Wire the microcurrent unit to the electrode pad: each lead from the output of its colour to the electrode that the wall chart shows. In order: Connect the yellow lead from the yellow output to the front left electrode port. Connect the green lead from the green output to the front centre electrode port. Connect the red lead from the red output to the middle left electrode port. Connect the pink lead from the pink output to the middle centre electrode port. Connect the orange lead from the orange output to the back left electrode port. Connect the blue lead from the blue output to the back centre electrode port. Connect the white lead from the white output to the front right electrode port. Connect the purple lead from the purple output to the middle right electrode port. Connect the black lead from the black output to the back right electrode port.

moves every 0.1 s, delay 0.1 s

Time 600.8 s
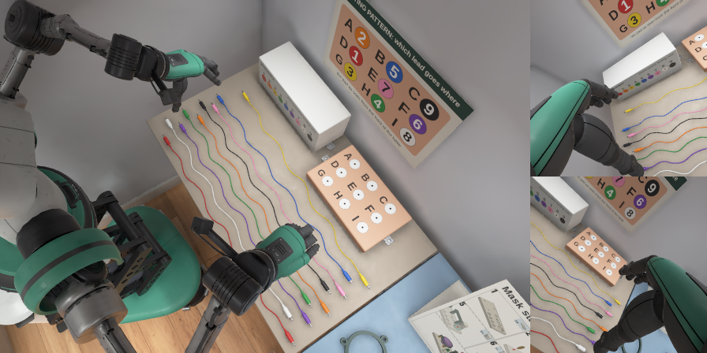C569 R509676283500600500576499565096t515488623i521606624m504606625r487607622l472604602e453685218 L462678373500600500423500436096t515512623i521394624m504394625r487393622l472396602e376658402

hold
R499498500 L500498500
R499493499e498492498 L499493499e504502500
R499486499e495483497 L498486499e505500500
R499480499e493475495 L498481499e504495498
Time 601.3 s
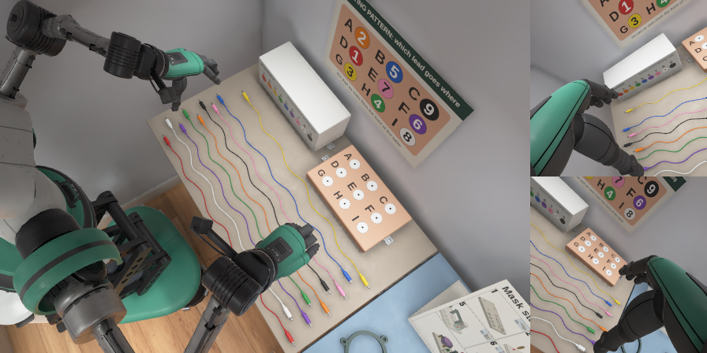C569 R509674283500600500576499565096t515488623i521606624m504606625r487607622l472604602e452683217 L462676372500600500423500436096t515512623i521394624m504394625r487393622l472396602e376658402

R498478500e491469495 L498478499e504492496
R499474500500500499500e490465495 L499475499e504489495
R500476500e491468495 L500477500e502487495
R500479500e493471496 L500479500e501485496
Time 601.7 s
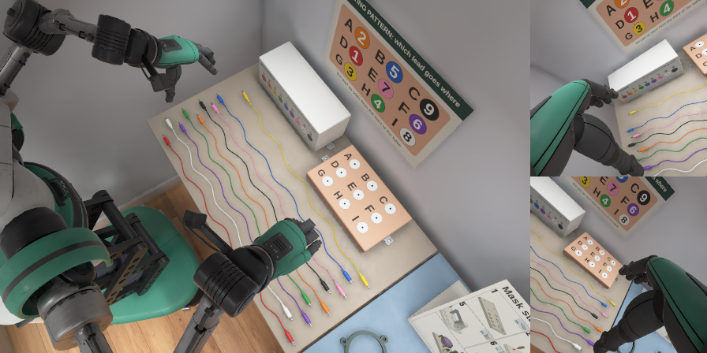C569 R508664282501600500576499565096t515488623i521606624m504606625r487607622l472604602e448670215 L461666372500600500423500436096t515512623i521394624m504394625r487393622l472396602e378654400

R500479501e494472497 L500479501e500485496
R500480501e495474498 L500480501e500485496
R500481500e496476498 L500482500e501487497
R500480500e496475497 L500482500e501486497
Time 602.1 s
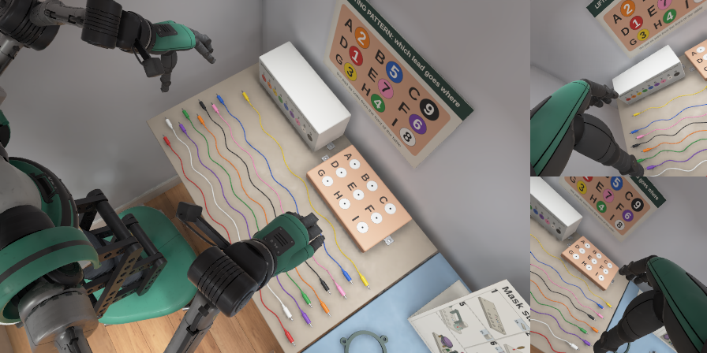C569 R508654282501600500576499565096t515488623i521606624m504606625r487607622l472604602e445654214 L461656372500600500423500436096t515512623i521394624m504394625r487393622l472396602e379646398

R501479500e496473498 L500479500e500483496
R500479500e496474499 L500479500e501484496
R500481501e497477499 L500482500e501486497
R500481501e497477499 L500482501e501486497
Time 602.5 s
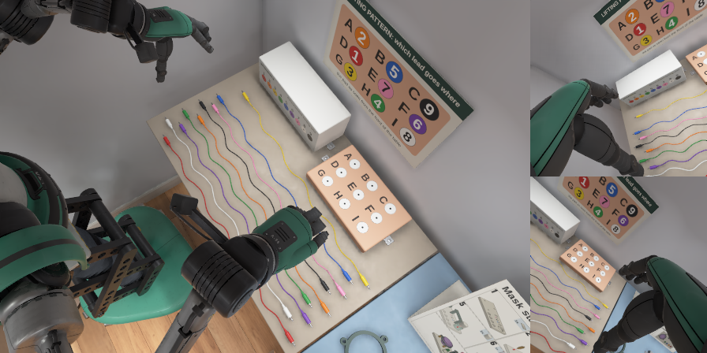C569 R508646282501600500576499565096t515488623i521606624m504606625r487607622l472604602e444646213 L461648372500600500423500436096t515512623i521394624m504394625r487393622l472396602e379641396

R500482501e498478499 L501482501e501486497
R500482500e498479499 L501482500e502486497
R501481500e498477499 L500481500e502486497
R500481500e499478499 L500482500e502487498
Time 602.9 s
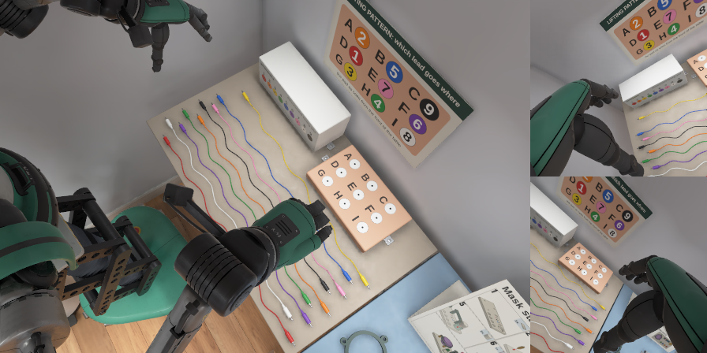C569 R508638283501600500576499564096t515488623i521606624m504606625r487607622l472604602e443636213 L462640372500600500423500436096t515512623i521394624m504394625r487393622l472396602e379635395

R500479501e499477500 L500480500e503486497
R500481501e499478500 L500481501e503487496
R500485501500500501500e500482500 L500486501e504491497
R500490500e502488499 L500490500e504495498
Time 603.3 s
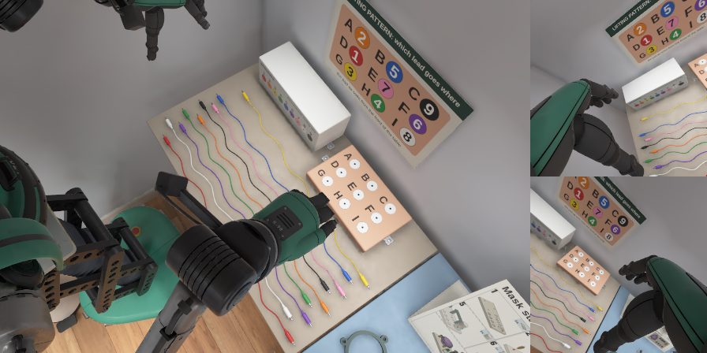C569 R509630283501600500576499564096t515488623i521606624m504606625r487607622l472604602e442626213 L462632373500600500423500436096t515512623i521394624m504394625r487393622l472396602e380629394

R501494500e502494499 Le504500499
Re501499499
R500501500
hold
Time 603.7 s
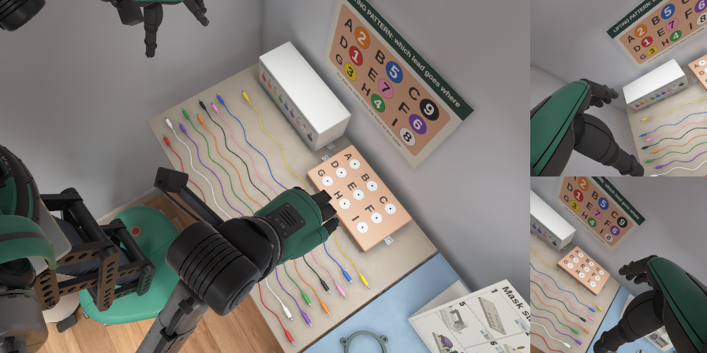C569 R509628283500600500576500564096t515488623i521606624m504606625r487607622l472604602e443623212 L462630372500600500423500436096t515512623i521394624m504394625r487393622l472396602e381629393

hold
L500498500
B503496499
B509487495
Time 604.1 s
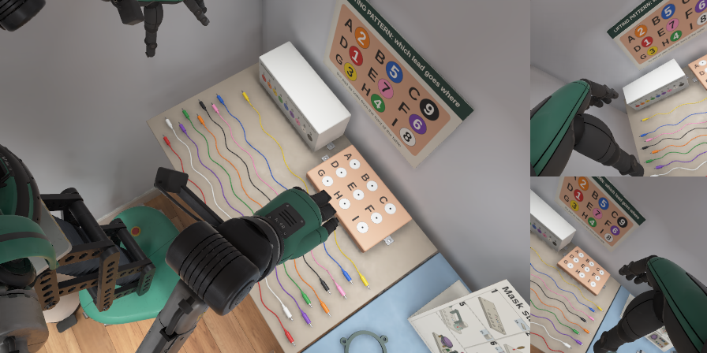C569 R509628283500600500576500564096t515488623i521606624m504606625r487607622l472604602e443623212 L462630372500600500423500436096t515512623i521394624m504394625r487393622l472396602e382629393

L502499499500500501500 B517476491
B524466488
B530458486
B534452484
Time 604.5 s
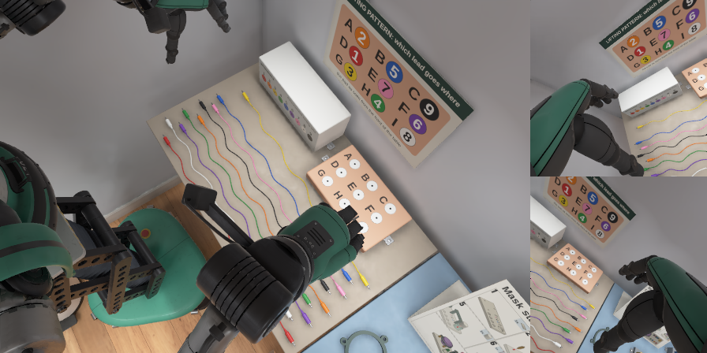C569 R520627276501600500578499562096t515488623i521606624m504606625r487607622l472604602e451623208 L476630366500600500421500438096t515512623i521394624m504394625r487393622l472396602e394628390

L504501499 B536449482
B536448482
B535450483
L497498500 B533454484
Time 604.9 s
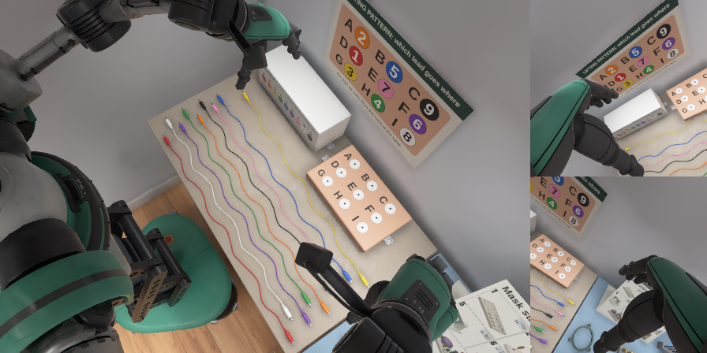C569 R549629257500600500582500558096t515488623i521606624m504606625r487607622l472604602e477623193 L510630351499600500418499443096t515512623i521394624m504394625r487393622l472396602e432628378

B528460486
B522468488
B516478492
B509489496
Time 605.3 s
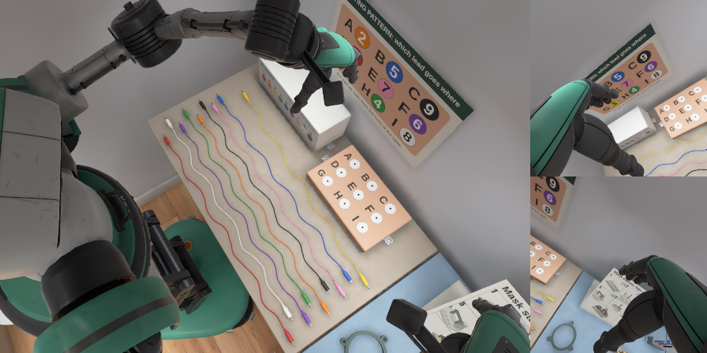C569 R565629246500600501584500555096t515488623i521606624m504606625r487607622l472604602e487623186 L529631341499600500416499446096t515512623i521394624m504394625r487393622l472396602e448628372

hold
hold
hold
hold
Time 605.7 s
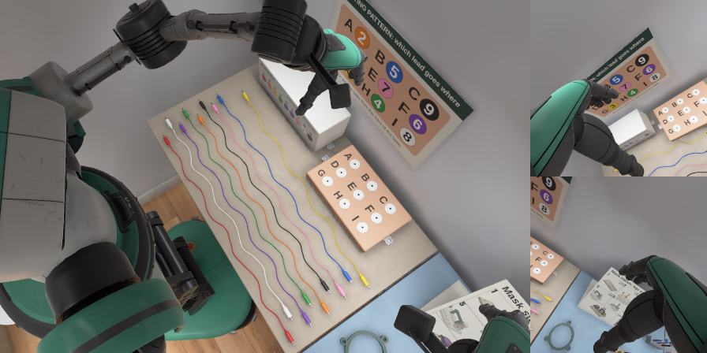C569 R564628246500600500584500555096t515488623i521606624m504606625r487607622l472604602e490623184 L529630341500600500416500446096t515512623i521394624m504394625r487393622l472396602e452628371

hold
hold
hold
hold
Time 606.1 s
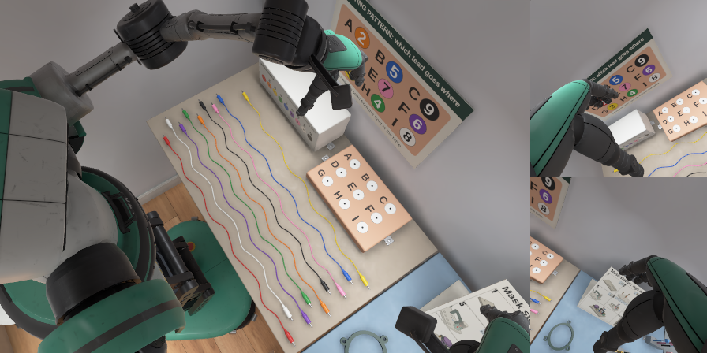C569 R565629245500600500584500554096t515488623i521606624m504606625r487607622l472604602e490623184 L530630340499600500416499446096t515512623i521394624m504394625r487393622l472396602e452628371

hold
hold
Lm500502500
Li498500500m500519499r500511501l500502501
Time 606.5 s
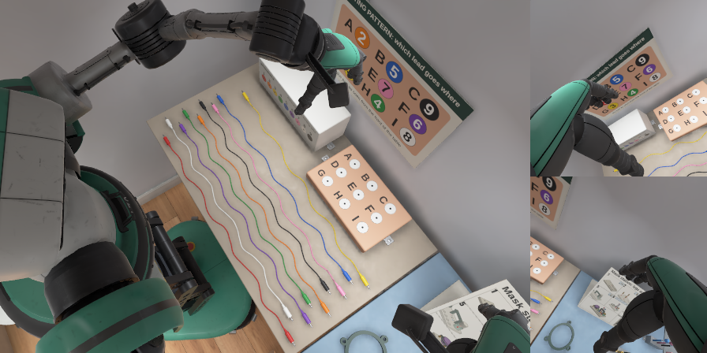C569 R564628246500600500584500555096t515488623i521606624m504606625r487607622l472604602e490623184 L529630341500600500416500446096t515512623i521394624m504394625r487393622l472396602e452628371

Li496500500m500544485r500542494l502524507
L500500500i495500500m502555462r502563467l506554496
Lm502540457r503550448l507561468
Li498500500m502517469l505538455
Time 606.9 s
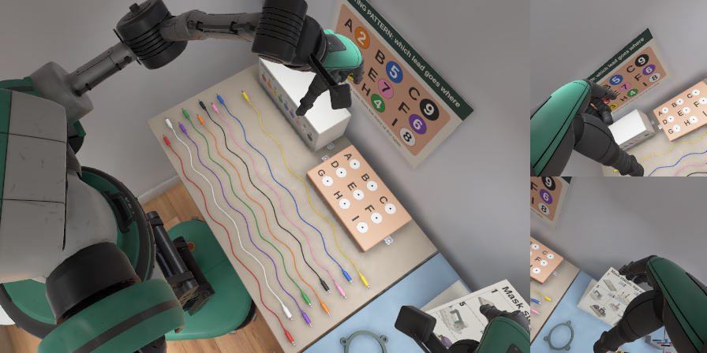C569 R565628246500600500584500555096t515488623i521606624m504606625r487607622l472604602e490623184 L529630340499600500416499446076t515512623i517395624m505448599r488450602l476438605e452628371

Ll501511465
Lm500501494l500500486
Lm500500496r500499495l501500495
Rm500498500 Ll501499497
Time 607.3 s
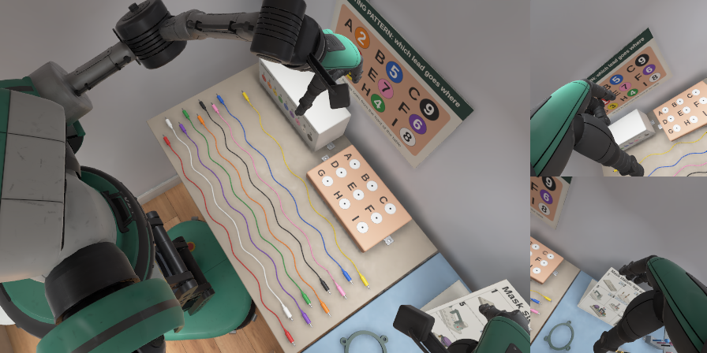C569 R565628246500600500584500555096t515488623i521606624m504606625r487607622l472604602e490623184 L529630340500600500416500446072t515512623i515394624m506456576r490460569l479462562e452628371

Ri498500500m500481499r500489501l500498501 Ll500499497
Ri496500500m500456485r500458494l502476507 Lr500500499l500499499
Ri495500500m502445462r502437467l506446496
Rm502460456r503450448l507439468
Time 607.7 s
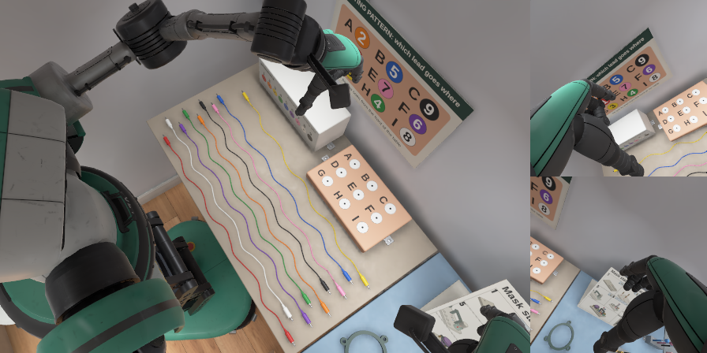C569 R565628246500600500584500555080t515488623i517606624m504561609r488562613l474576609e490623184 L529630341500600500416500446072t515512623i515394624m506456575r490459566l479461560e452628371

Ri498500500l505462455
R500500500l501489465
Rm500499494l500500486
Ri500499500m500500495r500501495l500501494
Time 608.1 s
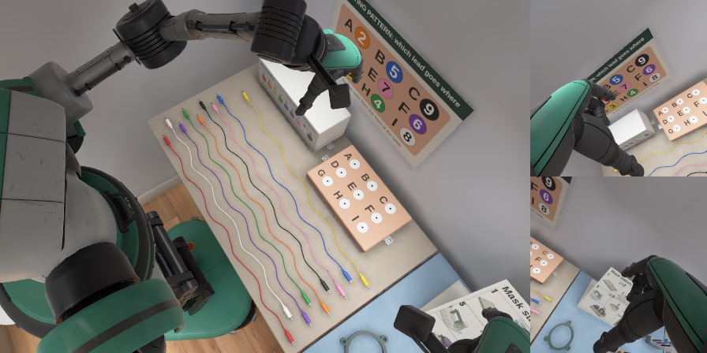C569 R565628246500600500584500554071t515488623i515605624m506543579r490539571l478538564e490623184 L529630340500600500416500446072t515512623i515394624m506456575r490459566l479461560e452628371

R500508503499500499500t500506501i500494501 L496508507502500501500t500494502i500505502e493500510
R501523507496500497500t500511501i500489501 L491522518505500502500t500489502i500511502e486500522
R502534511494501495500t500512501i500486501 L488533527506500503500t500489501i500511501e478498530
R502539513494501494500t500513500i500486500 L486538530507499503500t500489500i500512500e475501531
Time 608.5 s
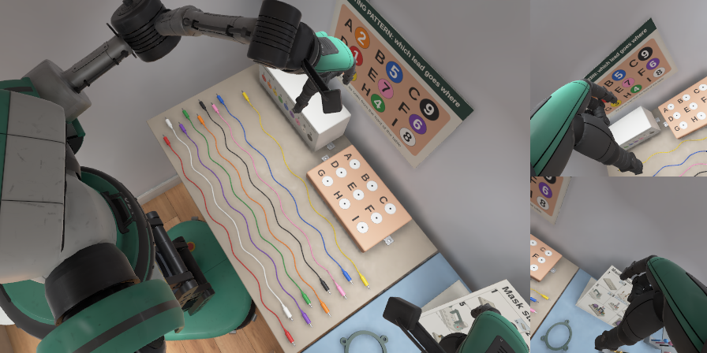C569 R565635247503600497584499555059t515496624i516596625m506544574r490540566l478539560e491626183 L527636345498600505416501446060t515504625i515403626m506456575r490459566l479461560e449628375

R502543513494501495500t500513500i500487500 L484540532507499504500t500491499i500510499e479511527
R502542513493501495500t500513500i500487500 L484539531507500504500t500490500i500512500e481517524
R502543513493501494500t500513500i500488500 L485540530508500504500t500488500i500512500e482517521
R501543512493501494500t500511500i500488500 L485541530508499504500t500488500i500512500
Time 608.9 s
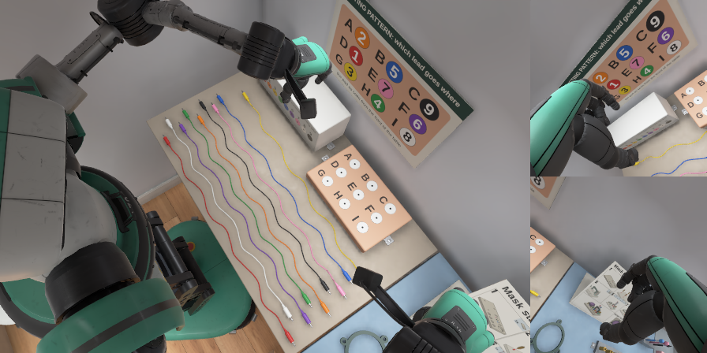C569 R566653253511599487584498554034t515512624i516579625m506544574r490540566l478539560e496642184 L520654359493599515416502445040t515492625i515417625m506456575r490459566l479461560e440632387

R502542512493501494500t500509500i500488500 L485539530508499504500t500490500i500512500
R502543513493501495500t500509500i500493500 L485540531508500504500t500491500i500512500
R502542514494501494500t500509500i499495500 L484540531508500503500t500491500i500504500
R502541514493500494500t500504499i500494499r500500499l500500499e502508503 L484540530508499503500t500490500i500505500
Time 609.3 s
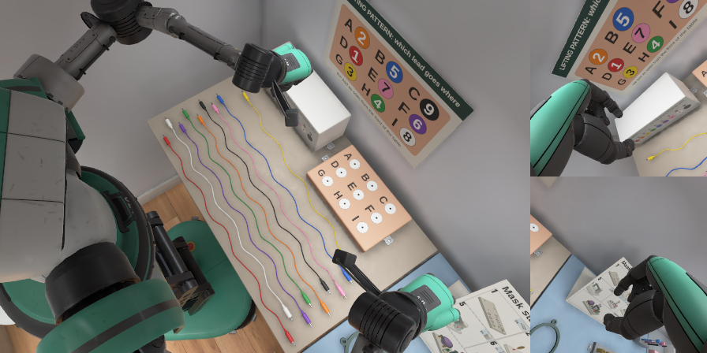C569 R567672258519596477585496553016t515524624i516567625m506543574r490540566l478539560e498654187 L513671373487595527416504445020t515479625i516432626m506456575r490459566l479461560e432639395

R502542514493500494500t501520494i503477492m500500498r500500497l501501498e504516507 L485540530508499504500t500495499i500508499m500500499r500500499l500500499
R502543513494501494500t500502500i500499500m500500501r500499500l501500500e504526511 L485540531508499504500t501480493i503525492m500500497r500500497l500500498
R502543513494501494500t501513497i502490497m500500499r500500499l500500499e503529513 L485540531507500504500t500497499i500503499m501500500r500501500l500500499
R502543513493501494500t499493503i498512504m500500501r500500501l500500501 L485540530507500504500t501484495i502511495m500500499r500500499l500500499
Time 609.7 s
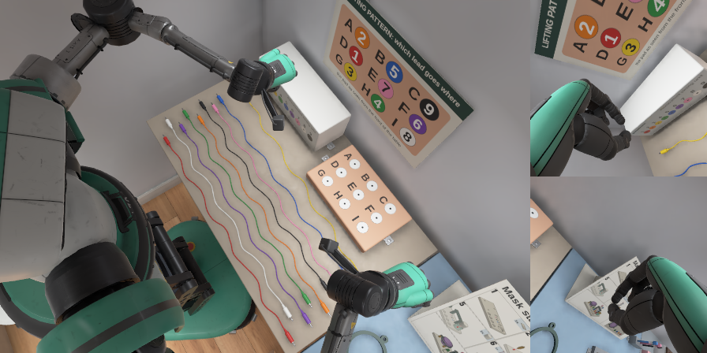C569 R568692264528590467584493553000t516535623i517556623m506543574r490540565l479539559e499665191 L506691388481590539417506445000t516463621i517449621m506456573r490460565l479461558e422648401

R502542513493501494500 L485539530508499503500t499508503i498487504m500500502r500500502l500500501
R501543513493500495500 L484540531508499503500
R502543512493500495500 L484541531508500504500m500500501
R502543512494501494500 L484541531508500504500
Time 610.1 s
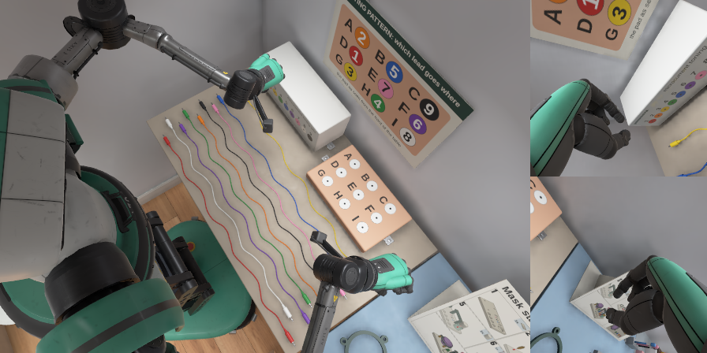C569 R569708269534585459584493553008t515530625i515563625m506544574r490540566l479539559e500674196 L500706400477585547417508445006t515468624i516438625m506456575r490460566l479461559e417652403

R502544512494501494500 L485540530508500503500
R501544512493501494500 L485540530508500503500
R501543511493500494500 L485542529508499503500
R501543510494500494500 L486544527508499503500e500514497
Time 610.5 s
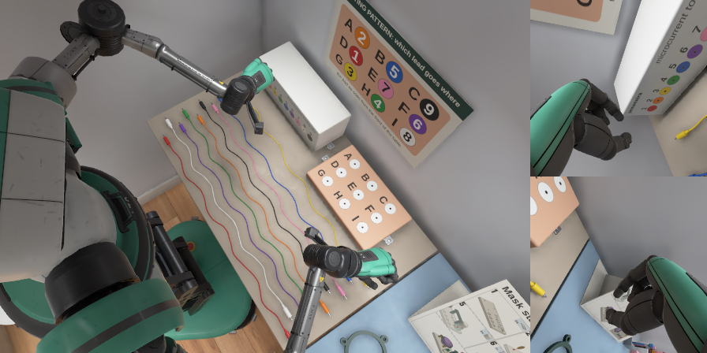C569 R570729275541576450584490553009t515530625i515563626m506544574r490540566l479539560e498688207 L492726415471576558417510445010t515471624i515436625m506456574r490460566l479461559e411660403

R501544508494500494500 L489546522508500503500e505514495
R500544506494500494500 L491548517508500503500
R500537503495501496500 L494544511506500503500
R500529501497500497500 L497536505504500502500
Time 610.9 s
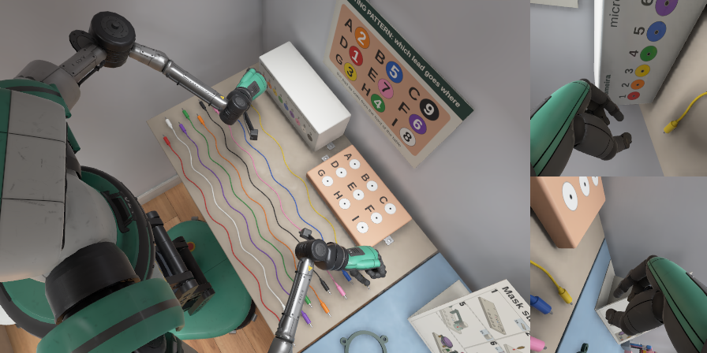C569 R571745277546569444583488554009t515530625i515563626m506544574r490540566l479539560e496695213 L488743423468569565417512446010t515471624i515436625m506456574r490460566l479461559e414666401

R500517500498500498500 L499523501503500501500
R499507500
L500501499
hold
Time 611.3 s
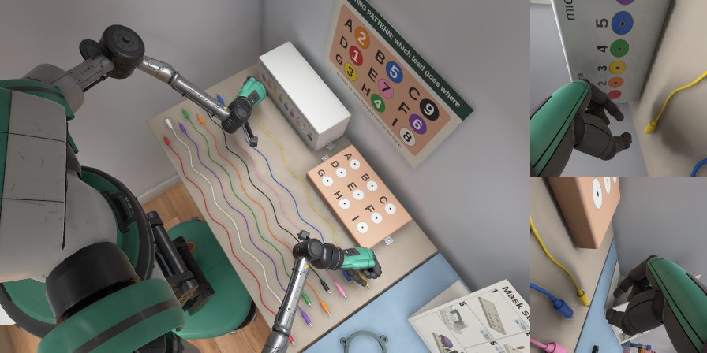C569 R571751277547566442583488554009t515530625i515563626m506544574r490540566l479539560e494698217 L488751424466566567417512446010t515471624i515436625m506456574r490460566l479461559e417672397

hold
R499507501 L499506501500501500500
R498518504500502500500 L496517503499503500500
R498524505500503501500 L496524504499504500500
R499523504 L497524503500503500500e503509494
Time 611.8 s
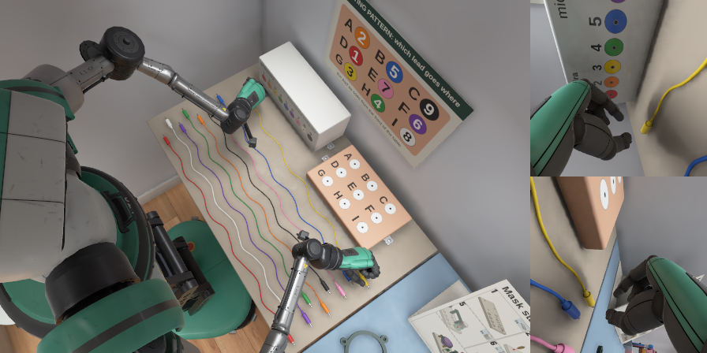C569 R570755278547566441584488553009t515530625i515563626m506544574r490540566l479539560e493700219 L487755425468567567416512448010t515471624i515436625m506456574r490460566l479461559e416673397

R499519502501502500500 L499519501500502499500e504506495
R499514500 L499513499500502499500
R500510500 L499509499
R500507499t503499500 L499507499
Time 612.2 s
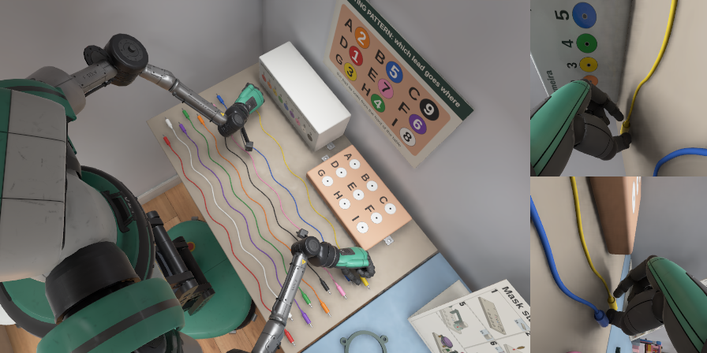C569 R570763279544567440586488550008t513530624i515563626m506544574r490540566l479539560e492702224 L487763426471567568414513451009t513470624i515436625m506456574r490460566l479461559e417677395

R500506499 L500506501t505501501
Rt507498501 Lt507502501
Rt508497501 Lt508502501
Rt509497501 Lt510503501
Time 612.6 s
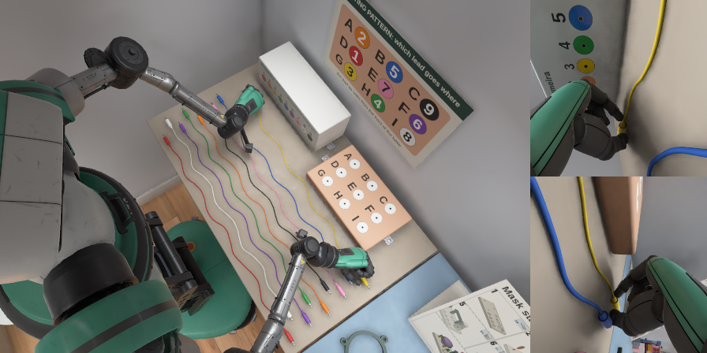C569 R570764279545567440586488550007t510531624i515564626m506544574r490540566l479539560e492703225 L487764425471566569414513451008t510469623i515436625m506456574r490460566l479461559e418677394

Rt510498501i500499500 L499505501t510502502
Rt506503501i500495500 Lt506497501i500504500
Ri501495500
Rt505504501i501493500 Lt506495501i501505500
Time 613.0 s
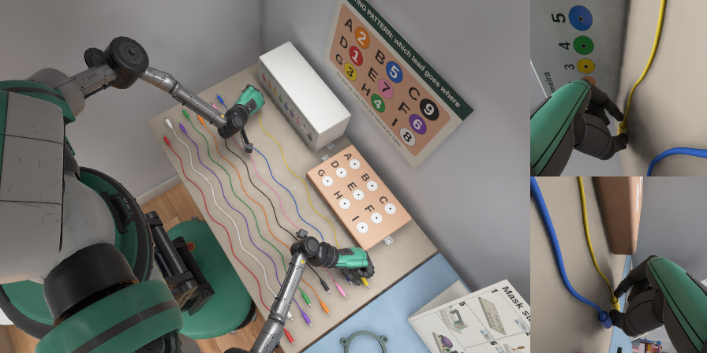C569 R570764279545567440586488550007t510531624i515563626m506543574r490540566l479539560e492703225 L487764425471566569414513451007t509469624i515437626m506456574r490460566l479461559e418677394

Rt505506500i501492499 L499505502t506495501i501507500
Rt505507500i501491499 Lt506494500
Rt505507500i502490499 Lt505492499i501509499
R500506499t504504500i501490498 Lt505493500i501509499
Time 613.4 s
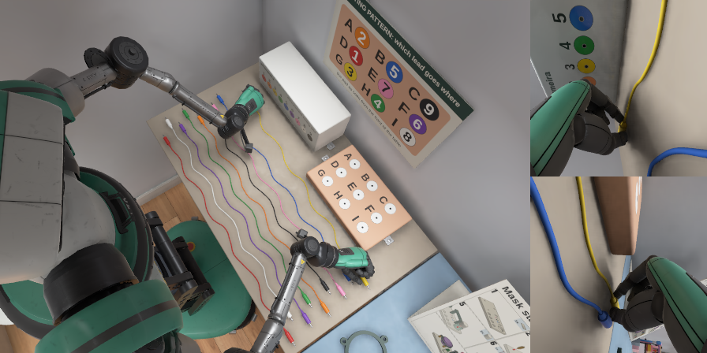C569 R570764279545567441585487550001t511536624i515561627m506543574r490540566l479539560e492703225 L487764425471566569414513451002t510465625i515440627m506456574r490460566l479461559e418677394

Rt505506498i502489496m500500499l500500499 Lt505495499i502508498r500500499
Rt506512496i503483494m500500497r500500497l500500497 Lt505490497i502514495m500500497r500500497l500500498
Rt506516494i504479492 Lt506484494i504519492l501500497
Rm500500497r500500497l501501497 Li504520492m500500497r500500497
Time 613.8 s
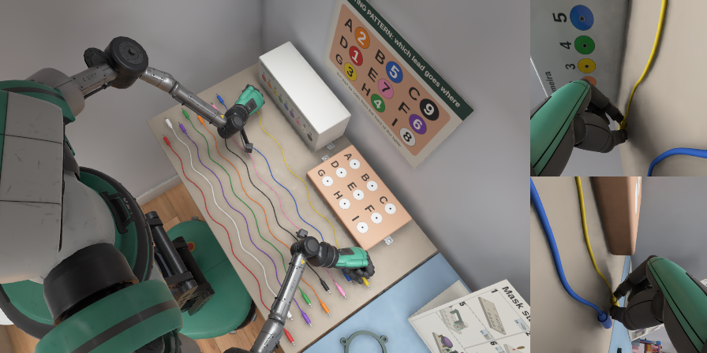C569 R570764279545566441585487550000t511537624i515559627m506544573r490540565l479539558e492703225 L487764425471566569414514451000t511463625i515441627m506456574r490460565l479461559e418677394

Rt505516495i504479492m500500497r500500497l501501498 Lt505483494i504521492m500500497r500500497l501499497
R499506499t504515495m500500497l501501498 L499506499m500500497r500500497
R499504499t503515495m500500497r500500497l500500498 L499505499m500500497r500500497l500500498
R499502500 L499502499t504485495m500500497r500500497l500500498
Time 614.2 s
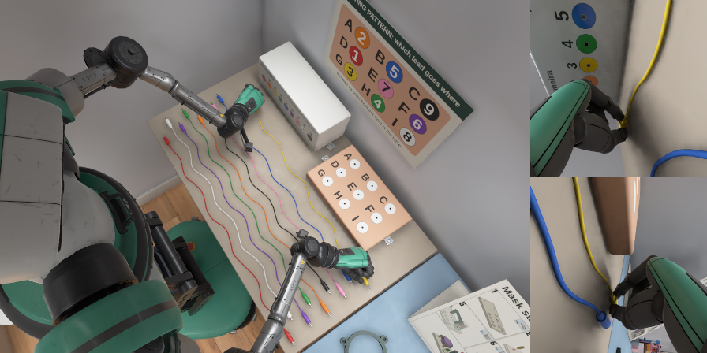C569 R570763279546566441585486550000t513539624i518559627m506544569r490540561l479540555e492703225 L487763426471566569414514451000t512462624i518441627m506456569r490460561l479460555e418677394

R499498500m500500497r500501497l500500498 L499499498
R498493500 L499493498m500500497r500499497l500499498
R499487500m501500497l500501498e504494494 L500487499
R500481500t505511497i499485495r499501498 L500481501t505486495i498517493m500500497r499499498l500499498
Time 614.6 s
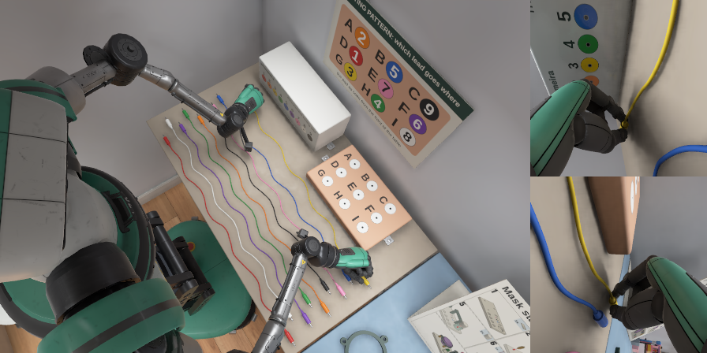C569 R570761279544567441586488550000t511538624i520557627m506544565r491541558l479540553e493702222 L487761425471567569414513451000t511462624i520444626m506456565r491459558l479460552e416675396

R500478500t505507498i498489496m500501498 L500479500t506490498i497511496m500499498r499499499
R500483499t506508498r499502499 L500483500t508492498i499509497r499498499
R500492500i500490496m500501500r500501500 L500492500t507489497m500499500
Rt503511497i501491497m500500501 Lt503488496i501509497m500500501r500499501l500500501
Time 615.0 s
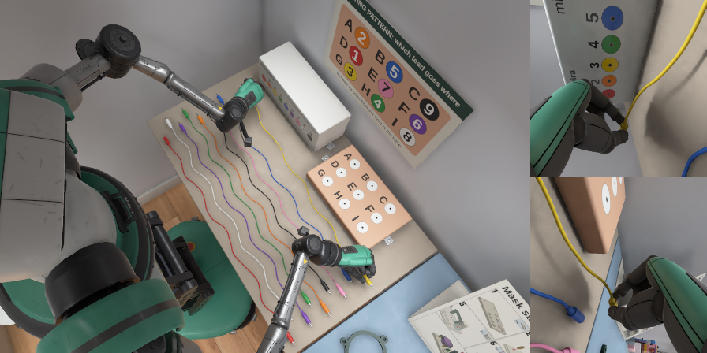C569 R570754279544567441586488550000t514535625i516557626m506545563r490542556l478541551e494700220 L487754425471567568414513451001t514465625i516443626m506455563r490458556l478459551e414672398

Lt501489497
hold
Rt500510496r500500501l500500501
hold
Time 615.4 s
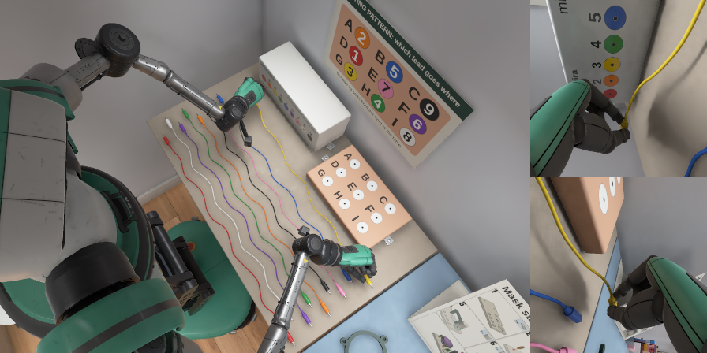C569 R570754279544567440586488550000t514536625i516557626m506545564r490542557l478541551e494700220 L487754425471567568414512451000t514464625i516443626m507455564r490457557l478459552e414672398

R499496502501500500500t500509497i501491497 L500499499500502500500t500490497
R497485511504501502500m500500501 L500499498501509501500i502509497m500500501
R495475518509502503500t501508498i501492498r500500501 L499500497501515502500t500491497r500501501l501500501e489491507
R493471521513502505500m500500501l501500501 L499500496501518501500i501508498m500500502
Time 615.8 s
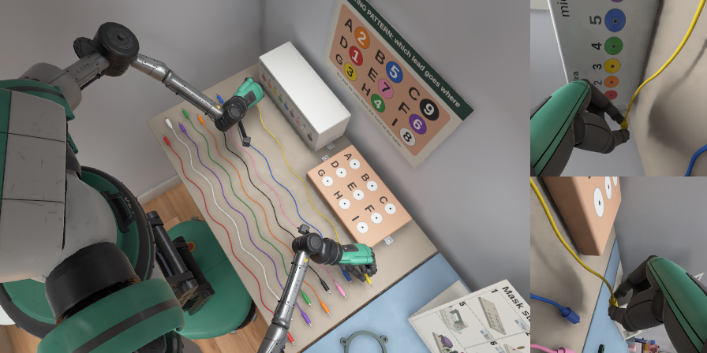C569 R569750282543570443586487549000t513535624i516557626m506544565r490542558l478541552e494699221 L487754425476566571410512459000t513464625i516443626m507455564r490457557l478459552e411670400

R493471520516503506500m500500501 L499499496501518501500r500501501
R494471520517504506500m500500502r500499501l501499501 L499500497501518501500r500500501l500501501
R494472521518504506500t501508498 L499500497502518501500t501492498
R494474523518503506500e503500506 L499500497502519502500m500501501
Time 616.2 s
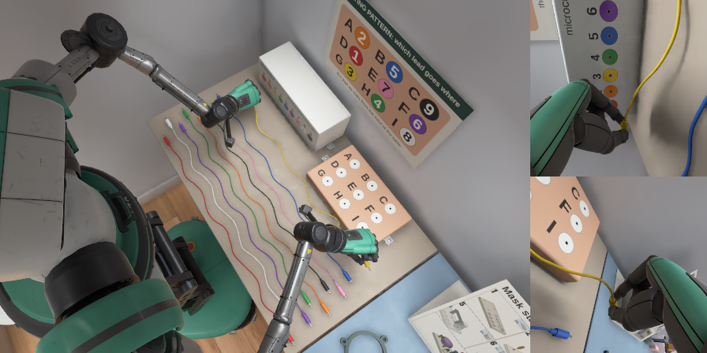C569 R566739290535583457589484542000t513536624i516557627m506544566r490542559l479541553e495699221 L487753424493565576402511481000t512464625i516442627m507455566r490458559l479459553e406668402

R493477524517503506500t500508498r500500501l500500501e503501508 L499499497501519502500
R493479526517504506500e501503512 L499499497501518501500
R492482528517504507500 L499500497501518501500
R492485528517503507500 L499499498501518501500
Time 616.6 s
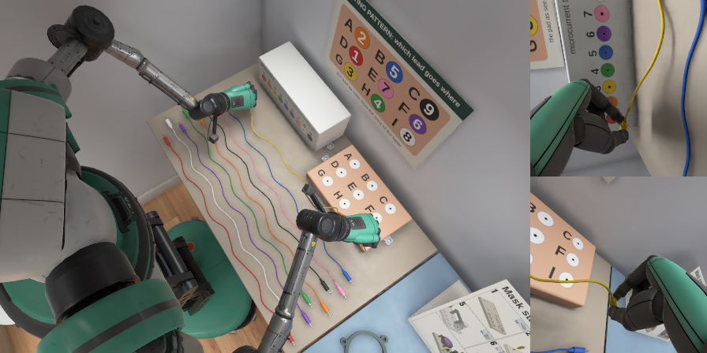C569 R563729302525595479593483533000t512536625i516557627m506544567r490541560l479540554e496700225 L488753422513563577401509509000t512464625i516443627m507456567r490458559l478460554e399664405

R491488529518503506500 L499499498501518501500r500500501l501500501
R491490530518504506500 L500499497501518501500t501492498e489495502
R490493531517504506500 L500500498501518502500t501491498i502509497
R491496531517504506500 L499499499501518502500t501492498i501508497
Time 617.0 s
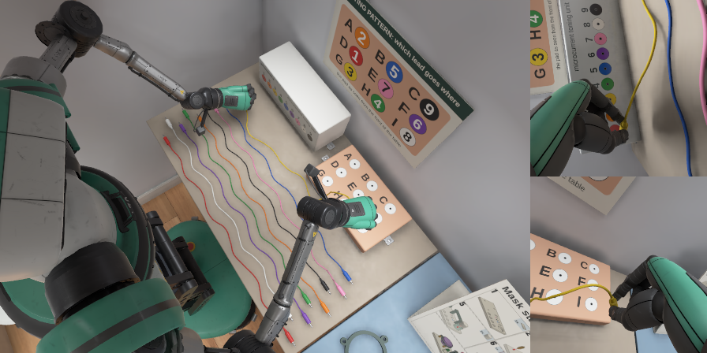C569 R558723317514599507596485523000t512536625i516557627m506544567r490542560l478540554e493703234 L489753421534562571408507538000t512464625i516443627m507456567r490458560l479460554e392662406

R491500531517504506500 L499499498501518501500t501491497i501509497
R490502531518504505500 L500499498501518501500t501490497i501509497r500500499l500500499
R490504531518503505500m500499501 L500500498501518501500t502489497i502510497m500499499l500499499e495500500
R490508530517503506500 L500499499502518501500t502488496i502511496m500499498r500500498l500499498
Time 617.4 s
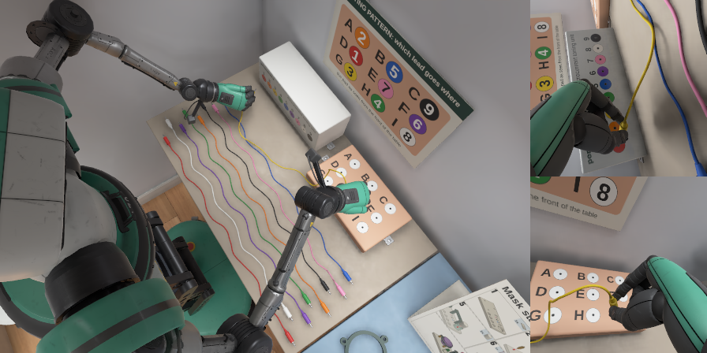C569 R554723332506595532598489514000t512536625i516557627m506544567r490542560l478540554e488707241 L489752419551561561421504561000t511464625i516443626m507456567r490458560l479460554e388662406

R491512528516503506500 L501499498502518501500t502491498i501508498
R493519524517504506500 L501499498501518502500t502492498
R494526520517504505500e484508503 L503499497501518502500i501507498m500501501r500500501l500500501
R496531513513503504500 L508498493500514502500i501508497e516492500
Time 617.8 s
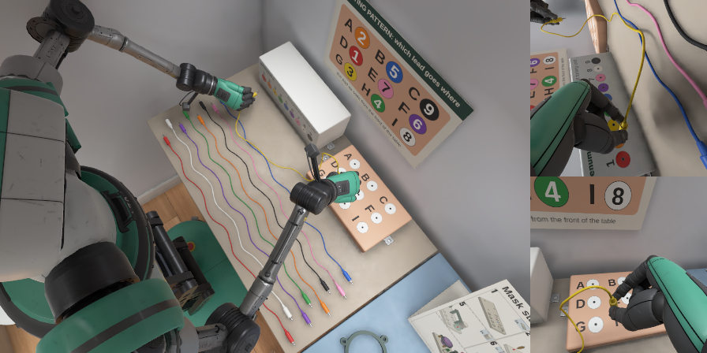C569 R550729344499584554600496508000t512536625i516557627m507543568r490542560l478540554e482711245 L490752419564561547440501580000t511464625i516443627m507455565r490458558l478459552e394657407

R497532507509502503500t502509497i502491497m500501499 L513497492500509501500e512499499
R498526502t502510497i502490497m500501498r500500499l500500499 L514498496500505501500m500500501e514502499
R499519500t502511497i502489497r500501498l500501498 L513498502l501501501e513501499
R500509500t502508498i501493498 L508499502m500500501r500500501e508500499
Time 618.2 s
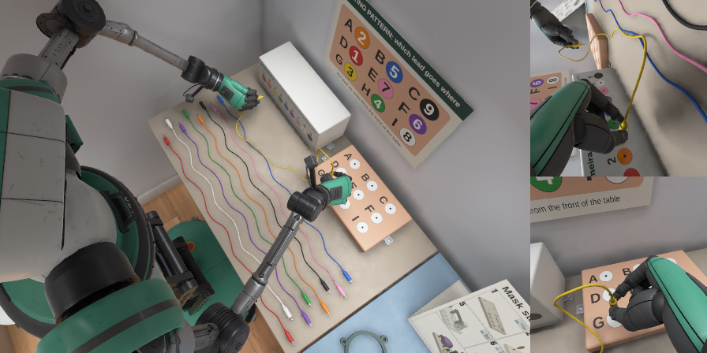C569 R549740348498578563600499505000t512536624i516557627m506544567r490542560l478540554e478712245 L494752416568562540450500586000t511464625i516443626m507456567r490458559l478459554e399657406

R500503500500500500500t502507498l501500500 L503499501
Rm500500501r500499501
Rl501499501
hold
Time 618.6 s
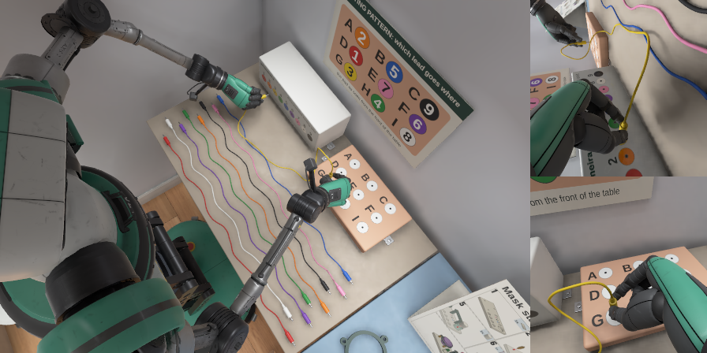C569 R549742348498578563600499505000t512536624i517557627m507544566r490542558l479541553e478712245 L497751417568562539450500587000t511464625i516443626m507456567r490458560l479460554e401656406

hold
hold
R500499499
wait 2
R500500500 L500500500500499499500
R500503501500500501500 L504500499500496499500
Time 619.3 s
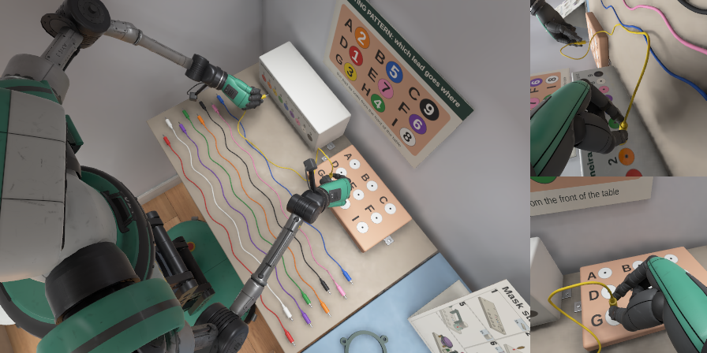C569 R549742348498578563600499505000t512536624i517557627m506545567r490541559l479540554e478713245 L497751417568562539450500587000t511464625i516443626m507456567r490458560l479460554e401657406

R500505501501500502500 L508500499500493500500
R500506501501500502500 L509499499500492500500
R501506501500500502500 L507499499500493500500
R501506501 L507499501
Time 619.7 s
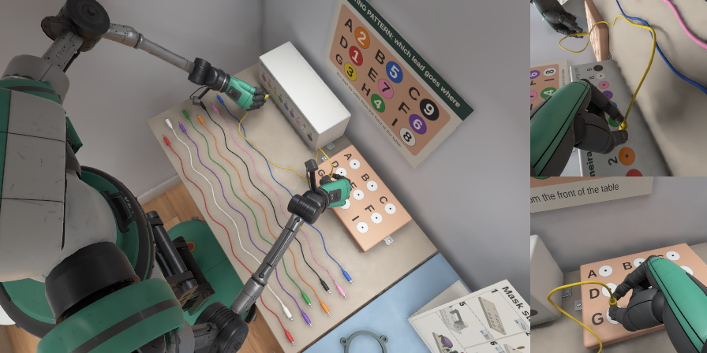C569 R549744348496577564600501505000t512536624i517557627m506545567r490541559l479540554e478712245 L500751417564561546442500581000t511464625i516443626m507456567r490458560l479460554e399660406

R500506500e504498497 L507499503
R500505500 L506499503
R501503500 L503499502
R500503500 L502500501
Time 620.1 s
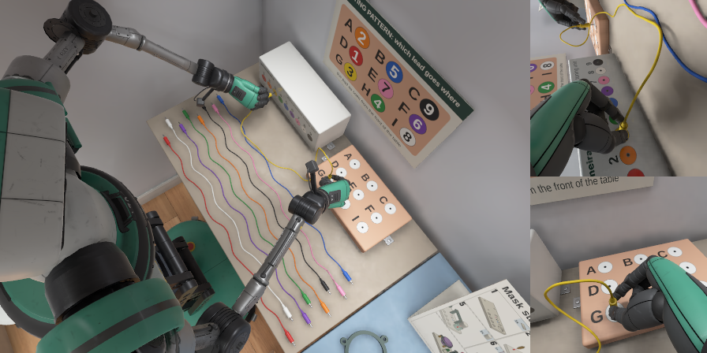C569 R549747348495577563600502505000t512536624i517557627m506545567r490541559l479540554e479712245 L502751418563561547440500580000t511464625i516443626m507456567r490458560l479460554e401660405

L502500502
R499501500
hold
Lt502492498i501507498
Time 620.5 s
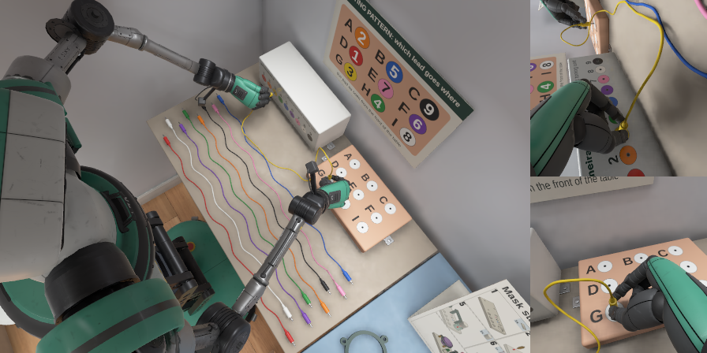C569 R549747348495577563600502505000t512536624i517557627m507545567r490541559l479540554e479712245 L503751418563561547440500580000t511464625i516443626m507456567r490458560l479460554e402660405

hold
R500501500500501500500t501509498i500492498m500499501l500500501 L501499500499499499500t502490497i502509497
R499502499500508500500i501491497m500499500e495502503 L500499501494499496500t502487496i502512496m500500498r500500498l500499499
R498503498500515500500m500500499l500501500e491503506 L499500502490500494500t502486496i502514496m500500497l500499498
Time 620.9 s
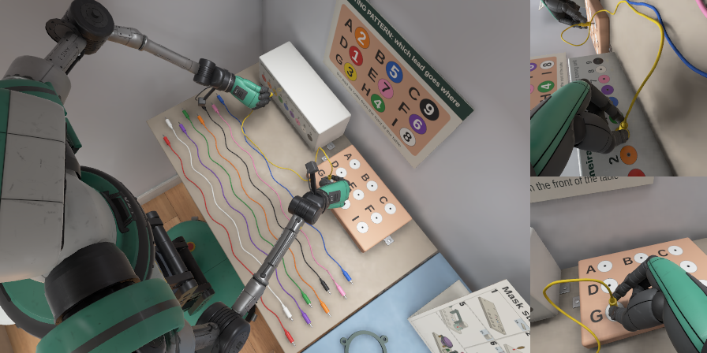C569 R549748348496577563600502505000t512536624i516557627m507544567r490541559l479540554e479712245 L503751418564561547440501580000t512464625i516443626m507456567r490458560l479460554e402660405

R497503499500518500500t502510497i502490497r499501499l500501499e489504510 L501500502498501499500t502487496i502512496r500499497
R498503500500517500500t501512496i501489496m500501498r499501498l500501498 L503500501509500505500t502490497i501509497m500499498l500499498
R500503500500504500500t501514496i501488496m500501498r500501498 L504500501515500509500t502489497i501510497
R502502501500489500500t502514495i502486495m500500497r500501498l500501498 L504500500516500510500t502487496i501511496
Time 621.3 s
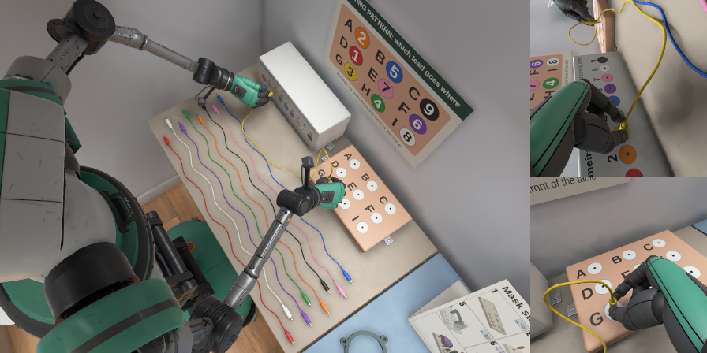C569 R549748348510577563598502482000t512536625i516557627m507544566r490542559l478541553e474714249 L503751419564561546440503580000t511464625i517443626m507456565r490457557l478459552e402660405

R504502500500482500500t503516495i503485495m500500498r500501498 L505500499516500511500t502485495i502513495m500500499r499500499
R504502500500481500500t503517494i503483494e526490482 L505501499515500511500t503484495i503514495
R504501501500481500500 L503501500516500511500t503483494i503515494
R504500502500481500500 L502501502516499511500i502516494
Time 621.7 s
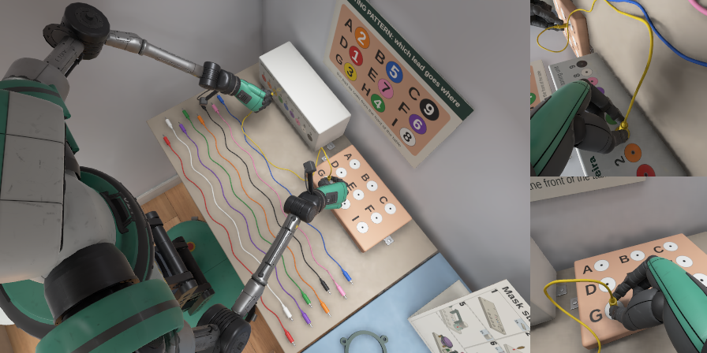C569 R549749348497577564600502502000t512537624i517557627m507545563r490543556l478542551e481711243 L504751418555559559442476578000t512464625i516444626m507455563r490457557l478458551e398665405

R503500502500480500500 L502501502516499510500t502483494
R503500501500483500500 L503499500515500509500
R502500500500497500500 L503499501510500506500l500500499
R500501500500511501500t503514496i502485495m500500499
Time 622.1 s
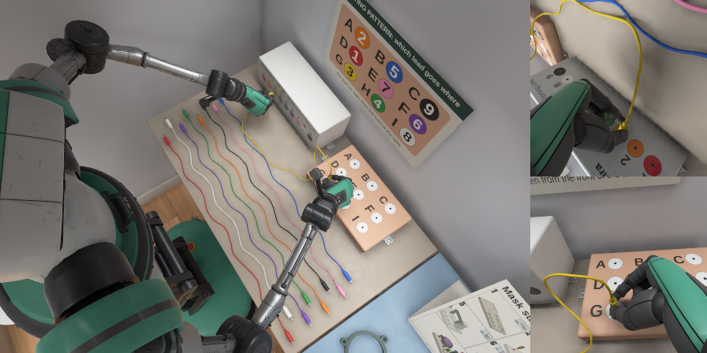C569 R549749348481577560596501528000t511537624i516557627m507545563r490543556l478542551e492705238 L503751419547551572447451569000t511464624i516444626m507455563r490457556l478458551e397673402

R498501500500517501500t503512496i502487495
R498501499500518500500t503514496i502485495 L502499503501500500500
R499501499500512500500t503516494i502484494
R501501500500505500500t503517494
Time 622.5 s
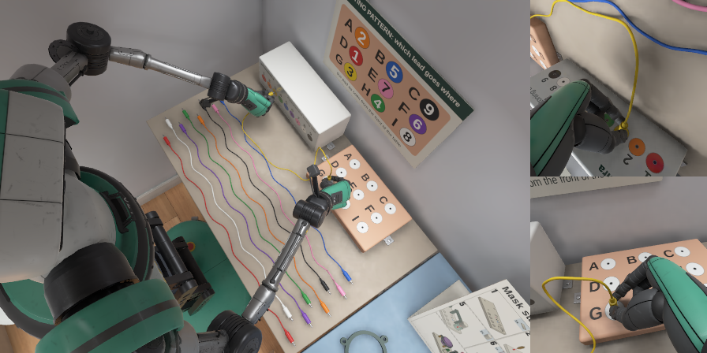C569 R549749348492577563600502509000t511537624i516557626m507545562r490543556l478542551e484710242 L503751419546550574448448568000t511463624i516444626m507455563r490457556l478458551e397674401

Rt503515495i502485495
Rt503509498i502490497
Rt503511497i502488496
R500501501t502512496
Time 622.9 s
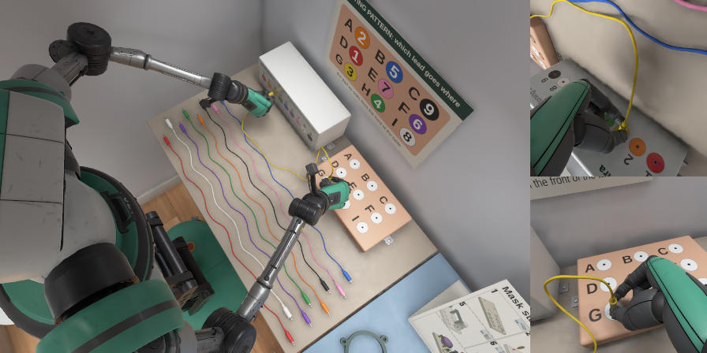C569 R549749348495577564600502505000t511537624i516557627m507545562r490543556l478542551e482711243 L504751418546550574448447568000t511464624i516444626m507455563r490457556l478458551e397674401

Rt501506498i501494498 L501499502496500497500
R500500500t500501500i500501500 L499499501490500493500
Rt500499500 L498499501486500491500e493489505
Rt500499500i499502500 L498500501484501490500
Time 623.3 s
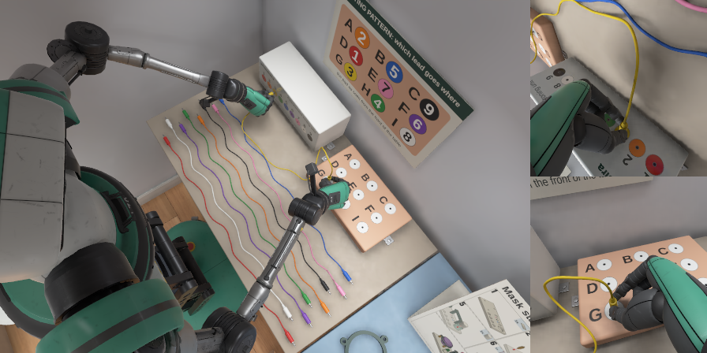C569 R549749348495577564600502505001t511536624i516558627m507545562r490543556l478542551e482711242 L503751418548552570446455571000t510463624i516443626m507455563r490457556l478458551e396673402

R500499501501500498500t500498500i499502500 L500499500485501490500
R499499501503500497500t500497500i499503500 L500499501486500491500
R498499501505500496500t502494500i500506499m500500502r500500503l500499501 L500498503487500491500e524466506
Rt503496500i500504499m500499507r500498506l501497503 L499497506486500490500
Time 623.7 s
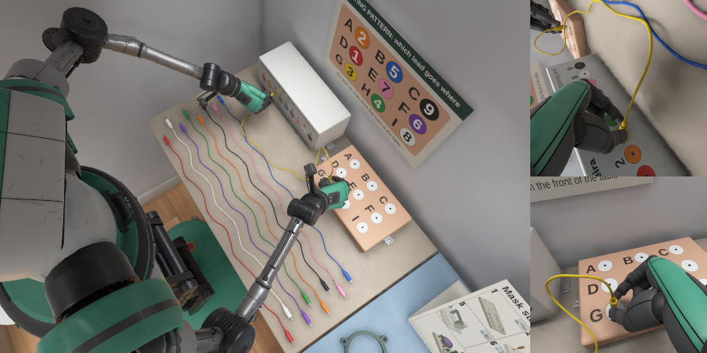C569 R549749348497576565600500505004t511533625i515560627m507545562r490543556l478542551e481711242 L503751418556559557442480579000t511463624i516443626m507455563r490457556l478458551e398664405

Rt503499500i500502499m500499505r500499504l501497504 L499499503485500490500
R501500501m500499507r500497504l501499505 L499501502484500490500
Ri500499500m500500505r500499504l500500504 L500501502488501493500e503508498
Rm499500505r500498503l500500503 L502501501500501500500
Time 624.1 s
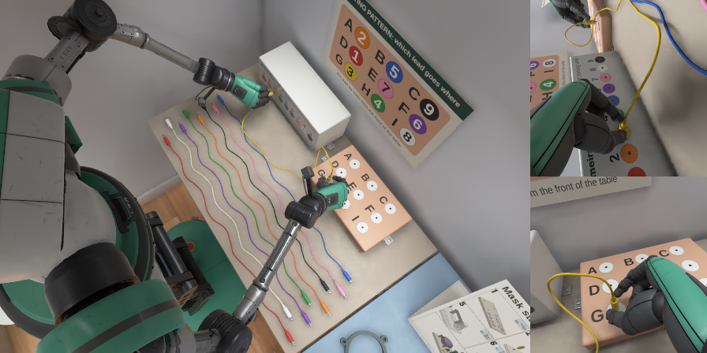C569 R549749348498574567600498505008t514530625i515564626m507543570r490540562l479539556e480711242 L503751419566561543440508580000t510463624i516444626m507455563r490457556l478458551e404659405

Ri500499500r500500502 L504501501510500507500
Rm500500502r500500502l501500502 L505499500515499510500
Rm500500501 L505499500516499510500
L505501500514500509500
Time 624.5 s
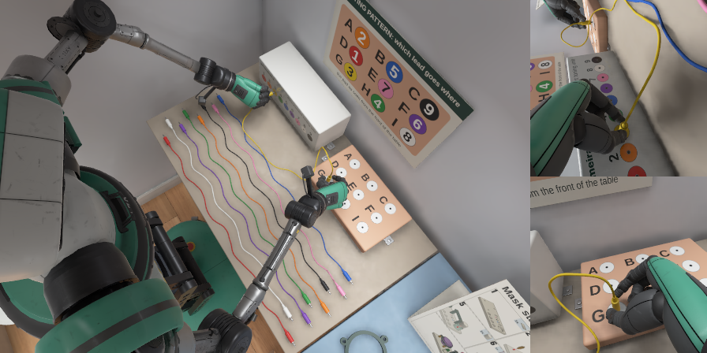C569 R548748348498574567600498505008t514531625i515563626m506543574r490540565l479539559e480711242 L503751419562561550440495580000t510463624i516444626m507455563r490457556l478458551e403659405

L505502499512500508500
L503502499512500509500
L501501501514500510500
L501500501516500510500
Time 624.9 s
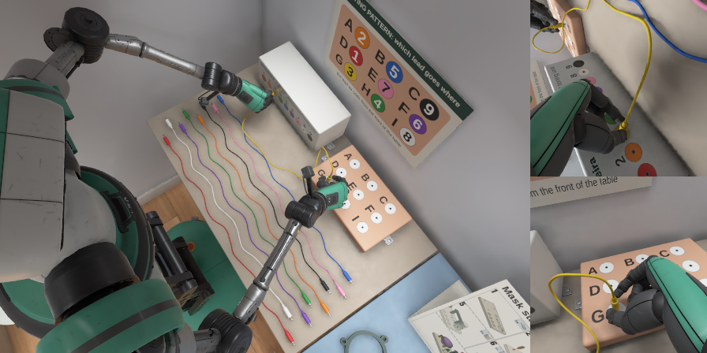C569 R549749349498574567600498505008t514531625i516563626m506543574r490540566l479539560e480711242 L504751419554558561442473577000t510463624i516444626m507455563r490457556l478458551e397668404

L502500501517499510500
L502500501514499508500
hold
L501499502502500502500
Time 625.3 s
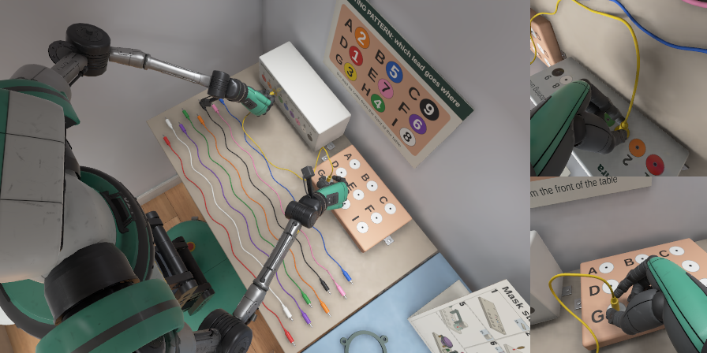C569 R549748348498574567600498505008t514531625i516563626m506543574r490540566l479539560e480711242 L504751419547550573448449569000t510463624i516444626m507455563r490457556l478458551e397675401

L501499502501500501500
hold
hold
L500500501t503490497i502509497
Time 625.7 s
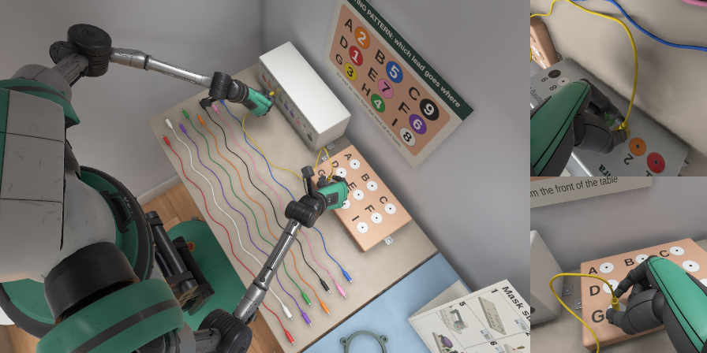C569 R549748349498574567600498505008t514531625i516563626m506543574r490540566l479539560e480711242 L504751419546550573449448568000t510463624i516444626m507455563r490457556l478458551e397675401

L500500500499500499500t500499500i500501500
R500500500 L499500501493500497500t500501500i500499500
L499500501487501495500t500502500i499499500
L499499502487501494500t500502500i499498500
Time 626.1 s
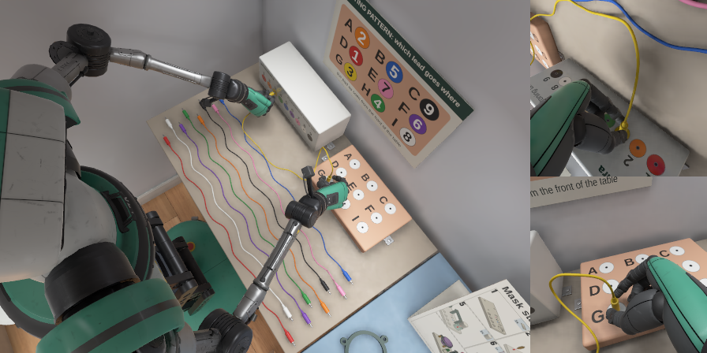C569 R549749349498574567600498505008t514531625i516563626m506543574r490540566l479539560e480711242 L504751419548554570447454572001t510465625i516442626m507455563r490457556l478458551e396673402

L499499502489501494500t501502500i500497500
L498500501490501495500t502505500i499494499m500501503r500502502l500501501
L498499502490500496500t504504500i500496499m500500504r500501504l501502505e502490504
L499499502491500496500t504502500m500503505l501501504
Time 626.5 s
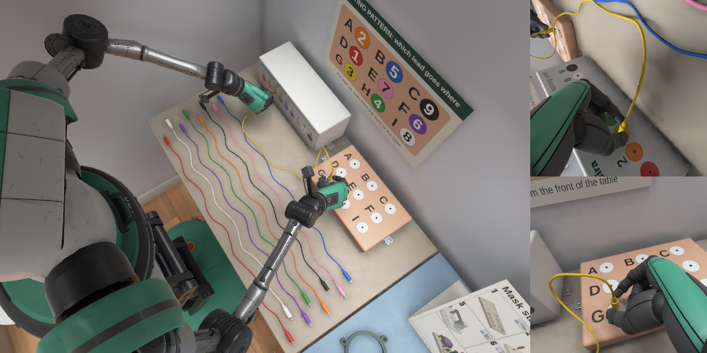C569 R549749348498574567600498505008t514531625i516563626m506543574r490540566l479539560e480711242 L504751419553560559445471579007t511469624i515438626m507456565r490459557l478459551e397668404

L499500500492501496500m500501506r500501506l500500504
L499500500492501497500l501501504
L499501500490501496500m499499504r500501505l501501504
L499501500486501494500i500501500r500500502
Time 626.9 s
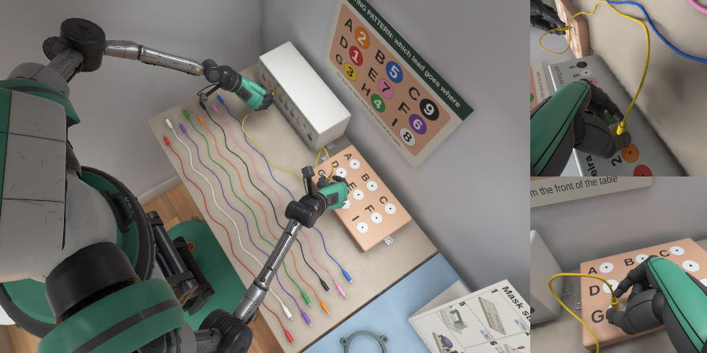C569 R549749348498574567600498505008t514531625i516563626m506543574r490540566l479539560e480712242 L504751419557564552445482581008t514470624i516436625m507457571r490460563l478460556e394673402

L498501501487501494500m500500502r500500502l500500502
L499499501493501496500
L500499500
Lt501500500m500499501
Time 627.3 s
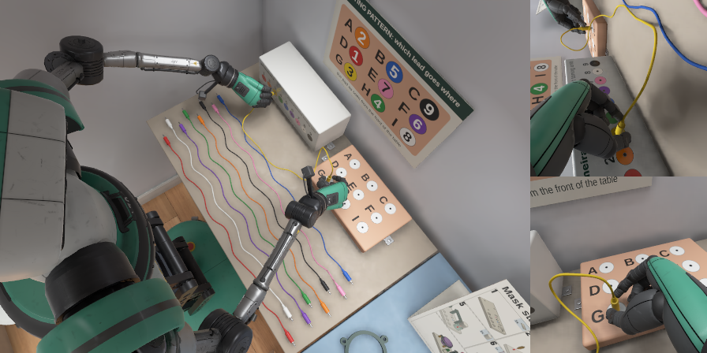C569 R549749349498574567600498505008t514531625i516563626m506543574r490540566l479539560e480712242 L503751419562567541445500584008t514470624i516437626m506457573r490460566l478461560e391681398

hold
hold
L500498500
L500498499
hold
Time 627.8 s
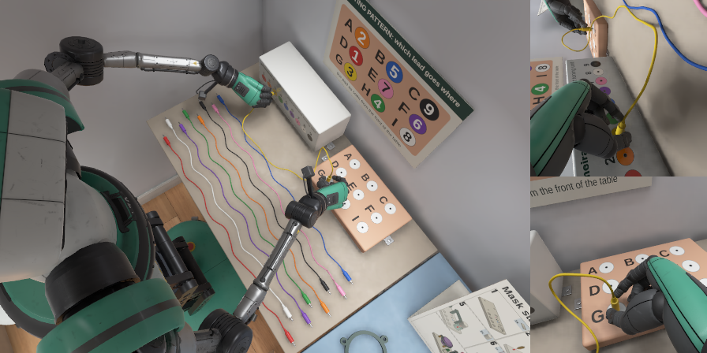C569 R549749348498574567600498505008t514531625i516563626m506543574r490540566l479539560e480712242 L504751419562567541445500584008t515470624i516437625m507456574r490460566l478461560e391681398

hold
L500499500
hold
Rt500506500i500494500 Lt500495500i500505500
hold
Rt501506500i501494500 Lt500495500i501505500
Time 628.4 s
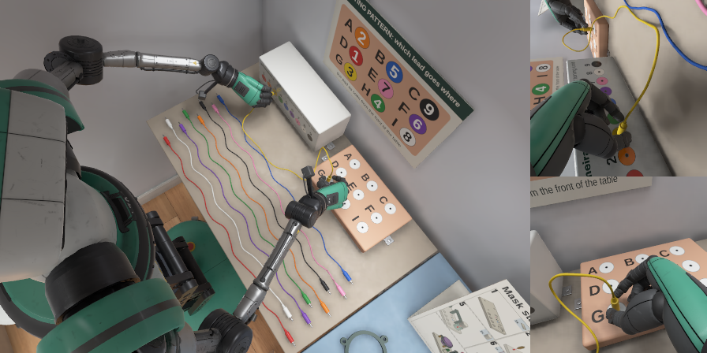C569 R549749348498574567600498505006t515532625i515562626m506543574r490540566l479539560e480712242 L504751419562567541445500584007t515469625i516438626m507456574r490460566l478461560e391680398

Rt500502499i500498499 Li501506500
Rt502515494i503485494m500500499r500500499l500500499 Lt501487495i502513495m500500499r500500499l501500499
Rt504529487i506471486m500500497r500500497l500500497 Lt503472488i505527487m500500497r500500497l501500497
Rt506540478i508462477 Lt505460478i508537476
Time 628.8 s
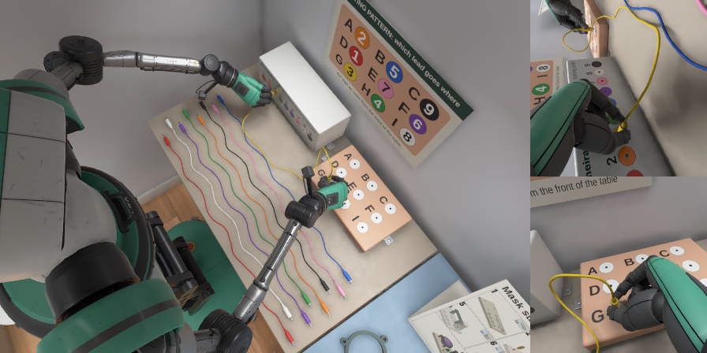C569 R549749348498574567600498505000t515536624i516558625m506543574r490540566l479539559e480712242 L504751419562567541445500584000t515465624i516443626m507456574r490460566l479461559e391680398

Rm500500497r500500497l501500497 Lm500500497r500500497l501500497
Rm500500497r500500497l501501497 Li508537477m500500497r500500497l501499497
Rt506538479m500500497r500500497 Lt506461479m500500497
R500501500m500500497r500500497l500500498 L501499501m500500497r500500497l500500498
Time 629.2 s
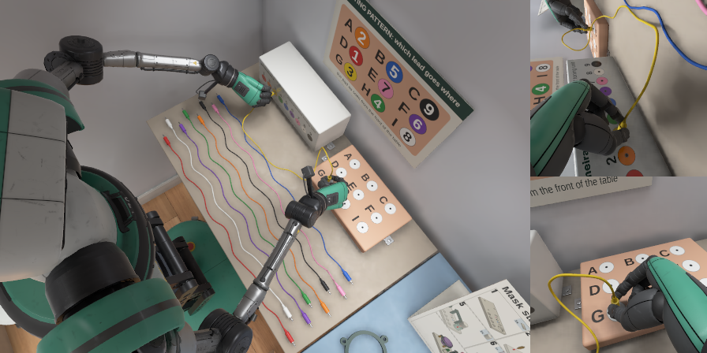C569 R549749349498574567600498505000t515537624i516557625m506544570r490540562l479539556e480712242 L504751419562567541445500584000t515463624i516444625m507456570r490460562l479461556e391680398

R499504500m500500497r500501497l500500498 L503499502m500500497r500499497l500500498
R499508499 L505498504
R499511499m500500497r500501498l500501498 L507497506m500500497r500499497l500499498
R499514499 L509498508
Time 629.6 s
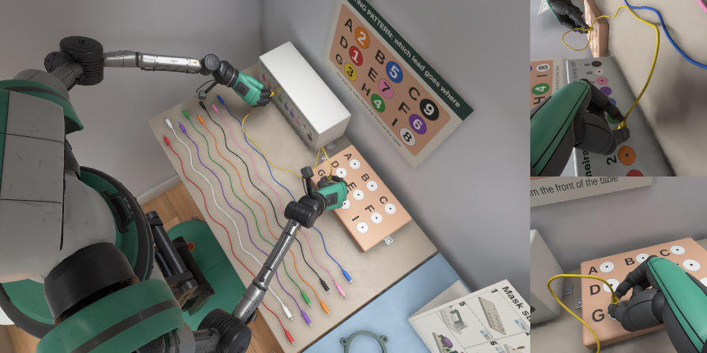C569 R548749349499573568600497505000t515537624i516557625m506544567r490541558l479540553e480712242 L504751419562567541446500584000t515463624i516444625m507456567r490459559l479460553e392681398

R499517499m500500497r500501498 L510498509m500500497r500499498
R499517499 L510497510
Rm500501498r499501499l500501499 Lm500499498r500499499l500499499
L509498509
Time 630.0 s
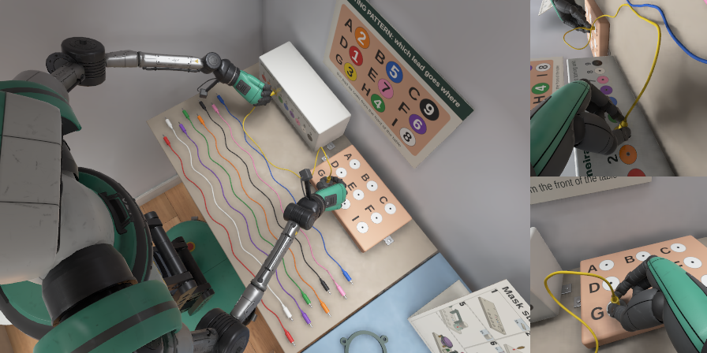C569 R548751349499573569600496505000t516538623i517558625m506544564r490542557l479541552e479712242 L505750420562567540446500584000t517463624i517444625m507456564r490458557l478459552e393681398

R499514499
hold
hold
L511498510
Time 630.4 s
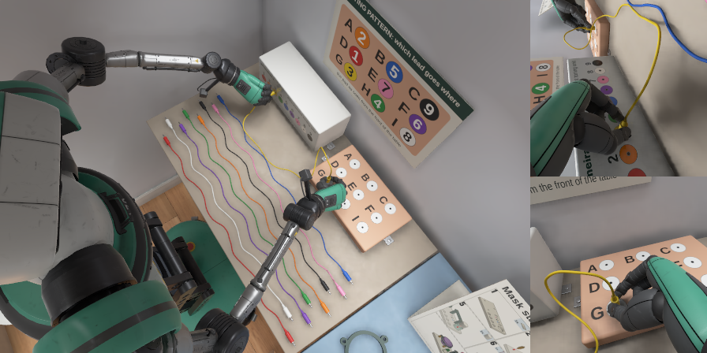C569 R548751348499573569600496505000t516538623i517558625m506545563r490542556l478542551e479712242 L505750420562567540446500584000t517463624i517444625m507455563r490458556l478458551e393681398

hold
L509499509
hold
hold
R500506499t502522491i503477490r500501500 L504499504t501477490i503523489r500499500
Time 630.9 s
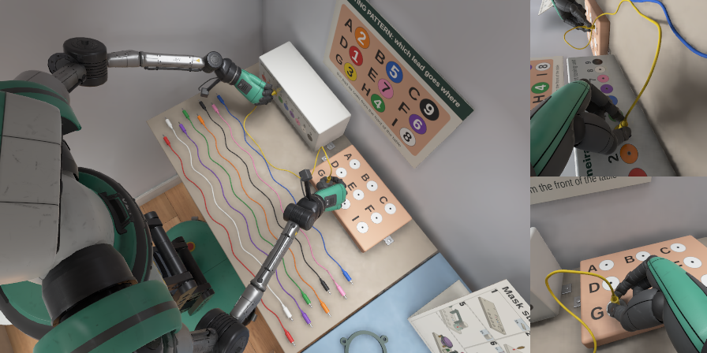C569 R548751348499573569600496505000t516538623i517558625m506545563r490542556l478542551e479712242 L506750420562567540446500584000t518463624i517444625m507455563r490458556l478458551e394681398

R500500500t500502499i500498499r500500499e504498497 L500500500t500498499i500502499r500499500
R500499501t500499500i499501500r500499500 L500500499t500501500i499499500r500501500
R500498499t500499500i499501500r500499500 L499499499t500501500i498499500r500501500
R500489492t500499500i499501500 L492492495t500501500i499498500
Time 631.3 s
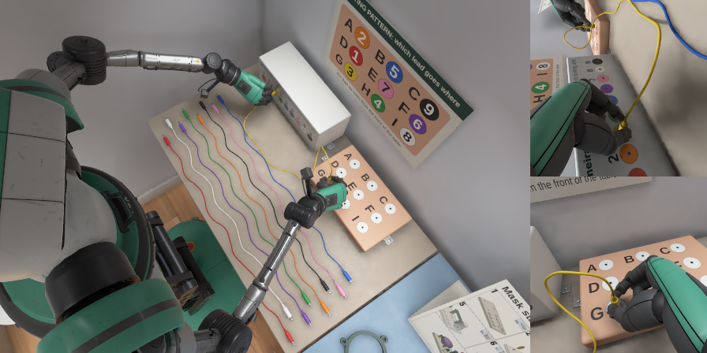C569 R548751349498574567600498505001t516536624i517560626m506545562r490542556l478542551e480712242 L505750420562567541446500584002t517465624i517442626m507455563r490458556l478458551e393680398

R500478485499500500500t501498500i500502500r500501500 L484485491500498500500t500501500i500498500
R498473479493498498500t500494500i499504499m500500502r500500503l500499501 L478484489500493499500t499505500i499495500m500500502r500501502l500501501
R496475476487497495500m500499507r500499503l501498505 L478486489500488498500m500501507r500501506l501502505
R496481478487497495500i499502500m500499505r500499507l500499504 L483490491500487498500t498503500m500501505r500501505l500501504
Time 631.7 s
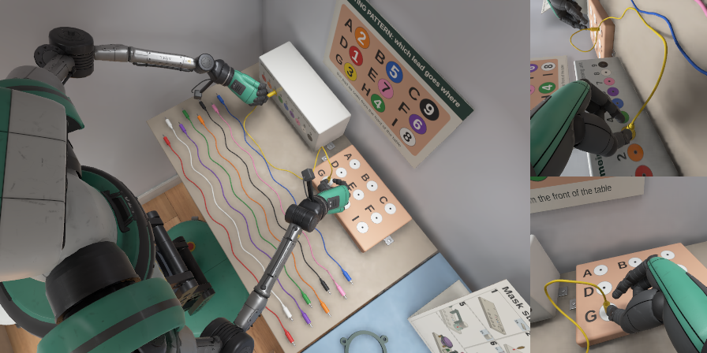C569 R548743343499577564600497506005t516534624i516562626m506545563r490542557l478541551e481711236 L499746417561567544442500581005t517467624i516439626m507455563r490459557l478459551e385675401

R497488482489497496500m500497505r500499505l500499503 L487493493499489498500m500501507l500501503
R497492484489498496500m500498504l500500502 L488495495499490499500m499501505r500500502l500500502
R496492481488498496500r500500502 L484496496500488499500m499500505
R494491475485497495500m500500502r500500502l501500502e509492483 L478497498500484499500r500500502l501500502
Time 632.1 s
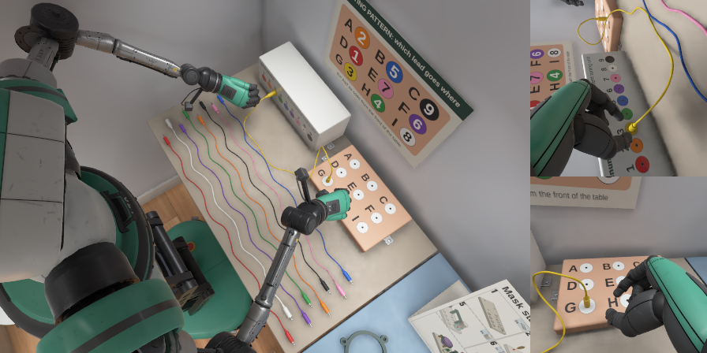C569 R546737333503588548599490511008t515530624i516564626m506542571r490540563l478540556e484708229 L492742414553565554427503568009t515471624i515436626m506457572r490460562l478460556e383657406

R492492471483496494500m500501502r500500502 L474499496500482499500r500500502
R490494470483496494500r500500502l500500502 L473499495500482499500m500500501l500500502
R490497470483496494500 L474499496500482499500r500500502
R490499470482496494500m500501501 L476500496500482499500
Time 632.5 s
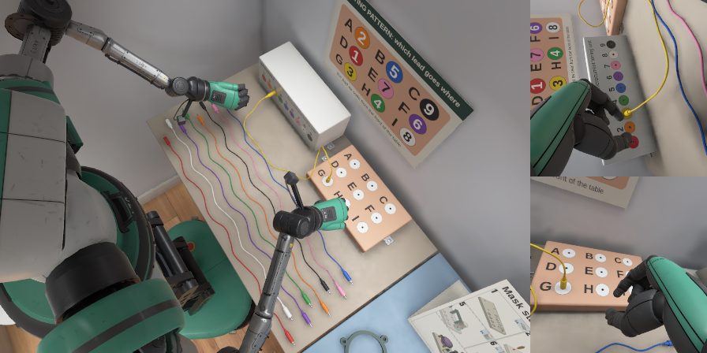C569 R544735321509595529597486518009t515530624i516564626m506542573r490540565l479540558e487705222 L482741413540565565413504549009t515471624i515436626m506456574r491460564l479460558e380654407

R490500470482497494500m500501501 L477500496499482499500l500500501
R491499470483497494500m500501501l501499501 L477501496500481499500l501501501
R490500470483496494500 L476501497500481498500
R490502470482496494500 L476501497500482498500
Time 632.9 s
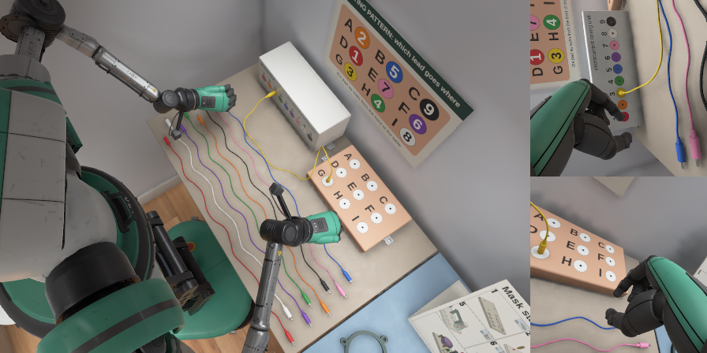C569 R540735307517598504595482527009t515530624i516564626m507543574r490540566l478540559e488702215 L471741412522565573403506524009t515471624i515436626m506457574r491460566l478461559e376655406

R490504470482497494500 L476502497500482498500
R490506470482497494500 L477504497500482499500
R491509471483497494500e502490486 L477505497500482499500
R491510472483496493500 L477506497500482498500
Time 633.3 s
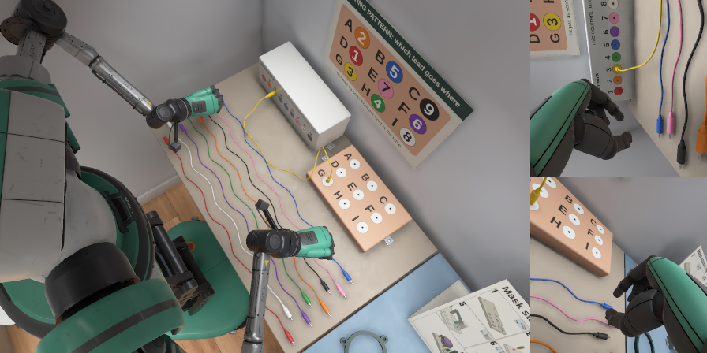C569 R536737293527594480591482537009t515530624i516564626m507543574r490540566l479539560e488698208 L459742410503565576400508497009t515471624i515436626m506457574r491460566l479461560e376658405

R491513472482496494500 L478507497500481498500
R490516472482497494500 L479508498500481499500
R491518474483497494500 L479510498500482499500
R492520475483497494500 L479511498500482498500e513510499
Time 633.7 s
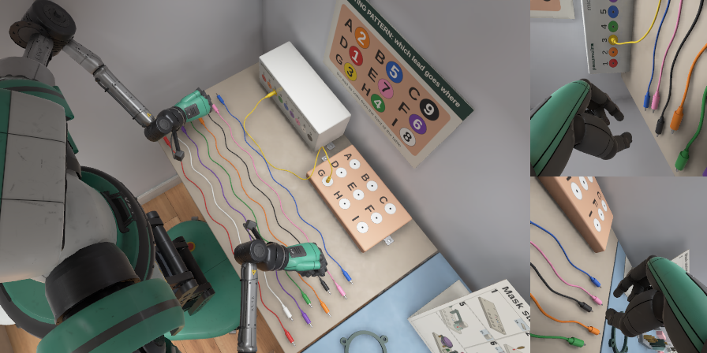C569 R532742280538583459587483546009t515530624i516564626m507544574r490540566l479539560e487695203 L449746409484566574405511470009t515471624i515436626m506457574r491460566l479461560e379662405

R492521477484497494500 L480513498500484499500
R493520479488498495500 L481513499500487499500
R495515485493499497500 L486511499499492500500
R497507493 L493505499500497500500
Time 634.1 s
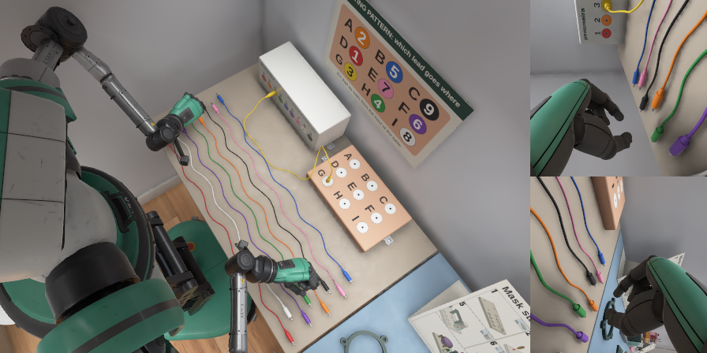C569 R529751268547567443584487554009t515530624i516564626m507544574r490540566l479539560e485695201 L439752408468566568416512448009t515471624i515436626m506457574r491460566l479461560e383667404

R500501498499500500500
R500500500 L500500500500500500500
hold
hold
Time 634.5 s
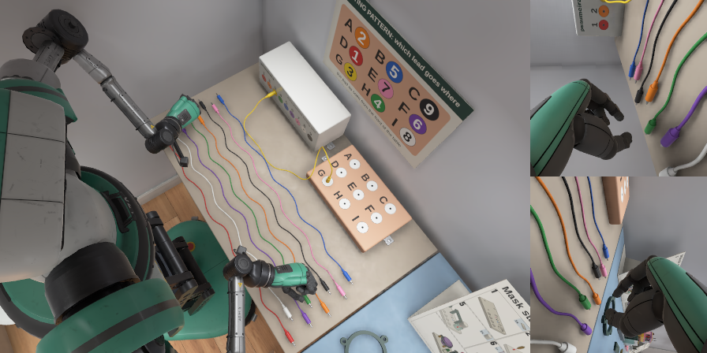C569 R529752267547566442583488554009t515530624i516564626m507544574r490540566l479539560e485695201 L438752408467566567417512446009t515471624i515436626m506457574r491460566l479461560e383667404

R500511499 L499510500
R500521498500499500500 L498520499
R500524498 L498522499500499500500
R500521499500499500500 L500519500
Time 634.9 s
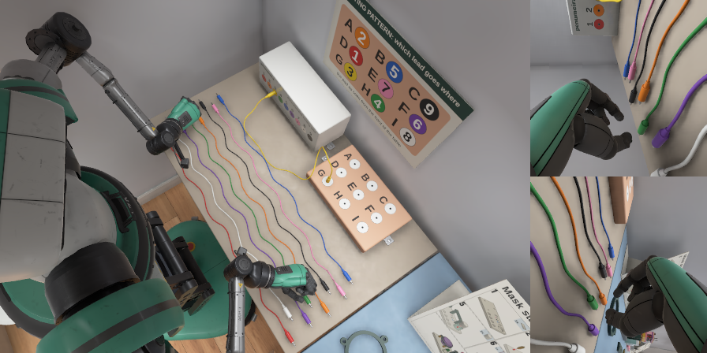C569 R529758267548566442583488554009t515530624i516564626m507544574r490540566l479539560e483697202 L437758408467566567417512446009t515471624i515436626m506457574r491460566l479461560e386671403

R500516500 L500515500
R500511500 L500510500
R500507500 L500507500
R500506499t502499501 L499506500
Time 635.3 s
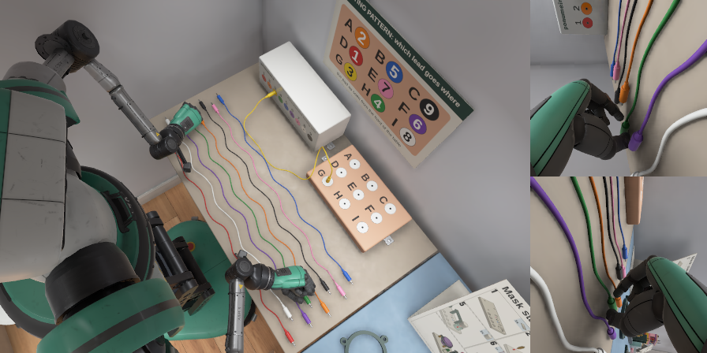C569 R529764267548566442583488555009t513530624i516564626m507544574r490540566l479539560e482698203 L437763408466566567417512446009t512470624i515436626m506457574r491460566l479461560e388673402

R500505499t504498502 L499505501
Rt506497502 Lt507503501
R501504499t508497502 Lt509503501
Rt509496502 Lt510503501
Rt508501501i500497500 Lt508500502i500504500
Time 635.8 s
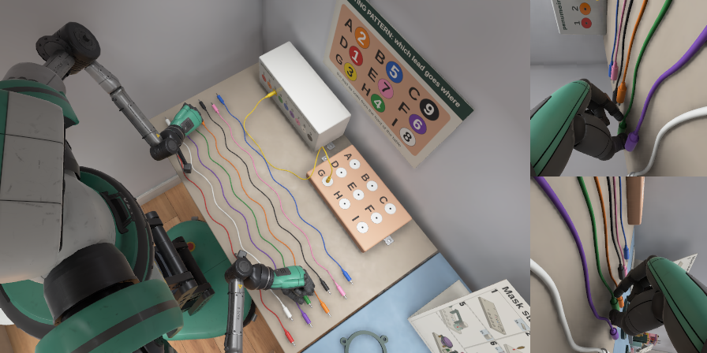C569 R528764267548566442583488555007t510531624i515564626m507544574r490540566l479539560e482699204 L437764408466566567417513446008t510469623i515436626m506457574r491460566l479461560e388674402

Rt506505501i500495500 Lt506498501i501506500
Ri500494500 Lt506497501i501507500
Rt506506500i501493500 Lt505495500i501509499
Rt505508499i501492499 Li501510499
Rt505508500i501491499 Lt505494500i501511498
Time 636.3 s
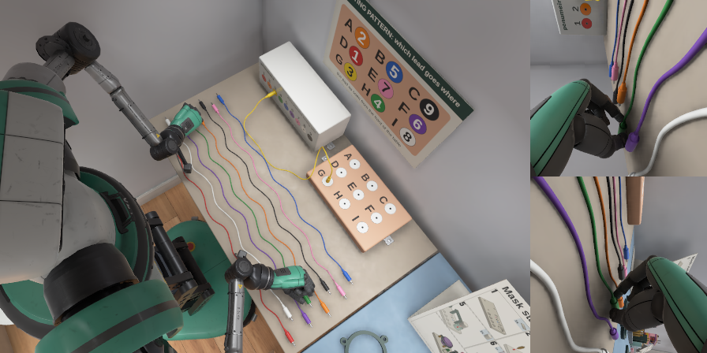C569 R529764267548566443583487555003t510534625i515561627m507544574r490540566l479539560e482699204 L437764408466566567417513446005t510467624i515438627m506456574r491460566l479461560e388674402

Rt505503500i501494499
Rt505508497i502488496m500500499r500500499l500500499 Lt505498500
Rt505513495i503483493m500500497r500500497l500500497 Lt505495498i502513496m500500499
Rt506517494i504480492l501500497 Lt505490497i503519494m500500497r499500497l500500498
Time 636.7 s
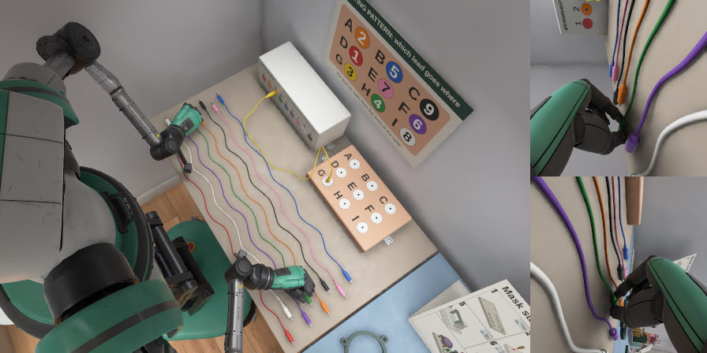C569 R529764267549566443582487555000t511537625i515560627m507544574r490540566l479539559e482699204 L437764408467566567417514446001t510464624i515440627m506456574r491460566l479461560e388674402

Rt505515494m500500497r500500497 Lt505485495i504523492
Rt505515495m500500497r500500497l501501497 Lm500500497r500500497l501500497
Rm500500497 Lm500500497r500500497l501499497
R498504499m500500497r500500497l500500498 L498503500i504522492m500500497
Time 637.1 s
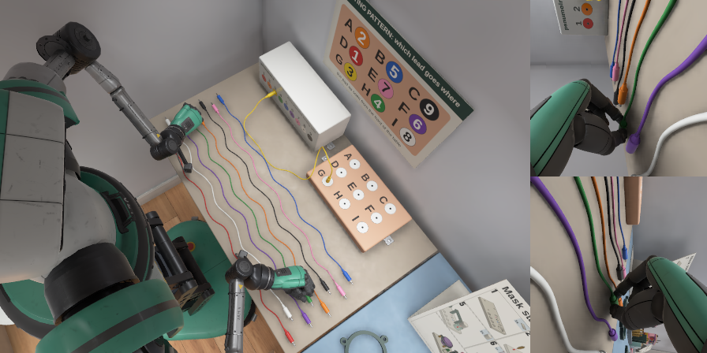C569 R529764267549566443582486555000t512539624i517559626m507544570r490540562l479539556e482699203 L438764408467566567417514446000t511462623i515442627m506456571r490460563l479461557e388674402

R498502499m500500497r500500497l500500498 L498501500m500500497r500500497l500500498e502497501
R498499499 L498498500m500500497r500500497l500500498
R498495499m500500497r500501497l500501498 L498495499
R499489500 L498489499m500500497r500499498l500499498
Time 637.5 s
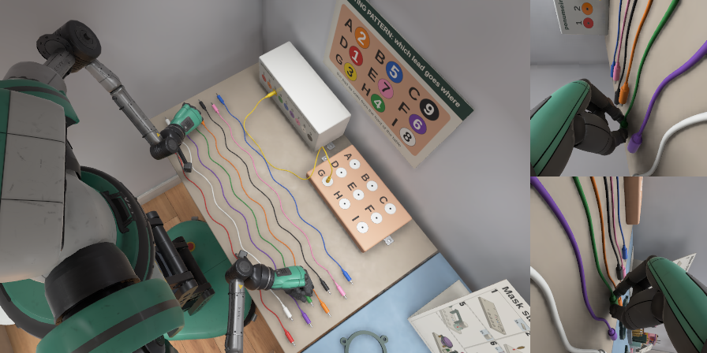C569 R529764267548566443583487555000t512538624i518558626m507544566r490540559l479540553e482698203 L437763408466566567417513446000t512463624i518443627m506456567r490460559l479460554e388672402

R500483500t504513496i501483494m500501498 L499483500t504487496i501517493m500500497r500499498l500499498
R500479500t503509497i499489496m500501498r499501499l500501499e508491494 L500479500t503492498i499512496
R500479500t504508498i499491497m500501499r499502499 L500479500t503493498i499510497m500499499r500499499l500499499
R501486500l500501500 L500486500t504491497i501509497r499498500
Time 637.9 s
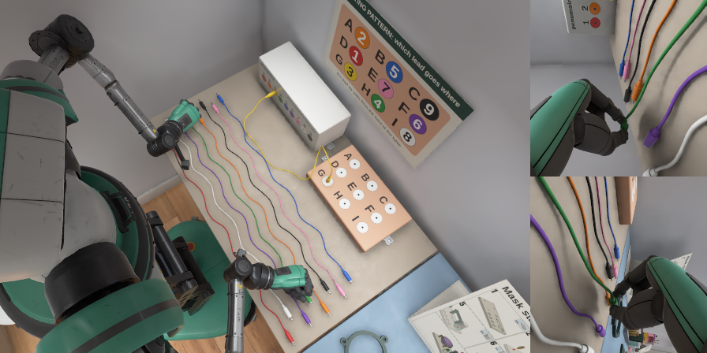C569 R528757267548566443583488555000t511537624i518558626m507545563r490541557l479541552e484696201 L437757408466567567417513446000t512465624i517444626m506456564r490459557l478459552e385669403

R501495500500500500500m500500501r500501500 Lt503490497
Rt502510497 Lm500500501
hold
hold
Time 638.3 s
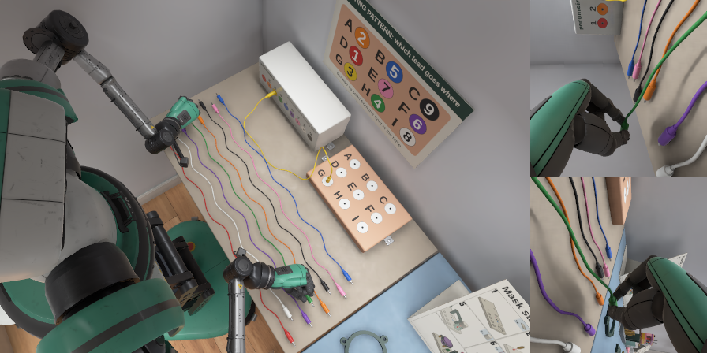C569 R529754267548566443583488555000t513536625i516558626m507545564r490542557l478542551e485694200 L437753408466566567417512446001t513466624i517444627m506455564r490457557l478459551e383667404

hold
R504488508504501502500t501509497i501492497m500500501r500500501l501499501 L508489499500504501500t501491498l501500501
R509476516508502504500i501492498 L516479497501509501500t501492498i500508497m500500501r500500501
R511470520513503505500t501508498m500499502r500500501 L519477496501514501500
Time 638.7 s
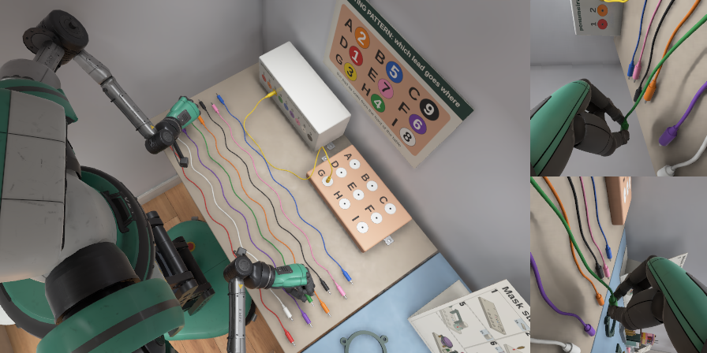C569 R529752268547568444583488554000t513536625i516558626m507545564r490542557l478541552e485694200 L438752408467566567416512448001t513466624i517444627m506455564r490457557l478459552e383667404

R511471519516503506500i501492498r500500501l500500501 L519481496501517501500m500500501r500501501l500501501
R512472519517504506500t500507498 L520484496501519502500i501508498m500500501e492488501
R512473520518504507500i501493498m500500501r500499501l500500501 L522487496501519502500e493488502
R513474521518504507500 L523489496501519501500t501491497e494490501
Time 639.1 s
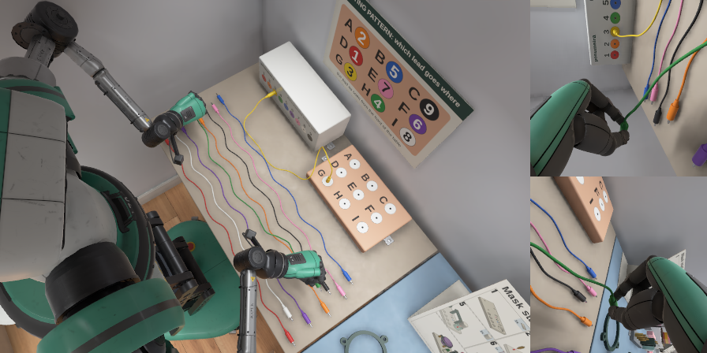C569 R534740277538582458587484547000t512536625i516558626m507544566r490542558l478541553e488692201 L447743406483565574406511469001t513466624i516444626m506456566r490458559l478459553e379662405

R514477522517504507500m500500501r500500501 L524491495501519501500t501490497i502510497e491493500
R514480524517504507500 L524493496501519501500t501489497m500500499r500499499l500499499e490496499
R514483524518504506500 L524495496501519501500t501488496i502512496m500500498r500499498e493497499
R515485525518504506500 L525497496501519501500t502487496i502513495
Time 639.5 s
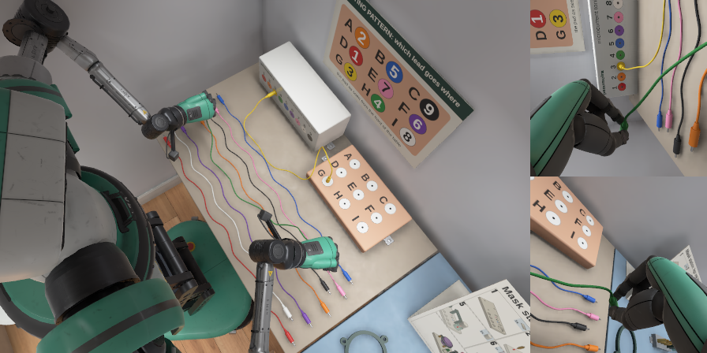C569 R539731287526594479591483537000t512536625i516558626m507544567r490542559l478541554e491692203 L458739404503563577400509497000t512465624i516444627m506455566r490458558l478459553e376658405

R516487527518504507500 L525497497501519502500t502489497i502513496m500500498l501499499
R516492528517504507500e504507516 L526499497501519502500r500499499
R516494528517504506500 L526500498501519501500
R517496528518504506500t501509497i501492497 L526501498501519501500
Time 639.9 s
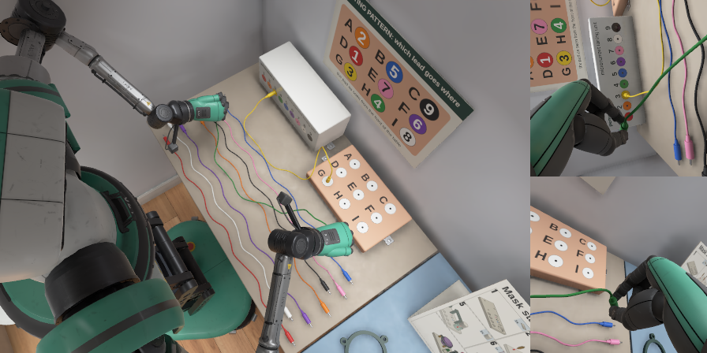C569 R546725302514599506595484526000t512536625i516558626m507544567r490542560l478541554e493696211 L472738402526562574404506528000t511465624i517445627m506455563r490457557l478458551e377657406

R516499528518504507500t502510497i502491497m500500499r500500499 L525502499501519501500
R516501528517504507500t502511497i502490497m500501498r500500498l500500499 L525504501500519501500
R516503528517504506500t502512496i502489496r500501498l500501498 L526506502500519501500
R516507528518504506500t502513496i502488496m500501498r500501498 L526507504501519502500
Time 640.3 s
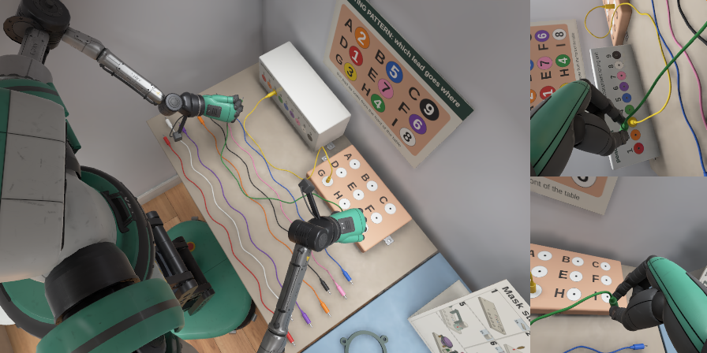C569 R552725313506596528598489517000t511536624i516558626m507544566r490542559l478541553e492700218 L482739402543561566414504551000t511465624i517445627m506455563r490457556l478458551e379656406

R514511526517504506500m500500498r500501498 L523508505501518502500
R509510517512503504500t502512497 L515507504500513501500
R505507508507502502500t503511497l500500499 L508505502500508500500i501511496r500500499
R502506504504501501500t504510497i501490496m500500499 L505502501500505500500t503490497i501509497
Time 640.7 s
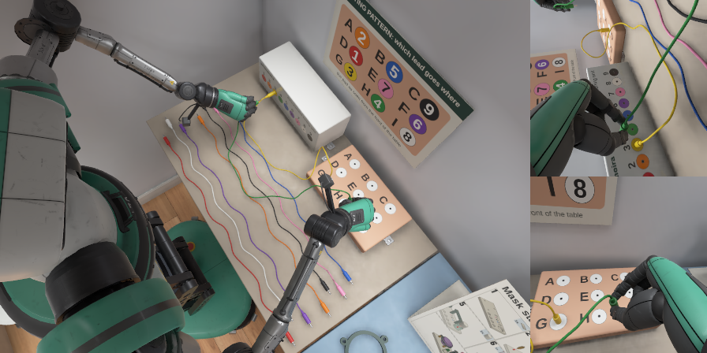C569 R558728325500587549599494510000t510537624i517557626m507545564r490543556l478542552e491703225 L492742404556562555429502571000t511465624i517445627m506455563r490457556l478458551e384659406

R501507503504501501500t504507498i500493498m499500500l501500500 L504501501500504500500t503493498i500507498r500501500
R502507504504501501500t504506499i499495499m500500502r500499502l501499502 L505502501500504500500i500506498m500500502r500501502l500501502
R503507504504501502500t504507498m500499503r500499503 L506503500500504500500m500500503r500501503
R503506504504501502500i501493498m500499503l500499502 L510502496500506500500m500500503l500501502
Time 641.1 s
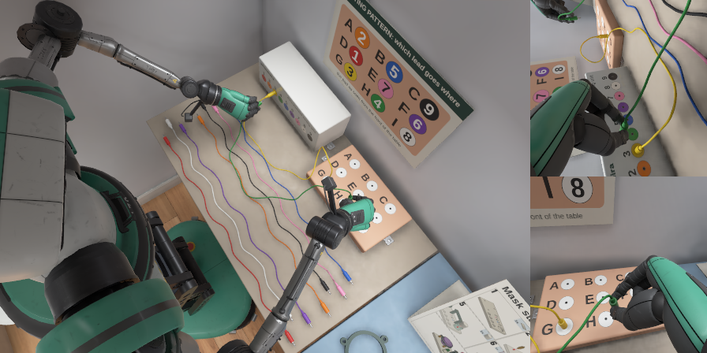C569 R559730327499584554600496508000t510537624i516558626m506545564r490543557l478541551e489705227 L494743404560561551434502575001t512465624i516444627m506456563r490457557l478458552e384663405

R502505504504501501500l500499502 L509502497500506500500m500500502l501501502e490531488
R502508504504501501500 L503506507500503501500e486538483
R502519504506502502500 L506511514501504501500t501492498i501508498e495540480
R502528504507502503500 L513515515501506500500t501493499
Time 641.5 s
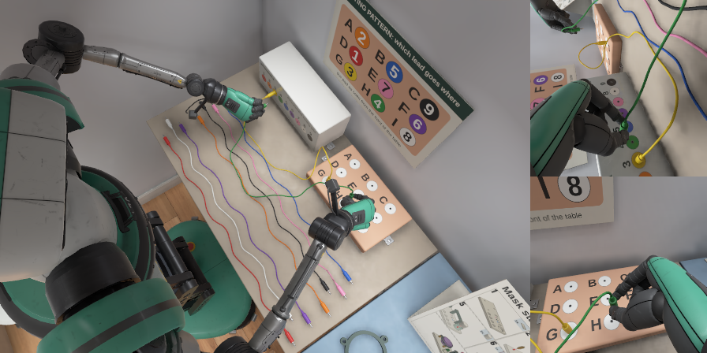C569 R560733329498581559600498507000t512536624i516558627m506544567r490542559l478540554e488706228 L498745404563562546440501580001t513465624i516443627m506456567r490458559l479460554e380675401

R502527503t502507498m500500501r500500501 L516514511t501492498
R501520501 L513510508500501500500t501494498
R500510499 L507505504r500501501
Lm500501501
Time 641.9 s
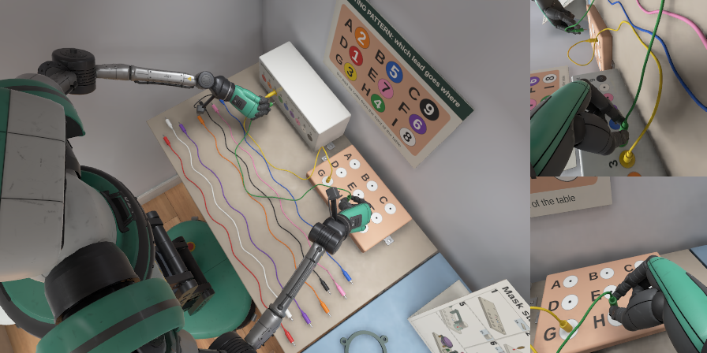C569 R561743330497577564600500505000t512536624i516558626m506544567r490542560l478540554e485708230 L504751409566562543445500584001t512465624i516444627m506456567r490458559l479460554e385686394

hold
hold
hold
hold
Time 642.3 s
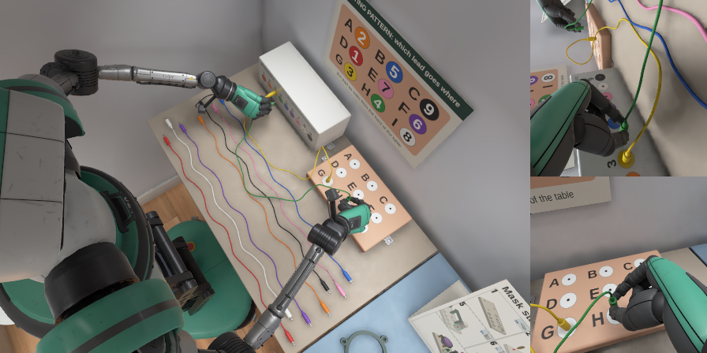C569 R560744330497577564600500505000t512536624i516558626m506544567r490542560l478540554e485708230 L504751409566562543445500583001t512466624i516444627m506457568r490459560l479460554e386687394

L501499500
L501499500
L501499500
hold
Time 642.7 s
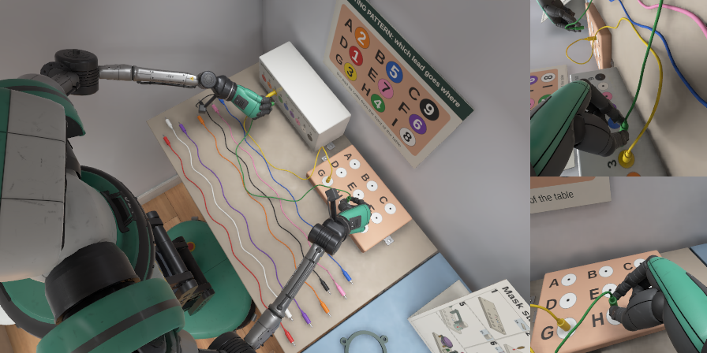C569 R561744330497577564600500505000t512536624i516558626m506544567r490542560l478540554e485708230 L504751409566562543445500583001t512466624i516444627m506457568r490459560l479460555e386686394

hold
R500500500501500501500 L500499500500501500500
R500504500502500501500 L503498502499502502500
R500508499503500501500 L505497504498503503500
R500509500 L506497504
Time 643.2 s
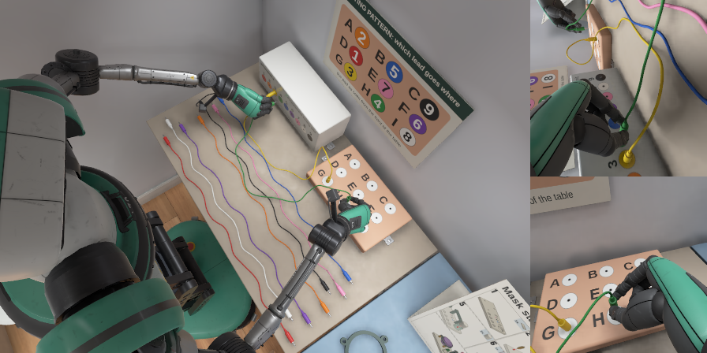C569 R561744330496576565600501505000t512536624i516558626m506544567r490542560l478540554e485708230 L505751410566563542446500584001t512466624i516444627m506457568r490459560l479460555e387686395

R500507500 L505498503499501501500
R499504500 L504499502
R499503500 L502500502
R500502500 L502500501
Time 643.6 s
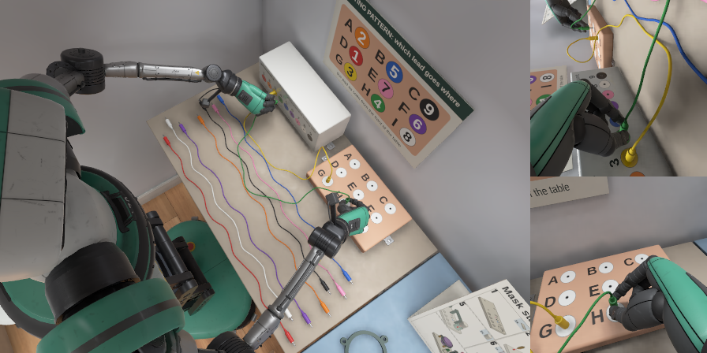C569 R560748330496575566600501505000t512536624i516558626m506544567r490542560l478540554e484708230 L507750411565565539448500585001t512466624i516444627m506457568r490459560l479460555e390686395

R500502500e503499499 L502499501
hold
L501500501
R500501500
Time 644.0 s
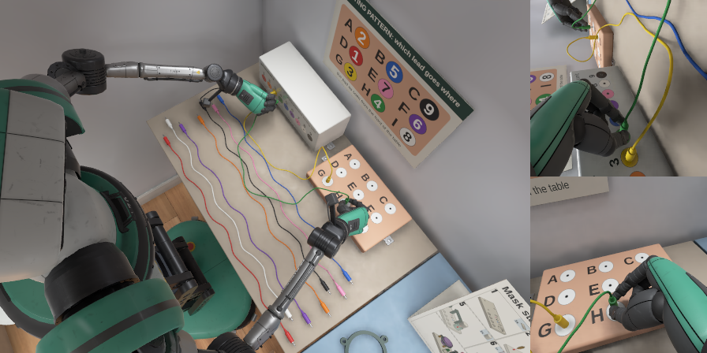C569 R560748330496575566600501505000t512536624i516558626m506544567r490542560l478540554e485708230 L508750411565565540448500585001t513466624i516444627m506457568r490459560l479460555e391686395

Lt501492498
R500501500500501500500t501508498i501492498 L501500501499500499500t501489497i502510497m500499499r500500499
R499502500500508500500t501509498i501492497m500500499r500500499 L500500501494500496500t501486496i502513496m500499498r500499498l500499498
R498504499500515501500i501491497l500501499 L500501502490500494500t501485495i503514495m500500497r500499497
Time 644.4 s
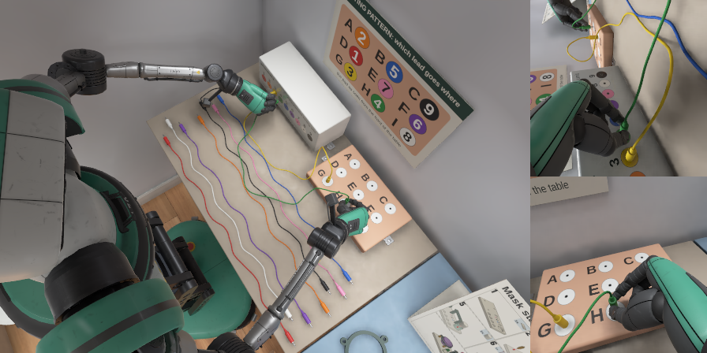C569 R560748330496575566600501505000t512536624i516558627m506544567r490542560l478540554e485708230 L508750411566565539448501585000t513465624i516444627m506456567r490459560l479460554e391687394

R497504499500519501500t501511496i501489496m500501498r500500498l500501498 L501501502498500499500t501484495i503516494m500500497l500499498
R497504500500517500500t501513496i501488496m500500497r499501497 L503500502509500505500i502517494r500499498l500499498
R500504500499504500500t502514495i502487495m500500497l500501498 L505499500515500509500i501516494m500499498
R502504500499490500500t502515495i502485495m500501498 L505499500516500510500
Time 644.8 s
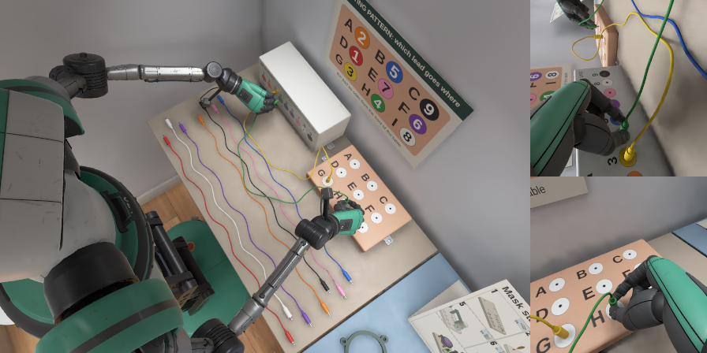C569 R560749331511574566598502481000t511537624i516557626m506544565r490542557l478541553e475713237 L508750412565565540448499586000t512464624i516444627m506456564r490457557l478458552e392685396

R505503500500482500500t503517494i503484494 L505499500516500510500
R505503500500480500500t503516495m500501499r500500499 L505499500516500510500
R504502501499480500500 L505500500516500510500
R503502502499481501500 L505500501516499510500
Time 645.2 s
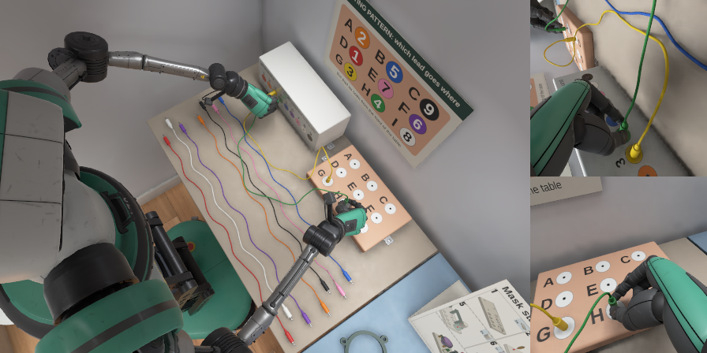C569 R560749330498574567600501502000t511537624i517557626m506545563r489543557l478542552e483709231 L508750411557563553450475583000t512465624i516445626m506455563r490457557l478458551e396677400

R503502502500481501500e533475487 L504501500516499510500
R503501501501483500500 L504500500515499510500
R502502499500496500500 L504499501509500506500
R500502499500510500500 Lt502483494r499500499
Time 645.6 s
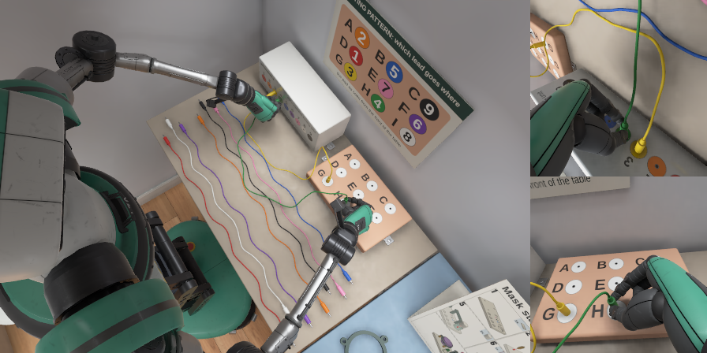C569 R561749330481575563596501528000t512537624i518557626m506545563r490543556l478542551e496700226 L509750412547557567455450574000t512465624i516445626m506455563r490457557l478458551e400678399

R497503500500518500500 L502499502501500500500t501484495
R498503500500518500500
R500503499500512500500
hold
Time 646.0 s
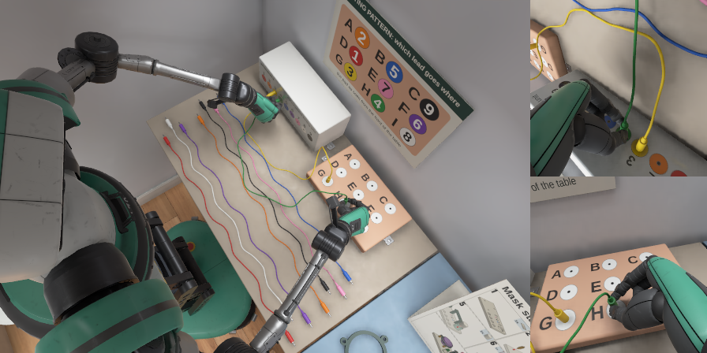C569 R560749330493575566600501509000t512537624i518557626m506545563r490543556l478542551e488706228 L509750412546556569456447573000t512464624i516444627m506455563r489457556l478458551e401678399

Ri501485495
hold
hold
hold
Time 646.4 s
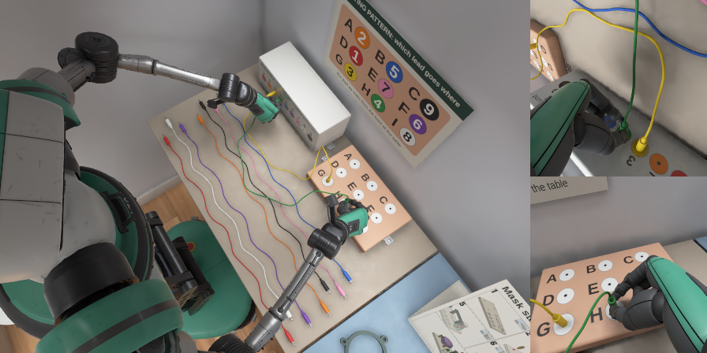C569 R560749330496574567600501505000t512537624i518557626m506545563r490543556l478542551e486707229 L509750411546556569456447573000t512464624i516444627m506455563r489457556l478458551e401678399

hold
hold
hold
R499504500499508500500 L500500502494500496500
R498505499499516500500 L498500501487500492500
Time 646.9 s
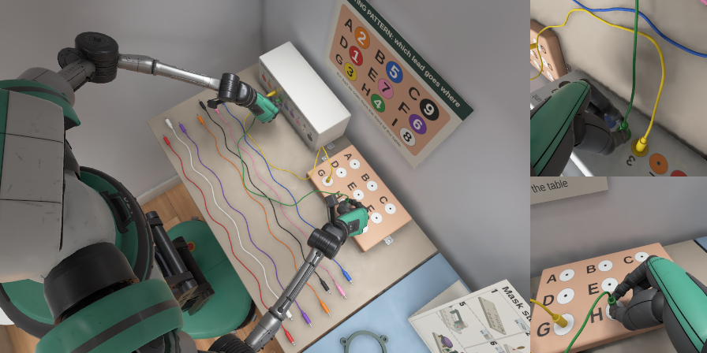C569 R560749330496574567600501505000t512537624i518557627m506545563r490543556l478542551e486707229 L509750411546556569456447573000t512464624i516444627m506455563r489457556l478458551e401678399

R497505499500519501500 L497500502484500490500t501484494
R497505499500517501500 L497500502484500489500t502486495i503514495
R500503500499504500500t504516495i501485494 L498500502484500489500t503492498i502510497
R502502500499490500500 L499501502484500490500t504493498i501509497m500500501r500500501
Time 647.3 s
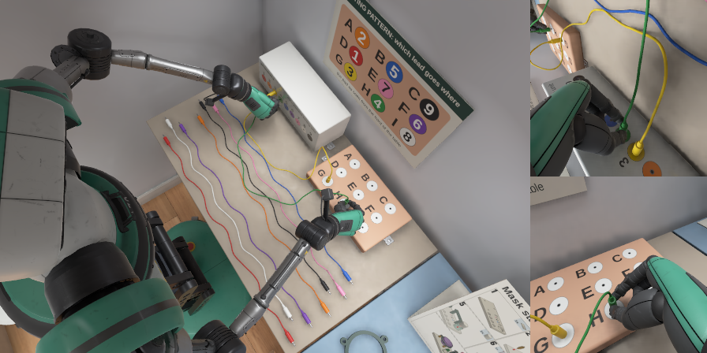C569 R560750330511574566598502482000t512537624i518557627m506545563r490543556l478542551e476713236 L508750412556563555450473582000t509464624i517444627m506455563r489457556l478458551e396677400

R504502499500483500500e527486479 L499500501484500491500t505491498i501510497l500500501
R504502500500481500500 L499500501485501490500t504491498i501510497
R503501501500480500500 L498501501485501489500l501501501
R502501502500480500500 L498501501486500491500t503490497i501511496
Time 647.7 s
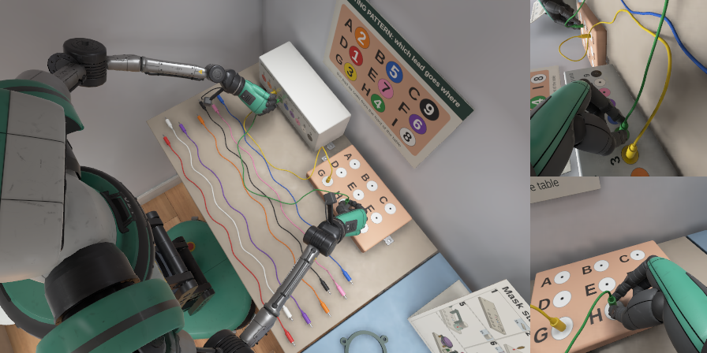C569 R561750330498575567600501502000t513537625i516557626m506545563r490543556l478542551e484708230 L508750412564565541448497585000t511464624i516443627m506455564r490457557l478458552e392683397

R502500502500480500500 L501500501497500498500t504488496i502513495l501500499
R502500501500483500500 L503499500509500506500t504487496i502514495m500500499r500500499
R501501500500496501500e509492497 L504498500515500509500t504485495i502515495
R499501499500511501500t502512496i502489496r500501499l501500499e489509501 L504499500516500510500t503487496i502513496
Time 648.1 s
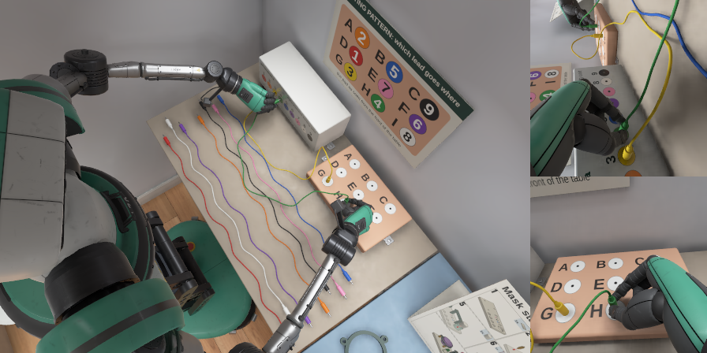C569 R561750330481575563596501528000t512537625i516557626m506545563r490543556l478542551e496699226 L508750412566565538448503585000t511464624i516444626m506455564r490457557l478458551e392685395

R497501499500518500500t501510497i501491497 L504499501516500510500t503486496i503515495r500499499
R498501499500518499500t501512496i501489496 L504498501516500510500t503485495i503517494e517475511
R500502499500512500500t503514495i502487495 L504499501516500510500t503484495e515484505
Rt503515495i502485495 L504500500516500510500e513494501
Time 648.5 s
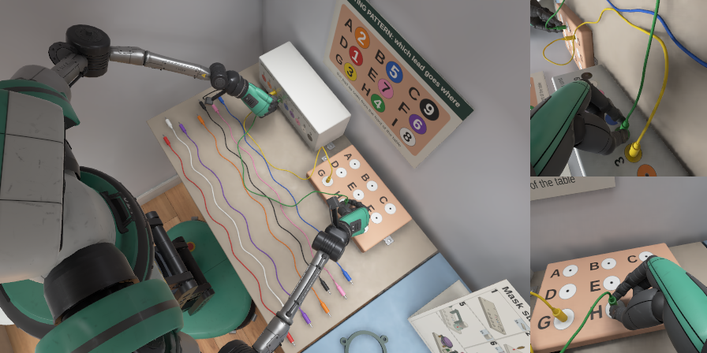C569 R560750330493575566600501510000t511537624i516558626m506545563r490543555l478542550e489705227 L508751412556563553450475583000t512464624i517444627m506455563r490457556l478458551e398674401

Rt503516494i502484494 L505499500516500510500t502485495e512500498
R501501500500501500500t503514495i502486495 L505500501515499509500e512504496
R501501500t503515495i503485495 L504499502510499506500
Rt503516494i503484494
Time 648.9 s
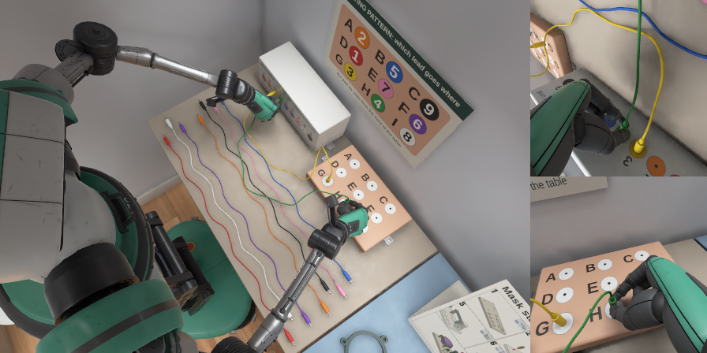C569 R560750330495575567600502505000t512537624i516557626m506545563r490543555l478542550e487706228 L509751412548557567455451575000t512463624i516444627m506455563r490457556l478458551e402673401

Rt503512496i502489496 L503499503
Rt502513496i501487496
Rt502510497i501490497 Lt502489496i502513495
R500500500t501504499i501496499 L501499501t501496499i501504499
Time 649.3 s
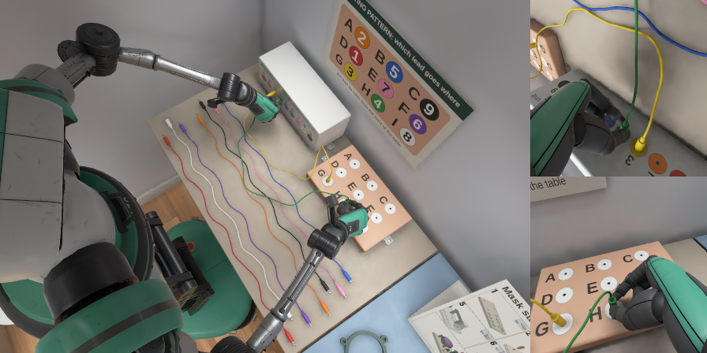C569 R560750330495574567600502505000t512537624i516557626m506545563r490543555l478542550e487706228 L509751412546556569456447573000t512463624i516444627m506455563r490457556l478458551e403673401

Rt500499500i501500500 L500500500500500499500t500501500i500499500
R500500501t500499500i500501500 L499500500494500496500t500501500i500499500
Rt500498500i500502500 L498499501487500492500t500502500i499499500
R500498502500500498500t500498500i499502500 L498499502484499491500t500502500i499498500
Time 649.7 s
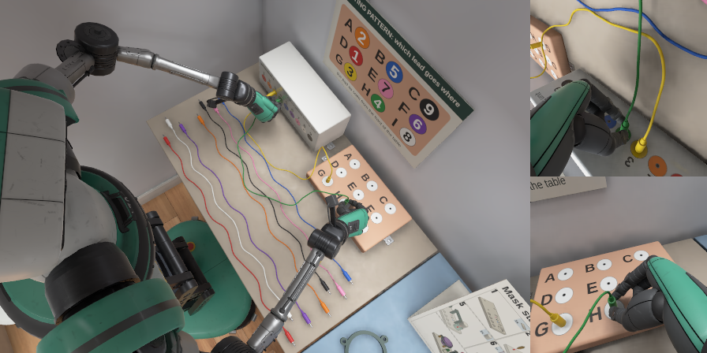C569 R560750330495575566600502505002t512535624i517559627m506545563r490543555l478542550e487706228 L509751411549558565454454576002t512465624i516442627m506455563r490457556l478458551e402673401

R500497502501500496500t501495500i499506499m500500502r500499501l500499501 L498499502484499491500t501506500i499494499m500500502r500501501l500501501
R500497502t502496500i499504499m500501504r500499502l501497503 L499499502485499491500t502506500i499493499m500499504r500500503
Rt502498500m500499505r500498506l500499504 L499499502485499491500t502503500i499496499m500500505r500501505l500502505
Rt502500500i499500500m500498507r500499504l500499503 L499499501485499491500t502499500m500502507r500503505l500501504
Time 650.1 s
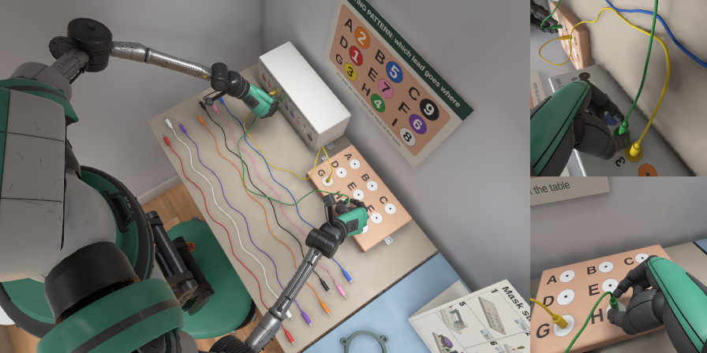C569 R560749331498574567600498505009t513531624i516563626m506546566r490542557l478540552e486707228 L508750412556565552448479583011t513471624i515436626m506454566r490457558l478459552e398672402

Rr500497504l500500506 L497500500485499491500r500502505l501502504
Rm500499505r500499505l501499504 L498500500489500493500i500501499m500501504r500501504l501500504
Rt501500500m500500502l501500504 Lm500500502l501500504
Rm500500502r500501503 L501499499499500499500i500501500m500500502r500500502l500500502
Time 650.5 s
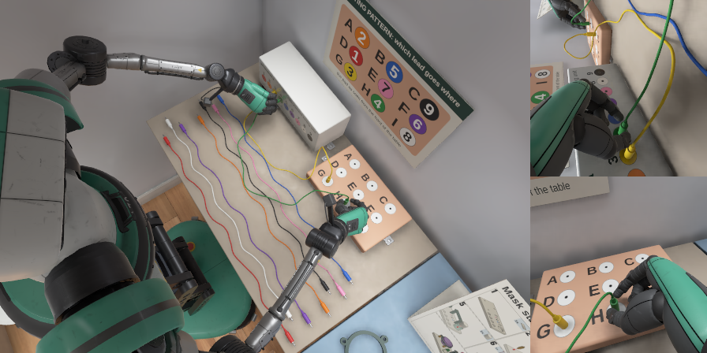C569 R560749331498574567600498505007t514531624i515563626m507543573r490540564l478539558e486707228 L508750412563567540446500584008t514469624i515436625m506457572r490460564l479461558e393680398

Lm500500502r500500502l500500501
Rr500500501 L500500500t501500500
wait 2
L499501500
L499502500
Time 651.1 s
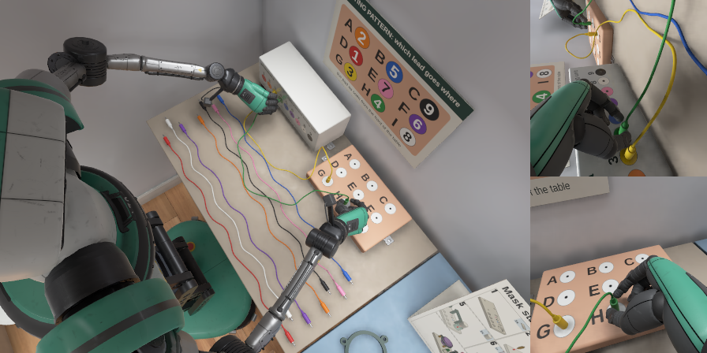C569 R561749331498574567600498505007t515531624i515563626m507543574r490540566l479539560e486707228 L508750412563567540446500584007t515469624i515437626m506457574r490460566l478461559e393681398

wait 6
L499500500
hold
hold
hold
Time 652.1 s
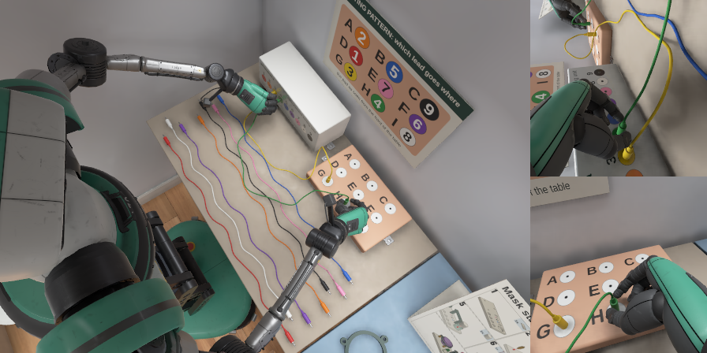C569 R561749331498574567600498505007t515531624i515563626m507543574r490540566l479539560e486707228 L508751412563567540446500584007t515469624i515437626m506457574r490460566l478461559e393681398

Rt500505500i501494500 Lt500497500i501505500
Lt500496500
Rt500505500i501493500 Lt500496500i501506500
Rt500500499i500495500 Lt500496500i501506500
Rt501513496i502486495m500500499r500500499l500500499 Lt500498500i500504499
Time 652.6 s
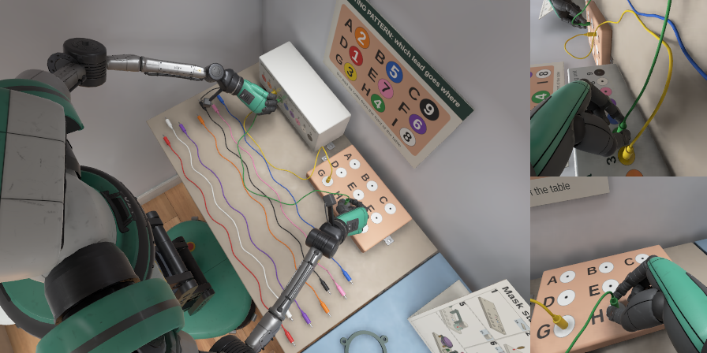C569 R561749331498574567600498505002t515534625i516558626m507543574r490540566l479539560e486707228 L508751412563567540446500584002t515466624i516441626m506457574r490460566l478461559e393681398

Rt503528488i505473486m500500497r500500497l500500497 Lt502482494i503519492m500500498r500500498l501500499
Rt506541478i508463476 Lt504468484i506531482m500500497r500500497l501500497
Rm500500497r500500497 Lt505461478i508536477m500500497
Rt506540478m500500497r500500497l501501498 Lm500500497r500500497l501500497
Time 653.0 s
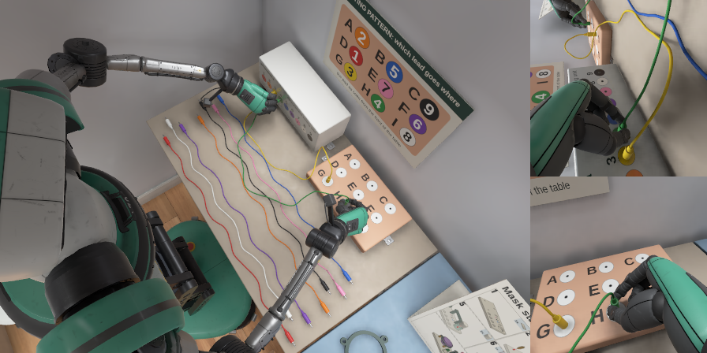C569 R561749331498574567600498505000t515536624i517555625m507543571r490540563l478539557e486707228 L508751412563567540446500584000t515464624i516444625m506457572r490460564l479461558e393681398

Rm500500497l501501498 Lt506462479i508537477m500500497r500500497
R500501499m500500497r500500497l501501498 L501499501m500500497l500500498
R500504499 L503499502m500500497r500500497l500500498
R500508499m500500497r500501497l500500498 L506498504
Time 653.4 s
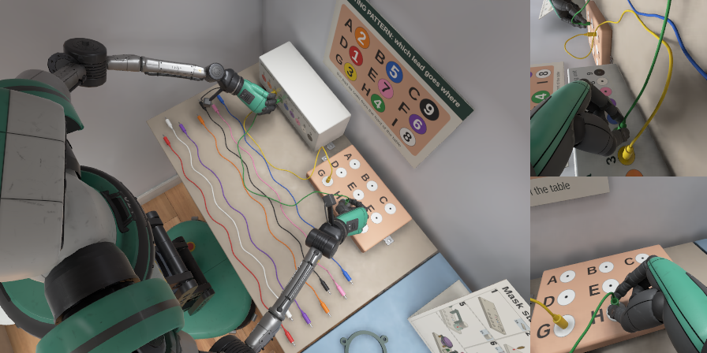C569 R560749331498574567600498505000t515536624i517555625m507544567r490540560l479540554e486707228 L508751412563567540446500584000t515463624i516444625m507456568r490460561l479461555e393681398

R499511499 L508498507m500500497r500499497l500499498
R499515499i508463476m500500497r500501498l500500498 L509497509
R500518499 L511497510m500500497r500499498l500499498
R499519498 L512497511
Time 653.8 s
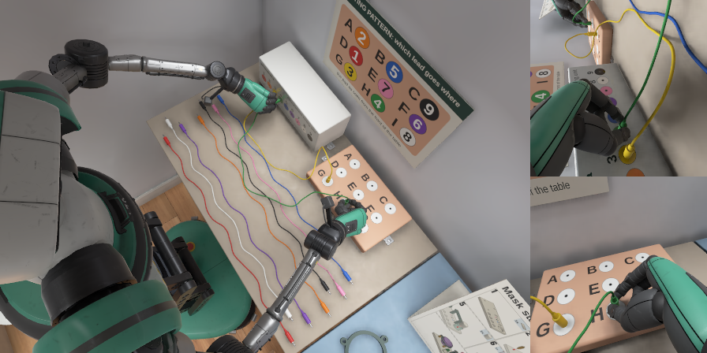C569 R560750330499573568600497505000t516537624i517556625m507544564r490541557l479540552e485707229 L508750413563567539447500585000t516463624i517444625m507456565r490459558l479460553e395682397

Rm500501499r499501499l500501499
Li508538476m500499499r499499499l500499499
hold
Rr500502499
R500511499t502524490i504475488r500501500 L506498507t502476490i504525488
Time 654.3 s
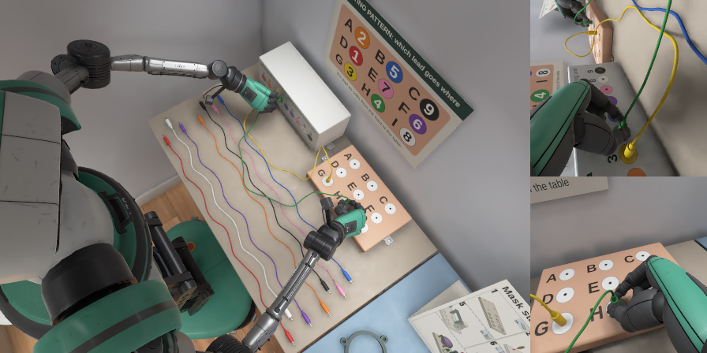C569 R560751330499573569600497505000t516537623i517557626m507545563r490542556l478541551e485708229 L509750413563567539447500585000t517463623i517443625m507455563r490458556l478459551e396682397

R500504500t500504499i500495499r500499500 L501499502t500496499i500505499
R500499500t500499500i500501500 L498500499t500501500i500499500
R500499500t500499500i500501500 Lt500501500i500499500
R499495497t500499499i500502499 L496497498t501501499i500499499
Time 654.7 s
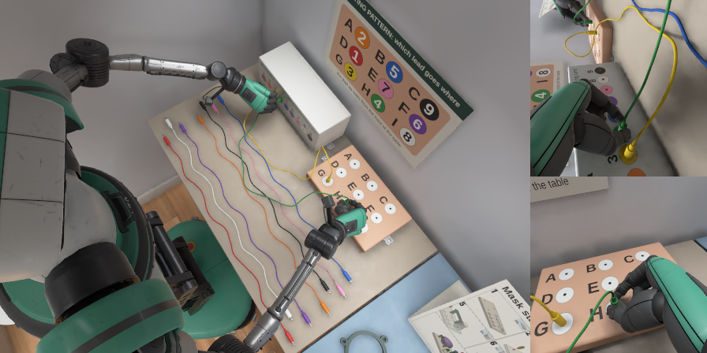C569 R560751330498574567600498505002t516535624i516559626m507545563r490541556l478542551e485708229 L509751413563567540446500584002t517465624i516441626m507455563r490458556l478459551e394682398

R499485490t501499499 L488489493t501502499i500498499
R499478485499500499500t500495500i499505500m500499503r500499502l500499502 L483485490500499499500t500505500i499495499m500500502r501501502l500501501
R497480485496499498500i499505500m500500504r500499506l500499503 L484487490500496499500t499505501i499495500m500500504r500501504l500501503
R496485487494498498500t499496501i499503500m500497505l501497504 L487492492500494500500t498503501m500501504l501503504
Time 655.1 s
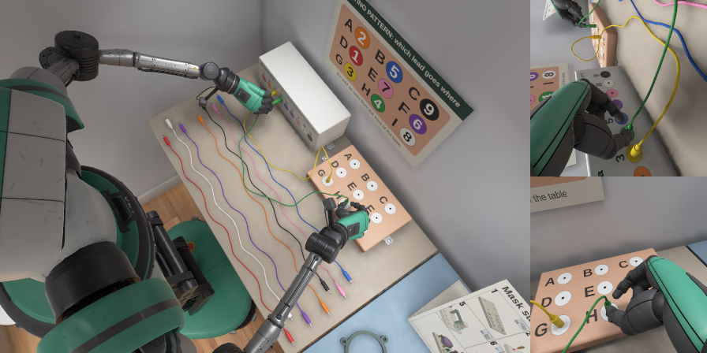C569 R559744325499576565600497505008t516531624i516563626m507544565r490540559l478541553e486706223 L503746410562566542444500583008t517469624i516436625m507455565r490459558l478459552e387676401

R497488488493498498500m500499507l501499505 L490493493500493499500m500501507r500501506l501501505
R498489488493499498500r500500502 L490494493500493499500
R497490488493499497500r500500502l500501503 L491495490500494499500m500500505r500500504l501500503
R495493489494498497500m499500502r500500502l500500502 L490495493500494499500r500500502l500500502
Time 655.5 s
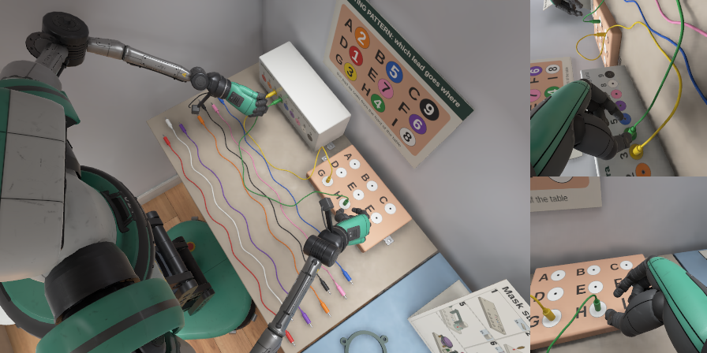C569 R558739320501582557600494508009t515529624i515564625m507543572r490540563l479540558e486704218 L499743406559565548436501577010t515470624i516435625m507457572r490460564l479461557e387664405

R495495489494498498500m499501502r500500502 L487497498500494500500m499500502r500500502l500500502e509470507
R495495489494499498500r500500502e504493489 L486499499500494500500e505478504
R494494489494499498500e504493489 L488499497500494500500e502486502
R494494489494498498500 L489498496500493500500e498492501
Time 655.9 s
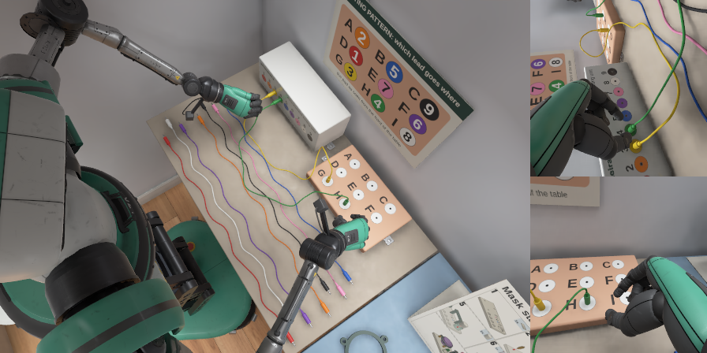C569 R556738315502587550599491510010t515529624i515564625m506544574r490540566l478539559e488701213 L493742405554565553429502570009t515470624i516435625m506457574r490460566l478461559e389654407

R491494482491498497500 L483498493500490500500e492496500
R486493474486497495500 L475497489499486499500e484500499
R482494469484497494500 L470498487499483498500e479505498
R480497467483496494500 L467500487500481499500e478512496
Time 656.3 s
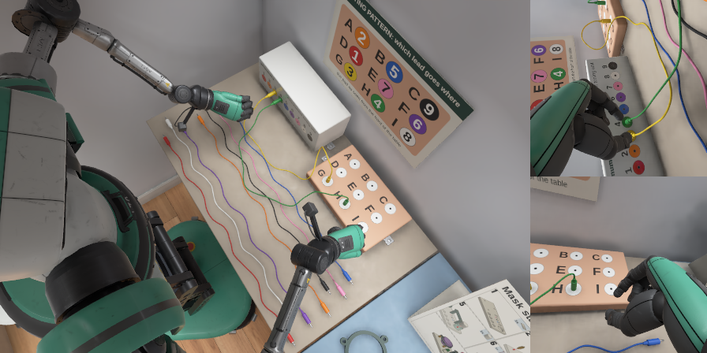C569 R552736306506593536598488515010t515529624i515564625m506544574r490540566l478539559e488698208 L485741402546565560418504558009t515470624i516435625m506457574r490460566l478461559e386653407

R480498467482496494500 L468500488500481499500e480511496
R480499468482496493500 L469500489500482498500e487510496
R480500468482497493500 L470500490500482498500
R480500468482497494500 L470500489500482498500
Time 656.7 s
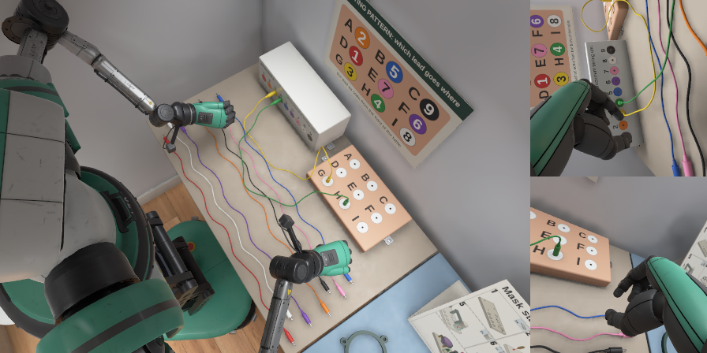C569 R542735289516598509595482525010t515529624i515564625m506544574r490540566l478539559e486689195 L469742397527565571405506530009t515470624i516435625m506457574r490460566l478461559e376658405

R480501468482496494500 L470500489500481498500
R479502468482496494500 L470501489500481499500
R479504468482497494500 L470502489500481499500
R480506468482497494500 L470503489500482498500
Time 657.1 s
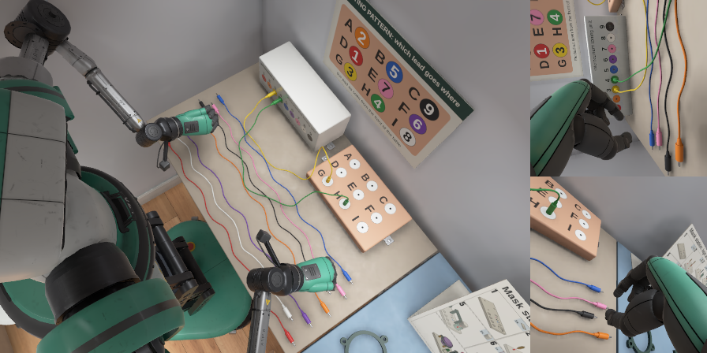C569 R535736276524596488592481534010t515529624i515564625m506544574r490540566l478539559e486683190 L457742393510565576400508506009t515470624i516435625m506457574r490460566l478461559e376661405

R481509468482497494500 L470505489500482498500e510513498
R481512469482497494500 L471506490500481498500e513514498
R481515470482497494500 L471508490500481499500e512516497
R481517470482496494500 L471510490499481499500e510518495
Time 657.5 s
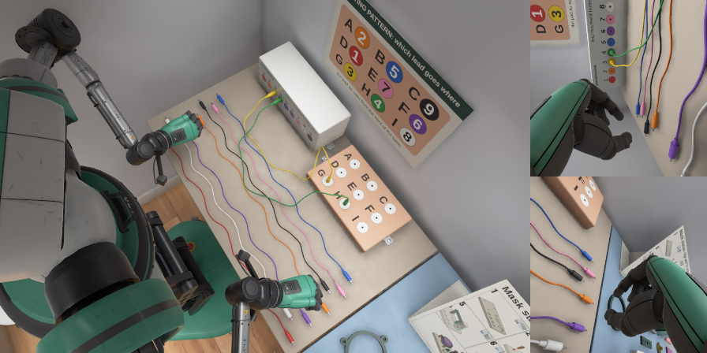C569 R527740261534587465589483543010t515529624i515564625m506544574r490540566l478539559e484677185 L443744389491565575403510479009t515470624i516435625m506457574r490460566l478461559e379666404

R482519471483496494500 L472511490500481498500
R482522472483497493500 L472512491500482499500
R483522475485498494500 L474513492500485499500
R486519478489498496500 L476513493500488499500
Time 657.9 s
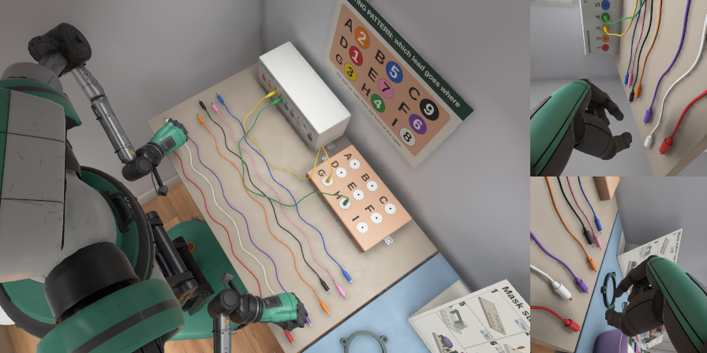C569 R519748248545572447584486552010t515529624i515564625m506544574r490540566l478539559e481678184 L430749385472566570412512454009t515470624i516435625m506457574r490460566l478461559e382674401

R492513486494499498500 L484509495500493500500
R497506494 L494504498
hold
hold
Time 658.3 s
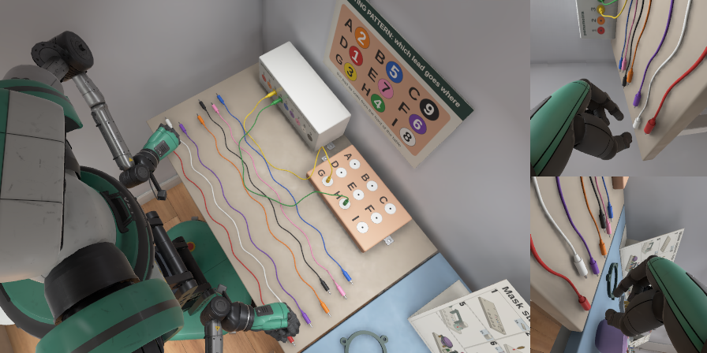C569 R516752243548566442583487554010t515529624i515564625m506544574r490540566l478539559e478679183 L424752383467566567416512447009t515470624i516435625m506457574r490460566l478461559e382678399

hold
Re509497502
R500499501e516495505
Re517494506
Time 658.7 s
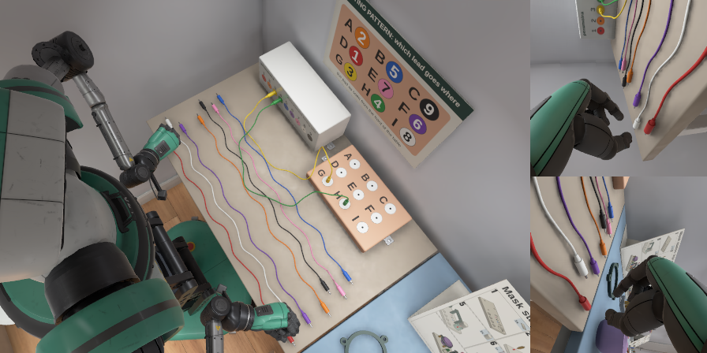C569 R516753243547567442583488554010t515529624i515564625m506544574r490540566l478539559e479679184 L424752383467566567416512447009t515470624i516435625m506457574r490460566l478461559e382678399

R500500501e516495506
Re515495506
Re514495506
R500499501e514494506
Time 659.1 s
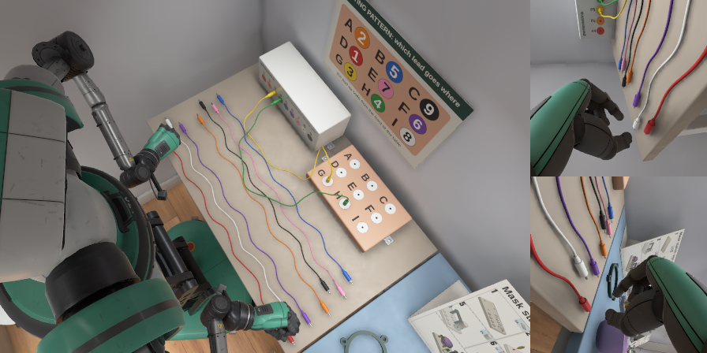C569 R516753243547566442583488554010t515529624i515564625m506544574r490540566l478539559e486677186 L424752383467566567416512447009t515470624i516435625m506457574r490460566l478461559e382678399

Re513495506
hold
Re505498502
hold
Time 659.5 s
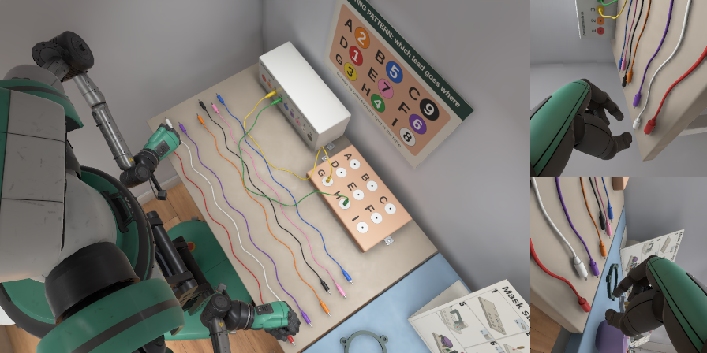C569 R516753243547567442584488554010t515529624i515564625m506544574r490540566l478539559e491675189 L424752383467566567416512447009t515470624i516435625m506457574r490460566l478461559e382678399

hold
hold
R499510498500499500500 L499510501499499500500
R498521496 L497520501e506507497
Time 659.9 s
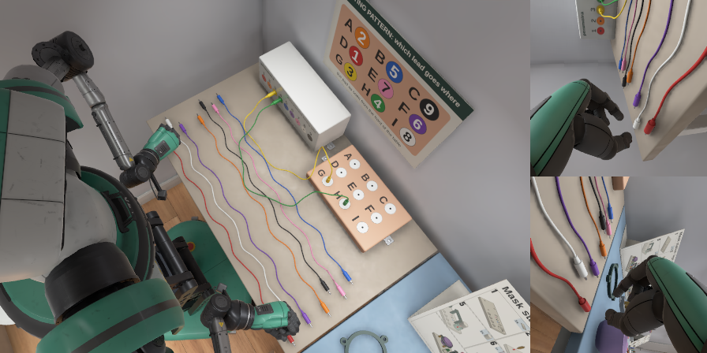C569 R516753243547566442583488554010t515529624i515564625m506544574r490540566l478539559e492675189 L424753383467566567416512446009t515470624i516435625m506457574r490460566l478461559e382678399

R498524496500499500500 L498523501500499499500
R498521498 L500519501500499499500
R499516499500499500500 L500514500
R500511500 L499510500
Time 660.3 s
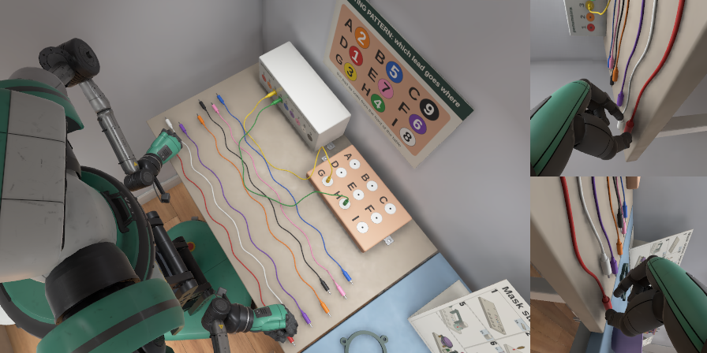C569 R516762241548566442583488555010t515529624i515564625m506544574r490540566l478539559e490679191 L423762383466567566418512445009t515470624i516435625m506457574r490460566l478461559e385682398

R500507501 L500507500
R500506500 L500506500
R501505499t505499501 L500505501t505502501
Rt507499501 Lt507500501i500501500
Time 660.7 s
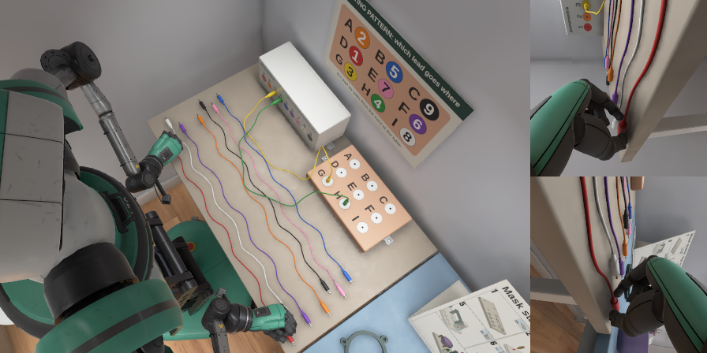C569 R515765242548566443582488555008t509531623i515564625m506544574r490540566l478539559e490681192 L423764383466567566418513445008t509469623i515435625m506457574r490460566l478461559e385683397

Rt509498501 Lt506493499i501508498m500500499r500500498l501500499
Rt510498501 Lt507486496i502515495m500500497r500500497l501500497
Rt508501501i500498500 Lt507484496i503516495
Rt506503501i500495500 Lt506490497m500500497r500500497l501500497
Lt504494498i502512496m500500497r500500497
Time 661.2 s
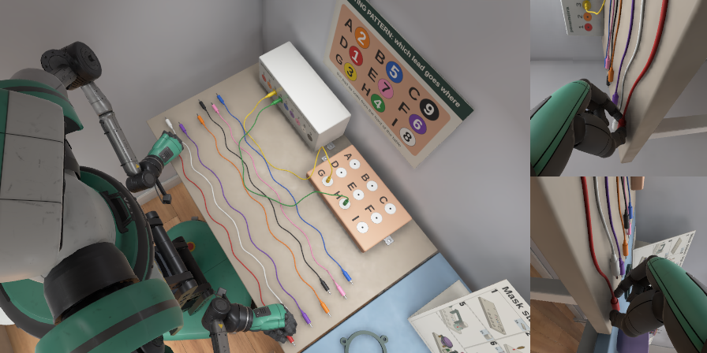C569 R515765242548566442582488555008t509531623i515564625m506544574r490540566l478539559e490681192 L424764384466566567418513445000t512460621i516438624m506457571r490460563l479461557e386683397

Rt506505501i501494500 Lm500500497r500500497l500500498
Rt506506500i501493499 Li502513496m500500497r500500497l500500498
Rt506506500i501492499 Lm500500497l500500498
Rt505507500i501491499 Lm500500497r500499497l500499498
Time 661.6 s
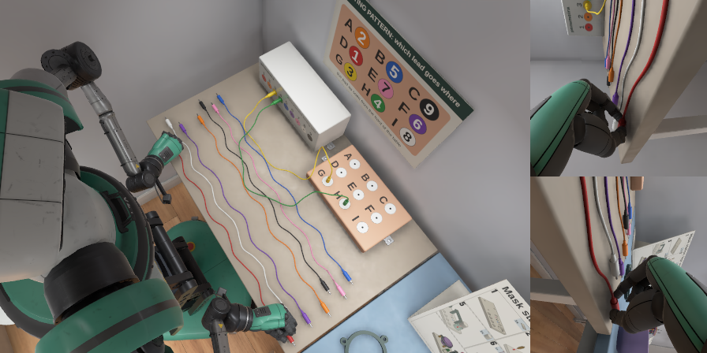C569 R516765242549566443582487555004t509533624i515562626m506544574r490540566l478539559e490681192 L424764384466566567418514445000t512460621i516439624m506457568r490460560l479461554e386683397

L498504499
Rt505503499i501494498 Lm500499498l500499499
R500504498t505508497i502488496m500500499r500500499l501500499 Lm500499498r499499499l500499499
Rt506514495i503482493m500500497r500500497l501500497
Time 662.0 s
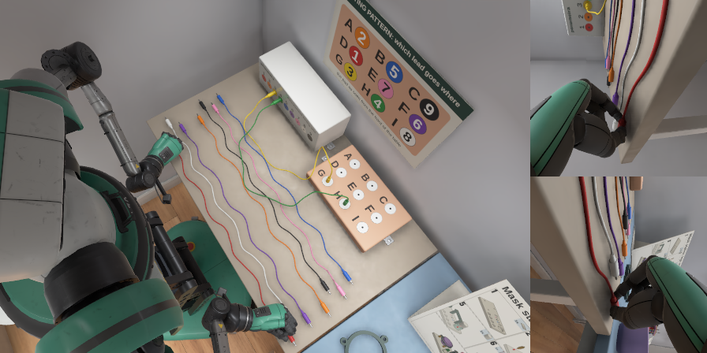C569 R516764242549566443582487555000t510537625i515560627m506544574r490540566l478539559e490681192 L424764384466566567418514445000t512460621i516439624m506456565r490459557l479460552e386683397

Rt506515495i504480493
Rt505514495m500500497r500500497 Lm500499499r500499499l500499499
Rm500500497r500500497l501500498
Rm500500497l501501498
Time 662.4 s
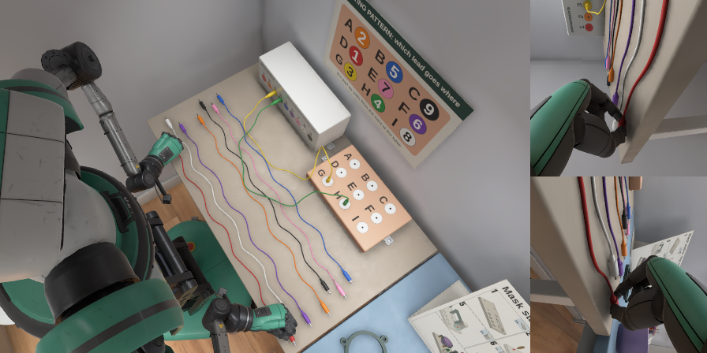C569 R516764242549566443582486555000t512539624i516559627m506544571r490540563l479539556e490681192 L424764384466566567418514445000t512460621i516439624m506455563r490459557l478459551e386683396

R499504499i502480492m500500497r500500497l500500498 L498502499
R499502499t503513496m500500497l500500498 L498501499
R499498498m500500497r500501497l500500498 L499497500499499501500
R499493498 L499493500
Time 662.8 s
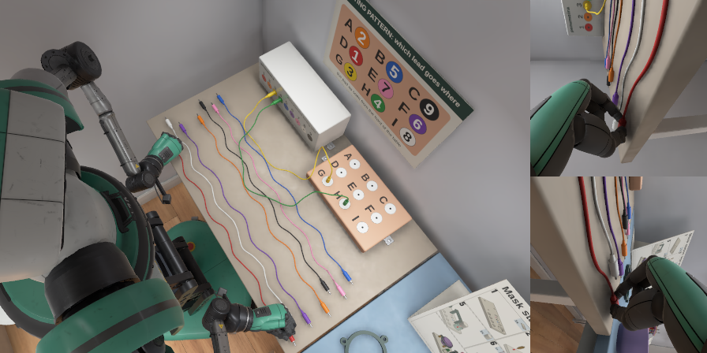C569 R516764242549566443582487555000t511539623i515559626m506544567r490540559l479540554e490681192 L424764383466567567418513445000t512460621i516439624m506455562r490458556l478458551e385683397

R500488500t504513496i503485495m500500497r500501498l500501498 L499487500t502494499i502509498r500499500
R500484500t504509497i502491497r500501498 L499484499t500497500i501503499
R500479500i501492498m500501498l500501499 L500480500t499498500i500502500m500500501
R500478500r499502500l500501500 L501479501l501501501e497489506
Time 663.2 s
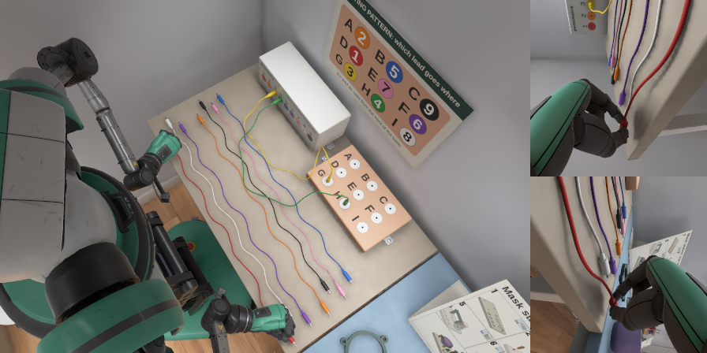C569 R516759241548566443582488555000t512536624i517557626m506544564r490541556l479541551e491677189 L423758383465567566418512444001t514463623i517441624m506455562r490457556l478458551e383680398

R500486500 L500486500t500496499i500503499m500501502r500500501
Rt502508498m500500501 Li500505499
hold
L500500500t500496499
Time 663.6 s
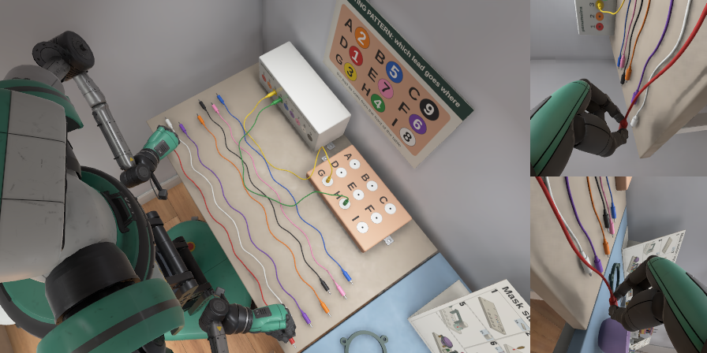C569 R516754241548566443582488555000t512536624i516558626m506545564r490543557l478542552e491674188 L423753383465567566418512444000t513463623i516440625m506456564r490457557l479459552e383678399

Lt500495499i501505499
hold
Rt501508498r500500501l501500501 Li501504499l500500501e495501499
Ri501492497m500499501 Lm500500501r500500501e486504496
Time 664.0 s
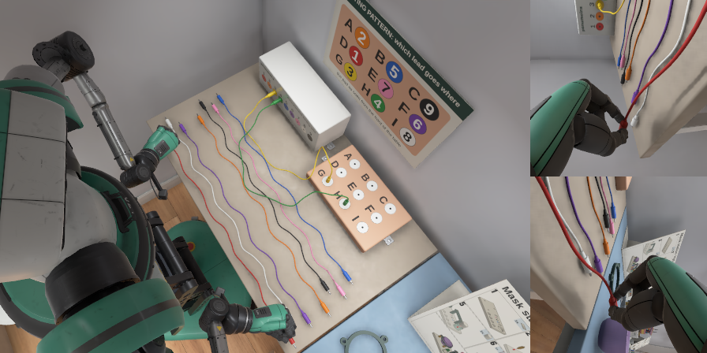C569 R516754241548566443582488555000t512536624i516558626m506545564r490543557l478542552e491675188 L423753383465567566418512444000t512463623i516441625m506456564r490457557l479459552e383678399

Rt500507498i501493497r500499501 Lt501496499e481506493
Rt501507498i501493498m500499502r500499501l500499501 Lt501497499m500500502r500501501l500500501e480507492
R500499500i501494498 Lr500501501e481507492
Rr500500501l500499501 Ll501501501e482506492
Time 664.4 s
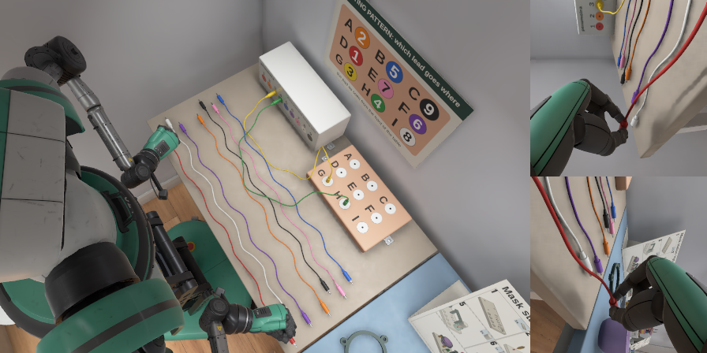C569 R515754241548566443582488555000t511536624i516558626m506544566r490542558l478541553e491674188 L423753383465567566418512444000t512463623i516441625m506456566r490458558l478459553e374681396

Rm500500501r500500501 L499500500i500503499m500500501r500500501e483506491
Rl501500501 Lm500500501e483506490
R500500501 L500500500e484506490
R505495512503500501500 L506493505500503500500e488498496
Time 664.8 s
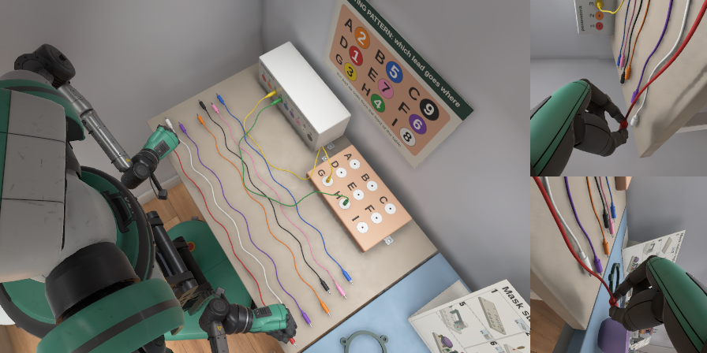C569 R516754241548566443582488555000t511536624i516558626m506544567r490542559l478540554e491674189 L423753383465567566418512444000t513463623i516440625m506456567r490458559l479460554e367684392

R512488528507501503500 L514484511500508501500
R516482539512503505500 L520479515500513501500
R519480544515503506500 L521480516500516501500
R519479546517503507500 L521482516501518502500t500495499i500505499
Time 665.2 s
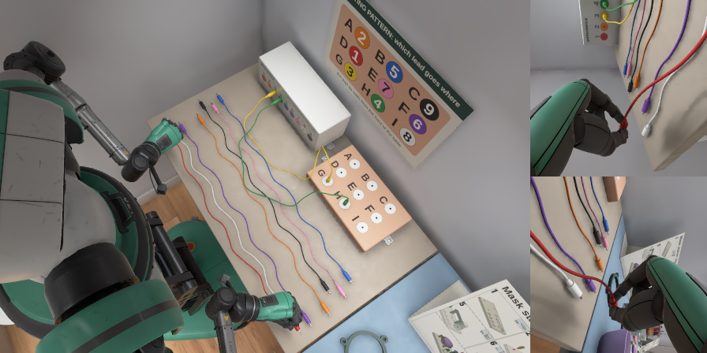C569 R520750252544573449584486552000t511536624i516558626m506544567r490542560l479540554e493675190 L429747387472566569412512453000t513463623i516440625m506456567r490458559l479460554e364679394

R519479545518504507500e512502512 L521484516501520502500t500494498i501506498
R519479544518504507500 L522486517500520501500t500493498i501507498m500500499r500500499l500499499
R519479544518504507500 L523488518500519501500t501492498i501507498m500499498r499499498
R519480545518503507500 L524490519500519501500i501508498m500500497l500499498
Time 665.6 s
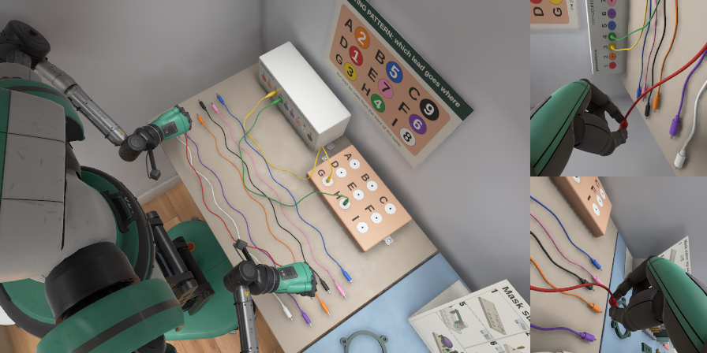C569 R529740275532590470589482542000t511536624i516558626m506544567r490542560l479540554e498678197 L440740395493565576402509483000t512463623i516441625m506456566r490458559l479459553e360664398

R520480545518503506500m500500501 L524492519500519502500t502492497m500500497r500499498
R519481544518504506500t501508498i501493498 L525493520500520502500t502491497i502509497m500500498
R519482544518504507500t502507498i501494498 L525495520500520501500r500499498
R520483545518504507500t501508498i501493498m500500499e509510523 L524497520500519501500
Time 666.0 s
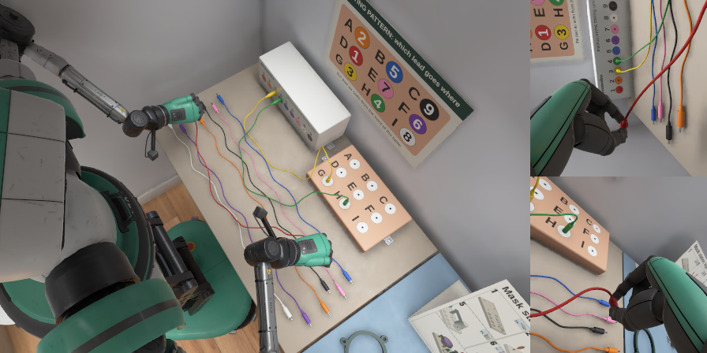C569 R535733293523597490593482533000t511536624i516558626m506544568r490542560l479540554e501681203 L450737402511565575401507508000t512462623i516441625m506456563r490457557l478459552e358658399

R520486545518504506500t502509497i502491497r500500499l500500499 L524499521500519501500
R519489546518504506500t502510497m500501498 L525500521500519501500
R520491547518504507500t502511497i502489497m500501498r500501498l500501498 L525502520500519502500
R520494547518503507500i501489496m500500497r500501498 L526503520500520502500
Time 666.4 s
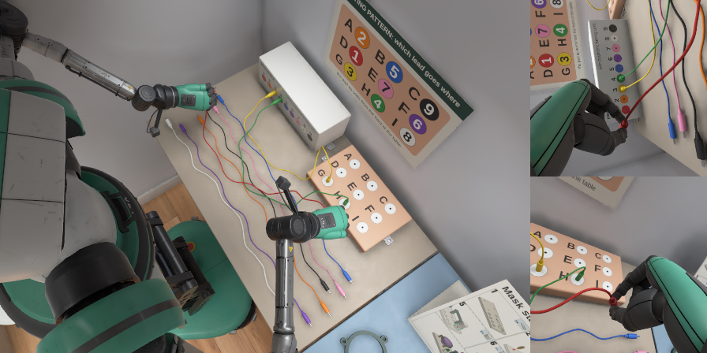C569 R544727313513598515596484523000t511536624i517557626m506544566r490542559l478540553e504687215 L461736411530565570407505536000t512462623i517441625m506455563r490457556l478459551e358655400

R520497547518504506500t502511496m500500497r500501498l500501498 L526505520500520502500
R520501547518504506500e500510533 L525507520500519501500
R520504547518504506500t503511497r500500499e499509533 L525509519500519501500
R519513544518504506500t504511497e495511533 L523512518500519502500
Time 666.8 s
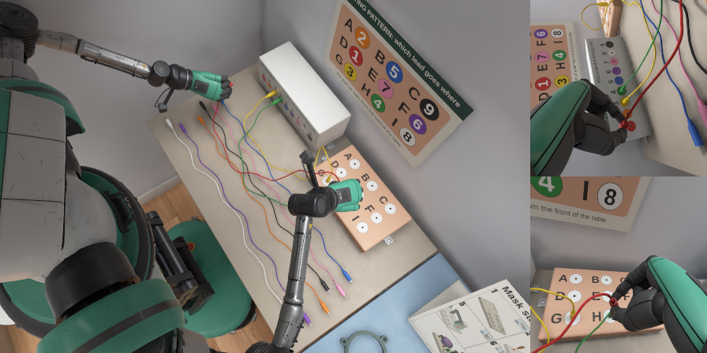C569 R553725338503590543599490513000t510536624i516557626m506545563r490543557l478542551e505693233 L475739420549565558423502564000t512462623i517441625m506455563r490457556l478459551e365662401

R517524541518504506500e491513532 L524514517500519502500
R512534530515504505500 L522517516500516502500
R507540517511503504500 L522519515500513501500t502493498i500506498
R503537506507502502500 L518517512500508501500t502497499i499503499m500500501r500501501
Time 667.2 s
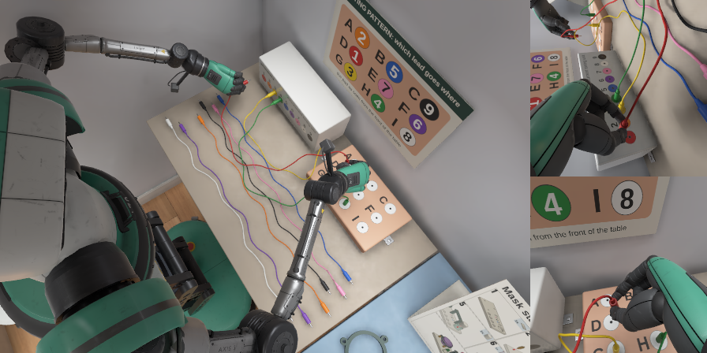C569 R559733353498579561600497507000t510536624i516557626m506545563r490543556l478542551e502697243 L484744427560566545440500580000t512462623i517441625m506455563r490457556l478459551e374670401

R501527500 L513514508m500500502r500501502l500500502
R499515498t504510497i501491497 L507508505m500501503r500501503l500501502
R499506499t504507498i501494498 Li501504499m500501503
Rt503506499i500495499m500500502r500500501l501500501 Lr500501502l501501501
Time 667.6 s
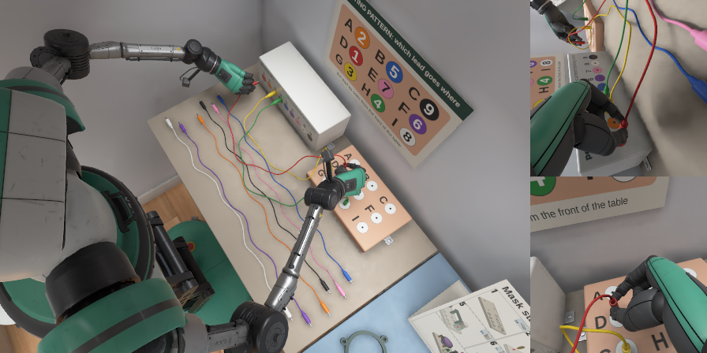C569 R560744355498575566600498505000t510536624i516557626m506545563r490543556l478542551e498700246 L491751431563567540446500584000t512463623i516440625m507456565r490458558l478459553e384677400

Ri501495499m500500503r500499502l501499502 Ll501500501
Rm500499503r500499503l501499503 Lm500500501
Rm500499503
hold
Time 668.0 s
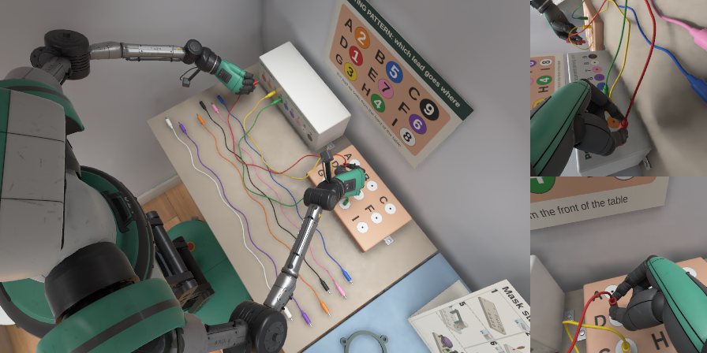C569 R560744356498575566600498505000t512536624i516558626m506544566r490542559l479541553e498700246 L490751431563567541446500584000t513463623i516440625m507457567r490459560l479460554e384677400

R500500499500500501500 L501499500
R500502498500500503500 L504498502
R500504497500500504500 L505497504499501501500
R500504497500500504500 L504498503
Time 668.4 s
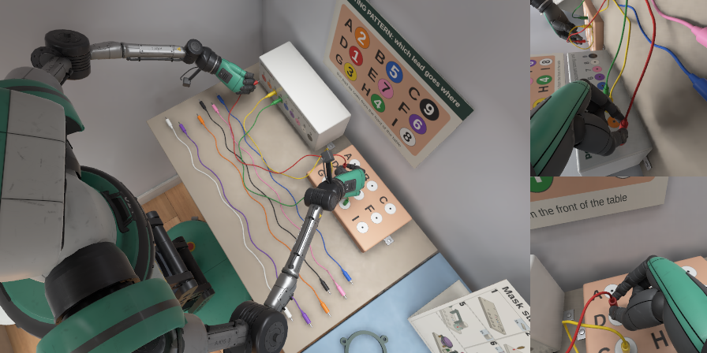C569 R560745355497575566600500505000t512536625i516558626m506544567r490542560l479541554e498700246 L491750431563567541446500584000t513463623i516440625m507457567r490459560l479460554e385677400

R500504498500500504500
R500505499 L502500501
R500505499 L503499502
R500504500 L504499502
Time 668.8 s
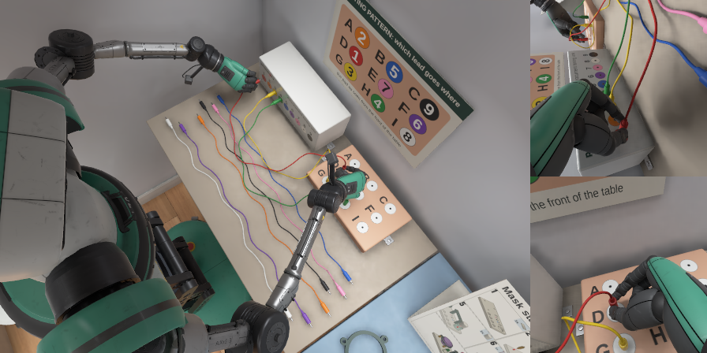C569 R560747354493575566600505505000t512536625i516558626m506544567r490542560l479541554e499699246 L493750432562567540446500584000t513463623i516440625m507457567r490459560l479460554e387677400

R500503500 L503500502
R500503500 L502500502
L502500501
hold
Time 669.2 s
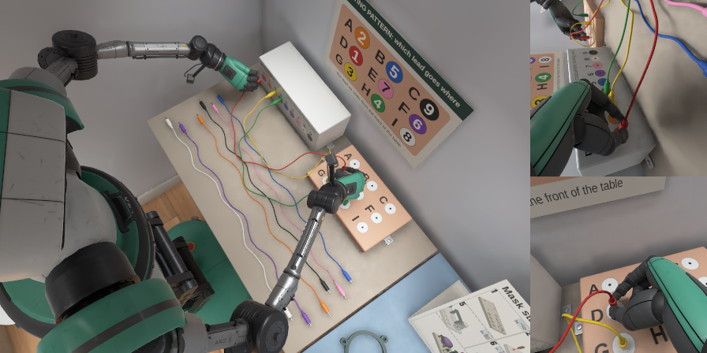C569 R560748354493575566600505505000t512536625i516558626m506544567r490542560l479541554e499700247 L494750433562568540446500584000t513463623i516440625m507457567r490459560l479460554e388678400

R499501500
hold
R500501500r500500501
Rt501508498i500493498 Li500505499
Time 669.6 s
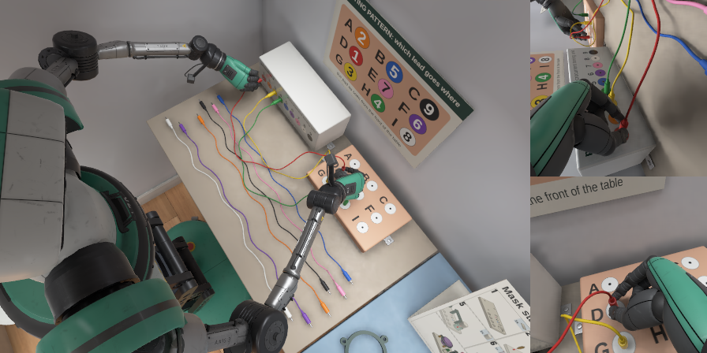C569 R560749354493575566600505505000t512536625i516558626m506544567r490542560l479541554e498700247 L494750433562567540446500584000t513463623i516440625m507457567r490459560l479460554e389678400

R500502500500505500500t501511496i501489496m500501498r500500499l500500499 L500500501495500497500t500494499i500506499
R499503499500513500500t502513496i502487496r500501497l500501498 L501500503489500493500m500499499r500500499
R497504499500518500500t502514495i502486495m500500497 L502500503495500496500t500493498i501507498r500499498l500500499
R497504500500519500500t502516494i502485494m500500497r500501498l500501498e485510514 L503499502507500504500t501492497i502509497m500499498l500499498
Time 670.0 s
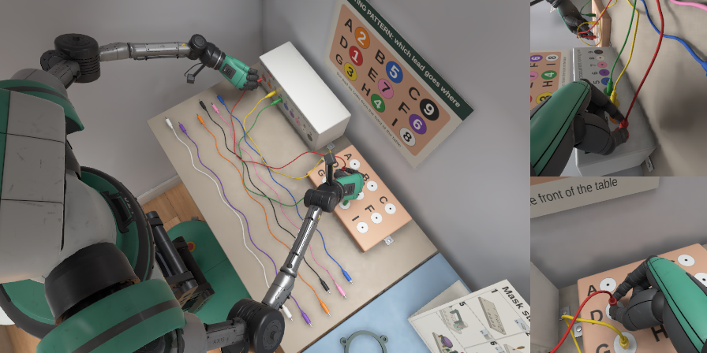C569 R560749354498575566600505497000t512537624i516557626m506544566r490542559l478541553e496702248 L494750433565567534447509584000t513462624i516441626m507456567r490459560l479460554e390680399

R499503501500509500500r499501498 L504499501514500509500t501490497i502510497m500500497r500499498
R501503501500494500500t505515495i503484494 L505499500516499510500t501489496i502511496m500500497r500499498l500499498
R503503500500484500500m500501499 L506498499516499510500t501487496i502512496
R504503500500481501500 L506498500516500510500t501487495i502513495
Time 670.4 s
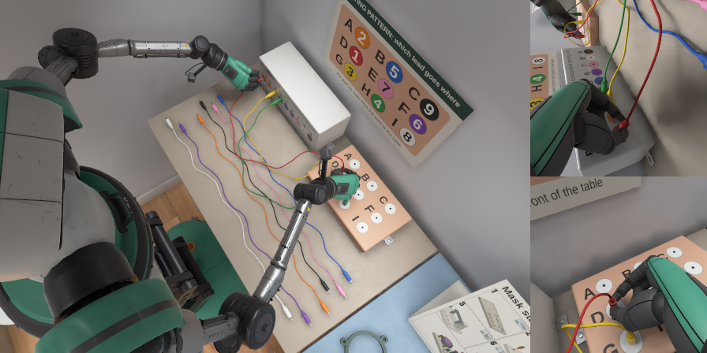C569 R559749355506574567599505486000t511536624i516556626m506545563r490543556l478542551e493703250 L494750434559567545447491584000t513462623i517442626m507455564r490457557l478459552e389676401

R504503501500480501500 L505499500516500510500r500500499
R503503502499480500500 L505499500516500510500
R502503502499480500500e523478496 L504499500516500510500
R501502502500481501500 L504499500516500510500
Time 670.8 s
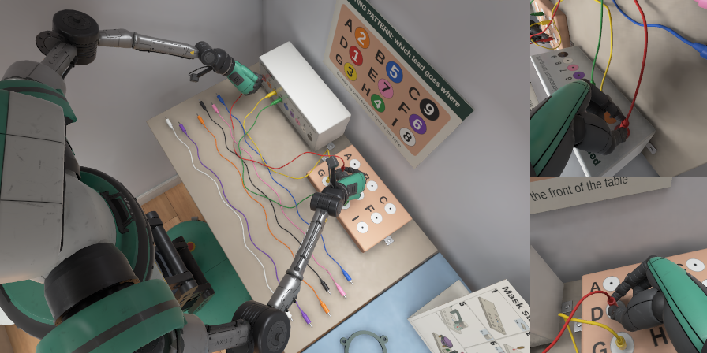C569 R560750355487575565599505514000t513536624i517556626m506545563r489543556l478542551e501698247 L495750433549563560450464579000t513461623i517442625m507455563r490457556l478458551e393666405

R501502500500492501500 L504499501512500507500
R500502499500507500500 L503498501
R497502499500516500500
R497502499500519500500 Lt505493498
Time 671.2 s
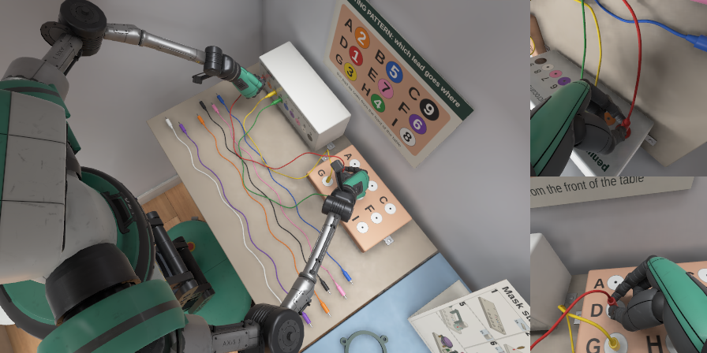C569 R560750354483575564598505521000t513536624i517556626m506545563r489543556l478542551e503696246 L496750433543557570454447572000t512455621i517444625m507456563r490457556l478458551e398661406

R498501500500514500500 Li501511496
R500501500500507500500
Lt504495499
Li501511496
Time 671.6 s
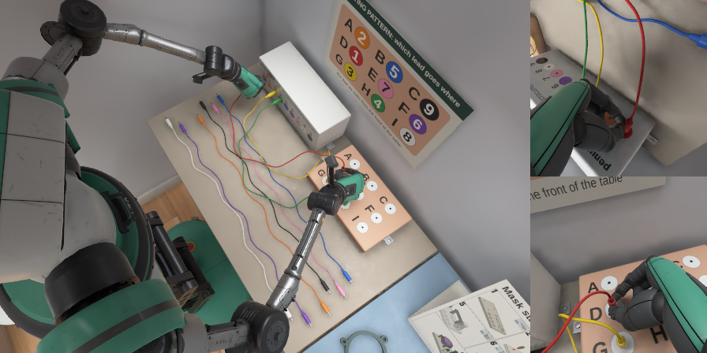C569 R560750354493575566600505505000t513536624i517556626m506545563r489543556l478542551e499699247 L496749433543557570454447572000t513455621i517444625m507456563r490457556l478458551e399661406

Lt504496499i501509497
R499501501 Lt503502501i500504499m500500501r500500501l500500501
Lm500500502r500501502l501501502
Lm500500503r500501503
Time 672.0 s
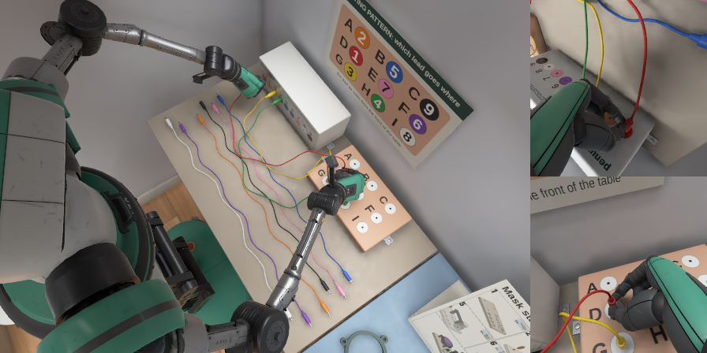C569 R560750354493575566600505505000t513536624i517556626m506545563r489543556l478542551e499699247 L496749433543557570454447572000t513455622i517444625m507456564r490457557l478458552e398661406

Rt503513496i502487495 Lt502500500i500505498
Rt501506498i500494498 L500500502t502502501i500503499m500500502r500500502l500500502
R500500500t500499500i500501500 L500500500t502508502i500498500m500500502r500502503l501502503
Rt500499500 L500500500495500497500t502512502i499494500m500502505r500503504l500501505
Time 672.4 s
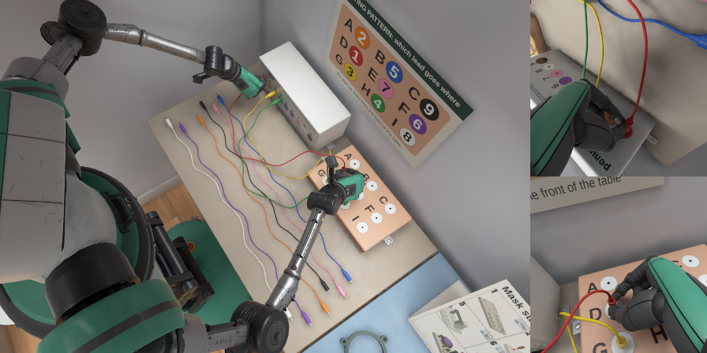C569 R560750354493575566600505505001t513535624i517557626m506545563r489543556l478542551e499699247 L496749433543557570454447572000t514458623i516444625m507456567r490459560l479460555e398661406

Rt500499500i500502500 L498501500489500493500t501511502i499493501m500502505r500502504l500501504
R499498501501500497500t500498500i500502500 L497501502486500491500m500501504
R498497502501500493500t500496500i499505500m500500501r500500501 L497501502485500490500r500500502l500500502
R498496502501500494500t501496500m500501503r500500503l500500503 L497501501485500489500t500501500m499499502r500499501
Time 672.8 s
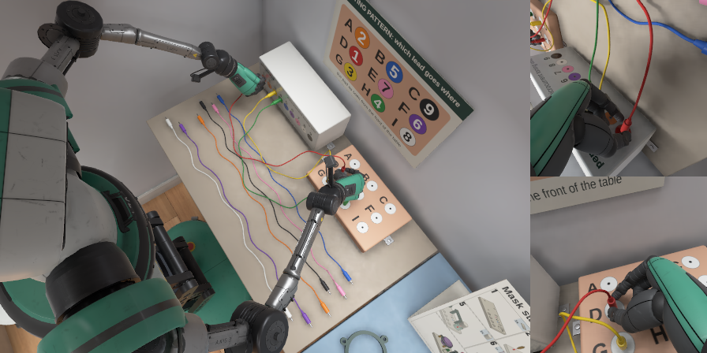C569 R560750354495575566600502505004t513533624i517559626m506545563r489543556l478542551e499700246 L496750433549563560450464579006t515469625i515437626m507457572r490461564l479461558e396663405

Rt502498500m500499505r500498505l501498505 L496501501485500489500r500499501
Rm500498508r501496505l500499503 L497501502484500489500m500499502r500499501
Ri499500499m500499505r500498505l501498504 L498501501484500489500
Rr500499505l501499504 L499500501489500492500
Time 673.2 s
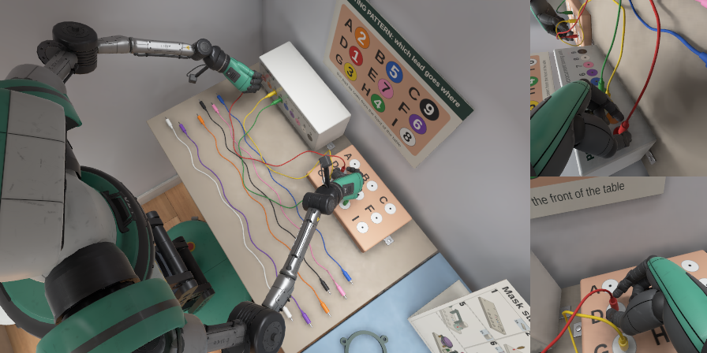C569 R560749355498574567600498505008t515530624i516563626m506544570r490540562l478540556e497701246 L495750433560567543446495584008t515469625i515437626m506456574r490460566l478461560e390676401

Rm500500502l501499503
R500500500m500500502l500500502
Rm500500502
Rm500500502
L499500500
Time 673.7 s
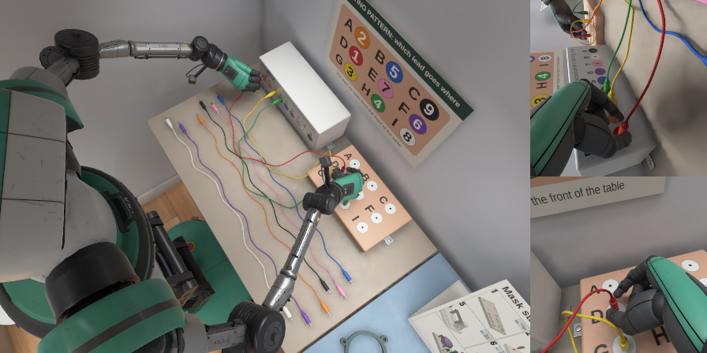C569 R560749355498574567600498505008t515530624i515563625m507544573r490540566l478539559e497701246 L495750433562567540446500584008t515469624i515437626m507456574r490460566l478461560e390677400

L499501501
R500500501
L500501500
R500499500
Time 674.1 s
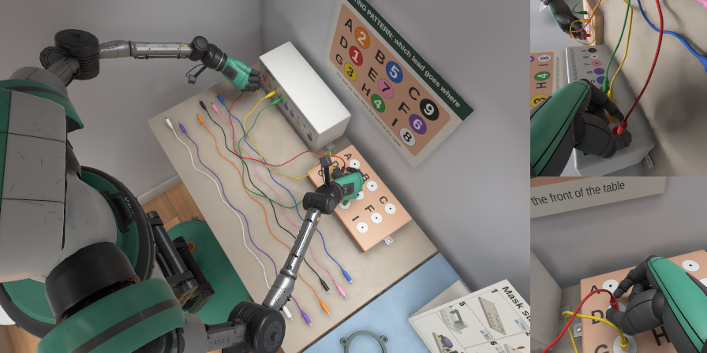C569 R560749355498574567600498505008t515530624i515563625m507544574r490540566l478539559e497701247 L495751434562567540446500584008t515469624i515437626m507456574r490460566l478461560e390677400

hold
Rt500502500 Lt500498500i500502500
Rt500505500i500496500 Lt500495500i501506500
Rt500505500 Lt500495500
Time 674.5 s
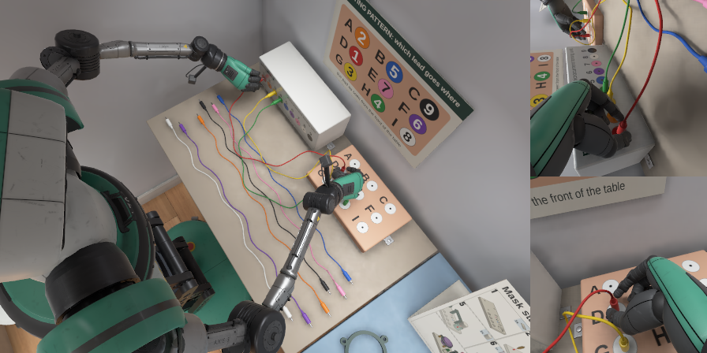C569 R560749355498574567600498505007t515531624i515563625m507544574r490540566l478539559e497701247 L495751434562567540446500584006t515468625i515438626m507456574r490460566l478461560e390677400

Rt500505500i500496500 Lt500495500i501506500
Rt500505500i500496500 Lt500497499i500504499
Rt500502499i500498499 Lt502482493i503519492m500500498r500500498l500500498
Rt502518493i503483493m500500499r500500498l501500499 Lt503468484i506532482m500500497r500500497
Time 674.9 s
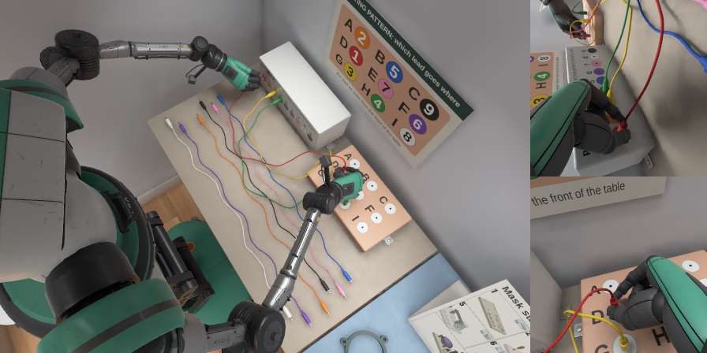C569 R560749355498574567600498505001t515535625i516559626m507544574r490540566l478539559e497701247 L495751433562567540446500584001t515465625i516442626m507456574r490460566l478461560e390677400

Rt504532484i506470484m500500497r500500497l501500497 Lt505461478i508538476m500500497l501500497
Rt506539478i508464478 Lm500500497r500500497
Rm500500497r500500497l501500497 L500499499t506463479i508537477m500500497r500500497l501499498
Rt505533483i507468482m500500497r500500497 L500498498t505470486i506531484m500500497l501499498
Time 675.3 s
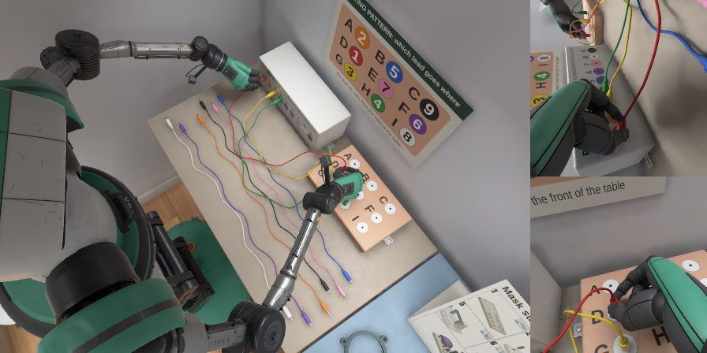C569 R560749355498574567600499505000t515538624i516558625m507544571r490540563l479539557e497701247 L495751434562567540446500584000t514463624i516443625m507456570r491460562l479461556e390677400

R500502500t503525489i505474488m500500497l500500498 L502498500t504478491i504524489m500500497r499500497l500500498
R500506499t502518493i503482493m500500497r500500497l500500498 L505498503t503483493i503519492m500500497l500500498
R500510498t502517493m500500497l500500498 L507498505t503482493m500500497r500499497l500500498
R499513498t502522491i504478490m500500497r500501497l500501498 L509498507t503477491i505524489m500500497l500499498
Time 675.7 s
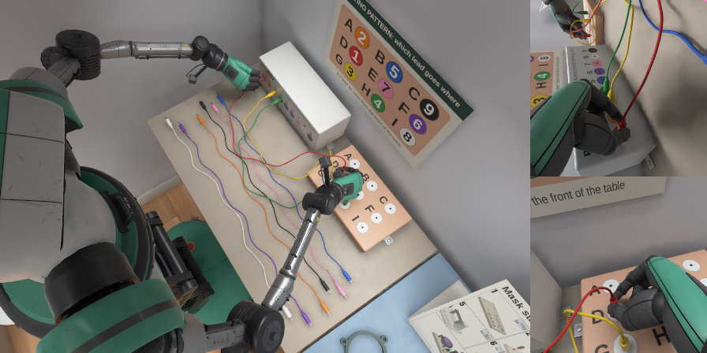C569 R560749355498574568600498505000t516538624i516558625m507544567r490540560l479539554e497701247 L496750433562567540446500584000t516464624i516443625m507456567r490460559l479460554e391677400

R499515499t502526488i505474487m500500497l500501498 L510498509t502473488i506527486m500500497r500499498l500499498
R499518499t502529486i505470485m500500497r500501498 L511498511t501469485i506531483r499499498
R500518499t503533483i505467482m500501498r500501499l500501499 L510498511t501465482i507533481m500499498l500499499
Rt504537480i506464479r500501499l500501499 L509498510t502462479i508536477r500498499l500499499
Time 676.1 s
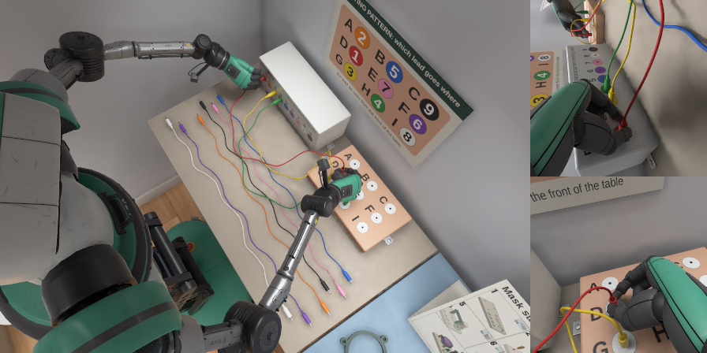C569 R559751354499573568600497505000t516538624i517558625m507544564r490541557l478541552e496702247 L497750434562567539447500584000t519464624i517444625m507456564r490459556l478459552e394678400

Rt504537479i506464478r500501499l500501499 Li507537477
Rr499501499
Rt504533482i506467481 Lt502465482i507534480
R500508500t501516494i502484494r500501500 L504498505t500483494i502517493
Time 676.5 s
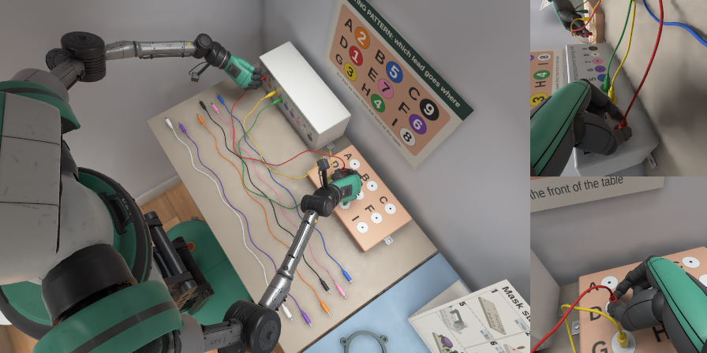C569 R559751355499574568600497505000t517538623i517558625m507545563r490542556l478542551e496702248 L497750435562567539447500585000t519463624i517444625m507455563r490457556l478458551e394678400

R500501500t500499500i500500501r501500500e503497496 L501499500t500501500i499500500
R500499500i500501500 L500500499t500501500i501499500
R500499500t500498500i500501500 L499499499t500501500i500498500
R500492495i500502499 L494494496t500501500
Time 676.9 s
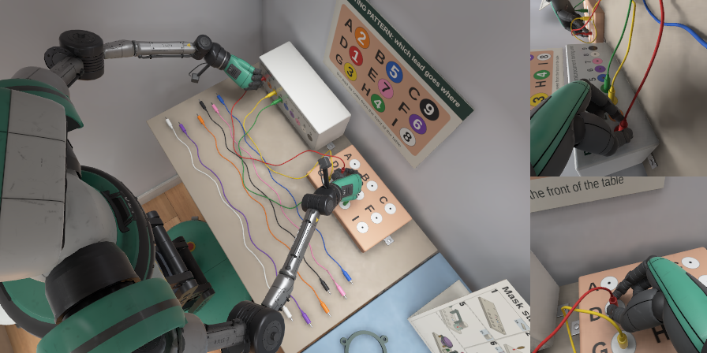C569 R560751355498574567600498505002t516535624i517560625m507545563r491542556l478542551e497701247 L497750434562567540446500584003t519466624i516442625m507455563r490457556l478458551e392678400

R500481487t501497500i500503500 L486486491t500503500i500497500
R500474480496499498500 L483484489500495499500t498504500i499495500m500501505r500502504l500502504
R499473476489497495500t500495500i499501500m500499504r500499504l500499501 L485486489500488499500t497503500m500501504l500501503
R499477474484496494500t499497500i499501500m500499506l501498505 L487490490500484498500m500501507r500502507l501502505
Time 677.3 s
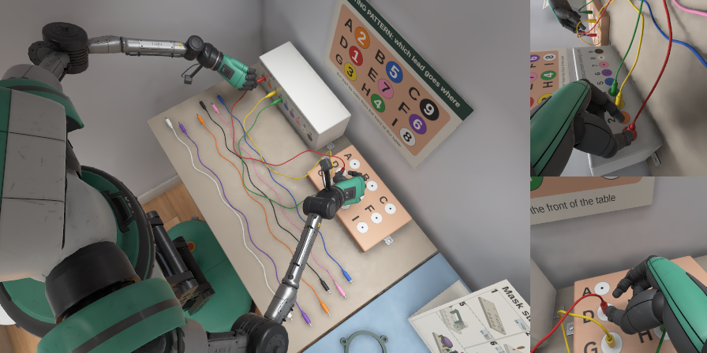C569 R559742347500579561600495507007t517532624i516563625m507545564r491541557l478541551e500699238 L491745430559567546439500579009t517470624i516437625m507456566r490459559l478459554e381672402

R498482473483496494500i499501500m500499504r499499507l500499504e514484480 L489493491500483498500m499500504r500500504l500500503
R498487472482496494500t499499500m500498505l501498504 L490495491500482498500t499501500m499499504r500500502l500500503
R497490471482496494500r500500504l500499504 L491494491500482498500m500500502r500500502l500500502
R497492470482496494500m499499504r500500502l501499504 L490494491500482498500m500500502r500501503
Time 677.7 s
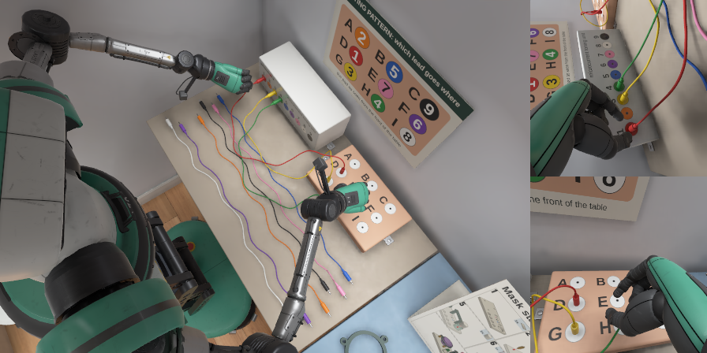C569 R558737334505592539598489514008t516530624i516564625m507542571r490540564l479539557e504693230 L486742427547565559420502560010t516471624i515436625m506456571r490459563l478460557e376664404

R496495469482496494500r500500502l500500502 L488496492500482498500m500500502r500500502
R496497469483496494500l500500501 L487499492500482498500m500500502r500500502l501500501
R496498469483496493500m500501502l500500501 L488499492500481498500m500500502
R496500469482497493500 L488499492500481499500
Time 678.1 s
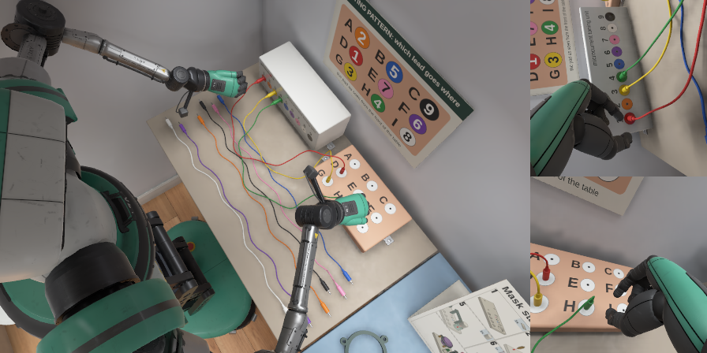C569 R557736321512598518596484522008t515530624i516564625m506542573r490540566l478539559e506690224 L481741424533565569408505540010t516471624i515436625m506456573r490460566l479460558e375660404

R496500470482497494500 L489500492500482499500l500501501
R496501470482496494500 L489501492500482498500e507503501
R497502469483496494500 L489501492500482498500
R496505470483497494500e502491489 L490502492500482499500
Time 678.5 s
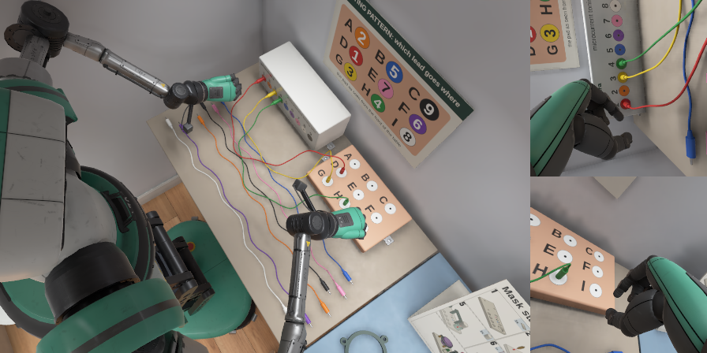C569 R556736307522597493593481532008t515530624i516564625m506543574r490540566l479539560e506686219 L475741421515565575401507513010t516471624i515436625m506456574r490460566l479461560e376661404

R496507470483497494500 L489504493500481499500
R496509471482497494500 L489505493500481498500
R496512471482497494500 L490506493500481498500
R496514472483497494500 L491507493500482498500
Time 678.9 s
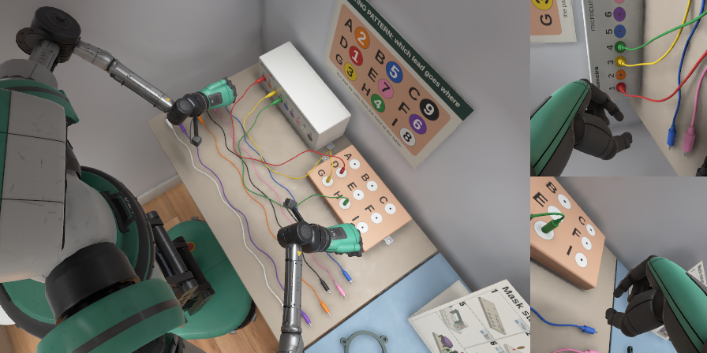C569 R555739293532590470590482541008t515530624i516564625m506543574r490540566l479539560e506683214 L469743418495565576401510486010t516471624i515436625m506456574r490460566l479461560e381665404

R496516472483496494500 L491508494500482499500
R496519473482496493500 L492509495500482499500
R497521475482497493500 L493510495499481498500
R497521478485498495500 L492512495500484499500
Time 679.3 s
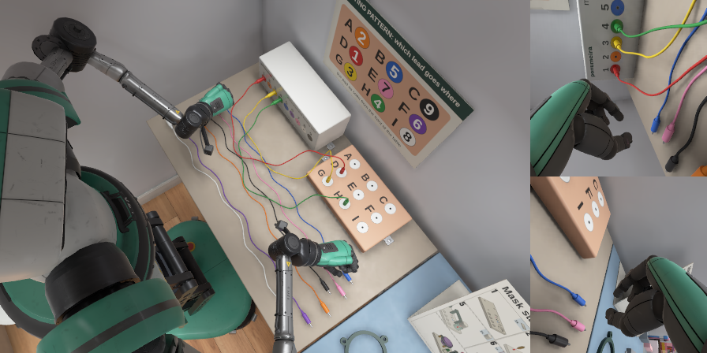C569 R554747279543574449585486551008t515530624i516564625m506543574r490540566l479539560e504684211 L464748415474566570411512456010t516471624i515436625m506456574r490460566l479461560e389674402

R497520480489498496500 L491514495500488499500
R498514486494499498500 L494510496
R499505494498499499500 L497504498500498500500
hold
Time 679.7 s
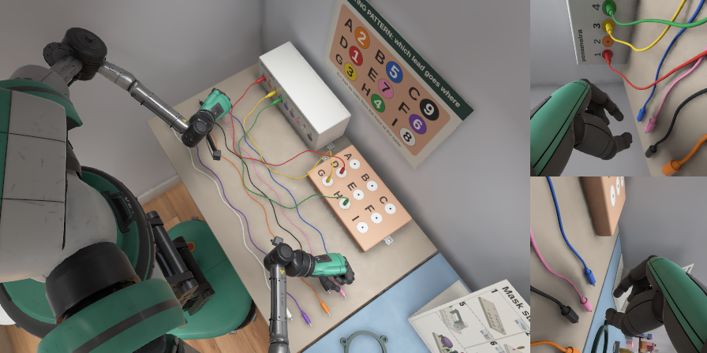C569 R553753273547567442583488554008t515530624i516564625m506543574r490540566l479539560e503686211 L462752413467566567416513447010t516471624i515436625m506456574r490460566l479461560e391677400

hold
R500514499 L500514501e507504498
R501527497 L500527502500499500500e511510494
R500528497 L501528501e510512493
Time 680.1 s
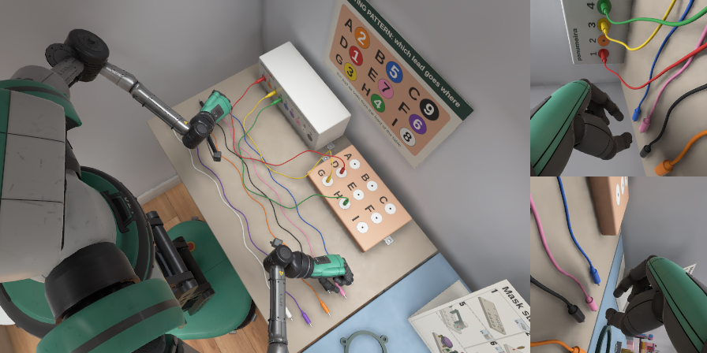C569 R553759272547566442583488554008t515530624i516564625m506543574r490540566l479539560e502688212 L461758414466566567417512446010t516471624i515436625m506456574r490460566l479461560e394679399

R500520499 L500521500
R500514499 L500514499
R499508500t500499501 L500508499t501500500
R499506499 L499506501
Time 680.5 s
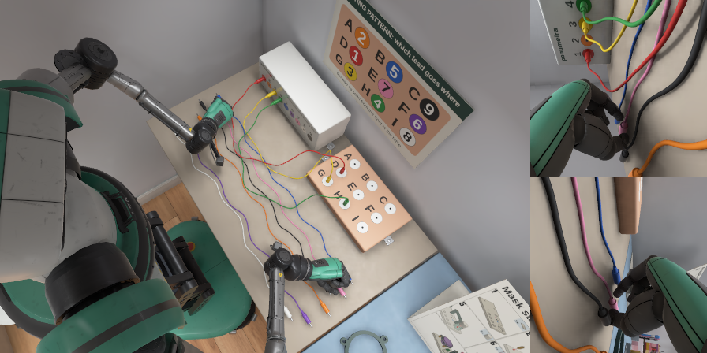C569 R553764272548566442583488554007t511531623i516564625m506543574r490540566l479539560e501690214 L462763413466566567417513446009t510470624i515436625m506456574r490460566l479461560e396682397

R500505499t505497501 Lt507501501
Rt507496501 Lt508502501
Rt508496501i499500500 Lt510502501
Rt508497502 Lt509501501
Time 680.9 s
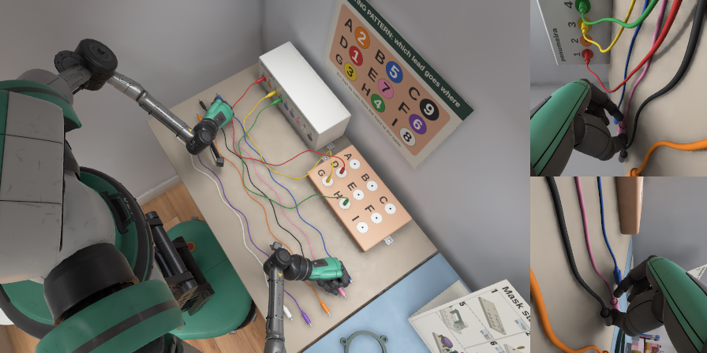C569 R553765272548566442583488554007t510532623i515564625m506543574r490540566l479539560e501690214 L462764413466566567417513446008t509469623i515436625m506456574r490460566l479461560e397683397

Rt506502501i500496500 Lt506497501i500504500
Rt505503501
Rt505504501i500495500 Lt506496501i501505500
Rt505505501i501494500 Lt506495501i501506500
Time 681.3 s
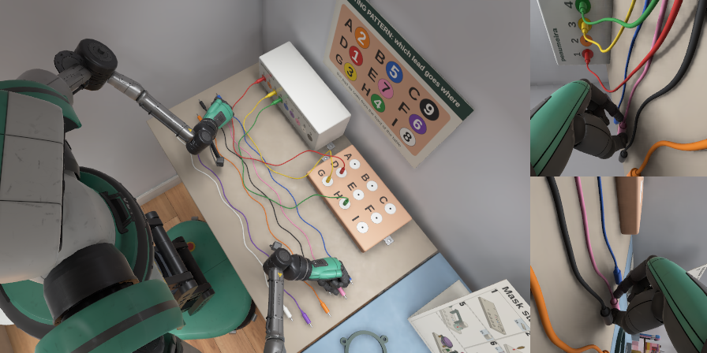C569 R553765272548566442583488554005t510533624i515562626m506543574r490540566l479539560e501690214 L462764413466566567417513446007t509468624i515437626m506456574r490460566l479461560e397683397

Rt505505500i501493499 L498504501499500501500t506494500i501507499
Rt505507500i501492499 Lt505493500i501508499
Rt505507500i501491499 L499505501t505493500i501509499
Rt505504499i501494498 Lt504496500i501509499
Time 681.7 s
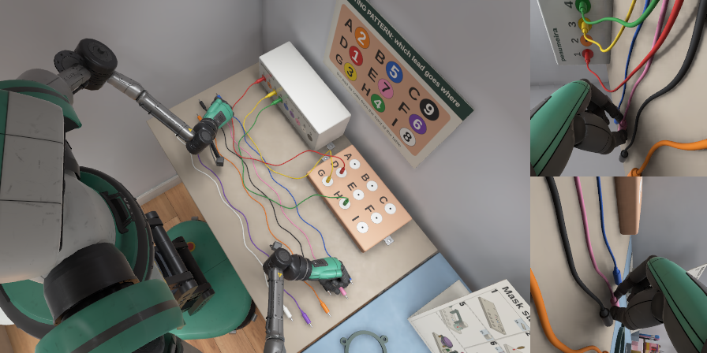C569 R553764272548566442583487554000t510537625i515560627m506543574r490540566l479539560e501690214 L462764414466566567417513446001t511464625i515439627m506456574r490460566l479461560e396682397

Rt505509497i502489496m500500498r500500499l500501499 Lt505494498i502508497
Rt506514494i503483493m500500497r500500497l501500497 Lt505489496i502514495m500500497r500500497l500500498
Rt506516494i504481493m500500497l501501497 Lt506483494i504519492l501500497
Ri503481493m500500497r500500497 Lm500500497r500500497
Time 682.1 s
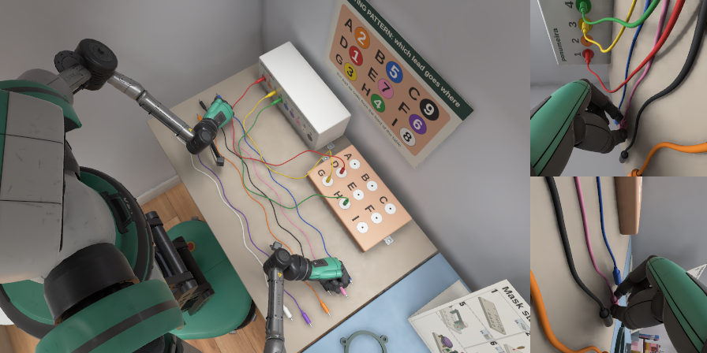C569 R553764272548566443583487554000t511539624i515560626m506543572r490540564l479539558e501690214 L462764414466566567417513446000t511462624i515440627m506456572r490460565l479461558e397683397

Rm500500497r500500497l501500498 Li504520493m500500497r500500497l501499497
Rt504515495i503481493m500500497l500500498 Lt504485495m500500497
R500504499m500500497r500500497l500500498 L498505499m500500497r500500497l500500498
R500502499 L498504499m500500497r500500497l500500498
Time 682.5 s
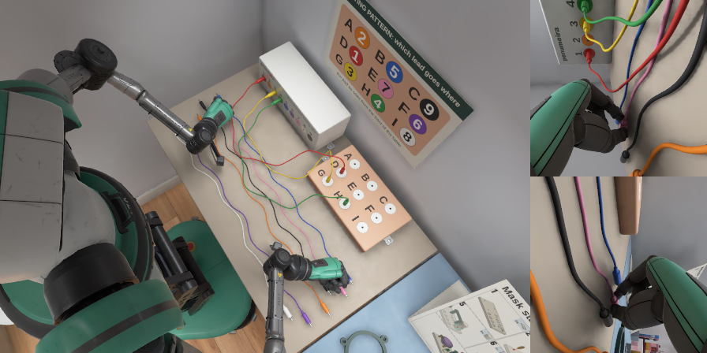C569 R553764272548566443583487554000t511539624i515560626m506544569r490540561l479540555e501690214 L462763414466566568417514446000t513461624i517441627m506456568r491460561l479460555e396682397

R499499499m500500497r500501497l500501498 L498501499
R499495499 L498498499m500500497r499499497l500499498
R500489499t504515495m500500497r500501498l500501498 L499492499
R500484500t503510497i502488496r500501498l500501498 L499486499
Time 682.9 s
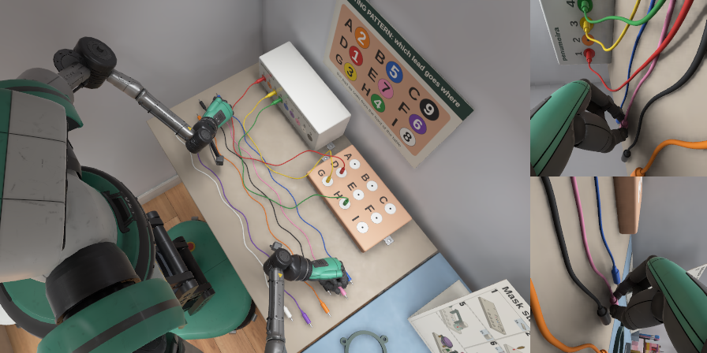C569 R553762272548566442583488554000t512538624i516558626m506544565r490541558l479541553e501689212 L462762414466566567417512446000t512462624i519442627m506456565r490459557l479459552e395681398

R500480500t502507498i501491497m500501498e505489495 L500480500t503487496i499515494m500499498r500499499l500499499
R500478499t502508498r499501499 L500477500t503492497i498510496
R500483500m500501500r499501500 L500483500t504492498i499509497m500500499r500498499
Rm500500501l500500501 Lm500500501r500499500
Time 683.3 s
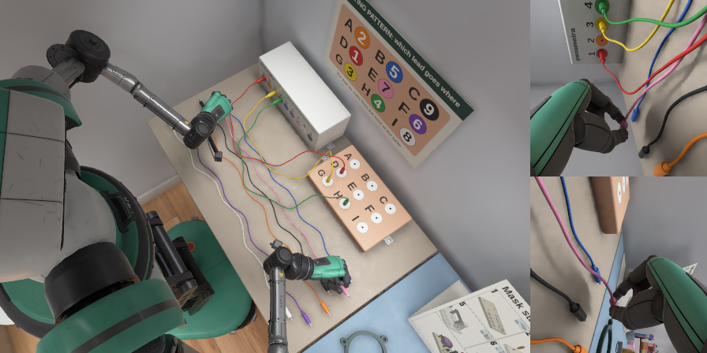C569 R553755271548566442583488554000t512537625i516558626m506545563r490542556l478542551e502686211 L462754413466566567417512446000t512464625i516443626m506455563r490458557l478459552e393678399

L500499500t503490497
Lm500500501
hold
R502491506503500501500i501493498r500500501 L504492496500503500500t501491497i501508497r500500501l500500501
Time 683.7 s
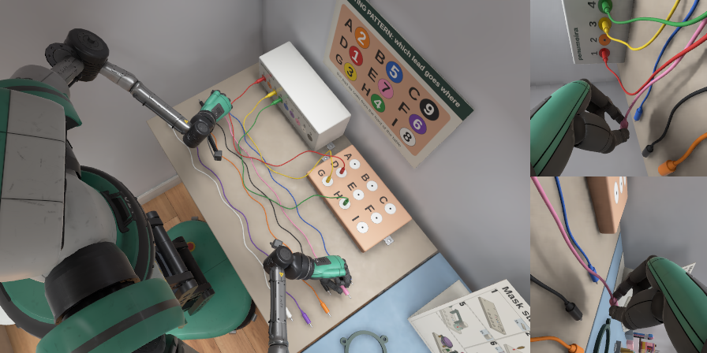C569 R553754272547566442583488554000t512536625i516558626m506545564r490543557l478542552e503685210 L461753414466566567417512446000t514463625i516442626m506455564r490458557l478458551e393678400

R505479514507501503500t502508497m500500501 L509481492501507500500t501492498m500501501
R507471519511503505500t502508498l501499501 L513476489501512501500m500501502r500500501l501501501
R507470519515504506500i501493498m500500502r500499501 L513479487501516502500t501492498i501507498r500500501l501501501
R507471519517504507500t501507498l501499501 L514482486501519502500e493487506
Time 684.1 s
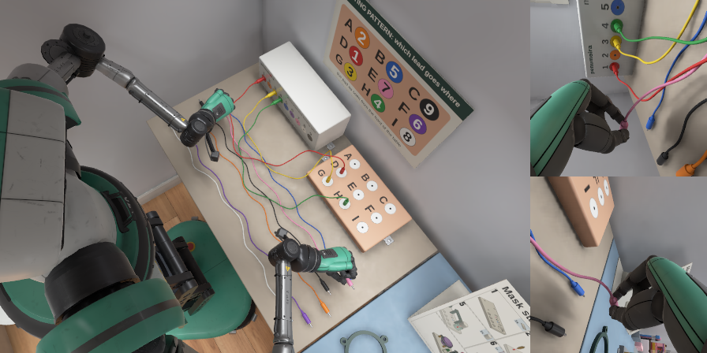C569 R555745278542575450585486550000t512537625i516558626m507545565r490542558l478541552e504683210 L466746410474565571410511457000t513464625i516442626m507456565r490458558l478459553e391675401

R507473520517504507500r500500501 L515484486501519501500m500500501r500501501l500500501e494487506
R508475521518504507500m500499501r500500501l500500501 L516487485500519501500t500493498
R508477522518504508500i501494498e506492502 L517489484500519502500m500500501r500500501
R508479524518504508500 L518491484501519502500t500492498i501508498
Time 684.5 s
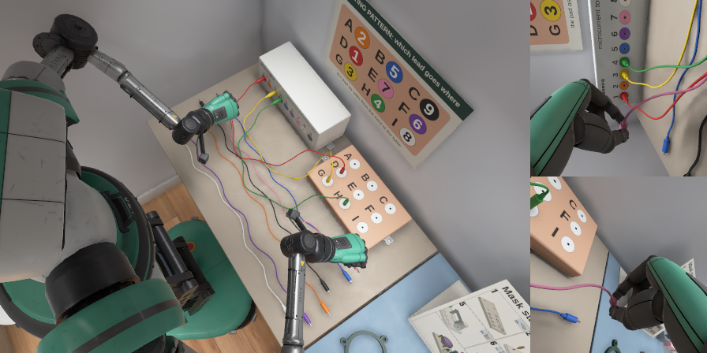C569 R558735288530590469590483541000t511537625i516558626m507544567r490542559l478540554e506680209 L473740404494564576402509485000t512464625i516442626m507456566r490459559l478459554e389670403

R509481526517505507500 L519493484501519501500
R509485527517505507500 L519495483501519501500i501507498
R510488528518504507500 L519496483501519501500t502491497i501508497
R510491528518504507500 L519498484500520502500t502490497i501509497r500500499
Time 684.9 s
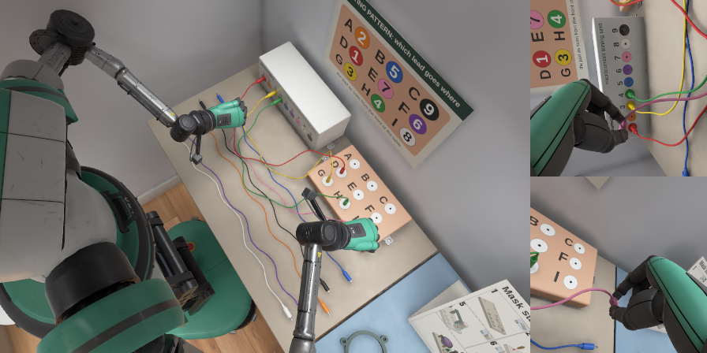C569 R561728300518598492594485530000t511537624i516558626m507544567r490542559l478540554e508679212 L482736396515563576401507513000t511463625i516442626m507456567r490458560l478459554e388668404

R509493529517504507500 L519499484500520502500t502489497i502510497m500500499l500500499
R510495530517504507500 L520500485500519501500t502489496i502511496m500499498r499499498l500499498
R510498530518504507500 L520502486500519501500t502488496i502512496m500500497r499499498e508494502
R509501530518504507500t501508498i501493498m500500501r500500501 L521503488501519501500m500500497r500499498
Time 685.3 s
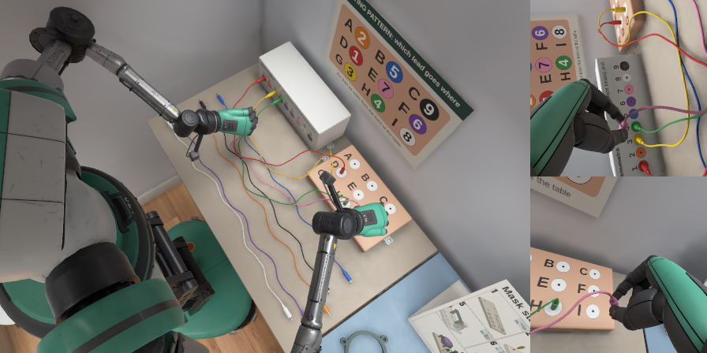C569 R565725314508598517597489521000t511537624i516558626m507544567r490542559l478540554e509682218 L492736389534563570409505541000t511463624i516442626m507455565r490458558l478459552e389666405

R509503530517505507500t501509498i501492498m500501500r500501500e500508517 L523504490501519502500m500500498l500500499
R510506529517505507500t502510497i502491497m500501499r500500499 L523507493500519502500m500499499
R510510528518504507500t502510497i502489497m500501498r500501498l501501499 L523509496500519501500r500500499
R508518525518504507500t502511496m500500497r500501497l500501498 L522512499501519501500
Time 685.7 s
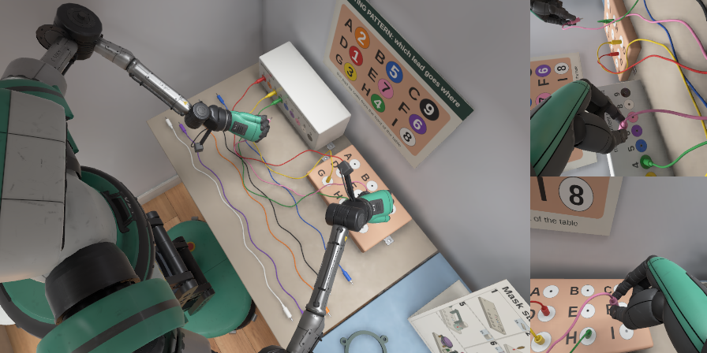C569 R569726328499591541599496512000t511537625i516558626m507545567r490542559l478541554e509686226 L502739385551563558424502565000t511463624i516442626m507455563r490457557l478458551e394664405

R506523522517505507500t502512496i501488496m500500497 L522512502501520502500
R504529516515505506500t503512496l500500498 L522515506500517502500
R502534509512503504500r500500499 L521517509500512501500
R501531503507502502500 L518517509500507501500
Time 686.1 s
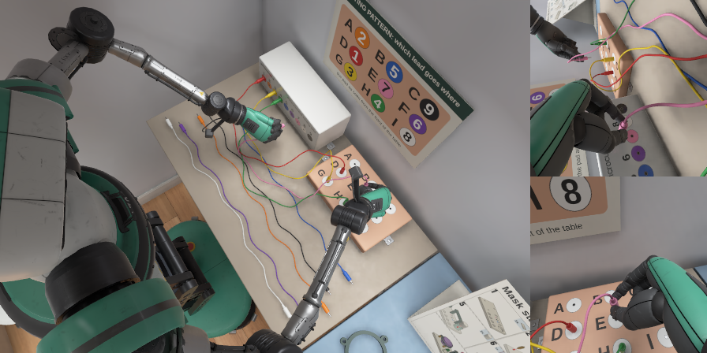C569 R571738338493577563600504506000t510537624i516558626m507545563r490543556l478541551e504694233 L513746387564564543444500583000t511463624i516442626m507455563r490457556l478458551e402668403

R500523500 L513513508
R500513499t504511497i502490497 L507507504t502490497i501509497
R499505500t503508498i501493498 L502502501t502494498i500506498m500500501r500500501
Rt503506498i501495498m500500501r500500501l501500501 L500500500m500501502r500501502l501501502
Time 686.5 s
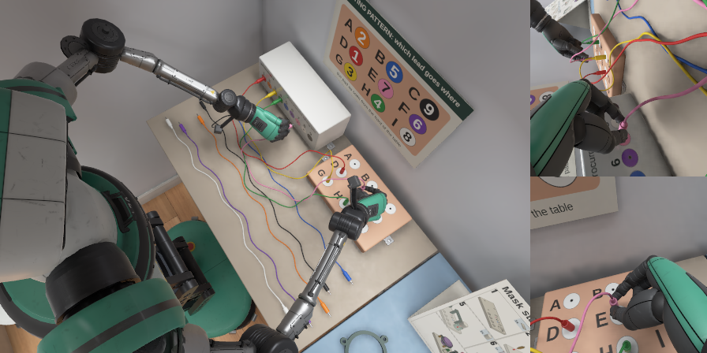C569 R572744338493576565600505505000t511537624i516558626m507545563r490543556l478541551e503696235 L517750389565564541446500584000t511463624i516442626m507455563r490457556l478458551e405671401

Rm500500503r500499502l501499502 Lt502493498m500501503r500501503
Rm500499503r500499503l501499503 Lm500501503l501501502
R500501499500500501500 L501501501500499499500
R501503497500500502500 L503502501500497499500
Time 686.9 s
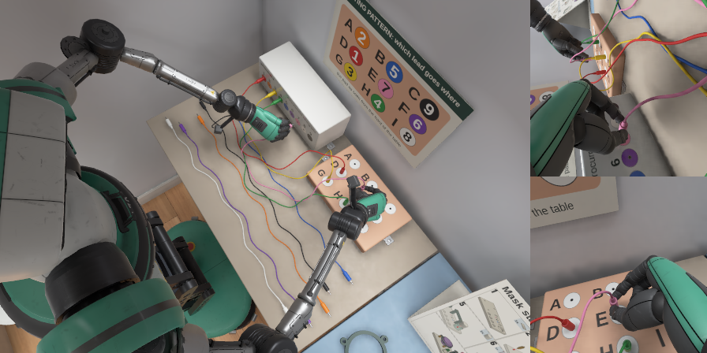C569 R571744338493576565600505505000t511537624i517559626m507544566r490542559l479540553e503696235 L517750389565564542446500584000t511464624i516442626m507456566r490458559l479460553e405672401

R501504497500500502500 L504502501500496500500
R500504497501500502500 L504501501500495500500
R500504498 L504501502
R500505499500500501500 L504500502
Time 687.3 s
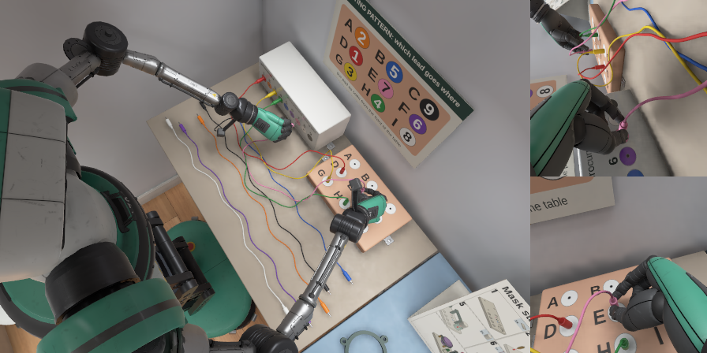C569 R572746337491575565600508505000t511537624i517559626m507544566r490542559l479540554e503695235 L519751390563564545441500581000t511464624i516442626m507456567r490458559l479460554e407673400

R500504501 L504499502
R500503500 L503499502
R500502500 L502500502
R500502500 L502500501
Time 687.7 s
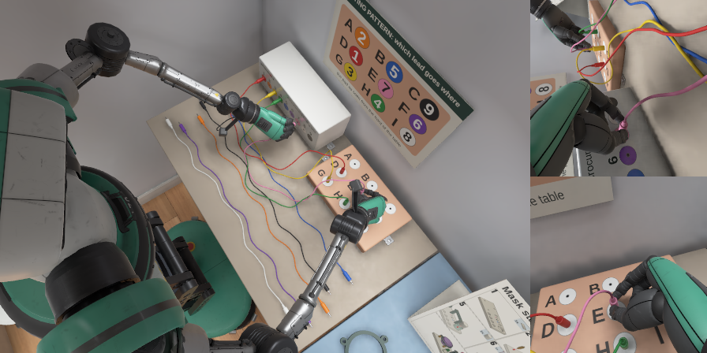C569 R572748337491575565600508505000t511537624i517559626m507544566r490542559l479540554e503696235 L520751391562564545441500581000t512464624i516442626m507456567r490458559l479460554e408673400

R500502500 L502499501
Lt501491498m500500501r500500501l500500501
L501500501t501490497i501508498m499500500
Lt501489497i501509498m500500499r500500499l500499500
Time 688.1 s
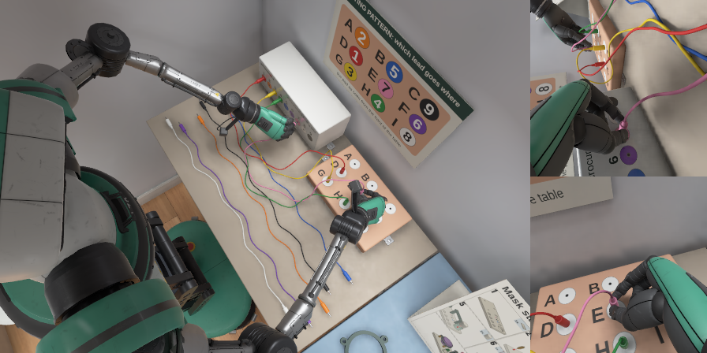C569 R572748337491575565600508505000t512537624i517558626m507544566r490542559l479540554e503696236 L521751391562564545441500581000t512463624i516442626m507456567r490458560l478460554e408673400

Lt501489497i502511497m500499498r500499498l500499498
Rt501507498i500494498m500500501r500500501 Lm500500497r500499497
R499501500500502500500t501510497i500491497r499500500 L502500500498500499500t502485495i503514495m500499498
R498502499500509500500t501512497i501488497m500501499r500500498l500501499 L501500501492500495500t502483494i502516494m500500498l500499499
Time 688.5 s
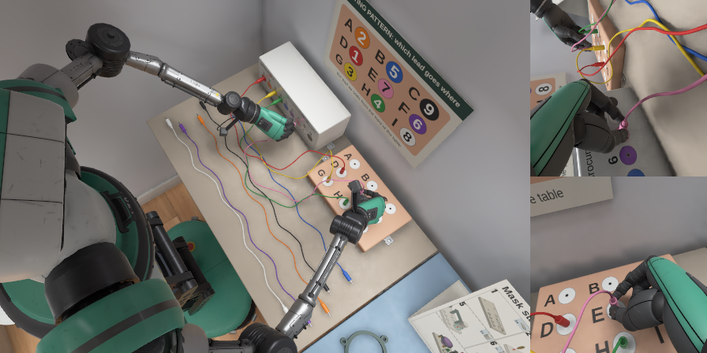C569 R572748336491575565600508504000t511537624i516558626m507544567r490542560l479540554e502696236 L521751390563564545441501581000t512463625i517442626m506456564r490457557l478459552e408674399

R497504500500516500500t502514496i502487496m500500497l500501498e488512506 L499500503491500494500i502516494r499500499
R497504500500519500500t503515495i503485495m500500497r500501497e485514510 L500500503500500500500m500500499l500500499
R498504500500515500500t503517494m500501498l500501498 L504499501510500506500t502486495i502514495
R501504500500501501500m500501498 L506499500515500509500t503484494i503515494r500499499
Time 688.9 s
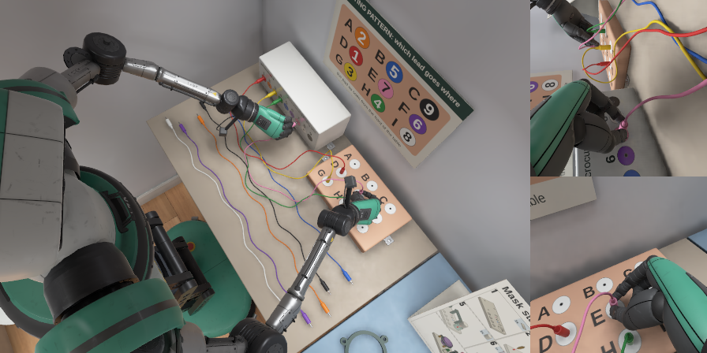C569 R571749337505575566598508484000t511537624i517557626m507544564r490542557l478541552e498700237 L521751391564564542441505581000t511463624i516443626m506455563r490457557l478458551e405679398

R503504501500488501500t503516495 L506500501516500510500
R504504500499482500500i501485494 L505499502517500511500e546451496
R502504501499480500500 L505499502517499511500e547454488
R502503502500480501500 L504500503517499511500
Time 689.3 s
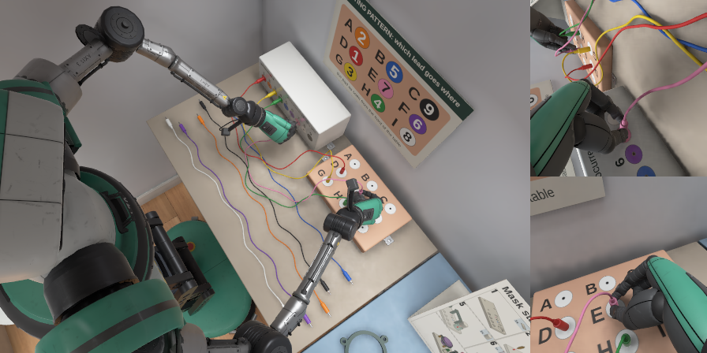C569 R571749337492575565600508504000t511537624i516557626m507545563r490543556l478542551e502696236 L521751390554560559443475578000t512462624i518442626m506455563r490457556l478458551e425656398

R502502502500480501500 L504500503517499510500e541470477
R502502501500480501500 L504500503517499510500e536477475
R501502501500485500500e513484504 L504500503514499510500e529484477
R500502501500500500500 L503499503508500506500
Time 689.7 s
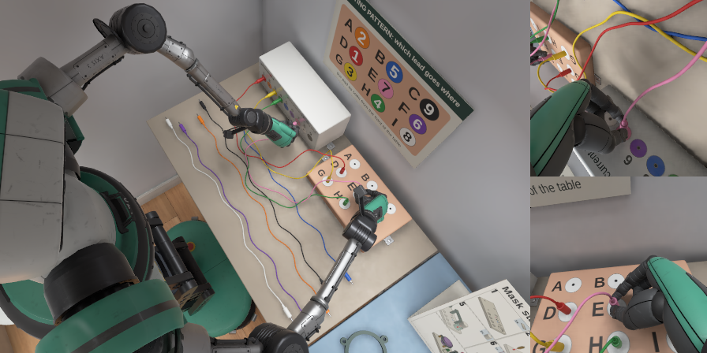C569 R572750336476576561596508528000t511537624i516557626m507545563r490543556l478542551e509689237 L522751391545553572448450569000t512462624i518442626m506455563r490457556l478459551e440646389

R498503500499513500500 L502499503
R497503499500518500500
R498502499500517500500
R500502500500510500500
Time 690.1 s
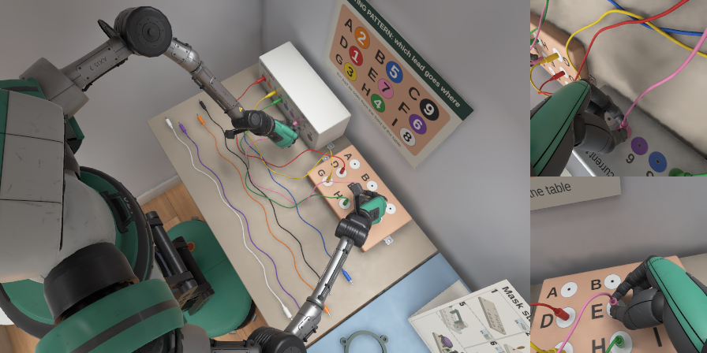C569 R571750336487575564599508511000t511538624i516557626m507545563r490543556l478542551e507691235 L522751391545552573449448568000t512462624i518442626m506455563r490457556l478459551e441645388

R500502501500504500500
hold
hold
R500501500t503512496i502489496 L500501502494500496500
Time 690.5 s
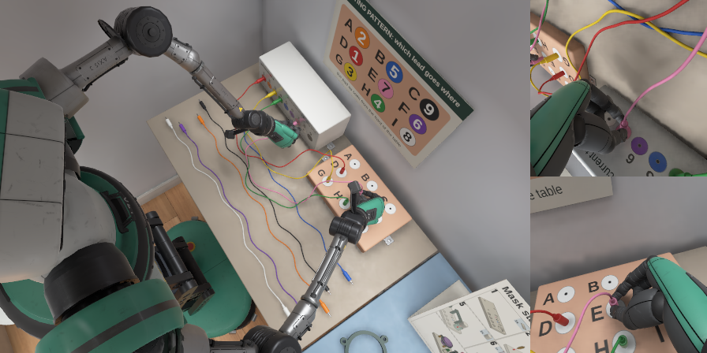C569 R571750336491575565600508505000t511537624i516557626m507545563r490543556l478542551e505693235 L522751391545552573449448568000t511462624i518442626m506455563r490457556l478459551e441645388

R500500500t501504499i501496499 L498501502488500492500e466523526
Rt500499500i500501500 L497501503485500490500t504484495
R500500500500500499500t500499500 L497500504484500489500
R500500500502500495500t500498500i499502500 L498500503484500489500
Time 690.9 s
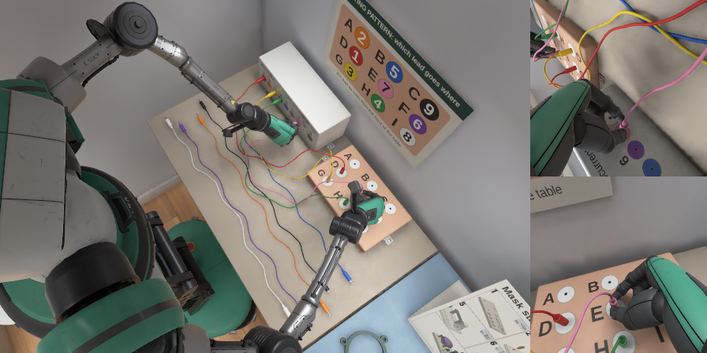C569 R571750336491576565600508505001t510536625i516559626m507545563r490543556l478542551e505694235 L521751391552559562443470577000t511462624i518443626m506455563r490457556l478459551e426656398

R501499500503500491500t500498500i499502500 L498501502484501490500
R501499501502500493500t501494500i499505500m500500502r500499501l500499501 L498501501484501490500
R500499501501500497500t503496500i500503500r500499504l500500503 L498501502484501490500
Rt504497500m500499507r500499504l500499504 L497502502484500490500
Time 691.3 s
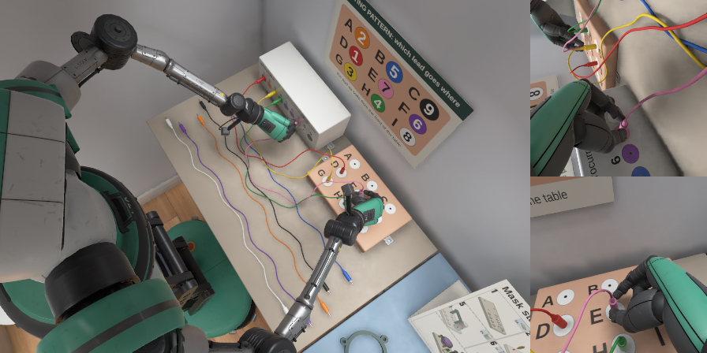C569 R572749337497574567600499505007t511532625i515562626m507545564r490542557l478541552e502696234 L521751391560563549441494581000t511462624i518443626m506455563r490457556l478459551e414667400

Rm500499504r500497504l501497504 L497502502486500491500
Rt502500500m499499507r500498504l501498504 L499502501497500498500t506484495
Rm499500505l501499504 L503500499509501505500
Rm500500505r500500502 L505499498515501509500
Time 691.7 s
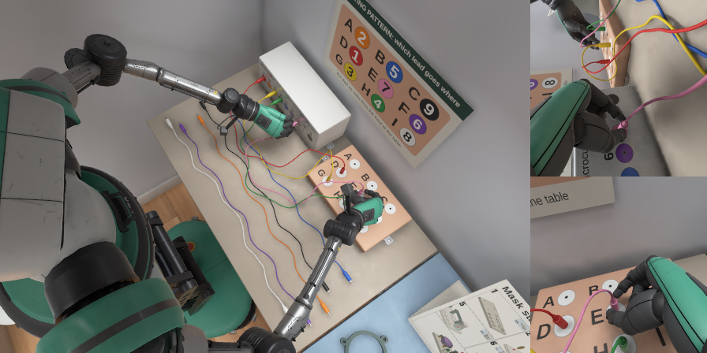C569 R571749337497574567600499505008t515530625i516563626m506543572r490539563l479539558e502696234 L521751392564564544441503581000t511462624i518442626m506455563r490457556l478459551e407676399

Rm500500502r500500502 L504499499516500510500
Rm500500501l500500501 L504500501516499510500
L504500502516499510500
Rr500501501 L504499502516499511500
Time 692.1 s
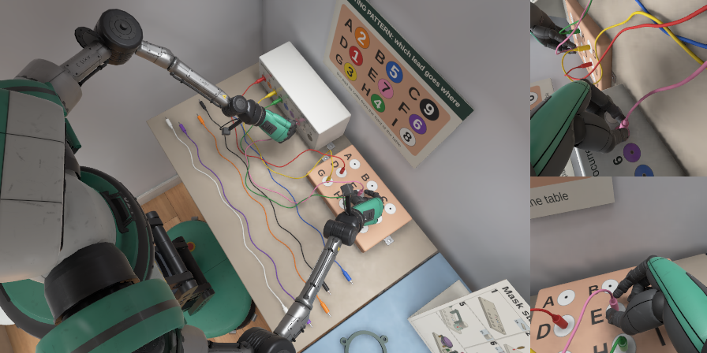C569 R571749337497574567600499505008t515530625i516563626m506543574r490539565l479539559e502696234 L522751391556561556442480579000t513462624i518442626m506455563r490457556l478459551e419663400

L504499503517499511500
L504500503517499511500e536474478
L504500502515499510500e530482478
L503499503510499506500
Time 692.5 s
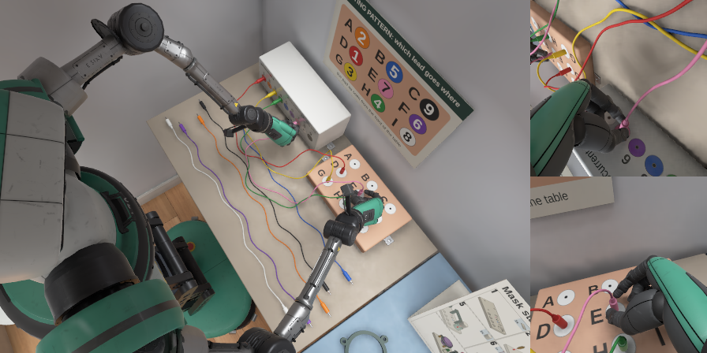C569 R571749337497574567600499505008t515530625i516563626m506544574r490540566l478539560e502696234 L522751392547554570447453571000t514462624i518442626m506455563r490457556l478459551e435649393

hold
hold
hold
L503499504501500500500
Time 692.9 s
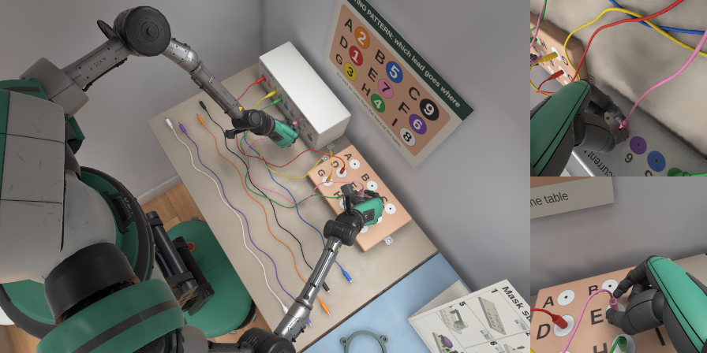C569 R571749337497574567600499505008t515530625i516563626m506544574r490540566l478539560e502696234 L522751392544552573449448568000t513462624i518442626m506455563r490457556l478459551e439647389

R501501501
R501502501
hold
hold
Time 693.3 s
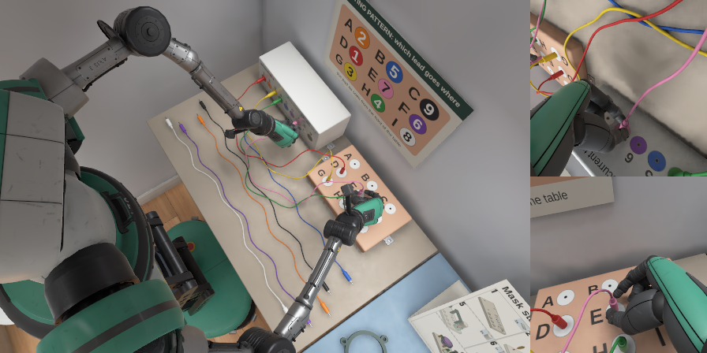C569 R572750337497574567600499505008t515530625i516563626m506544574r490540566l478539560e502696234 L522751392544552573449447568000t513462624i518442626m506455563r490457556l478459551e440647389

hold
L501500501t501492498i500508498
L500500500499500499500t500501500i500501500e496505504
L499500500493500497500i500499500e481513515
L499500501487501494500t500501500i500498500e467523523
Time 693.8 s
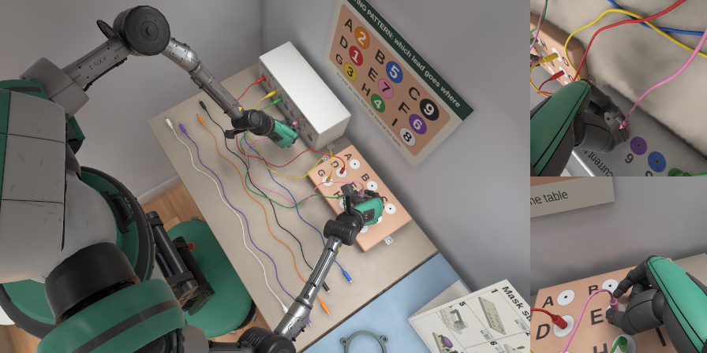C569 R572750337497574567600499505008t515530625i516563626m506544574r490540566l478539560e502696234 L522751391546554571448451570001t513464625i518441626m506455563r490457556l478459551e436649392

L498499502484502492500t501501500i500498500
L497499503483502491500t501502500i500497500
L497500502483502491500t501506499i499496499m500501504r500502503l501502502
L498500501483501491500t501504499i498498499m500501507r500501503l501503503
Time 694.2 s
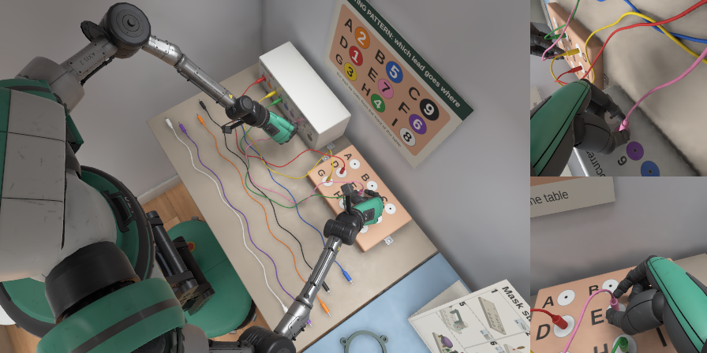C569 R572750337497574567600499505008t515530625i516563626m506544574r490540566l478539560e502696234 L521751391553562558446473579004t514466625i517438626m506455563r490457556l478459551e425656398

L498500501483501491500t501503500m500502507r500502506l501501505
L498500502485502492500m500502504l500500504
L498500502491502495500m500501503l500500502
Lr500500502l500500502
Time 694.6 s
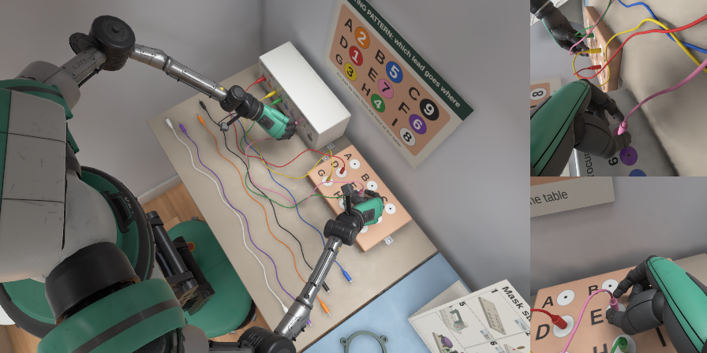C569 R572750337497574567600499505008t515530625i516563626m506544574r490540566l478539560e502696234 L521751391562567542446498584008t514470625i516437625m507458571r490459562l478461556e412668400

L501500499499500499500r500500502
Lm500499502r500500502l501500502
Lr500500502
Ll501500502
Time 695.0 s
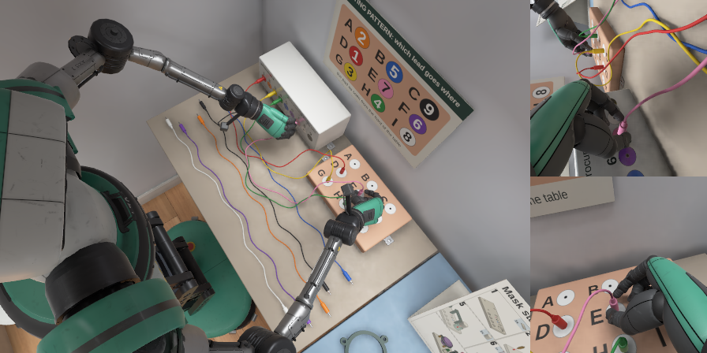C569 R572750337497574567600499505008t515530625i516563626m506544574r490540566l478539560e502696234 L521751391563567540446500584008t514470625i516437625m507458573r490459564l479461558e411670400

hold
R500499501 Lr500501501
L500500499
R500500500
hold
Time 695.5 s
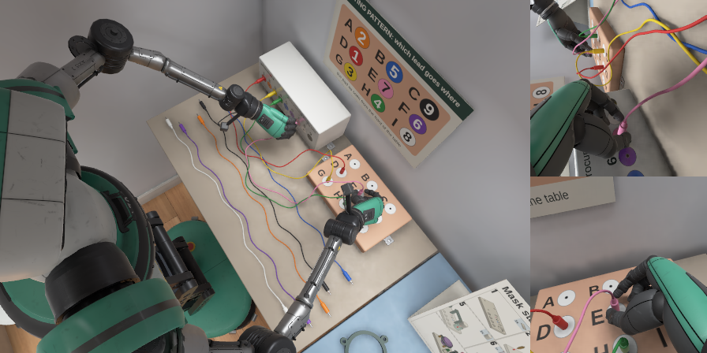C569 R572750337497574567600499505008t515530625i516563626m506544574r490540566l478539560e502696234 L521751391563567540446500584008t514470625i516437625m507457574r490460566l479461560e411671400

hold
hold
hold
R499499500
R499499499
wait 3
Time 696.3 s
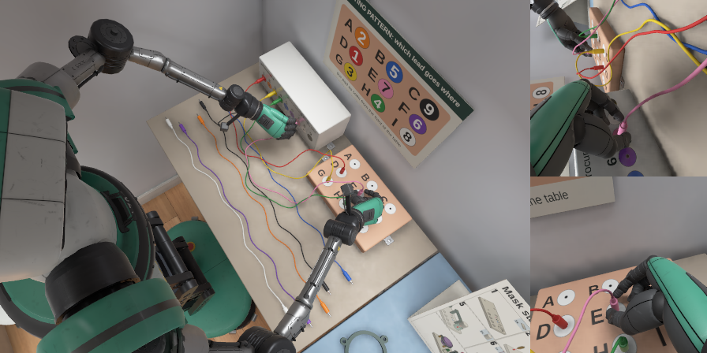C569 R572750337497574567600499505008t515530625i516563626m506544574r490540566l478539560e502696234 L521751391563567540446500584008t514470625i516437625m507457574r490460566l479461560e411671400

Rt500506500i500493500 Lt500494500i500505500
hold
Rt500506500i501492500 Lt500494500i500505500
Rt501502499i501495499 Lt501500500i501505500
Rt502516494i503482493m500500499r500500499l500500499 Lt501492498i501507498
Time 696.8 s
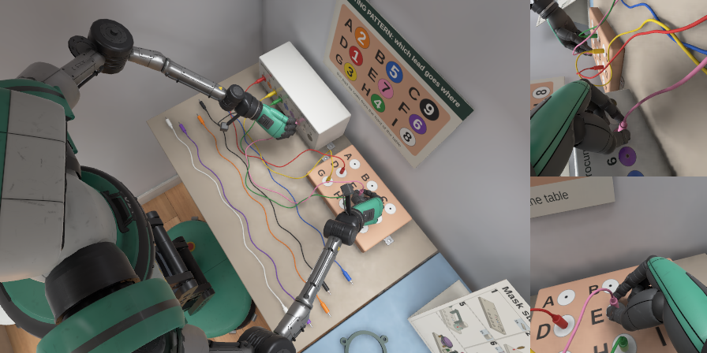C569 R571750337497574567600499505002t515534625i516558627m506544574r490540566l478539560e502696234 L521751391563567540446500584002t515466625i516441626m507457574r490460566l479461560e411671400

Rt504531485i506469483m500500497r500500497l501500497 Lt503476490i504521490m500499498r500500498l500500498
Rt506541477i509462475 Lt505462481i507533481m500500497r500500497l500500497
Rt506540478m500500497r500500497l501501497 Lt506459477i508536477m500500497r500500497l501500497
Ri509462476m500500497r500500497l501500498 Lm500500497r500500497l501500497
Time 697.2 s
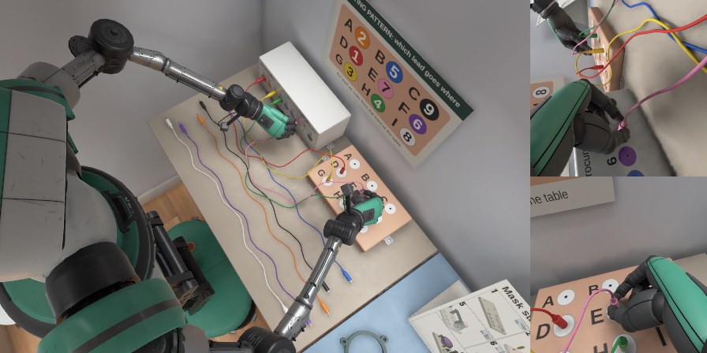C569 R572750337497574567600499505000t515536624i516556626m506544571r490540563l479539557e502696234 L521751391563567540446500584000t515463624i516443625m507457572r490460564l479461558e411671400

R500499500m500500497l500500498 Lm500500497r500500497
R500501500m500500497r500500497l500500498 L501499501t506461478m500500497r500500497l500500498
R499505500 L503499503m500500497r500500497l500500498
R499508499m500500497r500501497l500501498 L506498505
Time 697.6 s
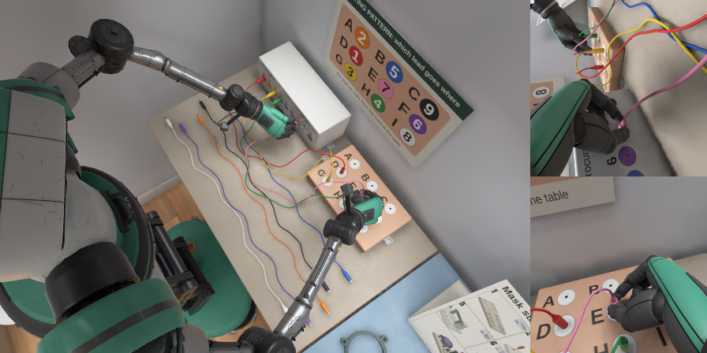C569 R572750337497574567600499505000t515536624i516556626m506544568r490540560l479540554e502696234 L522751391563567540446500584000t515463624i516443625m507456568r490460560l479461555e411670400

R499512498 L508497507m500500497r500499497l500499498
R499515498i509461475m500500497l500501498 L509497509
R499518498m500500497r499501499 L511498511m500500497l500499498
R499518499 L511498512
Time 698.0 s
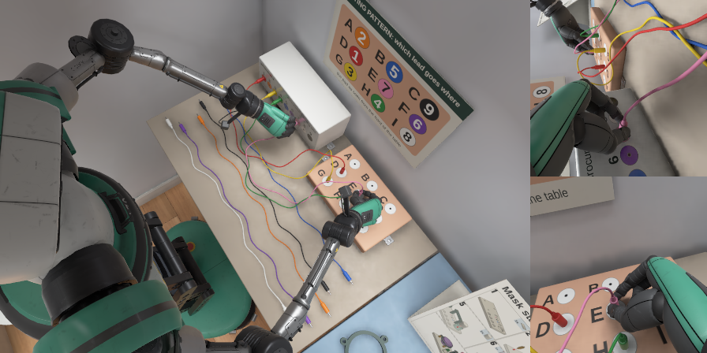C569 R571751337498573568600497506000t516537624i516557626m506544565r490541557l478541552e501697235 L522751392563567539446500584000t517463624i516443625m507456565r490460557l479460552e412670400

Lm500499498r500499499l500499499
Rm500501499r500501499l500501499 L510499511
hold
L509499510r499498499
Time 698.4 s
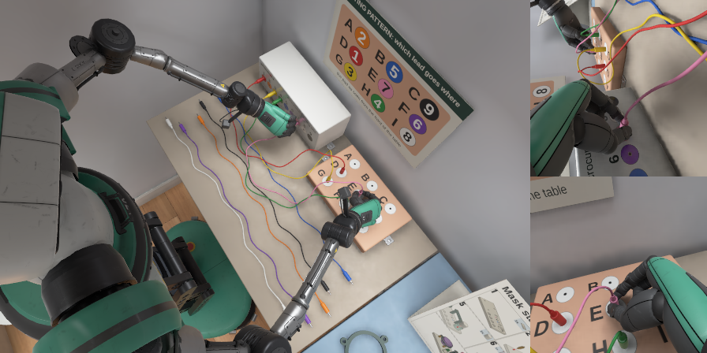C569 R571752337498573569600497506000t516538623i516557626m506545562r490542556l478542551e501698235 L523750392563567539447501585000t520462624i516443625m507455563r490459556l478459551e414669399

hold
L509500512
L509500513
hold
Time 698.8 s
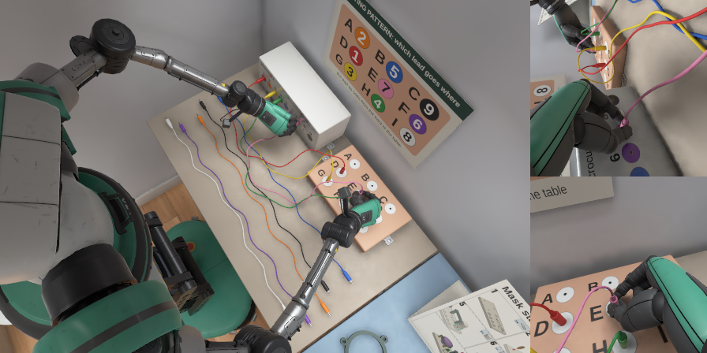C569 R571752337498573569600497505000t516538623i516557626m506545562r490542556l478542551e501698235 L523750393563567539447501585000t520462624i516443625m507455563r490457556l478459551e414669399

hold
R500506499t502526488i505472486 L503500504t500473488i505525488
R500499500t500506498i501493498 L500499499t500493498i501507498
R500498500t500499500i500501500 L500499499t500501500i500499500
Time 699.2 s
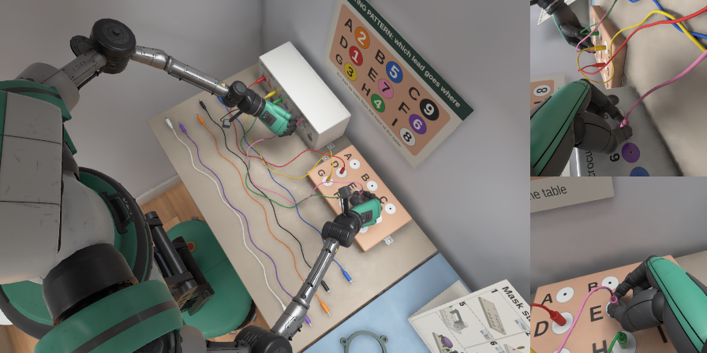C569 R571752337498573568600498505000t516537623i516557626m506545562r490542556l478542551e501697235 L523750393563567540446500584000t520463624i516443625m507455563r490457556l478459551e413669400

R500497499t501499500i500501500 L499498499i500498500
R500488492t501499500i500502500e505493489 L491491496t500501499i500498500
R500477485499500499500t501499499i500502499e507489479 L483485491500498500500i500498500
R497473479493499497500t500494500i499506499m500500502r500499502l500499501 L477484491500493499500t499506500i499496500m500500502r500501502l500501502
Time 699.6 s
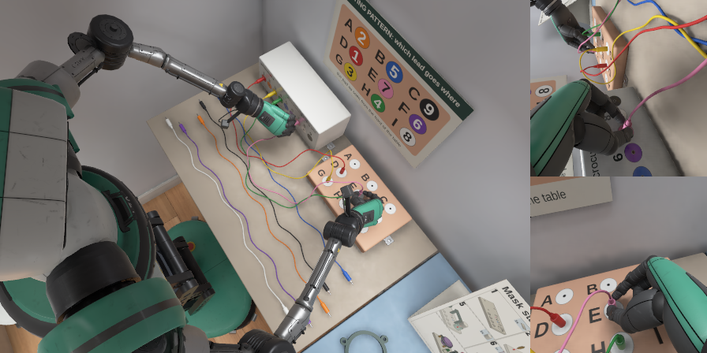C569 R571747334498575567600498505003t516535624i516560626m506545562r490542556l478542551e503695230 L520747391562567541445500583002t520465624i516441625m507455563r490457556l478459551e409667402

R494475477487497495500t500495501i499505500m500497504r500497503l501497503 L474487493500487499500t497505500m500503504r501503503l500501504
R493478475484496494500t499496501i499503500m500500505r500499506l500499504 L473490497500483498500t496504500i499497500m500501507r500502506l500501503
R491483474483496494500m500498506r500499504l500499503 L474493499500482498500t497501500m500500504r500501504l501501505
R489488473482496494500m500500507r500500503l501499505 L473495501500481498500m499500503l501501504
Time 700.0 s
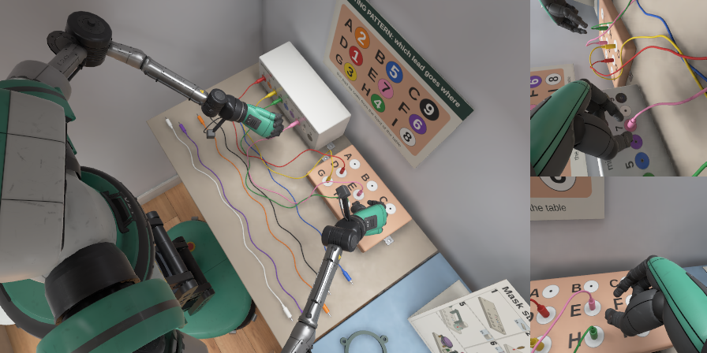C569 R569739324502585552599492510010t516529624i515565626m507544567r490540561l478540554e504690222 L509743389554566552430501571008t517470624i515437625m507457568r490460560l478460555e399668403

R488491473482496494500r500500502 L474496503500481498500m499500502r500500502l501501504
R487494472482496494500m500501504r500500502l501500504 L474498504499482498500t499500500r500500502
R486496472482496494500r500500502 L474499504499482498500m500500502r500500502
R486498472482496494500r500500502 L474499504500482499500m500500502r500500502e489503498
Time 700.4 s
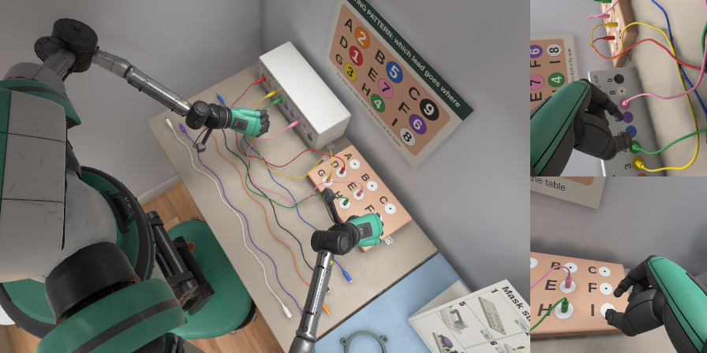C569 R564736311508596528597486518010t515529624i515565625m507543573r490540564l479539559e505684214 L498741391540565564413504550009t515470624i515436625m506457570r490460563l479461559e389672402

R486499472482496493500r500500502 L474499505500482499500m500500502r500500502e492502498
R486500472483496493500 L474500506500481498500m500500502r500500502e493504498
R485501473483497494500 L474501506500481498500m500500502
R485502473482497494500 L475502506500482499500m500499502
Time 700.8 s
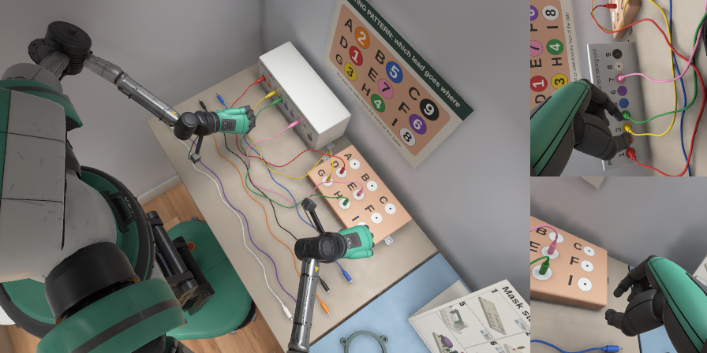C569 R558736298517598504595482527010t515529624i515565625m507543574r490540566l479539560e505680207 L486741394523565573403507524009t515470624i515436625m506457572r490460566l479461559e384674402

R486502473482497494500e499491491 L475501506500482499500
R486505473482496494500 L474503506500481499500
R486507473483496494500 L475504506500481498500
R485511474483497494500 L475506506500482499500
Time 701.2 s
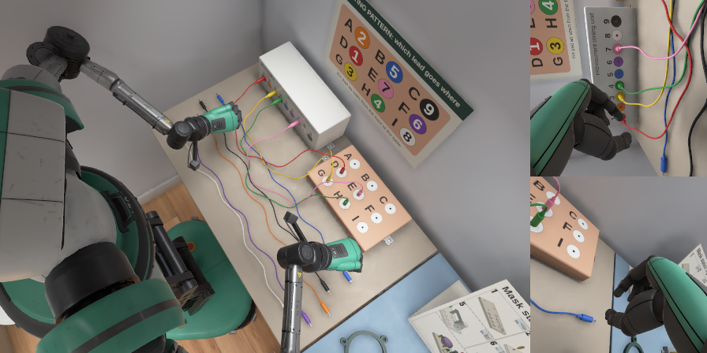C569 R552737285527594480591482537010t515529624i515565625m507543574r490540566l479539560e504677203 L474742397503565576400509497009t515470624i515436625m506457574r490460566l479461559e382676400

R486512474482497494500 L476507506500482499500
R487514475482497494500 L476508507500482499500
R487517476483497493500 L476509507500481499500
R487520477483497493500 L476511506500481499500
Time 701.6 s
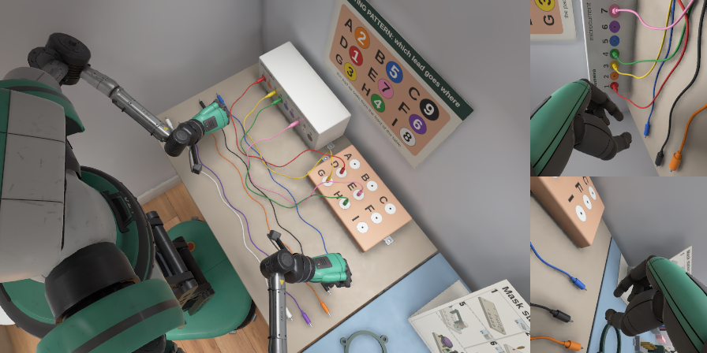C569 R547743273537583458587484546010t515529624i515565625m507543574r490540566l479539560e502677201 L462745400484566574405510470009t515470624i515436625m506457574r490460566l479461559e381679398

R487521478483497494500 L478512506500482498500
R489521480486497495500 L479513506500486499500
R491519482490498497500 L481512505500490499500e499502499
R495511490495499498500 L488508503
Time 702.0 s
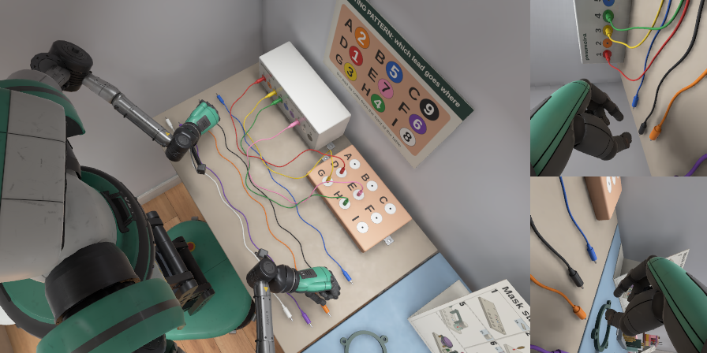C569 R542751263546568444584487553010t515529624i515565625m507543574r490540566l479539560e499681201 L452751402469566568415512449009t515470624i515436625m506457574r490460566l479461559e381683396

R498504497 L496503502500498500500
L500500501
R500500500
hold
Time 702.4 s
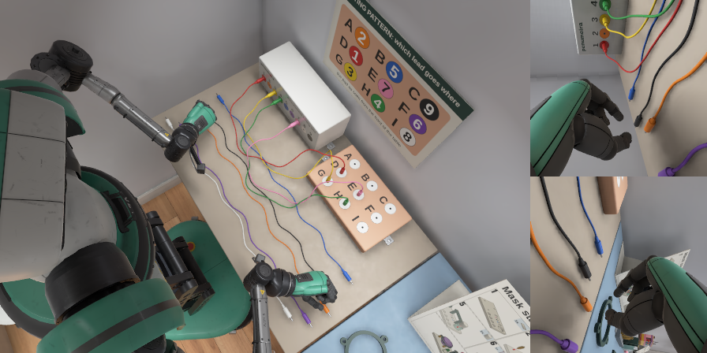C569 R541753261548566442583488554010t515529624i515565625m507543574r490540566l479539560e499682201 L450752403467567567417512446009t515470624i515436625m506457574r490460566l479461559e381683396

hold
R500513497 L500514499
R500527495 L499527499
R500528496e498509507 L499528500
R500520499500499501500 L500520500
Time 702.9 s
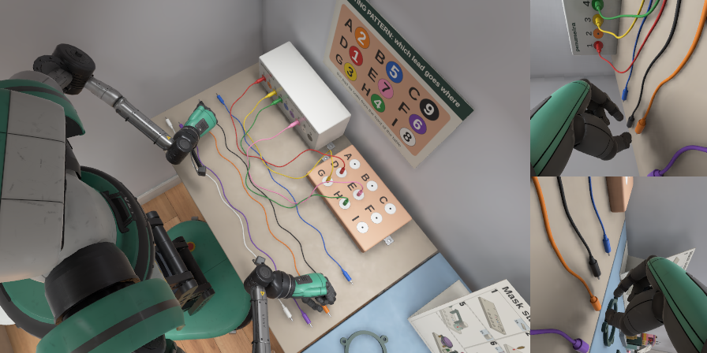C569 R541760260547566442583488554010t515529624i515565625m507543574r490540566l479539560e498685203 L450759403466566567417512446009t515470624i515436625m506457574r490460566l479461559e382687394

R500513500 L500513500500501500500
R499509500500500500500 L499509500
L499506500t504501501
Rt506498501
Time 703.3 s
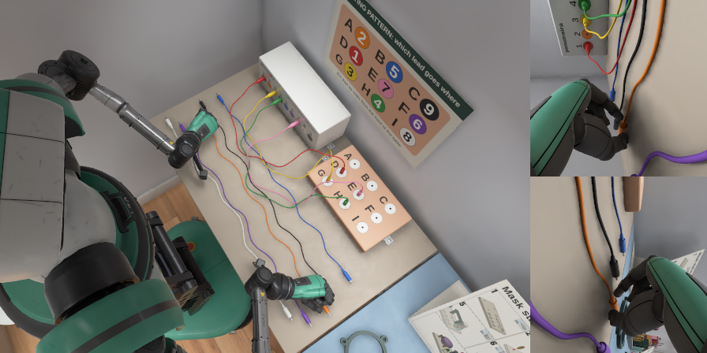C569 R541765260547566442583488554008t510531623i515565625m507543574r490540566l479539560e497686204 L450764403467566567416513447008t510469623i515436625m506457574r490460566l479461559e383688393

Rt508497501 Lt508503502
Rt509497502i500499500 Lt509504502
Rt507500501i500497500 Lt508500501i500502500
Rt506503501i500495500 Lt506496501i500504500
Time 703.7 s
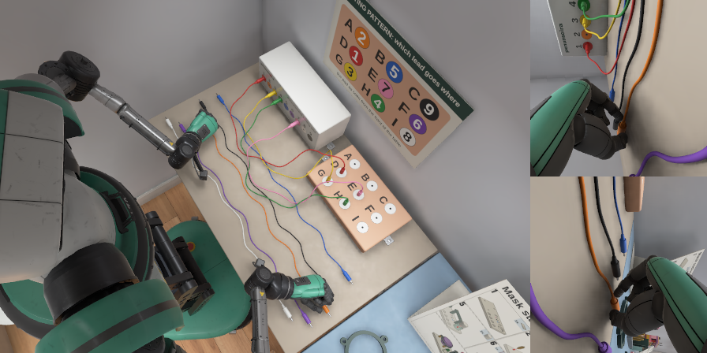C569 R541765260548566442583488554008t510531624i515564625m507543574r490540566l479539560e497687204 L450764402467566567416513447007t509468624i515436625m506457574r490460566l479461559e383688393

Rt506504501i501494500 Li501505500
Ri501493500 Lt506495501i501506500
R501504499t505506500i501492499 Lt506494500i501507500
Rt505507500i501491499 Lt506493500i501508499
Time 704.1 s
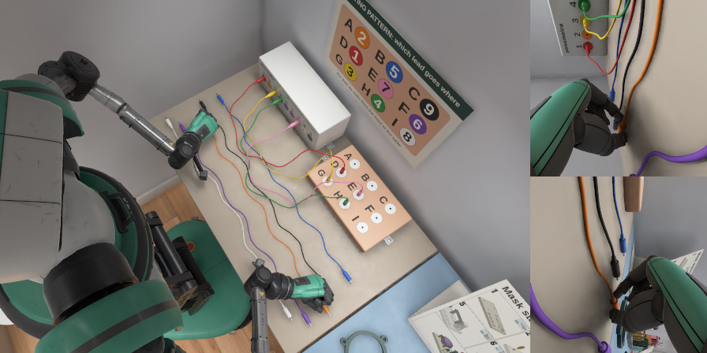C569 R541765260548566442583488554004t510533624i515562627m507543574r490540566l479539560e497687204 L450764402467566568416513447005t509466625i515437626m506457574r490460566l479461559e383688393

Rt505506500i501490499 Lt505493500i501510499
Rt505502500i501493499 Lt505497500i501508499
Rt505507498i502489496m500500499r500500499l500500499 Lt505493498i502511497m500500499r500500499
Rt506513495i503484493m500500497r500500497l500500497 Lt506487495i503516494m500500497r500500497l500500498
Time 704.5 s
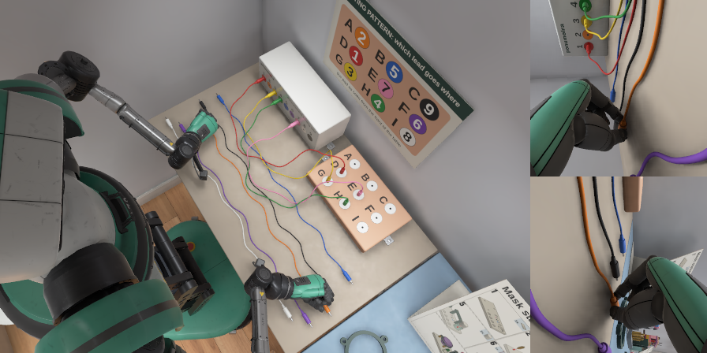C569 R541764260548566442583487554000t510536625i515559627m507543574r490540566l479539560e497687204 L451763402468566568416513447000t510463625i515440627m506457574r490460566l479461559e383688393

Rt506517494i504480492 Lt506483494i504520492l501500497
Rt505515494m500500497r500500497l501500497 Lm500500497r500500497
Rt505515495m500500497r500500497l501501498 Li504521492m500500497r500500497l501499497
R499504499t504514495m500500497l501501498 L498504500m500500497r500500497
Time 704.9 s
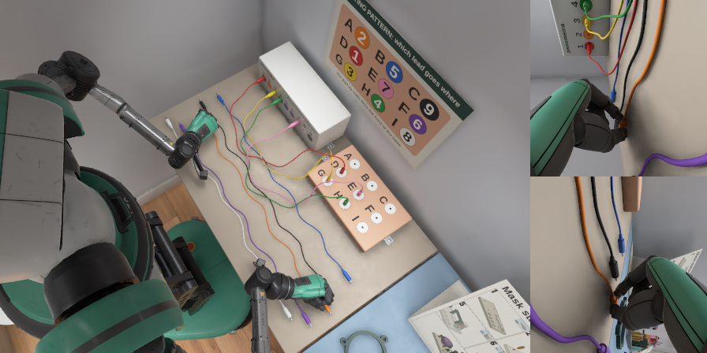C569 R541764260548566442583487554000t512539624i517559627m507544570r490540562l479539556e497687204 L451763403468566568416514447000t512461624i516440627m506456571r490460563l479461557e383688393

R499502499m500500497r500500497l500500498 L498502500
R499499499 L498499500t503485494m500500497r500499497l500500498
R498495499t503514495m500500497r500501497l500500498 L499495499
R498489499 L499489499
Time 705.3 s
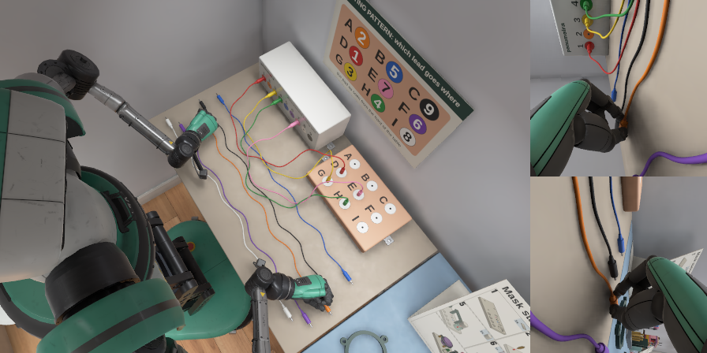C569 R541764260548566442583488554000t512538624i518558627m507544567r490540559l479540554e497686204 L450763403467566567416513447000t512461624i518441627m506456567r490459559l479460554e383688393

R500483500t503513496i500483494m500500497l500501498 L499484500t504486495i500517494m500500497r500499498l500499498
R500479500t503508498i499488496r500501498 L499480500t505490497i499511496
R500479500t504507498i500490497m500501498l500501499 L500479500t505491498i500509497m500499498
R500486500t504509498i502491497m500501500r499502500 L501486501i501509497r499499499l500499500
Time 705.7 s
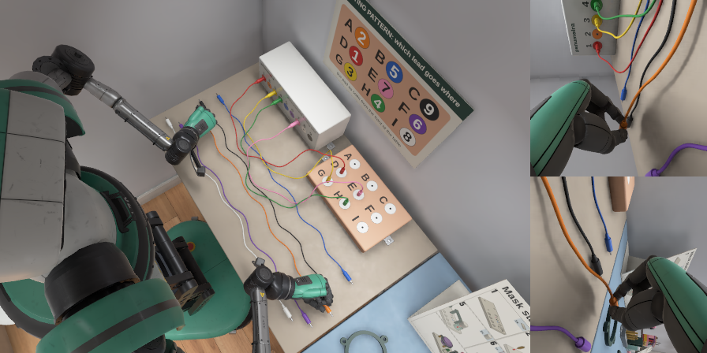C569 R541755260547567442583488554000t512536625i516557626m507544564r490541556l478541552e498682201 L450754403467567567416512447000t513463625i516442626m506456564r490458557l479459552e380684395

Lr499499500
Rt501510497 L500499500t502489497
hold
hold
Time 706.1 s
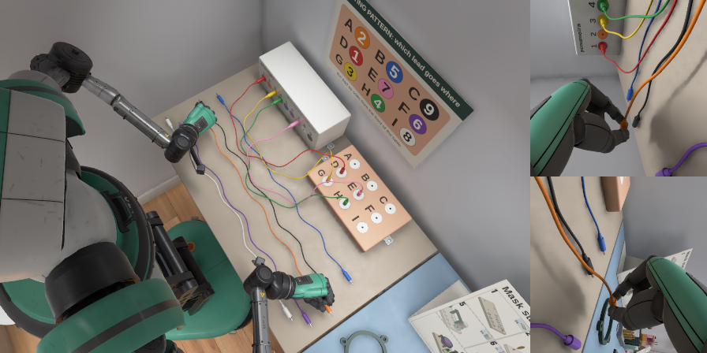C569 R541754260547567442583488554000t513536625i517557626m507545564r490543557l478541552e498681200 L450753403467566567416512447000t513464625i516442626m506455564r490458557l478458552e380684396

R504494511503501501500t501508498i500492498m500500501l500500501 L503492501500503501500t501491497i502508497m500500501
R509486526507502503500r500500501 L507481503501507501500i501508498m500500502r500500501l501501501
R511480536511503505500i501492498r500499501 L509477504501512501500
R512479539515503506500m500499501l501499501e510500513 L509480504501516501500t501492498r500500502
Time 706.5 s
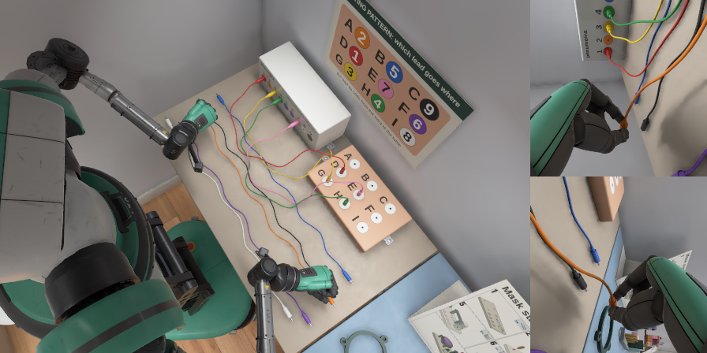C569 R543751267544572446585487552000t513536625i516557627m507545565r490543558l478541552e499682202 L452748403471566570413512453000t513463625i516441626m506455565r490458558l479459552e379682397

R513479540517503507500t501508498i501493498m500499502r500499501 L509483504501519501500t500492498m500501501l500500501
R513478539517504507500t501507498 L511484504501519502500
R513478539517504507500r500500501l500500501 L512486505501519502500t501490497i502510497
R513478539518504507500 L514488507500519501500t502489497i502511497m500500499r500500499l500500499
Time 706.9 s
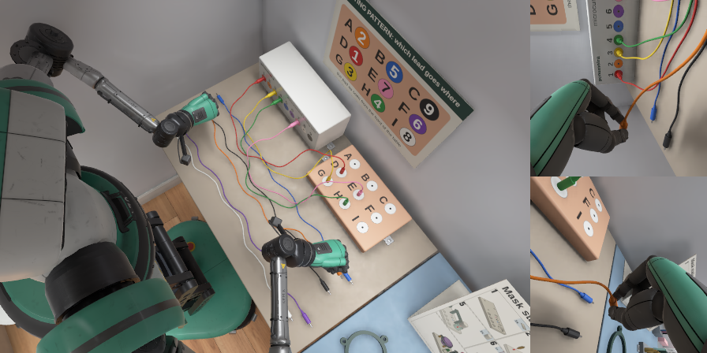C569 R548742285533587463589484543000t512536625i516557627m507544567r490541559l478540553e503683208 L458740405490564576403510479000t512463625i516442627m506456566r490458559l478459554e373673400

R513479539518504507500 L515491507500519501500t502488496i502512496m500499498r500500498
R513481539518504507500 L516493507501519501500t502487496i502512496l500499498
R513482539517504506500 L517495508501519502500i502513496m500499498r500499498
R513484540517504506500e507503523 L517497509501519502500
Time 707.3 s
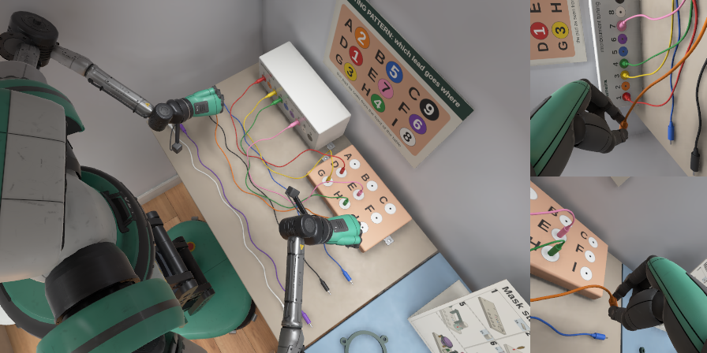C569 R554733305521597488593484532000t512535625i516557627m507544567r490542559l478540554e506686218 L466737409513563577401507510000t511463625i517442627m506455564r490458557l478458552e367664401

R514486541518504507500 L517499509500519501500
R514488541518504507500t501508497m500500501 L517501508500519501500
R514491541517504507500t500509497i501491497l501500500 L517503509501519501500
R514493542517505506500t500510497i502490497m500500499r500500499l501500499 L517504510501520502500
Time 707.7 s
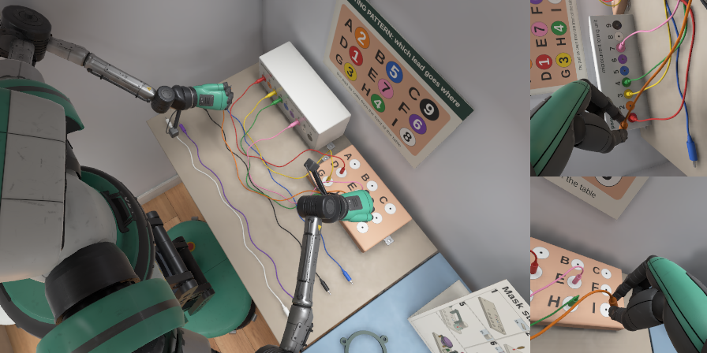C569 R559728322511599510596487523000t512536624i516557627m507544567r490542559l478540554e508687226 L473737412530562572406506534000t511463625i517442627m507455563r490457556l478458551e366662402

R513497542517505506500t501511497i502489496m500501498r500501498l501501499 L517505510500520502500
R513499543518504507500t502512496i502489496m500500497l500501498 L517506510500519501500
R514502543518504507500t503513496i502489496m500500497r500501498 L516508509500519501500
R514507542517504506500t503512496m500501498 L515509509500519502500
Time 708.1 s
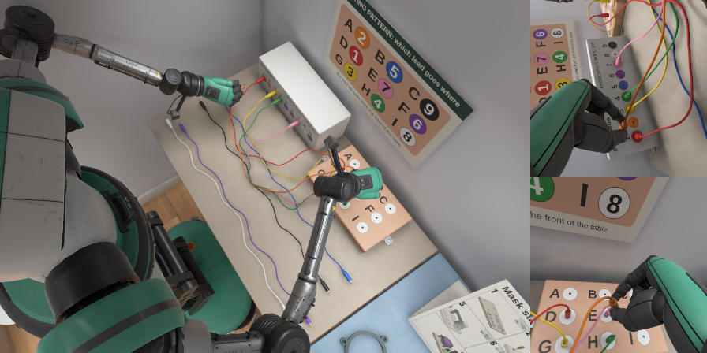C569 R565726342502594534599492514000t510536624i516557626m507544565r490543558l478541552e508690240 L481739416548562562420503560000t511463625i517442627m507455563r490457556l478458551e369662402

R512515539517505506500r500500498l500500499 L514511510501519502500
R511524535517505506500t504511497m500501499 L513512510501519502500e511528493
R508533526515504505500 L514514510500516502500
R504538515512503504500 L516516511500512501500
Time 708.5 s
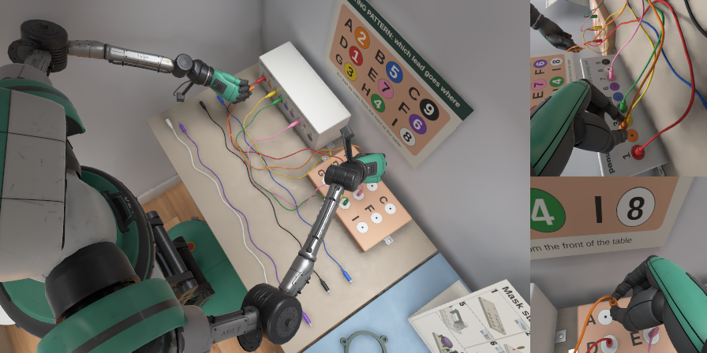C569 R570732359496583556600500507000t510536624i517557626m507545563r490543556l478541551e505692254 L488744420562563547439500580000t511463625i517442627m507455563r490457556l478458551e373671401

R502535505507502502500e493505510 L516514509500507500500t503490497i501509497r500500499
R500526500 L513512507t502493498i500506498m500500501r500500501
R500514498i501490497r500501500 L509506505m500501502r500501502l501501501
R499506499t503508498i500493498 L503502501500500500500m500501503l501501502
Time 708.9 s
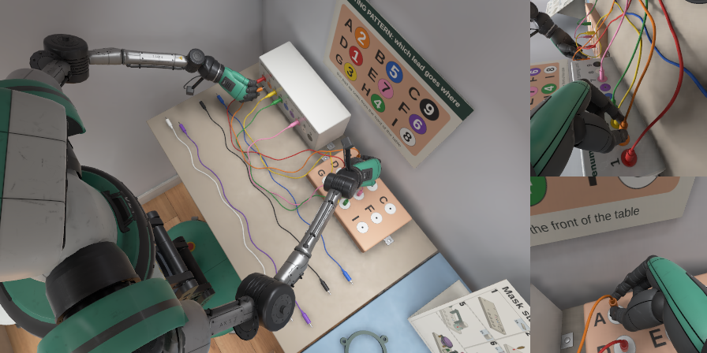C569 R571745362495577563600502505000t511536624i517557626m507545563r490543556l478541551e502694260 L495750424566563541447500585000t511463625i516442627m507455564r490457557l478458551e382679399

Rt503506498i500495498m500499502r500500502l501500501 Lt502492498r500501502l501501502
Rt503507498i500494498m500499503r500499503l501499502 Lm500500502
Rm500499503l501499503 Lr500500501l500500501
Rm500499503r500499502
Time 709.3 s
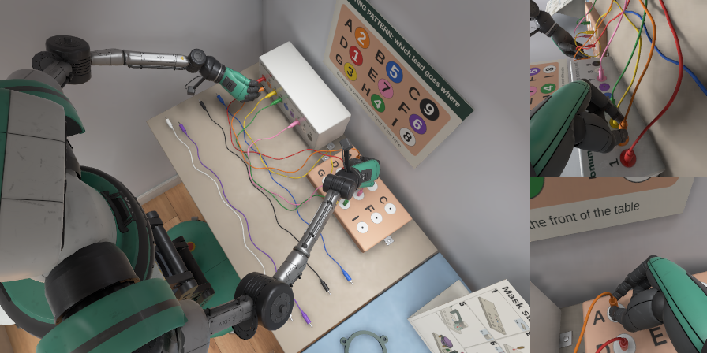C569 R571745362495577563600502505000t511536624i516558626m507544565r490542558l478541552e502694260 L495750423566563541447500585000t511463625i516442627m507456567r490458559l479459554e383680398

hold
R500501499 L501500501
R501503499502500501500 L504500503500498500500
R501505499503500501500 L506500503500497501500
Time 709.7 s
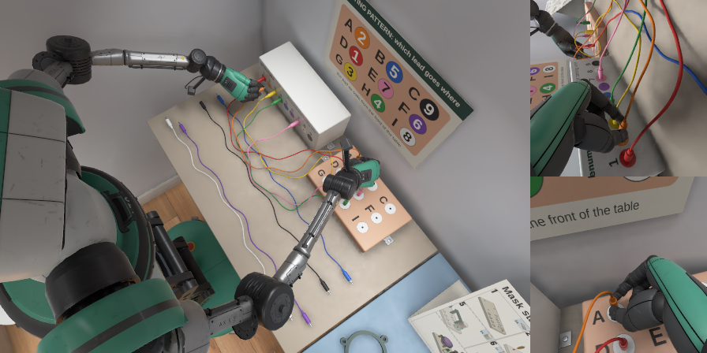C569 R571746362495577563600502505000t512536624i516558626m507544567r490542560l479540554e501694260 L495750424565563541447500585000t511463625i516442627m507456567r490458560l478459554e384680398

R501505499 L507499503
R500504499 L505500503500499500500
R500503500 L503500502
R500502500 L502499501
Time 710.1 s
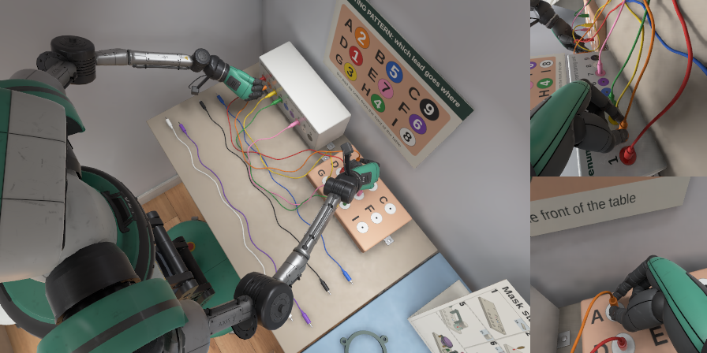C569 R571748361495576565600503505000t512536624i516558626m507544567r490542560l479540554e501694260 L498750425564564543444500583000t511463625i516442627m507456567r490458560l478459554e386680398

R500502500 L502499501
L502500501
R500502500
hold
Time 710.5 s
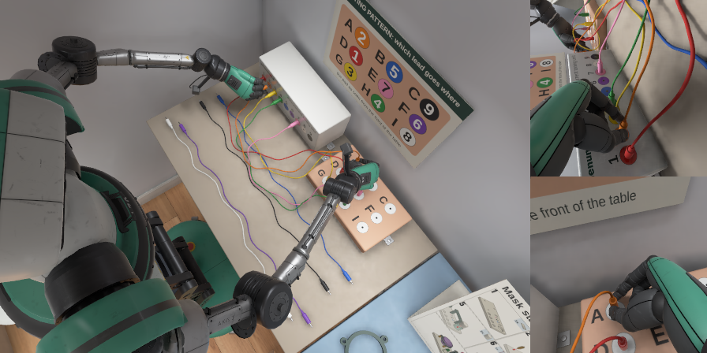C569 R571748361495576565600502505000t512536624i516558626m507544567r490542560l479540554e501694261 L498750426564564543444500583000t512463625i516442627m507456567r490458560l478459554e387680398

Rt501508498i501492498
Rt501509498i502491498
R499502500500503500500t501512497i502488496m500501498r500500499l500501499 L500500501497500499500t501491497i501509497
R498504500500510500500t501515495i502485494r500501498l500501498 L500500502491500495500t501490497
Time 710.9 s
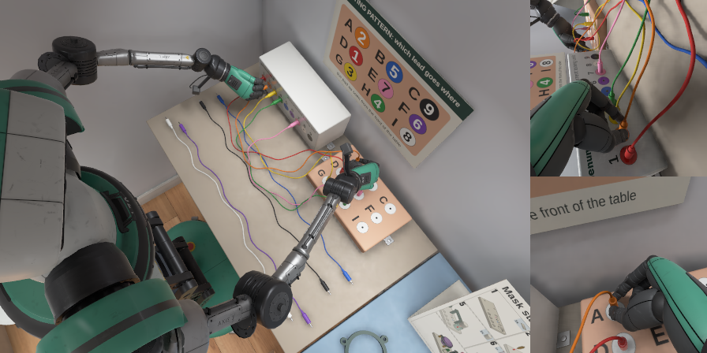C569 R572748361495576565600502505000t512536624i516557627m507544567r490542560l479540554e501694261 L499750426564564543444500583000t512463625i516442627m507456567r490458560l478459554e387680398

R497505500500516500500t501517494i502484494m500500497r500501497 L500500502491500495500i502509497m500500499r500500499l501500499
R497505500500519500500t502517494m500500497l500501498 L501500502502500501500i502510497
R498504500500514500500t502516494 L504500501512500507500i501509497m500500498
R500505499499500500500 L505499500515500509500t502490497i501510497
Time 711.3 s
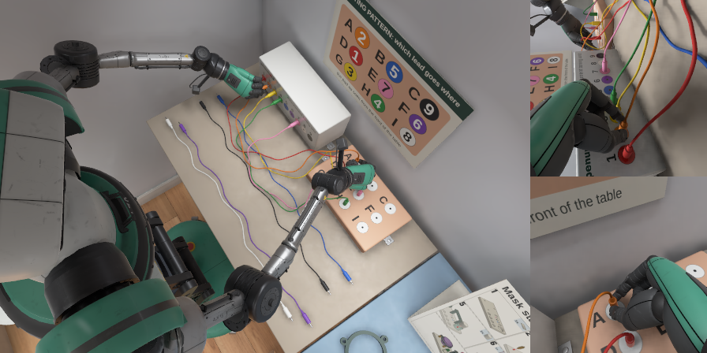C569 R571749362509575566599502483000t511537624i516557626m507544564r490543557l478542552e496698264 L499750426565564541444504583000t511463625i516442626m507456566r490458559l479459553e388682397

R502505499499487501500 L505499500516500510500t502488496i501511496r500499499l500499499
R503505499500482501500 L505499499516500511500t502486496i502512496m500500498r500499498
R503503500500482501500 L504499500515500510500t503485495i503514495l500499498
R502503500500484500500 L503498501513500508500t503484495i503515495
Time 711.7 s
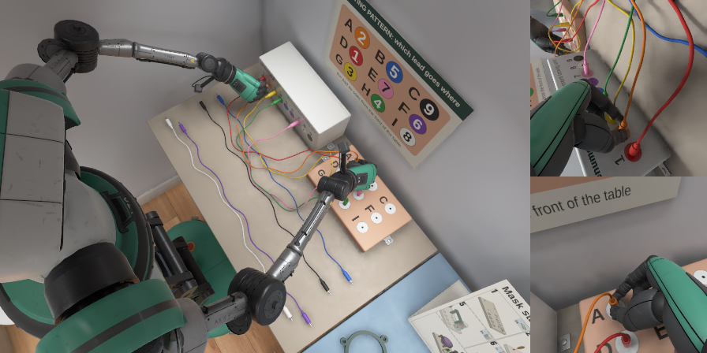C569 R571750362498575566600503500000t511537624i516557626m507544563r490543557l478542551e498696263 L499750426555562555446476581000t511463624i516442626m507456564r490457557l478459552e391673402

R501503501500486500500 L502499501511500507500t502483494i502517494m500499499r500500499
R500503501500486501500e513485501 L502500500511500507500
R500503501499484501500 L503500500512500508500
R501503501499486501500 L503499500513500508500i503517494
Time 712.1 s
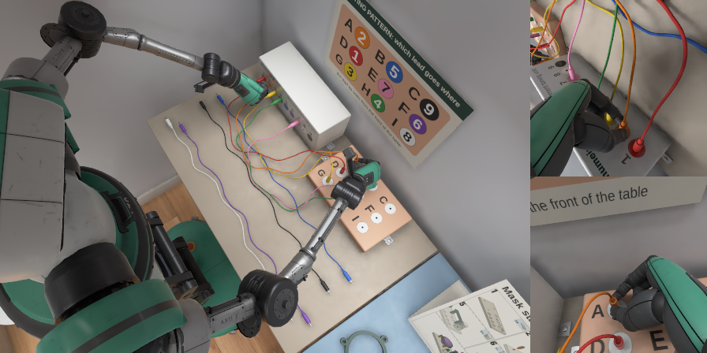C569 R572750362484576564598503521000t511537624i516557626m507544563r490543557l478542551e504691262 L499751426549557566450457575000t511462624i516442626m507455563r490457556l478458551e398663405

R500503500500498500500 L503499501509500505500
R498503499500511500500 Lt505484495i503518494
R497504499500517500500 L502498502
R498504499500518500500
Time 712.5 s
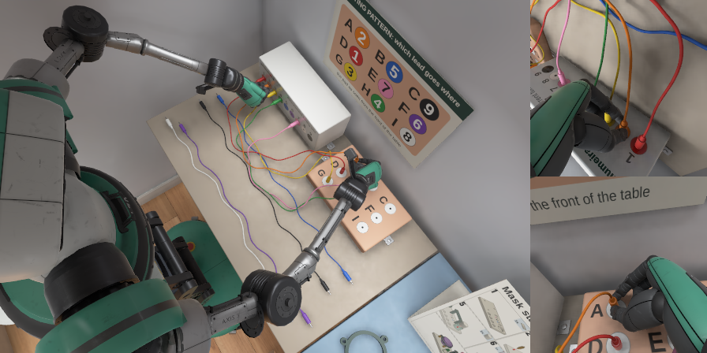C569 R572750361486576564598503519000t510537624i516557626m507544563r490543557l478542551e505689262 L499750426546554571453447570000t512462624i516442627m507455563r490457556l478458551e398665404

R499503499500512500500
hold
R500503500499501500500
hold
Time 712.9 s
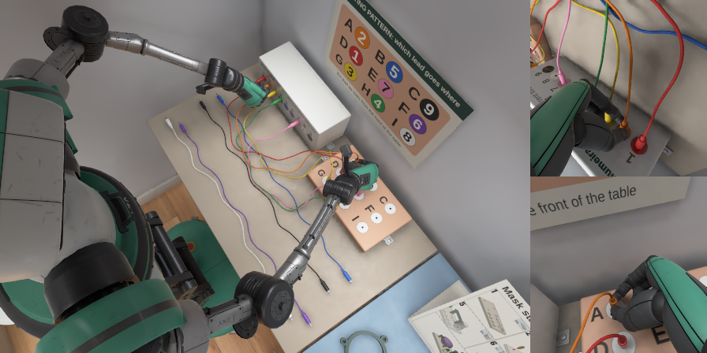C569 R571750361494575566600503506000t510537624i516557626m507544563r490543557l478542551e502693261 L500750426546554571453447571000t513462625i516442627m507455563r490457556l478458551e398665404

hold
R500501500t503511497i502488496 L500500502494500495500
R500500499t501504499i501496499 L498500501487500492500
Rt500499500i500501500 L497500501487500492500
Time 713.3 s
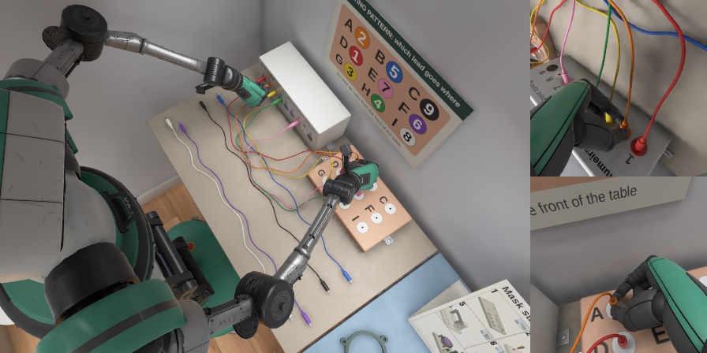C569 R571750361494576565600503505000t510537624i516557626m507544563r490543557l478542551e502693261 L499751426548556567451453574000t512462625i516442627m507455563r490457556l478458551e398665405

Rt500499500i500501500 L498499502491499494500t504485495i503516494
Rt500499500i499502500 L499500502493499495500t504489497i502512496e494506499
Rt500498500i499502500 L499500501492499495500t503491498i501510497
R500498501501500498500t501495500i499507499m500500502r500499501l500499501 L498500501490500493500m500501501r500500501l500500501
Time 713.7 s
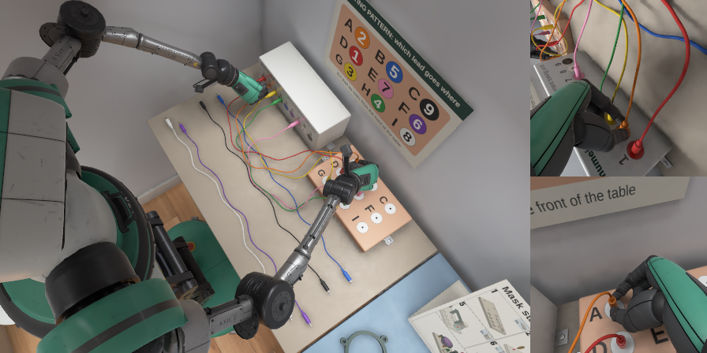C569 R571750361494576565600503505002t510535624i516559626m507544563r490543557l478542551e502693260 L499751426553560560447469579000t512463625i516442627m507455563r490457556l478458551e397662405

R500497502502500495500t503495500i500505499m500498504r500499504l500500503 L497500502487500492500t503490497
R500497502502501496500t504498500i500503499m500499507l500499504 L497500503485500491500t503488496i502512496
Rm499500504l501497504 L498500502485501490500t504487496i502514495
Rt502500500i500499500m499500503r500498504l501498504 L498501502485500489500t504486496i503515495r499500499
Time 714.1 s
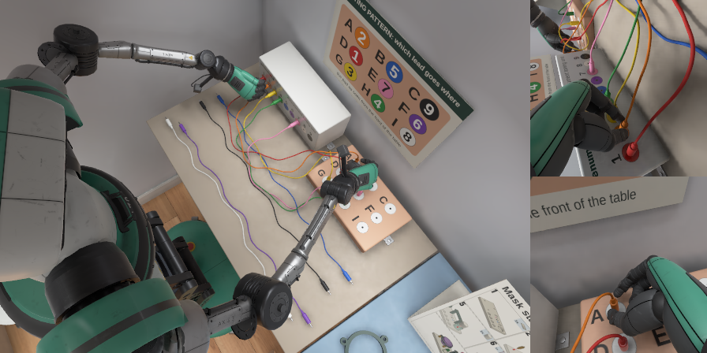C569 R571749362498574567600498505008t514531624i515564625m507543569r490542560l478540555e501695260 L499750426562564545445495583000t512462625i516442627m507456564r490457557l478458552e389677400

Rm500500502l501499503 L497501502485500489500t505485495i503517494m500499499l500500499
Rm500500502r500498503 L499501501494500495500t505484494i503518493
R500500500m500500502r500500502l500500502 L502501500506500504500t505483494i503519493r500499499
Rm500500502 L503499500514500509500
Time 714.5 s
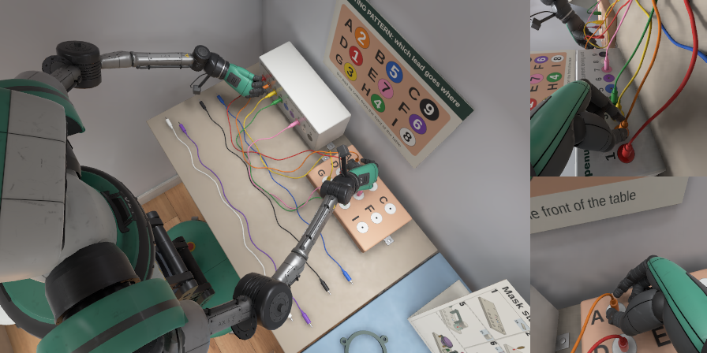C569 R572749362498574567600498505007t515531624i515564626m506543571r490539564l479539558e501695260 L499750427567563539445508583000t511462624i516442626m507455563r489457556l478458551e389683397

Rm500500502r500501501 L503499500516500510500
Rm500500502r500501501 L504499500516500511500
Rm500501502 L504499501516500511500
L504499501514500509500
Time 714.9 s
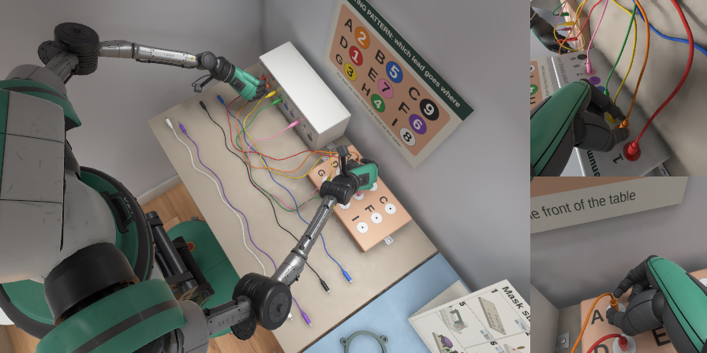C569 R571749362498574567600498505007t515531624i515563625m506543574r490540566l478539559e501695260 L499750426556562555446477581000t513462625i518442627m507455563r490457556l478458551e392670403

L503499502510500506500
L503499502508500505500e519476505
L503499503508500505500
L504499501509500506500
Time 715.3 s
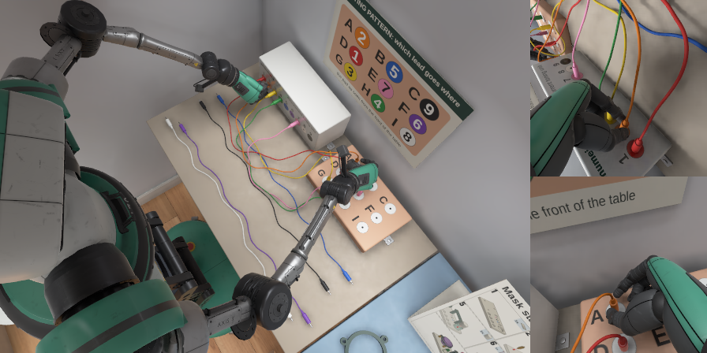C569 R571749362498574567600498505008t515531624i515563625m507544574r490540566l478539559e501695260 L499751426552559562448464578000t514462625i518442627m507455563r490457556l478458551e398662405

L504500501513500508500
L503499503512499507500
L502498504507499504500
hold
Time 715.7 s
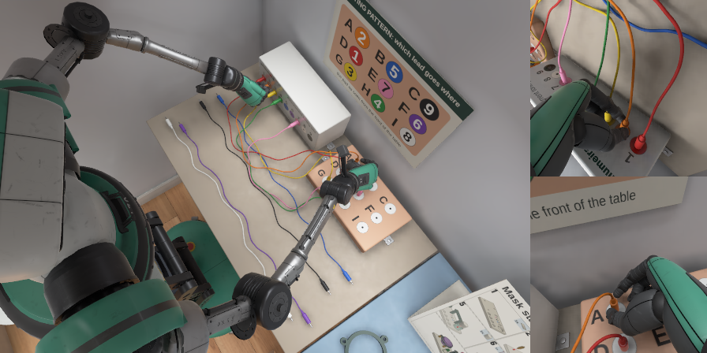C569 R571749362498574567600498505008t515531624i515563625m507544574r490540566l478539559e501695260 L500750426546554570453448571000t514462625i518442627m507455563r490457556l478458551e399663405

hold
L502499504
hold
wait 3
L501499502t503486495i501517493m500501501l500500501
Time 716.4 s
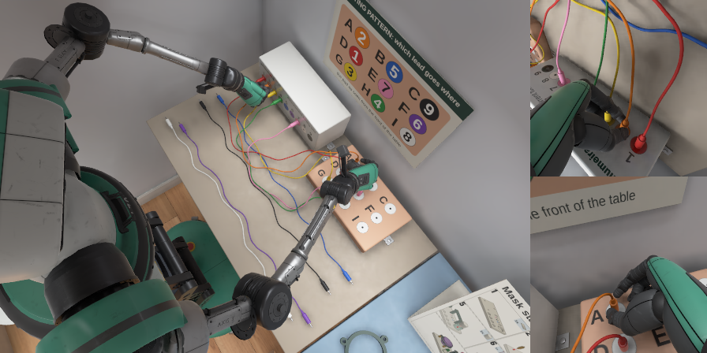C569 R571749362498574567600498505008t515531624i515563625m507544574r490540566l478539559e501694260 L500750426546554571453447571000t514461625i518442627m507455563r490457556l478458551e400663405

L500499501499499499500t502494497i500509496m500501504r500500503
L499500500493500496500t502504499i499499498m499500507r500504506l501501504
R500500501 L499500501488501493500t502507500i499496499m499501509r500503509l501502505
L498499501488500494500t502507500i498495499m500501507e502490503
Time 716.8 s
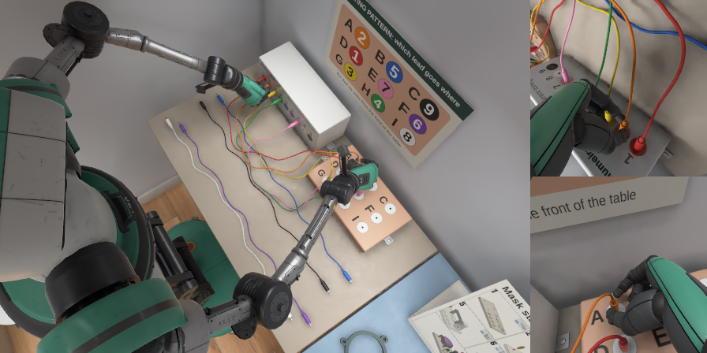C569 R572749362498574567600498505008t515531624i515563625m507544574r490540566l478539559e501694260 L500751426549558565451457575003t514466624i517440625m506456570r490460562l478459555e399661405

L499498501491499495500i498495500r500500504
L500499499491499495500t500502500i498497500l500500502
L501499499491500495500i498497500
L500500500488501493500t500499500
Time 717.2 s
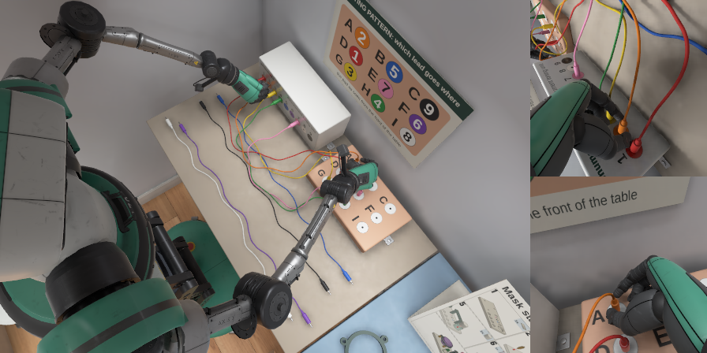C569 R571749362498574567600498505008t515531624i515563625m507544574r490540566l478539559e501695260 L499751426552562559447469579008t515470624i516438625m507457574r490460566l478460557e397663405

L499500500485501492500i498496501l501500501
L498501501484500491500
L499500501485500491500
L499500500491500494500l500501501
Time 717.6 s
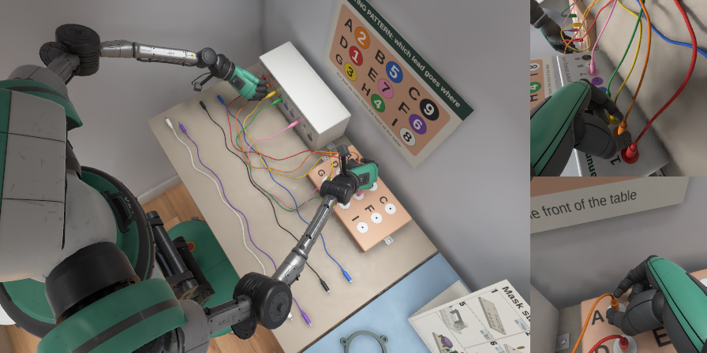C569 R572749362498574567600498505008t515531624i515563625m507544574r490540566l478539559e501695260 L499751426561567543446496584009t515469624i515435626m507457574r490460566l479460558e390677400

Li500502500
hold
L500500500500500500500
hold
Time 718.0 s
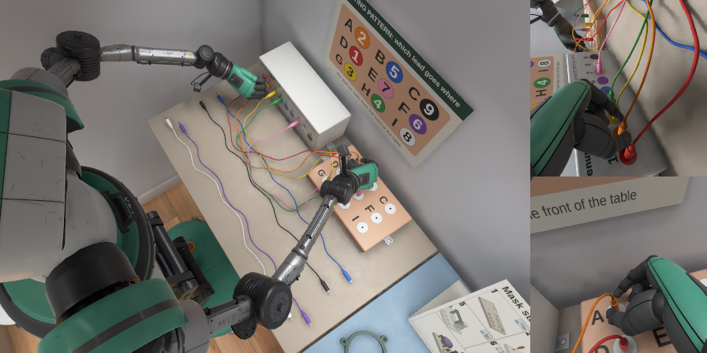C569 R572749362498574567600498505008t515531624i515563625m507544574r490540566l478539559e501695260 L499750426563566541446500584008t515469624i515436626m507457574r490460566l478461559e390678400

Rt500501500i500497500 Lt500498500i501504499
Rt500504500i500495500 Lt500496500i501506500
Ri500495500
Rt500504500i500495500 Lt500496500i500505500
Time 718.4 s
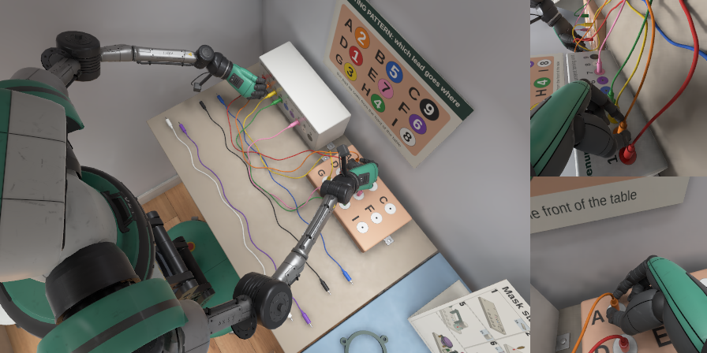C569 R572749362498574567600498505004t515533624i516560626m507544574r490540566l478539559e501695260 L499751426563566541446500584003t515467624i516441626m507457574r490460566l478461559e390678400

Rt500499500i500495500 Lt500501500i500502499
Rt501500500i500498499 Lt501486495i503516494m500500499r500500499l501500499
Rt502516495i503484494m500500498r500500499l500500499 Lt503471487i506529485m500500497r500500497l501500497
Rt504532486i506472485m500500497r500500497l501500497 Lt505461479i508537477
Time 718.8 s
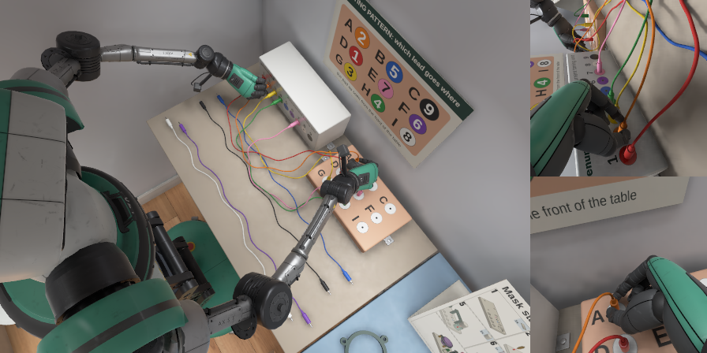C569 R572749362498574567600498505001t515533624i516556625m507544574r490540566l478539559e501695260 L500751426563566541446500584000t515465624i517444625m507456573r490460565l479461558e390678400

Rt505540478i508464477m500500497 Lm500500497r500500497l501500497
Rt505538479m500500497r500500497l501501497 Lm500500497r500500497l501499498
R500500499i508464477m500500497r500500497l501500498 Li508537477m500500497l501499498
R500503499m500500497l500500498 L502499501m500500497r500500497l500500498
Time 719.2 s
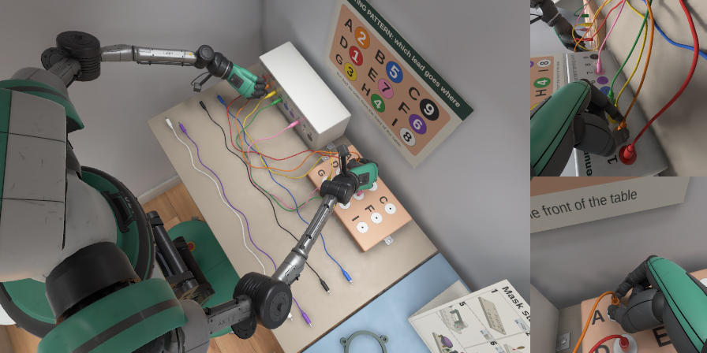C569 R571749362498574567600498505000t515536623i516555625m507544570r491540562l479540556e501695260 L499751426563566541446500584000t514463623i516444625m507456569r490460562l479460555e390678400

R500507499m500500497r499500497l500500498 L504499503
R500510499 L506498505t506464480m500500497r500499497l500500498
R500514499i508463477m500500497r500501497l500501498 L508498508
R500517499 L510499509m500500497r500499498
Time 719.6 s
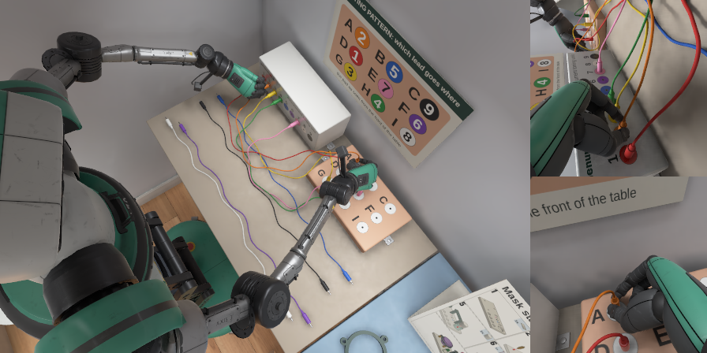C569 R571750362499574568600497505000t515537623i517556625m507544567r490540559l479540554e500695261 L500750427563566540446500584000t515463623i516444625m507456566r490460559l479460553e391678400

R499519498m500500497r500501498l500501498 L511498510r500499498l500499499
L509498510
R500515498 Lt504465481m500499498r500499499l500499499
Ri508462476m500501498r500501499l500501499
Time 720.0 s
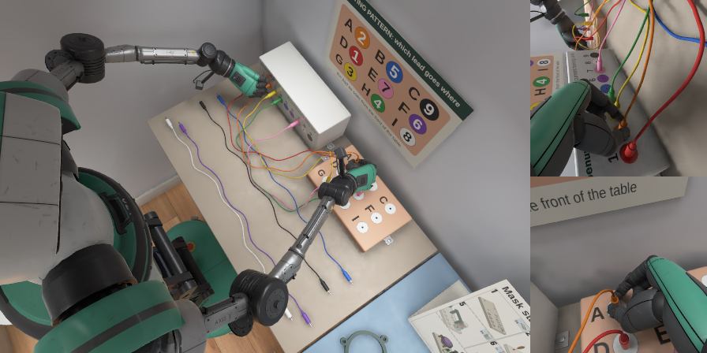C569 R571751362499574568600497505000t516537623i517556625m507544564r490541557l478541552e500695263 L501750427563567540447500585000t517463623i517443625m507456563r490459557l478459551e394679399

hold
R500513498t503528487i506470484m500500499 L507498508t502473487i505530484r500499499l500499500
R500507500t501510497i502489496m500499501l500499500 L503499504t501490497i502511496r500499500l500499500
R500501501t500499500i500501500r500499501l500499501 L500500500t500501500i500499500m500500501r500501500l500501500
R500500501t500499500i500501500 L499500499t500501500i499499500r500501500l500501500
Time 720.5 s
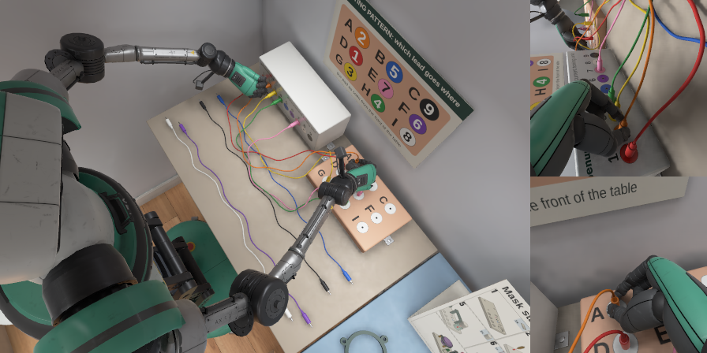C569 R571751362499574567600497505000t516537623i517557625m507545563r490542556l478542551e500695262 L501750427563567540446500584000t517463623i517443625m507455562r490458556l478458551e393679399

R500498500t500499500i499502500 L499499499t500501500i499499500
R500488493t500499500i499502500 L492492495t500501500i499498500
R501478486500499499500t500496500i499505500m500500502r500500501l501500501 L484485491500499500500t500504500i499496500m500501501r500500502l501500501
R500473479494498497500t500495500i499505500m500498504r500499504 L483484490500493499500t499505500m500500502r500501504l501501503
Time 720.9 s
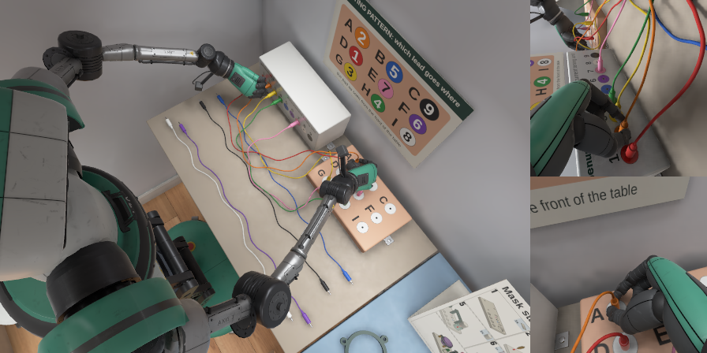C569 R572748361498575566600498505003t516533624i516560626m507544564r490541557l478541552e501696256 L499748426563566541446500584003t516466623i516440626m507455563r491459556l478459551e386676401

R498474475487497495500t500497501m500499506l501498505 L486487491500486498500i499497500m500501507r499499505
R496478474483496494500r500500506e512490475 L489491493500483498500t499502501r500501505l500501506
R496484473483496494500l500499503 L491493495499483498500m500500503r500501504
R496488472483496494500m500500502r499501503l500500502 L491494496499483498500m499500502r500501503
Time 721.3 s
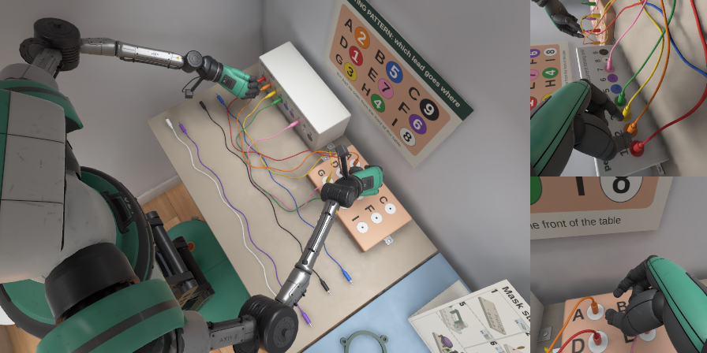C569 R570739351502584554599493509009t515529624i515564626m507543569r491540562l479539556e504694248 L493744423556565551432501573009t515470624i515436626m507457569r490459562l479460555e380670403

R495491471482496494500m500500502r499500502l500500502 L489495496500482498500m499500502r500500502l500500502e501476507
R494493470482496494500m499500502 L488495498500481498500r500500502e500484504
R493495470482496494500m499500502l500500502 L487498498500481499500m500500502
R493497470482496494500m500500502 L488498498500482499500m500500502
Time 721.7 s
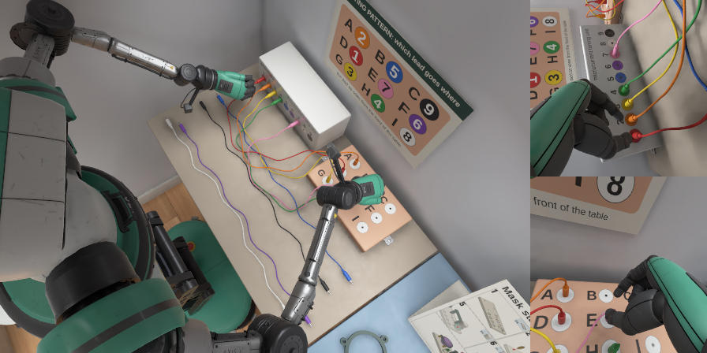C569 R568736336509596528597486518009t515530625i515564626m506543572r490540565l479539559e508690237 L487741422540565565413504549010t515471625i515436626m506457571r490460565l478461559e380660405

R493498470482496494500 L488500499500482499500m500500502
R493500470483496494500m500501502 L488500500500482498500m500500502
R493501470483497494500 L489500500500482498500
R493501471483497494500 L489501500500482498500
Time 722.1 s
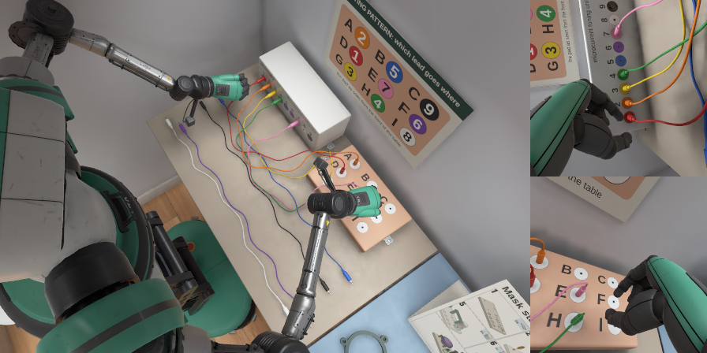C569 R566736323516598507595483526009t515530625i515565626m507543573r490540566l478539560e508688232 L482741422525564572404506528009t515471625i515436626m506457573r490460566l478461559e379660405

R493503471482496494500 L489502499500482499500
R493505471482496494500e502493488 L489503500500481499500e511505500
R493508471482497494500e501494488 L490504500499481498500
R494510471483497493500 L491505501500482498500
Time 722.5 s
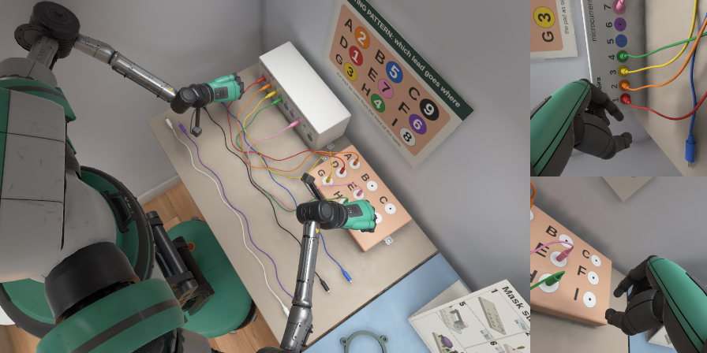C569 R563737310526595483592482536009t515530625i515564626m506543574r490540566l478539560e509686226 L476743422506565576400508501009t515471625i515436626m506457574r490460566l478461559e382663405

R493512472483497494500 L490507500500482499500
R493514473482497494500 L491506500500482499500
R493517474482497494500 L492508501500481498500
R493520475483496494500 L493509501500481498500
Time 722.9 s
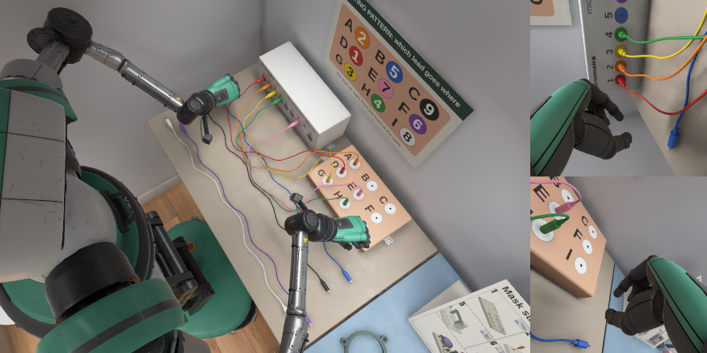C569 R560743295537583458587484546009t515530625i515564626m506543574r490540566l478539560e507686221 L471746422484565574405511471009t515471625i515436626m506457574r490460566l478461559e389669404

R494521476484496494500 L493510501499483499500
R495521478486498495500 L492512501500486499500
R496519482490499496500 L492513500500490499500e511509496
R497511490495499498500 L495508500500495500500e507504498
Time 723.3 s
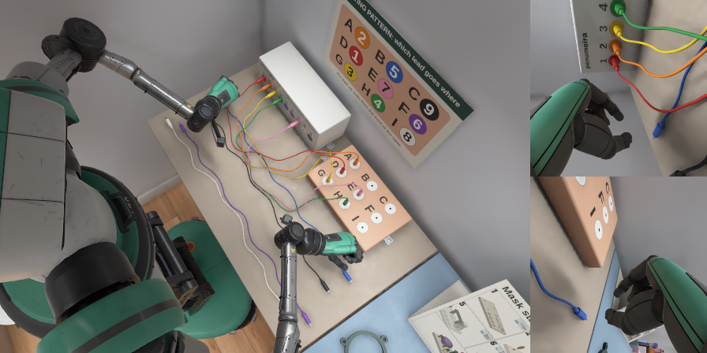C569 R558750285545570444584487552009t515530625i515564626m506543574r490540566l478539560e506687220 L467750423470566569414512451009t515471625i515436626m506457574r490460566l478461559e394673402

L498502500500498500500e502500500
hold
R500500500 L500500500
R500502500 L500502500
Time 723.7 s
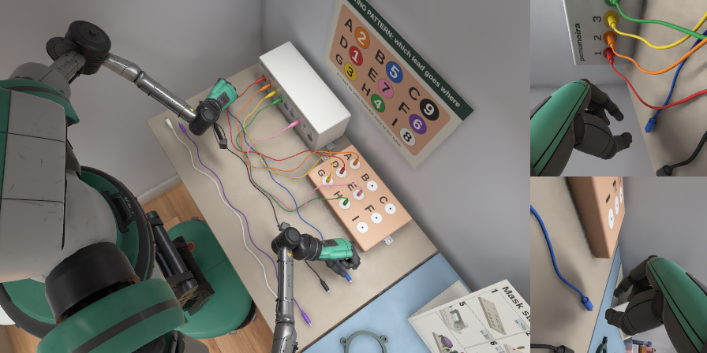C569 R558753283547566442583488554009t515530625i515564626m506543574r490540566l478539560e505688220 L466752423467566567417512446009t515471625i515436626m506457574r490460566l478461559e395673402

R501514497500499500500 L500514500
R501526495500498500500 L500526500
R501526496e497506505 L500527500500499500500
R500520498e499504506 L500520500
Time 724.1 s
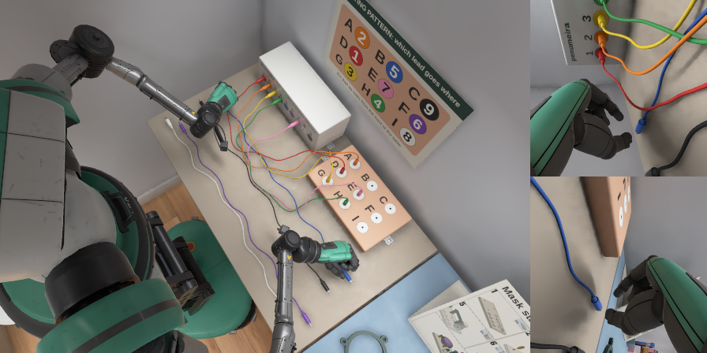C569 R558759282548566442583488555009t515530625i515564626m506543574r490540566l478539560e504690220 L466758423466566567417512446009t515471625i515436626m506457574r490460566l478461559e397676400

R500513500 L500513500
R499509500500499500500 L499509500
R500507499t504499500
Lt506502501
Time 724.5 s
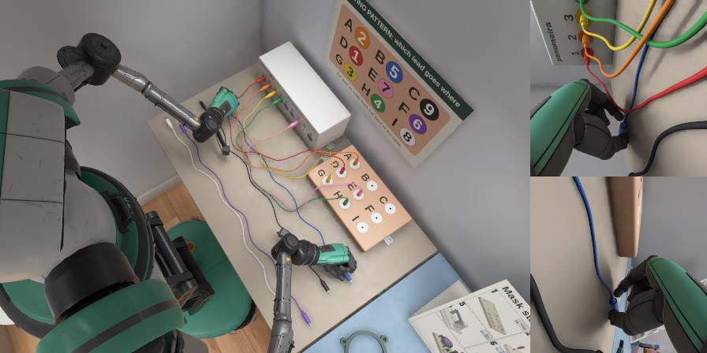C569 R558764281548566443582488556008t510531624i515564626m506543574r490540566l478539560e504691222 L466764423466566567417513445008t510469624i515436626m506457574r490460566l478461559e400680398

Rt508497501 L500504501t508503501
R501504499t509497501 Lt509504501
Rt508500501i501497500 Lt508499501i501504500
Rt506503501i501494500 Lt506497501i501506500
Li501506500
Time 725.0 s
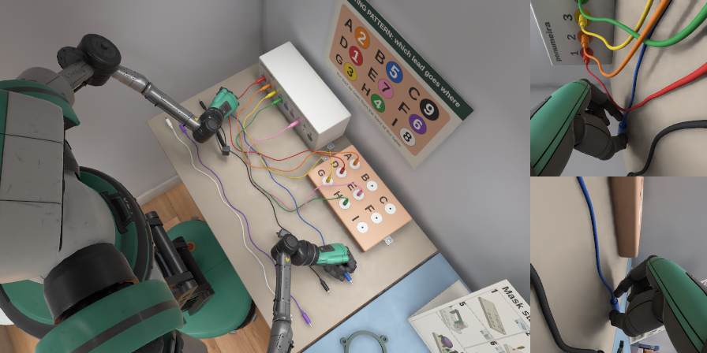C569 R558764281549566443582488556008t510531624i515564626m506543574r490540566l478539560e504691223 L466764423466566567417513445007t510469624i515437626m506457574r490460566l478461559e400680398

Rt506505501i501493500 Lt505495500i501508499
Rt505506500i501491499 Lt505494500i501509499
Rt505507500i501490499 Li501509499
Rt505507500i502489499 Lt505495501i502510499
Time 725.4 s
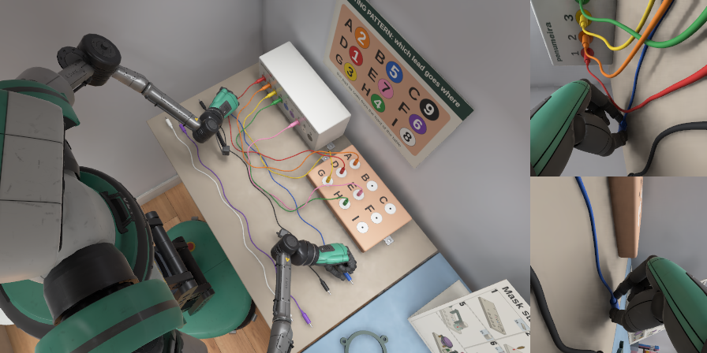C569 R558764282549566443582487556002t510535624i515561627m506544574r490540566l478539560e504691223 L466764423466566567417513446002t511465624i515440627m506457574r490460566l478461559e400680398

Rt505502500 Lt504499500i501508498
Rt505506498i502488496m500500499l501500499 Lt505492498i502514496m500500499
Rt506512496i503483494m500500497r500500497l501500497 Lt506485495i504521493m500500497r500500497l501500497
Rt506518494i503481492 Lt506481494i504524492
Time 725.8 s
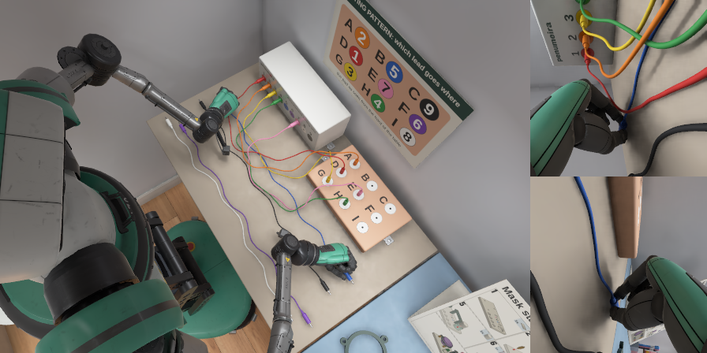C569 R559764282549566443582487556000t510536624i516557627m506544574r490540566l479539559e504691223 L466764423466566567417513446000t511463624i515441627m506457574r490460566l478461559e400680398

Rt506518494i503483493m500500497r500500497l501500497 Lm500500497r500500497
R499505498500500501500m500500497r500500497l501501497 Lm500500497r500500497l501499498
R500504498i503481492m500500497 L499506498m500500497r500500497l501499498
R500502498i504480492m500500497r500500497l500500498 L499505497
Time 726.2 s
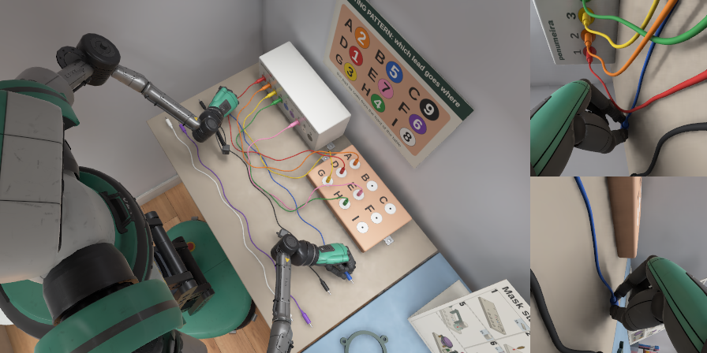C569 R558764282549566443582487556000t511537624i516558627m506544569r490540561l479540555e503691222 L466763424467566568418514445000t512463624i519444627m506457569r491460561l479460555e399680398

R500499499t505515495m500500497r500501497l500500498 L499501497m500500497r500500497l500500498
R500495499 L499497497
R499490500m500500497r500501498l500501498 L499491498i500521492m500500497l500500498
R500484499 L499485500m500500497r499499498l500499498
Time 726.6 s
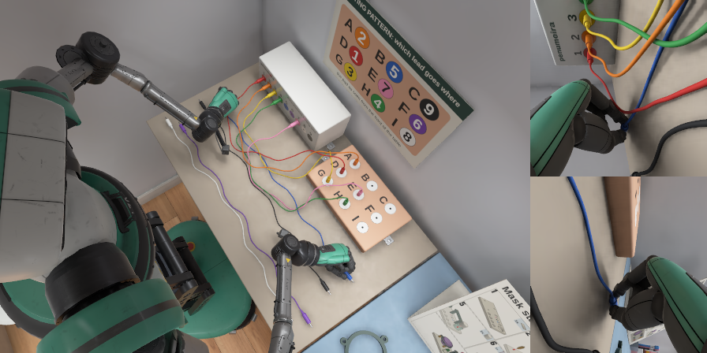C569 R558762281549566443582488556000t512537624i520557626m506544566r490541558l479540553e504690221 L466761423466566567417513446000t508463624i519447626m506457566r491460558l479460553e398678399

R500479500t504511497i498486495m500500497r500501498 L500480501t508486496i500515494
R500478500t505507498i498491497m500501498l500501499 L500478500t509489498i502510497m500499498e495487506
R500485500m500501499r500502499 L500485500r500498500l500499500
Ri501491497r500501500 Lt508487497m500499500
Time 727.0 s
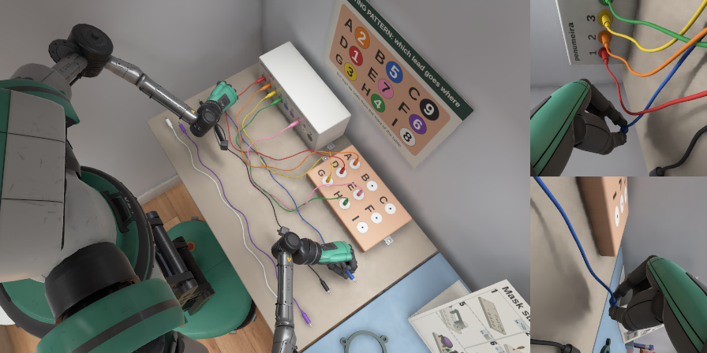C569 R558754281549567443582488556000t513536625i517557626m506544563r490542556l478541551e505688219 L466754423466566567417513446000t508467625i517448626m506456563r490459557l479459552e396675401

Rt502509497m500500501l501500501 Lt505486496
hold
hold
R503487507504501501500 L503489495500504500500
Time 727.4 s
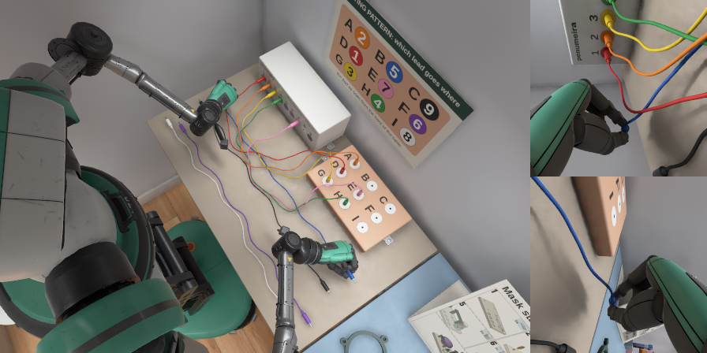C569 R558754281548566443582488556001t514535624i516557626m506545564r490543557l479541552e505687218 L466753423466566567417512446001t510467625i517447626m506455563r490458557l478458552e396674401

R506475515508502503500t501509498m500500501r500500501 L507479491500508501500t503487497m500500501l500501501
R508470518513503505500 L509477489501513501500t502488497i501509497m500500502r500500501
R508471518516504506500t501508498i501492498m500500501l500499501 L509480488501516502500
R509472518517504507500i501493498m500500501r500499501e507489498 L510483487501518502500r500500501
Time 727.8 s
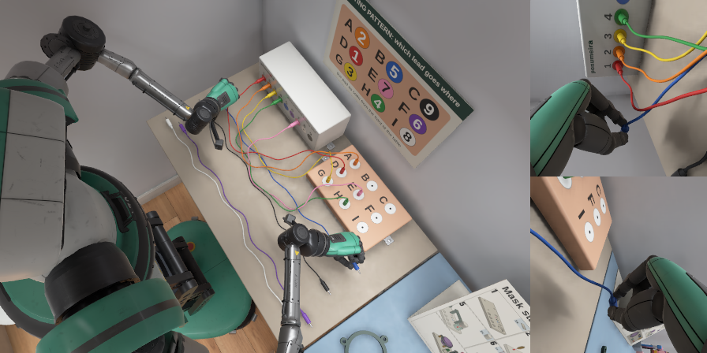C569 R561745288543576452585485551001t513535625i516557626m506545565r490543558l479541552e507685218 L469746419475565571410512458001t510467625i517447626m506455565r490458558l478459553e393671403

R510474519517504507500m500500502l500499501 L511485486501518501500t504489498i501508498m500500501r500500501l501500501
R511476521517504507500t501507498r500499501 L511488485501518501500t504488497
R510478522517503507500l500500501 L512489485501518502500t504489498m500501501
R511481524518503506500r500500501 L513491485501518502500m500501501r500500501
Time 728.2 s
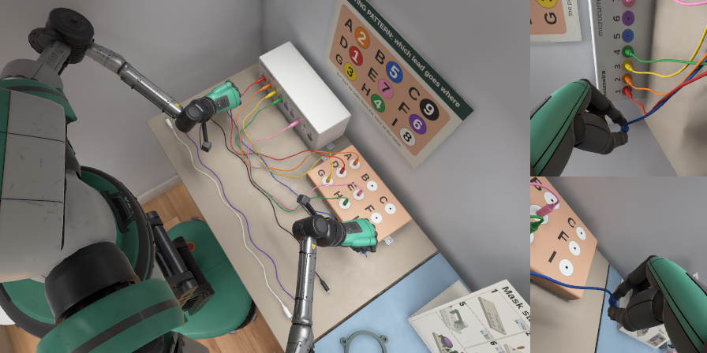C569 R565734297531590470589482541001t513535625i516557626m506544567r490541559l478540553e509682218 L474739413494564577402510484001t509466625i517446626m506455566r490458559l479459553e388667404

R511484525518504506500 L514493484500518502500e496492502
R512487526517504507500 L514495483500518502500e498492502
R512489527517504507500 L514496484501518501500e497493502
R513492527517504506500 L514499484501518501500
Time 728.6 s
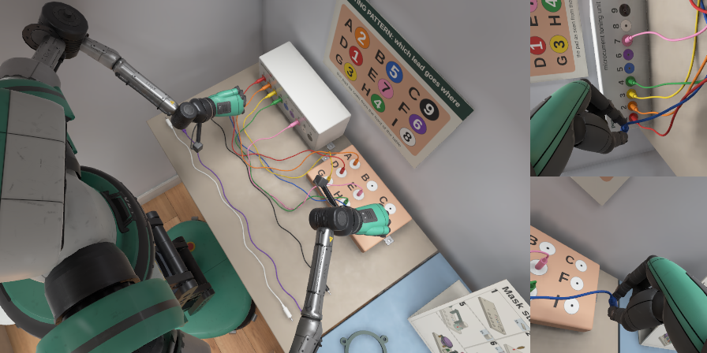C569 R569728309521598493593482531001t513535625i516557626m506545567r490542560l478540554e510682222 L481737406513563577401507511000t509466625i517446626m506456567r490458560l479459554e386663405

R512495528517504506500 L515500484500518502500
R512497528518504507500 L516501485500518502500
R513499528518504507500t500509497i501492497 L517502487501518501500
R513502528517504506500t500510497i501491497m500500499r500500499e500504517 L518504490501518501500t503489497i501511496
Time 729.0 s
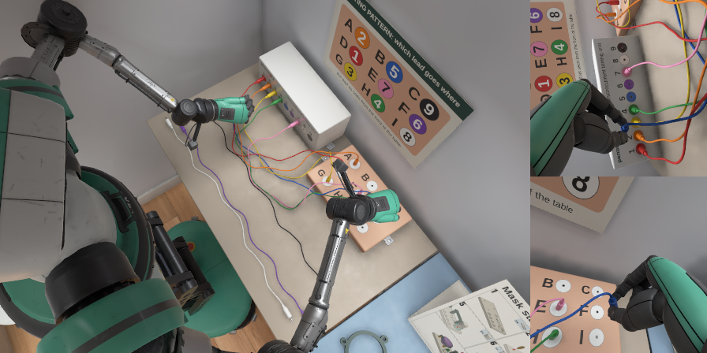C569 R575726324510597521597486520001t513535625i516557626m506545567r490542560l478540554e511685230 L489737398534562571408504540000t509466625i517446626m506456567r490458560l479459554e386662406

R512504528517504506500t500511496i501490497m500500498r499501498l501501499 L519506492500518502500t503490498i501510497
R512508527517504506500t502512496l500501498 L519508496500518502500t503489497i501511496
R512513526517504506500t503513496i502488496m500500498r500501498 L519511499500518501500t503488497i502512496m500499499r500500499
R510519523517504506500t504512497m500500498r500501498 L518512503500518501500t503487497i502513496m500499498r500500498l500500499
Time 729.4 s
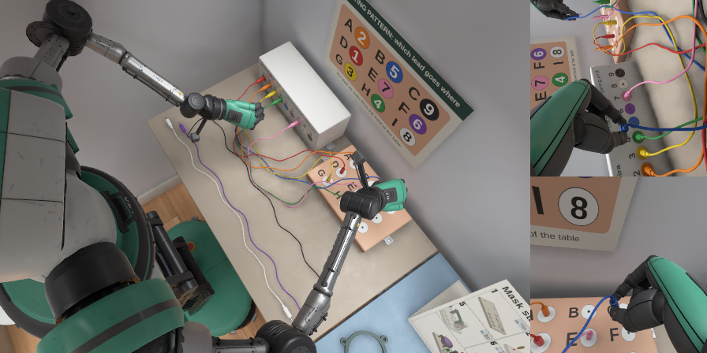C569 R580728335503591541599491513000t510536624i516557626m506545565r490542558l478541552e511686237 L497740396548563561420502560000t509466625i516447626m506456567r490458560l479459554e389662406

R508525518517505506500t504511497l500500499 L517514506501517502500t503486496i502513495m500499498l500500498
R505531512514504505500 L517515509501514502500t504485496i502514495m500500498r499499498l500499498
R503533506510502503500 L516516511500510501500m500500498
R501528502505501501500 L513515511r500499498
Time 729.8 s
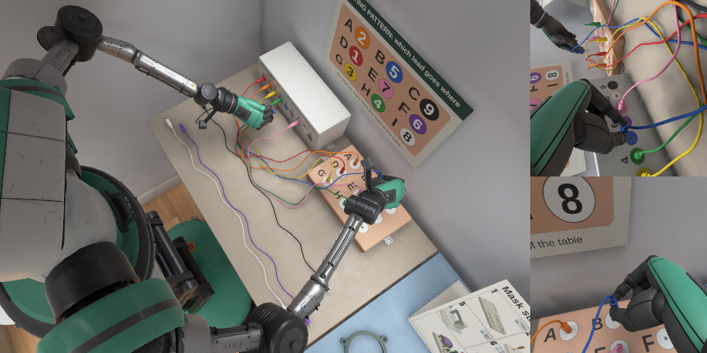C569 R583740344498579562600498506000t511536624i517556626m506545563r490543556l478541551e507692246 L507747399560563549437500578000t508466625i517447626m506455564r490457557l478458552e395668404

R499520500 L509511508t504487497i501512496
R499510500t503510497i501490497 L505505504t505490497i500508497r500500499
Rt503507498i501493498l501500500 Lt506491498i501507498m500500502r500501502l501501501
Rt503506498i500494498m500500502r500499502l501500501 Lt506490498i501507498m500500503r500501503l501501502
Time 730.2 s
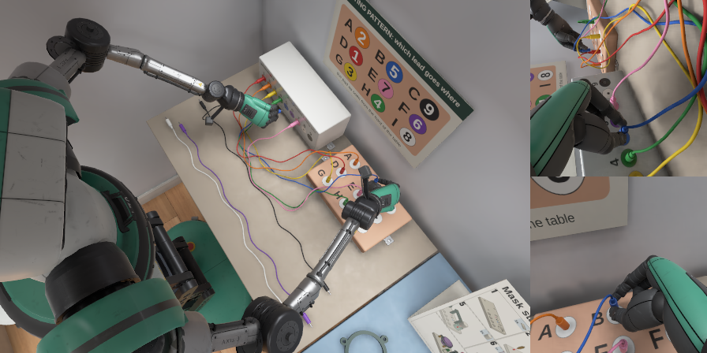C569 R583745344498578563600498505000t511536624i516557626m506545563r490543556l478541551e505693248 L509750402560563548438500578000t507467625i517448626m506455563r490457556l478458551e396672402

Rt503507498m500500503l501499502 Lm500501503
Rr500499503l501499502 Lt505488498m500501502r500501502l500501502
Rm500499502l500499502
R500500499
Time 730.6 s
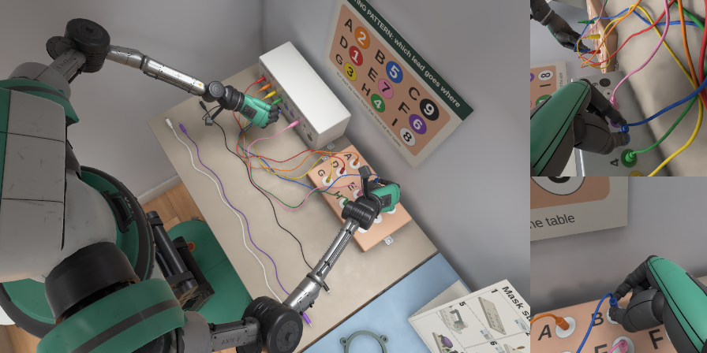C569 R583745344499578563600498505001t512535624i516557626m506545566r490542559l479540553e505693248 L509750402560563548438500578000t509467625i516447626m506456567r490459559l479460554e396672402

hold
hold
hold
hold
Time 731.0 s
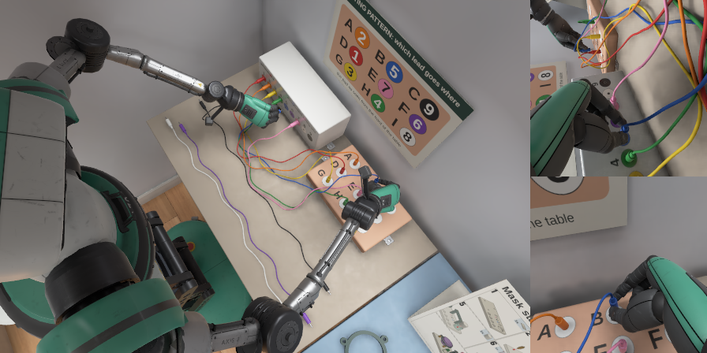C569 R583745344499578563600498505000t512535624i516557626m506544567r490542560l478540554e505693248 L509750402560563548438500578000t509467626i516447626m506456567r490459560l478460554e396672402

R500502500502500503500
R500505500504500504500
R500505500503500503500
R500505499
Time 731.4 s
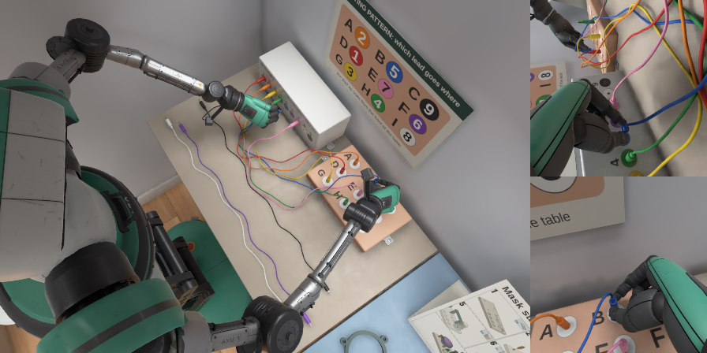C569 R583747344496576565600501505000t512535624i516557626m506544567r490542560l478540554e505693248 L509750402560563548438500578000t509467626i516447626m506456567r490459560l478460554e396672402

R500503500
hold
R500502501
R500503500
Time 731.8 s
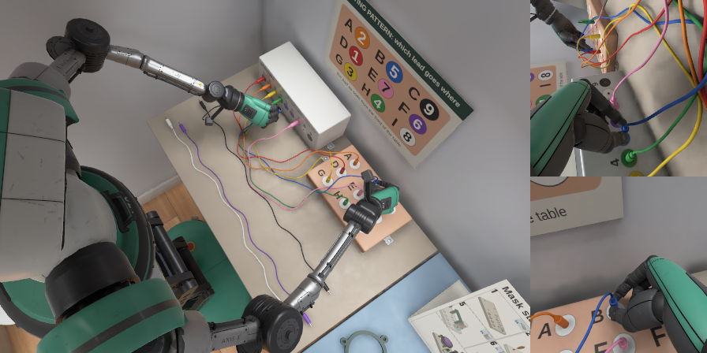C569 R583748344495576565600502505000t512535624i516557626m506544567r490542560l478540554e505693249 L509750402560563548438500578000t509467626i516447626m506456567r490459560l478460554e396672402

hold
hold
Ri501493498m500500501l501500500
hold
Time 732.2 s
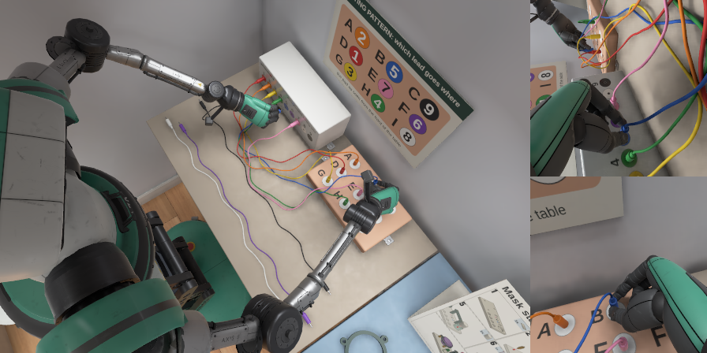C569 R583748344496575565600502505000t512535624i516557626m506544567r490542560l478540554e505693249 L509750402561563548438500578000t509467626i516447626m506456567r490459560l478460554e396672402

R499501500500501500500t501510497i501491497
R498502500500508500500t501513496i502488496m500501498r500500499l500501499
R498504499500515500500t502514496i503487496m500500497r500501498l500501498
R498504499500519500500t502516495i502486495m500500497r500501497
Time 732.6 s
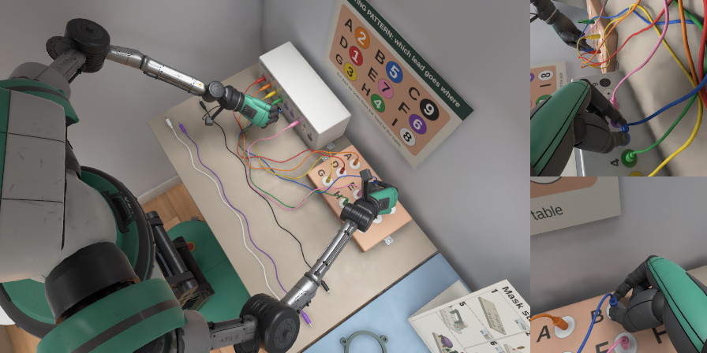C569 R583749344500575566600502498000t512536624i516556626m506544567r490542559l478541554e504694249 L509750401560563548438500578000t509467626i516447626m506456567r490459560l478460554e396672402

R498504500500517500500t502517494i502484494m500500497l500501498
R500504500499504500500t502515495m500501498
R502504500499490500500r500500499e511492494
R503504500499483500500e517485491
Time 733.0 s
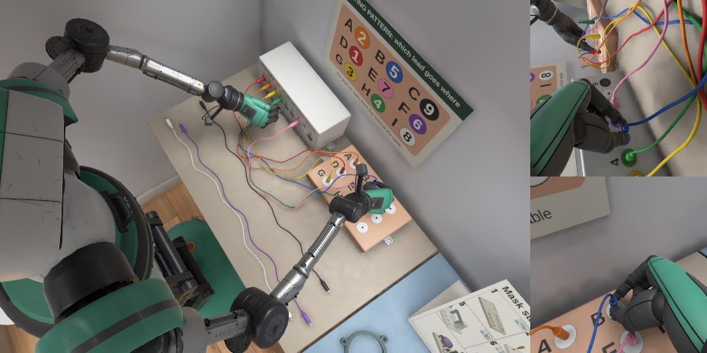C569 R582749344507575565599501488000t511536624i516556626m506545563r490543557l478542551e501697251 L509750402561563548438500578000t509467626i516447626m506456567r490459560l478460554e396672402

R503504500500481501500
R502504500500480501500 L501500500
R502503500500480501500
R501502501500481500500
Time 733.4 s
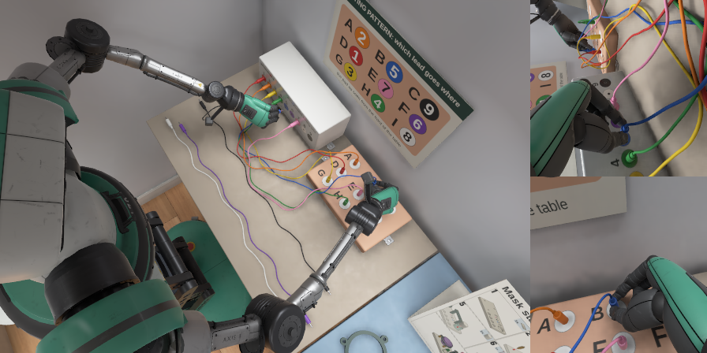C569 R583750344491576565599502512000t511536624i516556626m507545563r490543556l478542551e507691250 L509750401560563548438500578000t509467626i516447626m506456567r490459560l478460554e396672402

R501502501500483500500
R500502500500494500500
R498502499499509500500e496507491
R497503499499517500500
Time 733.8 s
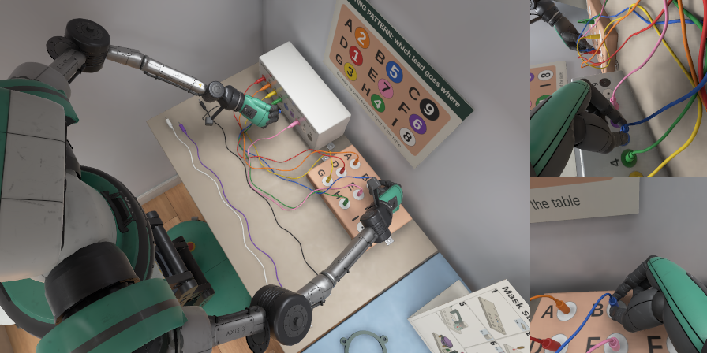C569 R584750343482576562597502526000t511536624i516556626m507545563r490543556l478542551e509687254 L509750402560563548438500578000t509467626i516447626m506456567r490459560l478460554e396672402

R498503499500519500500
R499502499500513500500
R500502500500506500500
hold
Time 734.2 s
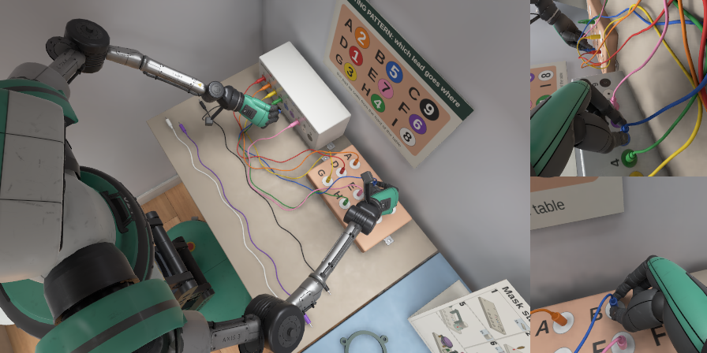C569 R583750343495576565600502505000t511536624i516556626m507545563r490543556l478542551e506692249 L509750401561563548438500578000t509467626i516447626m506456567r490459560l478460554e396672402

hold
R499501500t502513496i502487495
R499500500t501506498i501494498
R500499500t500499500i500501500
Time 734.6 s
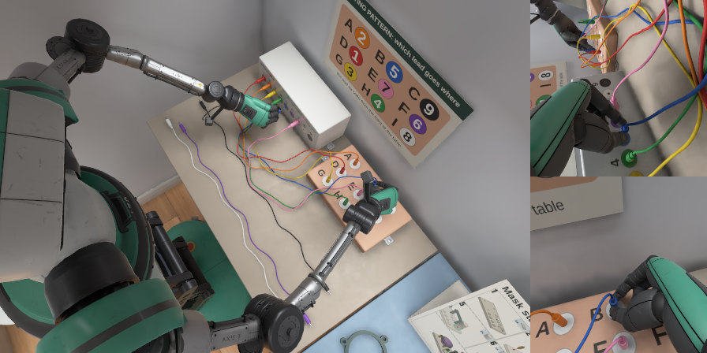C569 R583750344495576565600502505000t511536624i516556626m507545563r490543556l478542551e506692249 L509750401561563548438500578000t509467626i516447626m506456567r490459560l478460554e396672402

R500499500500500499500
R500498500502500497500t500498500i500501500
R500497501503500496500t501498500i500502500
Rt501496500i500505499m500500501
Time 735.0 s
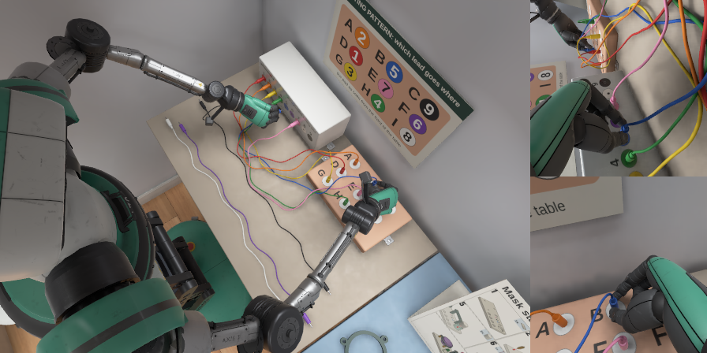C569 R583749344497575566600499505003t511533624i516558626m507545563r490543556l478542551e505692249 L509750402560563548438500578000t509467626i516447626m506456567r490459560l478460554e396672402

Rt502495500i499506499m500499505r500498504l500500503
Rt503497500i499504499m500499504r500499504l501498505
Rt503500500m500497505r500499507l500499503
Rt502504500i500497500m500500507r500499507l501498506
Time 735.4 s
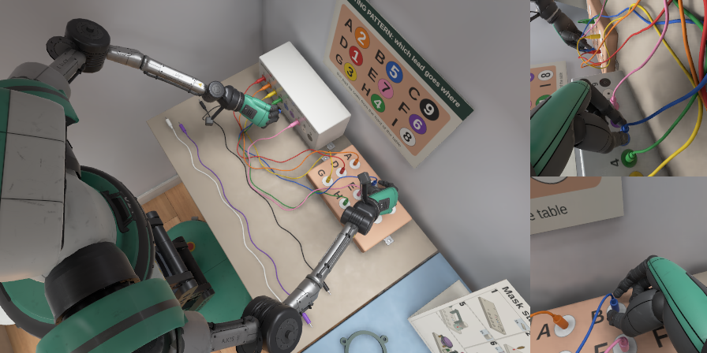C569 R583749344498574567600498505009t513529624i515563625m507544567r490541560l478540555e505693248 L509750402560563548438500578000t509467626i516447626m506456567r490459560l478460554e396672402

Rt501505500i500496500
Rt501504500
Rt501504500i501495500
Rt500504500
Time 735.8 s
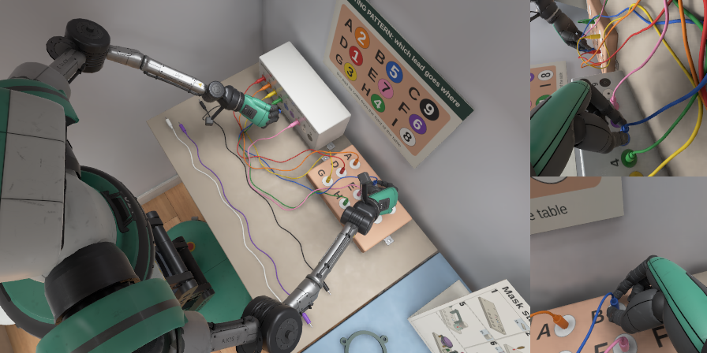C569 R583749344498574567600498505003t515534624i516559625m507544574r490540566l479539560e505693248 L509750402560563548438500578000t509467626i516447626m506456567r490459560l478460554e396672402

Rt500499500i500495500
Rt501513495i502486495m500500499r500500499l500500499
Rt503529487i505473486m500500497r500500497l500500497
Rt506540478i508465477l501500497
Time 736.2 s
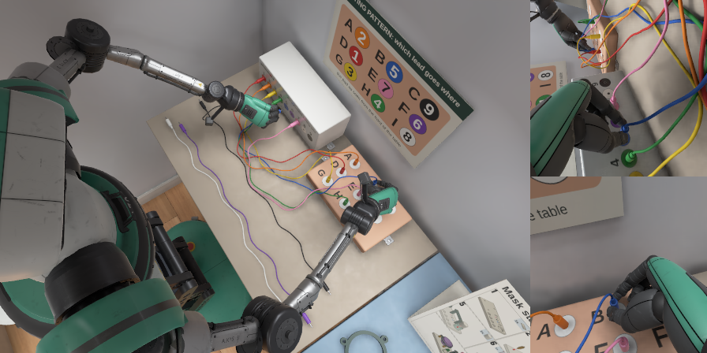C569 R583749344498574567600498505000t515535624i516556625m507544573r490540565l479539559e505693248 L509750402560563548438500578000t509467626i516447626m506456567r490459560l478460554e396672402

Rm500500497r500500497
R500500500t506539479i507465478m500500497r500500497l501501497
R500503499m500500497r500500497
R500507499m500500497r500500497l500500498
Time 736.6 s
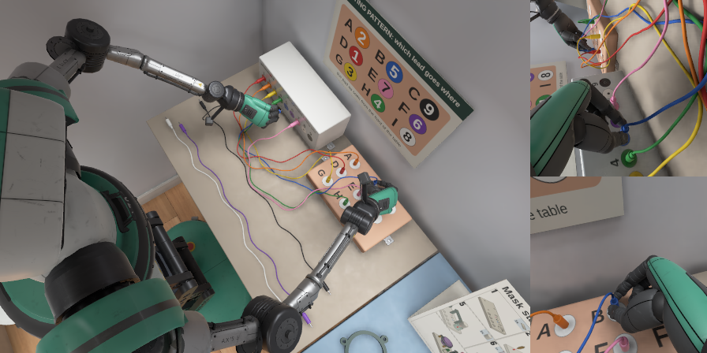C569 R583749344498574567600498505000t515536624i517556625m507544569r490540561l479540555e505693249 L509750401561563548438500578000t509467626i516447626m506456567r490459560l478460554e396672402

R500511498m500500497r500500497l500500498
R500514498
R499517498i507465478m500500497r500501497l500501498
R499519497
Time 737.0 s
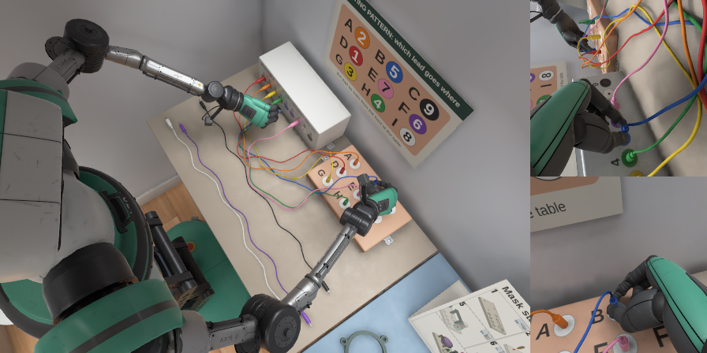C569 R583750344499573568600497505000t517536624i517556625m507544566r490540558l479540553e505693250 L509750401561563548438500578000t509467626i516447626m506456567r490459560l478460554e396672402

hold
R498517497t503538479m500501498r499501499l500501499
hold
hold
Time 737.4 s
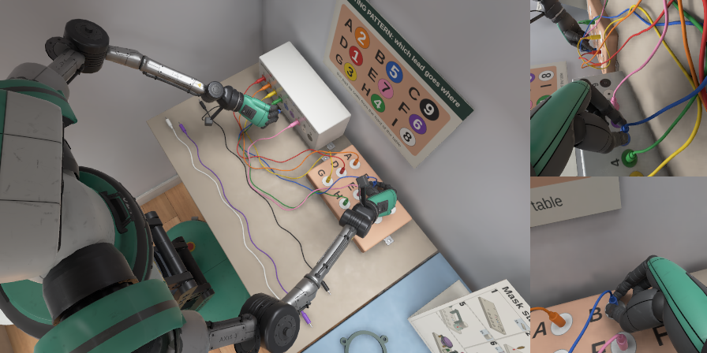C569 R583751344499573568600497505000t518536624i517556625m507545563r490541557l479541551e504693250 L509750401561563548438500578000t509467626i516447626m506456567r490459560l478460554e396672402

Rr500502499 L495493495t503492498i501506498m500500501
L488485490t501497499i500502499
L480478485t500501500i500499500m500500499
L475473481m500500499
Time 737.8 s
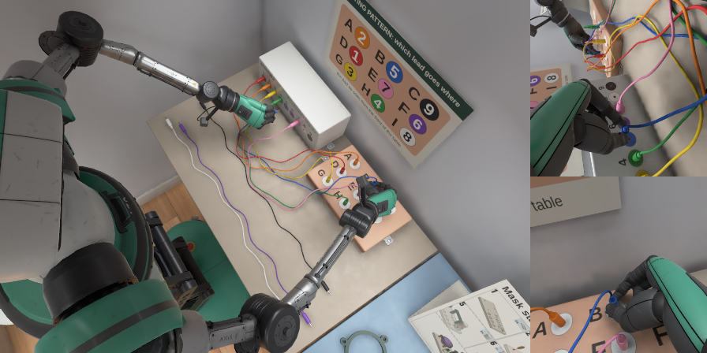C569 R583751344499573568600497505000t518536624i517556625m507545563r490543556l478542551e504693250 L503744397561563548438500578002t509470626i517448626m506456567r490459560l478460554e392665405

L472470480t501500500i500496501
L472470481t501501500i499495501
L474473483t502503499i499490500m500500501r500500501l500500501e478473502
L478477485t504505498i498484499m500500504r500500502l500501502e478479500
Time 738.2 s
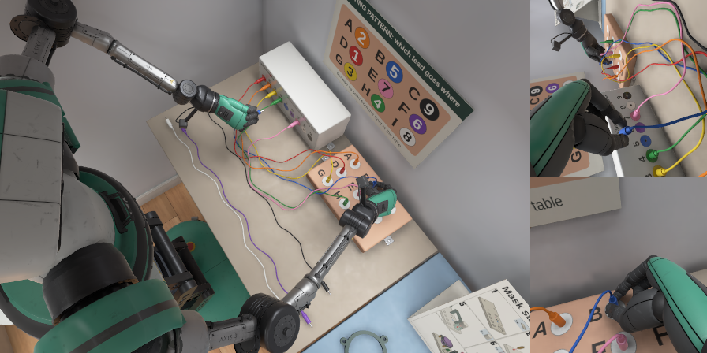C569 R583751344499573568600497505000t518536624i517556625m507545563r490543556l478542551e504693250 L492732389561563548438500578004t509471626i517447626m506456567r490459560l478460554e384655407

L484482489t504501499i499489499m500500506r500500503l501501504
L490488493t503499500i499495500m500500505r500500503
L496495497t502497500
L500499500m500500502r500500502l500500502
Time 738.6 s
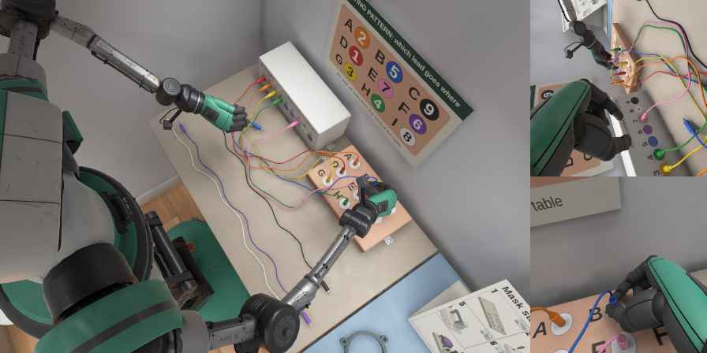C569 R583751344499573568600497505000t518536624i517556625m507545563r490543556l478542551e504693250 L485725385561563548438500578012t513472625i515435626m506457572r490459563l479461558e376649406

hold
Lr500500502
Lr500501501
Lr500501501
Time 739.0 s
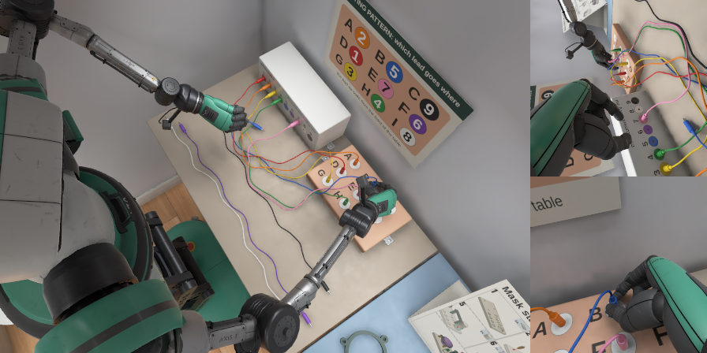C569 R583751344499573568600497505000t518536624i517556625m507545563r490543556l478542551e504693250 L485725385561563548438500578010t514471624i515435626m506457574r490459565l479461560e376649406

L503501501t501500500
L504502502
hold
L503501501
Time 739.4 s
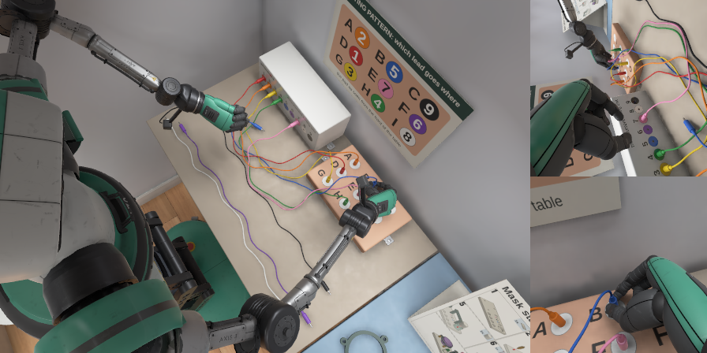C569 R583751344499573568600497505000t518536624i517556625m507545563r490543556l478542551e504693250 L485726385560563548438500578010t515471624i515435626m506457574r490460566l479461560e376649406

hold
hold
hold
Le496508498
Le493512497
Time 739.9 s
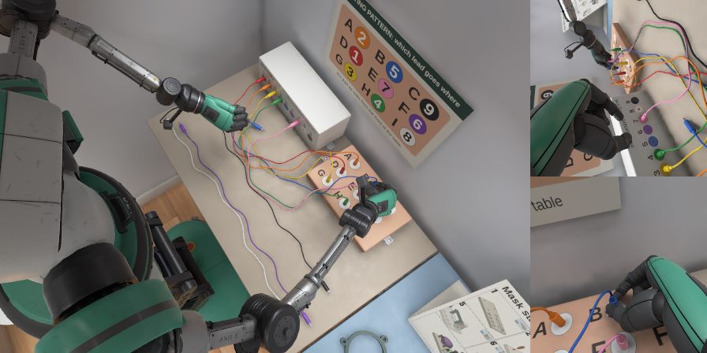C569 R583751344499573568600497505000t518536624i517556625m507545563r490543556l478542551e504693250 L486726385561563548438500578010t515471624i515435626m506457574r490460566l479461560e376650406

Le492511497
Le492511497
Le493511497
Le493510497
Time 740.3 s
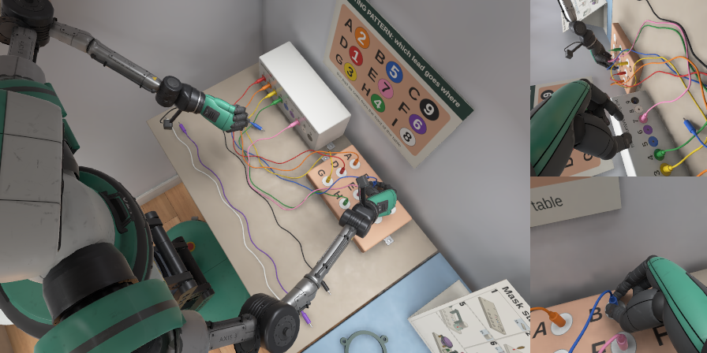C569 R583751344499573568600497505000t518536624i517556625m507545563r490543556l478542551e504693250 L486726385560563548438500578010t515471624i515435626m506457574r490460566l479461560e373654405

Le494509497
Le495508497
Le494511496
Le494511496
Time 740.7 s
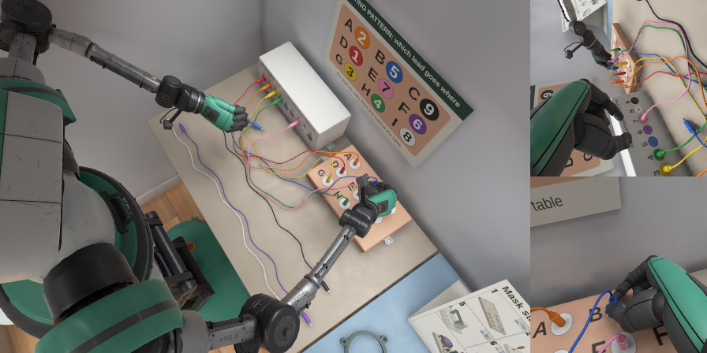C569 R583751344499573568600497505000t518536624i517556625m507545563r490543556l478542551e504694250 L486725385561563548438500578010t515471624i515435626m506457574r490460566l479461560e370659404

Le494510496
L502501500e495510496
Le494511495
Le494511495
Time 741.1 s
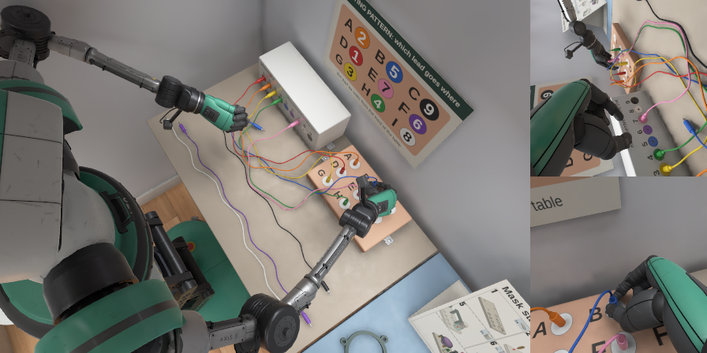C569 R583751344499573568600497505000t518536624i517556625m507545563r490543556l478542551e504694250 L486726385561563548438500578010t515471624i515435626m506457574r490460566l479461560e368662402

Le494512494
Le494513494
Le494514493
L502500501e494514492
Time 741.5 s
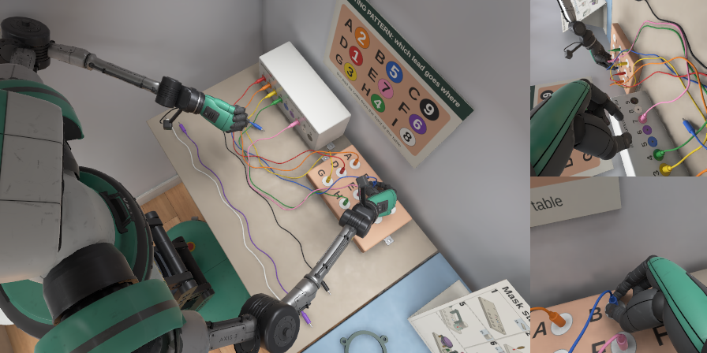C569 R583751344499573568600497505000t518536624i517556625m507545563r490543556l478542551e504694250 L486726385561563548438500579010t515471624i515435626m506457574r490460566l479461560e366667400

R499512499t501528487i505473486 L501502502500501501500e495511493
R500505499t500509497i501492497 L501505504502507504500e503498502
R500500500t500499500i500501500 L502508506505513506500
R501500500i500501500 L502508507507515507500
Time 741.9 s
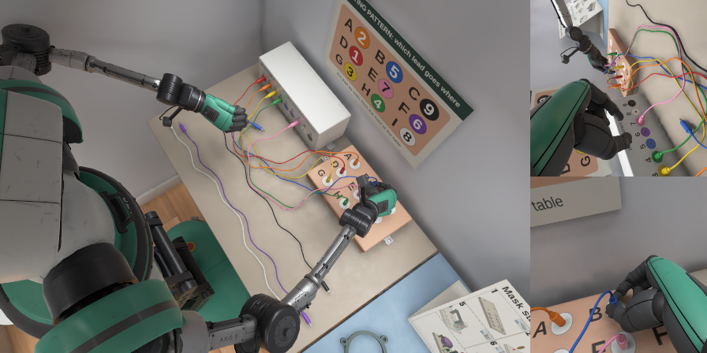C569 R583751344498574567600498505001t518535624i516557625m507545563r490543556l478542551e505694249 L486728386562564544446494584010t515471624i515435626m506457574r490460566l479461560e366669399

R501497498t500498500i500501500 L500508507506515508500
R500488493t500499500i500502500 L499508506506515508500
R501476486t500497500i500505500m500500502r500499502l500499501 L499507505506516507500
R502465479t498496500i499505500m500498504r500498504l500499503e506492466 L499507505506516507500
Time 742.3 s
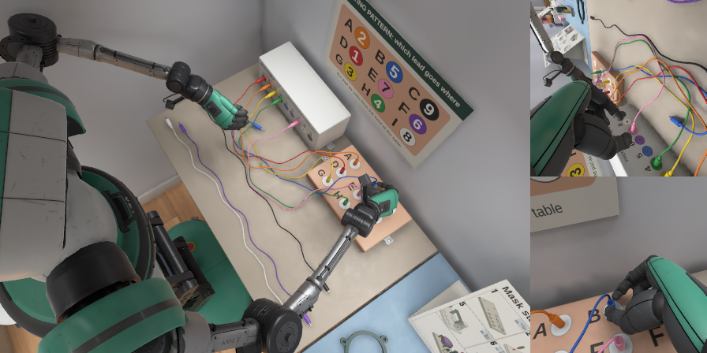C569 R583748342498574567600498505004t518533624i517559625m507545563r490543556l478542551e505694247 L486731388564567538464482592010t515471624i515435626m506457574r490460566l479461560e369667401

R502459475t498497500m500499508r500497505l500499503e507489462 L500508505506515508500
R501460475t498499500m500499504r500499506l501499505e506488465 L500508505506515508500
R500464479i499501500m500500502e505488471 L500509506506515508500
R500472485t499500500m499500502r500500504l500500503e504489479 L500508506506515507500
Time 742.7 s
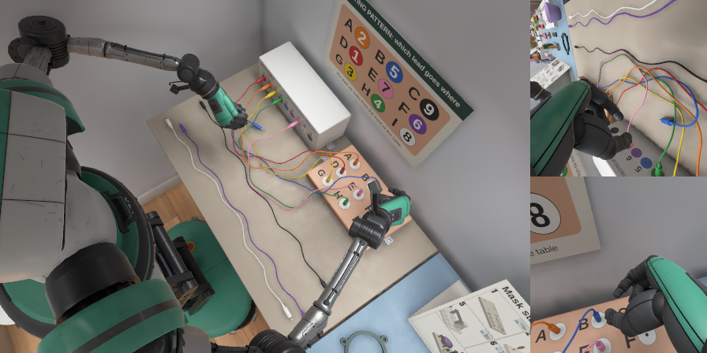C569 R584732331498574567600498505009t516529624i516564625m507544569r490540562l479540556e507690232 L486734390564571529489471595010t515471624i515435626m506457574r490460566l479461560e374669402

R500482490l500500502e502492487 L500508506506515507500
R500491495r500500502l500500502 L500508506506515508500
R500497499500500499500m500500502r500500501 L501508506506515508500
R500501500m500500502 L502509505506515508500
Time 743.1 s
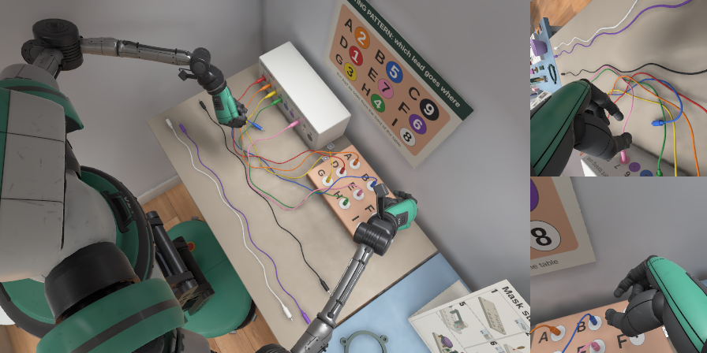C569 R584725328498574567600498505010t515529624i515564625m506544571r490540566l478540559e508687226 L486738393562576521514463592010t515471624i515435626m506457574r490460566l479461560e381671402

Rm500500502l500499501 L502509505506515508500
Rm500500502 L502508504506515508500
L502508504507515507500
L502509504507515507500
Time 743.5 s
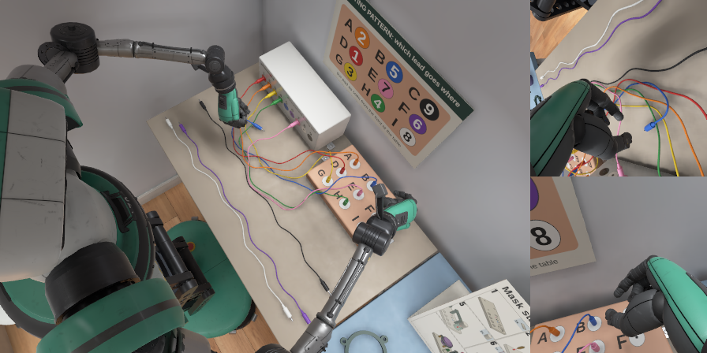C569 R584725328499574567600497505009t515529624i515564625m506543574r490540566l478539560e508687226 L486743395557581514541457580010t515471624i515435626m506457574r490460566l479461560e392674402

L503510504506514507500
Rl501500500 L504515503504510506500
L505519503503506504500
L506518503
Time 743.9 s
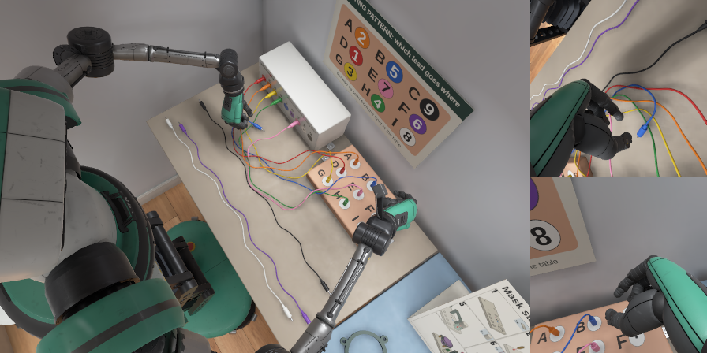C569 R584725328499574567600497505009t515529624i515564625m506543574r490540566l479539560e508687226 L488749396552585511557456570010t515471624i515435626m506457574r490460566l479461560e400676400

L505513502
L502507500
hold
hold
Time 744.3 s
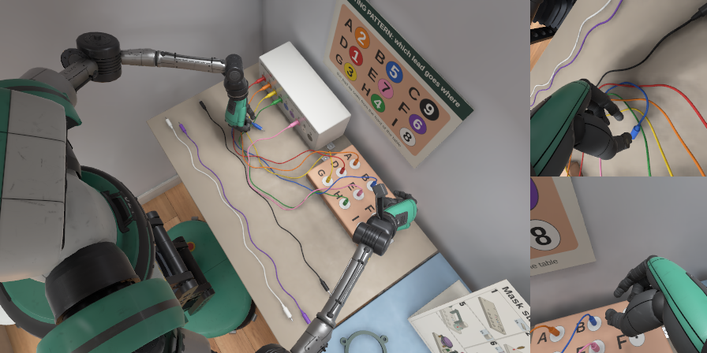C569 R584725328499574567600497505009t515529624i515564625m506543574r490540566l479539560e508687226 L489753397552585511557456569010t515471624i515435626m506457574r490460566l479461560e403678399

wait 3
L499499499
hold
L499499499
L499499500
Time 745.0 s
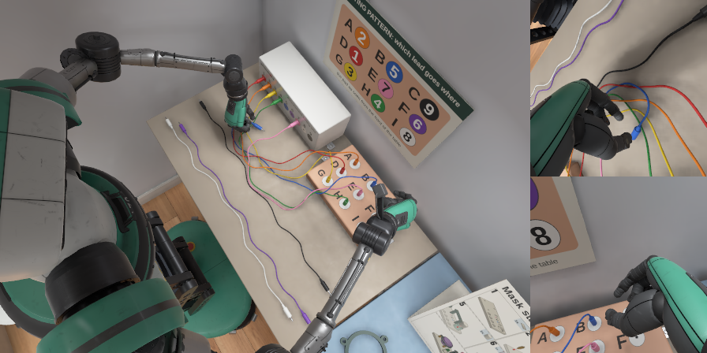C569 R584725328499574567600497505009t515529624i515564625m506543574r490540566l479539560e508687226 L489753396552585511557456569010t515471624i515435626m506457574r490460566l479461560e402678399

hold
hold
L504508502499500497500
L508517504497500494500
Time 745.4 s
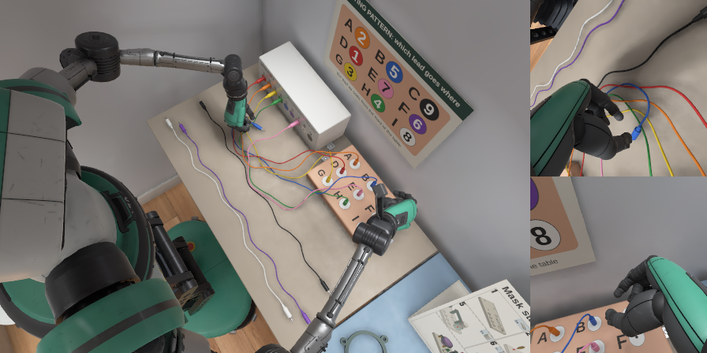C569 R584725328499574567600497505009t515529624i515564625m506543574r490540566l479539560e508687226 L489753396552585511557456569010t515471624i515435626m506457574r490460566l479461560e402678399

L510519504497499495500
L509515503499499497500
L507511501
L504507500
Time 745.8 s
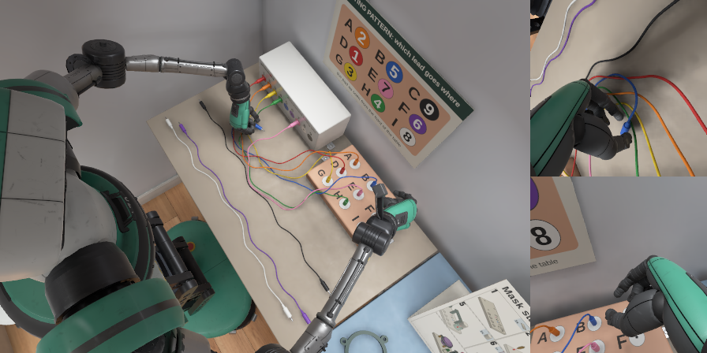C569 R584725328499574567600497505009t515529624i515564625m506543574r490540566l479539560e508687226 L493760398557581509554455571010t515471624i515436626m506457574r490460566l479461560e405681396

L502504500
hold
Li500496501
Li499495501
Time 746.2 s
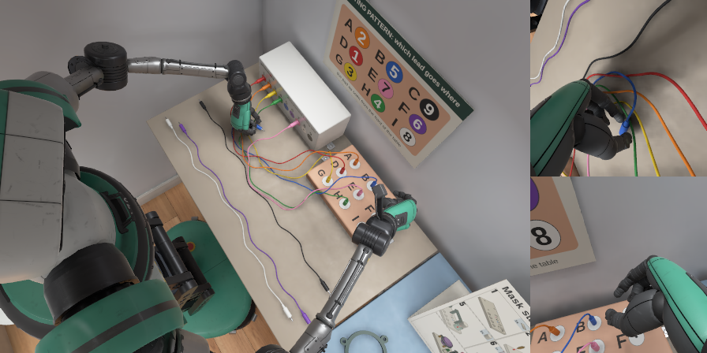C569 R583725328499574567600497505009t515529624i515564625m506543574r490540566l479539560e508687226 L494761398558581509553454571008t515471624i516439625m506457574r490460566l479461560e406682396

L501503501499500500500i499494501
L501502502496499502500
L501502502492497505500i499493501
L500501502491496506500i499492501
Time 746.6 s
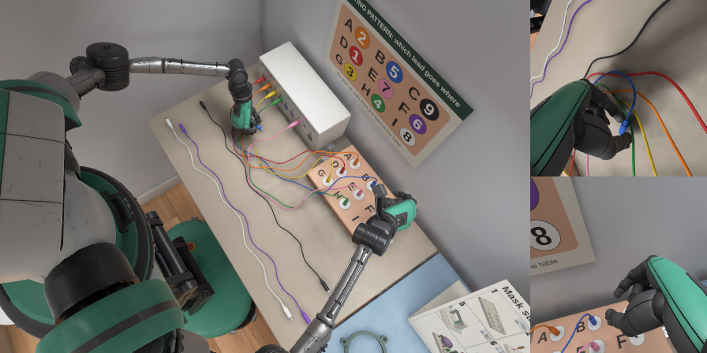C569 R583725328499574567600497505009t515529624i515564625m506543574r490540566l479539560e508687226 L494761398556583506554459574008t515471624i515439625m506457574r490460566l479461560e407682395

L500501501491496506500
L500501500494497504500i499492502
hold
hold
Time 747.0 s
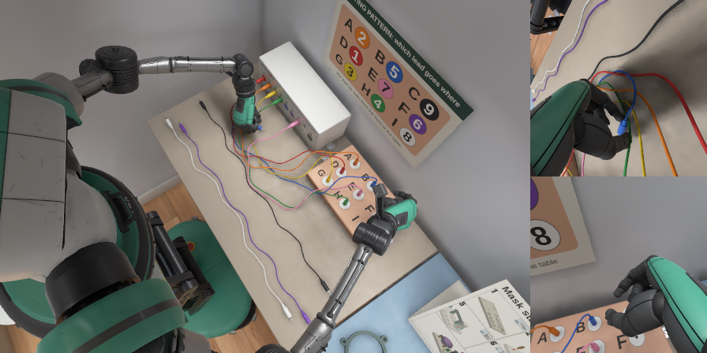C569 R584725328499574567600497505009t515529624i515564625m506543574r490540566l479539560e508687226 L495761399550586499552470580009t515471624i515437625m506457574r490460566l479461560e413683393

L499501499
Li499493501
Lt500495500i500503501
Li501504500
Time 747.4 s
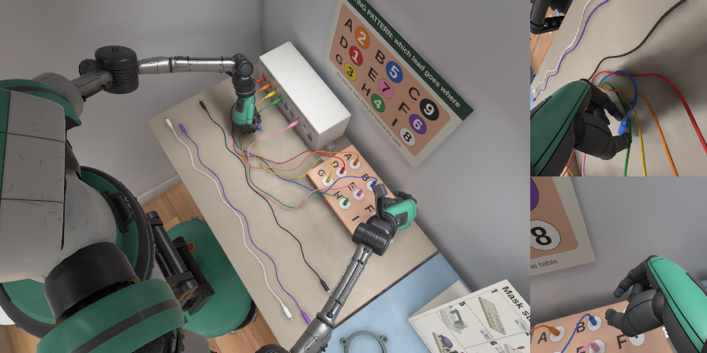C569 R584725328499574567600497505009t515529624i515564625m506543574r490540566l479539560e508687226 L495761398550586499552470580009t515470624i515436626m506457574r490460566l479461560e412682393

Lt500495500i501506500
Lt500495500i501507500
Lt500496500
Lt500497499i500502499
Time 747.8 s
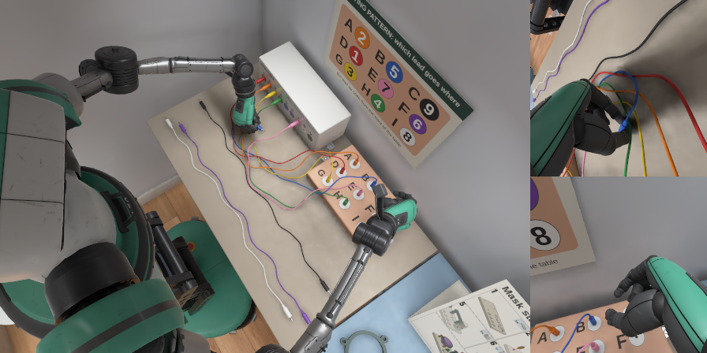C569 R584725328499574567600497505009t515529624i515564625m506543574r490540566l479539560e508687226 L494761398550587499552470580002t515466625i516442626m506457574r490460566l479461560e412683393

Lt501492497i501506497m500500498r500500498l500500498
Lt501488495i502511495m500500497r500500497l501500497
Lt501489496i502510496m500500497r500500497
Lt500494498i501506498m500500497r500500497l501499497
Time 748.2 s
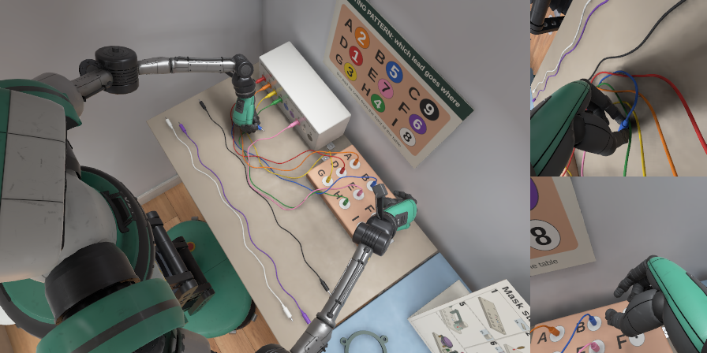C569 R584725328499574567600497505009t515529624i515564625m506543574r490540566l479539560e508687226 L494761398550587499552470580000t515465624i516443625m506456572r490460564l479461557e412683393

L500499500t500496499i500504499m500500497r500500497
L500498500m500500497r500500497l500500498
L500495500m500500497r500499498l500499498
L500491500m500500497
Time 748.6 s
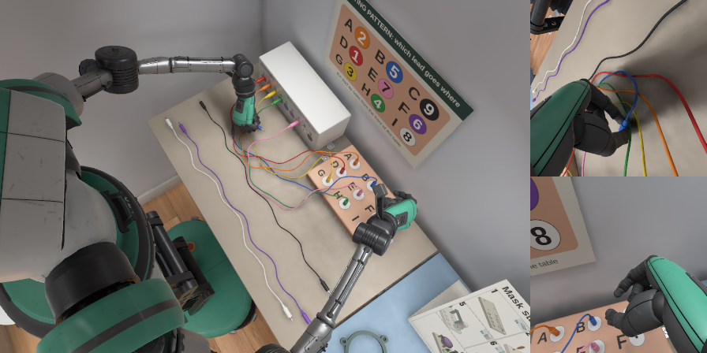C569 R584725328499574567600497505009t515529624i515564625m506543574r490540566l479539560e508687226 L494761398550587500552470580001t515465624i516442625m506456568r490460560l479460555e412683393

L500487501e496493506
L500483500i501505498r499499499e496491507
L500485500
L500491500
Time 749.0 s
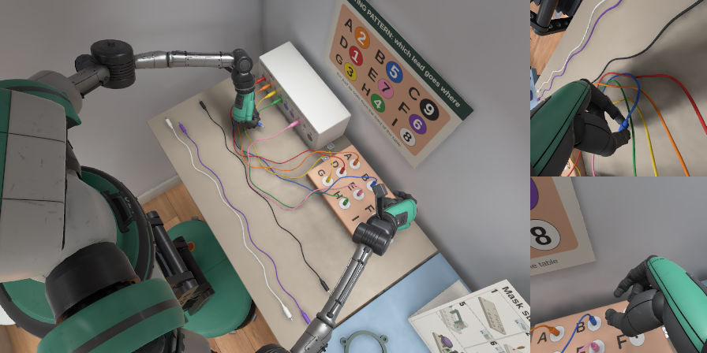C569 R584725328499574567600497505009t515529624i515564625m506543574r490540566l479539560e508687226 L494755398550587500552470580001t515466624i516443625m507456566r490459559l479459554e411680395

hold
R500500500 L500500500
hold
L501500500499497499500
L502499500497490497500t501495499i500503499
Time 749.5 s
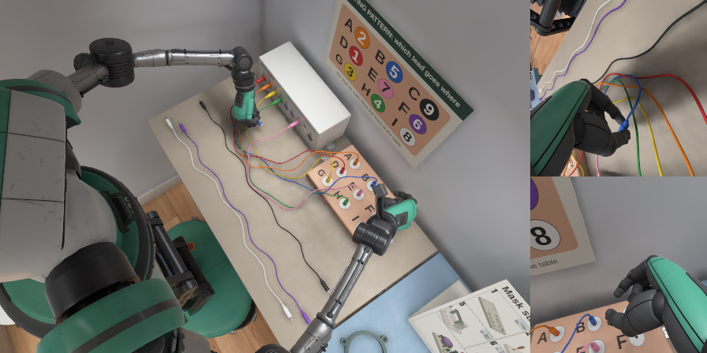C569 R584725328499574567600497505009t515529624i515564625m506543574r490540566l479539560e508687226 L494754398550587500552470580001t515466624i516443625m507456566r490459559l479459554e410679396

L503498500496485496500m500500501
L503498500495483495500
L503499499495483495500r500500501l500500501
L504498499495483495500
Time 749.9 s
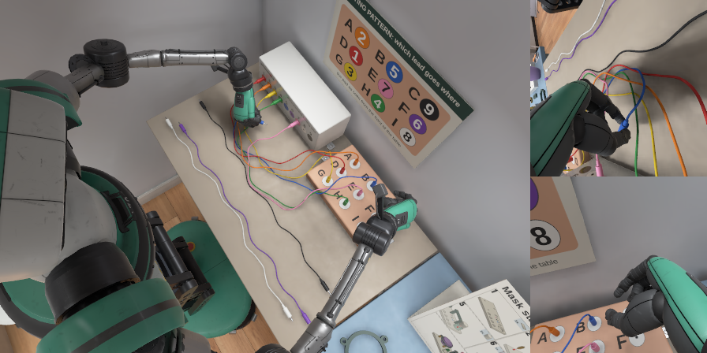C569 R584725328499574567600497505009t515529624i515564625m506543574r490540566l479539560e508687226 L496753399555584506531473591001t515465624i516442625m507456567r490459559l479459554e404681396

L504498500495483495500t500496499
L504499500495482494500
L504499500496482494500m500500501
L504498500495483495500
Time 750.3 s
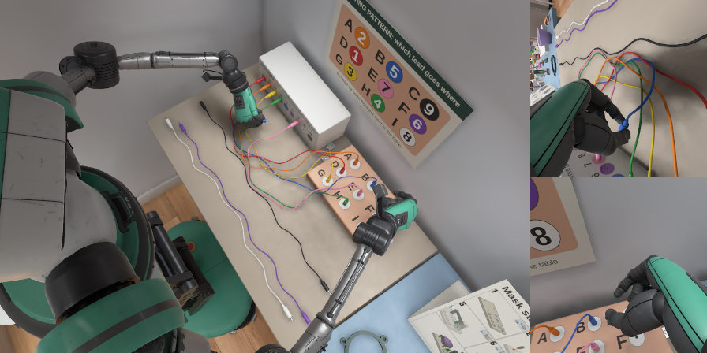C569 R584725328499574567600497505009t515529624i515564625m506543574r490540566l479539560e508687226 L498752399558580515504479598001t515465624i516442625m507456567r490459560l478459554e397683397

L504498500495483495500e487500501
L505498499495483495500
L504499499495483495500
L504499500496483495500
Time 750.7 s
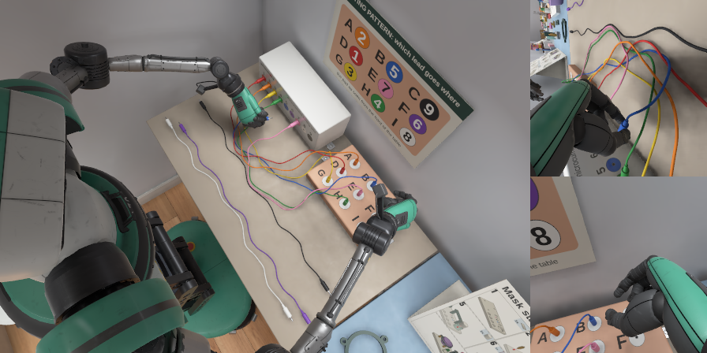C569 R584725328499574567600497505009t515529624i515564625m506543574r490540566l479539560e508687226 L500752399558578523481486597001t515465624i516442625m507456568r490459560l478459554e393683397

L504499500496483495500
L505498500495483495500
L508498501496485495500
L513497504497489496500
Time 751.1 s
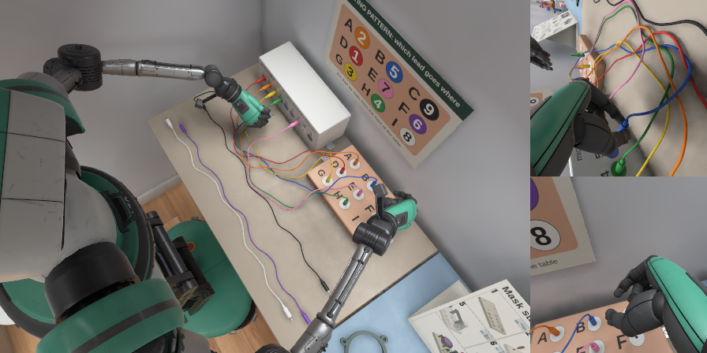C569 R584725328499574567600497505009t515529624i515564625m506543574r490540566l479539560e508687226 L502751400556576533453496588001t515465624i516442625m507456568r490459560l478459554e388684396

L516496505498493497500
L516497507
L512499506500499500500
L506499503
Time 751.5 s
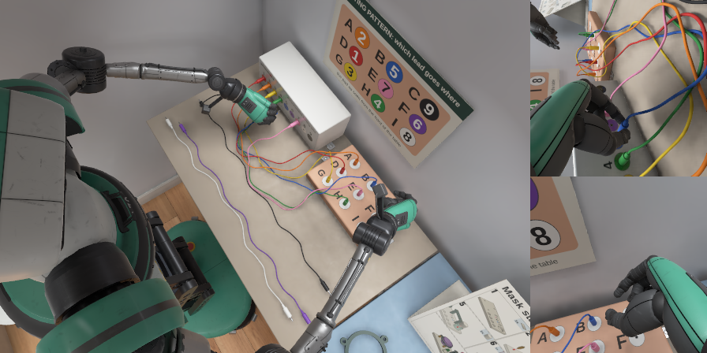C569 R584725328499574567600497505009t515529624i515564625m506543574r490540566l479539560e508687226 L509750402556575536446500584001t515465624i516442625m507456568r490459560l478459554e393686395

hold
hold
hold
hold
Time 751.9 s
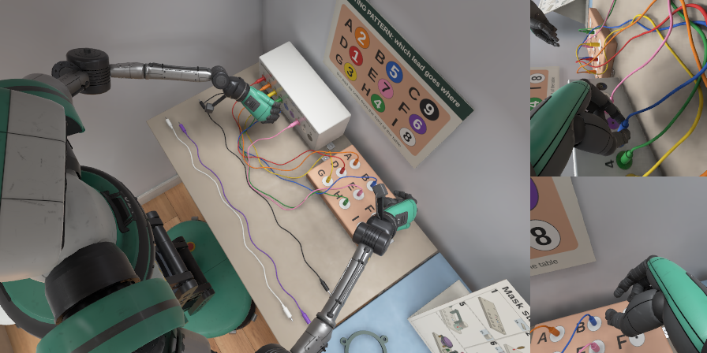C569 R584725328499574567600497505009t515529624i515564625m506543574r490540566l479539560e508687226 L509750403556575536446500584001t515465624i516442625m507456568r490459560l478459554e393686395

L502500503
L505501505
L506500504
L504500503
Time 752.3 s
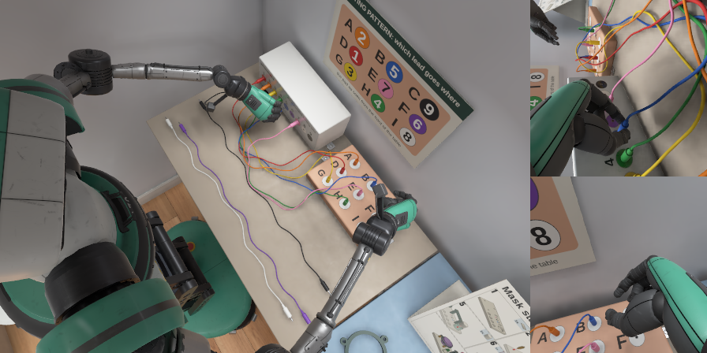C569 R584725328499574567600497505009t515529624i515564625m506543574r490540566l479539560e508687226 L511750404556575536446500584001t515465624i516442625m507456568r490459560l478459554e395686394

L503499502
L503499502
hold
L502500501
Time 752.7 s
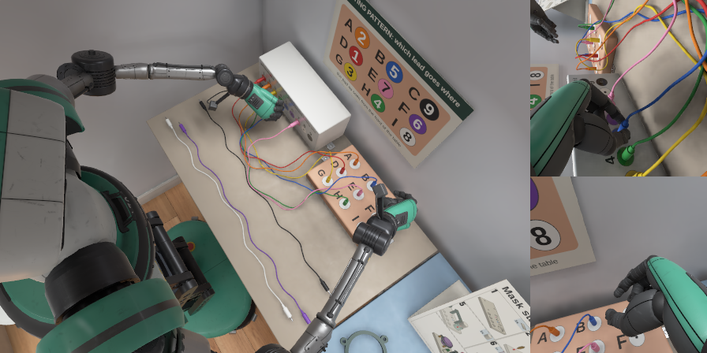C569 R584725328499574567600497505009t515529624i515564625m506543574r490540566l479539560e508687226 L512750405556575536446500584001t515465624i516442625m507456568r490459560l478459554e396687394

hold
hold
hold
L500500502494500496500t501494498i501505499
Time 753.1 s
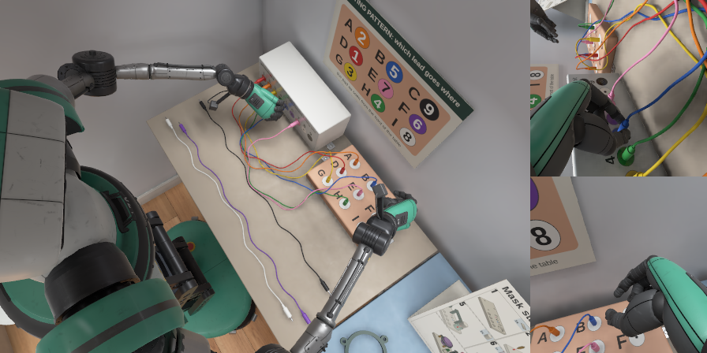C569 R584725328499574567600497505009t515529624i515564625m506543574r490540566l479539560e508687226 L512750405556575536446500584001t515465624i516442625m507456568r490459560l478459554e397687394

L500499503489500493500m500500499r500500499l501500499
L501499502497500498500t500493498i501507498m500500498r500499498e501499501
L503499501509500506500t500492498i501509497m500500497l500500498
L504499501515500510500t500490497i501510496r500499498
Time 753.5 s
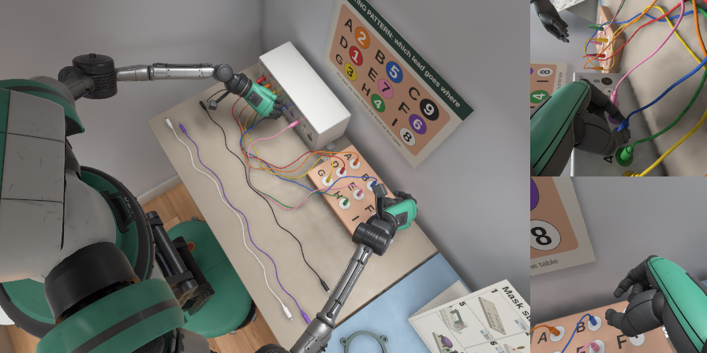C569 R583725328499574567600497505009t515529624i515564625m506543574r490540566l479539560e508687226 L513750406558575532446506584000t516464624i516442625m507456566r490458559l479459553e397689393

L504499500516499510500t501489496i502511496m500499498r500499498l500499498
L504499500516499510500t501487495i502511496m500499498r500499498
L504499500516500510500t501486495i502512496
L503500500516500510500
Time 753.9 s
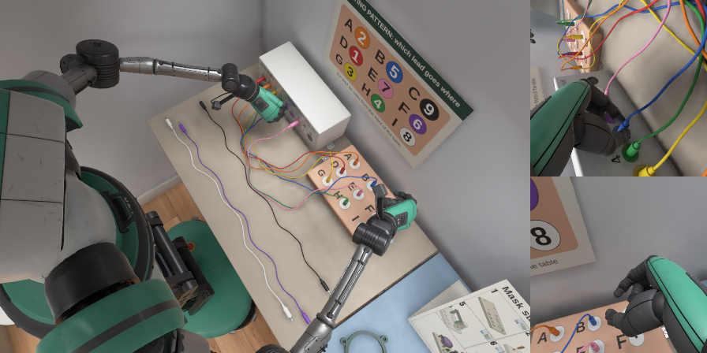C569 R584725328499574567600497505009t515529624i515564625m506543574r490540566l479539560e508687226 L513750405547573549447479582000t516464624i516443625m507455564r490457556l478458551e401682397

L503500500517500510500
L503500499517500510500
L503499500515499510500
L502499501510499506500
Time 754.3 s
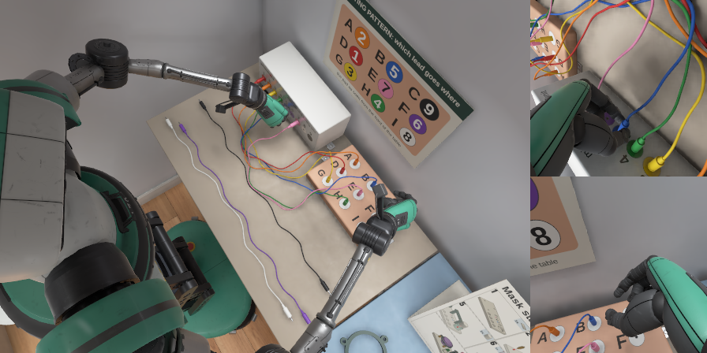C569 R584725328499574567600497505009t515529624i515564625m506543574r490540566l479539560e508687226 L514750405537566566452453574000t516464624i516443625m507455563r490457556l478458551e407681396

hold
hold
hold
L501500501t500494498i501507498
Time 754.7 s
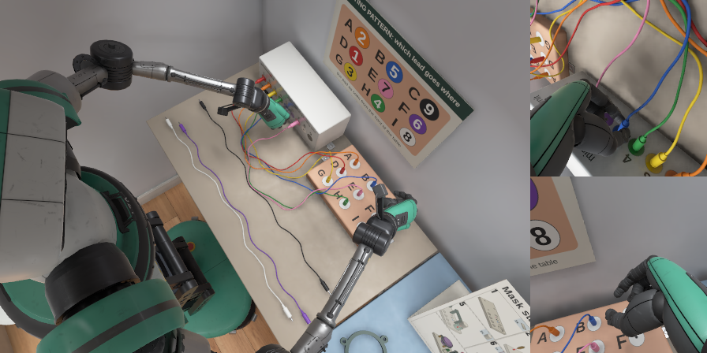C569 R584725328499574567600497505009t515529624i515564625m506543574r490540566l479539560e508687226 L514750405534563569454447571000t516464624i516442625m507455563r490457556l478458551e409681395

L500500500499500499500t500501500i500501500
L499500501495500495500i500499500
L498501502490501490500t500501500i500498500
L497501501487501487500t500502500i500498500
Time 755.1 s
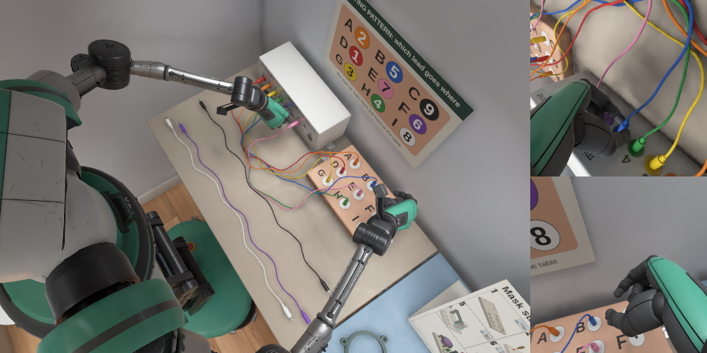C569 R584725328499574567600497505009t515529624i515564625m506543574r490540566l479539560e508687226 L514750405537565566452453574003t516466624i516441626m507455563r490457556l478458551e408681396

L497501501486501486500
L497501501486502486500
L497500502486502486500i499498500m500500502r500501502l500501501
L497501501486501487500t500501500m500502504r500502503l501502503
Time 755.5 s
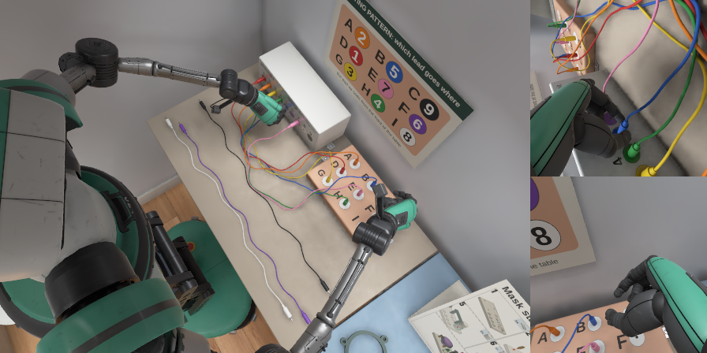C569 R584725328499574567600497505009t515529624i515564625m506543574r490540566l479539560e508687226 L513751405553568551446480582005t516467624i516440626m507455563r490457556l478458551e400681397

L498501502487501488500m500502504r500503503
L499501500492501492500i500499500m500500502r500503504l501502503
Lm500502504l500501504
Lt500501501r500499504
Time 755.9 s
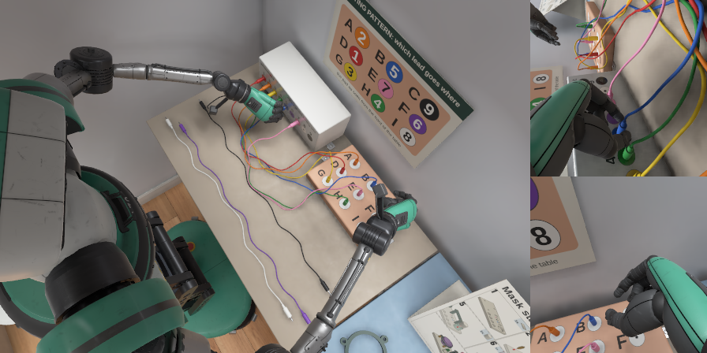C569 R584725328499574567600497505009t515529624i515564625m506543574r490540566l479539560e508687226 L513751405562567540446500584006t516468624i515437626m507457567r490461561l479461555e395686395

Lm500501504r500499504l500500503
Lt499498500i500504500m499498504r500499504l500500503
Lt500494500i501506500
Li501506500
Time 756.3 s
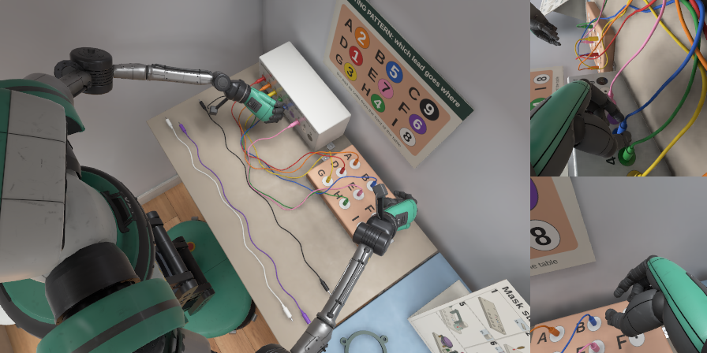C569 R584725328499574567600497505009t515529624i515564625m506543574r490540566l479539560e508687226 L513751405562567541446500584003t515467625i516440626m506457573r490460566l478461560e395686395

Lt500495500i501506500
Lt501492497i501509497r500500499
Lt502477490i504523489m500500498r500500497l501499498
Lt505464481i507535479m500500497
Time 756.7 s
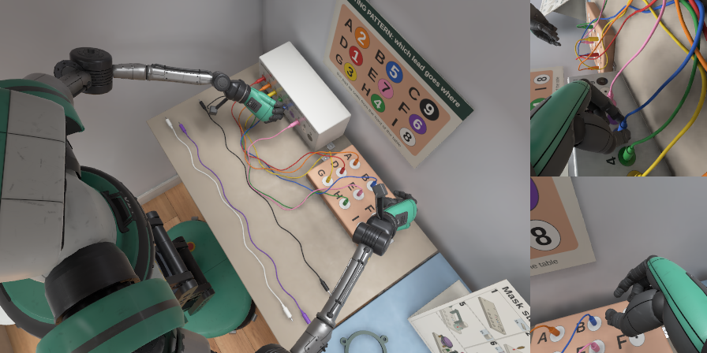C569 R584725328499574567600497505009t515529624i515564625m506543574r490540566l479539560e508687226 L513751405563567541446500584000t515465625i516443626m506456574r490460566l478461560e395686395

Lt506460478i508537477r500500497l501500497
L499499500i508537477m500500497r500500497l501500497
Lt504467484i506531483m500500497r500500497
Lt503475489i504525488m500500497r500500497l500500498
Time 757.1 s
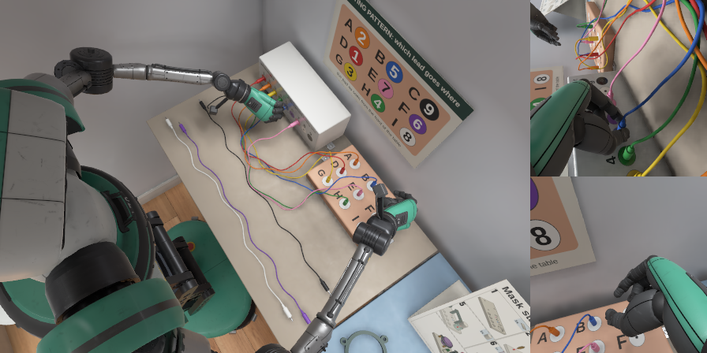C569 R584725328499574567600497505009t515529624i515564625m506543574r490540566l479539560e508687226 L513751405562567541446500584000t515463624i516444625m506456569r490460561l479460556e395686395

L502499502t503482493i503518492m500500497r500500497l500500498
L505498504m500500497l500500498
L507497505t503479492i503521491m500500497r500499497l500499498
L508497507t503475490i504525488m500500497l500499498
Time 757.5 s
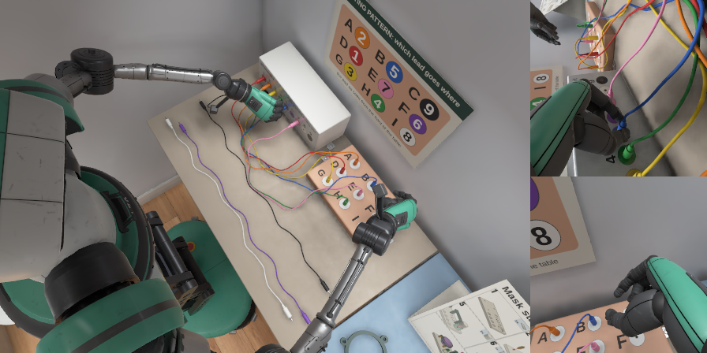C569 R583725328499574567600497505009t515529624i515564625m506543574r490540566l479539560e508687226 L513751406562567540446500584000t516464624i516443625m506456566r491460559l479460554e396686395

L509497509t503472487i506528486m500500497
L510497511t503468485i506531483m500499498r499499499l500499499
L509497509t504465482i507535480l500499499
L507496508t504462479i508538476r499498499
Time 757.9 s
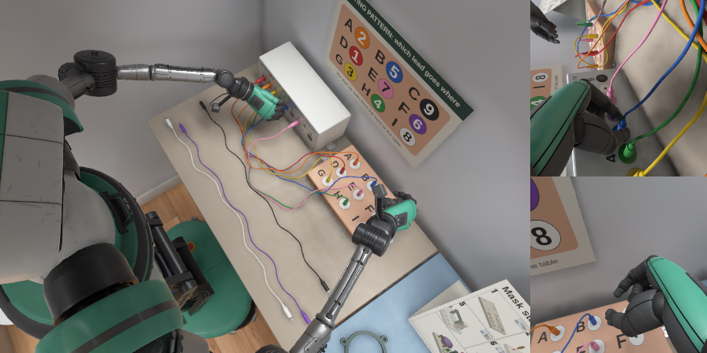C569 R583725327499574567600497505009t515529624i515564625m506543574r490540566l479539560e508687226 L515751407562568540447500585000t517463624i517443625m506455563r490459556l478459552e398687394

Lt504462479
hold
R500501500499499500500 L506497507t502471486i505530484
R491502491494499498500 L503498503t500490496i501511496
R481503481488498496500 L499500500t500501500i500499500
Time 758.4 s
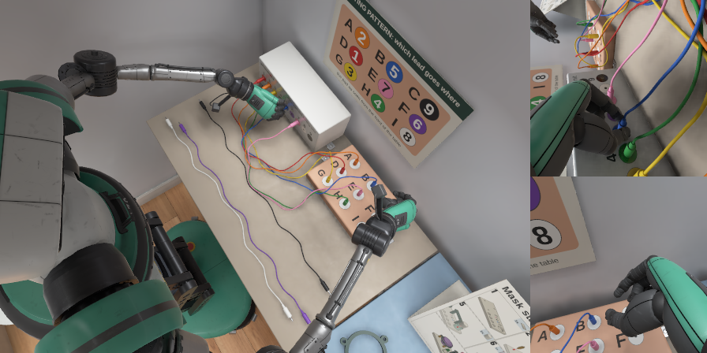C569 R582725326499577564600496506009t515529624i515564625m506543574r490540566l479539560e508687224 L515751407562567540446500584000t517463624i517443625m506455563r490457556l478458551e398687394

R475503475485497495500 L499500499t500501500i500499500
R473503474484496494500 L498498499t501501500i500498500
R472503473484496494500 L491492495t501501500i500498500
R472503474484497494500e497488477 L484485491t500504500i499496500m500500502r500501501l500501501
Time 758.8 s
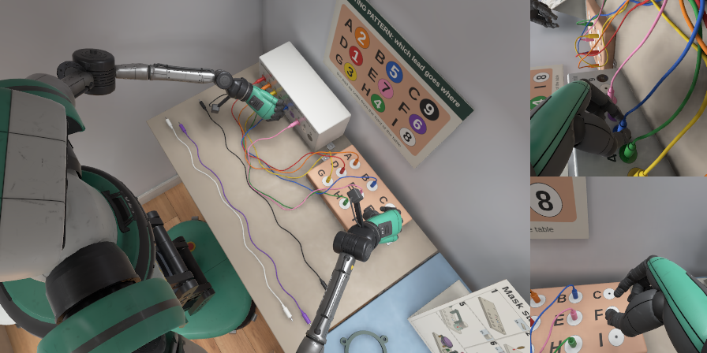C569 R572727316503588548599490511009t515529624i515564625m506543574r490540566l479539560e506685215 L514750406562567541446500584003t517465624i517440626m506455563r490457556l478458551e397686395

R476502479487497495500 L482486492500496499500t499505500i499496499m500499504r500501502e480480513
R482501484490498497500 L483490494500493499500m500501506r500502506l501502505e483480511
R486502487491498497500 L484492495500492499500t499502500m500501503r500501504l501501504e483486506
R486503486491498497500 L484494493499491499500m500502505e479499499
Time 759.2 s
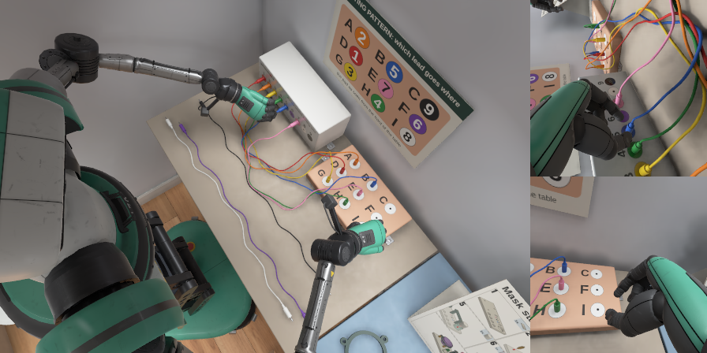C569 R563729307508594532598486516009t515529624i515564625m506543574r490540566l479539560e504680207 L506745403560566545440500580009t516470624i516436625m506455568r490459560l478460554e389679399

R483503484490498497500 L481495493499489499500m500501505r500500502l500500502
R480503481488498496500 L477495495499487499500m500500505
R477502480487497495500 L473495497500485499500m500500502r500500502l500500502
R474503477485497495500 L469496497500483499500m500500501r500500502
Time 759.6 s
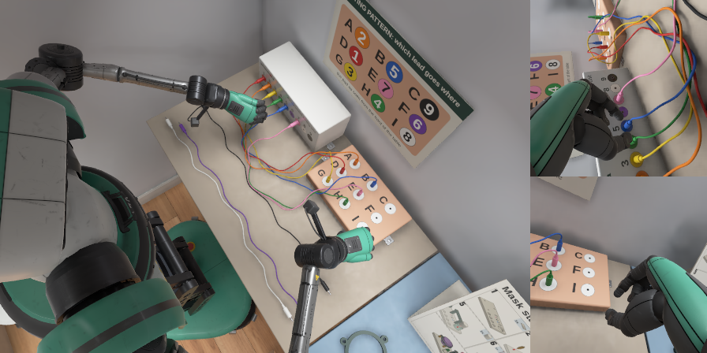C569 R554730297514598515596483523009t515529624i515564625m506543574r490540566l479539560e503677202 L496742400552566555426502567009t516470624i516435625m506457573r490459563l478460557e374686393

R472505475484497495500 L467498498500481498500m500500501r500500502l501500502
R472505474484497494500 L466499499501481498500r500500502
R471505474484497494500 L466500499501481499500r500500502
R472505474484497495500 L466501498500481499500
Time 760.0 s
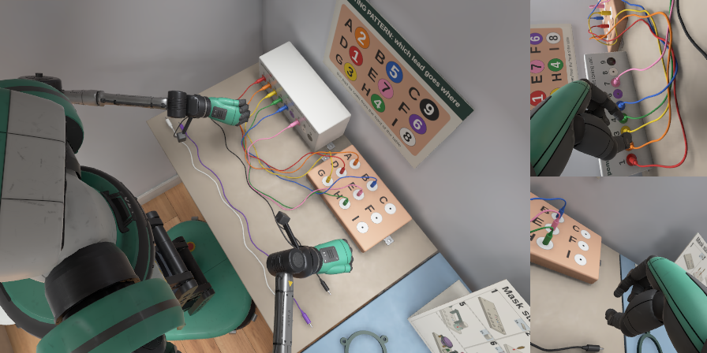C569 R544732287521598495593481530009t515529624i515564625m506543574r490540566l479539560e501675198 L483741400539565565413504548009t516470624i516435625m506457574r490459565l479461559e362693382

R472506474483497495500 L466501498500481499500
R471506474483497494500 L467501498500481499500
R471506474484497494500 L467502498500481499500
R472508474484497495500 L467502497500481499500
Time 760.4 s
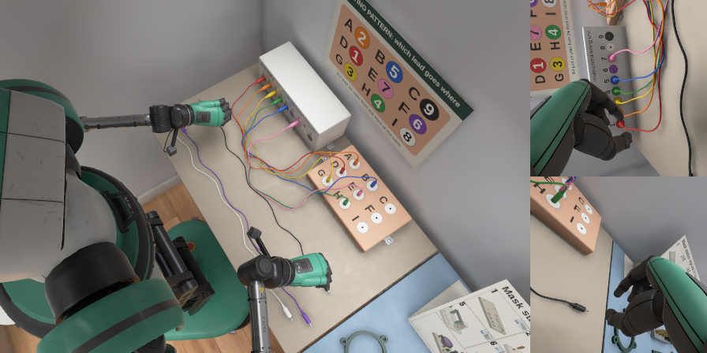C569 R530735273532590471590481540009t515529624i515564625m506543574r490540566l479539560e498674194 L466741400519565574402507519009t516470624i516435625m506457574r490459566l479460559e350701358

R472511474483497495500 L467503497500481499500
R473514475483497494500 L468504497500481499500
R476520478483497494500e494514504 L468505497500481499500
R479527482484497494500 L469506497500482499500
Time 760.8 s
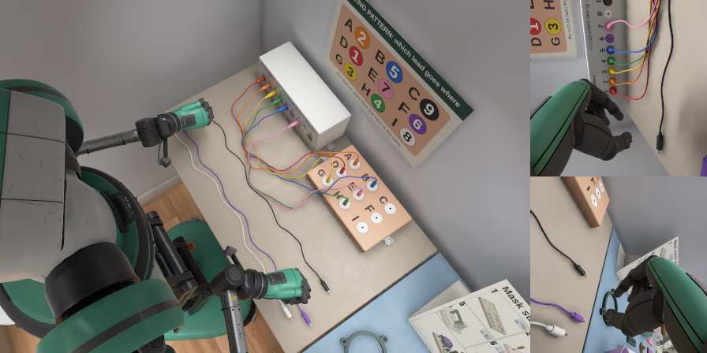C569 R519741262541578452586485549009t515529624i515564625m506543574r490540566l479539560e494678193 L450743400499565576401509491009t516470624i516435625m506457574r490459566l479460559e347704336

R485530487486498495500 L469508498500482499500e501498460
R492530493489499497500 L469510499500481499500e499496475
R497523498494499498500 L470511499500481499500e496495487
R499511501497499499500 L470512500500482499500e495496495
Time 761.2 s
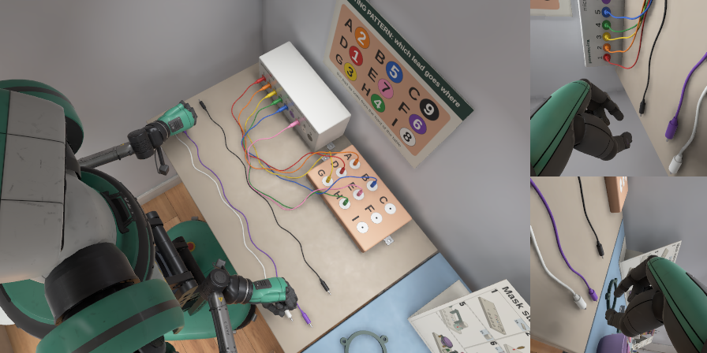C569 R515752257547567442584488554009t515529624i515564625m506543574r490540566l479539560e492686197 L436747399480566572407511464009t516470624i516435625m506457574r490459566l479460559e346702324

L471512500500484499500e494496500
L474512500501487499500e493495501
L481509500501492500500
L490505499500496500500
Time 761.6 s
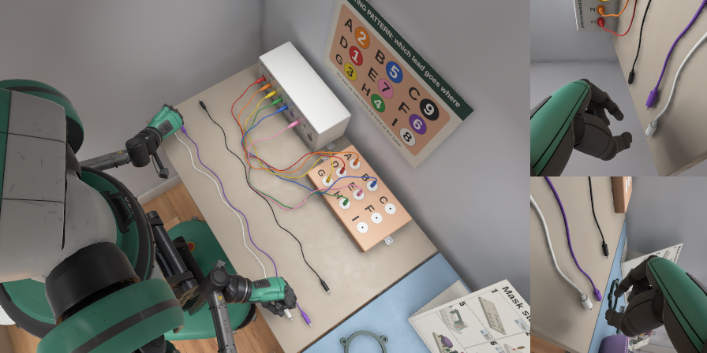C569 R515753258547566442583488554009t515529624i515564625m506543574r490540566l479539560e491687198 L425752400468566568416513448009t516470624i516435625m506457574r490459566l479460559e343700323

hold
hold
hold
hold
hold
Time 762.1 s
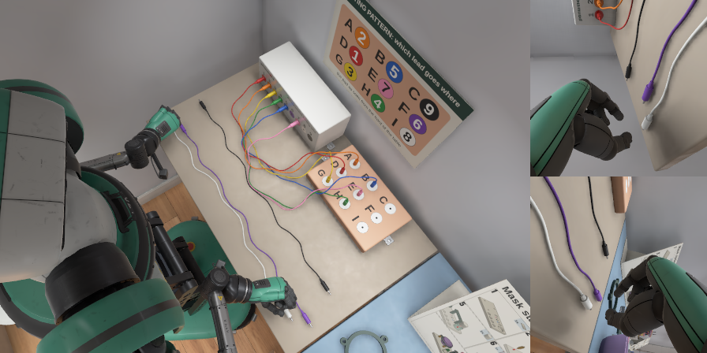C569 R515753258547566442583488554009t515529624i515564625m506543574r490540566l479539560e491687198 L424752399467566567417513446009t516470624i516435625m506457574r490459566l479460559e343700323

Le493498520
L501500501e487494542
Le488491552
Le492489552
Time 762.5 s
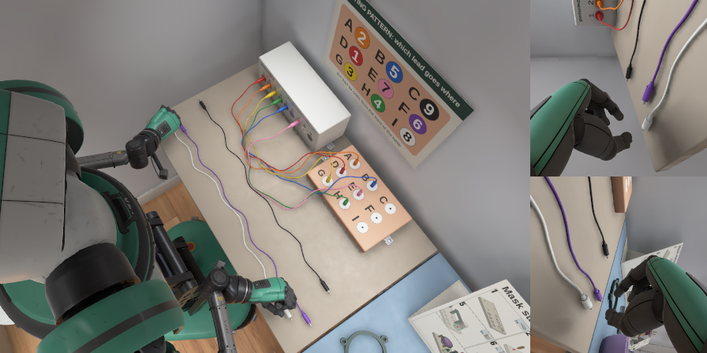C569 R515753258547566442583488554009t515529624i515564625m506543574r490540566l479539560e491686198 L424752399467566567416513447009t516470624i516435625m506457574r490459566l479460559e340697337

L500499501e496488552
L500499501500500500500e500487551
L501499500e505485549
Le509485546
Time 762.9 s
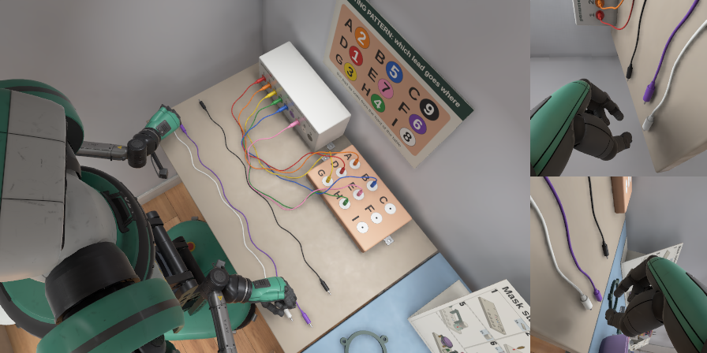C569 R515753258547566442583488554009t515529624i515564625m506543574r490540566l479539560e491687198 L424752399467566567416513447009t516470624i516435625m506457574r490459566l479460559e340692359

Le512485543
L500500501e514485540
Le516485536
L501499500500500500500e517486532
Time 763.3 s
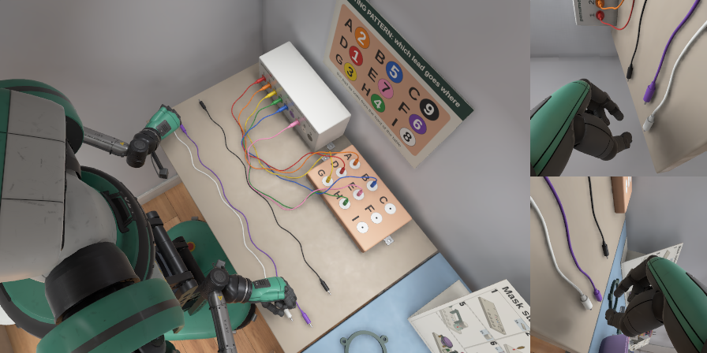C569 R515753258547566442583488554009t515529624i515564625m506543574r490540566l479539560e491686198 L424752399467566567416512447009t516470624i516435625m506457574r490459566l479460559e345685376

Le517488527
Le516489523
Le516489521
L501500500e516490519
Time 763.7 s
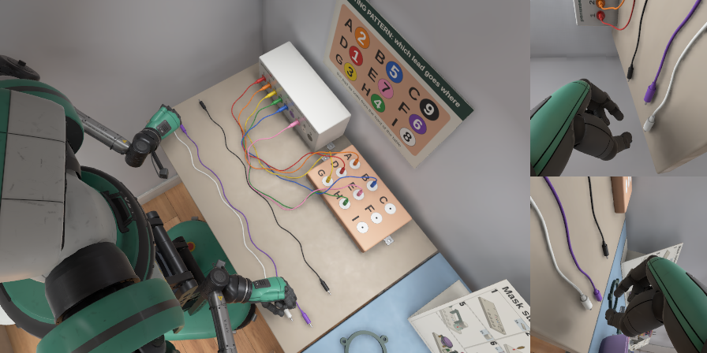C569 R515753258547566442583488554009t515529624i515564625m506543574r490540566l479539560e491687198 L424752399467566567416512447009t516470624i516435625m506457574r490459566l479460559e351681384

Le515491516
L501499500e514491514
L501499500500500499500e514491513
Le513492512
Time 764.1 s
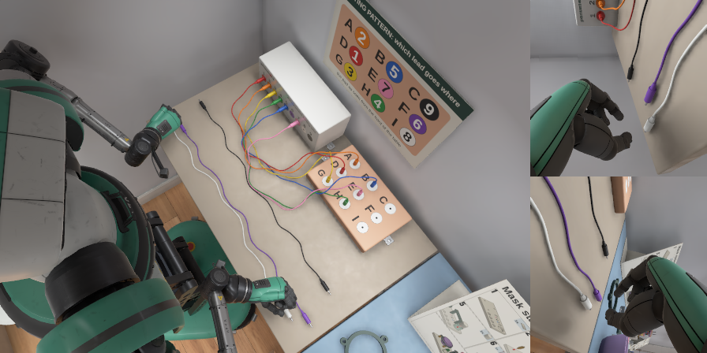C569 R515753258547566442583488554009t515529624i515564625m506543574r490540566l479539560e491686198 L424752400467566567416512447009t516470624i516435625m506457574r490459566l479460559e357677391

Le513493511
hold
hold
hold
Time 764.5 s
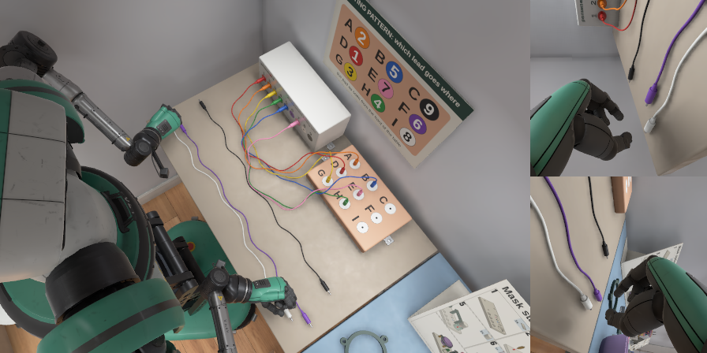C569 R515753258547566442583488554009t515529624i515564625m506543574r490540566l479539560e491687198 L424752400467566567417513446009t516470624i516435625m506457574r490459566l479460559e362674395

hold
R500514499 L500514499
R499527498501499500500 L500526499499500501500e508513496
R499528498 L500527500e509513496
R500521499 L501520500
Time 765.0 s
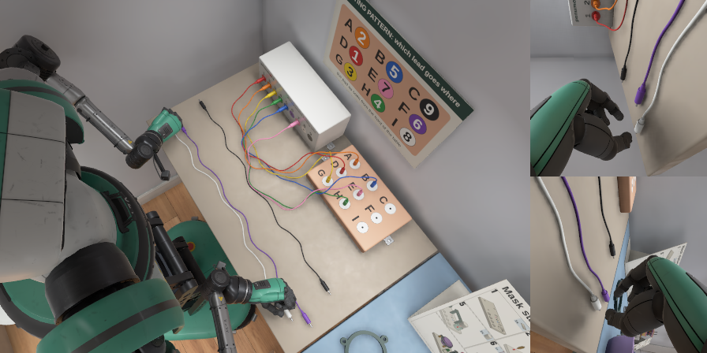C569 R515760257548566442583488555009t515529624i515564625m506543574r490540566l479539560e490689199 L424759399466566567417512446009t516470624i516435625m506457574r490459566l479460559e365679394

R500514500 L500514499
R499508500 L499508499
Rt504499501
R501504499t507498502 L499504501t506502502
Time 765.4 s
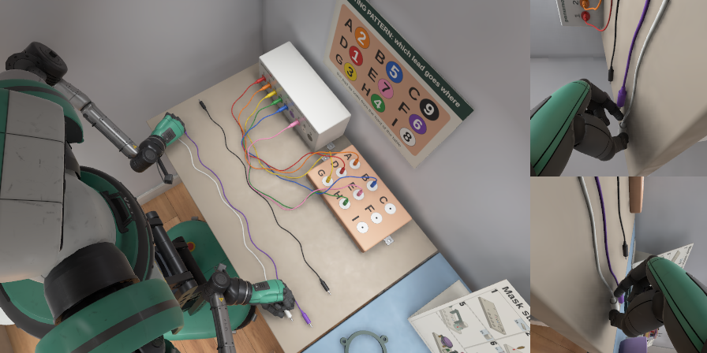C569 R514765257548566443583487555007t509532623i515565625m506543574r490540566l479539560e489691201 L424764399466566567417512446008t510469623i515435625m506457574r490459566l479460559e366681393

Rt507502500i501495499l500500499 Lt506493499i501509498m500500499r500500499
Rt507510498i502487497m500500497r500500497l500500498 Lt507480494i503521493m500500497r500500497l500500498
Rt507513497i502485496l501500497 Lt508471488i505530487
Rt506509498i502488497m500500497r500500497 Lt506481492i504523490m500500497r500500497l501500497
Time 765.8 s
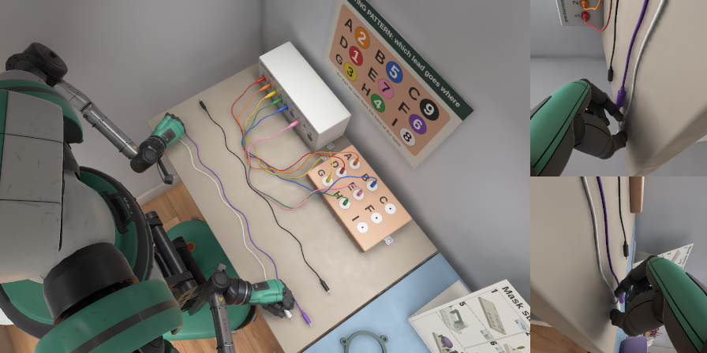C569 R515765257548566443583487555005t510533623i515564625m506543573r490540565l479539559e489691201 L424764399466566567417512446000t512462622i516439624m506457573r490459565l479460559e366681393

Rt504501500i501492498m500500497r500500497l501501497 Lt504491497i503515495m500500497r500500497
Rt503493502i500501500m500500497r500500497 Lt503499500i499506498m500500497l501499498
Ri500499500r500501498l500501499 Lt502504502i495500501m500500497r500500497l500500498
Rt504498501i501495499m500501500r500501500 Lt502499500i499505499m500500497l500500498
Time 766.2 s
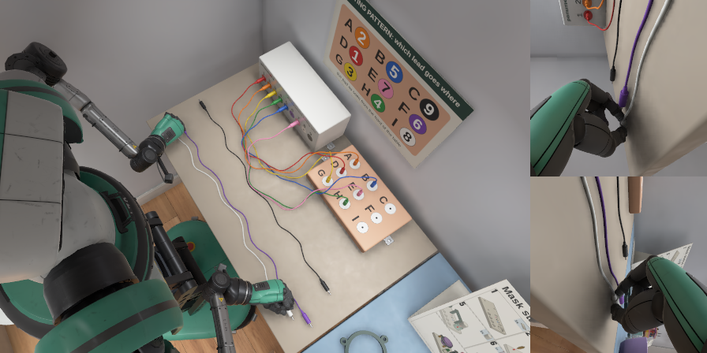C569 R515765257549566443583486555000t511538622i515562625m506543569r490540561l479540555e489691201 L424763399467566567417513446000t513461622i517440624m506457569r490459561l479460556e366681393

Rt505505499i502489497m500501499r500501500 Lt504492498i502510497m500500497r500499497l500500498
Rt505509497i503485495m500501498r499501498l500501498 Lt504491497i502512496m500500497l500499498
Rm500500497l500500498 Lt504489497i502514496r500499498l500499498
Rt504508498m500500497r500501497l500500498 Lm500499498r500499498
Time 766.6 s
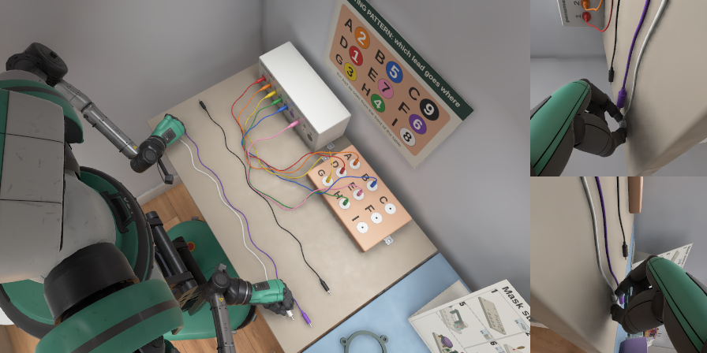C569 R515765257549566443583486555000t512539622i515561625m506544567r490542560l479541554e489691201 L425763399467566567417513446000t512461622i516440624m507457565r490459558l478459553e366681393

Rm500500497r500501497l500500498 Ll500499499
R499503499 L497503501t503489497i503515495m500499499r499499499l500499499
R499502499 L497502501
R499498499i502485495m500501499r500501499l500501499 L498499501
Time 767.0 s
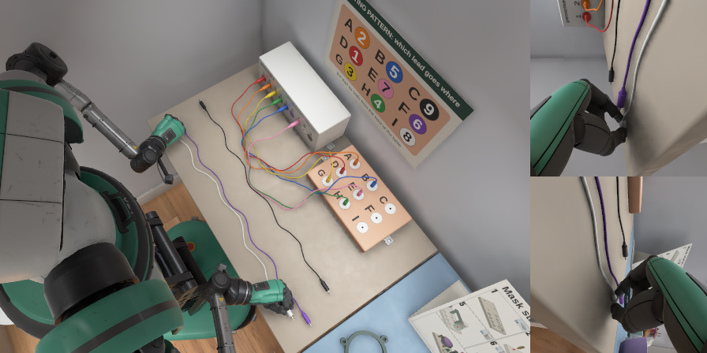C569 R515765257549566443583486555000t512540622i516561625m507544564r490542557l478541552e489691200 L425763399467566567417513446000t512461623i516440625m507456563r490458556l478458551e366681393

R499495499 L498495501
R500489499i502488496 L498489501t502488496
R500484500t501505499i501494499 L499484500t502491497i501510497r500499499
R500480500t500503499i500496499 L500480500t501495499i500505499
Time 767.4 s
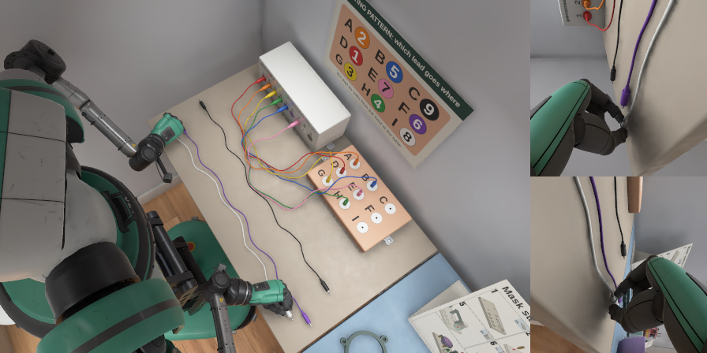C569 R515762257548567443583488555000t514537623i516559624m507545563r490543556l478542551e489690199 L424761399466567567416512446000t512462623i517442625m507455563r489458556l478458551e365679394

R500478500i500496499m500500501 L501478500r500499500
R500484500r500499501l501500501 L500484501i500506498m500500501r500500501l501500501
Rt501505499i501495499m500499501 Lt501495498
L500499500
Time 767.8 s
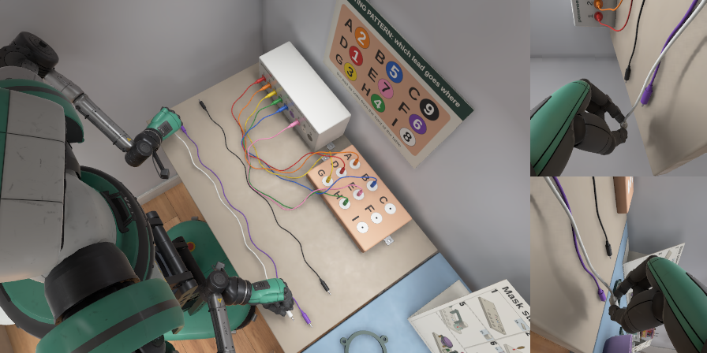C569 R515754257548567443583488555001t513536623i516559625m507545563r490543556l478542551e491686197 L424753399466567567416512446000t511463624i516441625m507455563r490457556l478458551e363675395

R500500500
hold
Rt500506498i501494498m500500501
R503496503501500501500t500505499 L505498498500502500500i501505499m500500501r500500501l500501500
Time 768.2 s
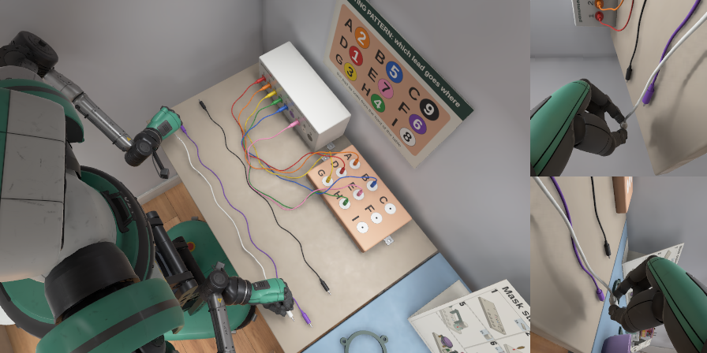C569 R515754257548567443583488555000t513537623i516559625m507544564r490542557l479542552e491686197 L424753399466567567417512446000t511463623i516441625m507455564r490457557l478458552e363675395

R512485510505501502500t500504499i501495499r500500501 L518492494500505500500t502496499i501504499r500501501l500501501
R519476516510502504500i500496499m500500501l500499501 L530487490500510501500m500500502
R522474518514503506500 L535485488501514501500r500501501
R522474518517504506500t501504499m500500502r500500501l500499501 L536485487501517501500l501500501
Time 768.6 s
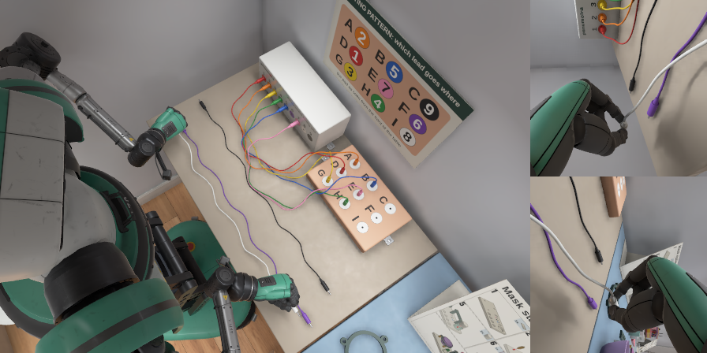C569 R519749261545572447584486552000t513536624i516559625m507544565r490542558l479541552e493683196 L431750397471566569412511453000t512463623i517441625m507456565r490458558l478459553e365676396

R522474518518504506500e512478494 L535485487501519502500t501497499i500503499m500500501r500500501
R522474518518504507500t501503499r500499501l500500501 L535486487500519502500t501495499i500504499
R523475519518504507500 L535487488500518501500t501494498i500505498
R524477519517503507500 L536488488500518501500t501493498i500506498m500500499r500500499l500500499e510497505
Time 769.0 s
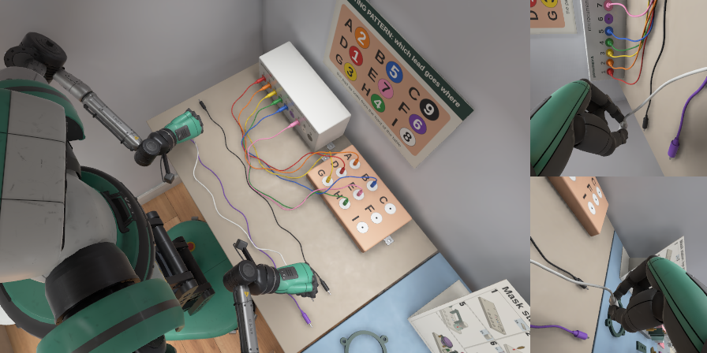C569 R529737271532589468589483542000t513536624i516559625m507544567r490542559l478540554e498673194 L449743391491565575402509481000t512463624i516441625m507456566r490458559l479459553e368677397

R525480520517503507500 L536489487501519501500t501492498i501507498m500500498r500499498
R525483521518504507500 L536491487500519501500i501508497m500500497l500500498
R526486521518504507500 L536493488500519501500t501491497i501509497r500499498l500499499
R527488521518504507500t501506499l501500500 L537493488500519501500i501510497l500499499
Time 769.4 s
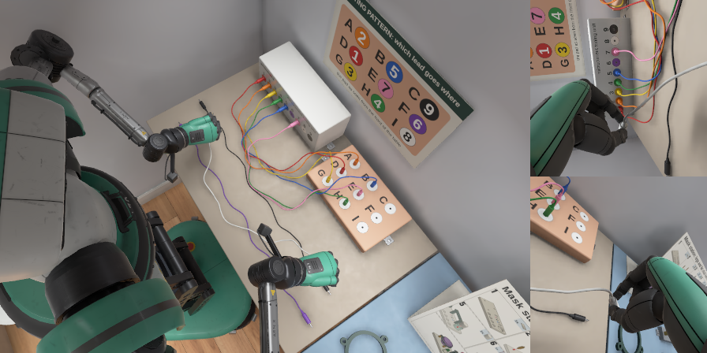C569 R538730279522597487593483533000t513536624i516559625m507544567r490541559l478541554e500669193 L463739386509564576400507505000t511463624i516441625m507456564r490457557l478459552e372676398

R527490522518504506500t500507498i501495498 L537495488500518501500m500499499
R527493523518504506500t500508498i501494498m500500499r499501499l500500499 L537496488500518501500
R528496523518504507500t500508497i501492498m500500498r499501498l500501498 L537498488500519501500
R528498522518504507500t501509497m500500497 L537499489501519502500
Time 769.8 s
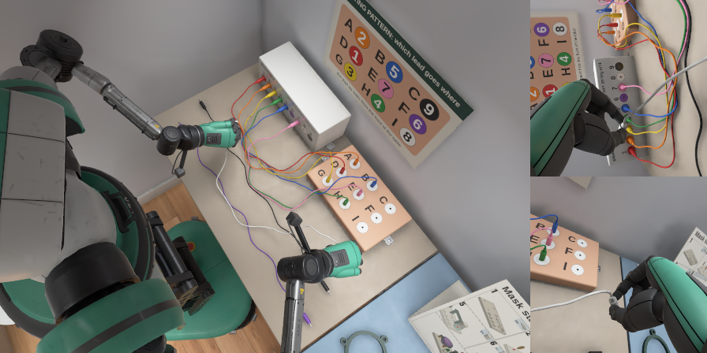C569 R549726290512599512596485523000t512537624i516559625m507544566r490541559l479541554e501670195 L480737380528564572405505532000t510462623i516442625m507455563r490457556l478458551e378677399

R528501522517504507500i501491497r500501498l500501498 L538501491500519502500e523498504
R527504523517504507500i502490497m500501498e505512514 L538504493500519501500e525497504
R527508523518504506500 L538507496500518501500
R525513521518504506500 L537511499500518502500
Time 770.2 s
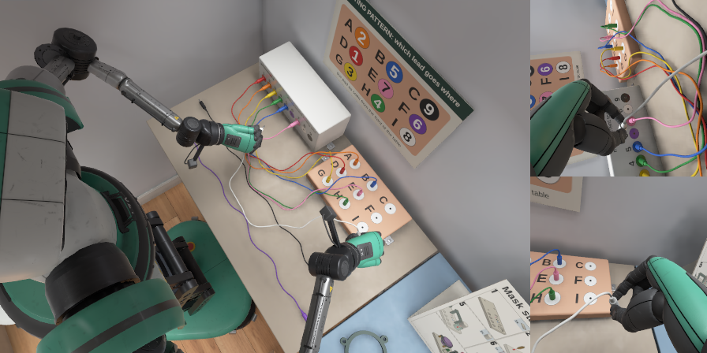C569 R563726302502592540599492513000t511538623i516558625m507545563r490543556l478542551e504676202 L499738375547564561420502560000t510462623i516442625m507455563r490457556l478458551e391677400

R522522518518504507500 L536515504500519502500
R518528514516504506500 L533518509500517501500
R511534509512503505500 L529520513500513501500
R505534504508502503500t503509497i500492497 L523520514500509501500
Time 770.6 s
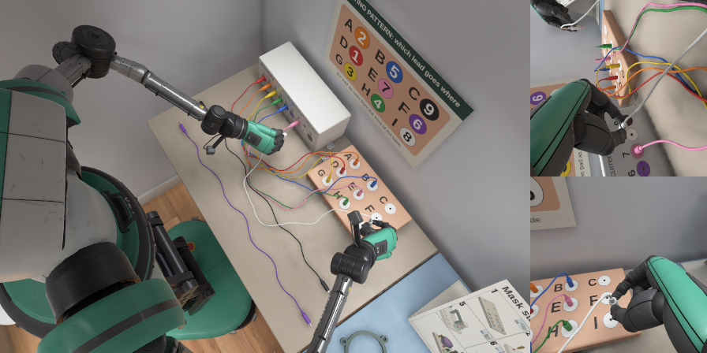C569 R571733310497580559600499507000t511538623i517558626m507545563r490543556l478542551e503682208 L514743376559565549436500577000t510462623i516442625m507455563r490457556l478458551e400675400

R501529501504501501500 L516515511
R499519499t503508498i500493498 L509510507
R498509499t503506498i501494498 L503505503t502493498i501507497
Rt503503500i501496499m500499501l501500501 L500501501t503496499i501504498
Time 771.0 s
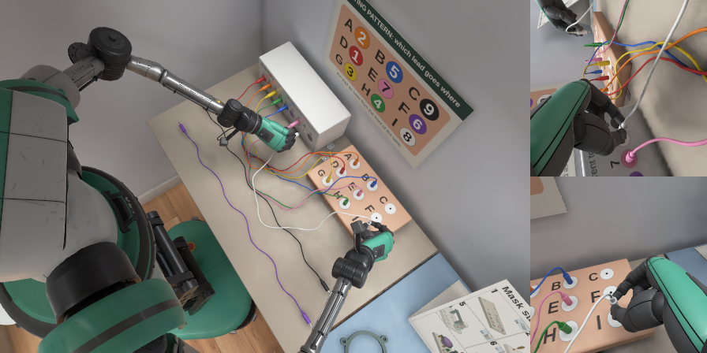C569 R573744312495575566600501505000t511538623i516559626m507545563r490543556l478542551e501688211 L522750381562565544442500581000t510462623i516442625m507455563r490457556l478458551e409676399

Rm500499502r500499502l501499502 Lt503497500i501503499m500501502r500501501l501501501
Rm500499503 Lm500501503r500501502l501501502
Rm500500503r500499502l500499502 Lm500501504r500501503
Ll500501502
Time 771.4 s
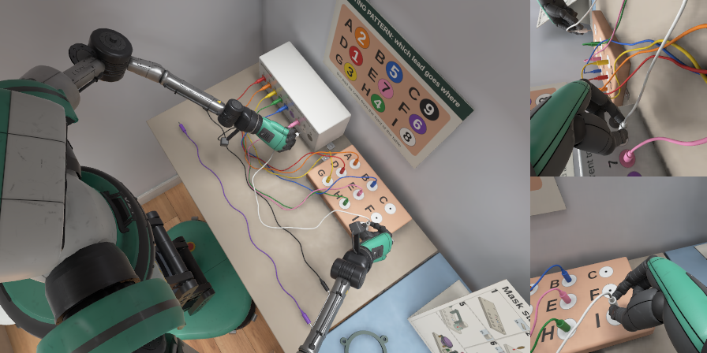C569 R572745311496575566600501505000t513537624i516559626m507544565r490542558l479541553e501688212 L522750381562565544442500581000t512463624i516441625m507456564r490458557l478459552e409676398

hold
hold
R500501500501500502500 L501500501500499500500
R499503500502500503500 L502501502500497500500
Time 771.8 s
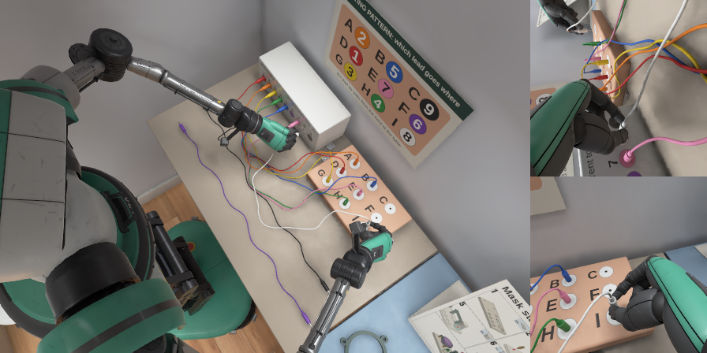C569 R572745311495575566600502505000t513537624i516559626m507544567r490542559l478540554e501688212 L522750381562565544442500581000t512463624i516441625m507456567r490458559l478460554e409676398

R499504499503500504500 L503501502500497500500
R499504499503500504500 L503501502500497500500
R500504500 L503500502
R499505500 L503500502
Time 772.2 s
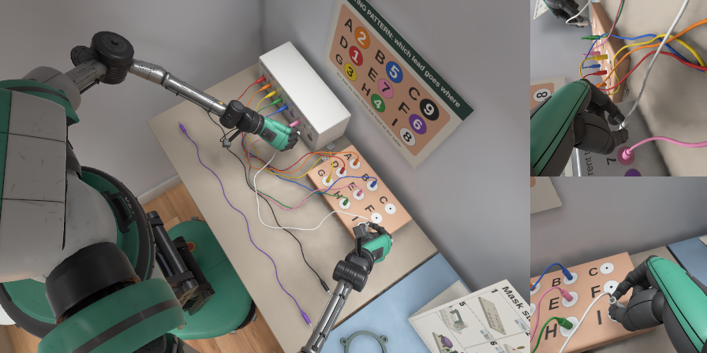C569 R572747311491572568600507505000t513537624i516559626m507544567r490542559l478540554e502688212 L523751382560565547438500579000t512463624i516441625m507456567r490458559l478460554e409677397

R499504500 L503499502
R500503500 L503499502
R500502500
R500502500 L503500502t500495498i500505499
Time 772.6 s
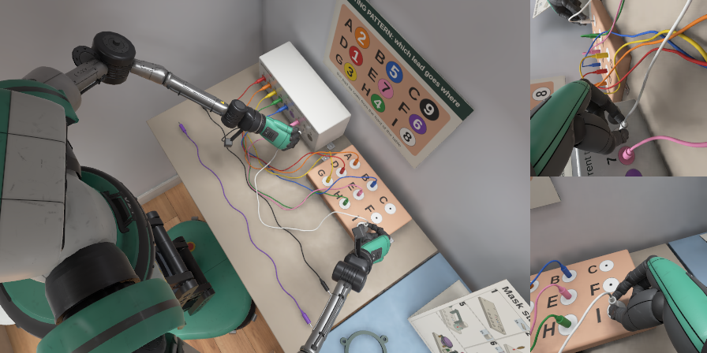C569 R572749311491572569600507505000t513537624i516559626m507544567r490542559l478540554e501688212 L524751383560565547438500579000t513463624i516441625m507456567r490458559l478460554e410677397

R500502500 Lt501496498i500503499
Lt502497499i500503499
Lt502499500i500502499l501500500
Lt501504502i499497501m499501507r500501507l501501506
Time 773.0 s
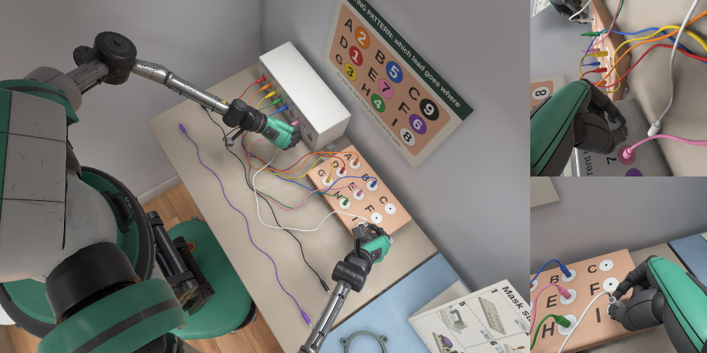C569 R572749311491572569600507505000t513537624i516559626m507544567r490542559l478540554e501689213 L525751384560565547438500579000t514459623i517445624m507456567r490458559l478460554e411677397

Lt501500502i500500502
Lr500501505
Lt500496500i500504500l500500501
R499501500500504500500t500506498i500495498r500500501
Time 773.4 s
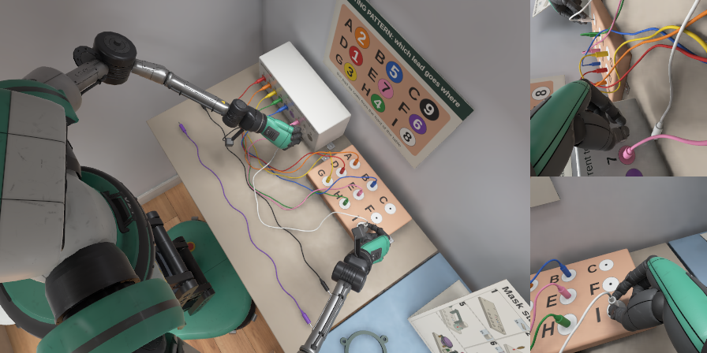C569 R572749311491572569600507505000t513537624i516559626m507544567r490542559l478540554e501689212 L525751383560565547438500579000t515459625i516445626m506457574r490460566l479461560e411677397

R498502499500511500500r500501500l501500500 Lt500493498i501507498m500500499r500500499l500500499
R498502499500510500500t500509497i501493498m500500499l501500499 Lt501490496i502511496m500500497r500500497l501500497
Rt501510497i502491498m500500498r500501498l500501498 Lt501491497i502510497
Rt501511496i502489497m500500497r500501498l500501498 Lt501496499i501504499m500500497r500500497l501500497
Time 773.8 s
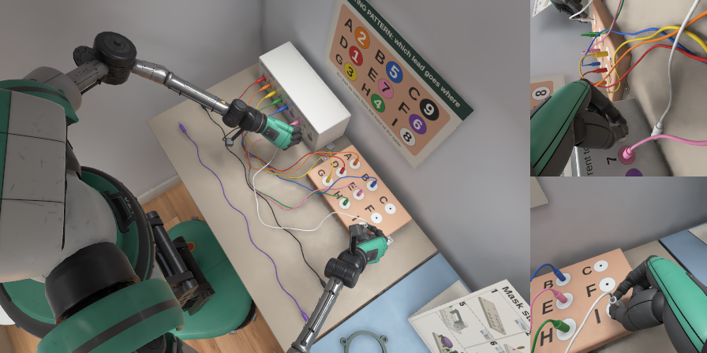C569 R571749311499572569600507495000t512538624i516559626m507545566r490542559l479541553e497693213 L525751383560565547438500579000t515458624i517447625m506457571r490460564l479461557e411677397

Rt501508498i501492498r500501498 Lt500497499m501500497r500500497l500500497
R500500500t501506498i500494498r500500499
Rt501508498i501492498 Lm500499498r500499498l500499499
R500500500t501509497i501491497
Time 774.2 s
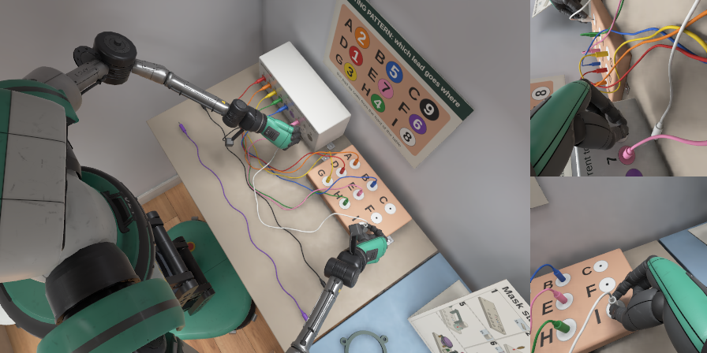C569 R571749311499572569600507495000t512538624i516559626m507545564r490543557l478541552e497693213 L525751383560565547438500579000t515458624i517447626m507457569r490460561l479461555e411677397

Rt502506498i501494498 Ll500499500
R499501500500504500500
R498502501500512500500m499500501l500500501 Li500503499
R497502500500517500500t501507498i501493498
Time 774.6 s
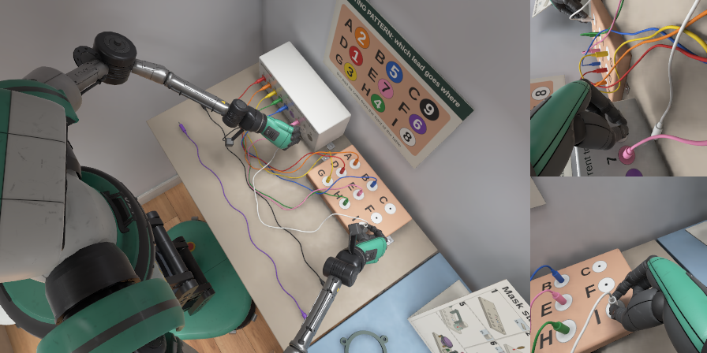C569 R571750311502572569599507490000t513537624i516559626m507545564r490543557l478541552e497694213 L525751383560565547438500579000t515458624i517447626m506456568r490459560l479460555e411677397

R497503500500519500500t501509497i501492497
Rt501511497i501490497m500500499l501500499
R501502500500496500500t501512496i501489497r500500499
R503501500500485500500t501513495i501488496l500500499
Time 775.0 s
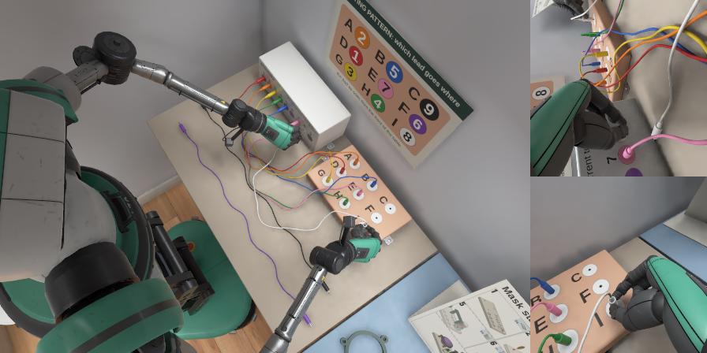C569 R571750312514572568596507473000t512538624i516559626m506545564r490543557l478541552e490702218 L525751384560565547438500579000t515458624i516447626m506456568r490459560l479460555e411677397

R503501500500481500500t502514495i502486495
R502501501500481500500m500501499
R502501502500480501500
R501500502500481501500
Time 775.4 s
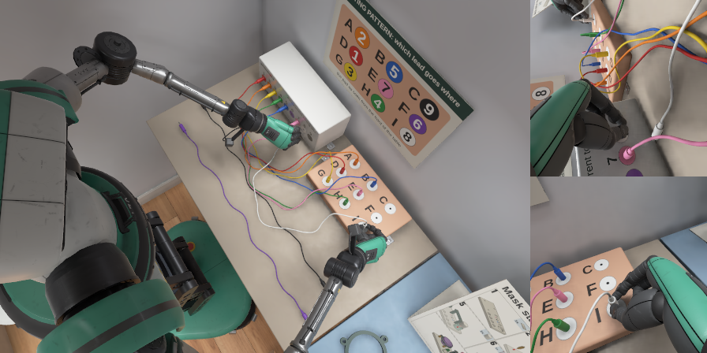C569 R571750312496572569600507499000t512539623i516558626m506545563r490543556l478541551e497694214 L525751383560565547438500579000t515458624i516447626m506456568r490459560l479460555e411677397

R501501502500483500500 Lt501497499
R501500502500486500500t502512496 Li501503499
R500500501500496500500t502513496e509489501
R498501501500507501500
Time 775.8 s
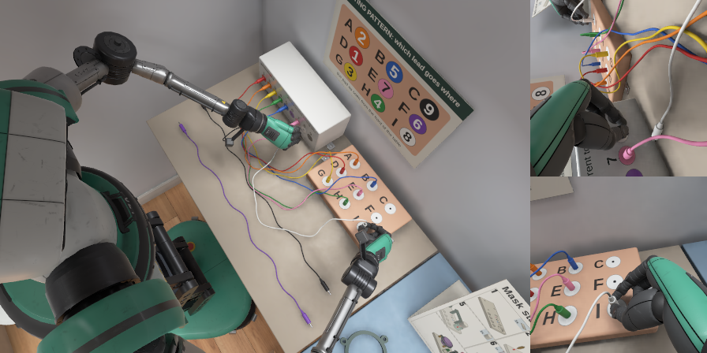C569 R572750311482572566598506520000t512539623i516559626m506546563r490543556l478541551e506683214 L525751383560565547438500579000t515459624i517447626m506456568r490459560l479460555e411677397

R497501500500514501500t502509497i501489497
R497501500500518500500t503510496i502488496
R498501499500517499500t503512496i502486495
R500501499500511499500t503513495i502485494
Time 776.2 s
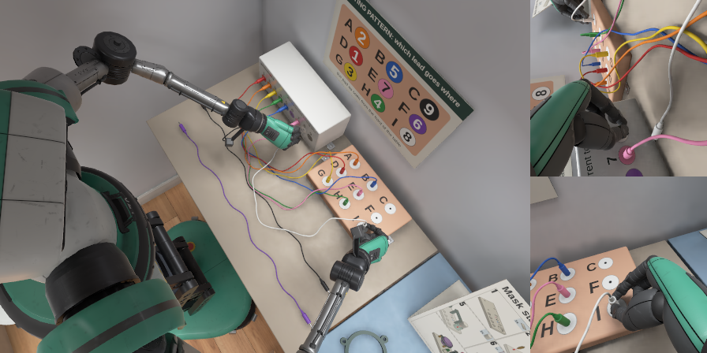C569 R571750311496572569600507498000t511539623i516559626m506545563r490543556l478541551e499691213 L525751383560565547438500579000t515459624i517447626m506456568r490459560l479460555e411677397

R501501500500504500500i502486495
Rt503512496
hold
Rt502508497i501492497
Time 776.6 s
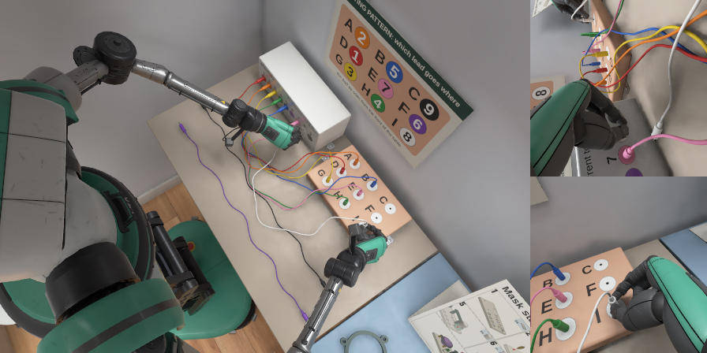C569 R571750312498572569600507495000t512539623i517558626m506545563r490543556l478541551e498693213 L525751383560565547438500579000t515459624i517447626m506456568r490459560l479460555e411677397

R501499500t500501500i500499500
R501499501t499499500i499501500 Lt500497498
Rt499499500i499501500
R501499501500500498500t500498500i499502500
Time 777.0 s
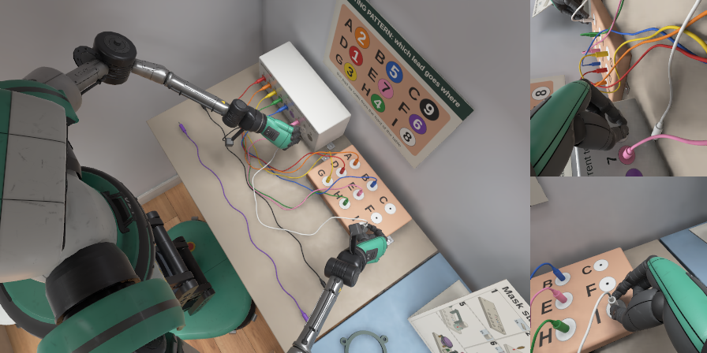C569 R571750312498572569600507495000t511537623i516560626m506545563r490543556l478541551e499693213 L525751383560565547438500579000t515459624i517447626m506456568r490459560l479460555e411677397

R501498501498501495500t501498500i500502500 Lt500497499
R501498502498501493500t501497500i500503500
hold
Rt501498499
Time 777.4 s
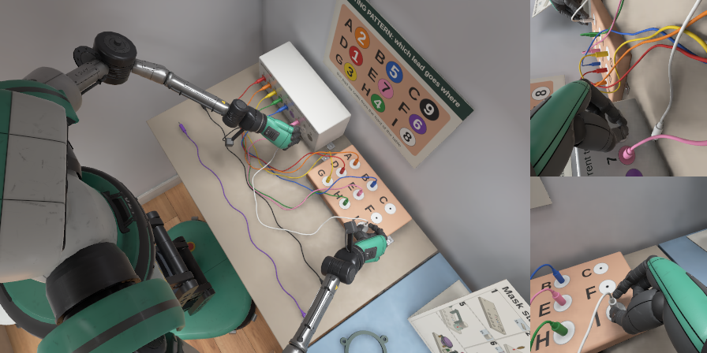C569 R572750312504574568600500495006t511533624i516563626m506545563r490543556l478541551e497695214 L525751383560565547438500579000t515459624i517447626m506456568r490459560l479460555e411677397

hold
hold
Rt504502502i500494500m500498512r500498510l501498508
Rt503501502i500493500
Rt503500501i501492499
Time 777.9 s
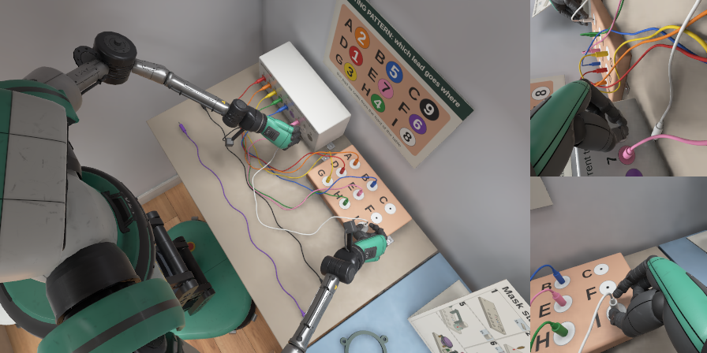C569 R572750312504573568600500494006t512532623i516562626m506544565r490542558l478541553e497695214 L525751383560565547438500579000t515459624i517447626m506456568r490459560l479460555e411677397

Rt501497500i501492499
Rt501507498i501493498 Lt500496499
Rt503524492i504480491m500500497r500500498l500500499
Rt505538483i506469482r500500497l500500497
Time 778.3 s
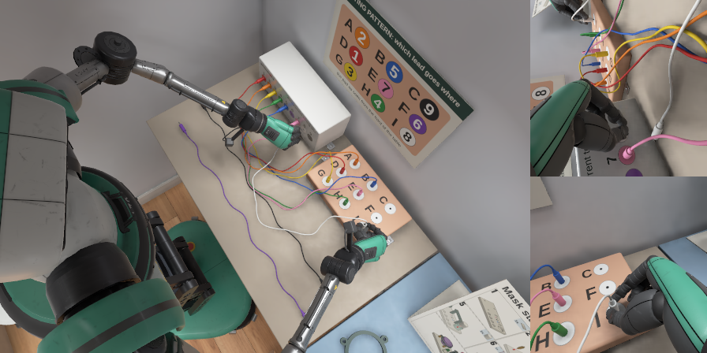C569 R572750312504574568600500494003t514531624i516555626m506543574r490541566l479539559e497695214 L525751383560565547438500579000t515459624i517447626m506456568r490459560l479460555e411677397

Rt506542478i508464476m500500497l501500497
Ri508463476m500500497r500500497
R499499499t507540478m500500497r500500497l501501498
R499501499i508463476m500500497l500500498
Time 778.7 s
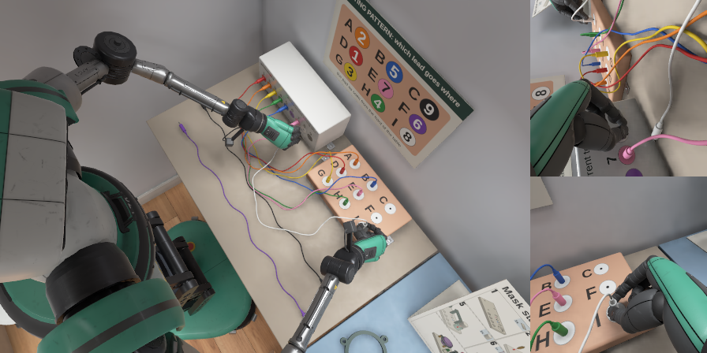C569 R572750312504574568600500494000t513535624i517554625m506544570r490541562l479539556e496695214 L525751383560565547438500579000t515459624i517447626m506456568r490459560l479460555e411677397

R500504499t507535483i507467481m500500497r500500497l500500498
R499508499499500500500t505527489i505474487m500500497l500500498
R499511498t504523491i504478490m500500497r500501497l500501498
R499514498t504527489i505474487m500500497l500501498
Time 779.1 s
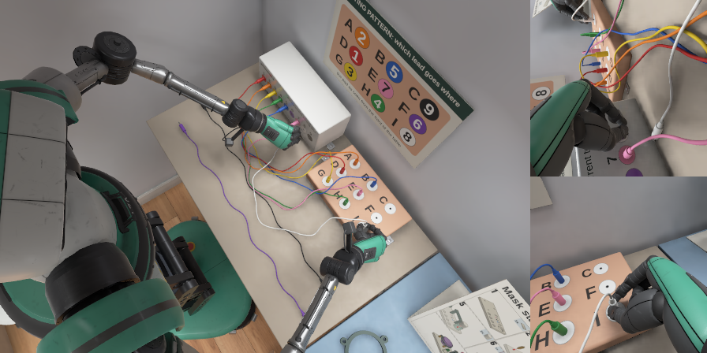C569 R572750312504573568600499494000t514535624i516554626m506544567r490540559l479540554e496695214 L525751383560565547438500579000t515459624i517447626m506456568r490459560l479460555e411677397

R498515498t505531486i506470484m500500497r500501498l500501498
R497514498t505535483i507467480m500501498r499501498
R498514498t505538480i508464477l500501499
Rt505539479i508462475r499501499
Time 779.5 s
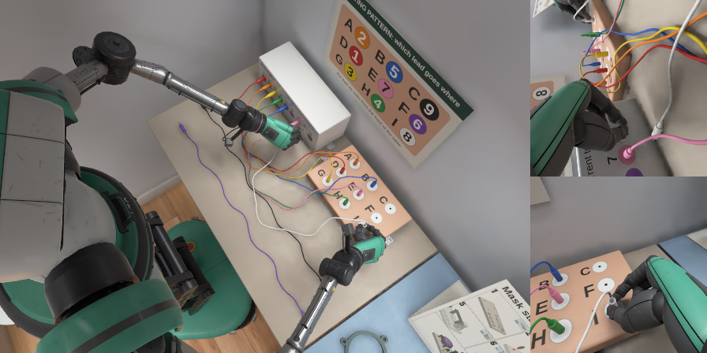C569 R572752312505573568600499494000t516535624i517555626m506544563r490542557l478541551e496696215 L524751383560565547438500579000t515459624i517447626m506456568r490459560l479460555e411677397

Rr500501499
hold
R498511499t502525490i504475488 L501501499499497500500t500498499i500502499m500500501r499500501
R499504500t500504499i500495499 L499501497498491499500t500504500i499496500m500501503r500500502l500500502
R500499500t500499500i500501500 L497501495498485498500t500511500i499489500m500501505r500501505l500501504
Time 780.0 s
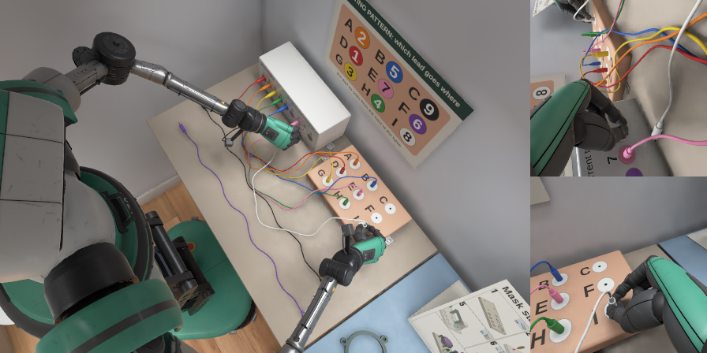C569 R572752312505573568600499495000t516535624i517555626m506545563r490543556l478542551e496696215 L524751383559565548437501578000t515459624i517447626m506456568r490459560l479460555e411678397

Rt500498500r500499500 L496500496497482498500t500514500i498486500m500500505r500501505
R500496498i500501499 L496499495497482497500m500500502r500501503l501501503
R499486492t500498499i499502499 L496499495498482497500m500500502r500500501
R499474485t500495500i499508500m500499503r500499502l500499502 L495500495498482497500m500500501l500500501
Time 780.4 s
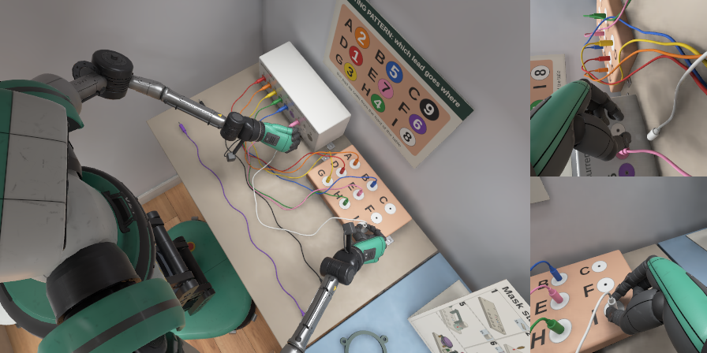C569 R572751311504574567600500494004t516532624i517557626m506545563r490542556l478542551e496694212 L522751382547566559418506558012t515472624i515434625m506456573r490460566l479461559e405691390

R499464478t500496500i499507500m500497504r500499506l500499503e505474471 L496500494497482497500t500500501
R499459475t499499501m500499507r500499505l501498506e505468469 L496501492497484498500
R499460477500499499500m500500504l500499504e504467471 L495502490499490499500
R499466481m500500503r500500502l500500503 L495502490500495499500
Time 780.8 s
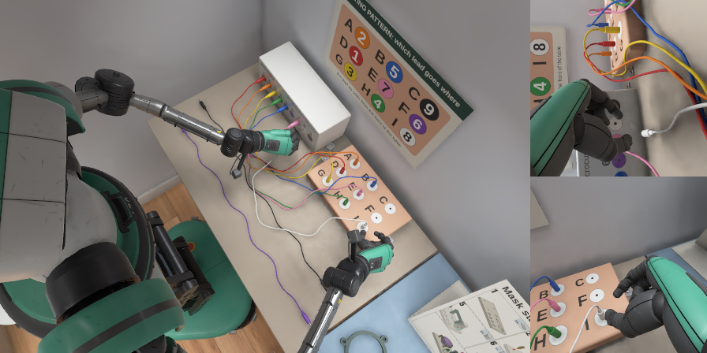C569 R571737303504574567600500494009t516528624i516564625m507542568r490541561l478540554e497686203 L520751380535567565408511538014t515473624i515433625m506456574r490460566l478461560e405696385

R499475486m500500502r500500502l500500502
R499483491m500500502r500500502
Rm500500502r500500502
Rm500500502r500500502l501500501 L500501500
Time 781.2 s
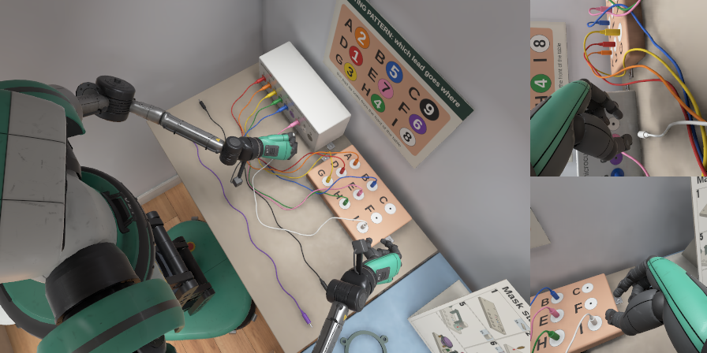C569 R571726296505574567600499494009t515529625i516564625m507543571r490540563l478540558e498676195 L519752377532567567406512533013t515473625i515433625m506456574r490460566l478461560e405698383

R500500500m500500502r500500502 Lt500499500
Rr500500502
Rm500501501l500499501
hold
hold
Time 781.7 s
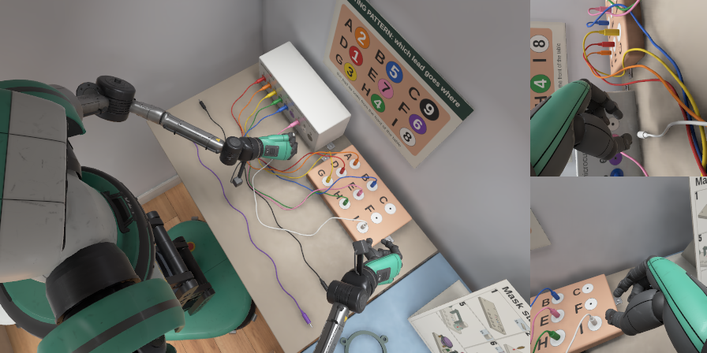C569 R571726296504574567600499495009t515529625i516564625m507543574r490540566l479539559e498675195 L519752377532567567406512533012t515472625i515433625m506456574r490460566l478461560e405698383

L499500501
hold
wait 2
L503508509500499500500
L506517517
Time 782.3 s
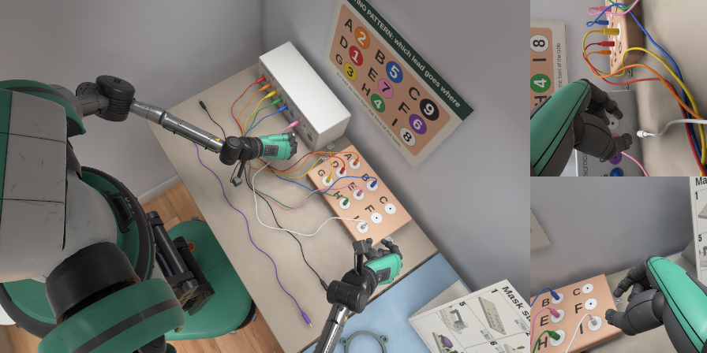C569 R571726296504574567600499495009t515529625i516564625m507543574r490540566l479539559e498675195 L519752377532567567406512533012t515472625i515433625m506456574r490460566l478461560e405698383

L506521519500499500500
L505521515
L503517510
L501512505
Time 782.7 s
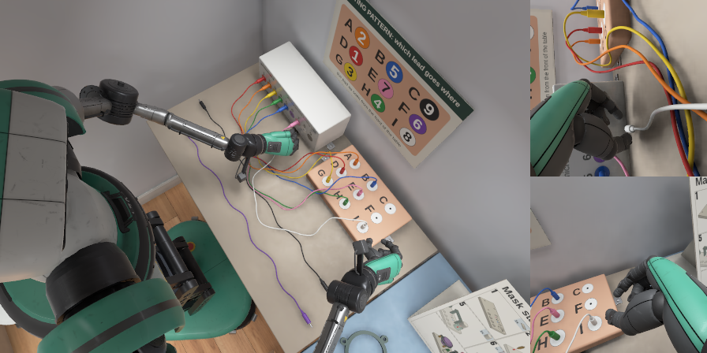C569 R571726296504574567600499495009t515529625i516564625m507543574r490540566l479539559e498675195 L521760385531567567406511532012t515472625i515433625m506456574r490460566l478461560e407700380

L500508502
L499508502t503501500
L500507502t506502500
Lt508502501
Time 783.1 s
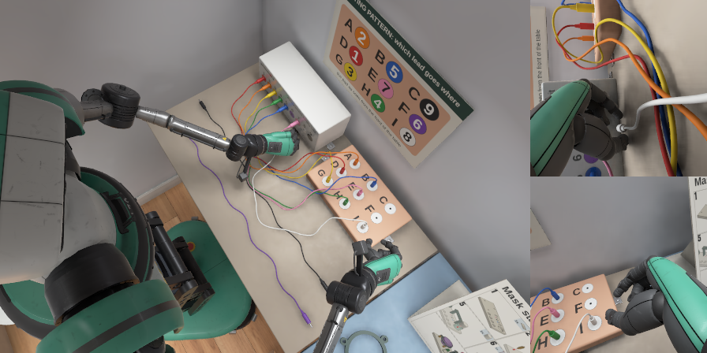C569 R571726296504574567600499495009t515529625i516564625m507543574r490540566l479539559e498675195 L522763386532567568406512532011t509471624i515433625m506456574r490460566l478461560e408700379

Lt509502501i500500501
Lt507499501i501502500
Lt506493499i501507498m500500498r500499498l501500498
Lt506487497i502513496m500500497r500500497
Lt507485496i503516495m500500497r500500497l501500497
Li502513496m500500497r500500497
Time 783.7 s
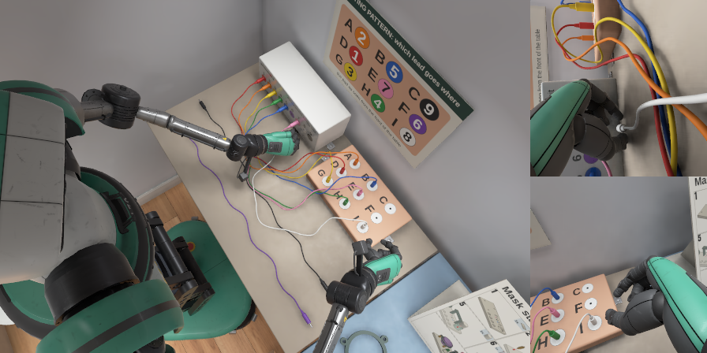C569 R571726296504574567600499495009t515529625i516564625m507543574r490540566l479539559e498675195 L522763386532566568406512532002t512464622i515437624m506456572r490460564l479461558e408701379

Lt504494499i502512497m500500497r500500497l501500497
Lt503495499m500500497r500500497
Li502512496m500500497r500500497l500500498
L497504501t503493498i502513496m500500497r500500497l500500498
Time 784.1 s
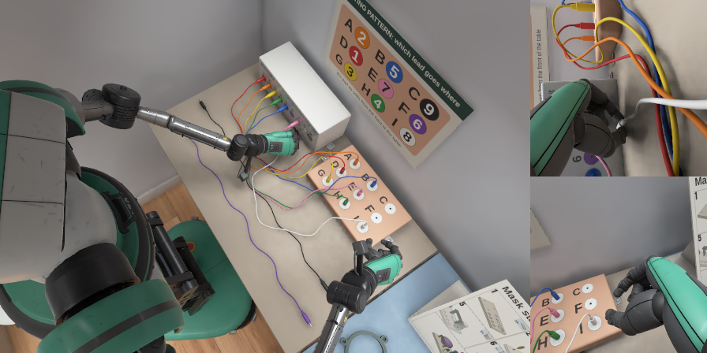C569 R571726296504574567600499495009t515529625i516564625m507543574r490540566l479539559e498675195 L523763386532566568406513532000t513461622i515439625m506456568r491460560l480461555e408701379

L497502501
L497498498i502514496m500500497r499499498l500499498
L496495494
L495490488t502494499i502510497m500499498
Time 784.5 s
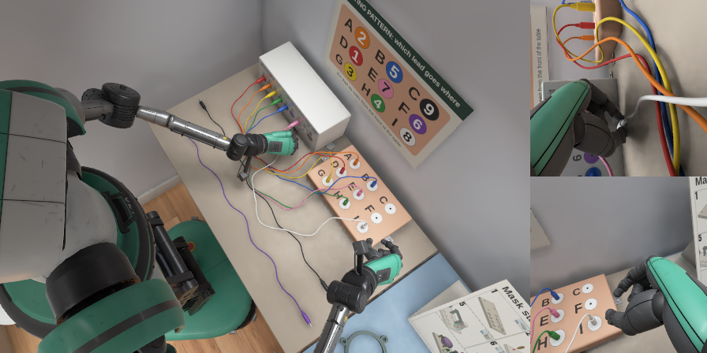C569 R571726296504574567600499495009t515529625i516564625m507543574r490540566l479539559e498675195 L522763385531567567406512532000t514462622i516441624m507456565r490460557l479460552e407700379

L494487483t500497500i501504499m500499498r500499499l500499499
L493484478t500498500i501502499m500499499r500498499e496498503
L492484476i500502499r500498500l500499500e496498502
L495489485500499500500t500495499i500504499m500500501
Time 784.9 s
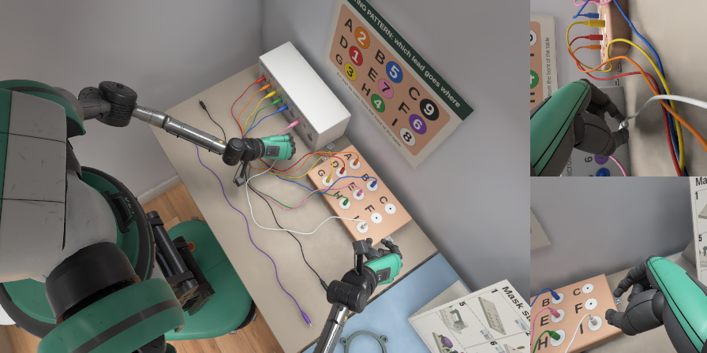C569 R571726296504574567600499495009t515529625i516564625m507543574r490540566l479539559e498675195 L519757378531567567406512532001t514464623i516441624m507455563r490458556l478459551e405700381

hold
hold
Li501506499
L500499500t500496499
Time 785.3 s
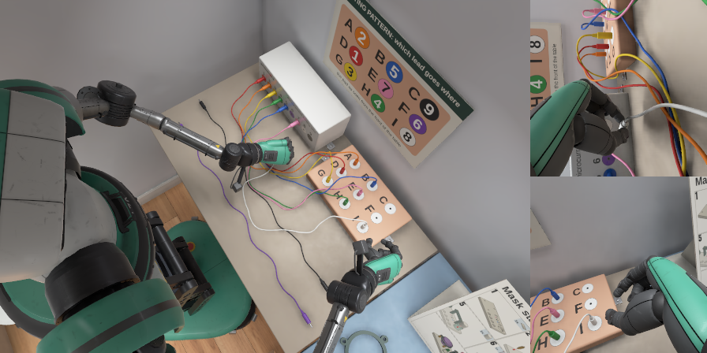C569 R571726296504574567600499495009t515529625i516564625m507543574r490540566l479539559e498675195 L518755375531567568406512531000t514463623i516440625m507455564r490457557l478459552e405700380

Lt499496499
L500503500m500500501
L500510500r500500501l501500501
L500514500i500504499m500500502r500501501
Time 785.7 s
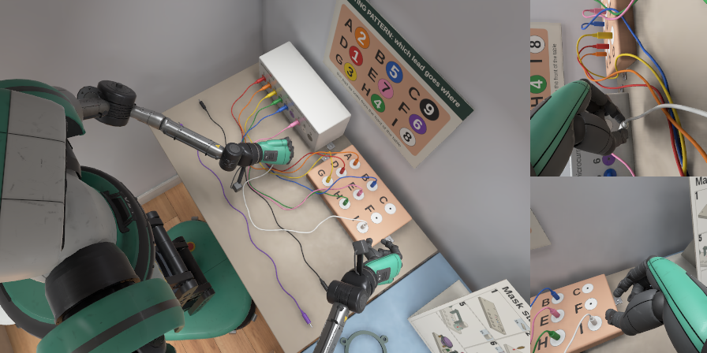C569 R571726296504574567600499495009t515529625i516564625m507543574r490540566l479539559e498675195 L518756375531567568406512531000t513463624i516441625m507455564r490457557l478459552e405700380

L499514500t501496499r500501502
L499511499m500501502l500501501
L500508499
L500505500
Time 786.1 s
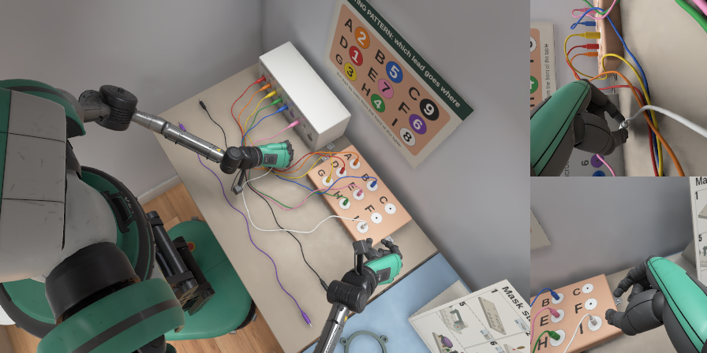C569 R571726296504574567600499495009t515529625i516564625m507543574r490540566l479539559e498675195 L518761375531567567406512531000t513463624i516441625m507456566r490458559l479459553e405702378

hold
R500500500 Lr500500501l501500501
Lm500500501
Lt501497499
Lt500498500i500502500
Lt500499500i500501500m500500499r500500499l500500499
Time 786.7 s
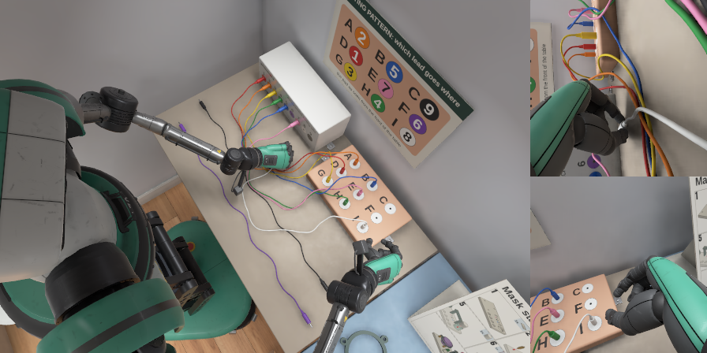C569 R571726296504574567600499495009t515529625i516564625m507543574r490540566l479539559e498675195 L518763375531567568406512531000t513463624i516441625m507456567r490458560l479460554e406702377

Lt500501500i500499500
Lt500502500i500498500
Lt500503500i500497500
Lt500503500
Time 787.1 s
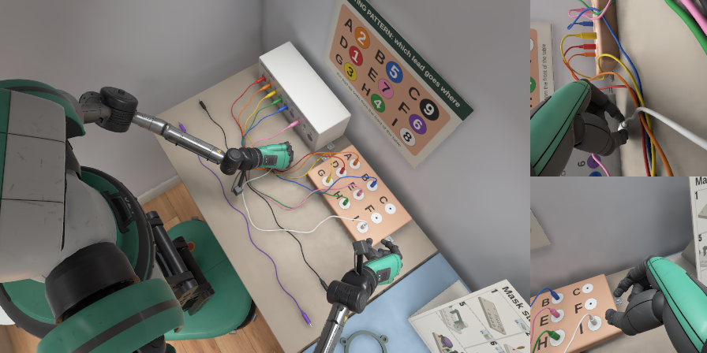C569 R571726296504574567600499495009t515529625i516564625m507543574r490540566l479539559e498675195 L518763375531567568406512531002t512465624i516439626m507456566r490458559l479460553e406702377

Lt501504500i499498500m500500502r500500502l500500502
Lt502504500m500500505r500502503l500502503
Lr500502503
Lt502502501m500501503r500501503l501501502
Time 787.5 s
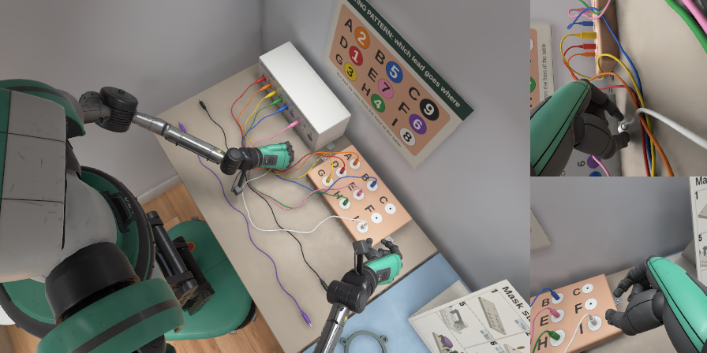C569 R571726296504574567600499495009t515529625i516564625m507543574r490540566l479539559e498675195 L518763375531567568406512531007t513469624i515436626m507457570r490460561l478461556e406702377

L500500500500503500500t502502501m499500502
L500500501500508500500
L499501502500511500500t503501500l500499501
L499503502499512500500
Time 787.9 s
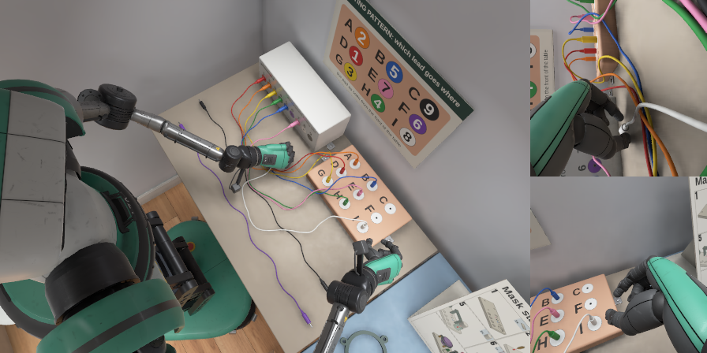C569 R571726296504574567600499495009t515529625i516564625m507543574r490540566l479539559e498675195 L518762375536567565408511538009t513470624i515436626m506457572r490460564l479461557e405701379

L499504501499509500500
L500507501500505500500
L500507501t505500501
L500506501
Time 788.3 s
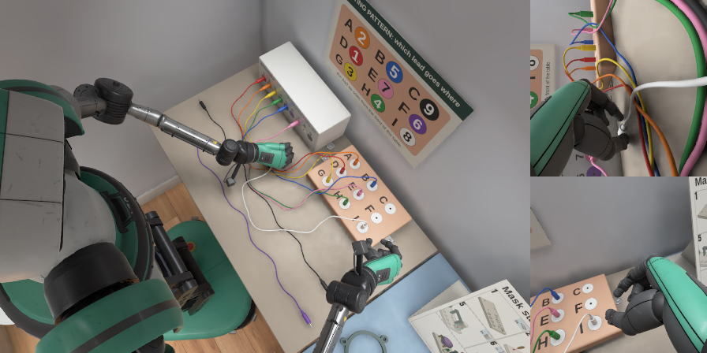C569 R571726296504574567600499495009t515529625i516564625m507543574r490540566l479539559e498675195 L518763375543567561413512548009t510470624i515436626m506457572r490460564l479461558e403699382

Lt508501501
Lt509500500i500500499
Lt510500500
L499503503499502500500t511500500
L498499503499506500500t512500501i500499500
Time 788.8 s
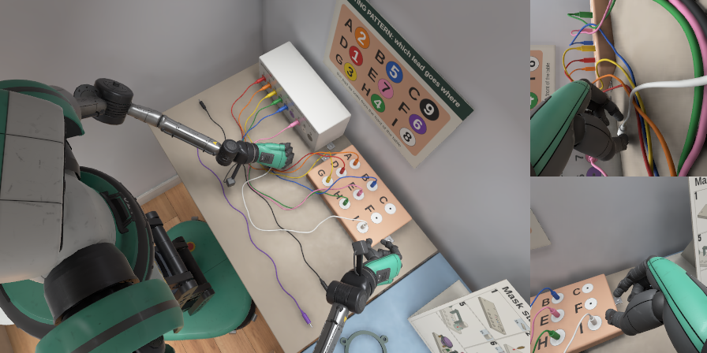C569 R571726296504574567600499495009t515529625i516564625m507543574r490540566l479539559e498675195 L518763375543566561413512549009t510470624i515437625m506457572r490460564l479461558e403699381

L498498503499508500500
L498500501499507500500t510501501
L498504501499505501500
L499507500
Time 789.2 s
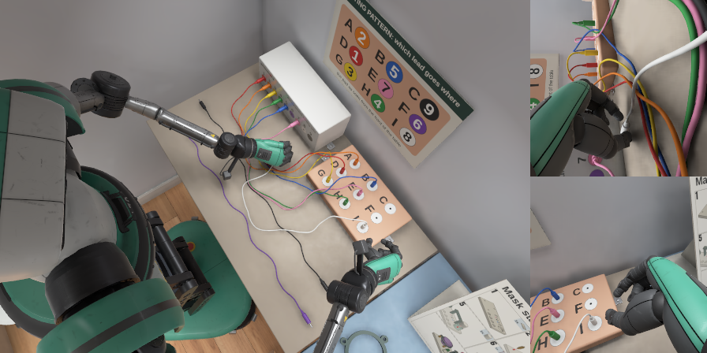C569 R571726296504574567600499495009t515529625i516564625m507543574r490540566l479539559e498675195 L518762375549567556419512558008t516469624i515436625m506457573r490460564l479461558e402696385

L499508500t507502500
L499508501499500500500t507502501
Lt508502501
hold
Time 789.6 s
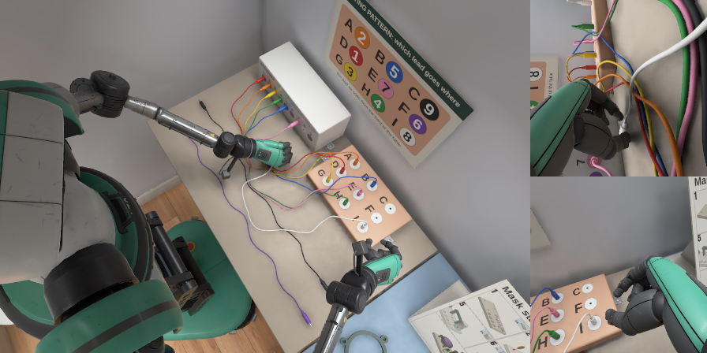C569 R571726296504574567600499495009t515529625i516564625m507543574r490540566l479539559e498675195 L518762375550567555420512558008t513469624i515436625m506457573r490460564l479461558e402696385

hold
Lt504496501i500503501m500500502r500500502l500500502
Lt502496500
Lt502495500i500505500
Lt504495500i501507499
Li501507499
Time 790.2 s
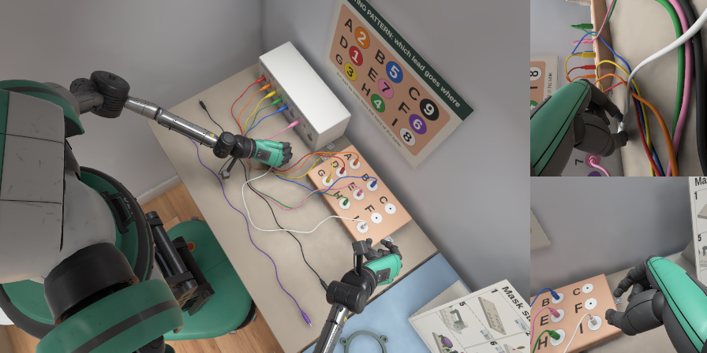C569 R571726296504574567600499495009t515529625i516564625m507543574r490540566l479539559e498675195 L517763375550567555420512558004t511466624i515438626m506457574r490460566l479461560e402697385

Lt504495500i501507499
Lt504497500i501505499
Lt505492497i502510496m500500498r500500499l500500498
Lt505486495i503516494m500500497r500500497
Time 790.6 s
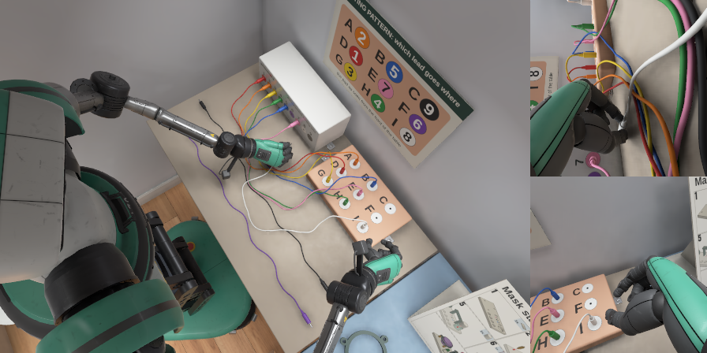C569 R571726296504574567600499495009t515529625i516564625m507543574r490540566l479539559e498675195 L518763375550567555420512558000t511464625i515440626m506457574r490460566l479461560e402697385

Lt505484494i503518493m500500497l501500497
Lt504486495i503517494m500500497r500500497
Lm500500497r500500497l501499498
L499503501m500500497r500500497l501500498
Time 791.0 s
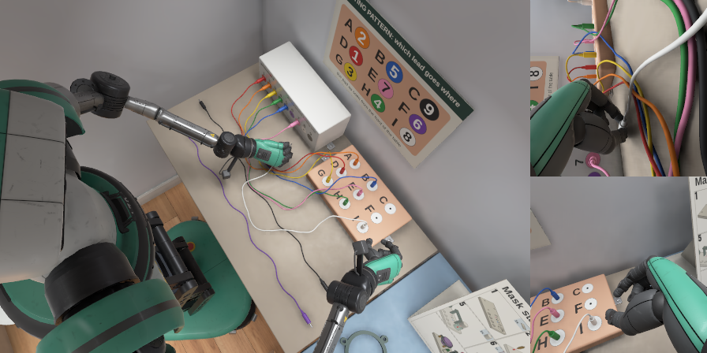C569 R571726296504574567600499495009t515529625i516564625m507543574r490540566l479539559e498675195 L518763375550567555420512558000t512462624i516441626m506456571r490460563l479461557e402697385

L499501501m500500497r500500497l500500498
L499498500
L498494499m500500497r500499497l500500498
L498489498t503488496i502514495m500500497l500499498
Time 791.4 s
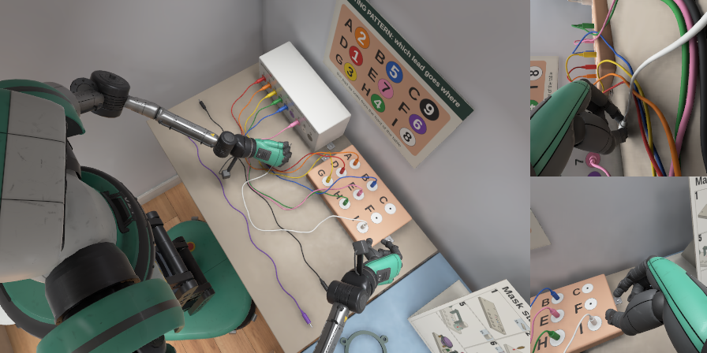C569 R571726296504574567600499495009t515529625i516564625m507543574r490540566l479539559e498675195 L518763375550567555420512558000t512462624i516442626m506456568r491460559l479460554e401696385

L498486497t503492498i501508497m500500497l500499498
L497483495t503493498i501507498r499499499
L496481494t502493498m500499499r499498499l500499499
L496484494e499491509
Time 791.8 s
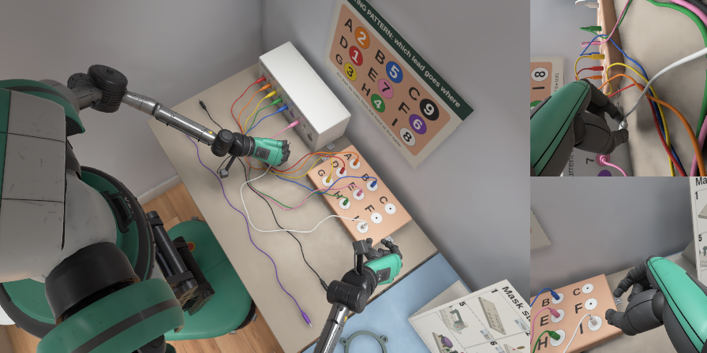C569 R571726296504574567600499495009t515529625i516564625m507543574r490540566l479539559e498675195 L516756373550567555420512558000t513464624i516442626m506456564r490459557l478459552e400693389

Lr500499500
L500498500
hold
hold
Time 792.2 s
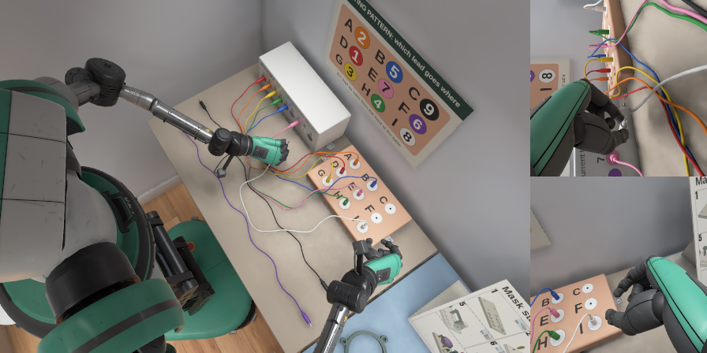C569 R571726296504574567600499495009t515529625i516564625m507543574r490540566l479539559e498675195 L515753372550567555420512558000t513464624i516442626m506455564r490458557l478458552e400691390

L500499503502506501500
L501498505503513502500t501494498i501506498m500501501r500500501l500500501
L501497508504516503500
L501497507504516504500m500501502r500500501l501501501
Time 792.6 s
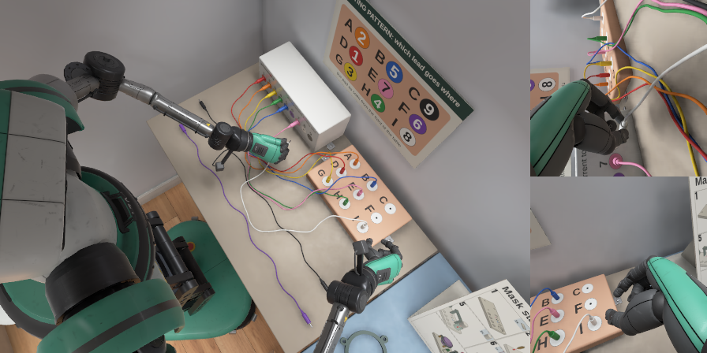C569 R571726296504574567600499495009t515529625i516564625m507543574r490540566l479539559e498675195 L516752373555566551427508568000t513464624i516442626m506456564r490458557l478458552e400688393

L501497507503516504500t501493498m500500501r500500501
L503497508503515503500t501492498i501507498
L507496513503510502500t501491498i501508498m500499499r500500499
L511495515501506501500t501493498i500507498l500499499
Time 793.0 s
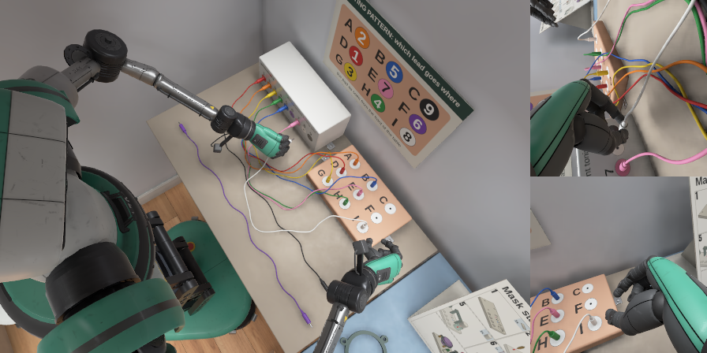C569 R571726296504574567600499495009t515529625i516564625m507543574r490540566l479539559e498675195 L518751378562566541444501583000t512463624i516442626m506456565r490458558l479459553e407675399

L512497513500503501500t501494498i500506498
L511499509t501496499i500505498m500501501r500500501l500500501
L506499504m500501502
L502499501t501495499r500501502
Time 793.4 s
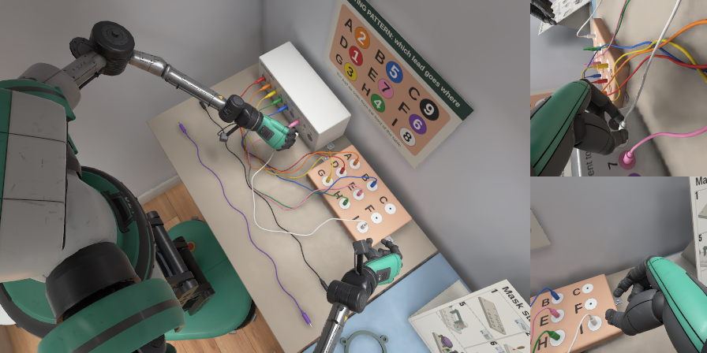C569 R571726296504574567600499495009t515529625i516564625m507543574r490540566l479539559e498675195 L522750382563567540447500585000t512464624i516442625m506456566r490458558l478459553e411671400

Ll500501501
hold
L500500500
L502501501501497499500
L505502503501495499500
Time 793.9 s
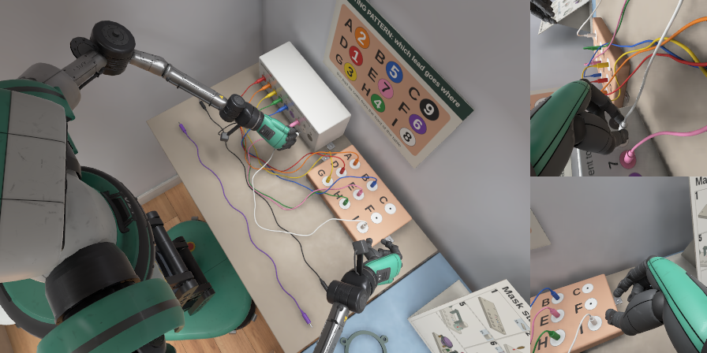C569 R571726296504574567600499495009t515529625i516564625m507543574r490540566l479539559e498675195 L522750382563567540447500585000t512464624i516442625m506456567r490459559l478460554e412671399

L505502504
L504500503500499499500
L503499502
L502500502
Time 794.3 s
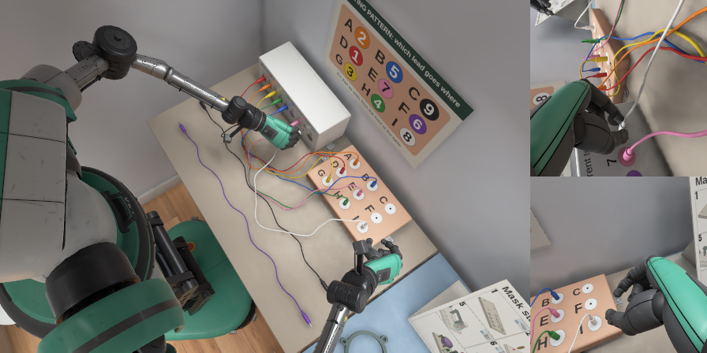C569 R571726296504574567600499495009t515529625i516564625m507543574r490540566l479539559e498675195 L524751383562566543443500582000t512464624i516442625m506456567r490459559l478460554e412674398

L502500502
L502499501
L502499501
hold
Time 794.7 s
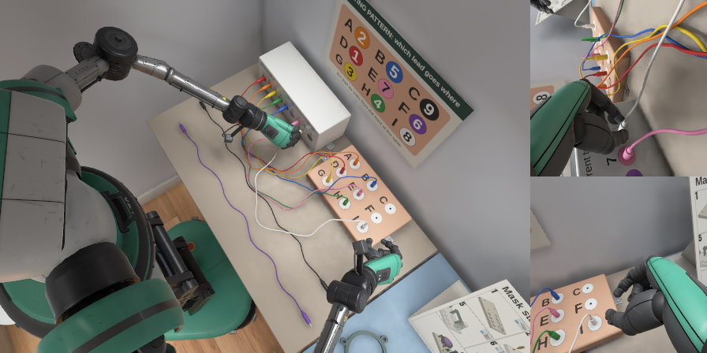C569 R571726296504574567600499495009t515529625i516564625m507543574r490540566l479539559e498675195 L525751384562566543443500582000t512464624i516442625m506456567r490459559l478460554e413674398

Lt500493498i501506499
Lt500492497i501507498r500499499l501499499
L501500500499500500500t501489496i502510497m500499499
L500499501494500496500t501486495i502513495m500499498r500499498l500499498
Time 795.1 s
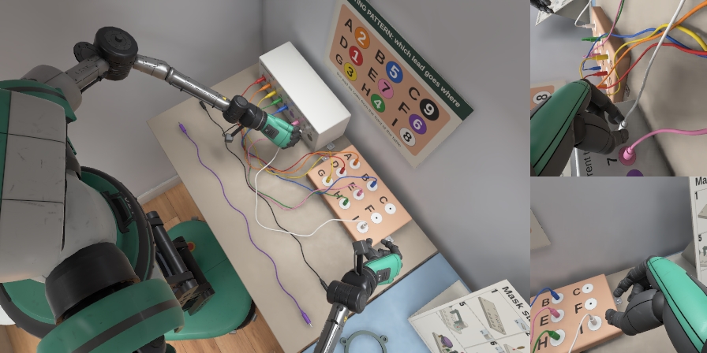C569 R571726296504574567600499495009t515529625i516564625m507543574r490540566l479539559e498675195 L525751384562566543443500582000t512464624i516442626m506456567r490459559l478460554e413674398

L499499502490500493500t501487496i502512496m500500497r499499498
L499500503498500499500t501489497i502511496m500500498r499499498l500499498
L502499501509500506500t501494498i501506498
L505498499515500509500t502493498i501507498
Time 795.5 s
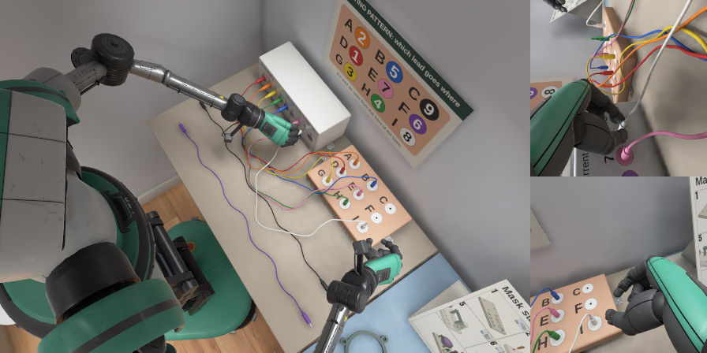C569 R571726296504574567600499495009t515529625i516564625m507543574r490540566l479539559e498675195 L525751384565566538443509582000t511463624i516442626m507456564r490457557l478459552e410677397

L505500500516500510500t501491497i500508497
L504500501516500510500t501489497i501510497
L504499502517499510500t501488496i502511496m500500499
L503499502517499510500t501487496i502513496
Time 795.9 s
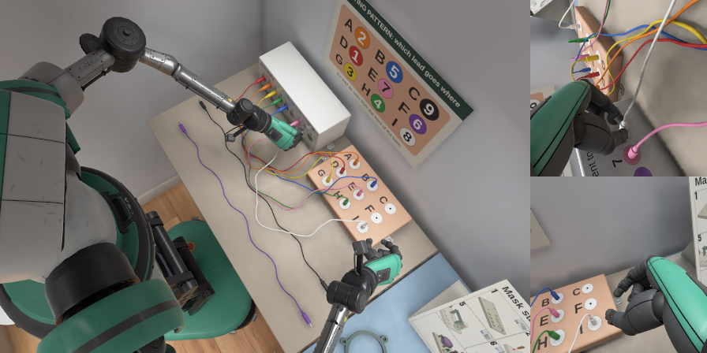C569 R571726296504574567600499495009t515529625i516564625m507543574r490540566l479539559e498675195 L526751384555563554444480580000t512463624i516442626m507455564r490457556l478458551e424663397

L503500500516500511500t501486495i502514495
L503500500516500511500r500500499
L503500501516499510500e525484483
L502500502511499506500
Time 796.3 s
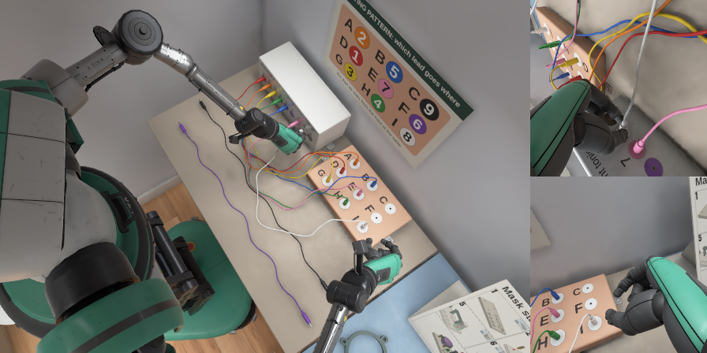C569 R571726296504574567600499495009t515529625i516564625m507543574r490540566l479539559e498675195 L526751384547558567448457574000t512463624i516443626m507455563r490457556l478458551e434655392

L501499502
hold
hold
hold
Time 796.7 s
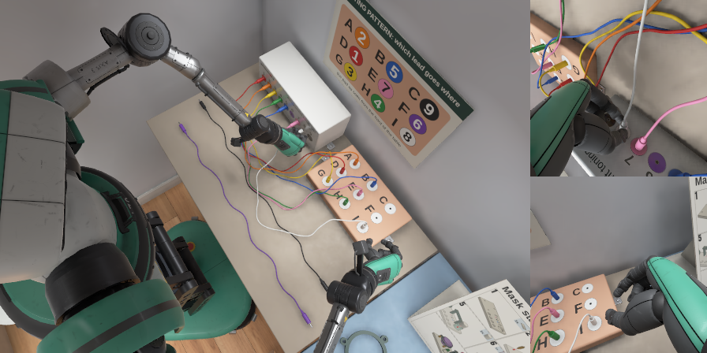C569 R571726296504574567600499495009t515529625i516564625m507543574r490540566l479539559e498675195 L526751384544554572451447569000t512463624i516442626m507455563r490457556l478458551e438654390

L501500501t501493498i501507498
L500500499499500500500t501500500i500501500e495506503
L499500500493501497500t500501500i500499500e484512511
L498500502487501493500t500501500i500498500
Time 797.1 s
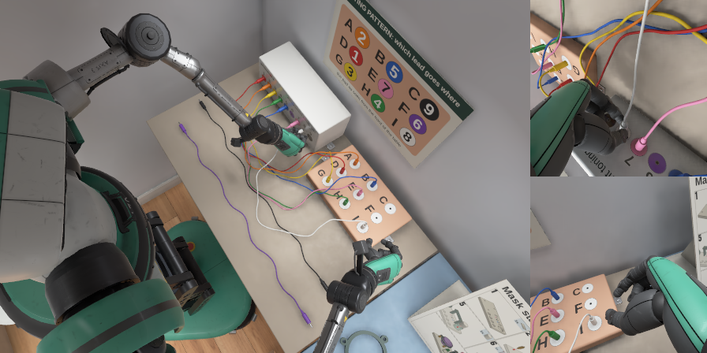C569 R571726296504574567600499495009t515529625i516564625m507543574r490540566l479539559e498675195 L526751384543554572450448569000t512464624i516442626m507455563r490457556l478458551e437655390

L497501503485501491500t500501500i500498500
L498499503484502490500t500502500i500497500
L498500502484502490500t500503500
L498501502484502491500i499498500m500500501r500500501
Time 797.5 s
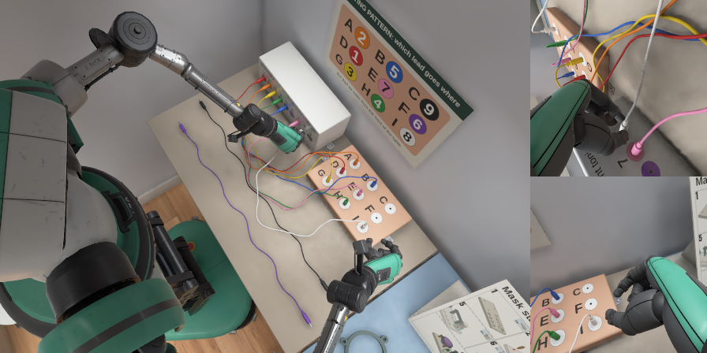C569 R571726296504574567600499495009t515529625i516564625m507543574r490540566l479539559e498675195 L526751384552563558447470579003t512466624i516439626m507455563r490457556l478458551e427661396

L498501502484502491500t501502500m500500502r500501502l500501501
L498500503485501491500t502502500m500501507r500502506l501502505
L498501502490501494500t502501500m500501505r500501504l500502504
Lt502501500m500502505l501501506
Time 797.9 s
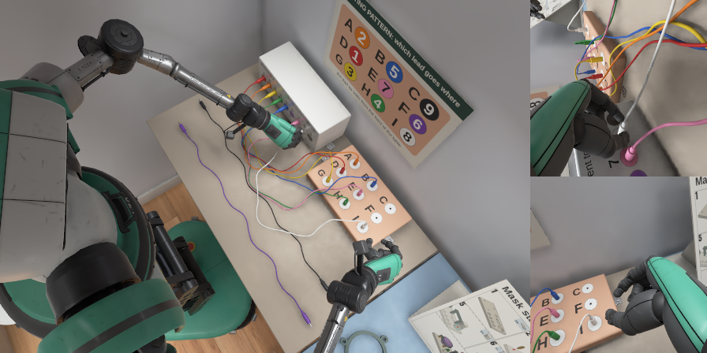C569 R571726296504574567600499495009t515529625i516564625m507543574r490540566l479539559e498675195 L525751384562567541446499584007t513469624i516437626m507456567r490459560l479460554e415671398

Lm500501504r500502503l500501504
Lr500502504l501501504
Lt500498500i500504499m499499504r500501505
Lt500496500i500507499r500499503
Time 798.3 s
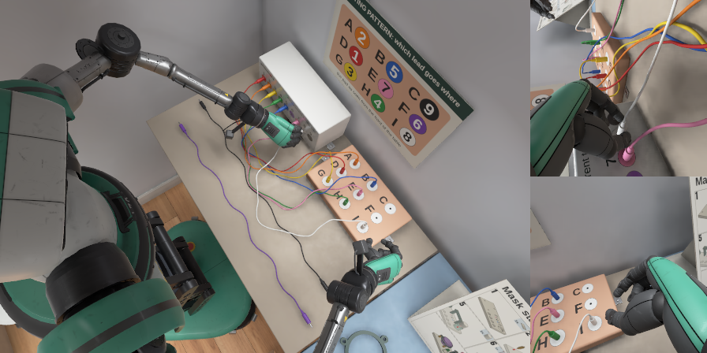C569 R571726296504574567600499495009t515529625i516564625m507543574r490540566l479539559e498675195 L526751384563567539447501585007t515469624i516437626m507458572r490461563l478461559e415672398

Lt500496500i500506500m500499502
Lt500496500i500504500
Lt501493498i501506498
Lt503478492i504521490m500500497r500500497l500499498
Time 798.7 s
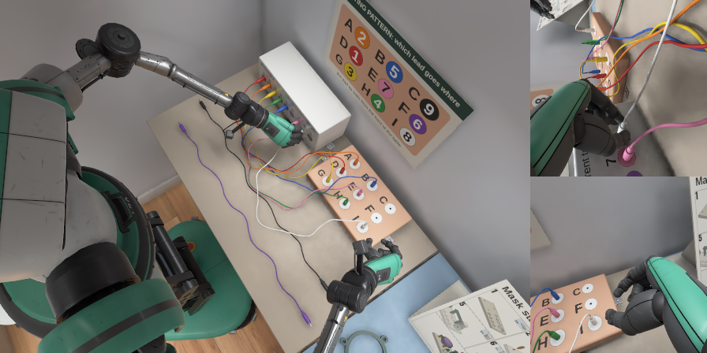C569 R571726296504574567600499495009t515529625i516564625m507543574r490540566l479539559e498675195 L525751384563567539447500585002t515467624i516442626m506457574r490460566l479461560e415672398

Lt505465482i507533480l501500497
Lt505463479i507536477m500500497r500500497l501500497
Lt505465482i506534480m500500497r500500497l501500497
Lt504473488i505527486m500500497r500500497
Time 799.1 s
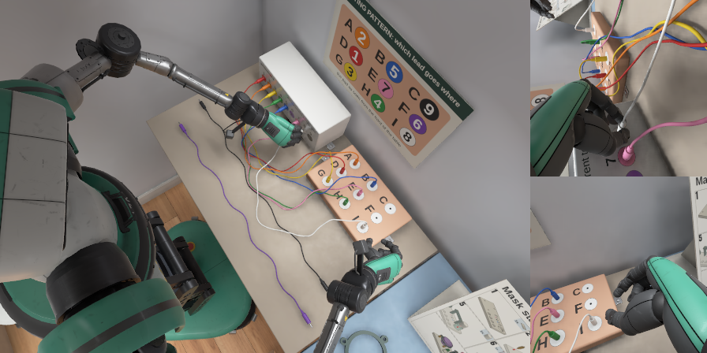C569 R571726296504574567600499495009t515529625i516564625m507543574r490540566l479539559e498675195 L526752384563567539447500585000t515464624i517444625m506456572r490460563l479461557e415672398

L500499500t503481492i503520491m500500497r500500497l500500498
L502498502t503483494i503517493m500500497r500500497l500500498
L504498505m500500497l500500498
L506498507t502481493i502520491m500500497r500499497l500499498
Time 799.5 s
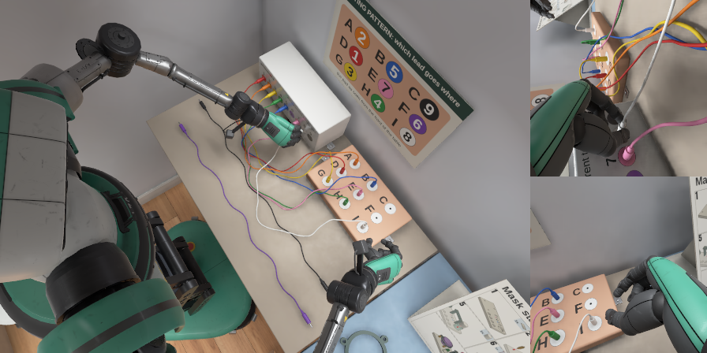C569 R571726296504574567600499495009t515529625i516564625m507543574r490540566l479539559e498675195 L526751384563567539447500585000t515464624i518444625m506456568r490460560l479461554e415671398

L508498508t502476491i502524489m500500497l500499498
L509497509t503473488i503527486
L510497511t503469486i504530483m500499498r500499499l500499499
L509498511501499500500t503466483i506534480
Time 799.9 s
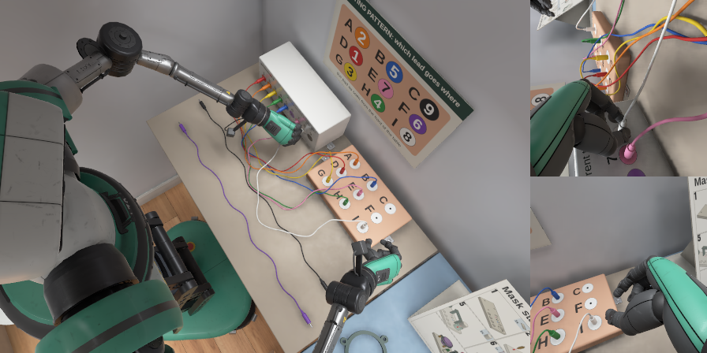C569 R570726296504574567600499495009t515529625i516564625m507543574r490540566l479539559e498675195 L527751385563567539447501585000t517464624i517444625m506456564r490459557l479460552e417670398

Lt504463480i508537477r499499499l500499499
Lr499499499
Lr499498499
R500501500499500500500 L506498509t502471486i505529484r500499500
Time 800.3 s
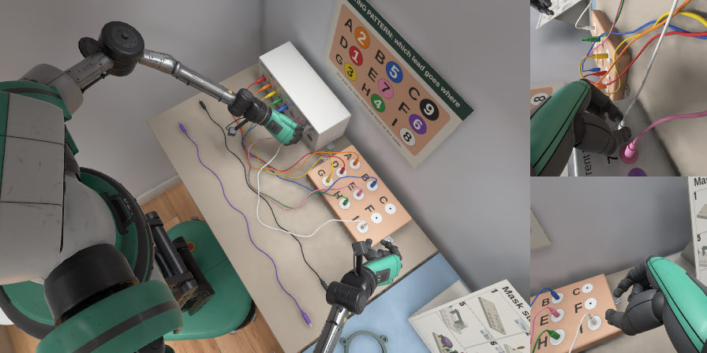C569 R571726296504574567600499495009t515529625i516564625m507543574r490540566l479539559e498675195 L527751386563568539447500585000t518463623i517444625m506455563r490458556l478459551e418670398

R494502495493498498500 L503499504t500490497i501511496
R487503489487497496500 L500500500t500501500i500499500r500501500
R483503486484496495500 L500500500t500501500i500499500r500501500
R482503485484496495500 L499498500t500501500i500498500
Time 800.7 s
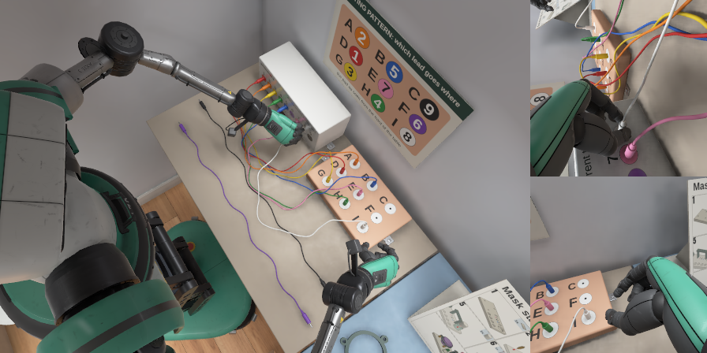C569 R568727293505580560600495497009t515529625i516564625m507543574r490540566l479539559e498673193 L527751385563567539447500585001t517465624i516443625m506455563r490458556l478459551e417670398

R482504484484496495500 L492492496t500502500
R482503484484496495500 L483485491500499500500t500504500i500496500m500500502r500501502l500501501
R481503484483495495500 L473484490500493499500t499504500i499496500m500500504r500502503l500501503
R480504485483495495500 L468485492499486499500t498503500m500501504r500501506l501502506
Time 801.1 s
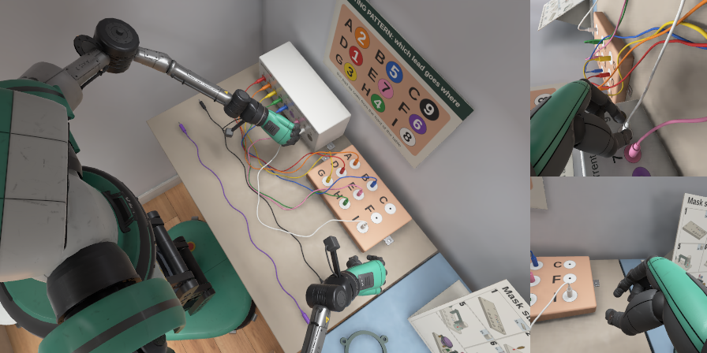C569 R559729284510592537599487506009t515529625i516564625m507543574r490540566l479539559e497665189 L523747383562567541445500584006t517468624i516439625m507455564r490459557l478459551e409670401

R480504486484496495500 L466489496499483499500m500501507r500500504
R481504485484496495500 L466492499500482498500m500500504r500500503l500500502
R482505485484496495500 L466495502500481498500m500499504r500500502l500500502
R482505485483496495500 L467497503500481498500m500500502r500500502
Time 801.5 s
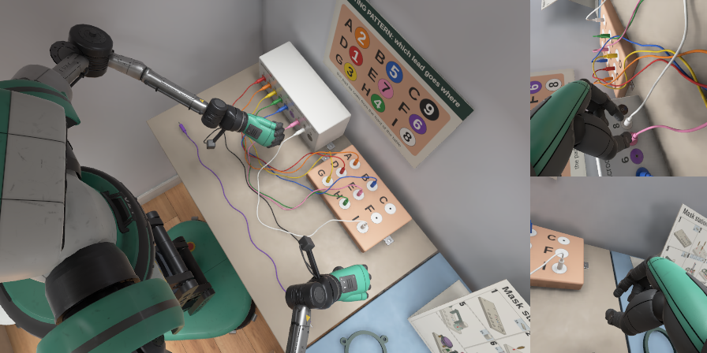C569 R552731278515597517597482515009t515529625i516564625m507543574r490540566l479539559e496663187 L509743382553566553429502570009t516470624i515436626m507456570r490460562l478461556e395676401

R481505485483496495500 L467498504500481498500m500500502r500500502l501501503
R481505485484496495500 L466499504500481498500m500500502r500500502l501500502e480503496
R481506485484496495500 L466499504500482499500r500500502
R482506484483496495500 L467500505500482499500
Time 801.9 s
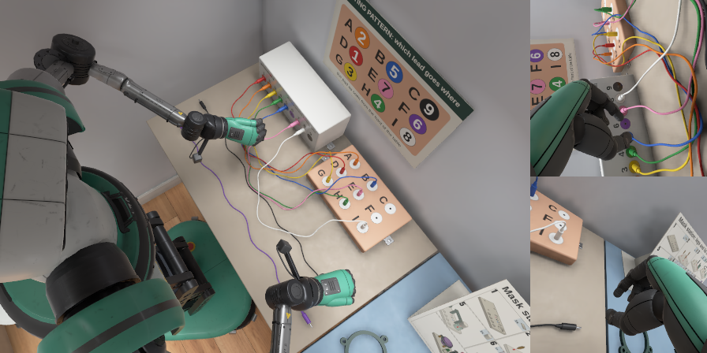C569 R544733270522597495594480526009t515529625i516564625m507543574r490540566l479539559e495662187 L494742384538566565412504547009t516470624i515436625m507456573r490460565l479461559e384680399

R482508485483496496500 L467501505500481499500
R482509485484496495500 L467500505500481499500m500501501
R482510485484497495500 L467500505500481499500
R483512486484497495500 L467501506501482499500
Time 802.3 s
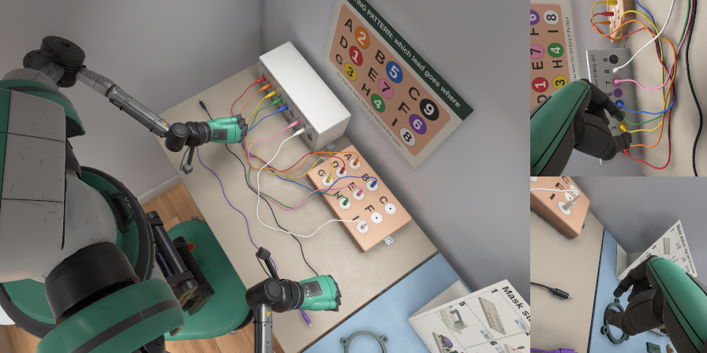C569 R536737262532590471590480538009t515529625i516564625m507543574r490540566l479539559e494666187 L477741387518566573402506518009t516470624i515436625m507456574r490460566l479461559e376681397

R484516487484496495500 L467503506501482499500
R485518488483496495500 L467504505500481499500
R488521491483496495500 L467505505500481499500
R491524494484497495500 L468506506500482499500
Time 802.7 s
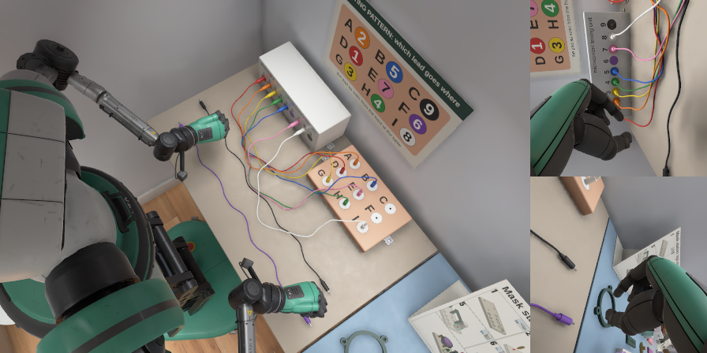C569 R530742256540580454587483547009t515529625i516564625m507543574r490540566l479539559e492673188 L464742389501565576400508494009t516470624i515436625m507457574r490460566l479461559e372682395

R494525497487497496500 L468508506500482499500
R497523499491498498500 L468509506500481499500
R499514500496499499500 L469511506500481499500e498505496
L470512506500482499500e498504497
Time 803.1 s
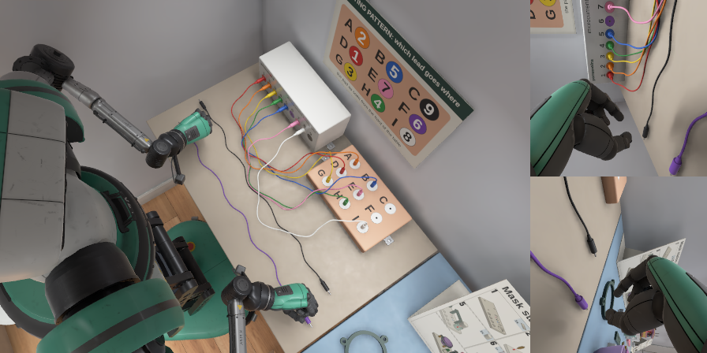C569 R528752254547567442584488553009t515529625i516564625m507543574r490540566l479539559e488683192 L449746392482566573406510467009t516470624i515436625m507457574r490460566l479461559e369683393

L472512505500486499500
L476511504500490500500
L486507503500494500500
hold
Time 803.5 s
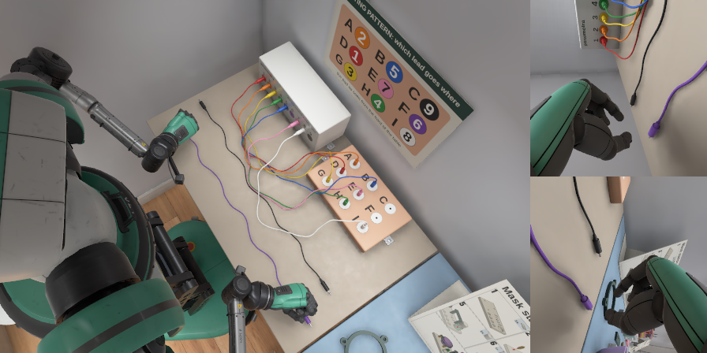C569 R528753254547566442583488554009t515529625i516564625m507543574r490540566l479539559e488684193 L437751394468566567415511448009t516470624i515436625m507457574r490460566l479461559e367684392

L500500500
hold
R500502499 L500501500
R500511498 L500511501
R499520498500499500500e499506504 L501521502
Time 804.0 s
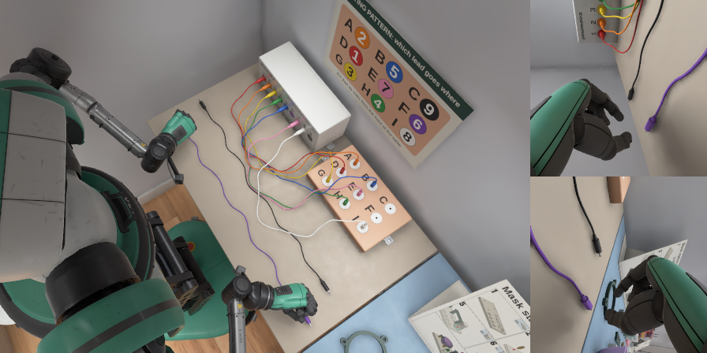C569 R528753254547566442583488554009t515529625i516564625m507543574r490540566l479539559e488684193 L436752394466567567416511447009t516470624i515436625m507457574r490460566l479461559e367684392

R499522499500498500500 L501523501500499500500
R500520500 L500520500
R500516499 L500516500
R500511499 L500512500500500499500
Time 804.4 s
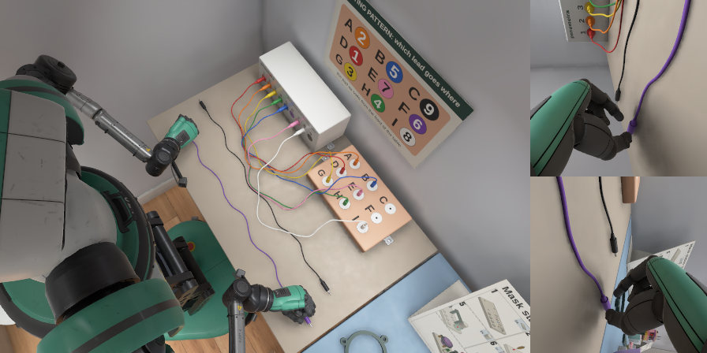C569 R528762253548566443583488555009t515529625i516564625m507543574r490540566l479539559e487687194 L436761395466566566417511446009t515470624i515436625m507457574r490460566l479461559e369689389

R500507500 L500507500
R500507499t504499500 L499506500t503501501
Rt507498501
Rt509498501 Lt507503502
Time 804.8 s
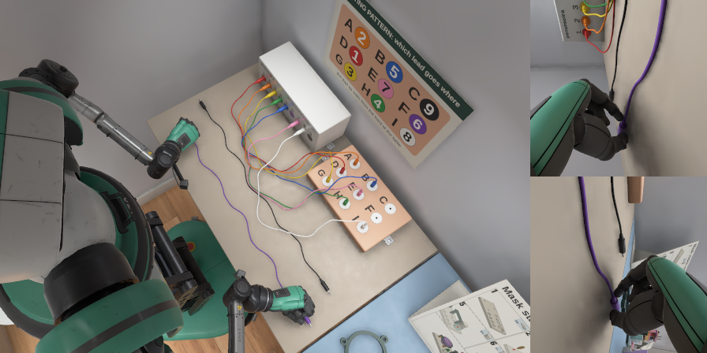C569 R528765253548566443583487555008t509531624i515564625m507543574r490540566l479539559e486689196 L436763395466566567417512445007t510469623i515436625m507457574r490460566l479461559e370690388

Rt510497501 Lt508504502
Rt511497501 Lt509504502
Rt509501501i500498500 Lt508500501i501503500
Rt507503501i501496500 L499504502500500500500t506496501i501505500
Rt506503501 Li501506500
Rt506504501i501494500 Lt505495500i501507499
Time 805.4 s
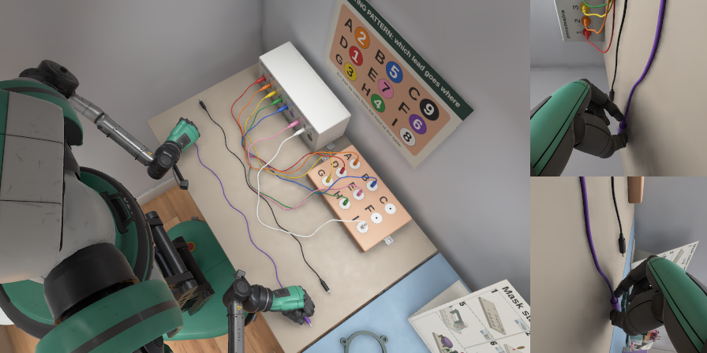C569 R528765253549566443582487555007t509532624i515564626m507543574r490540566l479539559e486689196 L436763395466566567417513445005t510467624i515437626m507457574r490460566l479461559e370690388

Rt506505501i501493500 Lt505494500i501508499
Rt506506500i501493499 L499505501t505494500i501508499
Rt506507500i501491499 Lt505494500i501508499
Rt505507500i501491499 Lt505496499i501507498
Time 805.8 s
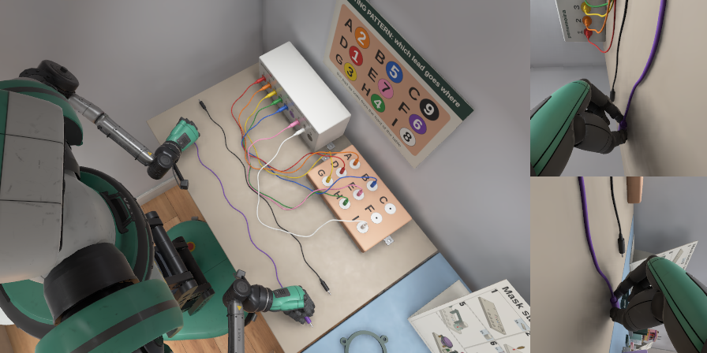C569 R528765253549566443582487555002t510535624i515561626m507543574r490540566l479539559e486689196 L436763395466566567417513446000t510464625i515440627m507457574r490460566l479461559e370691388

Rt505502500i501495499 Lt505490497i502512496m500500498r500500498l500500498
Rt506507497i502490496r500500499l500500499 Lt506485494i503518493m500500497r500500497
Rt506513495i503485494m500500497r500500497l501500497 Li503519493m500500497r500500497l501500497
Rt506516494i503481493 Lt505485495i504520493m500500497r500500497
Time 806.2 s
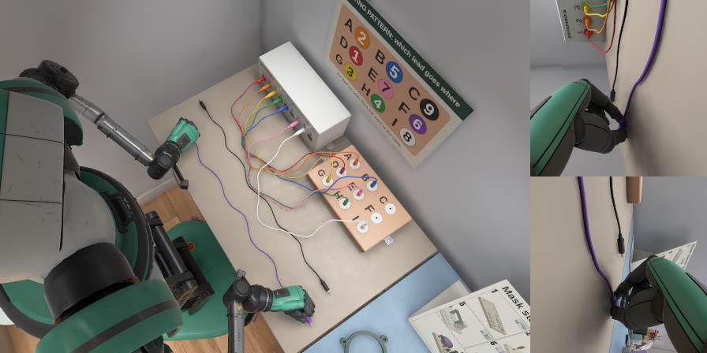C569 R528765254549566443582486555000t511538624i515560626m507543574r490540566l478539559e486689196 L436763395467566567417514446000t511461624i515440626m507457572r490460564l479461558e370691388

Rm500500497r500500497l501501497 Lm500500497r500500497l501499498
Rm500500497r500500497l501501497 Lm500500497r500500497l500500498
R499505499m500500497r500500497
R499504499 L499504500t504485495m500500497r500499497l500500498
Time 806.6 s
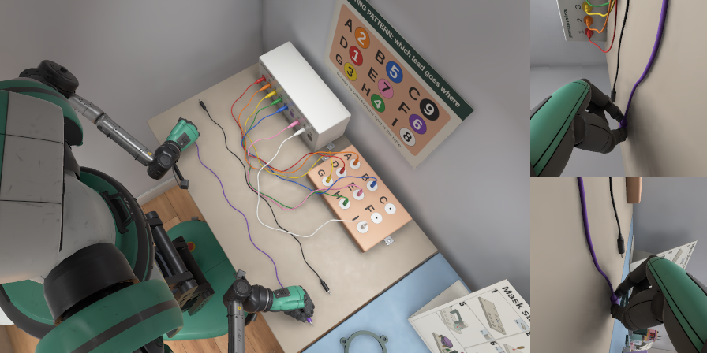C569 R528765254549566443582486555000t511539623i515560626m507544569r490540562l479540555e486689196 L436763395467566568417514446000t512461624i517441627m507457569r490460560l479460555e370690388

R499502499t504513496m500500497r500500497l500500498 L499502500
R499498499 L499499499m500500497r500499498l500499498
R499494499m500500497r500501497l500500498 L499495499
R500488500 L499489499t504484494m500499497r499499498l500499498
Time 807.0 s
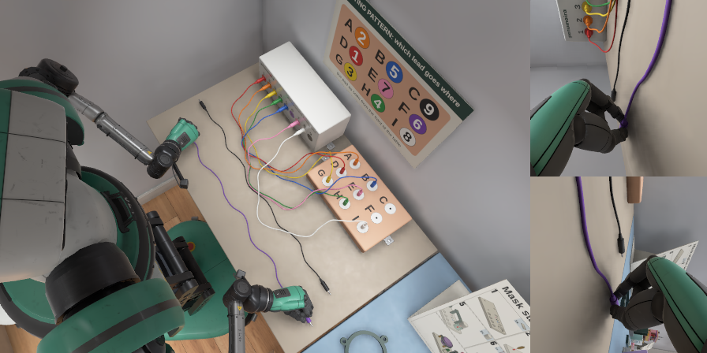C569 R528764253548566443582487555000t511538624i516558626m507544566r490540559l479540553e486689195 L436762395466566567417513446000t512462624i518442627m507457565r490459558l479460553e369690388

R500483500t504511497i502488496m500500497l500501499 L500484500t504486495i500515494
R500480500t503508498i501492497m500501498r499501499 L500480501t504491497i499510496r500499499l500499499
R500479500l500501500 L501479501t504492498i499509497r500499500
R500486500r499502500 L500486500t504491497i500508497m500500501
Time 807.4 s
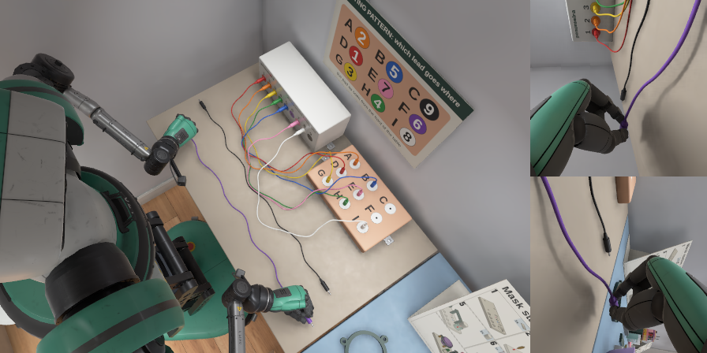C569 R528756253548567443582488555000t512536625i516558626m507545563r490542557l479541551e488684192 L436754395466566567417512446000t513463625i516442626m507456563r490458556l478459551e367686391

Rm500500501r500501500 Lt503490497l500500501
Lt502490497r500500501
hold
R501498502i501493498 L502498500
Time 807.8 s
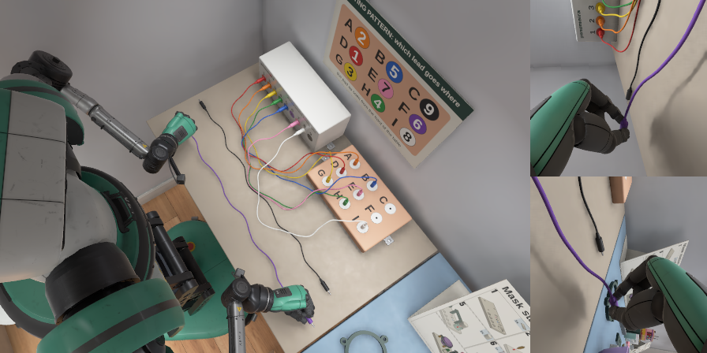C569 R528754253548567443583488555000t512536625i516558626m507545564r490543557l479541552e488683192 L436753395466566567417512446000t514463625i516442626m507456564r490458557l478459552e367686391

R508491510503500502500t501508497r500500501l500500501 L510490499500504501500t500491497i501508498m500500501
R516482518507501503500t501507498i501494498m500500501 L518482498500508501500i501507498r500500501l501501501e505493507
R520478521512503505500m499500502 L521480497501513501500t500492498m500500502
R521477521515504506500r500499501l501500501 L522481497501516501500t501493498r500500501
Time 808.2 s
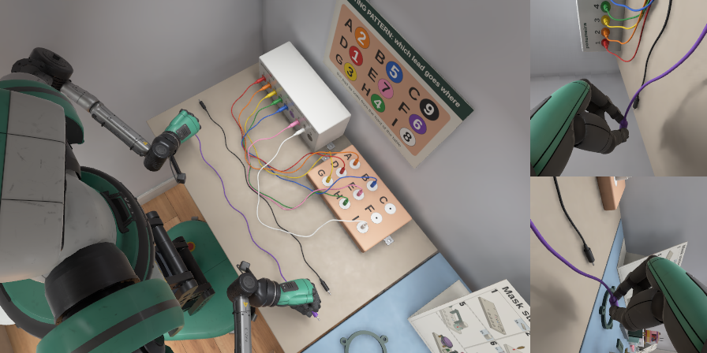C569 R532749259545572447584486553000t512536624i516558626m507545565r490542558l478541552e490683193 L441748394471566569413512453000t513463624i516441626m507456565r490458558l478459553e368684392

R521476521516504507500 L522484496500518501500r500500501l500500501
R520476521516504507500m500499501e511488501 L523485497500518501500
R521477521517504507500t502506498i501495498r500500501l500499501e511488502 L524487497501518501500t501491498i501509498
R521478521517504507500 L525489497501518501500t501490497i502510497r500500499l501500499
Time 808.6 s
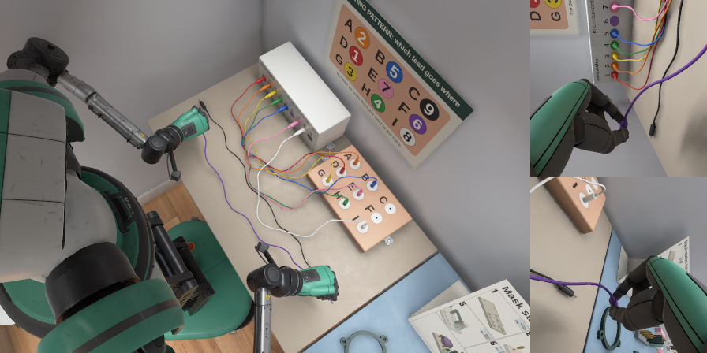C569 R541740268534587463588484544000t512536624i516558626m506544566r490541559l479541553e494678193 L451741393489565575403510477000t513463625i516441626m507456566r490458559l478459554e368679395

R522480522516504507500 L526492497501519501500t501489497i502511497m500500499
R522482522516504506500 L526493497501519501500t501488496i502511496m500500498r500499498l500499498
R523484523516504506500 L526495497500518501500t502487496i502512496m500500497
R523485524516504507500 L527496497500518501500t502488496r500499498
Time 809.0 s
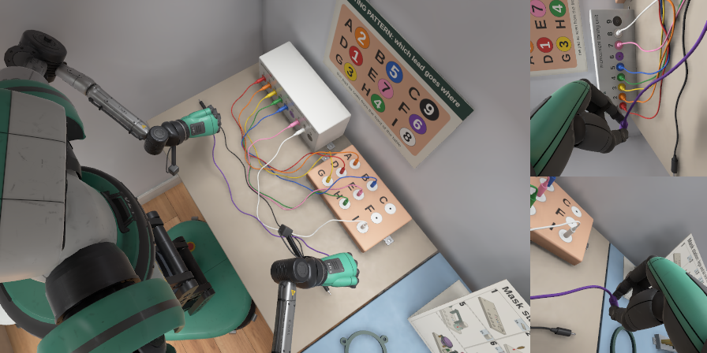C569 R550732279523596484593484534000t512536624i516558625m506544567r490542560l478540554e497676195 L463737392509563577400508504000t512463625i516442626m507456565r490457557l478459552e368676397

R523488524517504507500 L527497497500518501500
R524490525517504506500t501508498i501493499 L527498498501518502500m500499499l500500499
R524492525516504506500t501507498i501494499 L527500498501518502500
R524495525516504507500t501508498i501493498 L528501498500519501500
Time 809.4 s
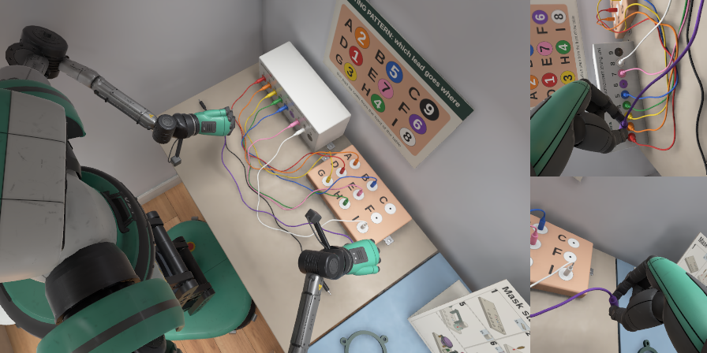C569 R560727290512599506596487525000t512537624i516559626m506544567r490542560l478540554e499680200 L476736390527563573405505531000t512463624i517442626m507455563r490457556l478458551e370674399

R524497525516504507500i501492498m500501499r500500499l500501499 L528502499500519501500
R524498525516504506500t501509497i501491497m500501498r500501498e506510519 L527502500500518501500
R524501525517504506500t501511497i501490497l500501498e506510521 L527504501500518501500
R524504525517504507500i501489496m500500498r500501498e504511523 L527507503500518501500
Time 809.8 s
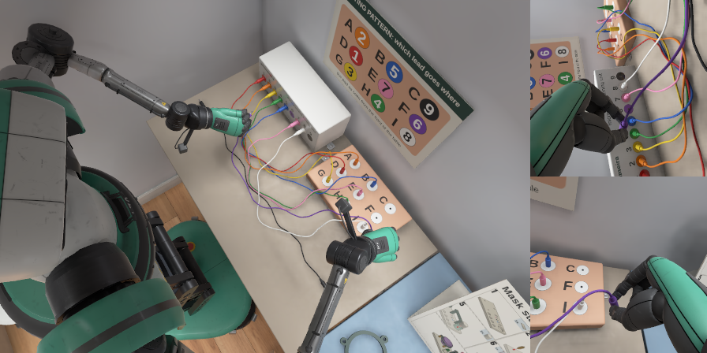C569 R570726302503596529598492516000t511537624i516558626m506545565r490542558l478541553e502685208 L489737389545563563417504555000t512463624i517442626m507455562r490457556l478458551e374673400

R523508525516504507500m500500498r500501498l500501498e503512525 L526509504500519502500
R522513524516505506500e502512525 L525510505500519502500
R519522521516505506500 L525511507501518501500
R516527517515504506500 L524513509501517501500
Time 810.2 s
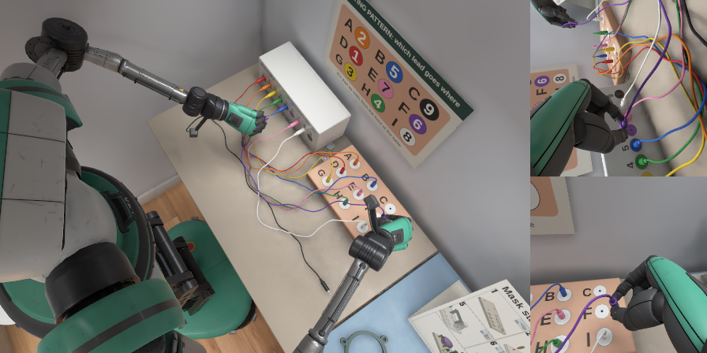C569 R580729314496586551600499509000t510537624i516557626m506545563r490543556l478542551e503690219 L500742391559564550435501576000t512463624i517442626m507455562r490457556l478458551e383671402

R511532510512503505500 L523515510500514501500
R506533505508503503500 L521516511500510501500
R501528501504502501500 L516514509t502490497i500509497
R499519500 L511511506
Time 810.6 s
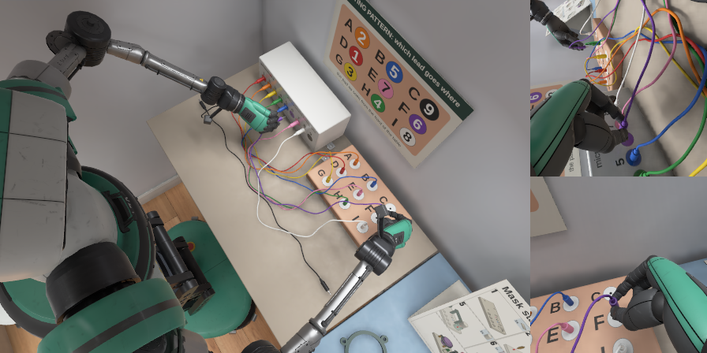C569 R584742319493576564600505505000t510537624i516557626m506545563r490543556l478542551e502695227 L511748395566564539450500586000t512463624i517442626m507455562r490457556l478458551e398668404

R498510499t503508498i501494498 L505506503500500500500t502492498i501508498m500501501l501500501
Rt504506499i501496499m500500501r500499501l501499501 Lt502494498i501506498m500501502r500501502l501500502
Rm500500502r500499502l501499502 Lm499501503r500501503l501501502
Rt503506498m500499503r500499503l501499503 Lm499501503l500501502
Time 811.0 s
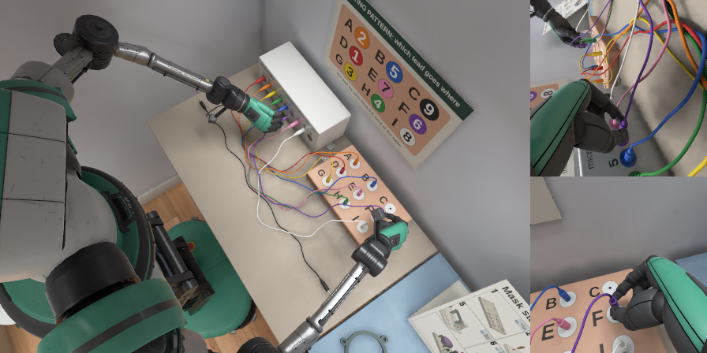C569 R584745319493576565600505505000t511536624i516558626m506545564r490542557l478541551e501696228 L513750396567564538450500587000t512463625i516441626m507456564r490457557l478459552e402670402

Rm500499503 Lt502493498m500500503r500501502l500501502
hold
hold
R500500500 L500500500
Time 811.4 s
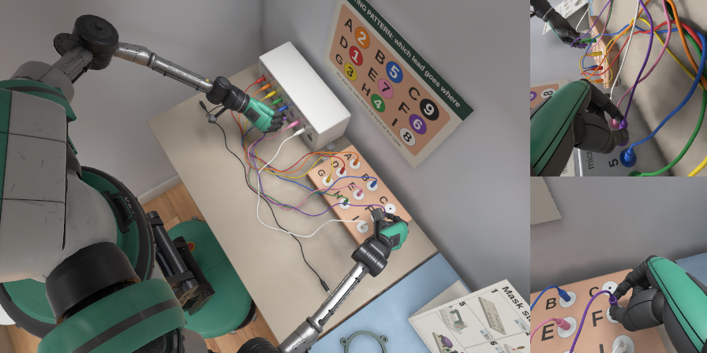C569 R584745319493576564600505505000t512537624i516559626m506544567r490542559l479541554e501696228 L513751396566564539450500586000t513463624i516441626m507456567r490459560l478460554e402670402

R499503500501500500500 L503500501500497500500
R498506501502500499500 L506500502500495500500
R499507500502500499500 L506500502
R500505500 L505499502
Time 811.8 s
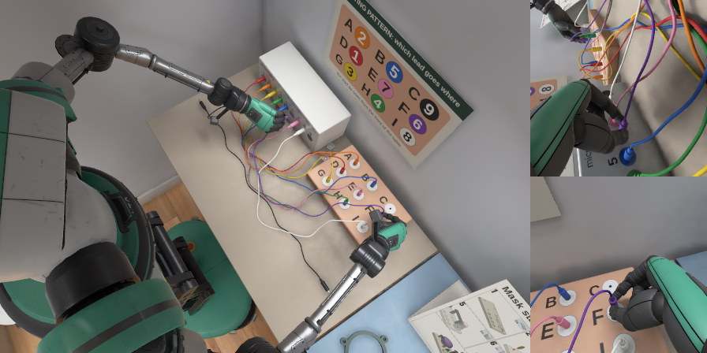C569 R583747319494575566600504505000t512537624i516559626m506544567r490542559l479541554e500697228 L514751397565564541446500584000t513463624i516441626m507456567r490459560l478460554e403671402

R500503500 L504499502
R499503500 L503500502
R499502500 L502500502
R500502500
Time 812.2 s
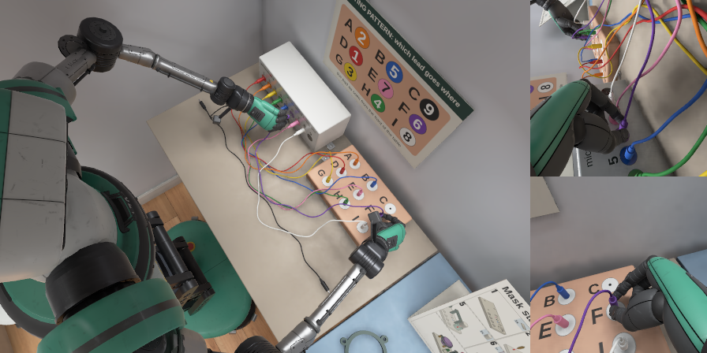C569 R583749319494575566600504505000t512537624i516559626m506544567r490542559l479541554e500697229 L516751398565564541446500584000t513463624i516441626m507456567r490459560l478460554e404671402

R500502500 L501499501
hold
hold
Rt501507498i501493498
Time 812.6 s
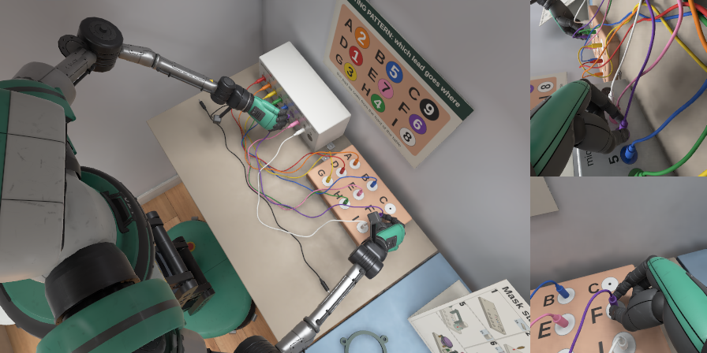C569 R583749319494575566600504505000t512537624i516559626m506544567r490542559l479541554e500697229 L516750398565564541446500584000t513463624i516441626m507456567r490459560l478460554e405671402

R500501500500501500500t501509498i501491497 L501500500499499499500t501492498i501507498
R499502500500508500500t501512496i501488495m500501498r499500498l500500499 L500501501493500496500t501491497i501508498
R497504500500515500500t501514495i502486495l500501498 L499501502490500494500m500500499r499499499l500500499
R497504499500519500500t501516495i502486495m500500497r500501497 L500500502498500498500t501490497i502509497
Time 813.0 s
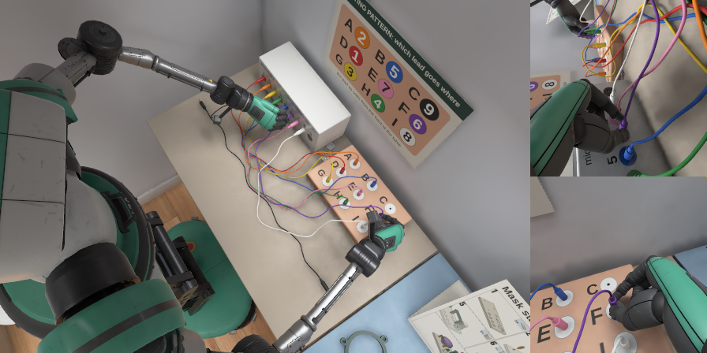C569 R583749319499574567600504497000t512537624i516557625m506544566r490542559l479541553e499699229 L516751398567564537446507584000t513463624i516441626m507456567r490459560l478460554e403673401

R498504499500517500500t502516495m500500498r500501498l500501498 L503499501509500505500t501492498m500500498
R500504500499504500500 L505499500515500509500r500500499l501499499
R502504500499490501500t503514495m500501499 L506499499516500510500t501490497i501509497
R504504500500482501500 L506499499516500511500t501487496i501510497m500500499r500500498l500499499
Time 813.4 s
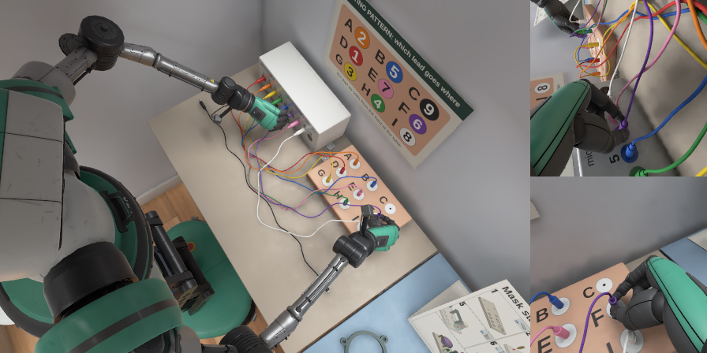C569 R582749319508574566599503485000t511537624i516557625m506545564r490543556l478542551e492704233 L516751398563563545446493584000t513463625i517442626m507456565r490458558l478459553e406670402

R503504500500480501500e525476489 L505499500516499511500t501486495i501511496m500500498r500499498l500499499
R502504501499480501500e524476494 L504500501516499510500t501485495i501513496
R502504500499481500500e521479500 L504500500516500510500t502484494i502515495l500500499
R503502501500481500500 L504500500516500511500i502516494m500499499r500500499
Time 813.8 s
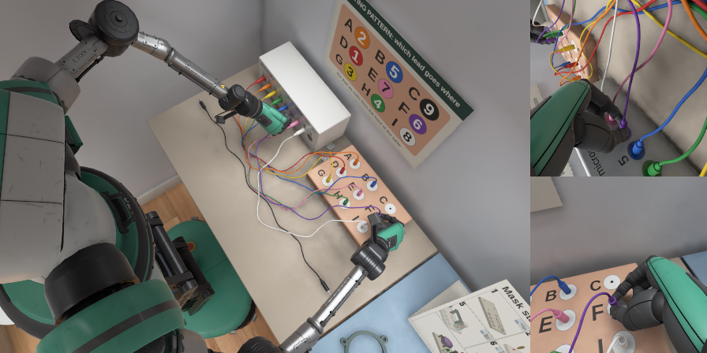C569 R583750319487575565599504516000t511537624i516557625m506545563r490543556l478542551e504693229 L517751398552559562450463578000t513462624i516442626m507456563r490457557l478458552e421655400

R502502500500483500500 L504499501515500510500t504485495i503517494
R500502500500496500500 L503499501510499506500
R499502500500510500500 L502499502
R497503500500518500500 L501500503501500501500
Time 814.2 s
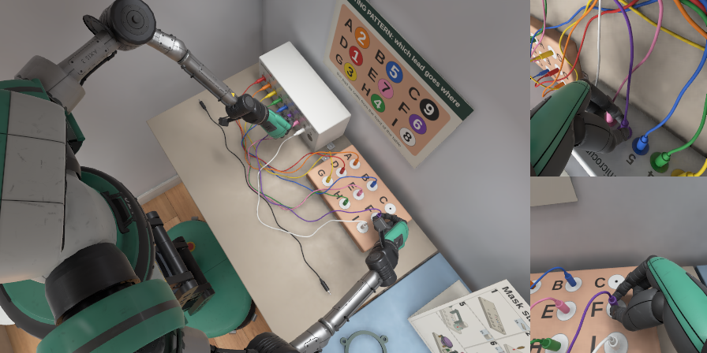C569 R584751318481575563597504524000t511537624i516557625m506545563r490543556l478542551e506691231 L517751398546554570453448571000t515463624i518442626m507455563r490457556l478458551e430649396

R497502500500518500500
R499502500500512500500e494506496
Rt502515495m500500499
hold
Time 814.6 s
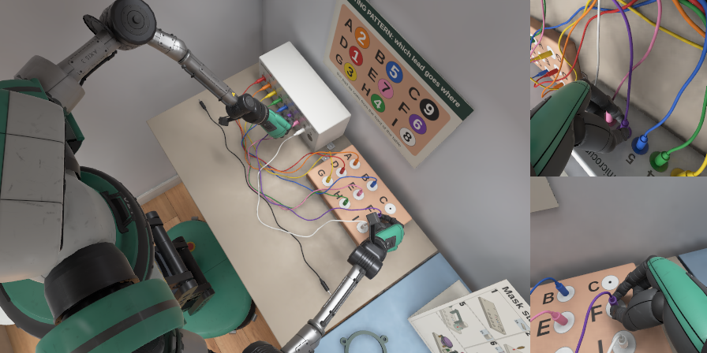C569 R583751319494575566600503505000t511537624i516557625m506545563r490543556l478542551e503693227 L517751398546555570454448572000t514462624i518442626m507455563r490457556l478458551e431648395

hold
R500501500t501508498i501492498 L500500501t502486495i501515494
R500500500t500501500i500499500 L500500500500500499500t502494498i500509497m500501504r500501503l501500501e493506504
Rt500499500i500501500m500500501 L499501500494500496500t501503500i499499499m499502508r500501504l501502505e482514510
R500500500t500499500i500501500 L498501501487500493500t501506500i498495499m499501511r500502508l501502508
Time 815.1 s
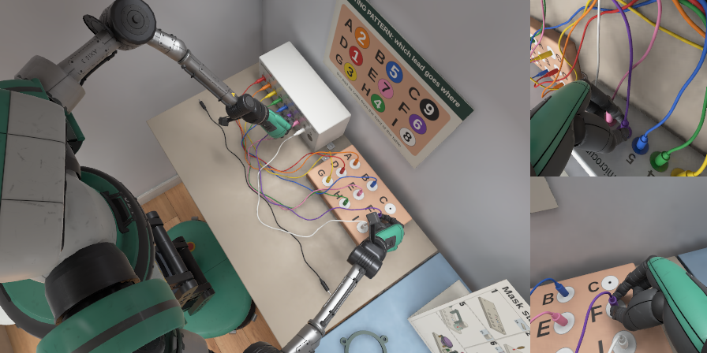C569 R583750319494575566600504505000t510537624i516558626m507545562r490543556l478542551e503693227 L517751398547554570454448572000t514463624i518442626m507455564r490458557l478458551e430649396

R500498501501500497500t501498499i500502499 L498500502484500491500t501506500i498494500m500501507
R501495502501500495500t501498500i500503500 L498500501484500491500i498494500r500501505
R501496501501500496500t500496500i499504500 L499500501484500491500t500502500i498495500m500500501
Rt500497500 L499501501483500491500i498495500
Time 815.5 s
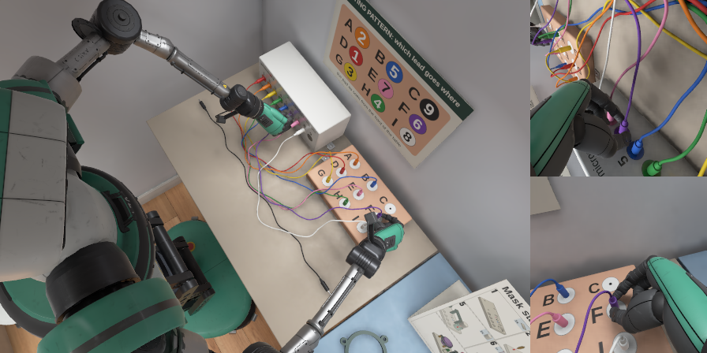C569 R583750319497574567600500505004t511534624i516560625m507545563r490543556l478542551e503694226 L517751398553562558449470580007t515470625i516439625m506457574r490460565l479461559e418657401

Rm500500501r500500501l500500501 L499501501483500490500t500499500
Rt502499500m500500502r500499502l501498503 L498501501485500491500
Rt503499501m500497505r500498506l501497504 L498501501491500494500i498496501
Rt503500501m500499504r500499505l500499504 Li499499501
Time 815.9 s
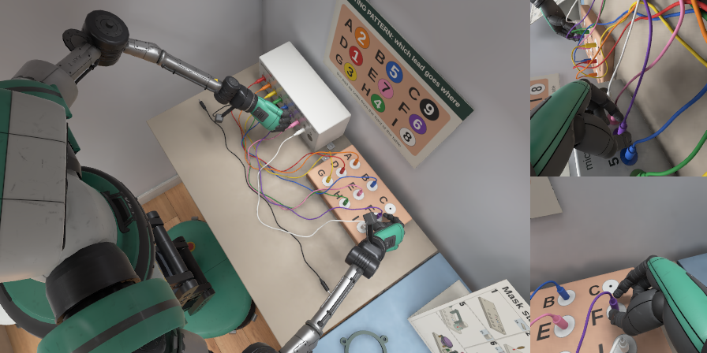C569 R583749319498574567600499505008t511531624i515563626m507545564r490542557l478541552e502694226 L517751398562567542446497584008t515469624i515436625m506456574r490460566l479460559e408667402

Rt502500500m500499507l500500503 Li500502500
Rt502500500r500500502l500500503
Rt501504500i500496500m499500505r500499504l501499504 Lt500497500i501504500
Rt501505500i501493500 Lt500495500i501505500
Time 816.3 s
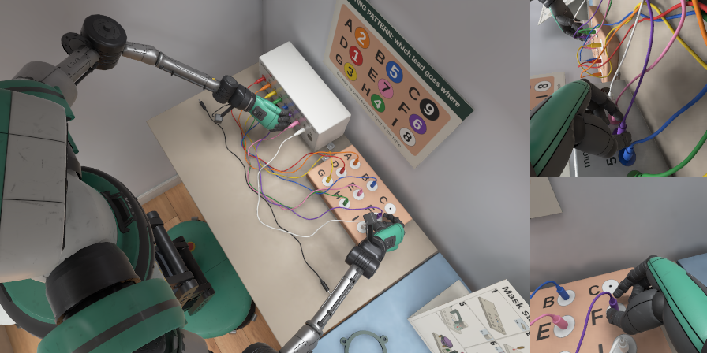C569 R584749319498574567600499505007t514531624i515564626m507543572r490541563l478540557e502694226 L517751398563566540446500584008t515469625i515436625m506457574r490460566l479460559e407669402

Rt500506500i501493500 Lt500495500i501505500
Rt500501500i501493500m500500501 Lt500495500i500506500
Rt501508497i501491497 Lt500500499i500505500
Rt503523490i504477489m500500498r500500498l500500498 Lt501485495i502514495m500500499r500500499l500500499
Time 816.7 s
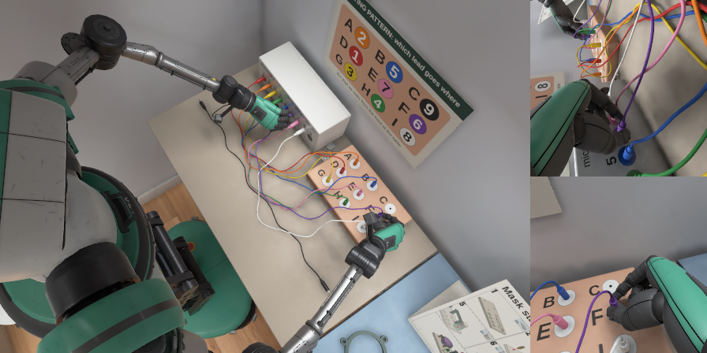C569 R583749319498574567600499505002t515534625i516557627m506543574r490540566l479539560e502694226 L517751398563566540446500584001t515465625i516441626m506457574r490460566l479460559e407669402

Rt505538481i507466479m500500497r500500497l501500497 Lt503470486i505528485m500500497r500500497l500500497
Rt506541478i508463476m500500497 Lt506459477i508536476
Rt506539478i507463476m500500497r500500497l501501497 Lt506461478i508535477m500500497r500500497l501499497
Rm500500497r500500497 Li507536477m500500497r500500497l501499498
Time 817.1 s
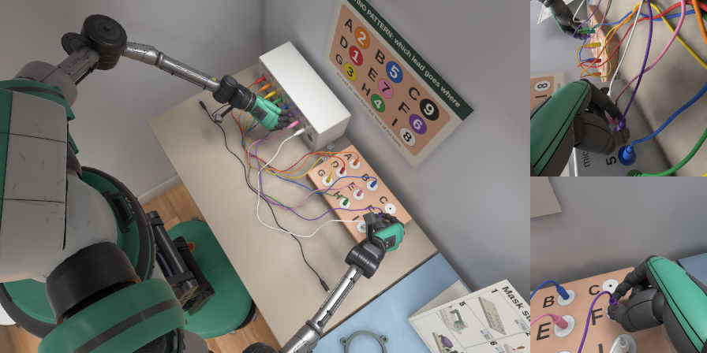C569 R583749319498574567600499505000t514536624i517556625m506543572r490540563l479539557e502694226 L517751398563566540446500584000t515463624i517444625m506456572r490460563l478460557e407669402

R500500500m500500497l500500498 Lt506465481i507534480m500500497l501499498
R500503499t506532484i507468482m500500497r500500497l500500498 L503499501t505472487i505527486m500500497r500500497l500500498
R499507498t505525490i505475488m500500497l500500498 L505498504t504480492i504520491m500500497l500500498
R499510498t504520492i504480491m500500497r500501497l500501498 L507498506i503519492m500500497r500499497l500500498
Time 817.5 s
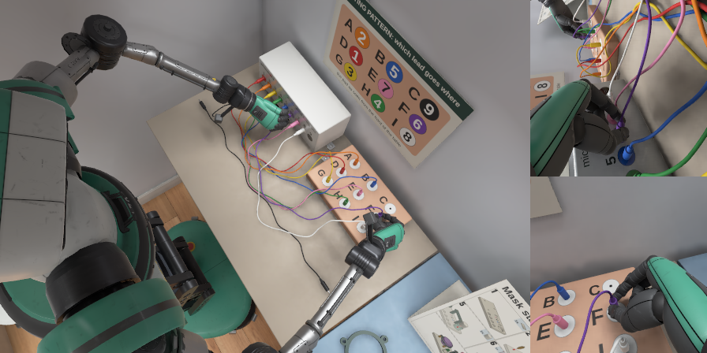C569 R583750319498574567600498505000t515536624i516556625m506544568r490540560l479540554e502694226 L517751398563566540446500584000t516462624i516443625m506456568r490460560l479459554e408669402

R498513498t504525490i505476489m500500497r500501497l500501498 L509498508t502476490i505523489m500500497l500499498
R498516499t503529487i506473486m500500497l500501498 L510498511t502472487i506527486m500500497r500499498l500499498
R498518499t503533484i507469483r500501499 L511497512t501468485i506530484r500499499
R498517500t502536482i507466480m500501498l500501499 Lt501465481i507533481m500499498
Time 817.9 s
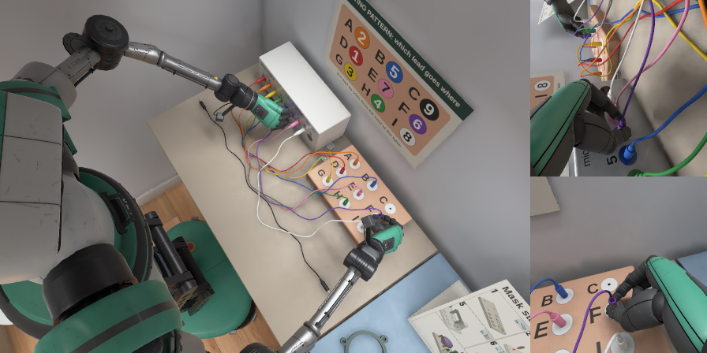C569 R583751318499573568600497505000t517536624i516556625m506544564r490541557l478541552e502695227 L518751399563567539447501585000t518463624i516444625m506456565r490459557l478459552e410668401

R498516500t502539478i508463476r499502499 L509498510t502462479i508536478r499499499
Rt502538479 Lr499499499
Lr500499499
R498511500t501530486i506470484 Lt501470486i505529485
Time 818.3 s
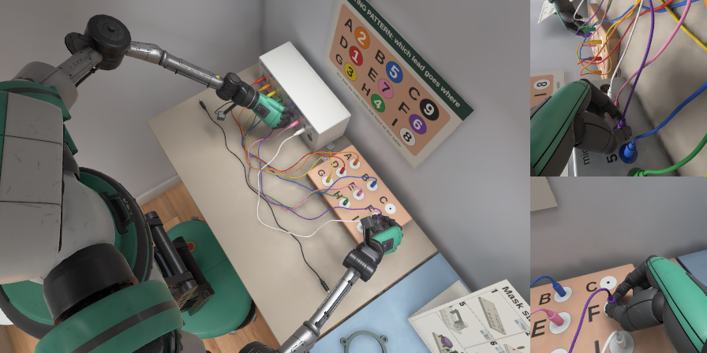C569 R583752318499573568600497505000t519537624i517556625m506545563r490543556l478542551e502695227 L519751400563567539447501585000t519462624i517443625m506455563r490458556l478458551e411668401

R499505500t500511496i502489496 L503499504t500489496i502511496
R500499501t500499500i500501500 L500500500t500501500i500499500r500501500
R501499501t500499500 L500501499t500501500
R500497499t500499500i499501500 L498499499t500501500i499499500
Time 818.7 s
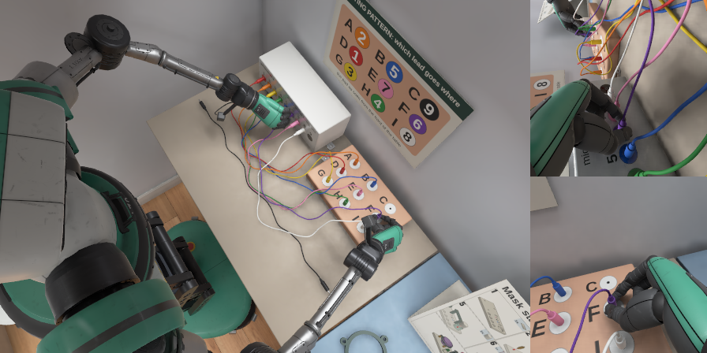C569 R583752318498574567600498505003t519534624i517557626m506545563r490543556l478542551e502695226 L519751399563566540446500584001t519465624i517441625m506455563r490458556l478458551e409669401

R499488493t500499500i499502500 L491492496t500501500i500498500
R499478487499500499500t499496500i499506500m500500502r500499501l500499501 L483485492500499500500t499505500i499496500m500500502r500500502l500501501
R497475483493499497500t498495500r501497503 L477484492500493500500t497506500i499495500r500501504
R493476483487497495500t497497500m500499507r500498507l501498505 L474487494499486499500t497504500i499497500m500501507r499499505l501502505
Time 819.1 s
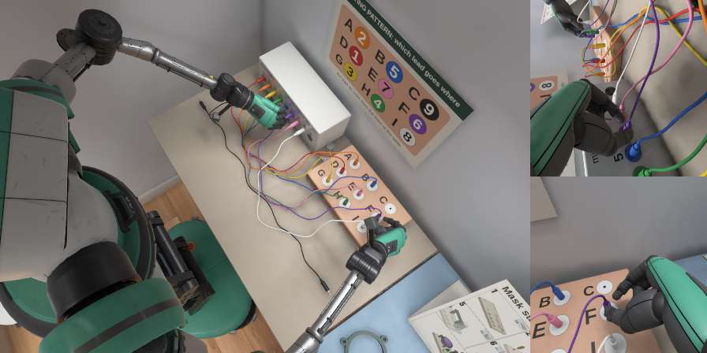C569 R583745314499577564600497505008t518530624i516562626m506545564r490541557l478541552e502693220 L513746397561566543443500582008t518469624i516437625m506455564r490459558l478459552e401667404

R490480484483496494500m500497506r500499505l501499503 L474491498499483499500t497502500m500501504r500501506l501501504
R488484485482496494500m500499506l501499502 L475493502500482498500m500501507
R487488485483496494500m500500505r500500502l500499504 L476495504500481498500m500500505r500502503l500500502
R485491485483496494500m500501504r500500502e502488486 L475496506500481498500m500500505r500500502
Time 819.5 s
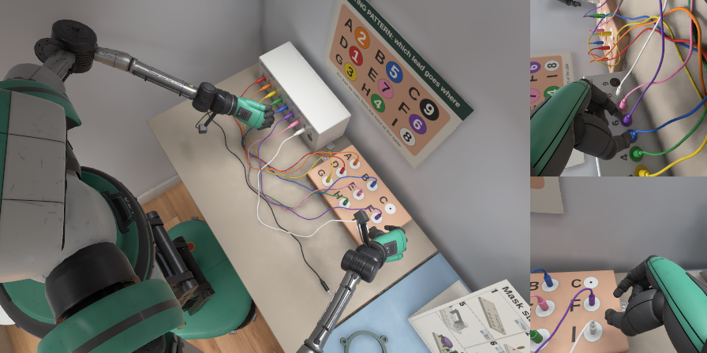C569 R579739307503589545599491512009t516529624i515564626m506543571r490540562l479539555e502689214 L503743397551566555426502567009t516471624i516436625m507457571r490460564l479460556e389673402

R483493486483497494500r500500502e502489488 L476497506500482498500r500500502l500500502
R482494486483497494500r500500502l501500502 L476498506500482499500l500500502
R480496487483496494500r500500502 L476499507500481499500
R480498487482496494500 L477499508500481498500l500500501
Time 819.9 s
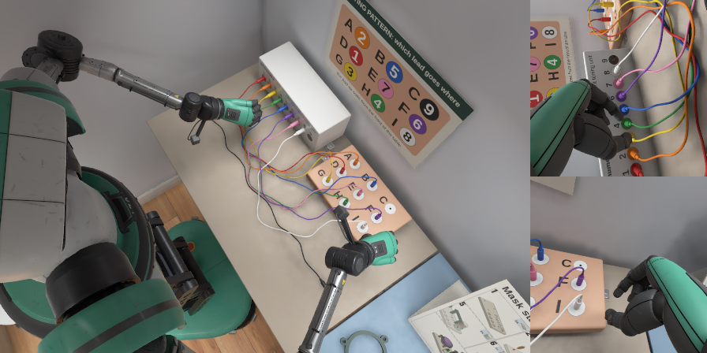C569 R571736299510597522597485519010t516529624i515564626m506543574r490540565l479539559e502685209 L491742401536565567410504544009t515471624i516436625m507457574r490460566l478461558e378677399

R480500488482496494500r500500501 L477500508500482498500l501500501
R480501488483496494500 L477500508500482499500
R480503487483497494500 L477501509500482499500
R480505487483497494500 L477502509500482499500
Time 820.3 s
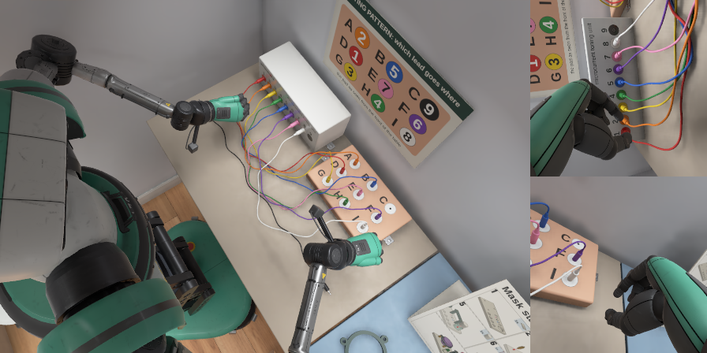C569 R563737293519598498594482529010t516529624i515564626m506543574r490540566l479539560e502683206 L481742405518565574402506518009t515471624i516436625m507457574r490460566l479461559e374679397

R480506488482496494500 L477503508500481499500
R480508488482496494500 L477503508500481499500
R481510489483497494500 L477505509500482499500
R481512489483497494500 L478506509500482499500
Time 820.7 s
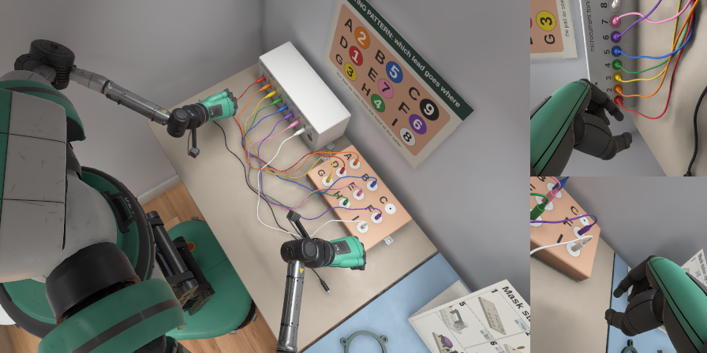C569 R555740287530592474590482539010t516529624i515564626m506543574r490540566l479539560e501684206 L470743409498565576401508491009t515471624i516436625m507457574r490460566l479461559e372681396

R482514489482497494500 L478507509500482499500
R483516490482497494500 L478508509500481499500
R484518491483497494500 L479509509500481499500
R485519491484497494500 L479511508500482499500
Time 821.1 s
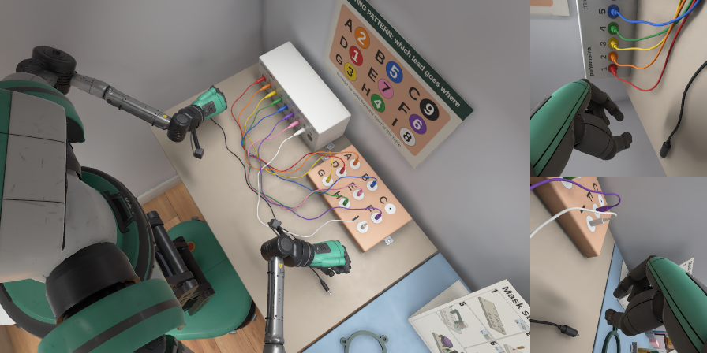C569 R547746281541577451586485549010t516529624i515564626m506543574r490540566l479539560e499690210 L458747413477566571409510461009t515471624i516436625m507457574r490460566l479461559e372685393

R486520491486497495500 L480511508500486499500e501504497
R488518492490498496500 L482511507500490499500e499500499
R493511495495499498500 L489507505
L496503501500498500500
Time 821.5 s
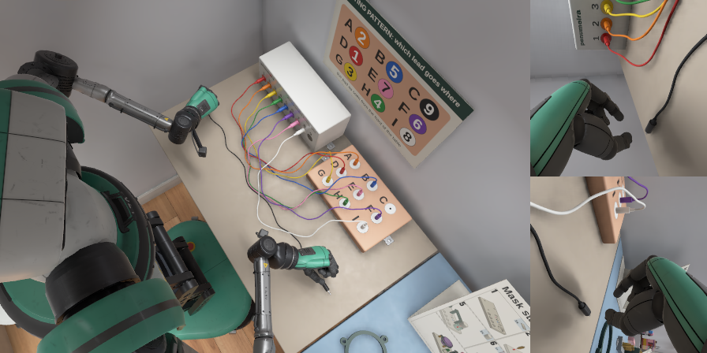C569 R543753277547567442584488553010t516529624i515564626m506543574r490540566l479539560e497693212 L451752416467567567416511447010t515471624i516436625m507457574r490460566l479461559e372686392

hold
hold
hold
hold
R499513496500499500500 L501514502
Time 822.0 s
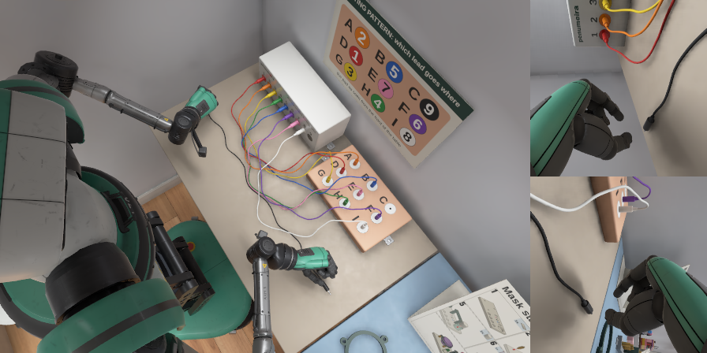C569 R542753277547567442584488554010t516529624i515564626m506543574r490540566l479539560e497693212 L451752416466567567416511446009t515471624i516436625m507457574r490460566l479461559e372686392

R499526492 L501527504
R499528493500499500500 L500528503
R500520497e499504504 L500520501
R500514499 L500513500
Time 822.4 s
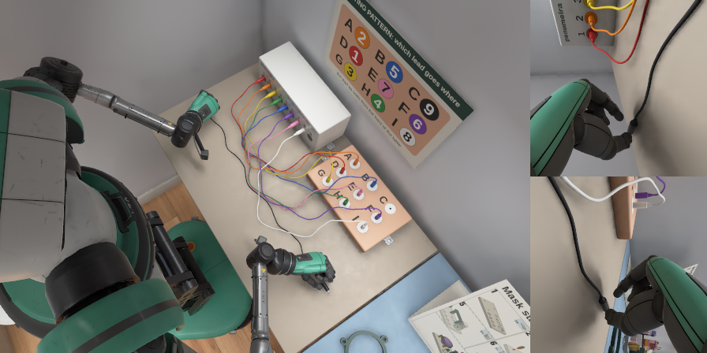C569 R542763275547567442583488554009t516529624i515564626m506543574r490540566l479539560e495695212 L451761417466567567416511446009t515471624i516436625m507457574r490460566l479461559e374691389

R500509500 L500509499
hold
Rt507498501 L499505500500500500500t506501501
Rt508498501 Lt508502501
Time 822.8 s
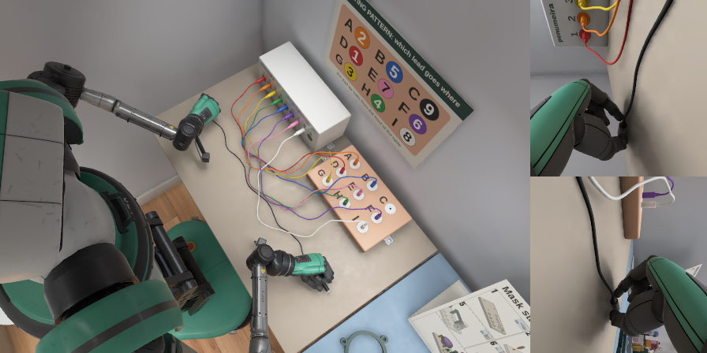C569 R542765275548566442583487554008t509531623i515564626m506543574r490540566l479539560e495696213 L451763417467566567416512446008t510469623i515436625m507457574r490460566l479461559e375692388

Rt510497501
Rt508501501i500496500 Lt507499501i500502500
Rt506503501i500494500 Lt506497501i501504500
Ri501493500 Lt505497501
Rt505504500i501491499 Lt506496501i501506500
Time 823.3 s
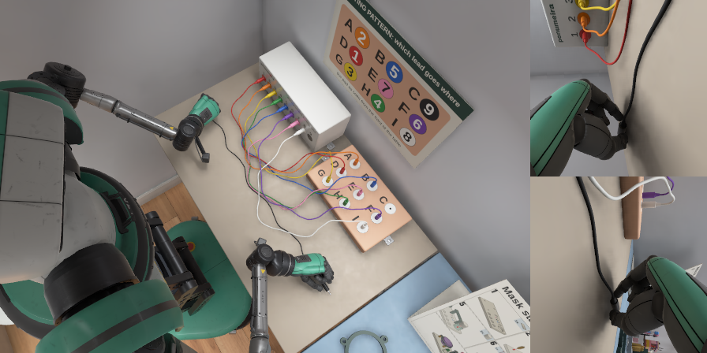C569 R542764275548566442583487555007t509532624i515563627m506543574r490540566l479539560e495696213 L451763417467566567416512447007t510468624i515436626m507457574r490460566l479461559e375692388

Rt505506500i501490499 Lt506495500i501507499
Ri501489498 Lt505493500i501507499
R500505499t505505500i502489498 Lt505493500i501508499
Rt505500500i502491498 Lt505494500
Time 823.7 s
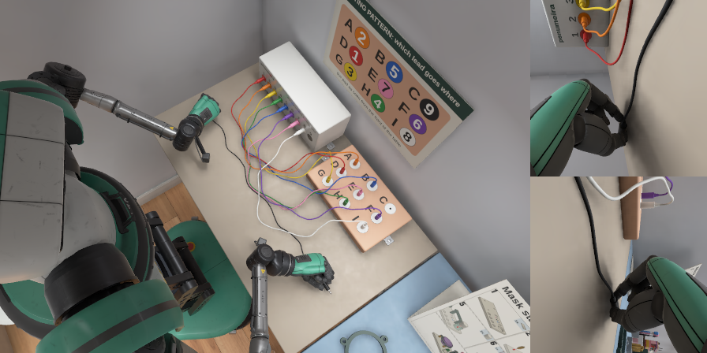C569 R542764275548566443583487555001t510536624i515560627m506544574r490540566l479539560e495696213 L452763417467566568416513447002t510464624i515438626m507456574r490460566l479461559e375692388

Rt505506498i502487496m500500499r500500499l500501499 Li501509499
Rt505512496i503481493m500500497r500500497l500500497 L498505501t505495499i502508498
Rt506516495i504478492l501500497 Lt505489496i502514495m500500497r500499498l500500498
Rt505514495m500500497r500500497l501500497 Lt505483494i503519493r500500497
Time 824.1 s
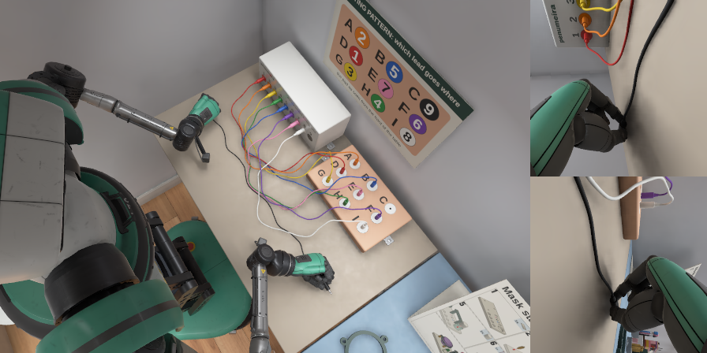C569 R543764275549566443583486555000t511537623i515559627m506544573r490540565l479539559e495696213 L452763417467566568416513447000t511463625i515440627m507456574r490460566l479461559e375692388

Rm500500497r500500497l501501497 Lt505484494i503519492m500500497r500500497l500500497
Rm500500497 Li504520493m500500497r500500497
Rm500500497r500500497l500500498 Lm500500497r500500497l501499498
R498504499t503513496m500500497l500500498 L498504500m500500497r500500497l501499498
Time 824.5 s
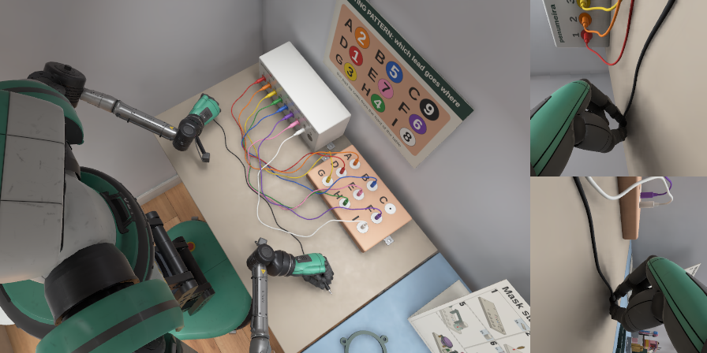C569 R543764275549566443583486554000t512538623i516558627m506544569r490540561l479540555e495696213 L452763417467566568416513447000t511460624i515440626m507456571r490460562l479460556e375692388

R499502499m500500497r500501497l500500498 L498503499
R499499500 L498499499m500500497r500500497l500500498
R499495500m500500497r500501498l500501498 L499495499
R499489499 L499490500t503485495m500500497r500499498l500500498
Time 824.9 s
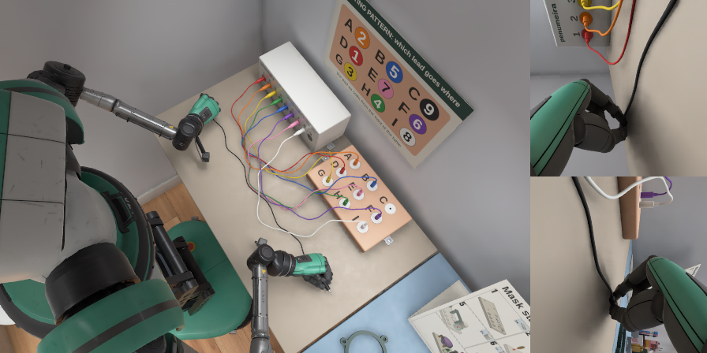C569 R542764275548566443583487555000t512537624i517557627m506544565r490541558l479540553e495695213 L451763417467566567416513447000t512460624i518440627m507456567r490460559l479460554e374692389

R500483499t503513496i501484494m500501498r499501499 L500484501t503486496i500516494m500500497r499499498l500499498
R500480500t503508498i500489496l500501499 L500479500t503491497i499511496
R500479501t503507498i500491497m500501500r500502499l500501500 L500478500t504492498i499509497m500499499r499499499
R500486500t503508498m500500501r500501500 L500486501t504491497i501508497r500498500
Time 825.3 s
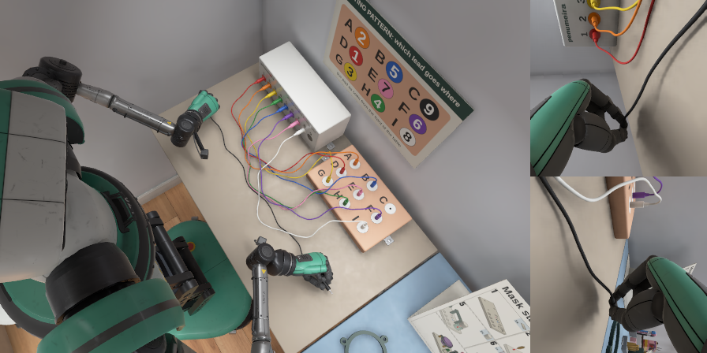C569 R542757275548567443583488555000t512535624i516556626m506545563r490542556l478541551e496692210 L451755417467566567416512447000t512463625i516442626m507456563r490459557l479459551e372688391

Lt503490497
Rm500500501l500500501 Lm500500501l500500501
R500500500
L500501499
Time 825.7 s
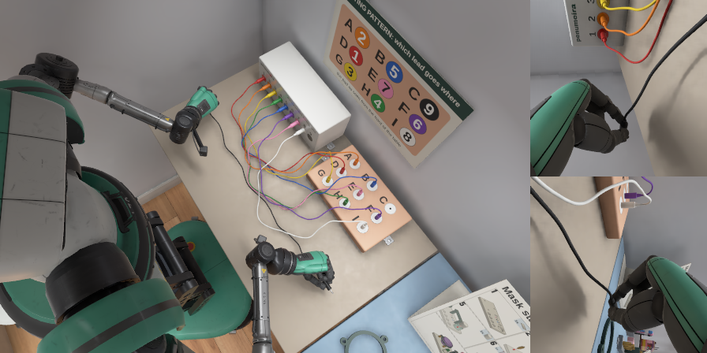C569 R542754275548567443583488555001t513534625i516556626m506545564r490543557l478542552e497692210 L451753417467566567416512447000t513463625i516441626m507455564r490457557l478459552e372687391

L500509499
L499518500
L499521500e506506496
Rt501510497 L500517500t501490497
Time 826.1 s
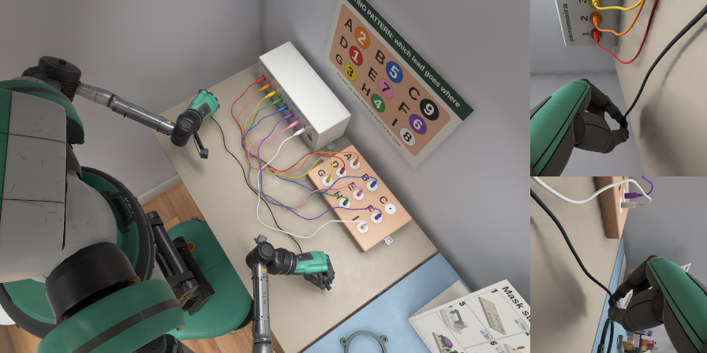C569 R542754275548567443583488555001t513534625i516556626m506545564r490543557l478542552e497692210 L451758417466566567416512446000t513463625i516441626m507455564r490457557l478459552e372689390

L500509500
L500504499
hold
hold
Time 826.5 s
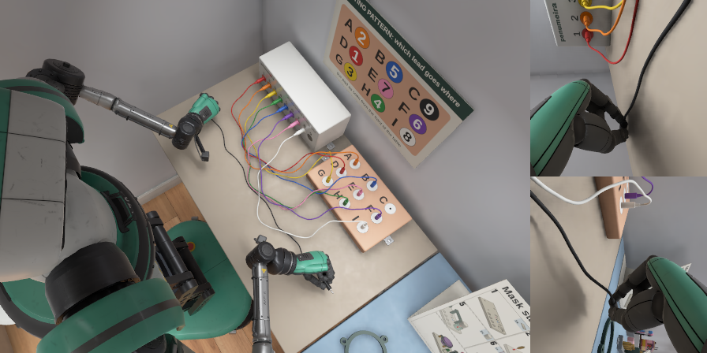C569 R542754275548567443583488555001t512535624i516556626m506545564r490543557l478542552e496692210 L451762417466566567416512446000t512463625i516441626m507455564r490457557l478459552e374691389

Lt501493498i501507498
Lt500498499i500502499
Lt500501500i500499500
Lt500501500i500499500
Lt500502500i500498500
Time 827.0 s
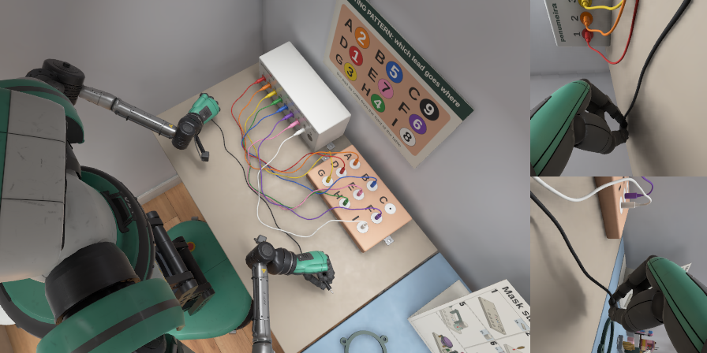C569 R542754275548567443583488555001t512535624i516556626m506545564r490543557l478542552e496692210 L451762417467566567416512446001t512464625i516440626m507455564r490457557l478459552e374691389

Lt500502500i499498500
Lt501506500i499495500m500500502r500501501l500501501
Lt502506500m500501505r500502503l500501504
Lt502504500i500498500m500500504r500501503
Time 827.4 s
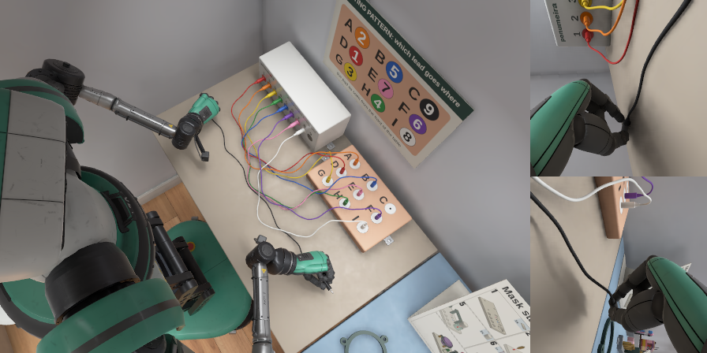C569 R542754275548567443583488555001t512535624i516556626m506545564r490543557l478542552e496692210 L451762417467566567416512446006t512467625i515438626m507455565r490458557l478459552e374691389

Lm499499504r500503504l500500503
Lt501500500m499499503r500501505
Ll500500502
L500499500m500500502r500499503
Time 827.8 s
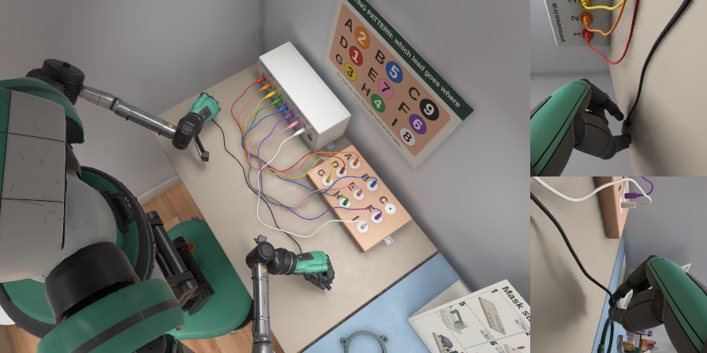C569 R542754275548567443583488555001t512535624i516556626m506545564r490543557l478542552e496692210 L451762417467566567416512446011t514471625i515435626m506455570r490461562l478460556e374691389

L500493500m500500502l501501503
L500486500r500500501
L500480501r500500501
L500479501m500501501
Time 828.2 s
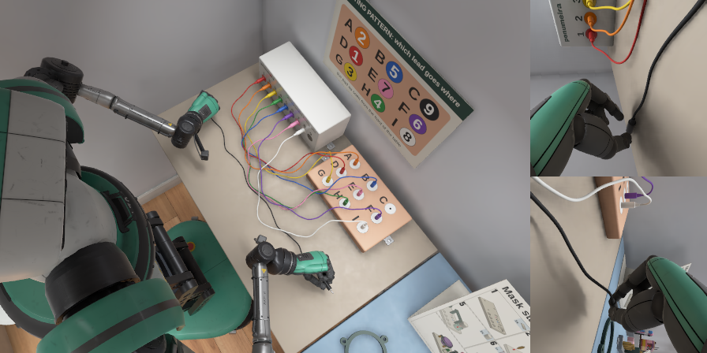C569 R542754275548567443583488555001t512535624i516556626m506545564r490543557l478542552e496692210 L451759417467566567416512447011t515471625i515435626m506455572r490460565l478460559e373689390

L500486500
Lm500501501
hold
Lm500500501
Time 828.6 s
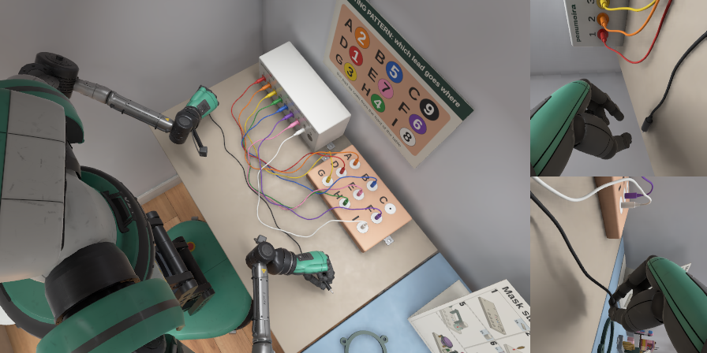C569 R542754275548567443583488555001t512535624i516556626m506545564r490543557l478542552e496692210 L451753417467566567416512447010t515471625i515436626m506456574r490460566l479461560e372687391

L500502500
L501512501500499500500
L502523501500498500500
L501524500
L500519499501499499500
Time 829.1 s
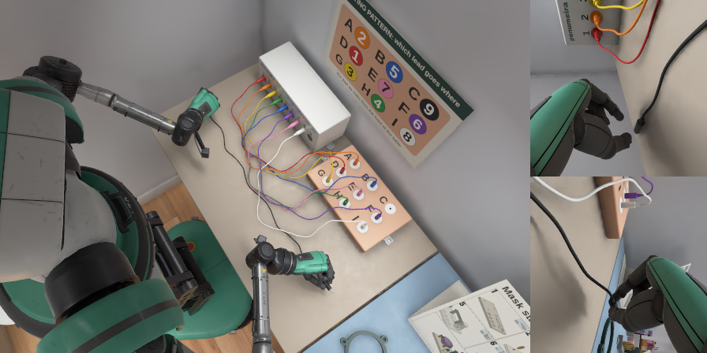C569 R542754275548567443583488555001t512535624i516556626m506545564r490543557l478542552e496692210 L452758417465566566417512445010t515471625i515435626m506456574r490460566l479461560e374690390

L500512499
L500508499500500500500
Lt505500500
Lt507501500
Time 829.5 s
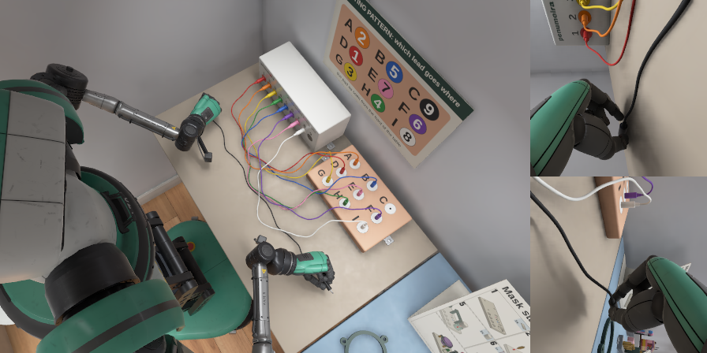C569 R542754274548567443583488555001t512535624i516556626m506545564r490543557l478542552e496692210 L452763417465566567418513444009t509470624i515435626m506456574r490460566l479461560e376693388

Lt509501500i500501499
hold
Lt508498501i500505500
Lt506497501
Li501505500
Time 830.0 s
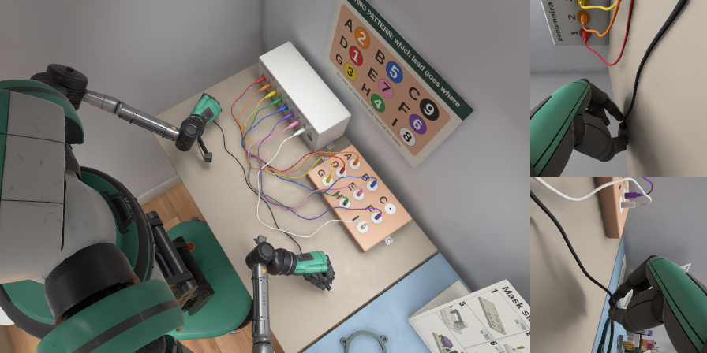C569 R542754274548567443583488555001t512535624i516556626m506545564r490543557l478542552e496692210 L452763417465566567418513445009t510470623i515436626m506456574r490460566l479461560e376693388

Lt505495500i501508499
L498505501t505494500i501509499
L498505501i501509499
Lt505496501i502510499
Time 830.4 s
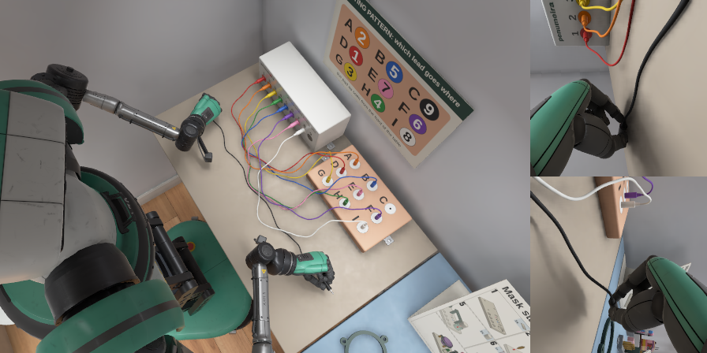C569 R542754274548567443583488555001t512535624i516556626m506545564r490543557l478542552e496692210 L452763417465566567418513445004t510467624i515439627m506456574r490460566l479461560e376693388

Lt504496500
Li501508498
Lt505494498i502513496m500500499r500500499l500500499
Lt506488496i503517494m500500497r500500497l500500497
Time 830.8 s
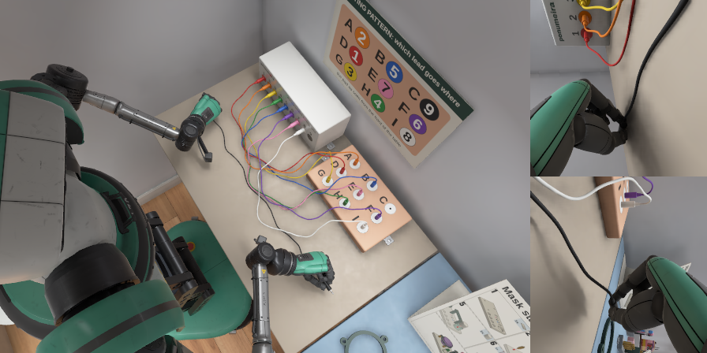C569 R542754274548567443583488555001t512535624i516556626m506545564r490543557l478542552e496692210 L452763417466566567418513445000t510464624i516442627m506456574r490460566l479461560e376693388

Lt506483494i503520492l501500497
Lt506482494i503518493m500500497r500500497
Lt506483494m500500497r500500497l501499498
Lm500500497l500500498
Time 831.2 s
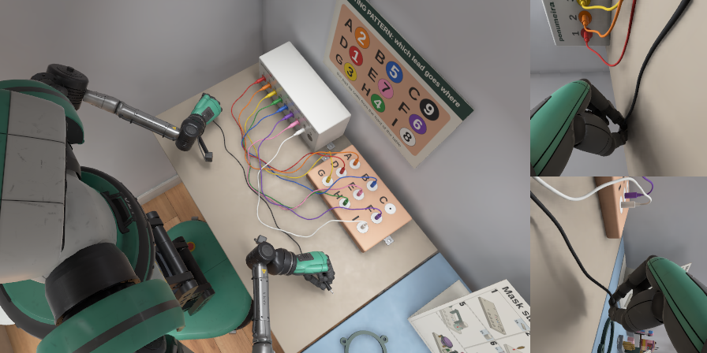C569 R542754274548567443583488555001t512535624i516556626m506545564r490543557l478542552e496692210 L453763417466566567418514445000t511465624i516444627m506456571r490460563l479460557e376693388

L497504500m500500497r500500497l500500498
L498502500i504520492m500500497r500500497l500500498
L498498501
L498494500m500500497r500499498l500499498
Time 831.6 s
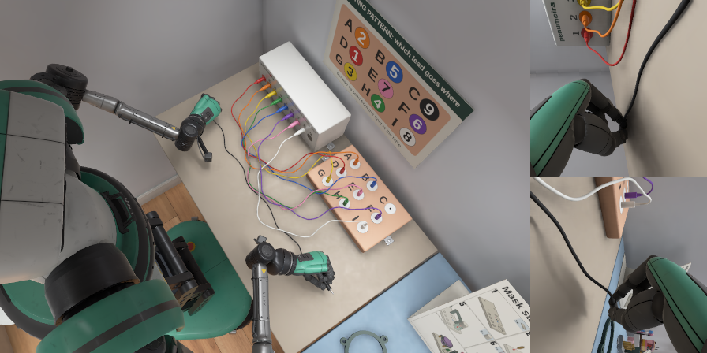C569 R542754275548567443583488555001t512535624i516556626m506545564r490543557l478542552e496692210 L452762418465565567418514445000t512464624i519444627m506456567r490460559l479460554e375692388

L499492498
L499487499m500500497r500499498l500499498
L500480500t507490498i495513495m500499498
L500479501t508494499i494509496r499499499l500499499e497489508
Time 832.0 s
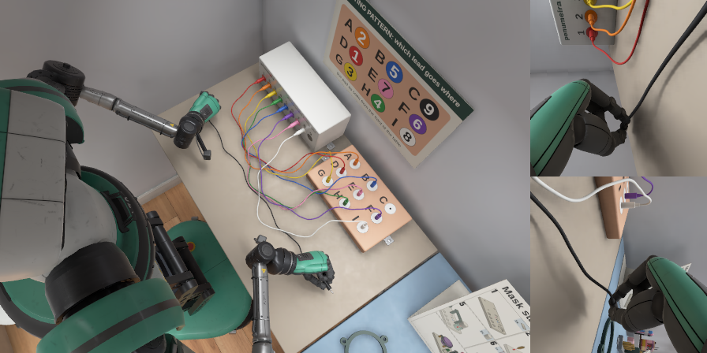C569 R542754275548567442583488555001t512535624i516556626m506545564r490543557l478542552e496692210 L452758417465566567418513445000t510462623i523446626m506456564r490459557l478459552e373690390

L500486501t509493499r499498500
Li500509497m500500501
L500499499t502489497l501500501
hold
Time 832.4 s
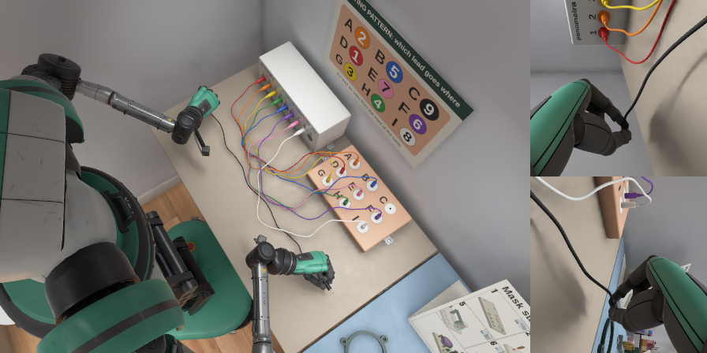C569 R542754275548567443583488555001t512535624i516556626m506545564r490543557l478542552e496692210 L452753417465566566418512445002t517467625i516445626m506455563r490458557l478458551e373688391

hold
R507489507503500501500 L510494491500504500500t499491497l500501500
R514478513507501503500t501508498i501492498m500500501r500500501 L519488483500508501500t498491497i501509497m500500501r500500501l500501501
R518473515512503505500i501493498l501499501 L523485479501513501500t498492497r500501501
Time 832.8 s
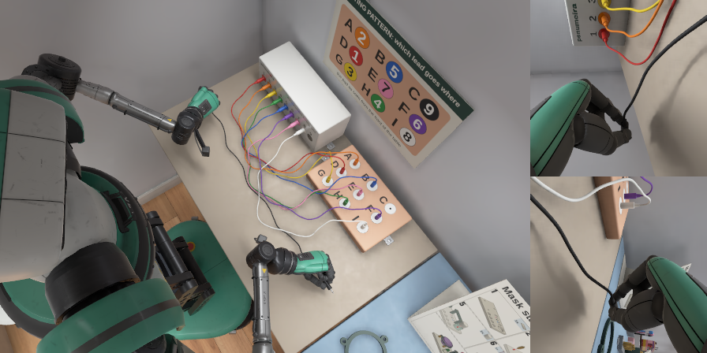C569 R544751277547569445583487554001t512535624i516556626m506545564r490543557l478542552e498691210 L455751415468566568416512448001t516466625i516444627m506455564r490457557l478459552e374688391

R518474514515504506500t502507498m500499502r500499502 L522485479502517501500t499492498m500501502
R518474514516504506500l501499501e509488497 L521486480502519501500i501508498r500501501
R517475514516504506500e509488498 L521487480502519501500l501500501
R518476515516504507500m500500501r500500501l500500501 L521489479501519501500t500492498m500500501
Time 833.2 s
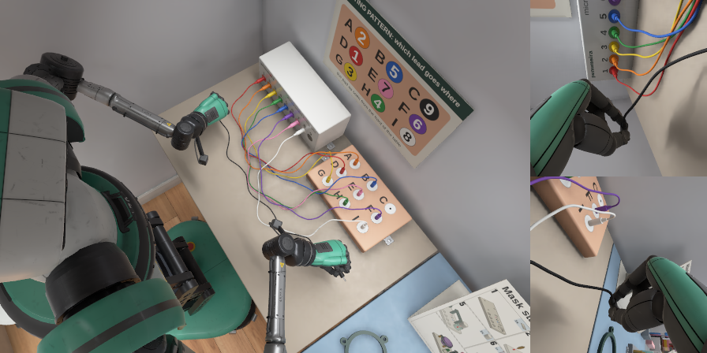C569 R550742283538581456587484547001t512534624i516556627m506544566r490542559l479541553e500687209 L463746407482564575406512467001t514466625i516444626m506456566r490458558l478459553e374687392

R519478516516504507500 L522490480501518501500t500493498r500500501
R521481517516504507500m500500501 L522491479502518501500
R522483518517503506500 L523492479502519501500
R522484518517503506500 L523492479501519501500
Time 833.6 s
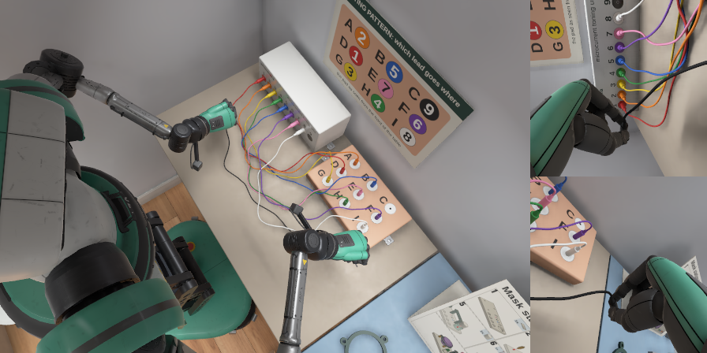C569 R558733290527593475591484538001t512534624i516556627m506544567r490542560l478540554e503684210 L474741398502562579401511494001t513466625i516444627m506456567r490458560l479459554e375686393

R522487518516504507500 L522494479501519501500t501492497
R523490519516504507500 L522495480501519501500t501490497i502509497r500500499e507495505
R523492520516504506500 L523496480501519501500t501489497i502510497m500500499l500500499e509496505
R524494520516504506500t501508498 L523498480501519501500t501489497i502511496m500499498r500499498e509497504
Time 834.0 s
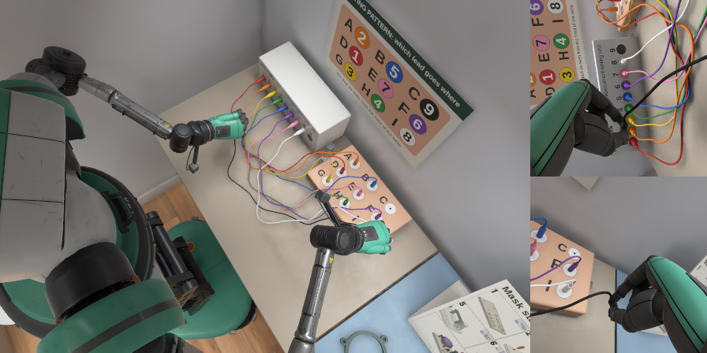C569 R568727299516599497595485528001t512534624i516556627m506544567r490542560l478540554e505685214 L484738389523560576403509523001t512466624i516444627m506456567r490458560l479459554e377685395

R524496520516504506500t501509497i501492497 L523499479501519501500t502488496i502512496m500499497r500499498l500499498
R524498520517504506500t501510497i501491497m500500499r500500499l501500499 L524499480501518501500i502513496r500499498
R523500521517504506500t502511497i502490497m500501498r500501498l500501498 L524501481501518501500t502489497m500500498r500499498
R523503520516504506500t502512496i502489496m500500497 L525502483502519501500l500500499
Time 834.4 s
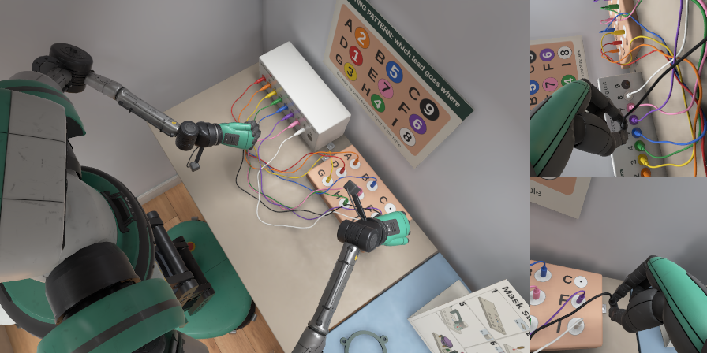C569 R579725310506597523598489518000t511535624i516556626m506544567r490542559l479540553e507687223 L496738379544559567414506551000t511465624i517444627m506455564r490457557l478458552e384684396

R523505520516504506500i502488496m500500497r500501498e505502521 L527503485501519501500
R523510520516504507500t502511497m500501498r500501498l500500499 L528506488501519501500
R521514519516504507500 L529509492501519502500
R518521516516504506500 L529512497501519502500
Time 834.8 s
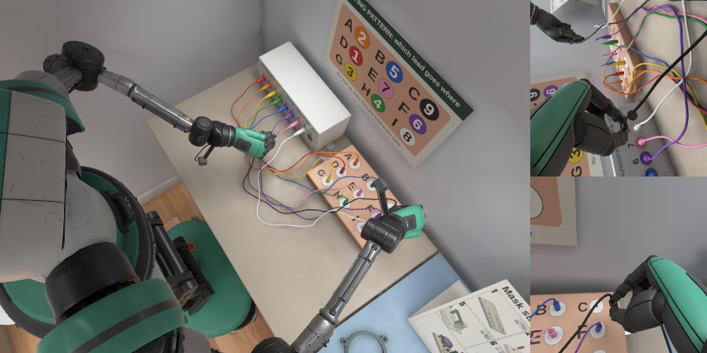C569 R588727319499590543599495512000t511535624i516556626m506545564r490543557l478541552e508688230 L507740373559558556429503571000t511465624i517445627m506455563r490457556l478458551e390683397

R515526512515504505500 L528514501501518501500
R509531508512504505500 L526516506501515501500t504488497i501511496
R504532504508503503500 L525516509501511501500
R501526502504501501500 L520514509
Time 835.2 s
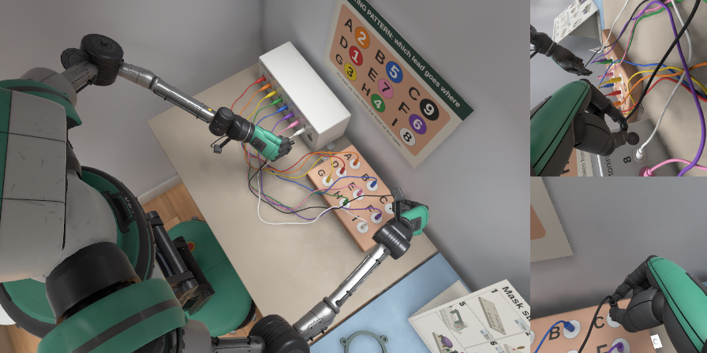C569 R595738326494578562600503505001t511535624i516556626m506545563r490543556l478541551e507691241 L521747373571558539451500587000t511465624i517445627m506455563r490457556l478458551e407678398

R500518500t502508498i501492498 L513510506500502500500
R499509500500500500500t503509497i502491497 L505505503t504490497i501510497
R499503499t503507498i501493498m500499501r500499501l501500501 L501501501t503493498i500507498m500500501l501500501
Rt503506498i501494498m500499502r500499502l501500502 Lt503494499m500500502r500501502l501501502
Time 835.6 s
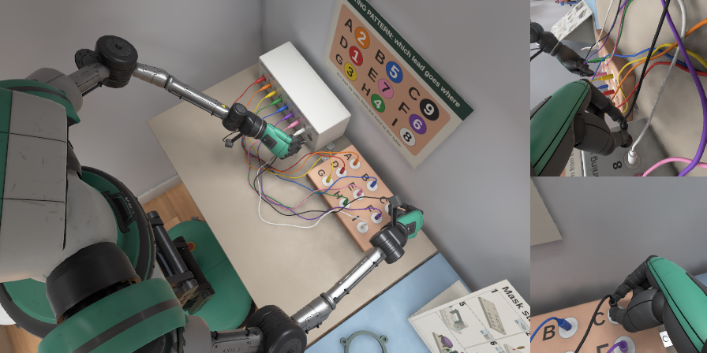C569 R595745326494576564600503505001t511535624i516556626m506545563r490543556l478541551e507692243 L526750375572558537454500589000t512465624i517444627m506455563r490457556l478458551e411679396

Rm500499503r500499503l501499502 Lt502494498m500501503r500501503
Rl500499502 Lm500501503l500501502
R500502500500500501500m500500502 L501500500500497500500r500501502
R501505500500500502500 L502500501499495501500
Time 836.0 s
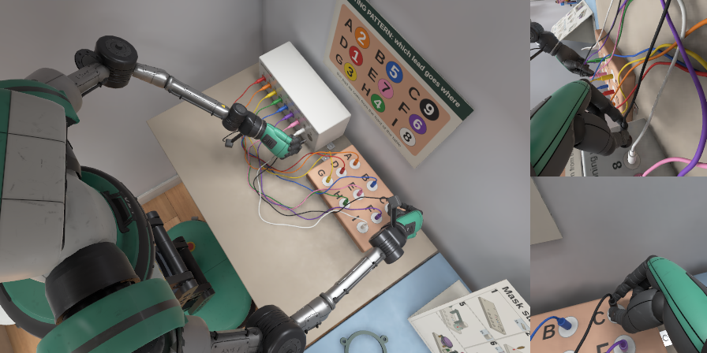C569 R595745326494577564600503505001t512535624i516556626m506544566r490542559l479540553e507692243 L526750375572558537454500589001t513466624i516444627m506456566r490458559l479459553e411679396

R500504500500500502500 L502500501499494501500
R500501500 L503500501500494500500
R500501499 L503501500500496500500
R500503499 L503500501500498500500
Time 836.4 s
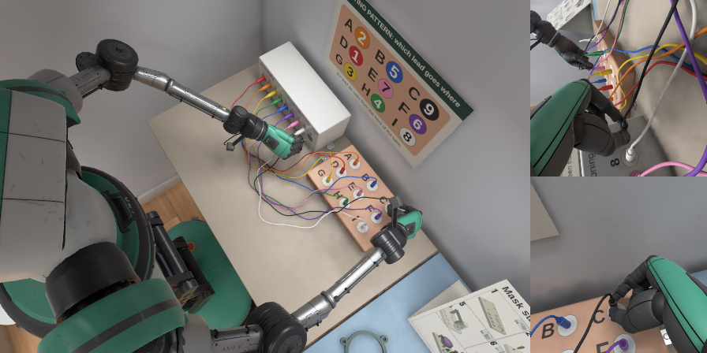C569 R595747326493576564600506505001t512535624i516556626m506544567r490542559l478540554e507691244 L527751376568559542447500585001t513466624i516444627m506456567r490459560l478460554e411681395

R500504500 L503499502
R500503500 L503499502
R500502500 L503499502
R500503500
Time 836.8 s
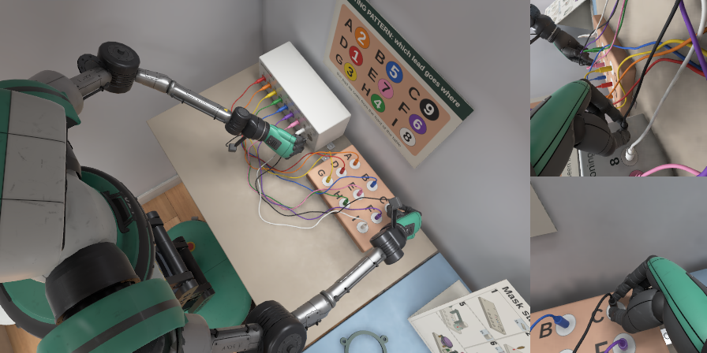C569 R595748326493576564600506505001t512535624i516556626m506544567r490542559l478540554e507692245 L529751376568559544446500584001t513466624i516444627m506456567r490459560l478460554e412682394

L501500501
hold
hold
L500500500
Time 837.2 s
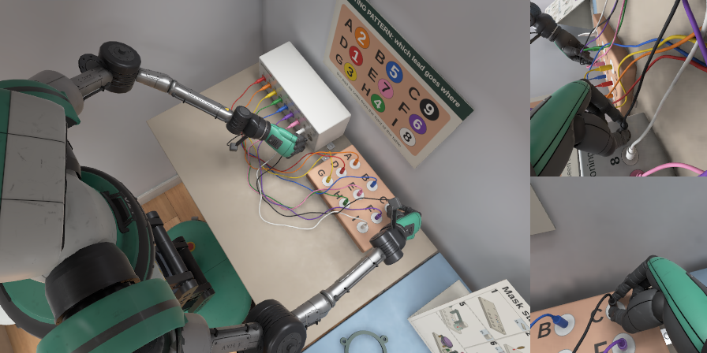C569 R595748325493576564600505505001t512535624i516556626m506544567r490542559l478540554e507691245 L529751377568559543446500584001t513466624i516444627m506456567r490459560l478460554e413681394

Rt502508498i501493498r500499501 Lt501492498i501508497m500500501l501500501
R499502499499506501500i501492498 L500500500495500497500t501491498i502509497
R498504498499514500500t502510497i501491497m500500499r500500499 L500500501489500493500m500500499r500499499l501500500
R497504498500519500500t501511497i501490497m500500498l501501499 L501500502495500497500
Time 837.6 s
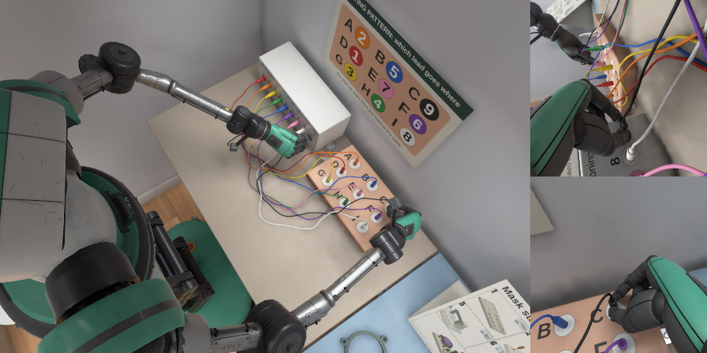C569 R595749325494577564600506502001t512535624i516556627m506544567r490541560l478540554e506692245 L529751376569560542446504584001t512466624i516444626m506456567r490459560l479460554e412683393

R497504499500519500500t501513496i501489496m500500497r500501498l501501498 L503499502507500504500t501490497i501509497l500499499
R499504500500507500500t502514496i502487496r500501498 L505498500514500509500t501489497i501511497m500499498r499500498l500499498
R501504501500492500500t502515496i502485495m500501498r499501498l500501498 L505499500516500510500t501487496i501512496r499499498
R503505501500483501500t503516495i503484494r499501498 L505500500516500510500t502486495i502514495m500499498r500499498
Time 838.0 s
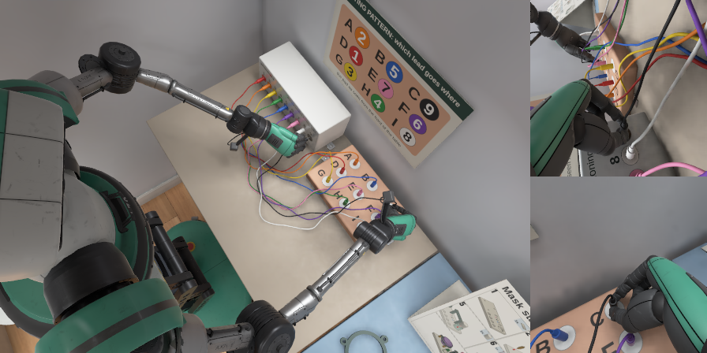C569 R594749326508576565598506482000t512535624i516556626m506544564r490542558l479541552e502696245 L530751377567559544446498584000t512465624i517444627m506456566r490458559l479459553e414680394

R503505501499480501500 L504500501516500511500t502485495i502516494r500499498l500500499e532467499
R502504500499480501500t503515495m500500499 L504500501516499511500t502484495i502517494m500500499e534468495
R502504501500480501500t502515495 L504500501516499511500m500500499
R502504502501482500500 L504500502516500510500
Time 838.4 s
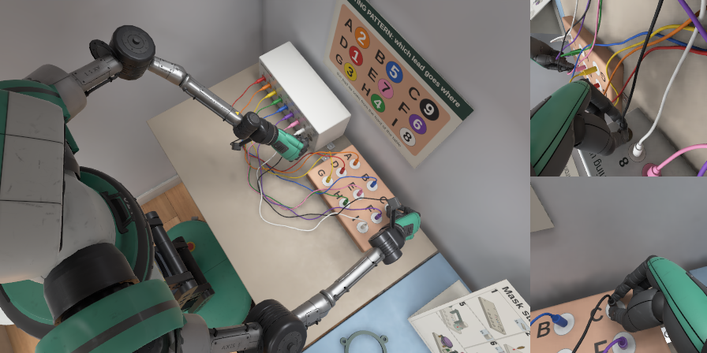C569 R595749325491577564600506507000t512535624i517555626m506545563r490543556l478542551e508690246 L530751377558557558448471580000t512465624i516444626m506455564r490457556l478459551e427668394

R502503502500484500500 L504499502514500509500
R501502502500490500500 L503499502511499507500
R499501502500500500500 L503499502507499504500
R498501500499509500500e494519470
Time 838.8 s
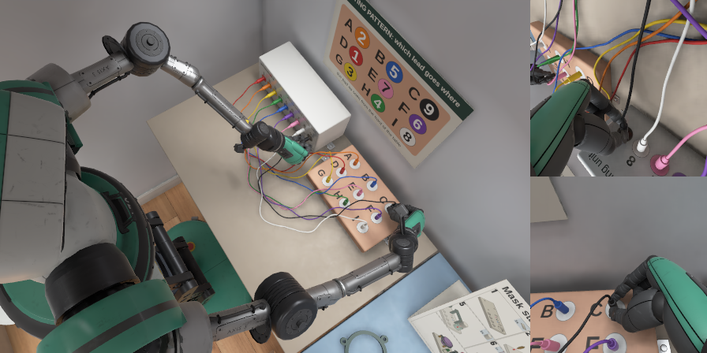C569 R597750325478577560596506527000t512535624i517555626m506545563r490543556l478542551e511683257 L530751377551551569453449572000t512465624i516445627m506455563r490457556l478459551e437660389

R497502499499513500500t503516495i502486495
R497502499500516500500
R498502500500516500500
R498502501500510500500
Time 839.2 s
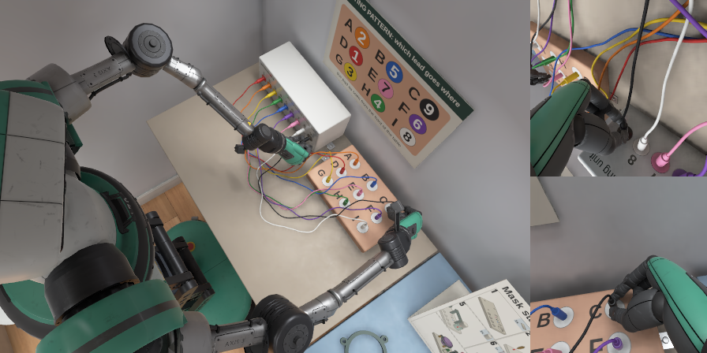C569 R596750325488577563599506511000t512536624i518556627m506545563r490543556l478542551e510688247 L530751377550551570454447571000t512465624i516444627m506455563r490457556l478459551e438660388

hold
hold
R499500500t503513496 L500500502494500496500
Rt502506498i500494498 L498501502487500492500
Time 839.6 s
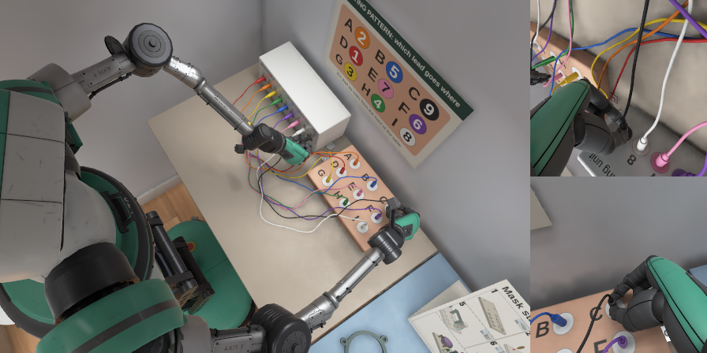C569 R595750325493577564600506503000t512536624i519556627m506545563r490543556l478542551e509689244 L530751377550551570454447571000t512465624i516444627m506455563r490457556l478459551e438660388

R499500501t500499500i500501500 L497501503484500490500
R499500501501500499500t500499500 L497500502484501489500
R499498501503500495500t500498500i500501500 L498500502484501489500
R499497501504500492500t500498500i500501500 L498500502484500490500
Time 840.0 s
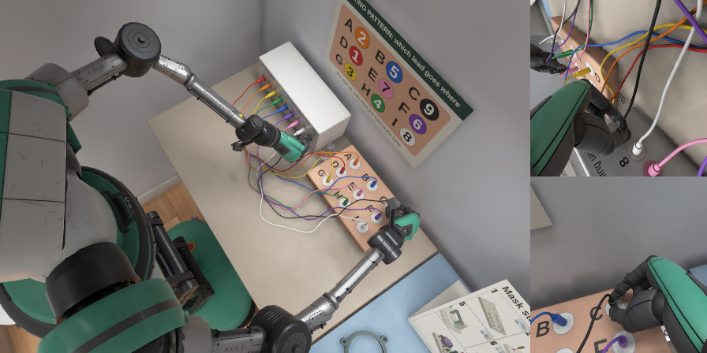C569 R595750325494577564600506503002t512535624i519558627m506545563r490543556l478542551e509689243 L530751377558557559448470580000t511465624i516445627m506455563r490457556l478459551e427667394

R499497501503500494500t500496500i500503500 L498500501484500490500
Rt502495500i498506499m500499505r500498503l501498502 L498500501485500490500
Rt503497500i498505499m500498507r500499503l500499503 L497501502485500490500
Rt503500500i498503499m500498507r500498507l501498506 L497501502486501491500
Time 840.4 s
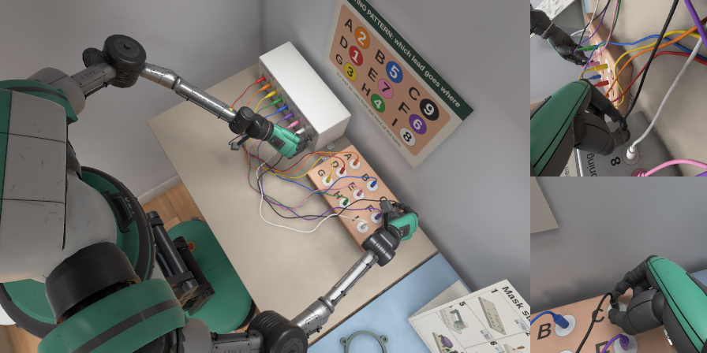C569 R594749326499574567600498503007t512531624i518561627m506545564r490542557l478541552e507691241 L530751377566560545446497584000t510465624i516444627m506455563r490457556l478459551e416679395

Ri498500499m500500506l500499504 L500501501497501498500
Rm500500505r500500504 L502499499509500505500
Rm500500502r500500502l500500502 L504498499515500509500
Rm500500502r500500502 L504499500516500510500
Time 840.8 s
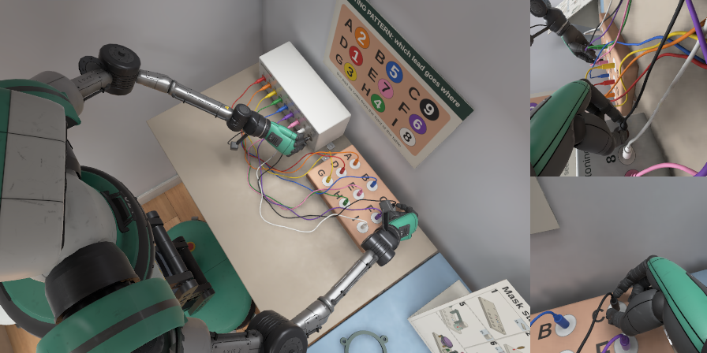C569 R594749326499574567600498503007t515531624i515563625m507543573r490541564l478540557e507691241 L530751377568560543446500584000t510464624i516444627m506455563r490457556l478459551e416678395

L504499500516500510500
Rl501500501 L504499500517499510500
L504499501517499510500
L504499501516500511500e535469487
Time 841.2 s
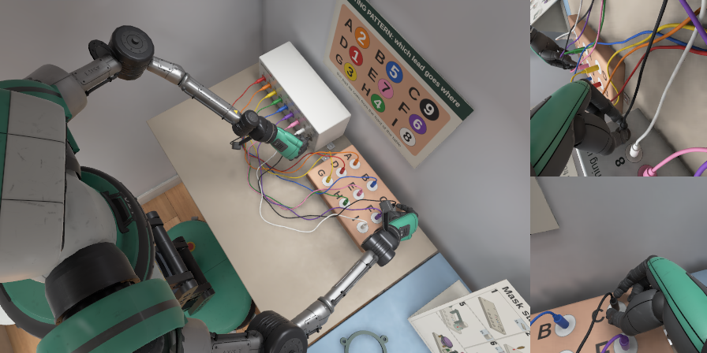C569 R594749326499574567600498503007t515531624i515563625m507543574r490541565l479539559e507691241 L530751377559557557448473581000t511464624i516444627m506455563r490457556l478459551e429666393

L504499501516500511500e535471483
L504499502516499510500e527480483
L503499503510499506500e517491488
hold
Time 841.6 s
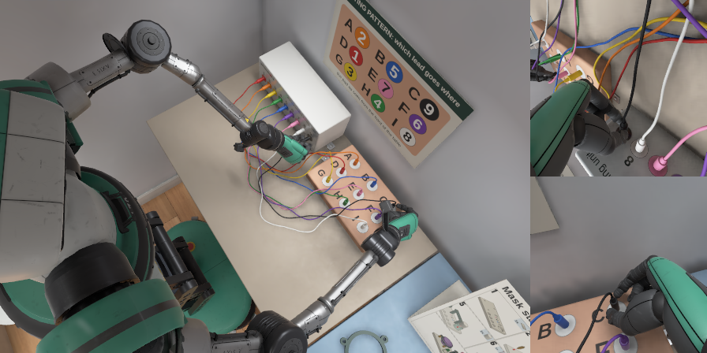C569 R594749326499574567600498503007t515531624i515563625m507543574r490541566l479539559e507691241 L531751377552552568453451573000t512465624i516444627m506455563r490457556l478459551e438658389

hold
R500500501 L502499503501500500500
Lt502488496i502512496
L501500501t501496499i501504499
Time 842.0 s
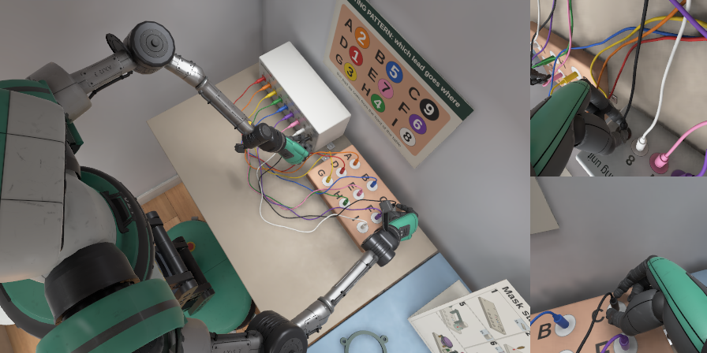C569 R594749326499574567600498503007t515531624i515563625m507543574r490541566l479539559e507691241 L531751377551551570454448572000t511465624i516444627m506455563r490457556l478459551e440657387

L500500500499500500500t500501500i500499500e496507503
L499500500493499497500t500501500i500499500e485513510
L498500502487499494500t500502500i499499500
L498499503484499492500t500502500i499498500
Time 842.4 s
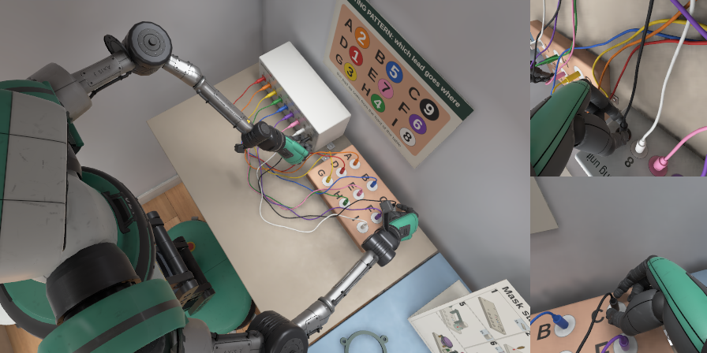C569 R595749326499574567600498503007t515531624i515563625m507543574r490541566l479539559e507691241 L530752377551554567452454575003t511466624i516442627m506455563r490457556l478459551e437660389

L498498502483500492500t501505500i499494499m500500502r500501501l500501501
L498499501482500492500t502505500i499492498m500499504r500500503l500501504
L499499501482500492500t503502500i500495499m500501506r500501504l500501503
L499500502483499493500t503499500i500498500m500501503r500503505l501501506
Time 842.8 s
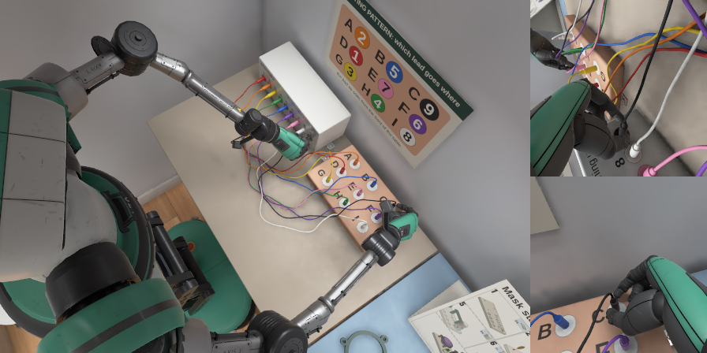C569 R594749326499574567600498503007t515531624i515563625m507543574r490541566l479539559e507691241 L530751377558563552447480583011t513471624i515436625m506455566r490458558l478460554e427666395

L499500502484499493500i500501500m500502505r500503504l501501504
L499500501490500495500m500501505r500502504l501501504
Lm500500505r500500502l500500502
Li500501500r500500502
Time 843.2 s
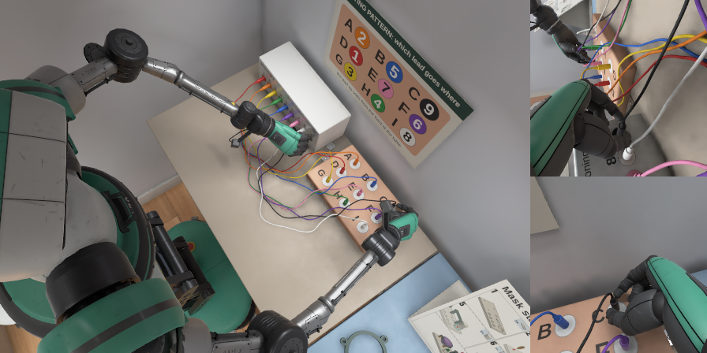C569 R594749326499574567600498503007t515531624i515563625m507543574r490541566l479539559e507691241 L530751377563567540446500584008t515470624i515436626m506457572r490461564l479461559e419673396

hold
Lr500499501
Lr500499501
R500499501
hold
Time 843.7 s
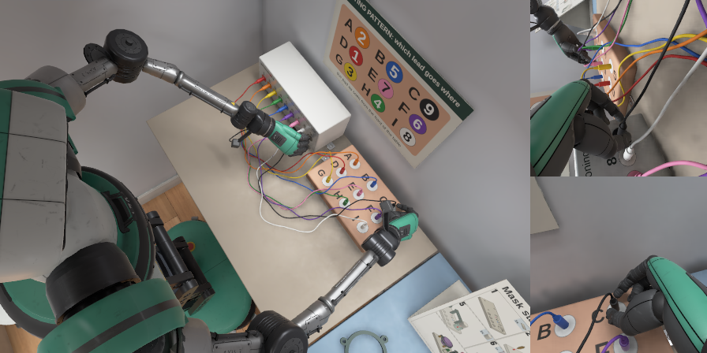C569 R595749326499574567600498503007t515531624i515563625m507543574r490541566l479539559e507691241 L530751377563567540446500584008t515470624i515437626m506456574r490460566l478461560e419674396

hold
R500500500
hold
Rt500502500i500498500 Lt500497500i500503500
Rt500504500i500496500 Lt500495500i500505500
Lt500495500i501506500
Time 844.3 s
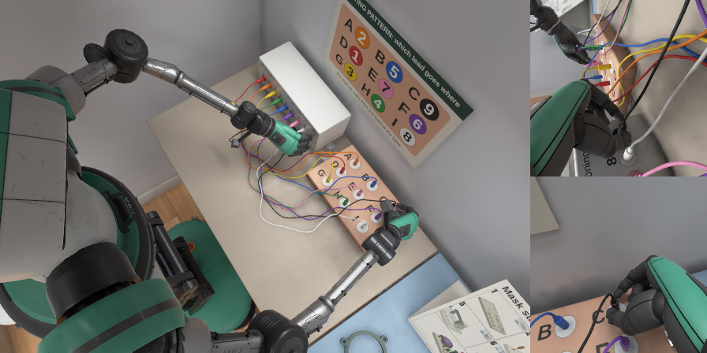C569 R595749326499574567600498503006t515532624i515562625m507543574r490541566l479539559e507691241 L530751377563567540446500584006t515468624i515438626m506456574r490460566l478461560e419674396

Rt500504500i500496500 Lt500495500i501506500
Rt500504500i500496500 Lt500501500
Rt500499500i500495500 Lt501485495i502515494m500500499r500500499l501500499
Rt501507497i501492497m500500499 Lt503470486i505528485m500500497r500500497l501500497
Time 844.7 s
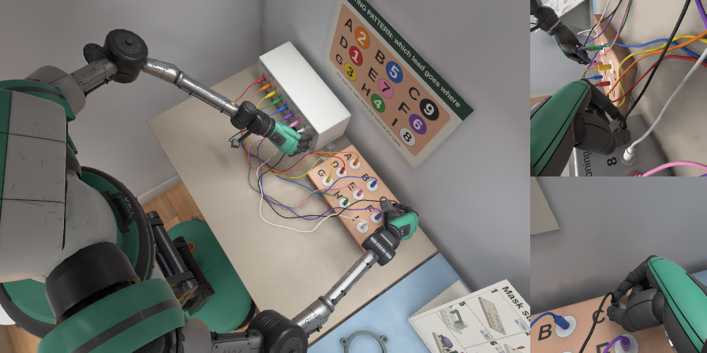C569 R595749326499574567600498503001t515535625i516559626m507543574r490541566l479539559e507691241 L530751377563566540446500584002t515467625i516443626m506456574r490460566l478461560e419674396

Rt503523491i504478490m500500497r500500498l500500498 Lt505459477i508536476
Rt505537481i507468480r500500497 Lt506461478i508535477m500500497r500500497l501500497
Rt506539479i507465478m500500497l501500497 Lt506461479i508536477m500500497r500500497l501500498
Rm500500497r500500497 Lt506462479m500500497l500500498
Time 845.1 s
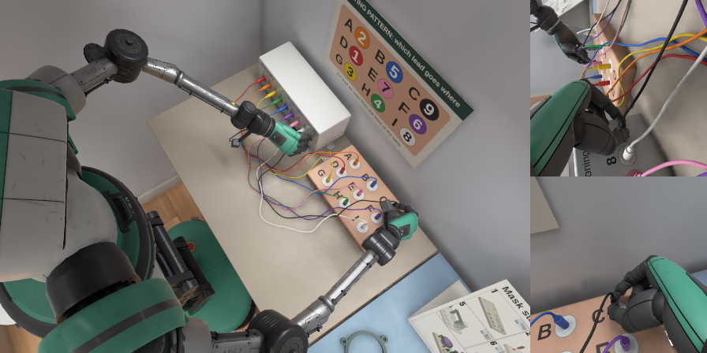C569 R594749326499574567600498503000t514537623i517556625m507543571r490541563l479539557e507691241 L530751377563567540446500584000t515463624i516444625m506456570r490460562l479461556e419674396

Rm500500497r500500497l501501498 Lm500500497r500500497l500500498
R500500499m500500497l500500498 L500499500
R500504499m500500497r500500497l500500498 L502499502m500500497r500499497l500499498
R500507499 L505498504
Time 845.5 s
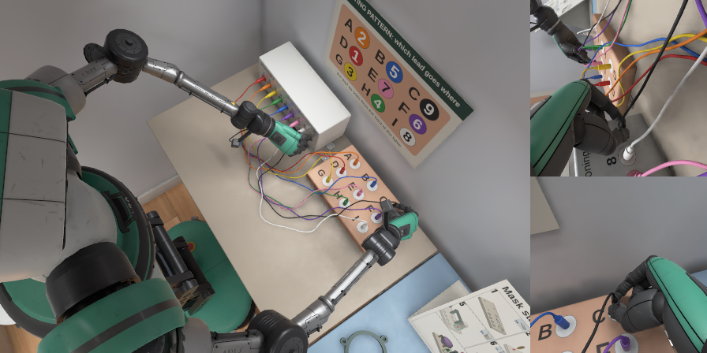C569 R595749326499574567600498503000t514537623i516556625m507543568r490540560l479540554e507691241 L530751377563567540446500584000t515463624i516444625m507456567r490460559l479461554e419674396

R500511498m500500497r500501497l500501498 L507498506
R500514498 L509498508m500500497r500499499l500499498
R499517498 L511498510
R498519498m500501498r500501498l500501499 L512498512
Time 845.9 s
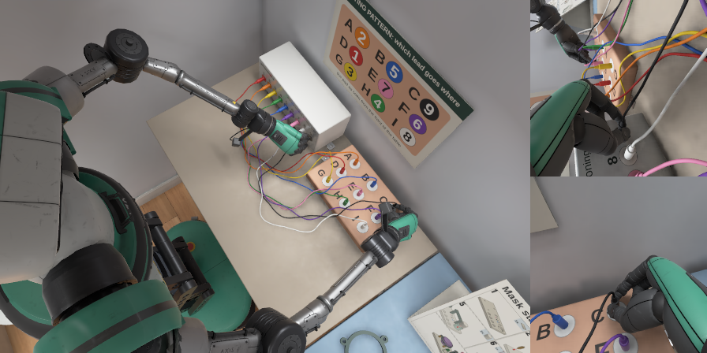C569 R595750326500573568600497503000t516537623i517556625m507544565r490541557l478541552e507691243 L531751378563567539447500585000t517463624i516444625m507456564r490459557l478459552e421673395

R498519498498500501500 L511498512m500499499r499499499l500499500
hold
hold
hold
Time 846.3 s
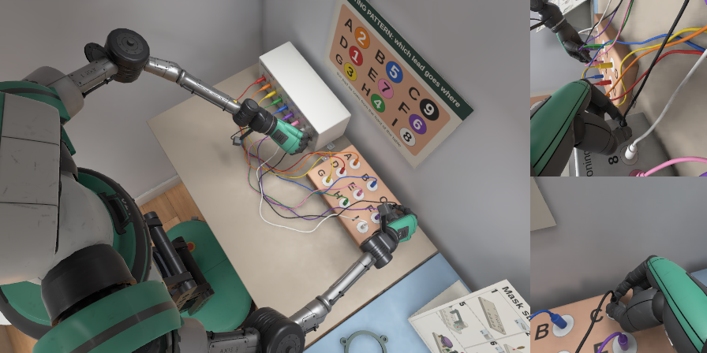C569 R595750326501573569600496503000t518537623i517556625m507545563r490542556l478542551e507691243 L531751378563567539447501585000t519463624i516444625m507455562r490458556l478458551e422672395

hold
hold
hold
R497518499
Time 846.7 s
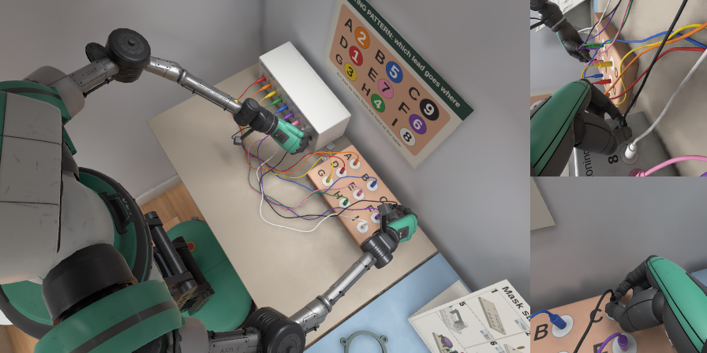C569 R595751326501573569600496503000t520537623i517556625m507545563r490542556l478542551e507692243 L532751378563567539447501585000t519463624i516444625m507455562r490458556l478458551e422672395

R496519499
R496519499
hold
hold
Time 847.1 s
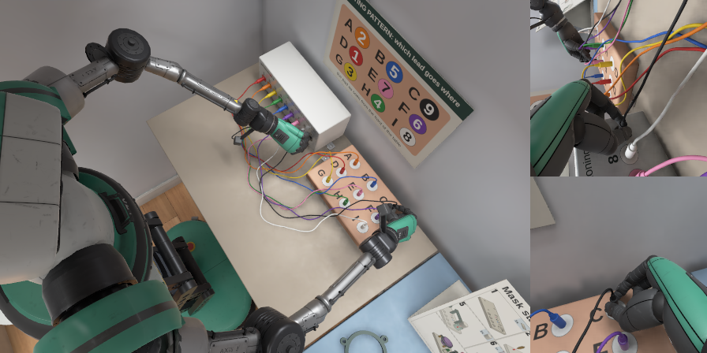C569 R595751326501573569600495503000t521538623i517557625m507545563r490542556l478542551e507692243 L532751378563567539447501585000t519463624i516444625m507455562r490458556l478458551e422672395

hold
R500505500t499519492i503480491
R501496501t501500500i500499500
R502495502t500499500i498500500
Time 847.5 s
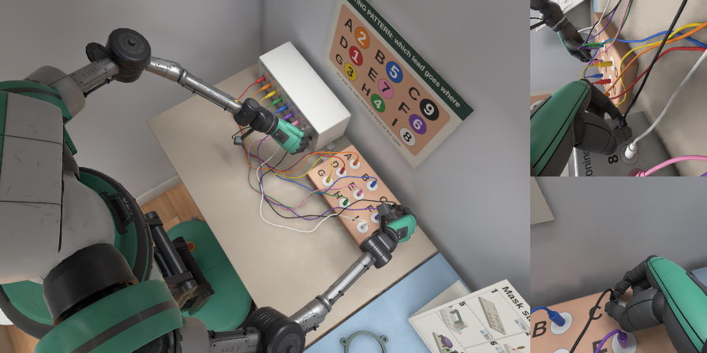C569 R594752326500574567600497503000t520537623i523557625m507545563r490542556l478542551e507692243 L532751378563567539447501585000t519463624i516444625m507455562r490458556l478458551e422672395

R503495501t501498500i494502500
R502496500499500501500t501498499i499502499
R501496502497500503500i499502499
Rt500498500i499502500
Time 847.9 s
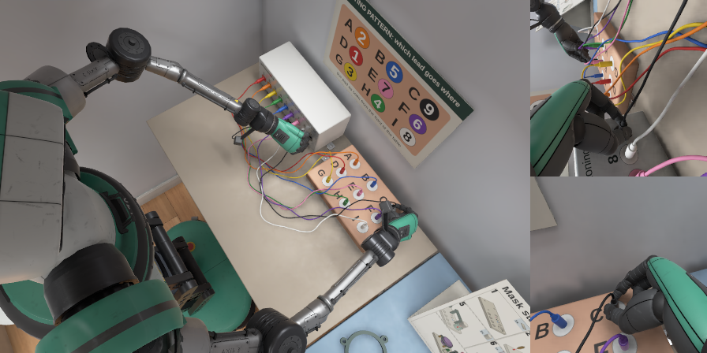C569 R595749326499575566600499503003t521534623i517560625m507545563r490542556l478542551e507691242 L532751378563567539447500585000t519464624i516444625m507455562r490458556l478458551e422672395

R501500502m500500501r500500501l500500501
Rt497498501i499502500m500500504r500500503
R501501501t496498501i499501500m500499504r500499503l501498505
R501500500t496496501i499504500m500499507r500498506l500499503 L506498508t501470486i506529485
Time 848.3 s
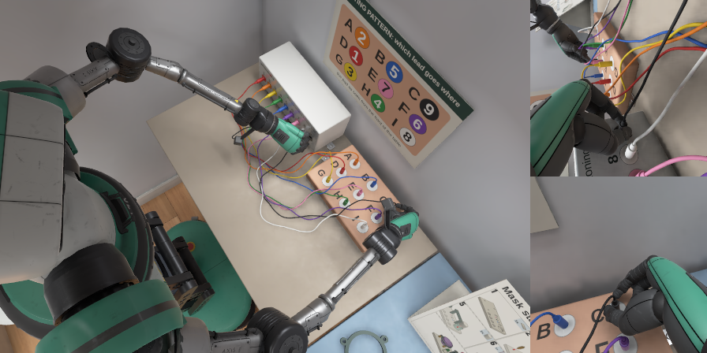C569 R595749326498576565600500503006t519532624i516562625m507544565r490542558l478541552e508691243 L532751378563567539447501585000t519464624i516444625m507455562r490458556l478458551e422672395

R501492496t497492500i499508500m499500504r500500504l501497504e502497489 L502498503t500489496i502511496
R501483490t498493500m499501504r500500503l501498503e503495479 L497499498t500501500i500499500
R499472484m500500502r500500502l501499503 L497500498t500501500i500499500
R494464479m500500502r500499503 L496498497t500501500i499499500
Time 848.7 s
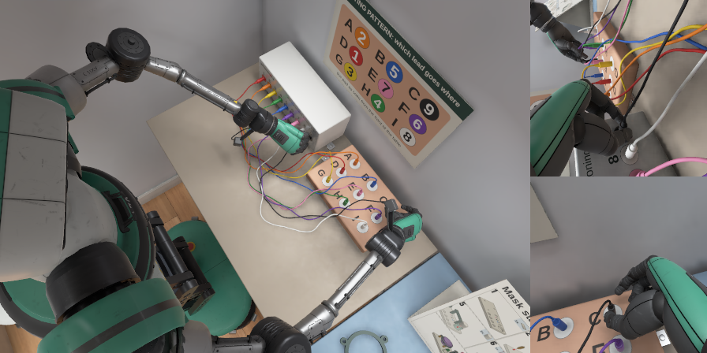C569 R595744323498576565600500503017t516525624i515569625m506544571r490541563l479538557e508690238 L532751378563567540446500584002t518466624i516442625m507455562r490458556l478458551e421673395

R488460478500500499500m500500502r500500502 L490490493t501501500i500498500
R483461478m500500502r500500502l500501501 L481482487t500505499i500495499m500500502r500501501l500501501
R479462480 L471476482t498511500i499489500r500501504l500500503
R477465482 L464474478t497509500m500501507l500501504
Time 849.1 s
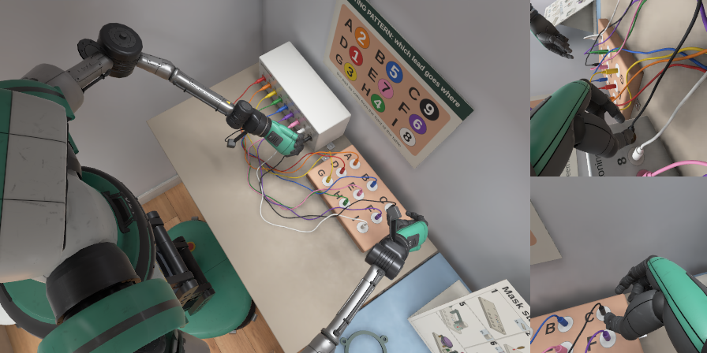C569 R588726313499576565600499503018t515524624i515570625m506544574r490540566l479539559e506686218 L524744373563566540446500584011t518471624i516437625m507455564r490459558l478459552e413670400

R478471485 L460476475m500501508r500501507l501503504
R482477489 L458478473t498501500l501502504
R490487494 L458480473m500500502r500501504
L459481473m499500502r500500502
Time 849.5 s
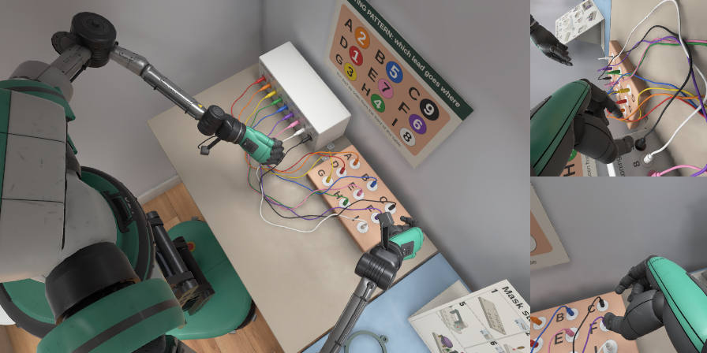C569 R580717308498576565600500503018t515524624i515570625m506544574r490540566l479539559e505682209 L508735363563566540446500584018t516476624i515430625m507456571r490460564l478461557e401668403

R500500500 L463483476l500500502
L469487481m500500502r500500501
L482493489m500500502
Ll501500501
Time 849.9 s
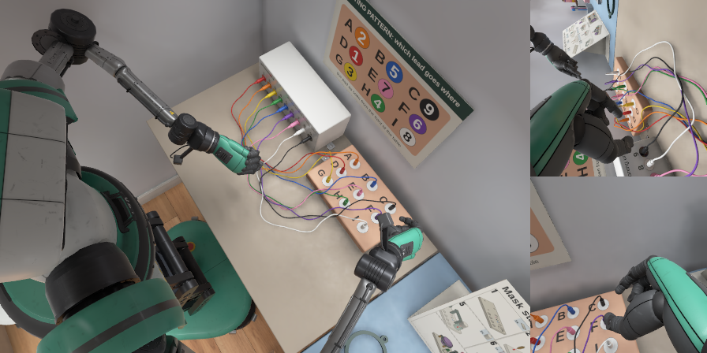C569 R580717308498576565600500503018t515524624i515570625m506544574r490540566l479539559e504681208 L493729354563566540446500584018t515476624i515430625m506456573r490460566l478461559e389667404

hold
hold
hold
hold
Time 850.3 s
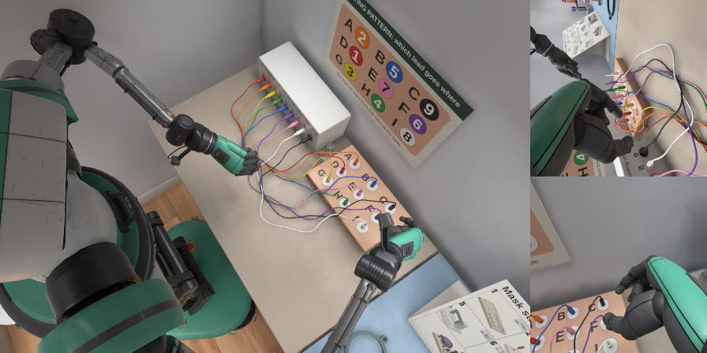C569 R580717308498576565600500503018t515524624i515570625m506544574r490540566l479539559e504681208 L493729354563567540446500584018t515476624i515430625m506456574r490460566l479461560e389667404

hold
hold
hold
hold
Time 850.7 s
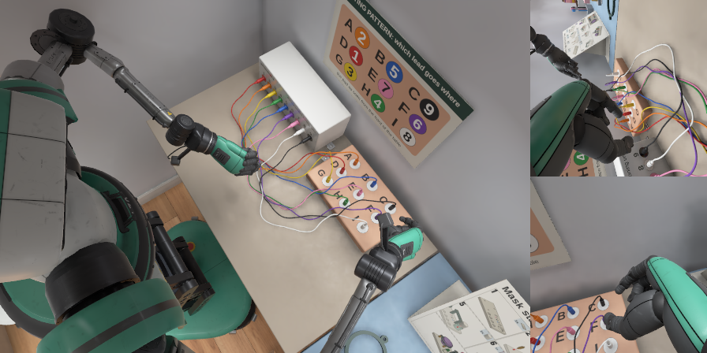C569 R580717308498576565600500503018t515524624i515570625m506544574r490540566l479539559e504681208 L493729354563567540446500584018t515476624i515430625m506456574r490460566l479461560e389667404

hold
hold
hold
hold
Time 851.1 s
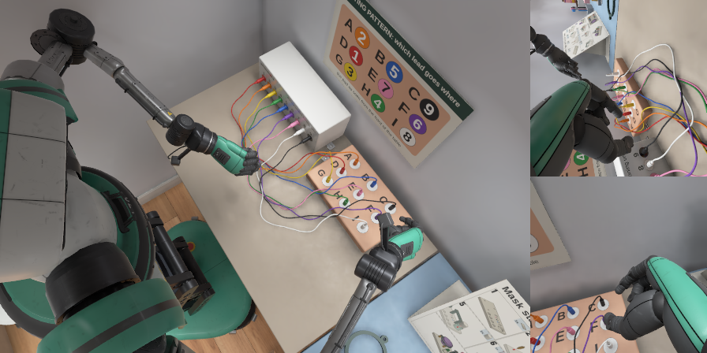C569 R580717308498576565600500503018t515524624i515570625m506544574r490540566l479539559e504681208 L493729354563567540446500584018t515476624i515430625m506456574r490460566l479461560e389667404

done
